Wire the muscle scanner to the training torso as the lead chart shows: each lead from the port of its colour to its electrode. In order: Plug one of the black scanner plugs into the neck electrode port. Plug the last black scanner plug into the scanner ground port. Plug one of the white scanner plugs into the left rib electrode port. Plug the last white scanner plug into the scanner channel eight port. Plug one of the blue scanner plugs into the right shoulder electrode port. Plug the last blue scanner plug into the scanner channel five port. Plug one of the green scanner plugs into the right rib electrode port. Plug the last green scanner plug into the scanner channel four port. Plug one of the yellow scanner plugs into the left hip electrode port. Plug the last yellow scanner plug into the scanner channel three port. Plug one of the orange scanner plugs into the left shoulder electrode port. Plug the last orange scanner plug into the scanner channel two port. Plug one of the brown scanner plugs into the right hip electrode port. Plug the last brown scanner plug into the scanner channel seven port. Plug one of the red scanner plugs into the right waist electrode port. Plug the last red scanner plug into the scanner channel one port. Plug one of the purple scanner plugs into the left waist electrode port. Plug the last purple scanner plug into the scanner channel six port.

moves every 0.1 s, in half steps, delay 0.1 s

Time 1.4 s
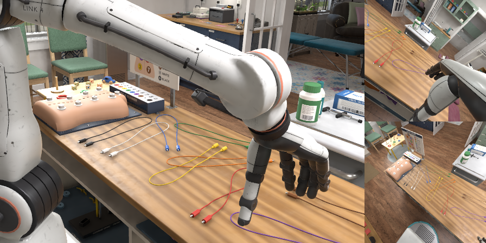C522 R550600410500600501571500570136t521485675i530648677m506649678r482650673l460647646e432513405

hold
Ri499500500m500498500
Ri497500500m500473498r500485502l500497502
Ri494500500m501437479r501441491l502469509
Ri493500499m502424446r502417458l509424494
Rm503447440r503432425l510415454
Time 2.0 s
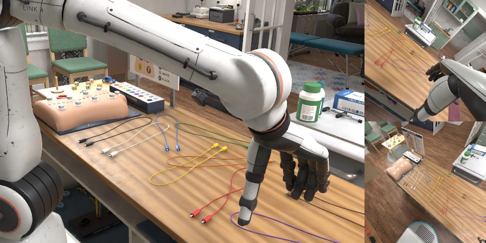C522 R550600410500600501571500570126t521485675i527648677m506615673r482624674l461637651e432513405

Rm502479459r502470436l506448436
Rl501487452
Rm500498491r501500492l500501482
Rm500500493r501500497l501500497
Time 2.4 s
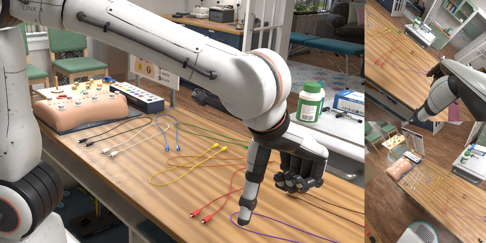C522 R550600410500600501572499570097t521484675i522643678m509562612r485557597l469554593e432513405

Rl501500497 B501503500
Rl501500497 B503510499
B505520498
Rl501501498 B508531498
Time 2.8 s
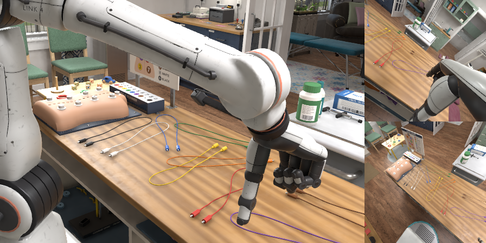C522 R550600411500600501572499570097t521484675i522643678m509562605r486557594l470554587e431513406

B510539498
Rl500501499 B512547497
B514553496
B516560495
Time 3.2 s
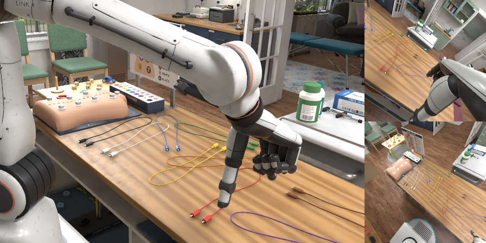C522 R541600425500600501572499569097t521484675i522643678m509562605r486557594l470555585e423513421

R498498504 B517562495
B517565495
B517565496
B517564496
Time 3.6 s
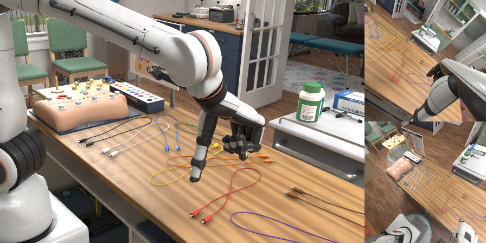C522 R528600448500600501573500568097t521484675i522643678m509562605r486557594l470555585e410513445

B516561495
B515556495
B513549497
B511542497
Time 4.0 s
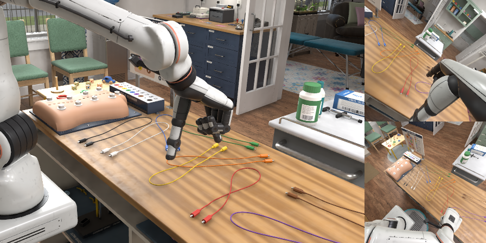C522 R515600471500600500574500567097t521484675i522643678m509562605r486557594l470555585e397513469

B508533497
B506524498
B504513499
hold
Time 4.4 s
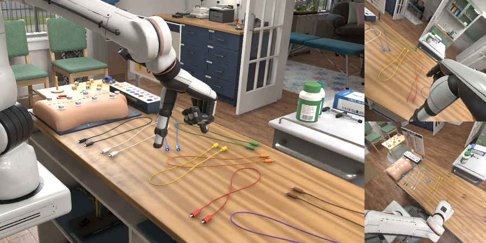C522 R508600483500600500575500567097t521484675i522643678m509562605r486557594l470555585e390513483

hold
hold
hold
hold
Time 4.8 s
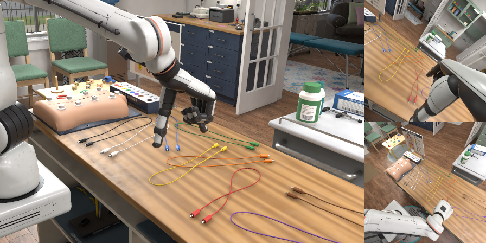C522 R508600484500600501575500567097t521484675i522643678m509562605r486557594l470555585e389513484

R481508524500494503500t500504501i500497500
R462518551502486506500t500510501i500492500
R448526568502480509500t500514501i500492499
R446528572502478509500t500513500i500494498
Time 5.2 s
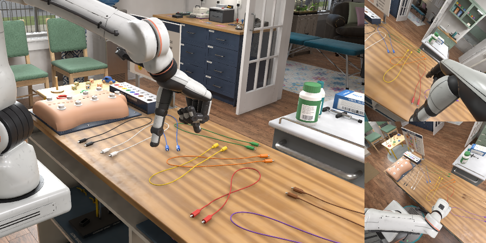C522 R503602489498600501571501570089t521489676i522637680m509562605r486557594l470555585e387513484

R444530576503474510500t500512500i500492499
R441530579503472510500t500512500i500488500
R441530579505470512500t500513500i500486500
R440528577505470512500t500512500i500487499
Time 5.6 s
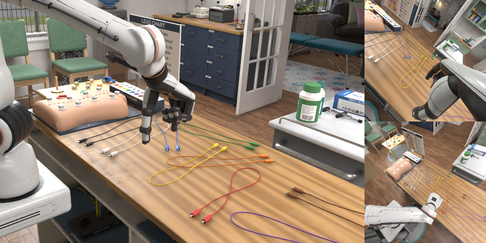C522 R491609505491600501557504582066t522506677i522625678m509562605r486557594l470555585e384513484

R443530575503468513500t500510499i499487490
R444528576504466515500t500509494i500487483
R444528576504466515500t500510487i502489482
R447528574504468515500t500508485i502490489
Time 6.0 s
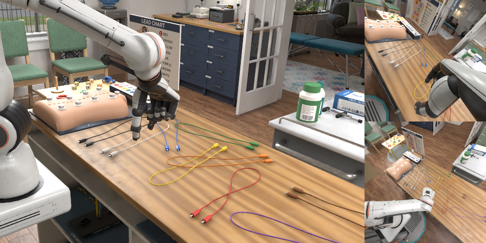C522 R478615521482598498535508593041t522521675i521605667m509562605r486557594l470555585e386513483

R447528571504468515500t500503492i502490496
R450526568503466513500t501505490i501494499
R449526570503466513500t502510493i501495500
R450526568504468515500t502511495
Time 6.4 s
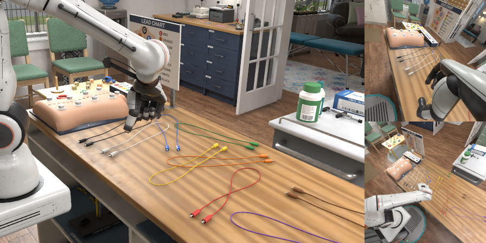C522 R465621537474596493509510599027t522530660i524594657m509562605r486557594l470555585e394513484

R450526568504466515500t501509499i500498500
R450524568503466513500t500499500i501495498m500500499r500501499l500500498
R450526568502468512500t500499500i500499500m500500501r499500500l500500499
R449526567502468512500t500499499i500499499m500500501
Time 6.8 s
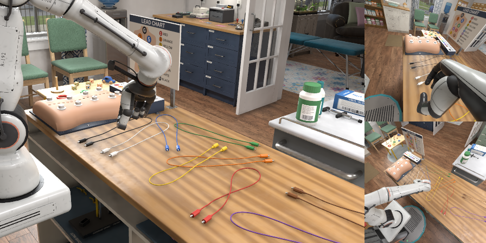C522 R454626551467593486482509598014t524541655i525591656m509562605r486557593l470555585e405514490

R446528569502466512500t501508497i500495498m500500497r500500498l501500498
R446528572503466510500t501503500i500501500m500501500r500501500l501500501
R446530575503466510500i499502501m500500501r500500501
R443530578503466510500
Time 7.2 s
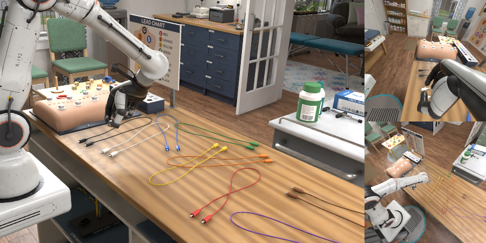C522 R442632566465591476457507590010t524544653i525588655m509562603r486557592l470555583e414518501

R441532576503468510500
R440536577502468509500
R440540575504470507500
R445544571504472507500
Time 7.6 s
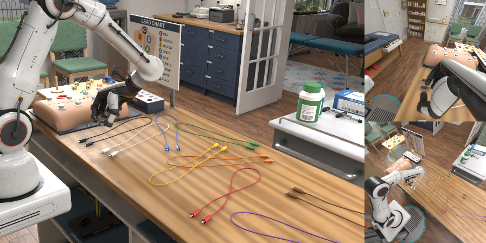C522 R430639582467588467435504576013t525542655i525591656m509562605r486557594l470555585e421525517

R456548556501480507500
R470550539500488506500
R484532519501494504500
hold
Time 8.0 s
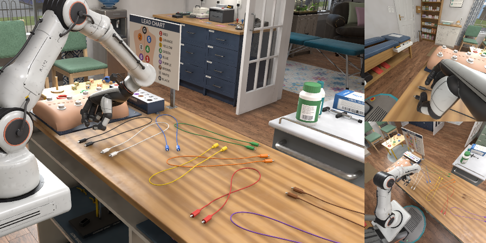C522 R420649594469586460423501564013t525542655i525591656m509562605r486557594l470555585e423535532

hold
hold
hold
hold
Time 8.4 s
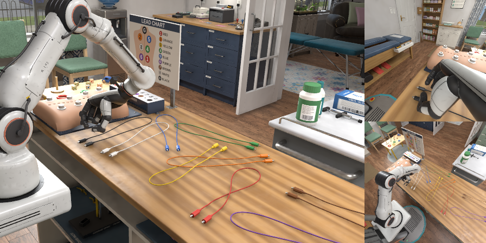C522 R419651595468586461423500563013t525542655i525591656m509562606r486557594l470555585e424536533

hold
R500496494
hold
hold
hold
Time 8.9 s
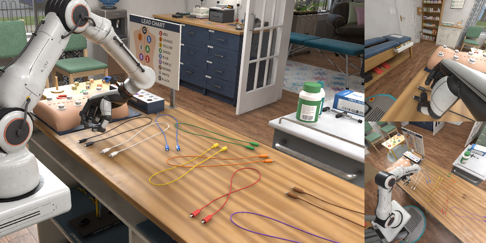C522 R419651595468586461423500563013t525542655i525591656m509562606r486557594l470555585e423535533

R480508488
R462518480
R455520475500498500500
R457520474
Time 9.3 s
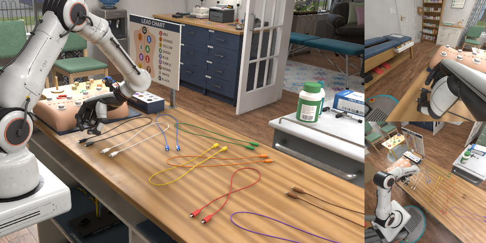C522 R413654591468586461422500563013t525542655i525591656m509562606r486557594l470555585e421534532

R455520475
R459520477502498499500
R474524485
R492528494
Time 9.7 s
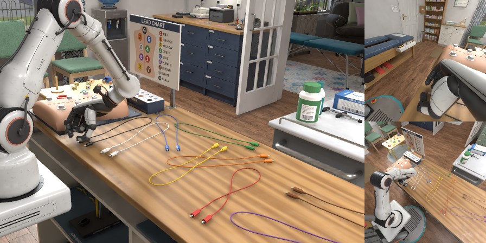C522 R405658587469587460421501562013t525542655i525591656m509562606r486557594l470555585e419533532

R502524499
R507516502
R512506511
R518502519
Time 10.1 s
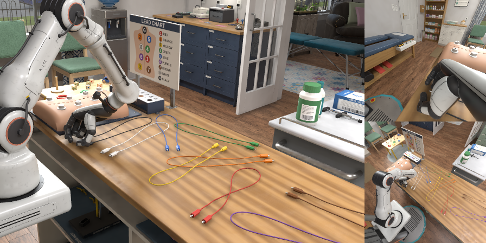C522 R406663588469586460421500562013t525542655i525591656m509562606r486557594l470555585e420535534

R519500523
R520500520
R520498520t499500500
R517498520
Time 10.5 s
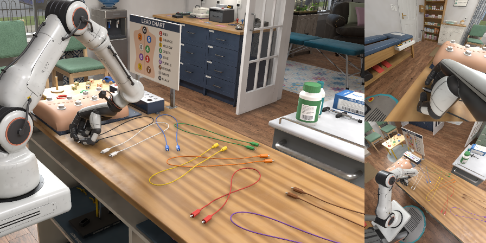C522 R410664593469586460422500562013t525542655i525591656m509562606r486557594l470555585e422538537

R512504514
R505508506
hold
Ri500501501
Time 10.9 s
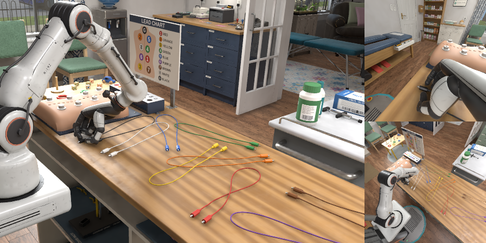C522 R412664596469586460422500562012t525542654i525590656m509562605r486557594l470555585e423541539

Rt499505500i500496501
hold
Ri500496501
Rt499503500i500496500
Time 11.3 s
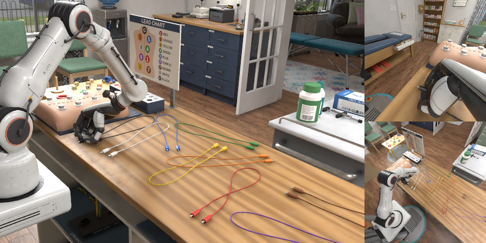C522 R412664597469587461422500562007t525546654i525587656m509562605r486557594l470555585e423541539

Ri500496500
Rt499502500i500496500
Rt499503501i500496501
Ri501496501
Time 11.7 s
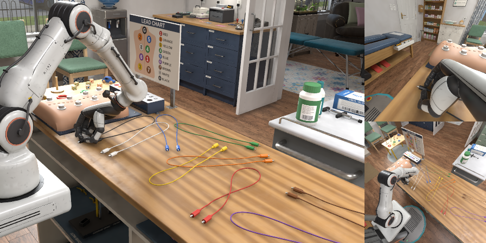C522 R412664596469587461422500562003t526548654i526583656m509561605r486557594l470555585e423541539

Rt499504500i501496500
Rt499499500i500499500
Rt500507496i501493496m500500498r500501498l500500498
Rt501516492i503486491m500499495r500500496l500500496
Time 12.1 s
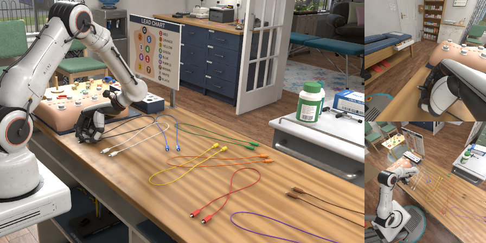C522 R412664596469587461422500562000t526550654i526581656m509562605r486557594l470555585e423541539

Rt502522489i504480488r500500496l501500496
R499502496i503482489m500500495r500500496l501501496
Ri503481489m500500495r500500496l501501496
Rr500501496
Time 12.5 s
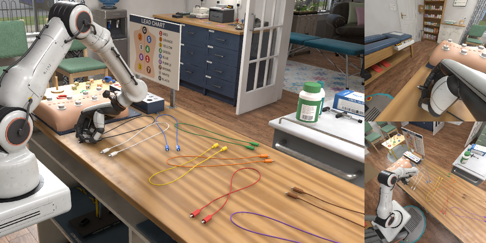C522 R412664596469587461422500562000t526552653i526579655m509561599r486557589l470556580e423541539

Rm500500496r500501496l500501497
Rm500500496r500501496l500501497
hold
R499498496m500501496r500501496l500501497
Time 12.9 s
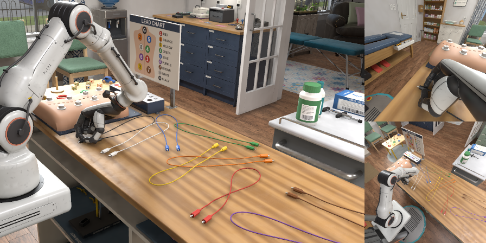C522 R412664596469587461422500562000t526552653i526579655m509561593r486558584l470558575e423541539

R499490496
R499480498t502519491i504483490m500502497r499502498l500501498
R499472498t501514494i503486493m500502498r499502498l500501498
R500458503t501510496i502490496m500501497r499502497l500501498
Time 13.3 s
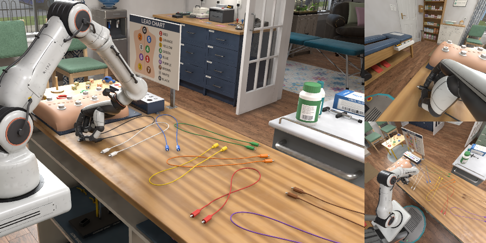C522 R412662596469587461422500562000t525552654i526579655m509563590r486559580l469559573e423540538

R502438509502502499500t501508496i502492496m500501498r500502498
R505420522505504493500t501510496i501491495m500501500
R508410538508508485500t501512494i502488493r500501500l501500501
R508410553512510480500t501514493i502486492m500500501
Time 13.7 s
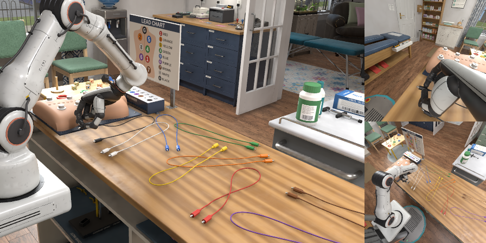C522 R413648600472589464423501564000t525552654i526579656m509564588r486561578l469560571e420534533

R512416563515512474500t502516492i503484491
R513428568516514473500t503518491i504483490
R514434575518514472500t503521489i504481488
R512444576519514470500
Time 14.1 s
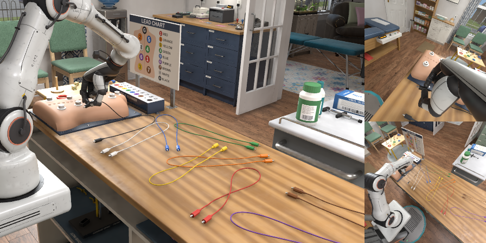C522 R416631615486596476431508572000t525552654i526579656m509564588r486561579l469560572e412527526

R512452576519514470500t503522489i505479488
R513458573519514470500i504479488
R513464573520514468500
R512468576521514466500
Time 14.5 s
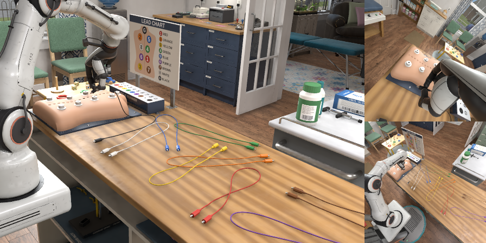C522 R420622633505599488441513580000t525552654i526579656m509564588r486561579l469560572e407524524

R512474579522514468500
R512480579521514469500
R512482579521514469500
R513486581521514469500
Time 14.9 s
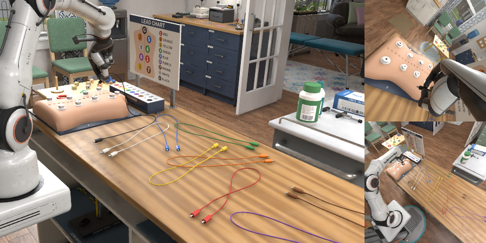C522 R423616651527596500454513588000t525552654i526579656m509564588r486561579l469560572e402525526

R512492576519512470500
R511496575518510472500
R510500570518508474500
R510504568516508476500
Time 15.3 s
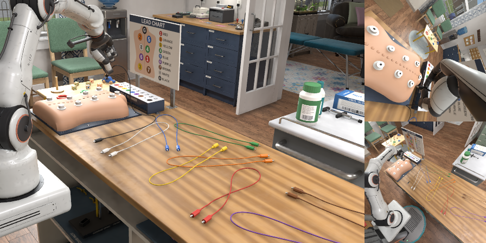C522 R427614671547588508466510593000t525552654i526579656m509564588r486561579l469560572e399530536

R510508568516508476500
R511514569516508476500
R513522573515508477500
R513532573515508477500
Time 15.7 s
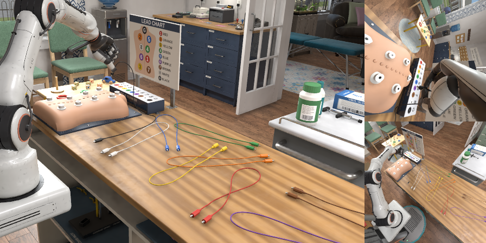C522 R430616685560579512473506596000t525552654i526579656m509564588r486561579l469560572e397537544

R513544568513508478500
R510552552510506481500
R506552529507502486500
R502540512506500492500
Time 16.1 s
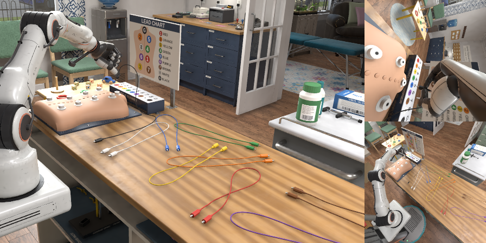C522 R433625698570571513480502598000t525552654i526579656m509564588r486561579l469560572e394551556

R503518500
hold
Rt503518491i504483490
Rt502514494i503487493m500501498r499501498l500501499
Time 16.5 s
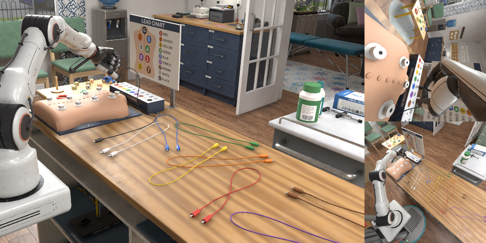C522 R433628699571569515480500598000t525552654i526579656m509564588r486561579l469560572e394553558

Rt502509496i502490495
R500498497m500500499r500500499
Rt501510495m500499501r500500501l501499501
hold
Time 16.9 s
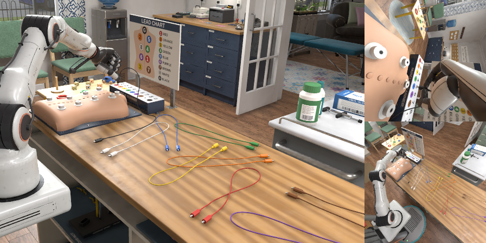C522 R433629699571569515480500598000t526552655i526579657m509565587r486562578l468561571e394553558

hold
hold
R499508496
R499522496
R496528495
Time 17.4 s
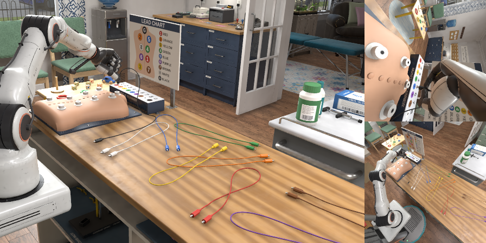C522 R433630699571569515480500598000t526552654i526579657m509564588r486562579l469560572e394554558

R496524495
R497520497
R500516497
R500512497
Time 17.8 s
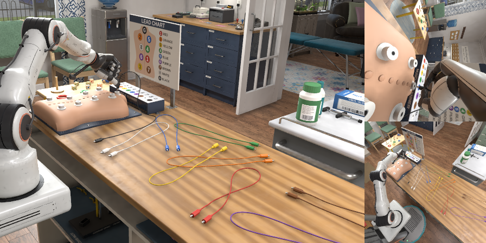C522 R433636699571569515480500598000t526552654i526579657m509564588r486562579l469560572e394555559

R499506496
R496504493
R495502491500500497500
R495502494505500490500
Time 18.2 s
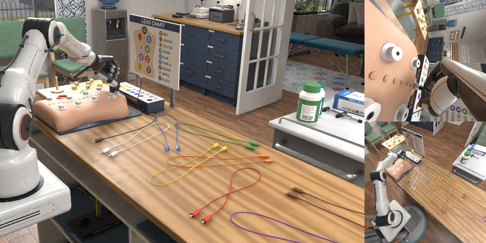C522 R432638699572568515480500598000t525552654i526579657m509564588r486562579l469560572e394556559

R495504494510500484500t502512494i502488493m500500501
R494506492513500478500t502515493i503486492
R491506492513498478500t502517492i503484491
R492510494508498488500t503519491i504482490
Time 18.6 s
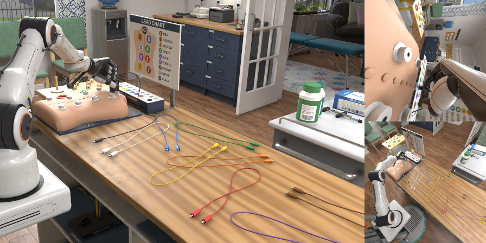C522 R432637698579558520480495598000t525552654i526579656m509564589r486562579l469560572e391555559

R492512494t503521489i504480488
R493512495t504522488i505479487
hold
hold
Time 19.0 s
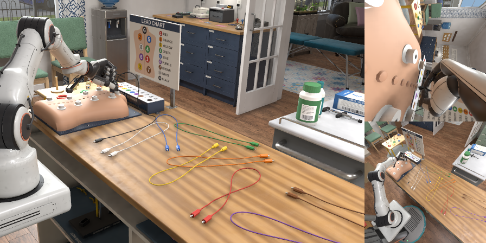C522 R431638698581554522479492597000t524552654i526579657m509564589r486562579l469560572e390555559

hold
R497502497495500497500
R499496498490500495500
R499500498496500498500
R499506496501500502500
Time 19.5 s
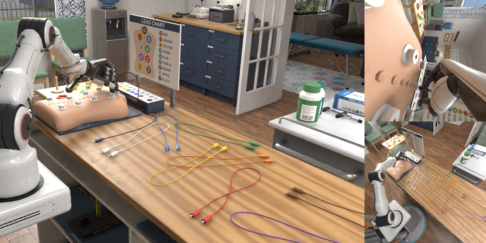C522 R431638698582554520479496598000t525552654i526579657m509564589r486562579l469560572e390556560

R498510494503500500500
R498516494503500497500
R498520494505500496500
R496524493506500495500
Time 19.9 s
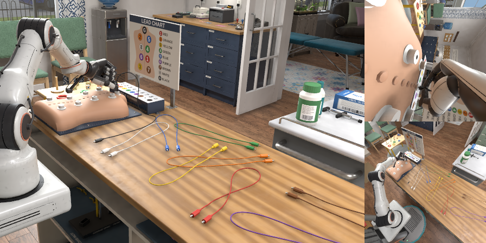C522 R431638698582553521479494598000t524552654i526579657m509564589r486562579l469560572e390556560

R498524494500500494500
R499516496496500495500t504521488
R499510496494500500500
R500506497495500504500
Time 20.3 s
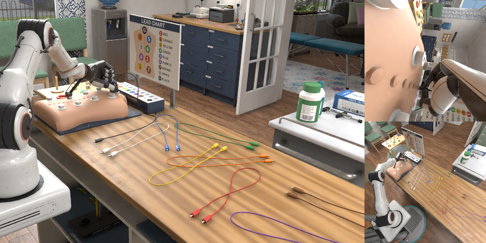C522 R430639698584549522479493597000t524553654i526579657m509564589r486562579l469560572e389557560

hold
hold
R502504496
R502500496t503517491i504484490
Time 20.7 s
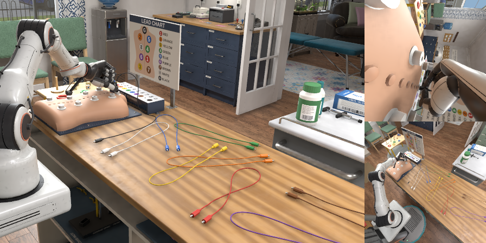C522 R430639698583551521479495598000t524552654i526579657m509564589r486562579l469560572e389557560

Rt501506497i501494497
Rt499499500i498500500
R500502494t500498500i493501500
Rt501497500i499502499
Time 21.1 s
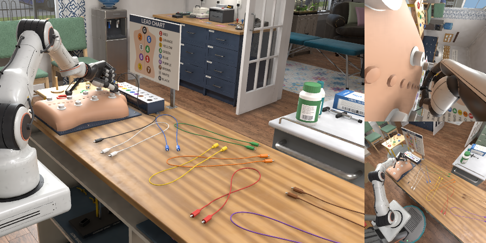C522 R430640698583551521479495598000t523552654i527580657m509564589r486562579l469560572e389557560

Rt500497500i499503500
Rt500495500i498507499m500499503r500499502l500499502
Rt500492500i498510500m500499508l501496504
Rt501494500m500499508r500497508l501498506
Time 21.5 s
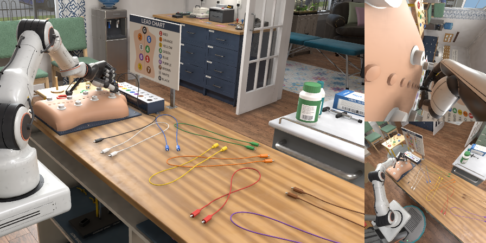C522 R431640698583551521479495598006t524547654i525586656m509563591r486561580l468559573e389557560

Ri500504500m500500509r500498505l502497505
Rm500499508r500498509l501499507
Rm500499507r500499507
R497496497r500499506l500501504
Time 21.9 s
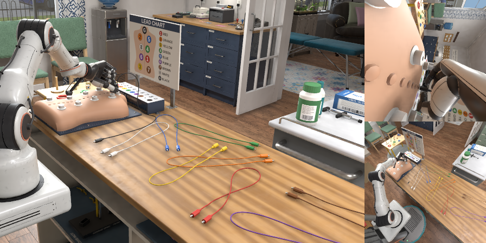C522 R431640698583551521479495598014t524542654i525592656m509562602r486558589l470555581e389557560

R488490495l501500503
R478480493
R471468491
R470458489
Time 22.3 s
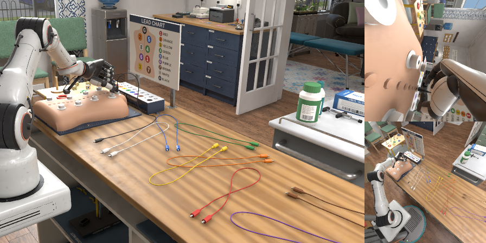C522 R428637697583551521479495598013t524542654i525592656m509562605r486557594l470555585e388556559

R474446491
R481442493
R490458495
R497484497
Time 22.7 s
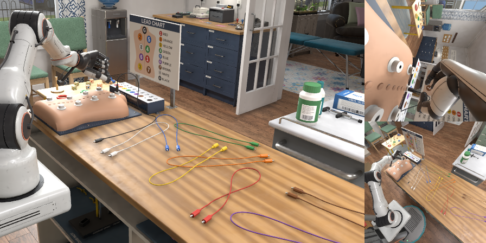C522 R422626696583551521478495597013t524542654i525592656m509562605r486557594l470555585e386550556

hold
hold
R504502465495494504500
R507506431492486512500
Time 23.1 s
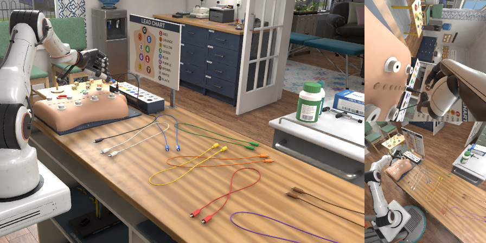C522 R422626696583552521478496597013t524542654i525592656m509562605r486557594l470555585e386550555

R513506410491480521500
R515510403488478526500
R515512403489480530500
R516510408489484533500
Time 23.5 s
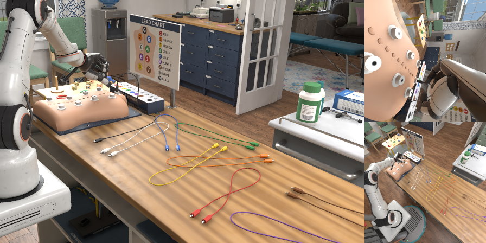C522 R424629678571564529463498593013t524542654i525592656m509562605r486557594l470555585e391535542

R515510416489486533500
R513510426493488532500
R512514427493490532500
R512516427490492532500
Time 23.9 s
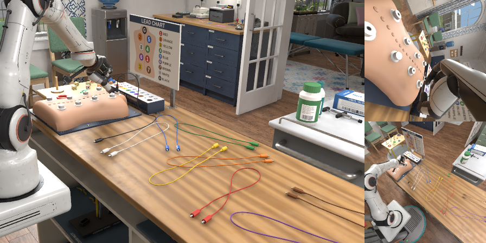C522 R427631662551580532454494588013t524542654i525592656m509562605r486557594l470555585e398525528

R513518426488492532500
R515516425486492533500
R516514426484492534500
R514512427482492534500
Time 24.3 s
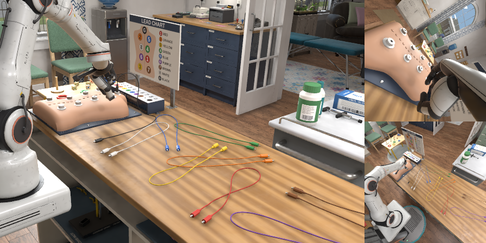C522 R428634648530591529449490586013t524542654i525592656m509562605r486557594l470555585e402522521

R514510430482492534500
R514510433480490532500
R515510432478490532500
R514512433476490531500
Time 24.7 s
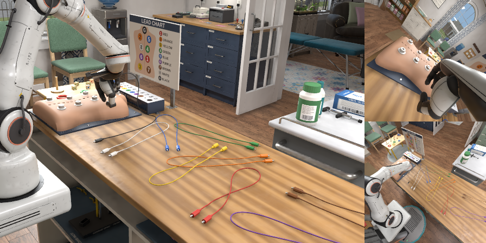C522 R430637633506598518446488583013t524542654i525592656m509562605r486557594l470555585e408522519

R514512430475490529500
R514514433474488528500
R514514430472488526500
R514518430472486526500
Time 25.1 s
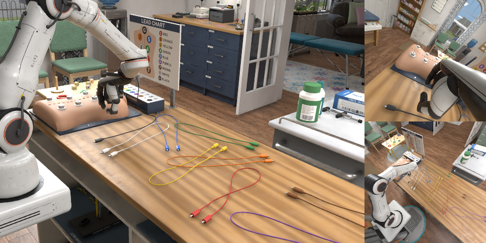C522 R432641616483599498440492580013t524542654i525592656m509562605r486557594l470555585e418526522

R513520429471486525500
R512526427468486524500
R511532433468486522500
R508544448473486518500
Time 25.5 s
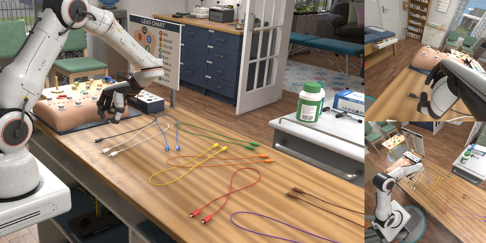C522 R434645603470593478434496575013t524542654i525592656m509562605r486557594l470555585e424531526

R506544464479490513500
R502524480488496508500
hold
hold
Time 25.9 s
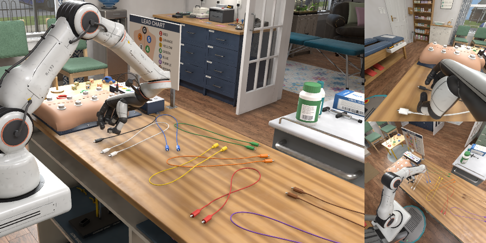C522 R435652596464586465430500572013t524542654i525592656m509562605r486557594l470555585e431539532

hold
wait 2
R499500498
R497500500
hold
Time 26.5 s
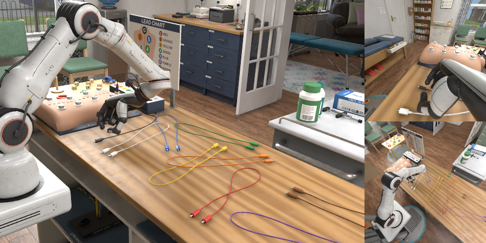C522 R435652596464586465430500572013t524542654i525592656m509562605r486557594l470555585e431539532

hold
hold
R487512503
R474528509500498500500
R468534512
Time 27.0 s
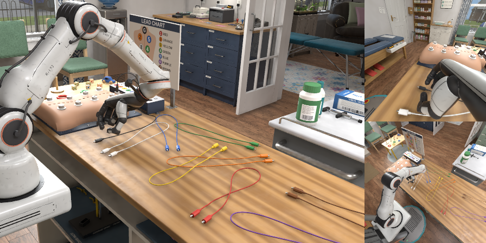C522 R434653597464586465430500572013t524542654i525592656m509562605r486557594l470555585e431540533

R472534511502498499500
R483532504
R494528500
R499522498
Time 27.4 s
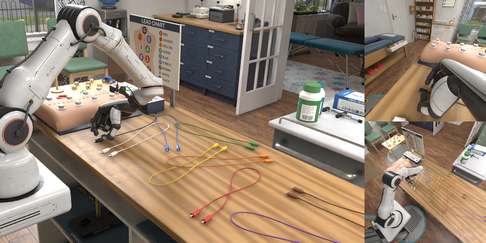C522 R428661599465586464429501570013t524542654i525592656m509562605r486557594l470555585e430543537

R499518498
R500510497
R500506497500500500500i499500501
Rt499504501i500496501
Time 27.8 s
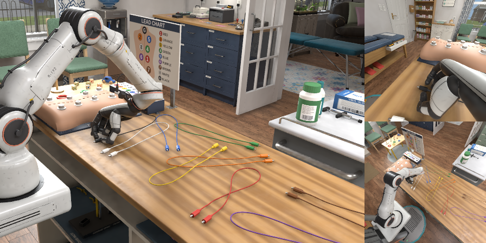C522 R428664599465587465429500571013t525542654i525591656m509562605r486557594l470555585e431544538

hold
Ri500496501
Rt498503500i500496501
Ri500496501
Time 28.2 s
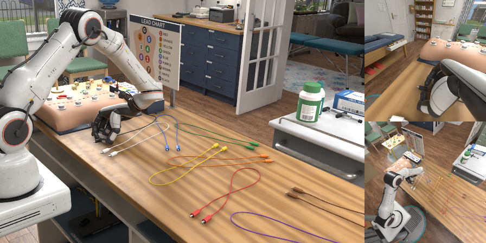C522 R428664599465587464429500571008t526545654i525587656m509562605r486557594l470555585e431545538

Rt498503500i500496501
Rt498503500i500496500
Rt499504500i500496500
Ri500496500
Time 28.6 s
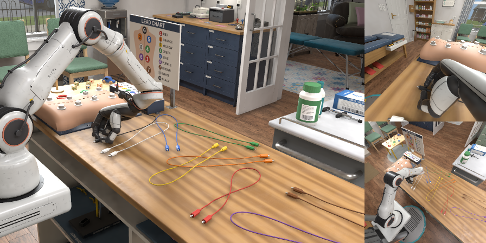C522 R428664599465587465429500571004t526547654i526583656m509562605r486557594l470555585e431545538

Rt499504501i501496501
Rt499502499i500497499
Rt500511495i502490494m500500497r500501497l500501497
Rt501519490i503483489m500500495r500500496l501500496
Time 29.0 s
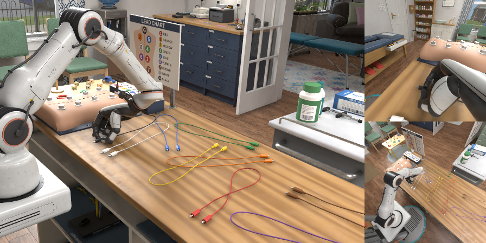C522 R428664599465587465429500571000t526549655i526580657m509562605r486557594l470555585e431545538

Rt501520490i504482489r500500496l501501496
Rt501521490i502481489m500500495r500500496l501501496
Rm500500496r500500496
Rm500500496r500501496l500501497
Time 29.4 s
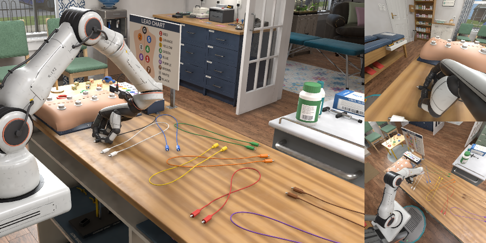C522 R428665599465587464429501571000t526551653i526578655m509562599r486557589l470557580e431545538

Ri504482490m500500496r500501496l500501497
Rt502521490m500500496r500501496l500501497
R497498497m500500496r499501496l500501497
R497490497m500501496r499501497l500501497
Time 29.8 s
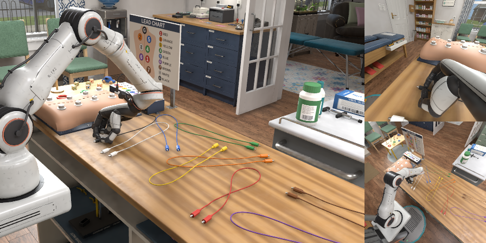C522 R428665599465587464429501571000t526551653i526578655m509562594r486558584l470558576e431545538

R497480497
R500472497t502517492i503484491m500502498r500502498l500501498
R501460502503500497500t501513494i502488494m500501497r500502497l500501498
R505444509509500495500t501508496i500492496m500501497
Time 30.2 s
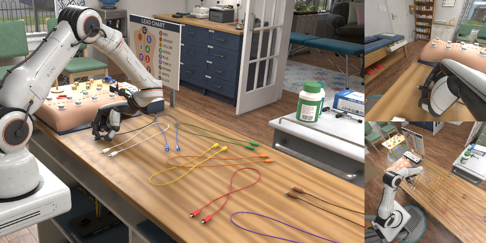C522 R428661599465587464429500571000t525551654i527578656m509563590r486559580l469559573e430543537

R512436524517500489500t501509496m500501499r499502499
R522440542524500485500
R530450556528500484500m500500501l501500501
R534458565530500483500
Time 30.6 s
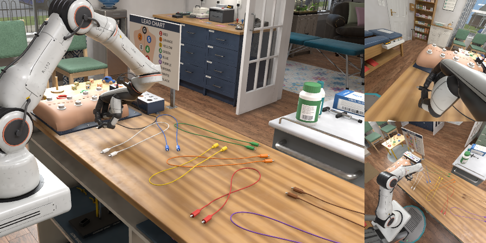C522 R431649605472593475429497570000t525551654i526578656m509565587r485561578l468560571e426536531

R537464571533500480500t502512495i502490495m500499501l501499501
R534468571533500480500t502511495i502491496m500500501
R536472570532500478500t502513494i502489494
R537474571532500478500t502515493i502487493
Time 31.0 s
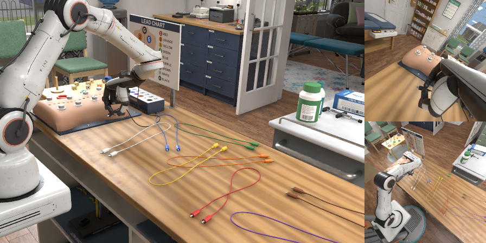C522 R440641624487599500428490569000t525551654i527578656m509564589r485562579l469559572e423533530

R537476571532500476500t503517491i503485491
R534478571530500474500t503519490i503483490
R534478571530498474500t503521489i504481489
R535478572529498473500i501481488
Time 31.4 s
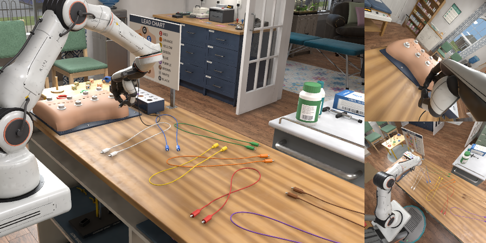C522 R447636639502598519426488566000t526551654i529579656m509564589r485562579l469559572e423533531

R538478575529500473500
R538478575526500472500t504521488
R539480577525500471500
R537480581525500471500
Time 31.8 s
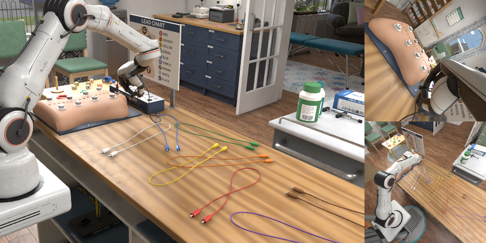C522 R456631657519590538423490563000t525552654i527578656m509564589r485562579l469559572e422536534

R539482583525500471500
R540486581522500473500
R539494577519502476500
R536506570516502479500
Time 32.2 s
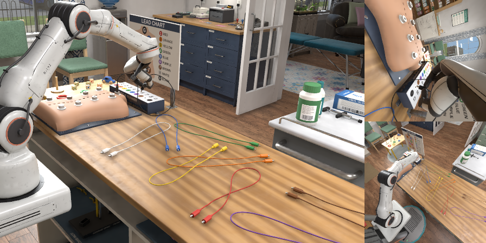C522 R465627677536577552421496562000t525552654i527578656m509564589r485562579l469559572e423542541

R527522553511500482500
R515532530
R506528510
R501514502
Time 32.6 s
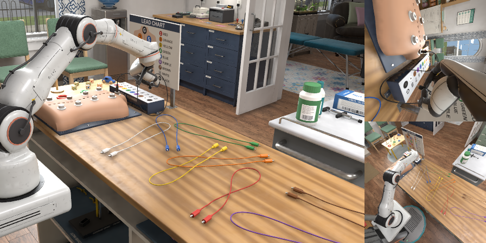C522 R472631689545569556422500562000t525552654i527578656m509564589r485562579l469559572e425551548

Rt504519490i503483490
R500498497502500499500t503515493i502487493m500500499l500501499
R499498496t503510495i501491495m500501498r500501498
Rt502509496i501492496m500500499r500500499
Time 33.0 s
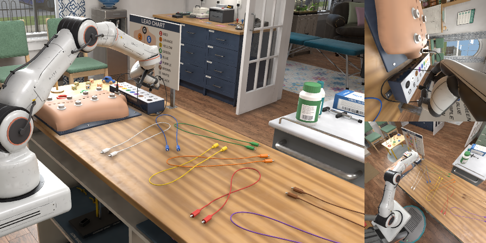C522 R472633690545568557422500562000t526552654i527578656m509564589r485562579l468560572e426552548

Ri501493496
R500498497m500499501r500500501l501499501
hold
hold
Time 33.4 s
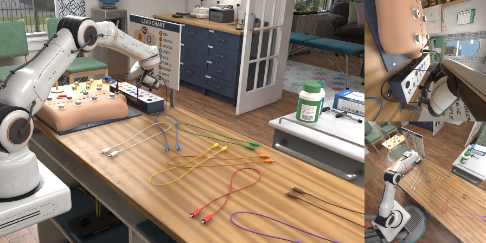C522 R472633690545568557422500562000t526552654i526579656m509564588r485562578l468560571e425552548

R500520494
R500540494
R500538494t502510495i502491495m500500501
R500518497t501509496i501492496
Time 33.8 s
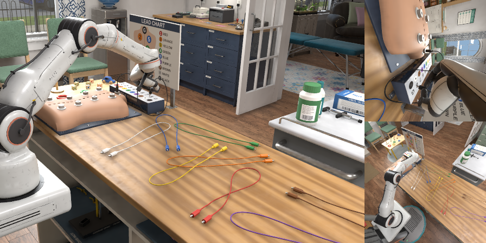C522 R472638689545569557422500562000t526552654i526579656m509564588r486562579l468560572e426553549

R499510496t502510495i502491495
R499508496t501509496i501492496
R499504493
R498500491502500499500
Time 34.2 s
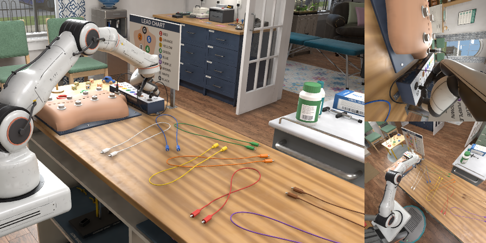C522 R472641689545568557422500562000t526552654i526579656m509564589r486562579l468560572e426555550

R496502493508500494500
R493504495514500488500t502510495i502491495
R493504495517500486500t502512494i502488494
R494502492517500486500t503514493i503487493
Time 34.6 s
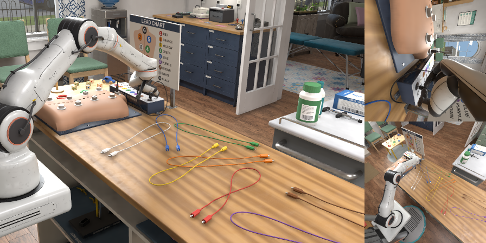C522 R471642688548563561422500562000t526552654i526579656m509564589r486562579l468560572e425552549

R495504491512500490500t503516491i503485491
R496504493t503519490i503483490
R496504493t504521489i504481488
R495506491
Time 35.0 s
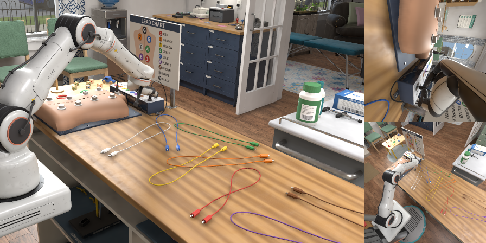C522 R471642688553554566422501562000t526552654i528579656m509564589r486562579l468560572e424550548

R498508488i500479486
R496506493i504480488
R498506494
hold
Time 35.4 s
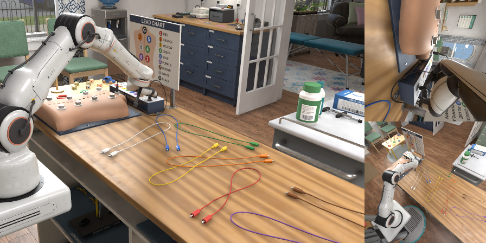C522 R470642687553554566422501562000t524552654i526579656m509564589r486562579l468560572e424550547

hold
R499500496500500503500
R500496497500500506500
R500500497501500507500
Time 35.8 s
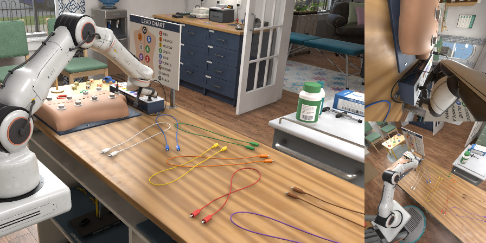C522 R470642687552555566422500562000t525552654i526579657m509564589r486562579l468560572e424550547

R500506497
R499510496503500503500
R498516494506500500500
R498518494508500501500
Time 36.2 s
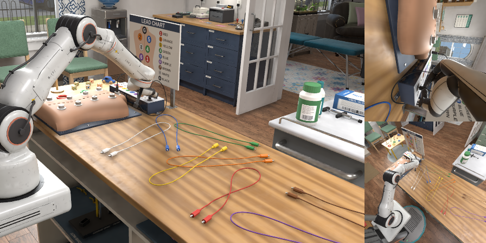C522 R471642687550555566422496562000t524552654i526579657m509564589r486562579l468560572e425550547

R499520493508500501500
R498520494504500499500
R496518495499500496500
R496508498497500497500
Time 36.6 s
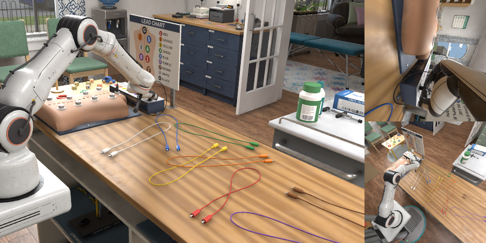C522 R471644687551551569422494562000t524552654i526579657m509564589r486562579l468560572e426551548

R497504497494500500500
R499502498
hold
hold
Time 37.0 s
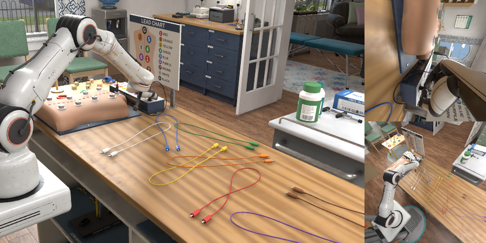C522 R470644687552553568422497562000t524552654i526579657m509564589r486562579l468560572e425551548

hold
R499500498t505515492i503485491
Rt502505497i501494497
Rt500499500i500501500
Rt500499500
Rt500498500i500502500
Rt500498500i500503500
Rt500494500i499507500m500499502r500499502l500499502
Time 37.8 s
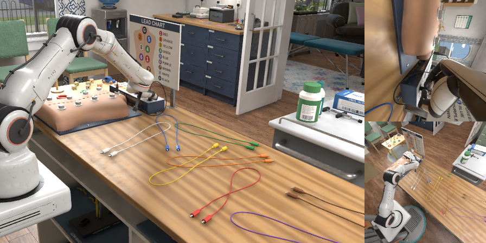C522 R470644687551553568422497562002t524549654i526581656m509564589r486562579l468560572e425551548

Rt500490501i498510500m500499508r500500505
Rt500493501m500497510r500498506l501497507
Rt500498500m499498510r500497510l502496506
Rt500501500i500501500m499500508l502498507
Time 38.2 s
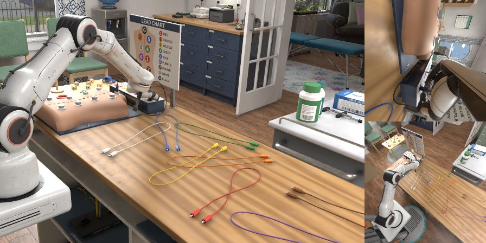C522 R470644687551553568422497562014t524541655i524591657m509561598r486560585l469557577e425551548

Rr500500503l501500505
R498496494r500500503l500501504
R492490488m500500502l500500503
R486480480
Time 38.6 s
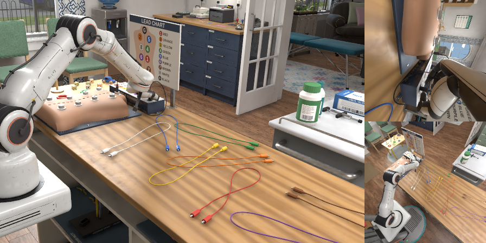C522 R470644686551553568422497562014t524542655i525592657m509562604r486558592l469556583e425551548

R481468474r500499501
R479460473r500499501
R483446477
R489442483
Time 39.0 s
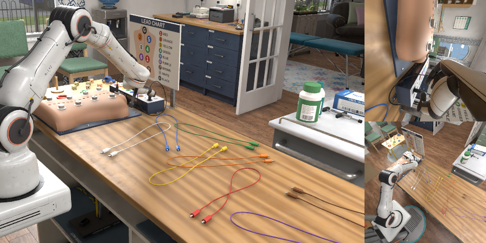C522 R466637682551552568422497562013t524542655i525592657m509561605r486557594l469555585e422544543

R494458490
hold
hold
hold
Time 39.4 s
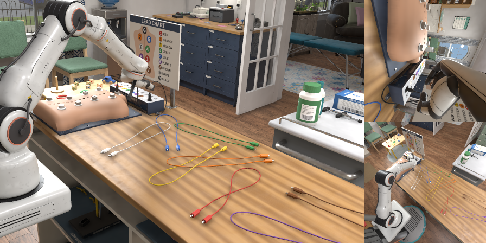C522 R465630680551553568422497562013t524542655i525592657m509561605r486557594l469555585e420539540

R484504472496496511500
R467510446492490525500
R464512436489486530500
R467514439488484532500
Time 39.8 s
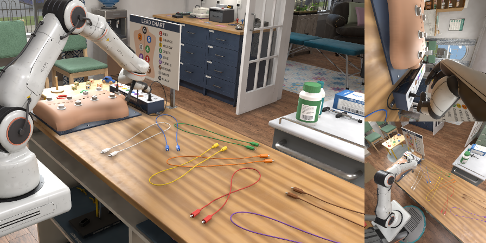C522 R460632673542560568420490559013t524542655i525592657m509561605r486557594l469555585e420537537

R467520439483484533500
R468520438480484532500
R470520434476486531500
R473520431473486530500
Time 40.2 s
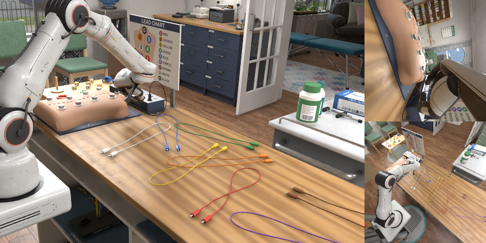C522 R452638660519575563417478551013t524542655i525592657m509561605r486557594l469555585e423536534

R476518429471486527500
R480518427471488525500
R484516422468490522500
R485514418466490521500
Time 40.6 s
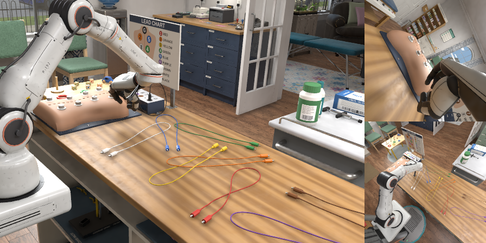C522 R446643644499588547417473549013t524542655i525592657m509561605r486557594l469555585e426536532

R490510417466492519500
R491510413463492515500
R494506413462492514500
R499504409462494514500
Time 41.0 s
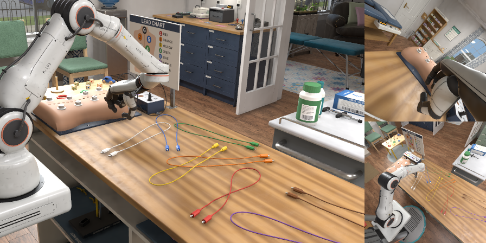C522 R444646625486596523417476551013t524542655i525592657m509561605r486557594l469555585e428536530

R501504405461496512500
R501502402461496510500
R503498405460498508500
R505498401458498507500
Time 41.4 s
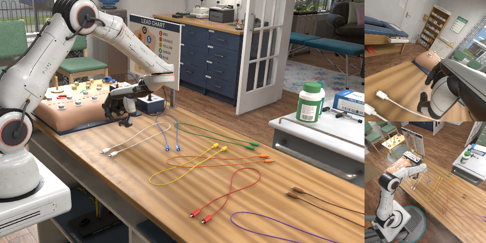C522 R444647604478597496418484554013t524542655i525592657m509561605r486557594l469555585e430535528

R508502401458500507500
R506508405461500507500
R506522421464500507500
R506530442470500507500
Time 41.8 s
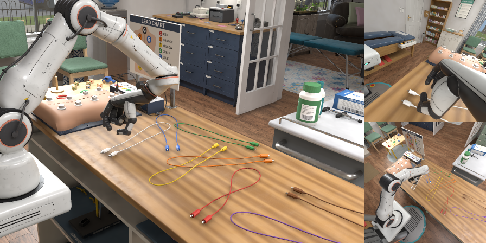C522 R445648582474591469418496558013t524542655i525592657m509561605r486557594l469555585e432535526

R504522468
R500508487494498502500
R499498496
hold
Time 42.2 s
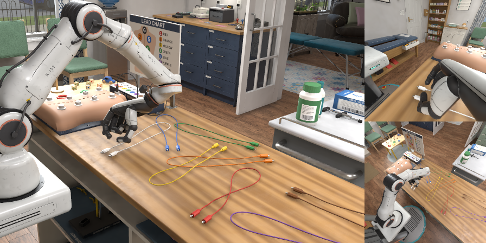C522 R446652576471587459418499558013t524542655i525592657m509561605r486557594l469555585e435539527

R497500497
R481508487
R463514479
R455516472
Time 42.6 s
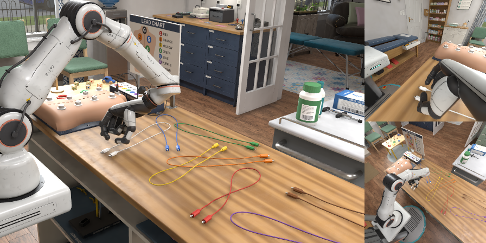C522 R443654574471586459418500558013t524542655i525592657m509561605r486557594l469555585e435538527

R457516474
R457518474
R458518475
R473524484500500500500
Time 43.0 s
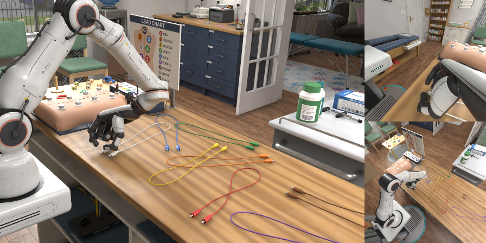C522 R433658568471586459418500558013t524542655i525592657m509561605r486557594l469555585e430534525

R492528494
R503524500
R507516505
R510508512
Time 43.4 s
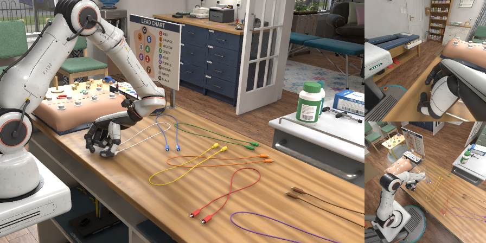C522 R432663568471586459418500558013t524542655i525592657m509561605r486557594l469555585e432536527

R514502520
R517500523
R517498523
R517498523
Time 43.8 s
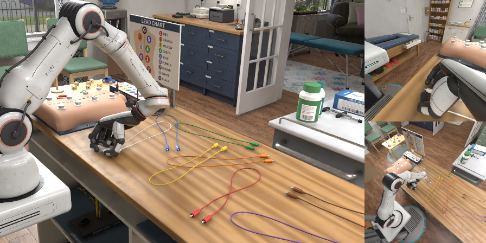C522 R436664573471586459418500558013t524542655i525592657m509561605r486557594l469555585e434539529

R515500521
R512504514
R505508506
hold
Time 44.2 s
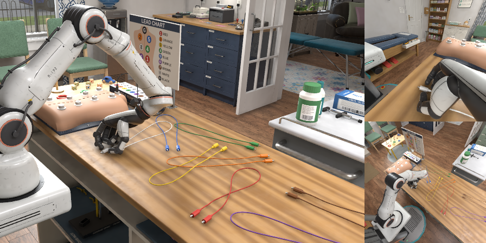C522 R438665577471586459418500558013t525542654i525591656m509561605r486557594l469555585e435542532

Rt499502500i500498501
Rt498504500i500496501
hold
Ri500496501
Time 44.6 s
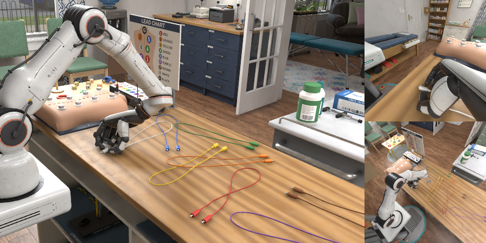C522 R438665577471587459418500558009t526544654i525588656m509561605r486557594l469555585e436542532

Rt498503501i500496501
Ri500496501
Rt498503500i500496500
R499506496t498504500i500495500
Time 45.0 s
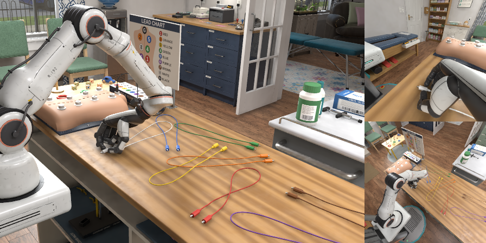C522 R439665577471587459418500558005t526546655i526584656m509561605r486557594l469555585e436542532

Ri500495500
Rt498504500
Rt498504500i500501500
Rt499506497i501493497m500501498r500500498l501500498
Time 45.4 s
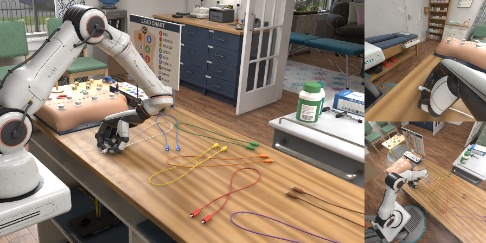C522 R439665577471587459418500558000t526549655i526581656m509561605r486557594l469555585e436542532

Rt500514493i503485492m500500496r500500496l501501496
Rt501520490i504479488m500500495r500500496
Ri504481489m500500495r500500496l501501496
Rt501521490i503480489m500500495r500500496l501501497
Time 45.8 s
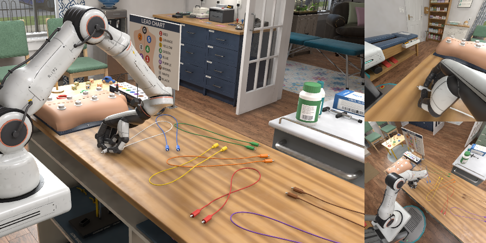C522 R439665577471587459418500558000t526551653i527579655m509561601r486557590l470556581e436542532

Rm500500496r500501496l501501497
Rm500500496r500501496l500501497
Ri502480488m500500496r500501496l500501497
R496502495m500500496r500501496l500501497
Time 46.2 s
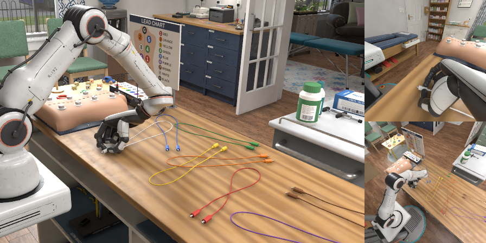C522 R439665577471587459418500558000t526551654i528578656m509562595r486558585l470558577e436542532

R497494497m500501496r500501496l500501497
R497486497
R497476497t502519490i502482489m500502498r499502498l500501498
R499468498502500499500t502515492i502486492m500501497r499502498l500501498
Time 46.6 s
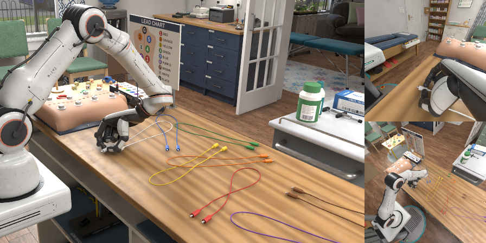C522 R438663577471586459418500558000t525551654i527578656m509563590r486559581l469559573e435542532

R497454505505498496500t501511495i500490495m500501497r499501497l500501498
R492440515509498492500t501509495i499491495m500501498r500502498
R485440529517506489500m500501500
R481450540524512488500i501492496m500500501r500501500l500499501
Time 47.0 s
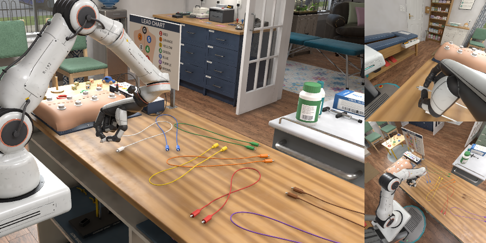C522 R437653580476590464418501557000t525551654i527578656m509564587r486561578l469560571e430535528

R478458548528516487500t502511495i501491495r499500501
R476462552530518485500
R476466555530518485500t502513494i502489494m500500501
R474472556528516484500t502515493i503487493l501500500
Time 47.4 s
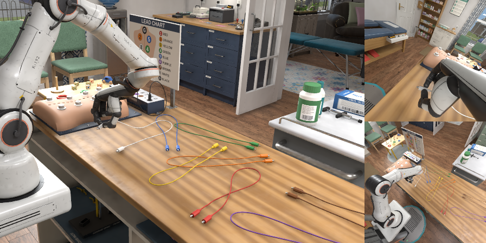C522 R432643594483598488426496568000t526551654i526578656m509564588r485561579l468559572e418524517

R474474559528516481500t502517491i503485491
R472474560528518481500t503519490i504483490
R471476559528516481500t503521489i504481488
R471478559527516477500
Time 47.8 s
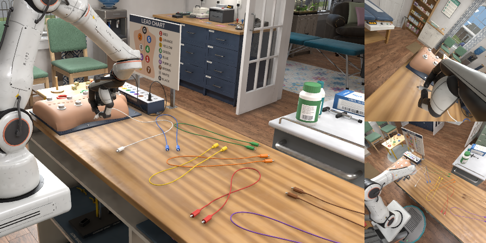C522 R427639607495600506433492574000t526551654i526578656m509564589r485561579l468559572e411520512

R471476564526516475500t503523488i504480488
R469476566525514474500
R469478566522512473500
R469478566522512473500
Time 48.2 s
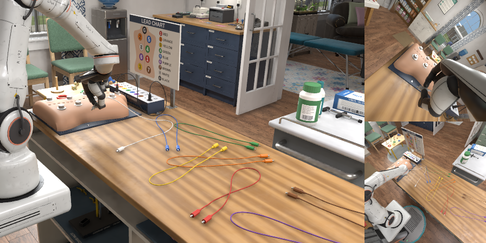C522 R422634622515596523440490579000t526552654i527578656m509564589r485561579l468559572e402516506

R470476570519514473500
R470476570516514473500
R469476571514514473500
R469476571512514474500
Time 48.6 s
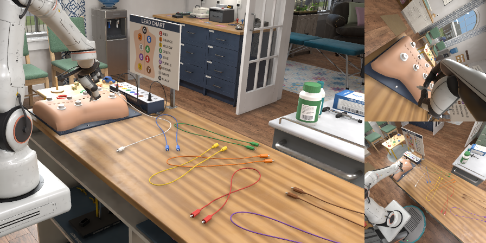C522 R416629638535588531447491584000t526552654i527578656m509564589r485561579l468559572e397516507

R471478564509512477500
R477476556507510481500
R479472555504512483500
R475472566503514482500
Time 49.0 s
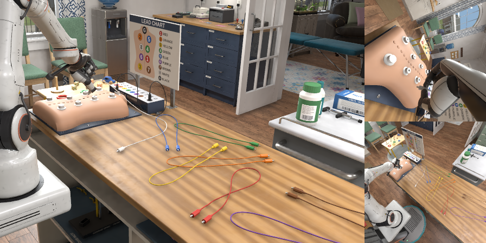C522 R412626651552580531454495589000t526552654i527578656m509564589r485561579l468559572e393518514

R469472584504518480500
R465474595504522480500
R464478596504522483500
R466490589505520488500
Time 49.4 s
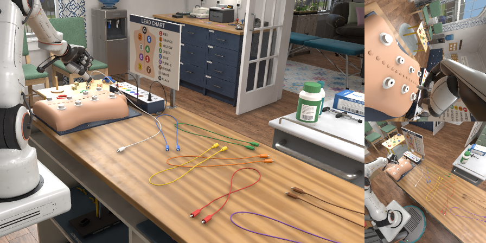C522 R405620668565572523468499595000t526552654i527578656m509564589r485561579l468559572e387525528

R472502579505518490500
R481520555503512495500
R491532529500506497500
R496524511
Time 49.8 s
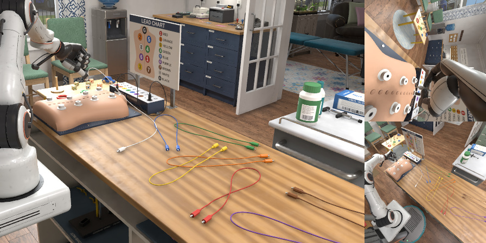C522 R400623682571569514480500598000t526552654i527578656m509564589r485561579l468559572e381537544

R498508504t503521489i503480488
Rt504521489
R500498497502498499500t503518491i502483491m500500499
Rt503514493i502487493m500501498r500501498l500501499
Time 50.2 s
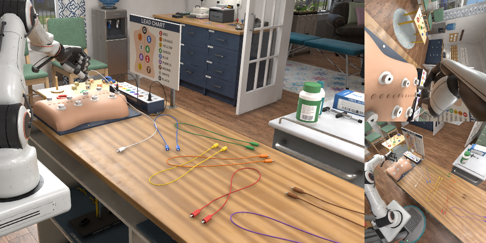C522 R400625683571569514480500598000t526552654i527578656m509564589r485561579l468559572e380540547

Rt501510495i498489494
Rt502511495i496489493r500500499l501500500
Ri500490494m500499501r500500501
hold
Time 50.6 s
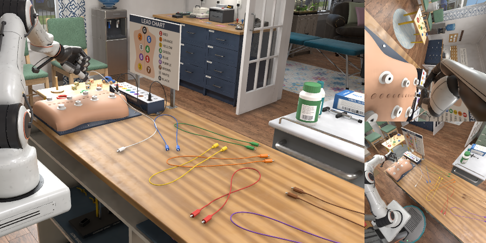C522 R400625683572568515480500598000t527551655i526578657m509565587r485562578l468560571e380540546

hold
hold
hold
R501510502
R504522505
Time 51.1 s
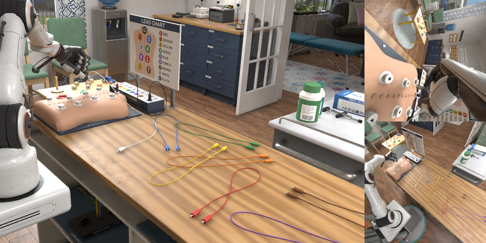C522 R400625683572568515480500598000t527551655i526578657m509564588r486562579l468560572e380540546

R505530503i502489494m500500501
R505526503i502490495
R501520502
R500516500
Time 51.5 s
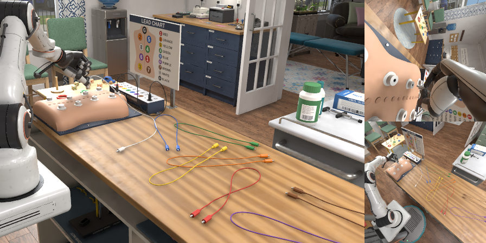C522 R401631685572568514480500598000t527551655i526578657m509564589r486562579l468560572e380543549

R500512497
R499508496
R496504493
R495504491t502513494i502488493
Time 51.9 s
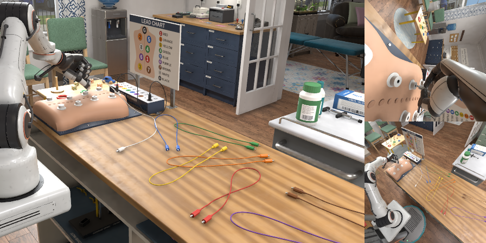C522 R401634685572568515480500598000t526551655i526578657m509564589r486562579l468560572e380544550

R495506491503500495500t503515493i503486492
R495506494507500486500t503517491i503484490
R495506494510500484500t503519490i504482489
R496506493510500484500t504521489i505480487
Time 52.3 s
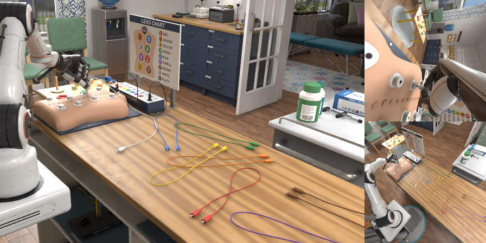C522 R400633684575563518480497598000t526552654i526578657m509564589r486562579l468560572e379544550

R496506493509498482500t504522488i505479486
R495506494509498482500
R496508493510500484500
R496508493508500485500
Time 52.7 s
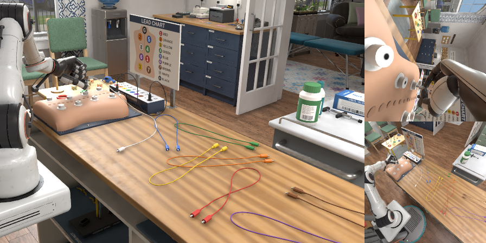C522 R399633684582552523478492597000t526552654i526578657m509564589r486562579l468560572e376545550

R492508494504498489500
R490508495
R490508495
R489508493500500500500
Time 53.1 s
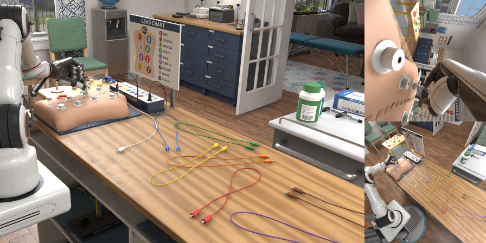C522 R398633683585547525477490597000t525552654i526578657m509564589r486562579l468560572e375546551

R489510493
R489512493
hold
hold
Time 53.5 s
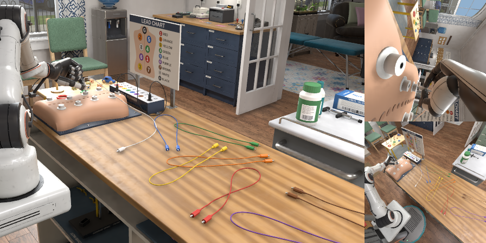C522 R396633683585546525477489597000t525552655i526579657m509564589r486562579l468560572e374546551

hold
hold
R499498496
R499488498
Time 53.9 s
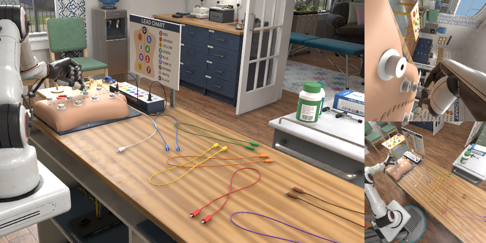C522 R396633683585547525477489597000t525552655i526579657m509564589r486562579l468560572e373546551

R499478498
R502472499t504519490i504482489m500500499
R506476498495502510500t503514493i503486492m500501498r500501498l500501499
R514484498489502518500t502510495i502490494
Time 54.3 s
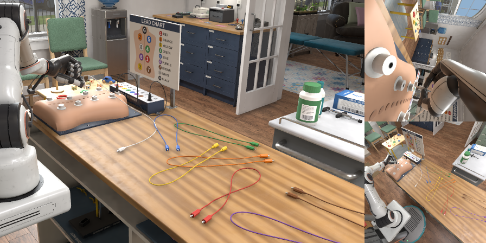C522 R395630683584548525477490597000t527551655i526578657m509564588r486562579l468560572e374545549

R517486499487502522500t502511495i502489494r500500499l501500500
R517488499487502522500t502514493i502487492m500499501r500499501
R516488500487502522500t502516492i503485491l501499501
R516488500488502520500t503518491i504483490
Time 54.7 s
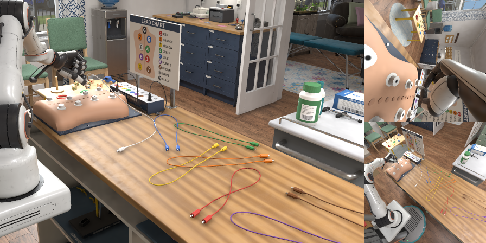C522 R398628683577562518480497598000t527551655i526578657m509564588r486561578l468560571e377542548

R510490499493500514500t503520489i504481488m500500501
Rt503522488i505479486
hold
Rt503518491i504482489
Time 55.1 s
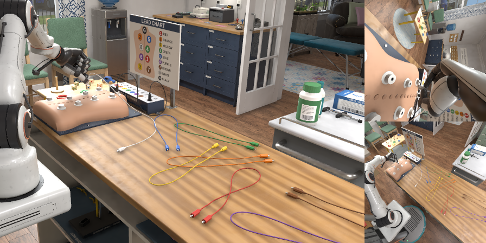C522 R400627683572568515480500598000t527551655i526578657m509564589r486561579l468560572e380541547

Rt502514493i503486492m500501498r499501498l500501499
R499500498t502510495i502490494
R497512500m500500499r500501500l501500500
R494526500m500499501r500500501
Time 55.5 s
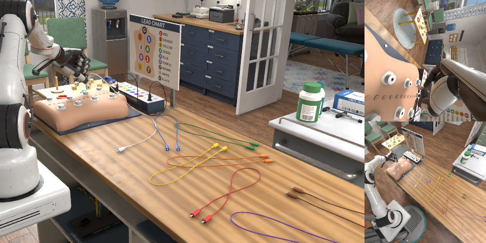C522 R400628683572568515480500598000t527551655i526578657m509565587r485562577l468561571e380541547

R497526500
R499518498
R500510497
R499508496
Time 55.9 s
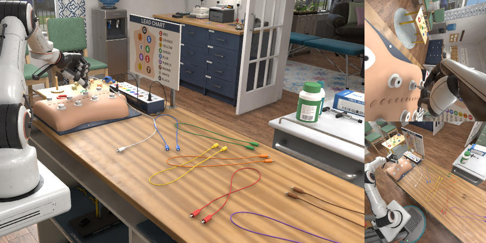C522 R399633684572568515480500598000t527551655i526578657m509564588r486562579l468560571e380543549

R495504494
R492502491
R494502492502500490500t501512495i502489494m500500501l501499501
R496504498504500480500t501514494i502487493
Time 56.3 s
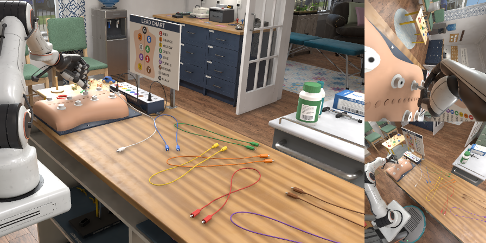C522 R398634683572567515480500598000t527551655i526578657m509564588r486562579l468560571e379543549

R493506498505500478500t501516492i503485491
R493504495506500476500t502518491i503483490
R493504495506500476500t503520489i504481488
R492508494506500479500t503522488i503478486
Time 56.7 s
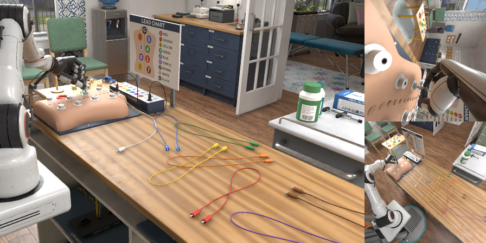C522 R398633683582554518480498598000t527552655i531579657m509564589r486562579l469559572e376546551

R495512491504500486500i500477484
R498510494i503477485
R500510497i504478485
R500508497499500498500
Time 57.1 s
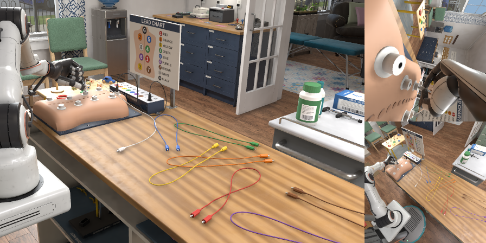C522 R397634683586547519480497598000t525552655i526579657m509564589r486562579l469559572e373548552

R500506497
hold
hold
R499502498497500497500
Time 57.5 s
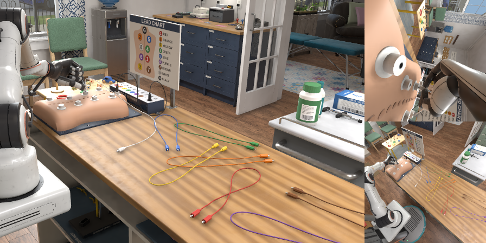C522 R397635683586547519480498598000t525552655i527579657m509564589r486562579l469559572e373548552

R496498498496500493500
R497502497
R499508496503500500500
R499512496504500499500
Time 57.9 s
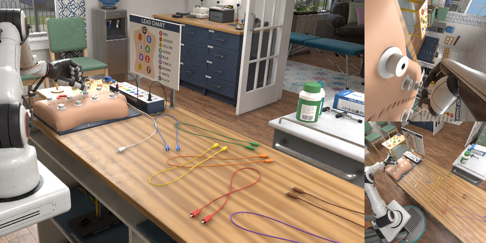C522 R396634683588544518480500598000t525552655i527579657m509564589r486562579l469559572e372549553

R499518496505500496500
R498520494505500496500
R499522493505500496500
R499520496502500493500
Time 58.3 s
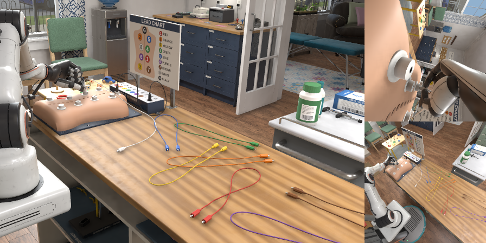C522 R396636683588542520480496598000t524552655i526579657m509564589r486562579l469559572e372550553

R499516496498500494500t507522488
R500512497494500500500t503522488i504478486
R500506497494500502500
R500506497497500503500
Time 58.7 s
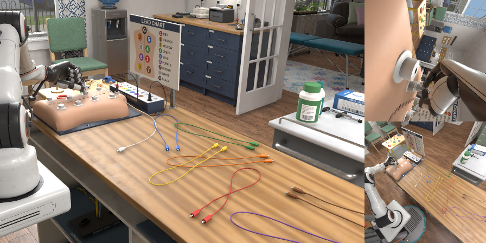C522 R396636683589541520479497598000t524552655i526579657m509564589r486562579l469559572e372551554

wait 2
R499504496
R497502497t503517491i503483490
Rt501506497i501494497
Rt500499500i500501500
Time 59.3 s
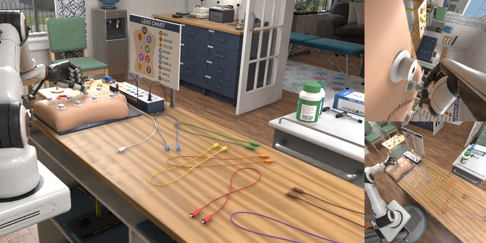C522 R396636683589541520479497598000t524552655i526579657m509564589r486562579l469559572e372550553

Rt500498500
R500500497i500502500
Rt500497500i499503500
Rt501494500i499508500m500499506r500498505l501498505
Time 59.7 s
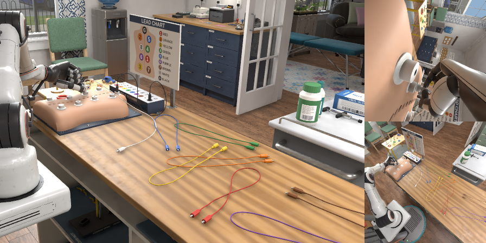C522 R396637683589541520479498598000t524550655i526580657m509564589r486562579l469559572e371551553

Rt500491500i498510499m500499508
Rt501494500m500500508r500497509l501498508
Rm500500508r500499506l501499506
Rm500499507r500501505l500500504
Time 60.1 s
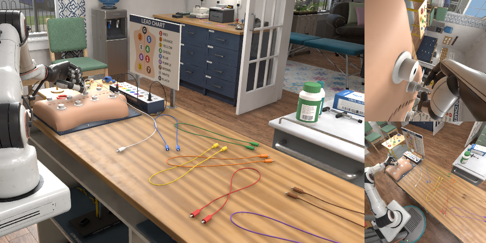C522 R396636683589541520479498598013t524542655i525590657m509563597r486559585l469557578e371551553

Rm500498506r500500503l500500502
Rm500500503r500500503l500500502
R489490496m500500502r500499502
R478482493r500499502l501500502
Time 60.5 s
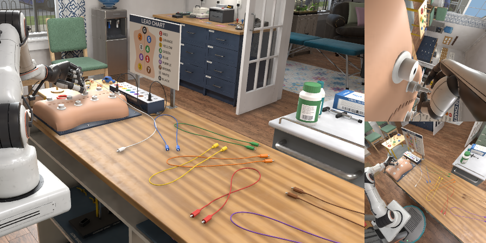C522 R396636683589541520479498598013t525542655i524592657m509561604r486559591l469556583e371551553

R469468492l501499501
R471460491r500499501
R475446492r500499501
R482440494
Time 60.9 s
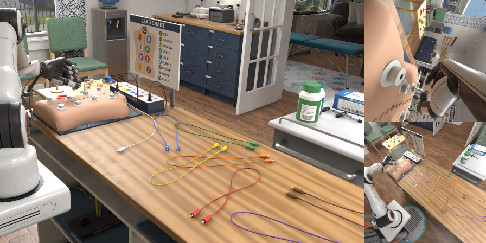C522 R390631682589541520479498598013t525542655i524592657m509561605r486558593l470555584e370548551

R489460496
R496484498
hold
hold
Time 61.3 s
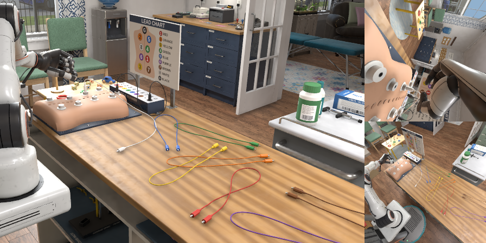C522 R388623681589542520479498598013t525542655i524592657m509561605r486557594l470555584e369545548

R518478472495498507500
R536458446490494513500
R551444428487492522500
R558452420484492527500
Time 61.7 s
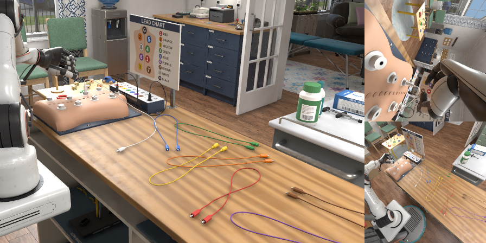C522 R391619676587545520477500597013t525542655i524592657m509561605r486557594l470555584e373538543

R558458420484492527500
R554468425484492527500
R548476436484494524500
R543482442485496523500
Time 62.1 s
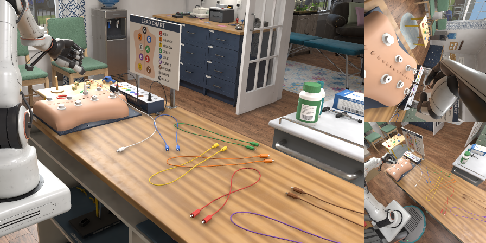C522 R402611660576562520469507595013t525542655i524592657m509561605r486557594l470555584e384523524

R537488450487496519500
R533492459489496518500
R529494463490496516500
R527494464490496516500
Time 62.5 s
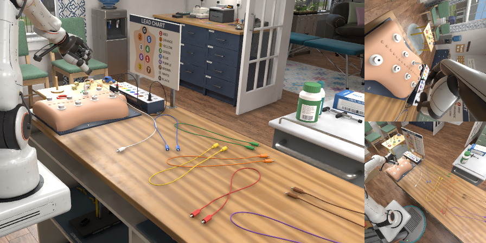C522 R410610650565574517463511592013t525542655i524592657m509561605r486557594l470555584e389518513

R526494465490496513500
R527496467490498513500
R527498467490498513500
R528498465490496513500
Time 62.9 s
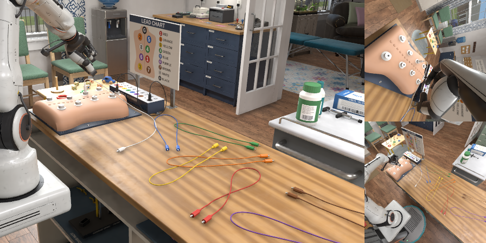C522 R415609642557581514458513590013t525542655i524592657m509561605r486557594l470555584e392516508

R528498465492496515500
R528500465490496516500
R532504460489494518500
R535504457487494519500
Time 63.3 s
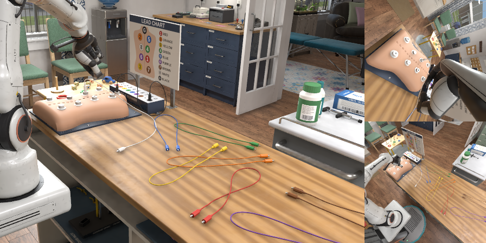C522 R420610635548587511453515587013t525542655i524592657m509561605r486557594l470555584e394515504

R538506452486494520500
R541510447483492523500
R548514439481490527500
R552520435481490530500
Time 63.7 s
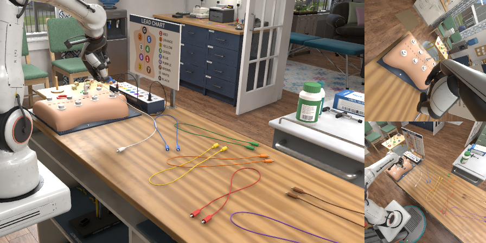C522 R427612625534594504446516582013t525542655i524592657m509561605r486557594l470555584e397515504

R554526433479490531500
R555530432478490532500
R555536432476490531500
R555540432476490531500
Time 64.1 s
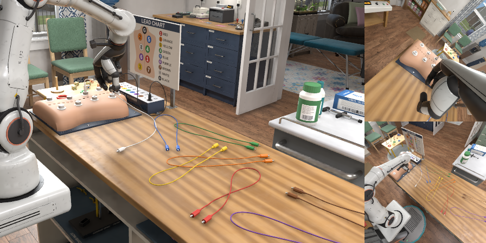C522 R439618610510599492434512574013t525542655i524592657m509561605r486557594l470555584e409519511

R552546432476490531500
R554554431476488531500
R554564431475488529500
R552570432476490528500
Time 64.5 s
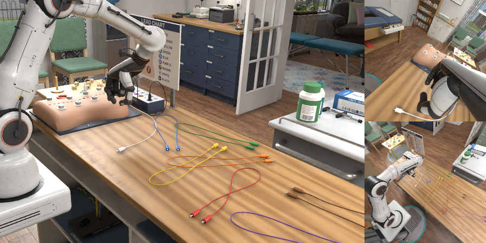C522 R448626597492598480426508567013t525542655i524592657m509561605r486557594l470555584e420525518

R546578434478490527500
R542584441480490525500
R531582456483492520500
R521574469488494513500
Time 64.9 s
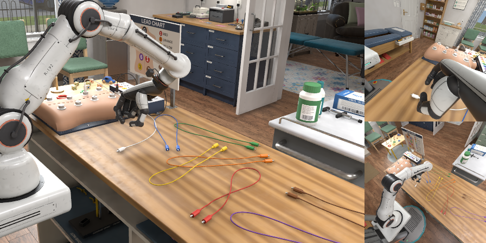C522 R457642584475590465420501561013t525542655i524592657m509561605r486557594l470555584e436539526

R509544482
R502514490496498501500
hold
R499500498
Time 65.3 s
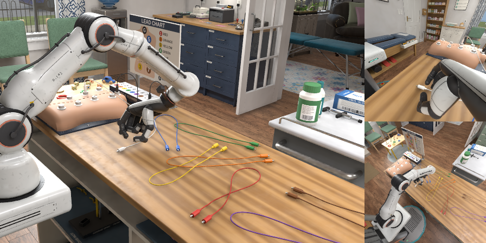C522 R460652580470586459419499558013t525542655i524592657m509561605r486557594l470555584e443547530

hold
hold
R483512499
R469526500
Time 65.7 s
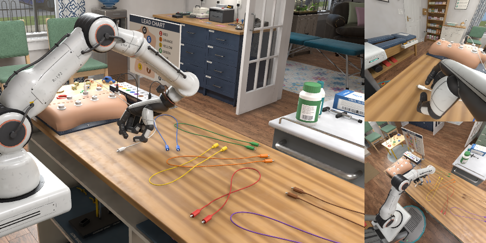C522 R460652580470586459419500558013t525542655i524592657m509561605r486557594l470555584e443547530

R459534501
R463532500502500499500
R477530498
R492528499
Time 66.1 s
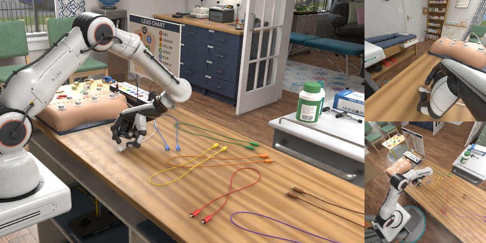C522 R453659580471586459418500558013t525542655i524592657m509561605r486557594l470555584e441547532

R499524498
R500518497
R500510497
Rt499504500i500496501
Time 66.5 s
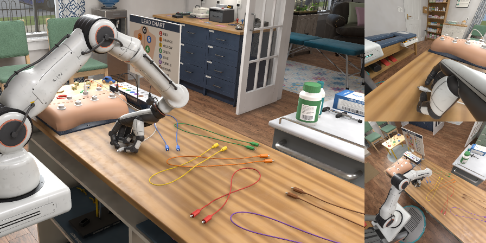C522 R452664580471586459419500558013t525542654i525591656m509561605r486557594l470555584e442549533

hold
hold
Rt498503500i500496501
hold
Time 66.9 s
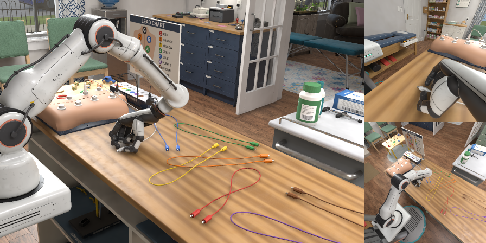C522 R452664581471587459419500558009t526545654i525588656m509561605r486557594l470555584e442549533

Rt498503500i500496501
Rt498503501i500496501
Rt498503501
Rt498503501i500496501
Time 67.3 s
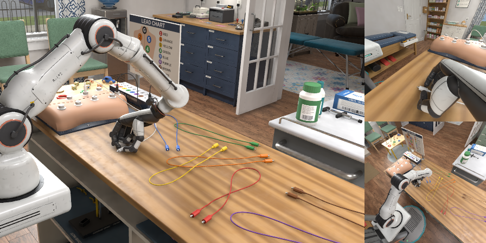C522 R452664581471587460419500558005t526547654i526584656m509561605r486557594l470555584e442549533

Rt498504500i500496500
Ri500496500
Rt498499500i500500501
Rt499507497i501493497m500500498r500500498l500500499
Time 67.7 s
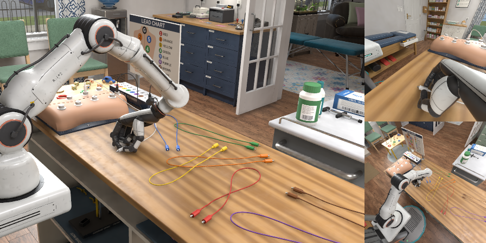C522 R452664581471587460419500558000t526549654i526580656m509561605r486557594l470555584e442549533

Rt500515493i503486492m500500495r500500496l501500496
Rt501522489i504481488r500500496l501501496
Rt501520491m500500495r500500496l501501496
Rt501521491i503481490m500500495r500500496l501501496
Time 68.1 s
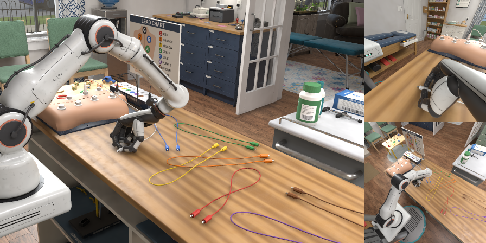C522 R452664581471587459419500558000t526551653i527578655m509561601r486557590l470556581e442549533

Rr500500496
Rm500500496r500501496l500501497
Ri502481488m500500496r500501496l500501497
hold
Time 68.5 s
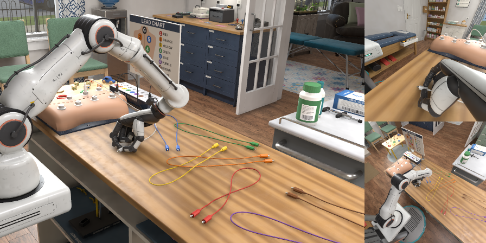C522 R452664581471587459419500558000t526551653i528579656m509562595r486557585l470557577e442549533

R498502494t501520490m500501496r499501497l500501497
R496490495
R497480497m500502498r499502498l500501498
R499470498t502518491i502482490m500502498r500502498l500501499
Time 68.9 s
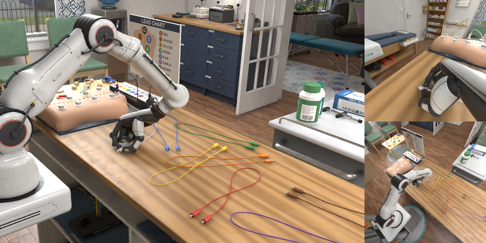C522 R452664580471587459419500558000t526551654i528579656m509562590r486558581l469558573e442548533

R501460504t502514493i501486492m500502498r500502498l500501498
R502444514t501510496i501490495m500501497r500502497l500501498
R504436536502504493500t501508496i501492496m500500499l500501499
R508440559507510484500t501509496i502491496r499502499
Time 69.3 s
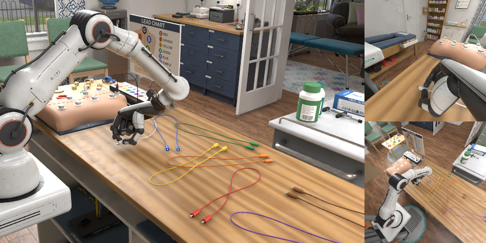C522 R452655582471587460419500558000t526551654i526578656m509565588r486560579l469560571e439545531

R511450575510514478500t501512494i502489494m500499501r499501501l501500501
R513458586513516476500t502514493i503487492m500500501l501499501
R511466587516516473500t502516492i503485491m500500501
R509472582517516470500t503519491i504483490
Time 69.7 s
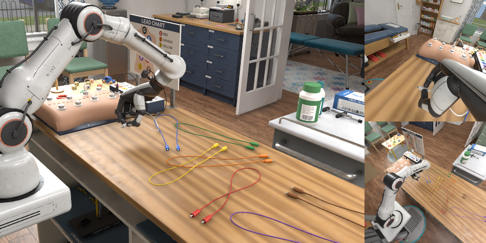C522 R454644598481593467425507566000t525551654i526578656m509564588r485562579l469560571e433540531

R509474579517518470500t503521489i504481488
R510478573518518472500
R510478573519518470500t503522489i504480488
R508480572519518470500
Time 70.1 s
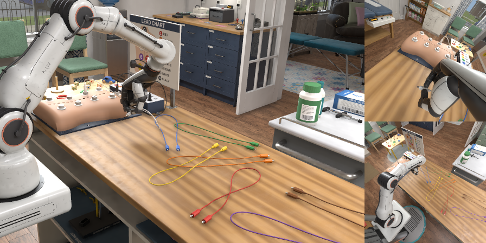C522 R457639616497598479436514576000t526551654i526578656m509564588r485562579l469559572e427536531

R507482570518518469500
R507482570518516469500
R506482569518516469500
R507482567518516469500
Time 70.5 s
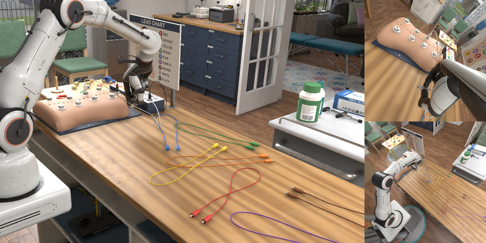C522 R460636633515598489450517585000t526552654i527579656m509564588r485562579l469559572e420533531

R507482567517516470500
R507482567517516470500
R505484564516514473500
R505486559516512476500
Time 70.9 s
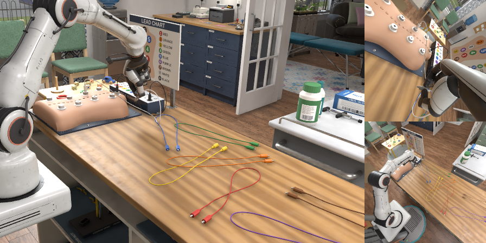C522 R462632648534594495466517592000t526552654i527579656m509564588r485562579l469559572e415532534

R506488553515510477500
R503490550513510478500
R503490547512510480500
R503490547510508481500
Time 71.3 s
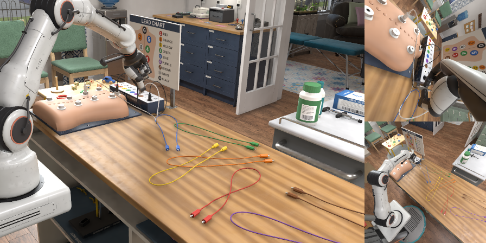C522 R464629661548588500477513597000t526552654i527579656m509564588r485562579l469559572e411534538

R503492547509508482500
R505492549509508482500
R506494553510508481500
R508494559512510480500
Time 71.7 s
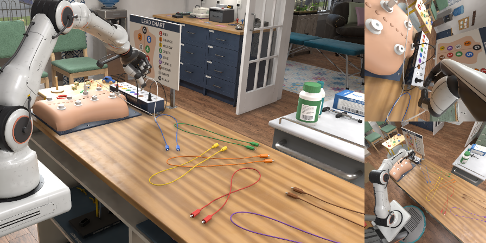C522 R465628672558581501486509599000t526552654i527579656m509564588r485562579l469559572e409539544

R509500566512510480500
R510508573510510478500
R508522562509508482500
R505534537507504486500
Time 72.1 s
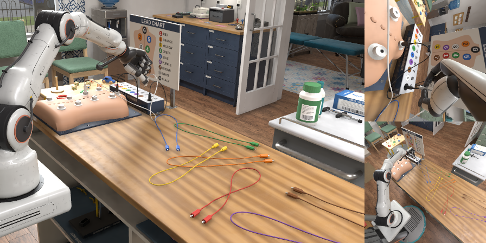C522 R468627686568573501495503600000t526552654i527579656m509564588r485562579l469559572e407551555

R504530515505500490500
R501514504
Rt504520490i503480489
Rt503516492i502484491m500500499r500501499
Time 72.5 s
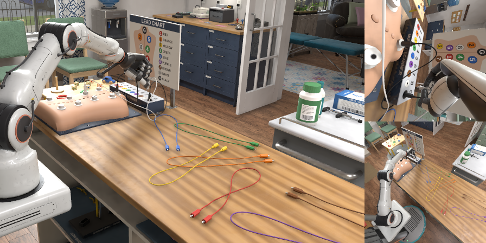C522 R468633692573569501498501600000t526552654i527579656m509564588r485562579l469559572e406559560

Rt503511495i502488494m500501498r500501498l500501499
Rt502510495i502491495m500500499
Rr500500499l501500500
R500498494m500499501r500499501
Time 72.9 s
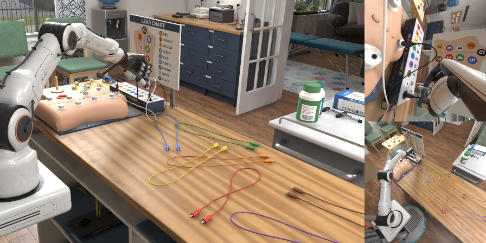C522 R468633692573568502497500600000t527551654i527578657m509565587r485562578l468560571e406559560

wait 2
R500496497
hold
R500500497
R499512498
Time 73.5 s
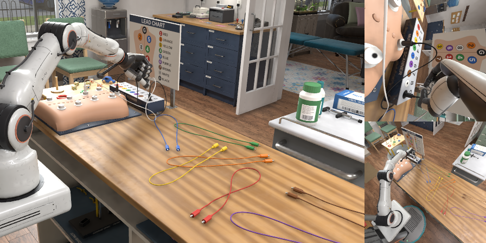C522 R469633692573568502497500600000t527551654i526579657m509564588r486561579l469560571e406558559

R496522498
R494528500
R494528500
R497522497
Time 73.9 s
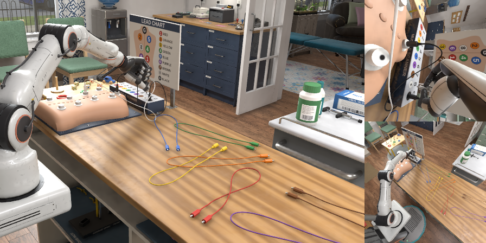C522 R468637692573568502497500600000t527551654i526579657m509564588r486561579l469560571e406560560

R499516496
R500510497
R499508496t499510496i502489495m500500501l500500501
R496502495
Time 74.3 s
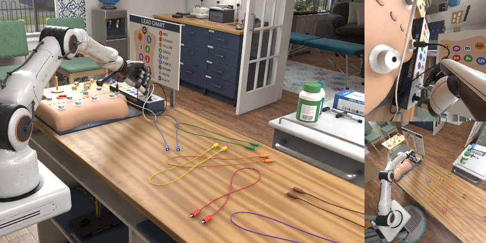C522 R468642692573568502497500600000t527551654i526579657m509564588r486561579l469560571e406562561

R494502492t500513494i502487493
R494506492506500500500t501515493i503485492
R493508495508500501500t501517491i503483490
R490508495506500500500t502519490i503481488
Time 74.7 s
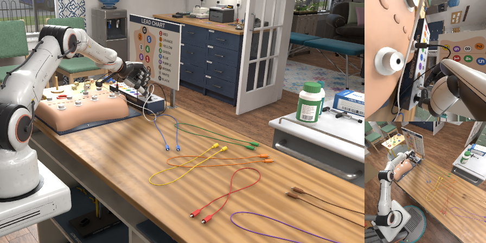C522 R467642692573568503497498600000t525552654i527579657m509564589r486561579l468560572e406561561

R489510493t503521489i500478486
R489508493t505522488i500477485
R489506496
hold
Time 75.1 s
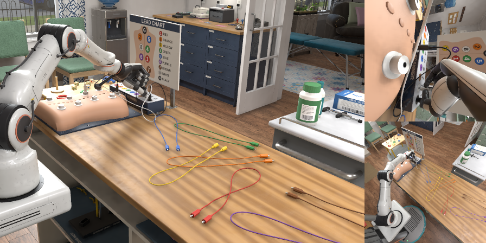C522 R465643692573568505497496600000t521552654i526579657m509564589r486561579l468560572e405560561

hold
hold
hold
R493500495502500499500
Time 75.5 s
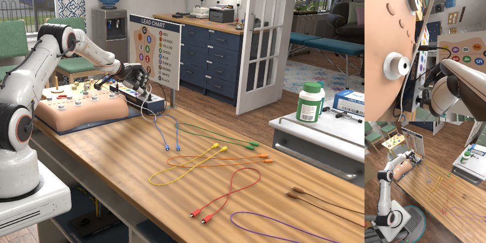C522 R465643692573568505497495600000t521552654i526579658m509564589r486561579l468560572e405560561

R492498494505500496500
R492502494506500498500
R493508495
R493512495503500500500
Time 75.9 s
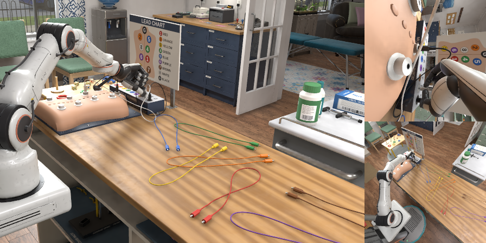C522 R465643692574566507498493600000t522552654i526579658m509564589r486561579l468560572e405559560

R493516495503500497500
R492522494505500496500
R492522494503500495500
R492522494499500496500
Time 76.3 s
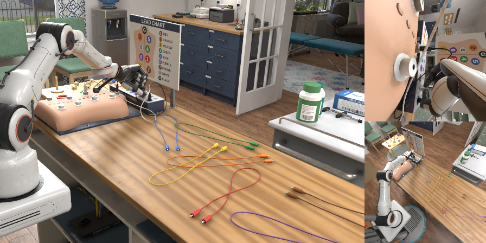C522 R465644692576565509498489599000t521553654i526579658m509564589r486561579l468560572e404559560

R493520495495500497500
R496510495494500500500
R496504495495498504500
hold
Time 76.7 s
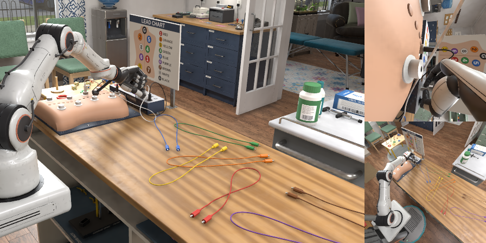C522 R464645692577563508497490599000t521553654i526579658m509564589r486561579l468560572e404560561

R496504495500500503500
hold
R496504495
hold
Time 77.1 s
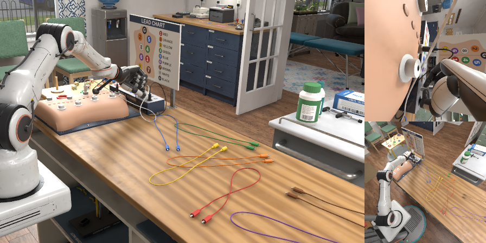C522 R464645692576564508497491600000t521553654i526579658m509564589r486561579l468560572e404560561

R497502497
R499502496
R499500496t505515492i503484489m500499504r500499502l501498503
Rt504501499i500500496m500497510r500498506l501499505
Rt504490502i499510499m500499510r500495510l502497510
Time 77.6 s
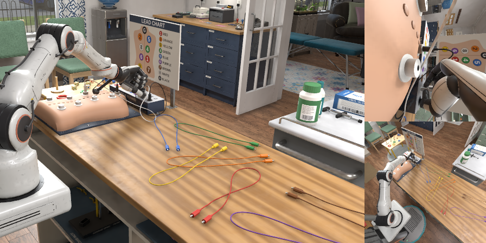C522 R464645692576564508497491600000t521552654i526579658m509563591r486560581l468558574e404560560

Rt503488502i498512499m500500507r500497511l501498505
Rt501489501i499511501m500500503r500499507l500499503
R500496497t500497499i500504500m499500503r500500503l500500502
Rm499500505r500500502
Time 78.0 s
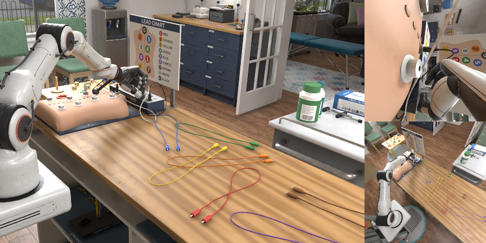C522 R464645692576564508497491600015t525541655i525592656m509562600r486557592l469556581e404560561

R499496498i500499500l501500502
R489490496m500500503l501500502
R478480495
R469468495l501499501
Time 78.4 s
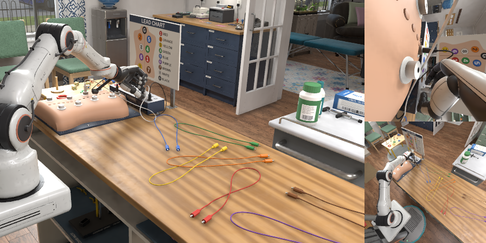C522 R463644692576564508497491600014t525542655i525592656m509562605r486557594l470556584e404559560

R469458495
R472444495
R480436496
R490430498
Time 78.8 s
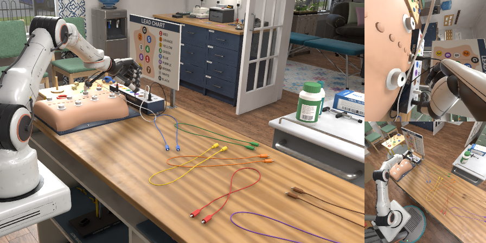C522 R457635691576564508497491600014t525542655i525592656m509562605r486556594l470555584e401554558

R497430497
R500430497
R500434497
R500458497
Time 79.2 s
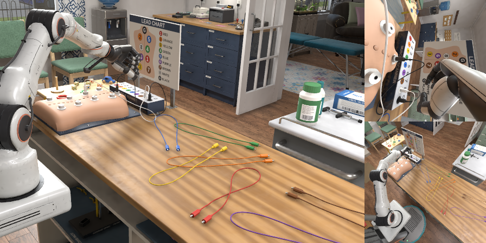C522 R456620691576564508497491600014t525542655i525592656m509562605r486556594l470555584e400549554

hold
hold
hold
B500501500
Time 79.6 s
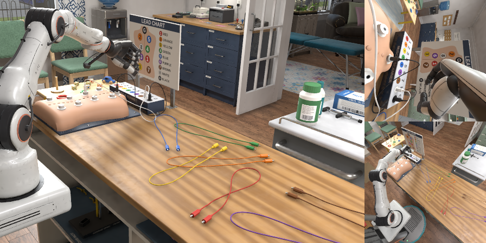C522 R456617691576565508497491600014t525542655i525592656m509562605r486557594l470555584e400547553

B500508500
B501520500
B501535500
B501547500
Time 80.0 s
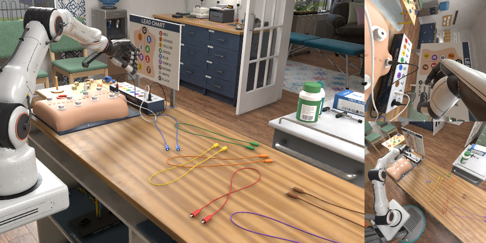C522 R453617695576565508497491600014t525542655i525592656m509562605r486556594l470555584e397547556

B501555500
B501558500
B502558500
B502555500
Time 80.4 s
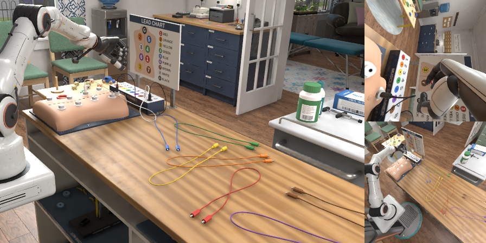C522 R437617714576565508497491600014t525542655i525592656m509562605r486556594l470555584e382548573

B501546500
B501535500
B501522500
hold
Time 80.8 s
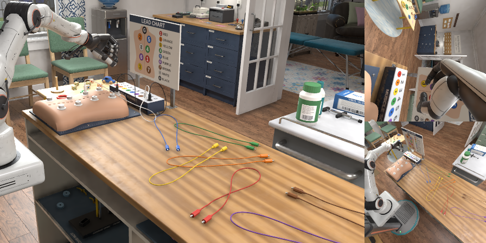C522 R425617728576564508497491600014t525542655i525592656m509562605r486556594l470555584e369547589

R502498496500500500500
hold
hold
hold
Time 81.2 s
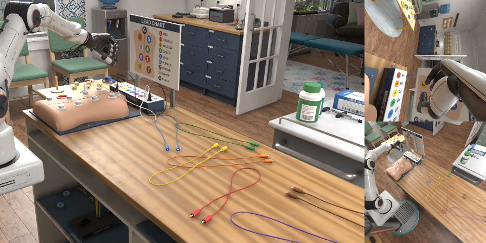C522 R425617728576564507497492600014t525542655i525592656m509562605r486556594l470555584e368547591

hold
hold
R525492476504512505500t500498500i500501500
R550488457508524509500i499502500
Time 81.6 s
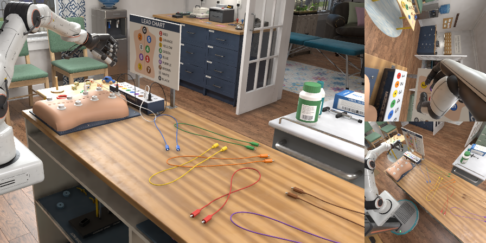C522 R425617728576565507498491600014t525542655i525592656m509562605r486556594l470555584e368548591

R567486446512532514500
R567488446512534514500
R564490448512534514500
R561494448510534512500
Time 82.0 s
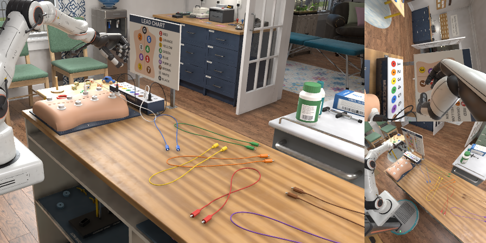C522 R438615717569572496523484596017t524540655i524594657m509562605r486557594l470555584e371545588

R558494451512534511500
R558494451513536510500
R554496452513534510500
R552498453515534508500
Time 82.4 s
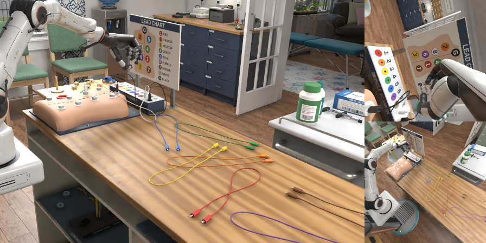C522 R451615707560579487548478585017t524540655i524594657m509562605r486556594l470555584e375544586

R549496456514534507500
R548498454514534507500
R545500457514532507500
R545500454514532507500
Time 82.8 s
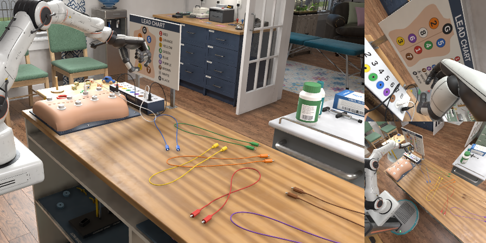C522 R461615697550585482569474568017t524540655i524594657m509562605r486556594l470555584e379544586

R543500455515534505500
R541500455514534504500
R539500456514532504500
R539502456514532504500
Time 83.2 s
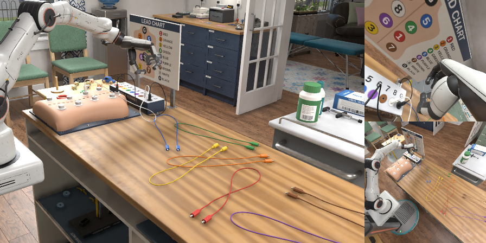C522 R470616688541589481584471545017t524540655i524594657m509562605r486557594l470555584e383545585

R536502456514534504500
R533502456515534503500
R533500456517534501500
R532502454514532501500
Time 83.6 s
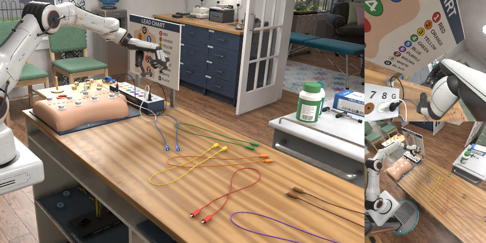C522 R478617679533593483593470519017t524540655i524594657m509562605r486556594l470555584e386547585

R531504456514532501500
R531504456514534501500
R528504455514534501500
R526504457513532500500
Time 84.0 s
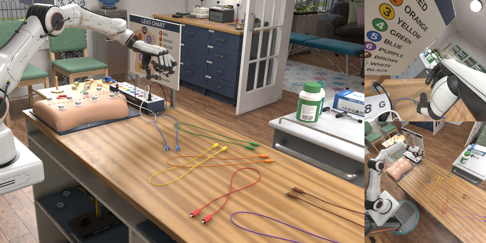C522 R485618670528595487595471491017t524540655i524594657m509562605r486557594l470555584e390548585

R525502455514534498500
R524504454514534498500
R524504454514534498500
R524506454514534498500
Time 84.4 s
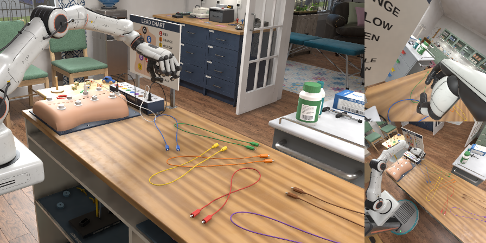C522 R490620662526596492589473464017t524540655i524594657m509562605r486556594l470555584e393549584

R519506455512534498500
R518506453512534498500
R516506455513534497500
R515506453512534495500
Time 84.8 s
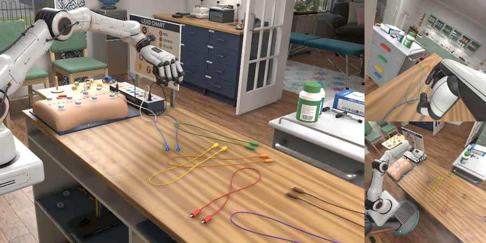C522 R495621652526597496576477440017t524540655i524594657m509562605r486557594l470555584e397551584

R515508453512534495500
R514508454510534497500
R511508454510536497500
R510508453509536495500
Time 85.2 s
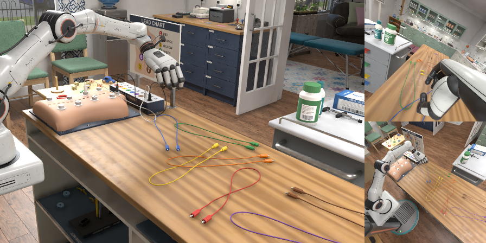C522 R498624643528596498557482420017t524540655i524594657m509562605r486557594l470555584e400553583

R510508453510536494500
R508508454509534495500
R506510455508534494500
R504512455508536494500
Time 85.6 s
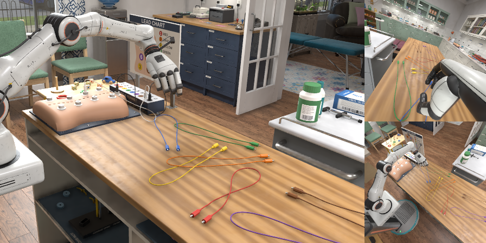C522 R500626634531595498533487407017t524540655i524594657m509562605r486557594l470555584e404555582

R504512455508536494500
R502512453506536495500
R501514455505534493500
R501514455505534493500
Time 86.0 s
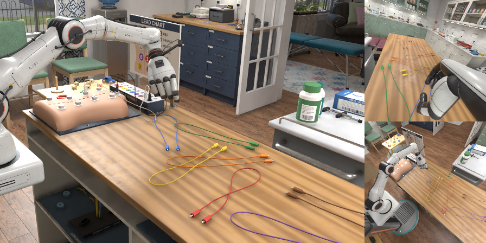C522 R501629624535593494506492401017t524540655i524594657m509562605r486556594l470555584e407557581

R498514454505536493500
R496516456505536493500
R495520457502536493500
R495520457502536493500
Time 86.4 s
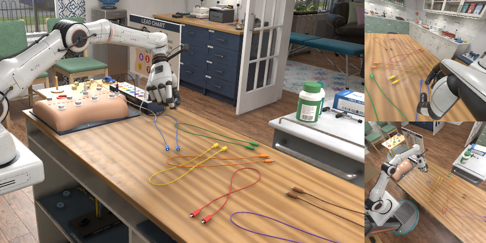C522 R501632615538592488479496402017t524540655i524594657m509562605r486557594l470555584e411560579

R495522457502536493500
R493524458500536494500
R492528460500536494500
R492532460499536493500
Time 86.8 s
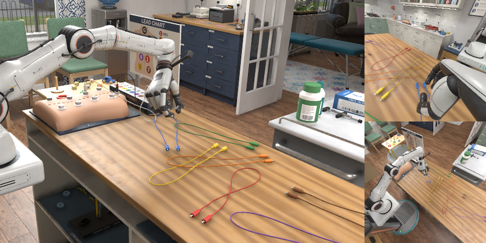C522 R500638604538589477449500414017t524540655i524594657m509562605r486556594l470555584e417565578

R490538461498536494500
R489544462496536495500
R490550469496530495500
R489550478496524498500
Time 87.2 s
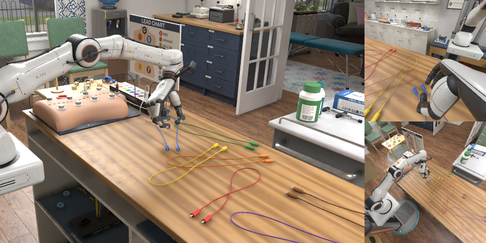C522 R499646597535587467431501428017t524540655i524594657m509562605r486557594l470555584e420571577

R492530488497512500500
R498508494
R499498498
hold
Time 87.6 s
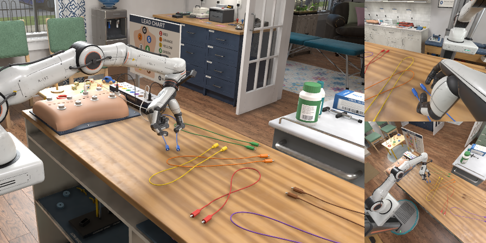C522 R498652595533586462425500434017t524540655i524594657m509562605r486557594l470555584e423577577

R497502497
R491512484500502500500
R485526470502504499500
R486532465502504499500
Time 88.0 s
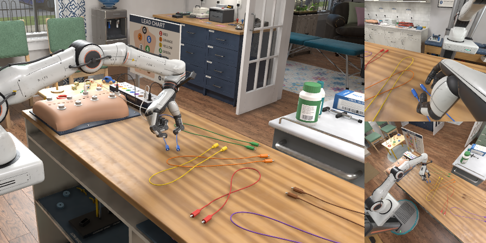C522 R497654593533586462425500434017t524540655i524594657m509562605r486557594l470555584e423576577

R484532466
R490528479501502502500
R496526493
R499524498
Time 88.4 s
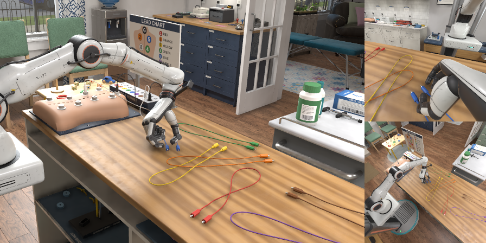C522 R495662588533586461423500436017t524540655i524594657m509562606r486557594l470555584e423571575

R499520498
R499510498
Rt499506501i500496501
hold
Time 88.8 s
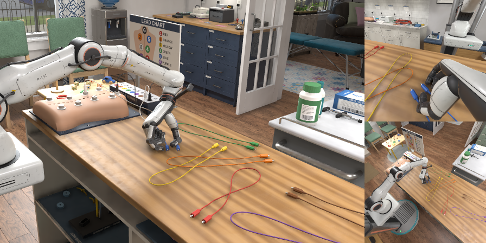C522 R495664588533586462423500436016t525540654i524594656m509562605r486557594l470555584e423573575

Ri500496501
Rt499502500i501496501
Ri501496501
Ri500496501
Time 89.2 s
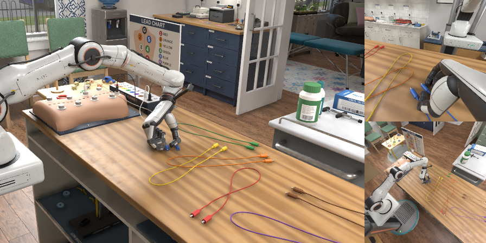C522 R495664588533587462423501436009t526545655i525588656m509562605r486557594l470555584e423573575

Rt499503500i500496500
Ri500496500
Rt498504500i500496500
Ri500496501
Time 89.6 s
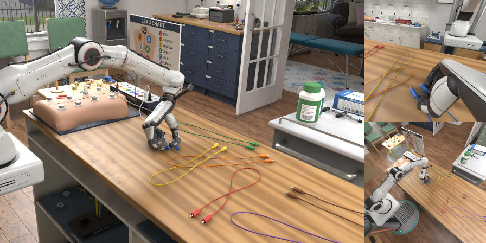C522 R495664588533587462423501436005t526546654i526584656m509562605r486556594l470555584e423573575

Rt498503501i500496501
Rt498504501i500496501
Rt499504498i500496498m500500499r500501499
Rt500513494i502488493m500500496r500501496l500501497
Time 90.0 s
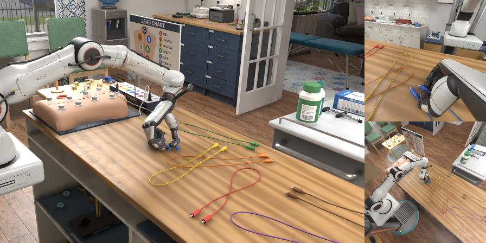C522 R495664588533587462423501436001t526549655i526581657m509562605r486557594l470555584e423573575

Rt501521490i504481489m500500495r500500496l501500496
Rt502521490i504480488m500500495r500500496l501501496
Ri504481489m500500495r500500496l501501496
Rm500500496r500500496
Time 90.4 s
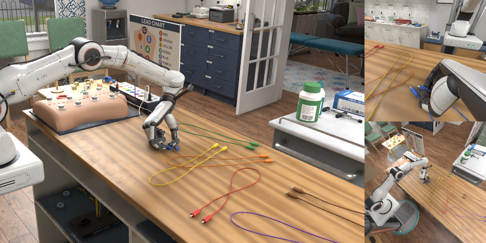C522 R495664588532587462423501436000t525552653i527579655m509562599r486557589l470556580e424573575

Rt502520491m500500496r500501496l500501497
Ri504480489m500500496r500501496l500501497
Rm500500496r500501496l500501497
Rm500500496r500501496l500501497
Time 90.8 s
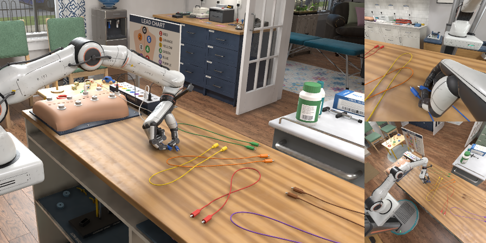C522 R495664588532587462423501436000t525552653i526579656m509562594r486558584l470558576e424573575

hold
Rt502521490i504480488m500502498r499502498l500501498
hold
hold
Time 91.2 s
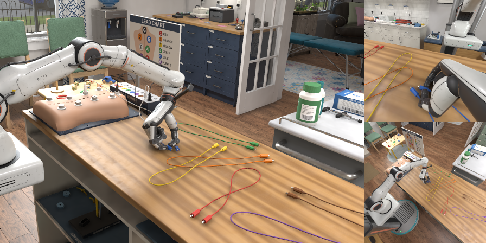C522 R495664588532587462423501436000t525552653i527579656m509563590r486559581l469559573e424573575

R498496494t503521490m500501499r500502499
R499484493
R500474494t503520490i503480488r500501499
R498468501t502516493i502484491m500500498r499501498l500501499
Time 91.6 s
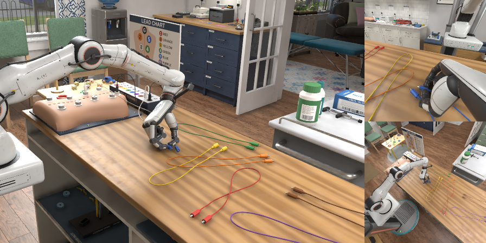C522 R495662587532587462423500436000t524552653i527579656m509564589r486561580l469559572e423572575

R491456508502498499500t502512495i501488494m500501497r499501497l500501498
R481442518506498498500t502509496i502490495m500500499r500501498l500500499
R464446538515498503500t502511496i502489495
R447466558523500509500t503513494i503487493m500499502r500500501l501499501
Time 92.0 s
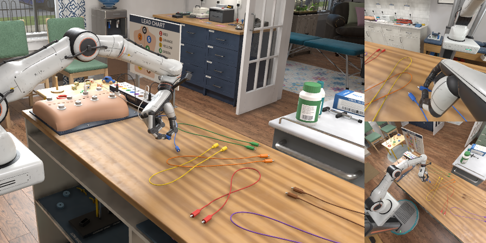C522 R492652591533588466424503435000t523552654i526579657m509565587r486562578l468560571e420565574

R438484569529502512500t503516493i503484491
R436494570531504515500t503518491i503482489l501500501
R438498569534504518500t503520490i504481488
R439498570534506518500t504522489i504479487
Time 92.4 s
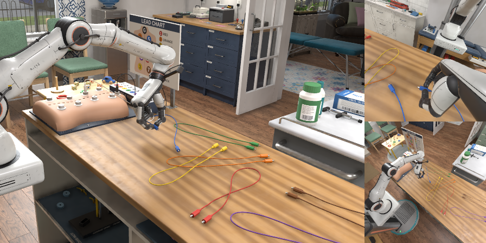C522 R478650606524596485423509437000t523552654i528579657m509564589r486561579l469560572e415556573

R440496572534508518500
R440494572534508518500
R444488566534508518500
R446482567534510518500
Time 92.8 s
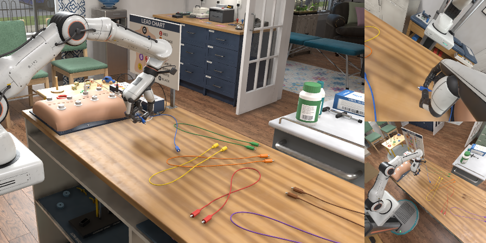C522 R465649623511599506418513444000t523552654i527579657m509564589r486561579l469560572e412552572

R448478568535512520500
R446474569536512517500
R448468568536512517500
R450462568534514518500
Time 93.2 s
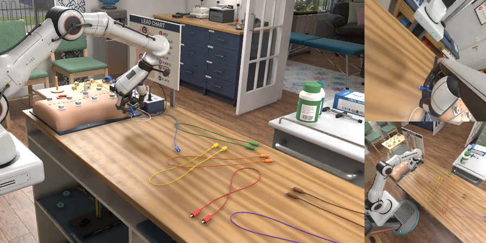C522 R452644640500596529412514454000t523552654i527579657m509564589r486561579l469560572e409548571

R452458570534514518500
R453456569533514517500
R454452566531514515500
R456448566531512515500
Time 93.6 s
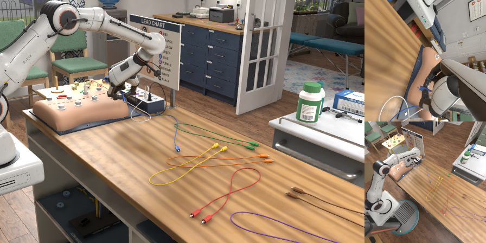C522 R441635656493586550406511467000t523552654i527579657m509564589r486561579l469560572e406544569

R456446566529512515500
R458448568527512514500
R459456566524508513500
R462470561522506513500
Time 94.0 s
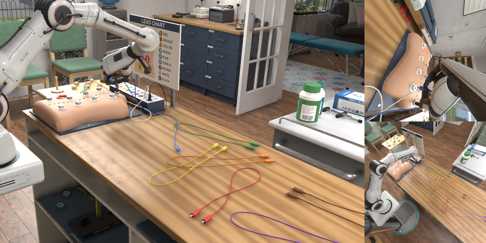C522 R430622674489573567403506477000t523552654i527579657m509564589r486561579l469560572e402540568

R474496546515504511500
R485522526506504510500
R495522510
R498508501
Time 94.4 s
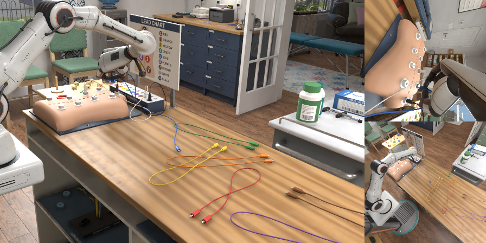C522 R426624681486569571402500480000t523552654i527579657m509564589r486561579l469560572e403543571

hold
Rt505519490i503482489
R500500497t505514493i502486492m500501498r500501498l500501499
R499512493t504510496i501490495
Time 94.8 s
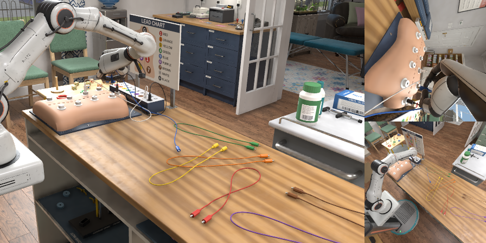C522 R426624681486568572402500480000t523552654i526579657m509564589r486561579l469560572e403543571

R498524491m500500499r500500499
R497532490m500500501r499500501l501499501
R495530491
R496524493
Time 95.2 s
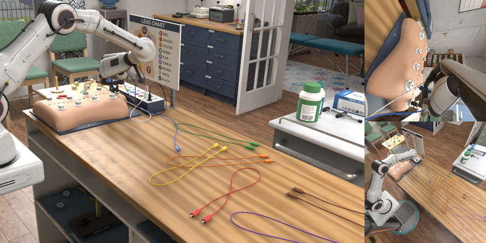C522 R425630680486568572402500480000t524551654i526579657m509565588r485562578l468560571e403544571

R499516496
R500512497
R500508497
R503504495
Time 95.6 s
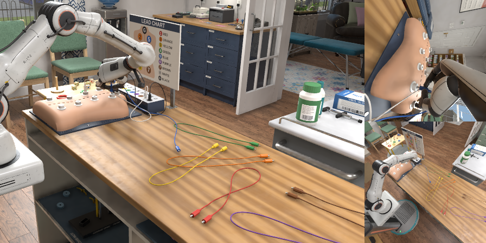C522 R425634680486568572402500480000t524551654i526579657m509565588r485562579l468560572e404545572

R504502492
R504502492507500505500t503513494i503488493m500499501
R502504493512500508500t503515493i503486492
R502504493515500511500t503517491i503484490
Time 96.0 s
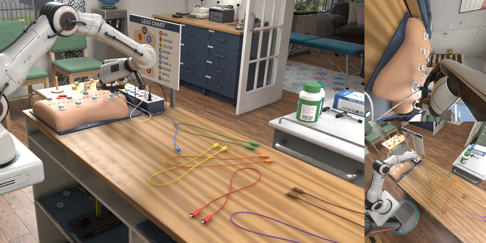C522 R426634679484566574402499480000t524552654i527579657m509564589r485562579l468560572e405545572

R502504493516498510500t503519490i503482488
R500504494516498510500t504521489i504480487
R500504494516498510500t505522488i505479487
R502504493516500513500
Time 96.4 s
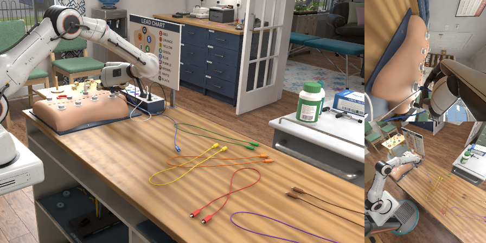C522 R426634679479555580402493479000t523552654i526579657m509564589r485562579l468560572e408547571

R502504493515500511500
R500508494511498507500
R499512496
hold
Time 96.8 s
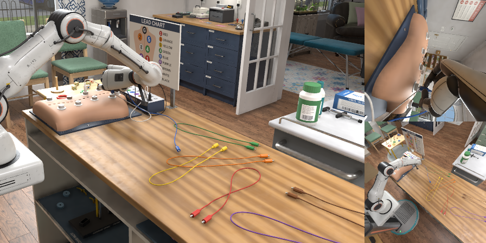C522 R427634678475546585403489477000t524552654i526579657m509564589r485562579l468560572e411550571

hold
hold
R496502498498500494500
R496496498494500490500
R496500498
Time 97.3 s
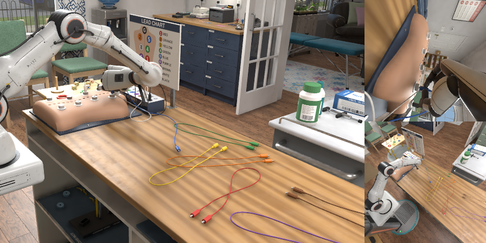C522 R426634678476547585403491477000t524552654i526579657m509564589r485562579l468560572e411550571

R497506497497500500500t504520489i504481488
R500512497500500503500t504521489i504480488
R500516497501500504500t505522488i505479487
R502518496504500505500
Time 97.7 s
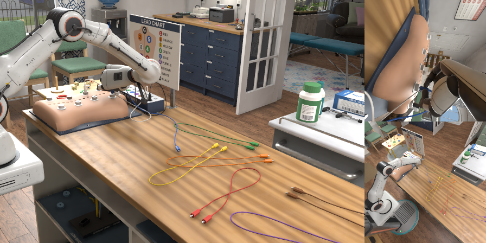C522 R426635678477550584403492478000t523552654i526579657m509564589r485562579l468560572e410549571

R502520496505500506500
R499514496505500503500
R499512496504500499500
R499508496502500496500
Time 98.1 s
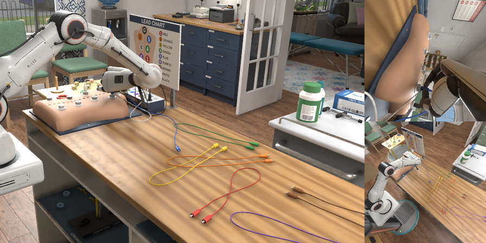C522 R426636678475546585403490478000t522552654i526579657m509564589r485562579l468560572e412551572

R497504497496500495500
hold
hold
R499504496
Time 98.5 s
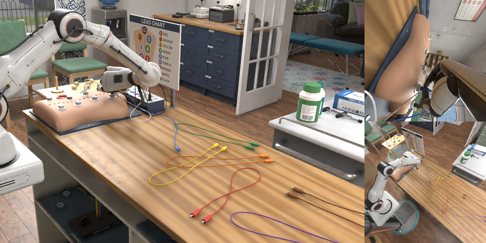C522 R426636678477548585403492478000t522552654i526579657m509564589r485562579l468560572e411550571

R499502496t505517492i504484491
Rt501506497i501494497
Rt499499500i498500500l500500501
Rt500498500i493501500l500500501
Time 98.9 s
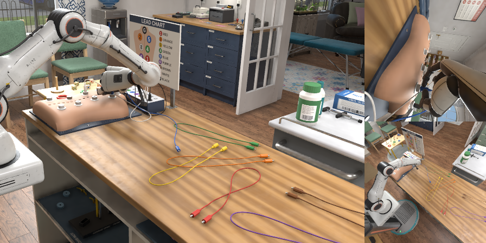C522 R426636678476548585403492478000t521552654i530579658m509564589r485562579l468560572e411550571

Rt501498500i498502499l501500500
Rt501497500i499503499l501500500
Rt501494500i499508499m500499503r500499502l501499501
Rt501491500i498511500m500499508r501497507l502496504
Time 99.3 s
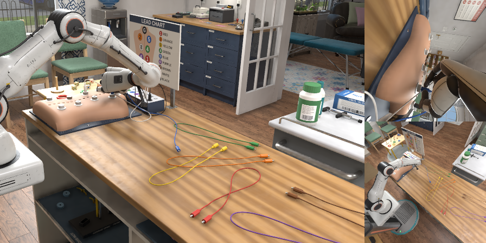C522 R426636678476547585403492478003t522549654i526582657m509564589r485562579l468560572e411550571

Rt501494500i499508500m500497510r500498505l501498504
Rm500499510r500498508l501498507
Rm500500508r500498507l501499506
Rr500498506l501499503
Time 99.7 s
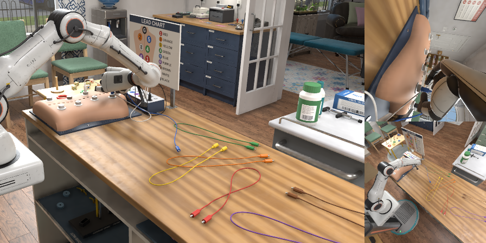C522 R426636678476547585403492478013t524542654i525591657m509561601r486558588l469556579e411550571

R500496497r500500503l500500502
R502490487t501500501m500500501r500500503l500500503
R505482475r500500502
R507470468l501500502
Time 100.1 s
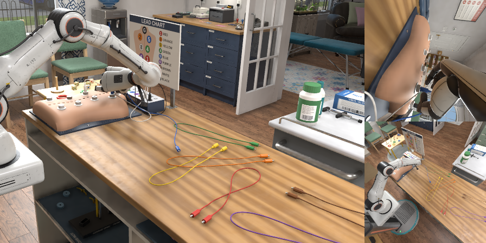C522 R427635676477547585403492478014t524542655i525592657m509562605r486557593l469555583e411549571

R507458468
R506448474m500500501
R506440479
R501460489
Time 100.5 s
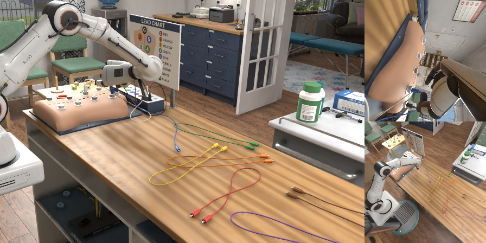C522 R428626670477547585403492478014t524542655i525592657m509561605r486557594l470556584e409543566

hold
hold
hold
R500498497
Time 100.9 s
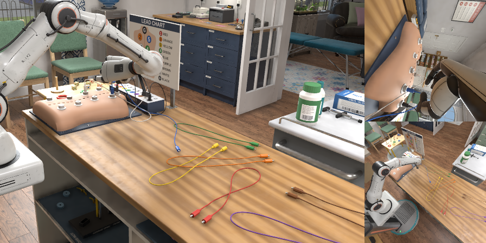C522 R428623670477548585403492478014t524542655i525592657m509561605r486557594l470556584e408541564

hold
R505508485497496497500t500498500i500502500
R516528463489492493500
R527542448482486489500
R532550442477482485500
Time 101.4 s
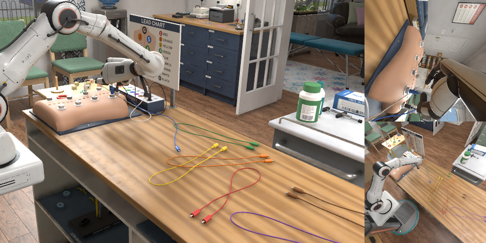C522 R431627664475553581404494474016t524540655i525593657m509561606r486557594l470556584e410543564

R535554439474478482500
R536554440474478482500
R539550444473478481500
R538542446472478479500
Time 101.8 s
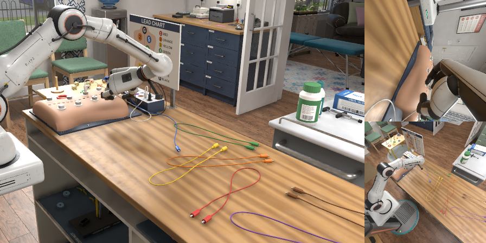C522 R438638653471567568408500461017t524540655i525594657m509561606r486557594l470556584e413547565

R541538447470480481500
R544536447470480481500
R547530450472482479500
R548524451471484478500
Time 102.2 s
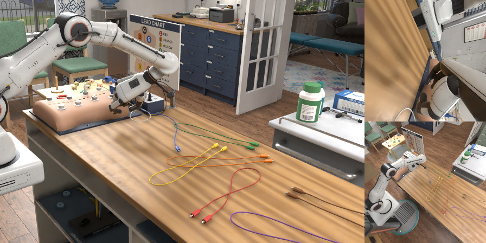C522 R447648640473583549415504447017t524540655i525594657m509561606r486557594l470556584e416553568

R552520450471484478500
R555518451471484478500
R556512452471486478500
R556508452471488475500
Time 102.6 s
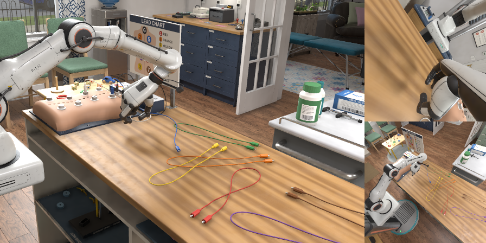C522 R459654628483594528423505436017t524540655i525594657m509561606r486557594l470556584e418558571

R561504451471490475500
R564498451469492476500
R564492451468492475500
R565490453470492473500
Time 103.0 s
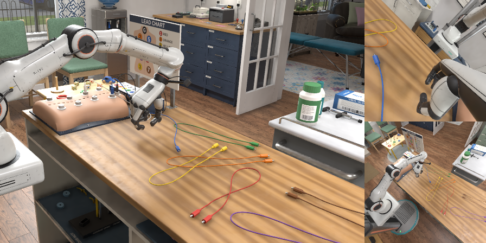C522 R474655617498600507429504430017t524540655i525594657m509561606r486557594l470556584e420564573

R566486451471494472500
R568482450471498472500
R571480450470498471500
R572482449470500471500
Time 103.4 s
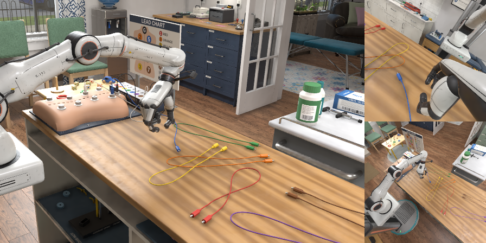C522 R489652606517598487432502427017t524540655i525594657m509561606r486557594l470556584e421569575

R565494453472502474500
R553512460478502480500
R535518473484500487500
R515510487491500492500
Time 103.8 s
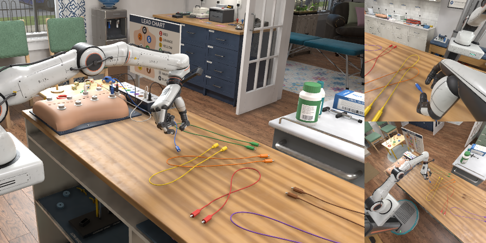C522 R504651595533589469432500427017t524540655i525594657m509561606r486557594l470556584e425579576

R502500496
hold
hold
hold
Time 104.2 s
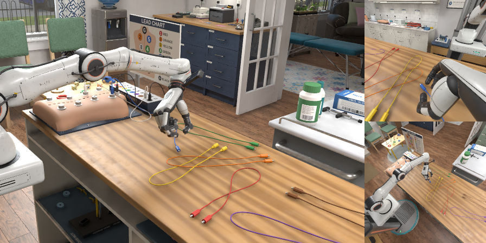C522 R507652594536587466432500427017t524540655i525594657m509561606r486557594l470556584e425582577

hold
R497500500
hold
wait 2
R494512484
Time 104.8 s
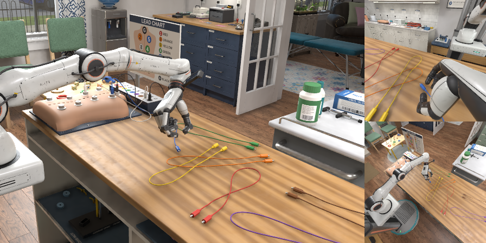C522 R507652594536587466432500427017t524540655i525594657m509561606r486557594l470556584e425583577

R488528471502504499500
R487534464
R488530468501504502500
R490528479
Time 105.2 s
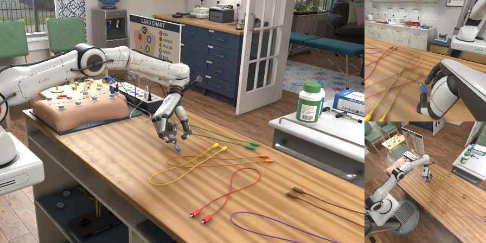C522 R505658589536586465430500428017t524540655i525594657m509561606r486557594l470556584e425577575

R495528491
R499524498
R499520498
R499510498
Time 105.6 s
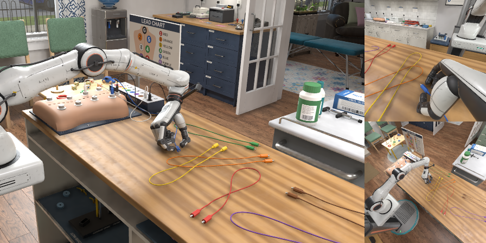C522 R504664587535587465429500429016t525540655i525594657m509562606r486557594l470556584e426578574

Rt499503500i499498500
Rt499505501i500496501
hold
Ri500496501
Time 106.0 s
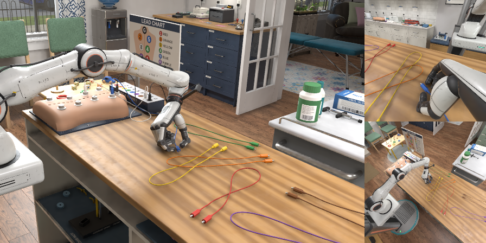C522 R505664587536587465430500429013t526542654i525592656m509561606r486557594l470556584e426578575

Ri500496501
Rt498502500i500496501
Rt498503500i500496501
Rt498503500i500496500
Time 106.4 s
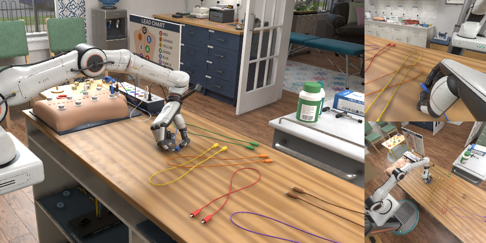C522 R505664587536587465429501429008t526545655i525586656m509561606r486557594l470556584e426578574

Rt498503500i500496500
Rt498504500i500496500
Ri500496501
Rt498499500i500501500
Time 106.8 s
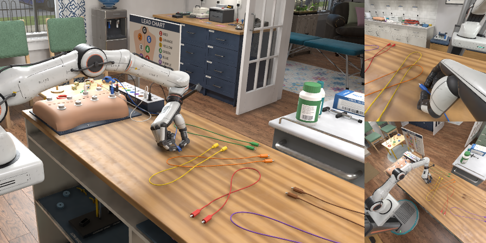C522 R505664587536587465429501429004t526547654i526582656m509561605r486557594l470556584e426578574

Rt499507497i501494497m500500498r500500498l500500499
Rt501515493i503486492m500499495r500500496l501500496
Rt501521490i504481489r500500496
Rt501518492m500500495r500500496l501501496
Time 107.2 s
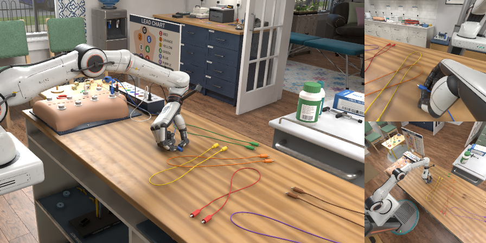C522 R505665587535587465429500429000t526551652i526579655m509561603r486557592l470556583e426578574

Rt502519492i504482490m500500495r500500496l501501496
Rr500501496
Rt502519492m500500496r500501496l500501497
R497504497m500500496r500501496l500501497
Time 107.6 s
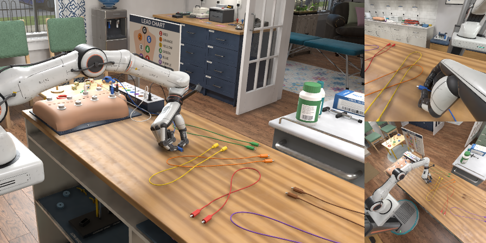C522 R505665587535587465429500429000t526551652i526579655m509561597r486557586l470557577e426578574

R497496497
R496486495m500501496r500501496l500501497
R499476496
R499466498t502515493i503485491m500501497r499501497l500501498
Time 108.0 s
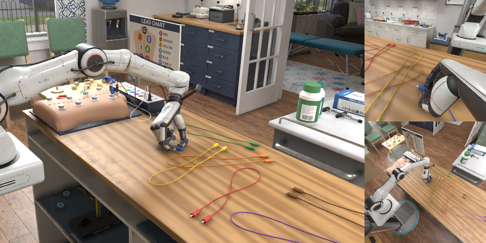C522 R504664587535587465429500429000t525552653i526579655m510561592r486558582l470558574e426577574

R494452505502498499500t502511496i502488494m500501497r499501497l500501498
R490436513503492497500t502506497i502492496r499502498
R484434521503482503500t502508497i502491496m500502499r500502499
R481440527502474509500i502491495r500502500
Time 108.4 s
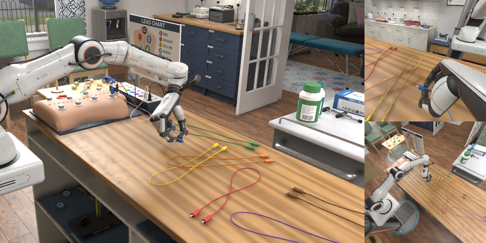C522 R504654588537587467432502427000t525551653i526579656m510563588r486559579l469559571e423570573

R479448531501468510500t502511496i502489494l500500501
R477452535500466513500t502513494i502487492
R476458536499466514500t503515493i503485491m500500501
R477462535498466513500t503517492i503483490
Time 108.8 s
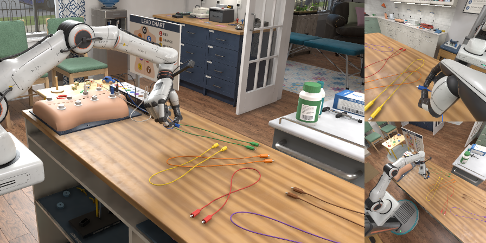C522 R499642596537590477451498413000t525551653i526579656m510564588r486561579l468560572e416558574

R476466536499466511500t503519490i503481488
R477470535499466511500
R477472535498466513500t504522489i502479487
R477474535498466513500i504479488
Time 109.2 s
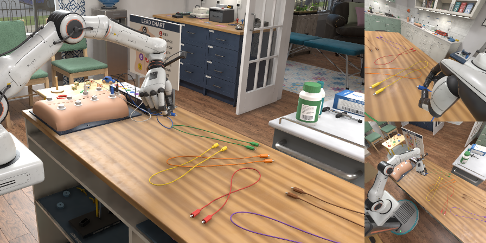C522 R494635604533593486476494403000t525552653i526578656m510564589r486561579l468560572e409550574

R477476535496466511500
R479478534496466511500
R479478534496466511500
R477478535496466511500
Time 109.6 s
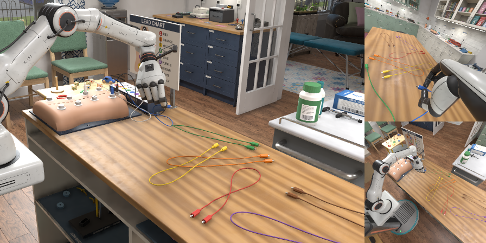C522 R488630613527596491506489401000t525552654i527578657m510564589r486561579l468560572e401544574

R480482535495466510500
R480484535495466510500
R479484534493466511500
R479482537493466511500
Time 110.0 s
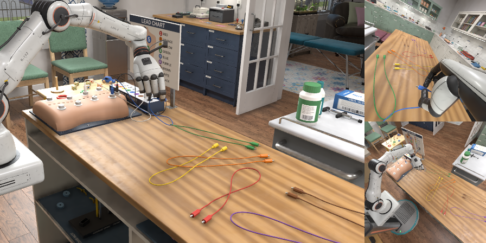C522 R484626622521598493532486406000t525552654i527578657m510564589r486561579l468560572e396541574

R479486537493466511500
R480488535492466509500
R479486537492466509500t505519490i503481488l501500500
R479486537492466509500t505521489i503479486
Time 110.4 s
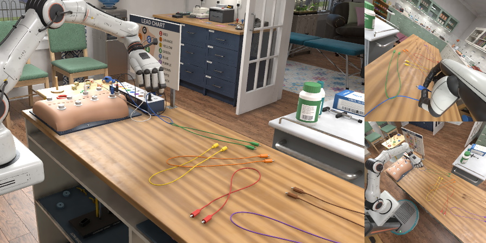C522 R479624629516598492554484417000t525552654i527578657m510564589r486561579l468560572e393540574

R479488537492464506500t505520490i504481488
R480490535492466506500
R479490537491466508500t504522489i504480487
R480490535490466506500
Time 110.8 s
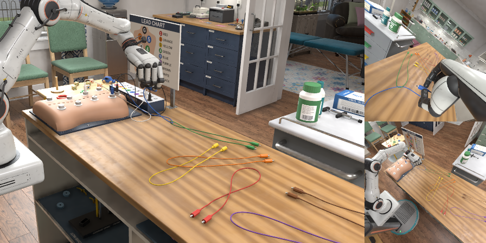C522 R474621637512599488575483436000t526552654i526578656m510564589r486561579l469560572e389538575

R480492538490466506500
R480492538490468506500
R480492538490466506500
R478492539488466505500i503479486
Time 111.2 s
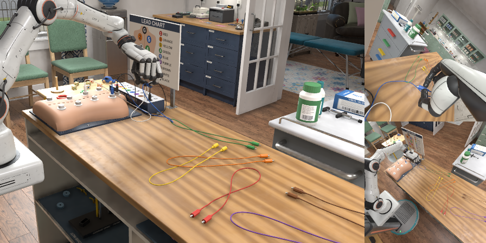C522 R470620645511598482589482458000t526552654i527579657m510564589r486561579l469560572e387538576

R479492537488466505500
R478494539487466503500
R480494538488466502500
R478496542488466502500
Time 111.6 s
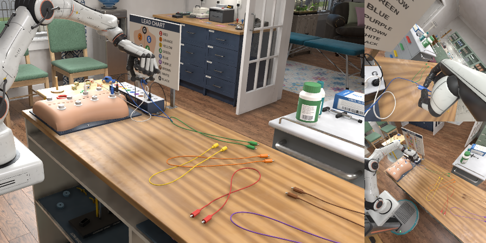C522 R465619654513596474597482484000t526552654i527578657m510564589r486561579l469560572e384538578

R478496539487468503500
R478498539486468502500
R478500542487466500500
R478498542487466500500
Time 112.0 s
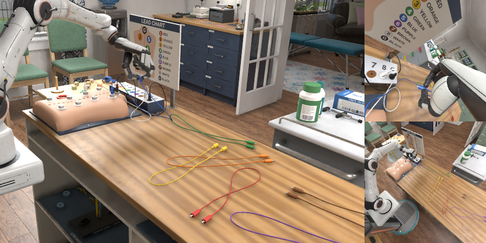C522 R460618663519593467598484511000t526552654i527578657m510564589r486561579l469560572e381540580

R477498544486466499500
R478500545486466499500
R479502547486468499500
R478504548485468497500
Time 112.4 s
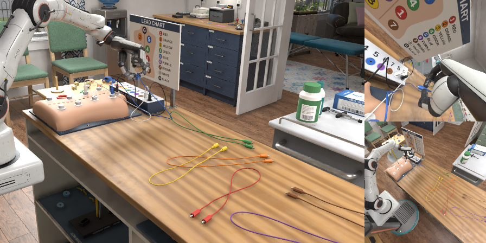C522 R456618673529588462592486538000t526552654i527578657m510564589r486561579l469560572e379542583

R478506548486468496500t505521489
R478506548486466496500
R479508552485466495500
R480512557485468495500
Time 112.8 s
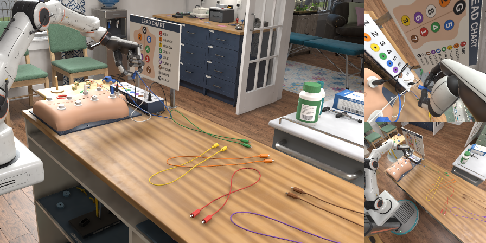C522 R452619684541582460579490561000t526552654i527578657m510564589r486561579l469560572e377546588

R481518561485468495500
R485522563485466492500
R492532565485466492500
R498540562487470490500
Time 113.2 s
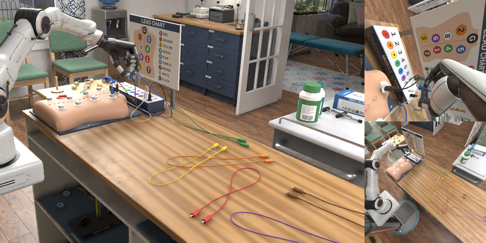C522 R448623697554574461561496579000t526552654i527578657m510564589r486561579l469560572e375554594

R508542546492480494500
R512538529497490497500
R510520512502496499500
hold
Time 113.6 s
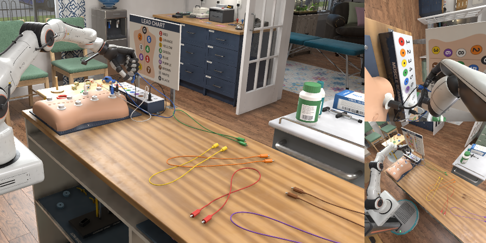C522 R449632709564568464549501587000t526552654i527578657m510564589r486561579l469560572e375567601

hold
Rt505518491i503482489m500500499
Rt505513494i502486492m500501498r499501498l500501499
Rt504509496i501490494
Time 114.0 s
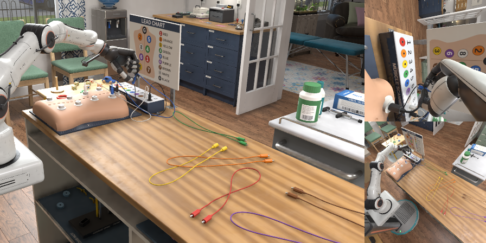C522 R450632709564568465548500588000t526552654i527578657m510564589r486561579l469560572e376567601

Rr500501499
R502498496i502490495m500499501r500500501l501499501
hold
hold
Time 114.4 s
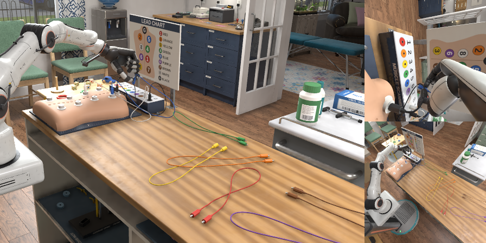C522 R450632709564568465548500588000t528551654i526579657m510565587r486562578l468560571e376567601

hold
hold
R497508497
R496520498
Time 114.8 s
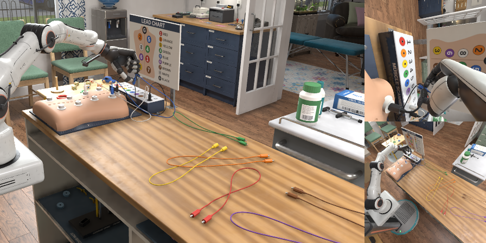C522 R450633709564568465548500588000t528551654i526579657m510564588r486561579l468560572e376567601

R495528497
R495526497t498511495i502489494
R497520497
R499516496
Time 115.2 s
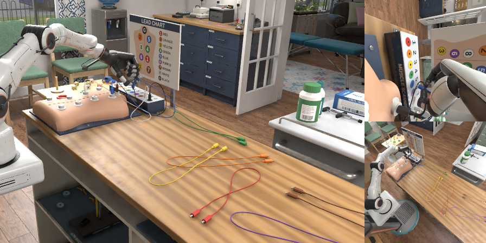C522 R449638709564568465548500588000t527551654i526579657m510564588r486561579l468560572e375568601

R500512497
R499508496
R495504497
R493502498499498498500t502513494i503487493m500500501
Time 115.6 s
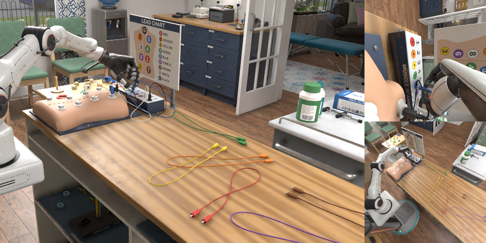C522 R449641709564568465548500588000t524552654i526579657m510564588r486561579l468560572e375570602

R497502503490500495500t502512495
R502504506481500493500t502513494i503486493
R498506507482500494500t502516492i502484491
R491504502t503519491i502482489
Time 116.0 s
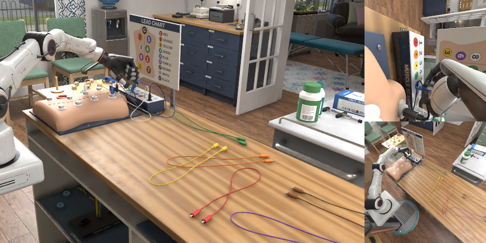C522 R449642710566564460548505588000t524551655i528578657m510564589r486561579l468560572e375577605

R487504500t504521489i502480487
R488504502t504523488i503478486
R491506502t505523488
R490508501
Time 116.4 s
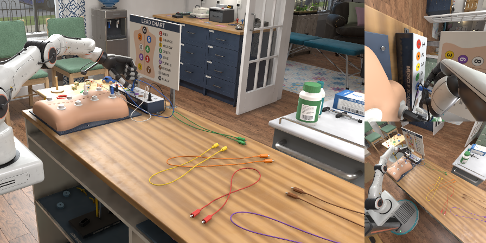C522 R447642711567562458548508587000t522552655i526578657m510564589r486561579l468560572e374583606

R492508499i505477486
hold
hold
hold
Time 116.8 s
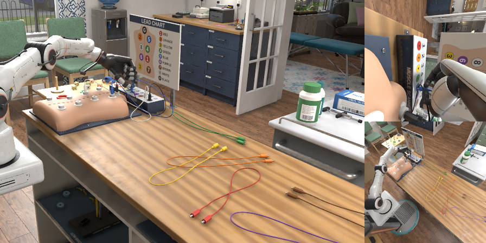C522 R446642711567561458548508587000t521552655i526578657m510564589r486561579l468560572e374584607

hold
R499496496
R500486494
R502476496
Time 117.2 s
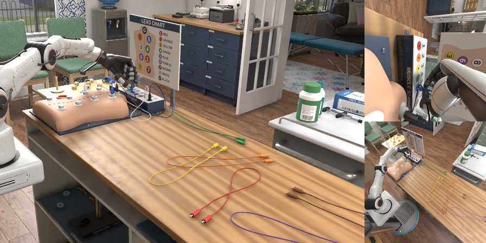C522 R446642711567562458548508587000t522552655i526578657m510564589r486561579l468560572e374584607

R503468495503500500500t504520490i504481488m500500499
R511470488510500502500t503516492i503484491m500501498r500501498l500501499
R521474482518500506500t503512495i503488494
R521480482519500507500t503514493i503486492r500500499l501500500
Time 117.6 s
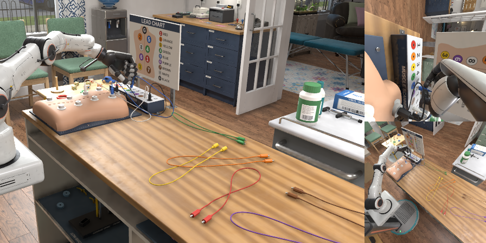C522 R447637711566563460548506588000t523552655i526578657m510565588r486562579l468560571e374577605

Rt503517492i503484491m500499501r500500501
R500496494
Rt502512494i502488493
hold
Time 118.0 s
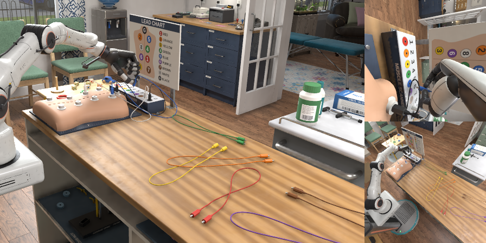C522 R450635709564568465548500588000t523551655i526578658m510564588r486562579l469560571e376567601

hold
R498514504
R495528510
R495530507t503513494i503487493l501499501
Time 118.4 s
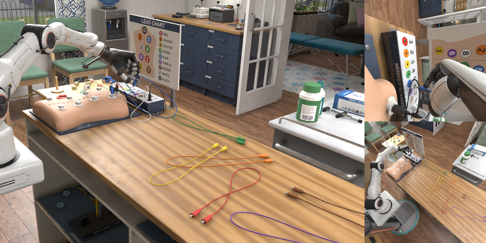C522 R450637710564568465548500588000t523551655i526578657m510564588r486562579l469560571e376571602

R498518501t502512495i502488494
R500510497
R497508497
R495504497
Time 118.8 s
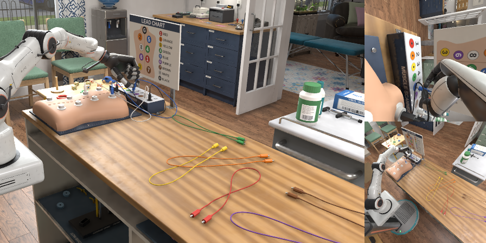C522 R449641711564568465548500588000t523551655i526578658m510564588r486562579l469559572e376573603

R489500496502500499500
R490502495504500492500t503515493i503486492
R492504494507498486500t503517492i503484490
R495506494509498482500t504519490i504482488
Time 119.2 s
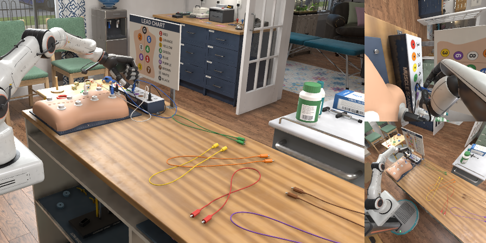C522 R448642711566567466548498588000t523551655i526578658m510564588r486562579l469559572e375571603

R495504494509498482500t504521489i504479487
R495506497t504524487i505478485
R493506498502500496500i505477485
R492508499
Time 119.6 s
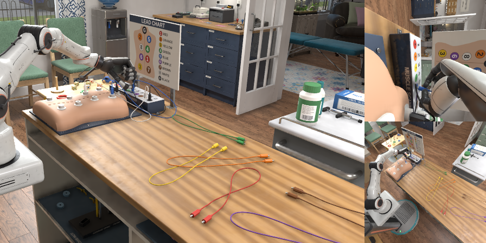C522 R448642711573562470546488588000t523552655i527578658m510564588r486562579l469559572e373568602

R490508501t505524487
R491508502
R490510501
hold
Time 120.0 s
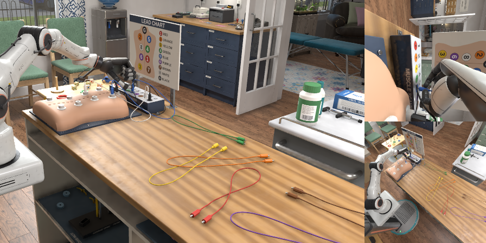C522 R447642711573561470547487588000t521552655i526578658m510564588r486562579l469559572e372570603

hold
hold
hold
R497502497496500501500
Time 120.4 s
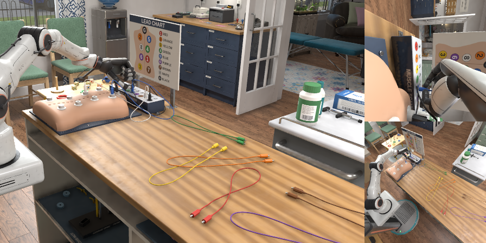C522 R446642712573561470546487588000t521552655i526578658m510564588r486562579l469559572e372570603

R500498497494500500500
R500502497
R497506497503500500500
R496512495504500499500
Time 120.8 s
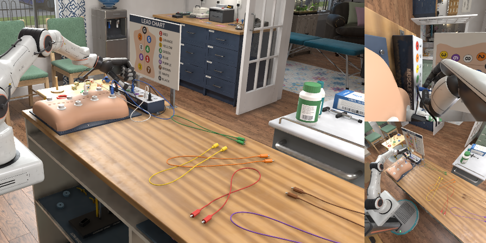C522 R447642712574560469546489588000t522552655i526578658m510564588r486562579l469559572e372571603

R496516495502500496500
R495520497502500493500
R495522497501500492500
R495522497498500494500
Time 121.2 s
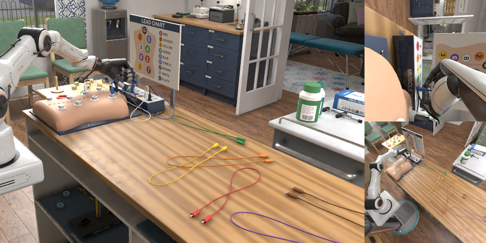C522 R446643712576558470546485588000t521552655i526578658m510564588r486562579l469559572e371571603

R497516497495500497500
R499510496496500501500
R500506497498500507500
R500504497
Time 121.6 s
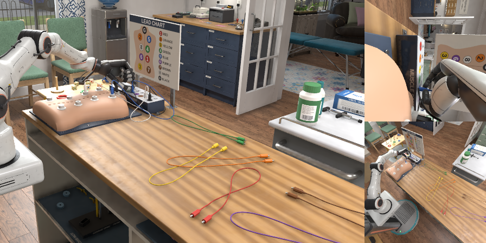C522 R446644712576557469546487588000t521552655i526578658m510564588r486562579l469559572e371573604

hold
hold
R499504496
R499502496m500500501
Rt506517491i504484489m500499504r500499502l501499502
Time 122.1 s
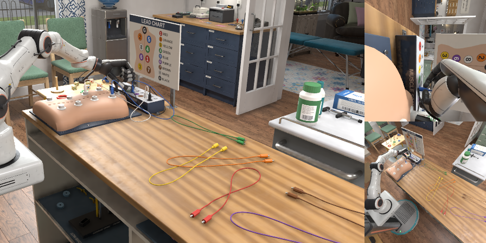C522 R446644712575558469546488588000t521552655i526578658m510564588r486562579l469559572e371572604

Rt504502496i501500495m499497510r500497508l501497508
Rt502491500i497511498m499501511r500495510l500499508
Rt502489501i493513499m499500512r500497510l501498509
Rt501488502i496512501m500500508r500499507l501499506
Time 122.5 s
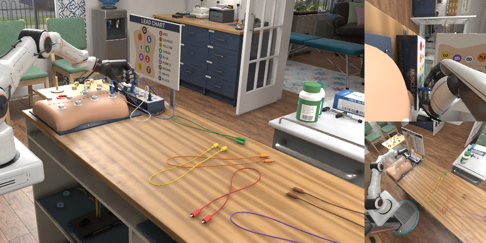C522 R446645712575558469546488588004t524548654i526585656m509563599r486557588l469557580e371572604

Rt501493500i499504500m500500503r500500503
Rm500500501r500500502
R499496498i500499500
R490490501m500499501
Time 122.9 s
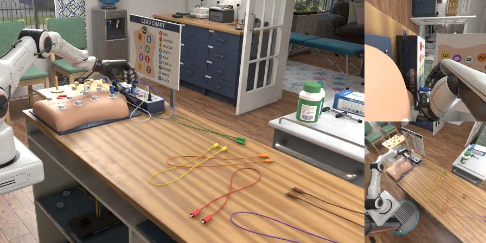C522 R446644712575558469546488588017t525539654i525592656m509562605r486557594l470556585e371572604

R478482505t500501500
R474468509
R474458509t499502500
R475444508t499502500
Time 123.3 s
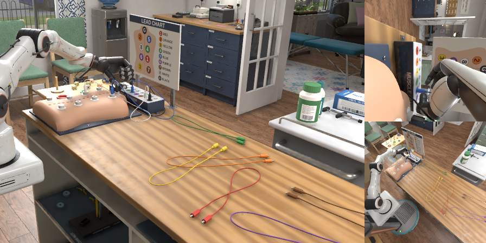C522 R442640713575558469546488588016t525540654i524592656m509562606r486557594l470556585e370572604

R480436504
R491428502t500502500
R499428498t500501500
R500430497500502500500
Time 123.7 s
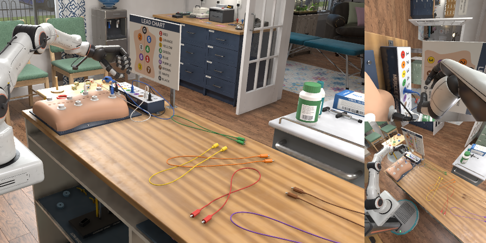C522 R439626715575558469546488588014t524542655i524592656m509562606r486557594l470556585e368568603

R500432497
R499456496
hold
hold
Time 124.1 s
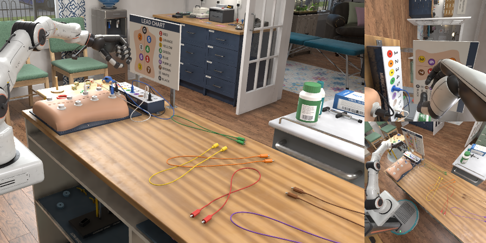C522 R438615715575558469546488588013t524542655i524592656m509562606r486557594l470556585e367565601

hold
B500494500
B500483500
B500471500
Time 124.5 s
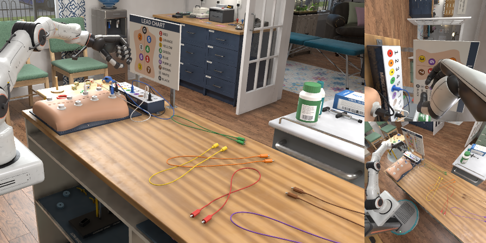C522 R439616714575558468546488588013t524542655i524592656m509562606r486557594l470556585e368565601

B499461500
B499452500
B499445500
B499439500
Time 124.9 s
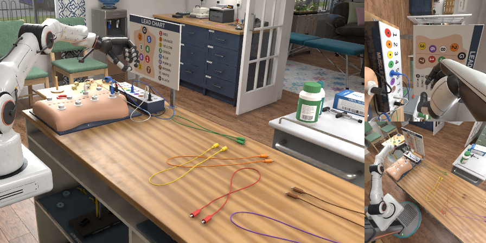C522 R452616700575558468546488588013t524542655i524592656m509562606r486557594l470556585e379565588

B499436499
B499435499
B500437500
B500440500
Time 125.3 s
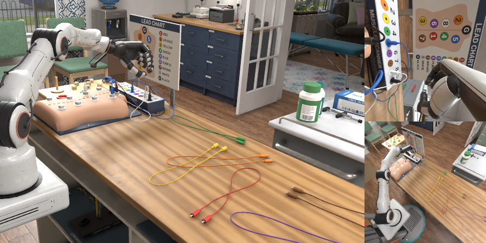C522 R471616678575558468547488588013t524542655i524592656m509562606r486557594l470556585e397565568

B499445500
R500496497 B499455500
B500464500
B500474500
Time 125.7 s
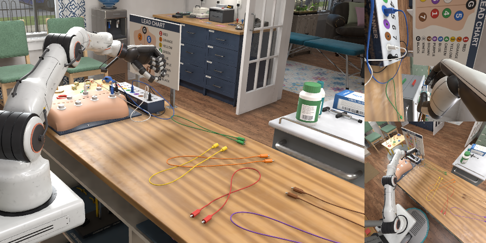C522 R485615662575558469546488588013t524542655i524592656m509562606r486557594l470556585e412565550

B500486500
hold
hold
hold
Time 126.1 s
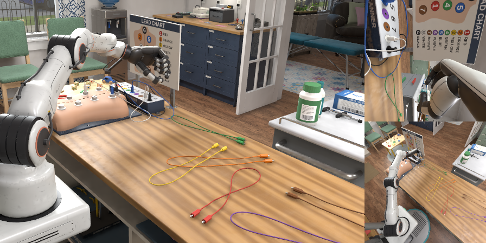C522 R488616658575558469546488588013t524542655i524592656m509562606r486557594l470556585e417565545

hold
hold
hold
hold
R524506479496502508500
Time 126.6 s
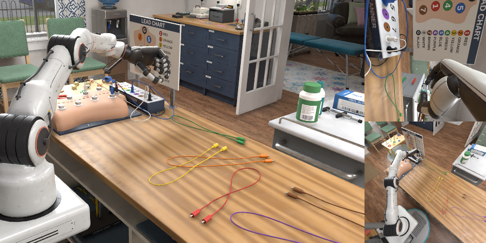C522 R488616658575558468546488588013t524542655i524592656m509562606r486557594l470556585e417565545

R552516459493504516500
R571522445494504524500
R576524441496504527500
R579522438499504530500
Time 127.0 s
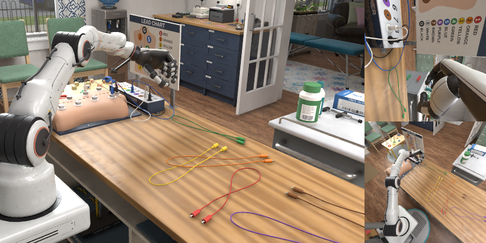C522 R497620651568564464549497587013t524542655i524592656m509562606r486557594l470556585e422562542

R579524438502504533500
R582524436506504535500
R580522437511502535500
R581522434516504534500
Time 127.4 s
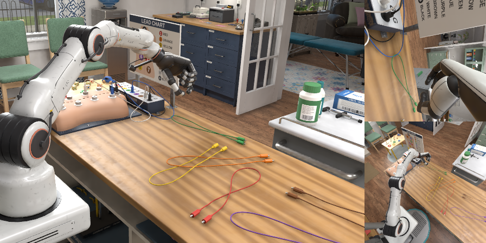C522 R514626639551577462551509586013t524542655i524592656m509562606r486557594l470556585e434556536

R581522434517506533500
R579524435519506528500
R584526432522508526500
R581526431525510523500
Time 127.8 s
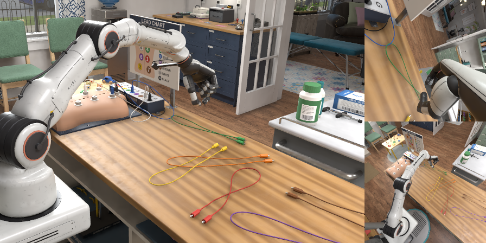C522 R530633626530591470551512585013t524542655i524592656m509562606r486557594l470556585e446551527

R578526434525512520500
R578528434524514516500
R576534432523514515500
R575540434520516512500
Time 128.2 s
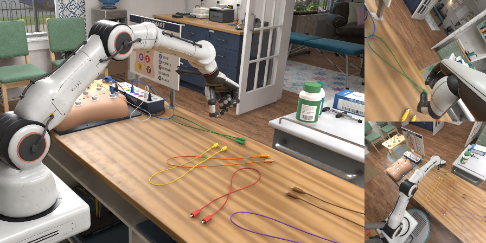C522 R549640612512598486557505582013t524542655i524592656m509562605r486557594l470556585e460550516

R570544438518516509500
R551550454514512507500
R534550469508508506500
R517532486
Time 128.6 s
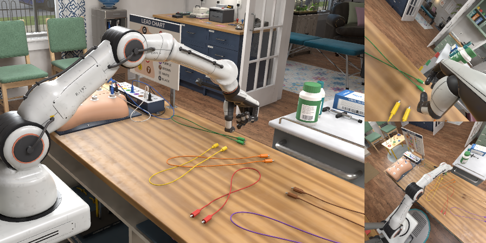C522 R561649602504600496564500577013t524542655i524592656m509562605r486557594l470556585e466554512

R505510496502502499500
hold
R497498497
R504500499
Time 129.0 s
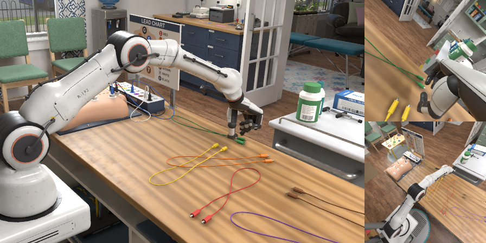C522 R563654601502600498566500575013t524542655i524592656m509562606r486557594l470556585e468556512

R527514504500506500500
R547530510500510500500
R535538507
R513534502
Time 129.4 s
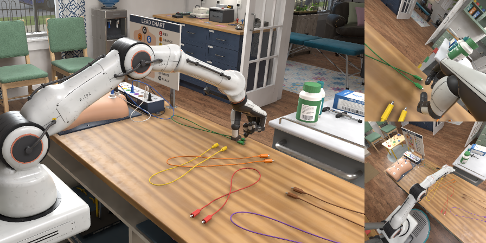C522 R569657602502600497569500573013t524542655i524592656m509562605r486557594l470556585e471563514

R498522501
R494516502
R490508506
R485502510
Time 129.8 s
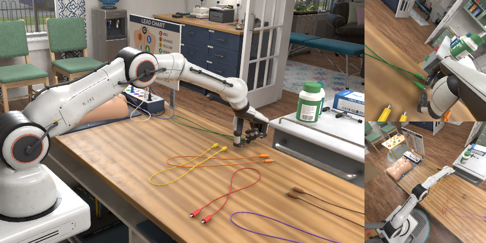C522 R570663603502600498569500572013t524542655i524592656m509562605r486557594l470556585e473567515

R485498513
R486500512
R488504508
R491506505
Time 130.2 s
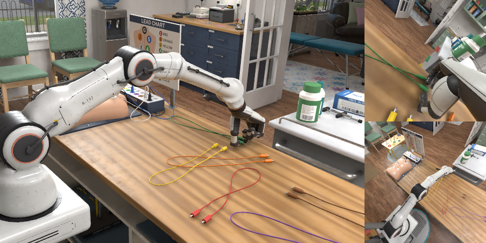C522 R568664605503600498569500572013t524542655i524592656m509562605r486557594l470556585e471566516

hold
R497506500i500500501
Rt500502500i500498501
Rt500504500i500496501
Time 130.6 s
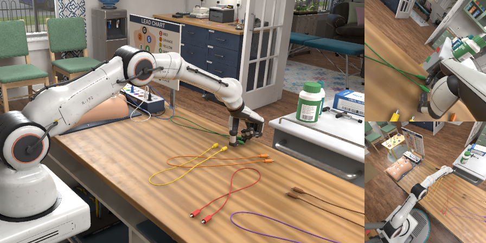C522 R567664606503600498569499572013t524542655i525590655m509561605r486557594l470556585e471567517

Rt500504500
R495506497t500504500i500496501
Ri500496501
Rt500503500i500496501
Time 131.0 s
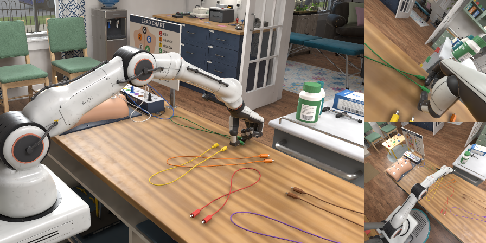C522 R567664607503600498569499572007t524546655i525587656m509561605r486557594l470556585e471567517

Rt500503500i500496501
Rt500503500i500496501
Rt500503500i500495501
Rt500504500i501495500
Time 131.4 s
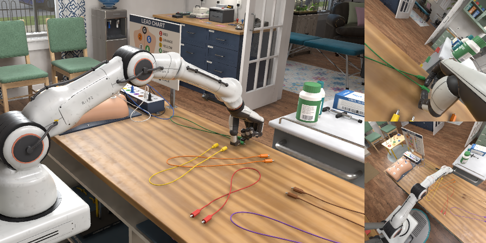C522 R567664607503600498569499572001t524550655i525583656m509561605r486557594l470556585e471566517

Rt501503498i501497498r500500499l500500499
Rt502511494i502490494m500500496r500501496l500500497
Rt502519489i503483489r500500496l501500496
Rt503520489i504481489m500500495r500500496l501501496
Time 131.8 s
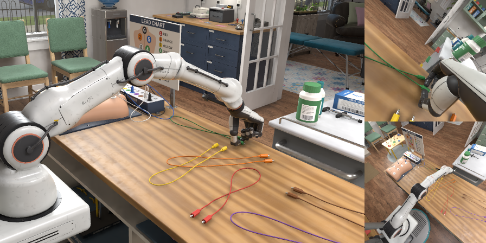C522 R567664606503600498569499572000t525552654i526581655m509562604r486557593l470556584e471567517

Rt503520490i504481490m500500495r500500496l501501496
Rr500500496
Rm500500496r500501496l500501497
Rm500500496r500501496l500501497
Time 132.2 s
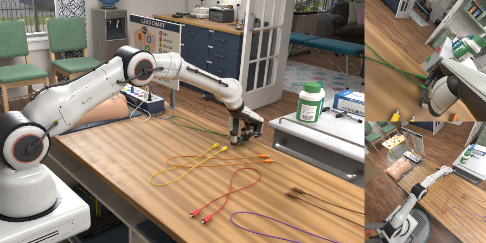C522 R567664606503600498569500572000t525553653i526580655m509562598r486557587l470557578e471567517

hold
R497502497m500500496r499501496l500501497
R497494497
R500484497m500501497r499501497l500501497
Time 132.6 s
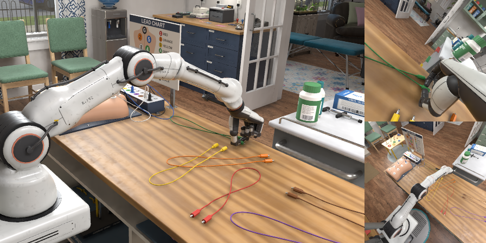C522 R567664606503600498569500572000t525553653i526580655m509562593r486558583l470558575e471567517

R500474497
R497468497500502500500i504481489m500502498r500502499
R486460499500506500500
R474456501500510500500
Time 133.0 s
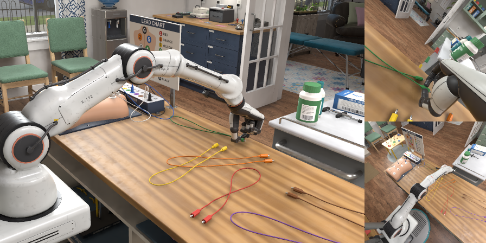C522 R567660606503600498570500572000t525553653i526580656m509563590r486559580l469559572e470564516

R466460500500516500500
R465474499498520501500
R463482500498522501500
R463484500497524500500
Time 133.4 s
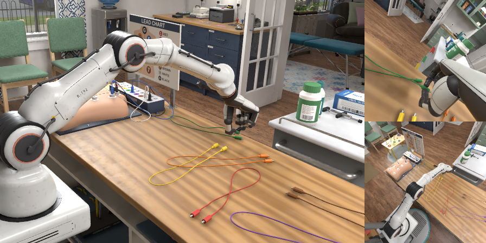C522 R561652606502600498577500564000t525553653i526580656m509564589r486560580l469559572e465556516

R460486500497524500500
R460488500498526501500
R457490499498528501500
R457490499497532500500
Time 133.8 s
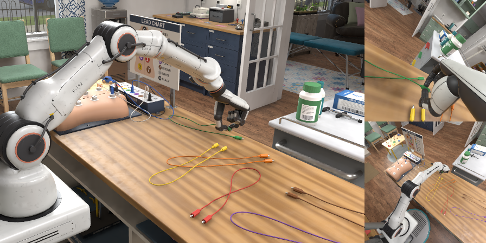C522 R552650606501600498588500548000t525553653i526580656m509564589r486560580l469559572e458550516

R455492499499534498500
R455492499499536498500
R455494499497538500500
R456496501496538501500
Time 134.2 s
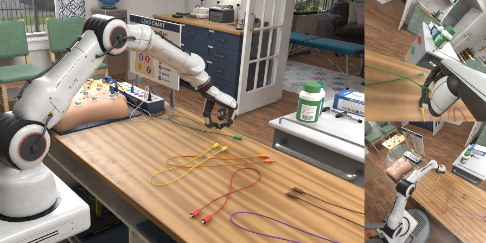C522 R543648606501600498597499524000t525553653i526580656m509564589r486560580l469559572e452546519

R457496499497536500500
R459498498497536500500
R459498498498536501500
R457498499498536501500
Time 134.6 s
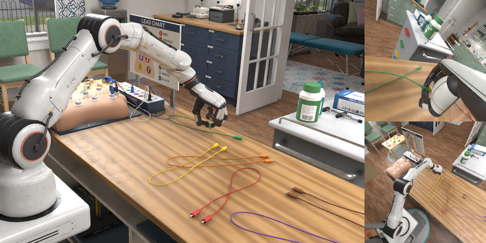C522 R534647606501600498600499496000t525553653i526580656m509564589r486560580l469559572e447547523

R456500498497538503500
R459500498497538503500
R459502498498538501500
R459502498497536500500
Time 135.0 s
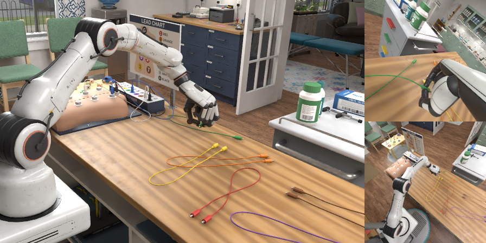C522 R525647606499600498595500468000t525553653i526580656m509564589r486560580l469559572e444550527

R459502498498536501500
R459504498498538501500
R459504498497538503500
R457504499497536503500
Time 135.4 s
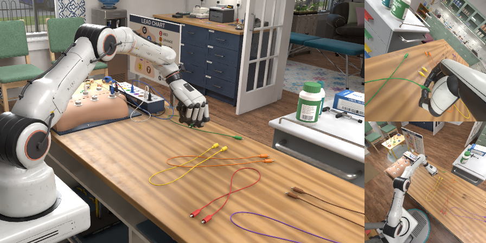C522 R516648606499600498582500443000t525553653i526580656m509564589r486560580l469559572e442556532

R459506498498536501500
R456506498498536501500
R456508498500536503500
R455508496500538503500
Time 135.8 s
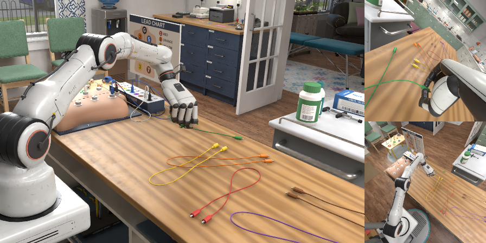C522 R507649606498600498564499423000t525553653i526580656m509564589r486560580l469559572e441563537

R454510495500538503500
R451512497500536503500
R451514497498536501500
R448516497498538501500
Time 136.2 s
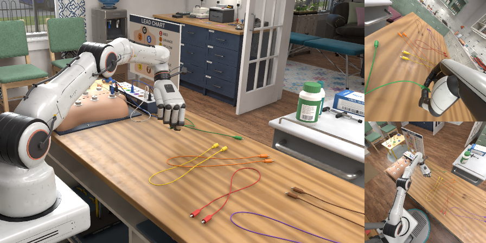C522 R497651606498600499540500408000t525553653i526580656m509564589r486560580l469559572e441570541

R445520497500538503500
R444522495500536503500
R444524495500530503500
R449524496501522502500
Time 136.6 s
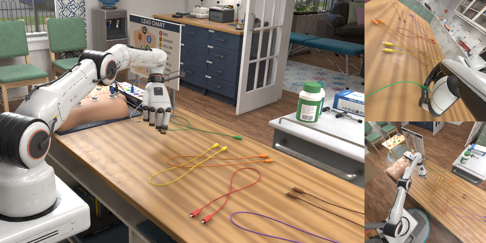C522 R486655606498600499513500401000t525553653i526580656m509564589r486560580l469559572e440577543

R454528495
R462530496
R473524496
R485514497t502515493i503485491r500501499
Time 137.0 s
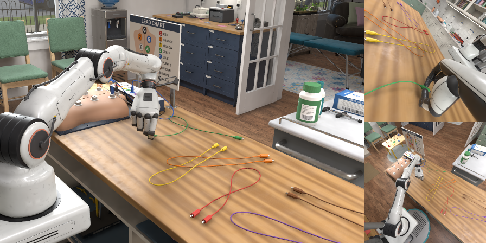C522 R476661606498600500503500400000t525553653i526580656m509564589r486560580l469559572e437575544

R495504497t501505498i501494498r500501500
R499500496t500499500i500501500r500499500
Rt500499500r500499500
Rt500499499i500502499
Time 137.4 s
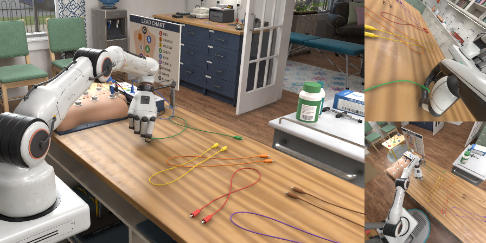C522 R474664606497600500503500400000t525551654i526581656m509564589r486560580l469559572e437574544

Rt500498499i500502499
Rt500494500i499506500m500499502r500500502l500499502
Rt500492501i499509501m500499508r500499502
Ri499507501m500497511r500498508l500499506
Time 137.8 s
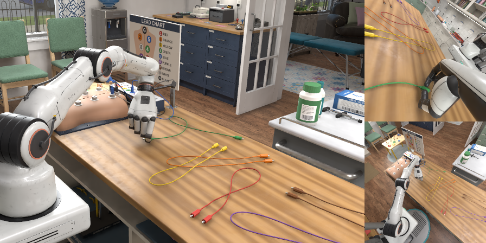C522 R474664606497600500503500400005t524548653i526584655m509564590r486560580l469559572e437574544

Rm500498510l502496506
Rm500500507l501498507
Rm500501505r500500503l501499506
R499496498r500500503
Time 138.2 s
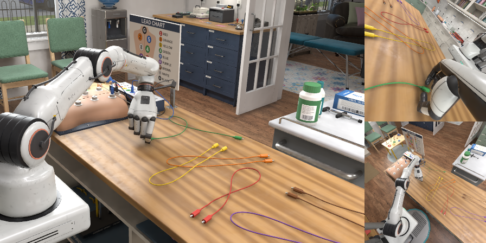C522 R474664606497600500503500400013t524542654i525591656m509561602r486558588l470555580e437574544

R500484497r500500503
R499470498r499500503l500500501
R498460510r499500503
R494458524
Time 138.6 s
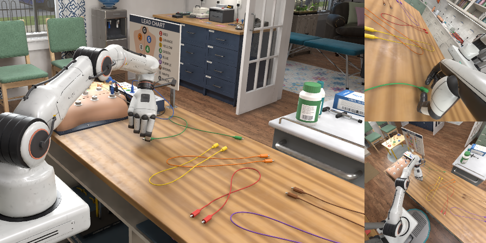C522 R474661606497600500503500400014t524542654i525592656m509562605r486558592l470555584e436573544

R493458529r500500501
R494468524
R496484511
hold
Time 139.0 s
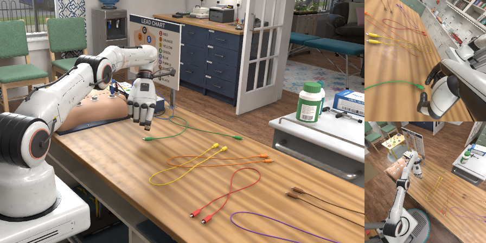C522 R473652612497600500503500400014t524542654i525592656m509562605r486557594l469555584e436582546

hold
hold
R500494497502492509500
R505490496504484517500
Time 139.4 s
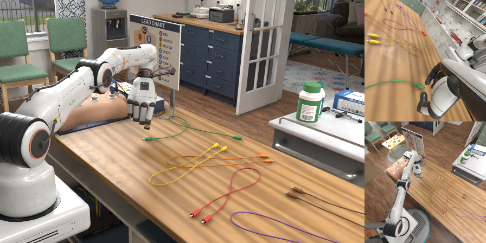C522 R472652612497600500503500400014t524542654i525592656m509562605r486557594l469555584e436584547

R508488494505480522500
R508488494508476525500
R506488495508476525500
R508488494508476525500
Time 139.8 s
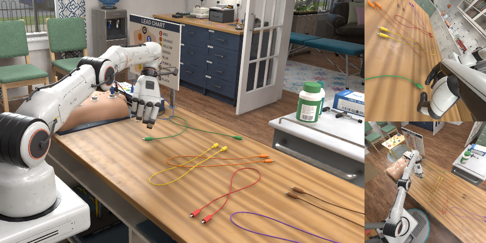C522 R473650612481598502517506402014t524542654i525592656m509562605r486557594l469555584e438581545

R508490494509476523500
R506490495511476525500
R506488495511476525500
R508490494511476522500
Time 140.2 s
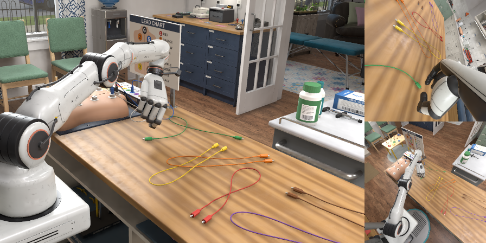C522 R473648612462593503533516407014t524542654i525592656m509562605r486557594l469555584e442578543

R506492495514474522500
R506492495514476522500
R506492495513476521500
R507492496514474520500
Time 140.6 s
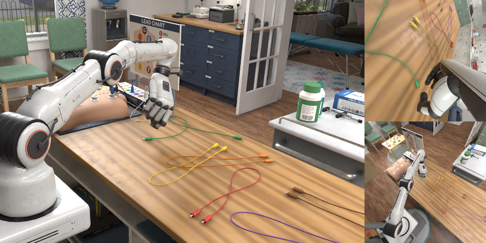C522 R474646611446584502546531417014t524542654i525592656m509562605r486557594l469555584e445576541

R506492495516476518500
R506492495517476520500
R505492496517476520500
R506494498516476518500
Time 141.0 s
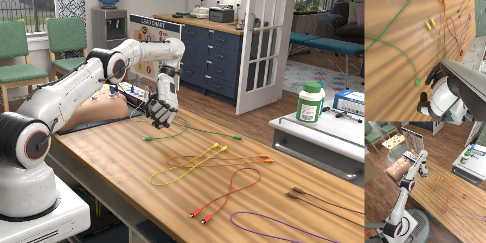C522 R474644610433575498555547431014t524542654i525592656m509562605r486557594l469555584e448573539

R505494496517474517500
R505494496520474517500
R505492496519476516500
R506492495519476516500
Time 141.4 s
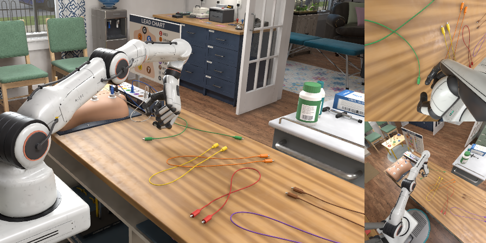C522 R475643609424565492559563450014t524542654i525592656m509562605r486557594l469555584e451573537

R505494496519476516500
R505494496520476514500
R505494496522474513500
R503494495522474513500
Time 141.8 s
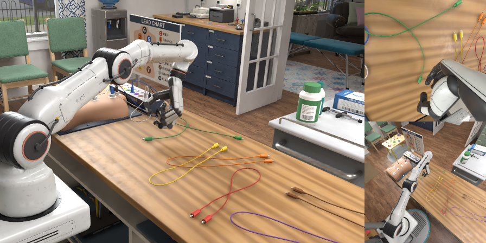C522 R475642609419557485558576471014t524542654i525592656m509562605r486557594l469555584e453572535

R503494495522476513500
R506494495522476513500
R506494495523476512500
R503494495523478512500
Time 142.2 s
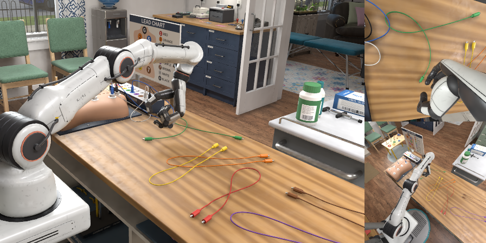C522 R476641608417551477553585495014t524542654i525592656m509562605r486557594l469555584e455571533

R502494493522478510500
R505496493523476509500
R505496493523476509500
R504496492525476508500
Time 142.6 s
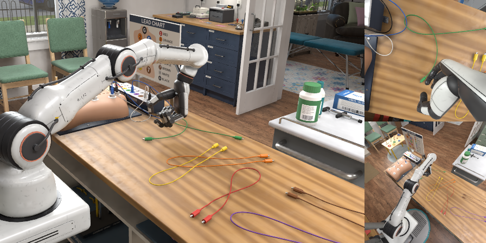C522 R477640607418548469544588519014t524542654i525592656m509562605r486557594l469555584e457569531

R502498493526476509500
R504498492526478509500
R504500492526478506500
R504498492526478506500
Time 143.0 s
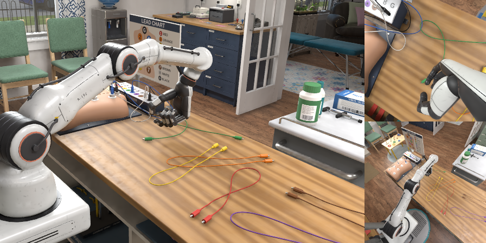C522 R478640605421549463532585543014t524542654i525592656m509562605r486557594l469555584e459567529

R502500493525478505500
R504502492527480504500
R501500492529480504500
R501502492528480502500
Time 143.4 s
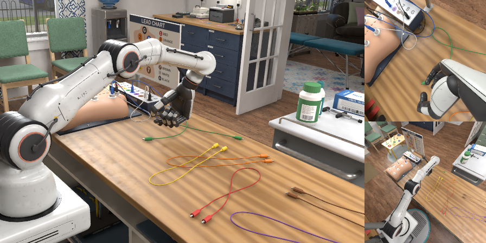C522 R479641604426553459519575563014t524542654i525592656m509562605r486557594l469555584e460564526

R501504492528478502500
R501502492528480502500
R501504492530482501500
R501504492531482500500
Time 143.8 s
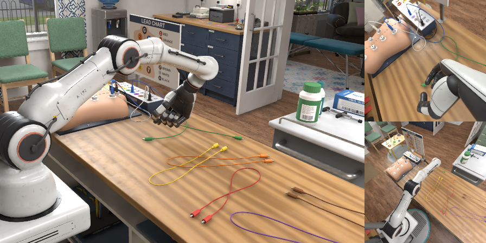C522 R479642603431560459505560580014t524542654i525592656m509562605r486557594l469555584e460561524

R501504492530482498500
R501506492530482498500
R501506492531484497500
R501508492532484494500
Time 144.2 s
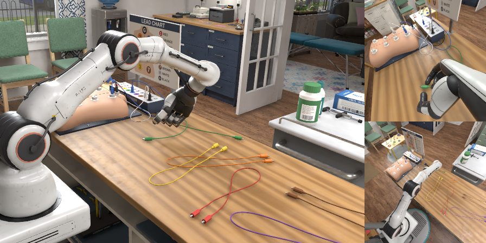C522 R480644602438571466491537592014t524542654i525592656m509562605r486557594l469555584e461556520

R498508491530486493500
R498510491532486491500
R499510490532486491500
R498512491529488491500
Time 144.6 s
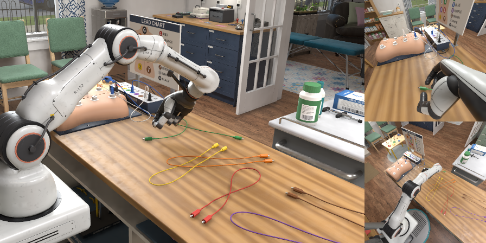C522 R480647601445580475482518597014t524542654i525592656m509562605r486557594l469555584e460552517

R496518493523492491500
R498522494518494493500
R500514494
R500504497
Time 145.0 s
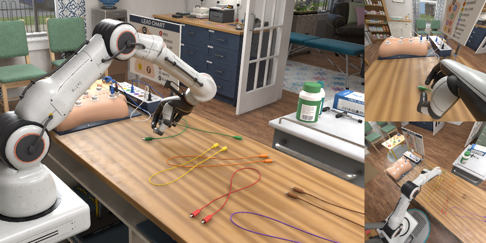C522 R480651601451586487476501597014t524542654i525592656m509562605r486557594l469555584e460549514

R499498498500500500500
hold
R497500500
R489510509500498500500
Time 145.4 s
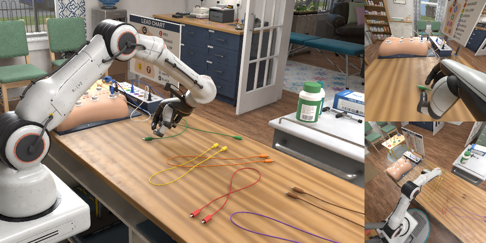C522 R480652601452587488475500597014t524542654i525592656m509562605r486557594l469555584e460549514

R481524518500496500500
R475530524500496500500
R475530524500496500500
R485528513
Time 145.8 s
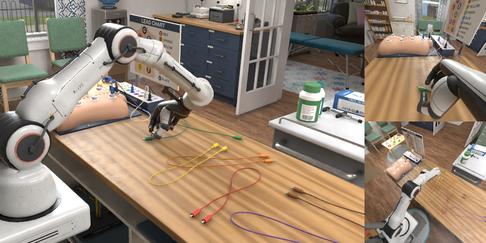C522 R477657604452586486473500596014t524542654i525592656m509562605r486557594l469555584e460552517

R494528502
R500524497
R500518497
R500508497
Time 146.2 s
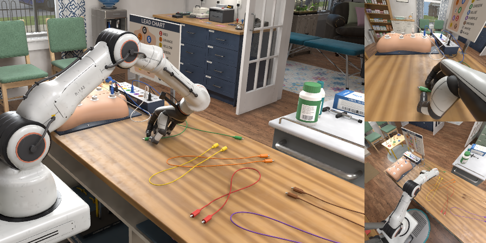C522 R475663606452586485472501596014t524542654i525592656m509562605r486557594l469555584e460556520

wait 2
Rt500502500i500498501
Rt499504500i500496501
hold
Rt499503501i500496501
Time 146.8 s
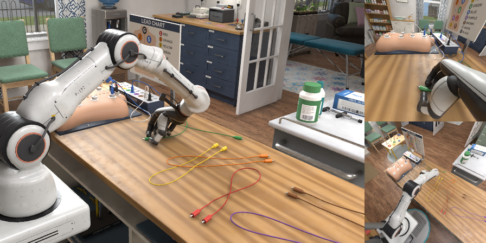C522 R475664606452587486472500596011t525543654i525589656m509562605r486557594l469555584e460556520

Rt499503501i500496501
R499506496i500496500
Rt499503500i500495500
Rt499503500i500495500
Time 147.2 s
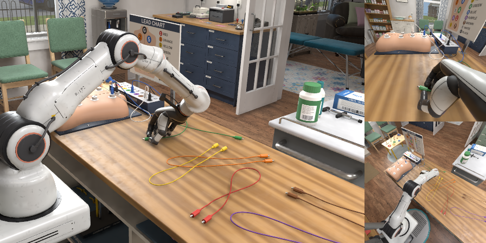C522 R475664606452587486472500596005t525547655i525584656m509562605r486557594l469555584e461556520

Rt499504500
Rt499504500i500496500
Rt499502499i500497499
Rt500510495i502489494m500500497r500500497l501501497
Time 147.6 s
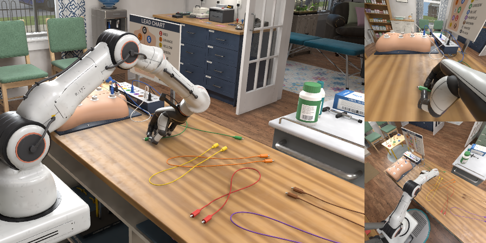C522 R476664606452587486472500596000t525549655i526580657m509562605r486557594l469555584e461556520

Rt502518490i504482489m500499495r500500496l501501496
Rt502520490i504481489r500500496
Rt502521490i504481489m500500495r500500496l501501496
Rm500500495r500501496
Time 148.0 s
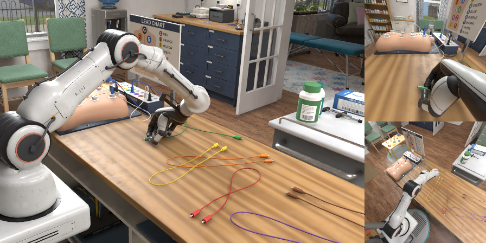C522 R475664606452587486472500596000t526551653i526578655m509561601r486557590l470556581e461556520

Rm500500496r500501496l501501497
Rm500500496r500501496l500501497
Rm500500496r500501496l500501497
R497502497m500500496r500501496l500501497
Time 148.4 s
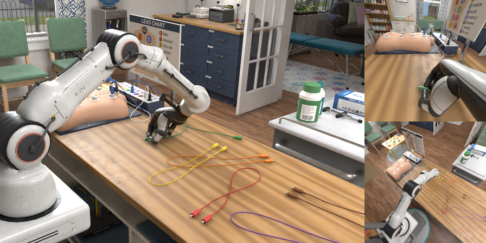C522 R475664606452587486472500596000t526551653i526578655m510561595r486558585l470558577e461556520

R499494496m500501497r500501497l500501497
R499482496m500501497r499501497
R497472497t502519491i504482490m500502498r499502498
R499466498t501515493i503485492m500502498r499502498l500501498
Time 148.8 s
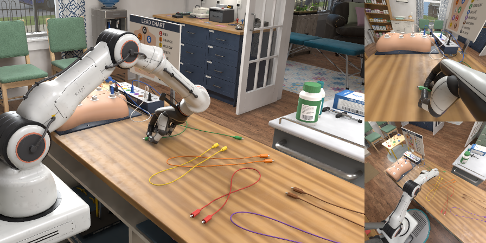C522 R475663606452587486472501596000t525551654i526578656m510562590r486559581l469559573e460555520

R499454498t501510496i502489495m500501497r500502498
R500438497t501508496i502491496m500501498
R500428497t501510496i502490495
R500428497t501510495m500500501l501499501
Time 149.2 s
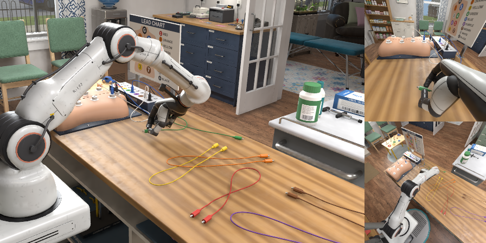C522 R475653606452587486472500596000t525551654i526579656m510564587r486561578l468560571e458550517

R500430500t501512494i502488493r500500501
R500434500t502514493i503486492
R499458498t502517491i504484490
R500486497t502519490i503482489m500500501
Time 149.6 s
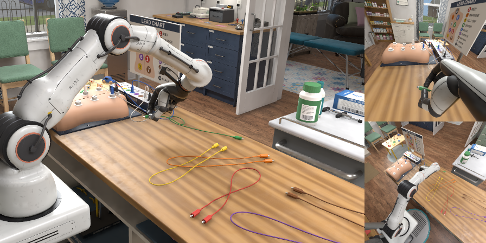C522 R475638606452587486472500596000t525551654i527578656m510564588r486561579l469559572e455545514

Rt502521489i502480488
R500500497501500502500t502517491i502483490r499501499
Rt501513494i500487493m500501498r499501498l500501499
Rt501509496i501492496
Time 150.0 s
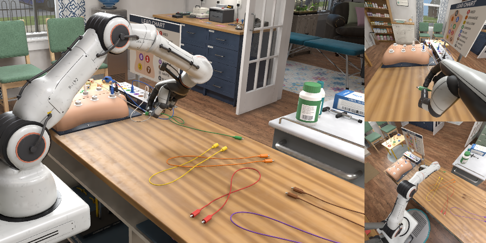C522 R475636606452587486472500596000t525551654i527578656m510564589r486561579l469559572e455544514

Rm500500499r500500499
Rm500499501l501499501 B500501500
Ri502491495r500500501 B500508500
B500520500
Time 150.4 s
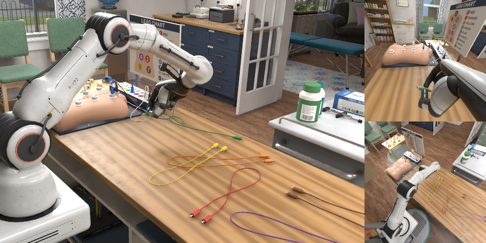C522 R475636606452587486472500596000t525551654i526578656m510564588r486562578l468560571e454544515

R496498501 B500535500
B501546500
B501554500
B500559500
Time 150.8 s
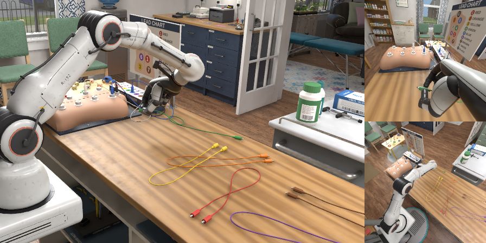C522 R466636616452586487472499596000t525551654i526578656m510564588r486562579l469559572e446544524

Rt502509496 B500560500
B501555500
B501548501
B500537501
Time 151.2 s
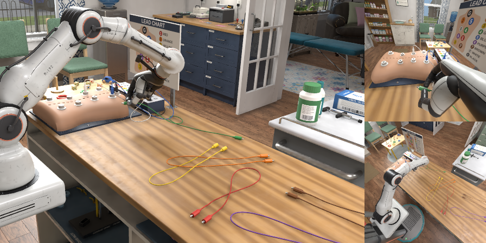C522 R448636638452587486472500596000t525551654i526578656m510564588r486562579l469559572e426544547

B500523500
B500510500
hold
hold
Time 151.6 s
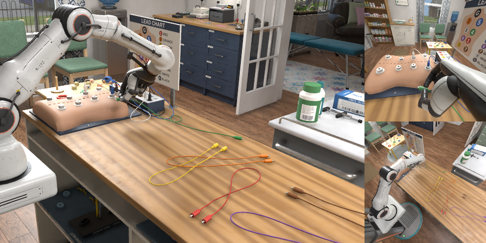C522 R442636644452587486472500596000t525551654i526578656m510564588r486562579l469559572e422544552

hold
hold
R494478500498506491500
R488458502497512481500
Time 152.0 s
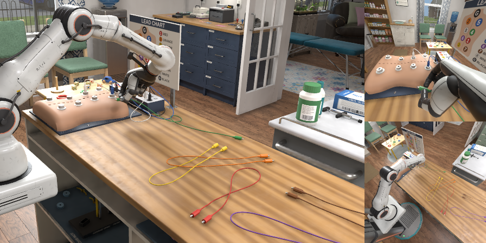C522 R442636644452587486472500596000t525551654i526578656m510564588r486562579l469559572e422544552

R481446506495514473500t502510495i502490494
R480452507494516468500t502513494i502488493m500500501
R479454510494516468500t502515493i502486492
R481456508494516468500t502517492i503484491
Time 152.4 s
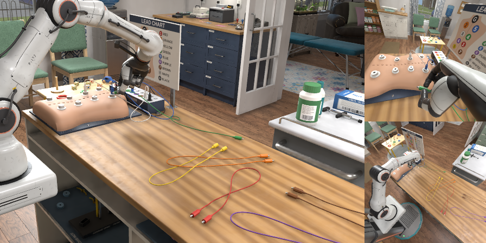C522 R439628645466593487483507598000t526551654i527578656m510564588r486562579l469559572e411533546

R479460510494516468500t503519490i504483489
R477464509494516468500t503521489i504481488
R475468511494516471500
R478470511495514473500t503522489i505479488
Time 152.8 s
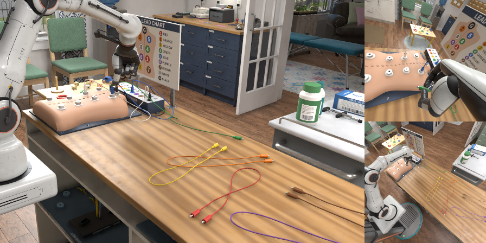C522 R436620648486598486499514599000t526551654i526578656m510564589r486562579l469559572e399524539

R478474511495514473500
R477476509495514473500
R475478511495512475500
R476480512495512475500
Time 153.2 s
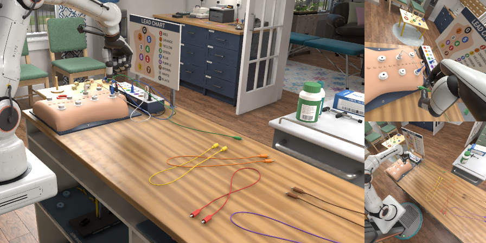C522 R432615650503598483513517598000t526551655i526578657m510564589r486562579l469559572e391521536

R475484514494512474500
R473486515494512474500
R472488516494514474500
R472490516494514474500
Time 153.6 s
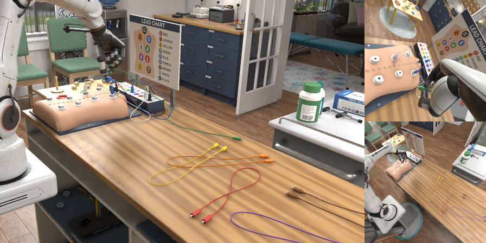C522 R427611653519596478526517595000t526551655i526578657m510564589r486562579l469559572e385521537

R467494517494516471500
R466500519493516470500
R466508521491516468500
R466514521491516468500
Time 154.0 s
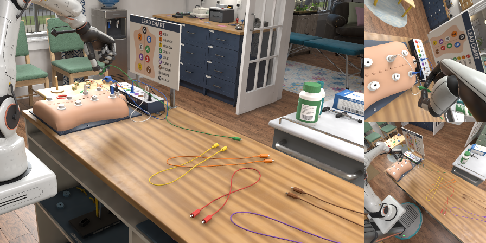C522 R421610657534590472541513590000t526551655i526578657m510564589r486562579l469559572e380523543

R467524520491516468500
R470534517491518468500
R476544515493518470500
R482548510492514472500
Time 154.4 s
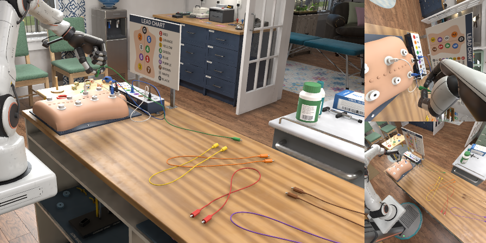C522 R415614662549578462555506583000t526551655i526578657m510564589r486562579l469559572e373532556

R490548503493510480500
R496542498494506487500
R500524497
hold
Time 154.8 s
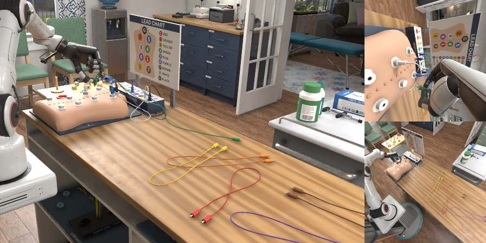C522 R413623663557569455562500578000t526551655i526578657m510564589r486562579l469559572e369541567

R499500496500500500500t502519490i504483489m500500499r500500499
Rt502514493i503486492m500501498r500501498l500501499
Rt501510496i502490495
Rr500500499
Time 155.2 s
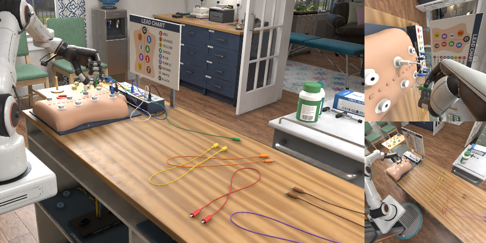C522 R413625663557568454562500578000t526551655i526578657m510564588r486562579l468560572e369542567

Rt501510495m500499501l501499501
hold
hold
Rr500500501
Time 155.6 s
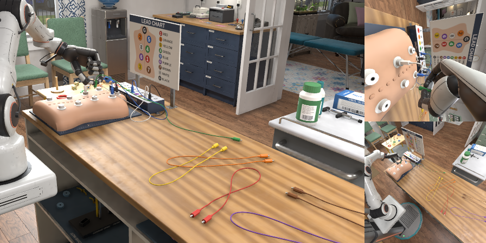C522 R413625663557568454562500578000t526551655i526578657m510564588r486561578l468560571e369542567

R500498497
R500508500
R498522501
R497530503
R497530503
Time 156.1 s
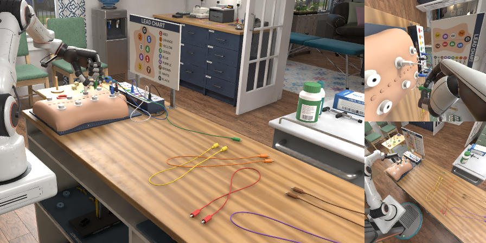C522 R413627664557568454562500578000t526551655i526578657m510564588r486561579l468559572e369543568

R498524501
R499518498
R499512498
R500508497
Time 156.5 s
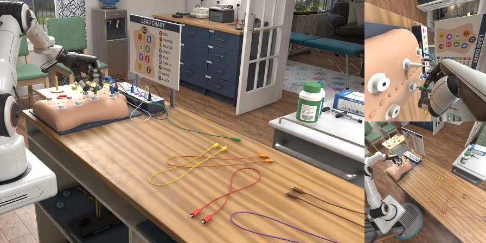C522 R412633665557568454562500578000t526551655i526578657m510564588r486561579l468559572e368546571

R497504497
R493502498502500499500t502512495i502490494
R492502499495500488500t502511495
R493504501489500475500t502513494i503488493
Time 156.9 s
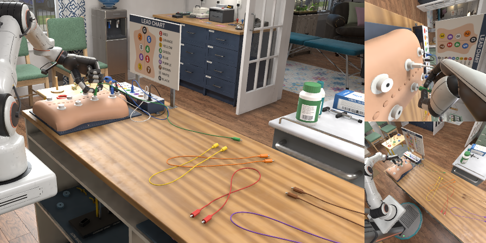C522 R412635665557568454562500578000t525551655i526578657m510564588r486561579l468559572e368546571

R491506502486498468500t502515493i503486492
R488506502486498468500t501518491i503483490
R492510499491498477500t502520489i503481488
R496512498t502523488i504479487
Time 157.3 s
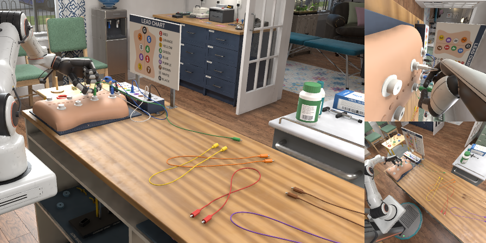C522 R411634665570551450561494579000t525551655i527578657m510564588r486561579l468559572e363555577

Rt503524488i505478486
hold
R502506496
hold
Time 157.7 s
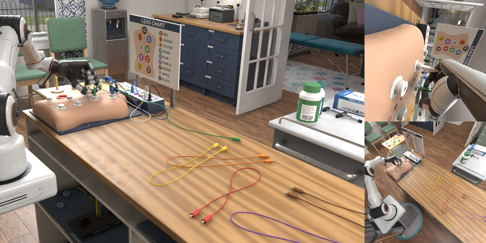C522 R410635665572547450560492579000t524552655i526578657m510564588r486561579l468559572e362557578

hold
hold
hold
hold
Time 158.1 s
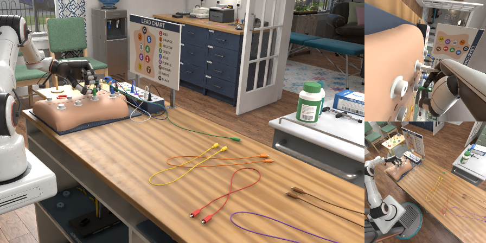C522 R410635665572547450560492579000t524552655i526578657m510564588r486561579l468559572e362557578

hold
hold
hold
hold
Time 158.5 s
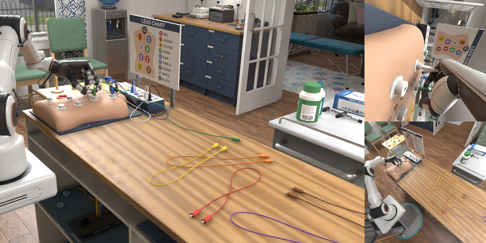C522 R410635665572547450560492579000t524552655i526578657m510564588r486561579l468559572e362558578

hold
hold
hold
hold
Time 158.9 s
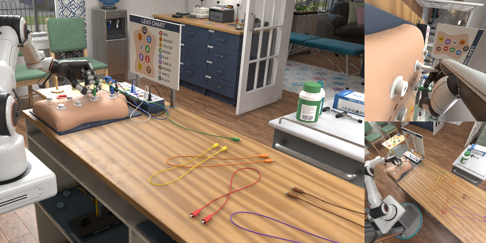C522 R410635665572547450560492579000t524552655i526578657m510564588r486561579l468559572e362557578

hold
hold
hold
hold
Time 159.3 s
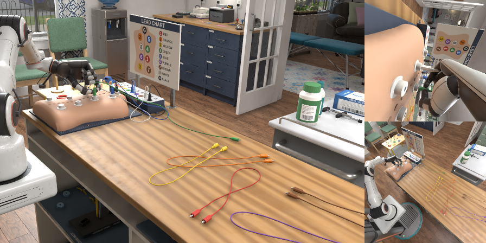C522 R410635665572547450560492579000t524552655i526578657m510564588r486561579l468559572e362557578

hold
hold
hold
hold
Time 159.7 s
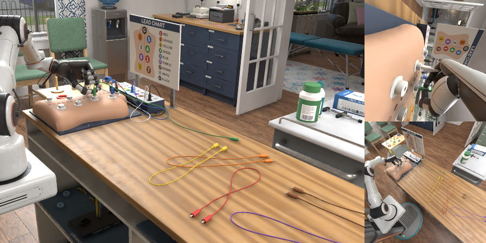C522 R410635665572547450560492579000t524552655i526578657m510564588r486561579l468559572e362557578

R502500499497500500500
R502496499495500504500
R502500499498500501500
R502506496503500500500t504522488i505478486
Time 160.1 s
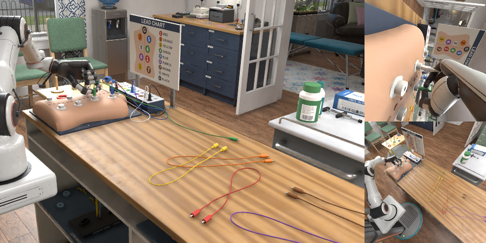C522 R410635666572547449560494580000t524552655i526578657m510564588r486561579l468559572e362558578

R499510496503500497500t504523488
R500516497500500494500t504524487i505476485
R499520498499500493500
R499520496499502493500
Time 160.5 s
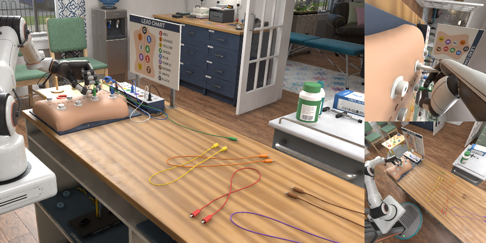C522 R410635666573547450560492580000t523552655i526579658m510564588r486561579l468559572e362558578

R500516497496502493500
R500512497495500497500
R502508496497500503500
R503502497498500504500
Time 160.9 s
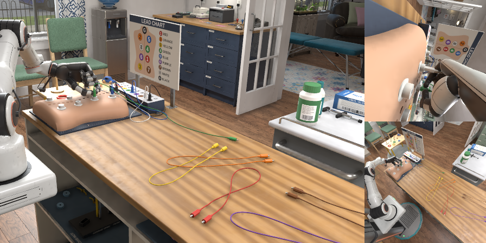C522 R410637666574543449560491579000t522552655i526579658m510564588r486561579l468559572e361561580

R503502497500500503500
hold
hold
R500502497
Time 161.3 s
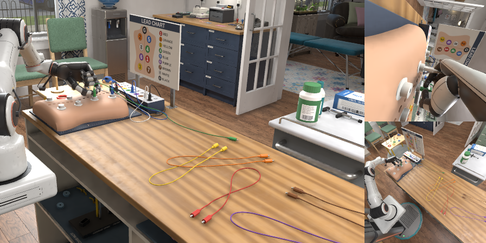C522 R410637666573545449560492579000t522552655i526578658m510564588r486561579l468559572e361560579

Rm500500501
Rt504516491i503484489m499499504r500499502l501499502
Rt503502496i500500495m499497510r500498505l501497508
R500500497t503491500i499511498m499500510r500497511l501498508
Rt503489501i499513499m500500507r500498507l501498509
Ri498512501m500500503l501499506
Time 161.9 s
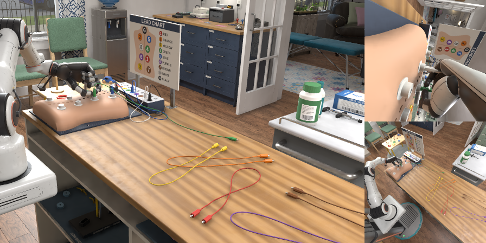C522 R410637666573545449560492579004t524548654i526585655m509562598r486558588l469557580e361560579

Rt500496500i499504500m500500503r500500503
Rt500500499m500500503
R499496498t500501500m500500503r500500503
R491490505i500499500m500500503r500499502
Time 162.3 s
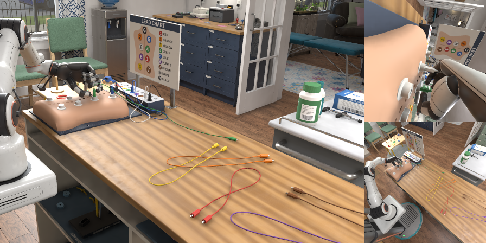C522 R410637666573545449560492579014t525541654i524592656m509562602r486558591l470556585e361560579

R481482511m500500503r500499502
R476470515
R475460514
R479448513
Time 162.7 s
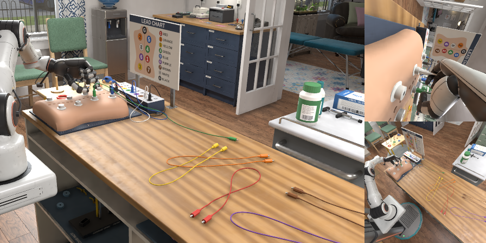C522 R406632669573545449560492580014t525542655i524592656m509562605r486557594l470556585e360562580

R484442509
R493458504
hold
hold
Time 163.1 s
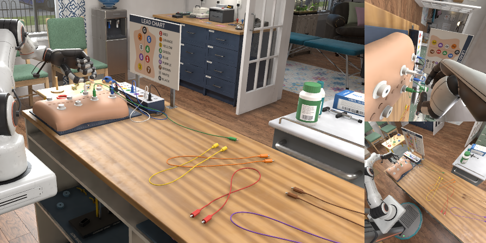C522 R403623671573545449560492579013t525542655i524592656m509562605r486557594l470556585e359561579

hold
R522474492500504506500t500499500
R548450485500506513500
R570436480501506520500
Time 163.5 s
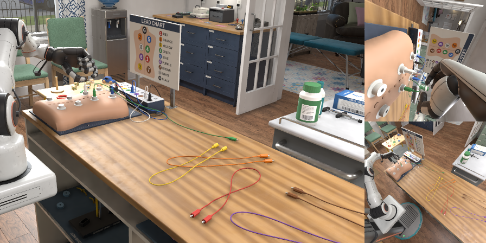C522 R406620670571546447562494578014t525542655i524592656m509562605r486557594l470556585e360560579

R579438475501506523500
R586440471501506523500
R591448468499506524500
R592458466501506526500
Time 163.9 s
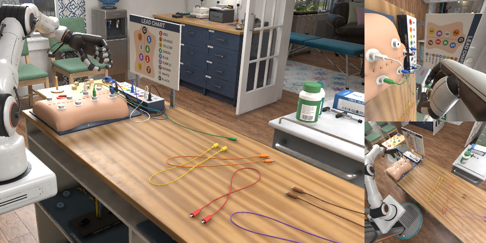C522 R423608665560557444565506576014t525541655i524592656m509562605r486557594l470556585e370548573

R595466464502504527500
R600472460504502526500
R600482457505502527500
R598490458506500526500
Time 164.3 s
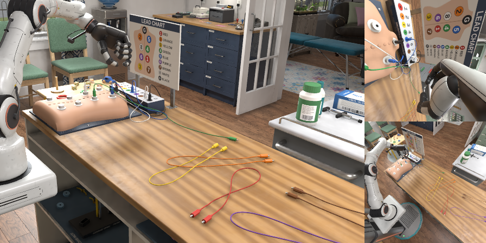C522 R443602658546568442565519574014t525541655i524592656m509562605r486557594l470556585e382541566

R601496459506500526500
R598506458509498526500
R598512458512498524500
R597516457514498522500
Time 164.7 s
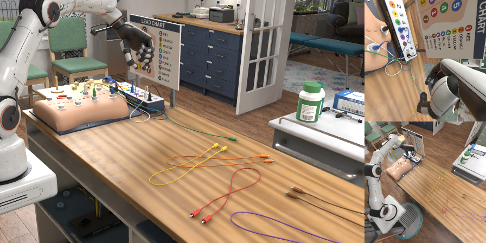C522 R465604650531578446559529575014t525541655i524592656m509562605r486557594l470556585e394538561

R597522460515498521500
R598528461517500520500
R594532462520500517500
R594532462520500514500
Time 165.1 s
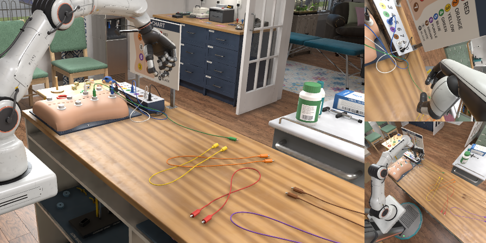C522 R485610643518587454554530579014t525541655i524592656m509562605r486557594l470556585e406538555

R595534461520500512500
R594536462522502510500
R593538461522504507500
R588538459522504505500
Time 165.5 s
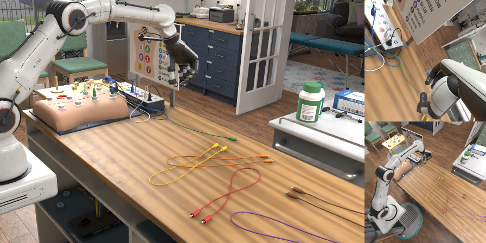C522 R508619635508595469552523583014t525541655i524592656m509562605r486557594l470556585e420541550

R587540457521504503500
R587542455520506502500
R585544454517508501500
R582546451516510500500
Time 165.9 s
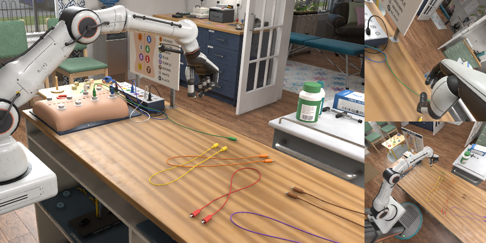C522 R525627628505598480554514583014t525541655i524592656m509562605r486557594l470556585e428545546

R579548448517510499500
R577552448517510499500
R572554446514510498500
R568560445512510498500
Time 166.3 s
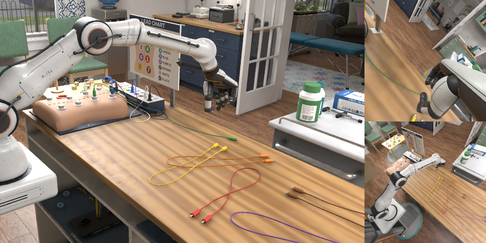C522 R543637618503600491560505580014t525541655i524592656m509562605r486557594l470556585e437552541

R561562448509510498500
R546564455507508499500
R531558468506506500500
R513536484
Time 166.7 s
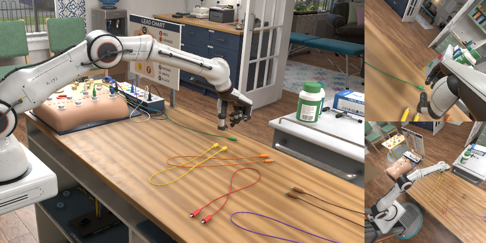C522 R555650609502600497565501576014t525541655i524592656m509562605r486557594l470556585e446560537

R502512496502502499500
hold
hold
hold
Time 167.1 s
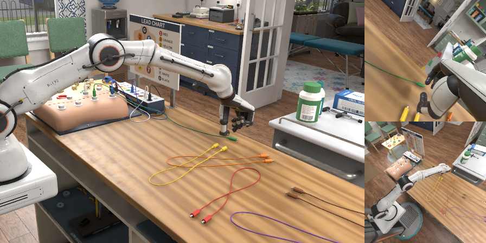C522 R557653608502600498566500575014t525541655i524592656m509562605r486557594l470556585e447563536

hold
R497498500
R496498501
hold
hold
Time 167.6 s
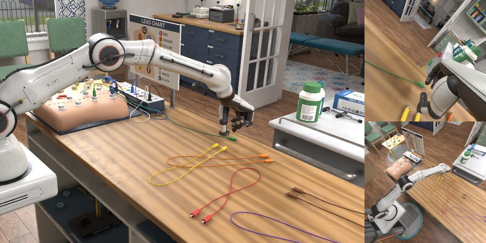C522 R556654608502600498566500575014t525541655i524592656m509562605r486557594l470556585e447562537

hold
R506508510500502500500
R511518522
R513526528500504500500
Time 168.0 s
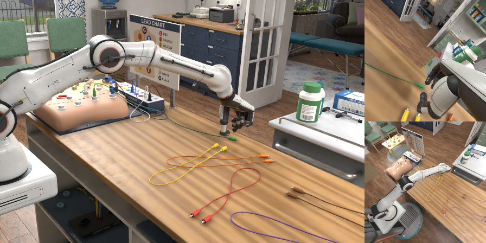C522 R557655610502600498566500575014t525541655i524592656m509562605r486557594l470556585e448564537

R514524525
R509524516
R502526506
R499524498
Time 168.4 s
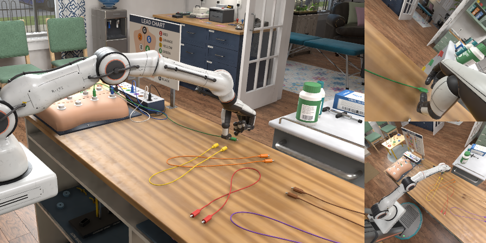C522 R560661614502600497567501574014t525541655i524592656m509562605r486557594l470556585e450573541

R499518498
R497510500
Ri500500501
Ri500501501
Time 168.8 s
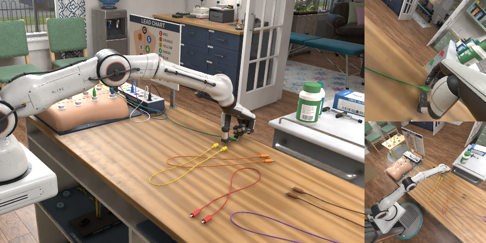C522 R560664614503600498567500574014t525541655i525591655m509562605r486557594l470556585e451575541

Rt500503500i500499501
Rt500505500i500496501
hold
Rt500503500i501496501
Rt500502500i501496501
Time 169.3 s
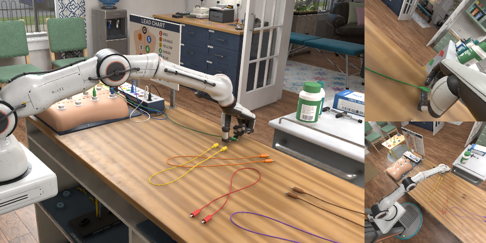C522 R560664614503600498567499574009t525545655i525589656m509562605r486557594l470556585e451575541

Rt500502500i501495501
Rt500503499i500495500
Rt500503499i500495500
Rt500504500i500495500
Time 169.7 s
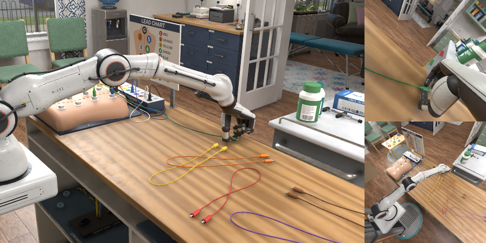C522 R560664614503600498567499574003t525548655i526583656m509562605r486557594l470556585e451575541

Rt500499500i500501500
Rt501506497i501494497m500500498r500500498l500500498
Rt502515492i503486492m500499495r500500496l501500496
R497502497t503521489i504481489r500500496
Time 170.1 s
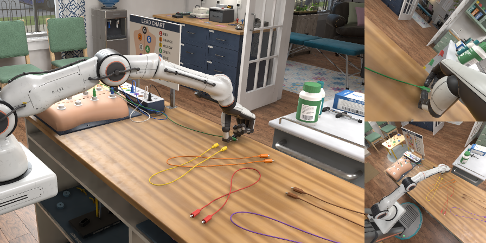C522 R560664614503600498567500574001t525550654i526581655m509562605r486557593l470556584e451575541

Rm500500495r500500496l501501496
Rt502519491i504481489m500500495r500500496l501501496
Rr499500496
Rm500500496r499501496l500501497
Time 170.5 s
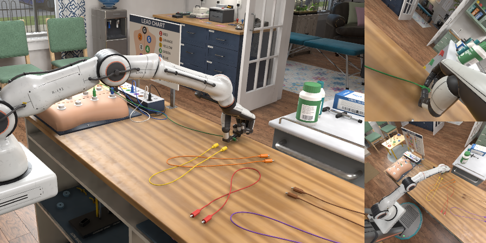C522 R560664614503600498567500574000t526553652i526580655m509561598r486557587l470556579e451575541

Ri504480489m500500496r500501496l500501497
R497492500
R496482501m500501496r500501497l500501497
R496474501
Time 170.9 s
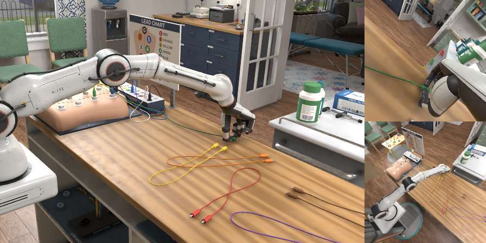C522 R560664614502600498567500574000t526553653i526580656m509561593r486557583l470558575e451575541

R496468501499502498500m500502498r499502498l500501498
R490462501500506500500m500502498l500501499
R482456500500512500500
R474462501500518500500r500502499
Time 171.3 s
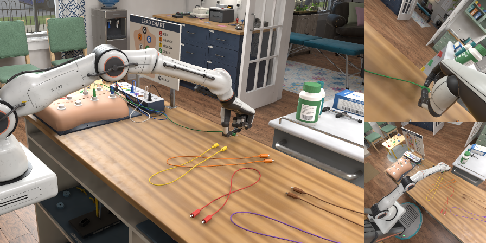C522 R559658615503600498569500572000t526553653i526579656m509563590r486559580l469559573e449570541

R470470502500522500500
R470480502497524500500
R471484503497524500500
R471486503500524500500
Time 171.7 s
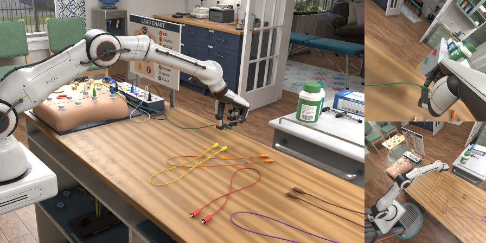C522 R553651615502600498579500561000t526553653i526579656m509564589r486561580l469559572e443559541

R473488502500524500500
R473490502497524500500
R474492504497526500500
R473494502498526501500
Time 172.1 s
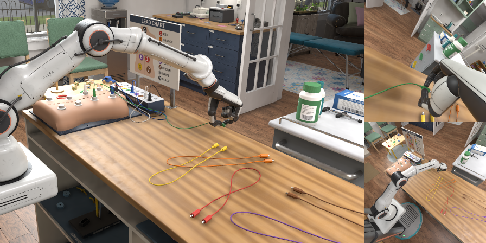C522 R548649615502600498589499545000t526553653i526579656m509564589r486561580l469559572e437553543

R472494501498526501500
R469494503497530500500
R469494503497534500500
R469496503497534500500t501518491
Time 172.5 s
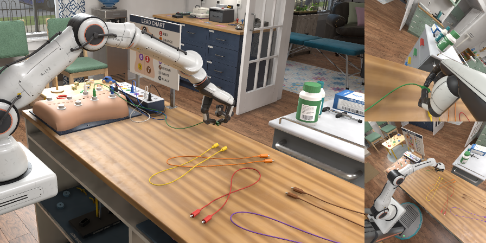C522 R542648616501600498597500525000t526553653i526579656m509564589r486561580l469559572e433549545

R467496502497536500500
R467496502497536500500
R469496503498536501500
R470498502498536501500
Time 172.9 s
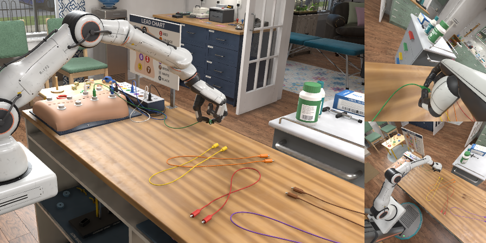C522 R534647617501600498600499495000t525553653i526579656m509564589r486561580l469559572e428548550

R470500502497536500500
R470500502497536500500t501518492i505480487
R469500503497536503500
R467502502497536503500
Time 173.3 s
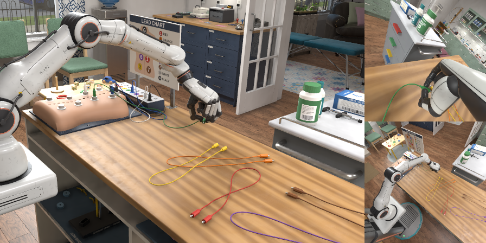C522 R529647617500600498596499471000t525553653i526579656m509564589r486561580l469559572e426550553

R469502500498536501500
R469504500498536501500
R470504502498534501500
R469506500498536501500
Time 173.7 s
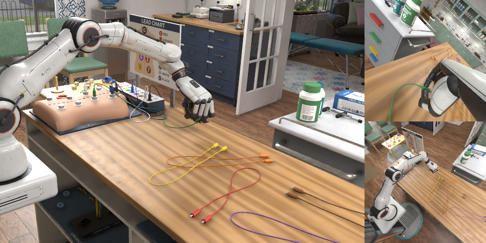C522 R522648618499600498584500446000t525552653i526579656m509564589r486561580l469559572e426555558

R469504500498536501500
R467506502498536501500
R467508502498536504500
R467510502498536504500
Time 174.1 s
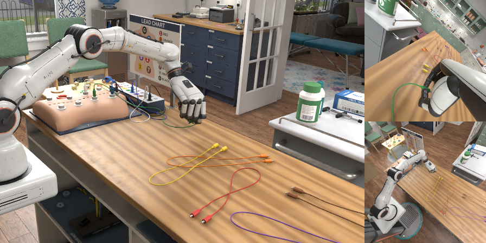C522 R516649618499600498567499426000t525552653i526579656m509564589r486561580l469559572e426561563

R466510500498536501500
R463512500498536501500
R463512500500538503500
R465514499500536503500
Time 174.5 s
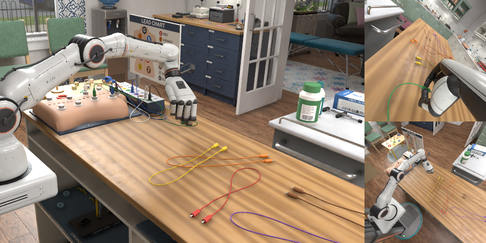C522 R508651619498600499544499410000t525552653i526579656m509564589r486561580l469559572e427570567

R462516498500536503500
R459518498500536503500
R457522499500536503500
R456522498500528503500
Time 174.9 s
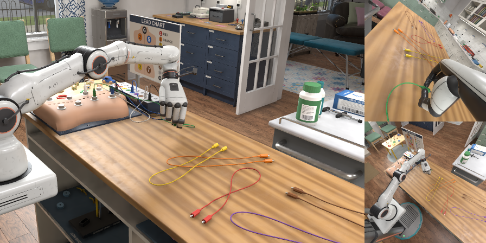C522 R501654620498600499518500402000t525552653i526579656m509564589r486561580l469559572e428580570

R458524497500520503500
R459526495
R462532496501504502500
R473524496
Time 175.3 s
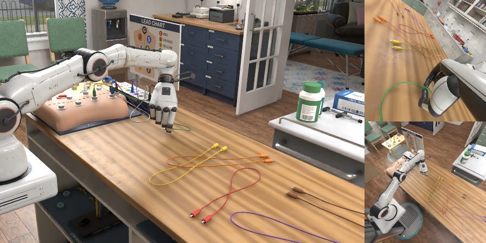C522 R492660620497600500503500400000t525552653i526579656m509564589r486561580l469559572e427580571

R483514496t500514494i503484490
R492506496t500505498i501494497
Rt500499500i500501500
Rt500499500
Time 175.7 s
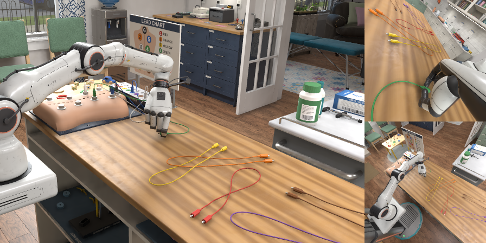C522 R488664620497600500502500400000t525552653i526580656m509564589r486561580l469559572e425576571

Rt500498500i500502500
Rt500498499i500502499
Rt500494500i499506499m500499503r500499502l500499502
Rt500492500i499509500m500499508r500496505l500500504
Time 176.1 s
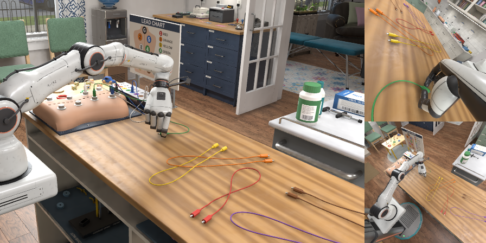C522 R488664620497600500502500400003t525549654i526582656m509564589r486561580l469559572e425576571

Rt500495501i499507501m500499508r500497509l501497507
Rm500500509r500500506l501499504
Rm500499508r500500504l501498506
Rm500499507r500500503l501498504
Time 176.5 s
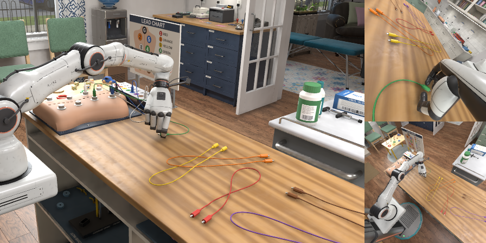C522 R488664620497600500502500400013t525543654i525591656m509563600r486558588l469557579e425576571

R500496497t500499500m500500503l501498504
R500484497m500500502r500500503l500500502
R497468500r500500503l500500502
R495458512
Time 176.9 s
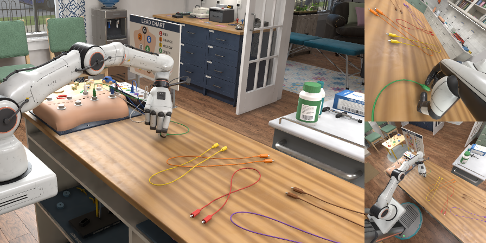C522 R488663620497600500502500400013t525542654i525591656m509562604r486557591l470555583e425576571

R494454526
R493456535497500500500
R494470526
R495492510500500500500
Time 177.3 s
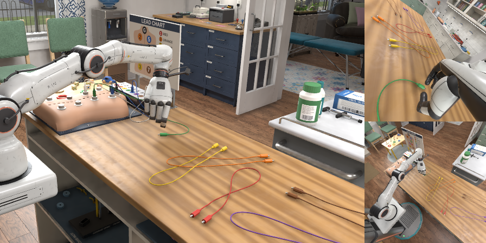C522 R487653625497600500502500400013t525542654i525591656m509562605r486557593l470555585e425582573

hold
hold
R499498496
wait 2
R499498493
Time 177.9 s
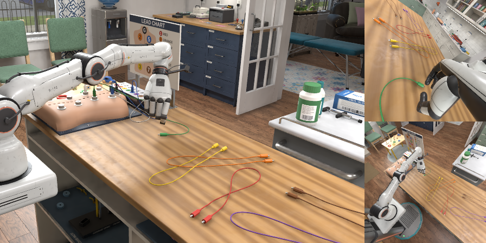C522 R487652626497600500502500400013t525542654i525591656m509562605r486557593l470555585e425585574

hold
hold
hold
R500494494505494509500
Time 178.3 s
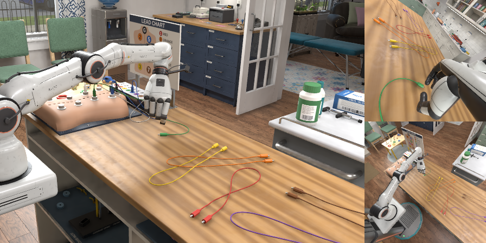C522 R487652626497600500503500400013t525542654i525591656m509562605r486557593l470555585e425584574

R504488492509486516500
R508484491510480521500
R506486492512476524500
R506488492514476525500
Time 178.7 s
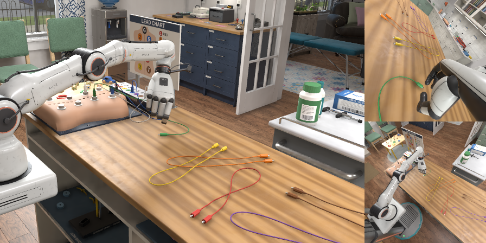C522 R487650625486599503512505401013t525542654i525591656m509562605r486557593l470555585e426581572

R508486491515476524500
R506490492515476524500
R506488492515476521500
R508490494517474520500
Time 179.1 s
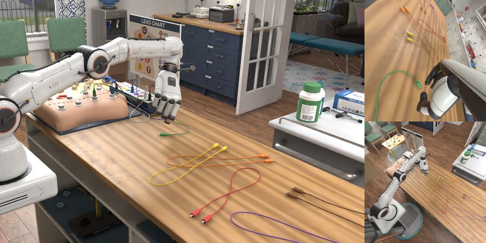C522 R488648624467594509528518406013t525542654i525591656m509562605r486557593l470555585e430578568

R506488495517474520500
R505492493517476520500
R505492493517476517500
R508492494519474516500
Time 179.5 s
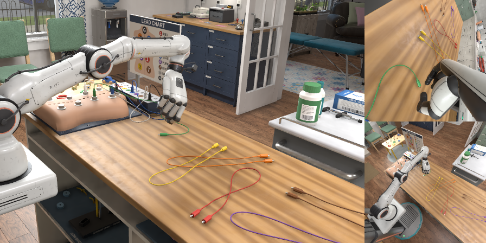C522 R488646624450586511541534416013t525542654i525591656m509562605r486557593l470555585e433577565

R506492495519474516500
R506492495519474516500
R505492493519474516500
R503492495520472514500
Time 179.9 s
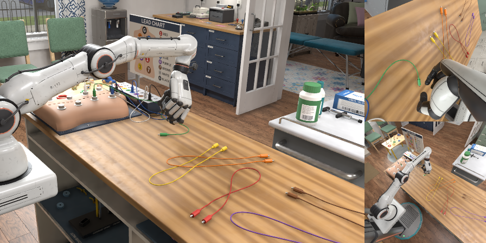C522 R489644623436576510553553433013t525542654i525591656m509562605r486557593l470555585e436576561

R505492496520474512500
R506492495520474512500
R505494493520474512500
R505494493522472510500
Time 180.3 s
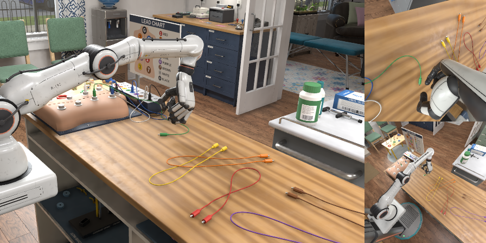C522 R489642622428569506558565451013t525542654i525591656m509562605r486557593l470555585e438576559

R503492495522472510500
R505494496521474509500
R503496495522474507500
R503494495524474506500
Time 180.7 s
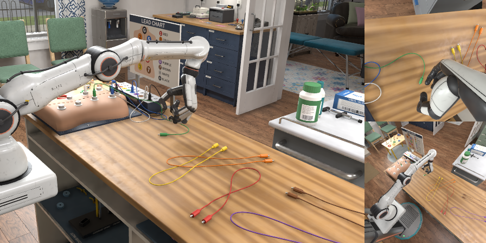C522 R490641621422562500560576475013t525542654i525591656m509562605r486557593l470555585e441576557

R503492495524474506500
R505494493522472505500
R504496492522474505500
R502496493522474505500
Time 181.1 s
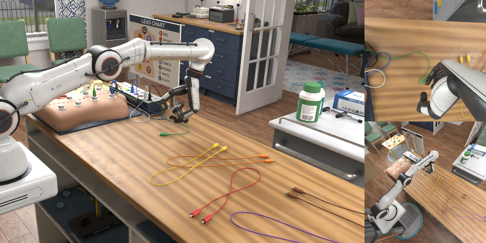C522 R491640619419558492559581502013t525542654i525591656m509562605r486557593l470555585e442575554

R504498492524472503500
R502500493524474503500
R502498493524474503500
R502500493523474502500
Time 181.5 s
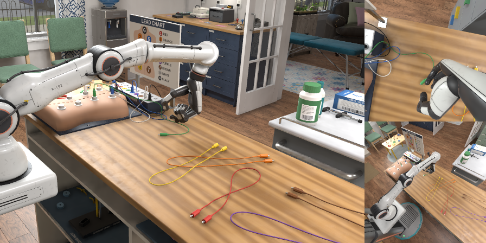C522 R492640617420557485552581528013t525542654i525591656m509562605r486557593l470555585e444574552

R502500490524474501500
R502500490524474501500
R501500492526474499500
R500504494526474499500
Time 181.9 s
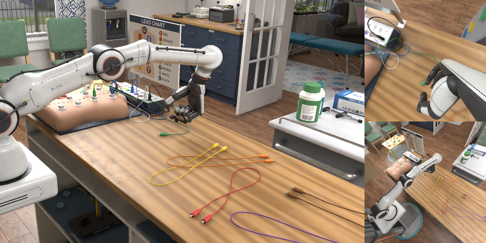C522 R492640616423560478543574552013t525542654i525591656m509562605r486557593l470555585e445573549

R499502493526476499500
R501504492526476499500
R501504492527476498500
R499506493526476496500
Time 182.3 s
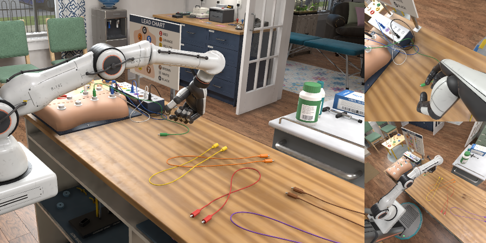C522 R493641614428564475530562573013t525542654i525591656m509562605r486557593l470555585e446572547

R498504494526478496500
R499506493527478495500
R499508493529478494500
R498506494529480494500
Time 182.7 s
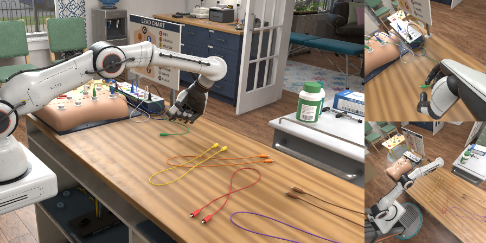C522 R494644613434571476516545588013t525542654i525591656m509562605r486557593l470555585e447570544

R496508493529480494500
R498510491528480492500
R498510491529480491500
R496510493531482490500
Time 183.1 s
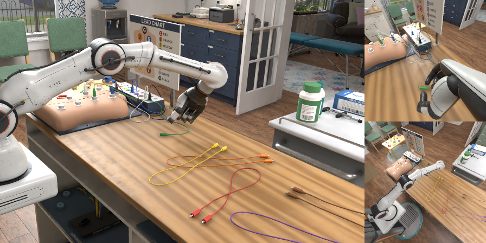C522 R494646612442579482503524597013t525542654i525591656m509562605r486557593l470555585e447566542

R496514493528484489500
R498518494522488492500
R499522496516492494500
R497516497
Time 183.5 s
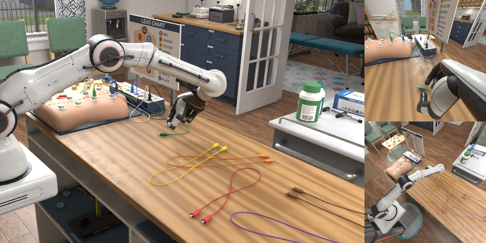C522 R494651612450586493490502600013t525542654i525591656m509562605r486557593l470555585e447564538

R497504497503500500500
hold
R499498498
hold
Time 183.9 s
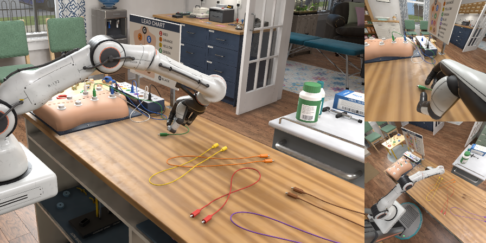C522 R494652612450587495490500599013t525542654i525591656m509562605r486557593l470555585e447564538

hold
R497498500
R497498503
hold
hold
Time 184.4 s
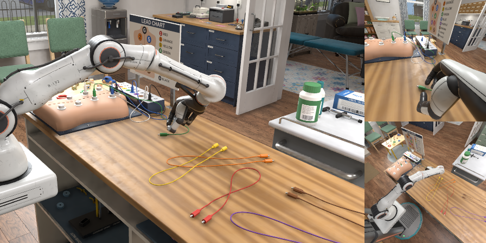C522 R494652612450587495490500599013t525542654i525591656m509562605r486557593l470555585e447564538

hold
R491512511500498500500
R483524523500496500500
R476532531500496500500
R481530527
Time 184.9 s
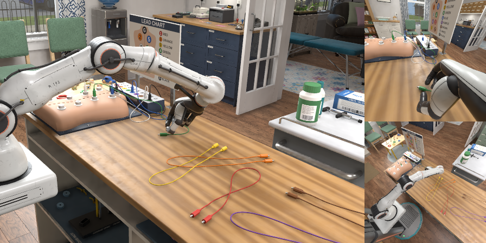C522 R492655615450586494488500599013t525542654i525591656m509562605r486557593l470555585e447566540

R486530514502498499500
R495528504
R499524498
R499518498
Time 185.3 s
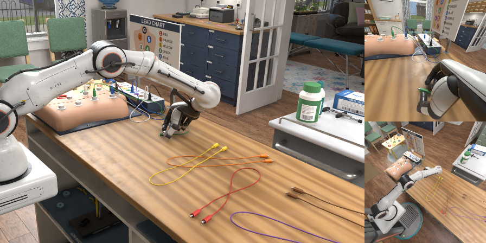C522 R489662619450587493486500599013t525542654i525591656m509562605r486557593l470555585e447569543

R499510498
Rt499500501
Rt499505501i500496501
hold
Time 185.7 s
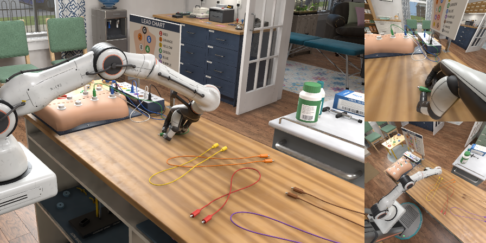C522 R489664619450587494487499599013t525542654i525590656m509562605r486557593l470555585e448571543

Ri500496501
Rt498503500i500496501
Ri500496501
Rt498503500i500496500
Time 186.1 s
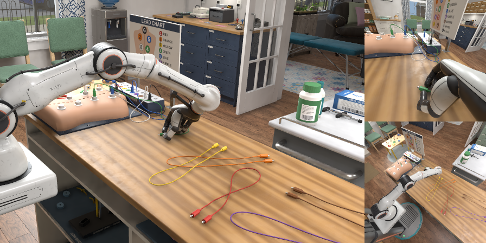C522 R490664619451587494487500599007t526546655i525586656m509562605r486557593l470555585e448571543

Rt499503500i501496500
Rt499503500i501496500
Rt498504501i500496501
Ri499499501
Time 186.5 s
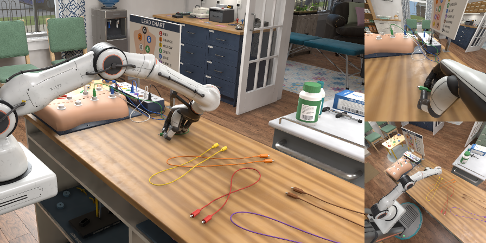C522 R490664619451587494487500599002t526548654i526581656m509562605r486557593l470555585e448571543

Rt499506497i501494497m500500498r500500499l501500498
Rt501514493i503486492m500500495r500500496l501501496
Rt501521489i504480487
Ri503482489m500500495r500500496l501501496
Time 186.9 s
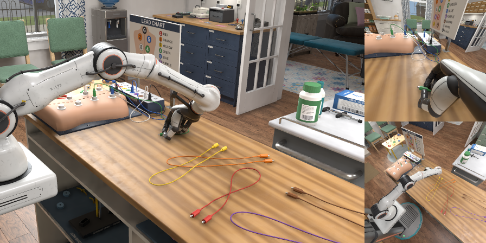C522 R490664619451587494487500599000t526551653i527579656m509562603r486557592l470556583e448571543

Rt501521490i503480488m500500495r499500496l501501496
Rr499500496
Ri502480488m500500496r500501496l500501497
Rm500500496r500501496l500501497
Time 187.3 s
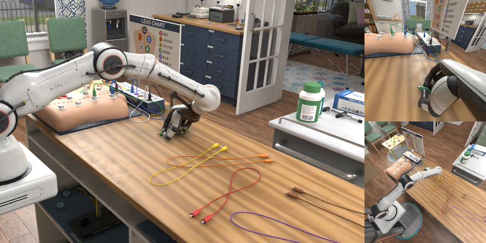C522 R490664619451587494487500599000t526551653i528578656m509562596r486557586l470557577e448571543

hold
R496500498t502521490m500501496r500501497l500501497
R494490500
R494480500m500501497r499502498l500501498
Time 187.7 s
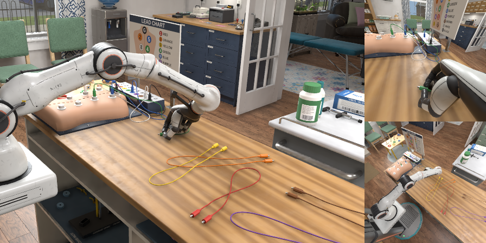C522 R490664619451587494487500599000t525551653i527578655m509562592r486558582l470558574e448570543

R497470500500500500500t502519490i503482489m500501498r499502498
R499458498t502515493i503485492m500502498r499502498l500501498
R500442500t501510495i501489494m500502498r500502497
R500446500t501509496i499491495m500501499r500502498
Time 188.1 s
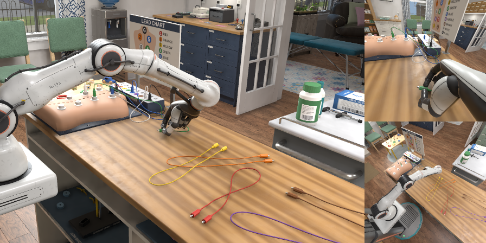C522 R489658619451587494487500599000t525551654i529578656m509564589r486560580l469560572e446567543

R499472498t501510495i499490494r500501500
Rt502512494i502488494m500499501l500500501
Rt501509496i501491496
hold
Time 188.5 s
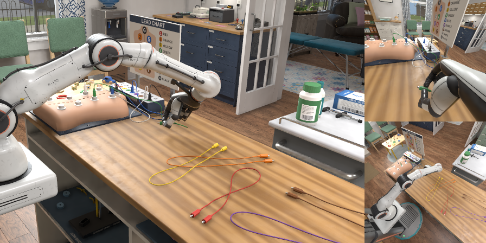C522 R489651619451587494487500599000t525551654i527578656m509565588r486562579l468560571e445564542

hold
Ri502491495 B500504500
B501516500
B501532500
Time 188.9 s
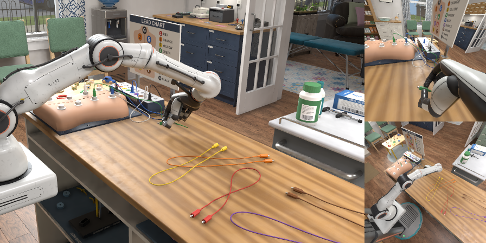C522 R489652620450587494487500599000t525551654i526579656m509564588r486562579l468560572e444564544

B501545500
Rl501499500 B501549500
R497498500 B501543500
B501532500
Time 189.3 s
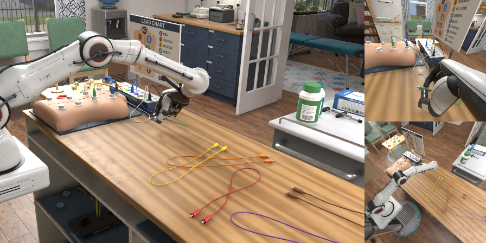C522 R477652633450587494487500599000t525551654i526579656m509564588r486562579l468560572e434564555

B501516500
hold
hold
hold
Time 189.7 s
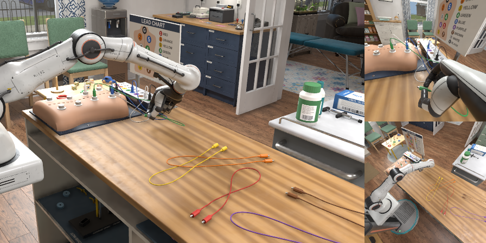C522 R472652639451587493487500599000t525551654i526579656m509564588r486562579l468559572e428564562

hold
hold
hold
hold
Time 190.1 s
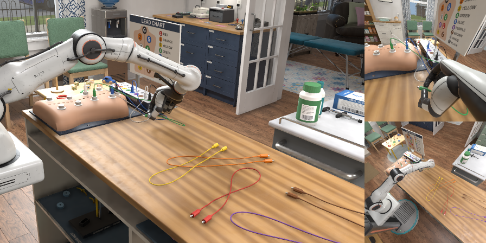C522 R472652639451587493487500599000t525551654i526579656m509564588r486562579l468559572e428564562

R489472512491498492500
R477444525480496483500
R467428538476496475500t502510495i502490494
R466434540475496471500t502512494i502488493
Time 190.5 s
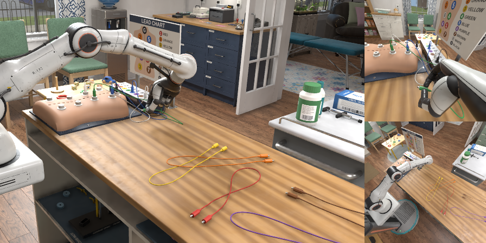C522 R469644642458589485486510598000t525551654i526579656m509564588r486562579l468559572e425559564

R464438544475498471500t502515493i502486492
R464444544477500470500t502517492i503484491
R464452544478500468500t503519490i504482489
R462456545480502467500t503521489i504480488
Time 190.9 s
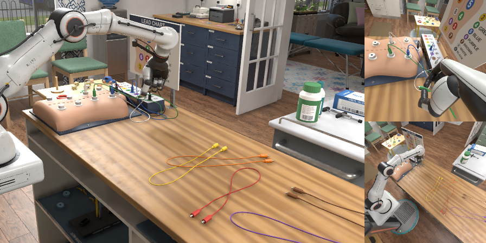C522 R463633651478592468490530595000t526551654i527578656m509564588r486562579l468559572e412549569

R462460548483502467500
R461462549486502465500t503522489i504479488
R460468552489504462500
R460470555492504462500
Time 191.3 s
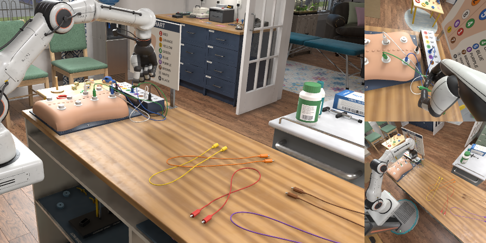C522 R456625661500590457503543590000t526551654i527578657m509564588r486562579l468559572e400543575

R463476555496504464500
R463480558497502463500
R463484558502502462500
R464488562504502462500
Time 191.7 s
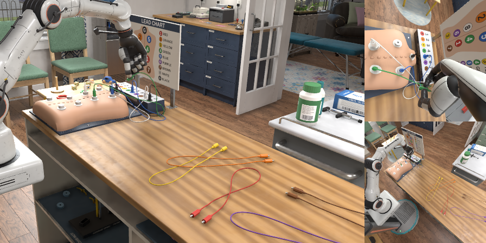C522 R449620673522586454518543589000t526551654i527578657m509564588r486562579l468559572e389541580

R468492564507502462500
R467498570510500463500
R470504573513498463500
R475510576517496464500
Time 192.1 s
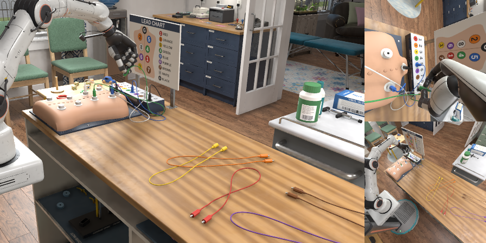C522 R443618688544580459530530590000t526551654i527578657m509564588r486562579l468559572e380543585

R483524582518494466500
R490532584520494468500
R502544577519494473500
R512550566517494480500
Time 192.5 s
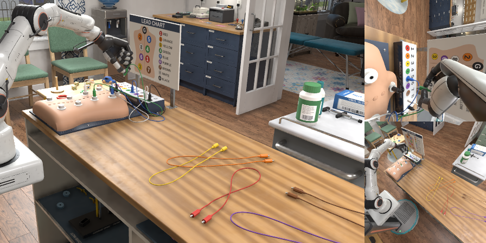C522 R440623707563572470533510594000t526551654i527578657m509564588r486562579l468559572e373550593

R519550544512496487500
R518542524506498492500
R512524508
hold
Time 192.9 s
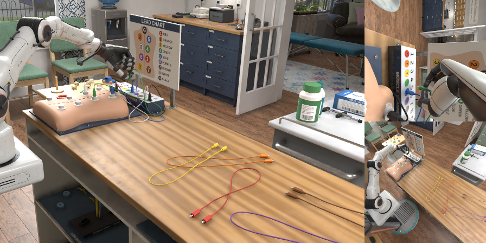C522 R444632717569568476532501595000t526551654i527578657m509564588r486562579l468559572e373561600

Rt503518490i503482489l501501500
Rt502514493i502486492m500501498r499501498l500501499
R502498499502500499500t502510496i502490495
Rm500500499r500500499
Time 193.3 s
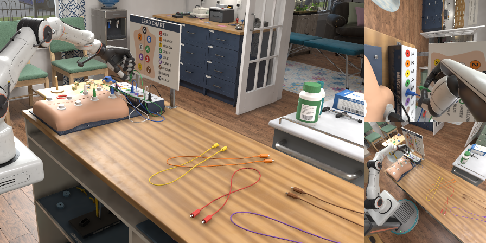C522 R444632717569568476532500595000t526551654i527578657m509565587r485562578l468560571e374562600

Rm500499501r500500501l501499501
R499498496
R500506497
R498518501
R497528503
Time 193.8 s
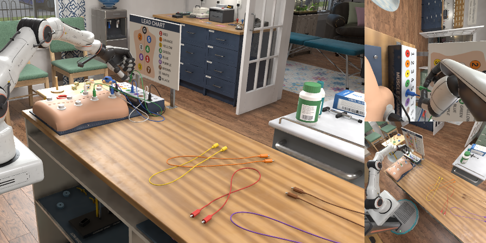C522 R444633717570568477532500595000t526551655i527578657m509564588r485562579l468559572e374562600

R494530502
R497526500
R499520498
R500514497
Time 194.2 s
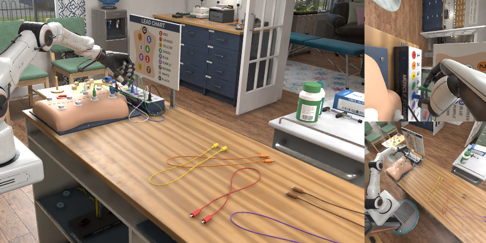C522 R443640718569568476532500595000t526551655i527578657m509564588r485562579l468559572e373566602

R499510496
R497506497
R495502497
R493502495503500495500
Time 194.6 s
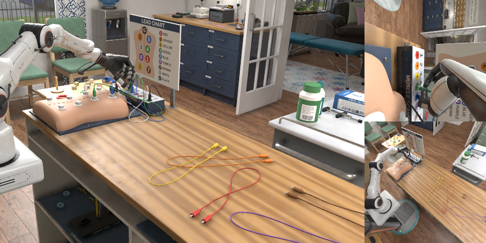C522 R443642718570568476532500595000t526551655i527578657m509564588r485562579l468559572e374567602

R492504494509498482500t502513494i501488493m500500501r500499500
R490506495507498481500t502515492i502486491
R490506498504500489500t503517491i503484490
R493506501t504519490i504482489
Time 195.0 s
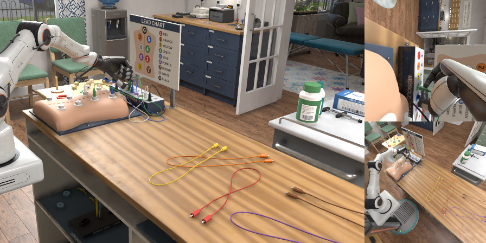C522 R442643718576562480531493595000t526551655i526578657m509564588r486561579l468559572e371565602

R490506501500500500500t504521488i504480487
R489508499t504523488i504479487
R490508501
R490510501
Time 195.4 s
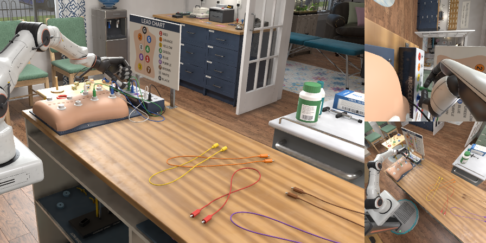C522 R442643718576561480531492595000t525551655i526578657m509564589r486561579l468559572e371566602

hold
hold
hold
hold
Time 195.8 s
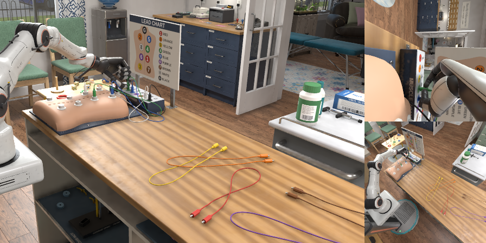C522 R440643719577561480531492595000t524551655i526578657m509564589r486561579l468559572e370566603

R502500496499500508500
R505496496500500516500
R505500496503500513500
R502506496505500506500
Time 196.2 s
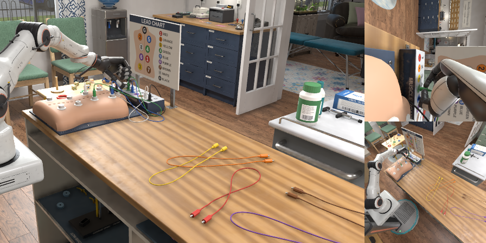C522 R441643719573565480532494595000t524551655i526578657m509564589r486561579l468559572e371565602

R499512496504500499500
R497516497502500496500
R496520495502500493500t507522488i505479486
R496522495502500493500
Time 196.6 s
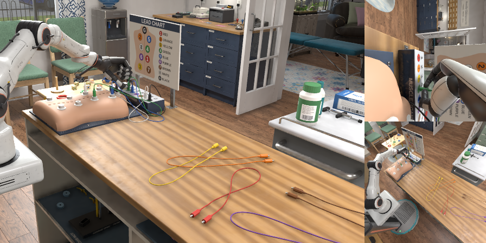C522 R441644719573566482531491595000t524551655i526579657m509564589r486561579l468559572e372565602

R497520497500500494500
R497514497497500497500
R500510497496500501500
R500504497497500505500
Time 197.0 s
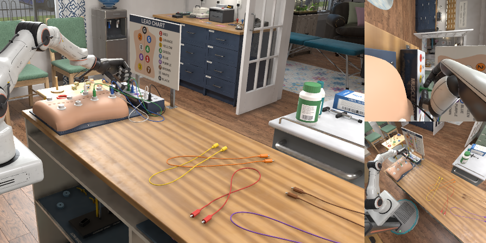C522 R441645719575564482531490595000t524551655i526579657m509564589r486561579l468559572e371565602

hold
R500504497
hold
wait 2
R500502497t505517491i503483490
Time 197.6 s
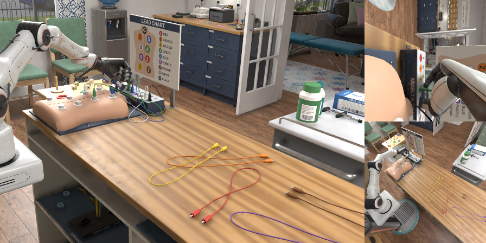C522 R441645719574565482531492595000t524551655i526579657m509564589r486561579l468559572e371565602

Rt502506497i501494497
Rt499499500i498500500
Rt500498500i493502500
Rt500498500i498502500
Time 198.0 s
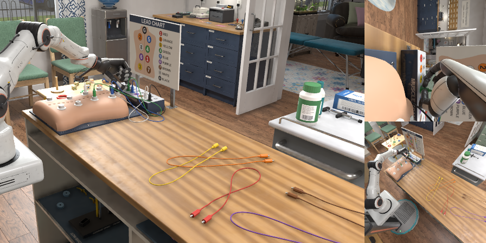C522 R440646719573565482531492595000t524551655i528579658m509564589r486561579l468559572e371566602

Rt500497500i499503500
Rt500495500i498508499m500499503r500499502l500499502
Rt500491500i498512499m500499508l502496504
Rt500494500i498509499m500499508r500497508l501499506
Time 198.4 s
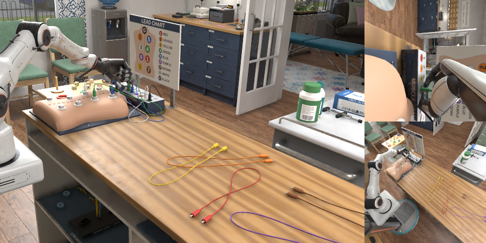C522 R441646719574565481531492595005t524547655i526583657m509564589r486561580l468559572e371565602

Rt500498500m499500509r500498506l502497506
Rm499500508r500496506l501499508
Rm500499507r500498505
R499496498i500499500m500500503l500501504
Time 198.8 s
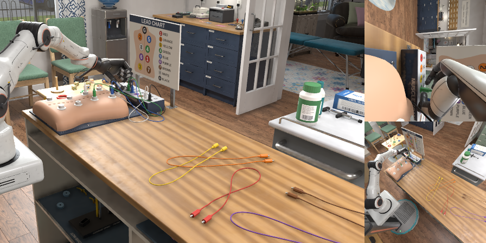C522 R441645719574565481531492595014t524542655i524592656m509562601r486557588l470555580e371565602

R490490501m500500502r500500503
R479482503r500501502
R470468505r500501502
R468458506
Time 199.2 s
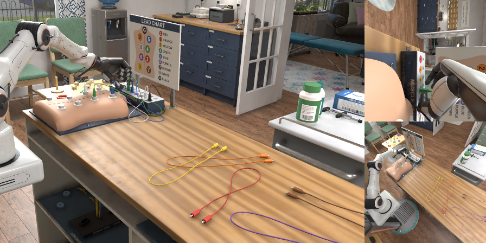C522 R439644719574565481531492595013t524542655i524592657m509562605r486556592l469556584e370565602

R475446505
R481442503
R490458501
hold
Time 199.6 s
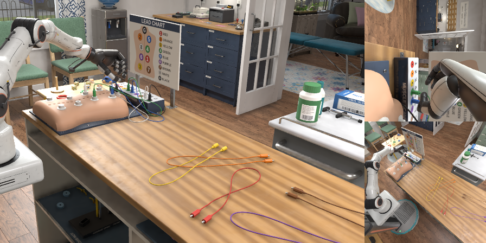C522 R433634721574565482531492595013t524542655i524592657m509562605r486557593l469556584e368562601

hold
R502498496
hold
R505482488503504500500
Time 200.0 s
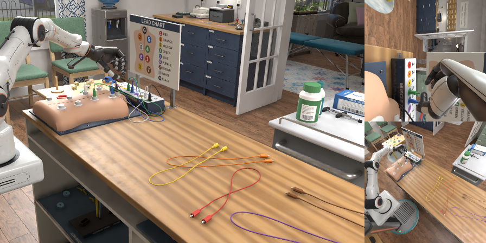C522 R433632721574565481531492595013t524542655i524592657m509562605r486557593l469556584e367561601

R518458474507508502500
R532434460511512504500
R540420448514514507500
R543424442515516505500
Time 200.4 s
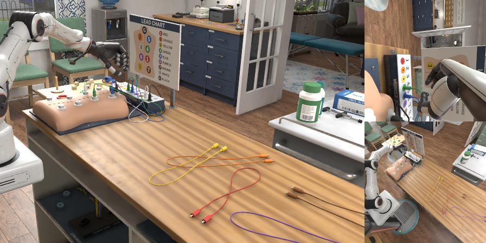C522 R436624716572567481536488592013t524542655i524592657m509562605r486557593l469556584e369555597

R550424439518520506500
R552432435518520509500
R554438431518522509500
R558442427519524507500
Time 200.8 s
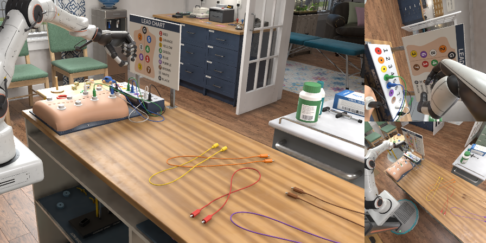C522 R447609704566573482548478585013t524542655i524592657m509562605r486557593l469556584e372542586

R560448425521524506500
R560454423521524506500
R562462421522524507500
R563468420522524507500
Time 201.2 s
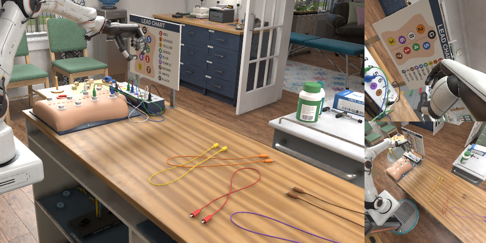C522 R460598688558580483563468571013t524542655i524592657m509562605r486557593l469556584e375532575

R563474417522526507500
R563480417523526509500
R563488417523526509500
R562494418522526507500
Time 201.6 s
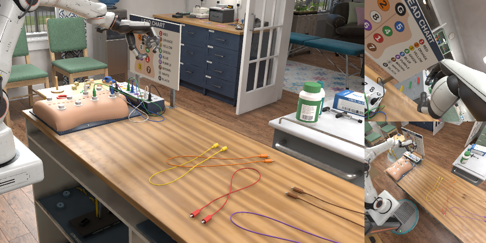C522 R473593672550586489577462551013t524542655i524592657m509562605r486557593l469556584e377526565

R562498418522526507500
R562502418522526507500
R560508420522526507500
R560514420522524507500
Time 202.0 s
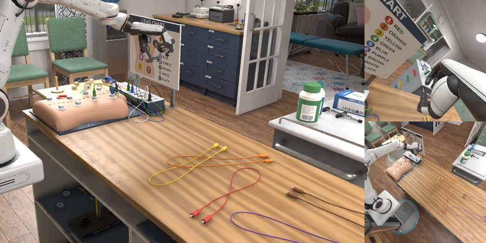C522 R487593655542591496587461529013t524542655i524592657m509562605r486557593l469556584e380523557

R560520420523524509500
R559524421525526508500
R557528422524526506500
R556532424522526507500
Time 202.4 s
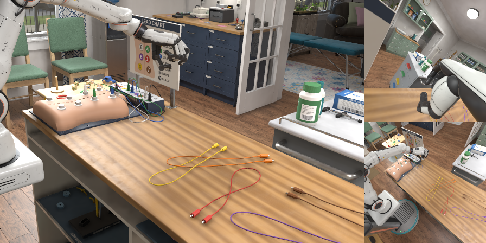C522 R501598639536593506593464504013t524542655i524592657m509562605r486557593l469556584e384522552

R556538424522524507500
R556544424524524506500
R554550425524524506500
R553554426522526507500
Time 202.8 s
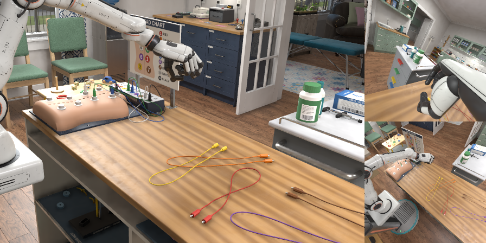C522 R513607624532593516594471481013t524542655i524592657m509562605r486557593l469556584e389523549

R550558429521524506500
R548562433521522506500
R546566434519522507500
R545568438518522506500
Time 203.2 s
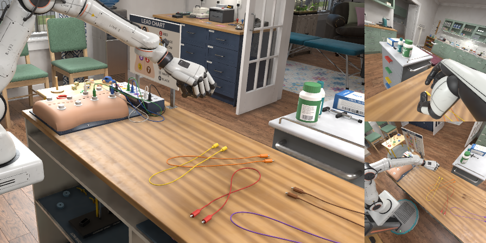C522 R525620609530592527590482461013t524542655i524592657m509562605r486557593l469556584e397526548

R540572442517520504500
R537578445517518504500
R534582450517518504500
R529578460514516504500
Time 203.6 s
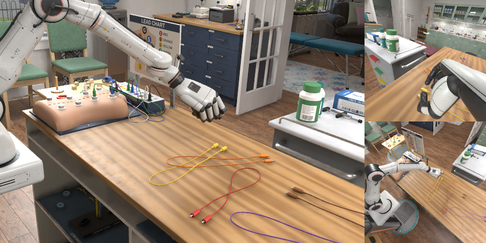C522 R535636597529589535584493446013t524542655i524592657m509562605r486557593l469556584e407531547

R519572470510512502500
R510552484
R502522493502502499500
hold
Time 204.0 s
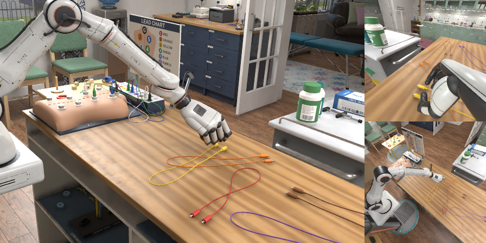C522 R540652590530587540579500439013t524542655i524592657m509562605r486557593l469556584e415538547

hold
hold
hold
R526510512
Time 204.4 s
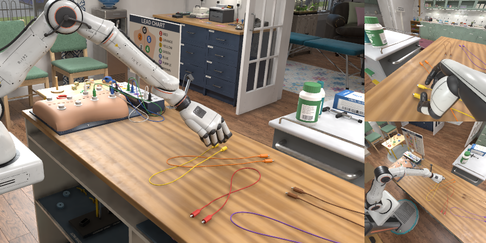C522 R540652590531586540579500439013t524542655i524592657m509562605r486557593l469556584e415538547

R555520521
R567528527
R562522523
R539524514
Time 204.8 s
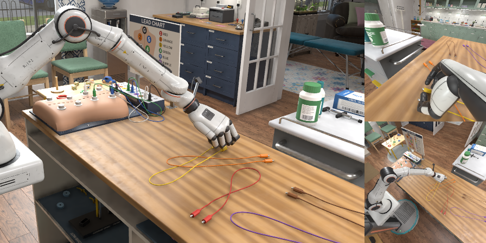C522 R550656594530587540579501439013t524542655i524592657m509562605r486557593l469556584e422547550

R514526504
R497522497
R494514492
R490506488
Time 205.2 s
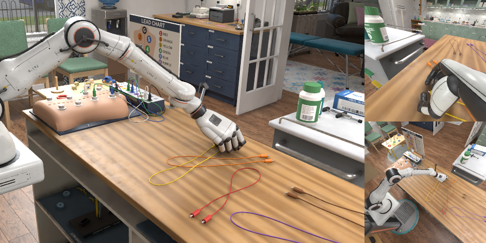C522 R555662596530587540579501439013t524542655i524592657m509562605r486557593l469556584e427553552

R484502482
R480502480
R479502478
R481502477t499499500
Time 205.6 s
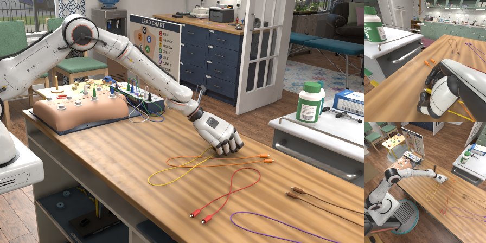C522 R552663593531586540579500439013t525543655i524592657m509562605r486557593l469556584e426551551

R483504477t498499500
R487508485
R491510489
hold
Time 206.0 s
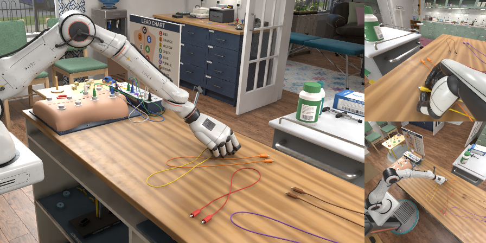C522 R549663589531586540579500439013t526542654i524592657m509562605r486557593l469556584e424548549

Rt498500500
hold
Rt499505501i500496501
hold
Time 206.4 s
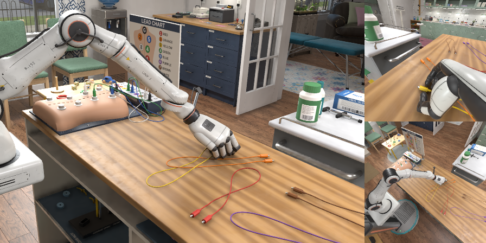C522 R549664589531586540579500439013t525542654i525591656m509562605r486557593l469556584e424548549

Rt500504500i501495500
Rt499503500i500495500
Ri500495500
Rt499502500i500496500
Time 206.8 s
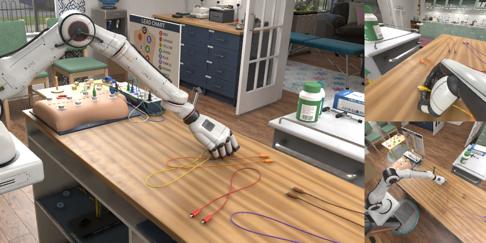C522 R549664589531586540579500439006t525547654i525585656m509562605r486557593l469556584e424548549

Rt499503500i501495500
Rt499504500
Ri500496500
Rt499503498i500497498
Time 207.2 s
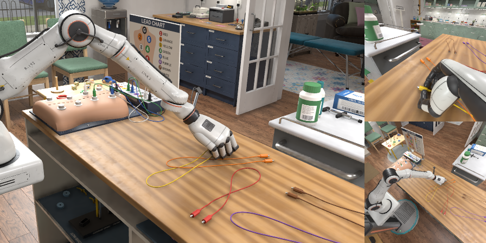C522 R549664589531586540579500439001t526549654i526581657m509562605r486557593l469556584e424548549

Rt500511495i502489494m500500497r500501497l501500497
Rt502519490i504482489m500500495r500500496
Rt502520490i504481488r500500496l501501496
Rt502521490i504480489m500500495r500500496l501501496
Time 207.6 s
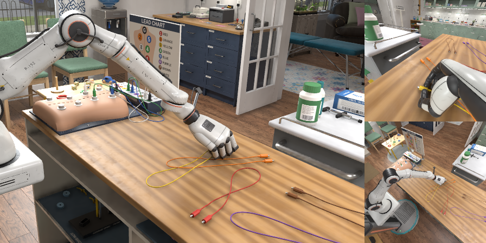C522 R549664589531586540579500439000t526551653i526579655m509562602r486557591l470556582e424548549

Rm500500496r500500496
Rm500500496r500501496l500501497
Rm500500496r500501496l500501497
hold
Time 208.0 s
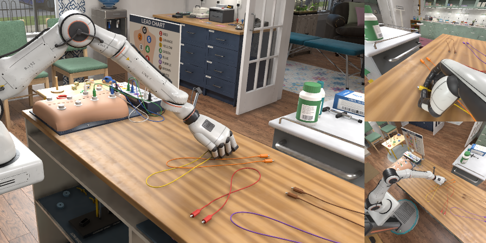C522 R549664588531586540579500439000t526551654i527578656m509562596r486557586l470557578e424548549

R499498498m500500496r499501496l500501497
R499488498m500501496l500501497
R499478498
R499470498t501518491i503484490m500501497r500502498l500501498
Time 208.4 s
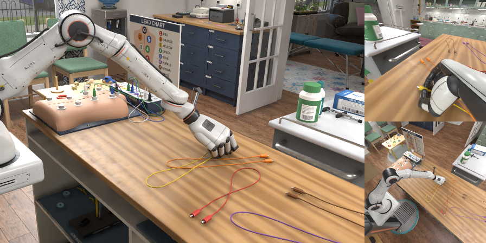C522 R549663588531587540579500439000t526551654i527578656m509562591r486558581l469559574e424548548

R490462501t501513493i502488493m500501497r500502498l500501498
R477448507499496498500t500509496i501492496m500501497r500502498
R456440519496492498500t501510495i502491495m500501499r499502499
R431446530490486501500t501513494i502488494m500500501
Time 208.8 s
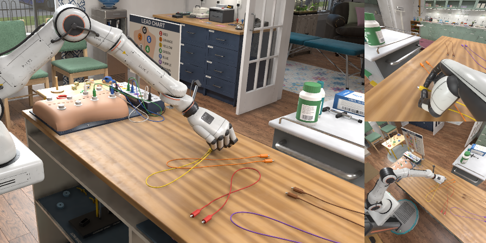C522 R547655589531586540580500439000t525551654i526578656m509564587r486560579l469560571e420543547

R415456536486482502500t502515493i503486492l501500501
R409464538483478501500t502517491i503484490
R407470539481476503500t502519490i504482489
R406474541480476504500t502521489i502480488l500499500
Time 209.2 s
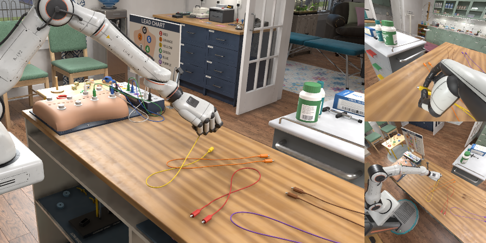C522 R530645596527590535586494450000t526551654i528578656m509564588r485561579l469560572e407532547

R406478541479474503500
R405480539479472503500t503523489i504479488
R405480539479472503500t503523488
R406480541479472500500
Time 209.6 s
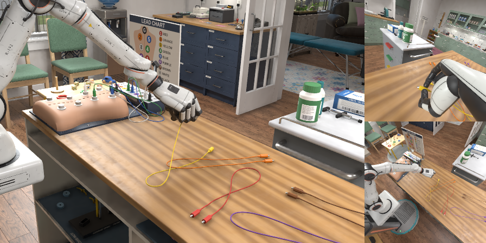C522 R510640604521595525594487468000t525551654i527578656m509564588r485561579l468559572e395524547

R407482539479470500500
R412484535479470500500
R415484536479470500500
R415486536479470500500
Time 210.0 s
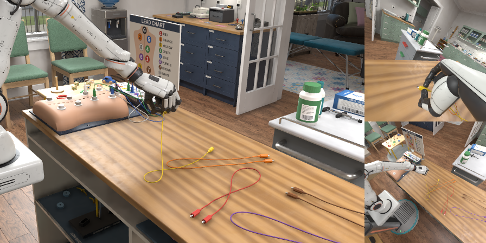C522 R490636611520597513598481491000t525552655i527578657m509564588r485561579l468559572e383519544

R416486534480470498500
R415486536479468497500
R418486533480470496500
R421488533482470497500
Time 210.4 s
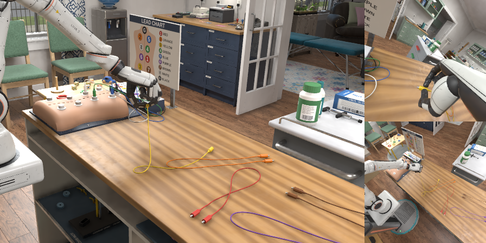C522 R471633618522598502596478516000t525552655i527578657m509564588r485561579l468559572e374516542

R419488532480470496500
R419486532482470494500
R419488532482470494500
R422488532482468494500
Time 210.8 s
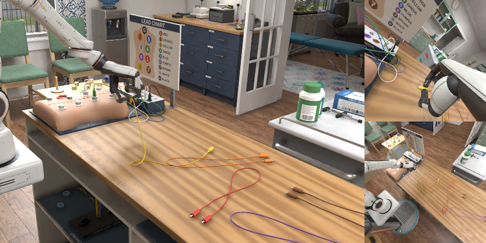C522 R454630625528596493589477539000t525552655i527578657m509564588r485561579l468559572e368515538

R421488530482468494500
R421488530484470493500
R421488530484470493500
R421488530482468491500
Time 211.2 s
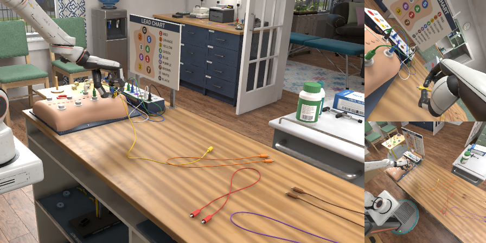C522 R437627632536592488576478561000t525552655i527578657m509564588r485561579l468559572e363514535

R418488530484468490500
R418488530485470492500
R417488532485470492500
R418488530487470490500
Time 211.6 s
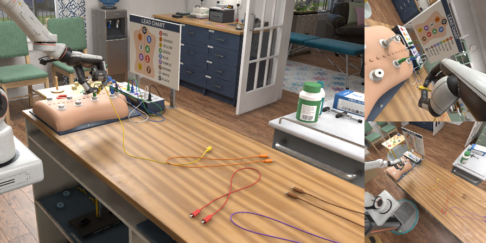C522 R420624638547587487558481579000t525552655i527578657m509564588r485561579l468559572e360513533

R414488531485468489500
R411490531485468489500
R409490532488468489500
R406490535488468489500
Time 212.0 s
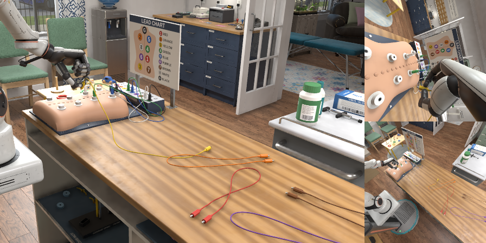C522 R402621645558581490536486592000t525552655i527578657m509564588r485561579l468559572e358513533

R404492535488470489500
R404496535490470488500t504523488
R408502534490472488500
R417510529489476491500
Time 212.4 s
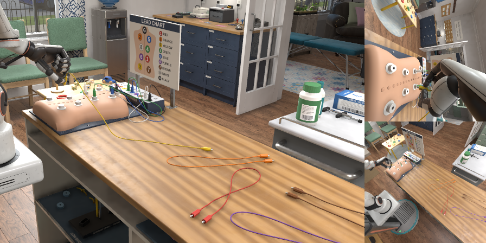C522 R381619653568573498513491599000t525552655i527578657m509564588r485561579l468559572e355514537

R434520524489482493500
R460530515490488495500
R481528508493494498500
R493514501
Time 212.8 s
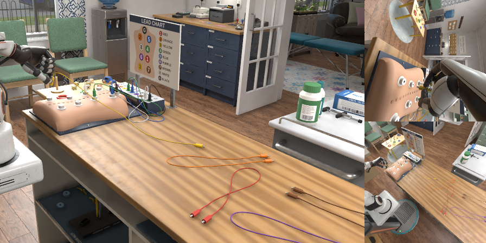C522 R367623658573568502499499600000t526552655i527578657m509564588r485561579l468559572e351516544

hold
Rt504519490i503482489
Rt503514492i502486492m500501498r500501498l501501499
Rt503510495i502490495
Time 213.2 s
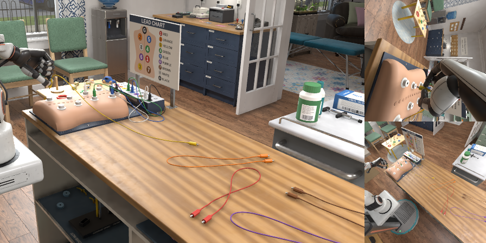C522 R366625659573568501498500600000t526552655i526578657m509564588r485561579l468559572e350516546

Rt502510495m500500499r500500499
R504498499m500499501r500500501l501500501
hold
hold
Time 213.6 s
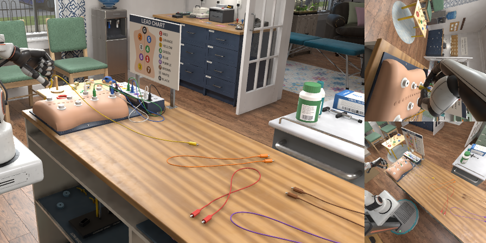C522 R366625659573568501498500600000t527551655i526579657m509564587r485562578l468560571e351516546

hold
R499512498
R497526500
R496532501
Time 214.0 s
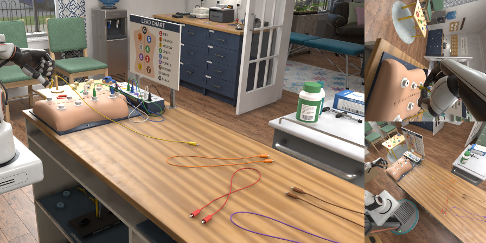C522 R366626659573568501498500600000t527551655i526579657m509564588r485562579l468560572e350517546

R496530501
R499524498
R500516497
R500512497
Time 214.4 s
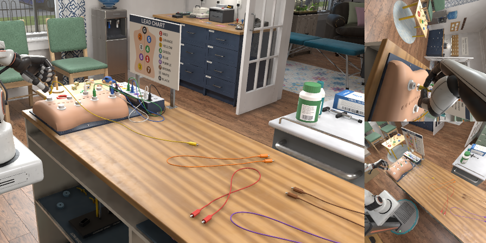C522 R365633659573568501498500600000t527551655i526579657m509564588r485562579l468560572e349518551

R500508497
R499504496
R495502494500498497500
R493504495501498486500
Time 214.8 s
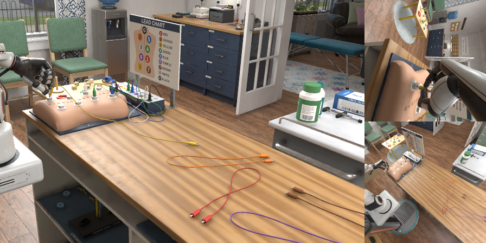C522 R365635659573568502498500600000t527551655i526578657m509564588r485562579l468560572e348519552

R493506498504500473500t501513494i502488493m500500501r500499500l501499501
R492508499504500465500t501515493i503486492
R490508498504498465500t501517491i503484490
R492510496503500479500t502519490i503482489
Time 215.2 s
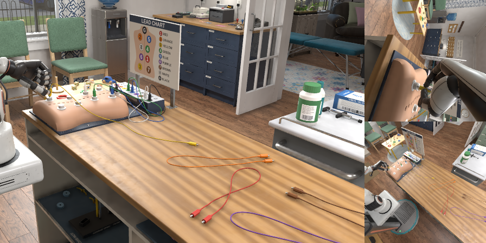C522 R364635659583555504497498600000t526551655i526578657m509564588r486561579l469559572e343522557

R497512497501500492500t503521488i504479487
Rt504522487i505479486
Rt505522488
hold
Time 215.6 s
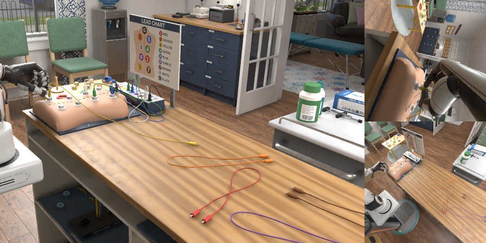C522 R363636659588547505497496600000t524552655i526578657m509564589r486561579l469559572e340524561

hold
R499502498496500493500
R497500500496500485500
R497504500
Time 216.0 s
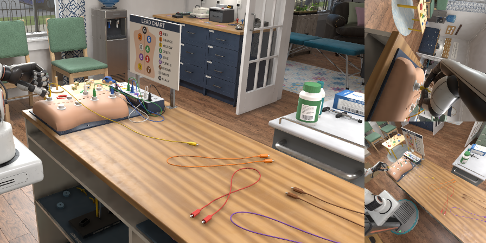C522 R363635659589545504496498600000t525552655i526578657m509564589r486561579l469559572e339525562

R502508499502500496500
R503512497
R500516497503500497500
R500518497505500493500
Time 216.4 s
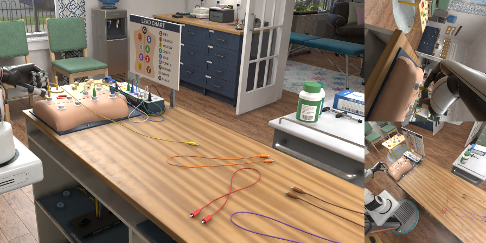C522 R363636659591541504496498600000t525552655i526578657m509564589r486561579l469559572e337526564

R500518497505500493500
R500516497500500494500t503522488
R500514497498500494500
R502510499496500498500
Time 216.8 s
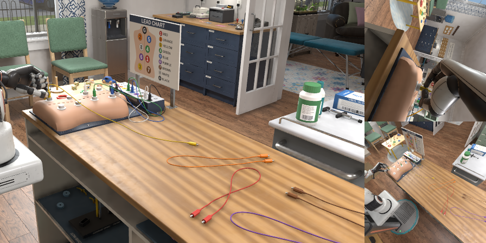C522 R362637659592538505496495600000t523552655i526579657m509564589r486561579l469559572e336528566

R502504499494500502500
R502502499
hold
hold
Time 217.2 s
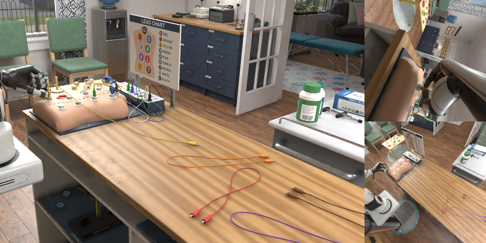C522 R362637659592538504496497600000t523552655i526579657m509564589r486561579l469559572e336528566

hold
Rt504517491i504483490
R502502499t501506497i501494497
Rt500499500i500501500
Rt500499500
Rt500498500i499502500
Rt501497500i500503500
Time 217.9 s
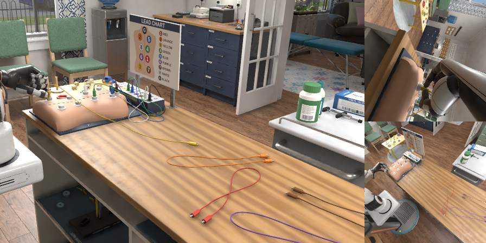C522 R362637659592538504496498600000t522550655i526580657m509564589r486561579l469559572e336528566

Rt501494500i499508500m500499503r500499502l500499502
Rt501490500i499511499m500499508
Rt501494500m500499508r500497508l501497507
Rt501498500i500504500m500500509r500498506l501499504
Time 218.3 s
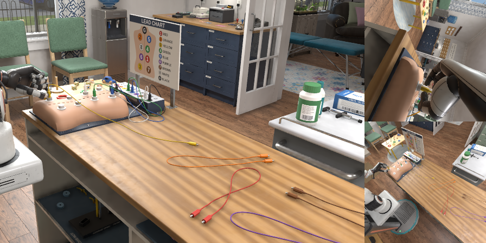C522 R362638659592538504496498600013t523542655i525590656m509563594r486560582l468558574e336528566

Rm500500508l502497505
Rm500499507r500500503l501498504
R499498498l501498504
R490492498r500500503
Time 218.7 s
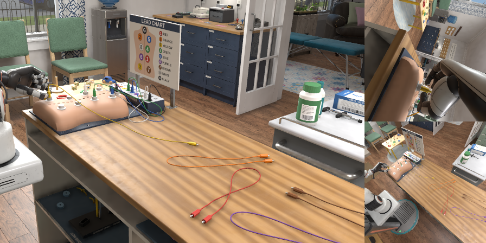C522 R362638659592538504496498600014t524542655i525592657m509562604r486558589l470554581e336528566

R479482497r500500503l501501502
R472470498r500500503
R472460498r500500503l500501502
R475446498r500499502
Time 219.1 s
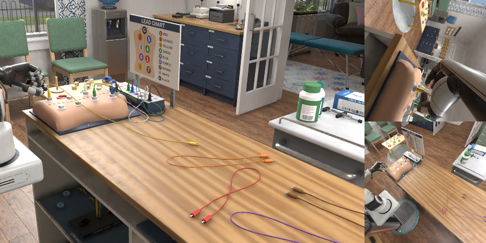C522 R357632659592538504496498600013t524542655i525592657m509561605r486558593l470555584e335526563

R480442498
R492462499
R499486498
hold
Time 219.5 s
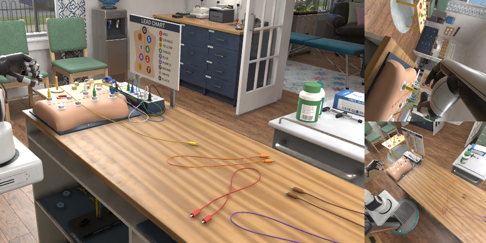C522 R354624658592538504496498600013t524542655i525592657m509561605r486557594l469555585e337524558

hold
R523478493508508506500
R546458487515516511500
R563448481519522516500
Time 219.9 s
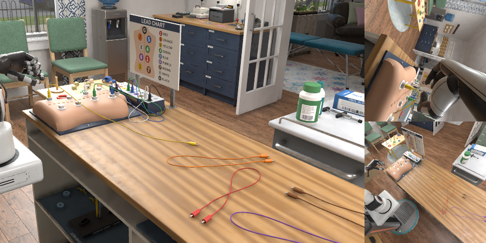C522 R357621658591541502500494600013t524542655i525592657m509561605r486557594l470555585e338523558

R566450478521526516500
R567454480523528515500
R567460480522528513500
R564466480522526513500
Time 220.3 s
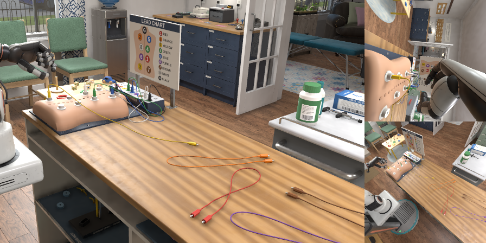C522 R371612653585552493521480596013t524542655i525592657m509561605r486557594l470555585e345518550

R564468480523528512500
R564470480522528510500
R563476481521528509500
R563478481521528509500
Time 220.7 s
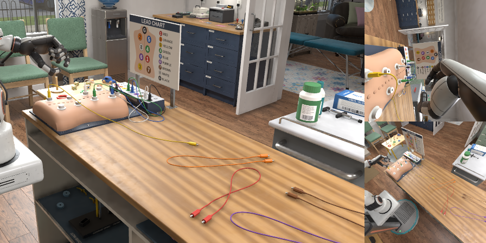C522 R384606649577562486542468585013t524542655i525592657m509561605r486557594l470555585e350516545

R561480479521528509500
R561482479521528509500
R560486481519528507500
R560488481521530506500
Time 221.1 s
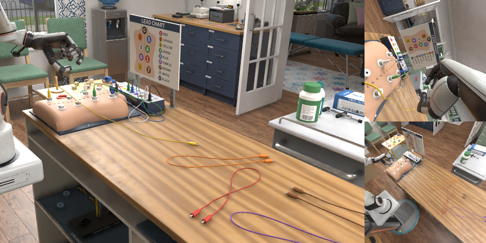C522 R397602645567571480562460568013t524542655i525592657m509561605r486557594l470555585e354515543

R560488481521530506500
R561490479520530504500
R558492479520530504500
R558496479518530503500
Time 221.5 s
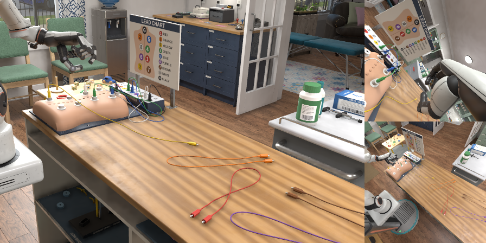C522 R410601641558578478577456546013t524542655i525592657m509561605r486557594l470555585e356516544

R558496479518530503500
R557496480520530502500
R558496479520530502500
R557500478520530502500
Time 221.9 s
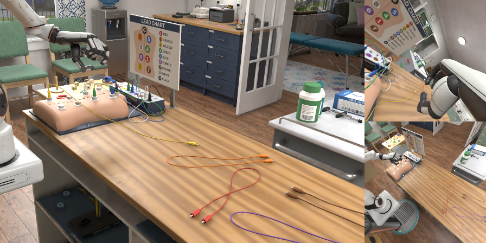C522 R422600637550583477586454520013t524542655i525592657m509561605r486557594l470555585e359516547

R557502478518530500500
R557504478518532500500
R557504478518532500500
R556504479517530499500
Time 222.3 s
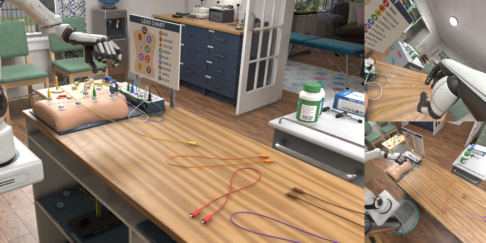C522 R434602633543588479589454492013t524542655i525592657m509561605r486557594l470555585e362517550

R556506479516530497500
R557508478517532496500
R557510478519532497500
R557510478519532497500
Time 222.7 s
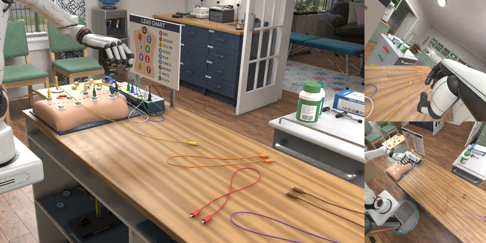C522 R446604629539590481583457465013t524542655i525592657m509561605r486557594l470555585e367520555

R556512476517532496500
R556514476516532494500
R556516476516530494500
R557518478516530494500
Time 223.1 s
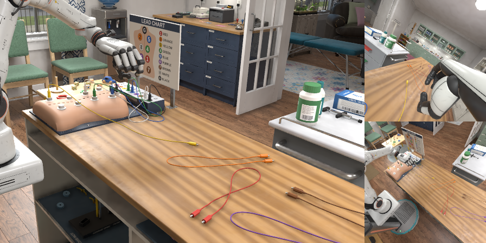C522 R459607625537592484571461441013t524542655i525592657m509561605r486557594l470555585e373523561

R556518479516532494500
R554520477516532494500
R556522476515532493500
R557524475515532493500
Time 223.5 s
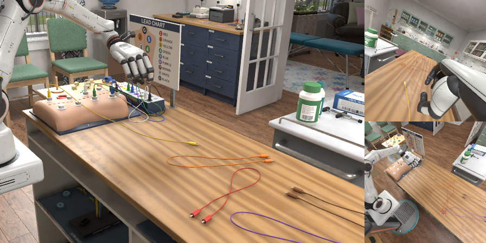C522 R471612621537592486552467421013t524542655i525592657m509561605r486557594l470555585e381528566

R556528476515532493500
R556528476515530490500
R557530478515530490500
R557534478513532491500
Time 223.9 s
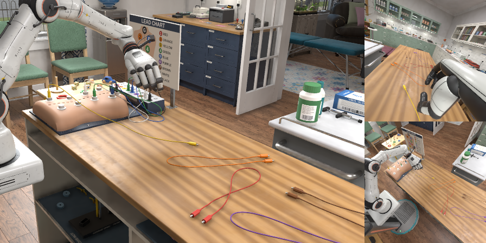C522 R486619617539591488526476407013t524542655i525592657m509561605r486557594l470555585e393537573

R559540476513532491500
R559542476515530490500
R559546476515532490500
R560552478514532488500
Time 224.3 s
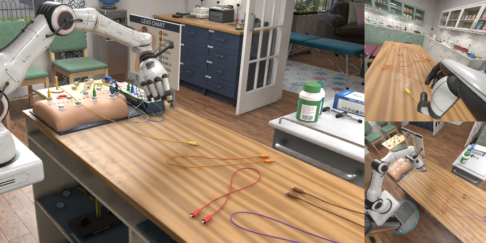C522 R497627613542590487504484401013t524542655i525592657m509561605r486557594l470555585e401545576

R561560477514530488500
R559566476514530488500
R556570479514528488500
R544572484511522488500
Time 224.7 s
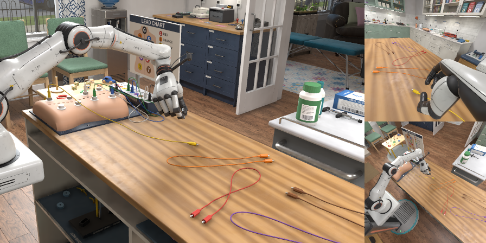C522 R511641608545588485478494403013t524542655i525592657m509561605r486557594l470555585e413561579

R531566487506516492500
R515536493505508496500
R506510498
hold
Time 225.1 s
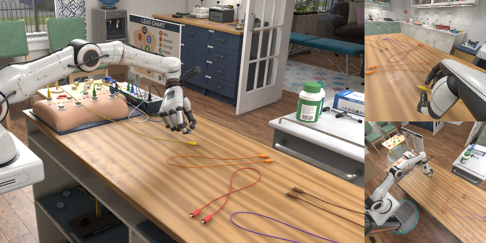C522 R517653606547587483467500405013t524542655i525592657m509561605r486557594l470555585e420576580

hold
hold
hold
R496498498
hold
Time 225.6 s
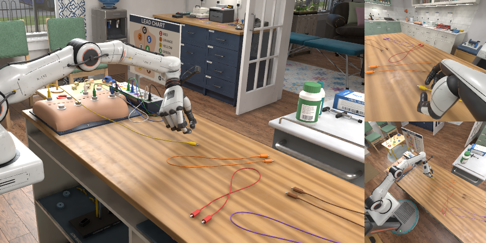C522 R517652606547587484468500405013t524542655i525592657m509561605r486557594l470555585e420575580

R497498500
hold
hold
hold
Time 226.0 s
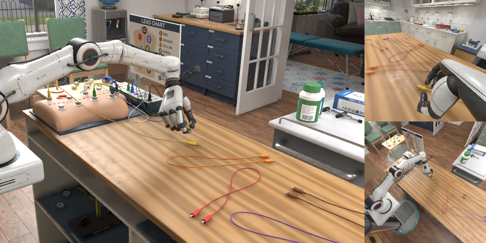C522 R517652607547587484468500405013t524542655i525592657m509561605r486557594l470555585e420575580

R500512482500502500500
R501526467500504500500
R503532461500506500500
R503528466500506500500
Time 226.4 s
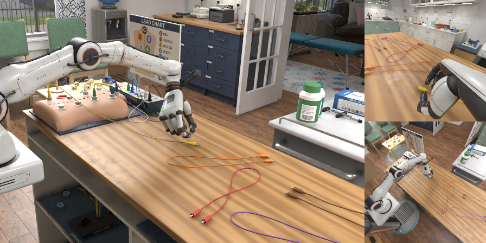C522 R517656602547587483466500406013t524542655i525592657m509561605r486557594l470555585e421574579

R500528479
R498528491
R499522498
R499518498
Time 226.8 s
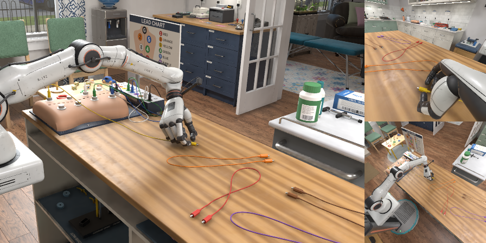C522 R517663599547587482464500407013t524542655i525592657m509561605r486557594l470555585e422575578

R499510498
Ri499499500
hold
Rt500502501i500497500
Rt500504500i501495500
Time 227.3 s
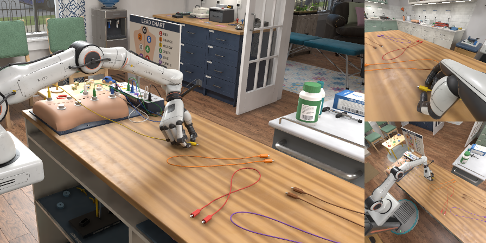C522 R518664599547586482464500407013t524542654i524591656m509561605r486557594l470555585e422577578

hold
Ri500495500
Rt499502501i500496501
Rt499502501i500496501
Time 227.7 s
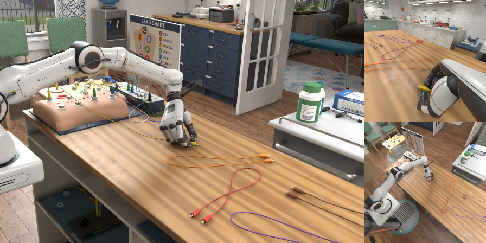C522 R518664599547586482464500407006t525546654i525585656m509561605r486557594l470555585e422577578

Rt499503500i500495500
Rt499504500i500495500
Rt499504500i501495500
Rt499500500i500499500
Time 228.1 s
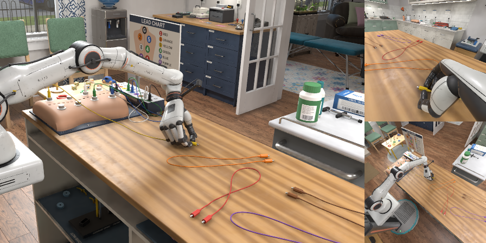C522 R518664599547586482464500407001t525548654i526580657m509561605r486557594l470555585e422577578

Rt500507497i501493496m500500499r500500498l501500498
Rt501515493i503486491m500500496r500500496l501501496
Rt502521489i504480487m500500495r500500496
Rt502520490i504481488m500500495r500500496l501501496
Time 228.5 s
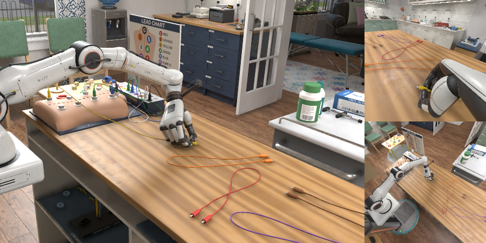C522 R518664599547587482464500407000t526550653i527578655m509561602r486557591l470556582e422577578

Rt501521490i503480489m500500495r500500496l501501497
Rm500500496r500500496l501501497
Rt502521490m500500496r500501496l500501497
R497502497m500500496r500501496l500501497
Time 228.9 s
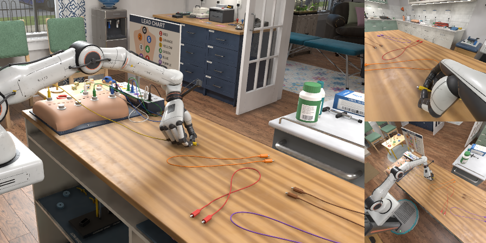C522 R518664599547586482464500407000t526550654i527577656m509562595r486557586l470557577e422577578

R499494498m500500496r500501496l500501497
R500484497m500501496r499501496l500501497
R500474497t502520490i504482489l500501497
R497466500t501516493i502486492m500501497r500501497
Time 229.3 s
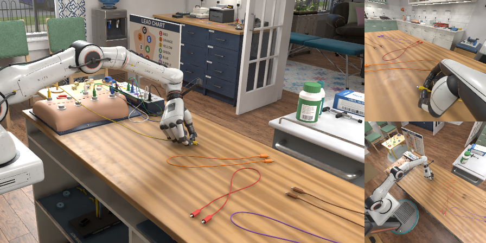C522 R518662599547587482464500407000t526550654i526577656m509562591r486558581l469559574e422576578

R491452505502498499500t501511495i502490495m500501497r500502497l500501498
R485438510502492499500t501509496i502492496m500502498r500502498
R476432515498484504500t501511495i502491495r499502499
R468438522496476511500t501513494i502488493m500501501r499502500
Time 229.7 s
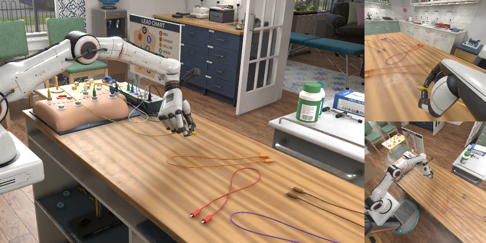C522 R516651601548587485468501405000t525550654i526578657m509564588r486560578l469560571e420568577

R464448528496470514500t501515493i502486492m500500501l500500501
R462452532495468512500t502517491i503484490
R462456535493468514500t503519490i504482489
R463460534493466514500t503522488i503480487
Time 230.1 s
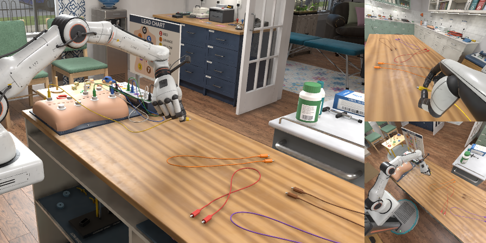C522 R508640608542590492491495401000t525550654i531578657m509564589r485561579l468560572e412555576

R463466534493466514500l501499500
R463470534495468512500t504523488i504479487
R466472534493468511500
R466474534493468511500
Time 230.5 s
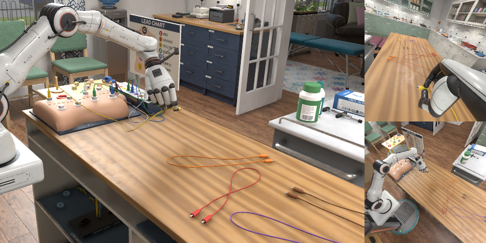C522 R499634616535594497518490402000t525551654i526577656m509564589r485561579l468559572e404546575

R466476534492466512500
R467478536492466509500
R469480534492466509500
R469480534492468509500
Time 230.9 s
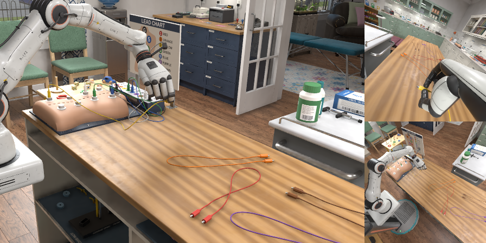C522 R492629624528596499543486411000t525551654i526578657m509564589r485561579l468559572e398541573

R470480536492466509500
R470484536492466509500
R469484534491468508500
R467486536491466508500
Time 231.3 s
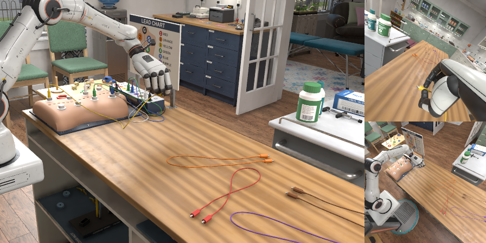C522 R485626632521598498565484426000t525551654i526578657m509564589r485561579l468559572e392537572

R469486537491466508500
R471484537490466506500
R471488537490466506500
R470488536491466505500
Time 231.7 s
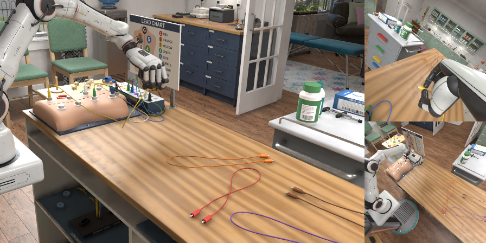C522 R478623640517598494583482447000t525551654i526578657m509564589r485561579l468559572e388534572

R470488536491466505500
R471488537488466505500
R473490539488466505500
R473490539488466502500
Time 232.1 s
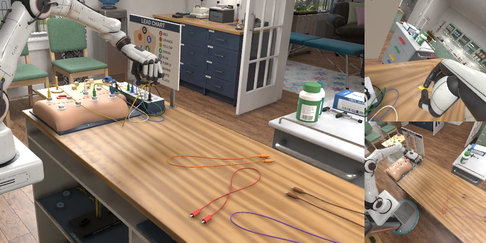C522 R471621649516598489594482471000t525551654i526578657m509564589r485561579l468559572e384533572

R470490539488466502500
R471492537488468502500
R473492539488466502500
R471494540488466502500
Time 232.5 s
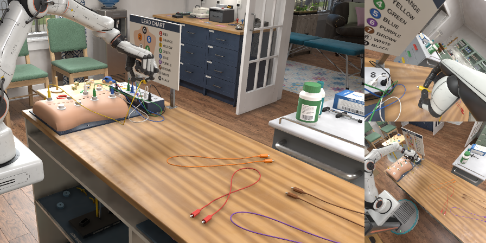C522 R465620657518597483598482498000t525551654i526578657m509564589r485561579l468559572e381532573

R471494540489466499500
R470494542489466499500
R471494540487466498500
R473494542487466498500
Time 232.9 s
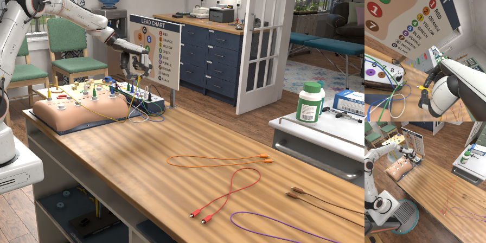C522 R459619666523595478595482525000t525551654i526578657m509564589r485561579l468559572e379532574

R471496543487466498500
R471498543487468498500
R471500543488468495500
R472500545488468495500
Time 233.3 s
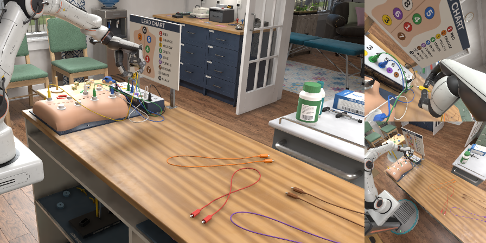C522 R453618676532591475585484550000t525551654i526578657m509564589r485561579l468559572e376534576

R471498546488466495500
R472500547488466495500
R472502547489468493500
R472504550488468492500
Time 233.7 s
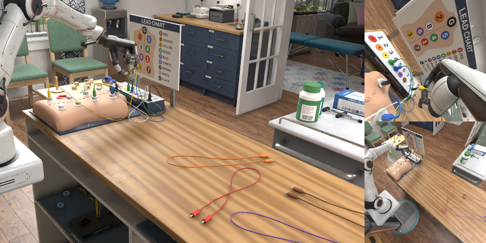C522 R447618687542587474569487571000t525551654i526578657m509564589r485561579l468559572e374536580

R473504552488468492500
R473508555488466492500
R473508557489466491500
R474512562488466489500
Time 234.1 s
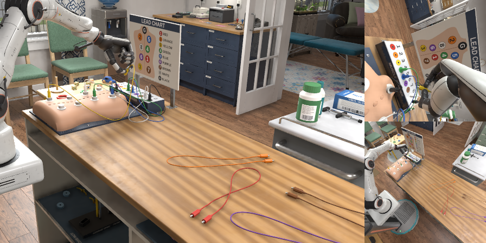C522 R442620699554581477549492587000t525551654i526578657m509564589r485561579l468559572e373540584

R475518566490468488500
R482524568491468487500
R489532567491470487500
R495538565492474488500
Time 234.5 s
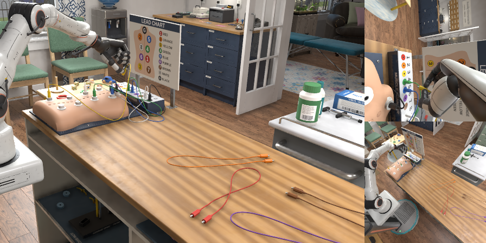C522 R437624715567573484526497596000t525551654i526578657m509564589r485561579l468559572e372548592

R505540549495482491500t505523488
R512534529499490496500
R510520512
hold
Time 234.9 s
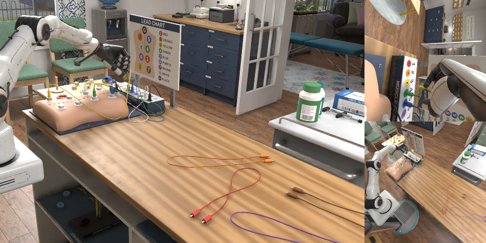C522 R438632725572568488516501599000t525551654i526578657m509564589r485561579l468559572e372560599

hold
Rt504519490i503482490
Rt504515493i503486493m500501498r500501498l500501499
Rt503511495i501490495
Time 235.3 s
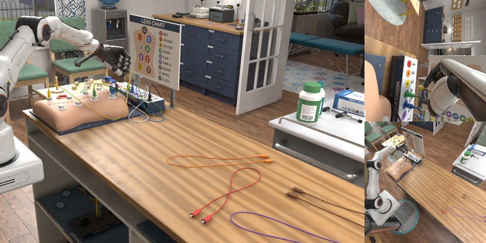C522 R438633725572569489515500599000t526551654i529578657m509564589r485561579l468559572e373560599

Ri499489494m500500499r500500499
R500496494i500490495m500499501r500500501l501499501
hold
hold
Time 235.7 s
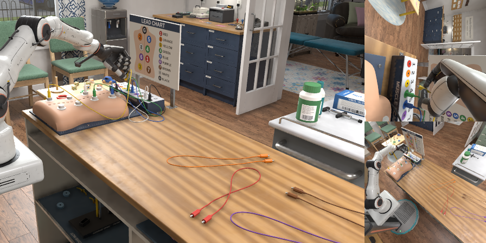C522 R439632725572569489515500599000t526551655i526578657m510564588r486562578l468560571e373560599

R500496497
hold
R500504497
R499518498
R500528500
R498530501
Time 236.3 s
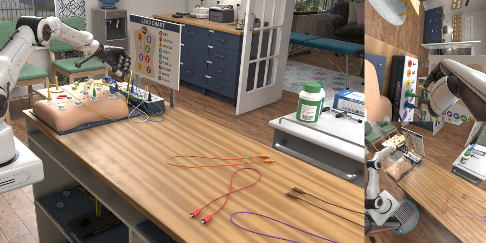C522 R439634725572569489515500599000t526551655i526578657m510564588r486562579l468559572e373561600

R499524498
R499518498
R499512498
R499510496
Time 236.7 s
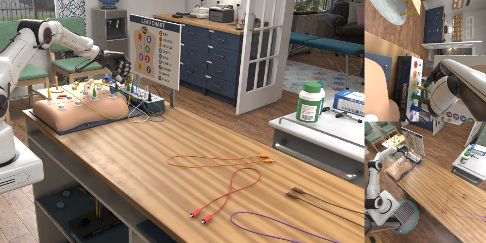C522 R439640725572568489515500599000t526551655i526578657m510564588r486562579l468559572e373564601

R496506495
R495502494
R493502495499498493500
R496504498497498484500
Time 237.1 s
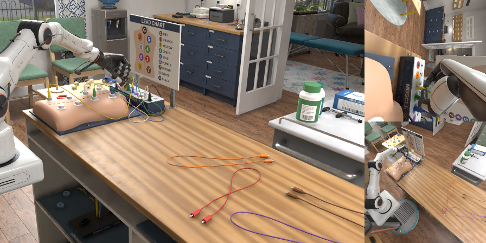C522 R438642725572569489515500599000t526551655i526578657m510564588r486562579l468559572e373564601

R494506500497500484500t501513494i502489494m500500501
R490504501t502515493i503487492
R486502499t503517492i503485491
R486504499t503519490i503483489
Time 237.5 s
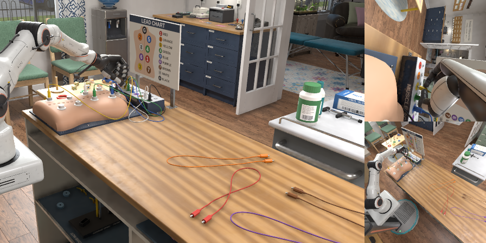C522 R437642726578562489515500599000t526551655i526578657m509564589r486562579l468559572e371566602

R486506499t504521489i504481488
R486508499t504523487i504478486
R488508495i502477485
R493506495
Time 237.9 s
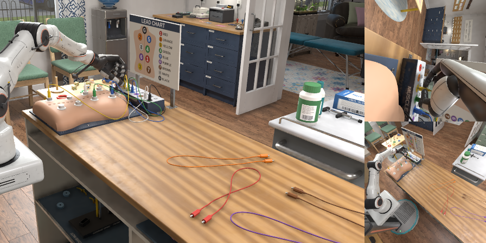C522 R435642726578561489515499599000t524551655i527578658m510564589r486562579l468559572e370566603

hold
hold
hold
hold
R503498495505500509500
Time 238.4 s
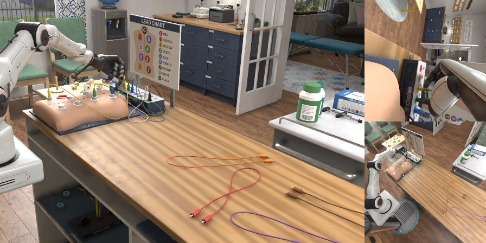C522 R434642726578561489515500599000t524551655i526578658m510564589r486562579l468559572e369566603

R508494494510500518500
R508498494510500515500
R502504496t505519490i504481488m500500499
R497510497503500500500
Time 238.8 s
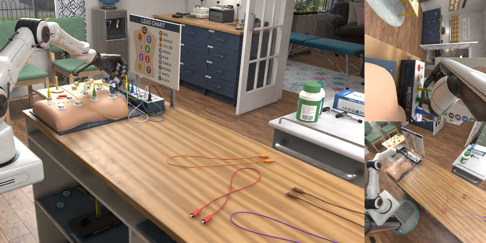C522 R435642726573568492515495599000t525551655i526578658m510564589r486562579l468559572e371562601

R497514497503502497500t505521489i504480487
R498518494503502495500t506523487i505478485m500500501
R498520494504500492500
R496520495500500494500t506523488
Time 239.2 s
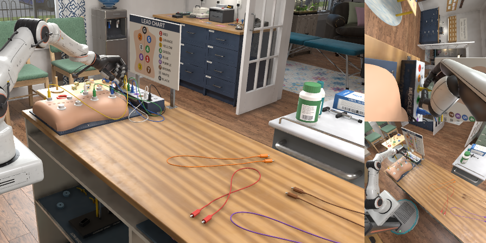C522 R435643726575566494515492599000t524551655i526578658m510564588r486562579l468559572e371562601

R497518497496500495500
R500508497496500501500
R500502497497500505500
hold
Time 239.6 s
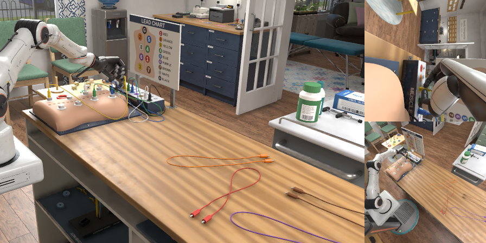C522 R435644726575566493515494599000t525551655i526578658m510564589r486562579l468559572e371563601

R500502497
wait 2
R500502497
R503500497t504518491i503483490
Rt501506497i501494497
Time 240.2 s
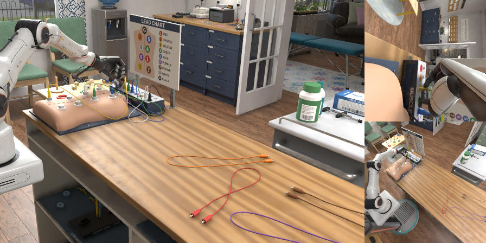C522 R435644726575566493515494599000t525551655i526578658m510564589r486562579l468559572e371563601

Rt499499500i497500500
Rt499498500i492502500
Rt501498500i498502500
Rt500497500i499503500
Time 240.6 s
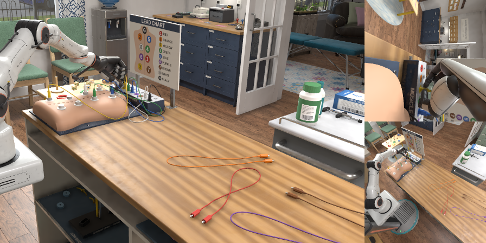C522 R435645726575566493515494599001t525550655i526579658m510564589r486562579l468559572e371563601

Rt500494500i499508499m500499502r500499502l500499502
Rt499491500i498514498m500499508
Rt500494500i499510499m499499508r500497508l501497507
Rt500498500i500504500m499500509r500498505l501499504
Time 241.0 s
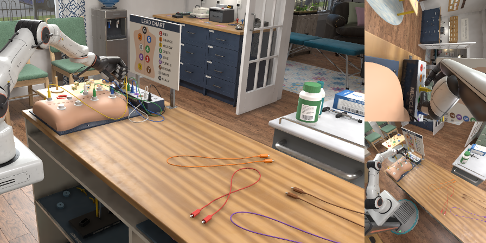C522 R435645726575566493515494599014t524542655i525591656m509563594r486560581l468558574e371563601

Ri500499500m500499508r500498509l502498507
Rt500501500m500499507r500499507l501499506
R497496497m500500503r500499506l501499506
R487490498m500500502
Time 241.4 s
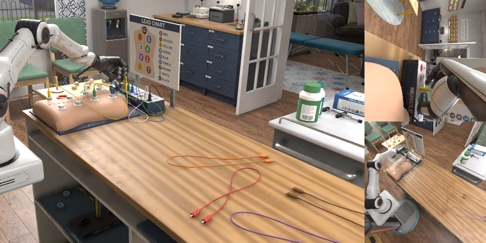C522 R435645726575566493515494599014t524542655i524592656m509562604r486558592l469555583e371563601

R477480501r500500501
R470468502r500500501
R470458502
R474444501
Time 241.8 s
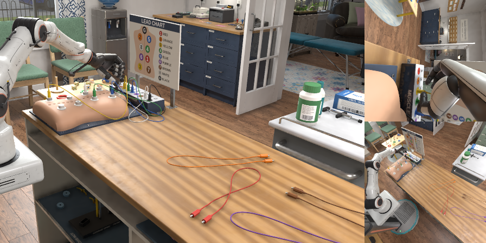C522 R430640726575566493515494599014t524542655i524592656m509562605r486557594l470555585e369562601

R480440498
R489458496
R497486497
hold
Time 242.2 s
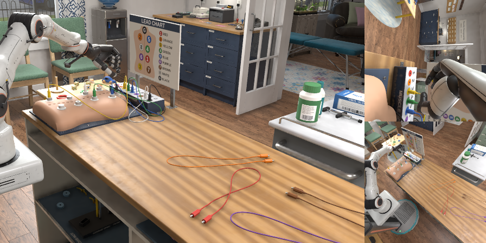C522 R426631727575566493515494599014t524542655i524592656m509562605r486557594l470555585e367557599

hold
R520478478503506503500t500497500i500502500
R540458458505510506500
R557446444511514509500
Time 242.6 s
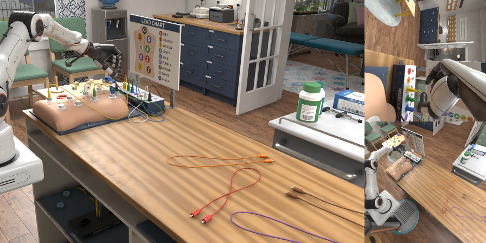C522 R430628724574567491518493598016t524540655i524593657m509562605r486557594l470556585e367556598

R563448436512518511500
R566452433512520511500
R569454430512522511500
R569460430513524512500
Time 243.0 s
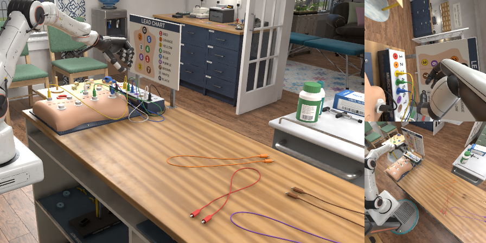C522 R443618711567574489531486594018t524539655i524594657m509562605r486557594l470556585e372545589

R569464430513524512500
R573468428513524512500
R573472428515526511500
R574476424518528511500
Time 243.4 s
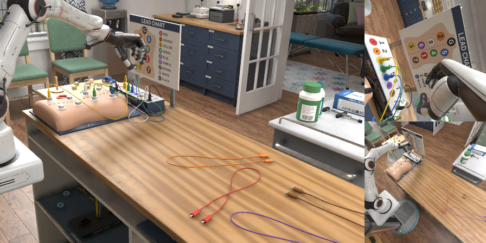C522 R459611696557581487548480585018t524539655i524594657m509562605r486557594l470556585e377537580

R573478425518526511500
R573482425518528511500
R576484425518528511500
R574488427518528509500
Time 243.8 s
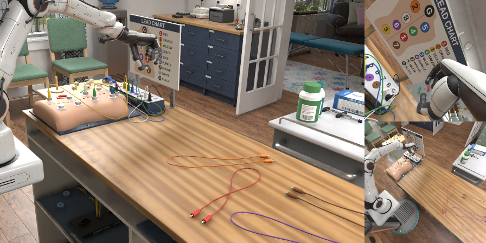C522 R475608681546588488566475570018t524539655i524594657m509562605r486557594l470556585e382532572

R574490424518530509500
R570494428519528510500
R571494426521528509500
R571500426519528507500
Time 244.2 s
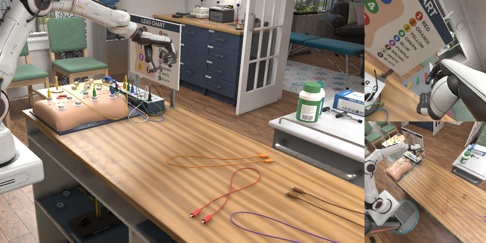C522 R490607666537593493581472551018t524539655i524594657m509562605r486557594l470556585e387530566

R570502425519530507500
R570504425519530507500
R567504427519528507500
R568508429518528506500
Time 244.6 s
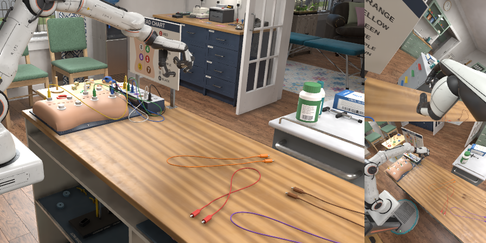C522 R506608650529596500592472527018t524539655i524594657m509562605r486557594l470556585e392529561

R568510429520530504500
R568514426520530504500
R568516426520530504500
R568518426520530504500
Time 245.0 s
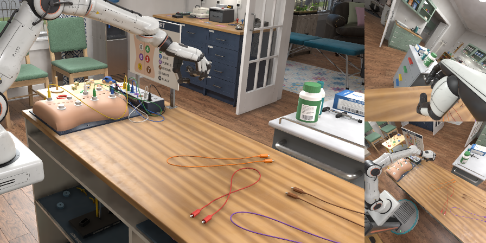C522 R521611636525596508597474502018t524539655i524594657m509562605r486557594l470556585e398531558

R568520426520528502500
R568524426520528502500
R567526427520528502500
R567530425518530503500
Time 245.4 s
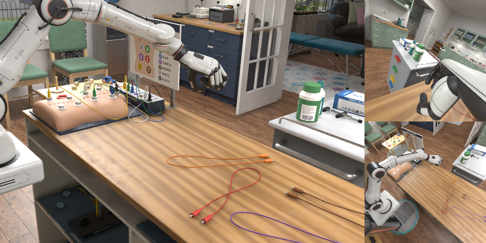C522 R536616621525595518595479478018t524539655i524594657m509562605r486557594l470556585e405534555

R565532429517528501500
R564536430518528500500
R564540430518526500500
R564542430517526499500
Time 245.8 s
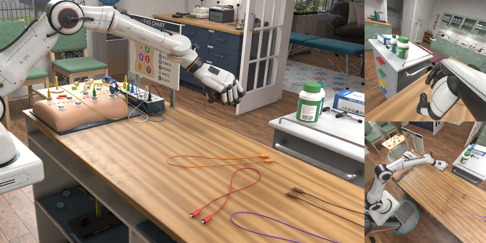C522 R551624606527593526589487456018t524539655i524594657m509562605r486557594l470556585e414540553

R559546434514524498500
R556550436514522498500
R558554438514522498500
R554560441513522500500
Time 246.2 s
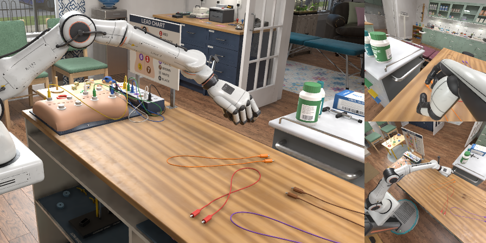C522 R566635592531589532580494440018t524539655i524594657m509562605r486557594l470556585e424549550

R550566447512520498500
R537566460509516498500
R525558471504510499500
R512532487502506499500
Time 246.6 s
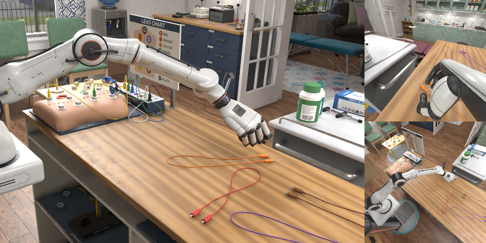C522 R576649582535587535571500429018t524539655i524594657m509562605r486557594l470556585e433561548

R502508496
R497496503
hold
R501500502
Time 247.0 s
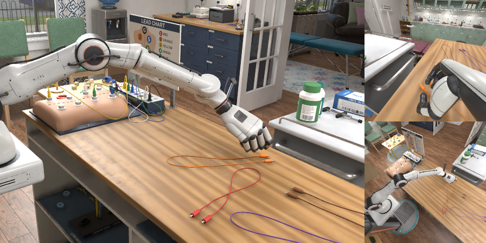C522 R577652581536587535570500428018t524539655i524594657m509562605r486557594l470556585e435565548

R519508497500498500500
R539516493
R549524487500498500500
R548524488
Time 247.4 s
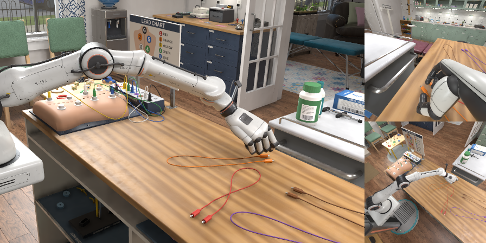C522 R583655580535587535570500429018t524539655i524594657m509562605r486557594l470556585e438572548

R526526494
R507528499
R497522500
R494514500500500497500
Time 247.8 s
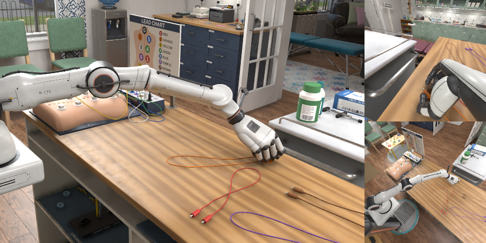C522 R588661579534587535571501429018t524539655i524594657m509562605r486557594l470556585e442586547

R486504496
R478500495
R479504497
R487508498
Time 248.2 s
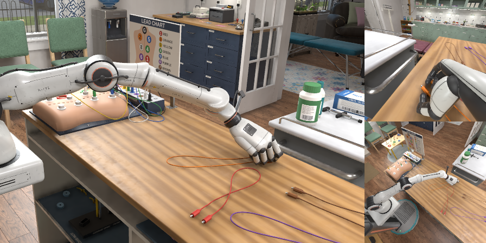C522 R586663578536587535571500429018t524539655i524594657m509562605r486557594l470556585e441581547

hold
hold
Rt500505500i500497500
R494504500501500502500t500507500i500495500
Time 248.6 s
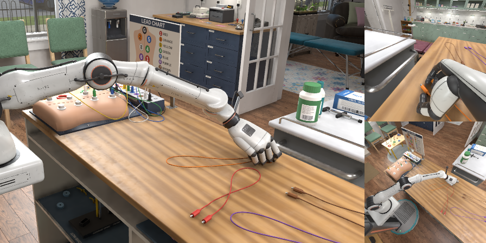C522 R585663578536587535571499430018t524539655i525594656m509562605r486557594l470556585e441580547

hold
Ri500495500
Ri500495500
Ri500495500
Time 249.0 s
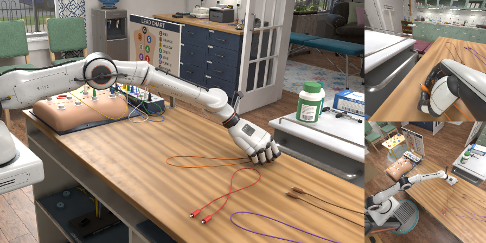C522 R585663578536587535571499430008t524546655i525588656m509562605r486557594l470556585e441579547

Rt500502500i500495500
Rt500503500i500495500
Rt500504500i501495500
Rt500504500i501495500
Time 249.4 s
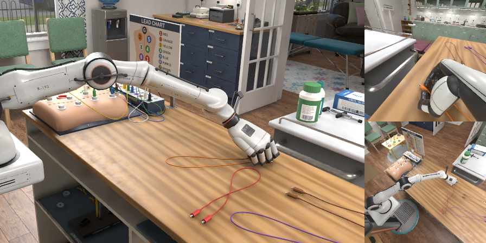C522 R585663578535587536571500430003t525548655i525583657m509562605r486557594l470556585e441579547

Rt500506497i501493496m500500498r500500498l500500498
Rt501514492i502487491m500500495r500500496l501500496
Rt502521488i504481487r500500496
Rt503519491i504483490m500500495r500500496l501501496
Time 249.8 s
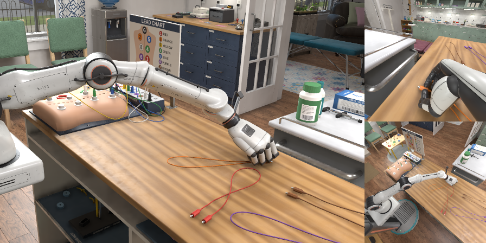C522 R585664578535587535571500430000t524551653i526579655m509562602r486557591l470556582e441579547

Rt503520491i504481490m500500496r500500496l501501496
Rm500500496r500501496
Ri504481489m500500496r500501496l500501497
Rm500500496r500501496l500501497
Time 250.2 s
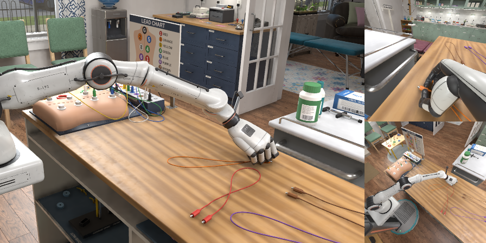C522 R585664578535587536571500430000t524552654i526579656m509562597r486558586l470557577e441579547

R499500498m500500496r500501496l500501497
R500492497m500500496r499501496l500501497
R500482497
R502472499t504518491i504482490m500501497r499502498l500501498
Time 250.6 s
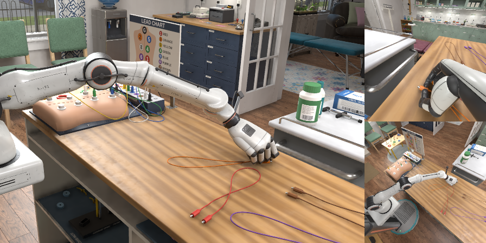C522 R585663578535587535571500430000t524552654i526579656m509562591r486559581l469558573e441579547

R497464500t503514493i503486492m500501497r500502498l500501498
R488448508t502510496i502490495m500501497r500502498
R476432515497498500500t502508497i502492496m500502498r500502498l500501499
R458424528492492499500t502509496i501491495m500501500r499501499
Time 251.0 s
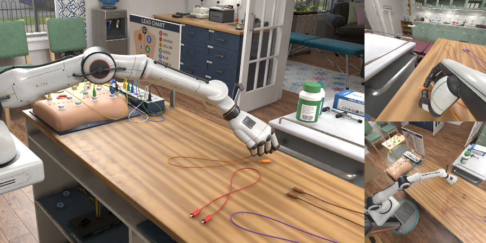C522 R584654579535586536571500430000t524551654i526579656m509563588r486561579l469560571e440575547

R441426539487488500500t503512494i502489493l500500501
R432430550484484500500t503514493i503487492m500500501r500500501
R428438554483482499500t503516492i503485491m500500501
R423446555483482499500t503518490i503483489
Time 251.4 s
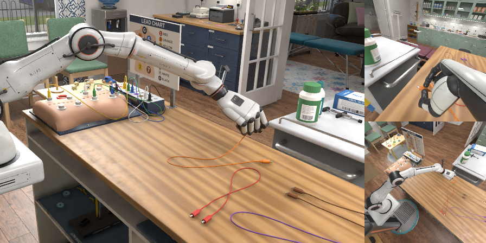C522 R572639587534589531577492437000t525551654i528579656m509564588r486561579l468560572e431557549

R422452556482482500500t504520489i503481488
R420456557479480500500l501500500
R419460559479478500500t504522489i504480488
R419464559479478500500
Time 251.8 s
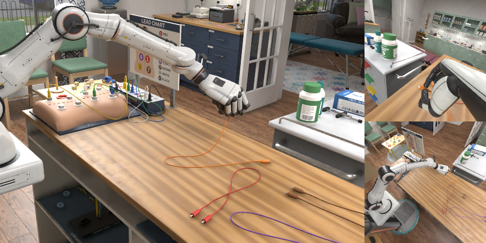C522 R555629599532592522585482450000t525552654i526579656m509564589r486561579l468560572e419543552

R417466560479478500500
R416468561479478500500
R416470561479476500500
R416474561476476499500
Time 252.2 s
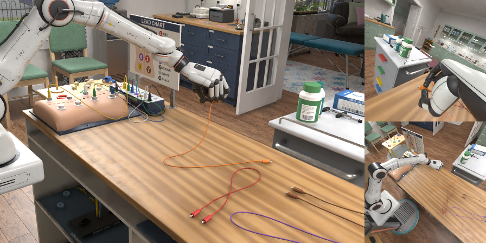C522 R537622611532594512591473468000t525552654i527579657m509564589r486561579l469560572e407534554

R416476561476476499500
R416478561476474499500
R416480558476474499500
R414482560476476499500
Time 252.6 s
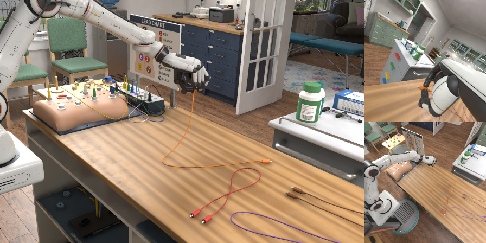C522 R518617624533594501594467491000t525552654i527579657m509564589r486561579l469560572e396529556

R416484561475476498500
R414484563475474498500
R413488561476474499500
R413488561476474499500
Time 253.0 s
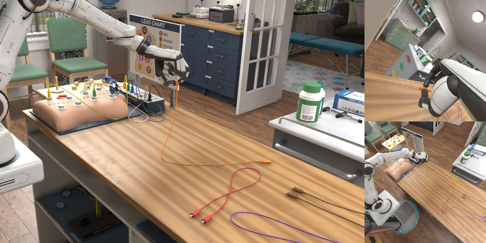C522 R500613636537592490593465515000t525552654i527579657m509564589r486561579l469560572e388526558

R413490561473474499500
R413492561475474498500
R411494562476474499500
R413494561476476499500
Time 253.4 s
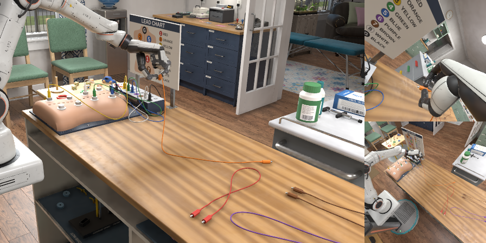C522 R481611649542589480587468538000t525552654i527579657m509564589r486561579l469560572e381525560

R413496561476476499500
R413498561477476498500
R413498561477476498500t505520489i503480488
R413500558477478498500t505521489
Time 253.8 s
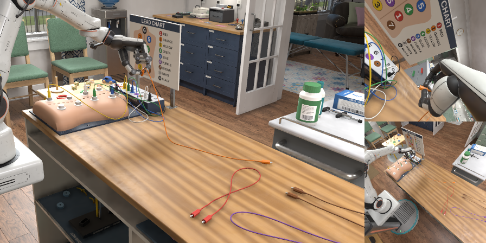C522 R462610662548583472577475558000t525552654i527579657m509564589r486561579l469560572e375526565

R413502558479478500500t505522488i504479487
R413506558480478498500i504479487
R416506558480480498500t505520490i504481489
R415508557482482500500t504519490i504482489
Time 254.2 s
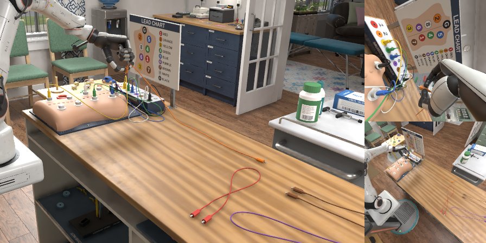C522 R443611675555577467566484574000t525552654i526579656m509564589r486561579l469560572e370529571

R415512557483482499500t504517492i503484491
R416516556485482497500t504515493i503486492r499501499
R418522554486482499500t503513494i502488494m500500499
R426528549487486500500t503511495i502490495
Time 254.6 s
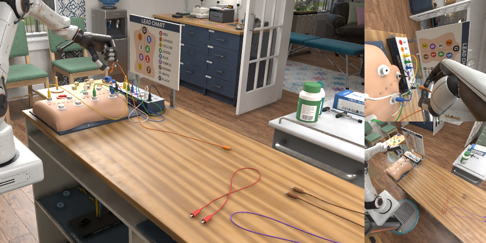C522 R424614688561571465555494583000t526552654i526579657m509564589r485562579l468560572e364535580

R437534540489488499500t503513494i503487493
R458538525494492500500t502511495i502489494
R476536512497496500500t502513494i502487493m500500501
R493522504t503516492i503485491
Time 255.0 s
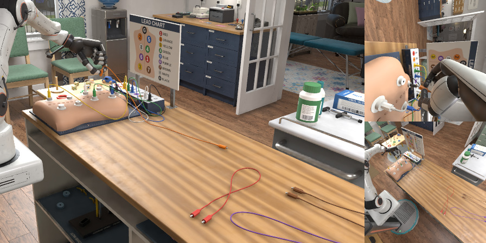C522 R412623696564568464549500587000t526552654i526579657m509564588r485562579l468560572e358544589

R499506498501498502500t502512495i502489494r500500499
Rt502511495
Rt502510496
Ri502490495
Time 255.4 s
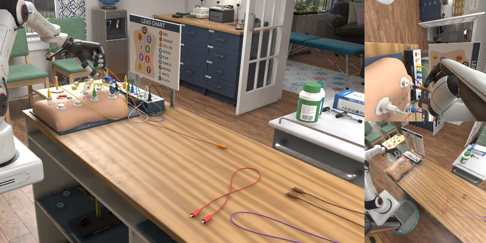C522 R412624696564568465548500588000t526552655i526579657m509564589r485562579l468560572e358544589

Ri502491495r500500501
hold
hold
hold
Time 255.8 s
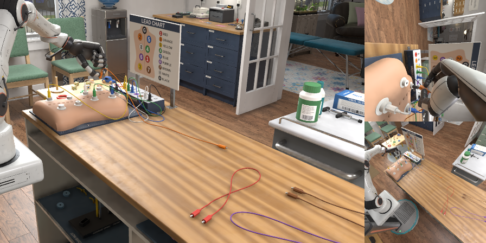C522 R412624696564568465548500588000t526552655i526579657m509564589r486561580l468560572e358544589

hold
hold
hold
hold
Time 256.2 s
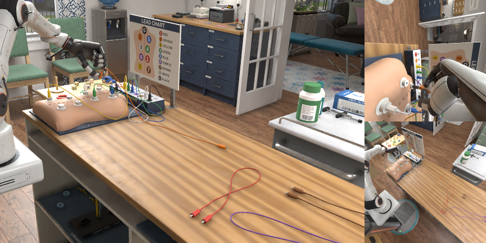C522 R412624696564568465548500588000t526552655i526579657m509564589r486561580l468560572e358544589

R499512498
R500528500
R500536500
R500532497
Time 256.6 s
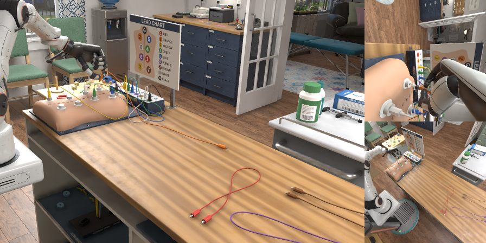C522 R412628697564568465548500588000t526552655i526579657m509564589r486561580l468560572e358545590

R499524496
R500516497
R499510498
R499508498
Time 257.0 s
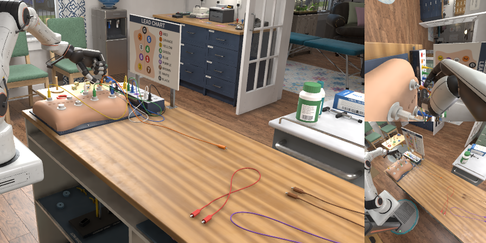C522 R412633697564568465548500588000t526552655i526579657m509564589r486561580l468560572e358547592

R495504497
R492504496499500498500t503511495i502489494r500500499
R493504498494500487500t503513493i503487492
R494506500488500473500t503516492i503485491
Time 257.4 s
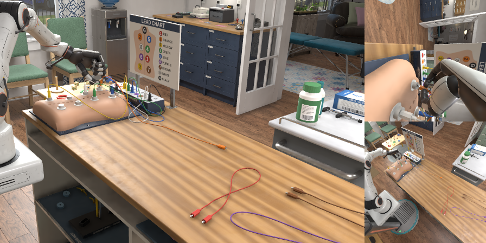C522 R411634697565567465548500588000t526552655i527579657m509564589r486561579l468560572e358547592

R491504502487498466500t503518491i503483490
R487506500487498469500t503520490i502481488
R488504502493500480500t504522488i504480487
R493504501
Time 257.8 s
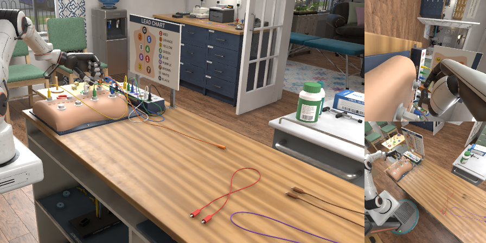C522 R410634697578549461547497588000t526552655i526578657m509564589r486561579l468560572e354555597

R494504502499500498500
R491506502i504479487
R488508502
R488508502
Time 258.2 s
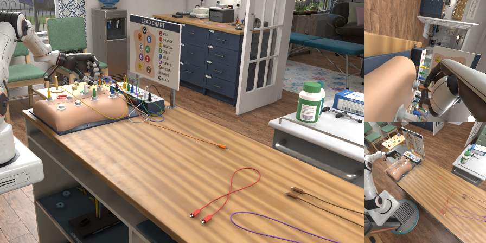C522 R409634698579547460547496588000t525552655i526578657m509564589r486561579l468560572e353557599

hold
hold
hold
hold
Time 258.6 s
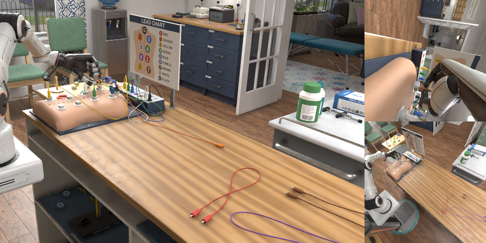C522 R408635698579547460547496588000t525552655i526579657m509564589r486561579l468560572e352558599

R502500496504500505500
R505496496506500510500
R505500496508500509500
R502506496
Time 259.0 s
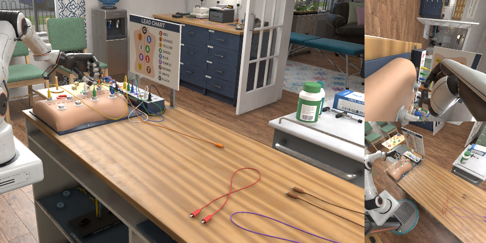C522 R409635698577551461547496588000t525552655i526579657m509564589r486561579l468560572e353556598

R497512497504500499500
R497516497502500496500
R497518497502502493500
R497520497501502492500
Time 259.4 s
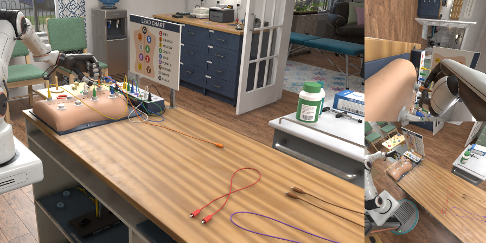C522 R408635698577551463547493588000t524552655i526579657m509564589r486561579l468560572e353556598

R499516498498500494500
R499514498495500497500
R500510497496500501500t504522488
R502506499498500504500
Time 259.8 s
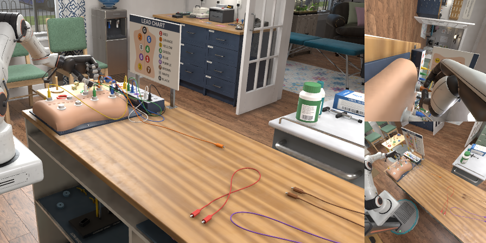C522 R408636698579548462547493588000t523552655i526579657m509564589r486561579l468560572e352558599

R503504497
R500504497500500503500
R500504497
hold
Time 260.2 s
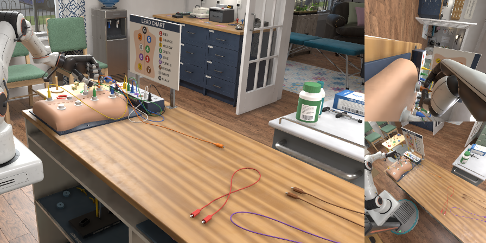C522 R408636698578550462547494588000t523552655i526579657m509564589r486561579l468560572e353557599

hold
R502504499
R502502499t503517491i504483490
Rt501506497i501494497
Rt500499500i500501500
Rt500499500
Rt501498500i500503500
Rt501498500i500503500
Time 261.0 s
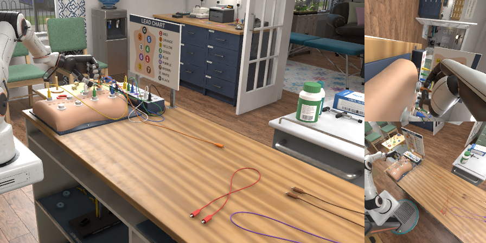C522 R408637698578550462547494588000t523550655i526579657m509564589r486561579l468560572e353557599

Rt501494500i499507500m500499503r500499502l500499502
Rt500489500i498510499m500499508l501496504
Rt500492500m500499508r500497508l501496508
Rt500498500m499500509r500498505l501499505
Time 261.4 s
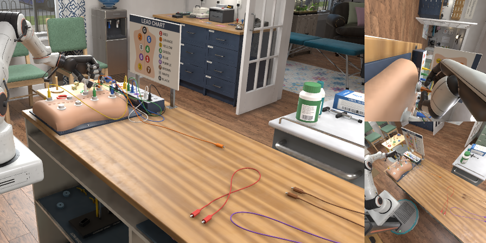C522 R409637698578550462547494588010t524544655i525587657m509563592r486560581l468558574e353557599

Ri500501500m499499508r500496506l501500503
Rm500499507r500497505l501500502
R497496497m500499504l501500502
R490490501r500500503l501500502
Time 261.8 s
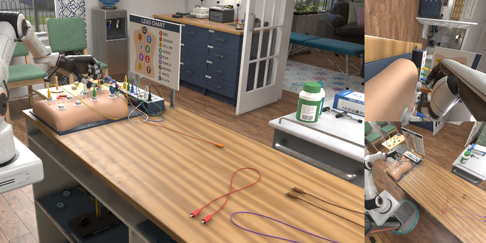C522 R409637698578550462547494588014t524542655i525592656m509562603r486556589l469556580e353557599

R480482507m500500501r500501502l500500502
R473470512r500501502l500500503
R473460512r500501502
R477444509l501500502
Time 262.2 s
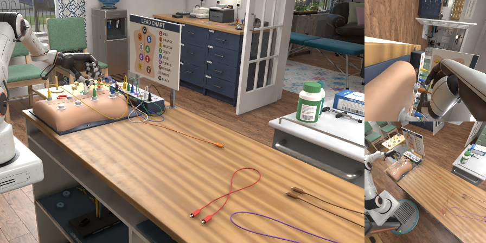C522 R405633700578550462547494588013t524542655i525592656m509561605r486556592l469556583e351558599

R482440507r500501501
R491458502
hold
hold
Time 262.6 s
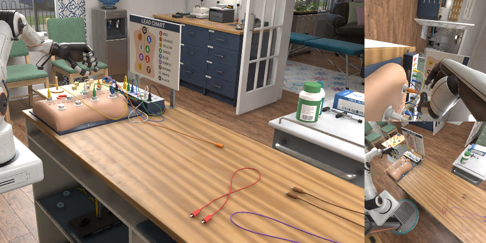C522 R401623702578550462547494588013t524542655i525592656m509562605r486557594l470556585e350556598

hold
hold
R499498496
hold
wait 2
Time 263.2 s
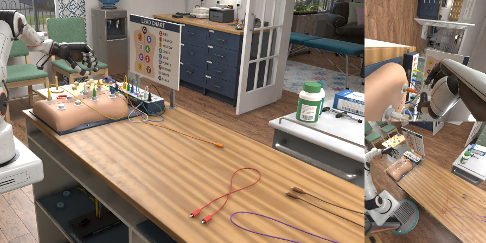C522 R401623702578550462547494588013t524542655i525592656m509562605r486557594l470556585e350556598

R521476482507508496500t500498500i499502500
R547454465515514496500
R565440453520520496500i500502500
R572440446522524495500
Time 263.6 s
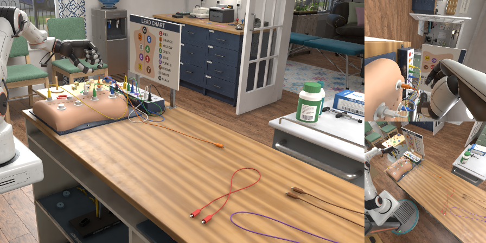C522 R408617697576551460552487584016t524540655i524593657m509562605r486557594l470556585e351553596

R575448446523526493500
R575454446525526492500
R574460445525526492500
R574466445523526491500
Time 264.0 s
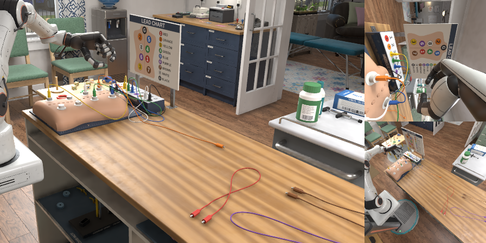C522 R424607687571556457566470569017t524540655i524594657m509562605r486557594l470556585e358545590

R572474446523528491500
R569478449525528492500
R568480450525528492500
R568484450525526492500
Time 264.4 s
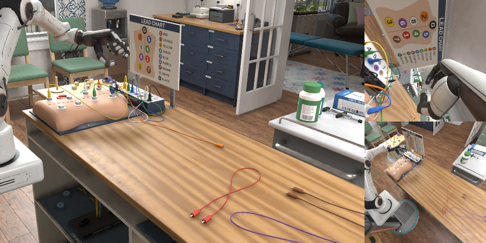C522 R439602676565562455576455547017t524540655i524594657m509562605r486557594l470556585e364542587

R566488451523526491500
R566490451523526491500
R562496453525526492500
R564496451525528492500
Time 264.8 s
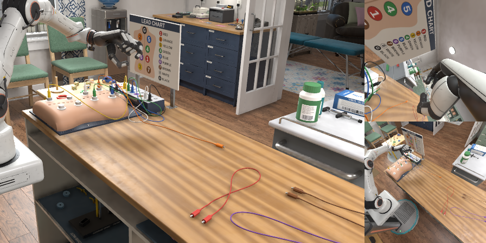C522 R455600665558568456580443518017t524540655i524594657m509562605r486557594l470556585e371541586

R562498453523526493500
R562500453525526492500
R560502454525526492500
R560504454525526492500
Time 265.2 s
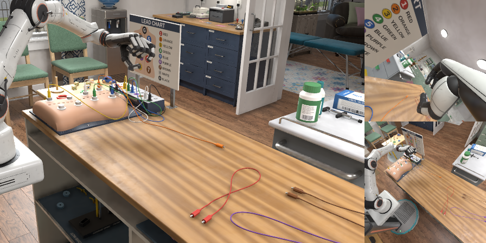C522 R467601656554573458579439494017t524540655i524594657m509562605r486557594l470556585e376542585

R562508453525526492500
R559510452525526492500
R559510452525526492500
R559512452525526492500
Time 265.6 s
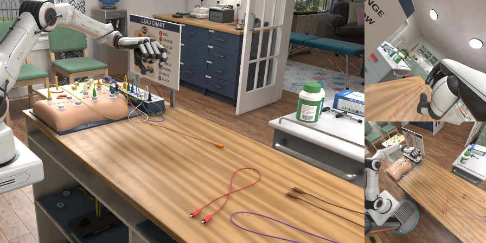C522 R480603647549578462572439467017t524540655i524594657m509562605r486557594l470556585e384545585

R558516454523524493500
R558516454525524492500
R559520452525526492500
R559522452525526492500
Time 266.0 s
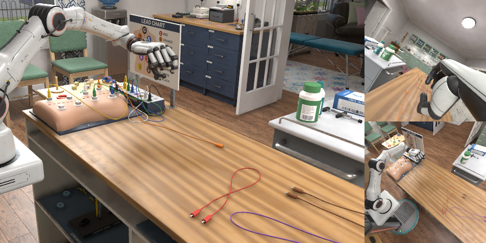C522 R493607638547583469560444443017t524540655i524594657m509562605r486557594l470556585e391548585

R559524452526526494500
R559526452526526494500
R559530452525526492500
R559534452525524492500
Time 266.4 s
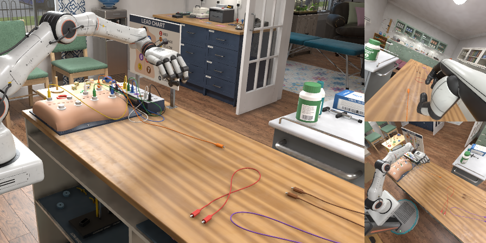C522 R507613629545586476544455422017t524540655i524594657m509562605r486557594l470556585e400554584

R559538452525524492500
R558540451526526494500
R558546451526526494500
R559550452525524492500
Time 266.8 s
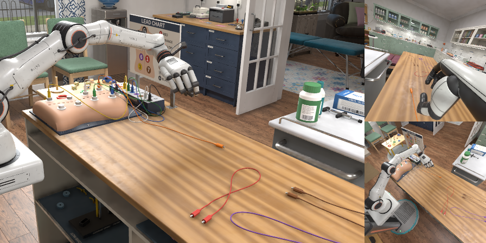C522 R520623620545588484525470408017t524540655i524594657m509562605r486557594l470556585e410561582

R559558452525524492500
R559562452525524492500
R556572452525524492500
R552578456525522492500
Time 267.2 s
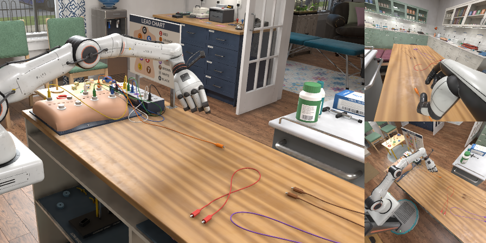C522 R534636610548587491505487401017t524540655i524594657m509562605r486557594l470556585e420573579

R540574466519516494500
R527564477513510497500
R512538490507504496500
hold
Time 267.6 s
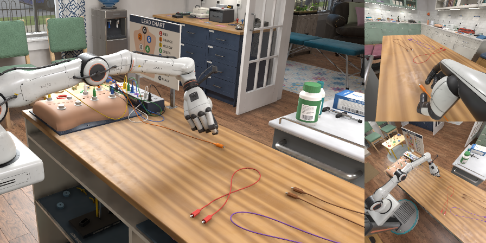C522 R542652604549587496493499400017t524540655i524594657m509562605r486557594l470556585e427586576

hold
hold
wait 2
R497498500
R496498501
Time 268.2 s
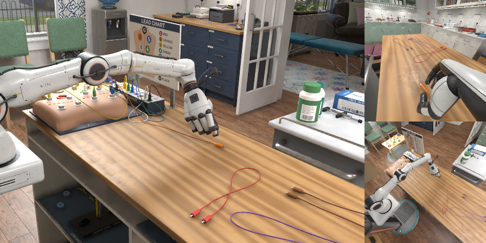C522 R542652604550586497493500400017t524540655i524594657m509562605r486557594l470556585e427586576

hold
hold
hold
R504510486500492500500t500498500i499501500
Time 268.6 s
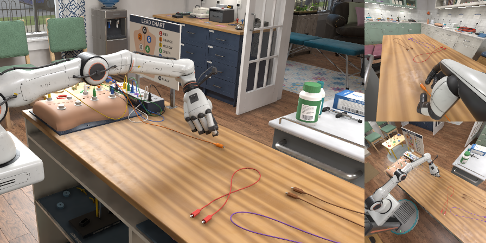C522 R542652605550586497494500400017t524540655i524594657m509562605r486557594l470556585e427586576

R508520475501484502500
R508524467501480502500i500501500
R508524467500478500500
R505528472500482500500
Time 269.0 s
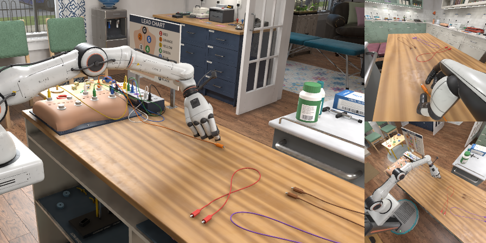C522 R544656601550587501503500400019t524538655i524595657m509562605r486557594l470556585e426576573

R501528486
R497526497
R497522500
R497514497
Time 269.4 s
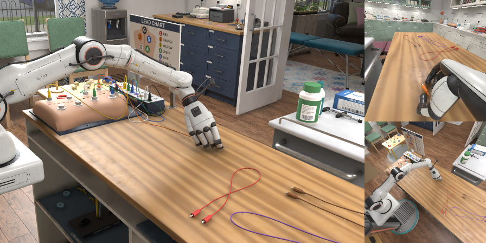C522 R545662598550586505511500401019t524538655i524595657m509562605r486557594l470556585e427572571

R497506497
hold
Rt500503500i500497500
Rt500505500i500495500
hold
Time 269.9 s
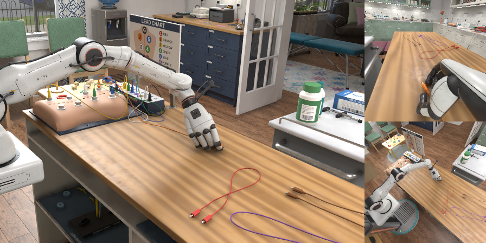C522 R545664598550586506511500401018t524539654i524594656m509562605r486557594l470556585e427572571

Ri500496500
Ri500496501
Rt499502501i500496501
Rt499503500i500495500
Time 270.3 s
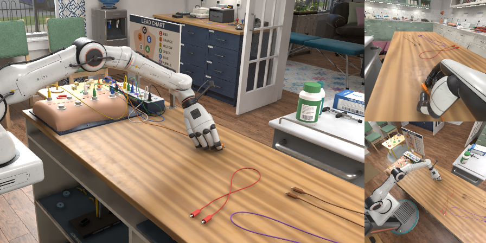C522 R545664598550586505511500401011t525543654i525588656m509562605r486557594l470556585e427572571

Rt499503500i500495500
Rt499504500i500495500
Ri500495500
Rt499504500i501495500
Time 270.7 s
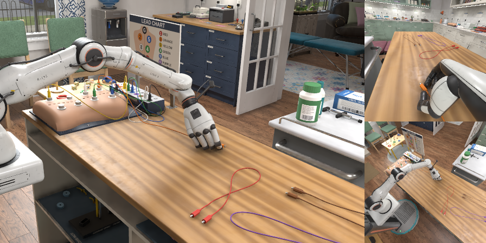C522 R545664598550586506511500401006t525545654i525584657m509562605r486557594l470556585e427572571

Rt499500500i501495500
Rt500503499i501497498r500500499
Rt501511495i502490494m500500496r500500496l500500497
Rt501520491i503483489m500499495
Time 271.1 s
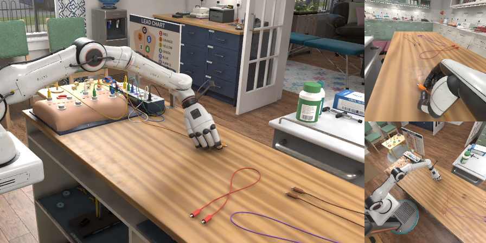C522 R545664598550586506511500401002t525547654i526579657m509562605r486557594l470556585e427572571

Rt501520491i503482489r500500496l501501496
Rt502520491i502481488m500500495r500500496l501501496
Rt503521491i500480488m500500495r500500496
Rm500500496r500501496l500501497
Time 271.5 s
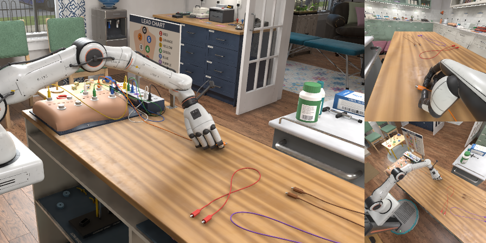C522 R545664598550586506511500401000t524551653i528578655m509561599r486557589l470557580e427573571

Rm500500496r500501496l500501497
Rm500500496r500501496l500501497
Rm500500496r499501496l500501497
Rm500501497r499501497l500501497
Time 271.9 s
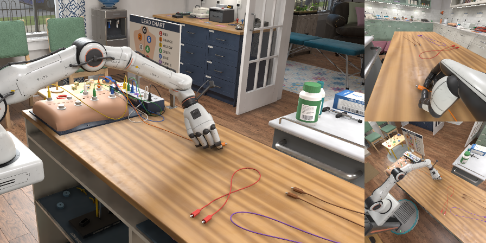C522 R545664598550586505511500401000t524551653i527578656m509561593r486558584l470558576e427572571

R497502497
R499494498m500502498r500502498
R499484498
R500474500t504519491i503482489m500502498r500502499l500500499
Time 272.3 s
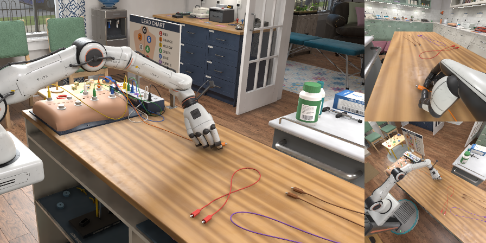C522 R545664598550587505511500401000t524551653i527578656m509562590r486559580l469559573e427572571

R497466500t504514494i503485492m500501498r499502498l500501498
R488452502500498500500t503510496i501489495m500501498
R480436507498496501500t502508496i498491495
R463426515493490501500t503512494i497489493m500500501l501500500
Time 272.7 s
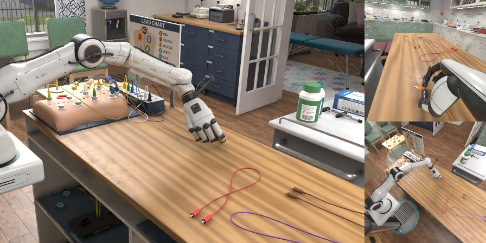C522 R544657598550586506512500401000t525550655i531577657m509564588r485561578l468560571e425568570

R447426524484482500500t503510495i501491494
R436428533480478501500t503513494i502489493r500500501l501499501
R432434537477476501500t503515493i503487492
R432442540477474501500t503517492i503484491
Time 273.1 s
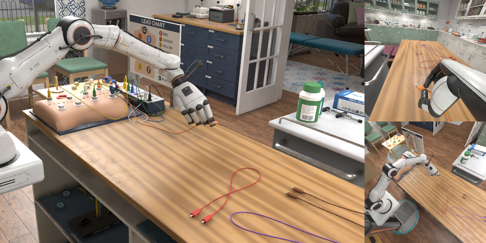C522 R534641603549587504524491403000t525550654i526578656m509564588r485561578l469560571e416554570

R433450541477472501500t504519490i504482489
R434456543477472501500t504521489i501480487
R435460544476472502500i500480486
R440466543477474501500t505523489i504479487
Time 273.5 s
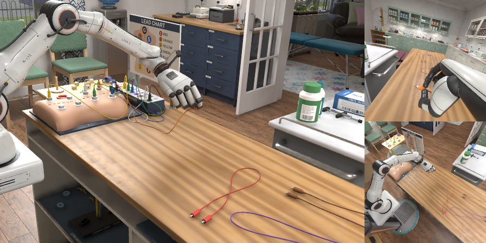C522 R519630612549587499543475414000t525551654i527577656m509564588r486561579l469559572e404542570

R443468544477474501500
R444470545477474501500
R442472546479472503500
R445476544480472501500
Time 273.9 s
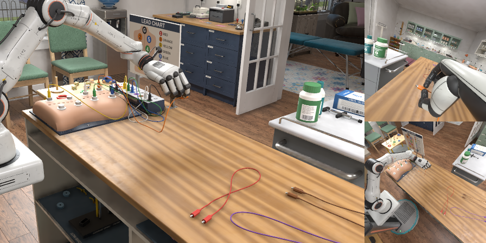C522 R506623622549587493560461430000t525551654i526578657m509564588r486561579l469559572e395537571

R448478544479472500500
R448480544477472501500
R448482547479472503500
R449482546479472503500
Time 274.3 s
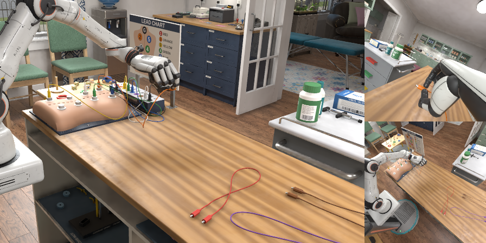C522 R493617633551585489574450455000t525551654i526578657m509564588r486561579l469559572e386533571

R451486544480474501500
R452486546480474501500
R452486546479472500500
R454488547480472501500
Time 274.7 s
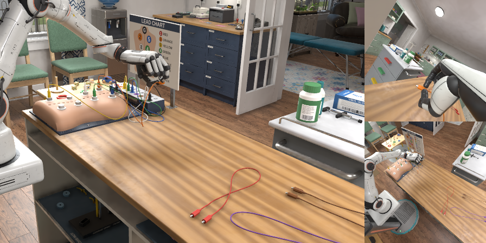C522 R483615642553584486580445477000t525551654i526578657m509564588r486561579l469559572e382531571

R452490549479472503500
R455492549479472503500
R455492549480472501500
R455492549480472501500
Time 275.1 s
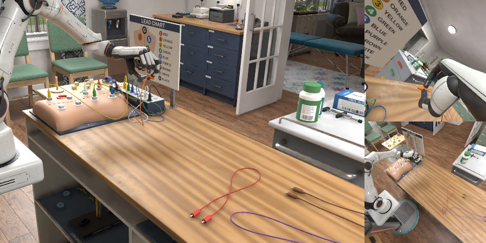C522 R473613653556581483583444503000t525551654i526578657m509564588r486561579l469559572e377530571

R458494549480472501500
R457494552480472501500
R456496553479470503500
R456498553480472501500
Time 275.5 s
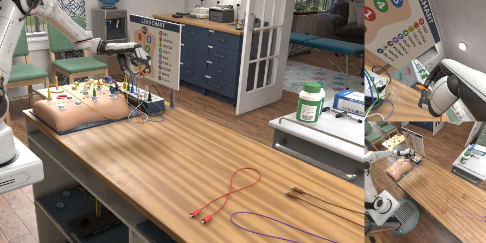C522 R463612664559578481579447530000t525551654i526578657m509564588r486561579l469559572e374530573

R457500552480472501500
R459500556480472501500
R459500556480472501500
R460504558479470503500
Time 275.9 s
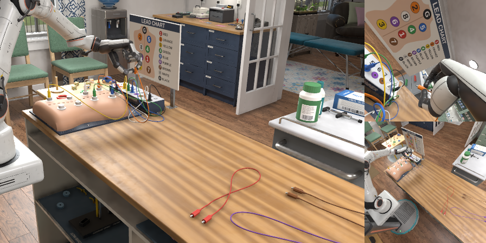C522 R454611677563575481571455554000t525551654i526578657m509564588r486561579l469559572e371532575

R460506561479470503500
R459508563481472503500
R461510565481472503500
R462510569480470501500
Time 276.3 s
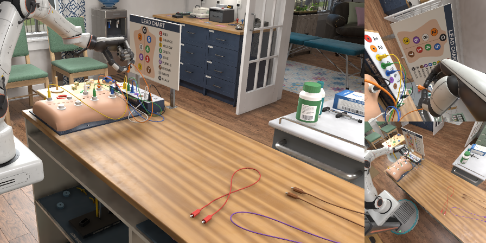C522 R445613690566573482558466575000t525551654i526578657m509564588r486561579l469559572e369535580

R463514571480470501500
R466520574481470503500
R467524578481472503500
R471532580481472503500
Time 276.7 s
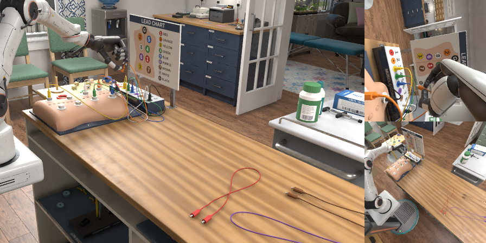C522 R436617708570570484538483591000t525551654i526578657m509564588r486561579l469559572e368545590

R475538582481472503500
R487542574486474502500
R496544564488478502500
R508544546493486501500
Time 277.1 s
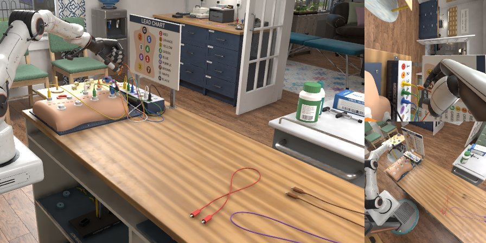C522 R431625724572568486522496597000t525551654i526578657m509564588r486561579l469559572e368557598

R512536529498492501500
R510520512
R506504500503498500500
Rt505521490i504480488
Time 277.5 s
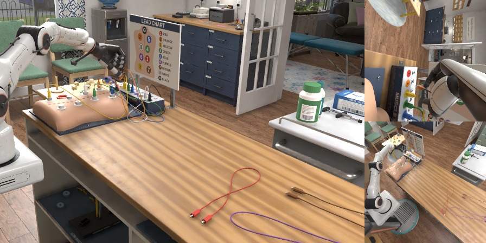C522 R432633732572568488515501599000t525551654i526578657m509564588r486561579l469559572e370570604

R500498497t505517492i503484491m500500499r500501499l500501499
Rt504512494i502488493m500501498r500502498
Rt504510495i501489494m500500499r500501499
hold
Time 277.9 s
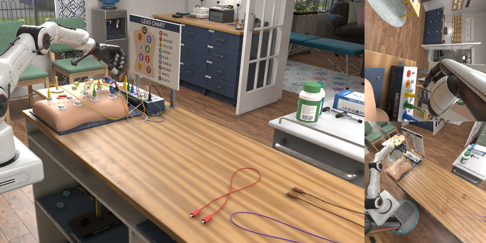C522 R432633732572568489515501599000t526551655i527578657m509565587r486562578l468560571e370569604

Rm500499501l501499501
hold
R500510497
R503530497
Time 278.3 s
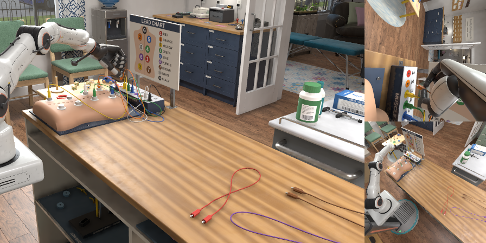C522 R432633732572568489515500599000t527551655i526578657m509564588r486562578l468560572e370569604

R504538499t502512495m500500501r500499500
R503526497t502511495
R499512496
R499508496
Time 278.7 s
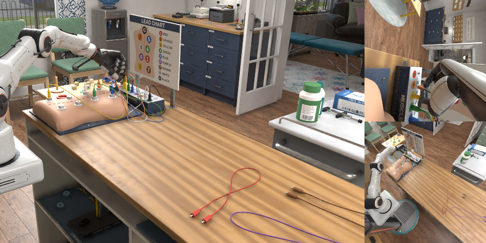C522 R433640732572568489515500599000t527551655i526578657m509564589r486561579l468559572e371572605

R497504497
R493502495
R490500495499500490500
R490502498496500477500t502512494i502488493
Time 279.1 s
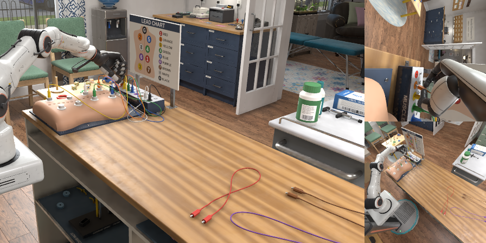C522 R433641732572568489515500599000t527551655i526578657m509564589r486561579l469559572e371572605

R490504501493500470500t502514493i502486492
R487504503491500465500t503517492i503484491
R487504500495500473500t503519490i504483489
R487504498498500486500t504521489i504481488
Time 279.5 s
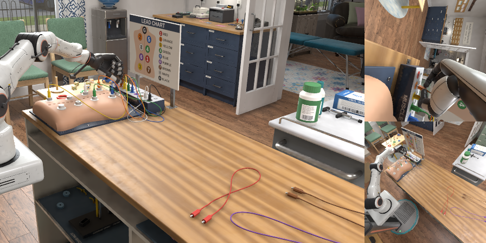C522 R431641732584552487515501599000t526551655i526577657m509564589r486561579l469559572e366578607

R490504498t504523487i505479486
R490504498
R489506499
R487508498
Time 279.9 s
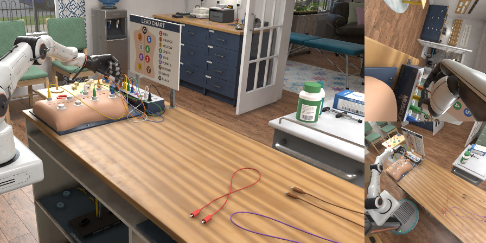C522 R430641732587547486515500599000t526551655i526578657m509564589r486561579l469559572e364580608

R490508498498500501500
hold
hold
hold
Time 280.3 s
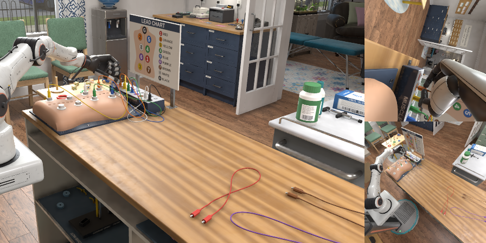C522 R429641733588546486515501599000t525551655i526578657m509564589r486561579l469559572e364581608

hold
hold
hold
hold
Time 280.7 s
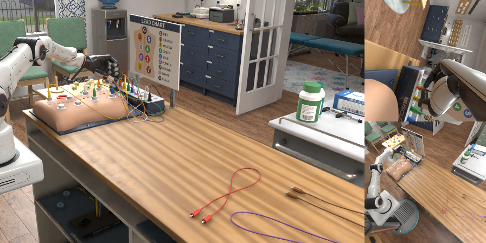C522 R428641733587546486515501599000t525551655i526578657m509564589r486561579l469559572e364581608

hold
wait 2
R500498494504500507500
R505494496508500512500
R505498496508500509500
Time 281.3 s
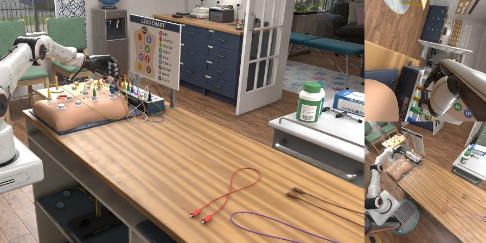C522 R428641733587548487515500599000t526551655i526577657m509564589r486561579l469559572e364579608

R500504494505500506500t505521489i504481488
R499510496504500502500t505523488i505479487
R497514497503500497500
R496518495503500495500
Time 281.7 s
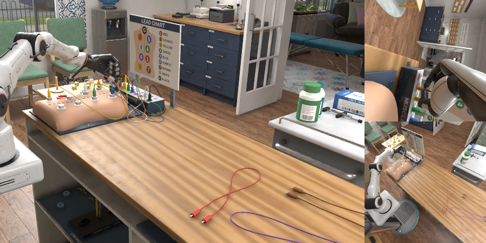C522 R429641733584553489515496599000t525551655i526577657m509564589r486561579l469559572e365576607

R496520493504502492500t506523487
R498520494499502493500
hold
R500508497496500501500
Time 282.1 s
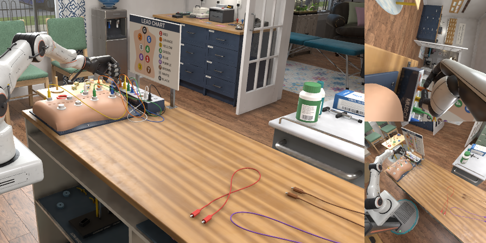C522 R429643733587549490515494599000t525551655i526578657m509564589r486561579l469559572e364577607

R500504497495500504500
R500502497498500504500
hold
hold
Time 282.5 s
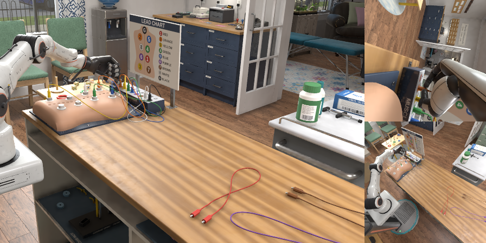C522 R429643733586550489515496599000t525551655i526578657m509564589r486561579l469559572e365578607

hold
R500500497t505518491i504483490
Rt502506497i501494497
Rt500499500i500501500
hold
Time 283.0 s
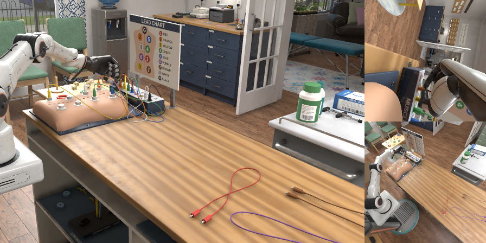C522 R429643733586550489515496599000t525551655i526578657m509564589r486561579l469559572e365578607

R500500497t500498500i500502500
Rt500497500i500503500
Rt500494500i499507500m500499503r500499502l500499502
Rt500490500i499512499m500499508
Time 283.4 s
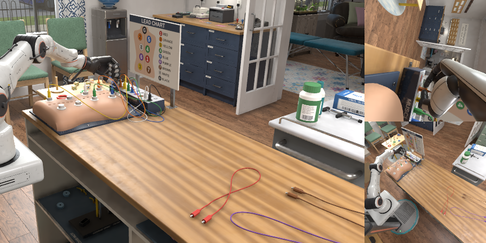C522 R429643733586550489515496599003t525548655i526581657m509564589r486561579l468559572e365578607

Rt500494499i499509499m500499508r500497509l501497507
Rt500498500m500500509r500498506l501498504
Rt500501500m500500508r500496506l501498508
Rm500499507r500498505
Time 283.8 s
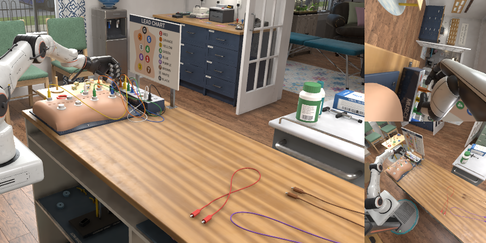C522 R429643733586550489515496599015t525541655i525591656m509563598r486558586l469556578e365578607

R497496497m500500503l501499505
R489490499m500500502
R477480501r500501502l501500502
R470468502r500501502
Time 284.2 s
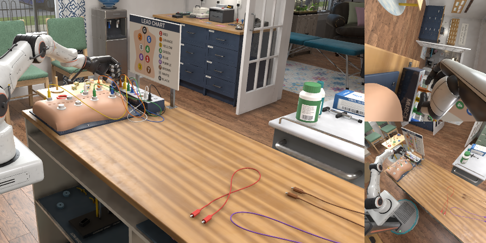C522 R428643733586550489515496599014t524542655i525591656m509562605r486556591l470555584e364578607

R469458500
R473446499
R482434500r500500501
R489422499
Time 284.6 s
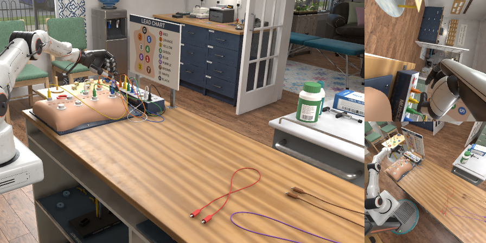C522 R421632734586550489515496599014t524542655i525591656m509562605r486557593l470555585e361573606

R495416497
R500410497
R500416497
R500446497
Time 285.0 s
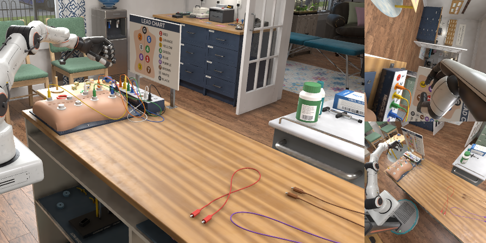C522 R420617734586550489515496599014t524542655i525591656m509562605r486557594l470555585e361569605

hold
hold
hold
hold
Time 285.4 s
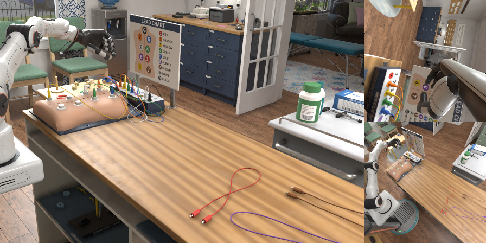C522 R420611734586551489515497599014t524542655i525591656m509562605r486557594l470555585e361568604

hold
R500496494
hold
R500496494
hold
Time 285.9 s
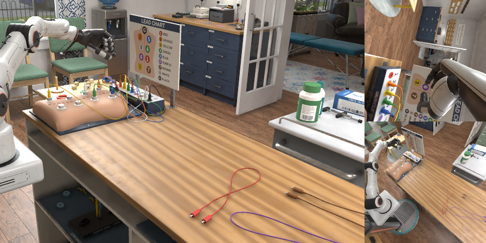C522 R420610734586550489515497599014t524542655i525591656m509562605r486557594l470555585e361568604

hold
hold
B500495500
B500486500
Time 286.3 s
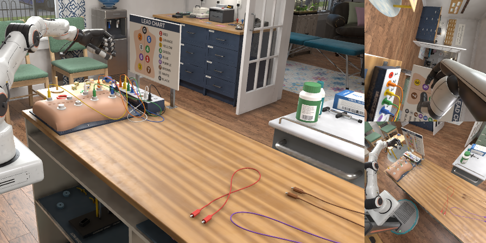C522 R420610734586550489515497599014t524542655i525591656m509562605r486557594l470555585e361568604

B500476501
R503496495500500500500 B499467501
B499459500
R499498496 B499451500
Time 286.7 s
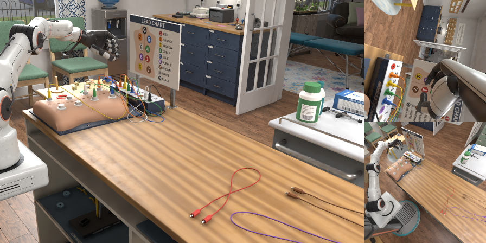C522 R428610725586550488515497599014t524542655i525591656m509562605r486557594l470555585e367568597

B499444501
B499440501
B499436501
B499433501
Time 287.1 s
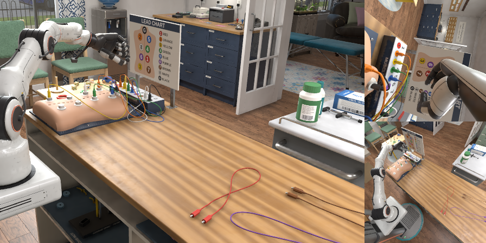C522 R444610706586550489515497599014t524542655i525591656m509562605r486557594l470555585e382568579

B499432501
B499432501
B500434501
B500437501
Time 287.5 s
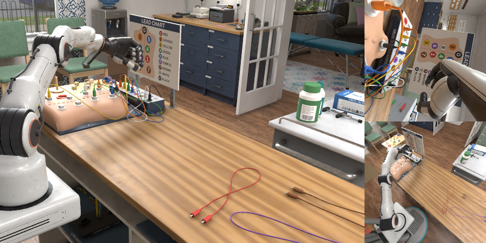C522 R463610684586550489515497599014t524542655i525591656m509562605r486557594l470555585e401568557

B499441501
B499446501
B499454500
B500462500
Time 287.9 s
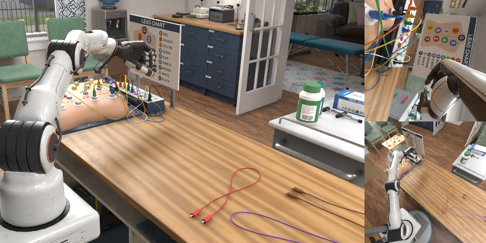C522 R478610666586550489514497599014t524542655i525591656m509562605r486557594l470555585e418568538

B500471500
B500480500
B499490500
hold
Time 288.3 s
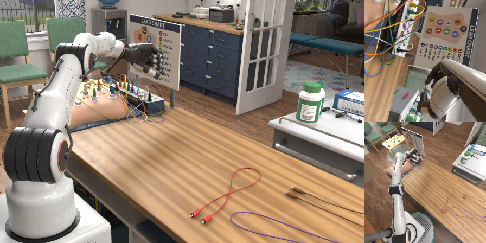C522 R486610658586550489514497599014t524542655i525591656m509562605r486557594l470555585e427568528

hold
hold
hold
hold
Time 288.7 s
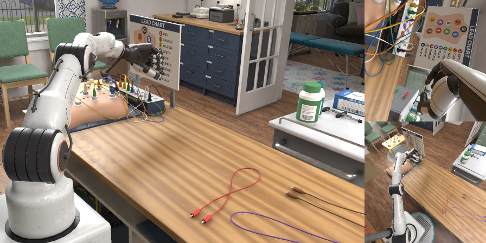C522 R486611658586550489514497599014t524542655i525591656m509562605r486557594l470555585e427568527

hold
R504498492
R522502471494504505500
R541508447488508510500
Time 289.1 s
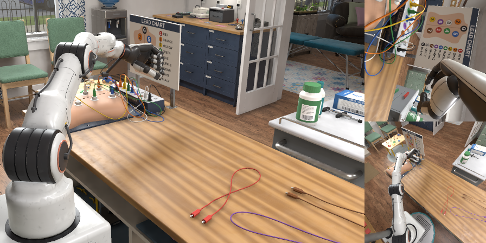C522 R486611656586550489514498599014t524542655i525591656m509562605r486557594l470555585e427567527

R558512430485512516500
R566514420484514519500
R566512417487514522500
R568514416488516523500
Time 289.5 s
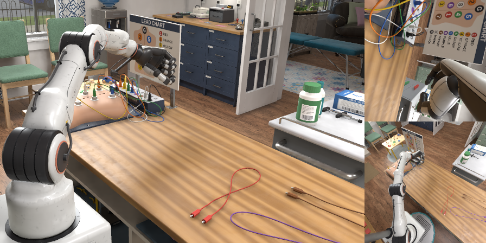C522 R499615641578558476522511597014t525542655i525591656m509562605r486557594l470555585e433559523

R566512417489518525500
R566514417489518528500
R571512416492516528500
R571512416493516529500
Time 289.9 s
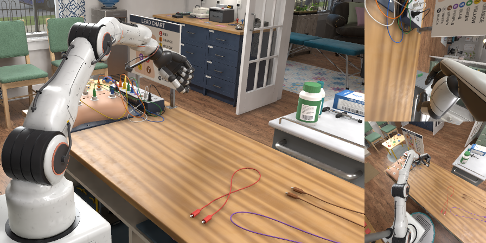C522 R513619623563568463530524593014t525542655i525591656m509562605r486557594l470555585e442552517

R569512415497518531500
R569514418499518530500
R571514416500518531500
R571514414503518534500
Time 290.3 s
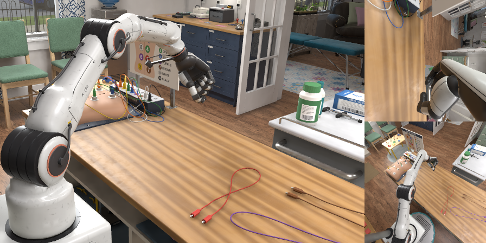C522 R527623606542579454534533588014t525542655i525591656m509562605r486557594l470555585e452548511

R571512414506516532500
R574514411509516532500
R571516411512516532500
R571516411513516531500
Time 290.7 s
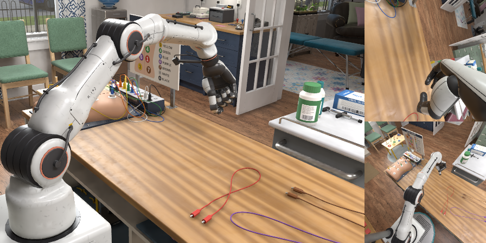C522 R542627588516588455535538586014t525542655i525591656m509562605r486557594l470555585e465547503

R571516411515516530500
R570516412516516528500
R570518409519518526500
R570518406522518526500
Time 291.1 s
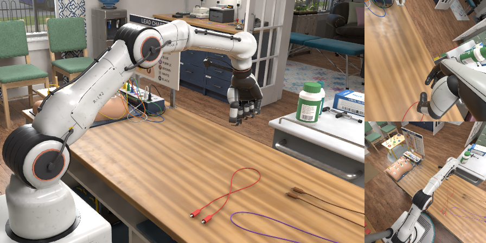C522 R558632568488594467537535586014t525542655i525591656m509562605r486557594l470555585e480548491

R570518406524518525500
R568518408525516520500
R564520409526516518500
R564520409526518515500
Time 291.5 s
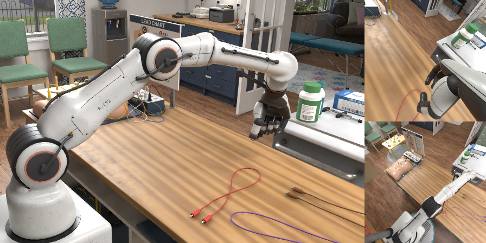C522 R571635551471594484541527587014t525542655i525591656m509562605r486557594l470555585e489551482

R564524409526518512500
R564524409526518512500
R561526408526518509500
R560526413525518505500
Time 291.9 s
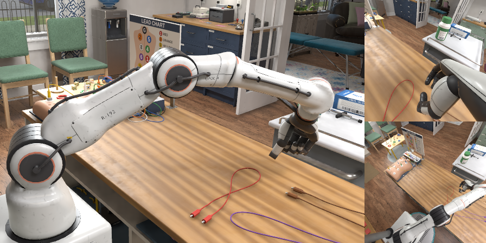C522 R585640533461592507551515585014t525542655i525591656m509562605r486557594l470555585e499557469

R557530412524518503500
R557534415521518503500
R547542431517514501500
R532546452511510501500
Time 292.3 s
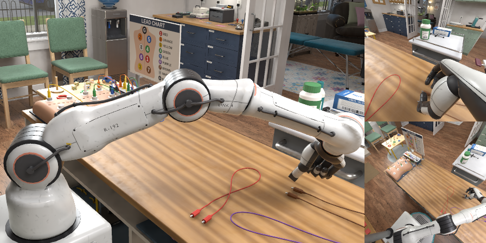C522 R599647516460588527561503579014t525542655i525591656m509562605r486557594l470555585e507567457

R513530476506506500500
hold
hold
R497498503
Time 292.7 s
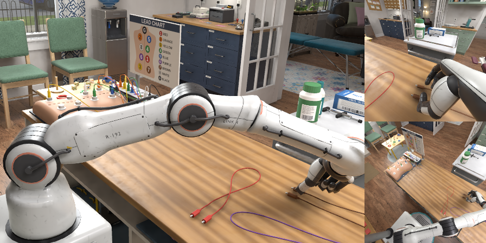C522 R602652512461586532563500577014t525542655i525591656m509562605r486557594l470555585e510573453

R497500505
R486506527
R473514552499498498500
R464520565499496498500
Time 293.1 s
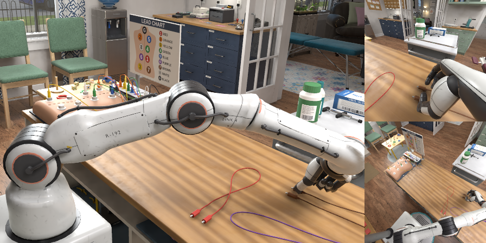C522 R600654515461586532563500577014t525542655i525591656m509562605r486557594l470555585e509572454

R467522560
R480524535
R493528511
R500526497
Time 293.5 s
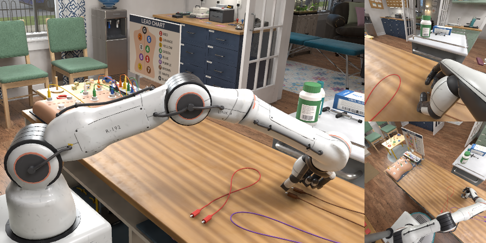C522 R595659526461587531562500578014t525542655i525591656m509562605r486557594l470555585e508570460

R503516495
R509506489
R515502484
R519502482
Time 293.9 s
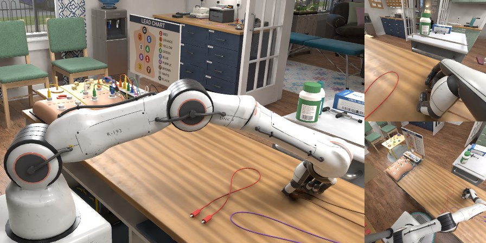C522 R597663524461587531562500578014t525542655i525591656m509562605r486557594l470555585e509573459

R519500482
R519500482t498501500
R517502483
R512504490
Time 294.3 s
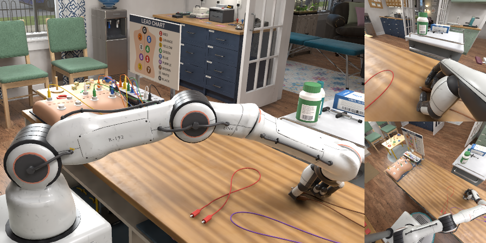C522 R601663521461587531562500578013t525542655i525591656m509562605r486557594l470555585e511579458

R505508493t498500500
hold
R499504498t498500500
Rt498499500
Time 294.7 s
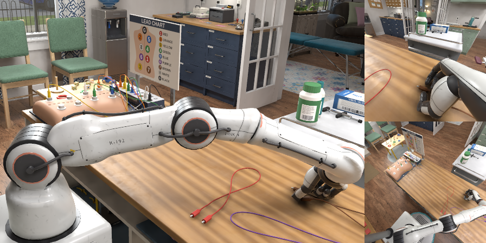C522 R603663520461587531562500578012t525543654i525591656m509562605r486557594l470555585e512583457

Rt499504500i500496500
hold
Rt500504500i500496500
Ri500496501
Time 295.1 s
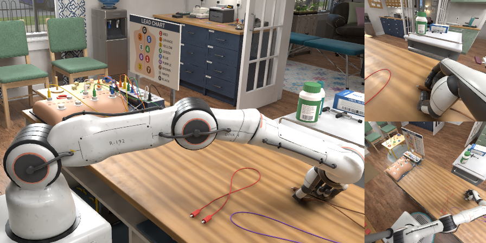C522 R603664519461587531562500578008t525545654i525588656m509562605r486557594l470555585e512583457

Rt499502501i500496501
Rt499503501i500496501
Rt499503500i500495500
Rt499504500i500495500
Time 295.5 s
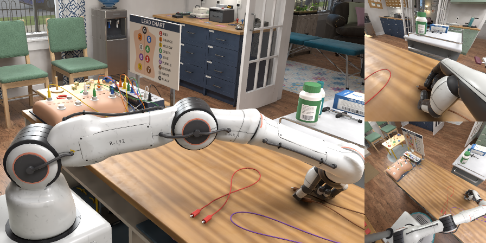C522 R603663519461587531562500578004t525548655i525583657m509562605r486557594l470555585e512583457

Rt499504500i501495500
Rt500502499i501497499l500500499
Rt500510495i502490494m500500496r500501497l500501497
Rt501518490i503482489m500499495r500500496l501500496
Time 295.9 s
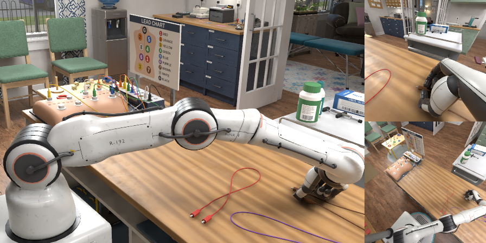C522 R603664519461587531562500578000t525550654i526580657m509562605r486557594l470555584e512583457

Rt502520490i504481488r500500496l501501496
Rt502521490i502480488m500500495r500500496l501501496
Rt502522489m500500495r500500496l501501496
Rm500500496r500501496l500501497
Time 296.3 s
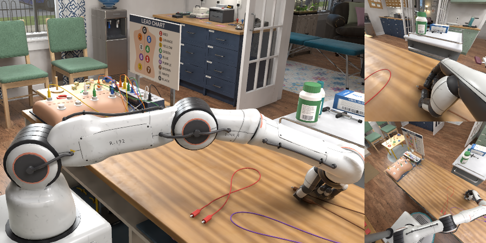C522 R603664520461587531562500578000t525551654i526578655m509562598r486557588l470557579e512583457

R496504498m500500496r499501496l500501497
R499498498m500500496r499501496l500501497
R500490497m500500496r499501496l500501497
R502480499t503521489m500501497r500501497l500501497
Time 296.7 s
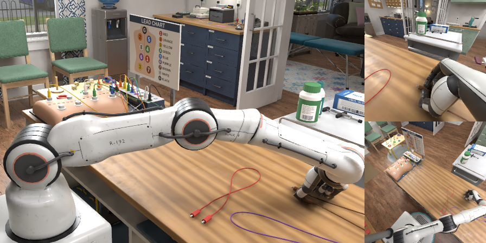C522 R603663519461587531562500578000t525552654i526578656m510562593r486558583l470558575e512583457

R500470500t503517492i503483491m500501497r500502497l500501497
R490460506500498500500t502513494i502487493m500501497r500501497l500501497
R473448515498496501500t502509496i500491496m500501497r500502498
R451440529494494505500t502511495i498490494m500502498r499502499
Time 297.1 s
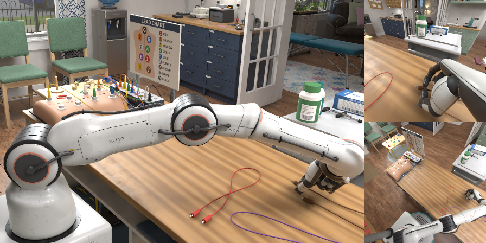C522 R602657520461587531562500579000t524551654i527578656m510563589r486559579l469560571e512581457

R428446542488492508500t503513493i503488493m500501500r499502500l500500501
R417460550484490509500t503515492i503486492
R410468555482488510500t503517491i503484490
R407472558481486508500t503520490i503482489
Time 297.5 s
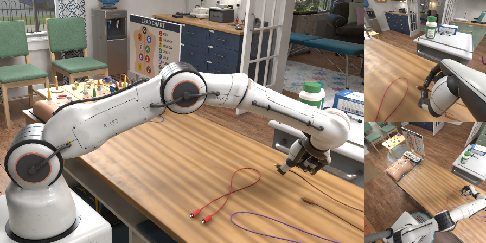C522 R584646530454587519556512582000t525551654i528578657m510564588r485561579l468560572e502560464

R407474558478486505500t503522488i502480487
R409476556477486504500
R407478558477486501500
R405482558476484499500i503480487
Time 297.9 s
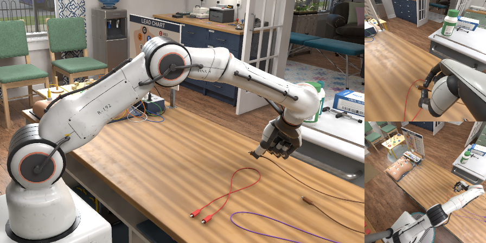C522 R567642539451587503549524584000t525552654i528578657m510564588r485561579l468560572e495551470

R403482559477482498500
R406482559478482495500
R405482558478482493500
R405482558478482490500
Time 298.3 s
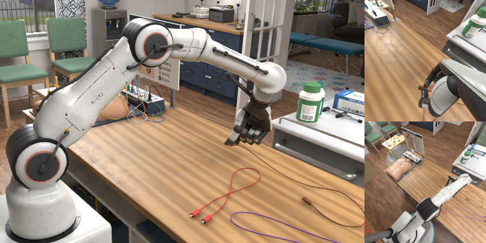C522 R547639551455588483540537584000t525552654i526578656m510564588r485561579l468560572e483542478

R405482558480482488500
R402482557480480486500
R402484555481480484500
R402484555483480483500
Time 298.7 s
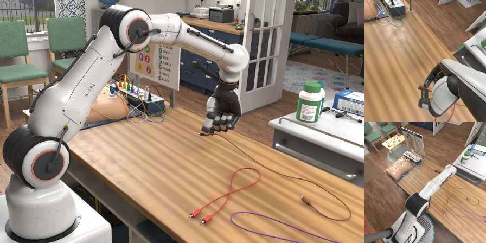C522 R526636562468588464533546582000t525552654i526578656m510564588r485561579l468560572e471536486

R403482556486480480500
R402484555487480479500
R401484553489480478500
R398484553492478478500
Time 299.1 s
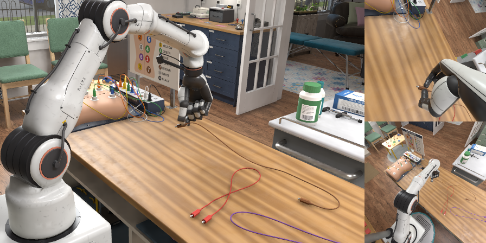C522 R506633573488586451529550582000t525552654i526578656m510564588r485561579l468560572e457532491

R401484553496478477500
R404486550498478476500
R402484549499478477500
R403484546502480477500
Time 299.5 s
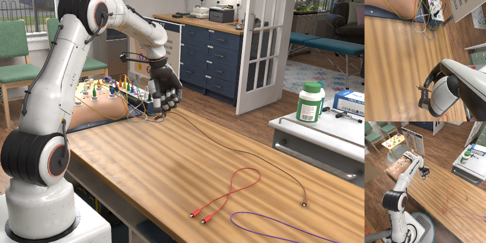C522 R485630584512585448524548584000t525552654i526578656m510564588r485561579l468560572e444530494

R401486547503478476500
R400486546505478478500
R400486546507478478500
R403484546510480478500t505521489
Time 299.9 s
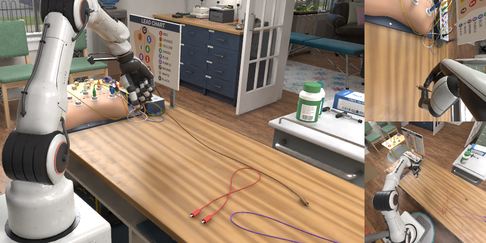C522 R465627595535582454519542589000t525552654i526578656m510564588r485561579l468560572e433529496

R403486546512480480500
R404486545511480482500
R403488543513480484500
R404488545515480484500
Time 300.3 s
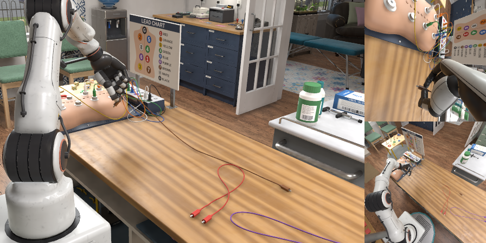C522 R444623606553578468511532594000t525552654i526578656m510564588r485561579l468560572e422529497

R406488543517480486500
R406488543515482487500
R407488542515482490500
R406492543516482491500
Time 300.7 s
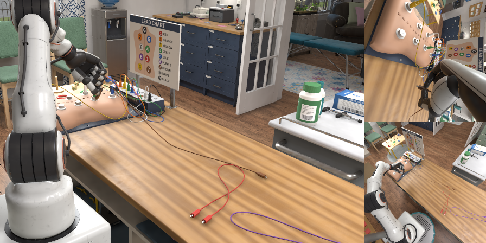C522 R424621617565575485500520598000t525552654i526578656m510564588r485561579l468560572e413532499

R409490544519484492500
R409494544518484493500
R409496544516484494500
R413502543517486496500
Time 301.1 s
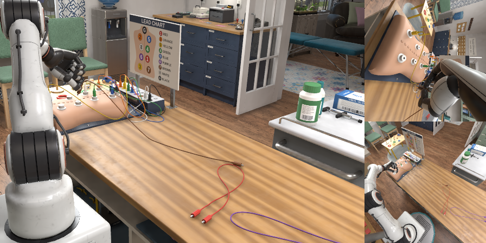C522 R403619627570572502489508599000t525552654i526578656m510564588r485561579l468560572e404536501

R422510538516488497500
R438520532510488497500
R460530521
R482526510502496499500
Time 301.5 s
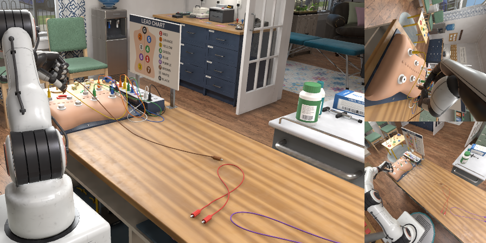C522 R387622636572569513481500598000t525552654i526578656m510564588r485561579l468560572e396544506

R496512501t504520490i504482489
R502500499t504520489i504481488
Rt503517492i503485491l501500500
Rt503512494i502489494m500501499r500501498l501500499
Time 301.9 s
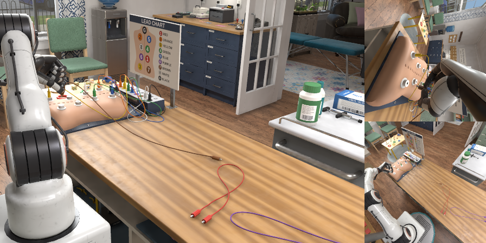C522 R386625637572568515480500598000t525552654i526578656m510564588r485561579l468560572e395546507

Rt503509496i502491496r500501499
hold
R504498499i502491495m500499501l501500501
hold
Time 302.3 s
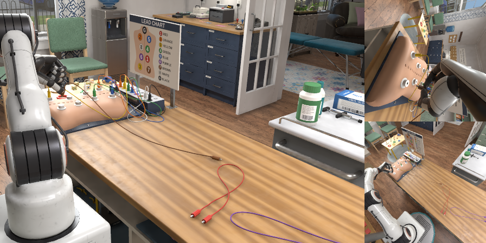C522 R386625637572568515480500598000t527551654i527579657m509565587r486562578l468560571e395546507

hold
hold
R499510498
R499522498
R499528498
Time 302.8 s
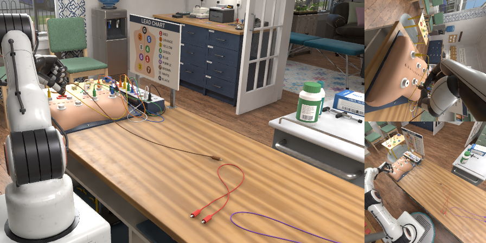C522 R386626637571568515480500598000t527551654i526579657m510564588r486562579l469560571e395547508

R500526497
R500522497
R500516497
R500510497
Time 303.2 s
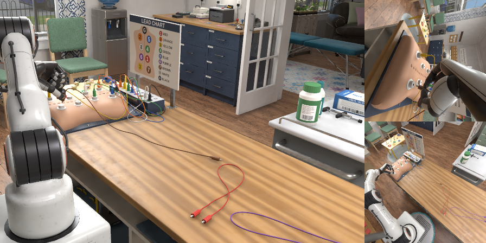C522 R386632637572568514480500598000t527551654i526579657m510564588r486562579l469560571e394549509

R500508497
R499504496
R495504494500500497500
R493506495504500486500t501512495i502489494r500500501
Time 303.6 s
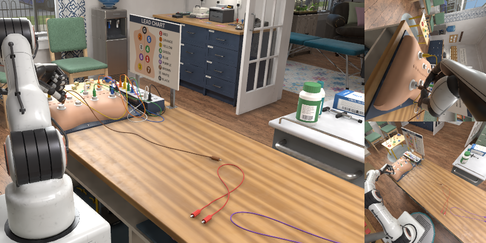C522 R386634637572568515480500598000t527551654i526579657m510564588r486562579l469560571e394549509

R492506496506500474500t501514493i502487492
R489504496508500467500t502516492i503485491
R488506495507500465500t503518491i504483490
R488508495505500478500t503520489i504481488
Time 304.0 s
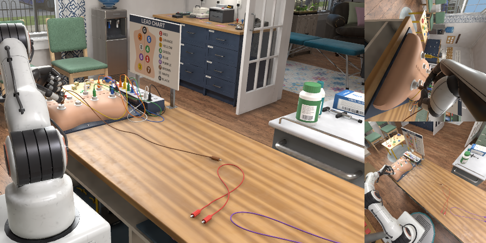C522 R384634637581555517480499598000t526551654i527578657m510564588r486561580l469560572e389554511

R488512495t504521489i504480487
hold
hold
hold
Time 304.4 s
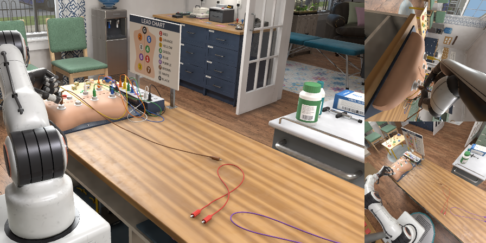C522 R383634637586547518480498598000t525552655i526578656m510564588r486562580l469560572e386558512

hold
hold
hold
R497502497499500493500
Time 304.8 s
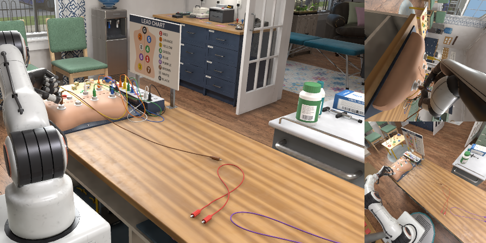C522 R383634637586547519480498598000t525552654i526578656m510564588r486562580l469560572e386558512

R499498498498500488500
R499502498501500492500
R500506497504500499500
R499510496504500499500
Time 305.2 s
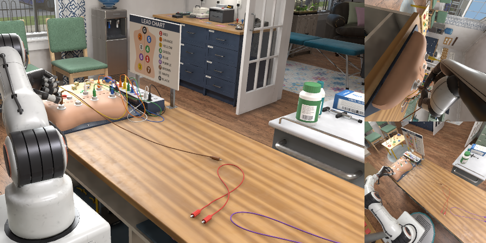C522 R383634637589542519480499598000t525551655i526578656m510564588r486562580l469560572e385560512

R499516496503500497500
R497520497505500496500
R499520496506500495500
R500520497502500493500
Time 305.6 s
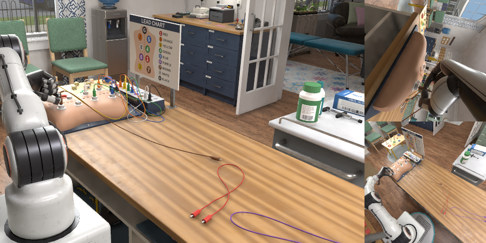C522 R382636636590540520480496598000t525551655i526578656m510564588r486562580l469560572e384561512

hold
R502508499496500498500t503521488
R502504499494500502500
hold
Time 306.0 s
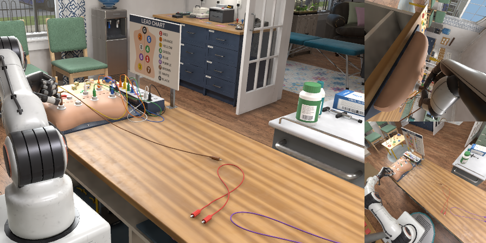C522 R382636636590538520479497598000t524551655i526578657m510564588r486562580l469560572e383563513

hold
R502502499
Rt502516492i503484491
Rt501506497i501494497
R502500499t500499500i500501500
Rt500499500
R504500499t500498500i500502500
R504500499t501498500i500503500
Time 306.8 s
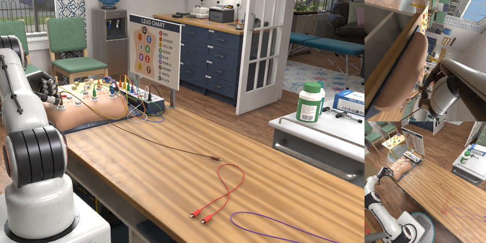C522 R382636636590539520479498598000t524550655i526579657m510564588r486562580l469560572e383562512

Rt501494500i499508500m500499503r500499502l500499502
Rt500489500i498511500m500499508r500500505l501496504
Rt500493500m500499508r500499506l500498506
Rt499498500m499500509r500499504l501498508
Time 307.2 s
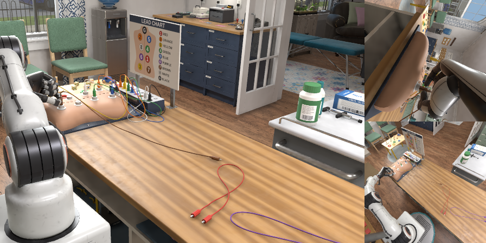C522 R382636637590539520479498598010t525544655i525587656m510563592r486561582l469558574e384562513

Rt500502500m499500508r500496506l501499506
Rm500499507r500497505l501499505
R499496498r500498505
R489490496i500499500m500500502r500500503l501500502
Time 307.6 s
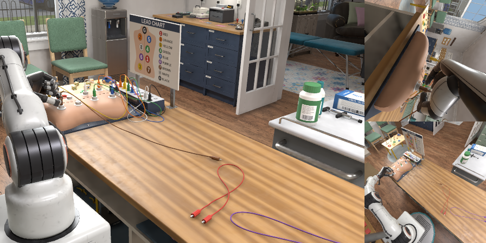C522 R382636637590539520479498598014t524542655i524592657m509562603r486557590l469556582e384562513

R478482493r500500503
R472470492
R472460492m500500501
R475446492
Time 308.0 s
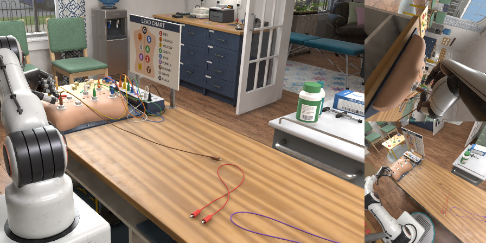C522 R378633636590539520479498598013t525542655i524591657m509562605r486557593l470556584e382562511

R482442494
R492460496
hold
hold
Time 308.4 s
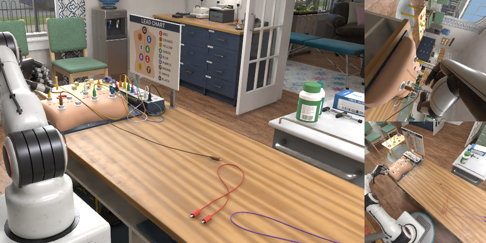C522 R374622635590539520479498598013t525542655i524591657m509561605r486557594l470556584e381559509

hold
hold
hold
R532482488504510507500t500499500i500501500
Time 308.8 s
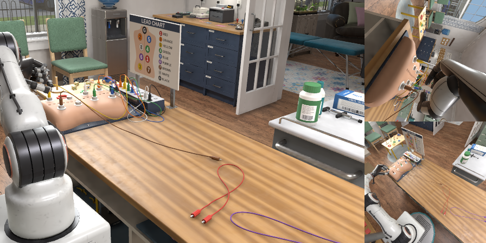C522 R374622635590539520479498598013t525542655i524591657m509561605r486557594l470556584e381559509

R561466479509518513500
R580458474513524518500
R588462470514528520500t500499500
R586466471514530520500
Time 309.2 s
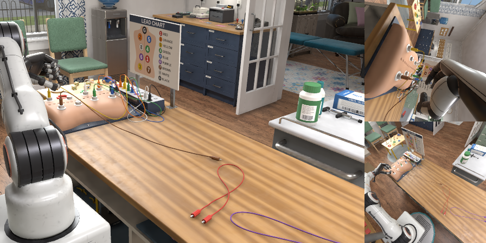C522 R387616630587547511493489599014t524541655i524592657m509562606r486557594l470556584e386552507

R580472474516530518500
R576476475516532518500
R573480475516532518500
R570484474516530515500
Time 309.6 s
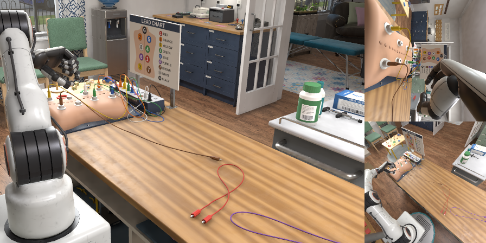C522 R404612625580560499517479596015t524541655i524592657m509562606r486557594l470556584e394544505

R571484476517530514500
R567488477517530514500
R567490477517530514500
R564492477519530513500
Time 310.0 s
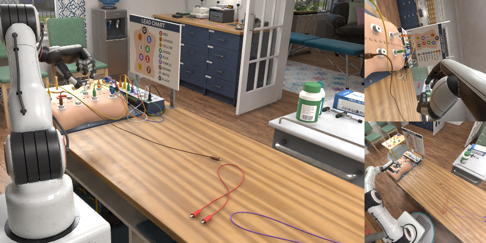C522 R418610620571570490541470586015t524541655i524592657m509562606r486557594l470556584e400540504

R564492477518530511500
R560494478518530511500
R559494476519530510500
R559494476518530509500
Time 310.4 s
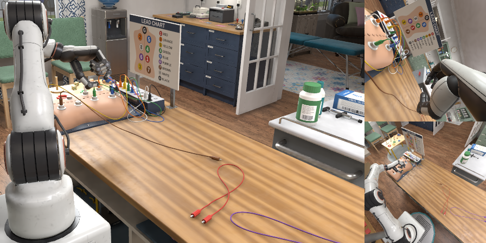C522 R431609615561578486562465570015t524541655i524592657m509562606r486557594l470556584e406538503

R559496476518530509500
R560500478518530509500
R559500476519530507500
R557500478518532506500
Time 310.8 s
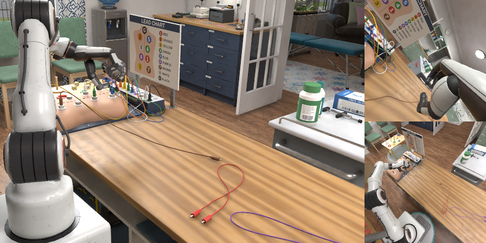C522 R443609611551585485578461549015t524541655i524592657m509562606r486557594l470556584e411536503

R554500477518532506500
R554502477518532506500
R556502476517530504500
R554504477518530503500
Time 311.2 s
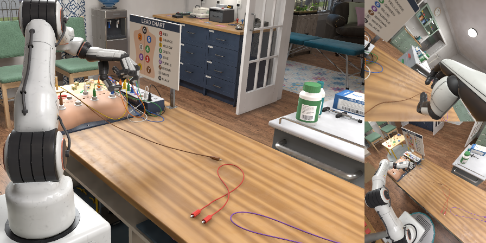C522 R455610607543589487589461523015t524541655i524592657m509562606r486557594l470556584e415536504

R554506477518532503500
R553506476518532503500
R553506476517532501500
R552508477517532501500
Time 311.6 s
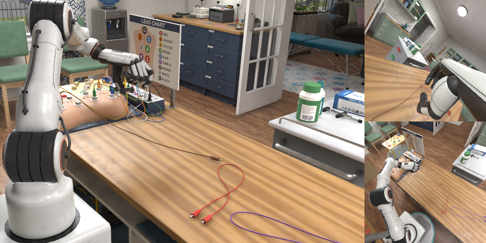C522 R467612602537592490592462496015t524541655i524592657m509562606r486557594l470556584e420537506

R552510477517532501500
R553510476517532499500
R552510477517532499500
R552512477517532499500
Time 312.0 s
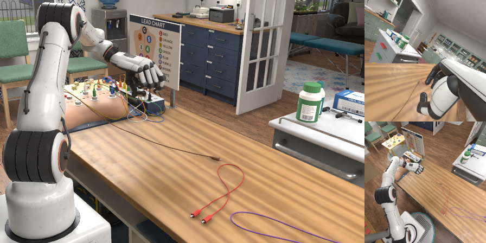C522 R478615598535594494588465469015t524541655i524592657m509562606r486557594l470556584e425539508

R553512476516532497500
R553514476516532497500
R552516477516532497500
R550516476516534497500
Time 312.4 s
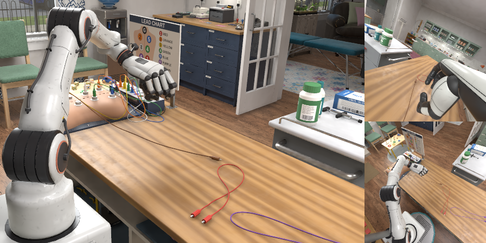C522 R489618594534594497577470444015t524541655i524592657m509562606r486557594l470556584e430541510

R552516477515534496500
R552520477515534496500
R552522477515532496500
R550522476515532496500
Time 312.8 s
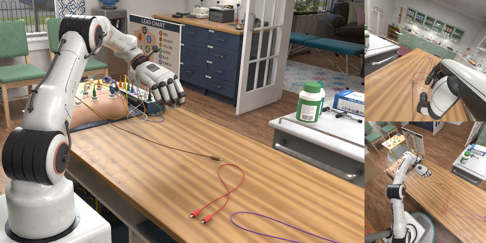C522 R502623590537593499557477421015t524541655i524592657m509562606r486557594l470556584e438548515

R550524476513532494500
R553526476515534493500
R554528477515534493500
R553530479512532492500
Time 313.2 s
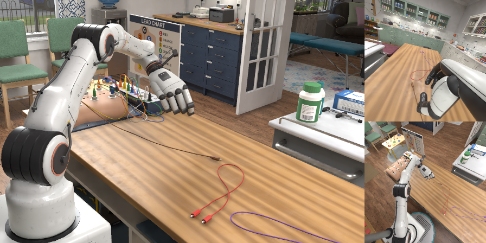C522 R513628586541591500537483408015t524541655i524592657m509562606r486557594l470556584e444552517

R553534476512532492500
R553540476512534492500
R554542477513534491500
R557550478513534491500
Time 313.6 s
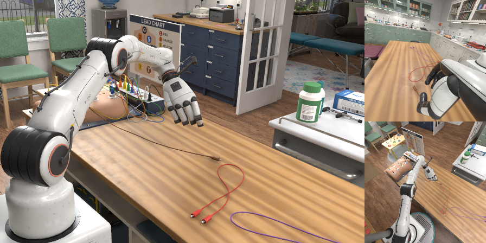C522 R524637582545589497511491401015t524541655i524592657m509562606r486557594l470556584e452562520

R554556477513532491500
R544560481510526494500
R531556487506518495500
R515534493505508496500
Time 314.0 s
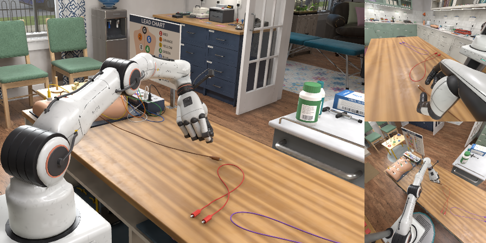C522 R535649578549587493488499401015t524541655i524592657m509562606r486557594l470556584e461577523

hold
R500494497
hold
hold
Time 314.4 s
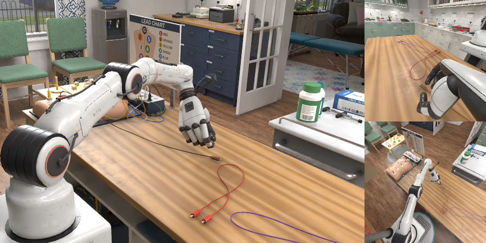C522 R537652578550586493486500401015t524541655i524592657m509562606r486557594l470556584e462580523

hold
R497498497
hold
R497498497
hold
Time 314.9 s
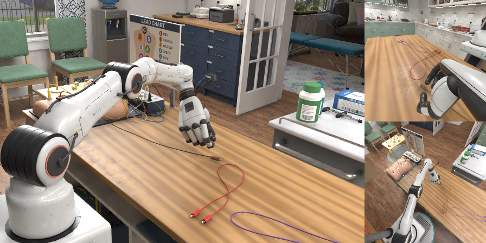C522 R536652578550586493486500401015t524541655i524592657m509562606r486557594l470556584e462580523

hold
R501512483500502500500
R505526469500504500500
R510530463500506500500
R510526468
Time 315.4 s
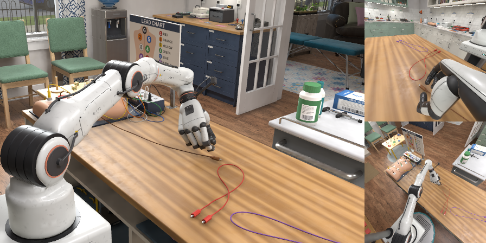C522 R537655575550586492484500401015t524541655i524592657m509562606r486557594l470556584e463578522

R505528478
R501526492
R499522498
R500520497
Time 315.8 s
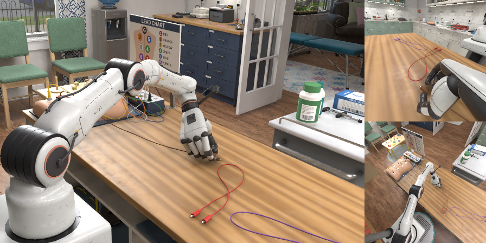C522 R539662571550586491483500402015t524541655i524592657m509562606r486557594l470556584e464577522

hold
R500504497
Rt499505500i500495500
hold
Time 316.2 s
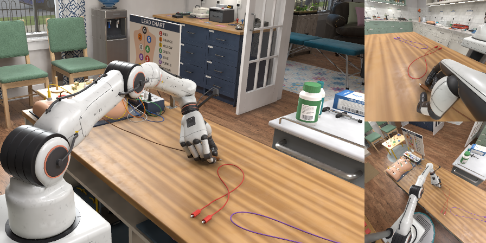C522 R539664571550586491483500402015t525541654i525592656m509562606r486557594l470556584e464578522

hold
Ri500496501
Ri500496501
Rt499502501i500495501
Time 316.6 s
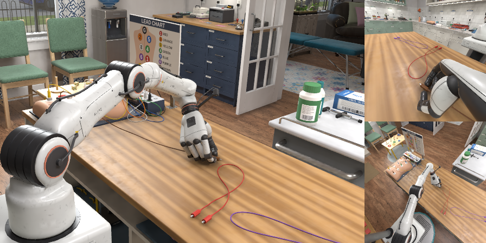C522 R539664571550586492483500402007t525545654i525586656m509562605r486557594l470556584e464578522

Rt500503500i501495500
Rt500504500i501495500
R499504496i501495500
Rt499499501i499500500
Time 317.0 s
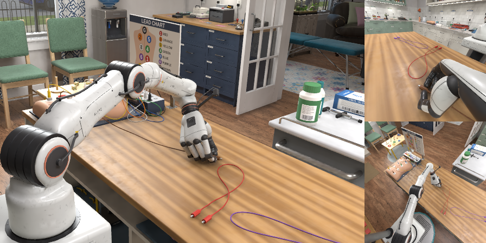C522 R539664571550586492483500401002t525548654i526580657m509562605r486557594l470556584e464578522

Rt500507497i501493496m500500498r500500498l500500498
Rt501515493i503486491m500499495r500500496l500500496
Rt502521490i504481488r500500496l501500496
Rm500500495r500500496l501501496
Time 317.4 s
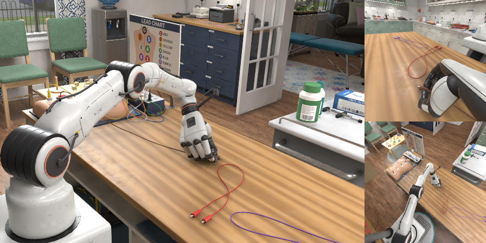C522 R539664571550586492483500401000t525550653i527578655m509561602r486557591l470556582e464578522

Rt502520491i503480489m500500495r500500496l501501496
Rr500501496
Rm500500496r500501496l500501497
Rm500500496r500501496l500501497
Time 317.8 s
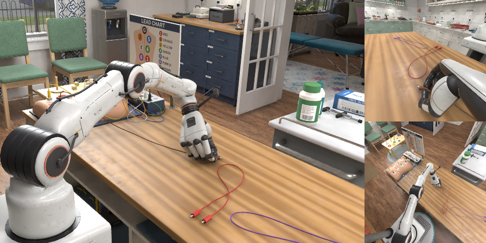C522 R539664571550586492483500402000t525551653i527578656m509561596r486557586l470557577e464578522

hold
R499498496m500501496r499501497l500501497
R500488497
R503480497t503521490m500502498r499502498l500501498
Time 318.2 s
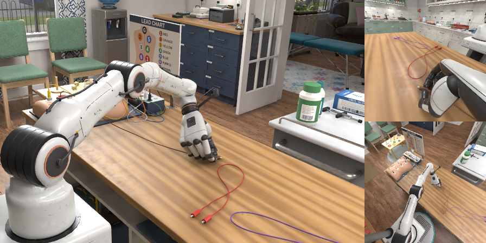C522 R539664571549587491483500402000t524551653i527578656m509562591r486558581l469558573e464578522

R503472497t503517492i503484490m500502498r500502498l500501499
R500454497t502512495i502488493m500501497r500502497l500501498
R500428497t502508497i501492495m500501497
R500412497t502511496i501489494m500501499r499502499
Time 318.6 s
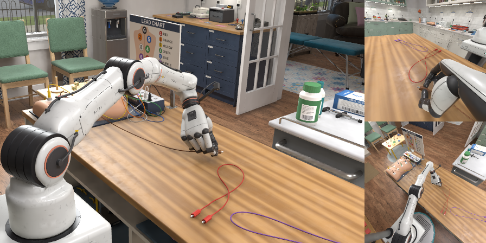C522 R539656571550586492483500401000t524551654i526578656m509564588r486560579l469560571e464575521

R500408497t503513494i503487492l500500501
R500406497t503516493i503485491m500500501
R500408497t503518492i503483490
R499428496t504520490i504482488
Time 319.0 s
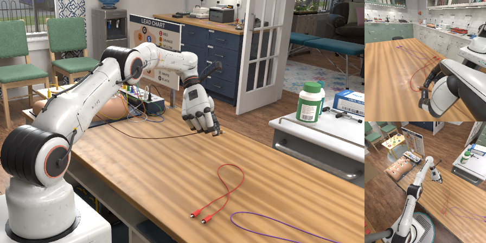C522 R539636571549587492483501401000t524551654i526578656m509564588r485562579l468560572e463567518

R499468496i504480487m500500501
Rt504522489i502478487
hold
Rt504519492i504482490m500500499
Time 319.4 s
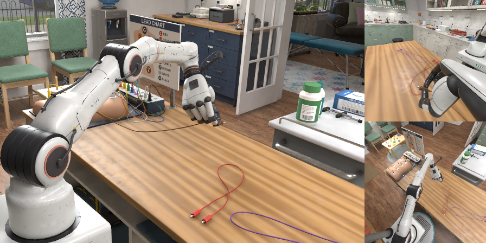C522 R539629571549587492483500401000t524551654i526578657m509564589r485562579l468560572e462565518

Rt503515494i502486492m500501498r500501498l501500499
R500498497500502500500t503511496i502490495
Rr500500499l501500500
Rt503511495i502490494m500499501r500500501
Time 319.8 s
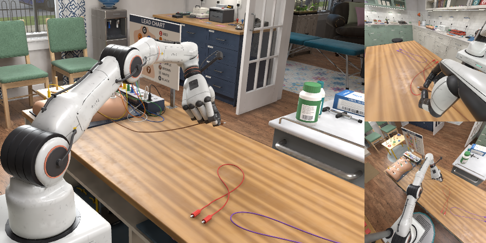C522 R539629571549587491482500402000t524551655i526578657m509565587r485562578l468560571e463566518

B500502500
B500508500
B500517500
B501526500
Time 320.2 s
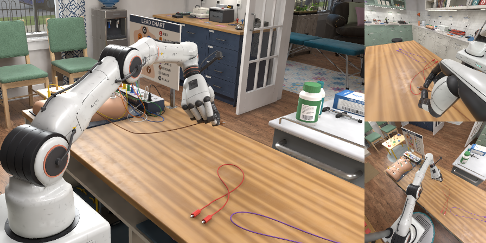C522 R538629572549587491482500402000t525551655i526578657m509564588r486562579l468560571e462566519

B501534500
B501540500
R497498497 B501547500
B501553501
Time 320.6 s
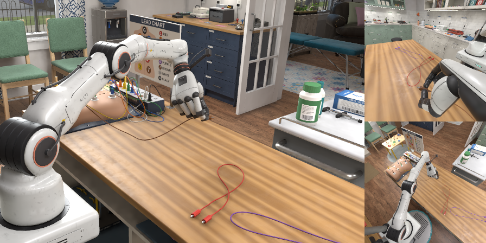C522 R527629584549587491482500402000t525551655i526578657m509564588r486562579l468560571e453566529

B501558501
B501563500
B501568500
B501569501
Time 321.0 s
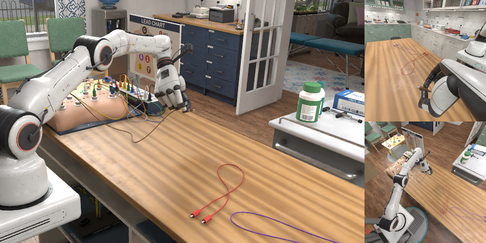C522 R510629604549587491482500402000t525551655i526578657m509564588r486562579l468560571e436566548

B502571501
B502569500
B502570500
B501567500
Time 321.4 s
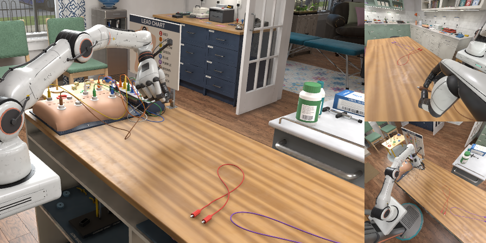C522 R489630627549587491482500402000t525551655i526578657m509564588r486562579l468560571e416566571

B501565501
B501561501
B502558500
B501552500
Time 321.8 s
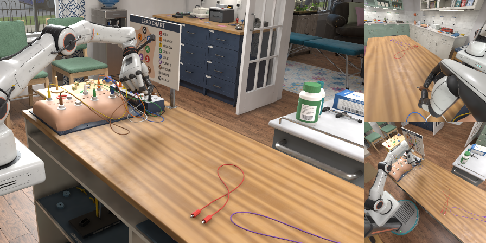C522 R470629648549587491482500402000t525551655i526578657m509564588r486562579l468560571e397566593

B501545500
B501538500
B501531501
B500523501
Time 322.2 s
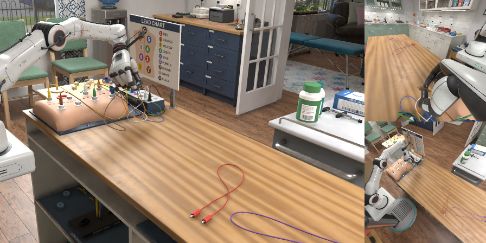C522 R458629663549587491482500402000t525551655i526578657m509564588r486562579l468560571e383566608

B500514500
B500507500
hold
hold
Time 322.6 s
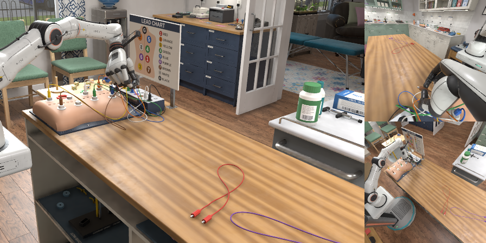C522 R454629667549587491483500402000t525551655i526578657m509564588r486562579l468560571e378566613

R497488497497488505500
R494478500491476511500
R493470501490472513500t503512495i502489494m500500501l501499501
R494474502489468515500t504514493i503487492
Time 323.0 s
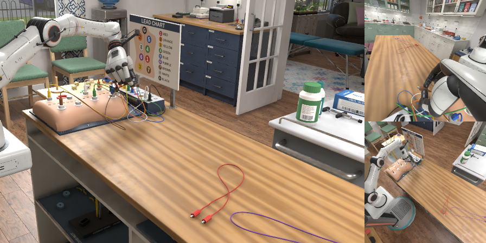C522 R454627667546589493494495400000t525551655i526578657m509564588r486562579l468560571e377563612

R494476502488468513500t504517492i503485491
R493480504488468513500t504519491i504483489
R495480507488466513500t504521490i504481488
R496482508488466513500t505523488i505479486
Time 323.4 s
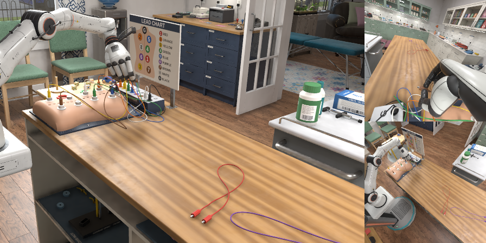C522 R452622669537593495524486404000t525551654i526578657m509564589r486562579l469559572e374555609

R495484510488468513500
R495486512486468512500
R497488515486468512500
R500492518486468512500
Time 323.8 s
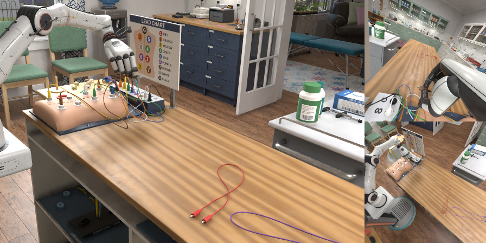C522 R451620671530595493545480413000t525551654i526578657m509564589r486562579l469559572e372552608

R503494519488468510500
R501496517488468510500
R503498516487468509500
R504500517485468510500
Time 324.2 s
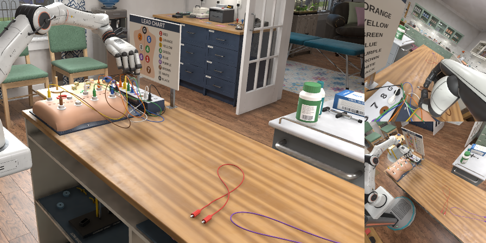C522 R451619676523597489567476429000t525551654i526578657m509564589r486562579l469559572e371551608

R504500517485468510500
R506502516485470507500
R506504516485470507500
R506504516484470509500
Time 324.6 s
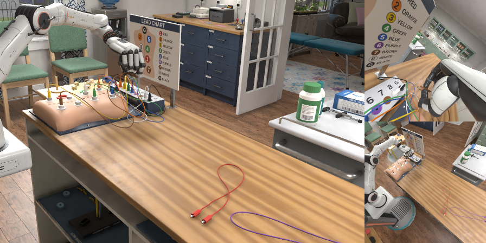C522 R452620679520596482583473450000t525551654i526578657m509564589r486562579l469559572e370552608

R506502513484470509500
R506504513482470507500
R506504513484470506500
R506506513484470506500
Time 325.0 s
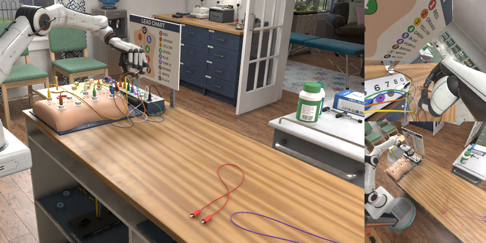C522 R453621683519594472593474475000t525551654i526578657m509564589r486562579l469559572e370553609

R508504512482470507500
R508504512482470507500
R509504513483470504500
R508506512483470504500
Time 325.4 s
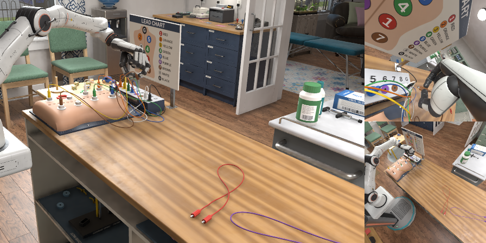C522 R455623686522590463597477500000t525551654i526578657m509564589r486562579l469559572e370553609

R508508512481470506500
R509508513481472503500
R509508513481472503500
R509508513481472503500
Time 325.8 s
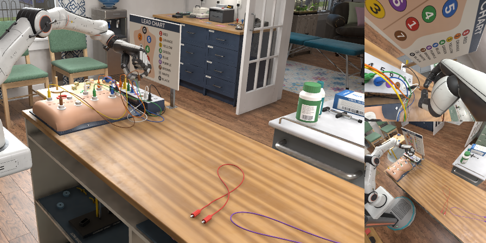C522 R457624689528584454595482525000t525551654i526578657m509564589r486562579l469559572e370555610

R510508512480470504500
R510510515480470504500
R510510515480472501500
R512512514480472501500
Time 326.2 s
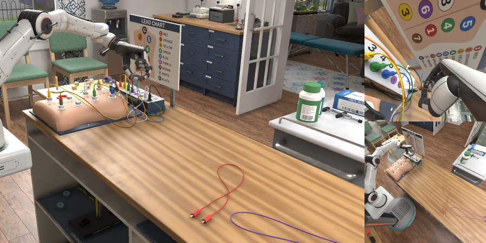C522 R460626692537577448588490547000t525551654i526578657m509564589r486562579l469559572e371556611

R512514514480472501500
R512514514484476500500
R512520514490482501500
R513522512494490500500
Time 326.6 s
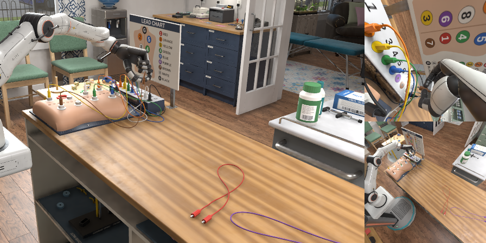C522 R463630696547569445577499564000t525551654i526578657m509564589r486562579l469559572e371559613

R510514505
Rt504521489i504480487
Rt504519490i504482489
Rt504515493i503486492m500501498r500500498l500501499
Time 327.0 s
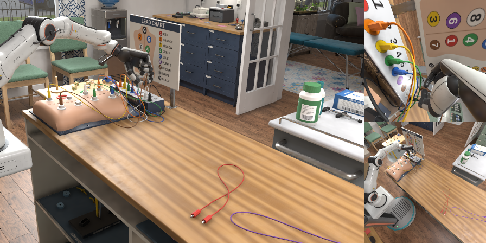C522 R464632697549568445575500566000t525551654i527578657m509564589r486562579l469559572e372562614

R500500497t503511495i502490494
Rm500500499r500500499
Rm500499501l501500501
hold
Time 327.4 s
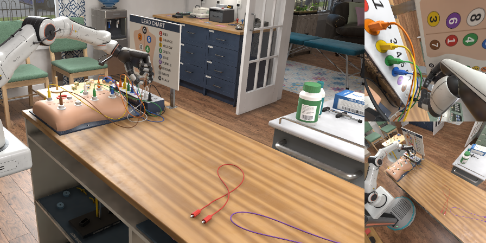C522 R464633697549568445575500566000t526551654i527578657m509565587r486562578l468560571e372562614

hold
R498506501
R498520507
R499528508
R499530508t500511495i501489494m500500501r500500501l501499501
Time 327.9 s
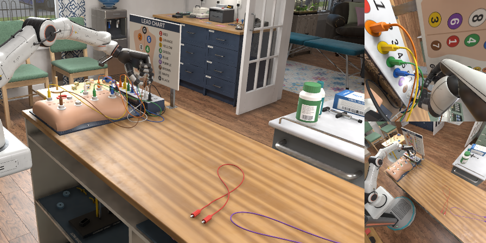C522 R464635698548568445575500566000t526551654i527578657m509564588r486562578l469560572e373564615

R497524503
R493518495
R487508488
R480502480
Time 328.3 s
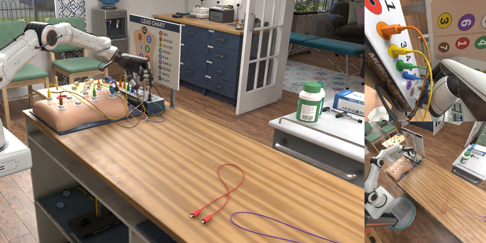C522 R463641699548568445575500566000t524551654i526578657m509564589r486562580l469559572e373568616

R480498480
R487500485
R495504491
R499504496
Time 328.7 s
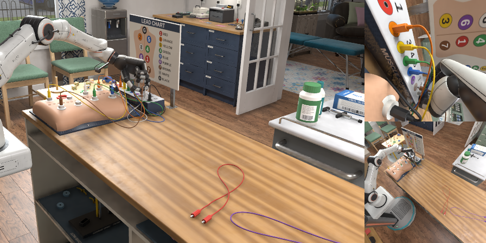C522 R460641696549568445575499566000t524551654i526578657m509564589r486562580l469559572e371562614

R497504497
R494502500
R494502500496500495500
R497504500491500487500
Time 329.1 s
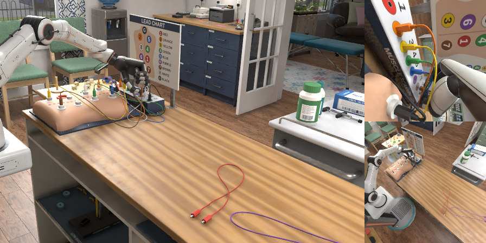C522 R459643696549568445575500566000t524551654i526578657m509564589r486562580l469559572e371562615

R496504501493500485500t502512495i503487493
R494506500t502515493i503485491
R494504500t503517492i504483490
R496506501t503519490i504481488
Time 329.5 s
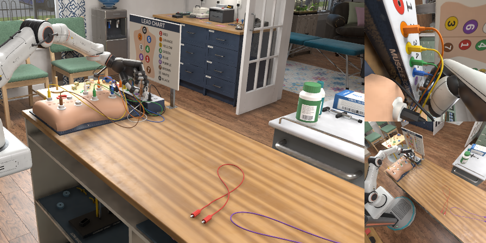C522 R459643697554562443575496566000t524551654i526578657m509564589r486562580l469559572e369566617

R494506502t504522489i505479487
R493508501t504523488i505477485
Rt505523488
hold
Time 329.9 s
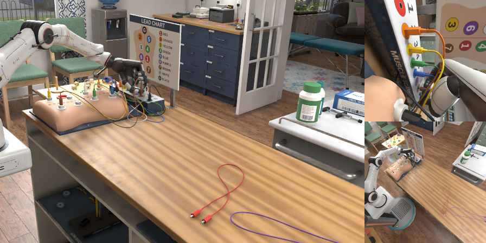C522 R458643697554562442575496566000t522552654i526578657m509564589r486562580l469559572e369567617

hold
hold
R497502497499498498500
R497496497499498496500
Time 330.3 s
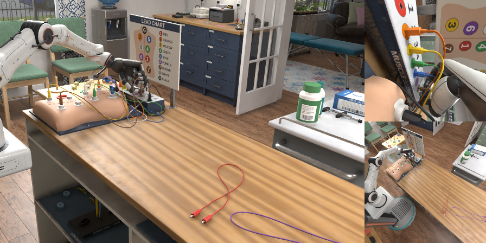C522 R458643698554562443575496566000t522552654i526578658m509564589r486562580l469559572e369567617

R497500497
R497506497503500497500
R497512497502500496500
R496516495499500496500
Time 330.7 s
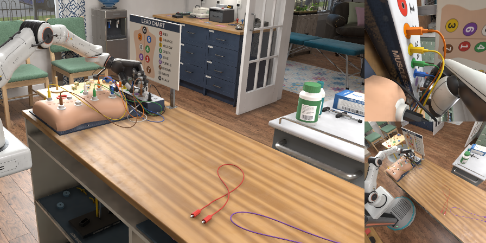C522 R459643698556560443574493566000t522551655i526578658m509564589r486562580l469559572e369566617

R495520497498500494500
R495520497498500494500
R495520497496500495500
R497516497493502498500
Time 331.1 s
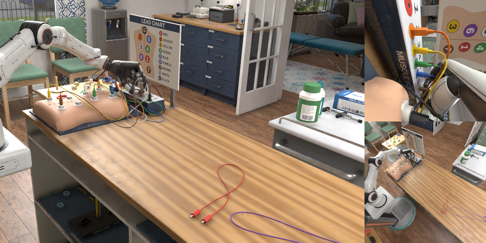C522 R458644698559558443574490567000t521552654i526578658m509564589r486562580l469559572e368568618

R497508497495502504500
R499504496500500506500
R499502496
hold
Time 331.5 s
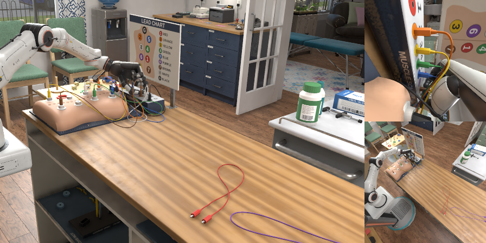C522 R458645698558557442575492566000t521552655i526578657m509564589r486562580l469559572e368569619

hold
R499502496
R500500494i505477485
Rt505516492i503485490m500499504r500499502l501499502
Rt503502497i500501496m500497510r500498504l501499505
Rt503492500i499512499m500500510r500497512l502496508
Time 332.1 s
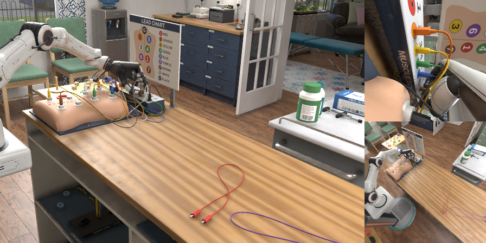C522 R458645698558557442574492566000t522551655i526578657m509564590r486561580l469559573e368568618

Rt502490501i498513500m500500506r500497510l501497509
Rt501489503i498511502m500500503
Rt500493501i499504500m499500503r500500503
Rt500496500i500500499m499500506r500500502l500500502
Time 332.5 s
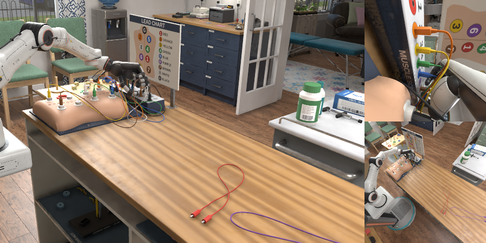C522 R459645697558557442574493566013t524542655i524591657m509562600r486557592l470555583e368569618

Ri500499500m500500503
Rm500500503
R499496498t500501499
R497490503t501502500
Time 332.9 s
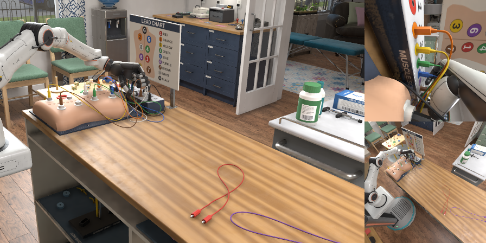C522 R459645697558557442574493566017t524538655i524592657m509562605r486557594l470555585e368569618

R494482505
R489470509t500502500
R485458513t500502500
R479446518
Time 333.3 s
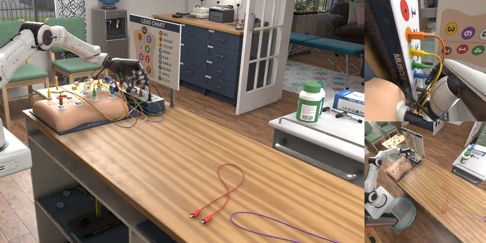C522 R457641699558557442574493566015t525541655i524592657m509562605r486557594l470555585e367568619

R477434522t500501500
R483428514
R494428502
R502430496
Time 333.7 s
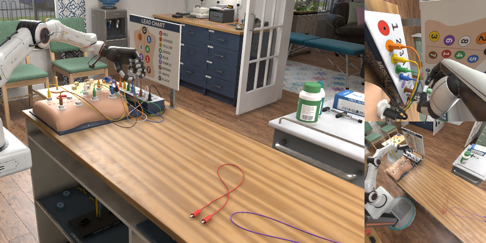C522 R453625703558557442574493567014t525542655i524592657m509562605r486557594l470555585e365565618

R502436496
R500458497
hold
hold
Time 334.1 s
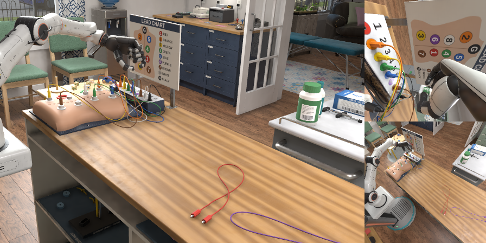C522 R453616703557558442574493566014t525542655i524592657m509562605r486557594l470555585e365563617

hold
hold
B500495500
B500487500
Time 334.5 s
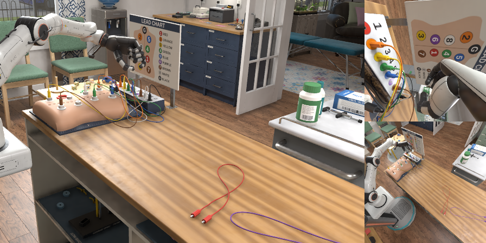C522 R453616703558557442574493566014t525542655i524592657m509562605r486557594l470555585e365563617

B500477500
B499467500
B499458500
B499450500
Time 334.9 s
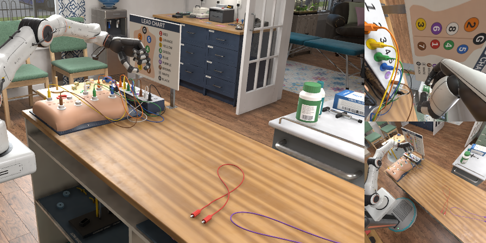C522 R461617695558557442574493566014t525542655i524592657m509562605r486557594l470555585e371563610

B499445500
B499439500
B499436500
B498432500
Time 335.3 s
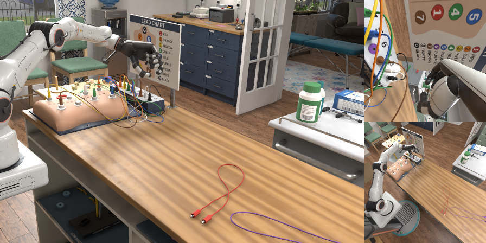C522 R477616676558557442574493566014t525542655i524592657m509562605r486557594l470555585e387563593

B498430500
B499433500
R497498500 B499433501
B499437500
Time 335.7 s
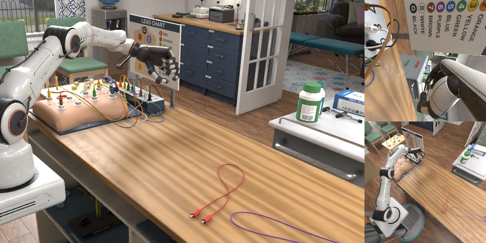C522 R497617654558557442574493566014t525542655i524592657m509562605r486557594l470555585e406563571

B499443500
B499448500
B499455500
B499463500
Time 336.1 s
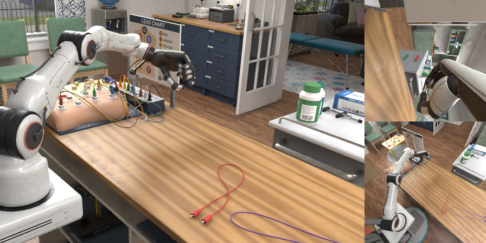C522 R513616635558558442574493566014t525542655i524592657m509562605r486557594l470555585e423563551

B499472500
B499481500
B500491500
hold
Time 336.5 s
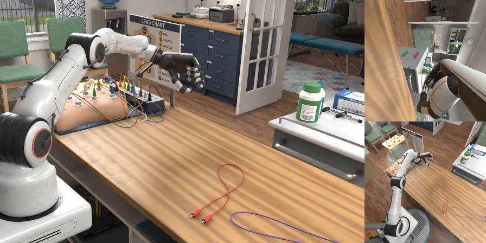C522 R520616627558558442574493566014t525542655i524592657m509562605r486557594l470555585e432563542

hold
hold
hold
hold
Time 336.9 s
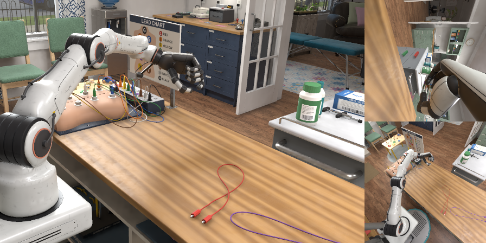C522 R520616627558557442574493566014t525542655i524592657m509562605r486557594l470555585e432563541

hold
R499502477492492499500
R498508457484486500500
R497510444483482501500
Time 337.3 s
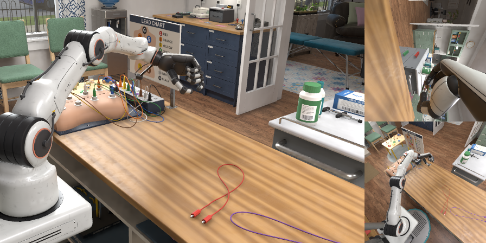C522 R520617625560555442572496570014t525542655i524592657m509562605r486557594l470555585e432561540

R498512439483478501500
R498512436484474503500
R499512430487472506500
R499510425491472508500
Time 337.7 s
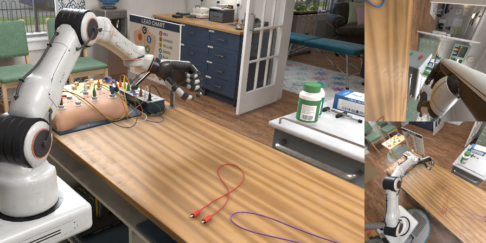C522 R521620612570547447558505581014t525542655i524592657m509562605r486557594l470555585e430544529

R498512418493470511500
R500512416497470515500
R501512415501472517500
R501512415504474520500
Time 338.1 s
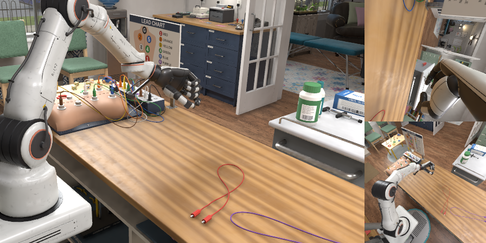C522 R522623596578551463536513592014t525542655i524592657m509562605r486557594l470555585e429528511

R502510416507476520500
R505508422508480522500
R505508422509482523500
R506508424511484525500
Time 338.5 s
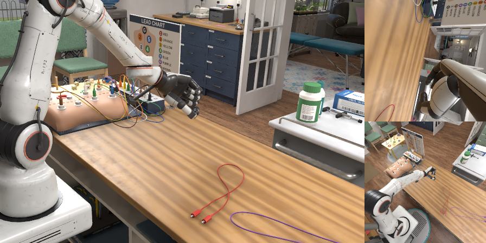C522 R522626580575563480516512598014t525542655i524592657m509562605r486557594l470555585e426519492

R506510424511486525500
R509508427511488525500
R509510427509490526500
R510512428509490526500
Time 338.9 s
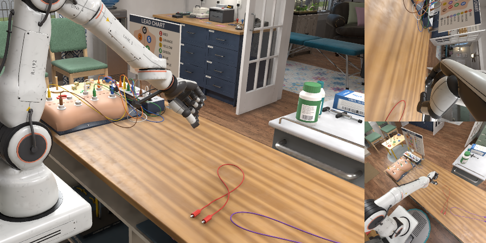C522 R523628566565576493503507600014t525542655i524592657m509562605r486557594l470555585e424515479

R510516428506490529500
R511512430505490527500
R511512430503490529500
R513510431502490530500
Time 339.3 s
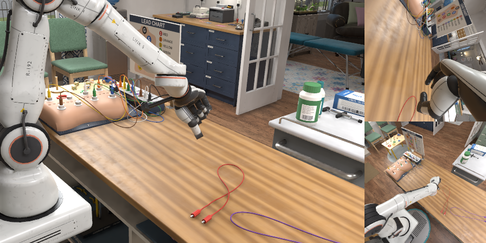C522 R523631550546588504491501600014t525542655i524592657m509562605r486557594l470555585e426515473

R514510430500488531500
R514510433499486530500
R514510433497486531500
R514510433495484531500
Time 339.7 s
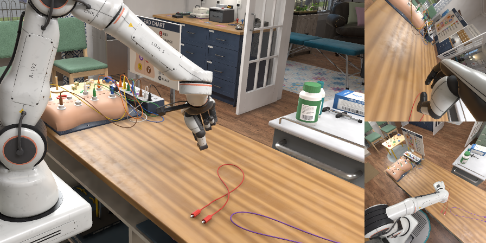C522 R524634537528596507482498598014t525542655i524592657m509562605r486557594l470555585e433516473

R514510433493480529500
R514512433492478528500
R514514436489478528500
R513514439488478526500
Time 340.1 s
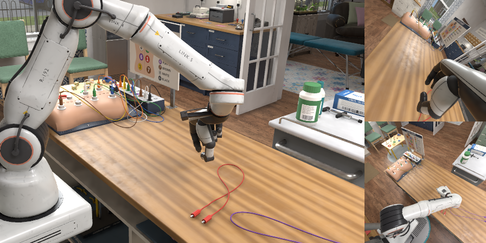C522 R525637522506600506467497594014t525542655i524592657m509562605r486557594l470555585e447521472

R513514439487476524500
R512514440485474523500
R512516443484474521500
R510516447483474520500
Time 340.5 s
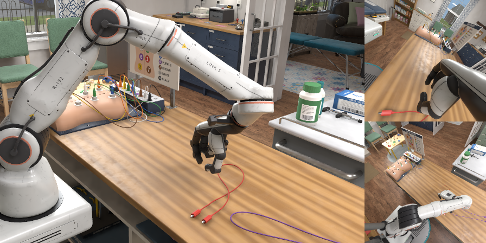C522 R526640508488599496450498587014t525542655i524592657m509562605r486557594l470555585e462530472

R509516445481474518500
R509520443481474518500
R509522445480474517500
R509526445479474518500
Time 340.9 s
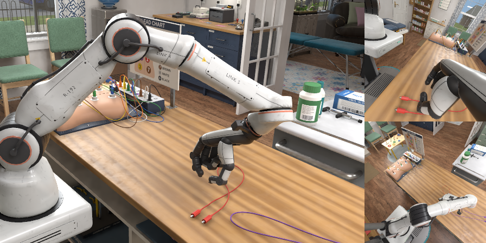C522 R527643495477595480435500576014t525542655i524592657m509562605r486557594l470555585e473540473

R506530448479474518500
R506538458485480516500
R505542472488486513500
R502528487492492506500
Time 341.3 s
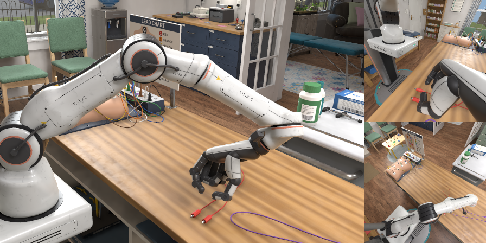C522 R528650484470588464423500564014t525542655i524592657m509562605r486557594l470555585e482551475

hold
hold
hold
hold
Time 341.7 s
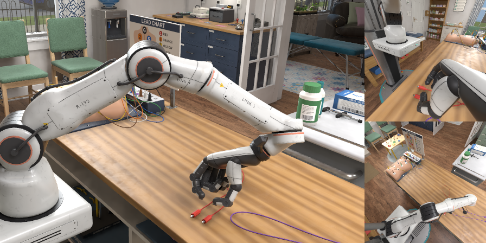C522 R528652483469587461422500562014t525542655i524592657m509562605r486557594l470555585e485555476

hold
hold
R497498503
hold
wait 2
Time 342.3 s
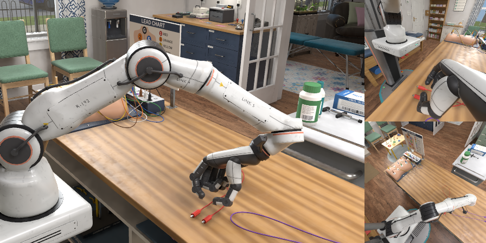C522 R528652483469587461422500562014t525542655i524592657m509562605r486557594l470555585e484555476

R471510485
R443522470
R429526463500498500500
R436524468
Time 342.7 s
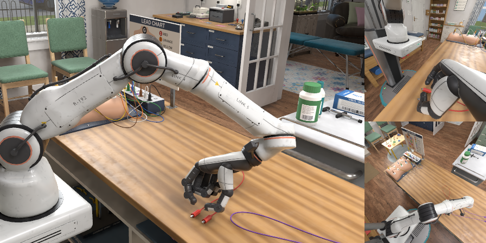C522 R520656479469587461422500562014t525542655i524592657m509562605r486557594l470555585e482551475

R460526481
R486526493
R500524503
R504518507
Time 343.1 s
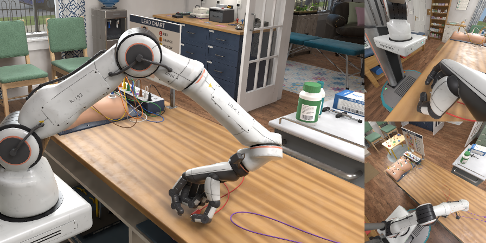C522 R514662475469587460421500561014t525542655i524592657m509562605r486557594l470555585e480547473

R509508513
R514500520
R517498523
R518498524
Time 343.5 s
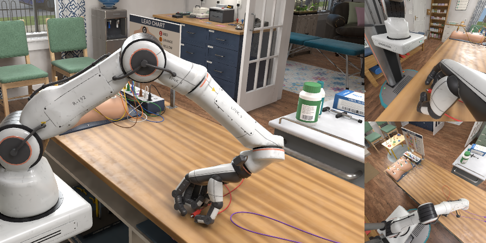C522 R516664479469587461421500561014t525542655i524592657m509562605r486557594l470555585e482551475

R517500523
R515502521
R512504514
R504508507
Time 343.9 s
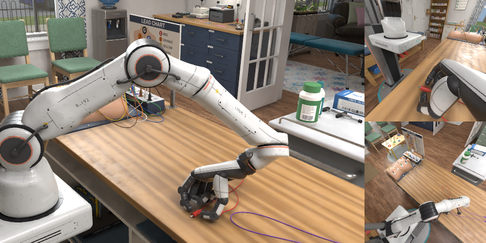C522 R520664484469587460421500561014t525542655i524592657m509562605r486557594l470555585e484554477

R500506503
Rt499502500i500498500
R498504501t498504500i500496500
Ri500496501
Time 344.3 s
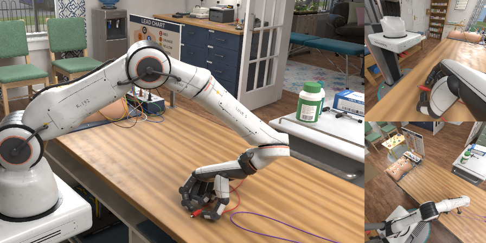C522 R521665484470587461421500561012t526543654i525590656m509562605r486557594l470555585e484555478

Rt498503500i500496501
Rt498503501i500496501
Rt499503500i501496500
Ri501495500
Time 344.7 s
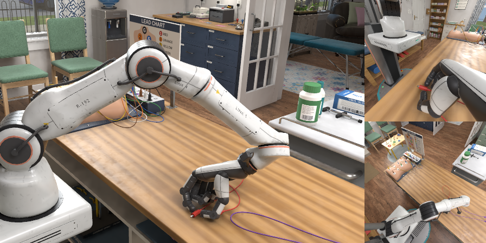C522 R521665485470587461421500561007t526546655i525586656m509562605r486557594l470555585e484555478

Rt498503500i500495500
Rt498503501i500496501
Rt498503501i500496501
Rt498504500i500495500
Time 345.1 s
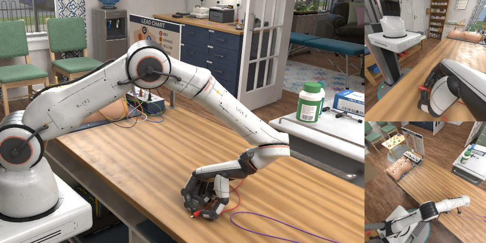C522 R521665485470587460421501561002t526548655i526581657m509562605r486557594l470555585e484555478

Rt499503498i500496498m500500499l500500499
Rt500512494i502489493m500500496r500500496l501501497
Rt502519490i504482488m500500495l501501496
Rt502521490i504481488m500500495r500500496l501501496
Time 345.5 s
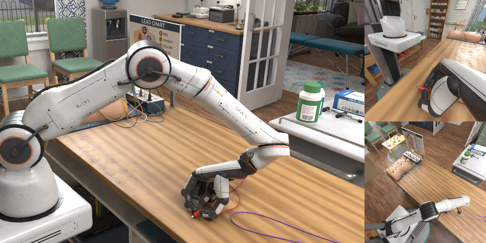C522 R521665485470587460421500561000t526550653i526578656m509562603r486557591l470556583e484555478

Rt502521490i504481489m500500495r500500496l501501496
Rm500500496r500500496
Rm500500496r500501496l500501497
Rm500500496r499501496l500501497
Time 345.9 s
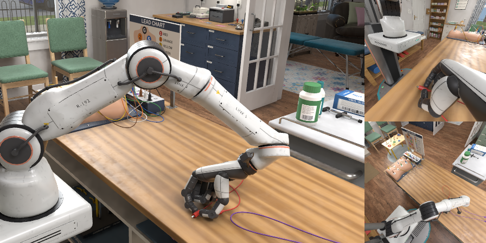C522 R521665485470587460421500561000t526551653i526578656m509562597r486557586l470557578e484555478

Rm500500496r499501496l500501497
R497494500m500500496r499501496l500501497
R499486498
R499476498t502519491i504482489m500501497r500502497l500501498
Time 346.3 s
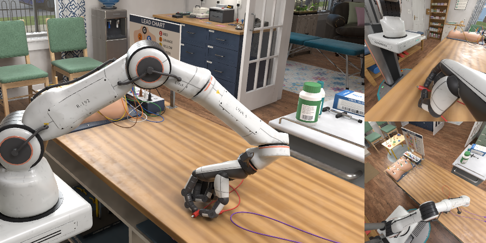C522 R521664485470587461421500561000t526551654i526578656m509562591r486559582l469558574e484555478

R498468501t501515493i503485492m500501497l500501498
R488456513t501511496i502489495m500501497r500501497l500501498
R475444529501498502500t501509497i502491496m500502498r499502498
R459444551507494502500t501509496i502491495m500501500
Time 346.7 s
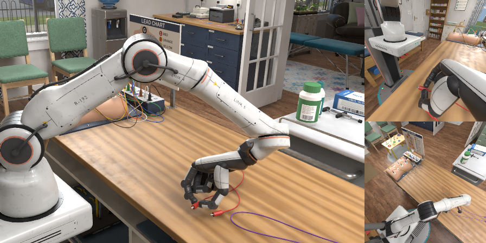C522 R520656487470587461421500561000t525551654i526578657m509563588r486560579l469560572e482551478

R448454565511492501500t501511494i502489493r500501500
R440462575514490501500t501514493i502487492l501500501
R438468579515490503500t502516492i503485491m500500501r500500501
R438474579517488501500t502518492i503483490
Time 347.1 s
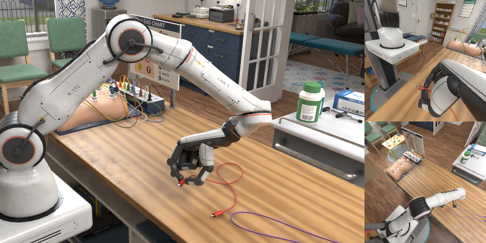C522 R508647501473590466416495555000t525551654i526578656m509564588r486561579l469560572e472541482

R437478577518488503500t503520490i504481488
R435478578520486504500t503521489i503480487
R435480578521486503500t503523488i500478487
R437482577521486503500
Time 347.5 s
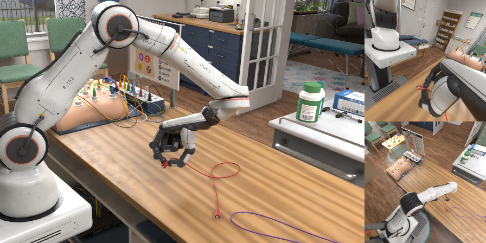C522 R495642519475594475411488544000t525551654i526578656m509564589r486561579l469560572e463535487

R437482577521486503500
R437482580523484502500
R438482579523484502500
R440484577524484503500
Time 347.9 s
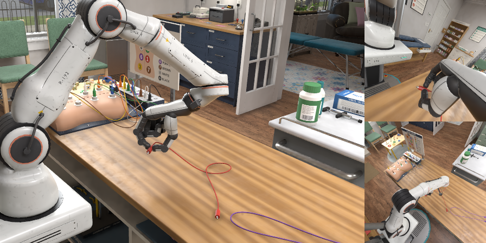C522 R481638537477596487406482530000t525551655i527578657m509564589r486561579l469560572e455530492

R438484579525484502500
R437484577525484502500
R439484576525482502500
R440486577525482502500
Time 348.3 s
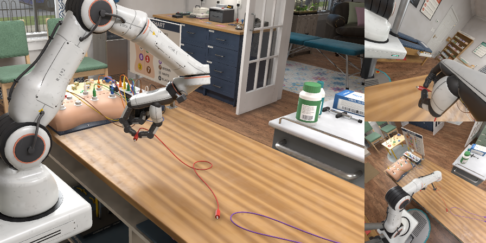C522 R468635554478597500404478514000t525551655i527578657m509564589r486561579l469560572e448528496

R440486577525482502500
R438484579525482502500
R440484577525482502500
R441486576525482502500t505523487
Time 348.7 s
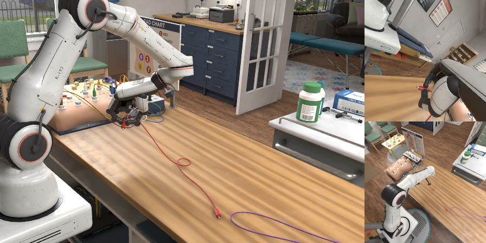C522 R454632572476596514403476496000t525551655i527578657m509564589r486561579l469560572e443528501

R441486576525482502500
R443486578524482503500
R441486579525482502500
R441486579525482502500
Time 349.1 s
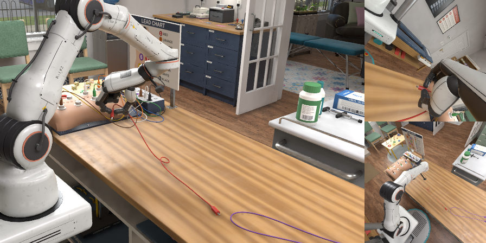C522 R441629590472592526405477478000t526551655i527577657m509564589r486561579l469560572e439529507

R440486577525482502500
R441486576525484502500
R441486576523484502500
R443486578523484502500
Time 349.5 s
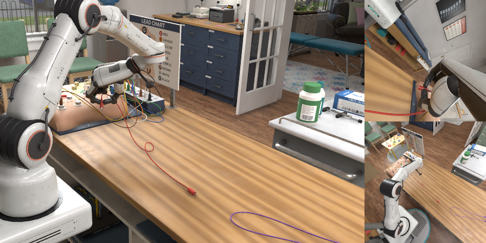C522 R427626608467586538409482462000t526551655i527577657m509564589r486561579l469560572e436533515

R441488579523484502500
R441488579523484502500
R443488578523486502500
R443490578521488500500
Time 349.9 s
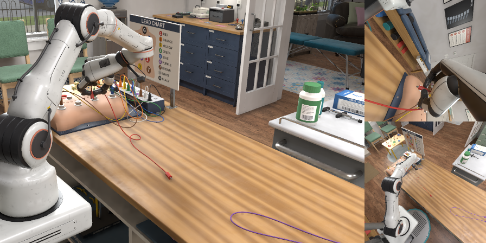C522 R413623626460580546415488448000t526551655i527577657m509564589r486561579l469560572e432540524

R442492580521488500500
R441494582518488500500
R442498580518488500500t502524488i504478486
R446506575517490501500
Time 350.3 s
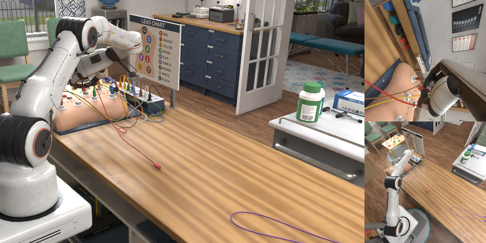C522 R400621644455573551421495438000t526551655i527577657m509564589r486561579l469560572e428551535

R454514566514492501500
R469524544511496501500
R482528526
R493518511
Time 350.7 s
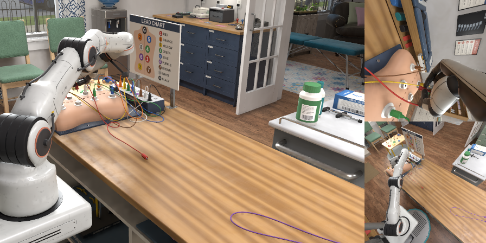C522 R390625656452569554425499433000t525551655i526578657m509564589r486561579l469560572e425567545

hold
hold
R502498496t502520490i504481489m500500499r500501499
Rt502516492i503485491m500501498r499501498l500500498
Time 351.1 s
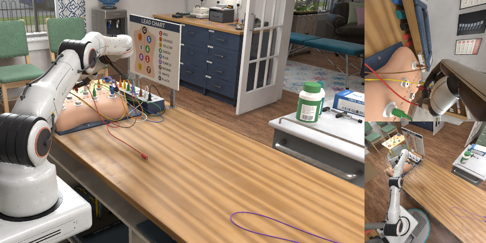C522 R390627657452568555425500434000t525551655i526578657m509564589r486561579l469560572e425569546

R500500497t501512495i502489494l500500499
R500510494r500500499
R500522494m500499501
R500526494
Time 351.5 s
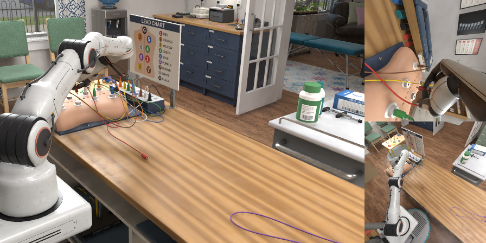C522 R390629657452568555425500434000t524551655i526578657m509565587r486561578l468560571e425569545

R500524494
R500520494
R500516494
R499510496m500500501r500500501l501499501
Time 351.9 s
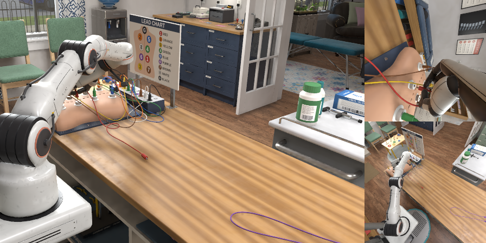C522 R390634657452568555425500434000t524551655i526578657m509564588r486561578l468560571e425569546

R500508497
R503504495
R508502494501500502500t502513494i502487493
R508504494508498512500t503515493i503485492
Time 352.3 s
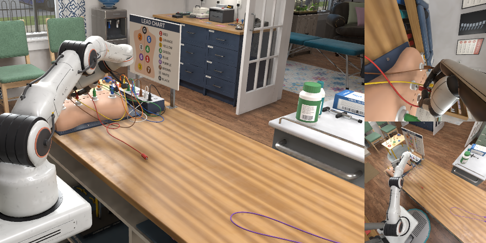C522 R390636656452568555425500434000t523551655i526578657m509564589r486561579l469559572e425570546

R506508492515498524500t503518491i504483490
R508508491520498530500t503520490i504481489
R509510489519498528500t504522489i505479487
R508512491511498519500t504524487i505477485
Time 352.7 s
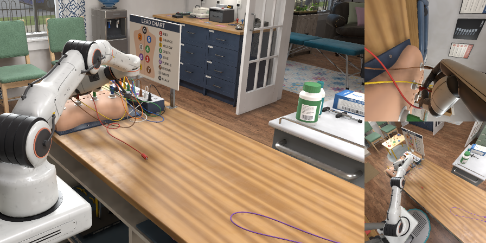C522 R392635656441552561426495433000t523551655i526578657m509564589r486561579l469559572e429569545

R505516490
hold
hold
hold
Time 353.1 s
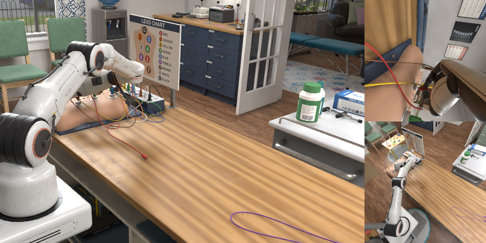C522 R392635655438547563427493433000t522552655i526578657m509564589r486561579l469559572e431570545

R499512496500500500500
hold
hold
hold
R499500498
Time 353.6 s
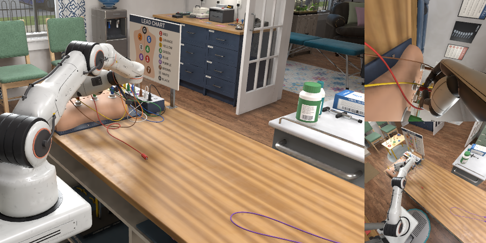C522 R392635655438546563426493433000t522552655i526578657m509564589r486561579l469559572e431570545

R497488500
R497478500
R497472497499500498500t504522488i504479486
R493474501492500488500t504518491i504482490m500500499r499501499l500501499
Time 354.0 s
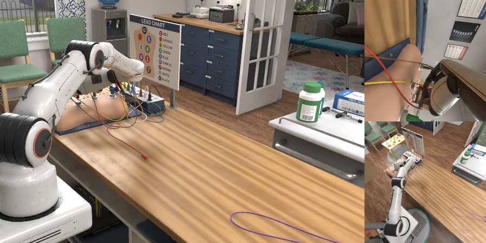C522 R392633655438547563426493433000t523551655i526578657m509564589r486561579l469559572e431569544

R490480506485500476500t503514494i502486493m500501498r499501498
R488480510481500469500t503513494i503487493r499501499
R487482509483502470500m500500501l501500500
R493490504490502482500t503516492i503485491r500500501l501499501
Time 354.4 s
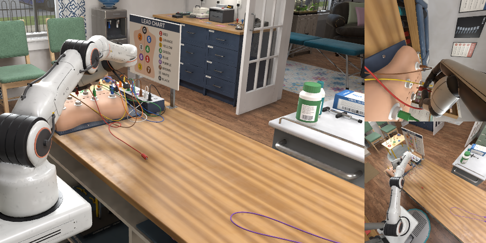C522 R390630657448564556426498433000t523551655i526578658m509565587r485562578l468560571e427569545

R499496498t503515493m500499501
Rt502514494i502487493
Rt502512494i502488493
hold
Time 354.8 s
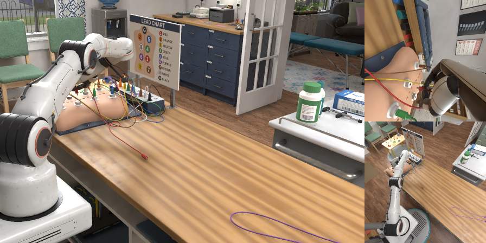C522 R390629657451568555425500434000t523551655i526578658m509564588r485562579l468559572e425570546

hold
hold
R500496494
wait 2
R499498496499500498500
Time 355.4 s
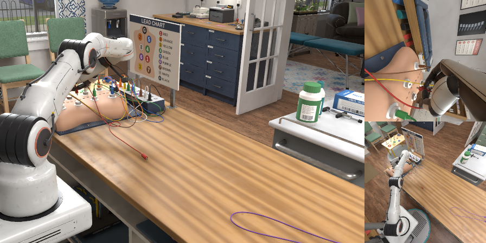C522 R390629657451568555425500434000t523551655i526578658m509564588r485562579l468559572e425569545

hold
R499506493
R501520489
R500526487
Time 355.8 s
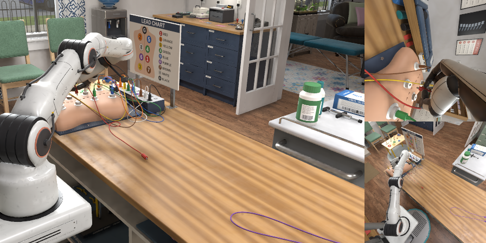C522 R390631656452568555425500434000t523551655i526578658m509564588r485562579l468559572e425568545

R499522493
R499512496
R500508497
R503506495
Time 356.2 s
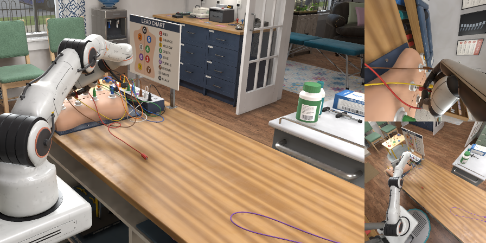C522 R390635656452568555425500434000t523551655i526578658m509564588r485562579l468559572e425568545

R508504494
R509502492501500504500t503514494i503487493
R506502495505500512500t503516492i503485491m500500501
R505502496509500516500t504518491i504483490
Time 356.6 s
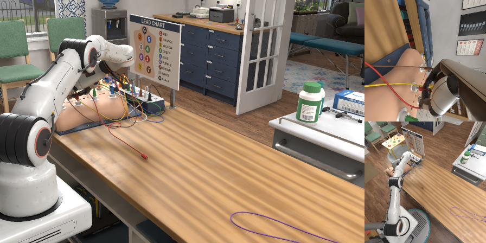C522 R391636655451568555425499434000t523551655i526578658m509564588r485562579l468559572e426568545

R503504495507500518500t504520490i504481488
R502504493507498518500t505523488i505479486
R503504495508498519500t505525487i505477485
R503504495508498519500
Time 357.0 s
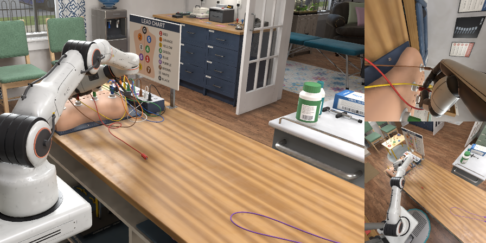C522 R392636655443558558426494433000t523551655i526578658m509564589r485562579l468559572e429569545

R503504495507498518500
R503506495504498515500
R499510496
R496512495
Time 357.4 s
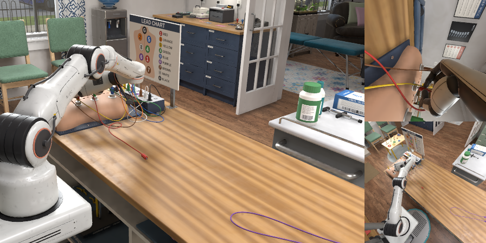C522 R392636655436547560428488432000t523551655i526578658m509564589r485562579l468559572e431573546

hold
hold
R498502494503500497500
R498498494505500496500
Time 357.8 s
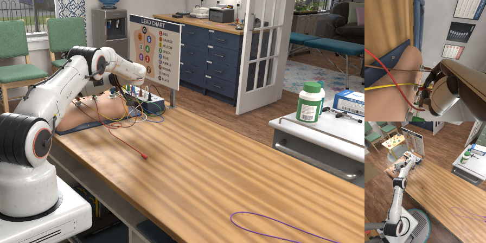C522 R392636655435547560428488432000t523551655i526578658m509564589r485562579l468559572e432574546

R496502495
R497506497498500501500
R499510496497500503500
R499516496498498504500
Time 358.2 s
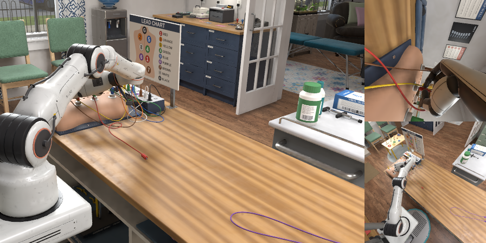C522 R392636655436547561427490432000t523551655i526578658m509564589r485562579l468559572e431572545

R499518496501498507500
R502520496501500510500
R499518496502500506500
R498514494504500502500
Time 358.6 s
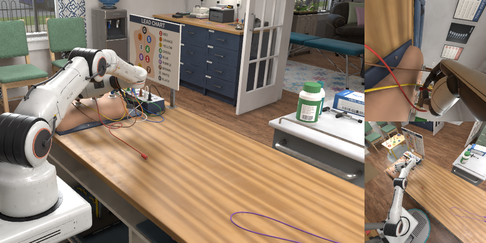C522 R393638655434543561428487432000t522552655i526578658m509564589r485562579l468559572e432576546

R498508494502500499500
R496504495498500494500
hold
hold
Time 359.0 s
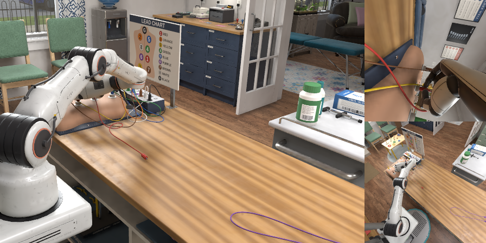C522 R393638655435544562428489432000t522552655i526578658m509564589r485562579l468559572e432574546

R499504496
R499502496t505524487
Rt504516491i503485489m500499503r500499502l501499502
Rt503502498i500500496m500499508r500497508l502497507
Rt503491501i499512498m500498512r501495510l501497511
Rt502489502i498513500m500499507r500497510
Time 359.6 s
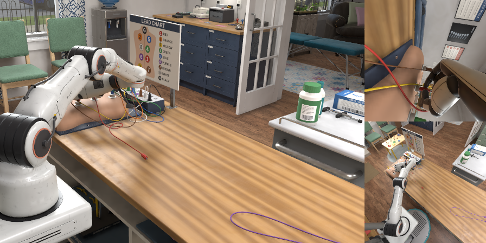C522 R392638655435544562428489432000t522552655i526579657m509563593r486560582l469558575e432574546

Rt501489502i498512501r500499507l501499505
Rt500496499m499500503r500500503l501500502
Rt500500498m499500505r500500502
Rl500500501
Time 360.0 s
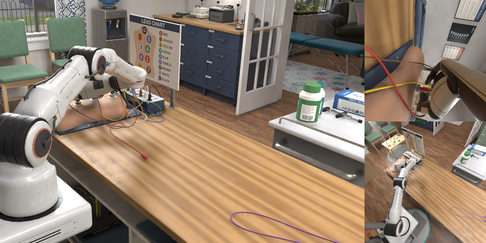C522 R392638654435544561428489432015t525541656i524593656m509562601r486557593l470555584e432574546

Rt500501500
R500496497i500499500
R507490489i500498500
R516480481
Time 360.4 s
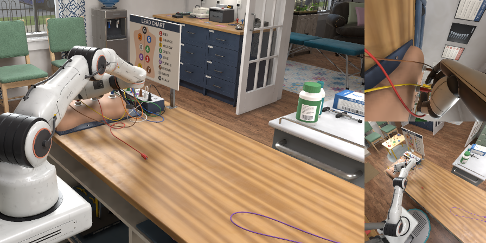C522 R393638654435544561428489432014t525542655i524594657m508561605r486557594l470555585e432574546

R522468476i500498500
R523458475
R519446479
R513442484
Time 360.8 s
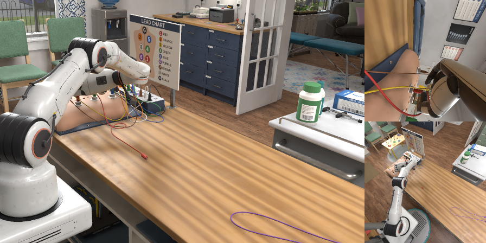C522 R397631650435544562428489432014t525542655i524592657m508561605r486557594l470555585e434567543

R505462490
R502486496
hold
hold
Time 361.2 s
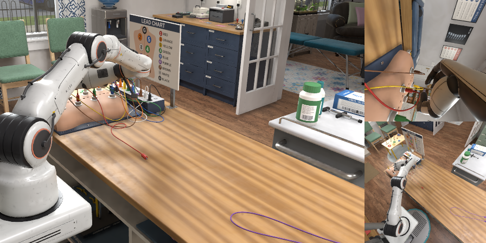C522 R398624649435544562428489432014t525542655i524592657m508561605r486557594l470555585e434562540

R523500475492500496500
R546506453484502490500
R565508437477502485500
R566510433473500484500
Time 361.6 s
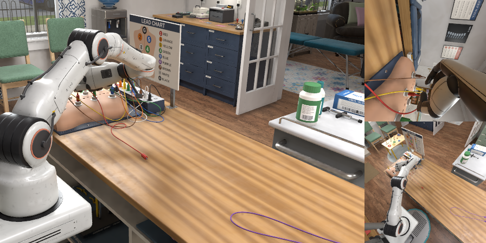C522 R405626642438552559427487433014t525542655i524592657m508561605r486557594l470555585e435559538

R568510432472498479500
R563512436472498476500
R559510439471496475500
R556510442471496475500
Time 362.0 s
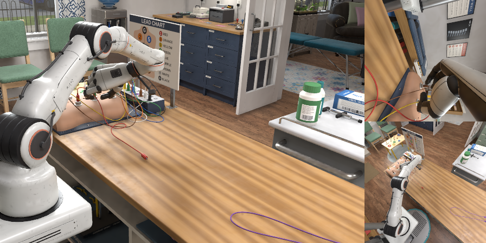C522 R421630628447571546425485436014t525542655i524592657m508561605r486557594l470555585e439553533

R556508445472498474500
R552508447474498472500
R549508450474498472500
R548508451474498472500
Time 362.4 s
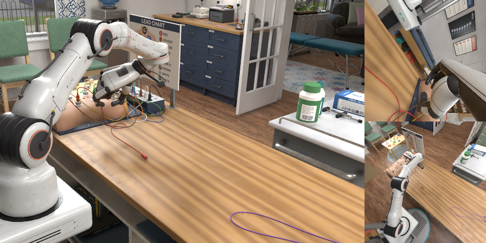C522 R435634615464589528423488438014t525542655i524592657m508561605r486557594l470555585e440551531

R548508451474498472500
R546508453474498472500
R545510454474500472500
R542510454474500472500
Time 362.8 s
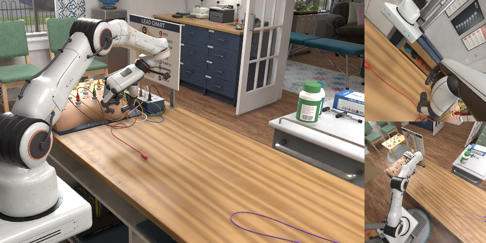C522 R445636606480597512421492439014t525542655i524592657m508561605r486557594l470555585e440551531

R544510452472500474500
R545510454474502475500
R548514454475502474500
R546516453475502474500
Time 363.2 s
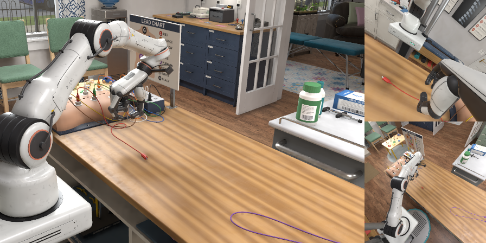C522 R456639595499600493419495441014t525542655i524592657m508561605r486557594l470555585e440552531

R547518450472502474500
R551518449474502475500
R554524449472502476500
R554532446473504478500
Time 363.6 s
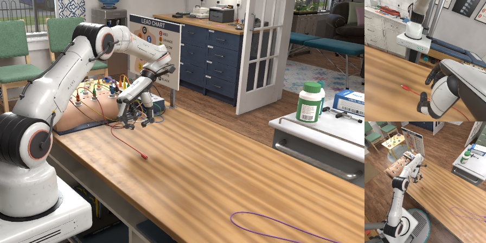C522 R468643584518595474417500444014t525542655i524592657m508561605r486557594l470555585e441554533

R543542458477504483500
R531546468481502487500
R514532483489500493500
hold
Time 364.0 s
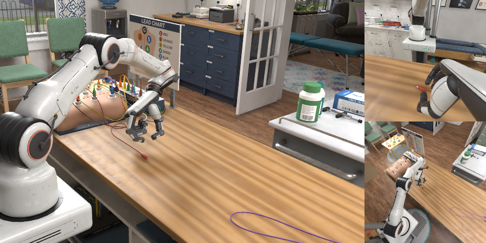C522 R478652575527587458416500446014t525542655i524592657m508561605r486557594l470555585e444562536

R499496498
hold
hold
hold
R493512485500502500500
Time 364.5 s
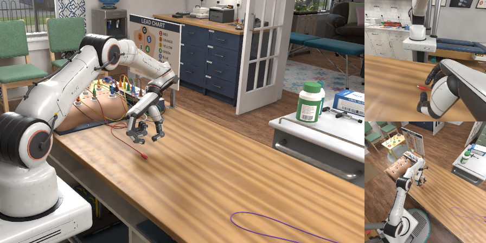C522 R478652575527587458416500446014t525542655i524592657m508561605r486557594l470555585e444563536

R484526472
R480532467500504500500
R481530472
R490528482501502502500
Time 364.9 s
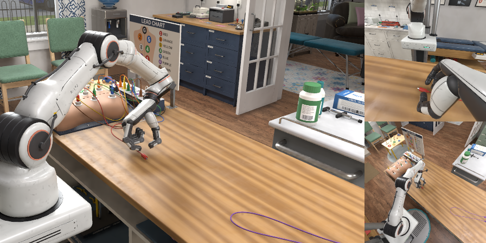C522 R475658570527586457415500448014t525542655i524592657m508561605r486557594l470555585e444560535

R496526493
R500524497
R500520497
hold
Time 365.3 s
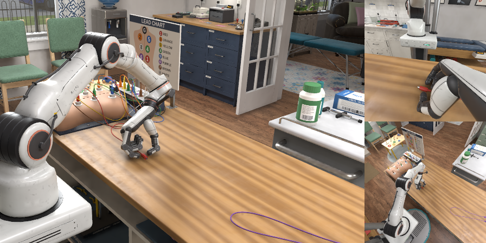C522 R474664569526586457415500448013t525542655i524592657m508561605r486557594l470555585e444561536

R497504497t499501500i500497500
Rt499504500i500495500
hold
R500504497i500496500
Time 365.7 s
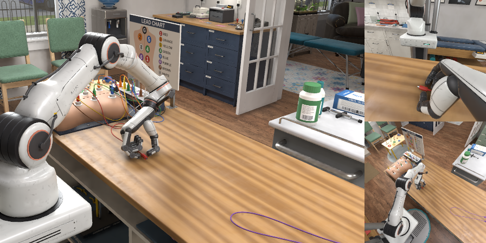C522 R474665569526587458415500448010t525544654i525589656m508561605r486557594l470555585e444561536

Rt499502500i501496500
Rt499502501i501496501
Rt499503501i500496501
Ri500496500
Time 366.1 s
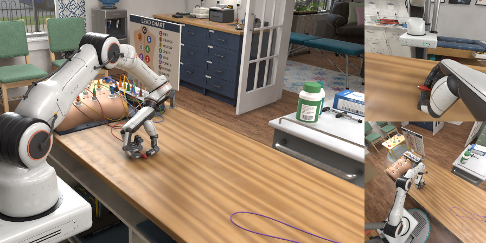C522 R474665569526587458415501448006t526546654i526585656m508562605r486557594l470555585e444561536

Rt499504500i500495500m500500501
Ri500495500
Rt498504500i500495500
Rt499502499i501497499m500501500
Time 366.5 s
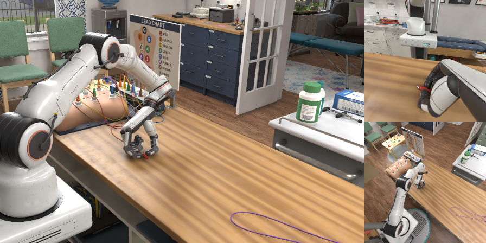C522 R474665569526587458415501448001t526549655i526580657m509561605r486557594l470555585e444561536

Rt500511495i502490494m500501497r500501497l501501497
Rt501519490i503482489m500500495r500500496l501501496
Rt502521490i504481488r500500496
Rt501521490i501480488m500500495r500500496l501501496
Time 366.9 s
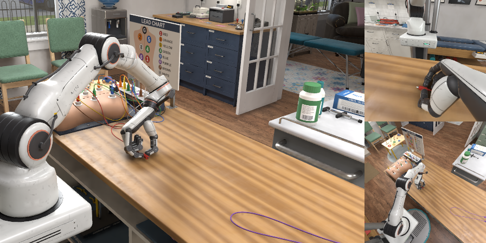C522 R474665569526587458415501448000t526551654i533578656m509562601r486557591l470556582e444561536

Rt502522489m500500496r500500496
Rm500500496r500501496l500501497
Rm500500496r500501496l500500497
R499502496m500500496r500501496l500501497
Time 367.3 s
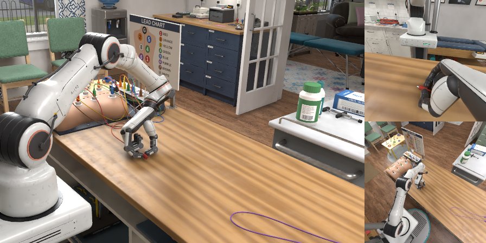C522 R474665569526587458415500448000t525552653i526578656m509562596r486557586l470558578e444561536

R499494496m500500496r499501496l500501497
R500484494m500501496r499501497l500501497
R502476496t503519490i504481489r499501497l500501497
R500468497t502515493i503485492m500501497r500502497l500501497
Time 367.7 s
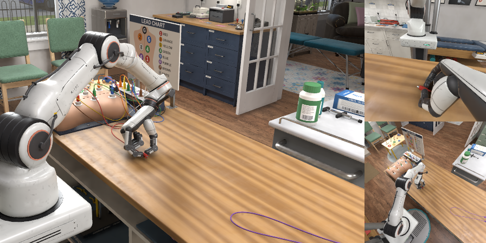C522 R474663568526587458415500448000t525552654i526578656m509562591r486558581l469559574e444561535

R499448498t502511496i502489495m500501497
R500428497t502509496i502491496m500502498r500502499
R500418497t502510496i502490495r499502499
R500418497t502513494i502488493m500500501r499501500l500500501
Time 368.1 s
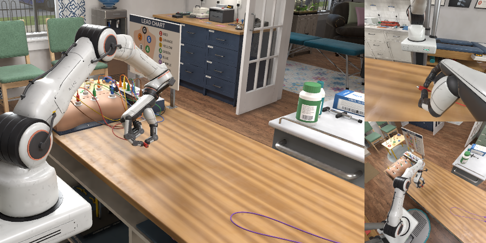C522 R474651569526587458415501448000t525551654i527579657m509564587r486560579l469560571e443555533

R500418497t502515493i502485492
R502426496t502517491i503483490
R502454496t503519490i504482489
Rt503521488i504480487
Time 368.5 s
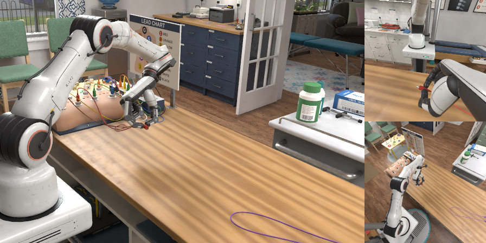C522 R474634569526587459415501447000t525551654i526578656m509564588r485561579l468560572e441548528

R500500497
R500500497t503518491i504483490l501500500
Rt502513494i502487493m500501498r500502498l501501499
Rt502509496i502491495
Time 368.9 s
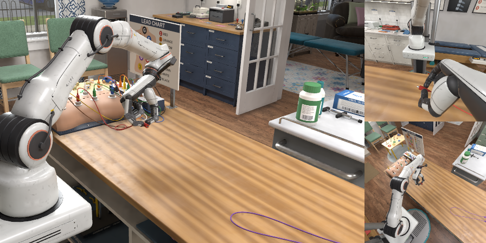C522 R474634569526587458415500448000t526551654i526578656m509564588r485561579l468560572e441548528

Rm500500499r500501499l501500500
Rm500500501 B500506500
B500517499
Rm500500502r500499501 B501529498
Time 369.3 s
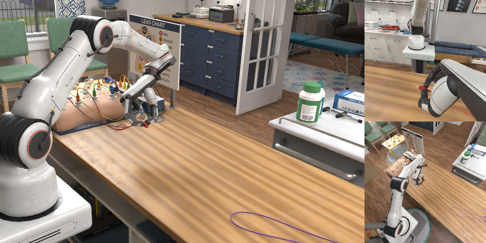C522 R473634569526587458415500448000t526551654i526578656m509565587r486562578l469560571e440549529

B501539498
R497498500499500498500 B501548497
B500555497
B501560497
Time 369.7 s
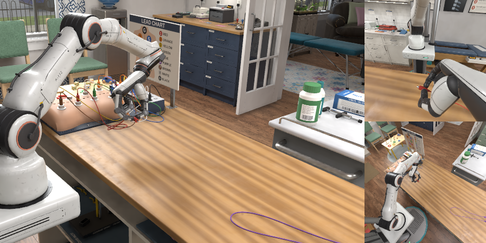C522 R462634583526587457414500449000t526551654i526578656m509564589r486561579l469560572e430549541

B501564496
B501566496
R499500498 B501563496
B501560496
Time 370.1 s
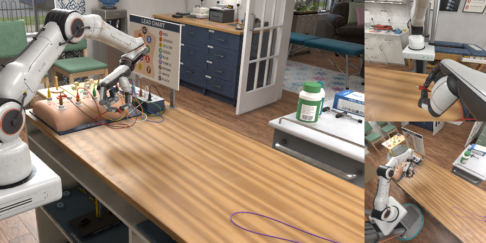C522 R444634603525586457414500450000t526551654i526578656m509564589r486561579l469560572e412549561

B501555497
B501548498
B501540498
B500529498
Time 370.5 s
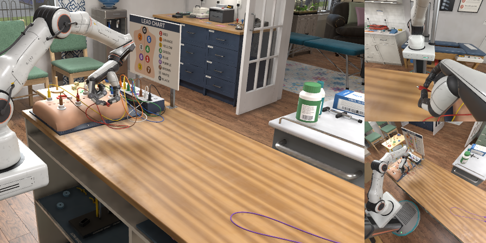C522 R430634620525586456413500450000t526551654i526578656m509564589r486561579l469560572e398549579

B500517499
hold
hold
hold
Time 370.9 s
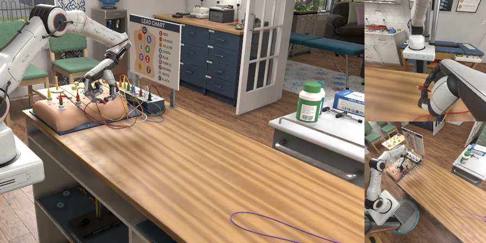C522 R427634624525586456413500451000t526551654i526578656m509564589r486561579l469560572e392549585

hold
R500486506510508502500
R502474514518516503500
R503466519525520505500t501512495i502489494l500499501
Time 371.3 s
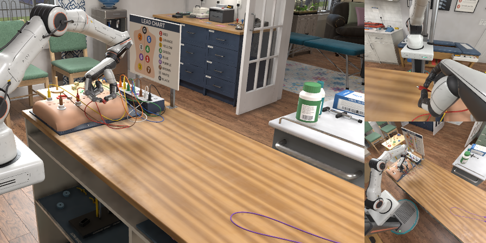C522 R427631626522589461410502456000t526551654i526578656m509564589r486561579l469560572e393547583

R501468520528522505500t502509496i502491495
R503468521531522505500t502511495i502490494
R501468523529522507500t502513494i502488493l501500500
R499470524529522507500t502515493i503486492
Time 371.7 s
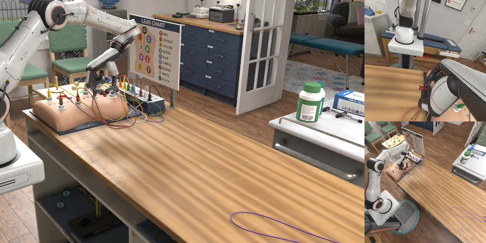C522 R427626631513596475405506470000t526551654i526578656m509565589r486561579l468559572e394542578

R499472524529524507500
R499476524526524506500
R498476525528524508500t502517491i501483490
R499478527528524508500t502515492i500485491
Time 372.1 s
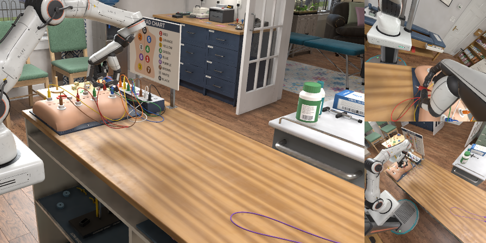C522 R426621639505600493401505488000t526551654i529578657m509565589r486561579l469559572e395537571

R499478527528524508500t502518491i499483489
R498480528526524506500t503520490i500481488
R496482529526524506500t504522488i504480487
R496482529528526505500
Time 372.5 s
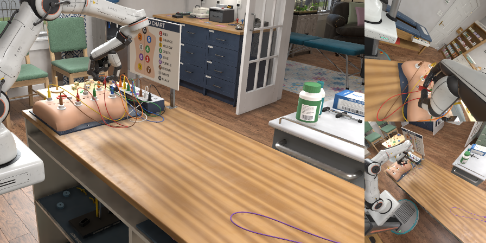C522 R425616648500599514400499510000t526552654i528578657m509565589r486561579l469559572e394531563

R496484529528526505500
R496484532525526505500
R496486535525526505500
R493488538525526502500
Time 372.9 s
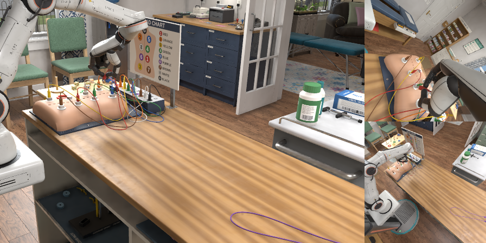C522 R425613656501595533404491528000t526552654i527578657m509565589r486561579l469559572e391526557

R491488539524528501500
R491488542524528501500
R489492543523528499500
R490494547522530495500
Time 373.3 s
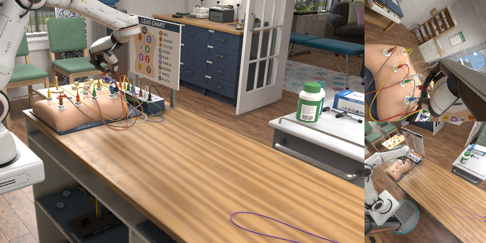C522 R424611665507589545411485544000t526552654i527578657m509565589r486561579l469559572e387523553

R489492552520530493500
R487494556521530490500
R487496556519532489500
R487498559515532487500
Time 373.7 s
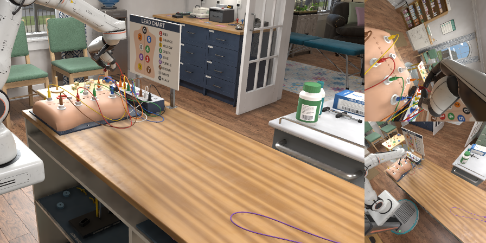C522 R423609678522581554423481560000t526552654i527578657m509565589r486561579l469559572e382520550

R488500560511528485500
R488502563508526485500
R489504564507528484500
R490506566505528485500
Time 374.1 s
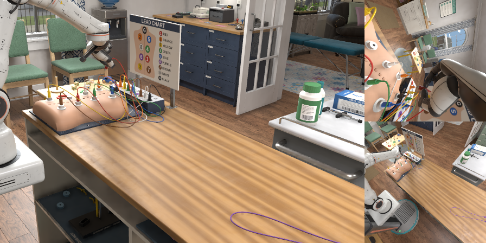C522 R422610692541575552436484575000t526552654i527578657m509565589r486561579l469559572e377520552

R489508567503526485500t505522488
R493508569500526484500
R493510572497528484500
R494512576496528485500
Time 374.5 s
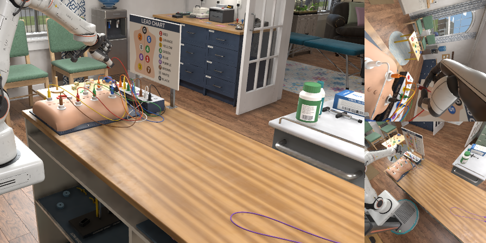C522 R422613706559570541452490587000t526552654i527578657m509565589r486561579l469559572e374523562

R498512578495528488500
R503512581495528491500
R503520581495528494500
R505528577496528495500
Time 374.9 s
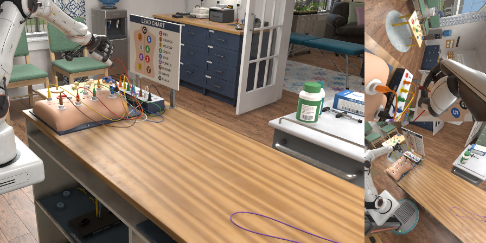C522 R422618721570568522472498596000t526552654i527578657m509565589r486561579l469559572e371534578

R509532569499526496500
R511536559500522497500
R513538549502520499500
R515538540503514500500
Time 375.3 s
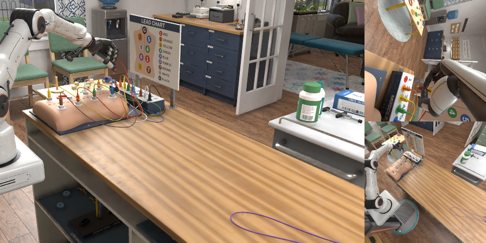C522 R424626734573569505492501600000t526552654i527578657m509565589r486561579l469559572e370554596

R513536528503506497500
R509518513503502497500
R501504504
hold
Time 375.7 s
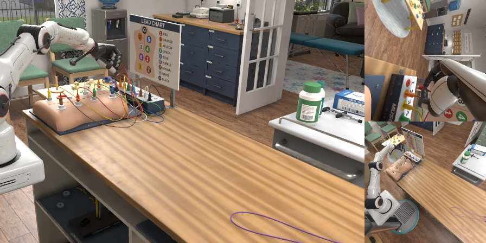C522 R427633739573569501498501600000t526552654i527578657m509565589r486561579l469559572e371569603

Rt504518491i502483489m500500499r500501499
Rt504513493i501487492m500500498r500502498l500501498
Rt503509496i499490495
R499496498502500499500r499500499l501500500
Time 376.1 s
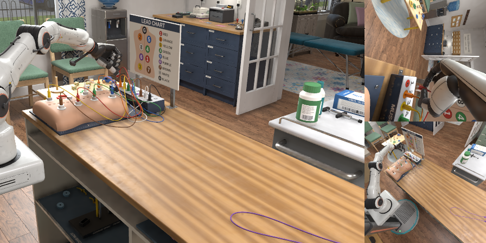C522 R426633739573568501498501600000t527551654i526578657m509565588r486562578l468560571e371568603

Rt503511495m500500501r499499501
Rt502510496i502491495
hold
hold
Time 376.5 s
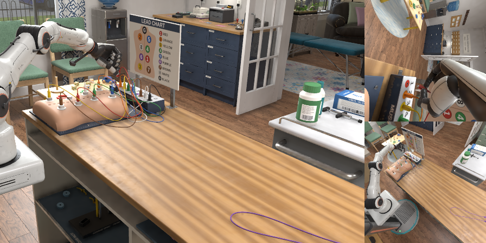C522 R426632739573568502498500600000t528551655i526578657m509565588r485561579l469560572e370568603

R500510497
R500524497
R499530496
R499526496
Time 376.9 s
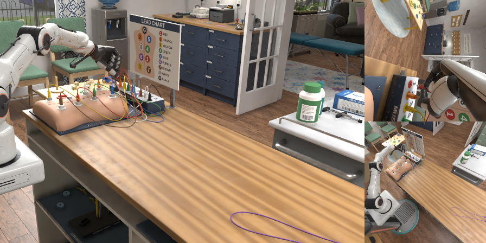C522 R426636739573568502498500600000t528551655i526578657m509565588r485561579l469560572e370570604

R499520496
R500516497
R500510497
R497508497
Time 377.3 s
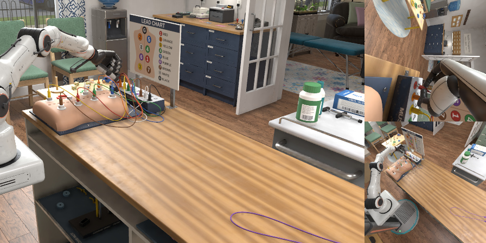C522 R426641739573568502498500600000t528551655i526578657m509565588r485561579l469560572e371571605

R495502494
R492502494
R492504496498500486500t501512494i502489493
R492506499495500473500t501514493i502486492m500499501
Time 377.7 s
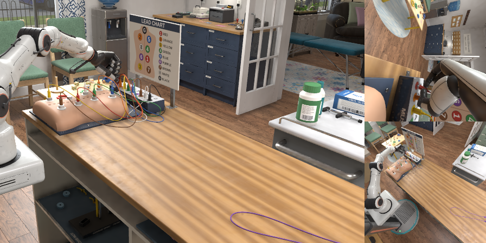C522 R426642739574567502498500600000t528551655i526579657m509565588r485561579l469560572e370571604

R489506499494500465500t501516492i503485491
R487506498494500465500t503518490i504483489
R489506496496500477500t503521489i504481488
R492504496t503522488i505480487
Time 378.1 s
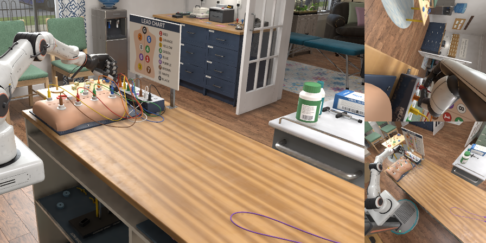C522 R424642739587548500498503600000t527551655i526578657m509564589r485561579l469560572e366576607

R495506497
R493506495
R493508495
R493510495
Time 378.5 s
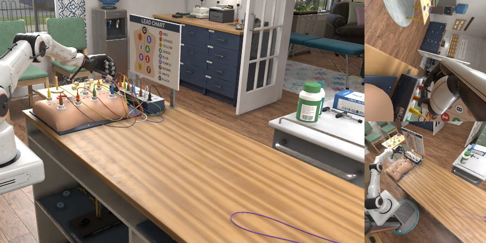C522 R424642739589547500498504600000t527552655i526578657m509564589r485561579l469560572e364577607

hold
hold
hold
hold
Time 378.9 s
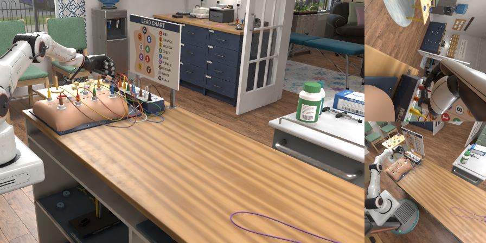C522 R423642740589546500498504600000t526552655i526578657m509564589r485561579l469560572e364577607

hold
R499500496503500500500
R500498497
R500500497504500502500
R499506496
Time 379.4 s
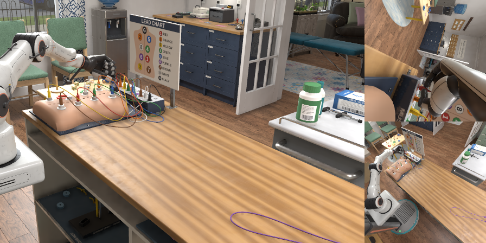C522 R423642740589546501498502600000t526552655i526578657m509564589r485561579l469560572e364577607

R498510494504500499500
R498514494505500496500
R498518494505502496500
R498522494503502495500
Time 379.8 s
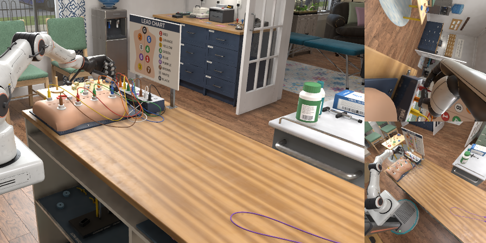C522 R423642740589545503498499600000t526552655i526579657m509564589r485561579l469560572e364576607

R496522495500500494500
R496520495496500495500
R497508497496500501500
R499504496495500504500
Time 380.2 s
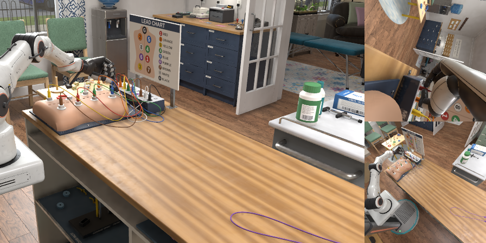C522 R423643740591542503498498600000t525552655i526579657m509564589r485561579l469560572e363578607

R499504496
R499504496498500501500
hold
hold
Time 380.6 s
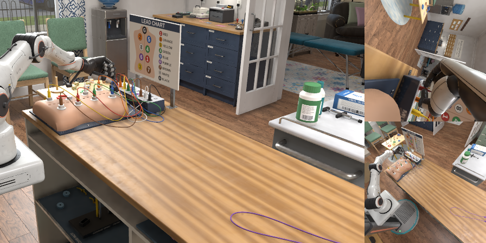C522 R423643740590544502498500600000t525552655i526579657m509564589r485561579l469560572e364577607

R497502497
R499502498t504517491i503484491
Rt501506497i501494497l500500501
Rt500499500i500501500l500500501
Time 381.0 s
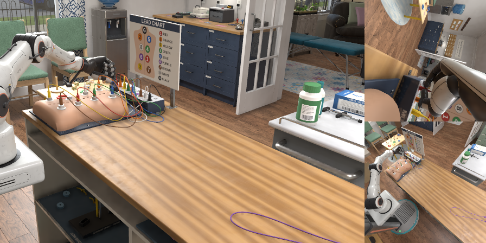C522 R423643740590544502498500600000t525551655i526578657m509564589r485561579l469560572e364578607

Rl501500500
R500500497t501498500i500502500l501500499
Rt500497500i499503500
Rt500494500i499507500m500499502r500499502l500499502
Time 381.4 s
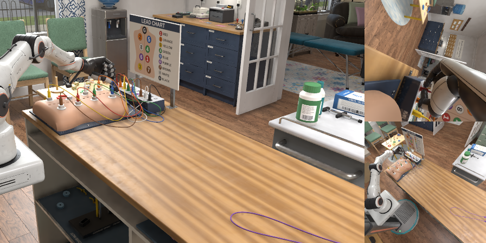C522 R423644740590544502498500600002t525549655i526581657m509564589r485561579l468560571e364578607

Rt499491500i498511500m500499508l502496504
Rt499495500i499508500m500497510r501497508l501498505
Rm500499510r500498505l501498508
Rm500500508r500498509l501499507
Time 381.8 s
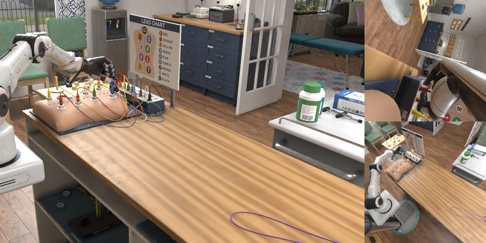C522 R423644740590544502498500600013t524542655i524591657m509561598r486559585l469557576e364578607

Rm500500503r500499507l501499505
R499496496m500501503r500499506
R489490496l501500502
R476480497
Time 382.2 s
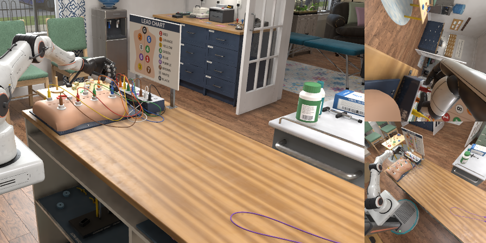C522 R423644740590544502498500600013t524542655i524591657m509561604r486557593l469555583e364578607

R469468497
R468460496l500500501
R475446495m500500501
R482434497
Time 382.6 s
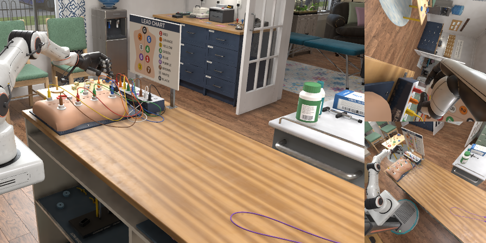C522 R416637740590544502498500600013t524542655i524591657m509562605r486557594l470555584e361574606

R490428498
R495428497
R500428497
R500430497
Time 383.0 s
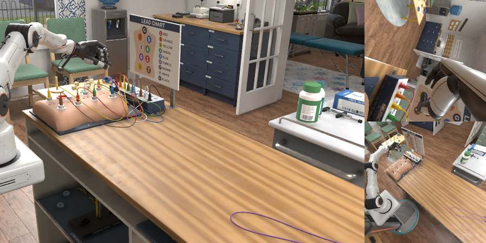C522 R414622740590544502498500600013t524542655i524591657m509562605r486557594l469555585e360568604

R500428497
R500430497
R499456496
hold
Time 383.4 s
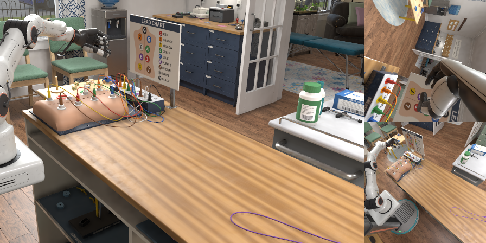C522 R414608740590544502498500600013t524542655i524591657m509562605r486557594l469555585e360564602

R500500497
hold
hold
B500495500
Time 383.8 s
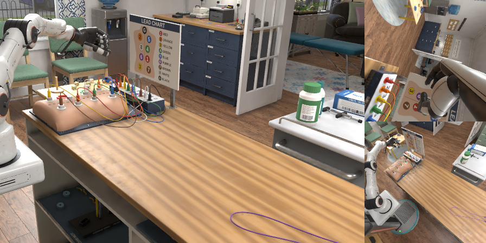C522 R414608740590544502498500600013t524542655i524591657m509562605r486557594l469555585e360564602

B500487500
B500478500
B500469500
B500461500
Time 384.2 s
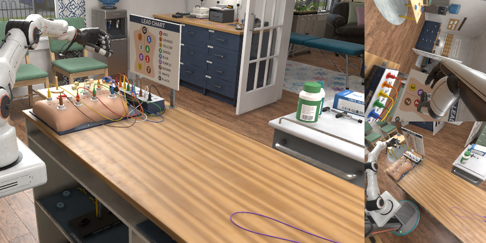C522 R419608735590544501498500600013t524542655i524591657m509562605r486557594l469555585e363564598

B501454500
B501447500
B500441500
B500436500
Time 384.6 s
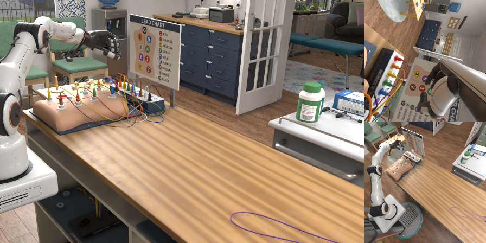C522 R433608719590544501498500600013t524542655i524591657m509562605r486557594l469555585e376564584

B500433500
B500432500
B500432500
B501430500
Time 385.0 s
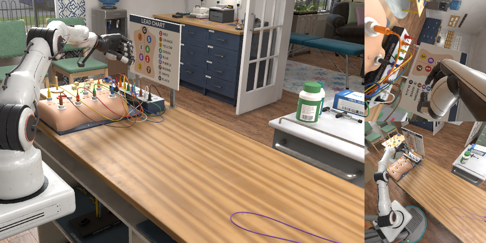C522 R452608697590544502498500600013t524542655i524591657m509562605r486557594l469555585e395564562

B501432500
B501435500
B500440500
B500444500
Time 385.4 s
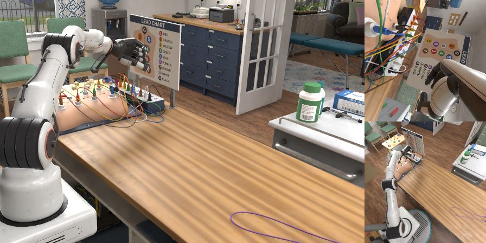C522 R471608675590544502498500600013t524542655i524591657m509562605r486557594l469555585e414564540

B500450499
B500456499
B500465500
B500473500
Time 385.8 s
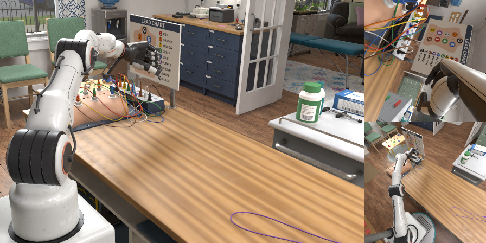C522 R485608660590544502498500600013t524542655i524591657m509562605r486557594l469555585e429564524

B500483500
B500492500
hold
hold
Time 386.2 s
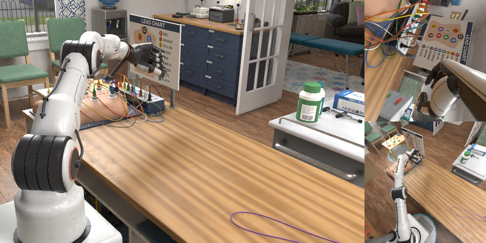C522 R489608655590544502498500600013t524542655i524591657m509562605r486557594l469555585e435564518

hold
hold
R526504478501508504500
R554512462502514509500
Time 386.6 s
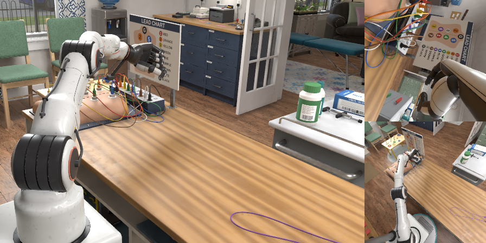C522 R490608655590544501499500600013t524542655i524591657m509562605r486557594l469555585e434564518

R578516450505520512500
R584516444509524513500
R584518444509526513500
R584518444510528512500
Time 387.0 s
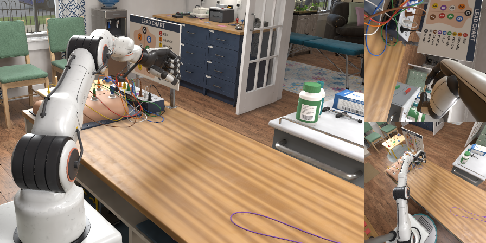C522 R506613644584553490515496599013t524542655i524591657m509562605r486557594l469555585e440560515

R587518445513530512500
R587518445514530514500
R584518444516530513500
R581518444516530510500
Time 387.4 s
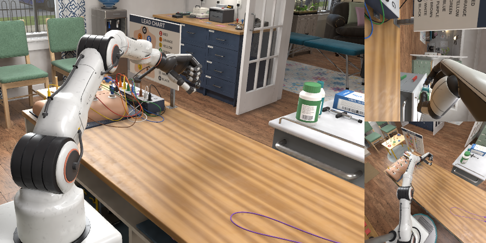C522 R525618632575563478537489592013t524542655i524591657m509562605r486557594l469555585e448559514

R578516447516528510500
R574514448518528509500
R572512446518530509500
R572514446519530507500
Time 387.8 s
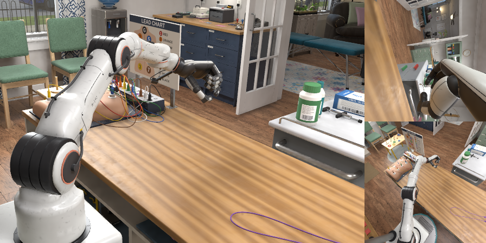C522 R541622621563572472557481580013t524542655i524591657m509562605r486557594l469555585e455559512

R571512448519530507500
R567512446518528506500
R566510444520528504500
R563512444520530504500
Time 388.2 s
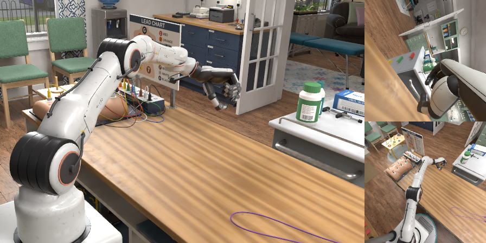C522 R556626610552580470574475562013t524542655i524591657m509562605r486557594l469555585e462560511

R561510445520530504500
R560510444520530504500
R557510441520530504500
R556510442518528503500
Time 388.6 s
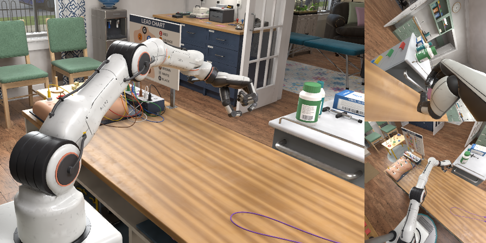C522 R570629599542586472587470539013t524542655i524591657m509562605r486557594l469555585e469561508

R556510439518530500500
R552508440518530500500
R551508436518530500500
R549506434518530500500
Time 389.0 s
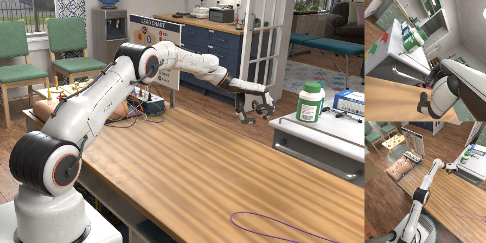C522 R581632587535591477594468514013t524542655i524591657m509562605r486557594l469555585e475562505

R548506436518530500500
R546508434518532500500
R544508431518532500500
R541508431517530499500
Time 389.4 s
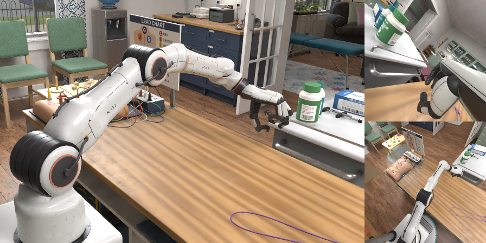C522 R592635574529594483594469488013t524542655i524591657m509562605r486557594l469555585e480562502

R540506427516530497500
R538506428516530497500
R536504428516532497500
R534506426516532497500
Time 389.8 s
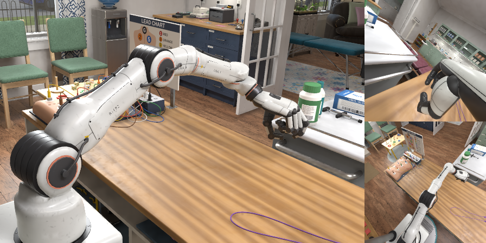C522 R601636559527596490588471462013t524542655i524591657m509562605r486557594l469555585e485561497

R532506426515532496500
R529506423515532496500
R528506421515532496500
R526506420513532494500
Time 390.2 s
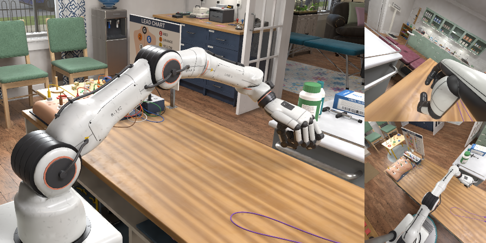C522 R608638543528596495575475439013t524542655i524591657m509562605r486557594l469555585e490561493

R524504420513532494500
R521504417513532494500
R520504415512534495500
R518506414510534494500
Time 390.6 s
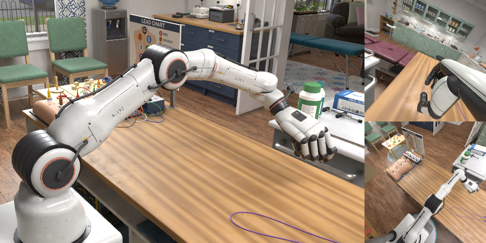C522 R614640526531595498556480420013t524542655i524591657m509562605r486557594l469555585e494559487

R517506415510532494500
R514506412510534494500
R512506409509534492500
R509508411509534492500
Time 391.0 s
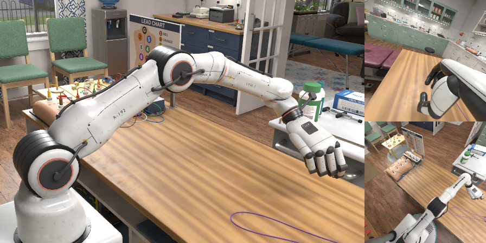C522 R619641507536593499533486407013t524542655i524591657m509562605r486557594l469555585e498558482

R507506410508534491500
R507506410506534492500
R506508405506534492500
R506510405508534491500
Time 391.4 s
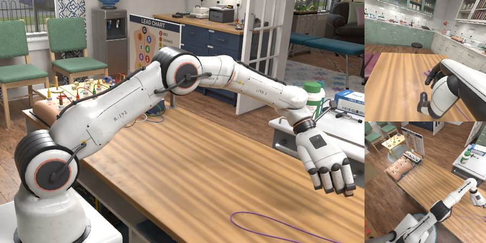C522 R621643487541591495508491401013t524542655i524591657m509562605r486557594l469555585e501558476

R505510404507534489500
R504512402505534490500
R504516400505534490500
R506522405504532492500
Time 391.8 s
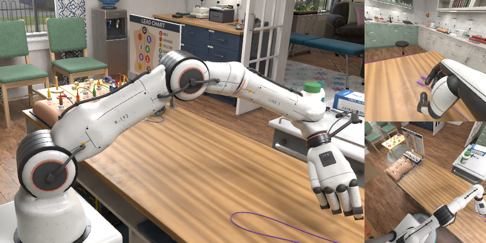C522 R623646466546588489482497402013t524542655i524591657m509562605r486557594l469555585e505559469

R503530424503528495500
R500534442500520497500
R500522469499510498500
hold
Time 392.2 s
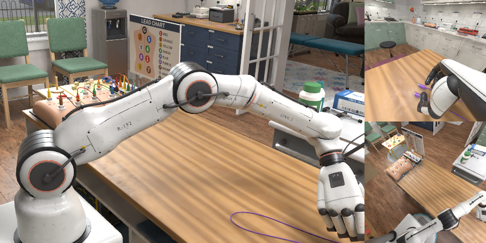C522 R625653450546587483464500407013t524542655i524591657m509562605r486557594l469555585e510564463

hold
hold
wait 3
R496498501
hold
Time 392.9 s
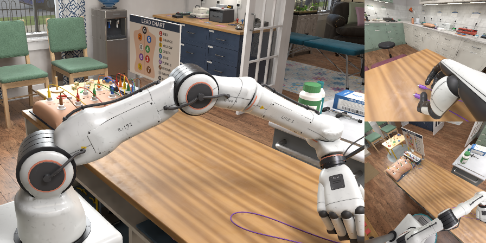C522 R625653450546587482464500407013t524542655i524591657m509562605r486557594l469555585e511565463

hold
hold
R511506482
R527512467
R533518459
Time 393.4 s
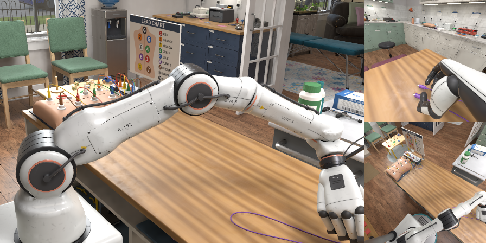C522 R626653449546587482464500407013t524542655i524591657m509562605r486557594l469555585e511566463

R532516460
R530516461
R528516465
R517522477
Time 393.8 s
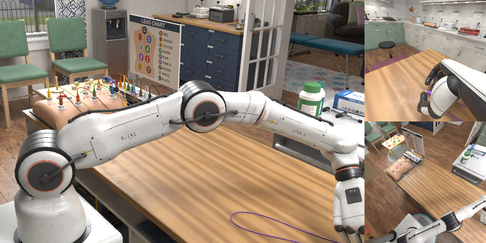C522 R634658439546587482464500407013t524542655i524591657m509562605r486557594l469555585e517577458

R505526490
R494522502
R490516506
R481506508
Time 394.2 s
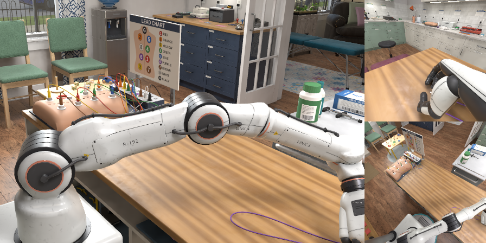C522 R635663437546587482464500407013t524542655i524591657m509562605r486557594l469555585e518580458

R472502511
R468502512
R468502512
R466502513i500501500
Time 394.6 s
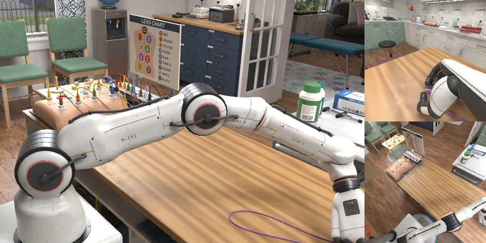C522 R631664439547587482464500407013t525542655i525591656m509562605r486557594l469555585e516574459

R468502512t499499500
R477506507
R487510503t498499500
R491510502
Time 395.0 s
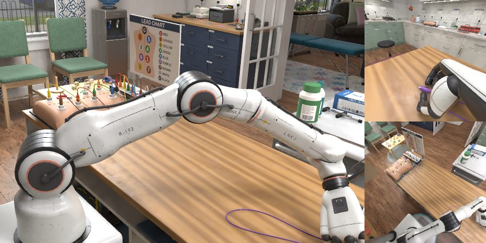C522 R626664441547586482464500407013t525542654i525591656m509562605r486557594l469555585e513568460

Rt498502500i500498501
Rt499504501i500496501
hold
Ri500496501
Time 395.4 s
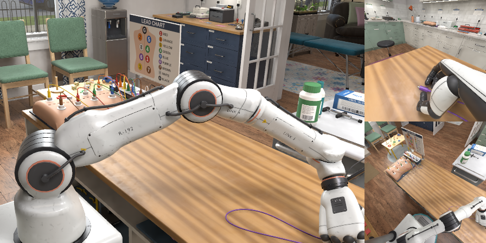C522 R625664442547587482464500407011t526544654i525589656m509562605r486557594l469555585e513568460

R496510498t498503500i500496501
Ri500496501
Rt498503500i500496501
Rt498503500i500496500
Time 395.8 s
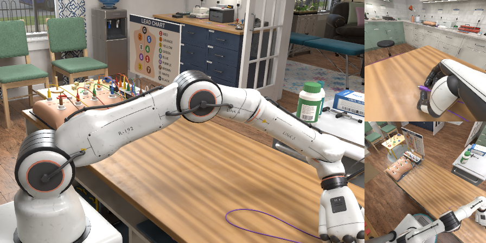C522 R625664442547587482464500407005t526547654i526584656m509562605r486557594l469555585e513568460

Rt498504500i500496500
Rt498504500i500496500
Rt498499500i500501500
Rt499507497i501493497m500500498r500500498l501500498
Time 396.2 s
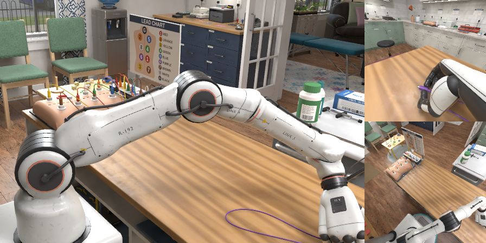C522 R625664442547587482464500407001t526549654i526580656m509562605r486557594l469555585e513568460

Rt500515493i503486492m500499495r500500496l501501496
Rt501521490i504480489r500500496
Ri504482490m500500495r500500496l501501496
Rt501521490i503481489m500500495r500500496l501501497
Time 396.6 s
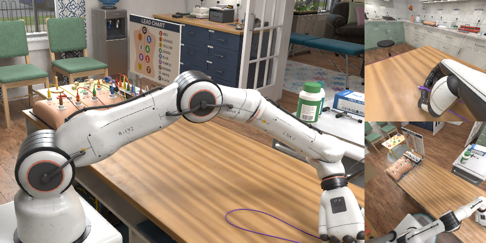C522 R625664442547587482464500407000t526550653i527578655m509561601r486557590l470556581e513568460

Rr500501496l501501497
Rm500500496r500501496l500501497
Ri502481489m500500496r500501496l500501497
hold
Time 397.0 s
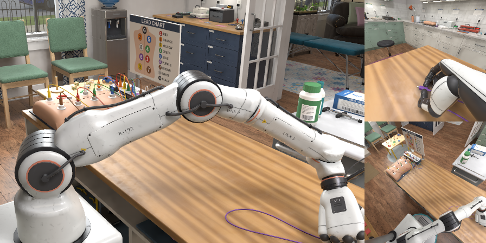C522 R625664442547587482464500407000t526551653i528578655m509561596r486558585l470558577e513568460

Rm500501496r500501496l500501497
R496506498
R497498497
R497488497m500502498r499502499l500501499
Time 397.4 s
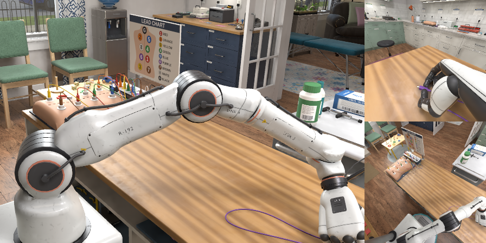C522 R625664442547587482464500407000t526551653i528578655m509562591r486558581l469559573e513568460

R497476497
R499466498t502517492i502485491r499502499
R499452498t501513494i501488494m500501498r500502498l500501498
R497442500500502500500t501509496i500492496
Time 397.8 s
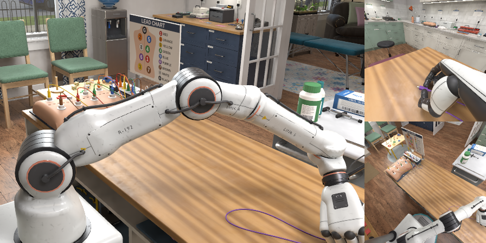C522 R625660442546587482464500407000t526551654i528578656m509564589r485560580l469560572e512566459

R497458500m500500499l501500499
R497486500t502510495i502491495m500499501l501499501
Rt501513494i502489494
Rt501509496i501492496
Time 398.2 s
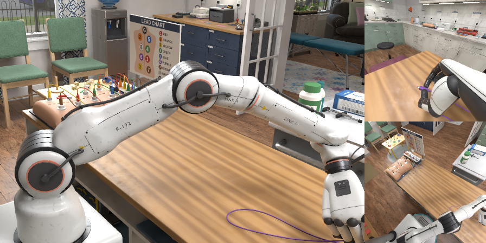C522 R625652442546587482463500407000t526551654i526578656m509564588r486561578l469560571e511562459

hold
B500504500
B500512500
B500521500
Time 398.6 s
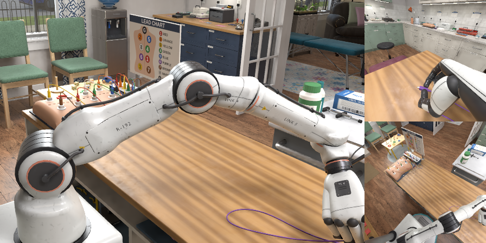C522 R625653442546587482463500407000t525551654i526578656m509564588r486562579l469560572e510562459

B499530500
B499537500
B499545500
B499551500
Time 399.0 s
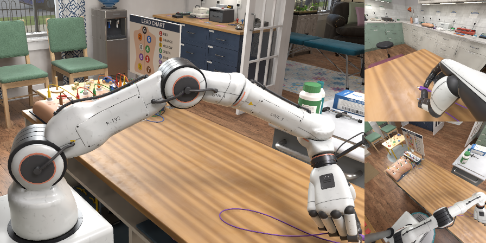C522 R617652451546587482463500407000t525551654i526578656m509564588r486562579l469560572e502562468

B499557500
B499562500
B499564500
B499567500
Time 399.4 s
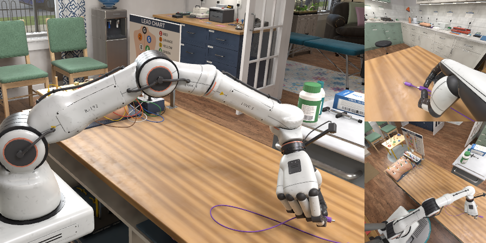C522 R600652469546587482463500407000t525551654i526578656m509564588r486562579l469560572e486562487

B499569500
B498572500
B498570501
R499498498 B499569500
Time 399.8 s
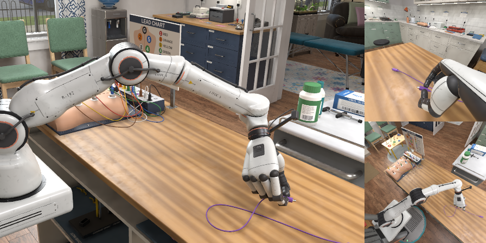C522 R580652491546587482463500407000t525551654i526578656m509564588r486562579l469560572e466562509

B499565500
B499562500
B499558500
B499552500
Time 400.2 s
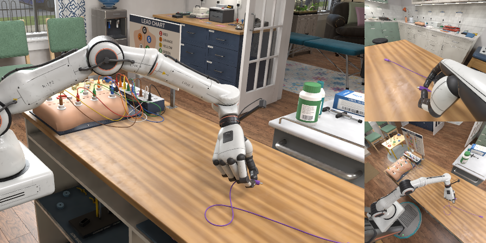C522 R561652513546587482463500407000t525551654i526578656m509564588r486562579l469560572e447563530

B499545500
B499538500
B500531500
B500522500
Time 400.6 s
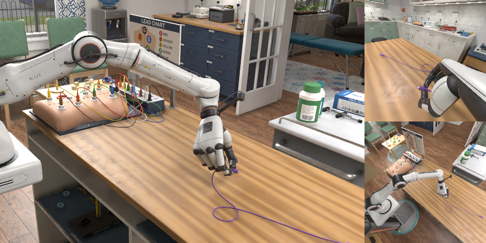C522 R548652528546587482463500407000t525551654i526578656m509564588r486562579l469560572e433563545

B500513500
hold
Rt502510496r500500501
hold
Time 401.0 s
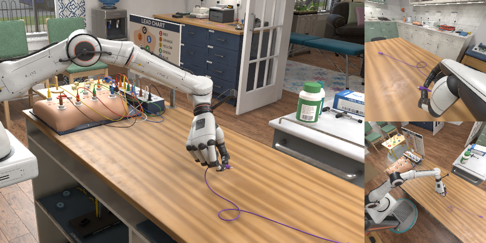C522 R543652533546587482463500407000t525551654i526578656m509564588r486562579l469560572e429563550

hold
hold
R480474514497494503500
R463448531492488506500
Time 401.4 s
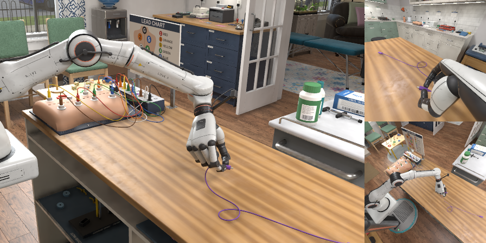C522 R543652532546587482463500407000t526551654i526578656m509564588r486561580l469560572e429563550

R448430544488482508500t502511495i502491495
R442432549487480509500t502513494i502489494
R438434553485480510500t503515493i503487493
R434436556482478513500t503517491i503485491
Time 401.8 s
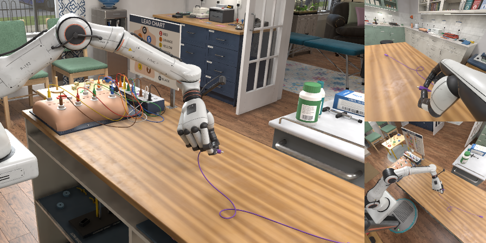C522 R534640540544588481476491403000t526551654i526578656m509564588r486561580l469560572e420549553

R431442558483476514500t503519490i503483490
R430446560483474514500t503521488i504481488
R431452558480474514500t503521489
R433456560480474514500t503523488i503480488
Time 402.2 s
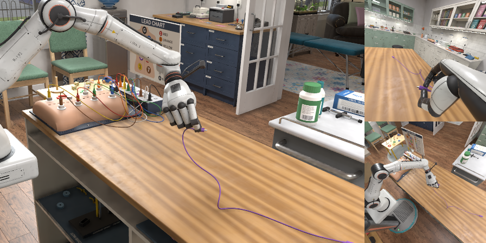C522 R519627552540589478495478403000t527551654i527578656m509564588r486561580l469560572e407537556

R431460561480474514500
R431464558480474514500
R433468557482474516500
R434470556483474514500
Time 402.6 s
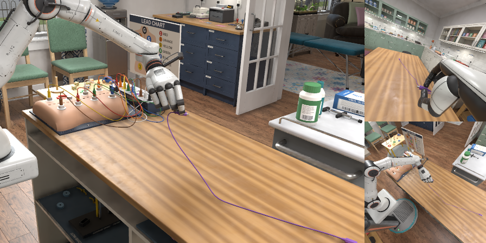C522 R504619565537589472518464408000t526552654i526578656m509564588r486561580l469560572e395529558

R434474556482474513500
R433476557480472514500
R434478556482472516500
R436480554483474514500
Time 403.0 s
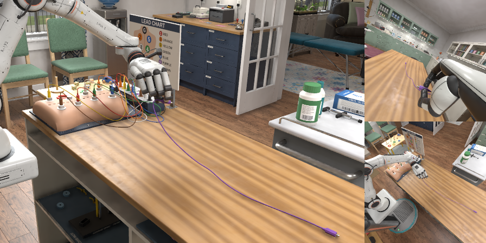C522 R490613577535588467539455420000t526552654i526578656m509564588r486561580l469560572e384525558

R436482552483474514500
R438484553482472513500
R436486554483472514500
R436486554482474516500
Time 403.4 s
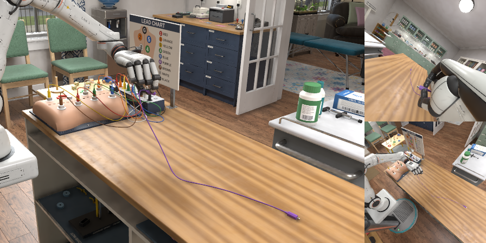C522 R476609589534586462559449437000t526552654i526578656m509564588r486561580l469560572e376521558

R438488550483474514500
R436492552483472514500
R436492554483472514500
R438492553483474514500
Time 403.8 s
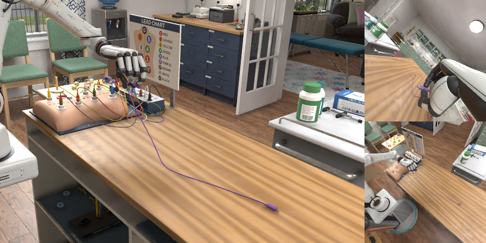C522 R462607600534584457575449459000t526552654i526578656m509564588r486561580l469560572e369520558

R438494553483474514500
R435496553483474514500
R434498556482472516500
R434500556483472514500
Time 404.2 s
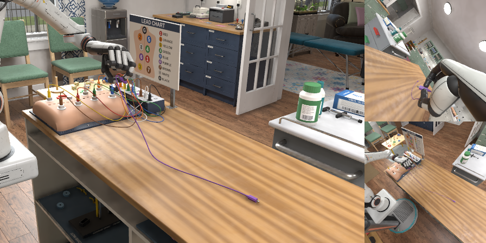C522 R447605612535581452586452482000t526552654i526578656m509564588r486561580l469560572e363519558

R434502556483474514500
R430502557483474514500
R432504555485474516500
R429504558485472516500
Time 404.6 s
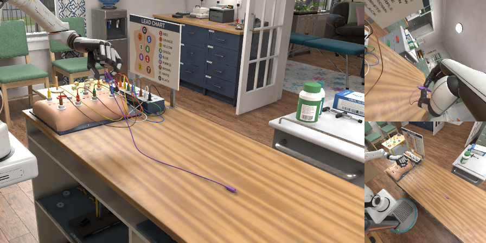C522 R433606624538577448591460507000t526552654i526578656m509564588r486561580l469560572e359519561

R428508561483472514500
R427512562483472514500
R427514562483474517500
R424516565485474516500
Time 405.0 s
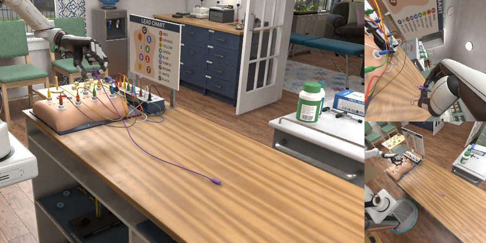C522 R417607637542573446591472531000t526552654i526578656m509564588r486561580l469560572e355521565

R423522563486474514500
R424526562486474514500
R426530561486476514500
R430536560488480513500
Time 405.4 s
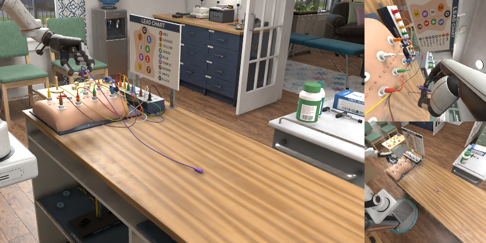C522 R400612651545570445584486552000t526552654i526578656m509564588r486561580l469560572e350525572

R436544554491482511500
R448548544492484509500
R466546529495488507500
R480542514500494506500
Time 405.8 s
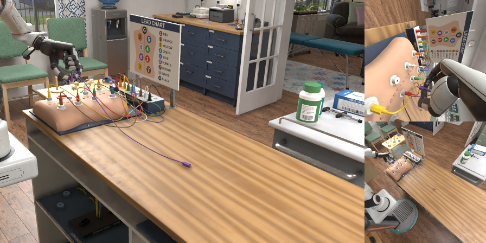C522 R386621663549567444577497564000t526552654i526578656m509564588r486561580l469560572e345531581

R493524504501498504500
hold
hold
Rt503519491i503483491r499500499
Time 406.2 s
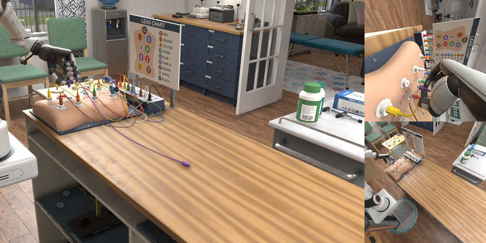C522 R383627665549568445575500566000t526552654i526578656m509564588r486561580l469560572e344534584

Rt502514493i502487493m500501498r499501498l500501499
Rt502510495i501490495
R503500497m500501500
Ri502491495m500500501l501499501
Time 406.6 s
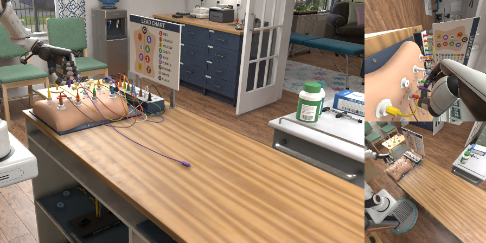C522 R383627665548568445575500566000t527551654i526578656m509565587r485562578l468561571e344533584

R502498496m500499502r500500501
hold
R500498497
hold
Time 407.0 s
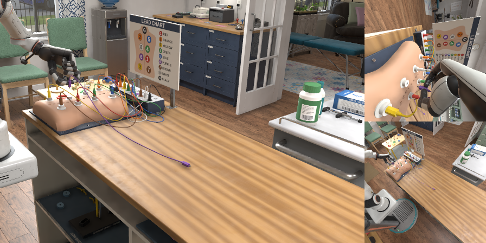C522 R383627665548568445575500566000t527551654i526579657m509564589r485562579l468560572e344533584

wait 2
R499512498
R498526501
R498532501
R498528501
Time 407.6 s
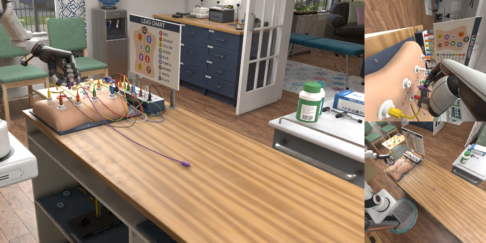C522 R383630665548568445575500566000t527551654i526579657m509564589r485562579l468560572e344535585

R499524498
R499516498
R499510498
R499508498
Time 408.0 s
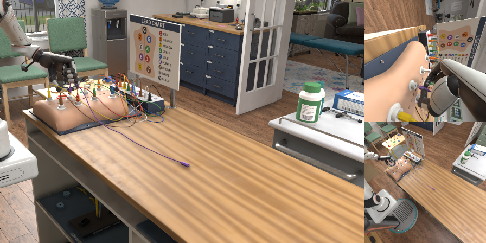C522 R383635666548568445575500566000t527551654i526579657m509564589r485562579l468560572e343537588

R496504498
R494502500499500498500
R496502501491500489500t501513495i502488494
R497504503482500479500t501515493i502486492
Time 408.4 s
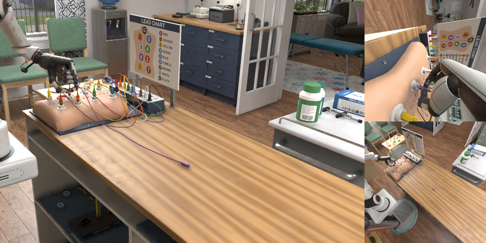C522 R382637666549568445575500566000t527551654i526579656m509564589r485562579l468560572e343538589

R495506507477498473500t502517492i503484491
R494506505476498475500t503519490i504482490
R496508501484500485500t503521489i504480489
R500512500t503522488i504479487
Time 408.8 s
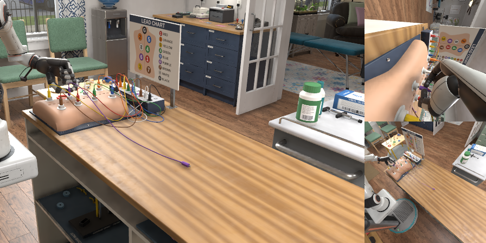C522 R381637667559550437574497567000t526552654i526578656m509564589r485562579l468560572e338547597

hold
Ri504479487
hold
hold
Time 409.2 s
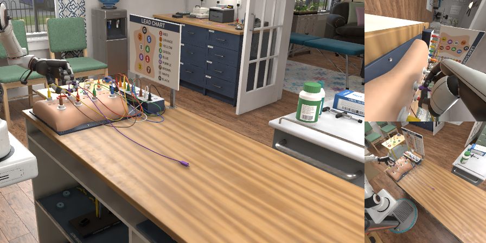C522 R381637668560547436574497567000t525552654i527578657m509564589r485562579l468560572e338550598

hold
R500500497498500494500
R497498497498500491500
R497502497499500493500
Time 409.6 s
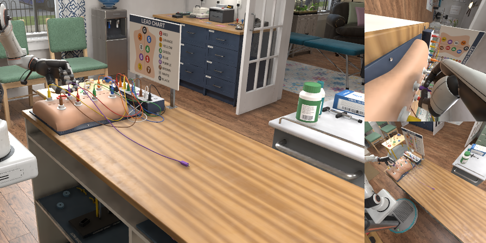C522 R381637668561546435574496567000t525552655i526578656m509564589r485562579l468560572e337550599

R500508497502500496500
R500512497502500496500
R500514497500500494500
R500516497498500491500
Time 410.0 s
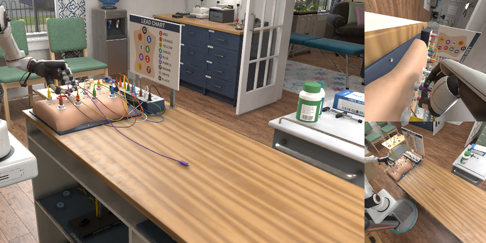C522 R381637668563544436574492567000t525552654i526578657m509564589r485562579l468560572e336552599

R499518496496502493500t503522488
R500514497495502494500
R500512497493500498500
R502506496497500503500
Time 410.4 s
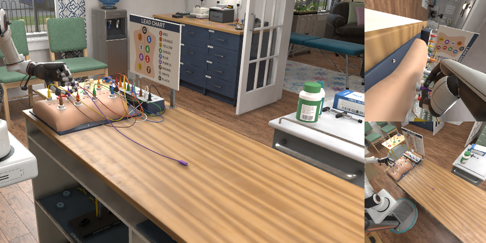C522 R381639668564540435574490567000t523552654i526579657m509564589r485562579l468560572e335555601

R502502496500500506500
R502500496
hold
hold
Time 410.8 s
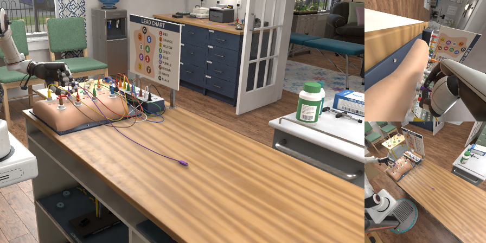C522 R381639668564541435574492567000t523552654i526579657m509564589r485562579l468560572e336554601

hold
Rt503517492i503483490
Rt501506497i501494497
Rt499499500i498500500
Rt500498500i496501500
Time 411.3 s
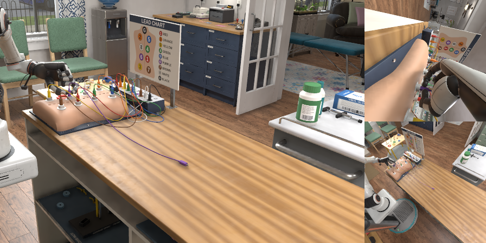C522 R381639668564541435574492567000t522552654i529579658m509564589r485562579l468560572e336554601

Rt501498500i499502500
Rt501497500i499503500
Rt500494500i498507499m500499503r500499502l500499502
Rt501491500i498512499m500499508r500500505l501496504
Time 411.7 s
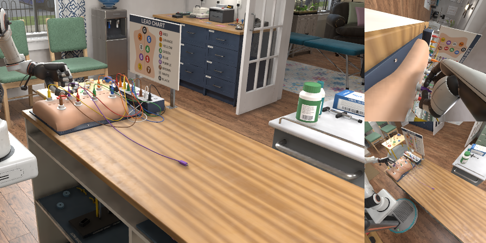C522 R381639668564541435574492567002t523550654i526581658m509564589r485562579l468560572e336554601

Rt501494500i499508499m500497510r500499506l502496506
Rm500499510r500497509l501499506
Rt501500500m499500508r500497507l501500504
Rr500499503
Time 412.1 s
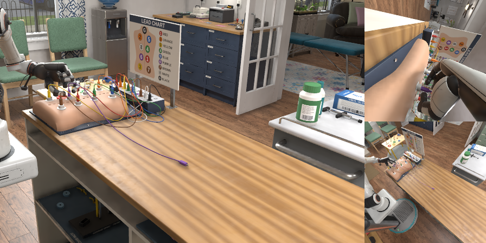C522 R381639668564541435574492567013t524542654i525591656m509561600r486560587l469556578e336554601

R500498500m500500503r500500503l500500502
R492490506l500500502
R485482513l500500502
R480470520r500499502l501500502
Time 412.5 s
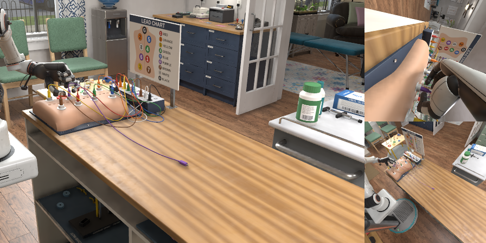C522 R380639669564541435574492567013t524542654i525592656m509561605r486558592l469556582e336554601

R480460520l501500502
R481446518
R486440512l501499501
R493460504
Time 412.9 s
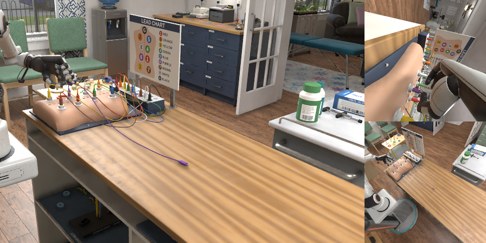C522 R376630673564541435574492567013t524542654i525592656m509561605r486557594l470556584e334555601

hold
hold
hold
R523476481508508501500
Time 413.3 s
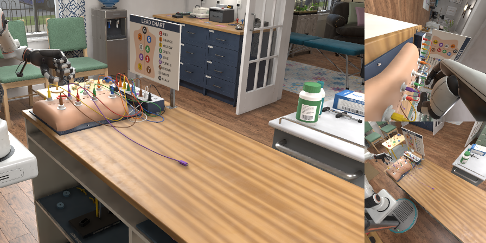C522 R375625674564541435574492567013t524542654i525592656m509561605r486557594l470555584e334554600

R545452464517514501500
R561440451523518502500
R564444446524522501500
R567448446525524502500
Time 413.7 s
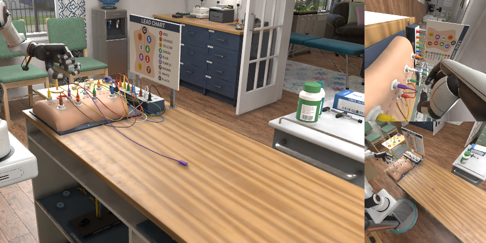C522 R383618668558549434579486560013t524542654i525592656m509561605r486557594l470555584e339545595

R567454446526526499500
R564462446524526498500
R562468447524526498500
R561470448524526498500
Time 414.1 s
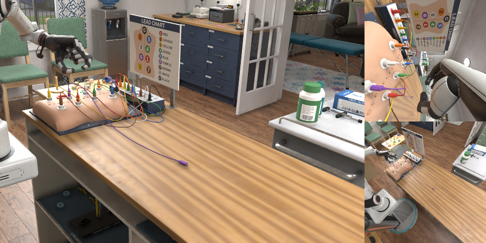C522 R396609657545562436589477540013t524542654i525592656m509561605r486557594l470555584e347535586

R561474448524526498500
R559478449523526496500
R559482449523528493500
R558484451523528493500
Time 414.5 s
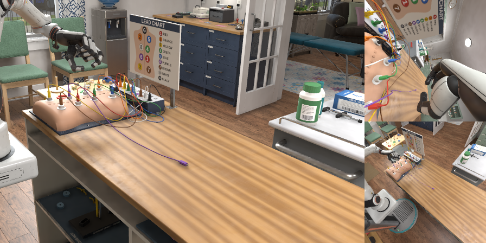C522 R409605647534573441594471518013t524542654i525592656m509561605r486557594l470555584e353528578

R555488451522528495500
R555488451520528493500
R552490453519528492500
R552494453521528490500
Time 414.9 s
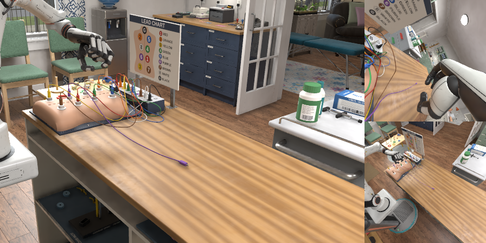C522 R421602637525582448594466492013t524542654i525592656m509561605r486557594l470555584e359525572

R552496453521528490500
R551496452519528492500
R548498454519528492500
R549500456518528490500
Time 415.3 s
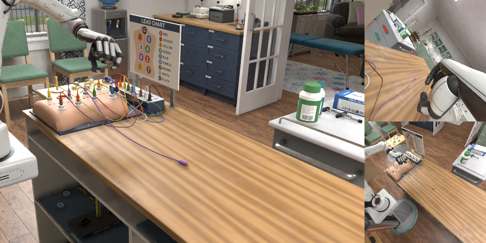C522 R432602628519588457587464467013t524542654i525592656m509561605r486557594l470555584e363523568

R551502454517530489500
R551504454517530489500
R548506454515530490500
R546506455515530490500
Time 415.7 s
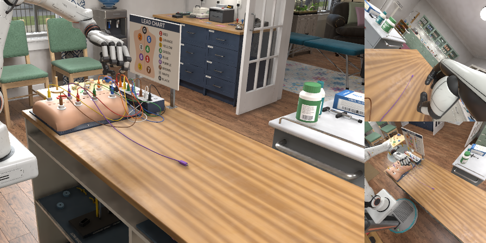C522 R443603620517592466574465443013t524542654i525592656m509561605r486557594l470555584e367523565

R546508455515530487500
R546510455515530487500
R548512454512530487500
R548512454512530487500
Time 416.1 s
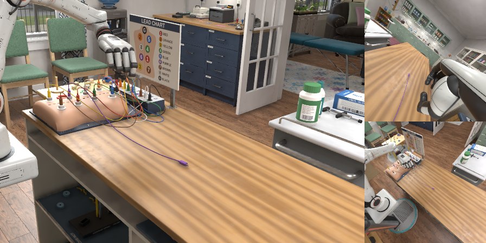C522 R454605611518595473556468424013t524542654i525592656m509561605r486557594l470555584e372523564

R546516455512530487500
R547516457512530487500
R547518457512532487500
R546520455511532485500
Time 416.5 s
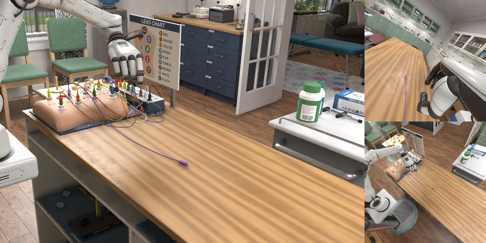C522 R466609601522595479530473409013t524542654i525592656m509561605r486557594l470555584e380526565

R545522457510530487500
R545524457510530487500
R547526457508530485500
R546530455508532485500
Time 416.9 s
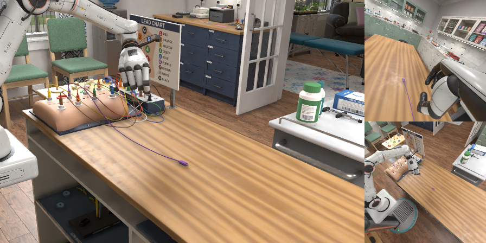C522 R476614594526595480508478403013t524542654i525592656m509561605r486557594l470555584e386529565

R547532457508532485500
R549536456508532485500
R549538456507530484500
R549542456507530484500
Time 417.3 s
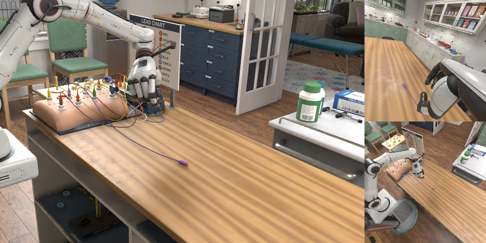C522 R487622585531593479482484403013t524542654i525592656m509561605r486557594l470555584e396534566

R549546456505530485500
R549552456505532485500
R550558457505532485500
R550568457505530485500
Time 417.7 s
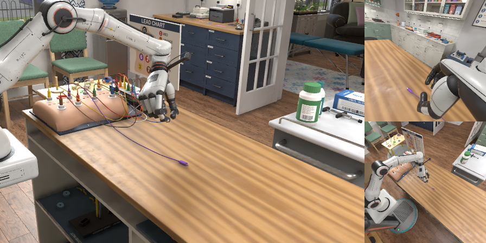C522 R498632576536590475457492410013t524542654i525592656m509561605r486557594l470555584e407543567

R547574460504528486500
R537572469504520489500
R524564479502514493500
R511536488
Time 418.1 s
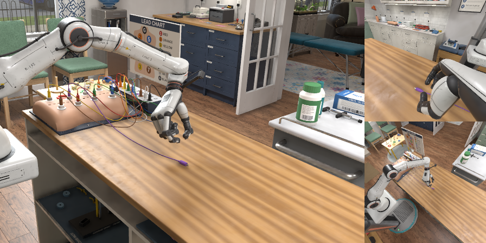C522 R509648567538587469438499421013t524542654i525592656m509561605r486557594l470555584e419557567

R502510496500500497500
R497496500
hold
hold
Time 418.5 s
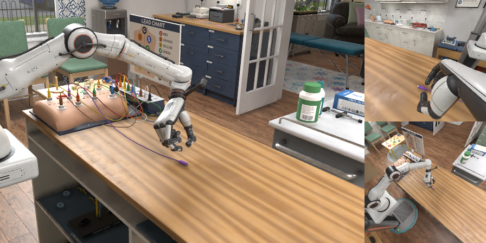C522 R511653566539586468436500423013t524542654i525592656m509561605r486557594l470555584e421561567

hold
R497498503
hold
hold
hold
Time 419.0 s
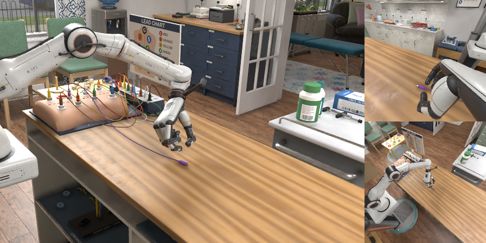C522 R510653566539586468436500423013t524542654i525592656m509561605r486557594l470555584e420561567

R494510484500502500500
R493524470500504500500
R492532462500506500500
R490530467500506500500
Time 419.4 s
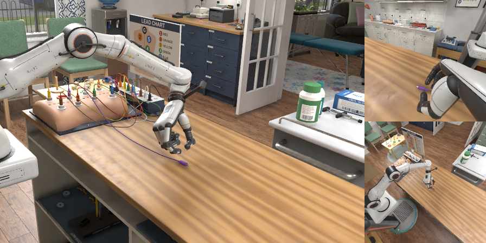C522 R510655563538586467435500424013t524542654i525592656m509561605r486557594l470555584e421561566

R493528480
R496528493
R499524498
R497520500
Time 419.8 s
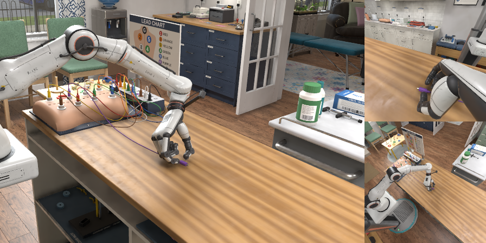C522 R509662558537586466433500426013t524542654i525592656m509561605r486557594l470555584e423562565

hold
hold
R499506498501500502500t499504501i500496501
hold
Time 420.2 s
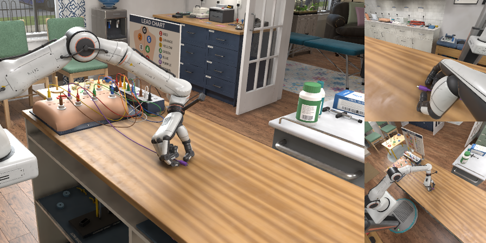C522 R509664559538586466433500426012t525543654i525591656m509561605r486557594l470555584e423563565

Ri500496501
Rt499503500i500496500
Ri501496500
Rt499503500i501496500
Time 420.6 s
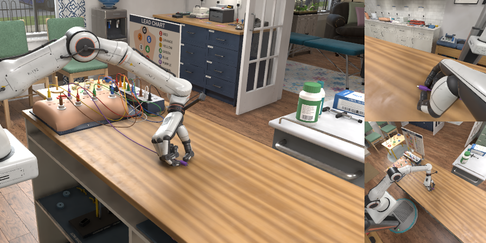C522 R509664559538586467433500426007t526546654i525587656m509561605r486557594l470555584e423563565

Ri500496501
Rt499503501i500496501
Rt498503501i500496501
Rt498504500i500495500
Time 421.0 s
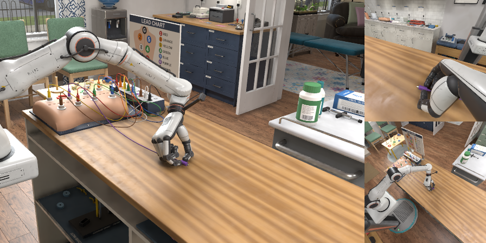C522 R509664559538586467433501426002t526548654i526581656m509561605r486557594l470555584e423563565

Rt499503498i500497498r500500499
Rt500511495i502490494m500500497r500500496l500501497
Rt502519490i504483489m500499495l501500496
Rt502521490i504481489r500500496l501501496
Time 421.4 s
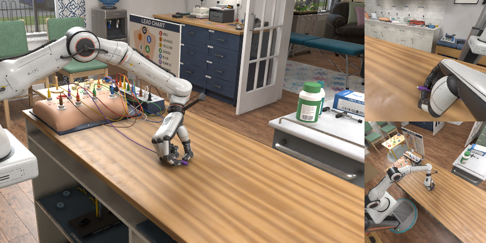C522 R509664559538587467433500426000t526550653i526579656m509561604r486557593l470555583e423563565

Rt501521490i504481489m500500495r500500496l501501496
Rm500500495r500500496
Rm500500496r500501496l500501497
Rm500500496r500501496l500501497
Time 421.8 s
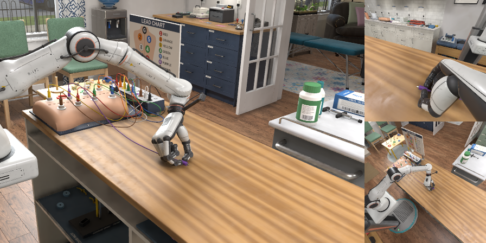C522 R509664559538587467433500426000t526551653i526578655m509561597r486557587l470557578e423563565

Rm500500496r500501496l500501497
R497500497
R497490497m500501497r499501497l500501497
R497480500
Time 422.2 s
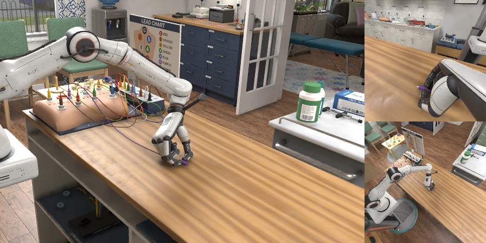C522 R509664559537587467433500426000t526551654i526578655m510561592r486558583l470558575e423563565

R497470500t501517492i503484491m500502498r500502497l500501498
R495458504502498499500t501513494i503488494m500501497r500502497l500501498
R493442511502496496500t500509496i500491496m500501497l500501498
R488428520502488499500t501511494i498489494m500502498r499502499l500501500
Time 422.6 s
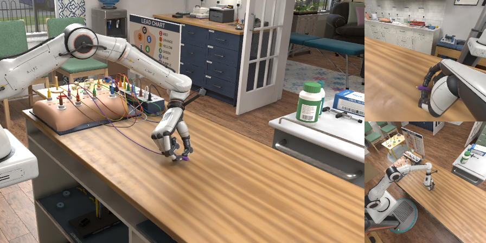C522 R509659559538587467434501425000t525551654i531578656m509563589r486560579l469559572e421559564

R483426533502478506500i499490495
R481430540502472509500i501489494m500501501
R478438542501468510500t502514493i502487493l501499501
R478446545502466512500t502516492i503485491m500499501
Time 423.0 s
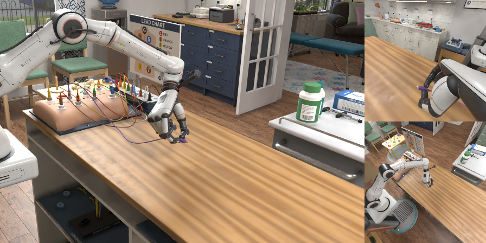C522 R505642567540589477448501414000t525551654i526578656m509565588r485561579l468560572e410545564

R478452545502468512500t503518491i504483490
R478456545499468511500t503520490i504482489
R478460545496468511500t503521489i504481488
R479464544498468510500t503522489i504479488
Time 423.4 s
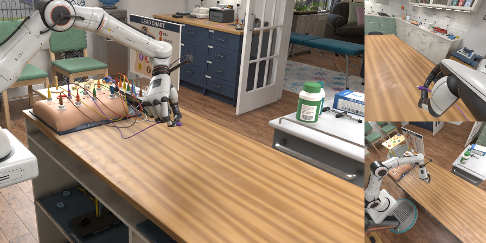C522 R501633577537592486469498405000t525551654i526578656m510564589r485561579l469559572e404539564

R479466544499468511500
R479468544496468511500
R478472545496468511500
R479474547496468511500
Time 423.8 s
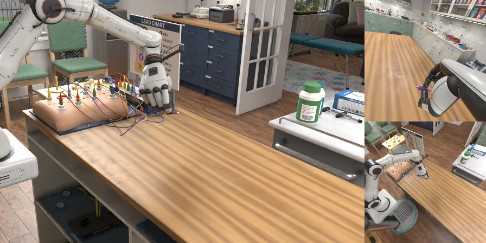C522 R496626587532594492494494400000t525551655i527578657m510564589r485561579l469559572e397534564

R482474544495468510500
R481476545495466510500
R479480544495466510500
R478480545495466510500
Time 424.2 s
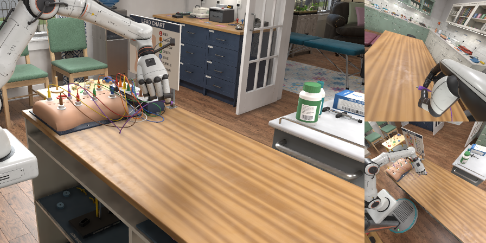C522 R491621597526596495519490402000t525551655i527578657m510564589r485561579l469559572e392531564

R481480545493468511500
R481482545492468509500
R481484545492468509500
R481484545492466509500t503521489i503481489
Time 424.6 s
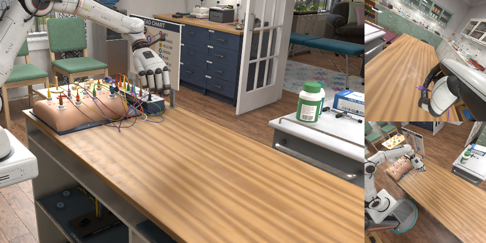C522 R487617607520598495544487411000t525551655i527578657m510564589r485561579l469559572e387529565

R481484545491466508500t503523488i503479487
R481488545491468508500
R481490545491468508500t503520489i504482489
R482490547490468506500
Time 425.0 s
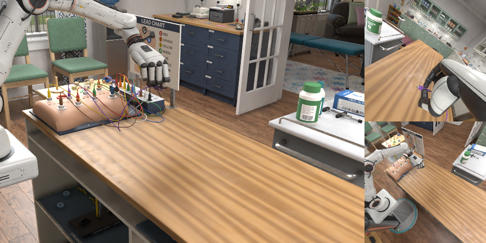C522 R482614618515599492566484426000t525551655i527578657m510564589r485561579l469559572e384528567

R481490548490468506500t503518491i503484491
R479492547490468506500i503483490
R479492547488468508500t503520489i504481489
R481492548487468506500t503523487i502479486
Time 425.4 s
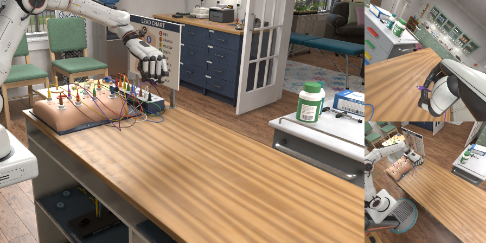C522 R478613628512598486582482446000t526551655i528578657m510564589r485561579l469559572e382529569

R481494548488468505500t503521488i500480487
R481496548488468505500t503517491i502484491
R481496548487468506500t504520489i503482489
R481498548485468504500t504522488i504481488
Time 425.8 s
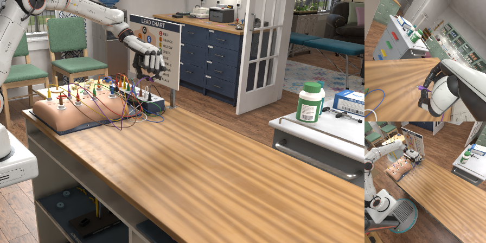C522 R473611639512597478594481470000t526551655i527578657m510564589r485561579l469559572e380530572

R479498549487468503500i505480487
R480498551487468503500
R479500552484468503500
R480504551484470503500
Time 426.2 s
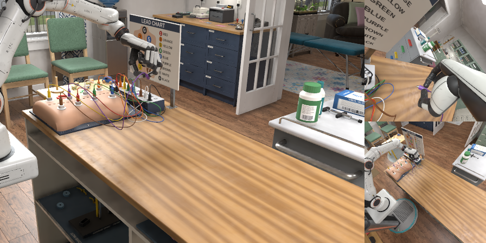C522 R469611650516594470598482496000t526551655i526578657m510564589r485561579l469559572e378532576

R479504552486470502500
R482504552484470500500
R480506554484470500500
R480510557484468500500
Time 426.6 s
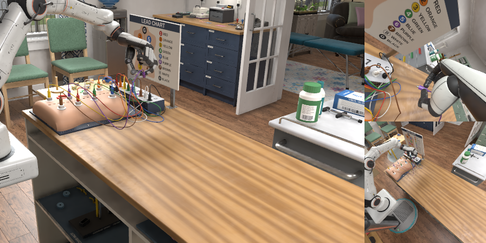C522 R465612661522590462597485520000t526551655i526578657m510564589r485561579l469559572e377536582

R480510557484468500500
R481510555484470500500
R481514558485472497500
R482520562485470497500
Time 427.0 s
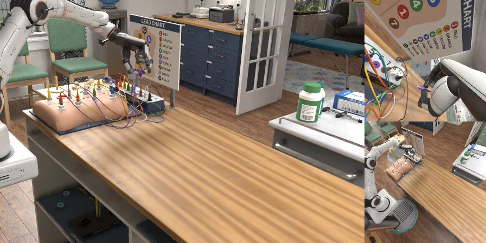C522 R461614674532584456589489544000t526551655i526578657m510564589r485561579l469559572e376541588

R483522564483470496500
R486526564483470496500
R486534567483470496500
R492540567485472495500
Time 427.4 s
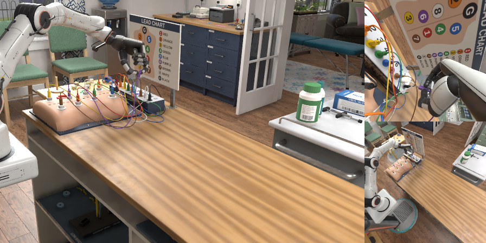C522 R457619688544576453577495564000t526551655i526578657m510564589r485561579l469559572e375550597

R499546564486476493500
R506548553490480495500
R510544536497488497500
R513528518
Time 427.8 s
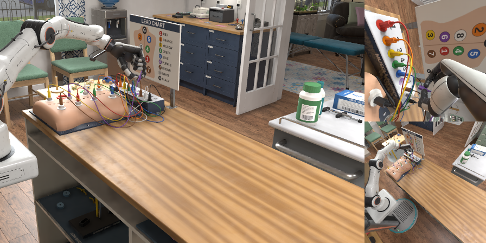C522 R457630703556568453563501577000t526551655i526578657m510564589r485561579l469559572e375569607

R507510505502498499500
Rt503521489i504481489
Rt502517491i503485491m500501499r500501499l500501499
Rt502512494i502489494m500501498r500501498
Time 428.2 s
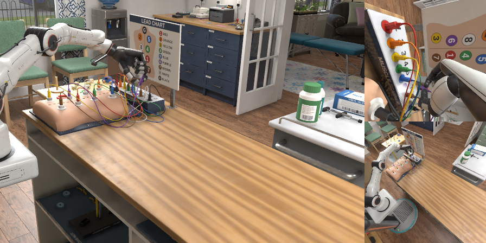C522 R458633705557568454562501578000t526551655i526578657m510564589r485561579l469559572e375571608

Rt502510495i502491495m500501499r500501499
R502498496l501499500
R503498495m500499501r500500501l501499501
hold
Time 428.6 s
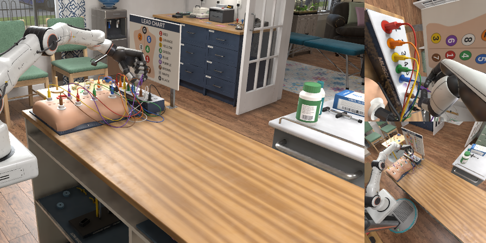C522 R458633705557568454562500578000t527551655i526578657m509565587r486562578l468560571e375570608

hold
R499496496
hold
R500498497
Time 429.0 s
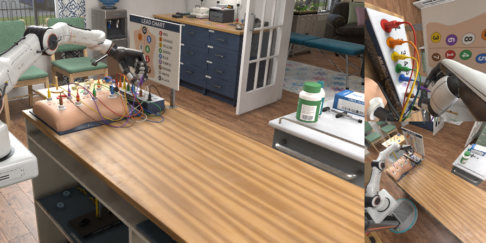C522 R459633705557568454562500578000t527551655i526578657m510564588r486562579l469560572e376570607

R500510500
R500520503
R500526506
R498524504t499511495i502489494m500500501
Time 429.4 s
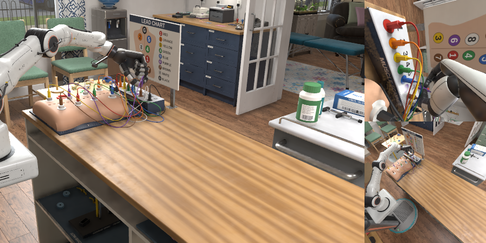C522 R459636706557568454562500578000t527551655i526578657m510564588r486562579l469560572e376572608

R496520498
R494514492
R484508485
R478502480
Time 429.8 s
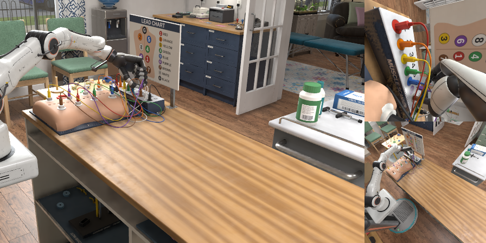C522 R458640706557568454562500578000t525551655i526578657m510564589r486562579l469560572e376574609

R482498481
R491500487t501514494i502487493
R496504493t501513494
R497504497t501511495i502489494
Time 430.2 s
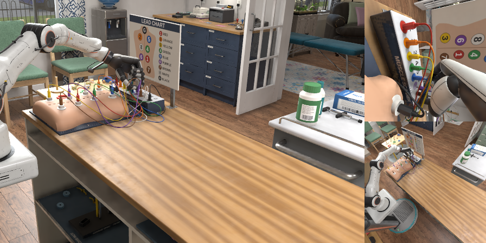C522 R455641703557568454562500578000t525551655i526578657m510564589r486562579l469560572e374568607

R496502498
R493500498
R492502499503500497500
R493506501505500496500
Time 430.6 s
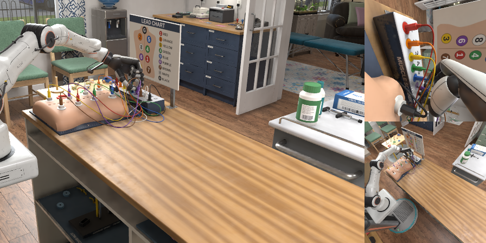C522 R454642703558568455562499578000t524551655i526578657m510564589r486562579l469560572e373568607

R491506502t502513494i503488493
R490506503t502515493i503485492
R488508505500500500500t503517492i503483491
R490510503t504519490i503481488
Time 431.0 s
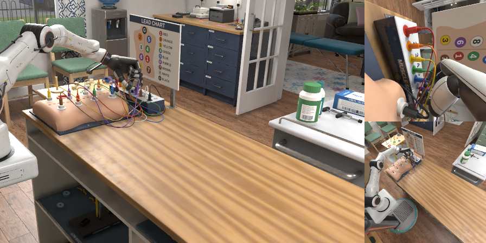C522 R453642704558568456562497578000t522551655i526578657m510564589r486562579l469560572e373568607

Rt505522489i504479487
Rt506524487i505477485
hold
hold
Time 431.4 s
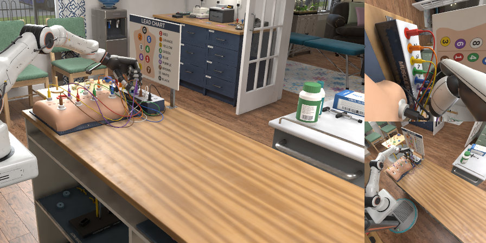C522 R452642705559568456562497578000t521552655i526579658m510564589r486562579l469560572e372569608

R497508497
hold
R497502497
R499492496
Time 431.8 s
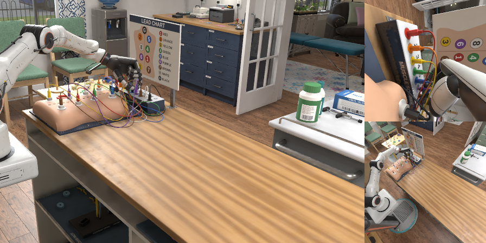C522 R452642705559568456562497578000t521552655i526579658m510564589r486562579l469560572e372569608

R502482496
R502472496t505522488i505478486
R516470497t504518491i504482489m500501499r500500499l500500499
R541470496497500503500t503513494i503486492m500501498r499501498l500501499
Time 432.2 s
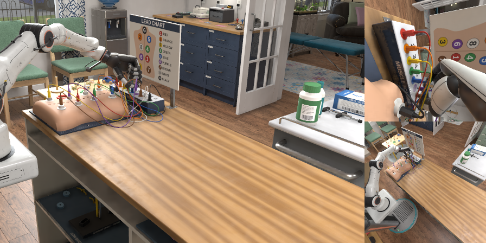C522 R452639705559568456562497578000t523552655i526578658m510564589r486562579l468560572e372568607

R546476495495500504500t503512495i503488494
R525486495t503513494i503487493m500499500r499500500l501500501
R503494497t502515492i502485491r500499501
Rt502515493
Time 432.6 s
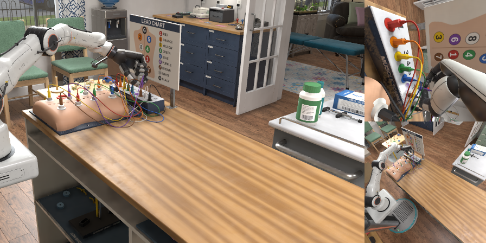C522 R459635705557568454562500578000t524551655i527578658m510564588r485562578l468560571e376571608

Rt502512494i502488493
Rm500500501
R496506498
R488518502
R483526504
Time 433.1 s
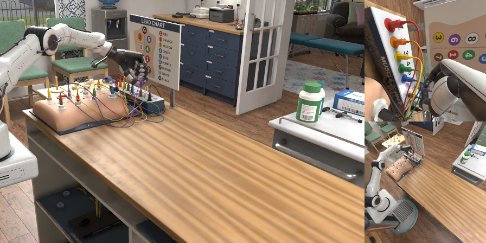C522 R459636705557568454562500578000t523551655i526578658m510564588r485561579l468560572e375571608

R480522501
R482514494
R485504489
R491500489
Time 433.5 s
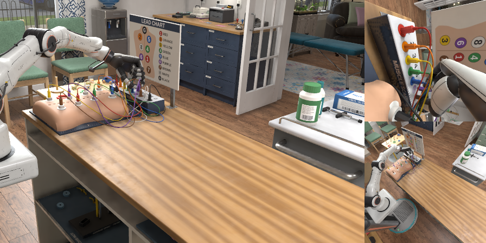C522 R455641705558568454562500578000t523551655i526578658m510564589r485561579l468560572e374572608

R495498494
hold
hold
hold
hold
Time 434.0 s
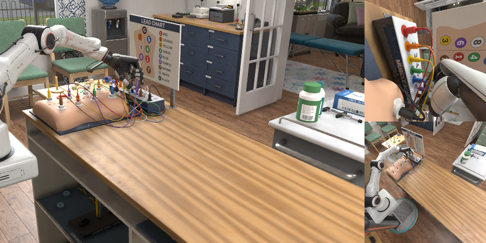C522 R453641705557568454562500578000t523551655i526578658m510564589r485561579l468560572e373570608

R502500496
hold
R502502496
R500502497
R497504497
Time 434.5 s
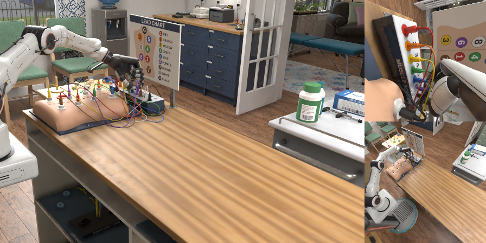C522 R454642704557568454562500578000t523551655i526578658m510564589r485561579l468560572e373570608

hold
R496502495505500496500t503514493i503486492
R498504494510500494500
R495504494513500491500
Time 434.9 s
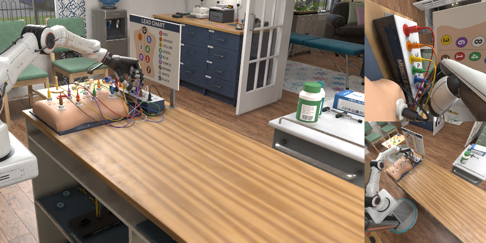C522 R454642704559568456562497578000t523551655i526578658m510564589r485561579l468560572e373569608

R492506496512500490500t503517492i503484490
R490506498t503519491i503482489
R492508499t504521489i503479487
R494508500t505523487i502477485
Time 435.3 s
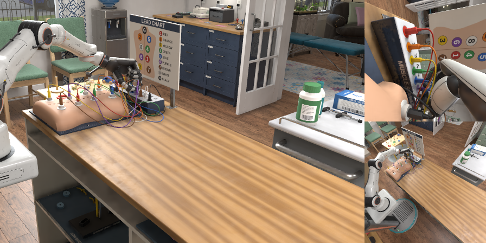C522 R453643704562568461562488578000t522552655i528579658m510564589r485561579l468560572e372565606

R494508500t506524487i504476484
hold
hold
hold
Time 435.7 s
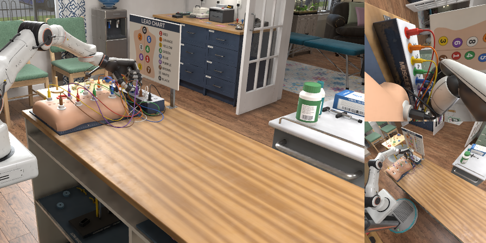C522 R452643705562567460562488578000t521552655i526579658m510564589r485561579l468560572e371566607

R499500498499500498500
R500498497
R500500497502500499500
R499506496503500497500
R497510497502500496500
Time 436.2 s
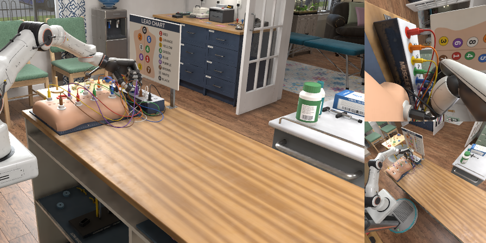C522 R452643705563567460562488578000t521552655i526579658m510564589r485561579l468560572e371566607

R497516497500500494500
R497520497500500494500
R495522497499500493500
R497522497496500495500
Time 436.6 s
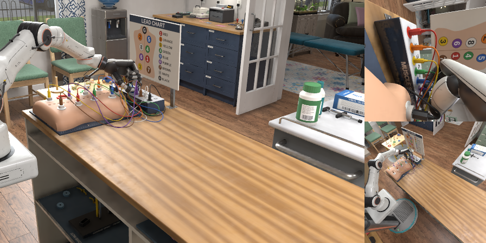C522 R452644705565565461561484577000t520552655i526579658m510564589r485561579l468560572e371566607

R499516498493500498500
R500510497496500501500
R500504497500500506500
hold
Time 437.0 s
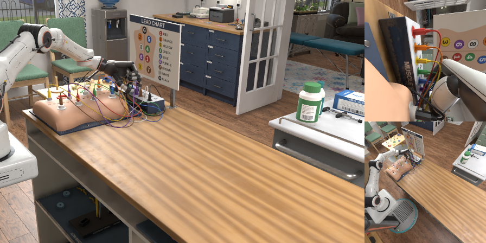C522 R452645705566563460561485578000t520552655i526579658m510564589r485561579l468560572e370568608

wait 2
R500502497
Ri505476484l501499501
R500500497t506516491i504484489m500499504r500499502l501498503
Rt504502497i500500495m499497510r500497509l502496505
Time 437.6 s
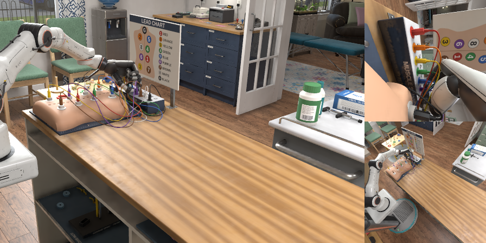C522 R452645705565564460561487578000t521552655i526579658m510564589r485561579l468560572e371568608

Rt503491500i496511498m499500511r500499509l501499507
Rt503489501i491514500m499501510r500499506l501498509
Rt501489501i495512501m500501510r500500503
Rt501491502i498504500r500500503
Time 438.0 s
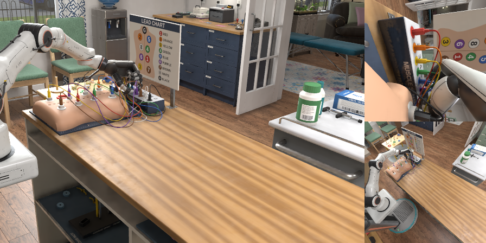C522 R452645705565564460561487578007t524547654i526588656m509563601r485559588l469556580e371568608

Rt501494501m500499502r500500503l501500502
hold
R493492498i500499500r500499502
R488484502i500499500
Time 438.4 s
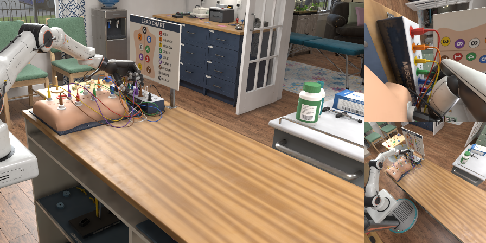C522 R452645705565565459562487578016t524539655i524592656m509562606r486559592l470555585e371568608

R484470506t501500500
R482458510t501501499r500499501
R476442512
R473440515t500502499
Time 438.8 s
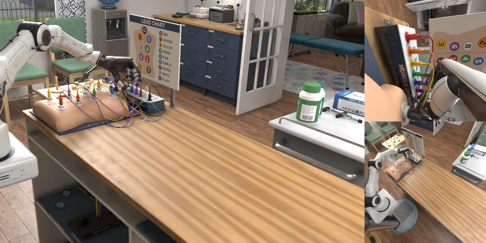C522 R449639707565564460561487578016t525539655i524591657m509562606r486558593l470555585e369566607

R481460511t500502500
R493486501t500502500
Rt499502500
hold
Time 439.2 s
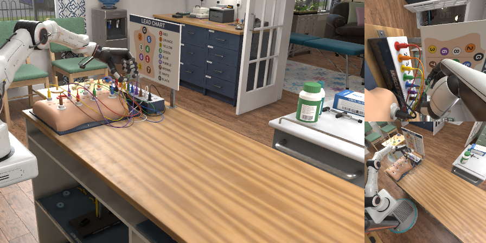C522 R445631709565564460561487578014t525541655i524591657m509562606r486557594l470555585e367565607

R500498497
R497492497t500497500i500503500
R492464496t499491500i499509500
R482432494t495487508i497514508
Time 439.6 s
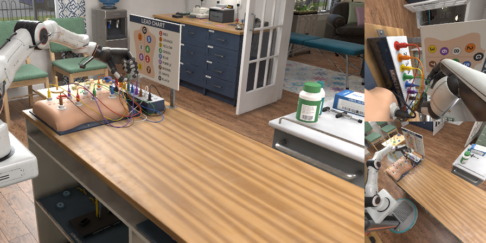C522 R445629709565564460561487578019t524538655i524595657m509562606r486557594l470555585e367564607

R457418489t496486515i498511513
R435424485t497492513
R418434483t500496507i499504506
R409442480t500498502
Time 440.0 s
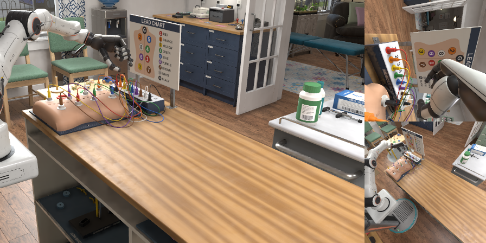C522 R435614707565564460561486578038t520525669i522607669m509562606r486557594l470555585e363556603

R405448478t500499500
R404450479t501501499
R405450481t501500500
R407450480
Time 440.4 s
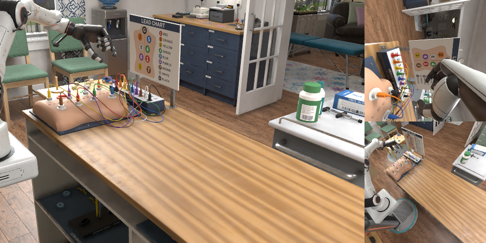C522 R414603703566565461561486578040t521525670i521610671m509562606r486557594l470555585e354547598

R409452480
R419458482
R436466486
R453474488
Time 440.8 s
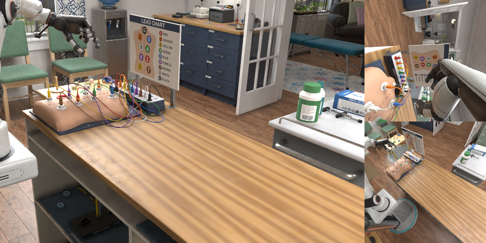C522 R396594699565565461561486578040t521524670i521610671m509562606r486557594l470555585e347542593

R474484491
hold
hold
hold
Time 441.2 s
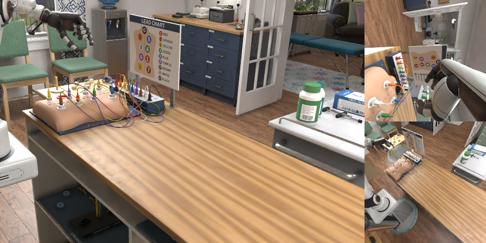C522 R391591698565565460561487578040t521524670i521610671m509562606r486557594l470555585e344541593

hold
hold
hold
hold
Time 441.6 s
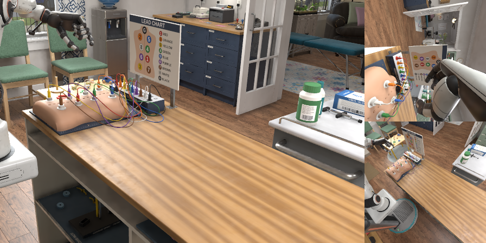C522 R391591698565564460561487578040t521524670i521610671m509562606r486557594l470555585e344542593

hold
hold
hold
hold
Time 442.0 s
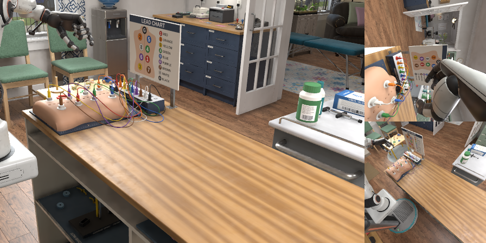C522 R391591698565564460561487578040t521524670i521610671m509562606r486557594l470555585e344542593

done
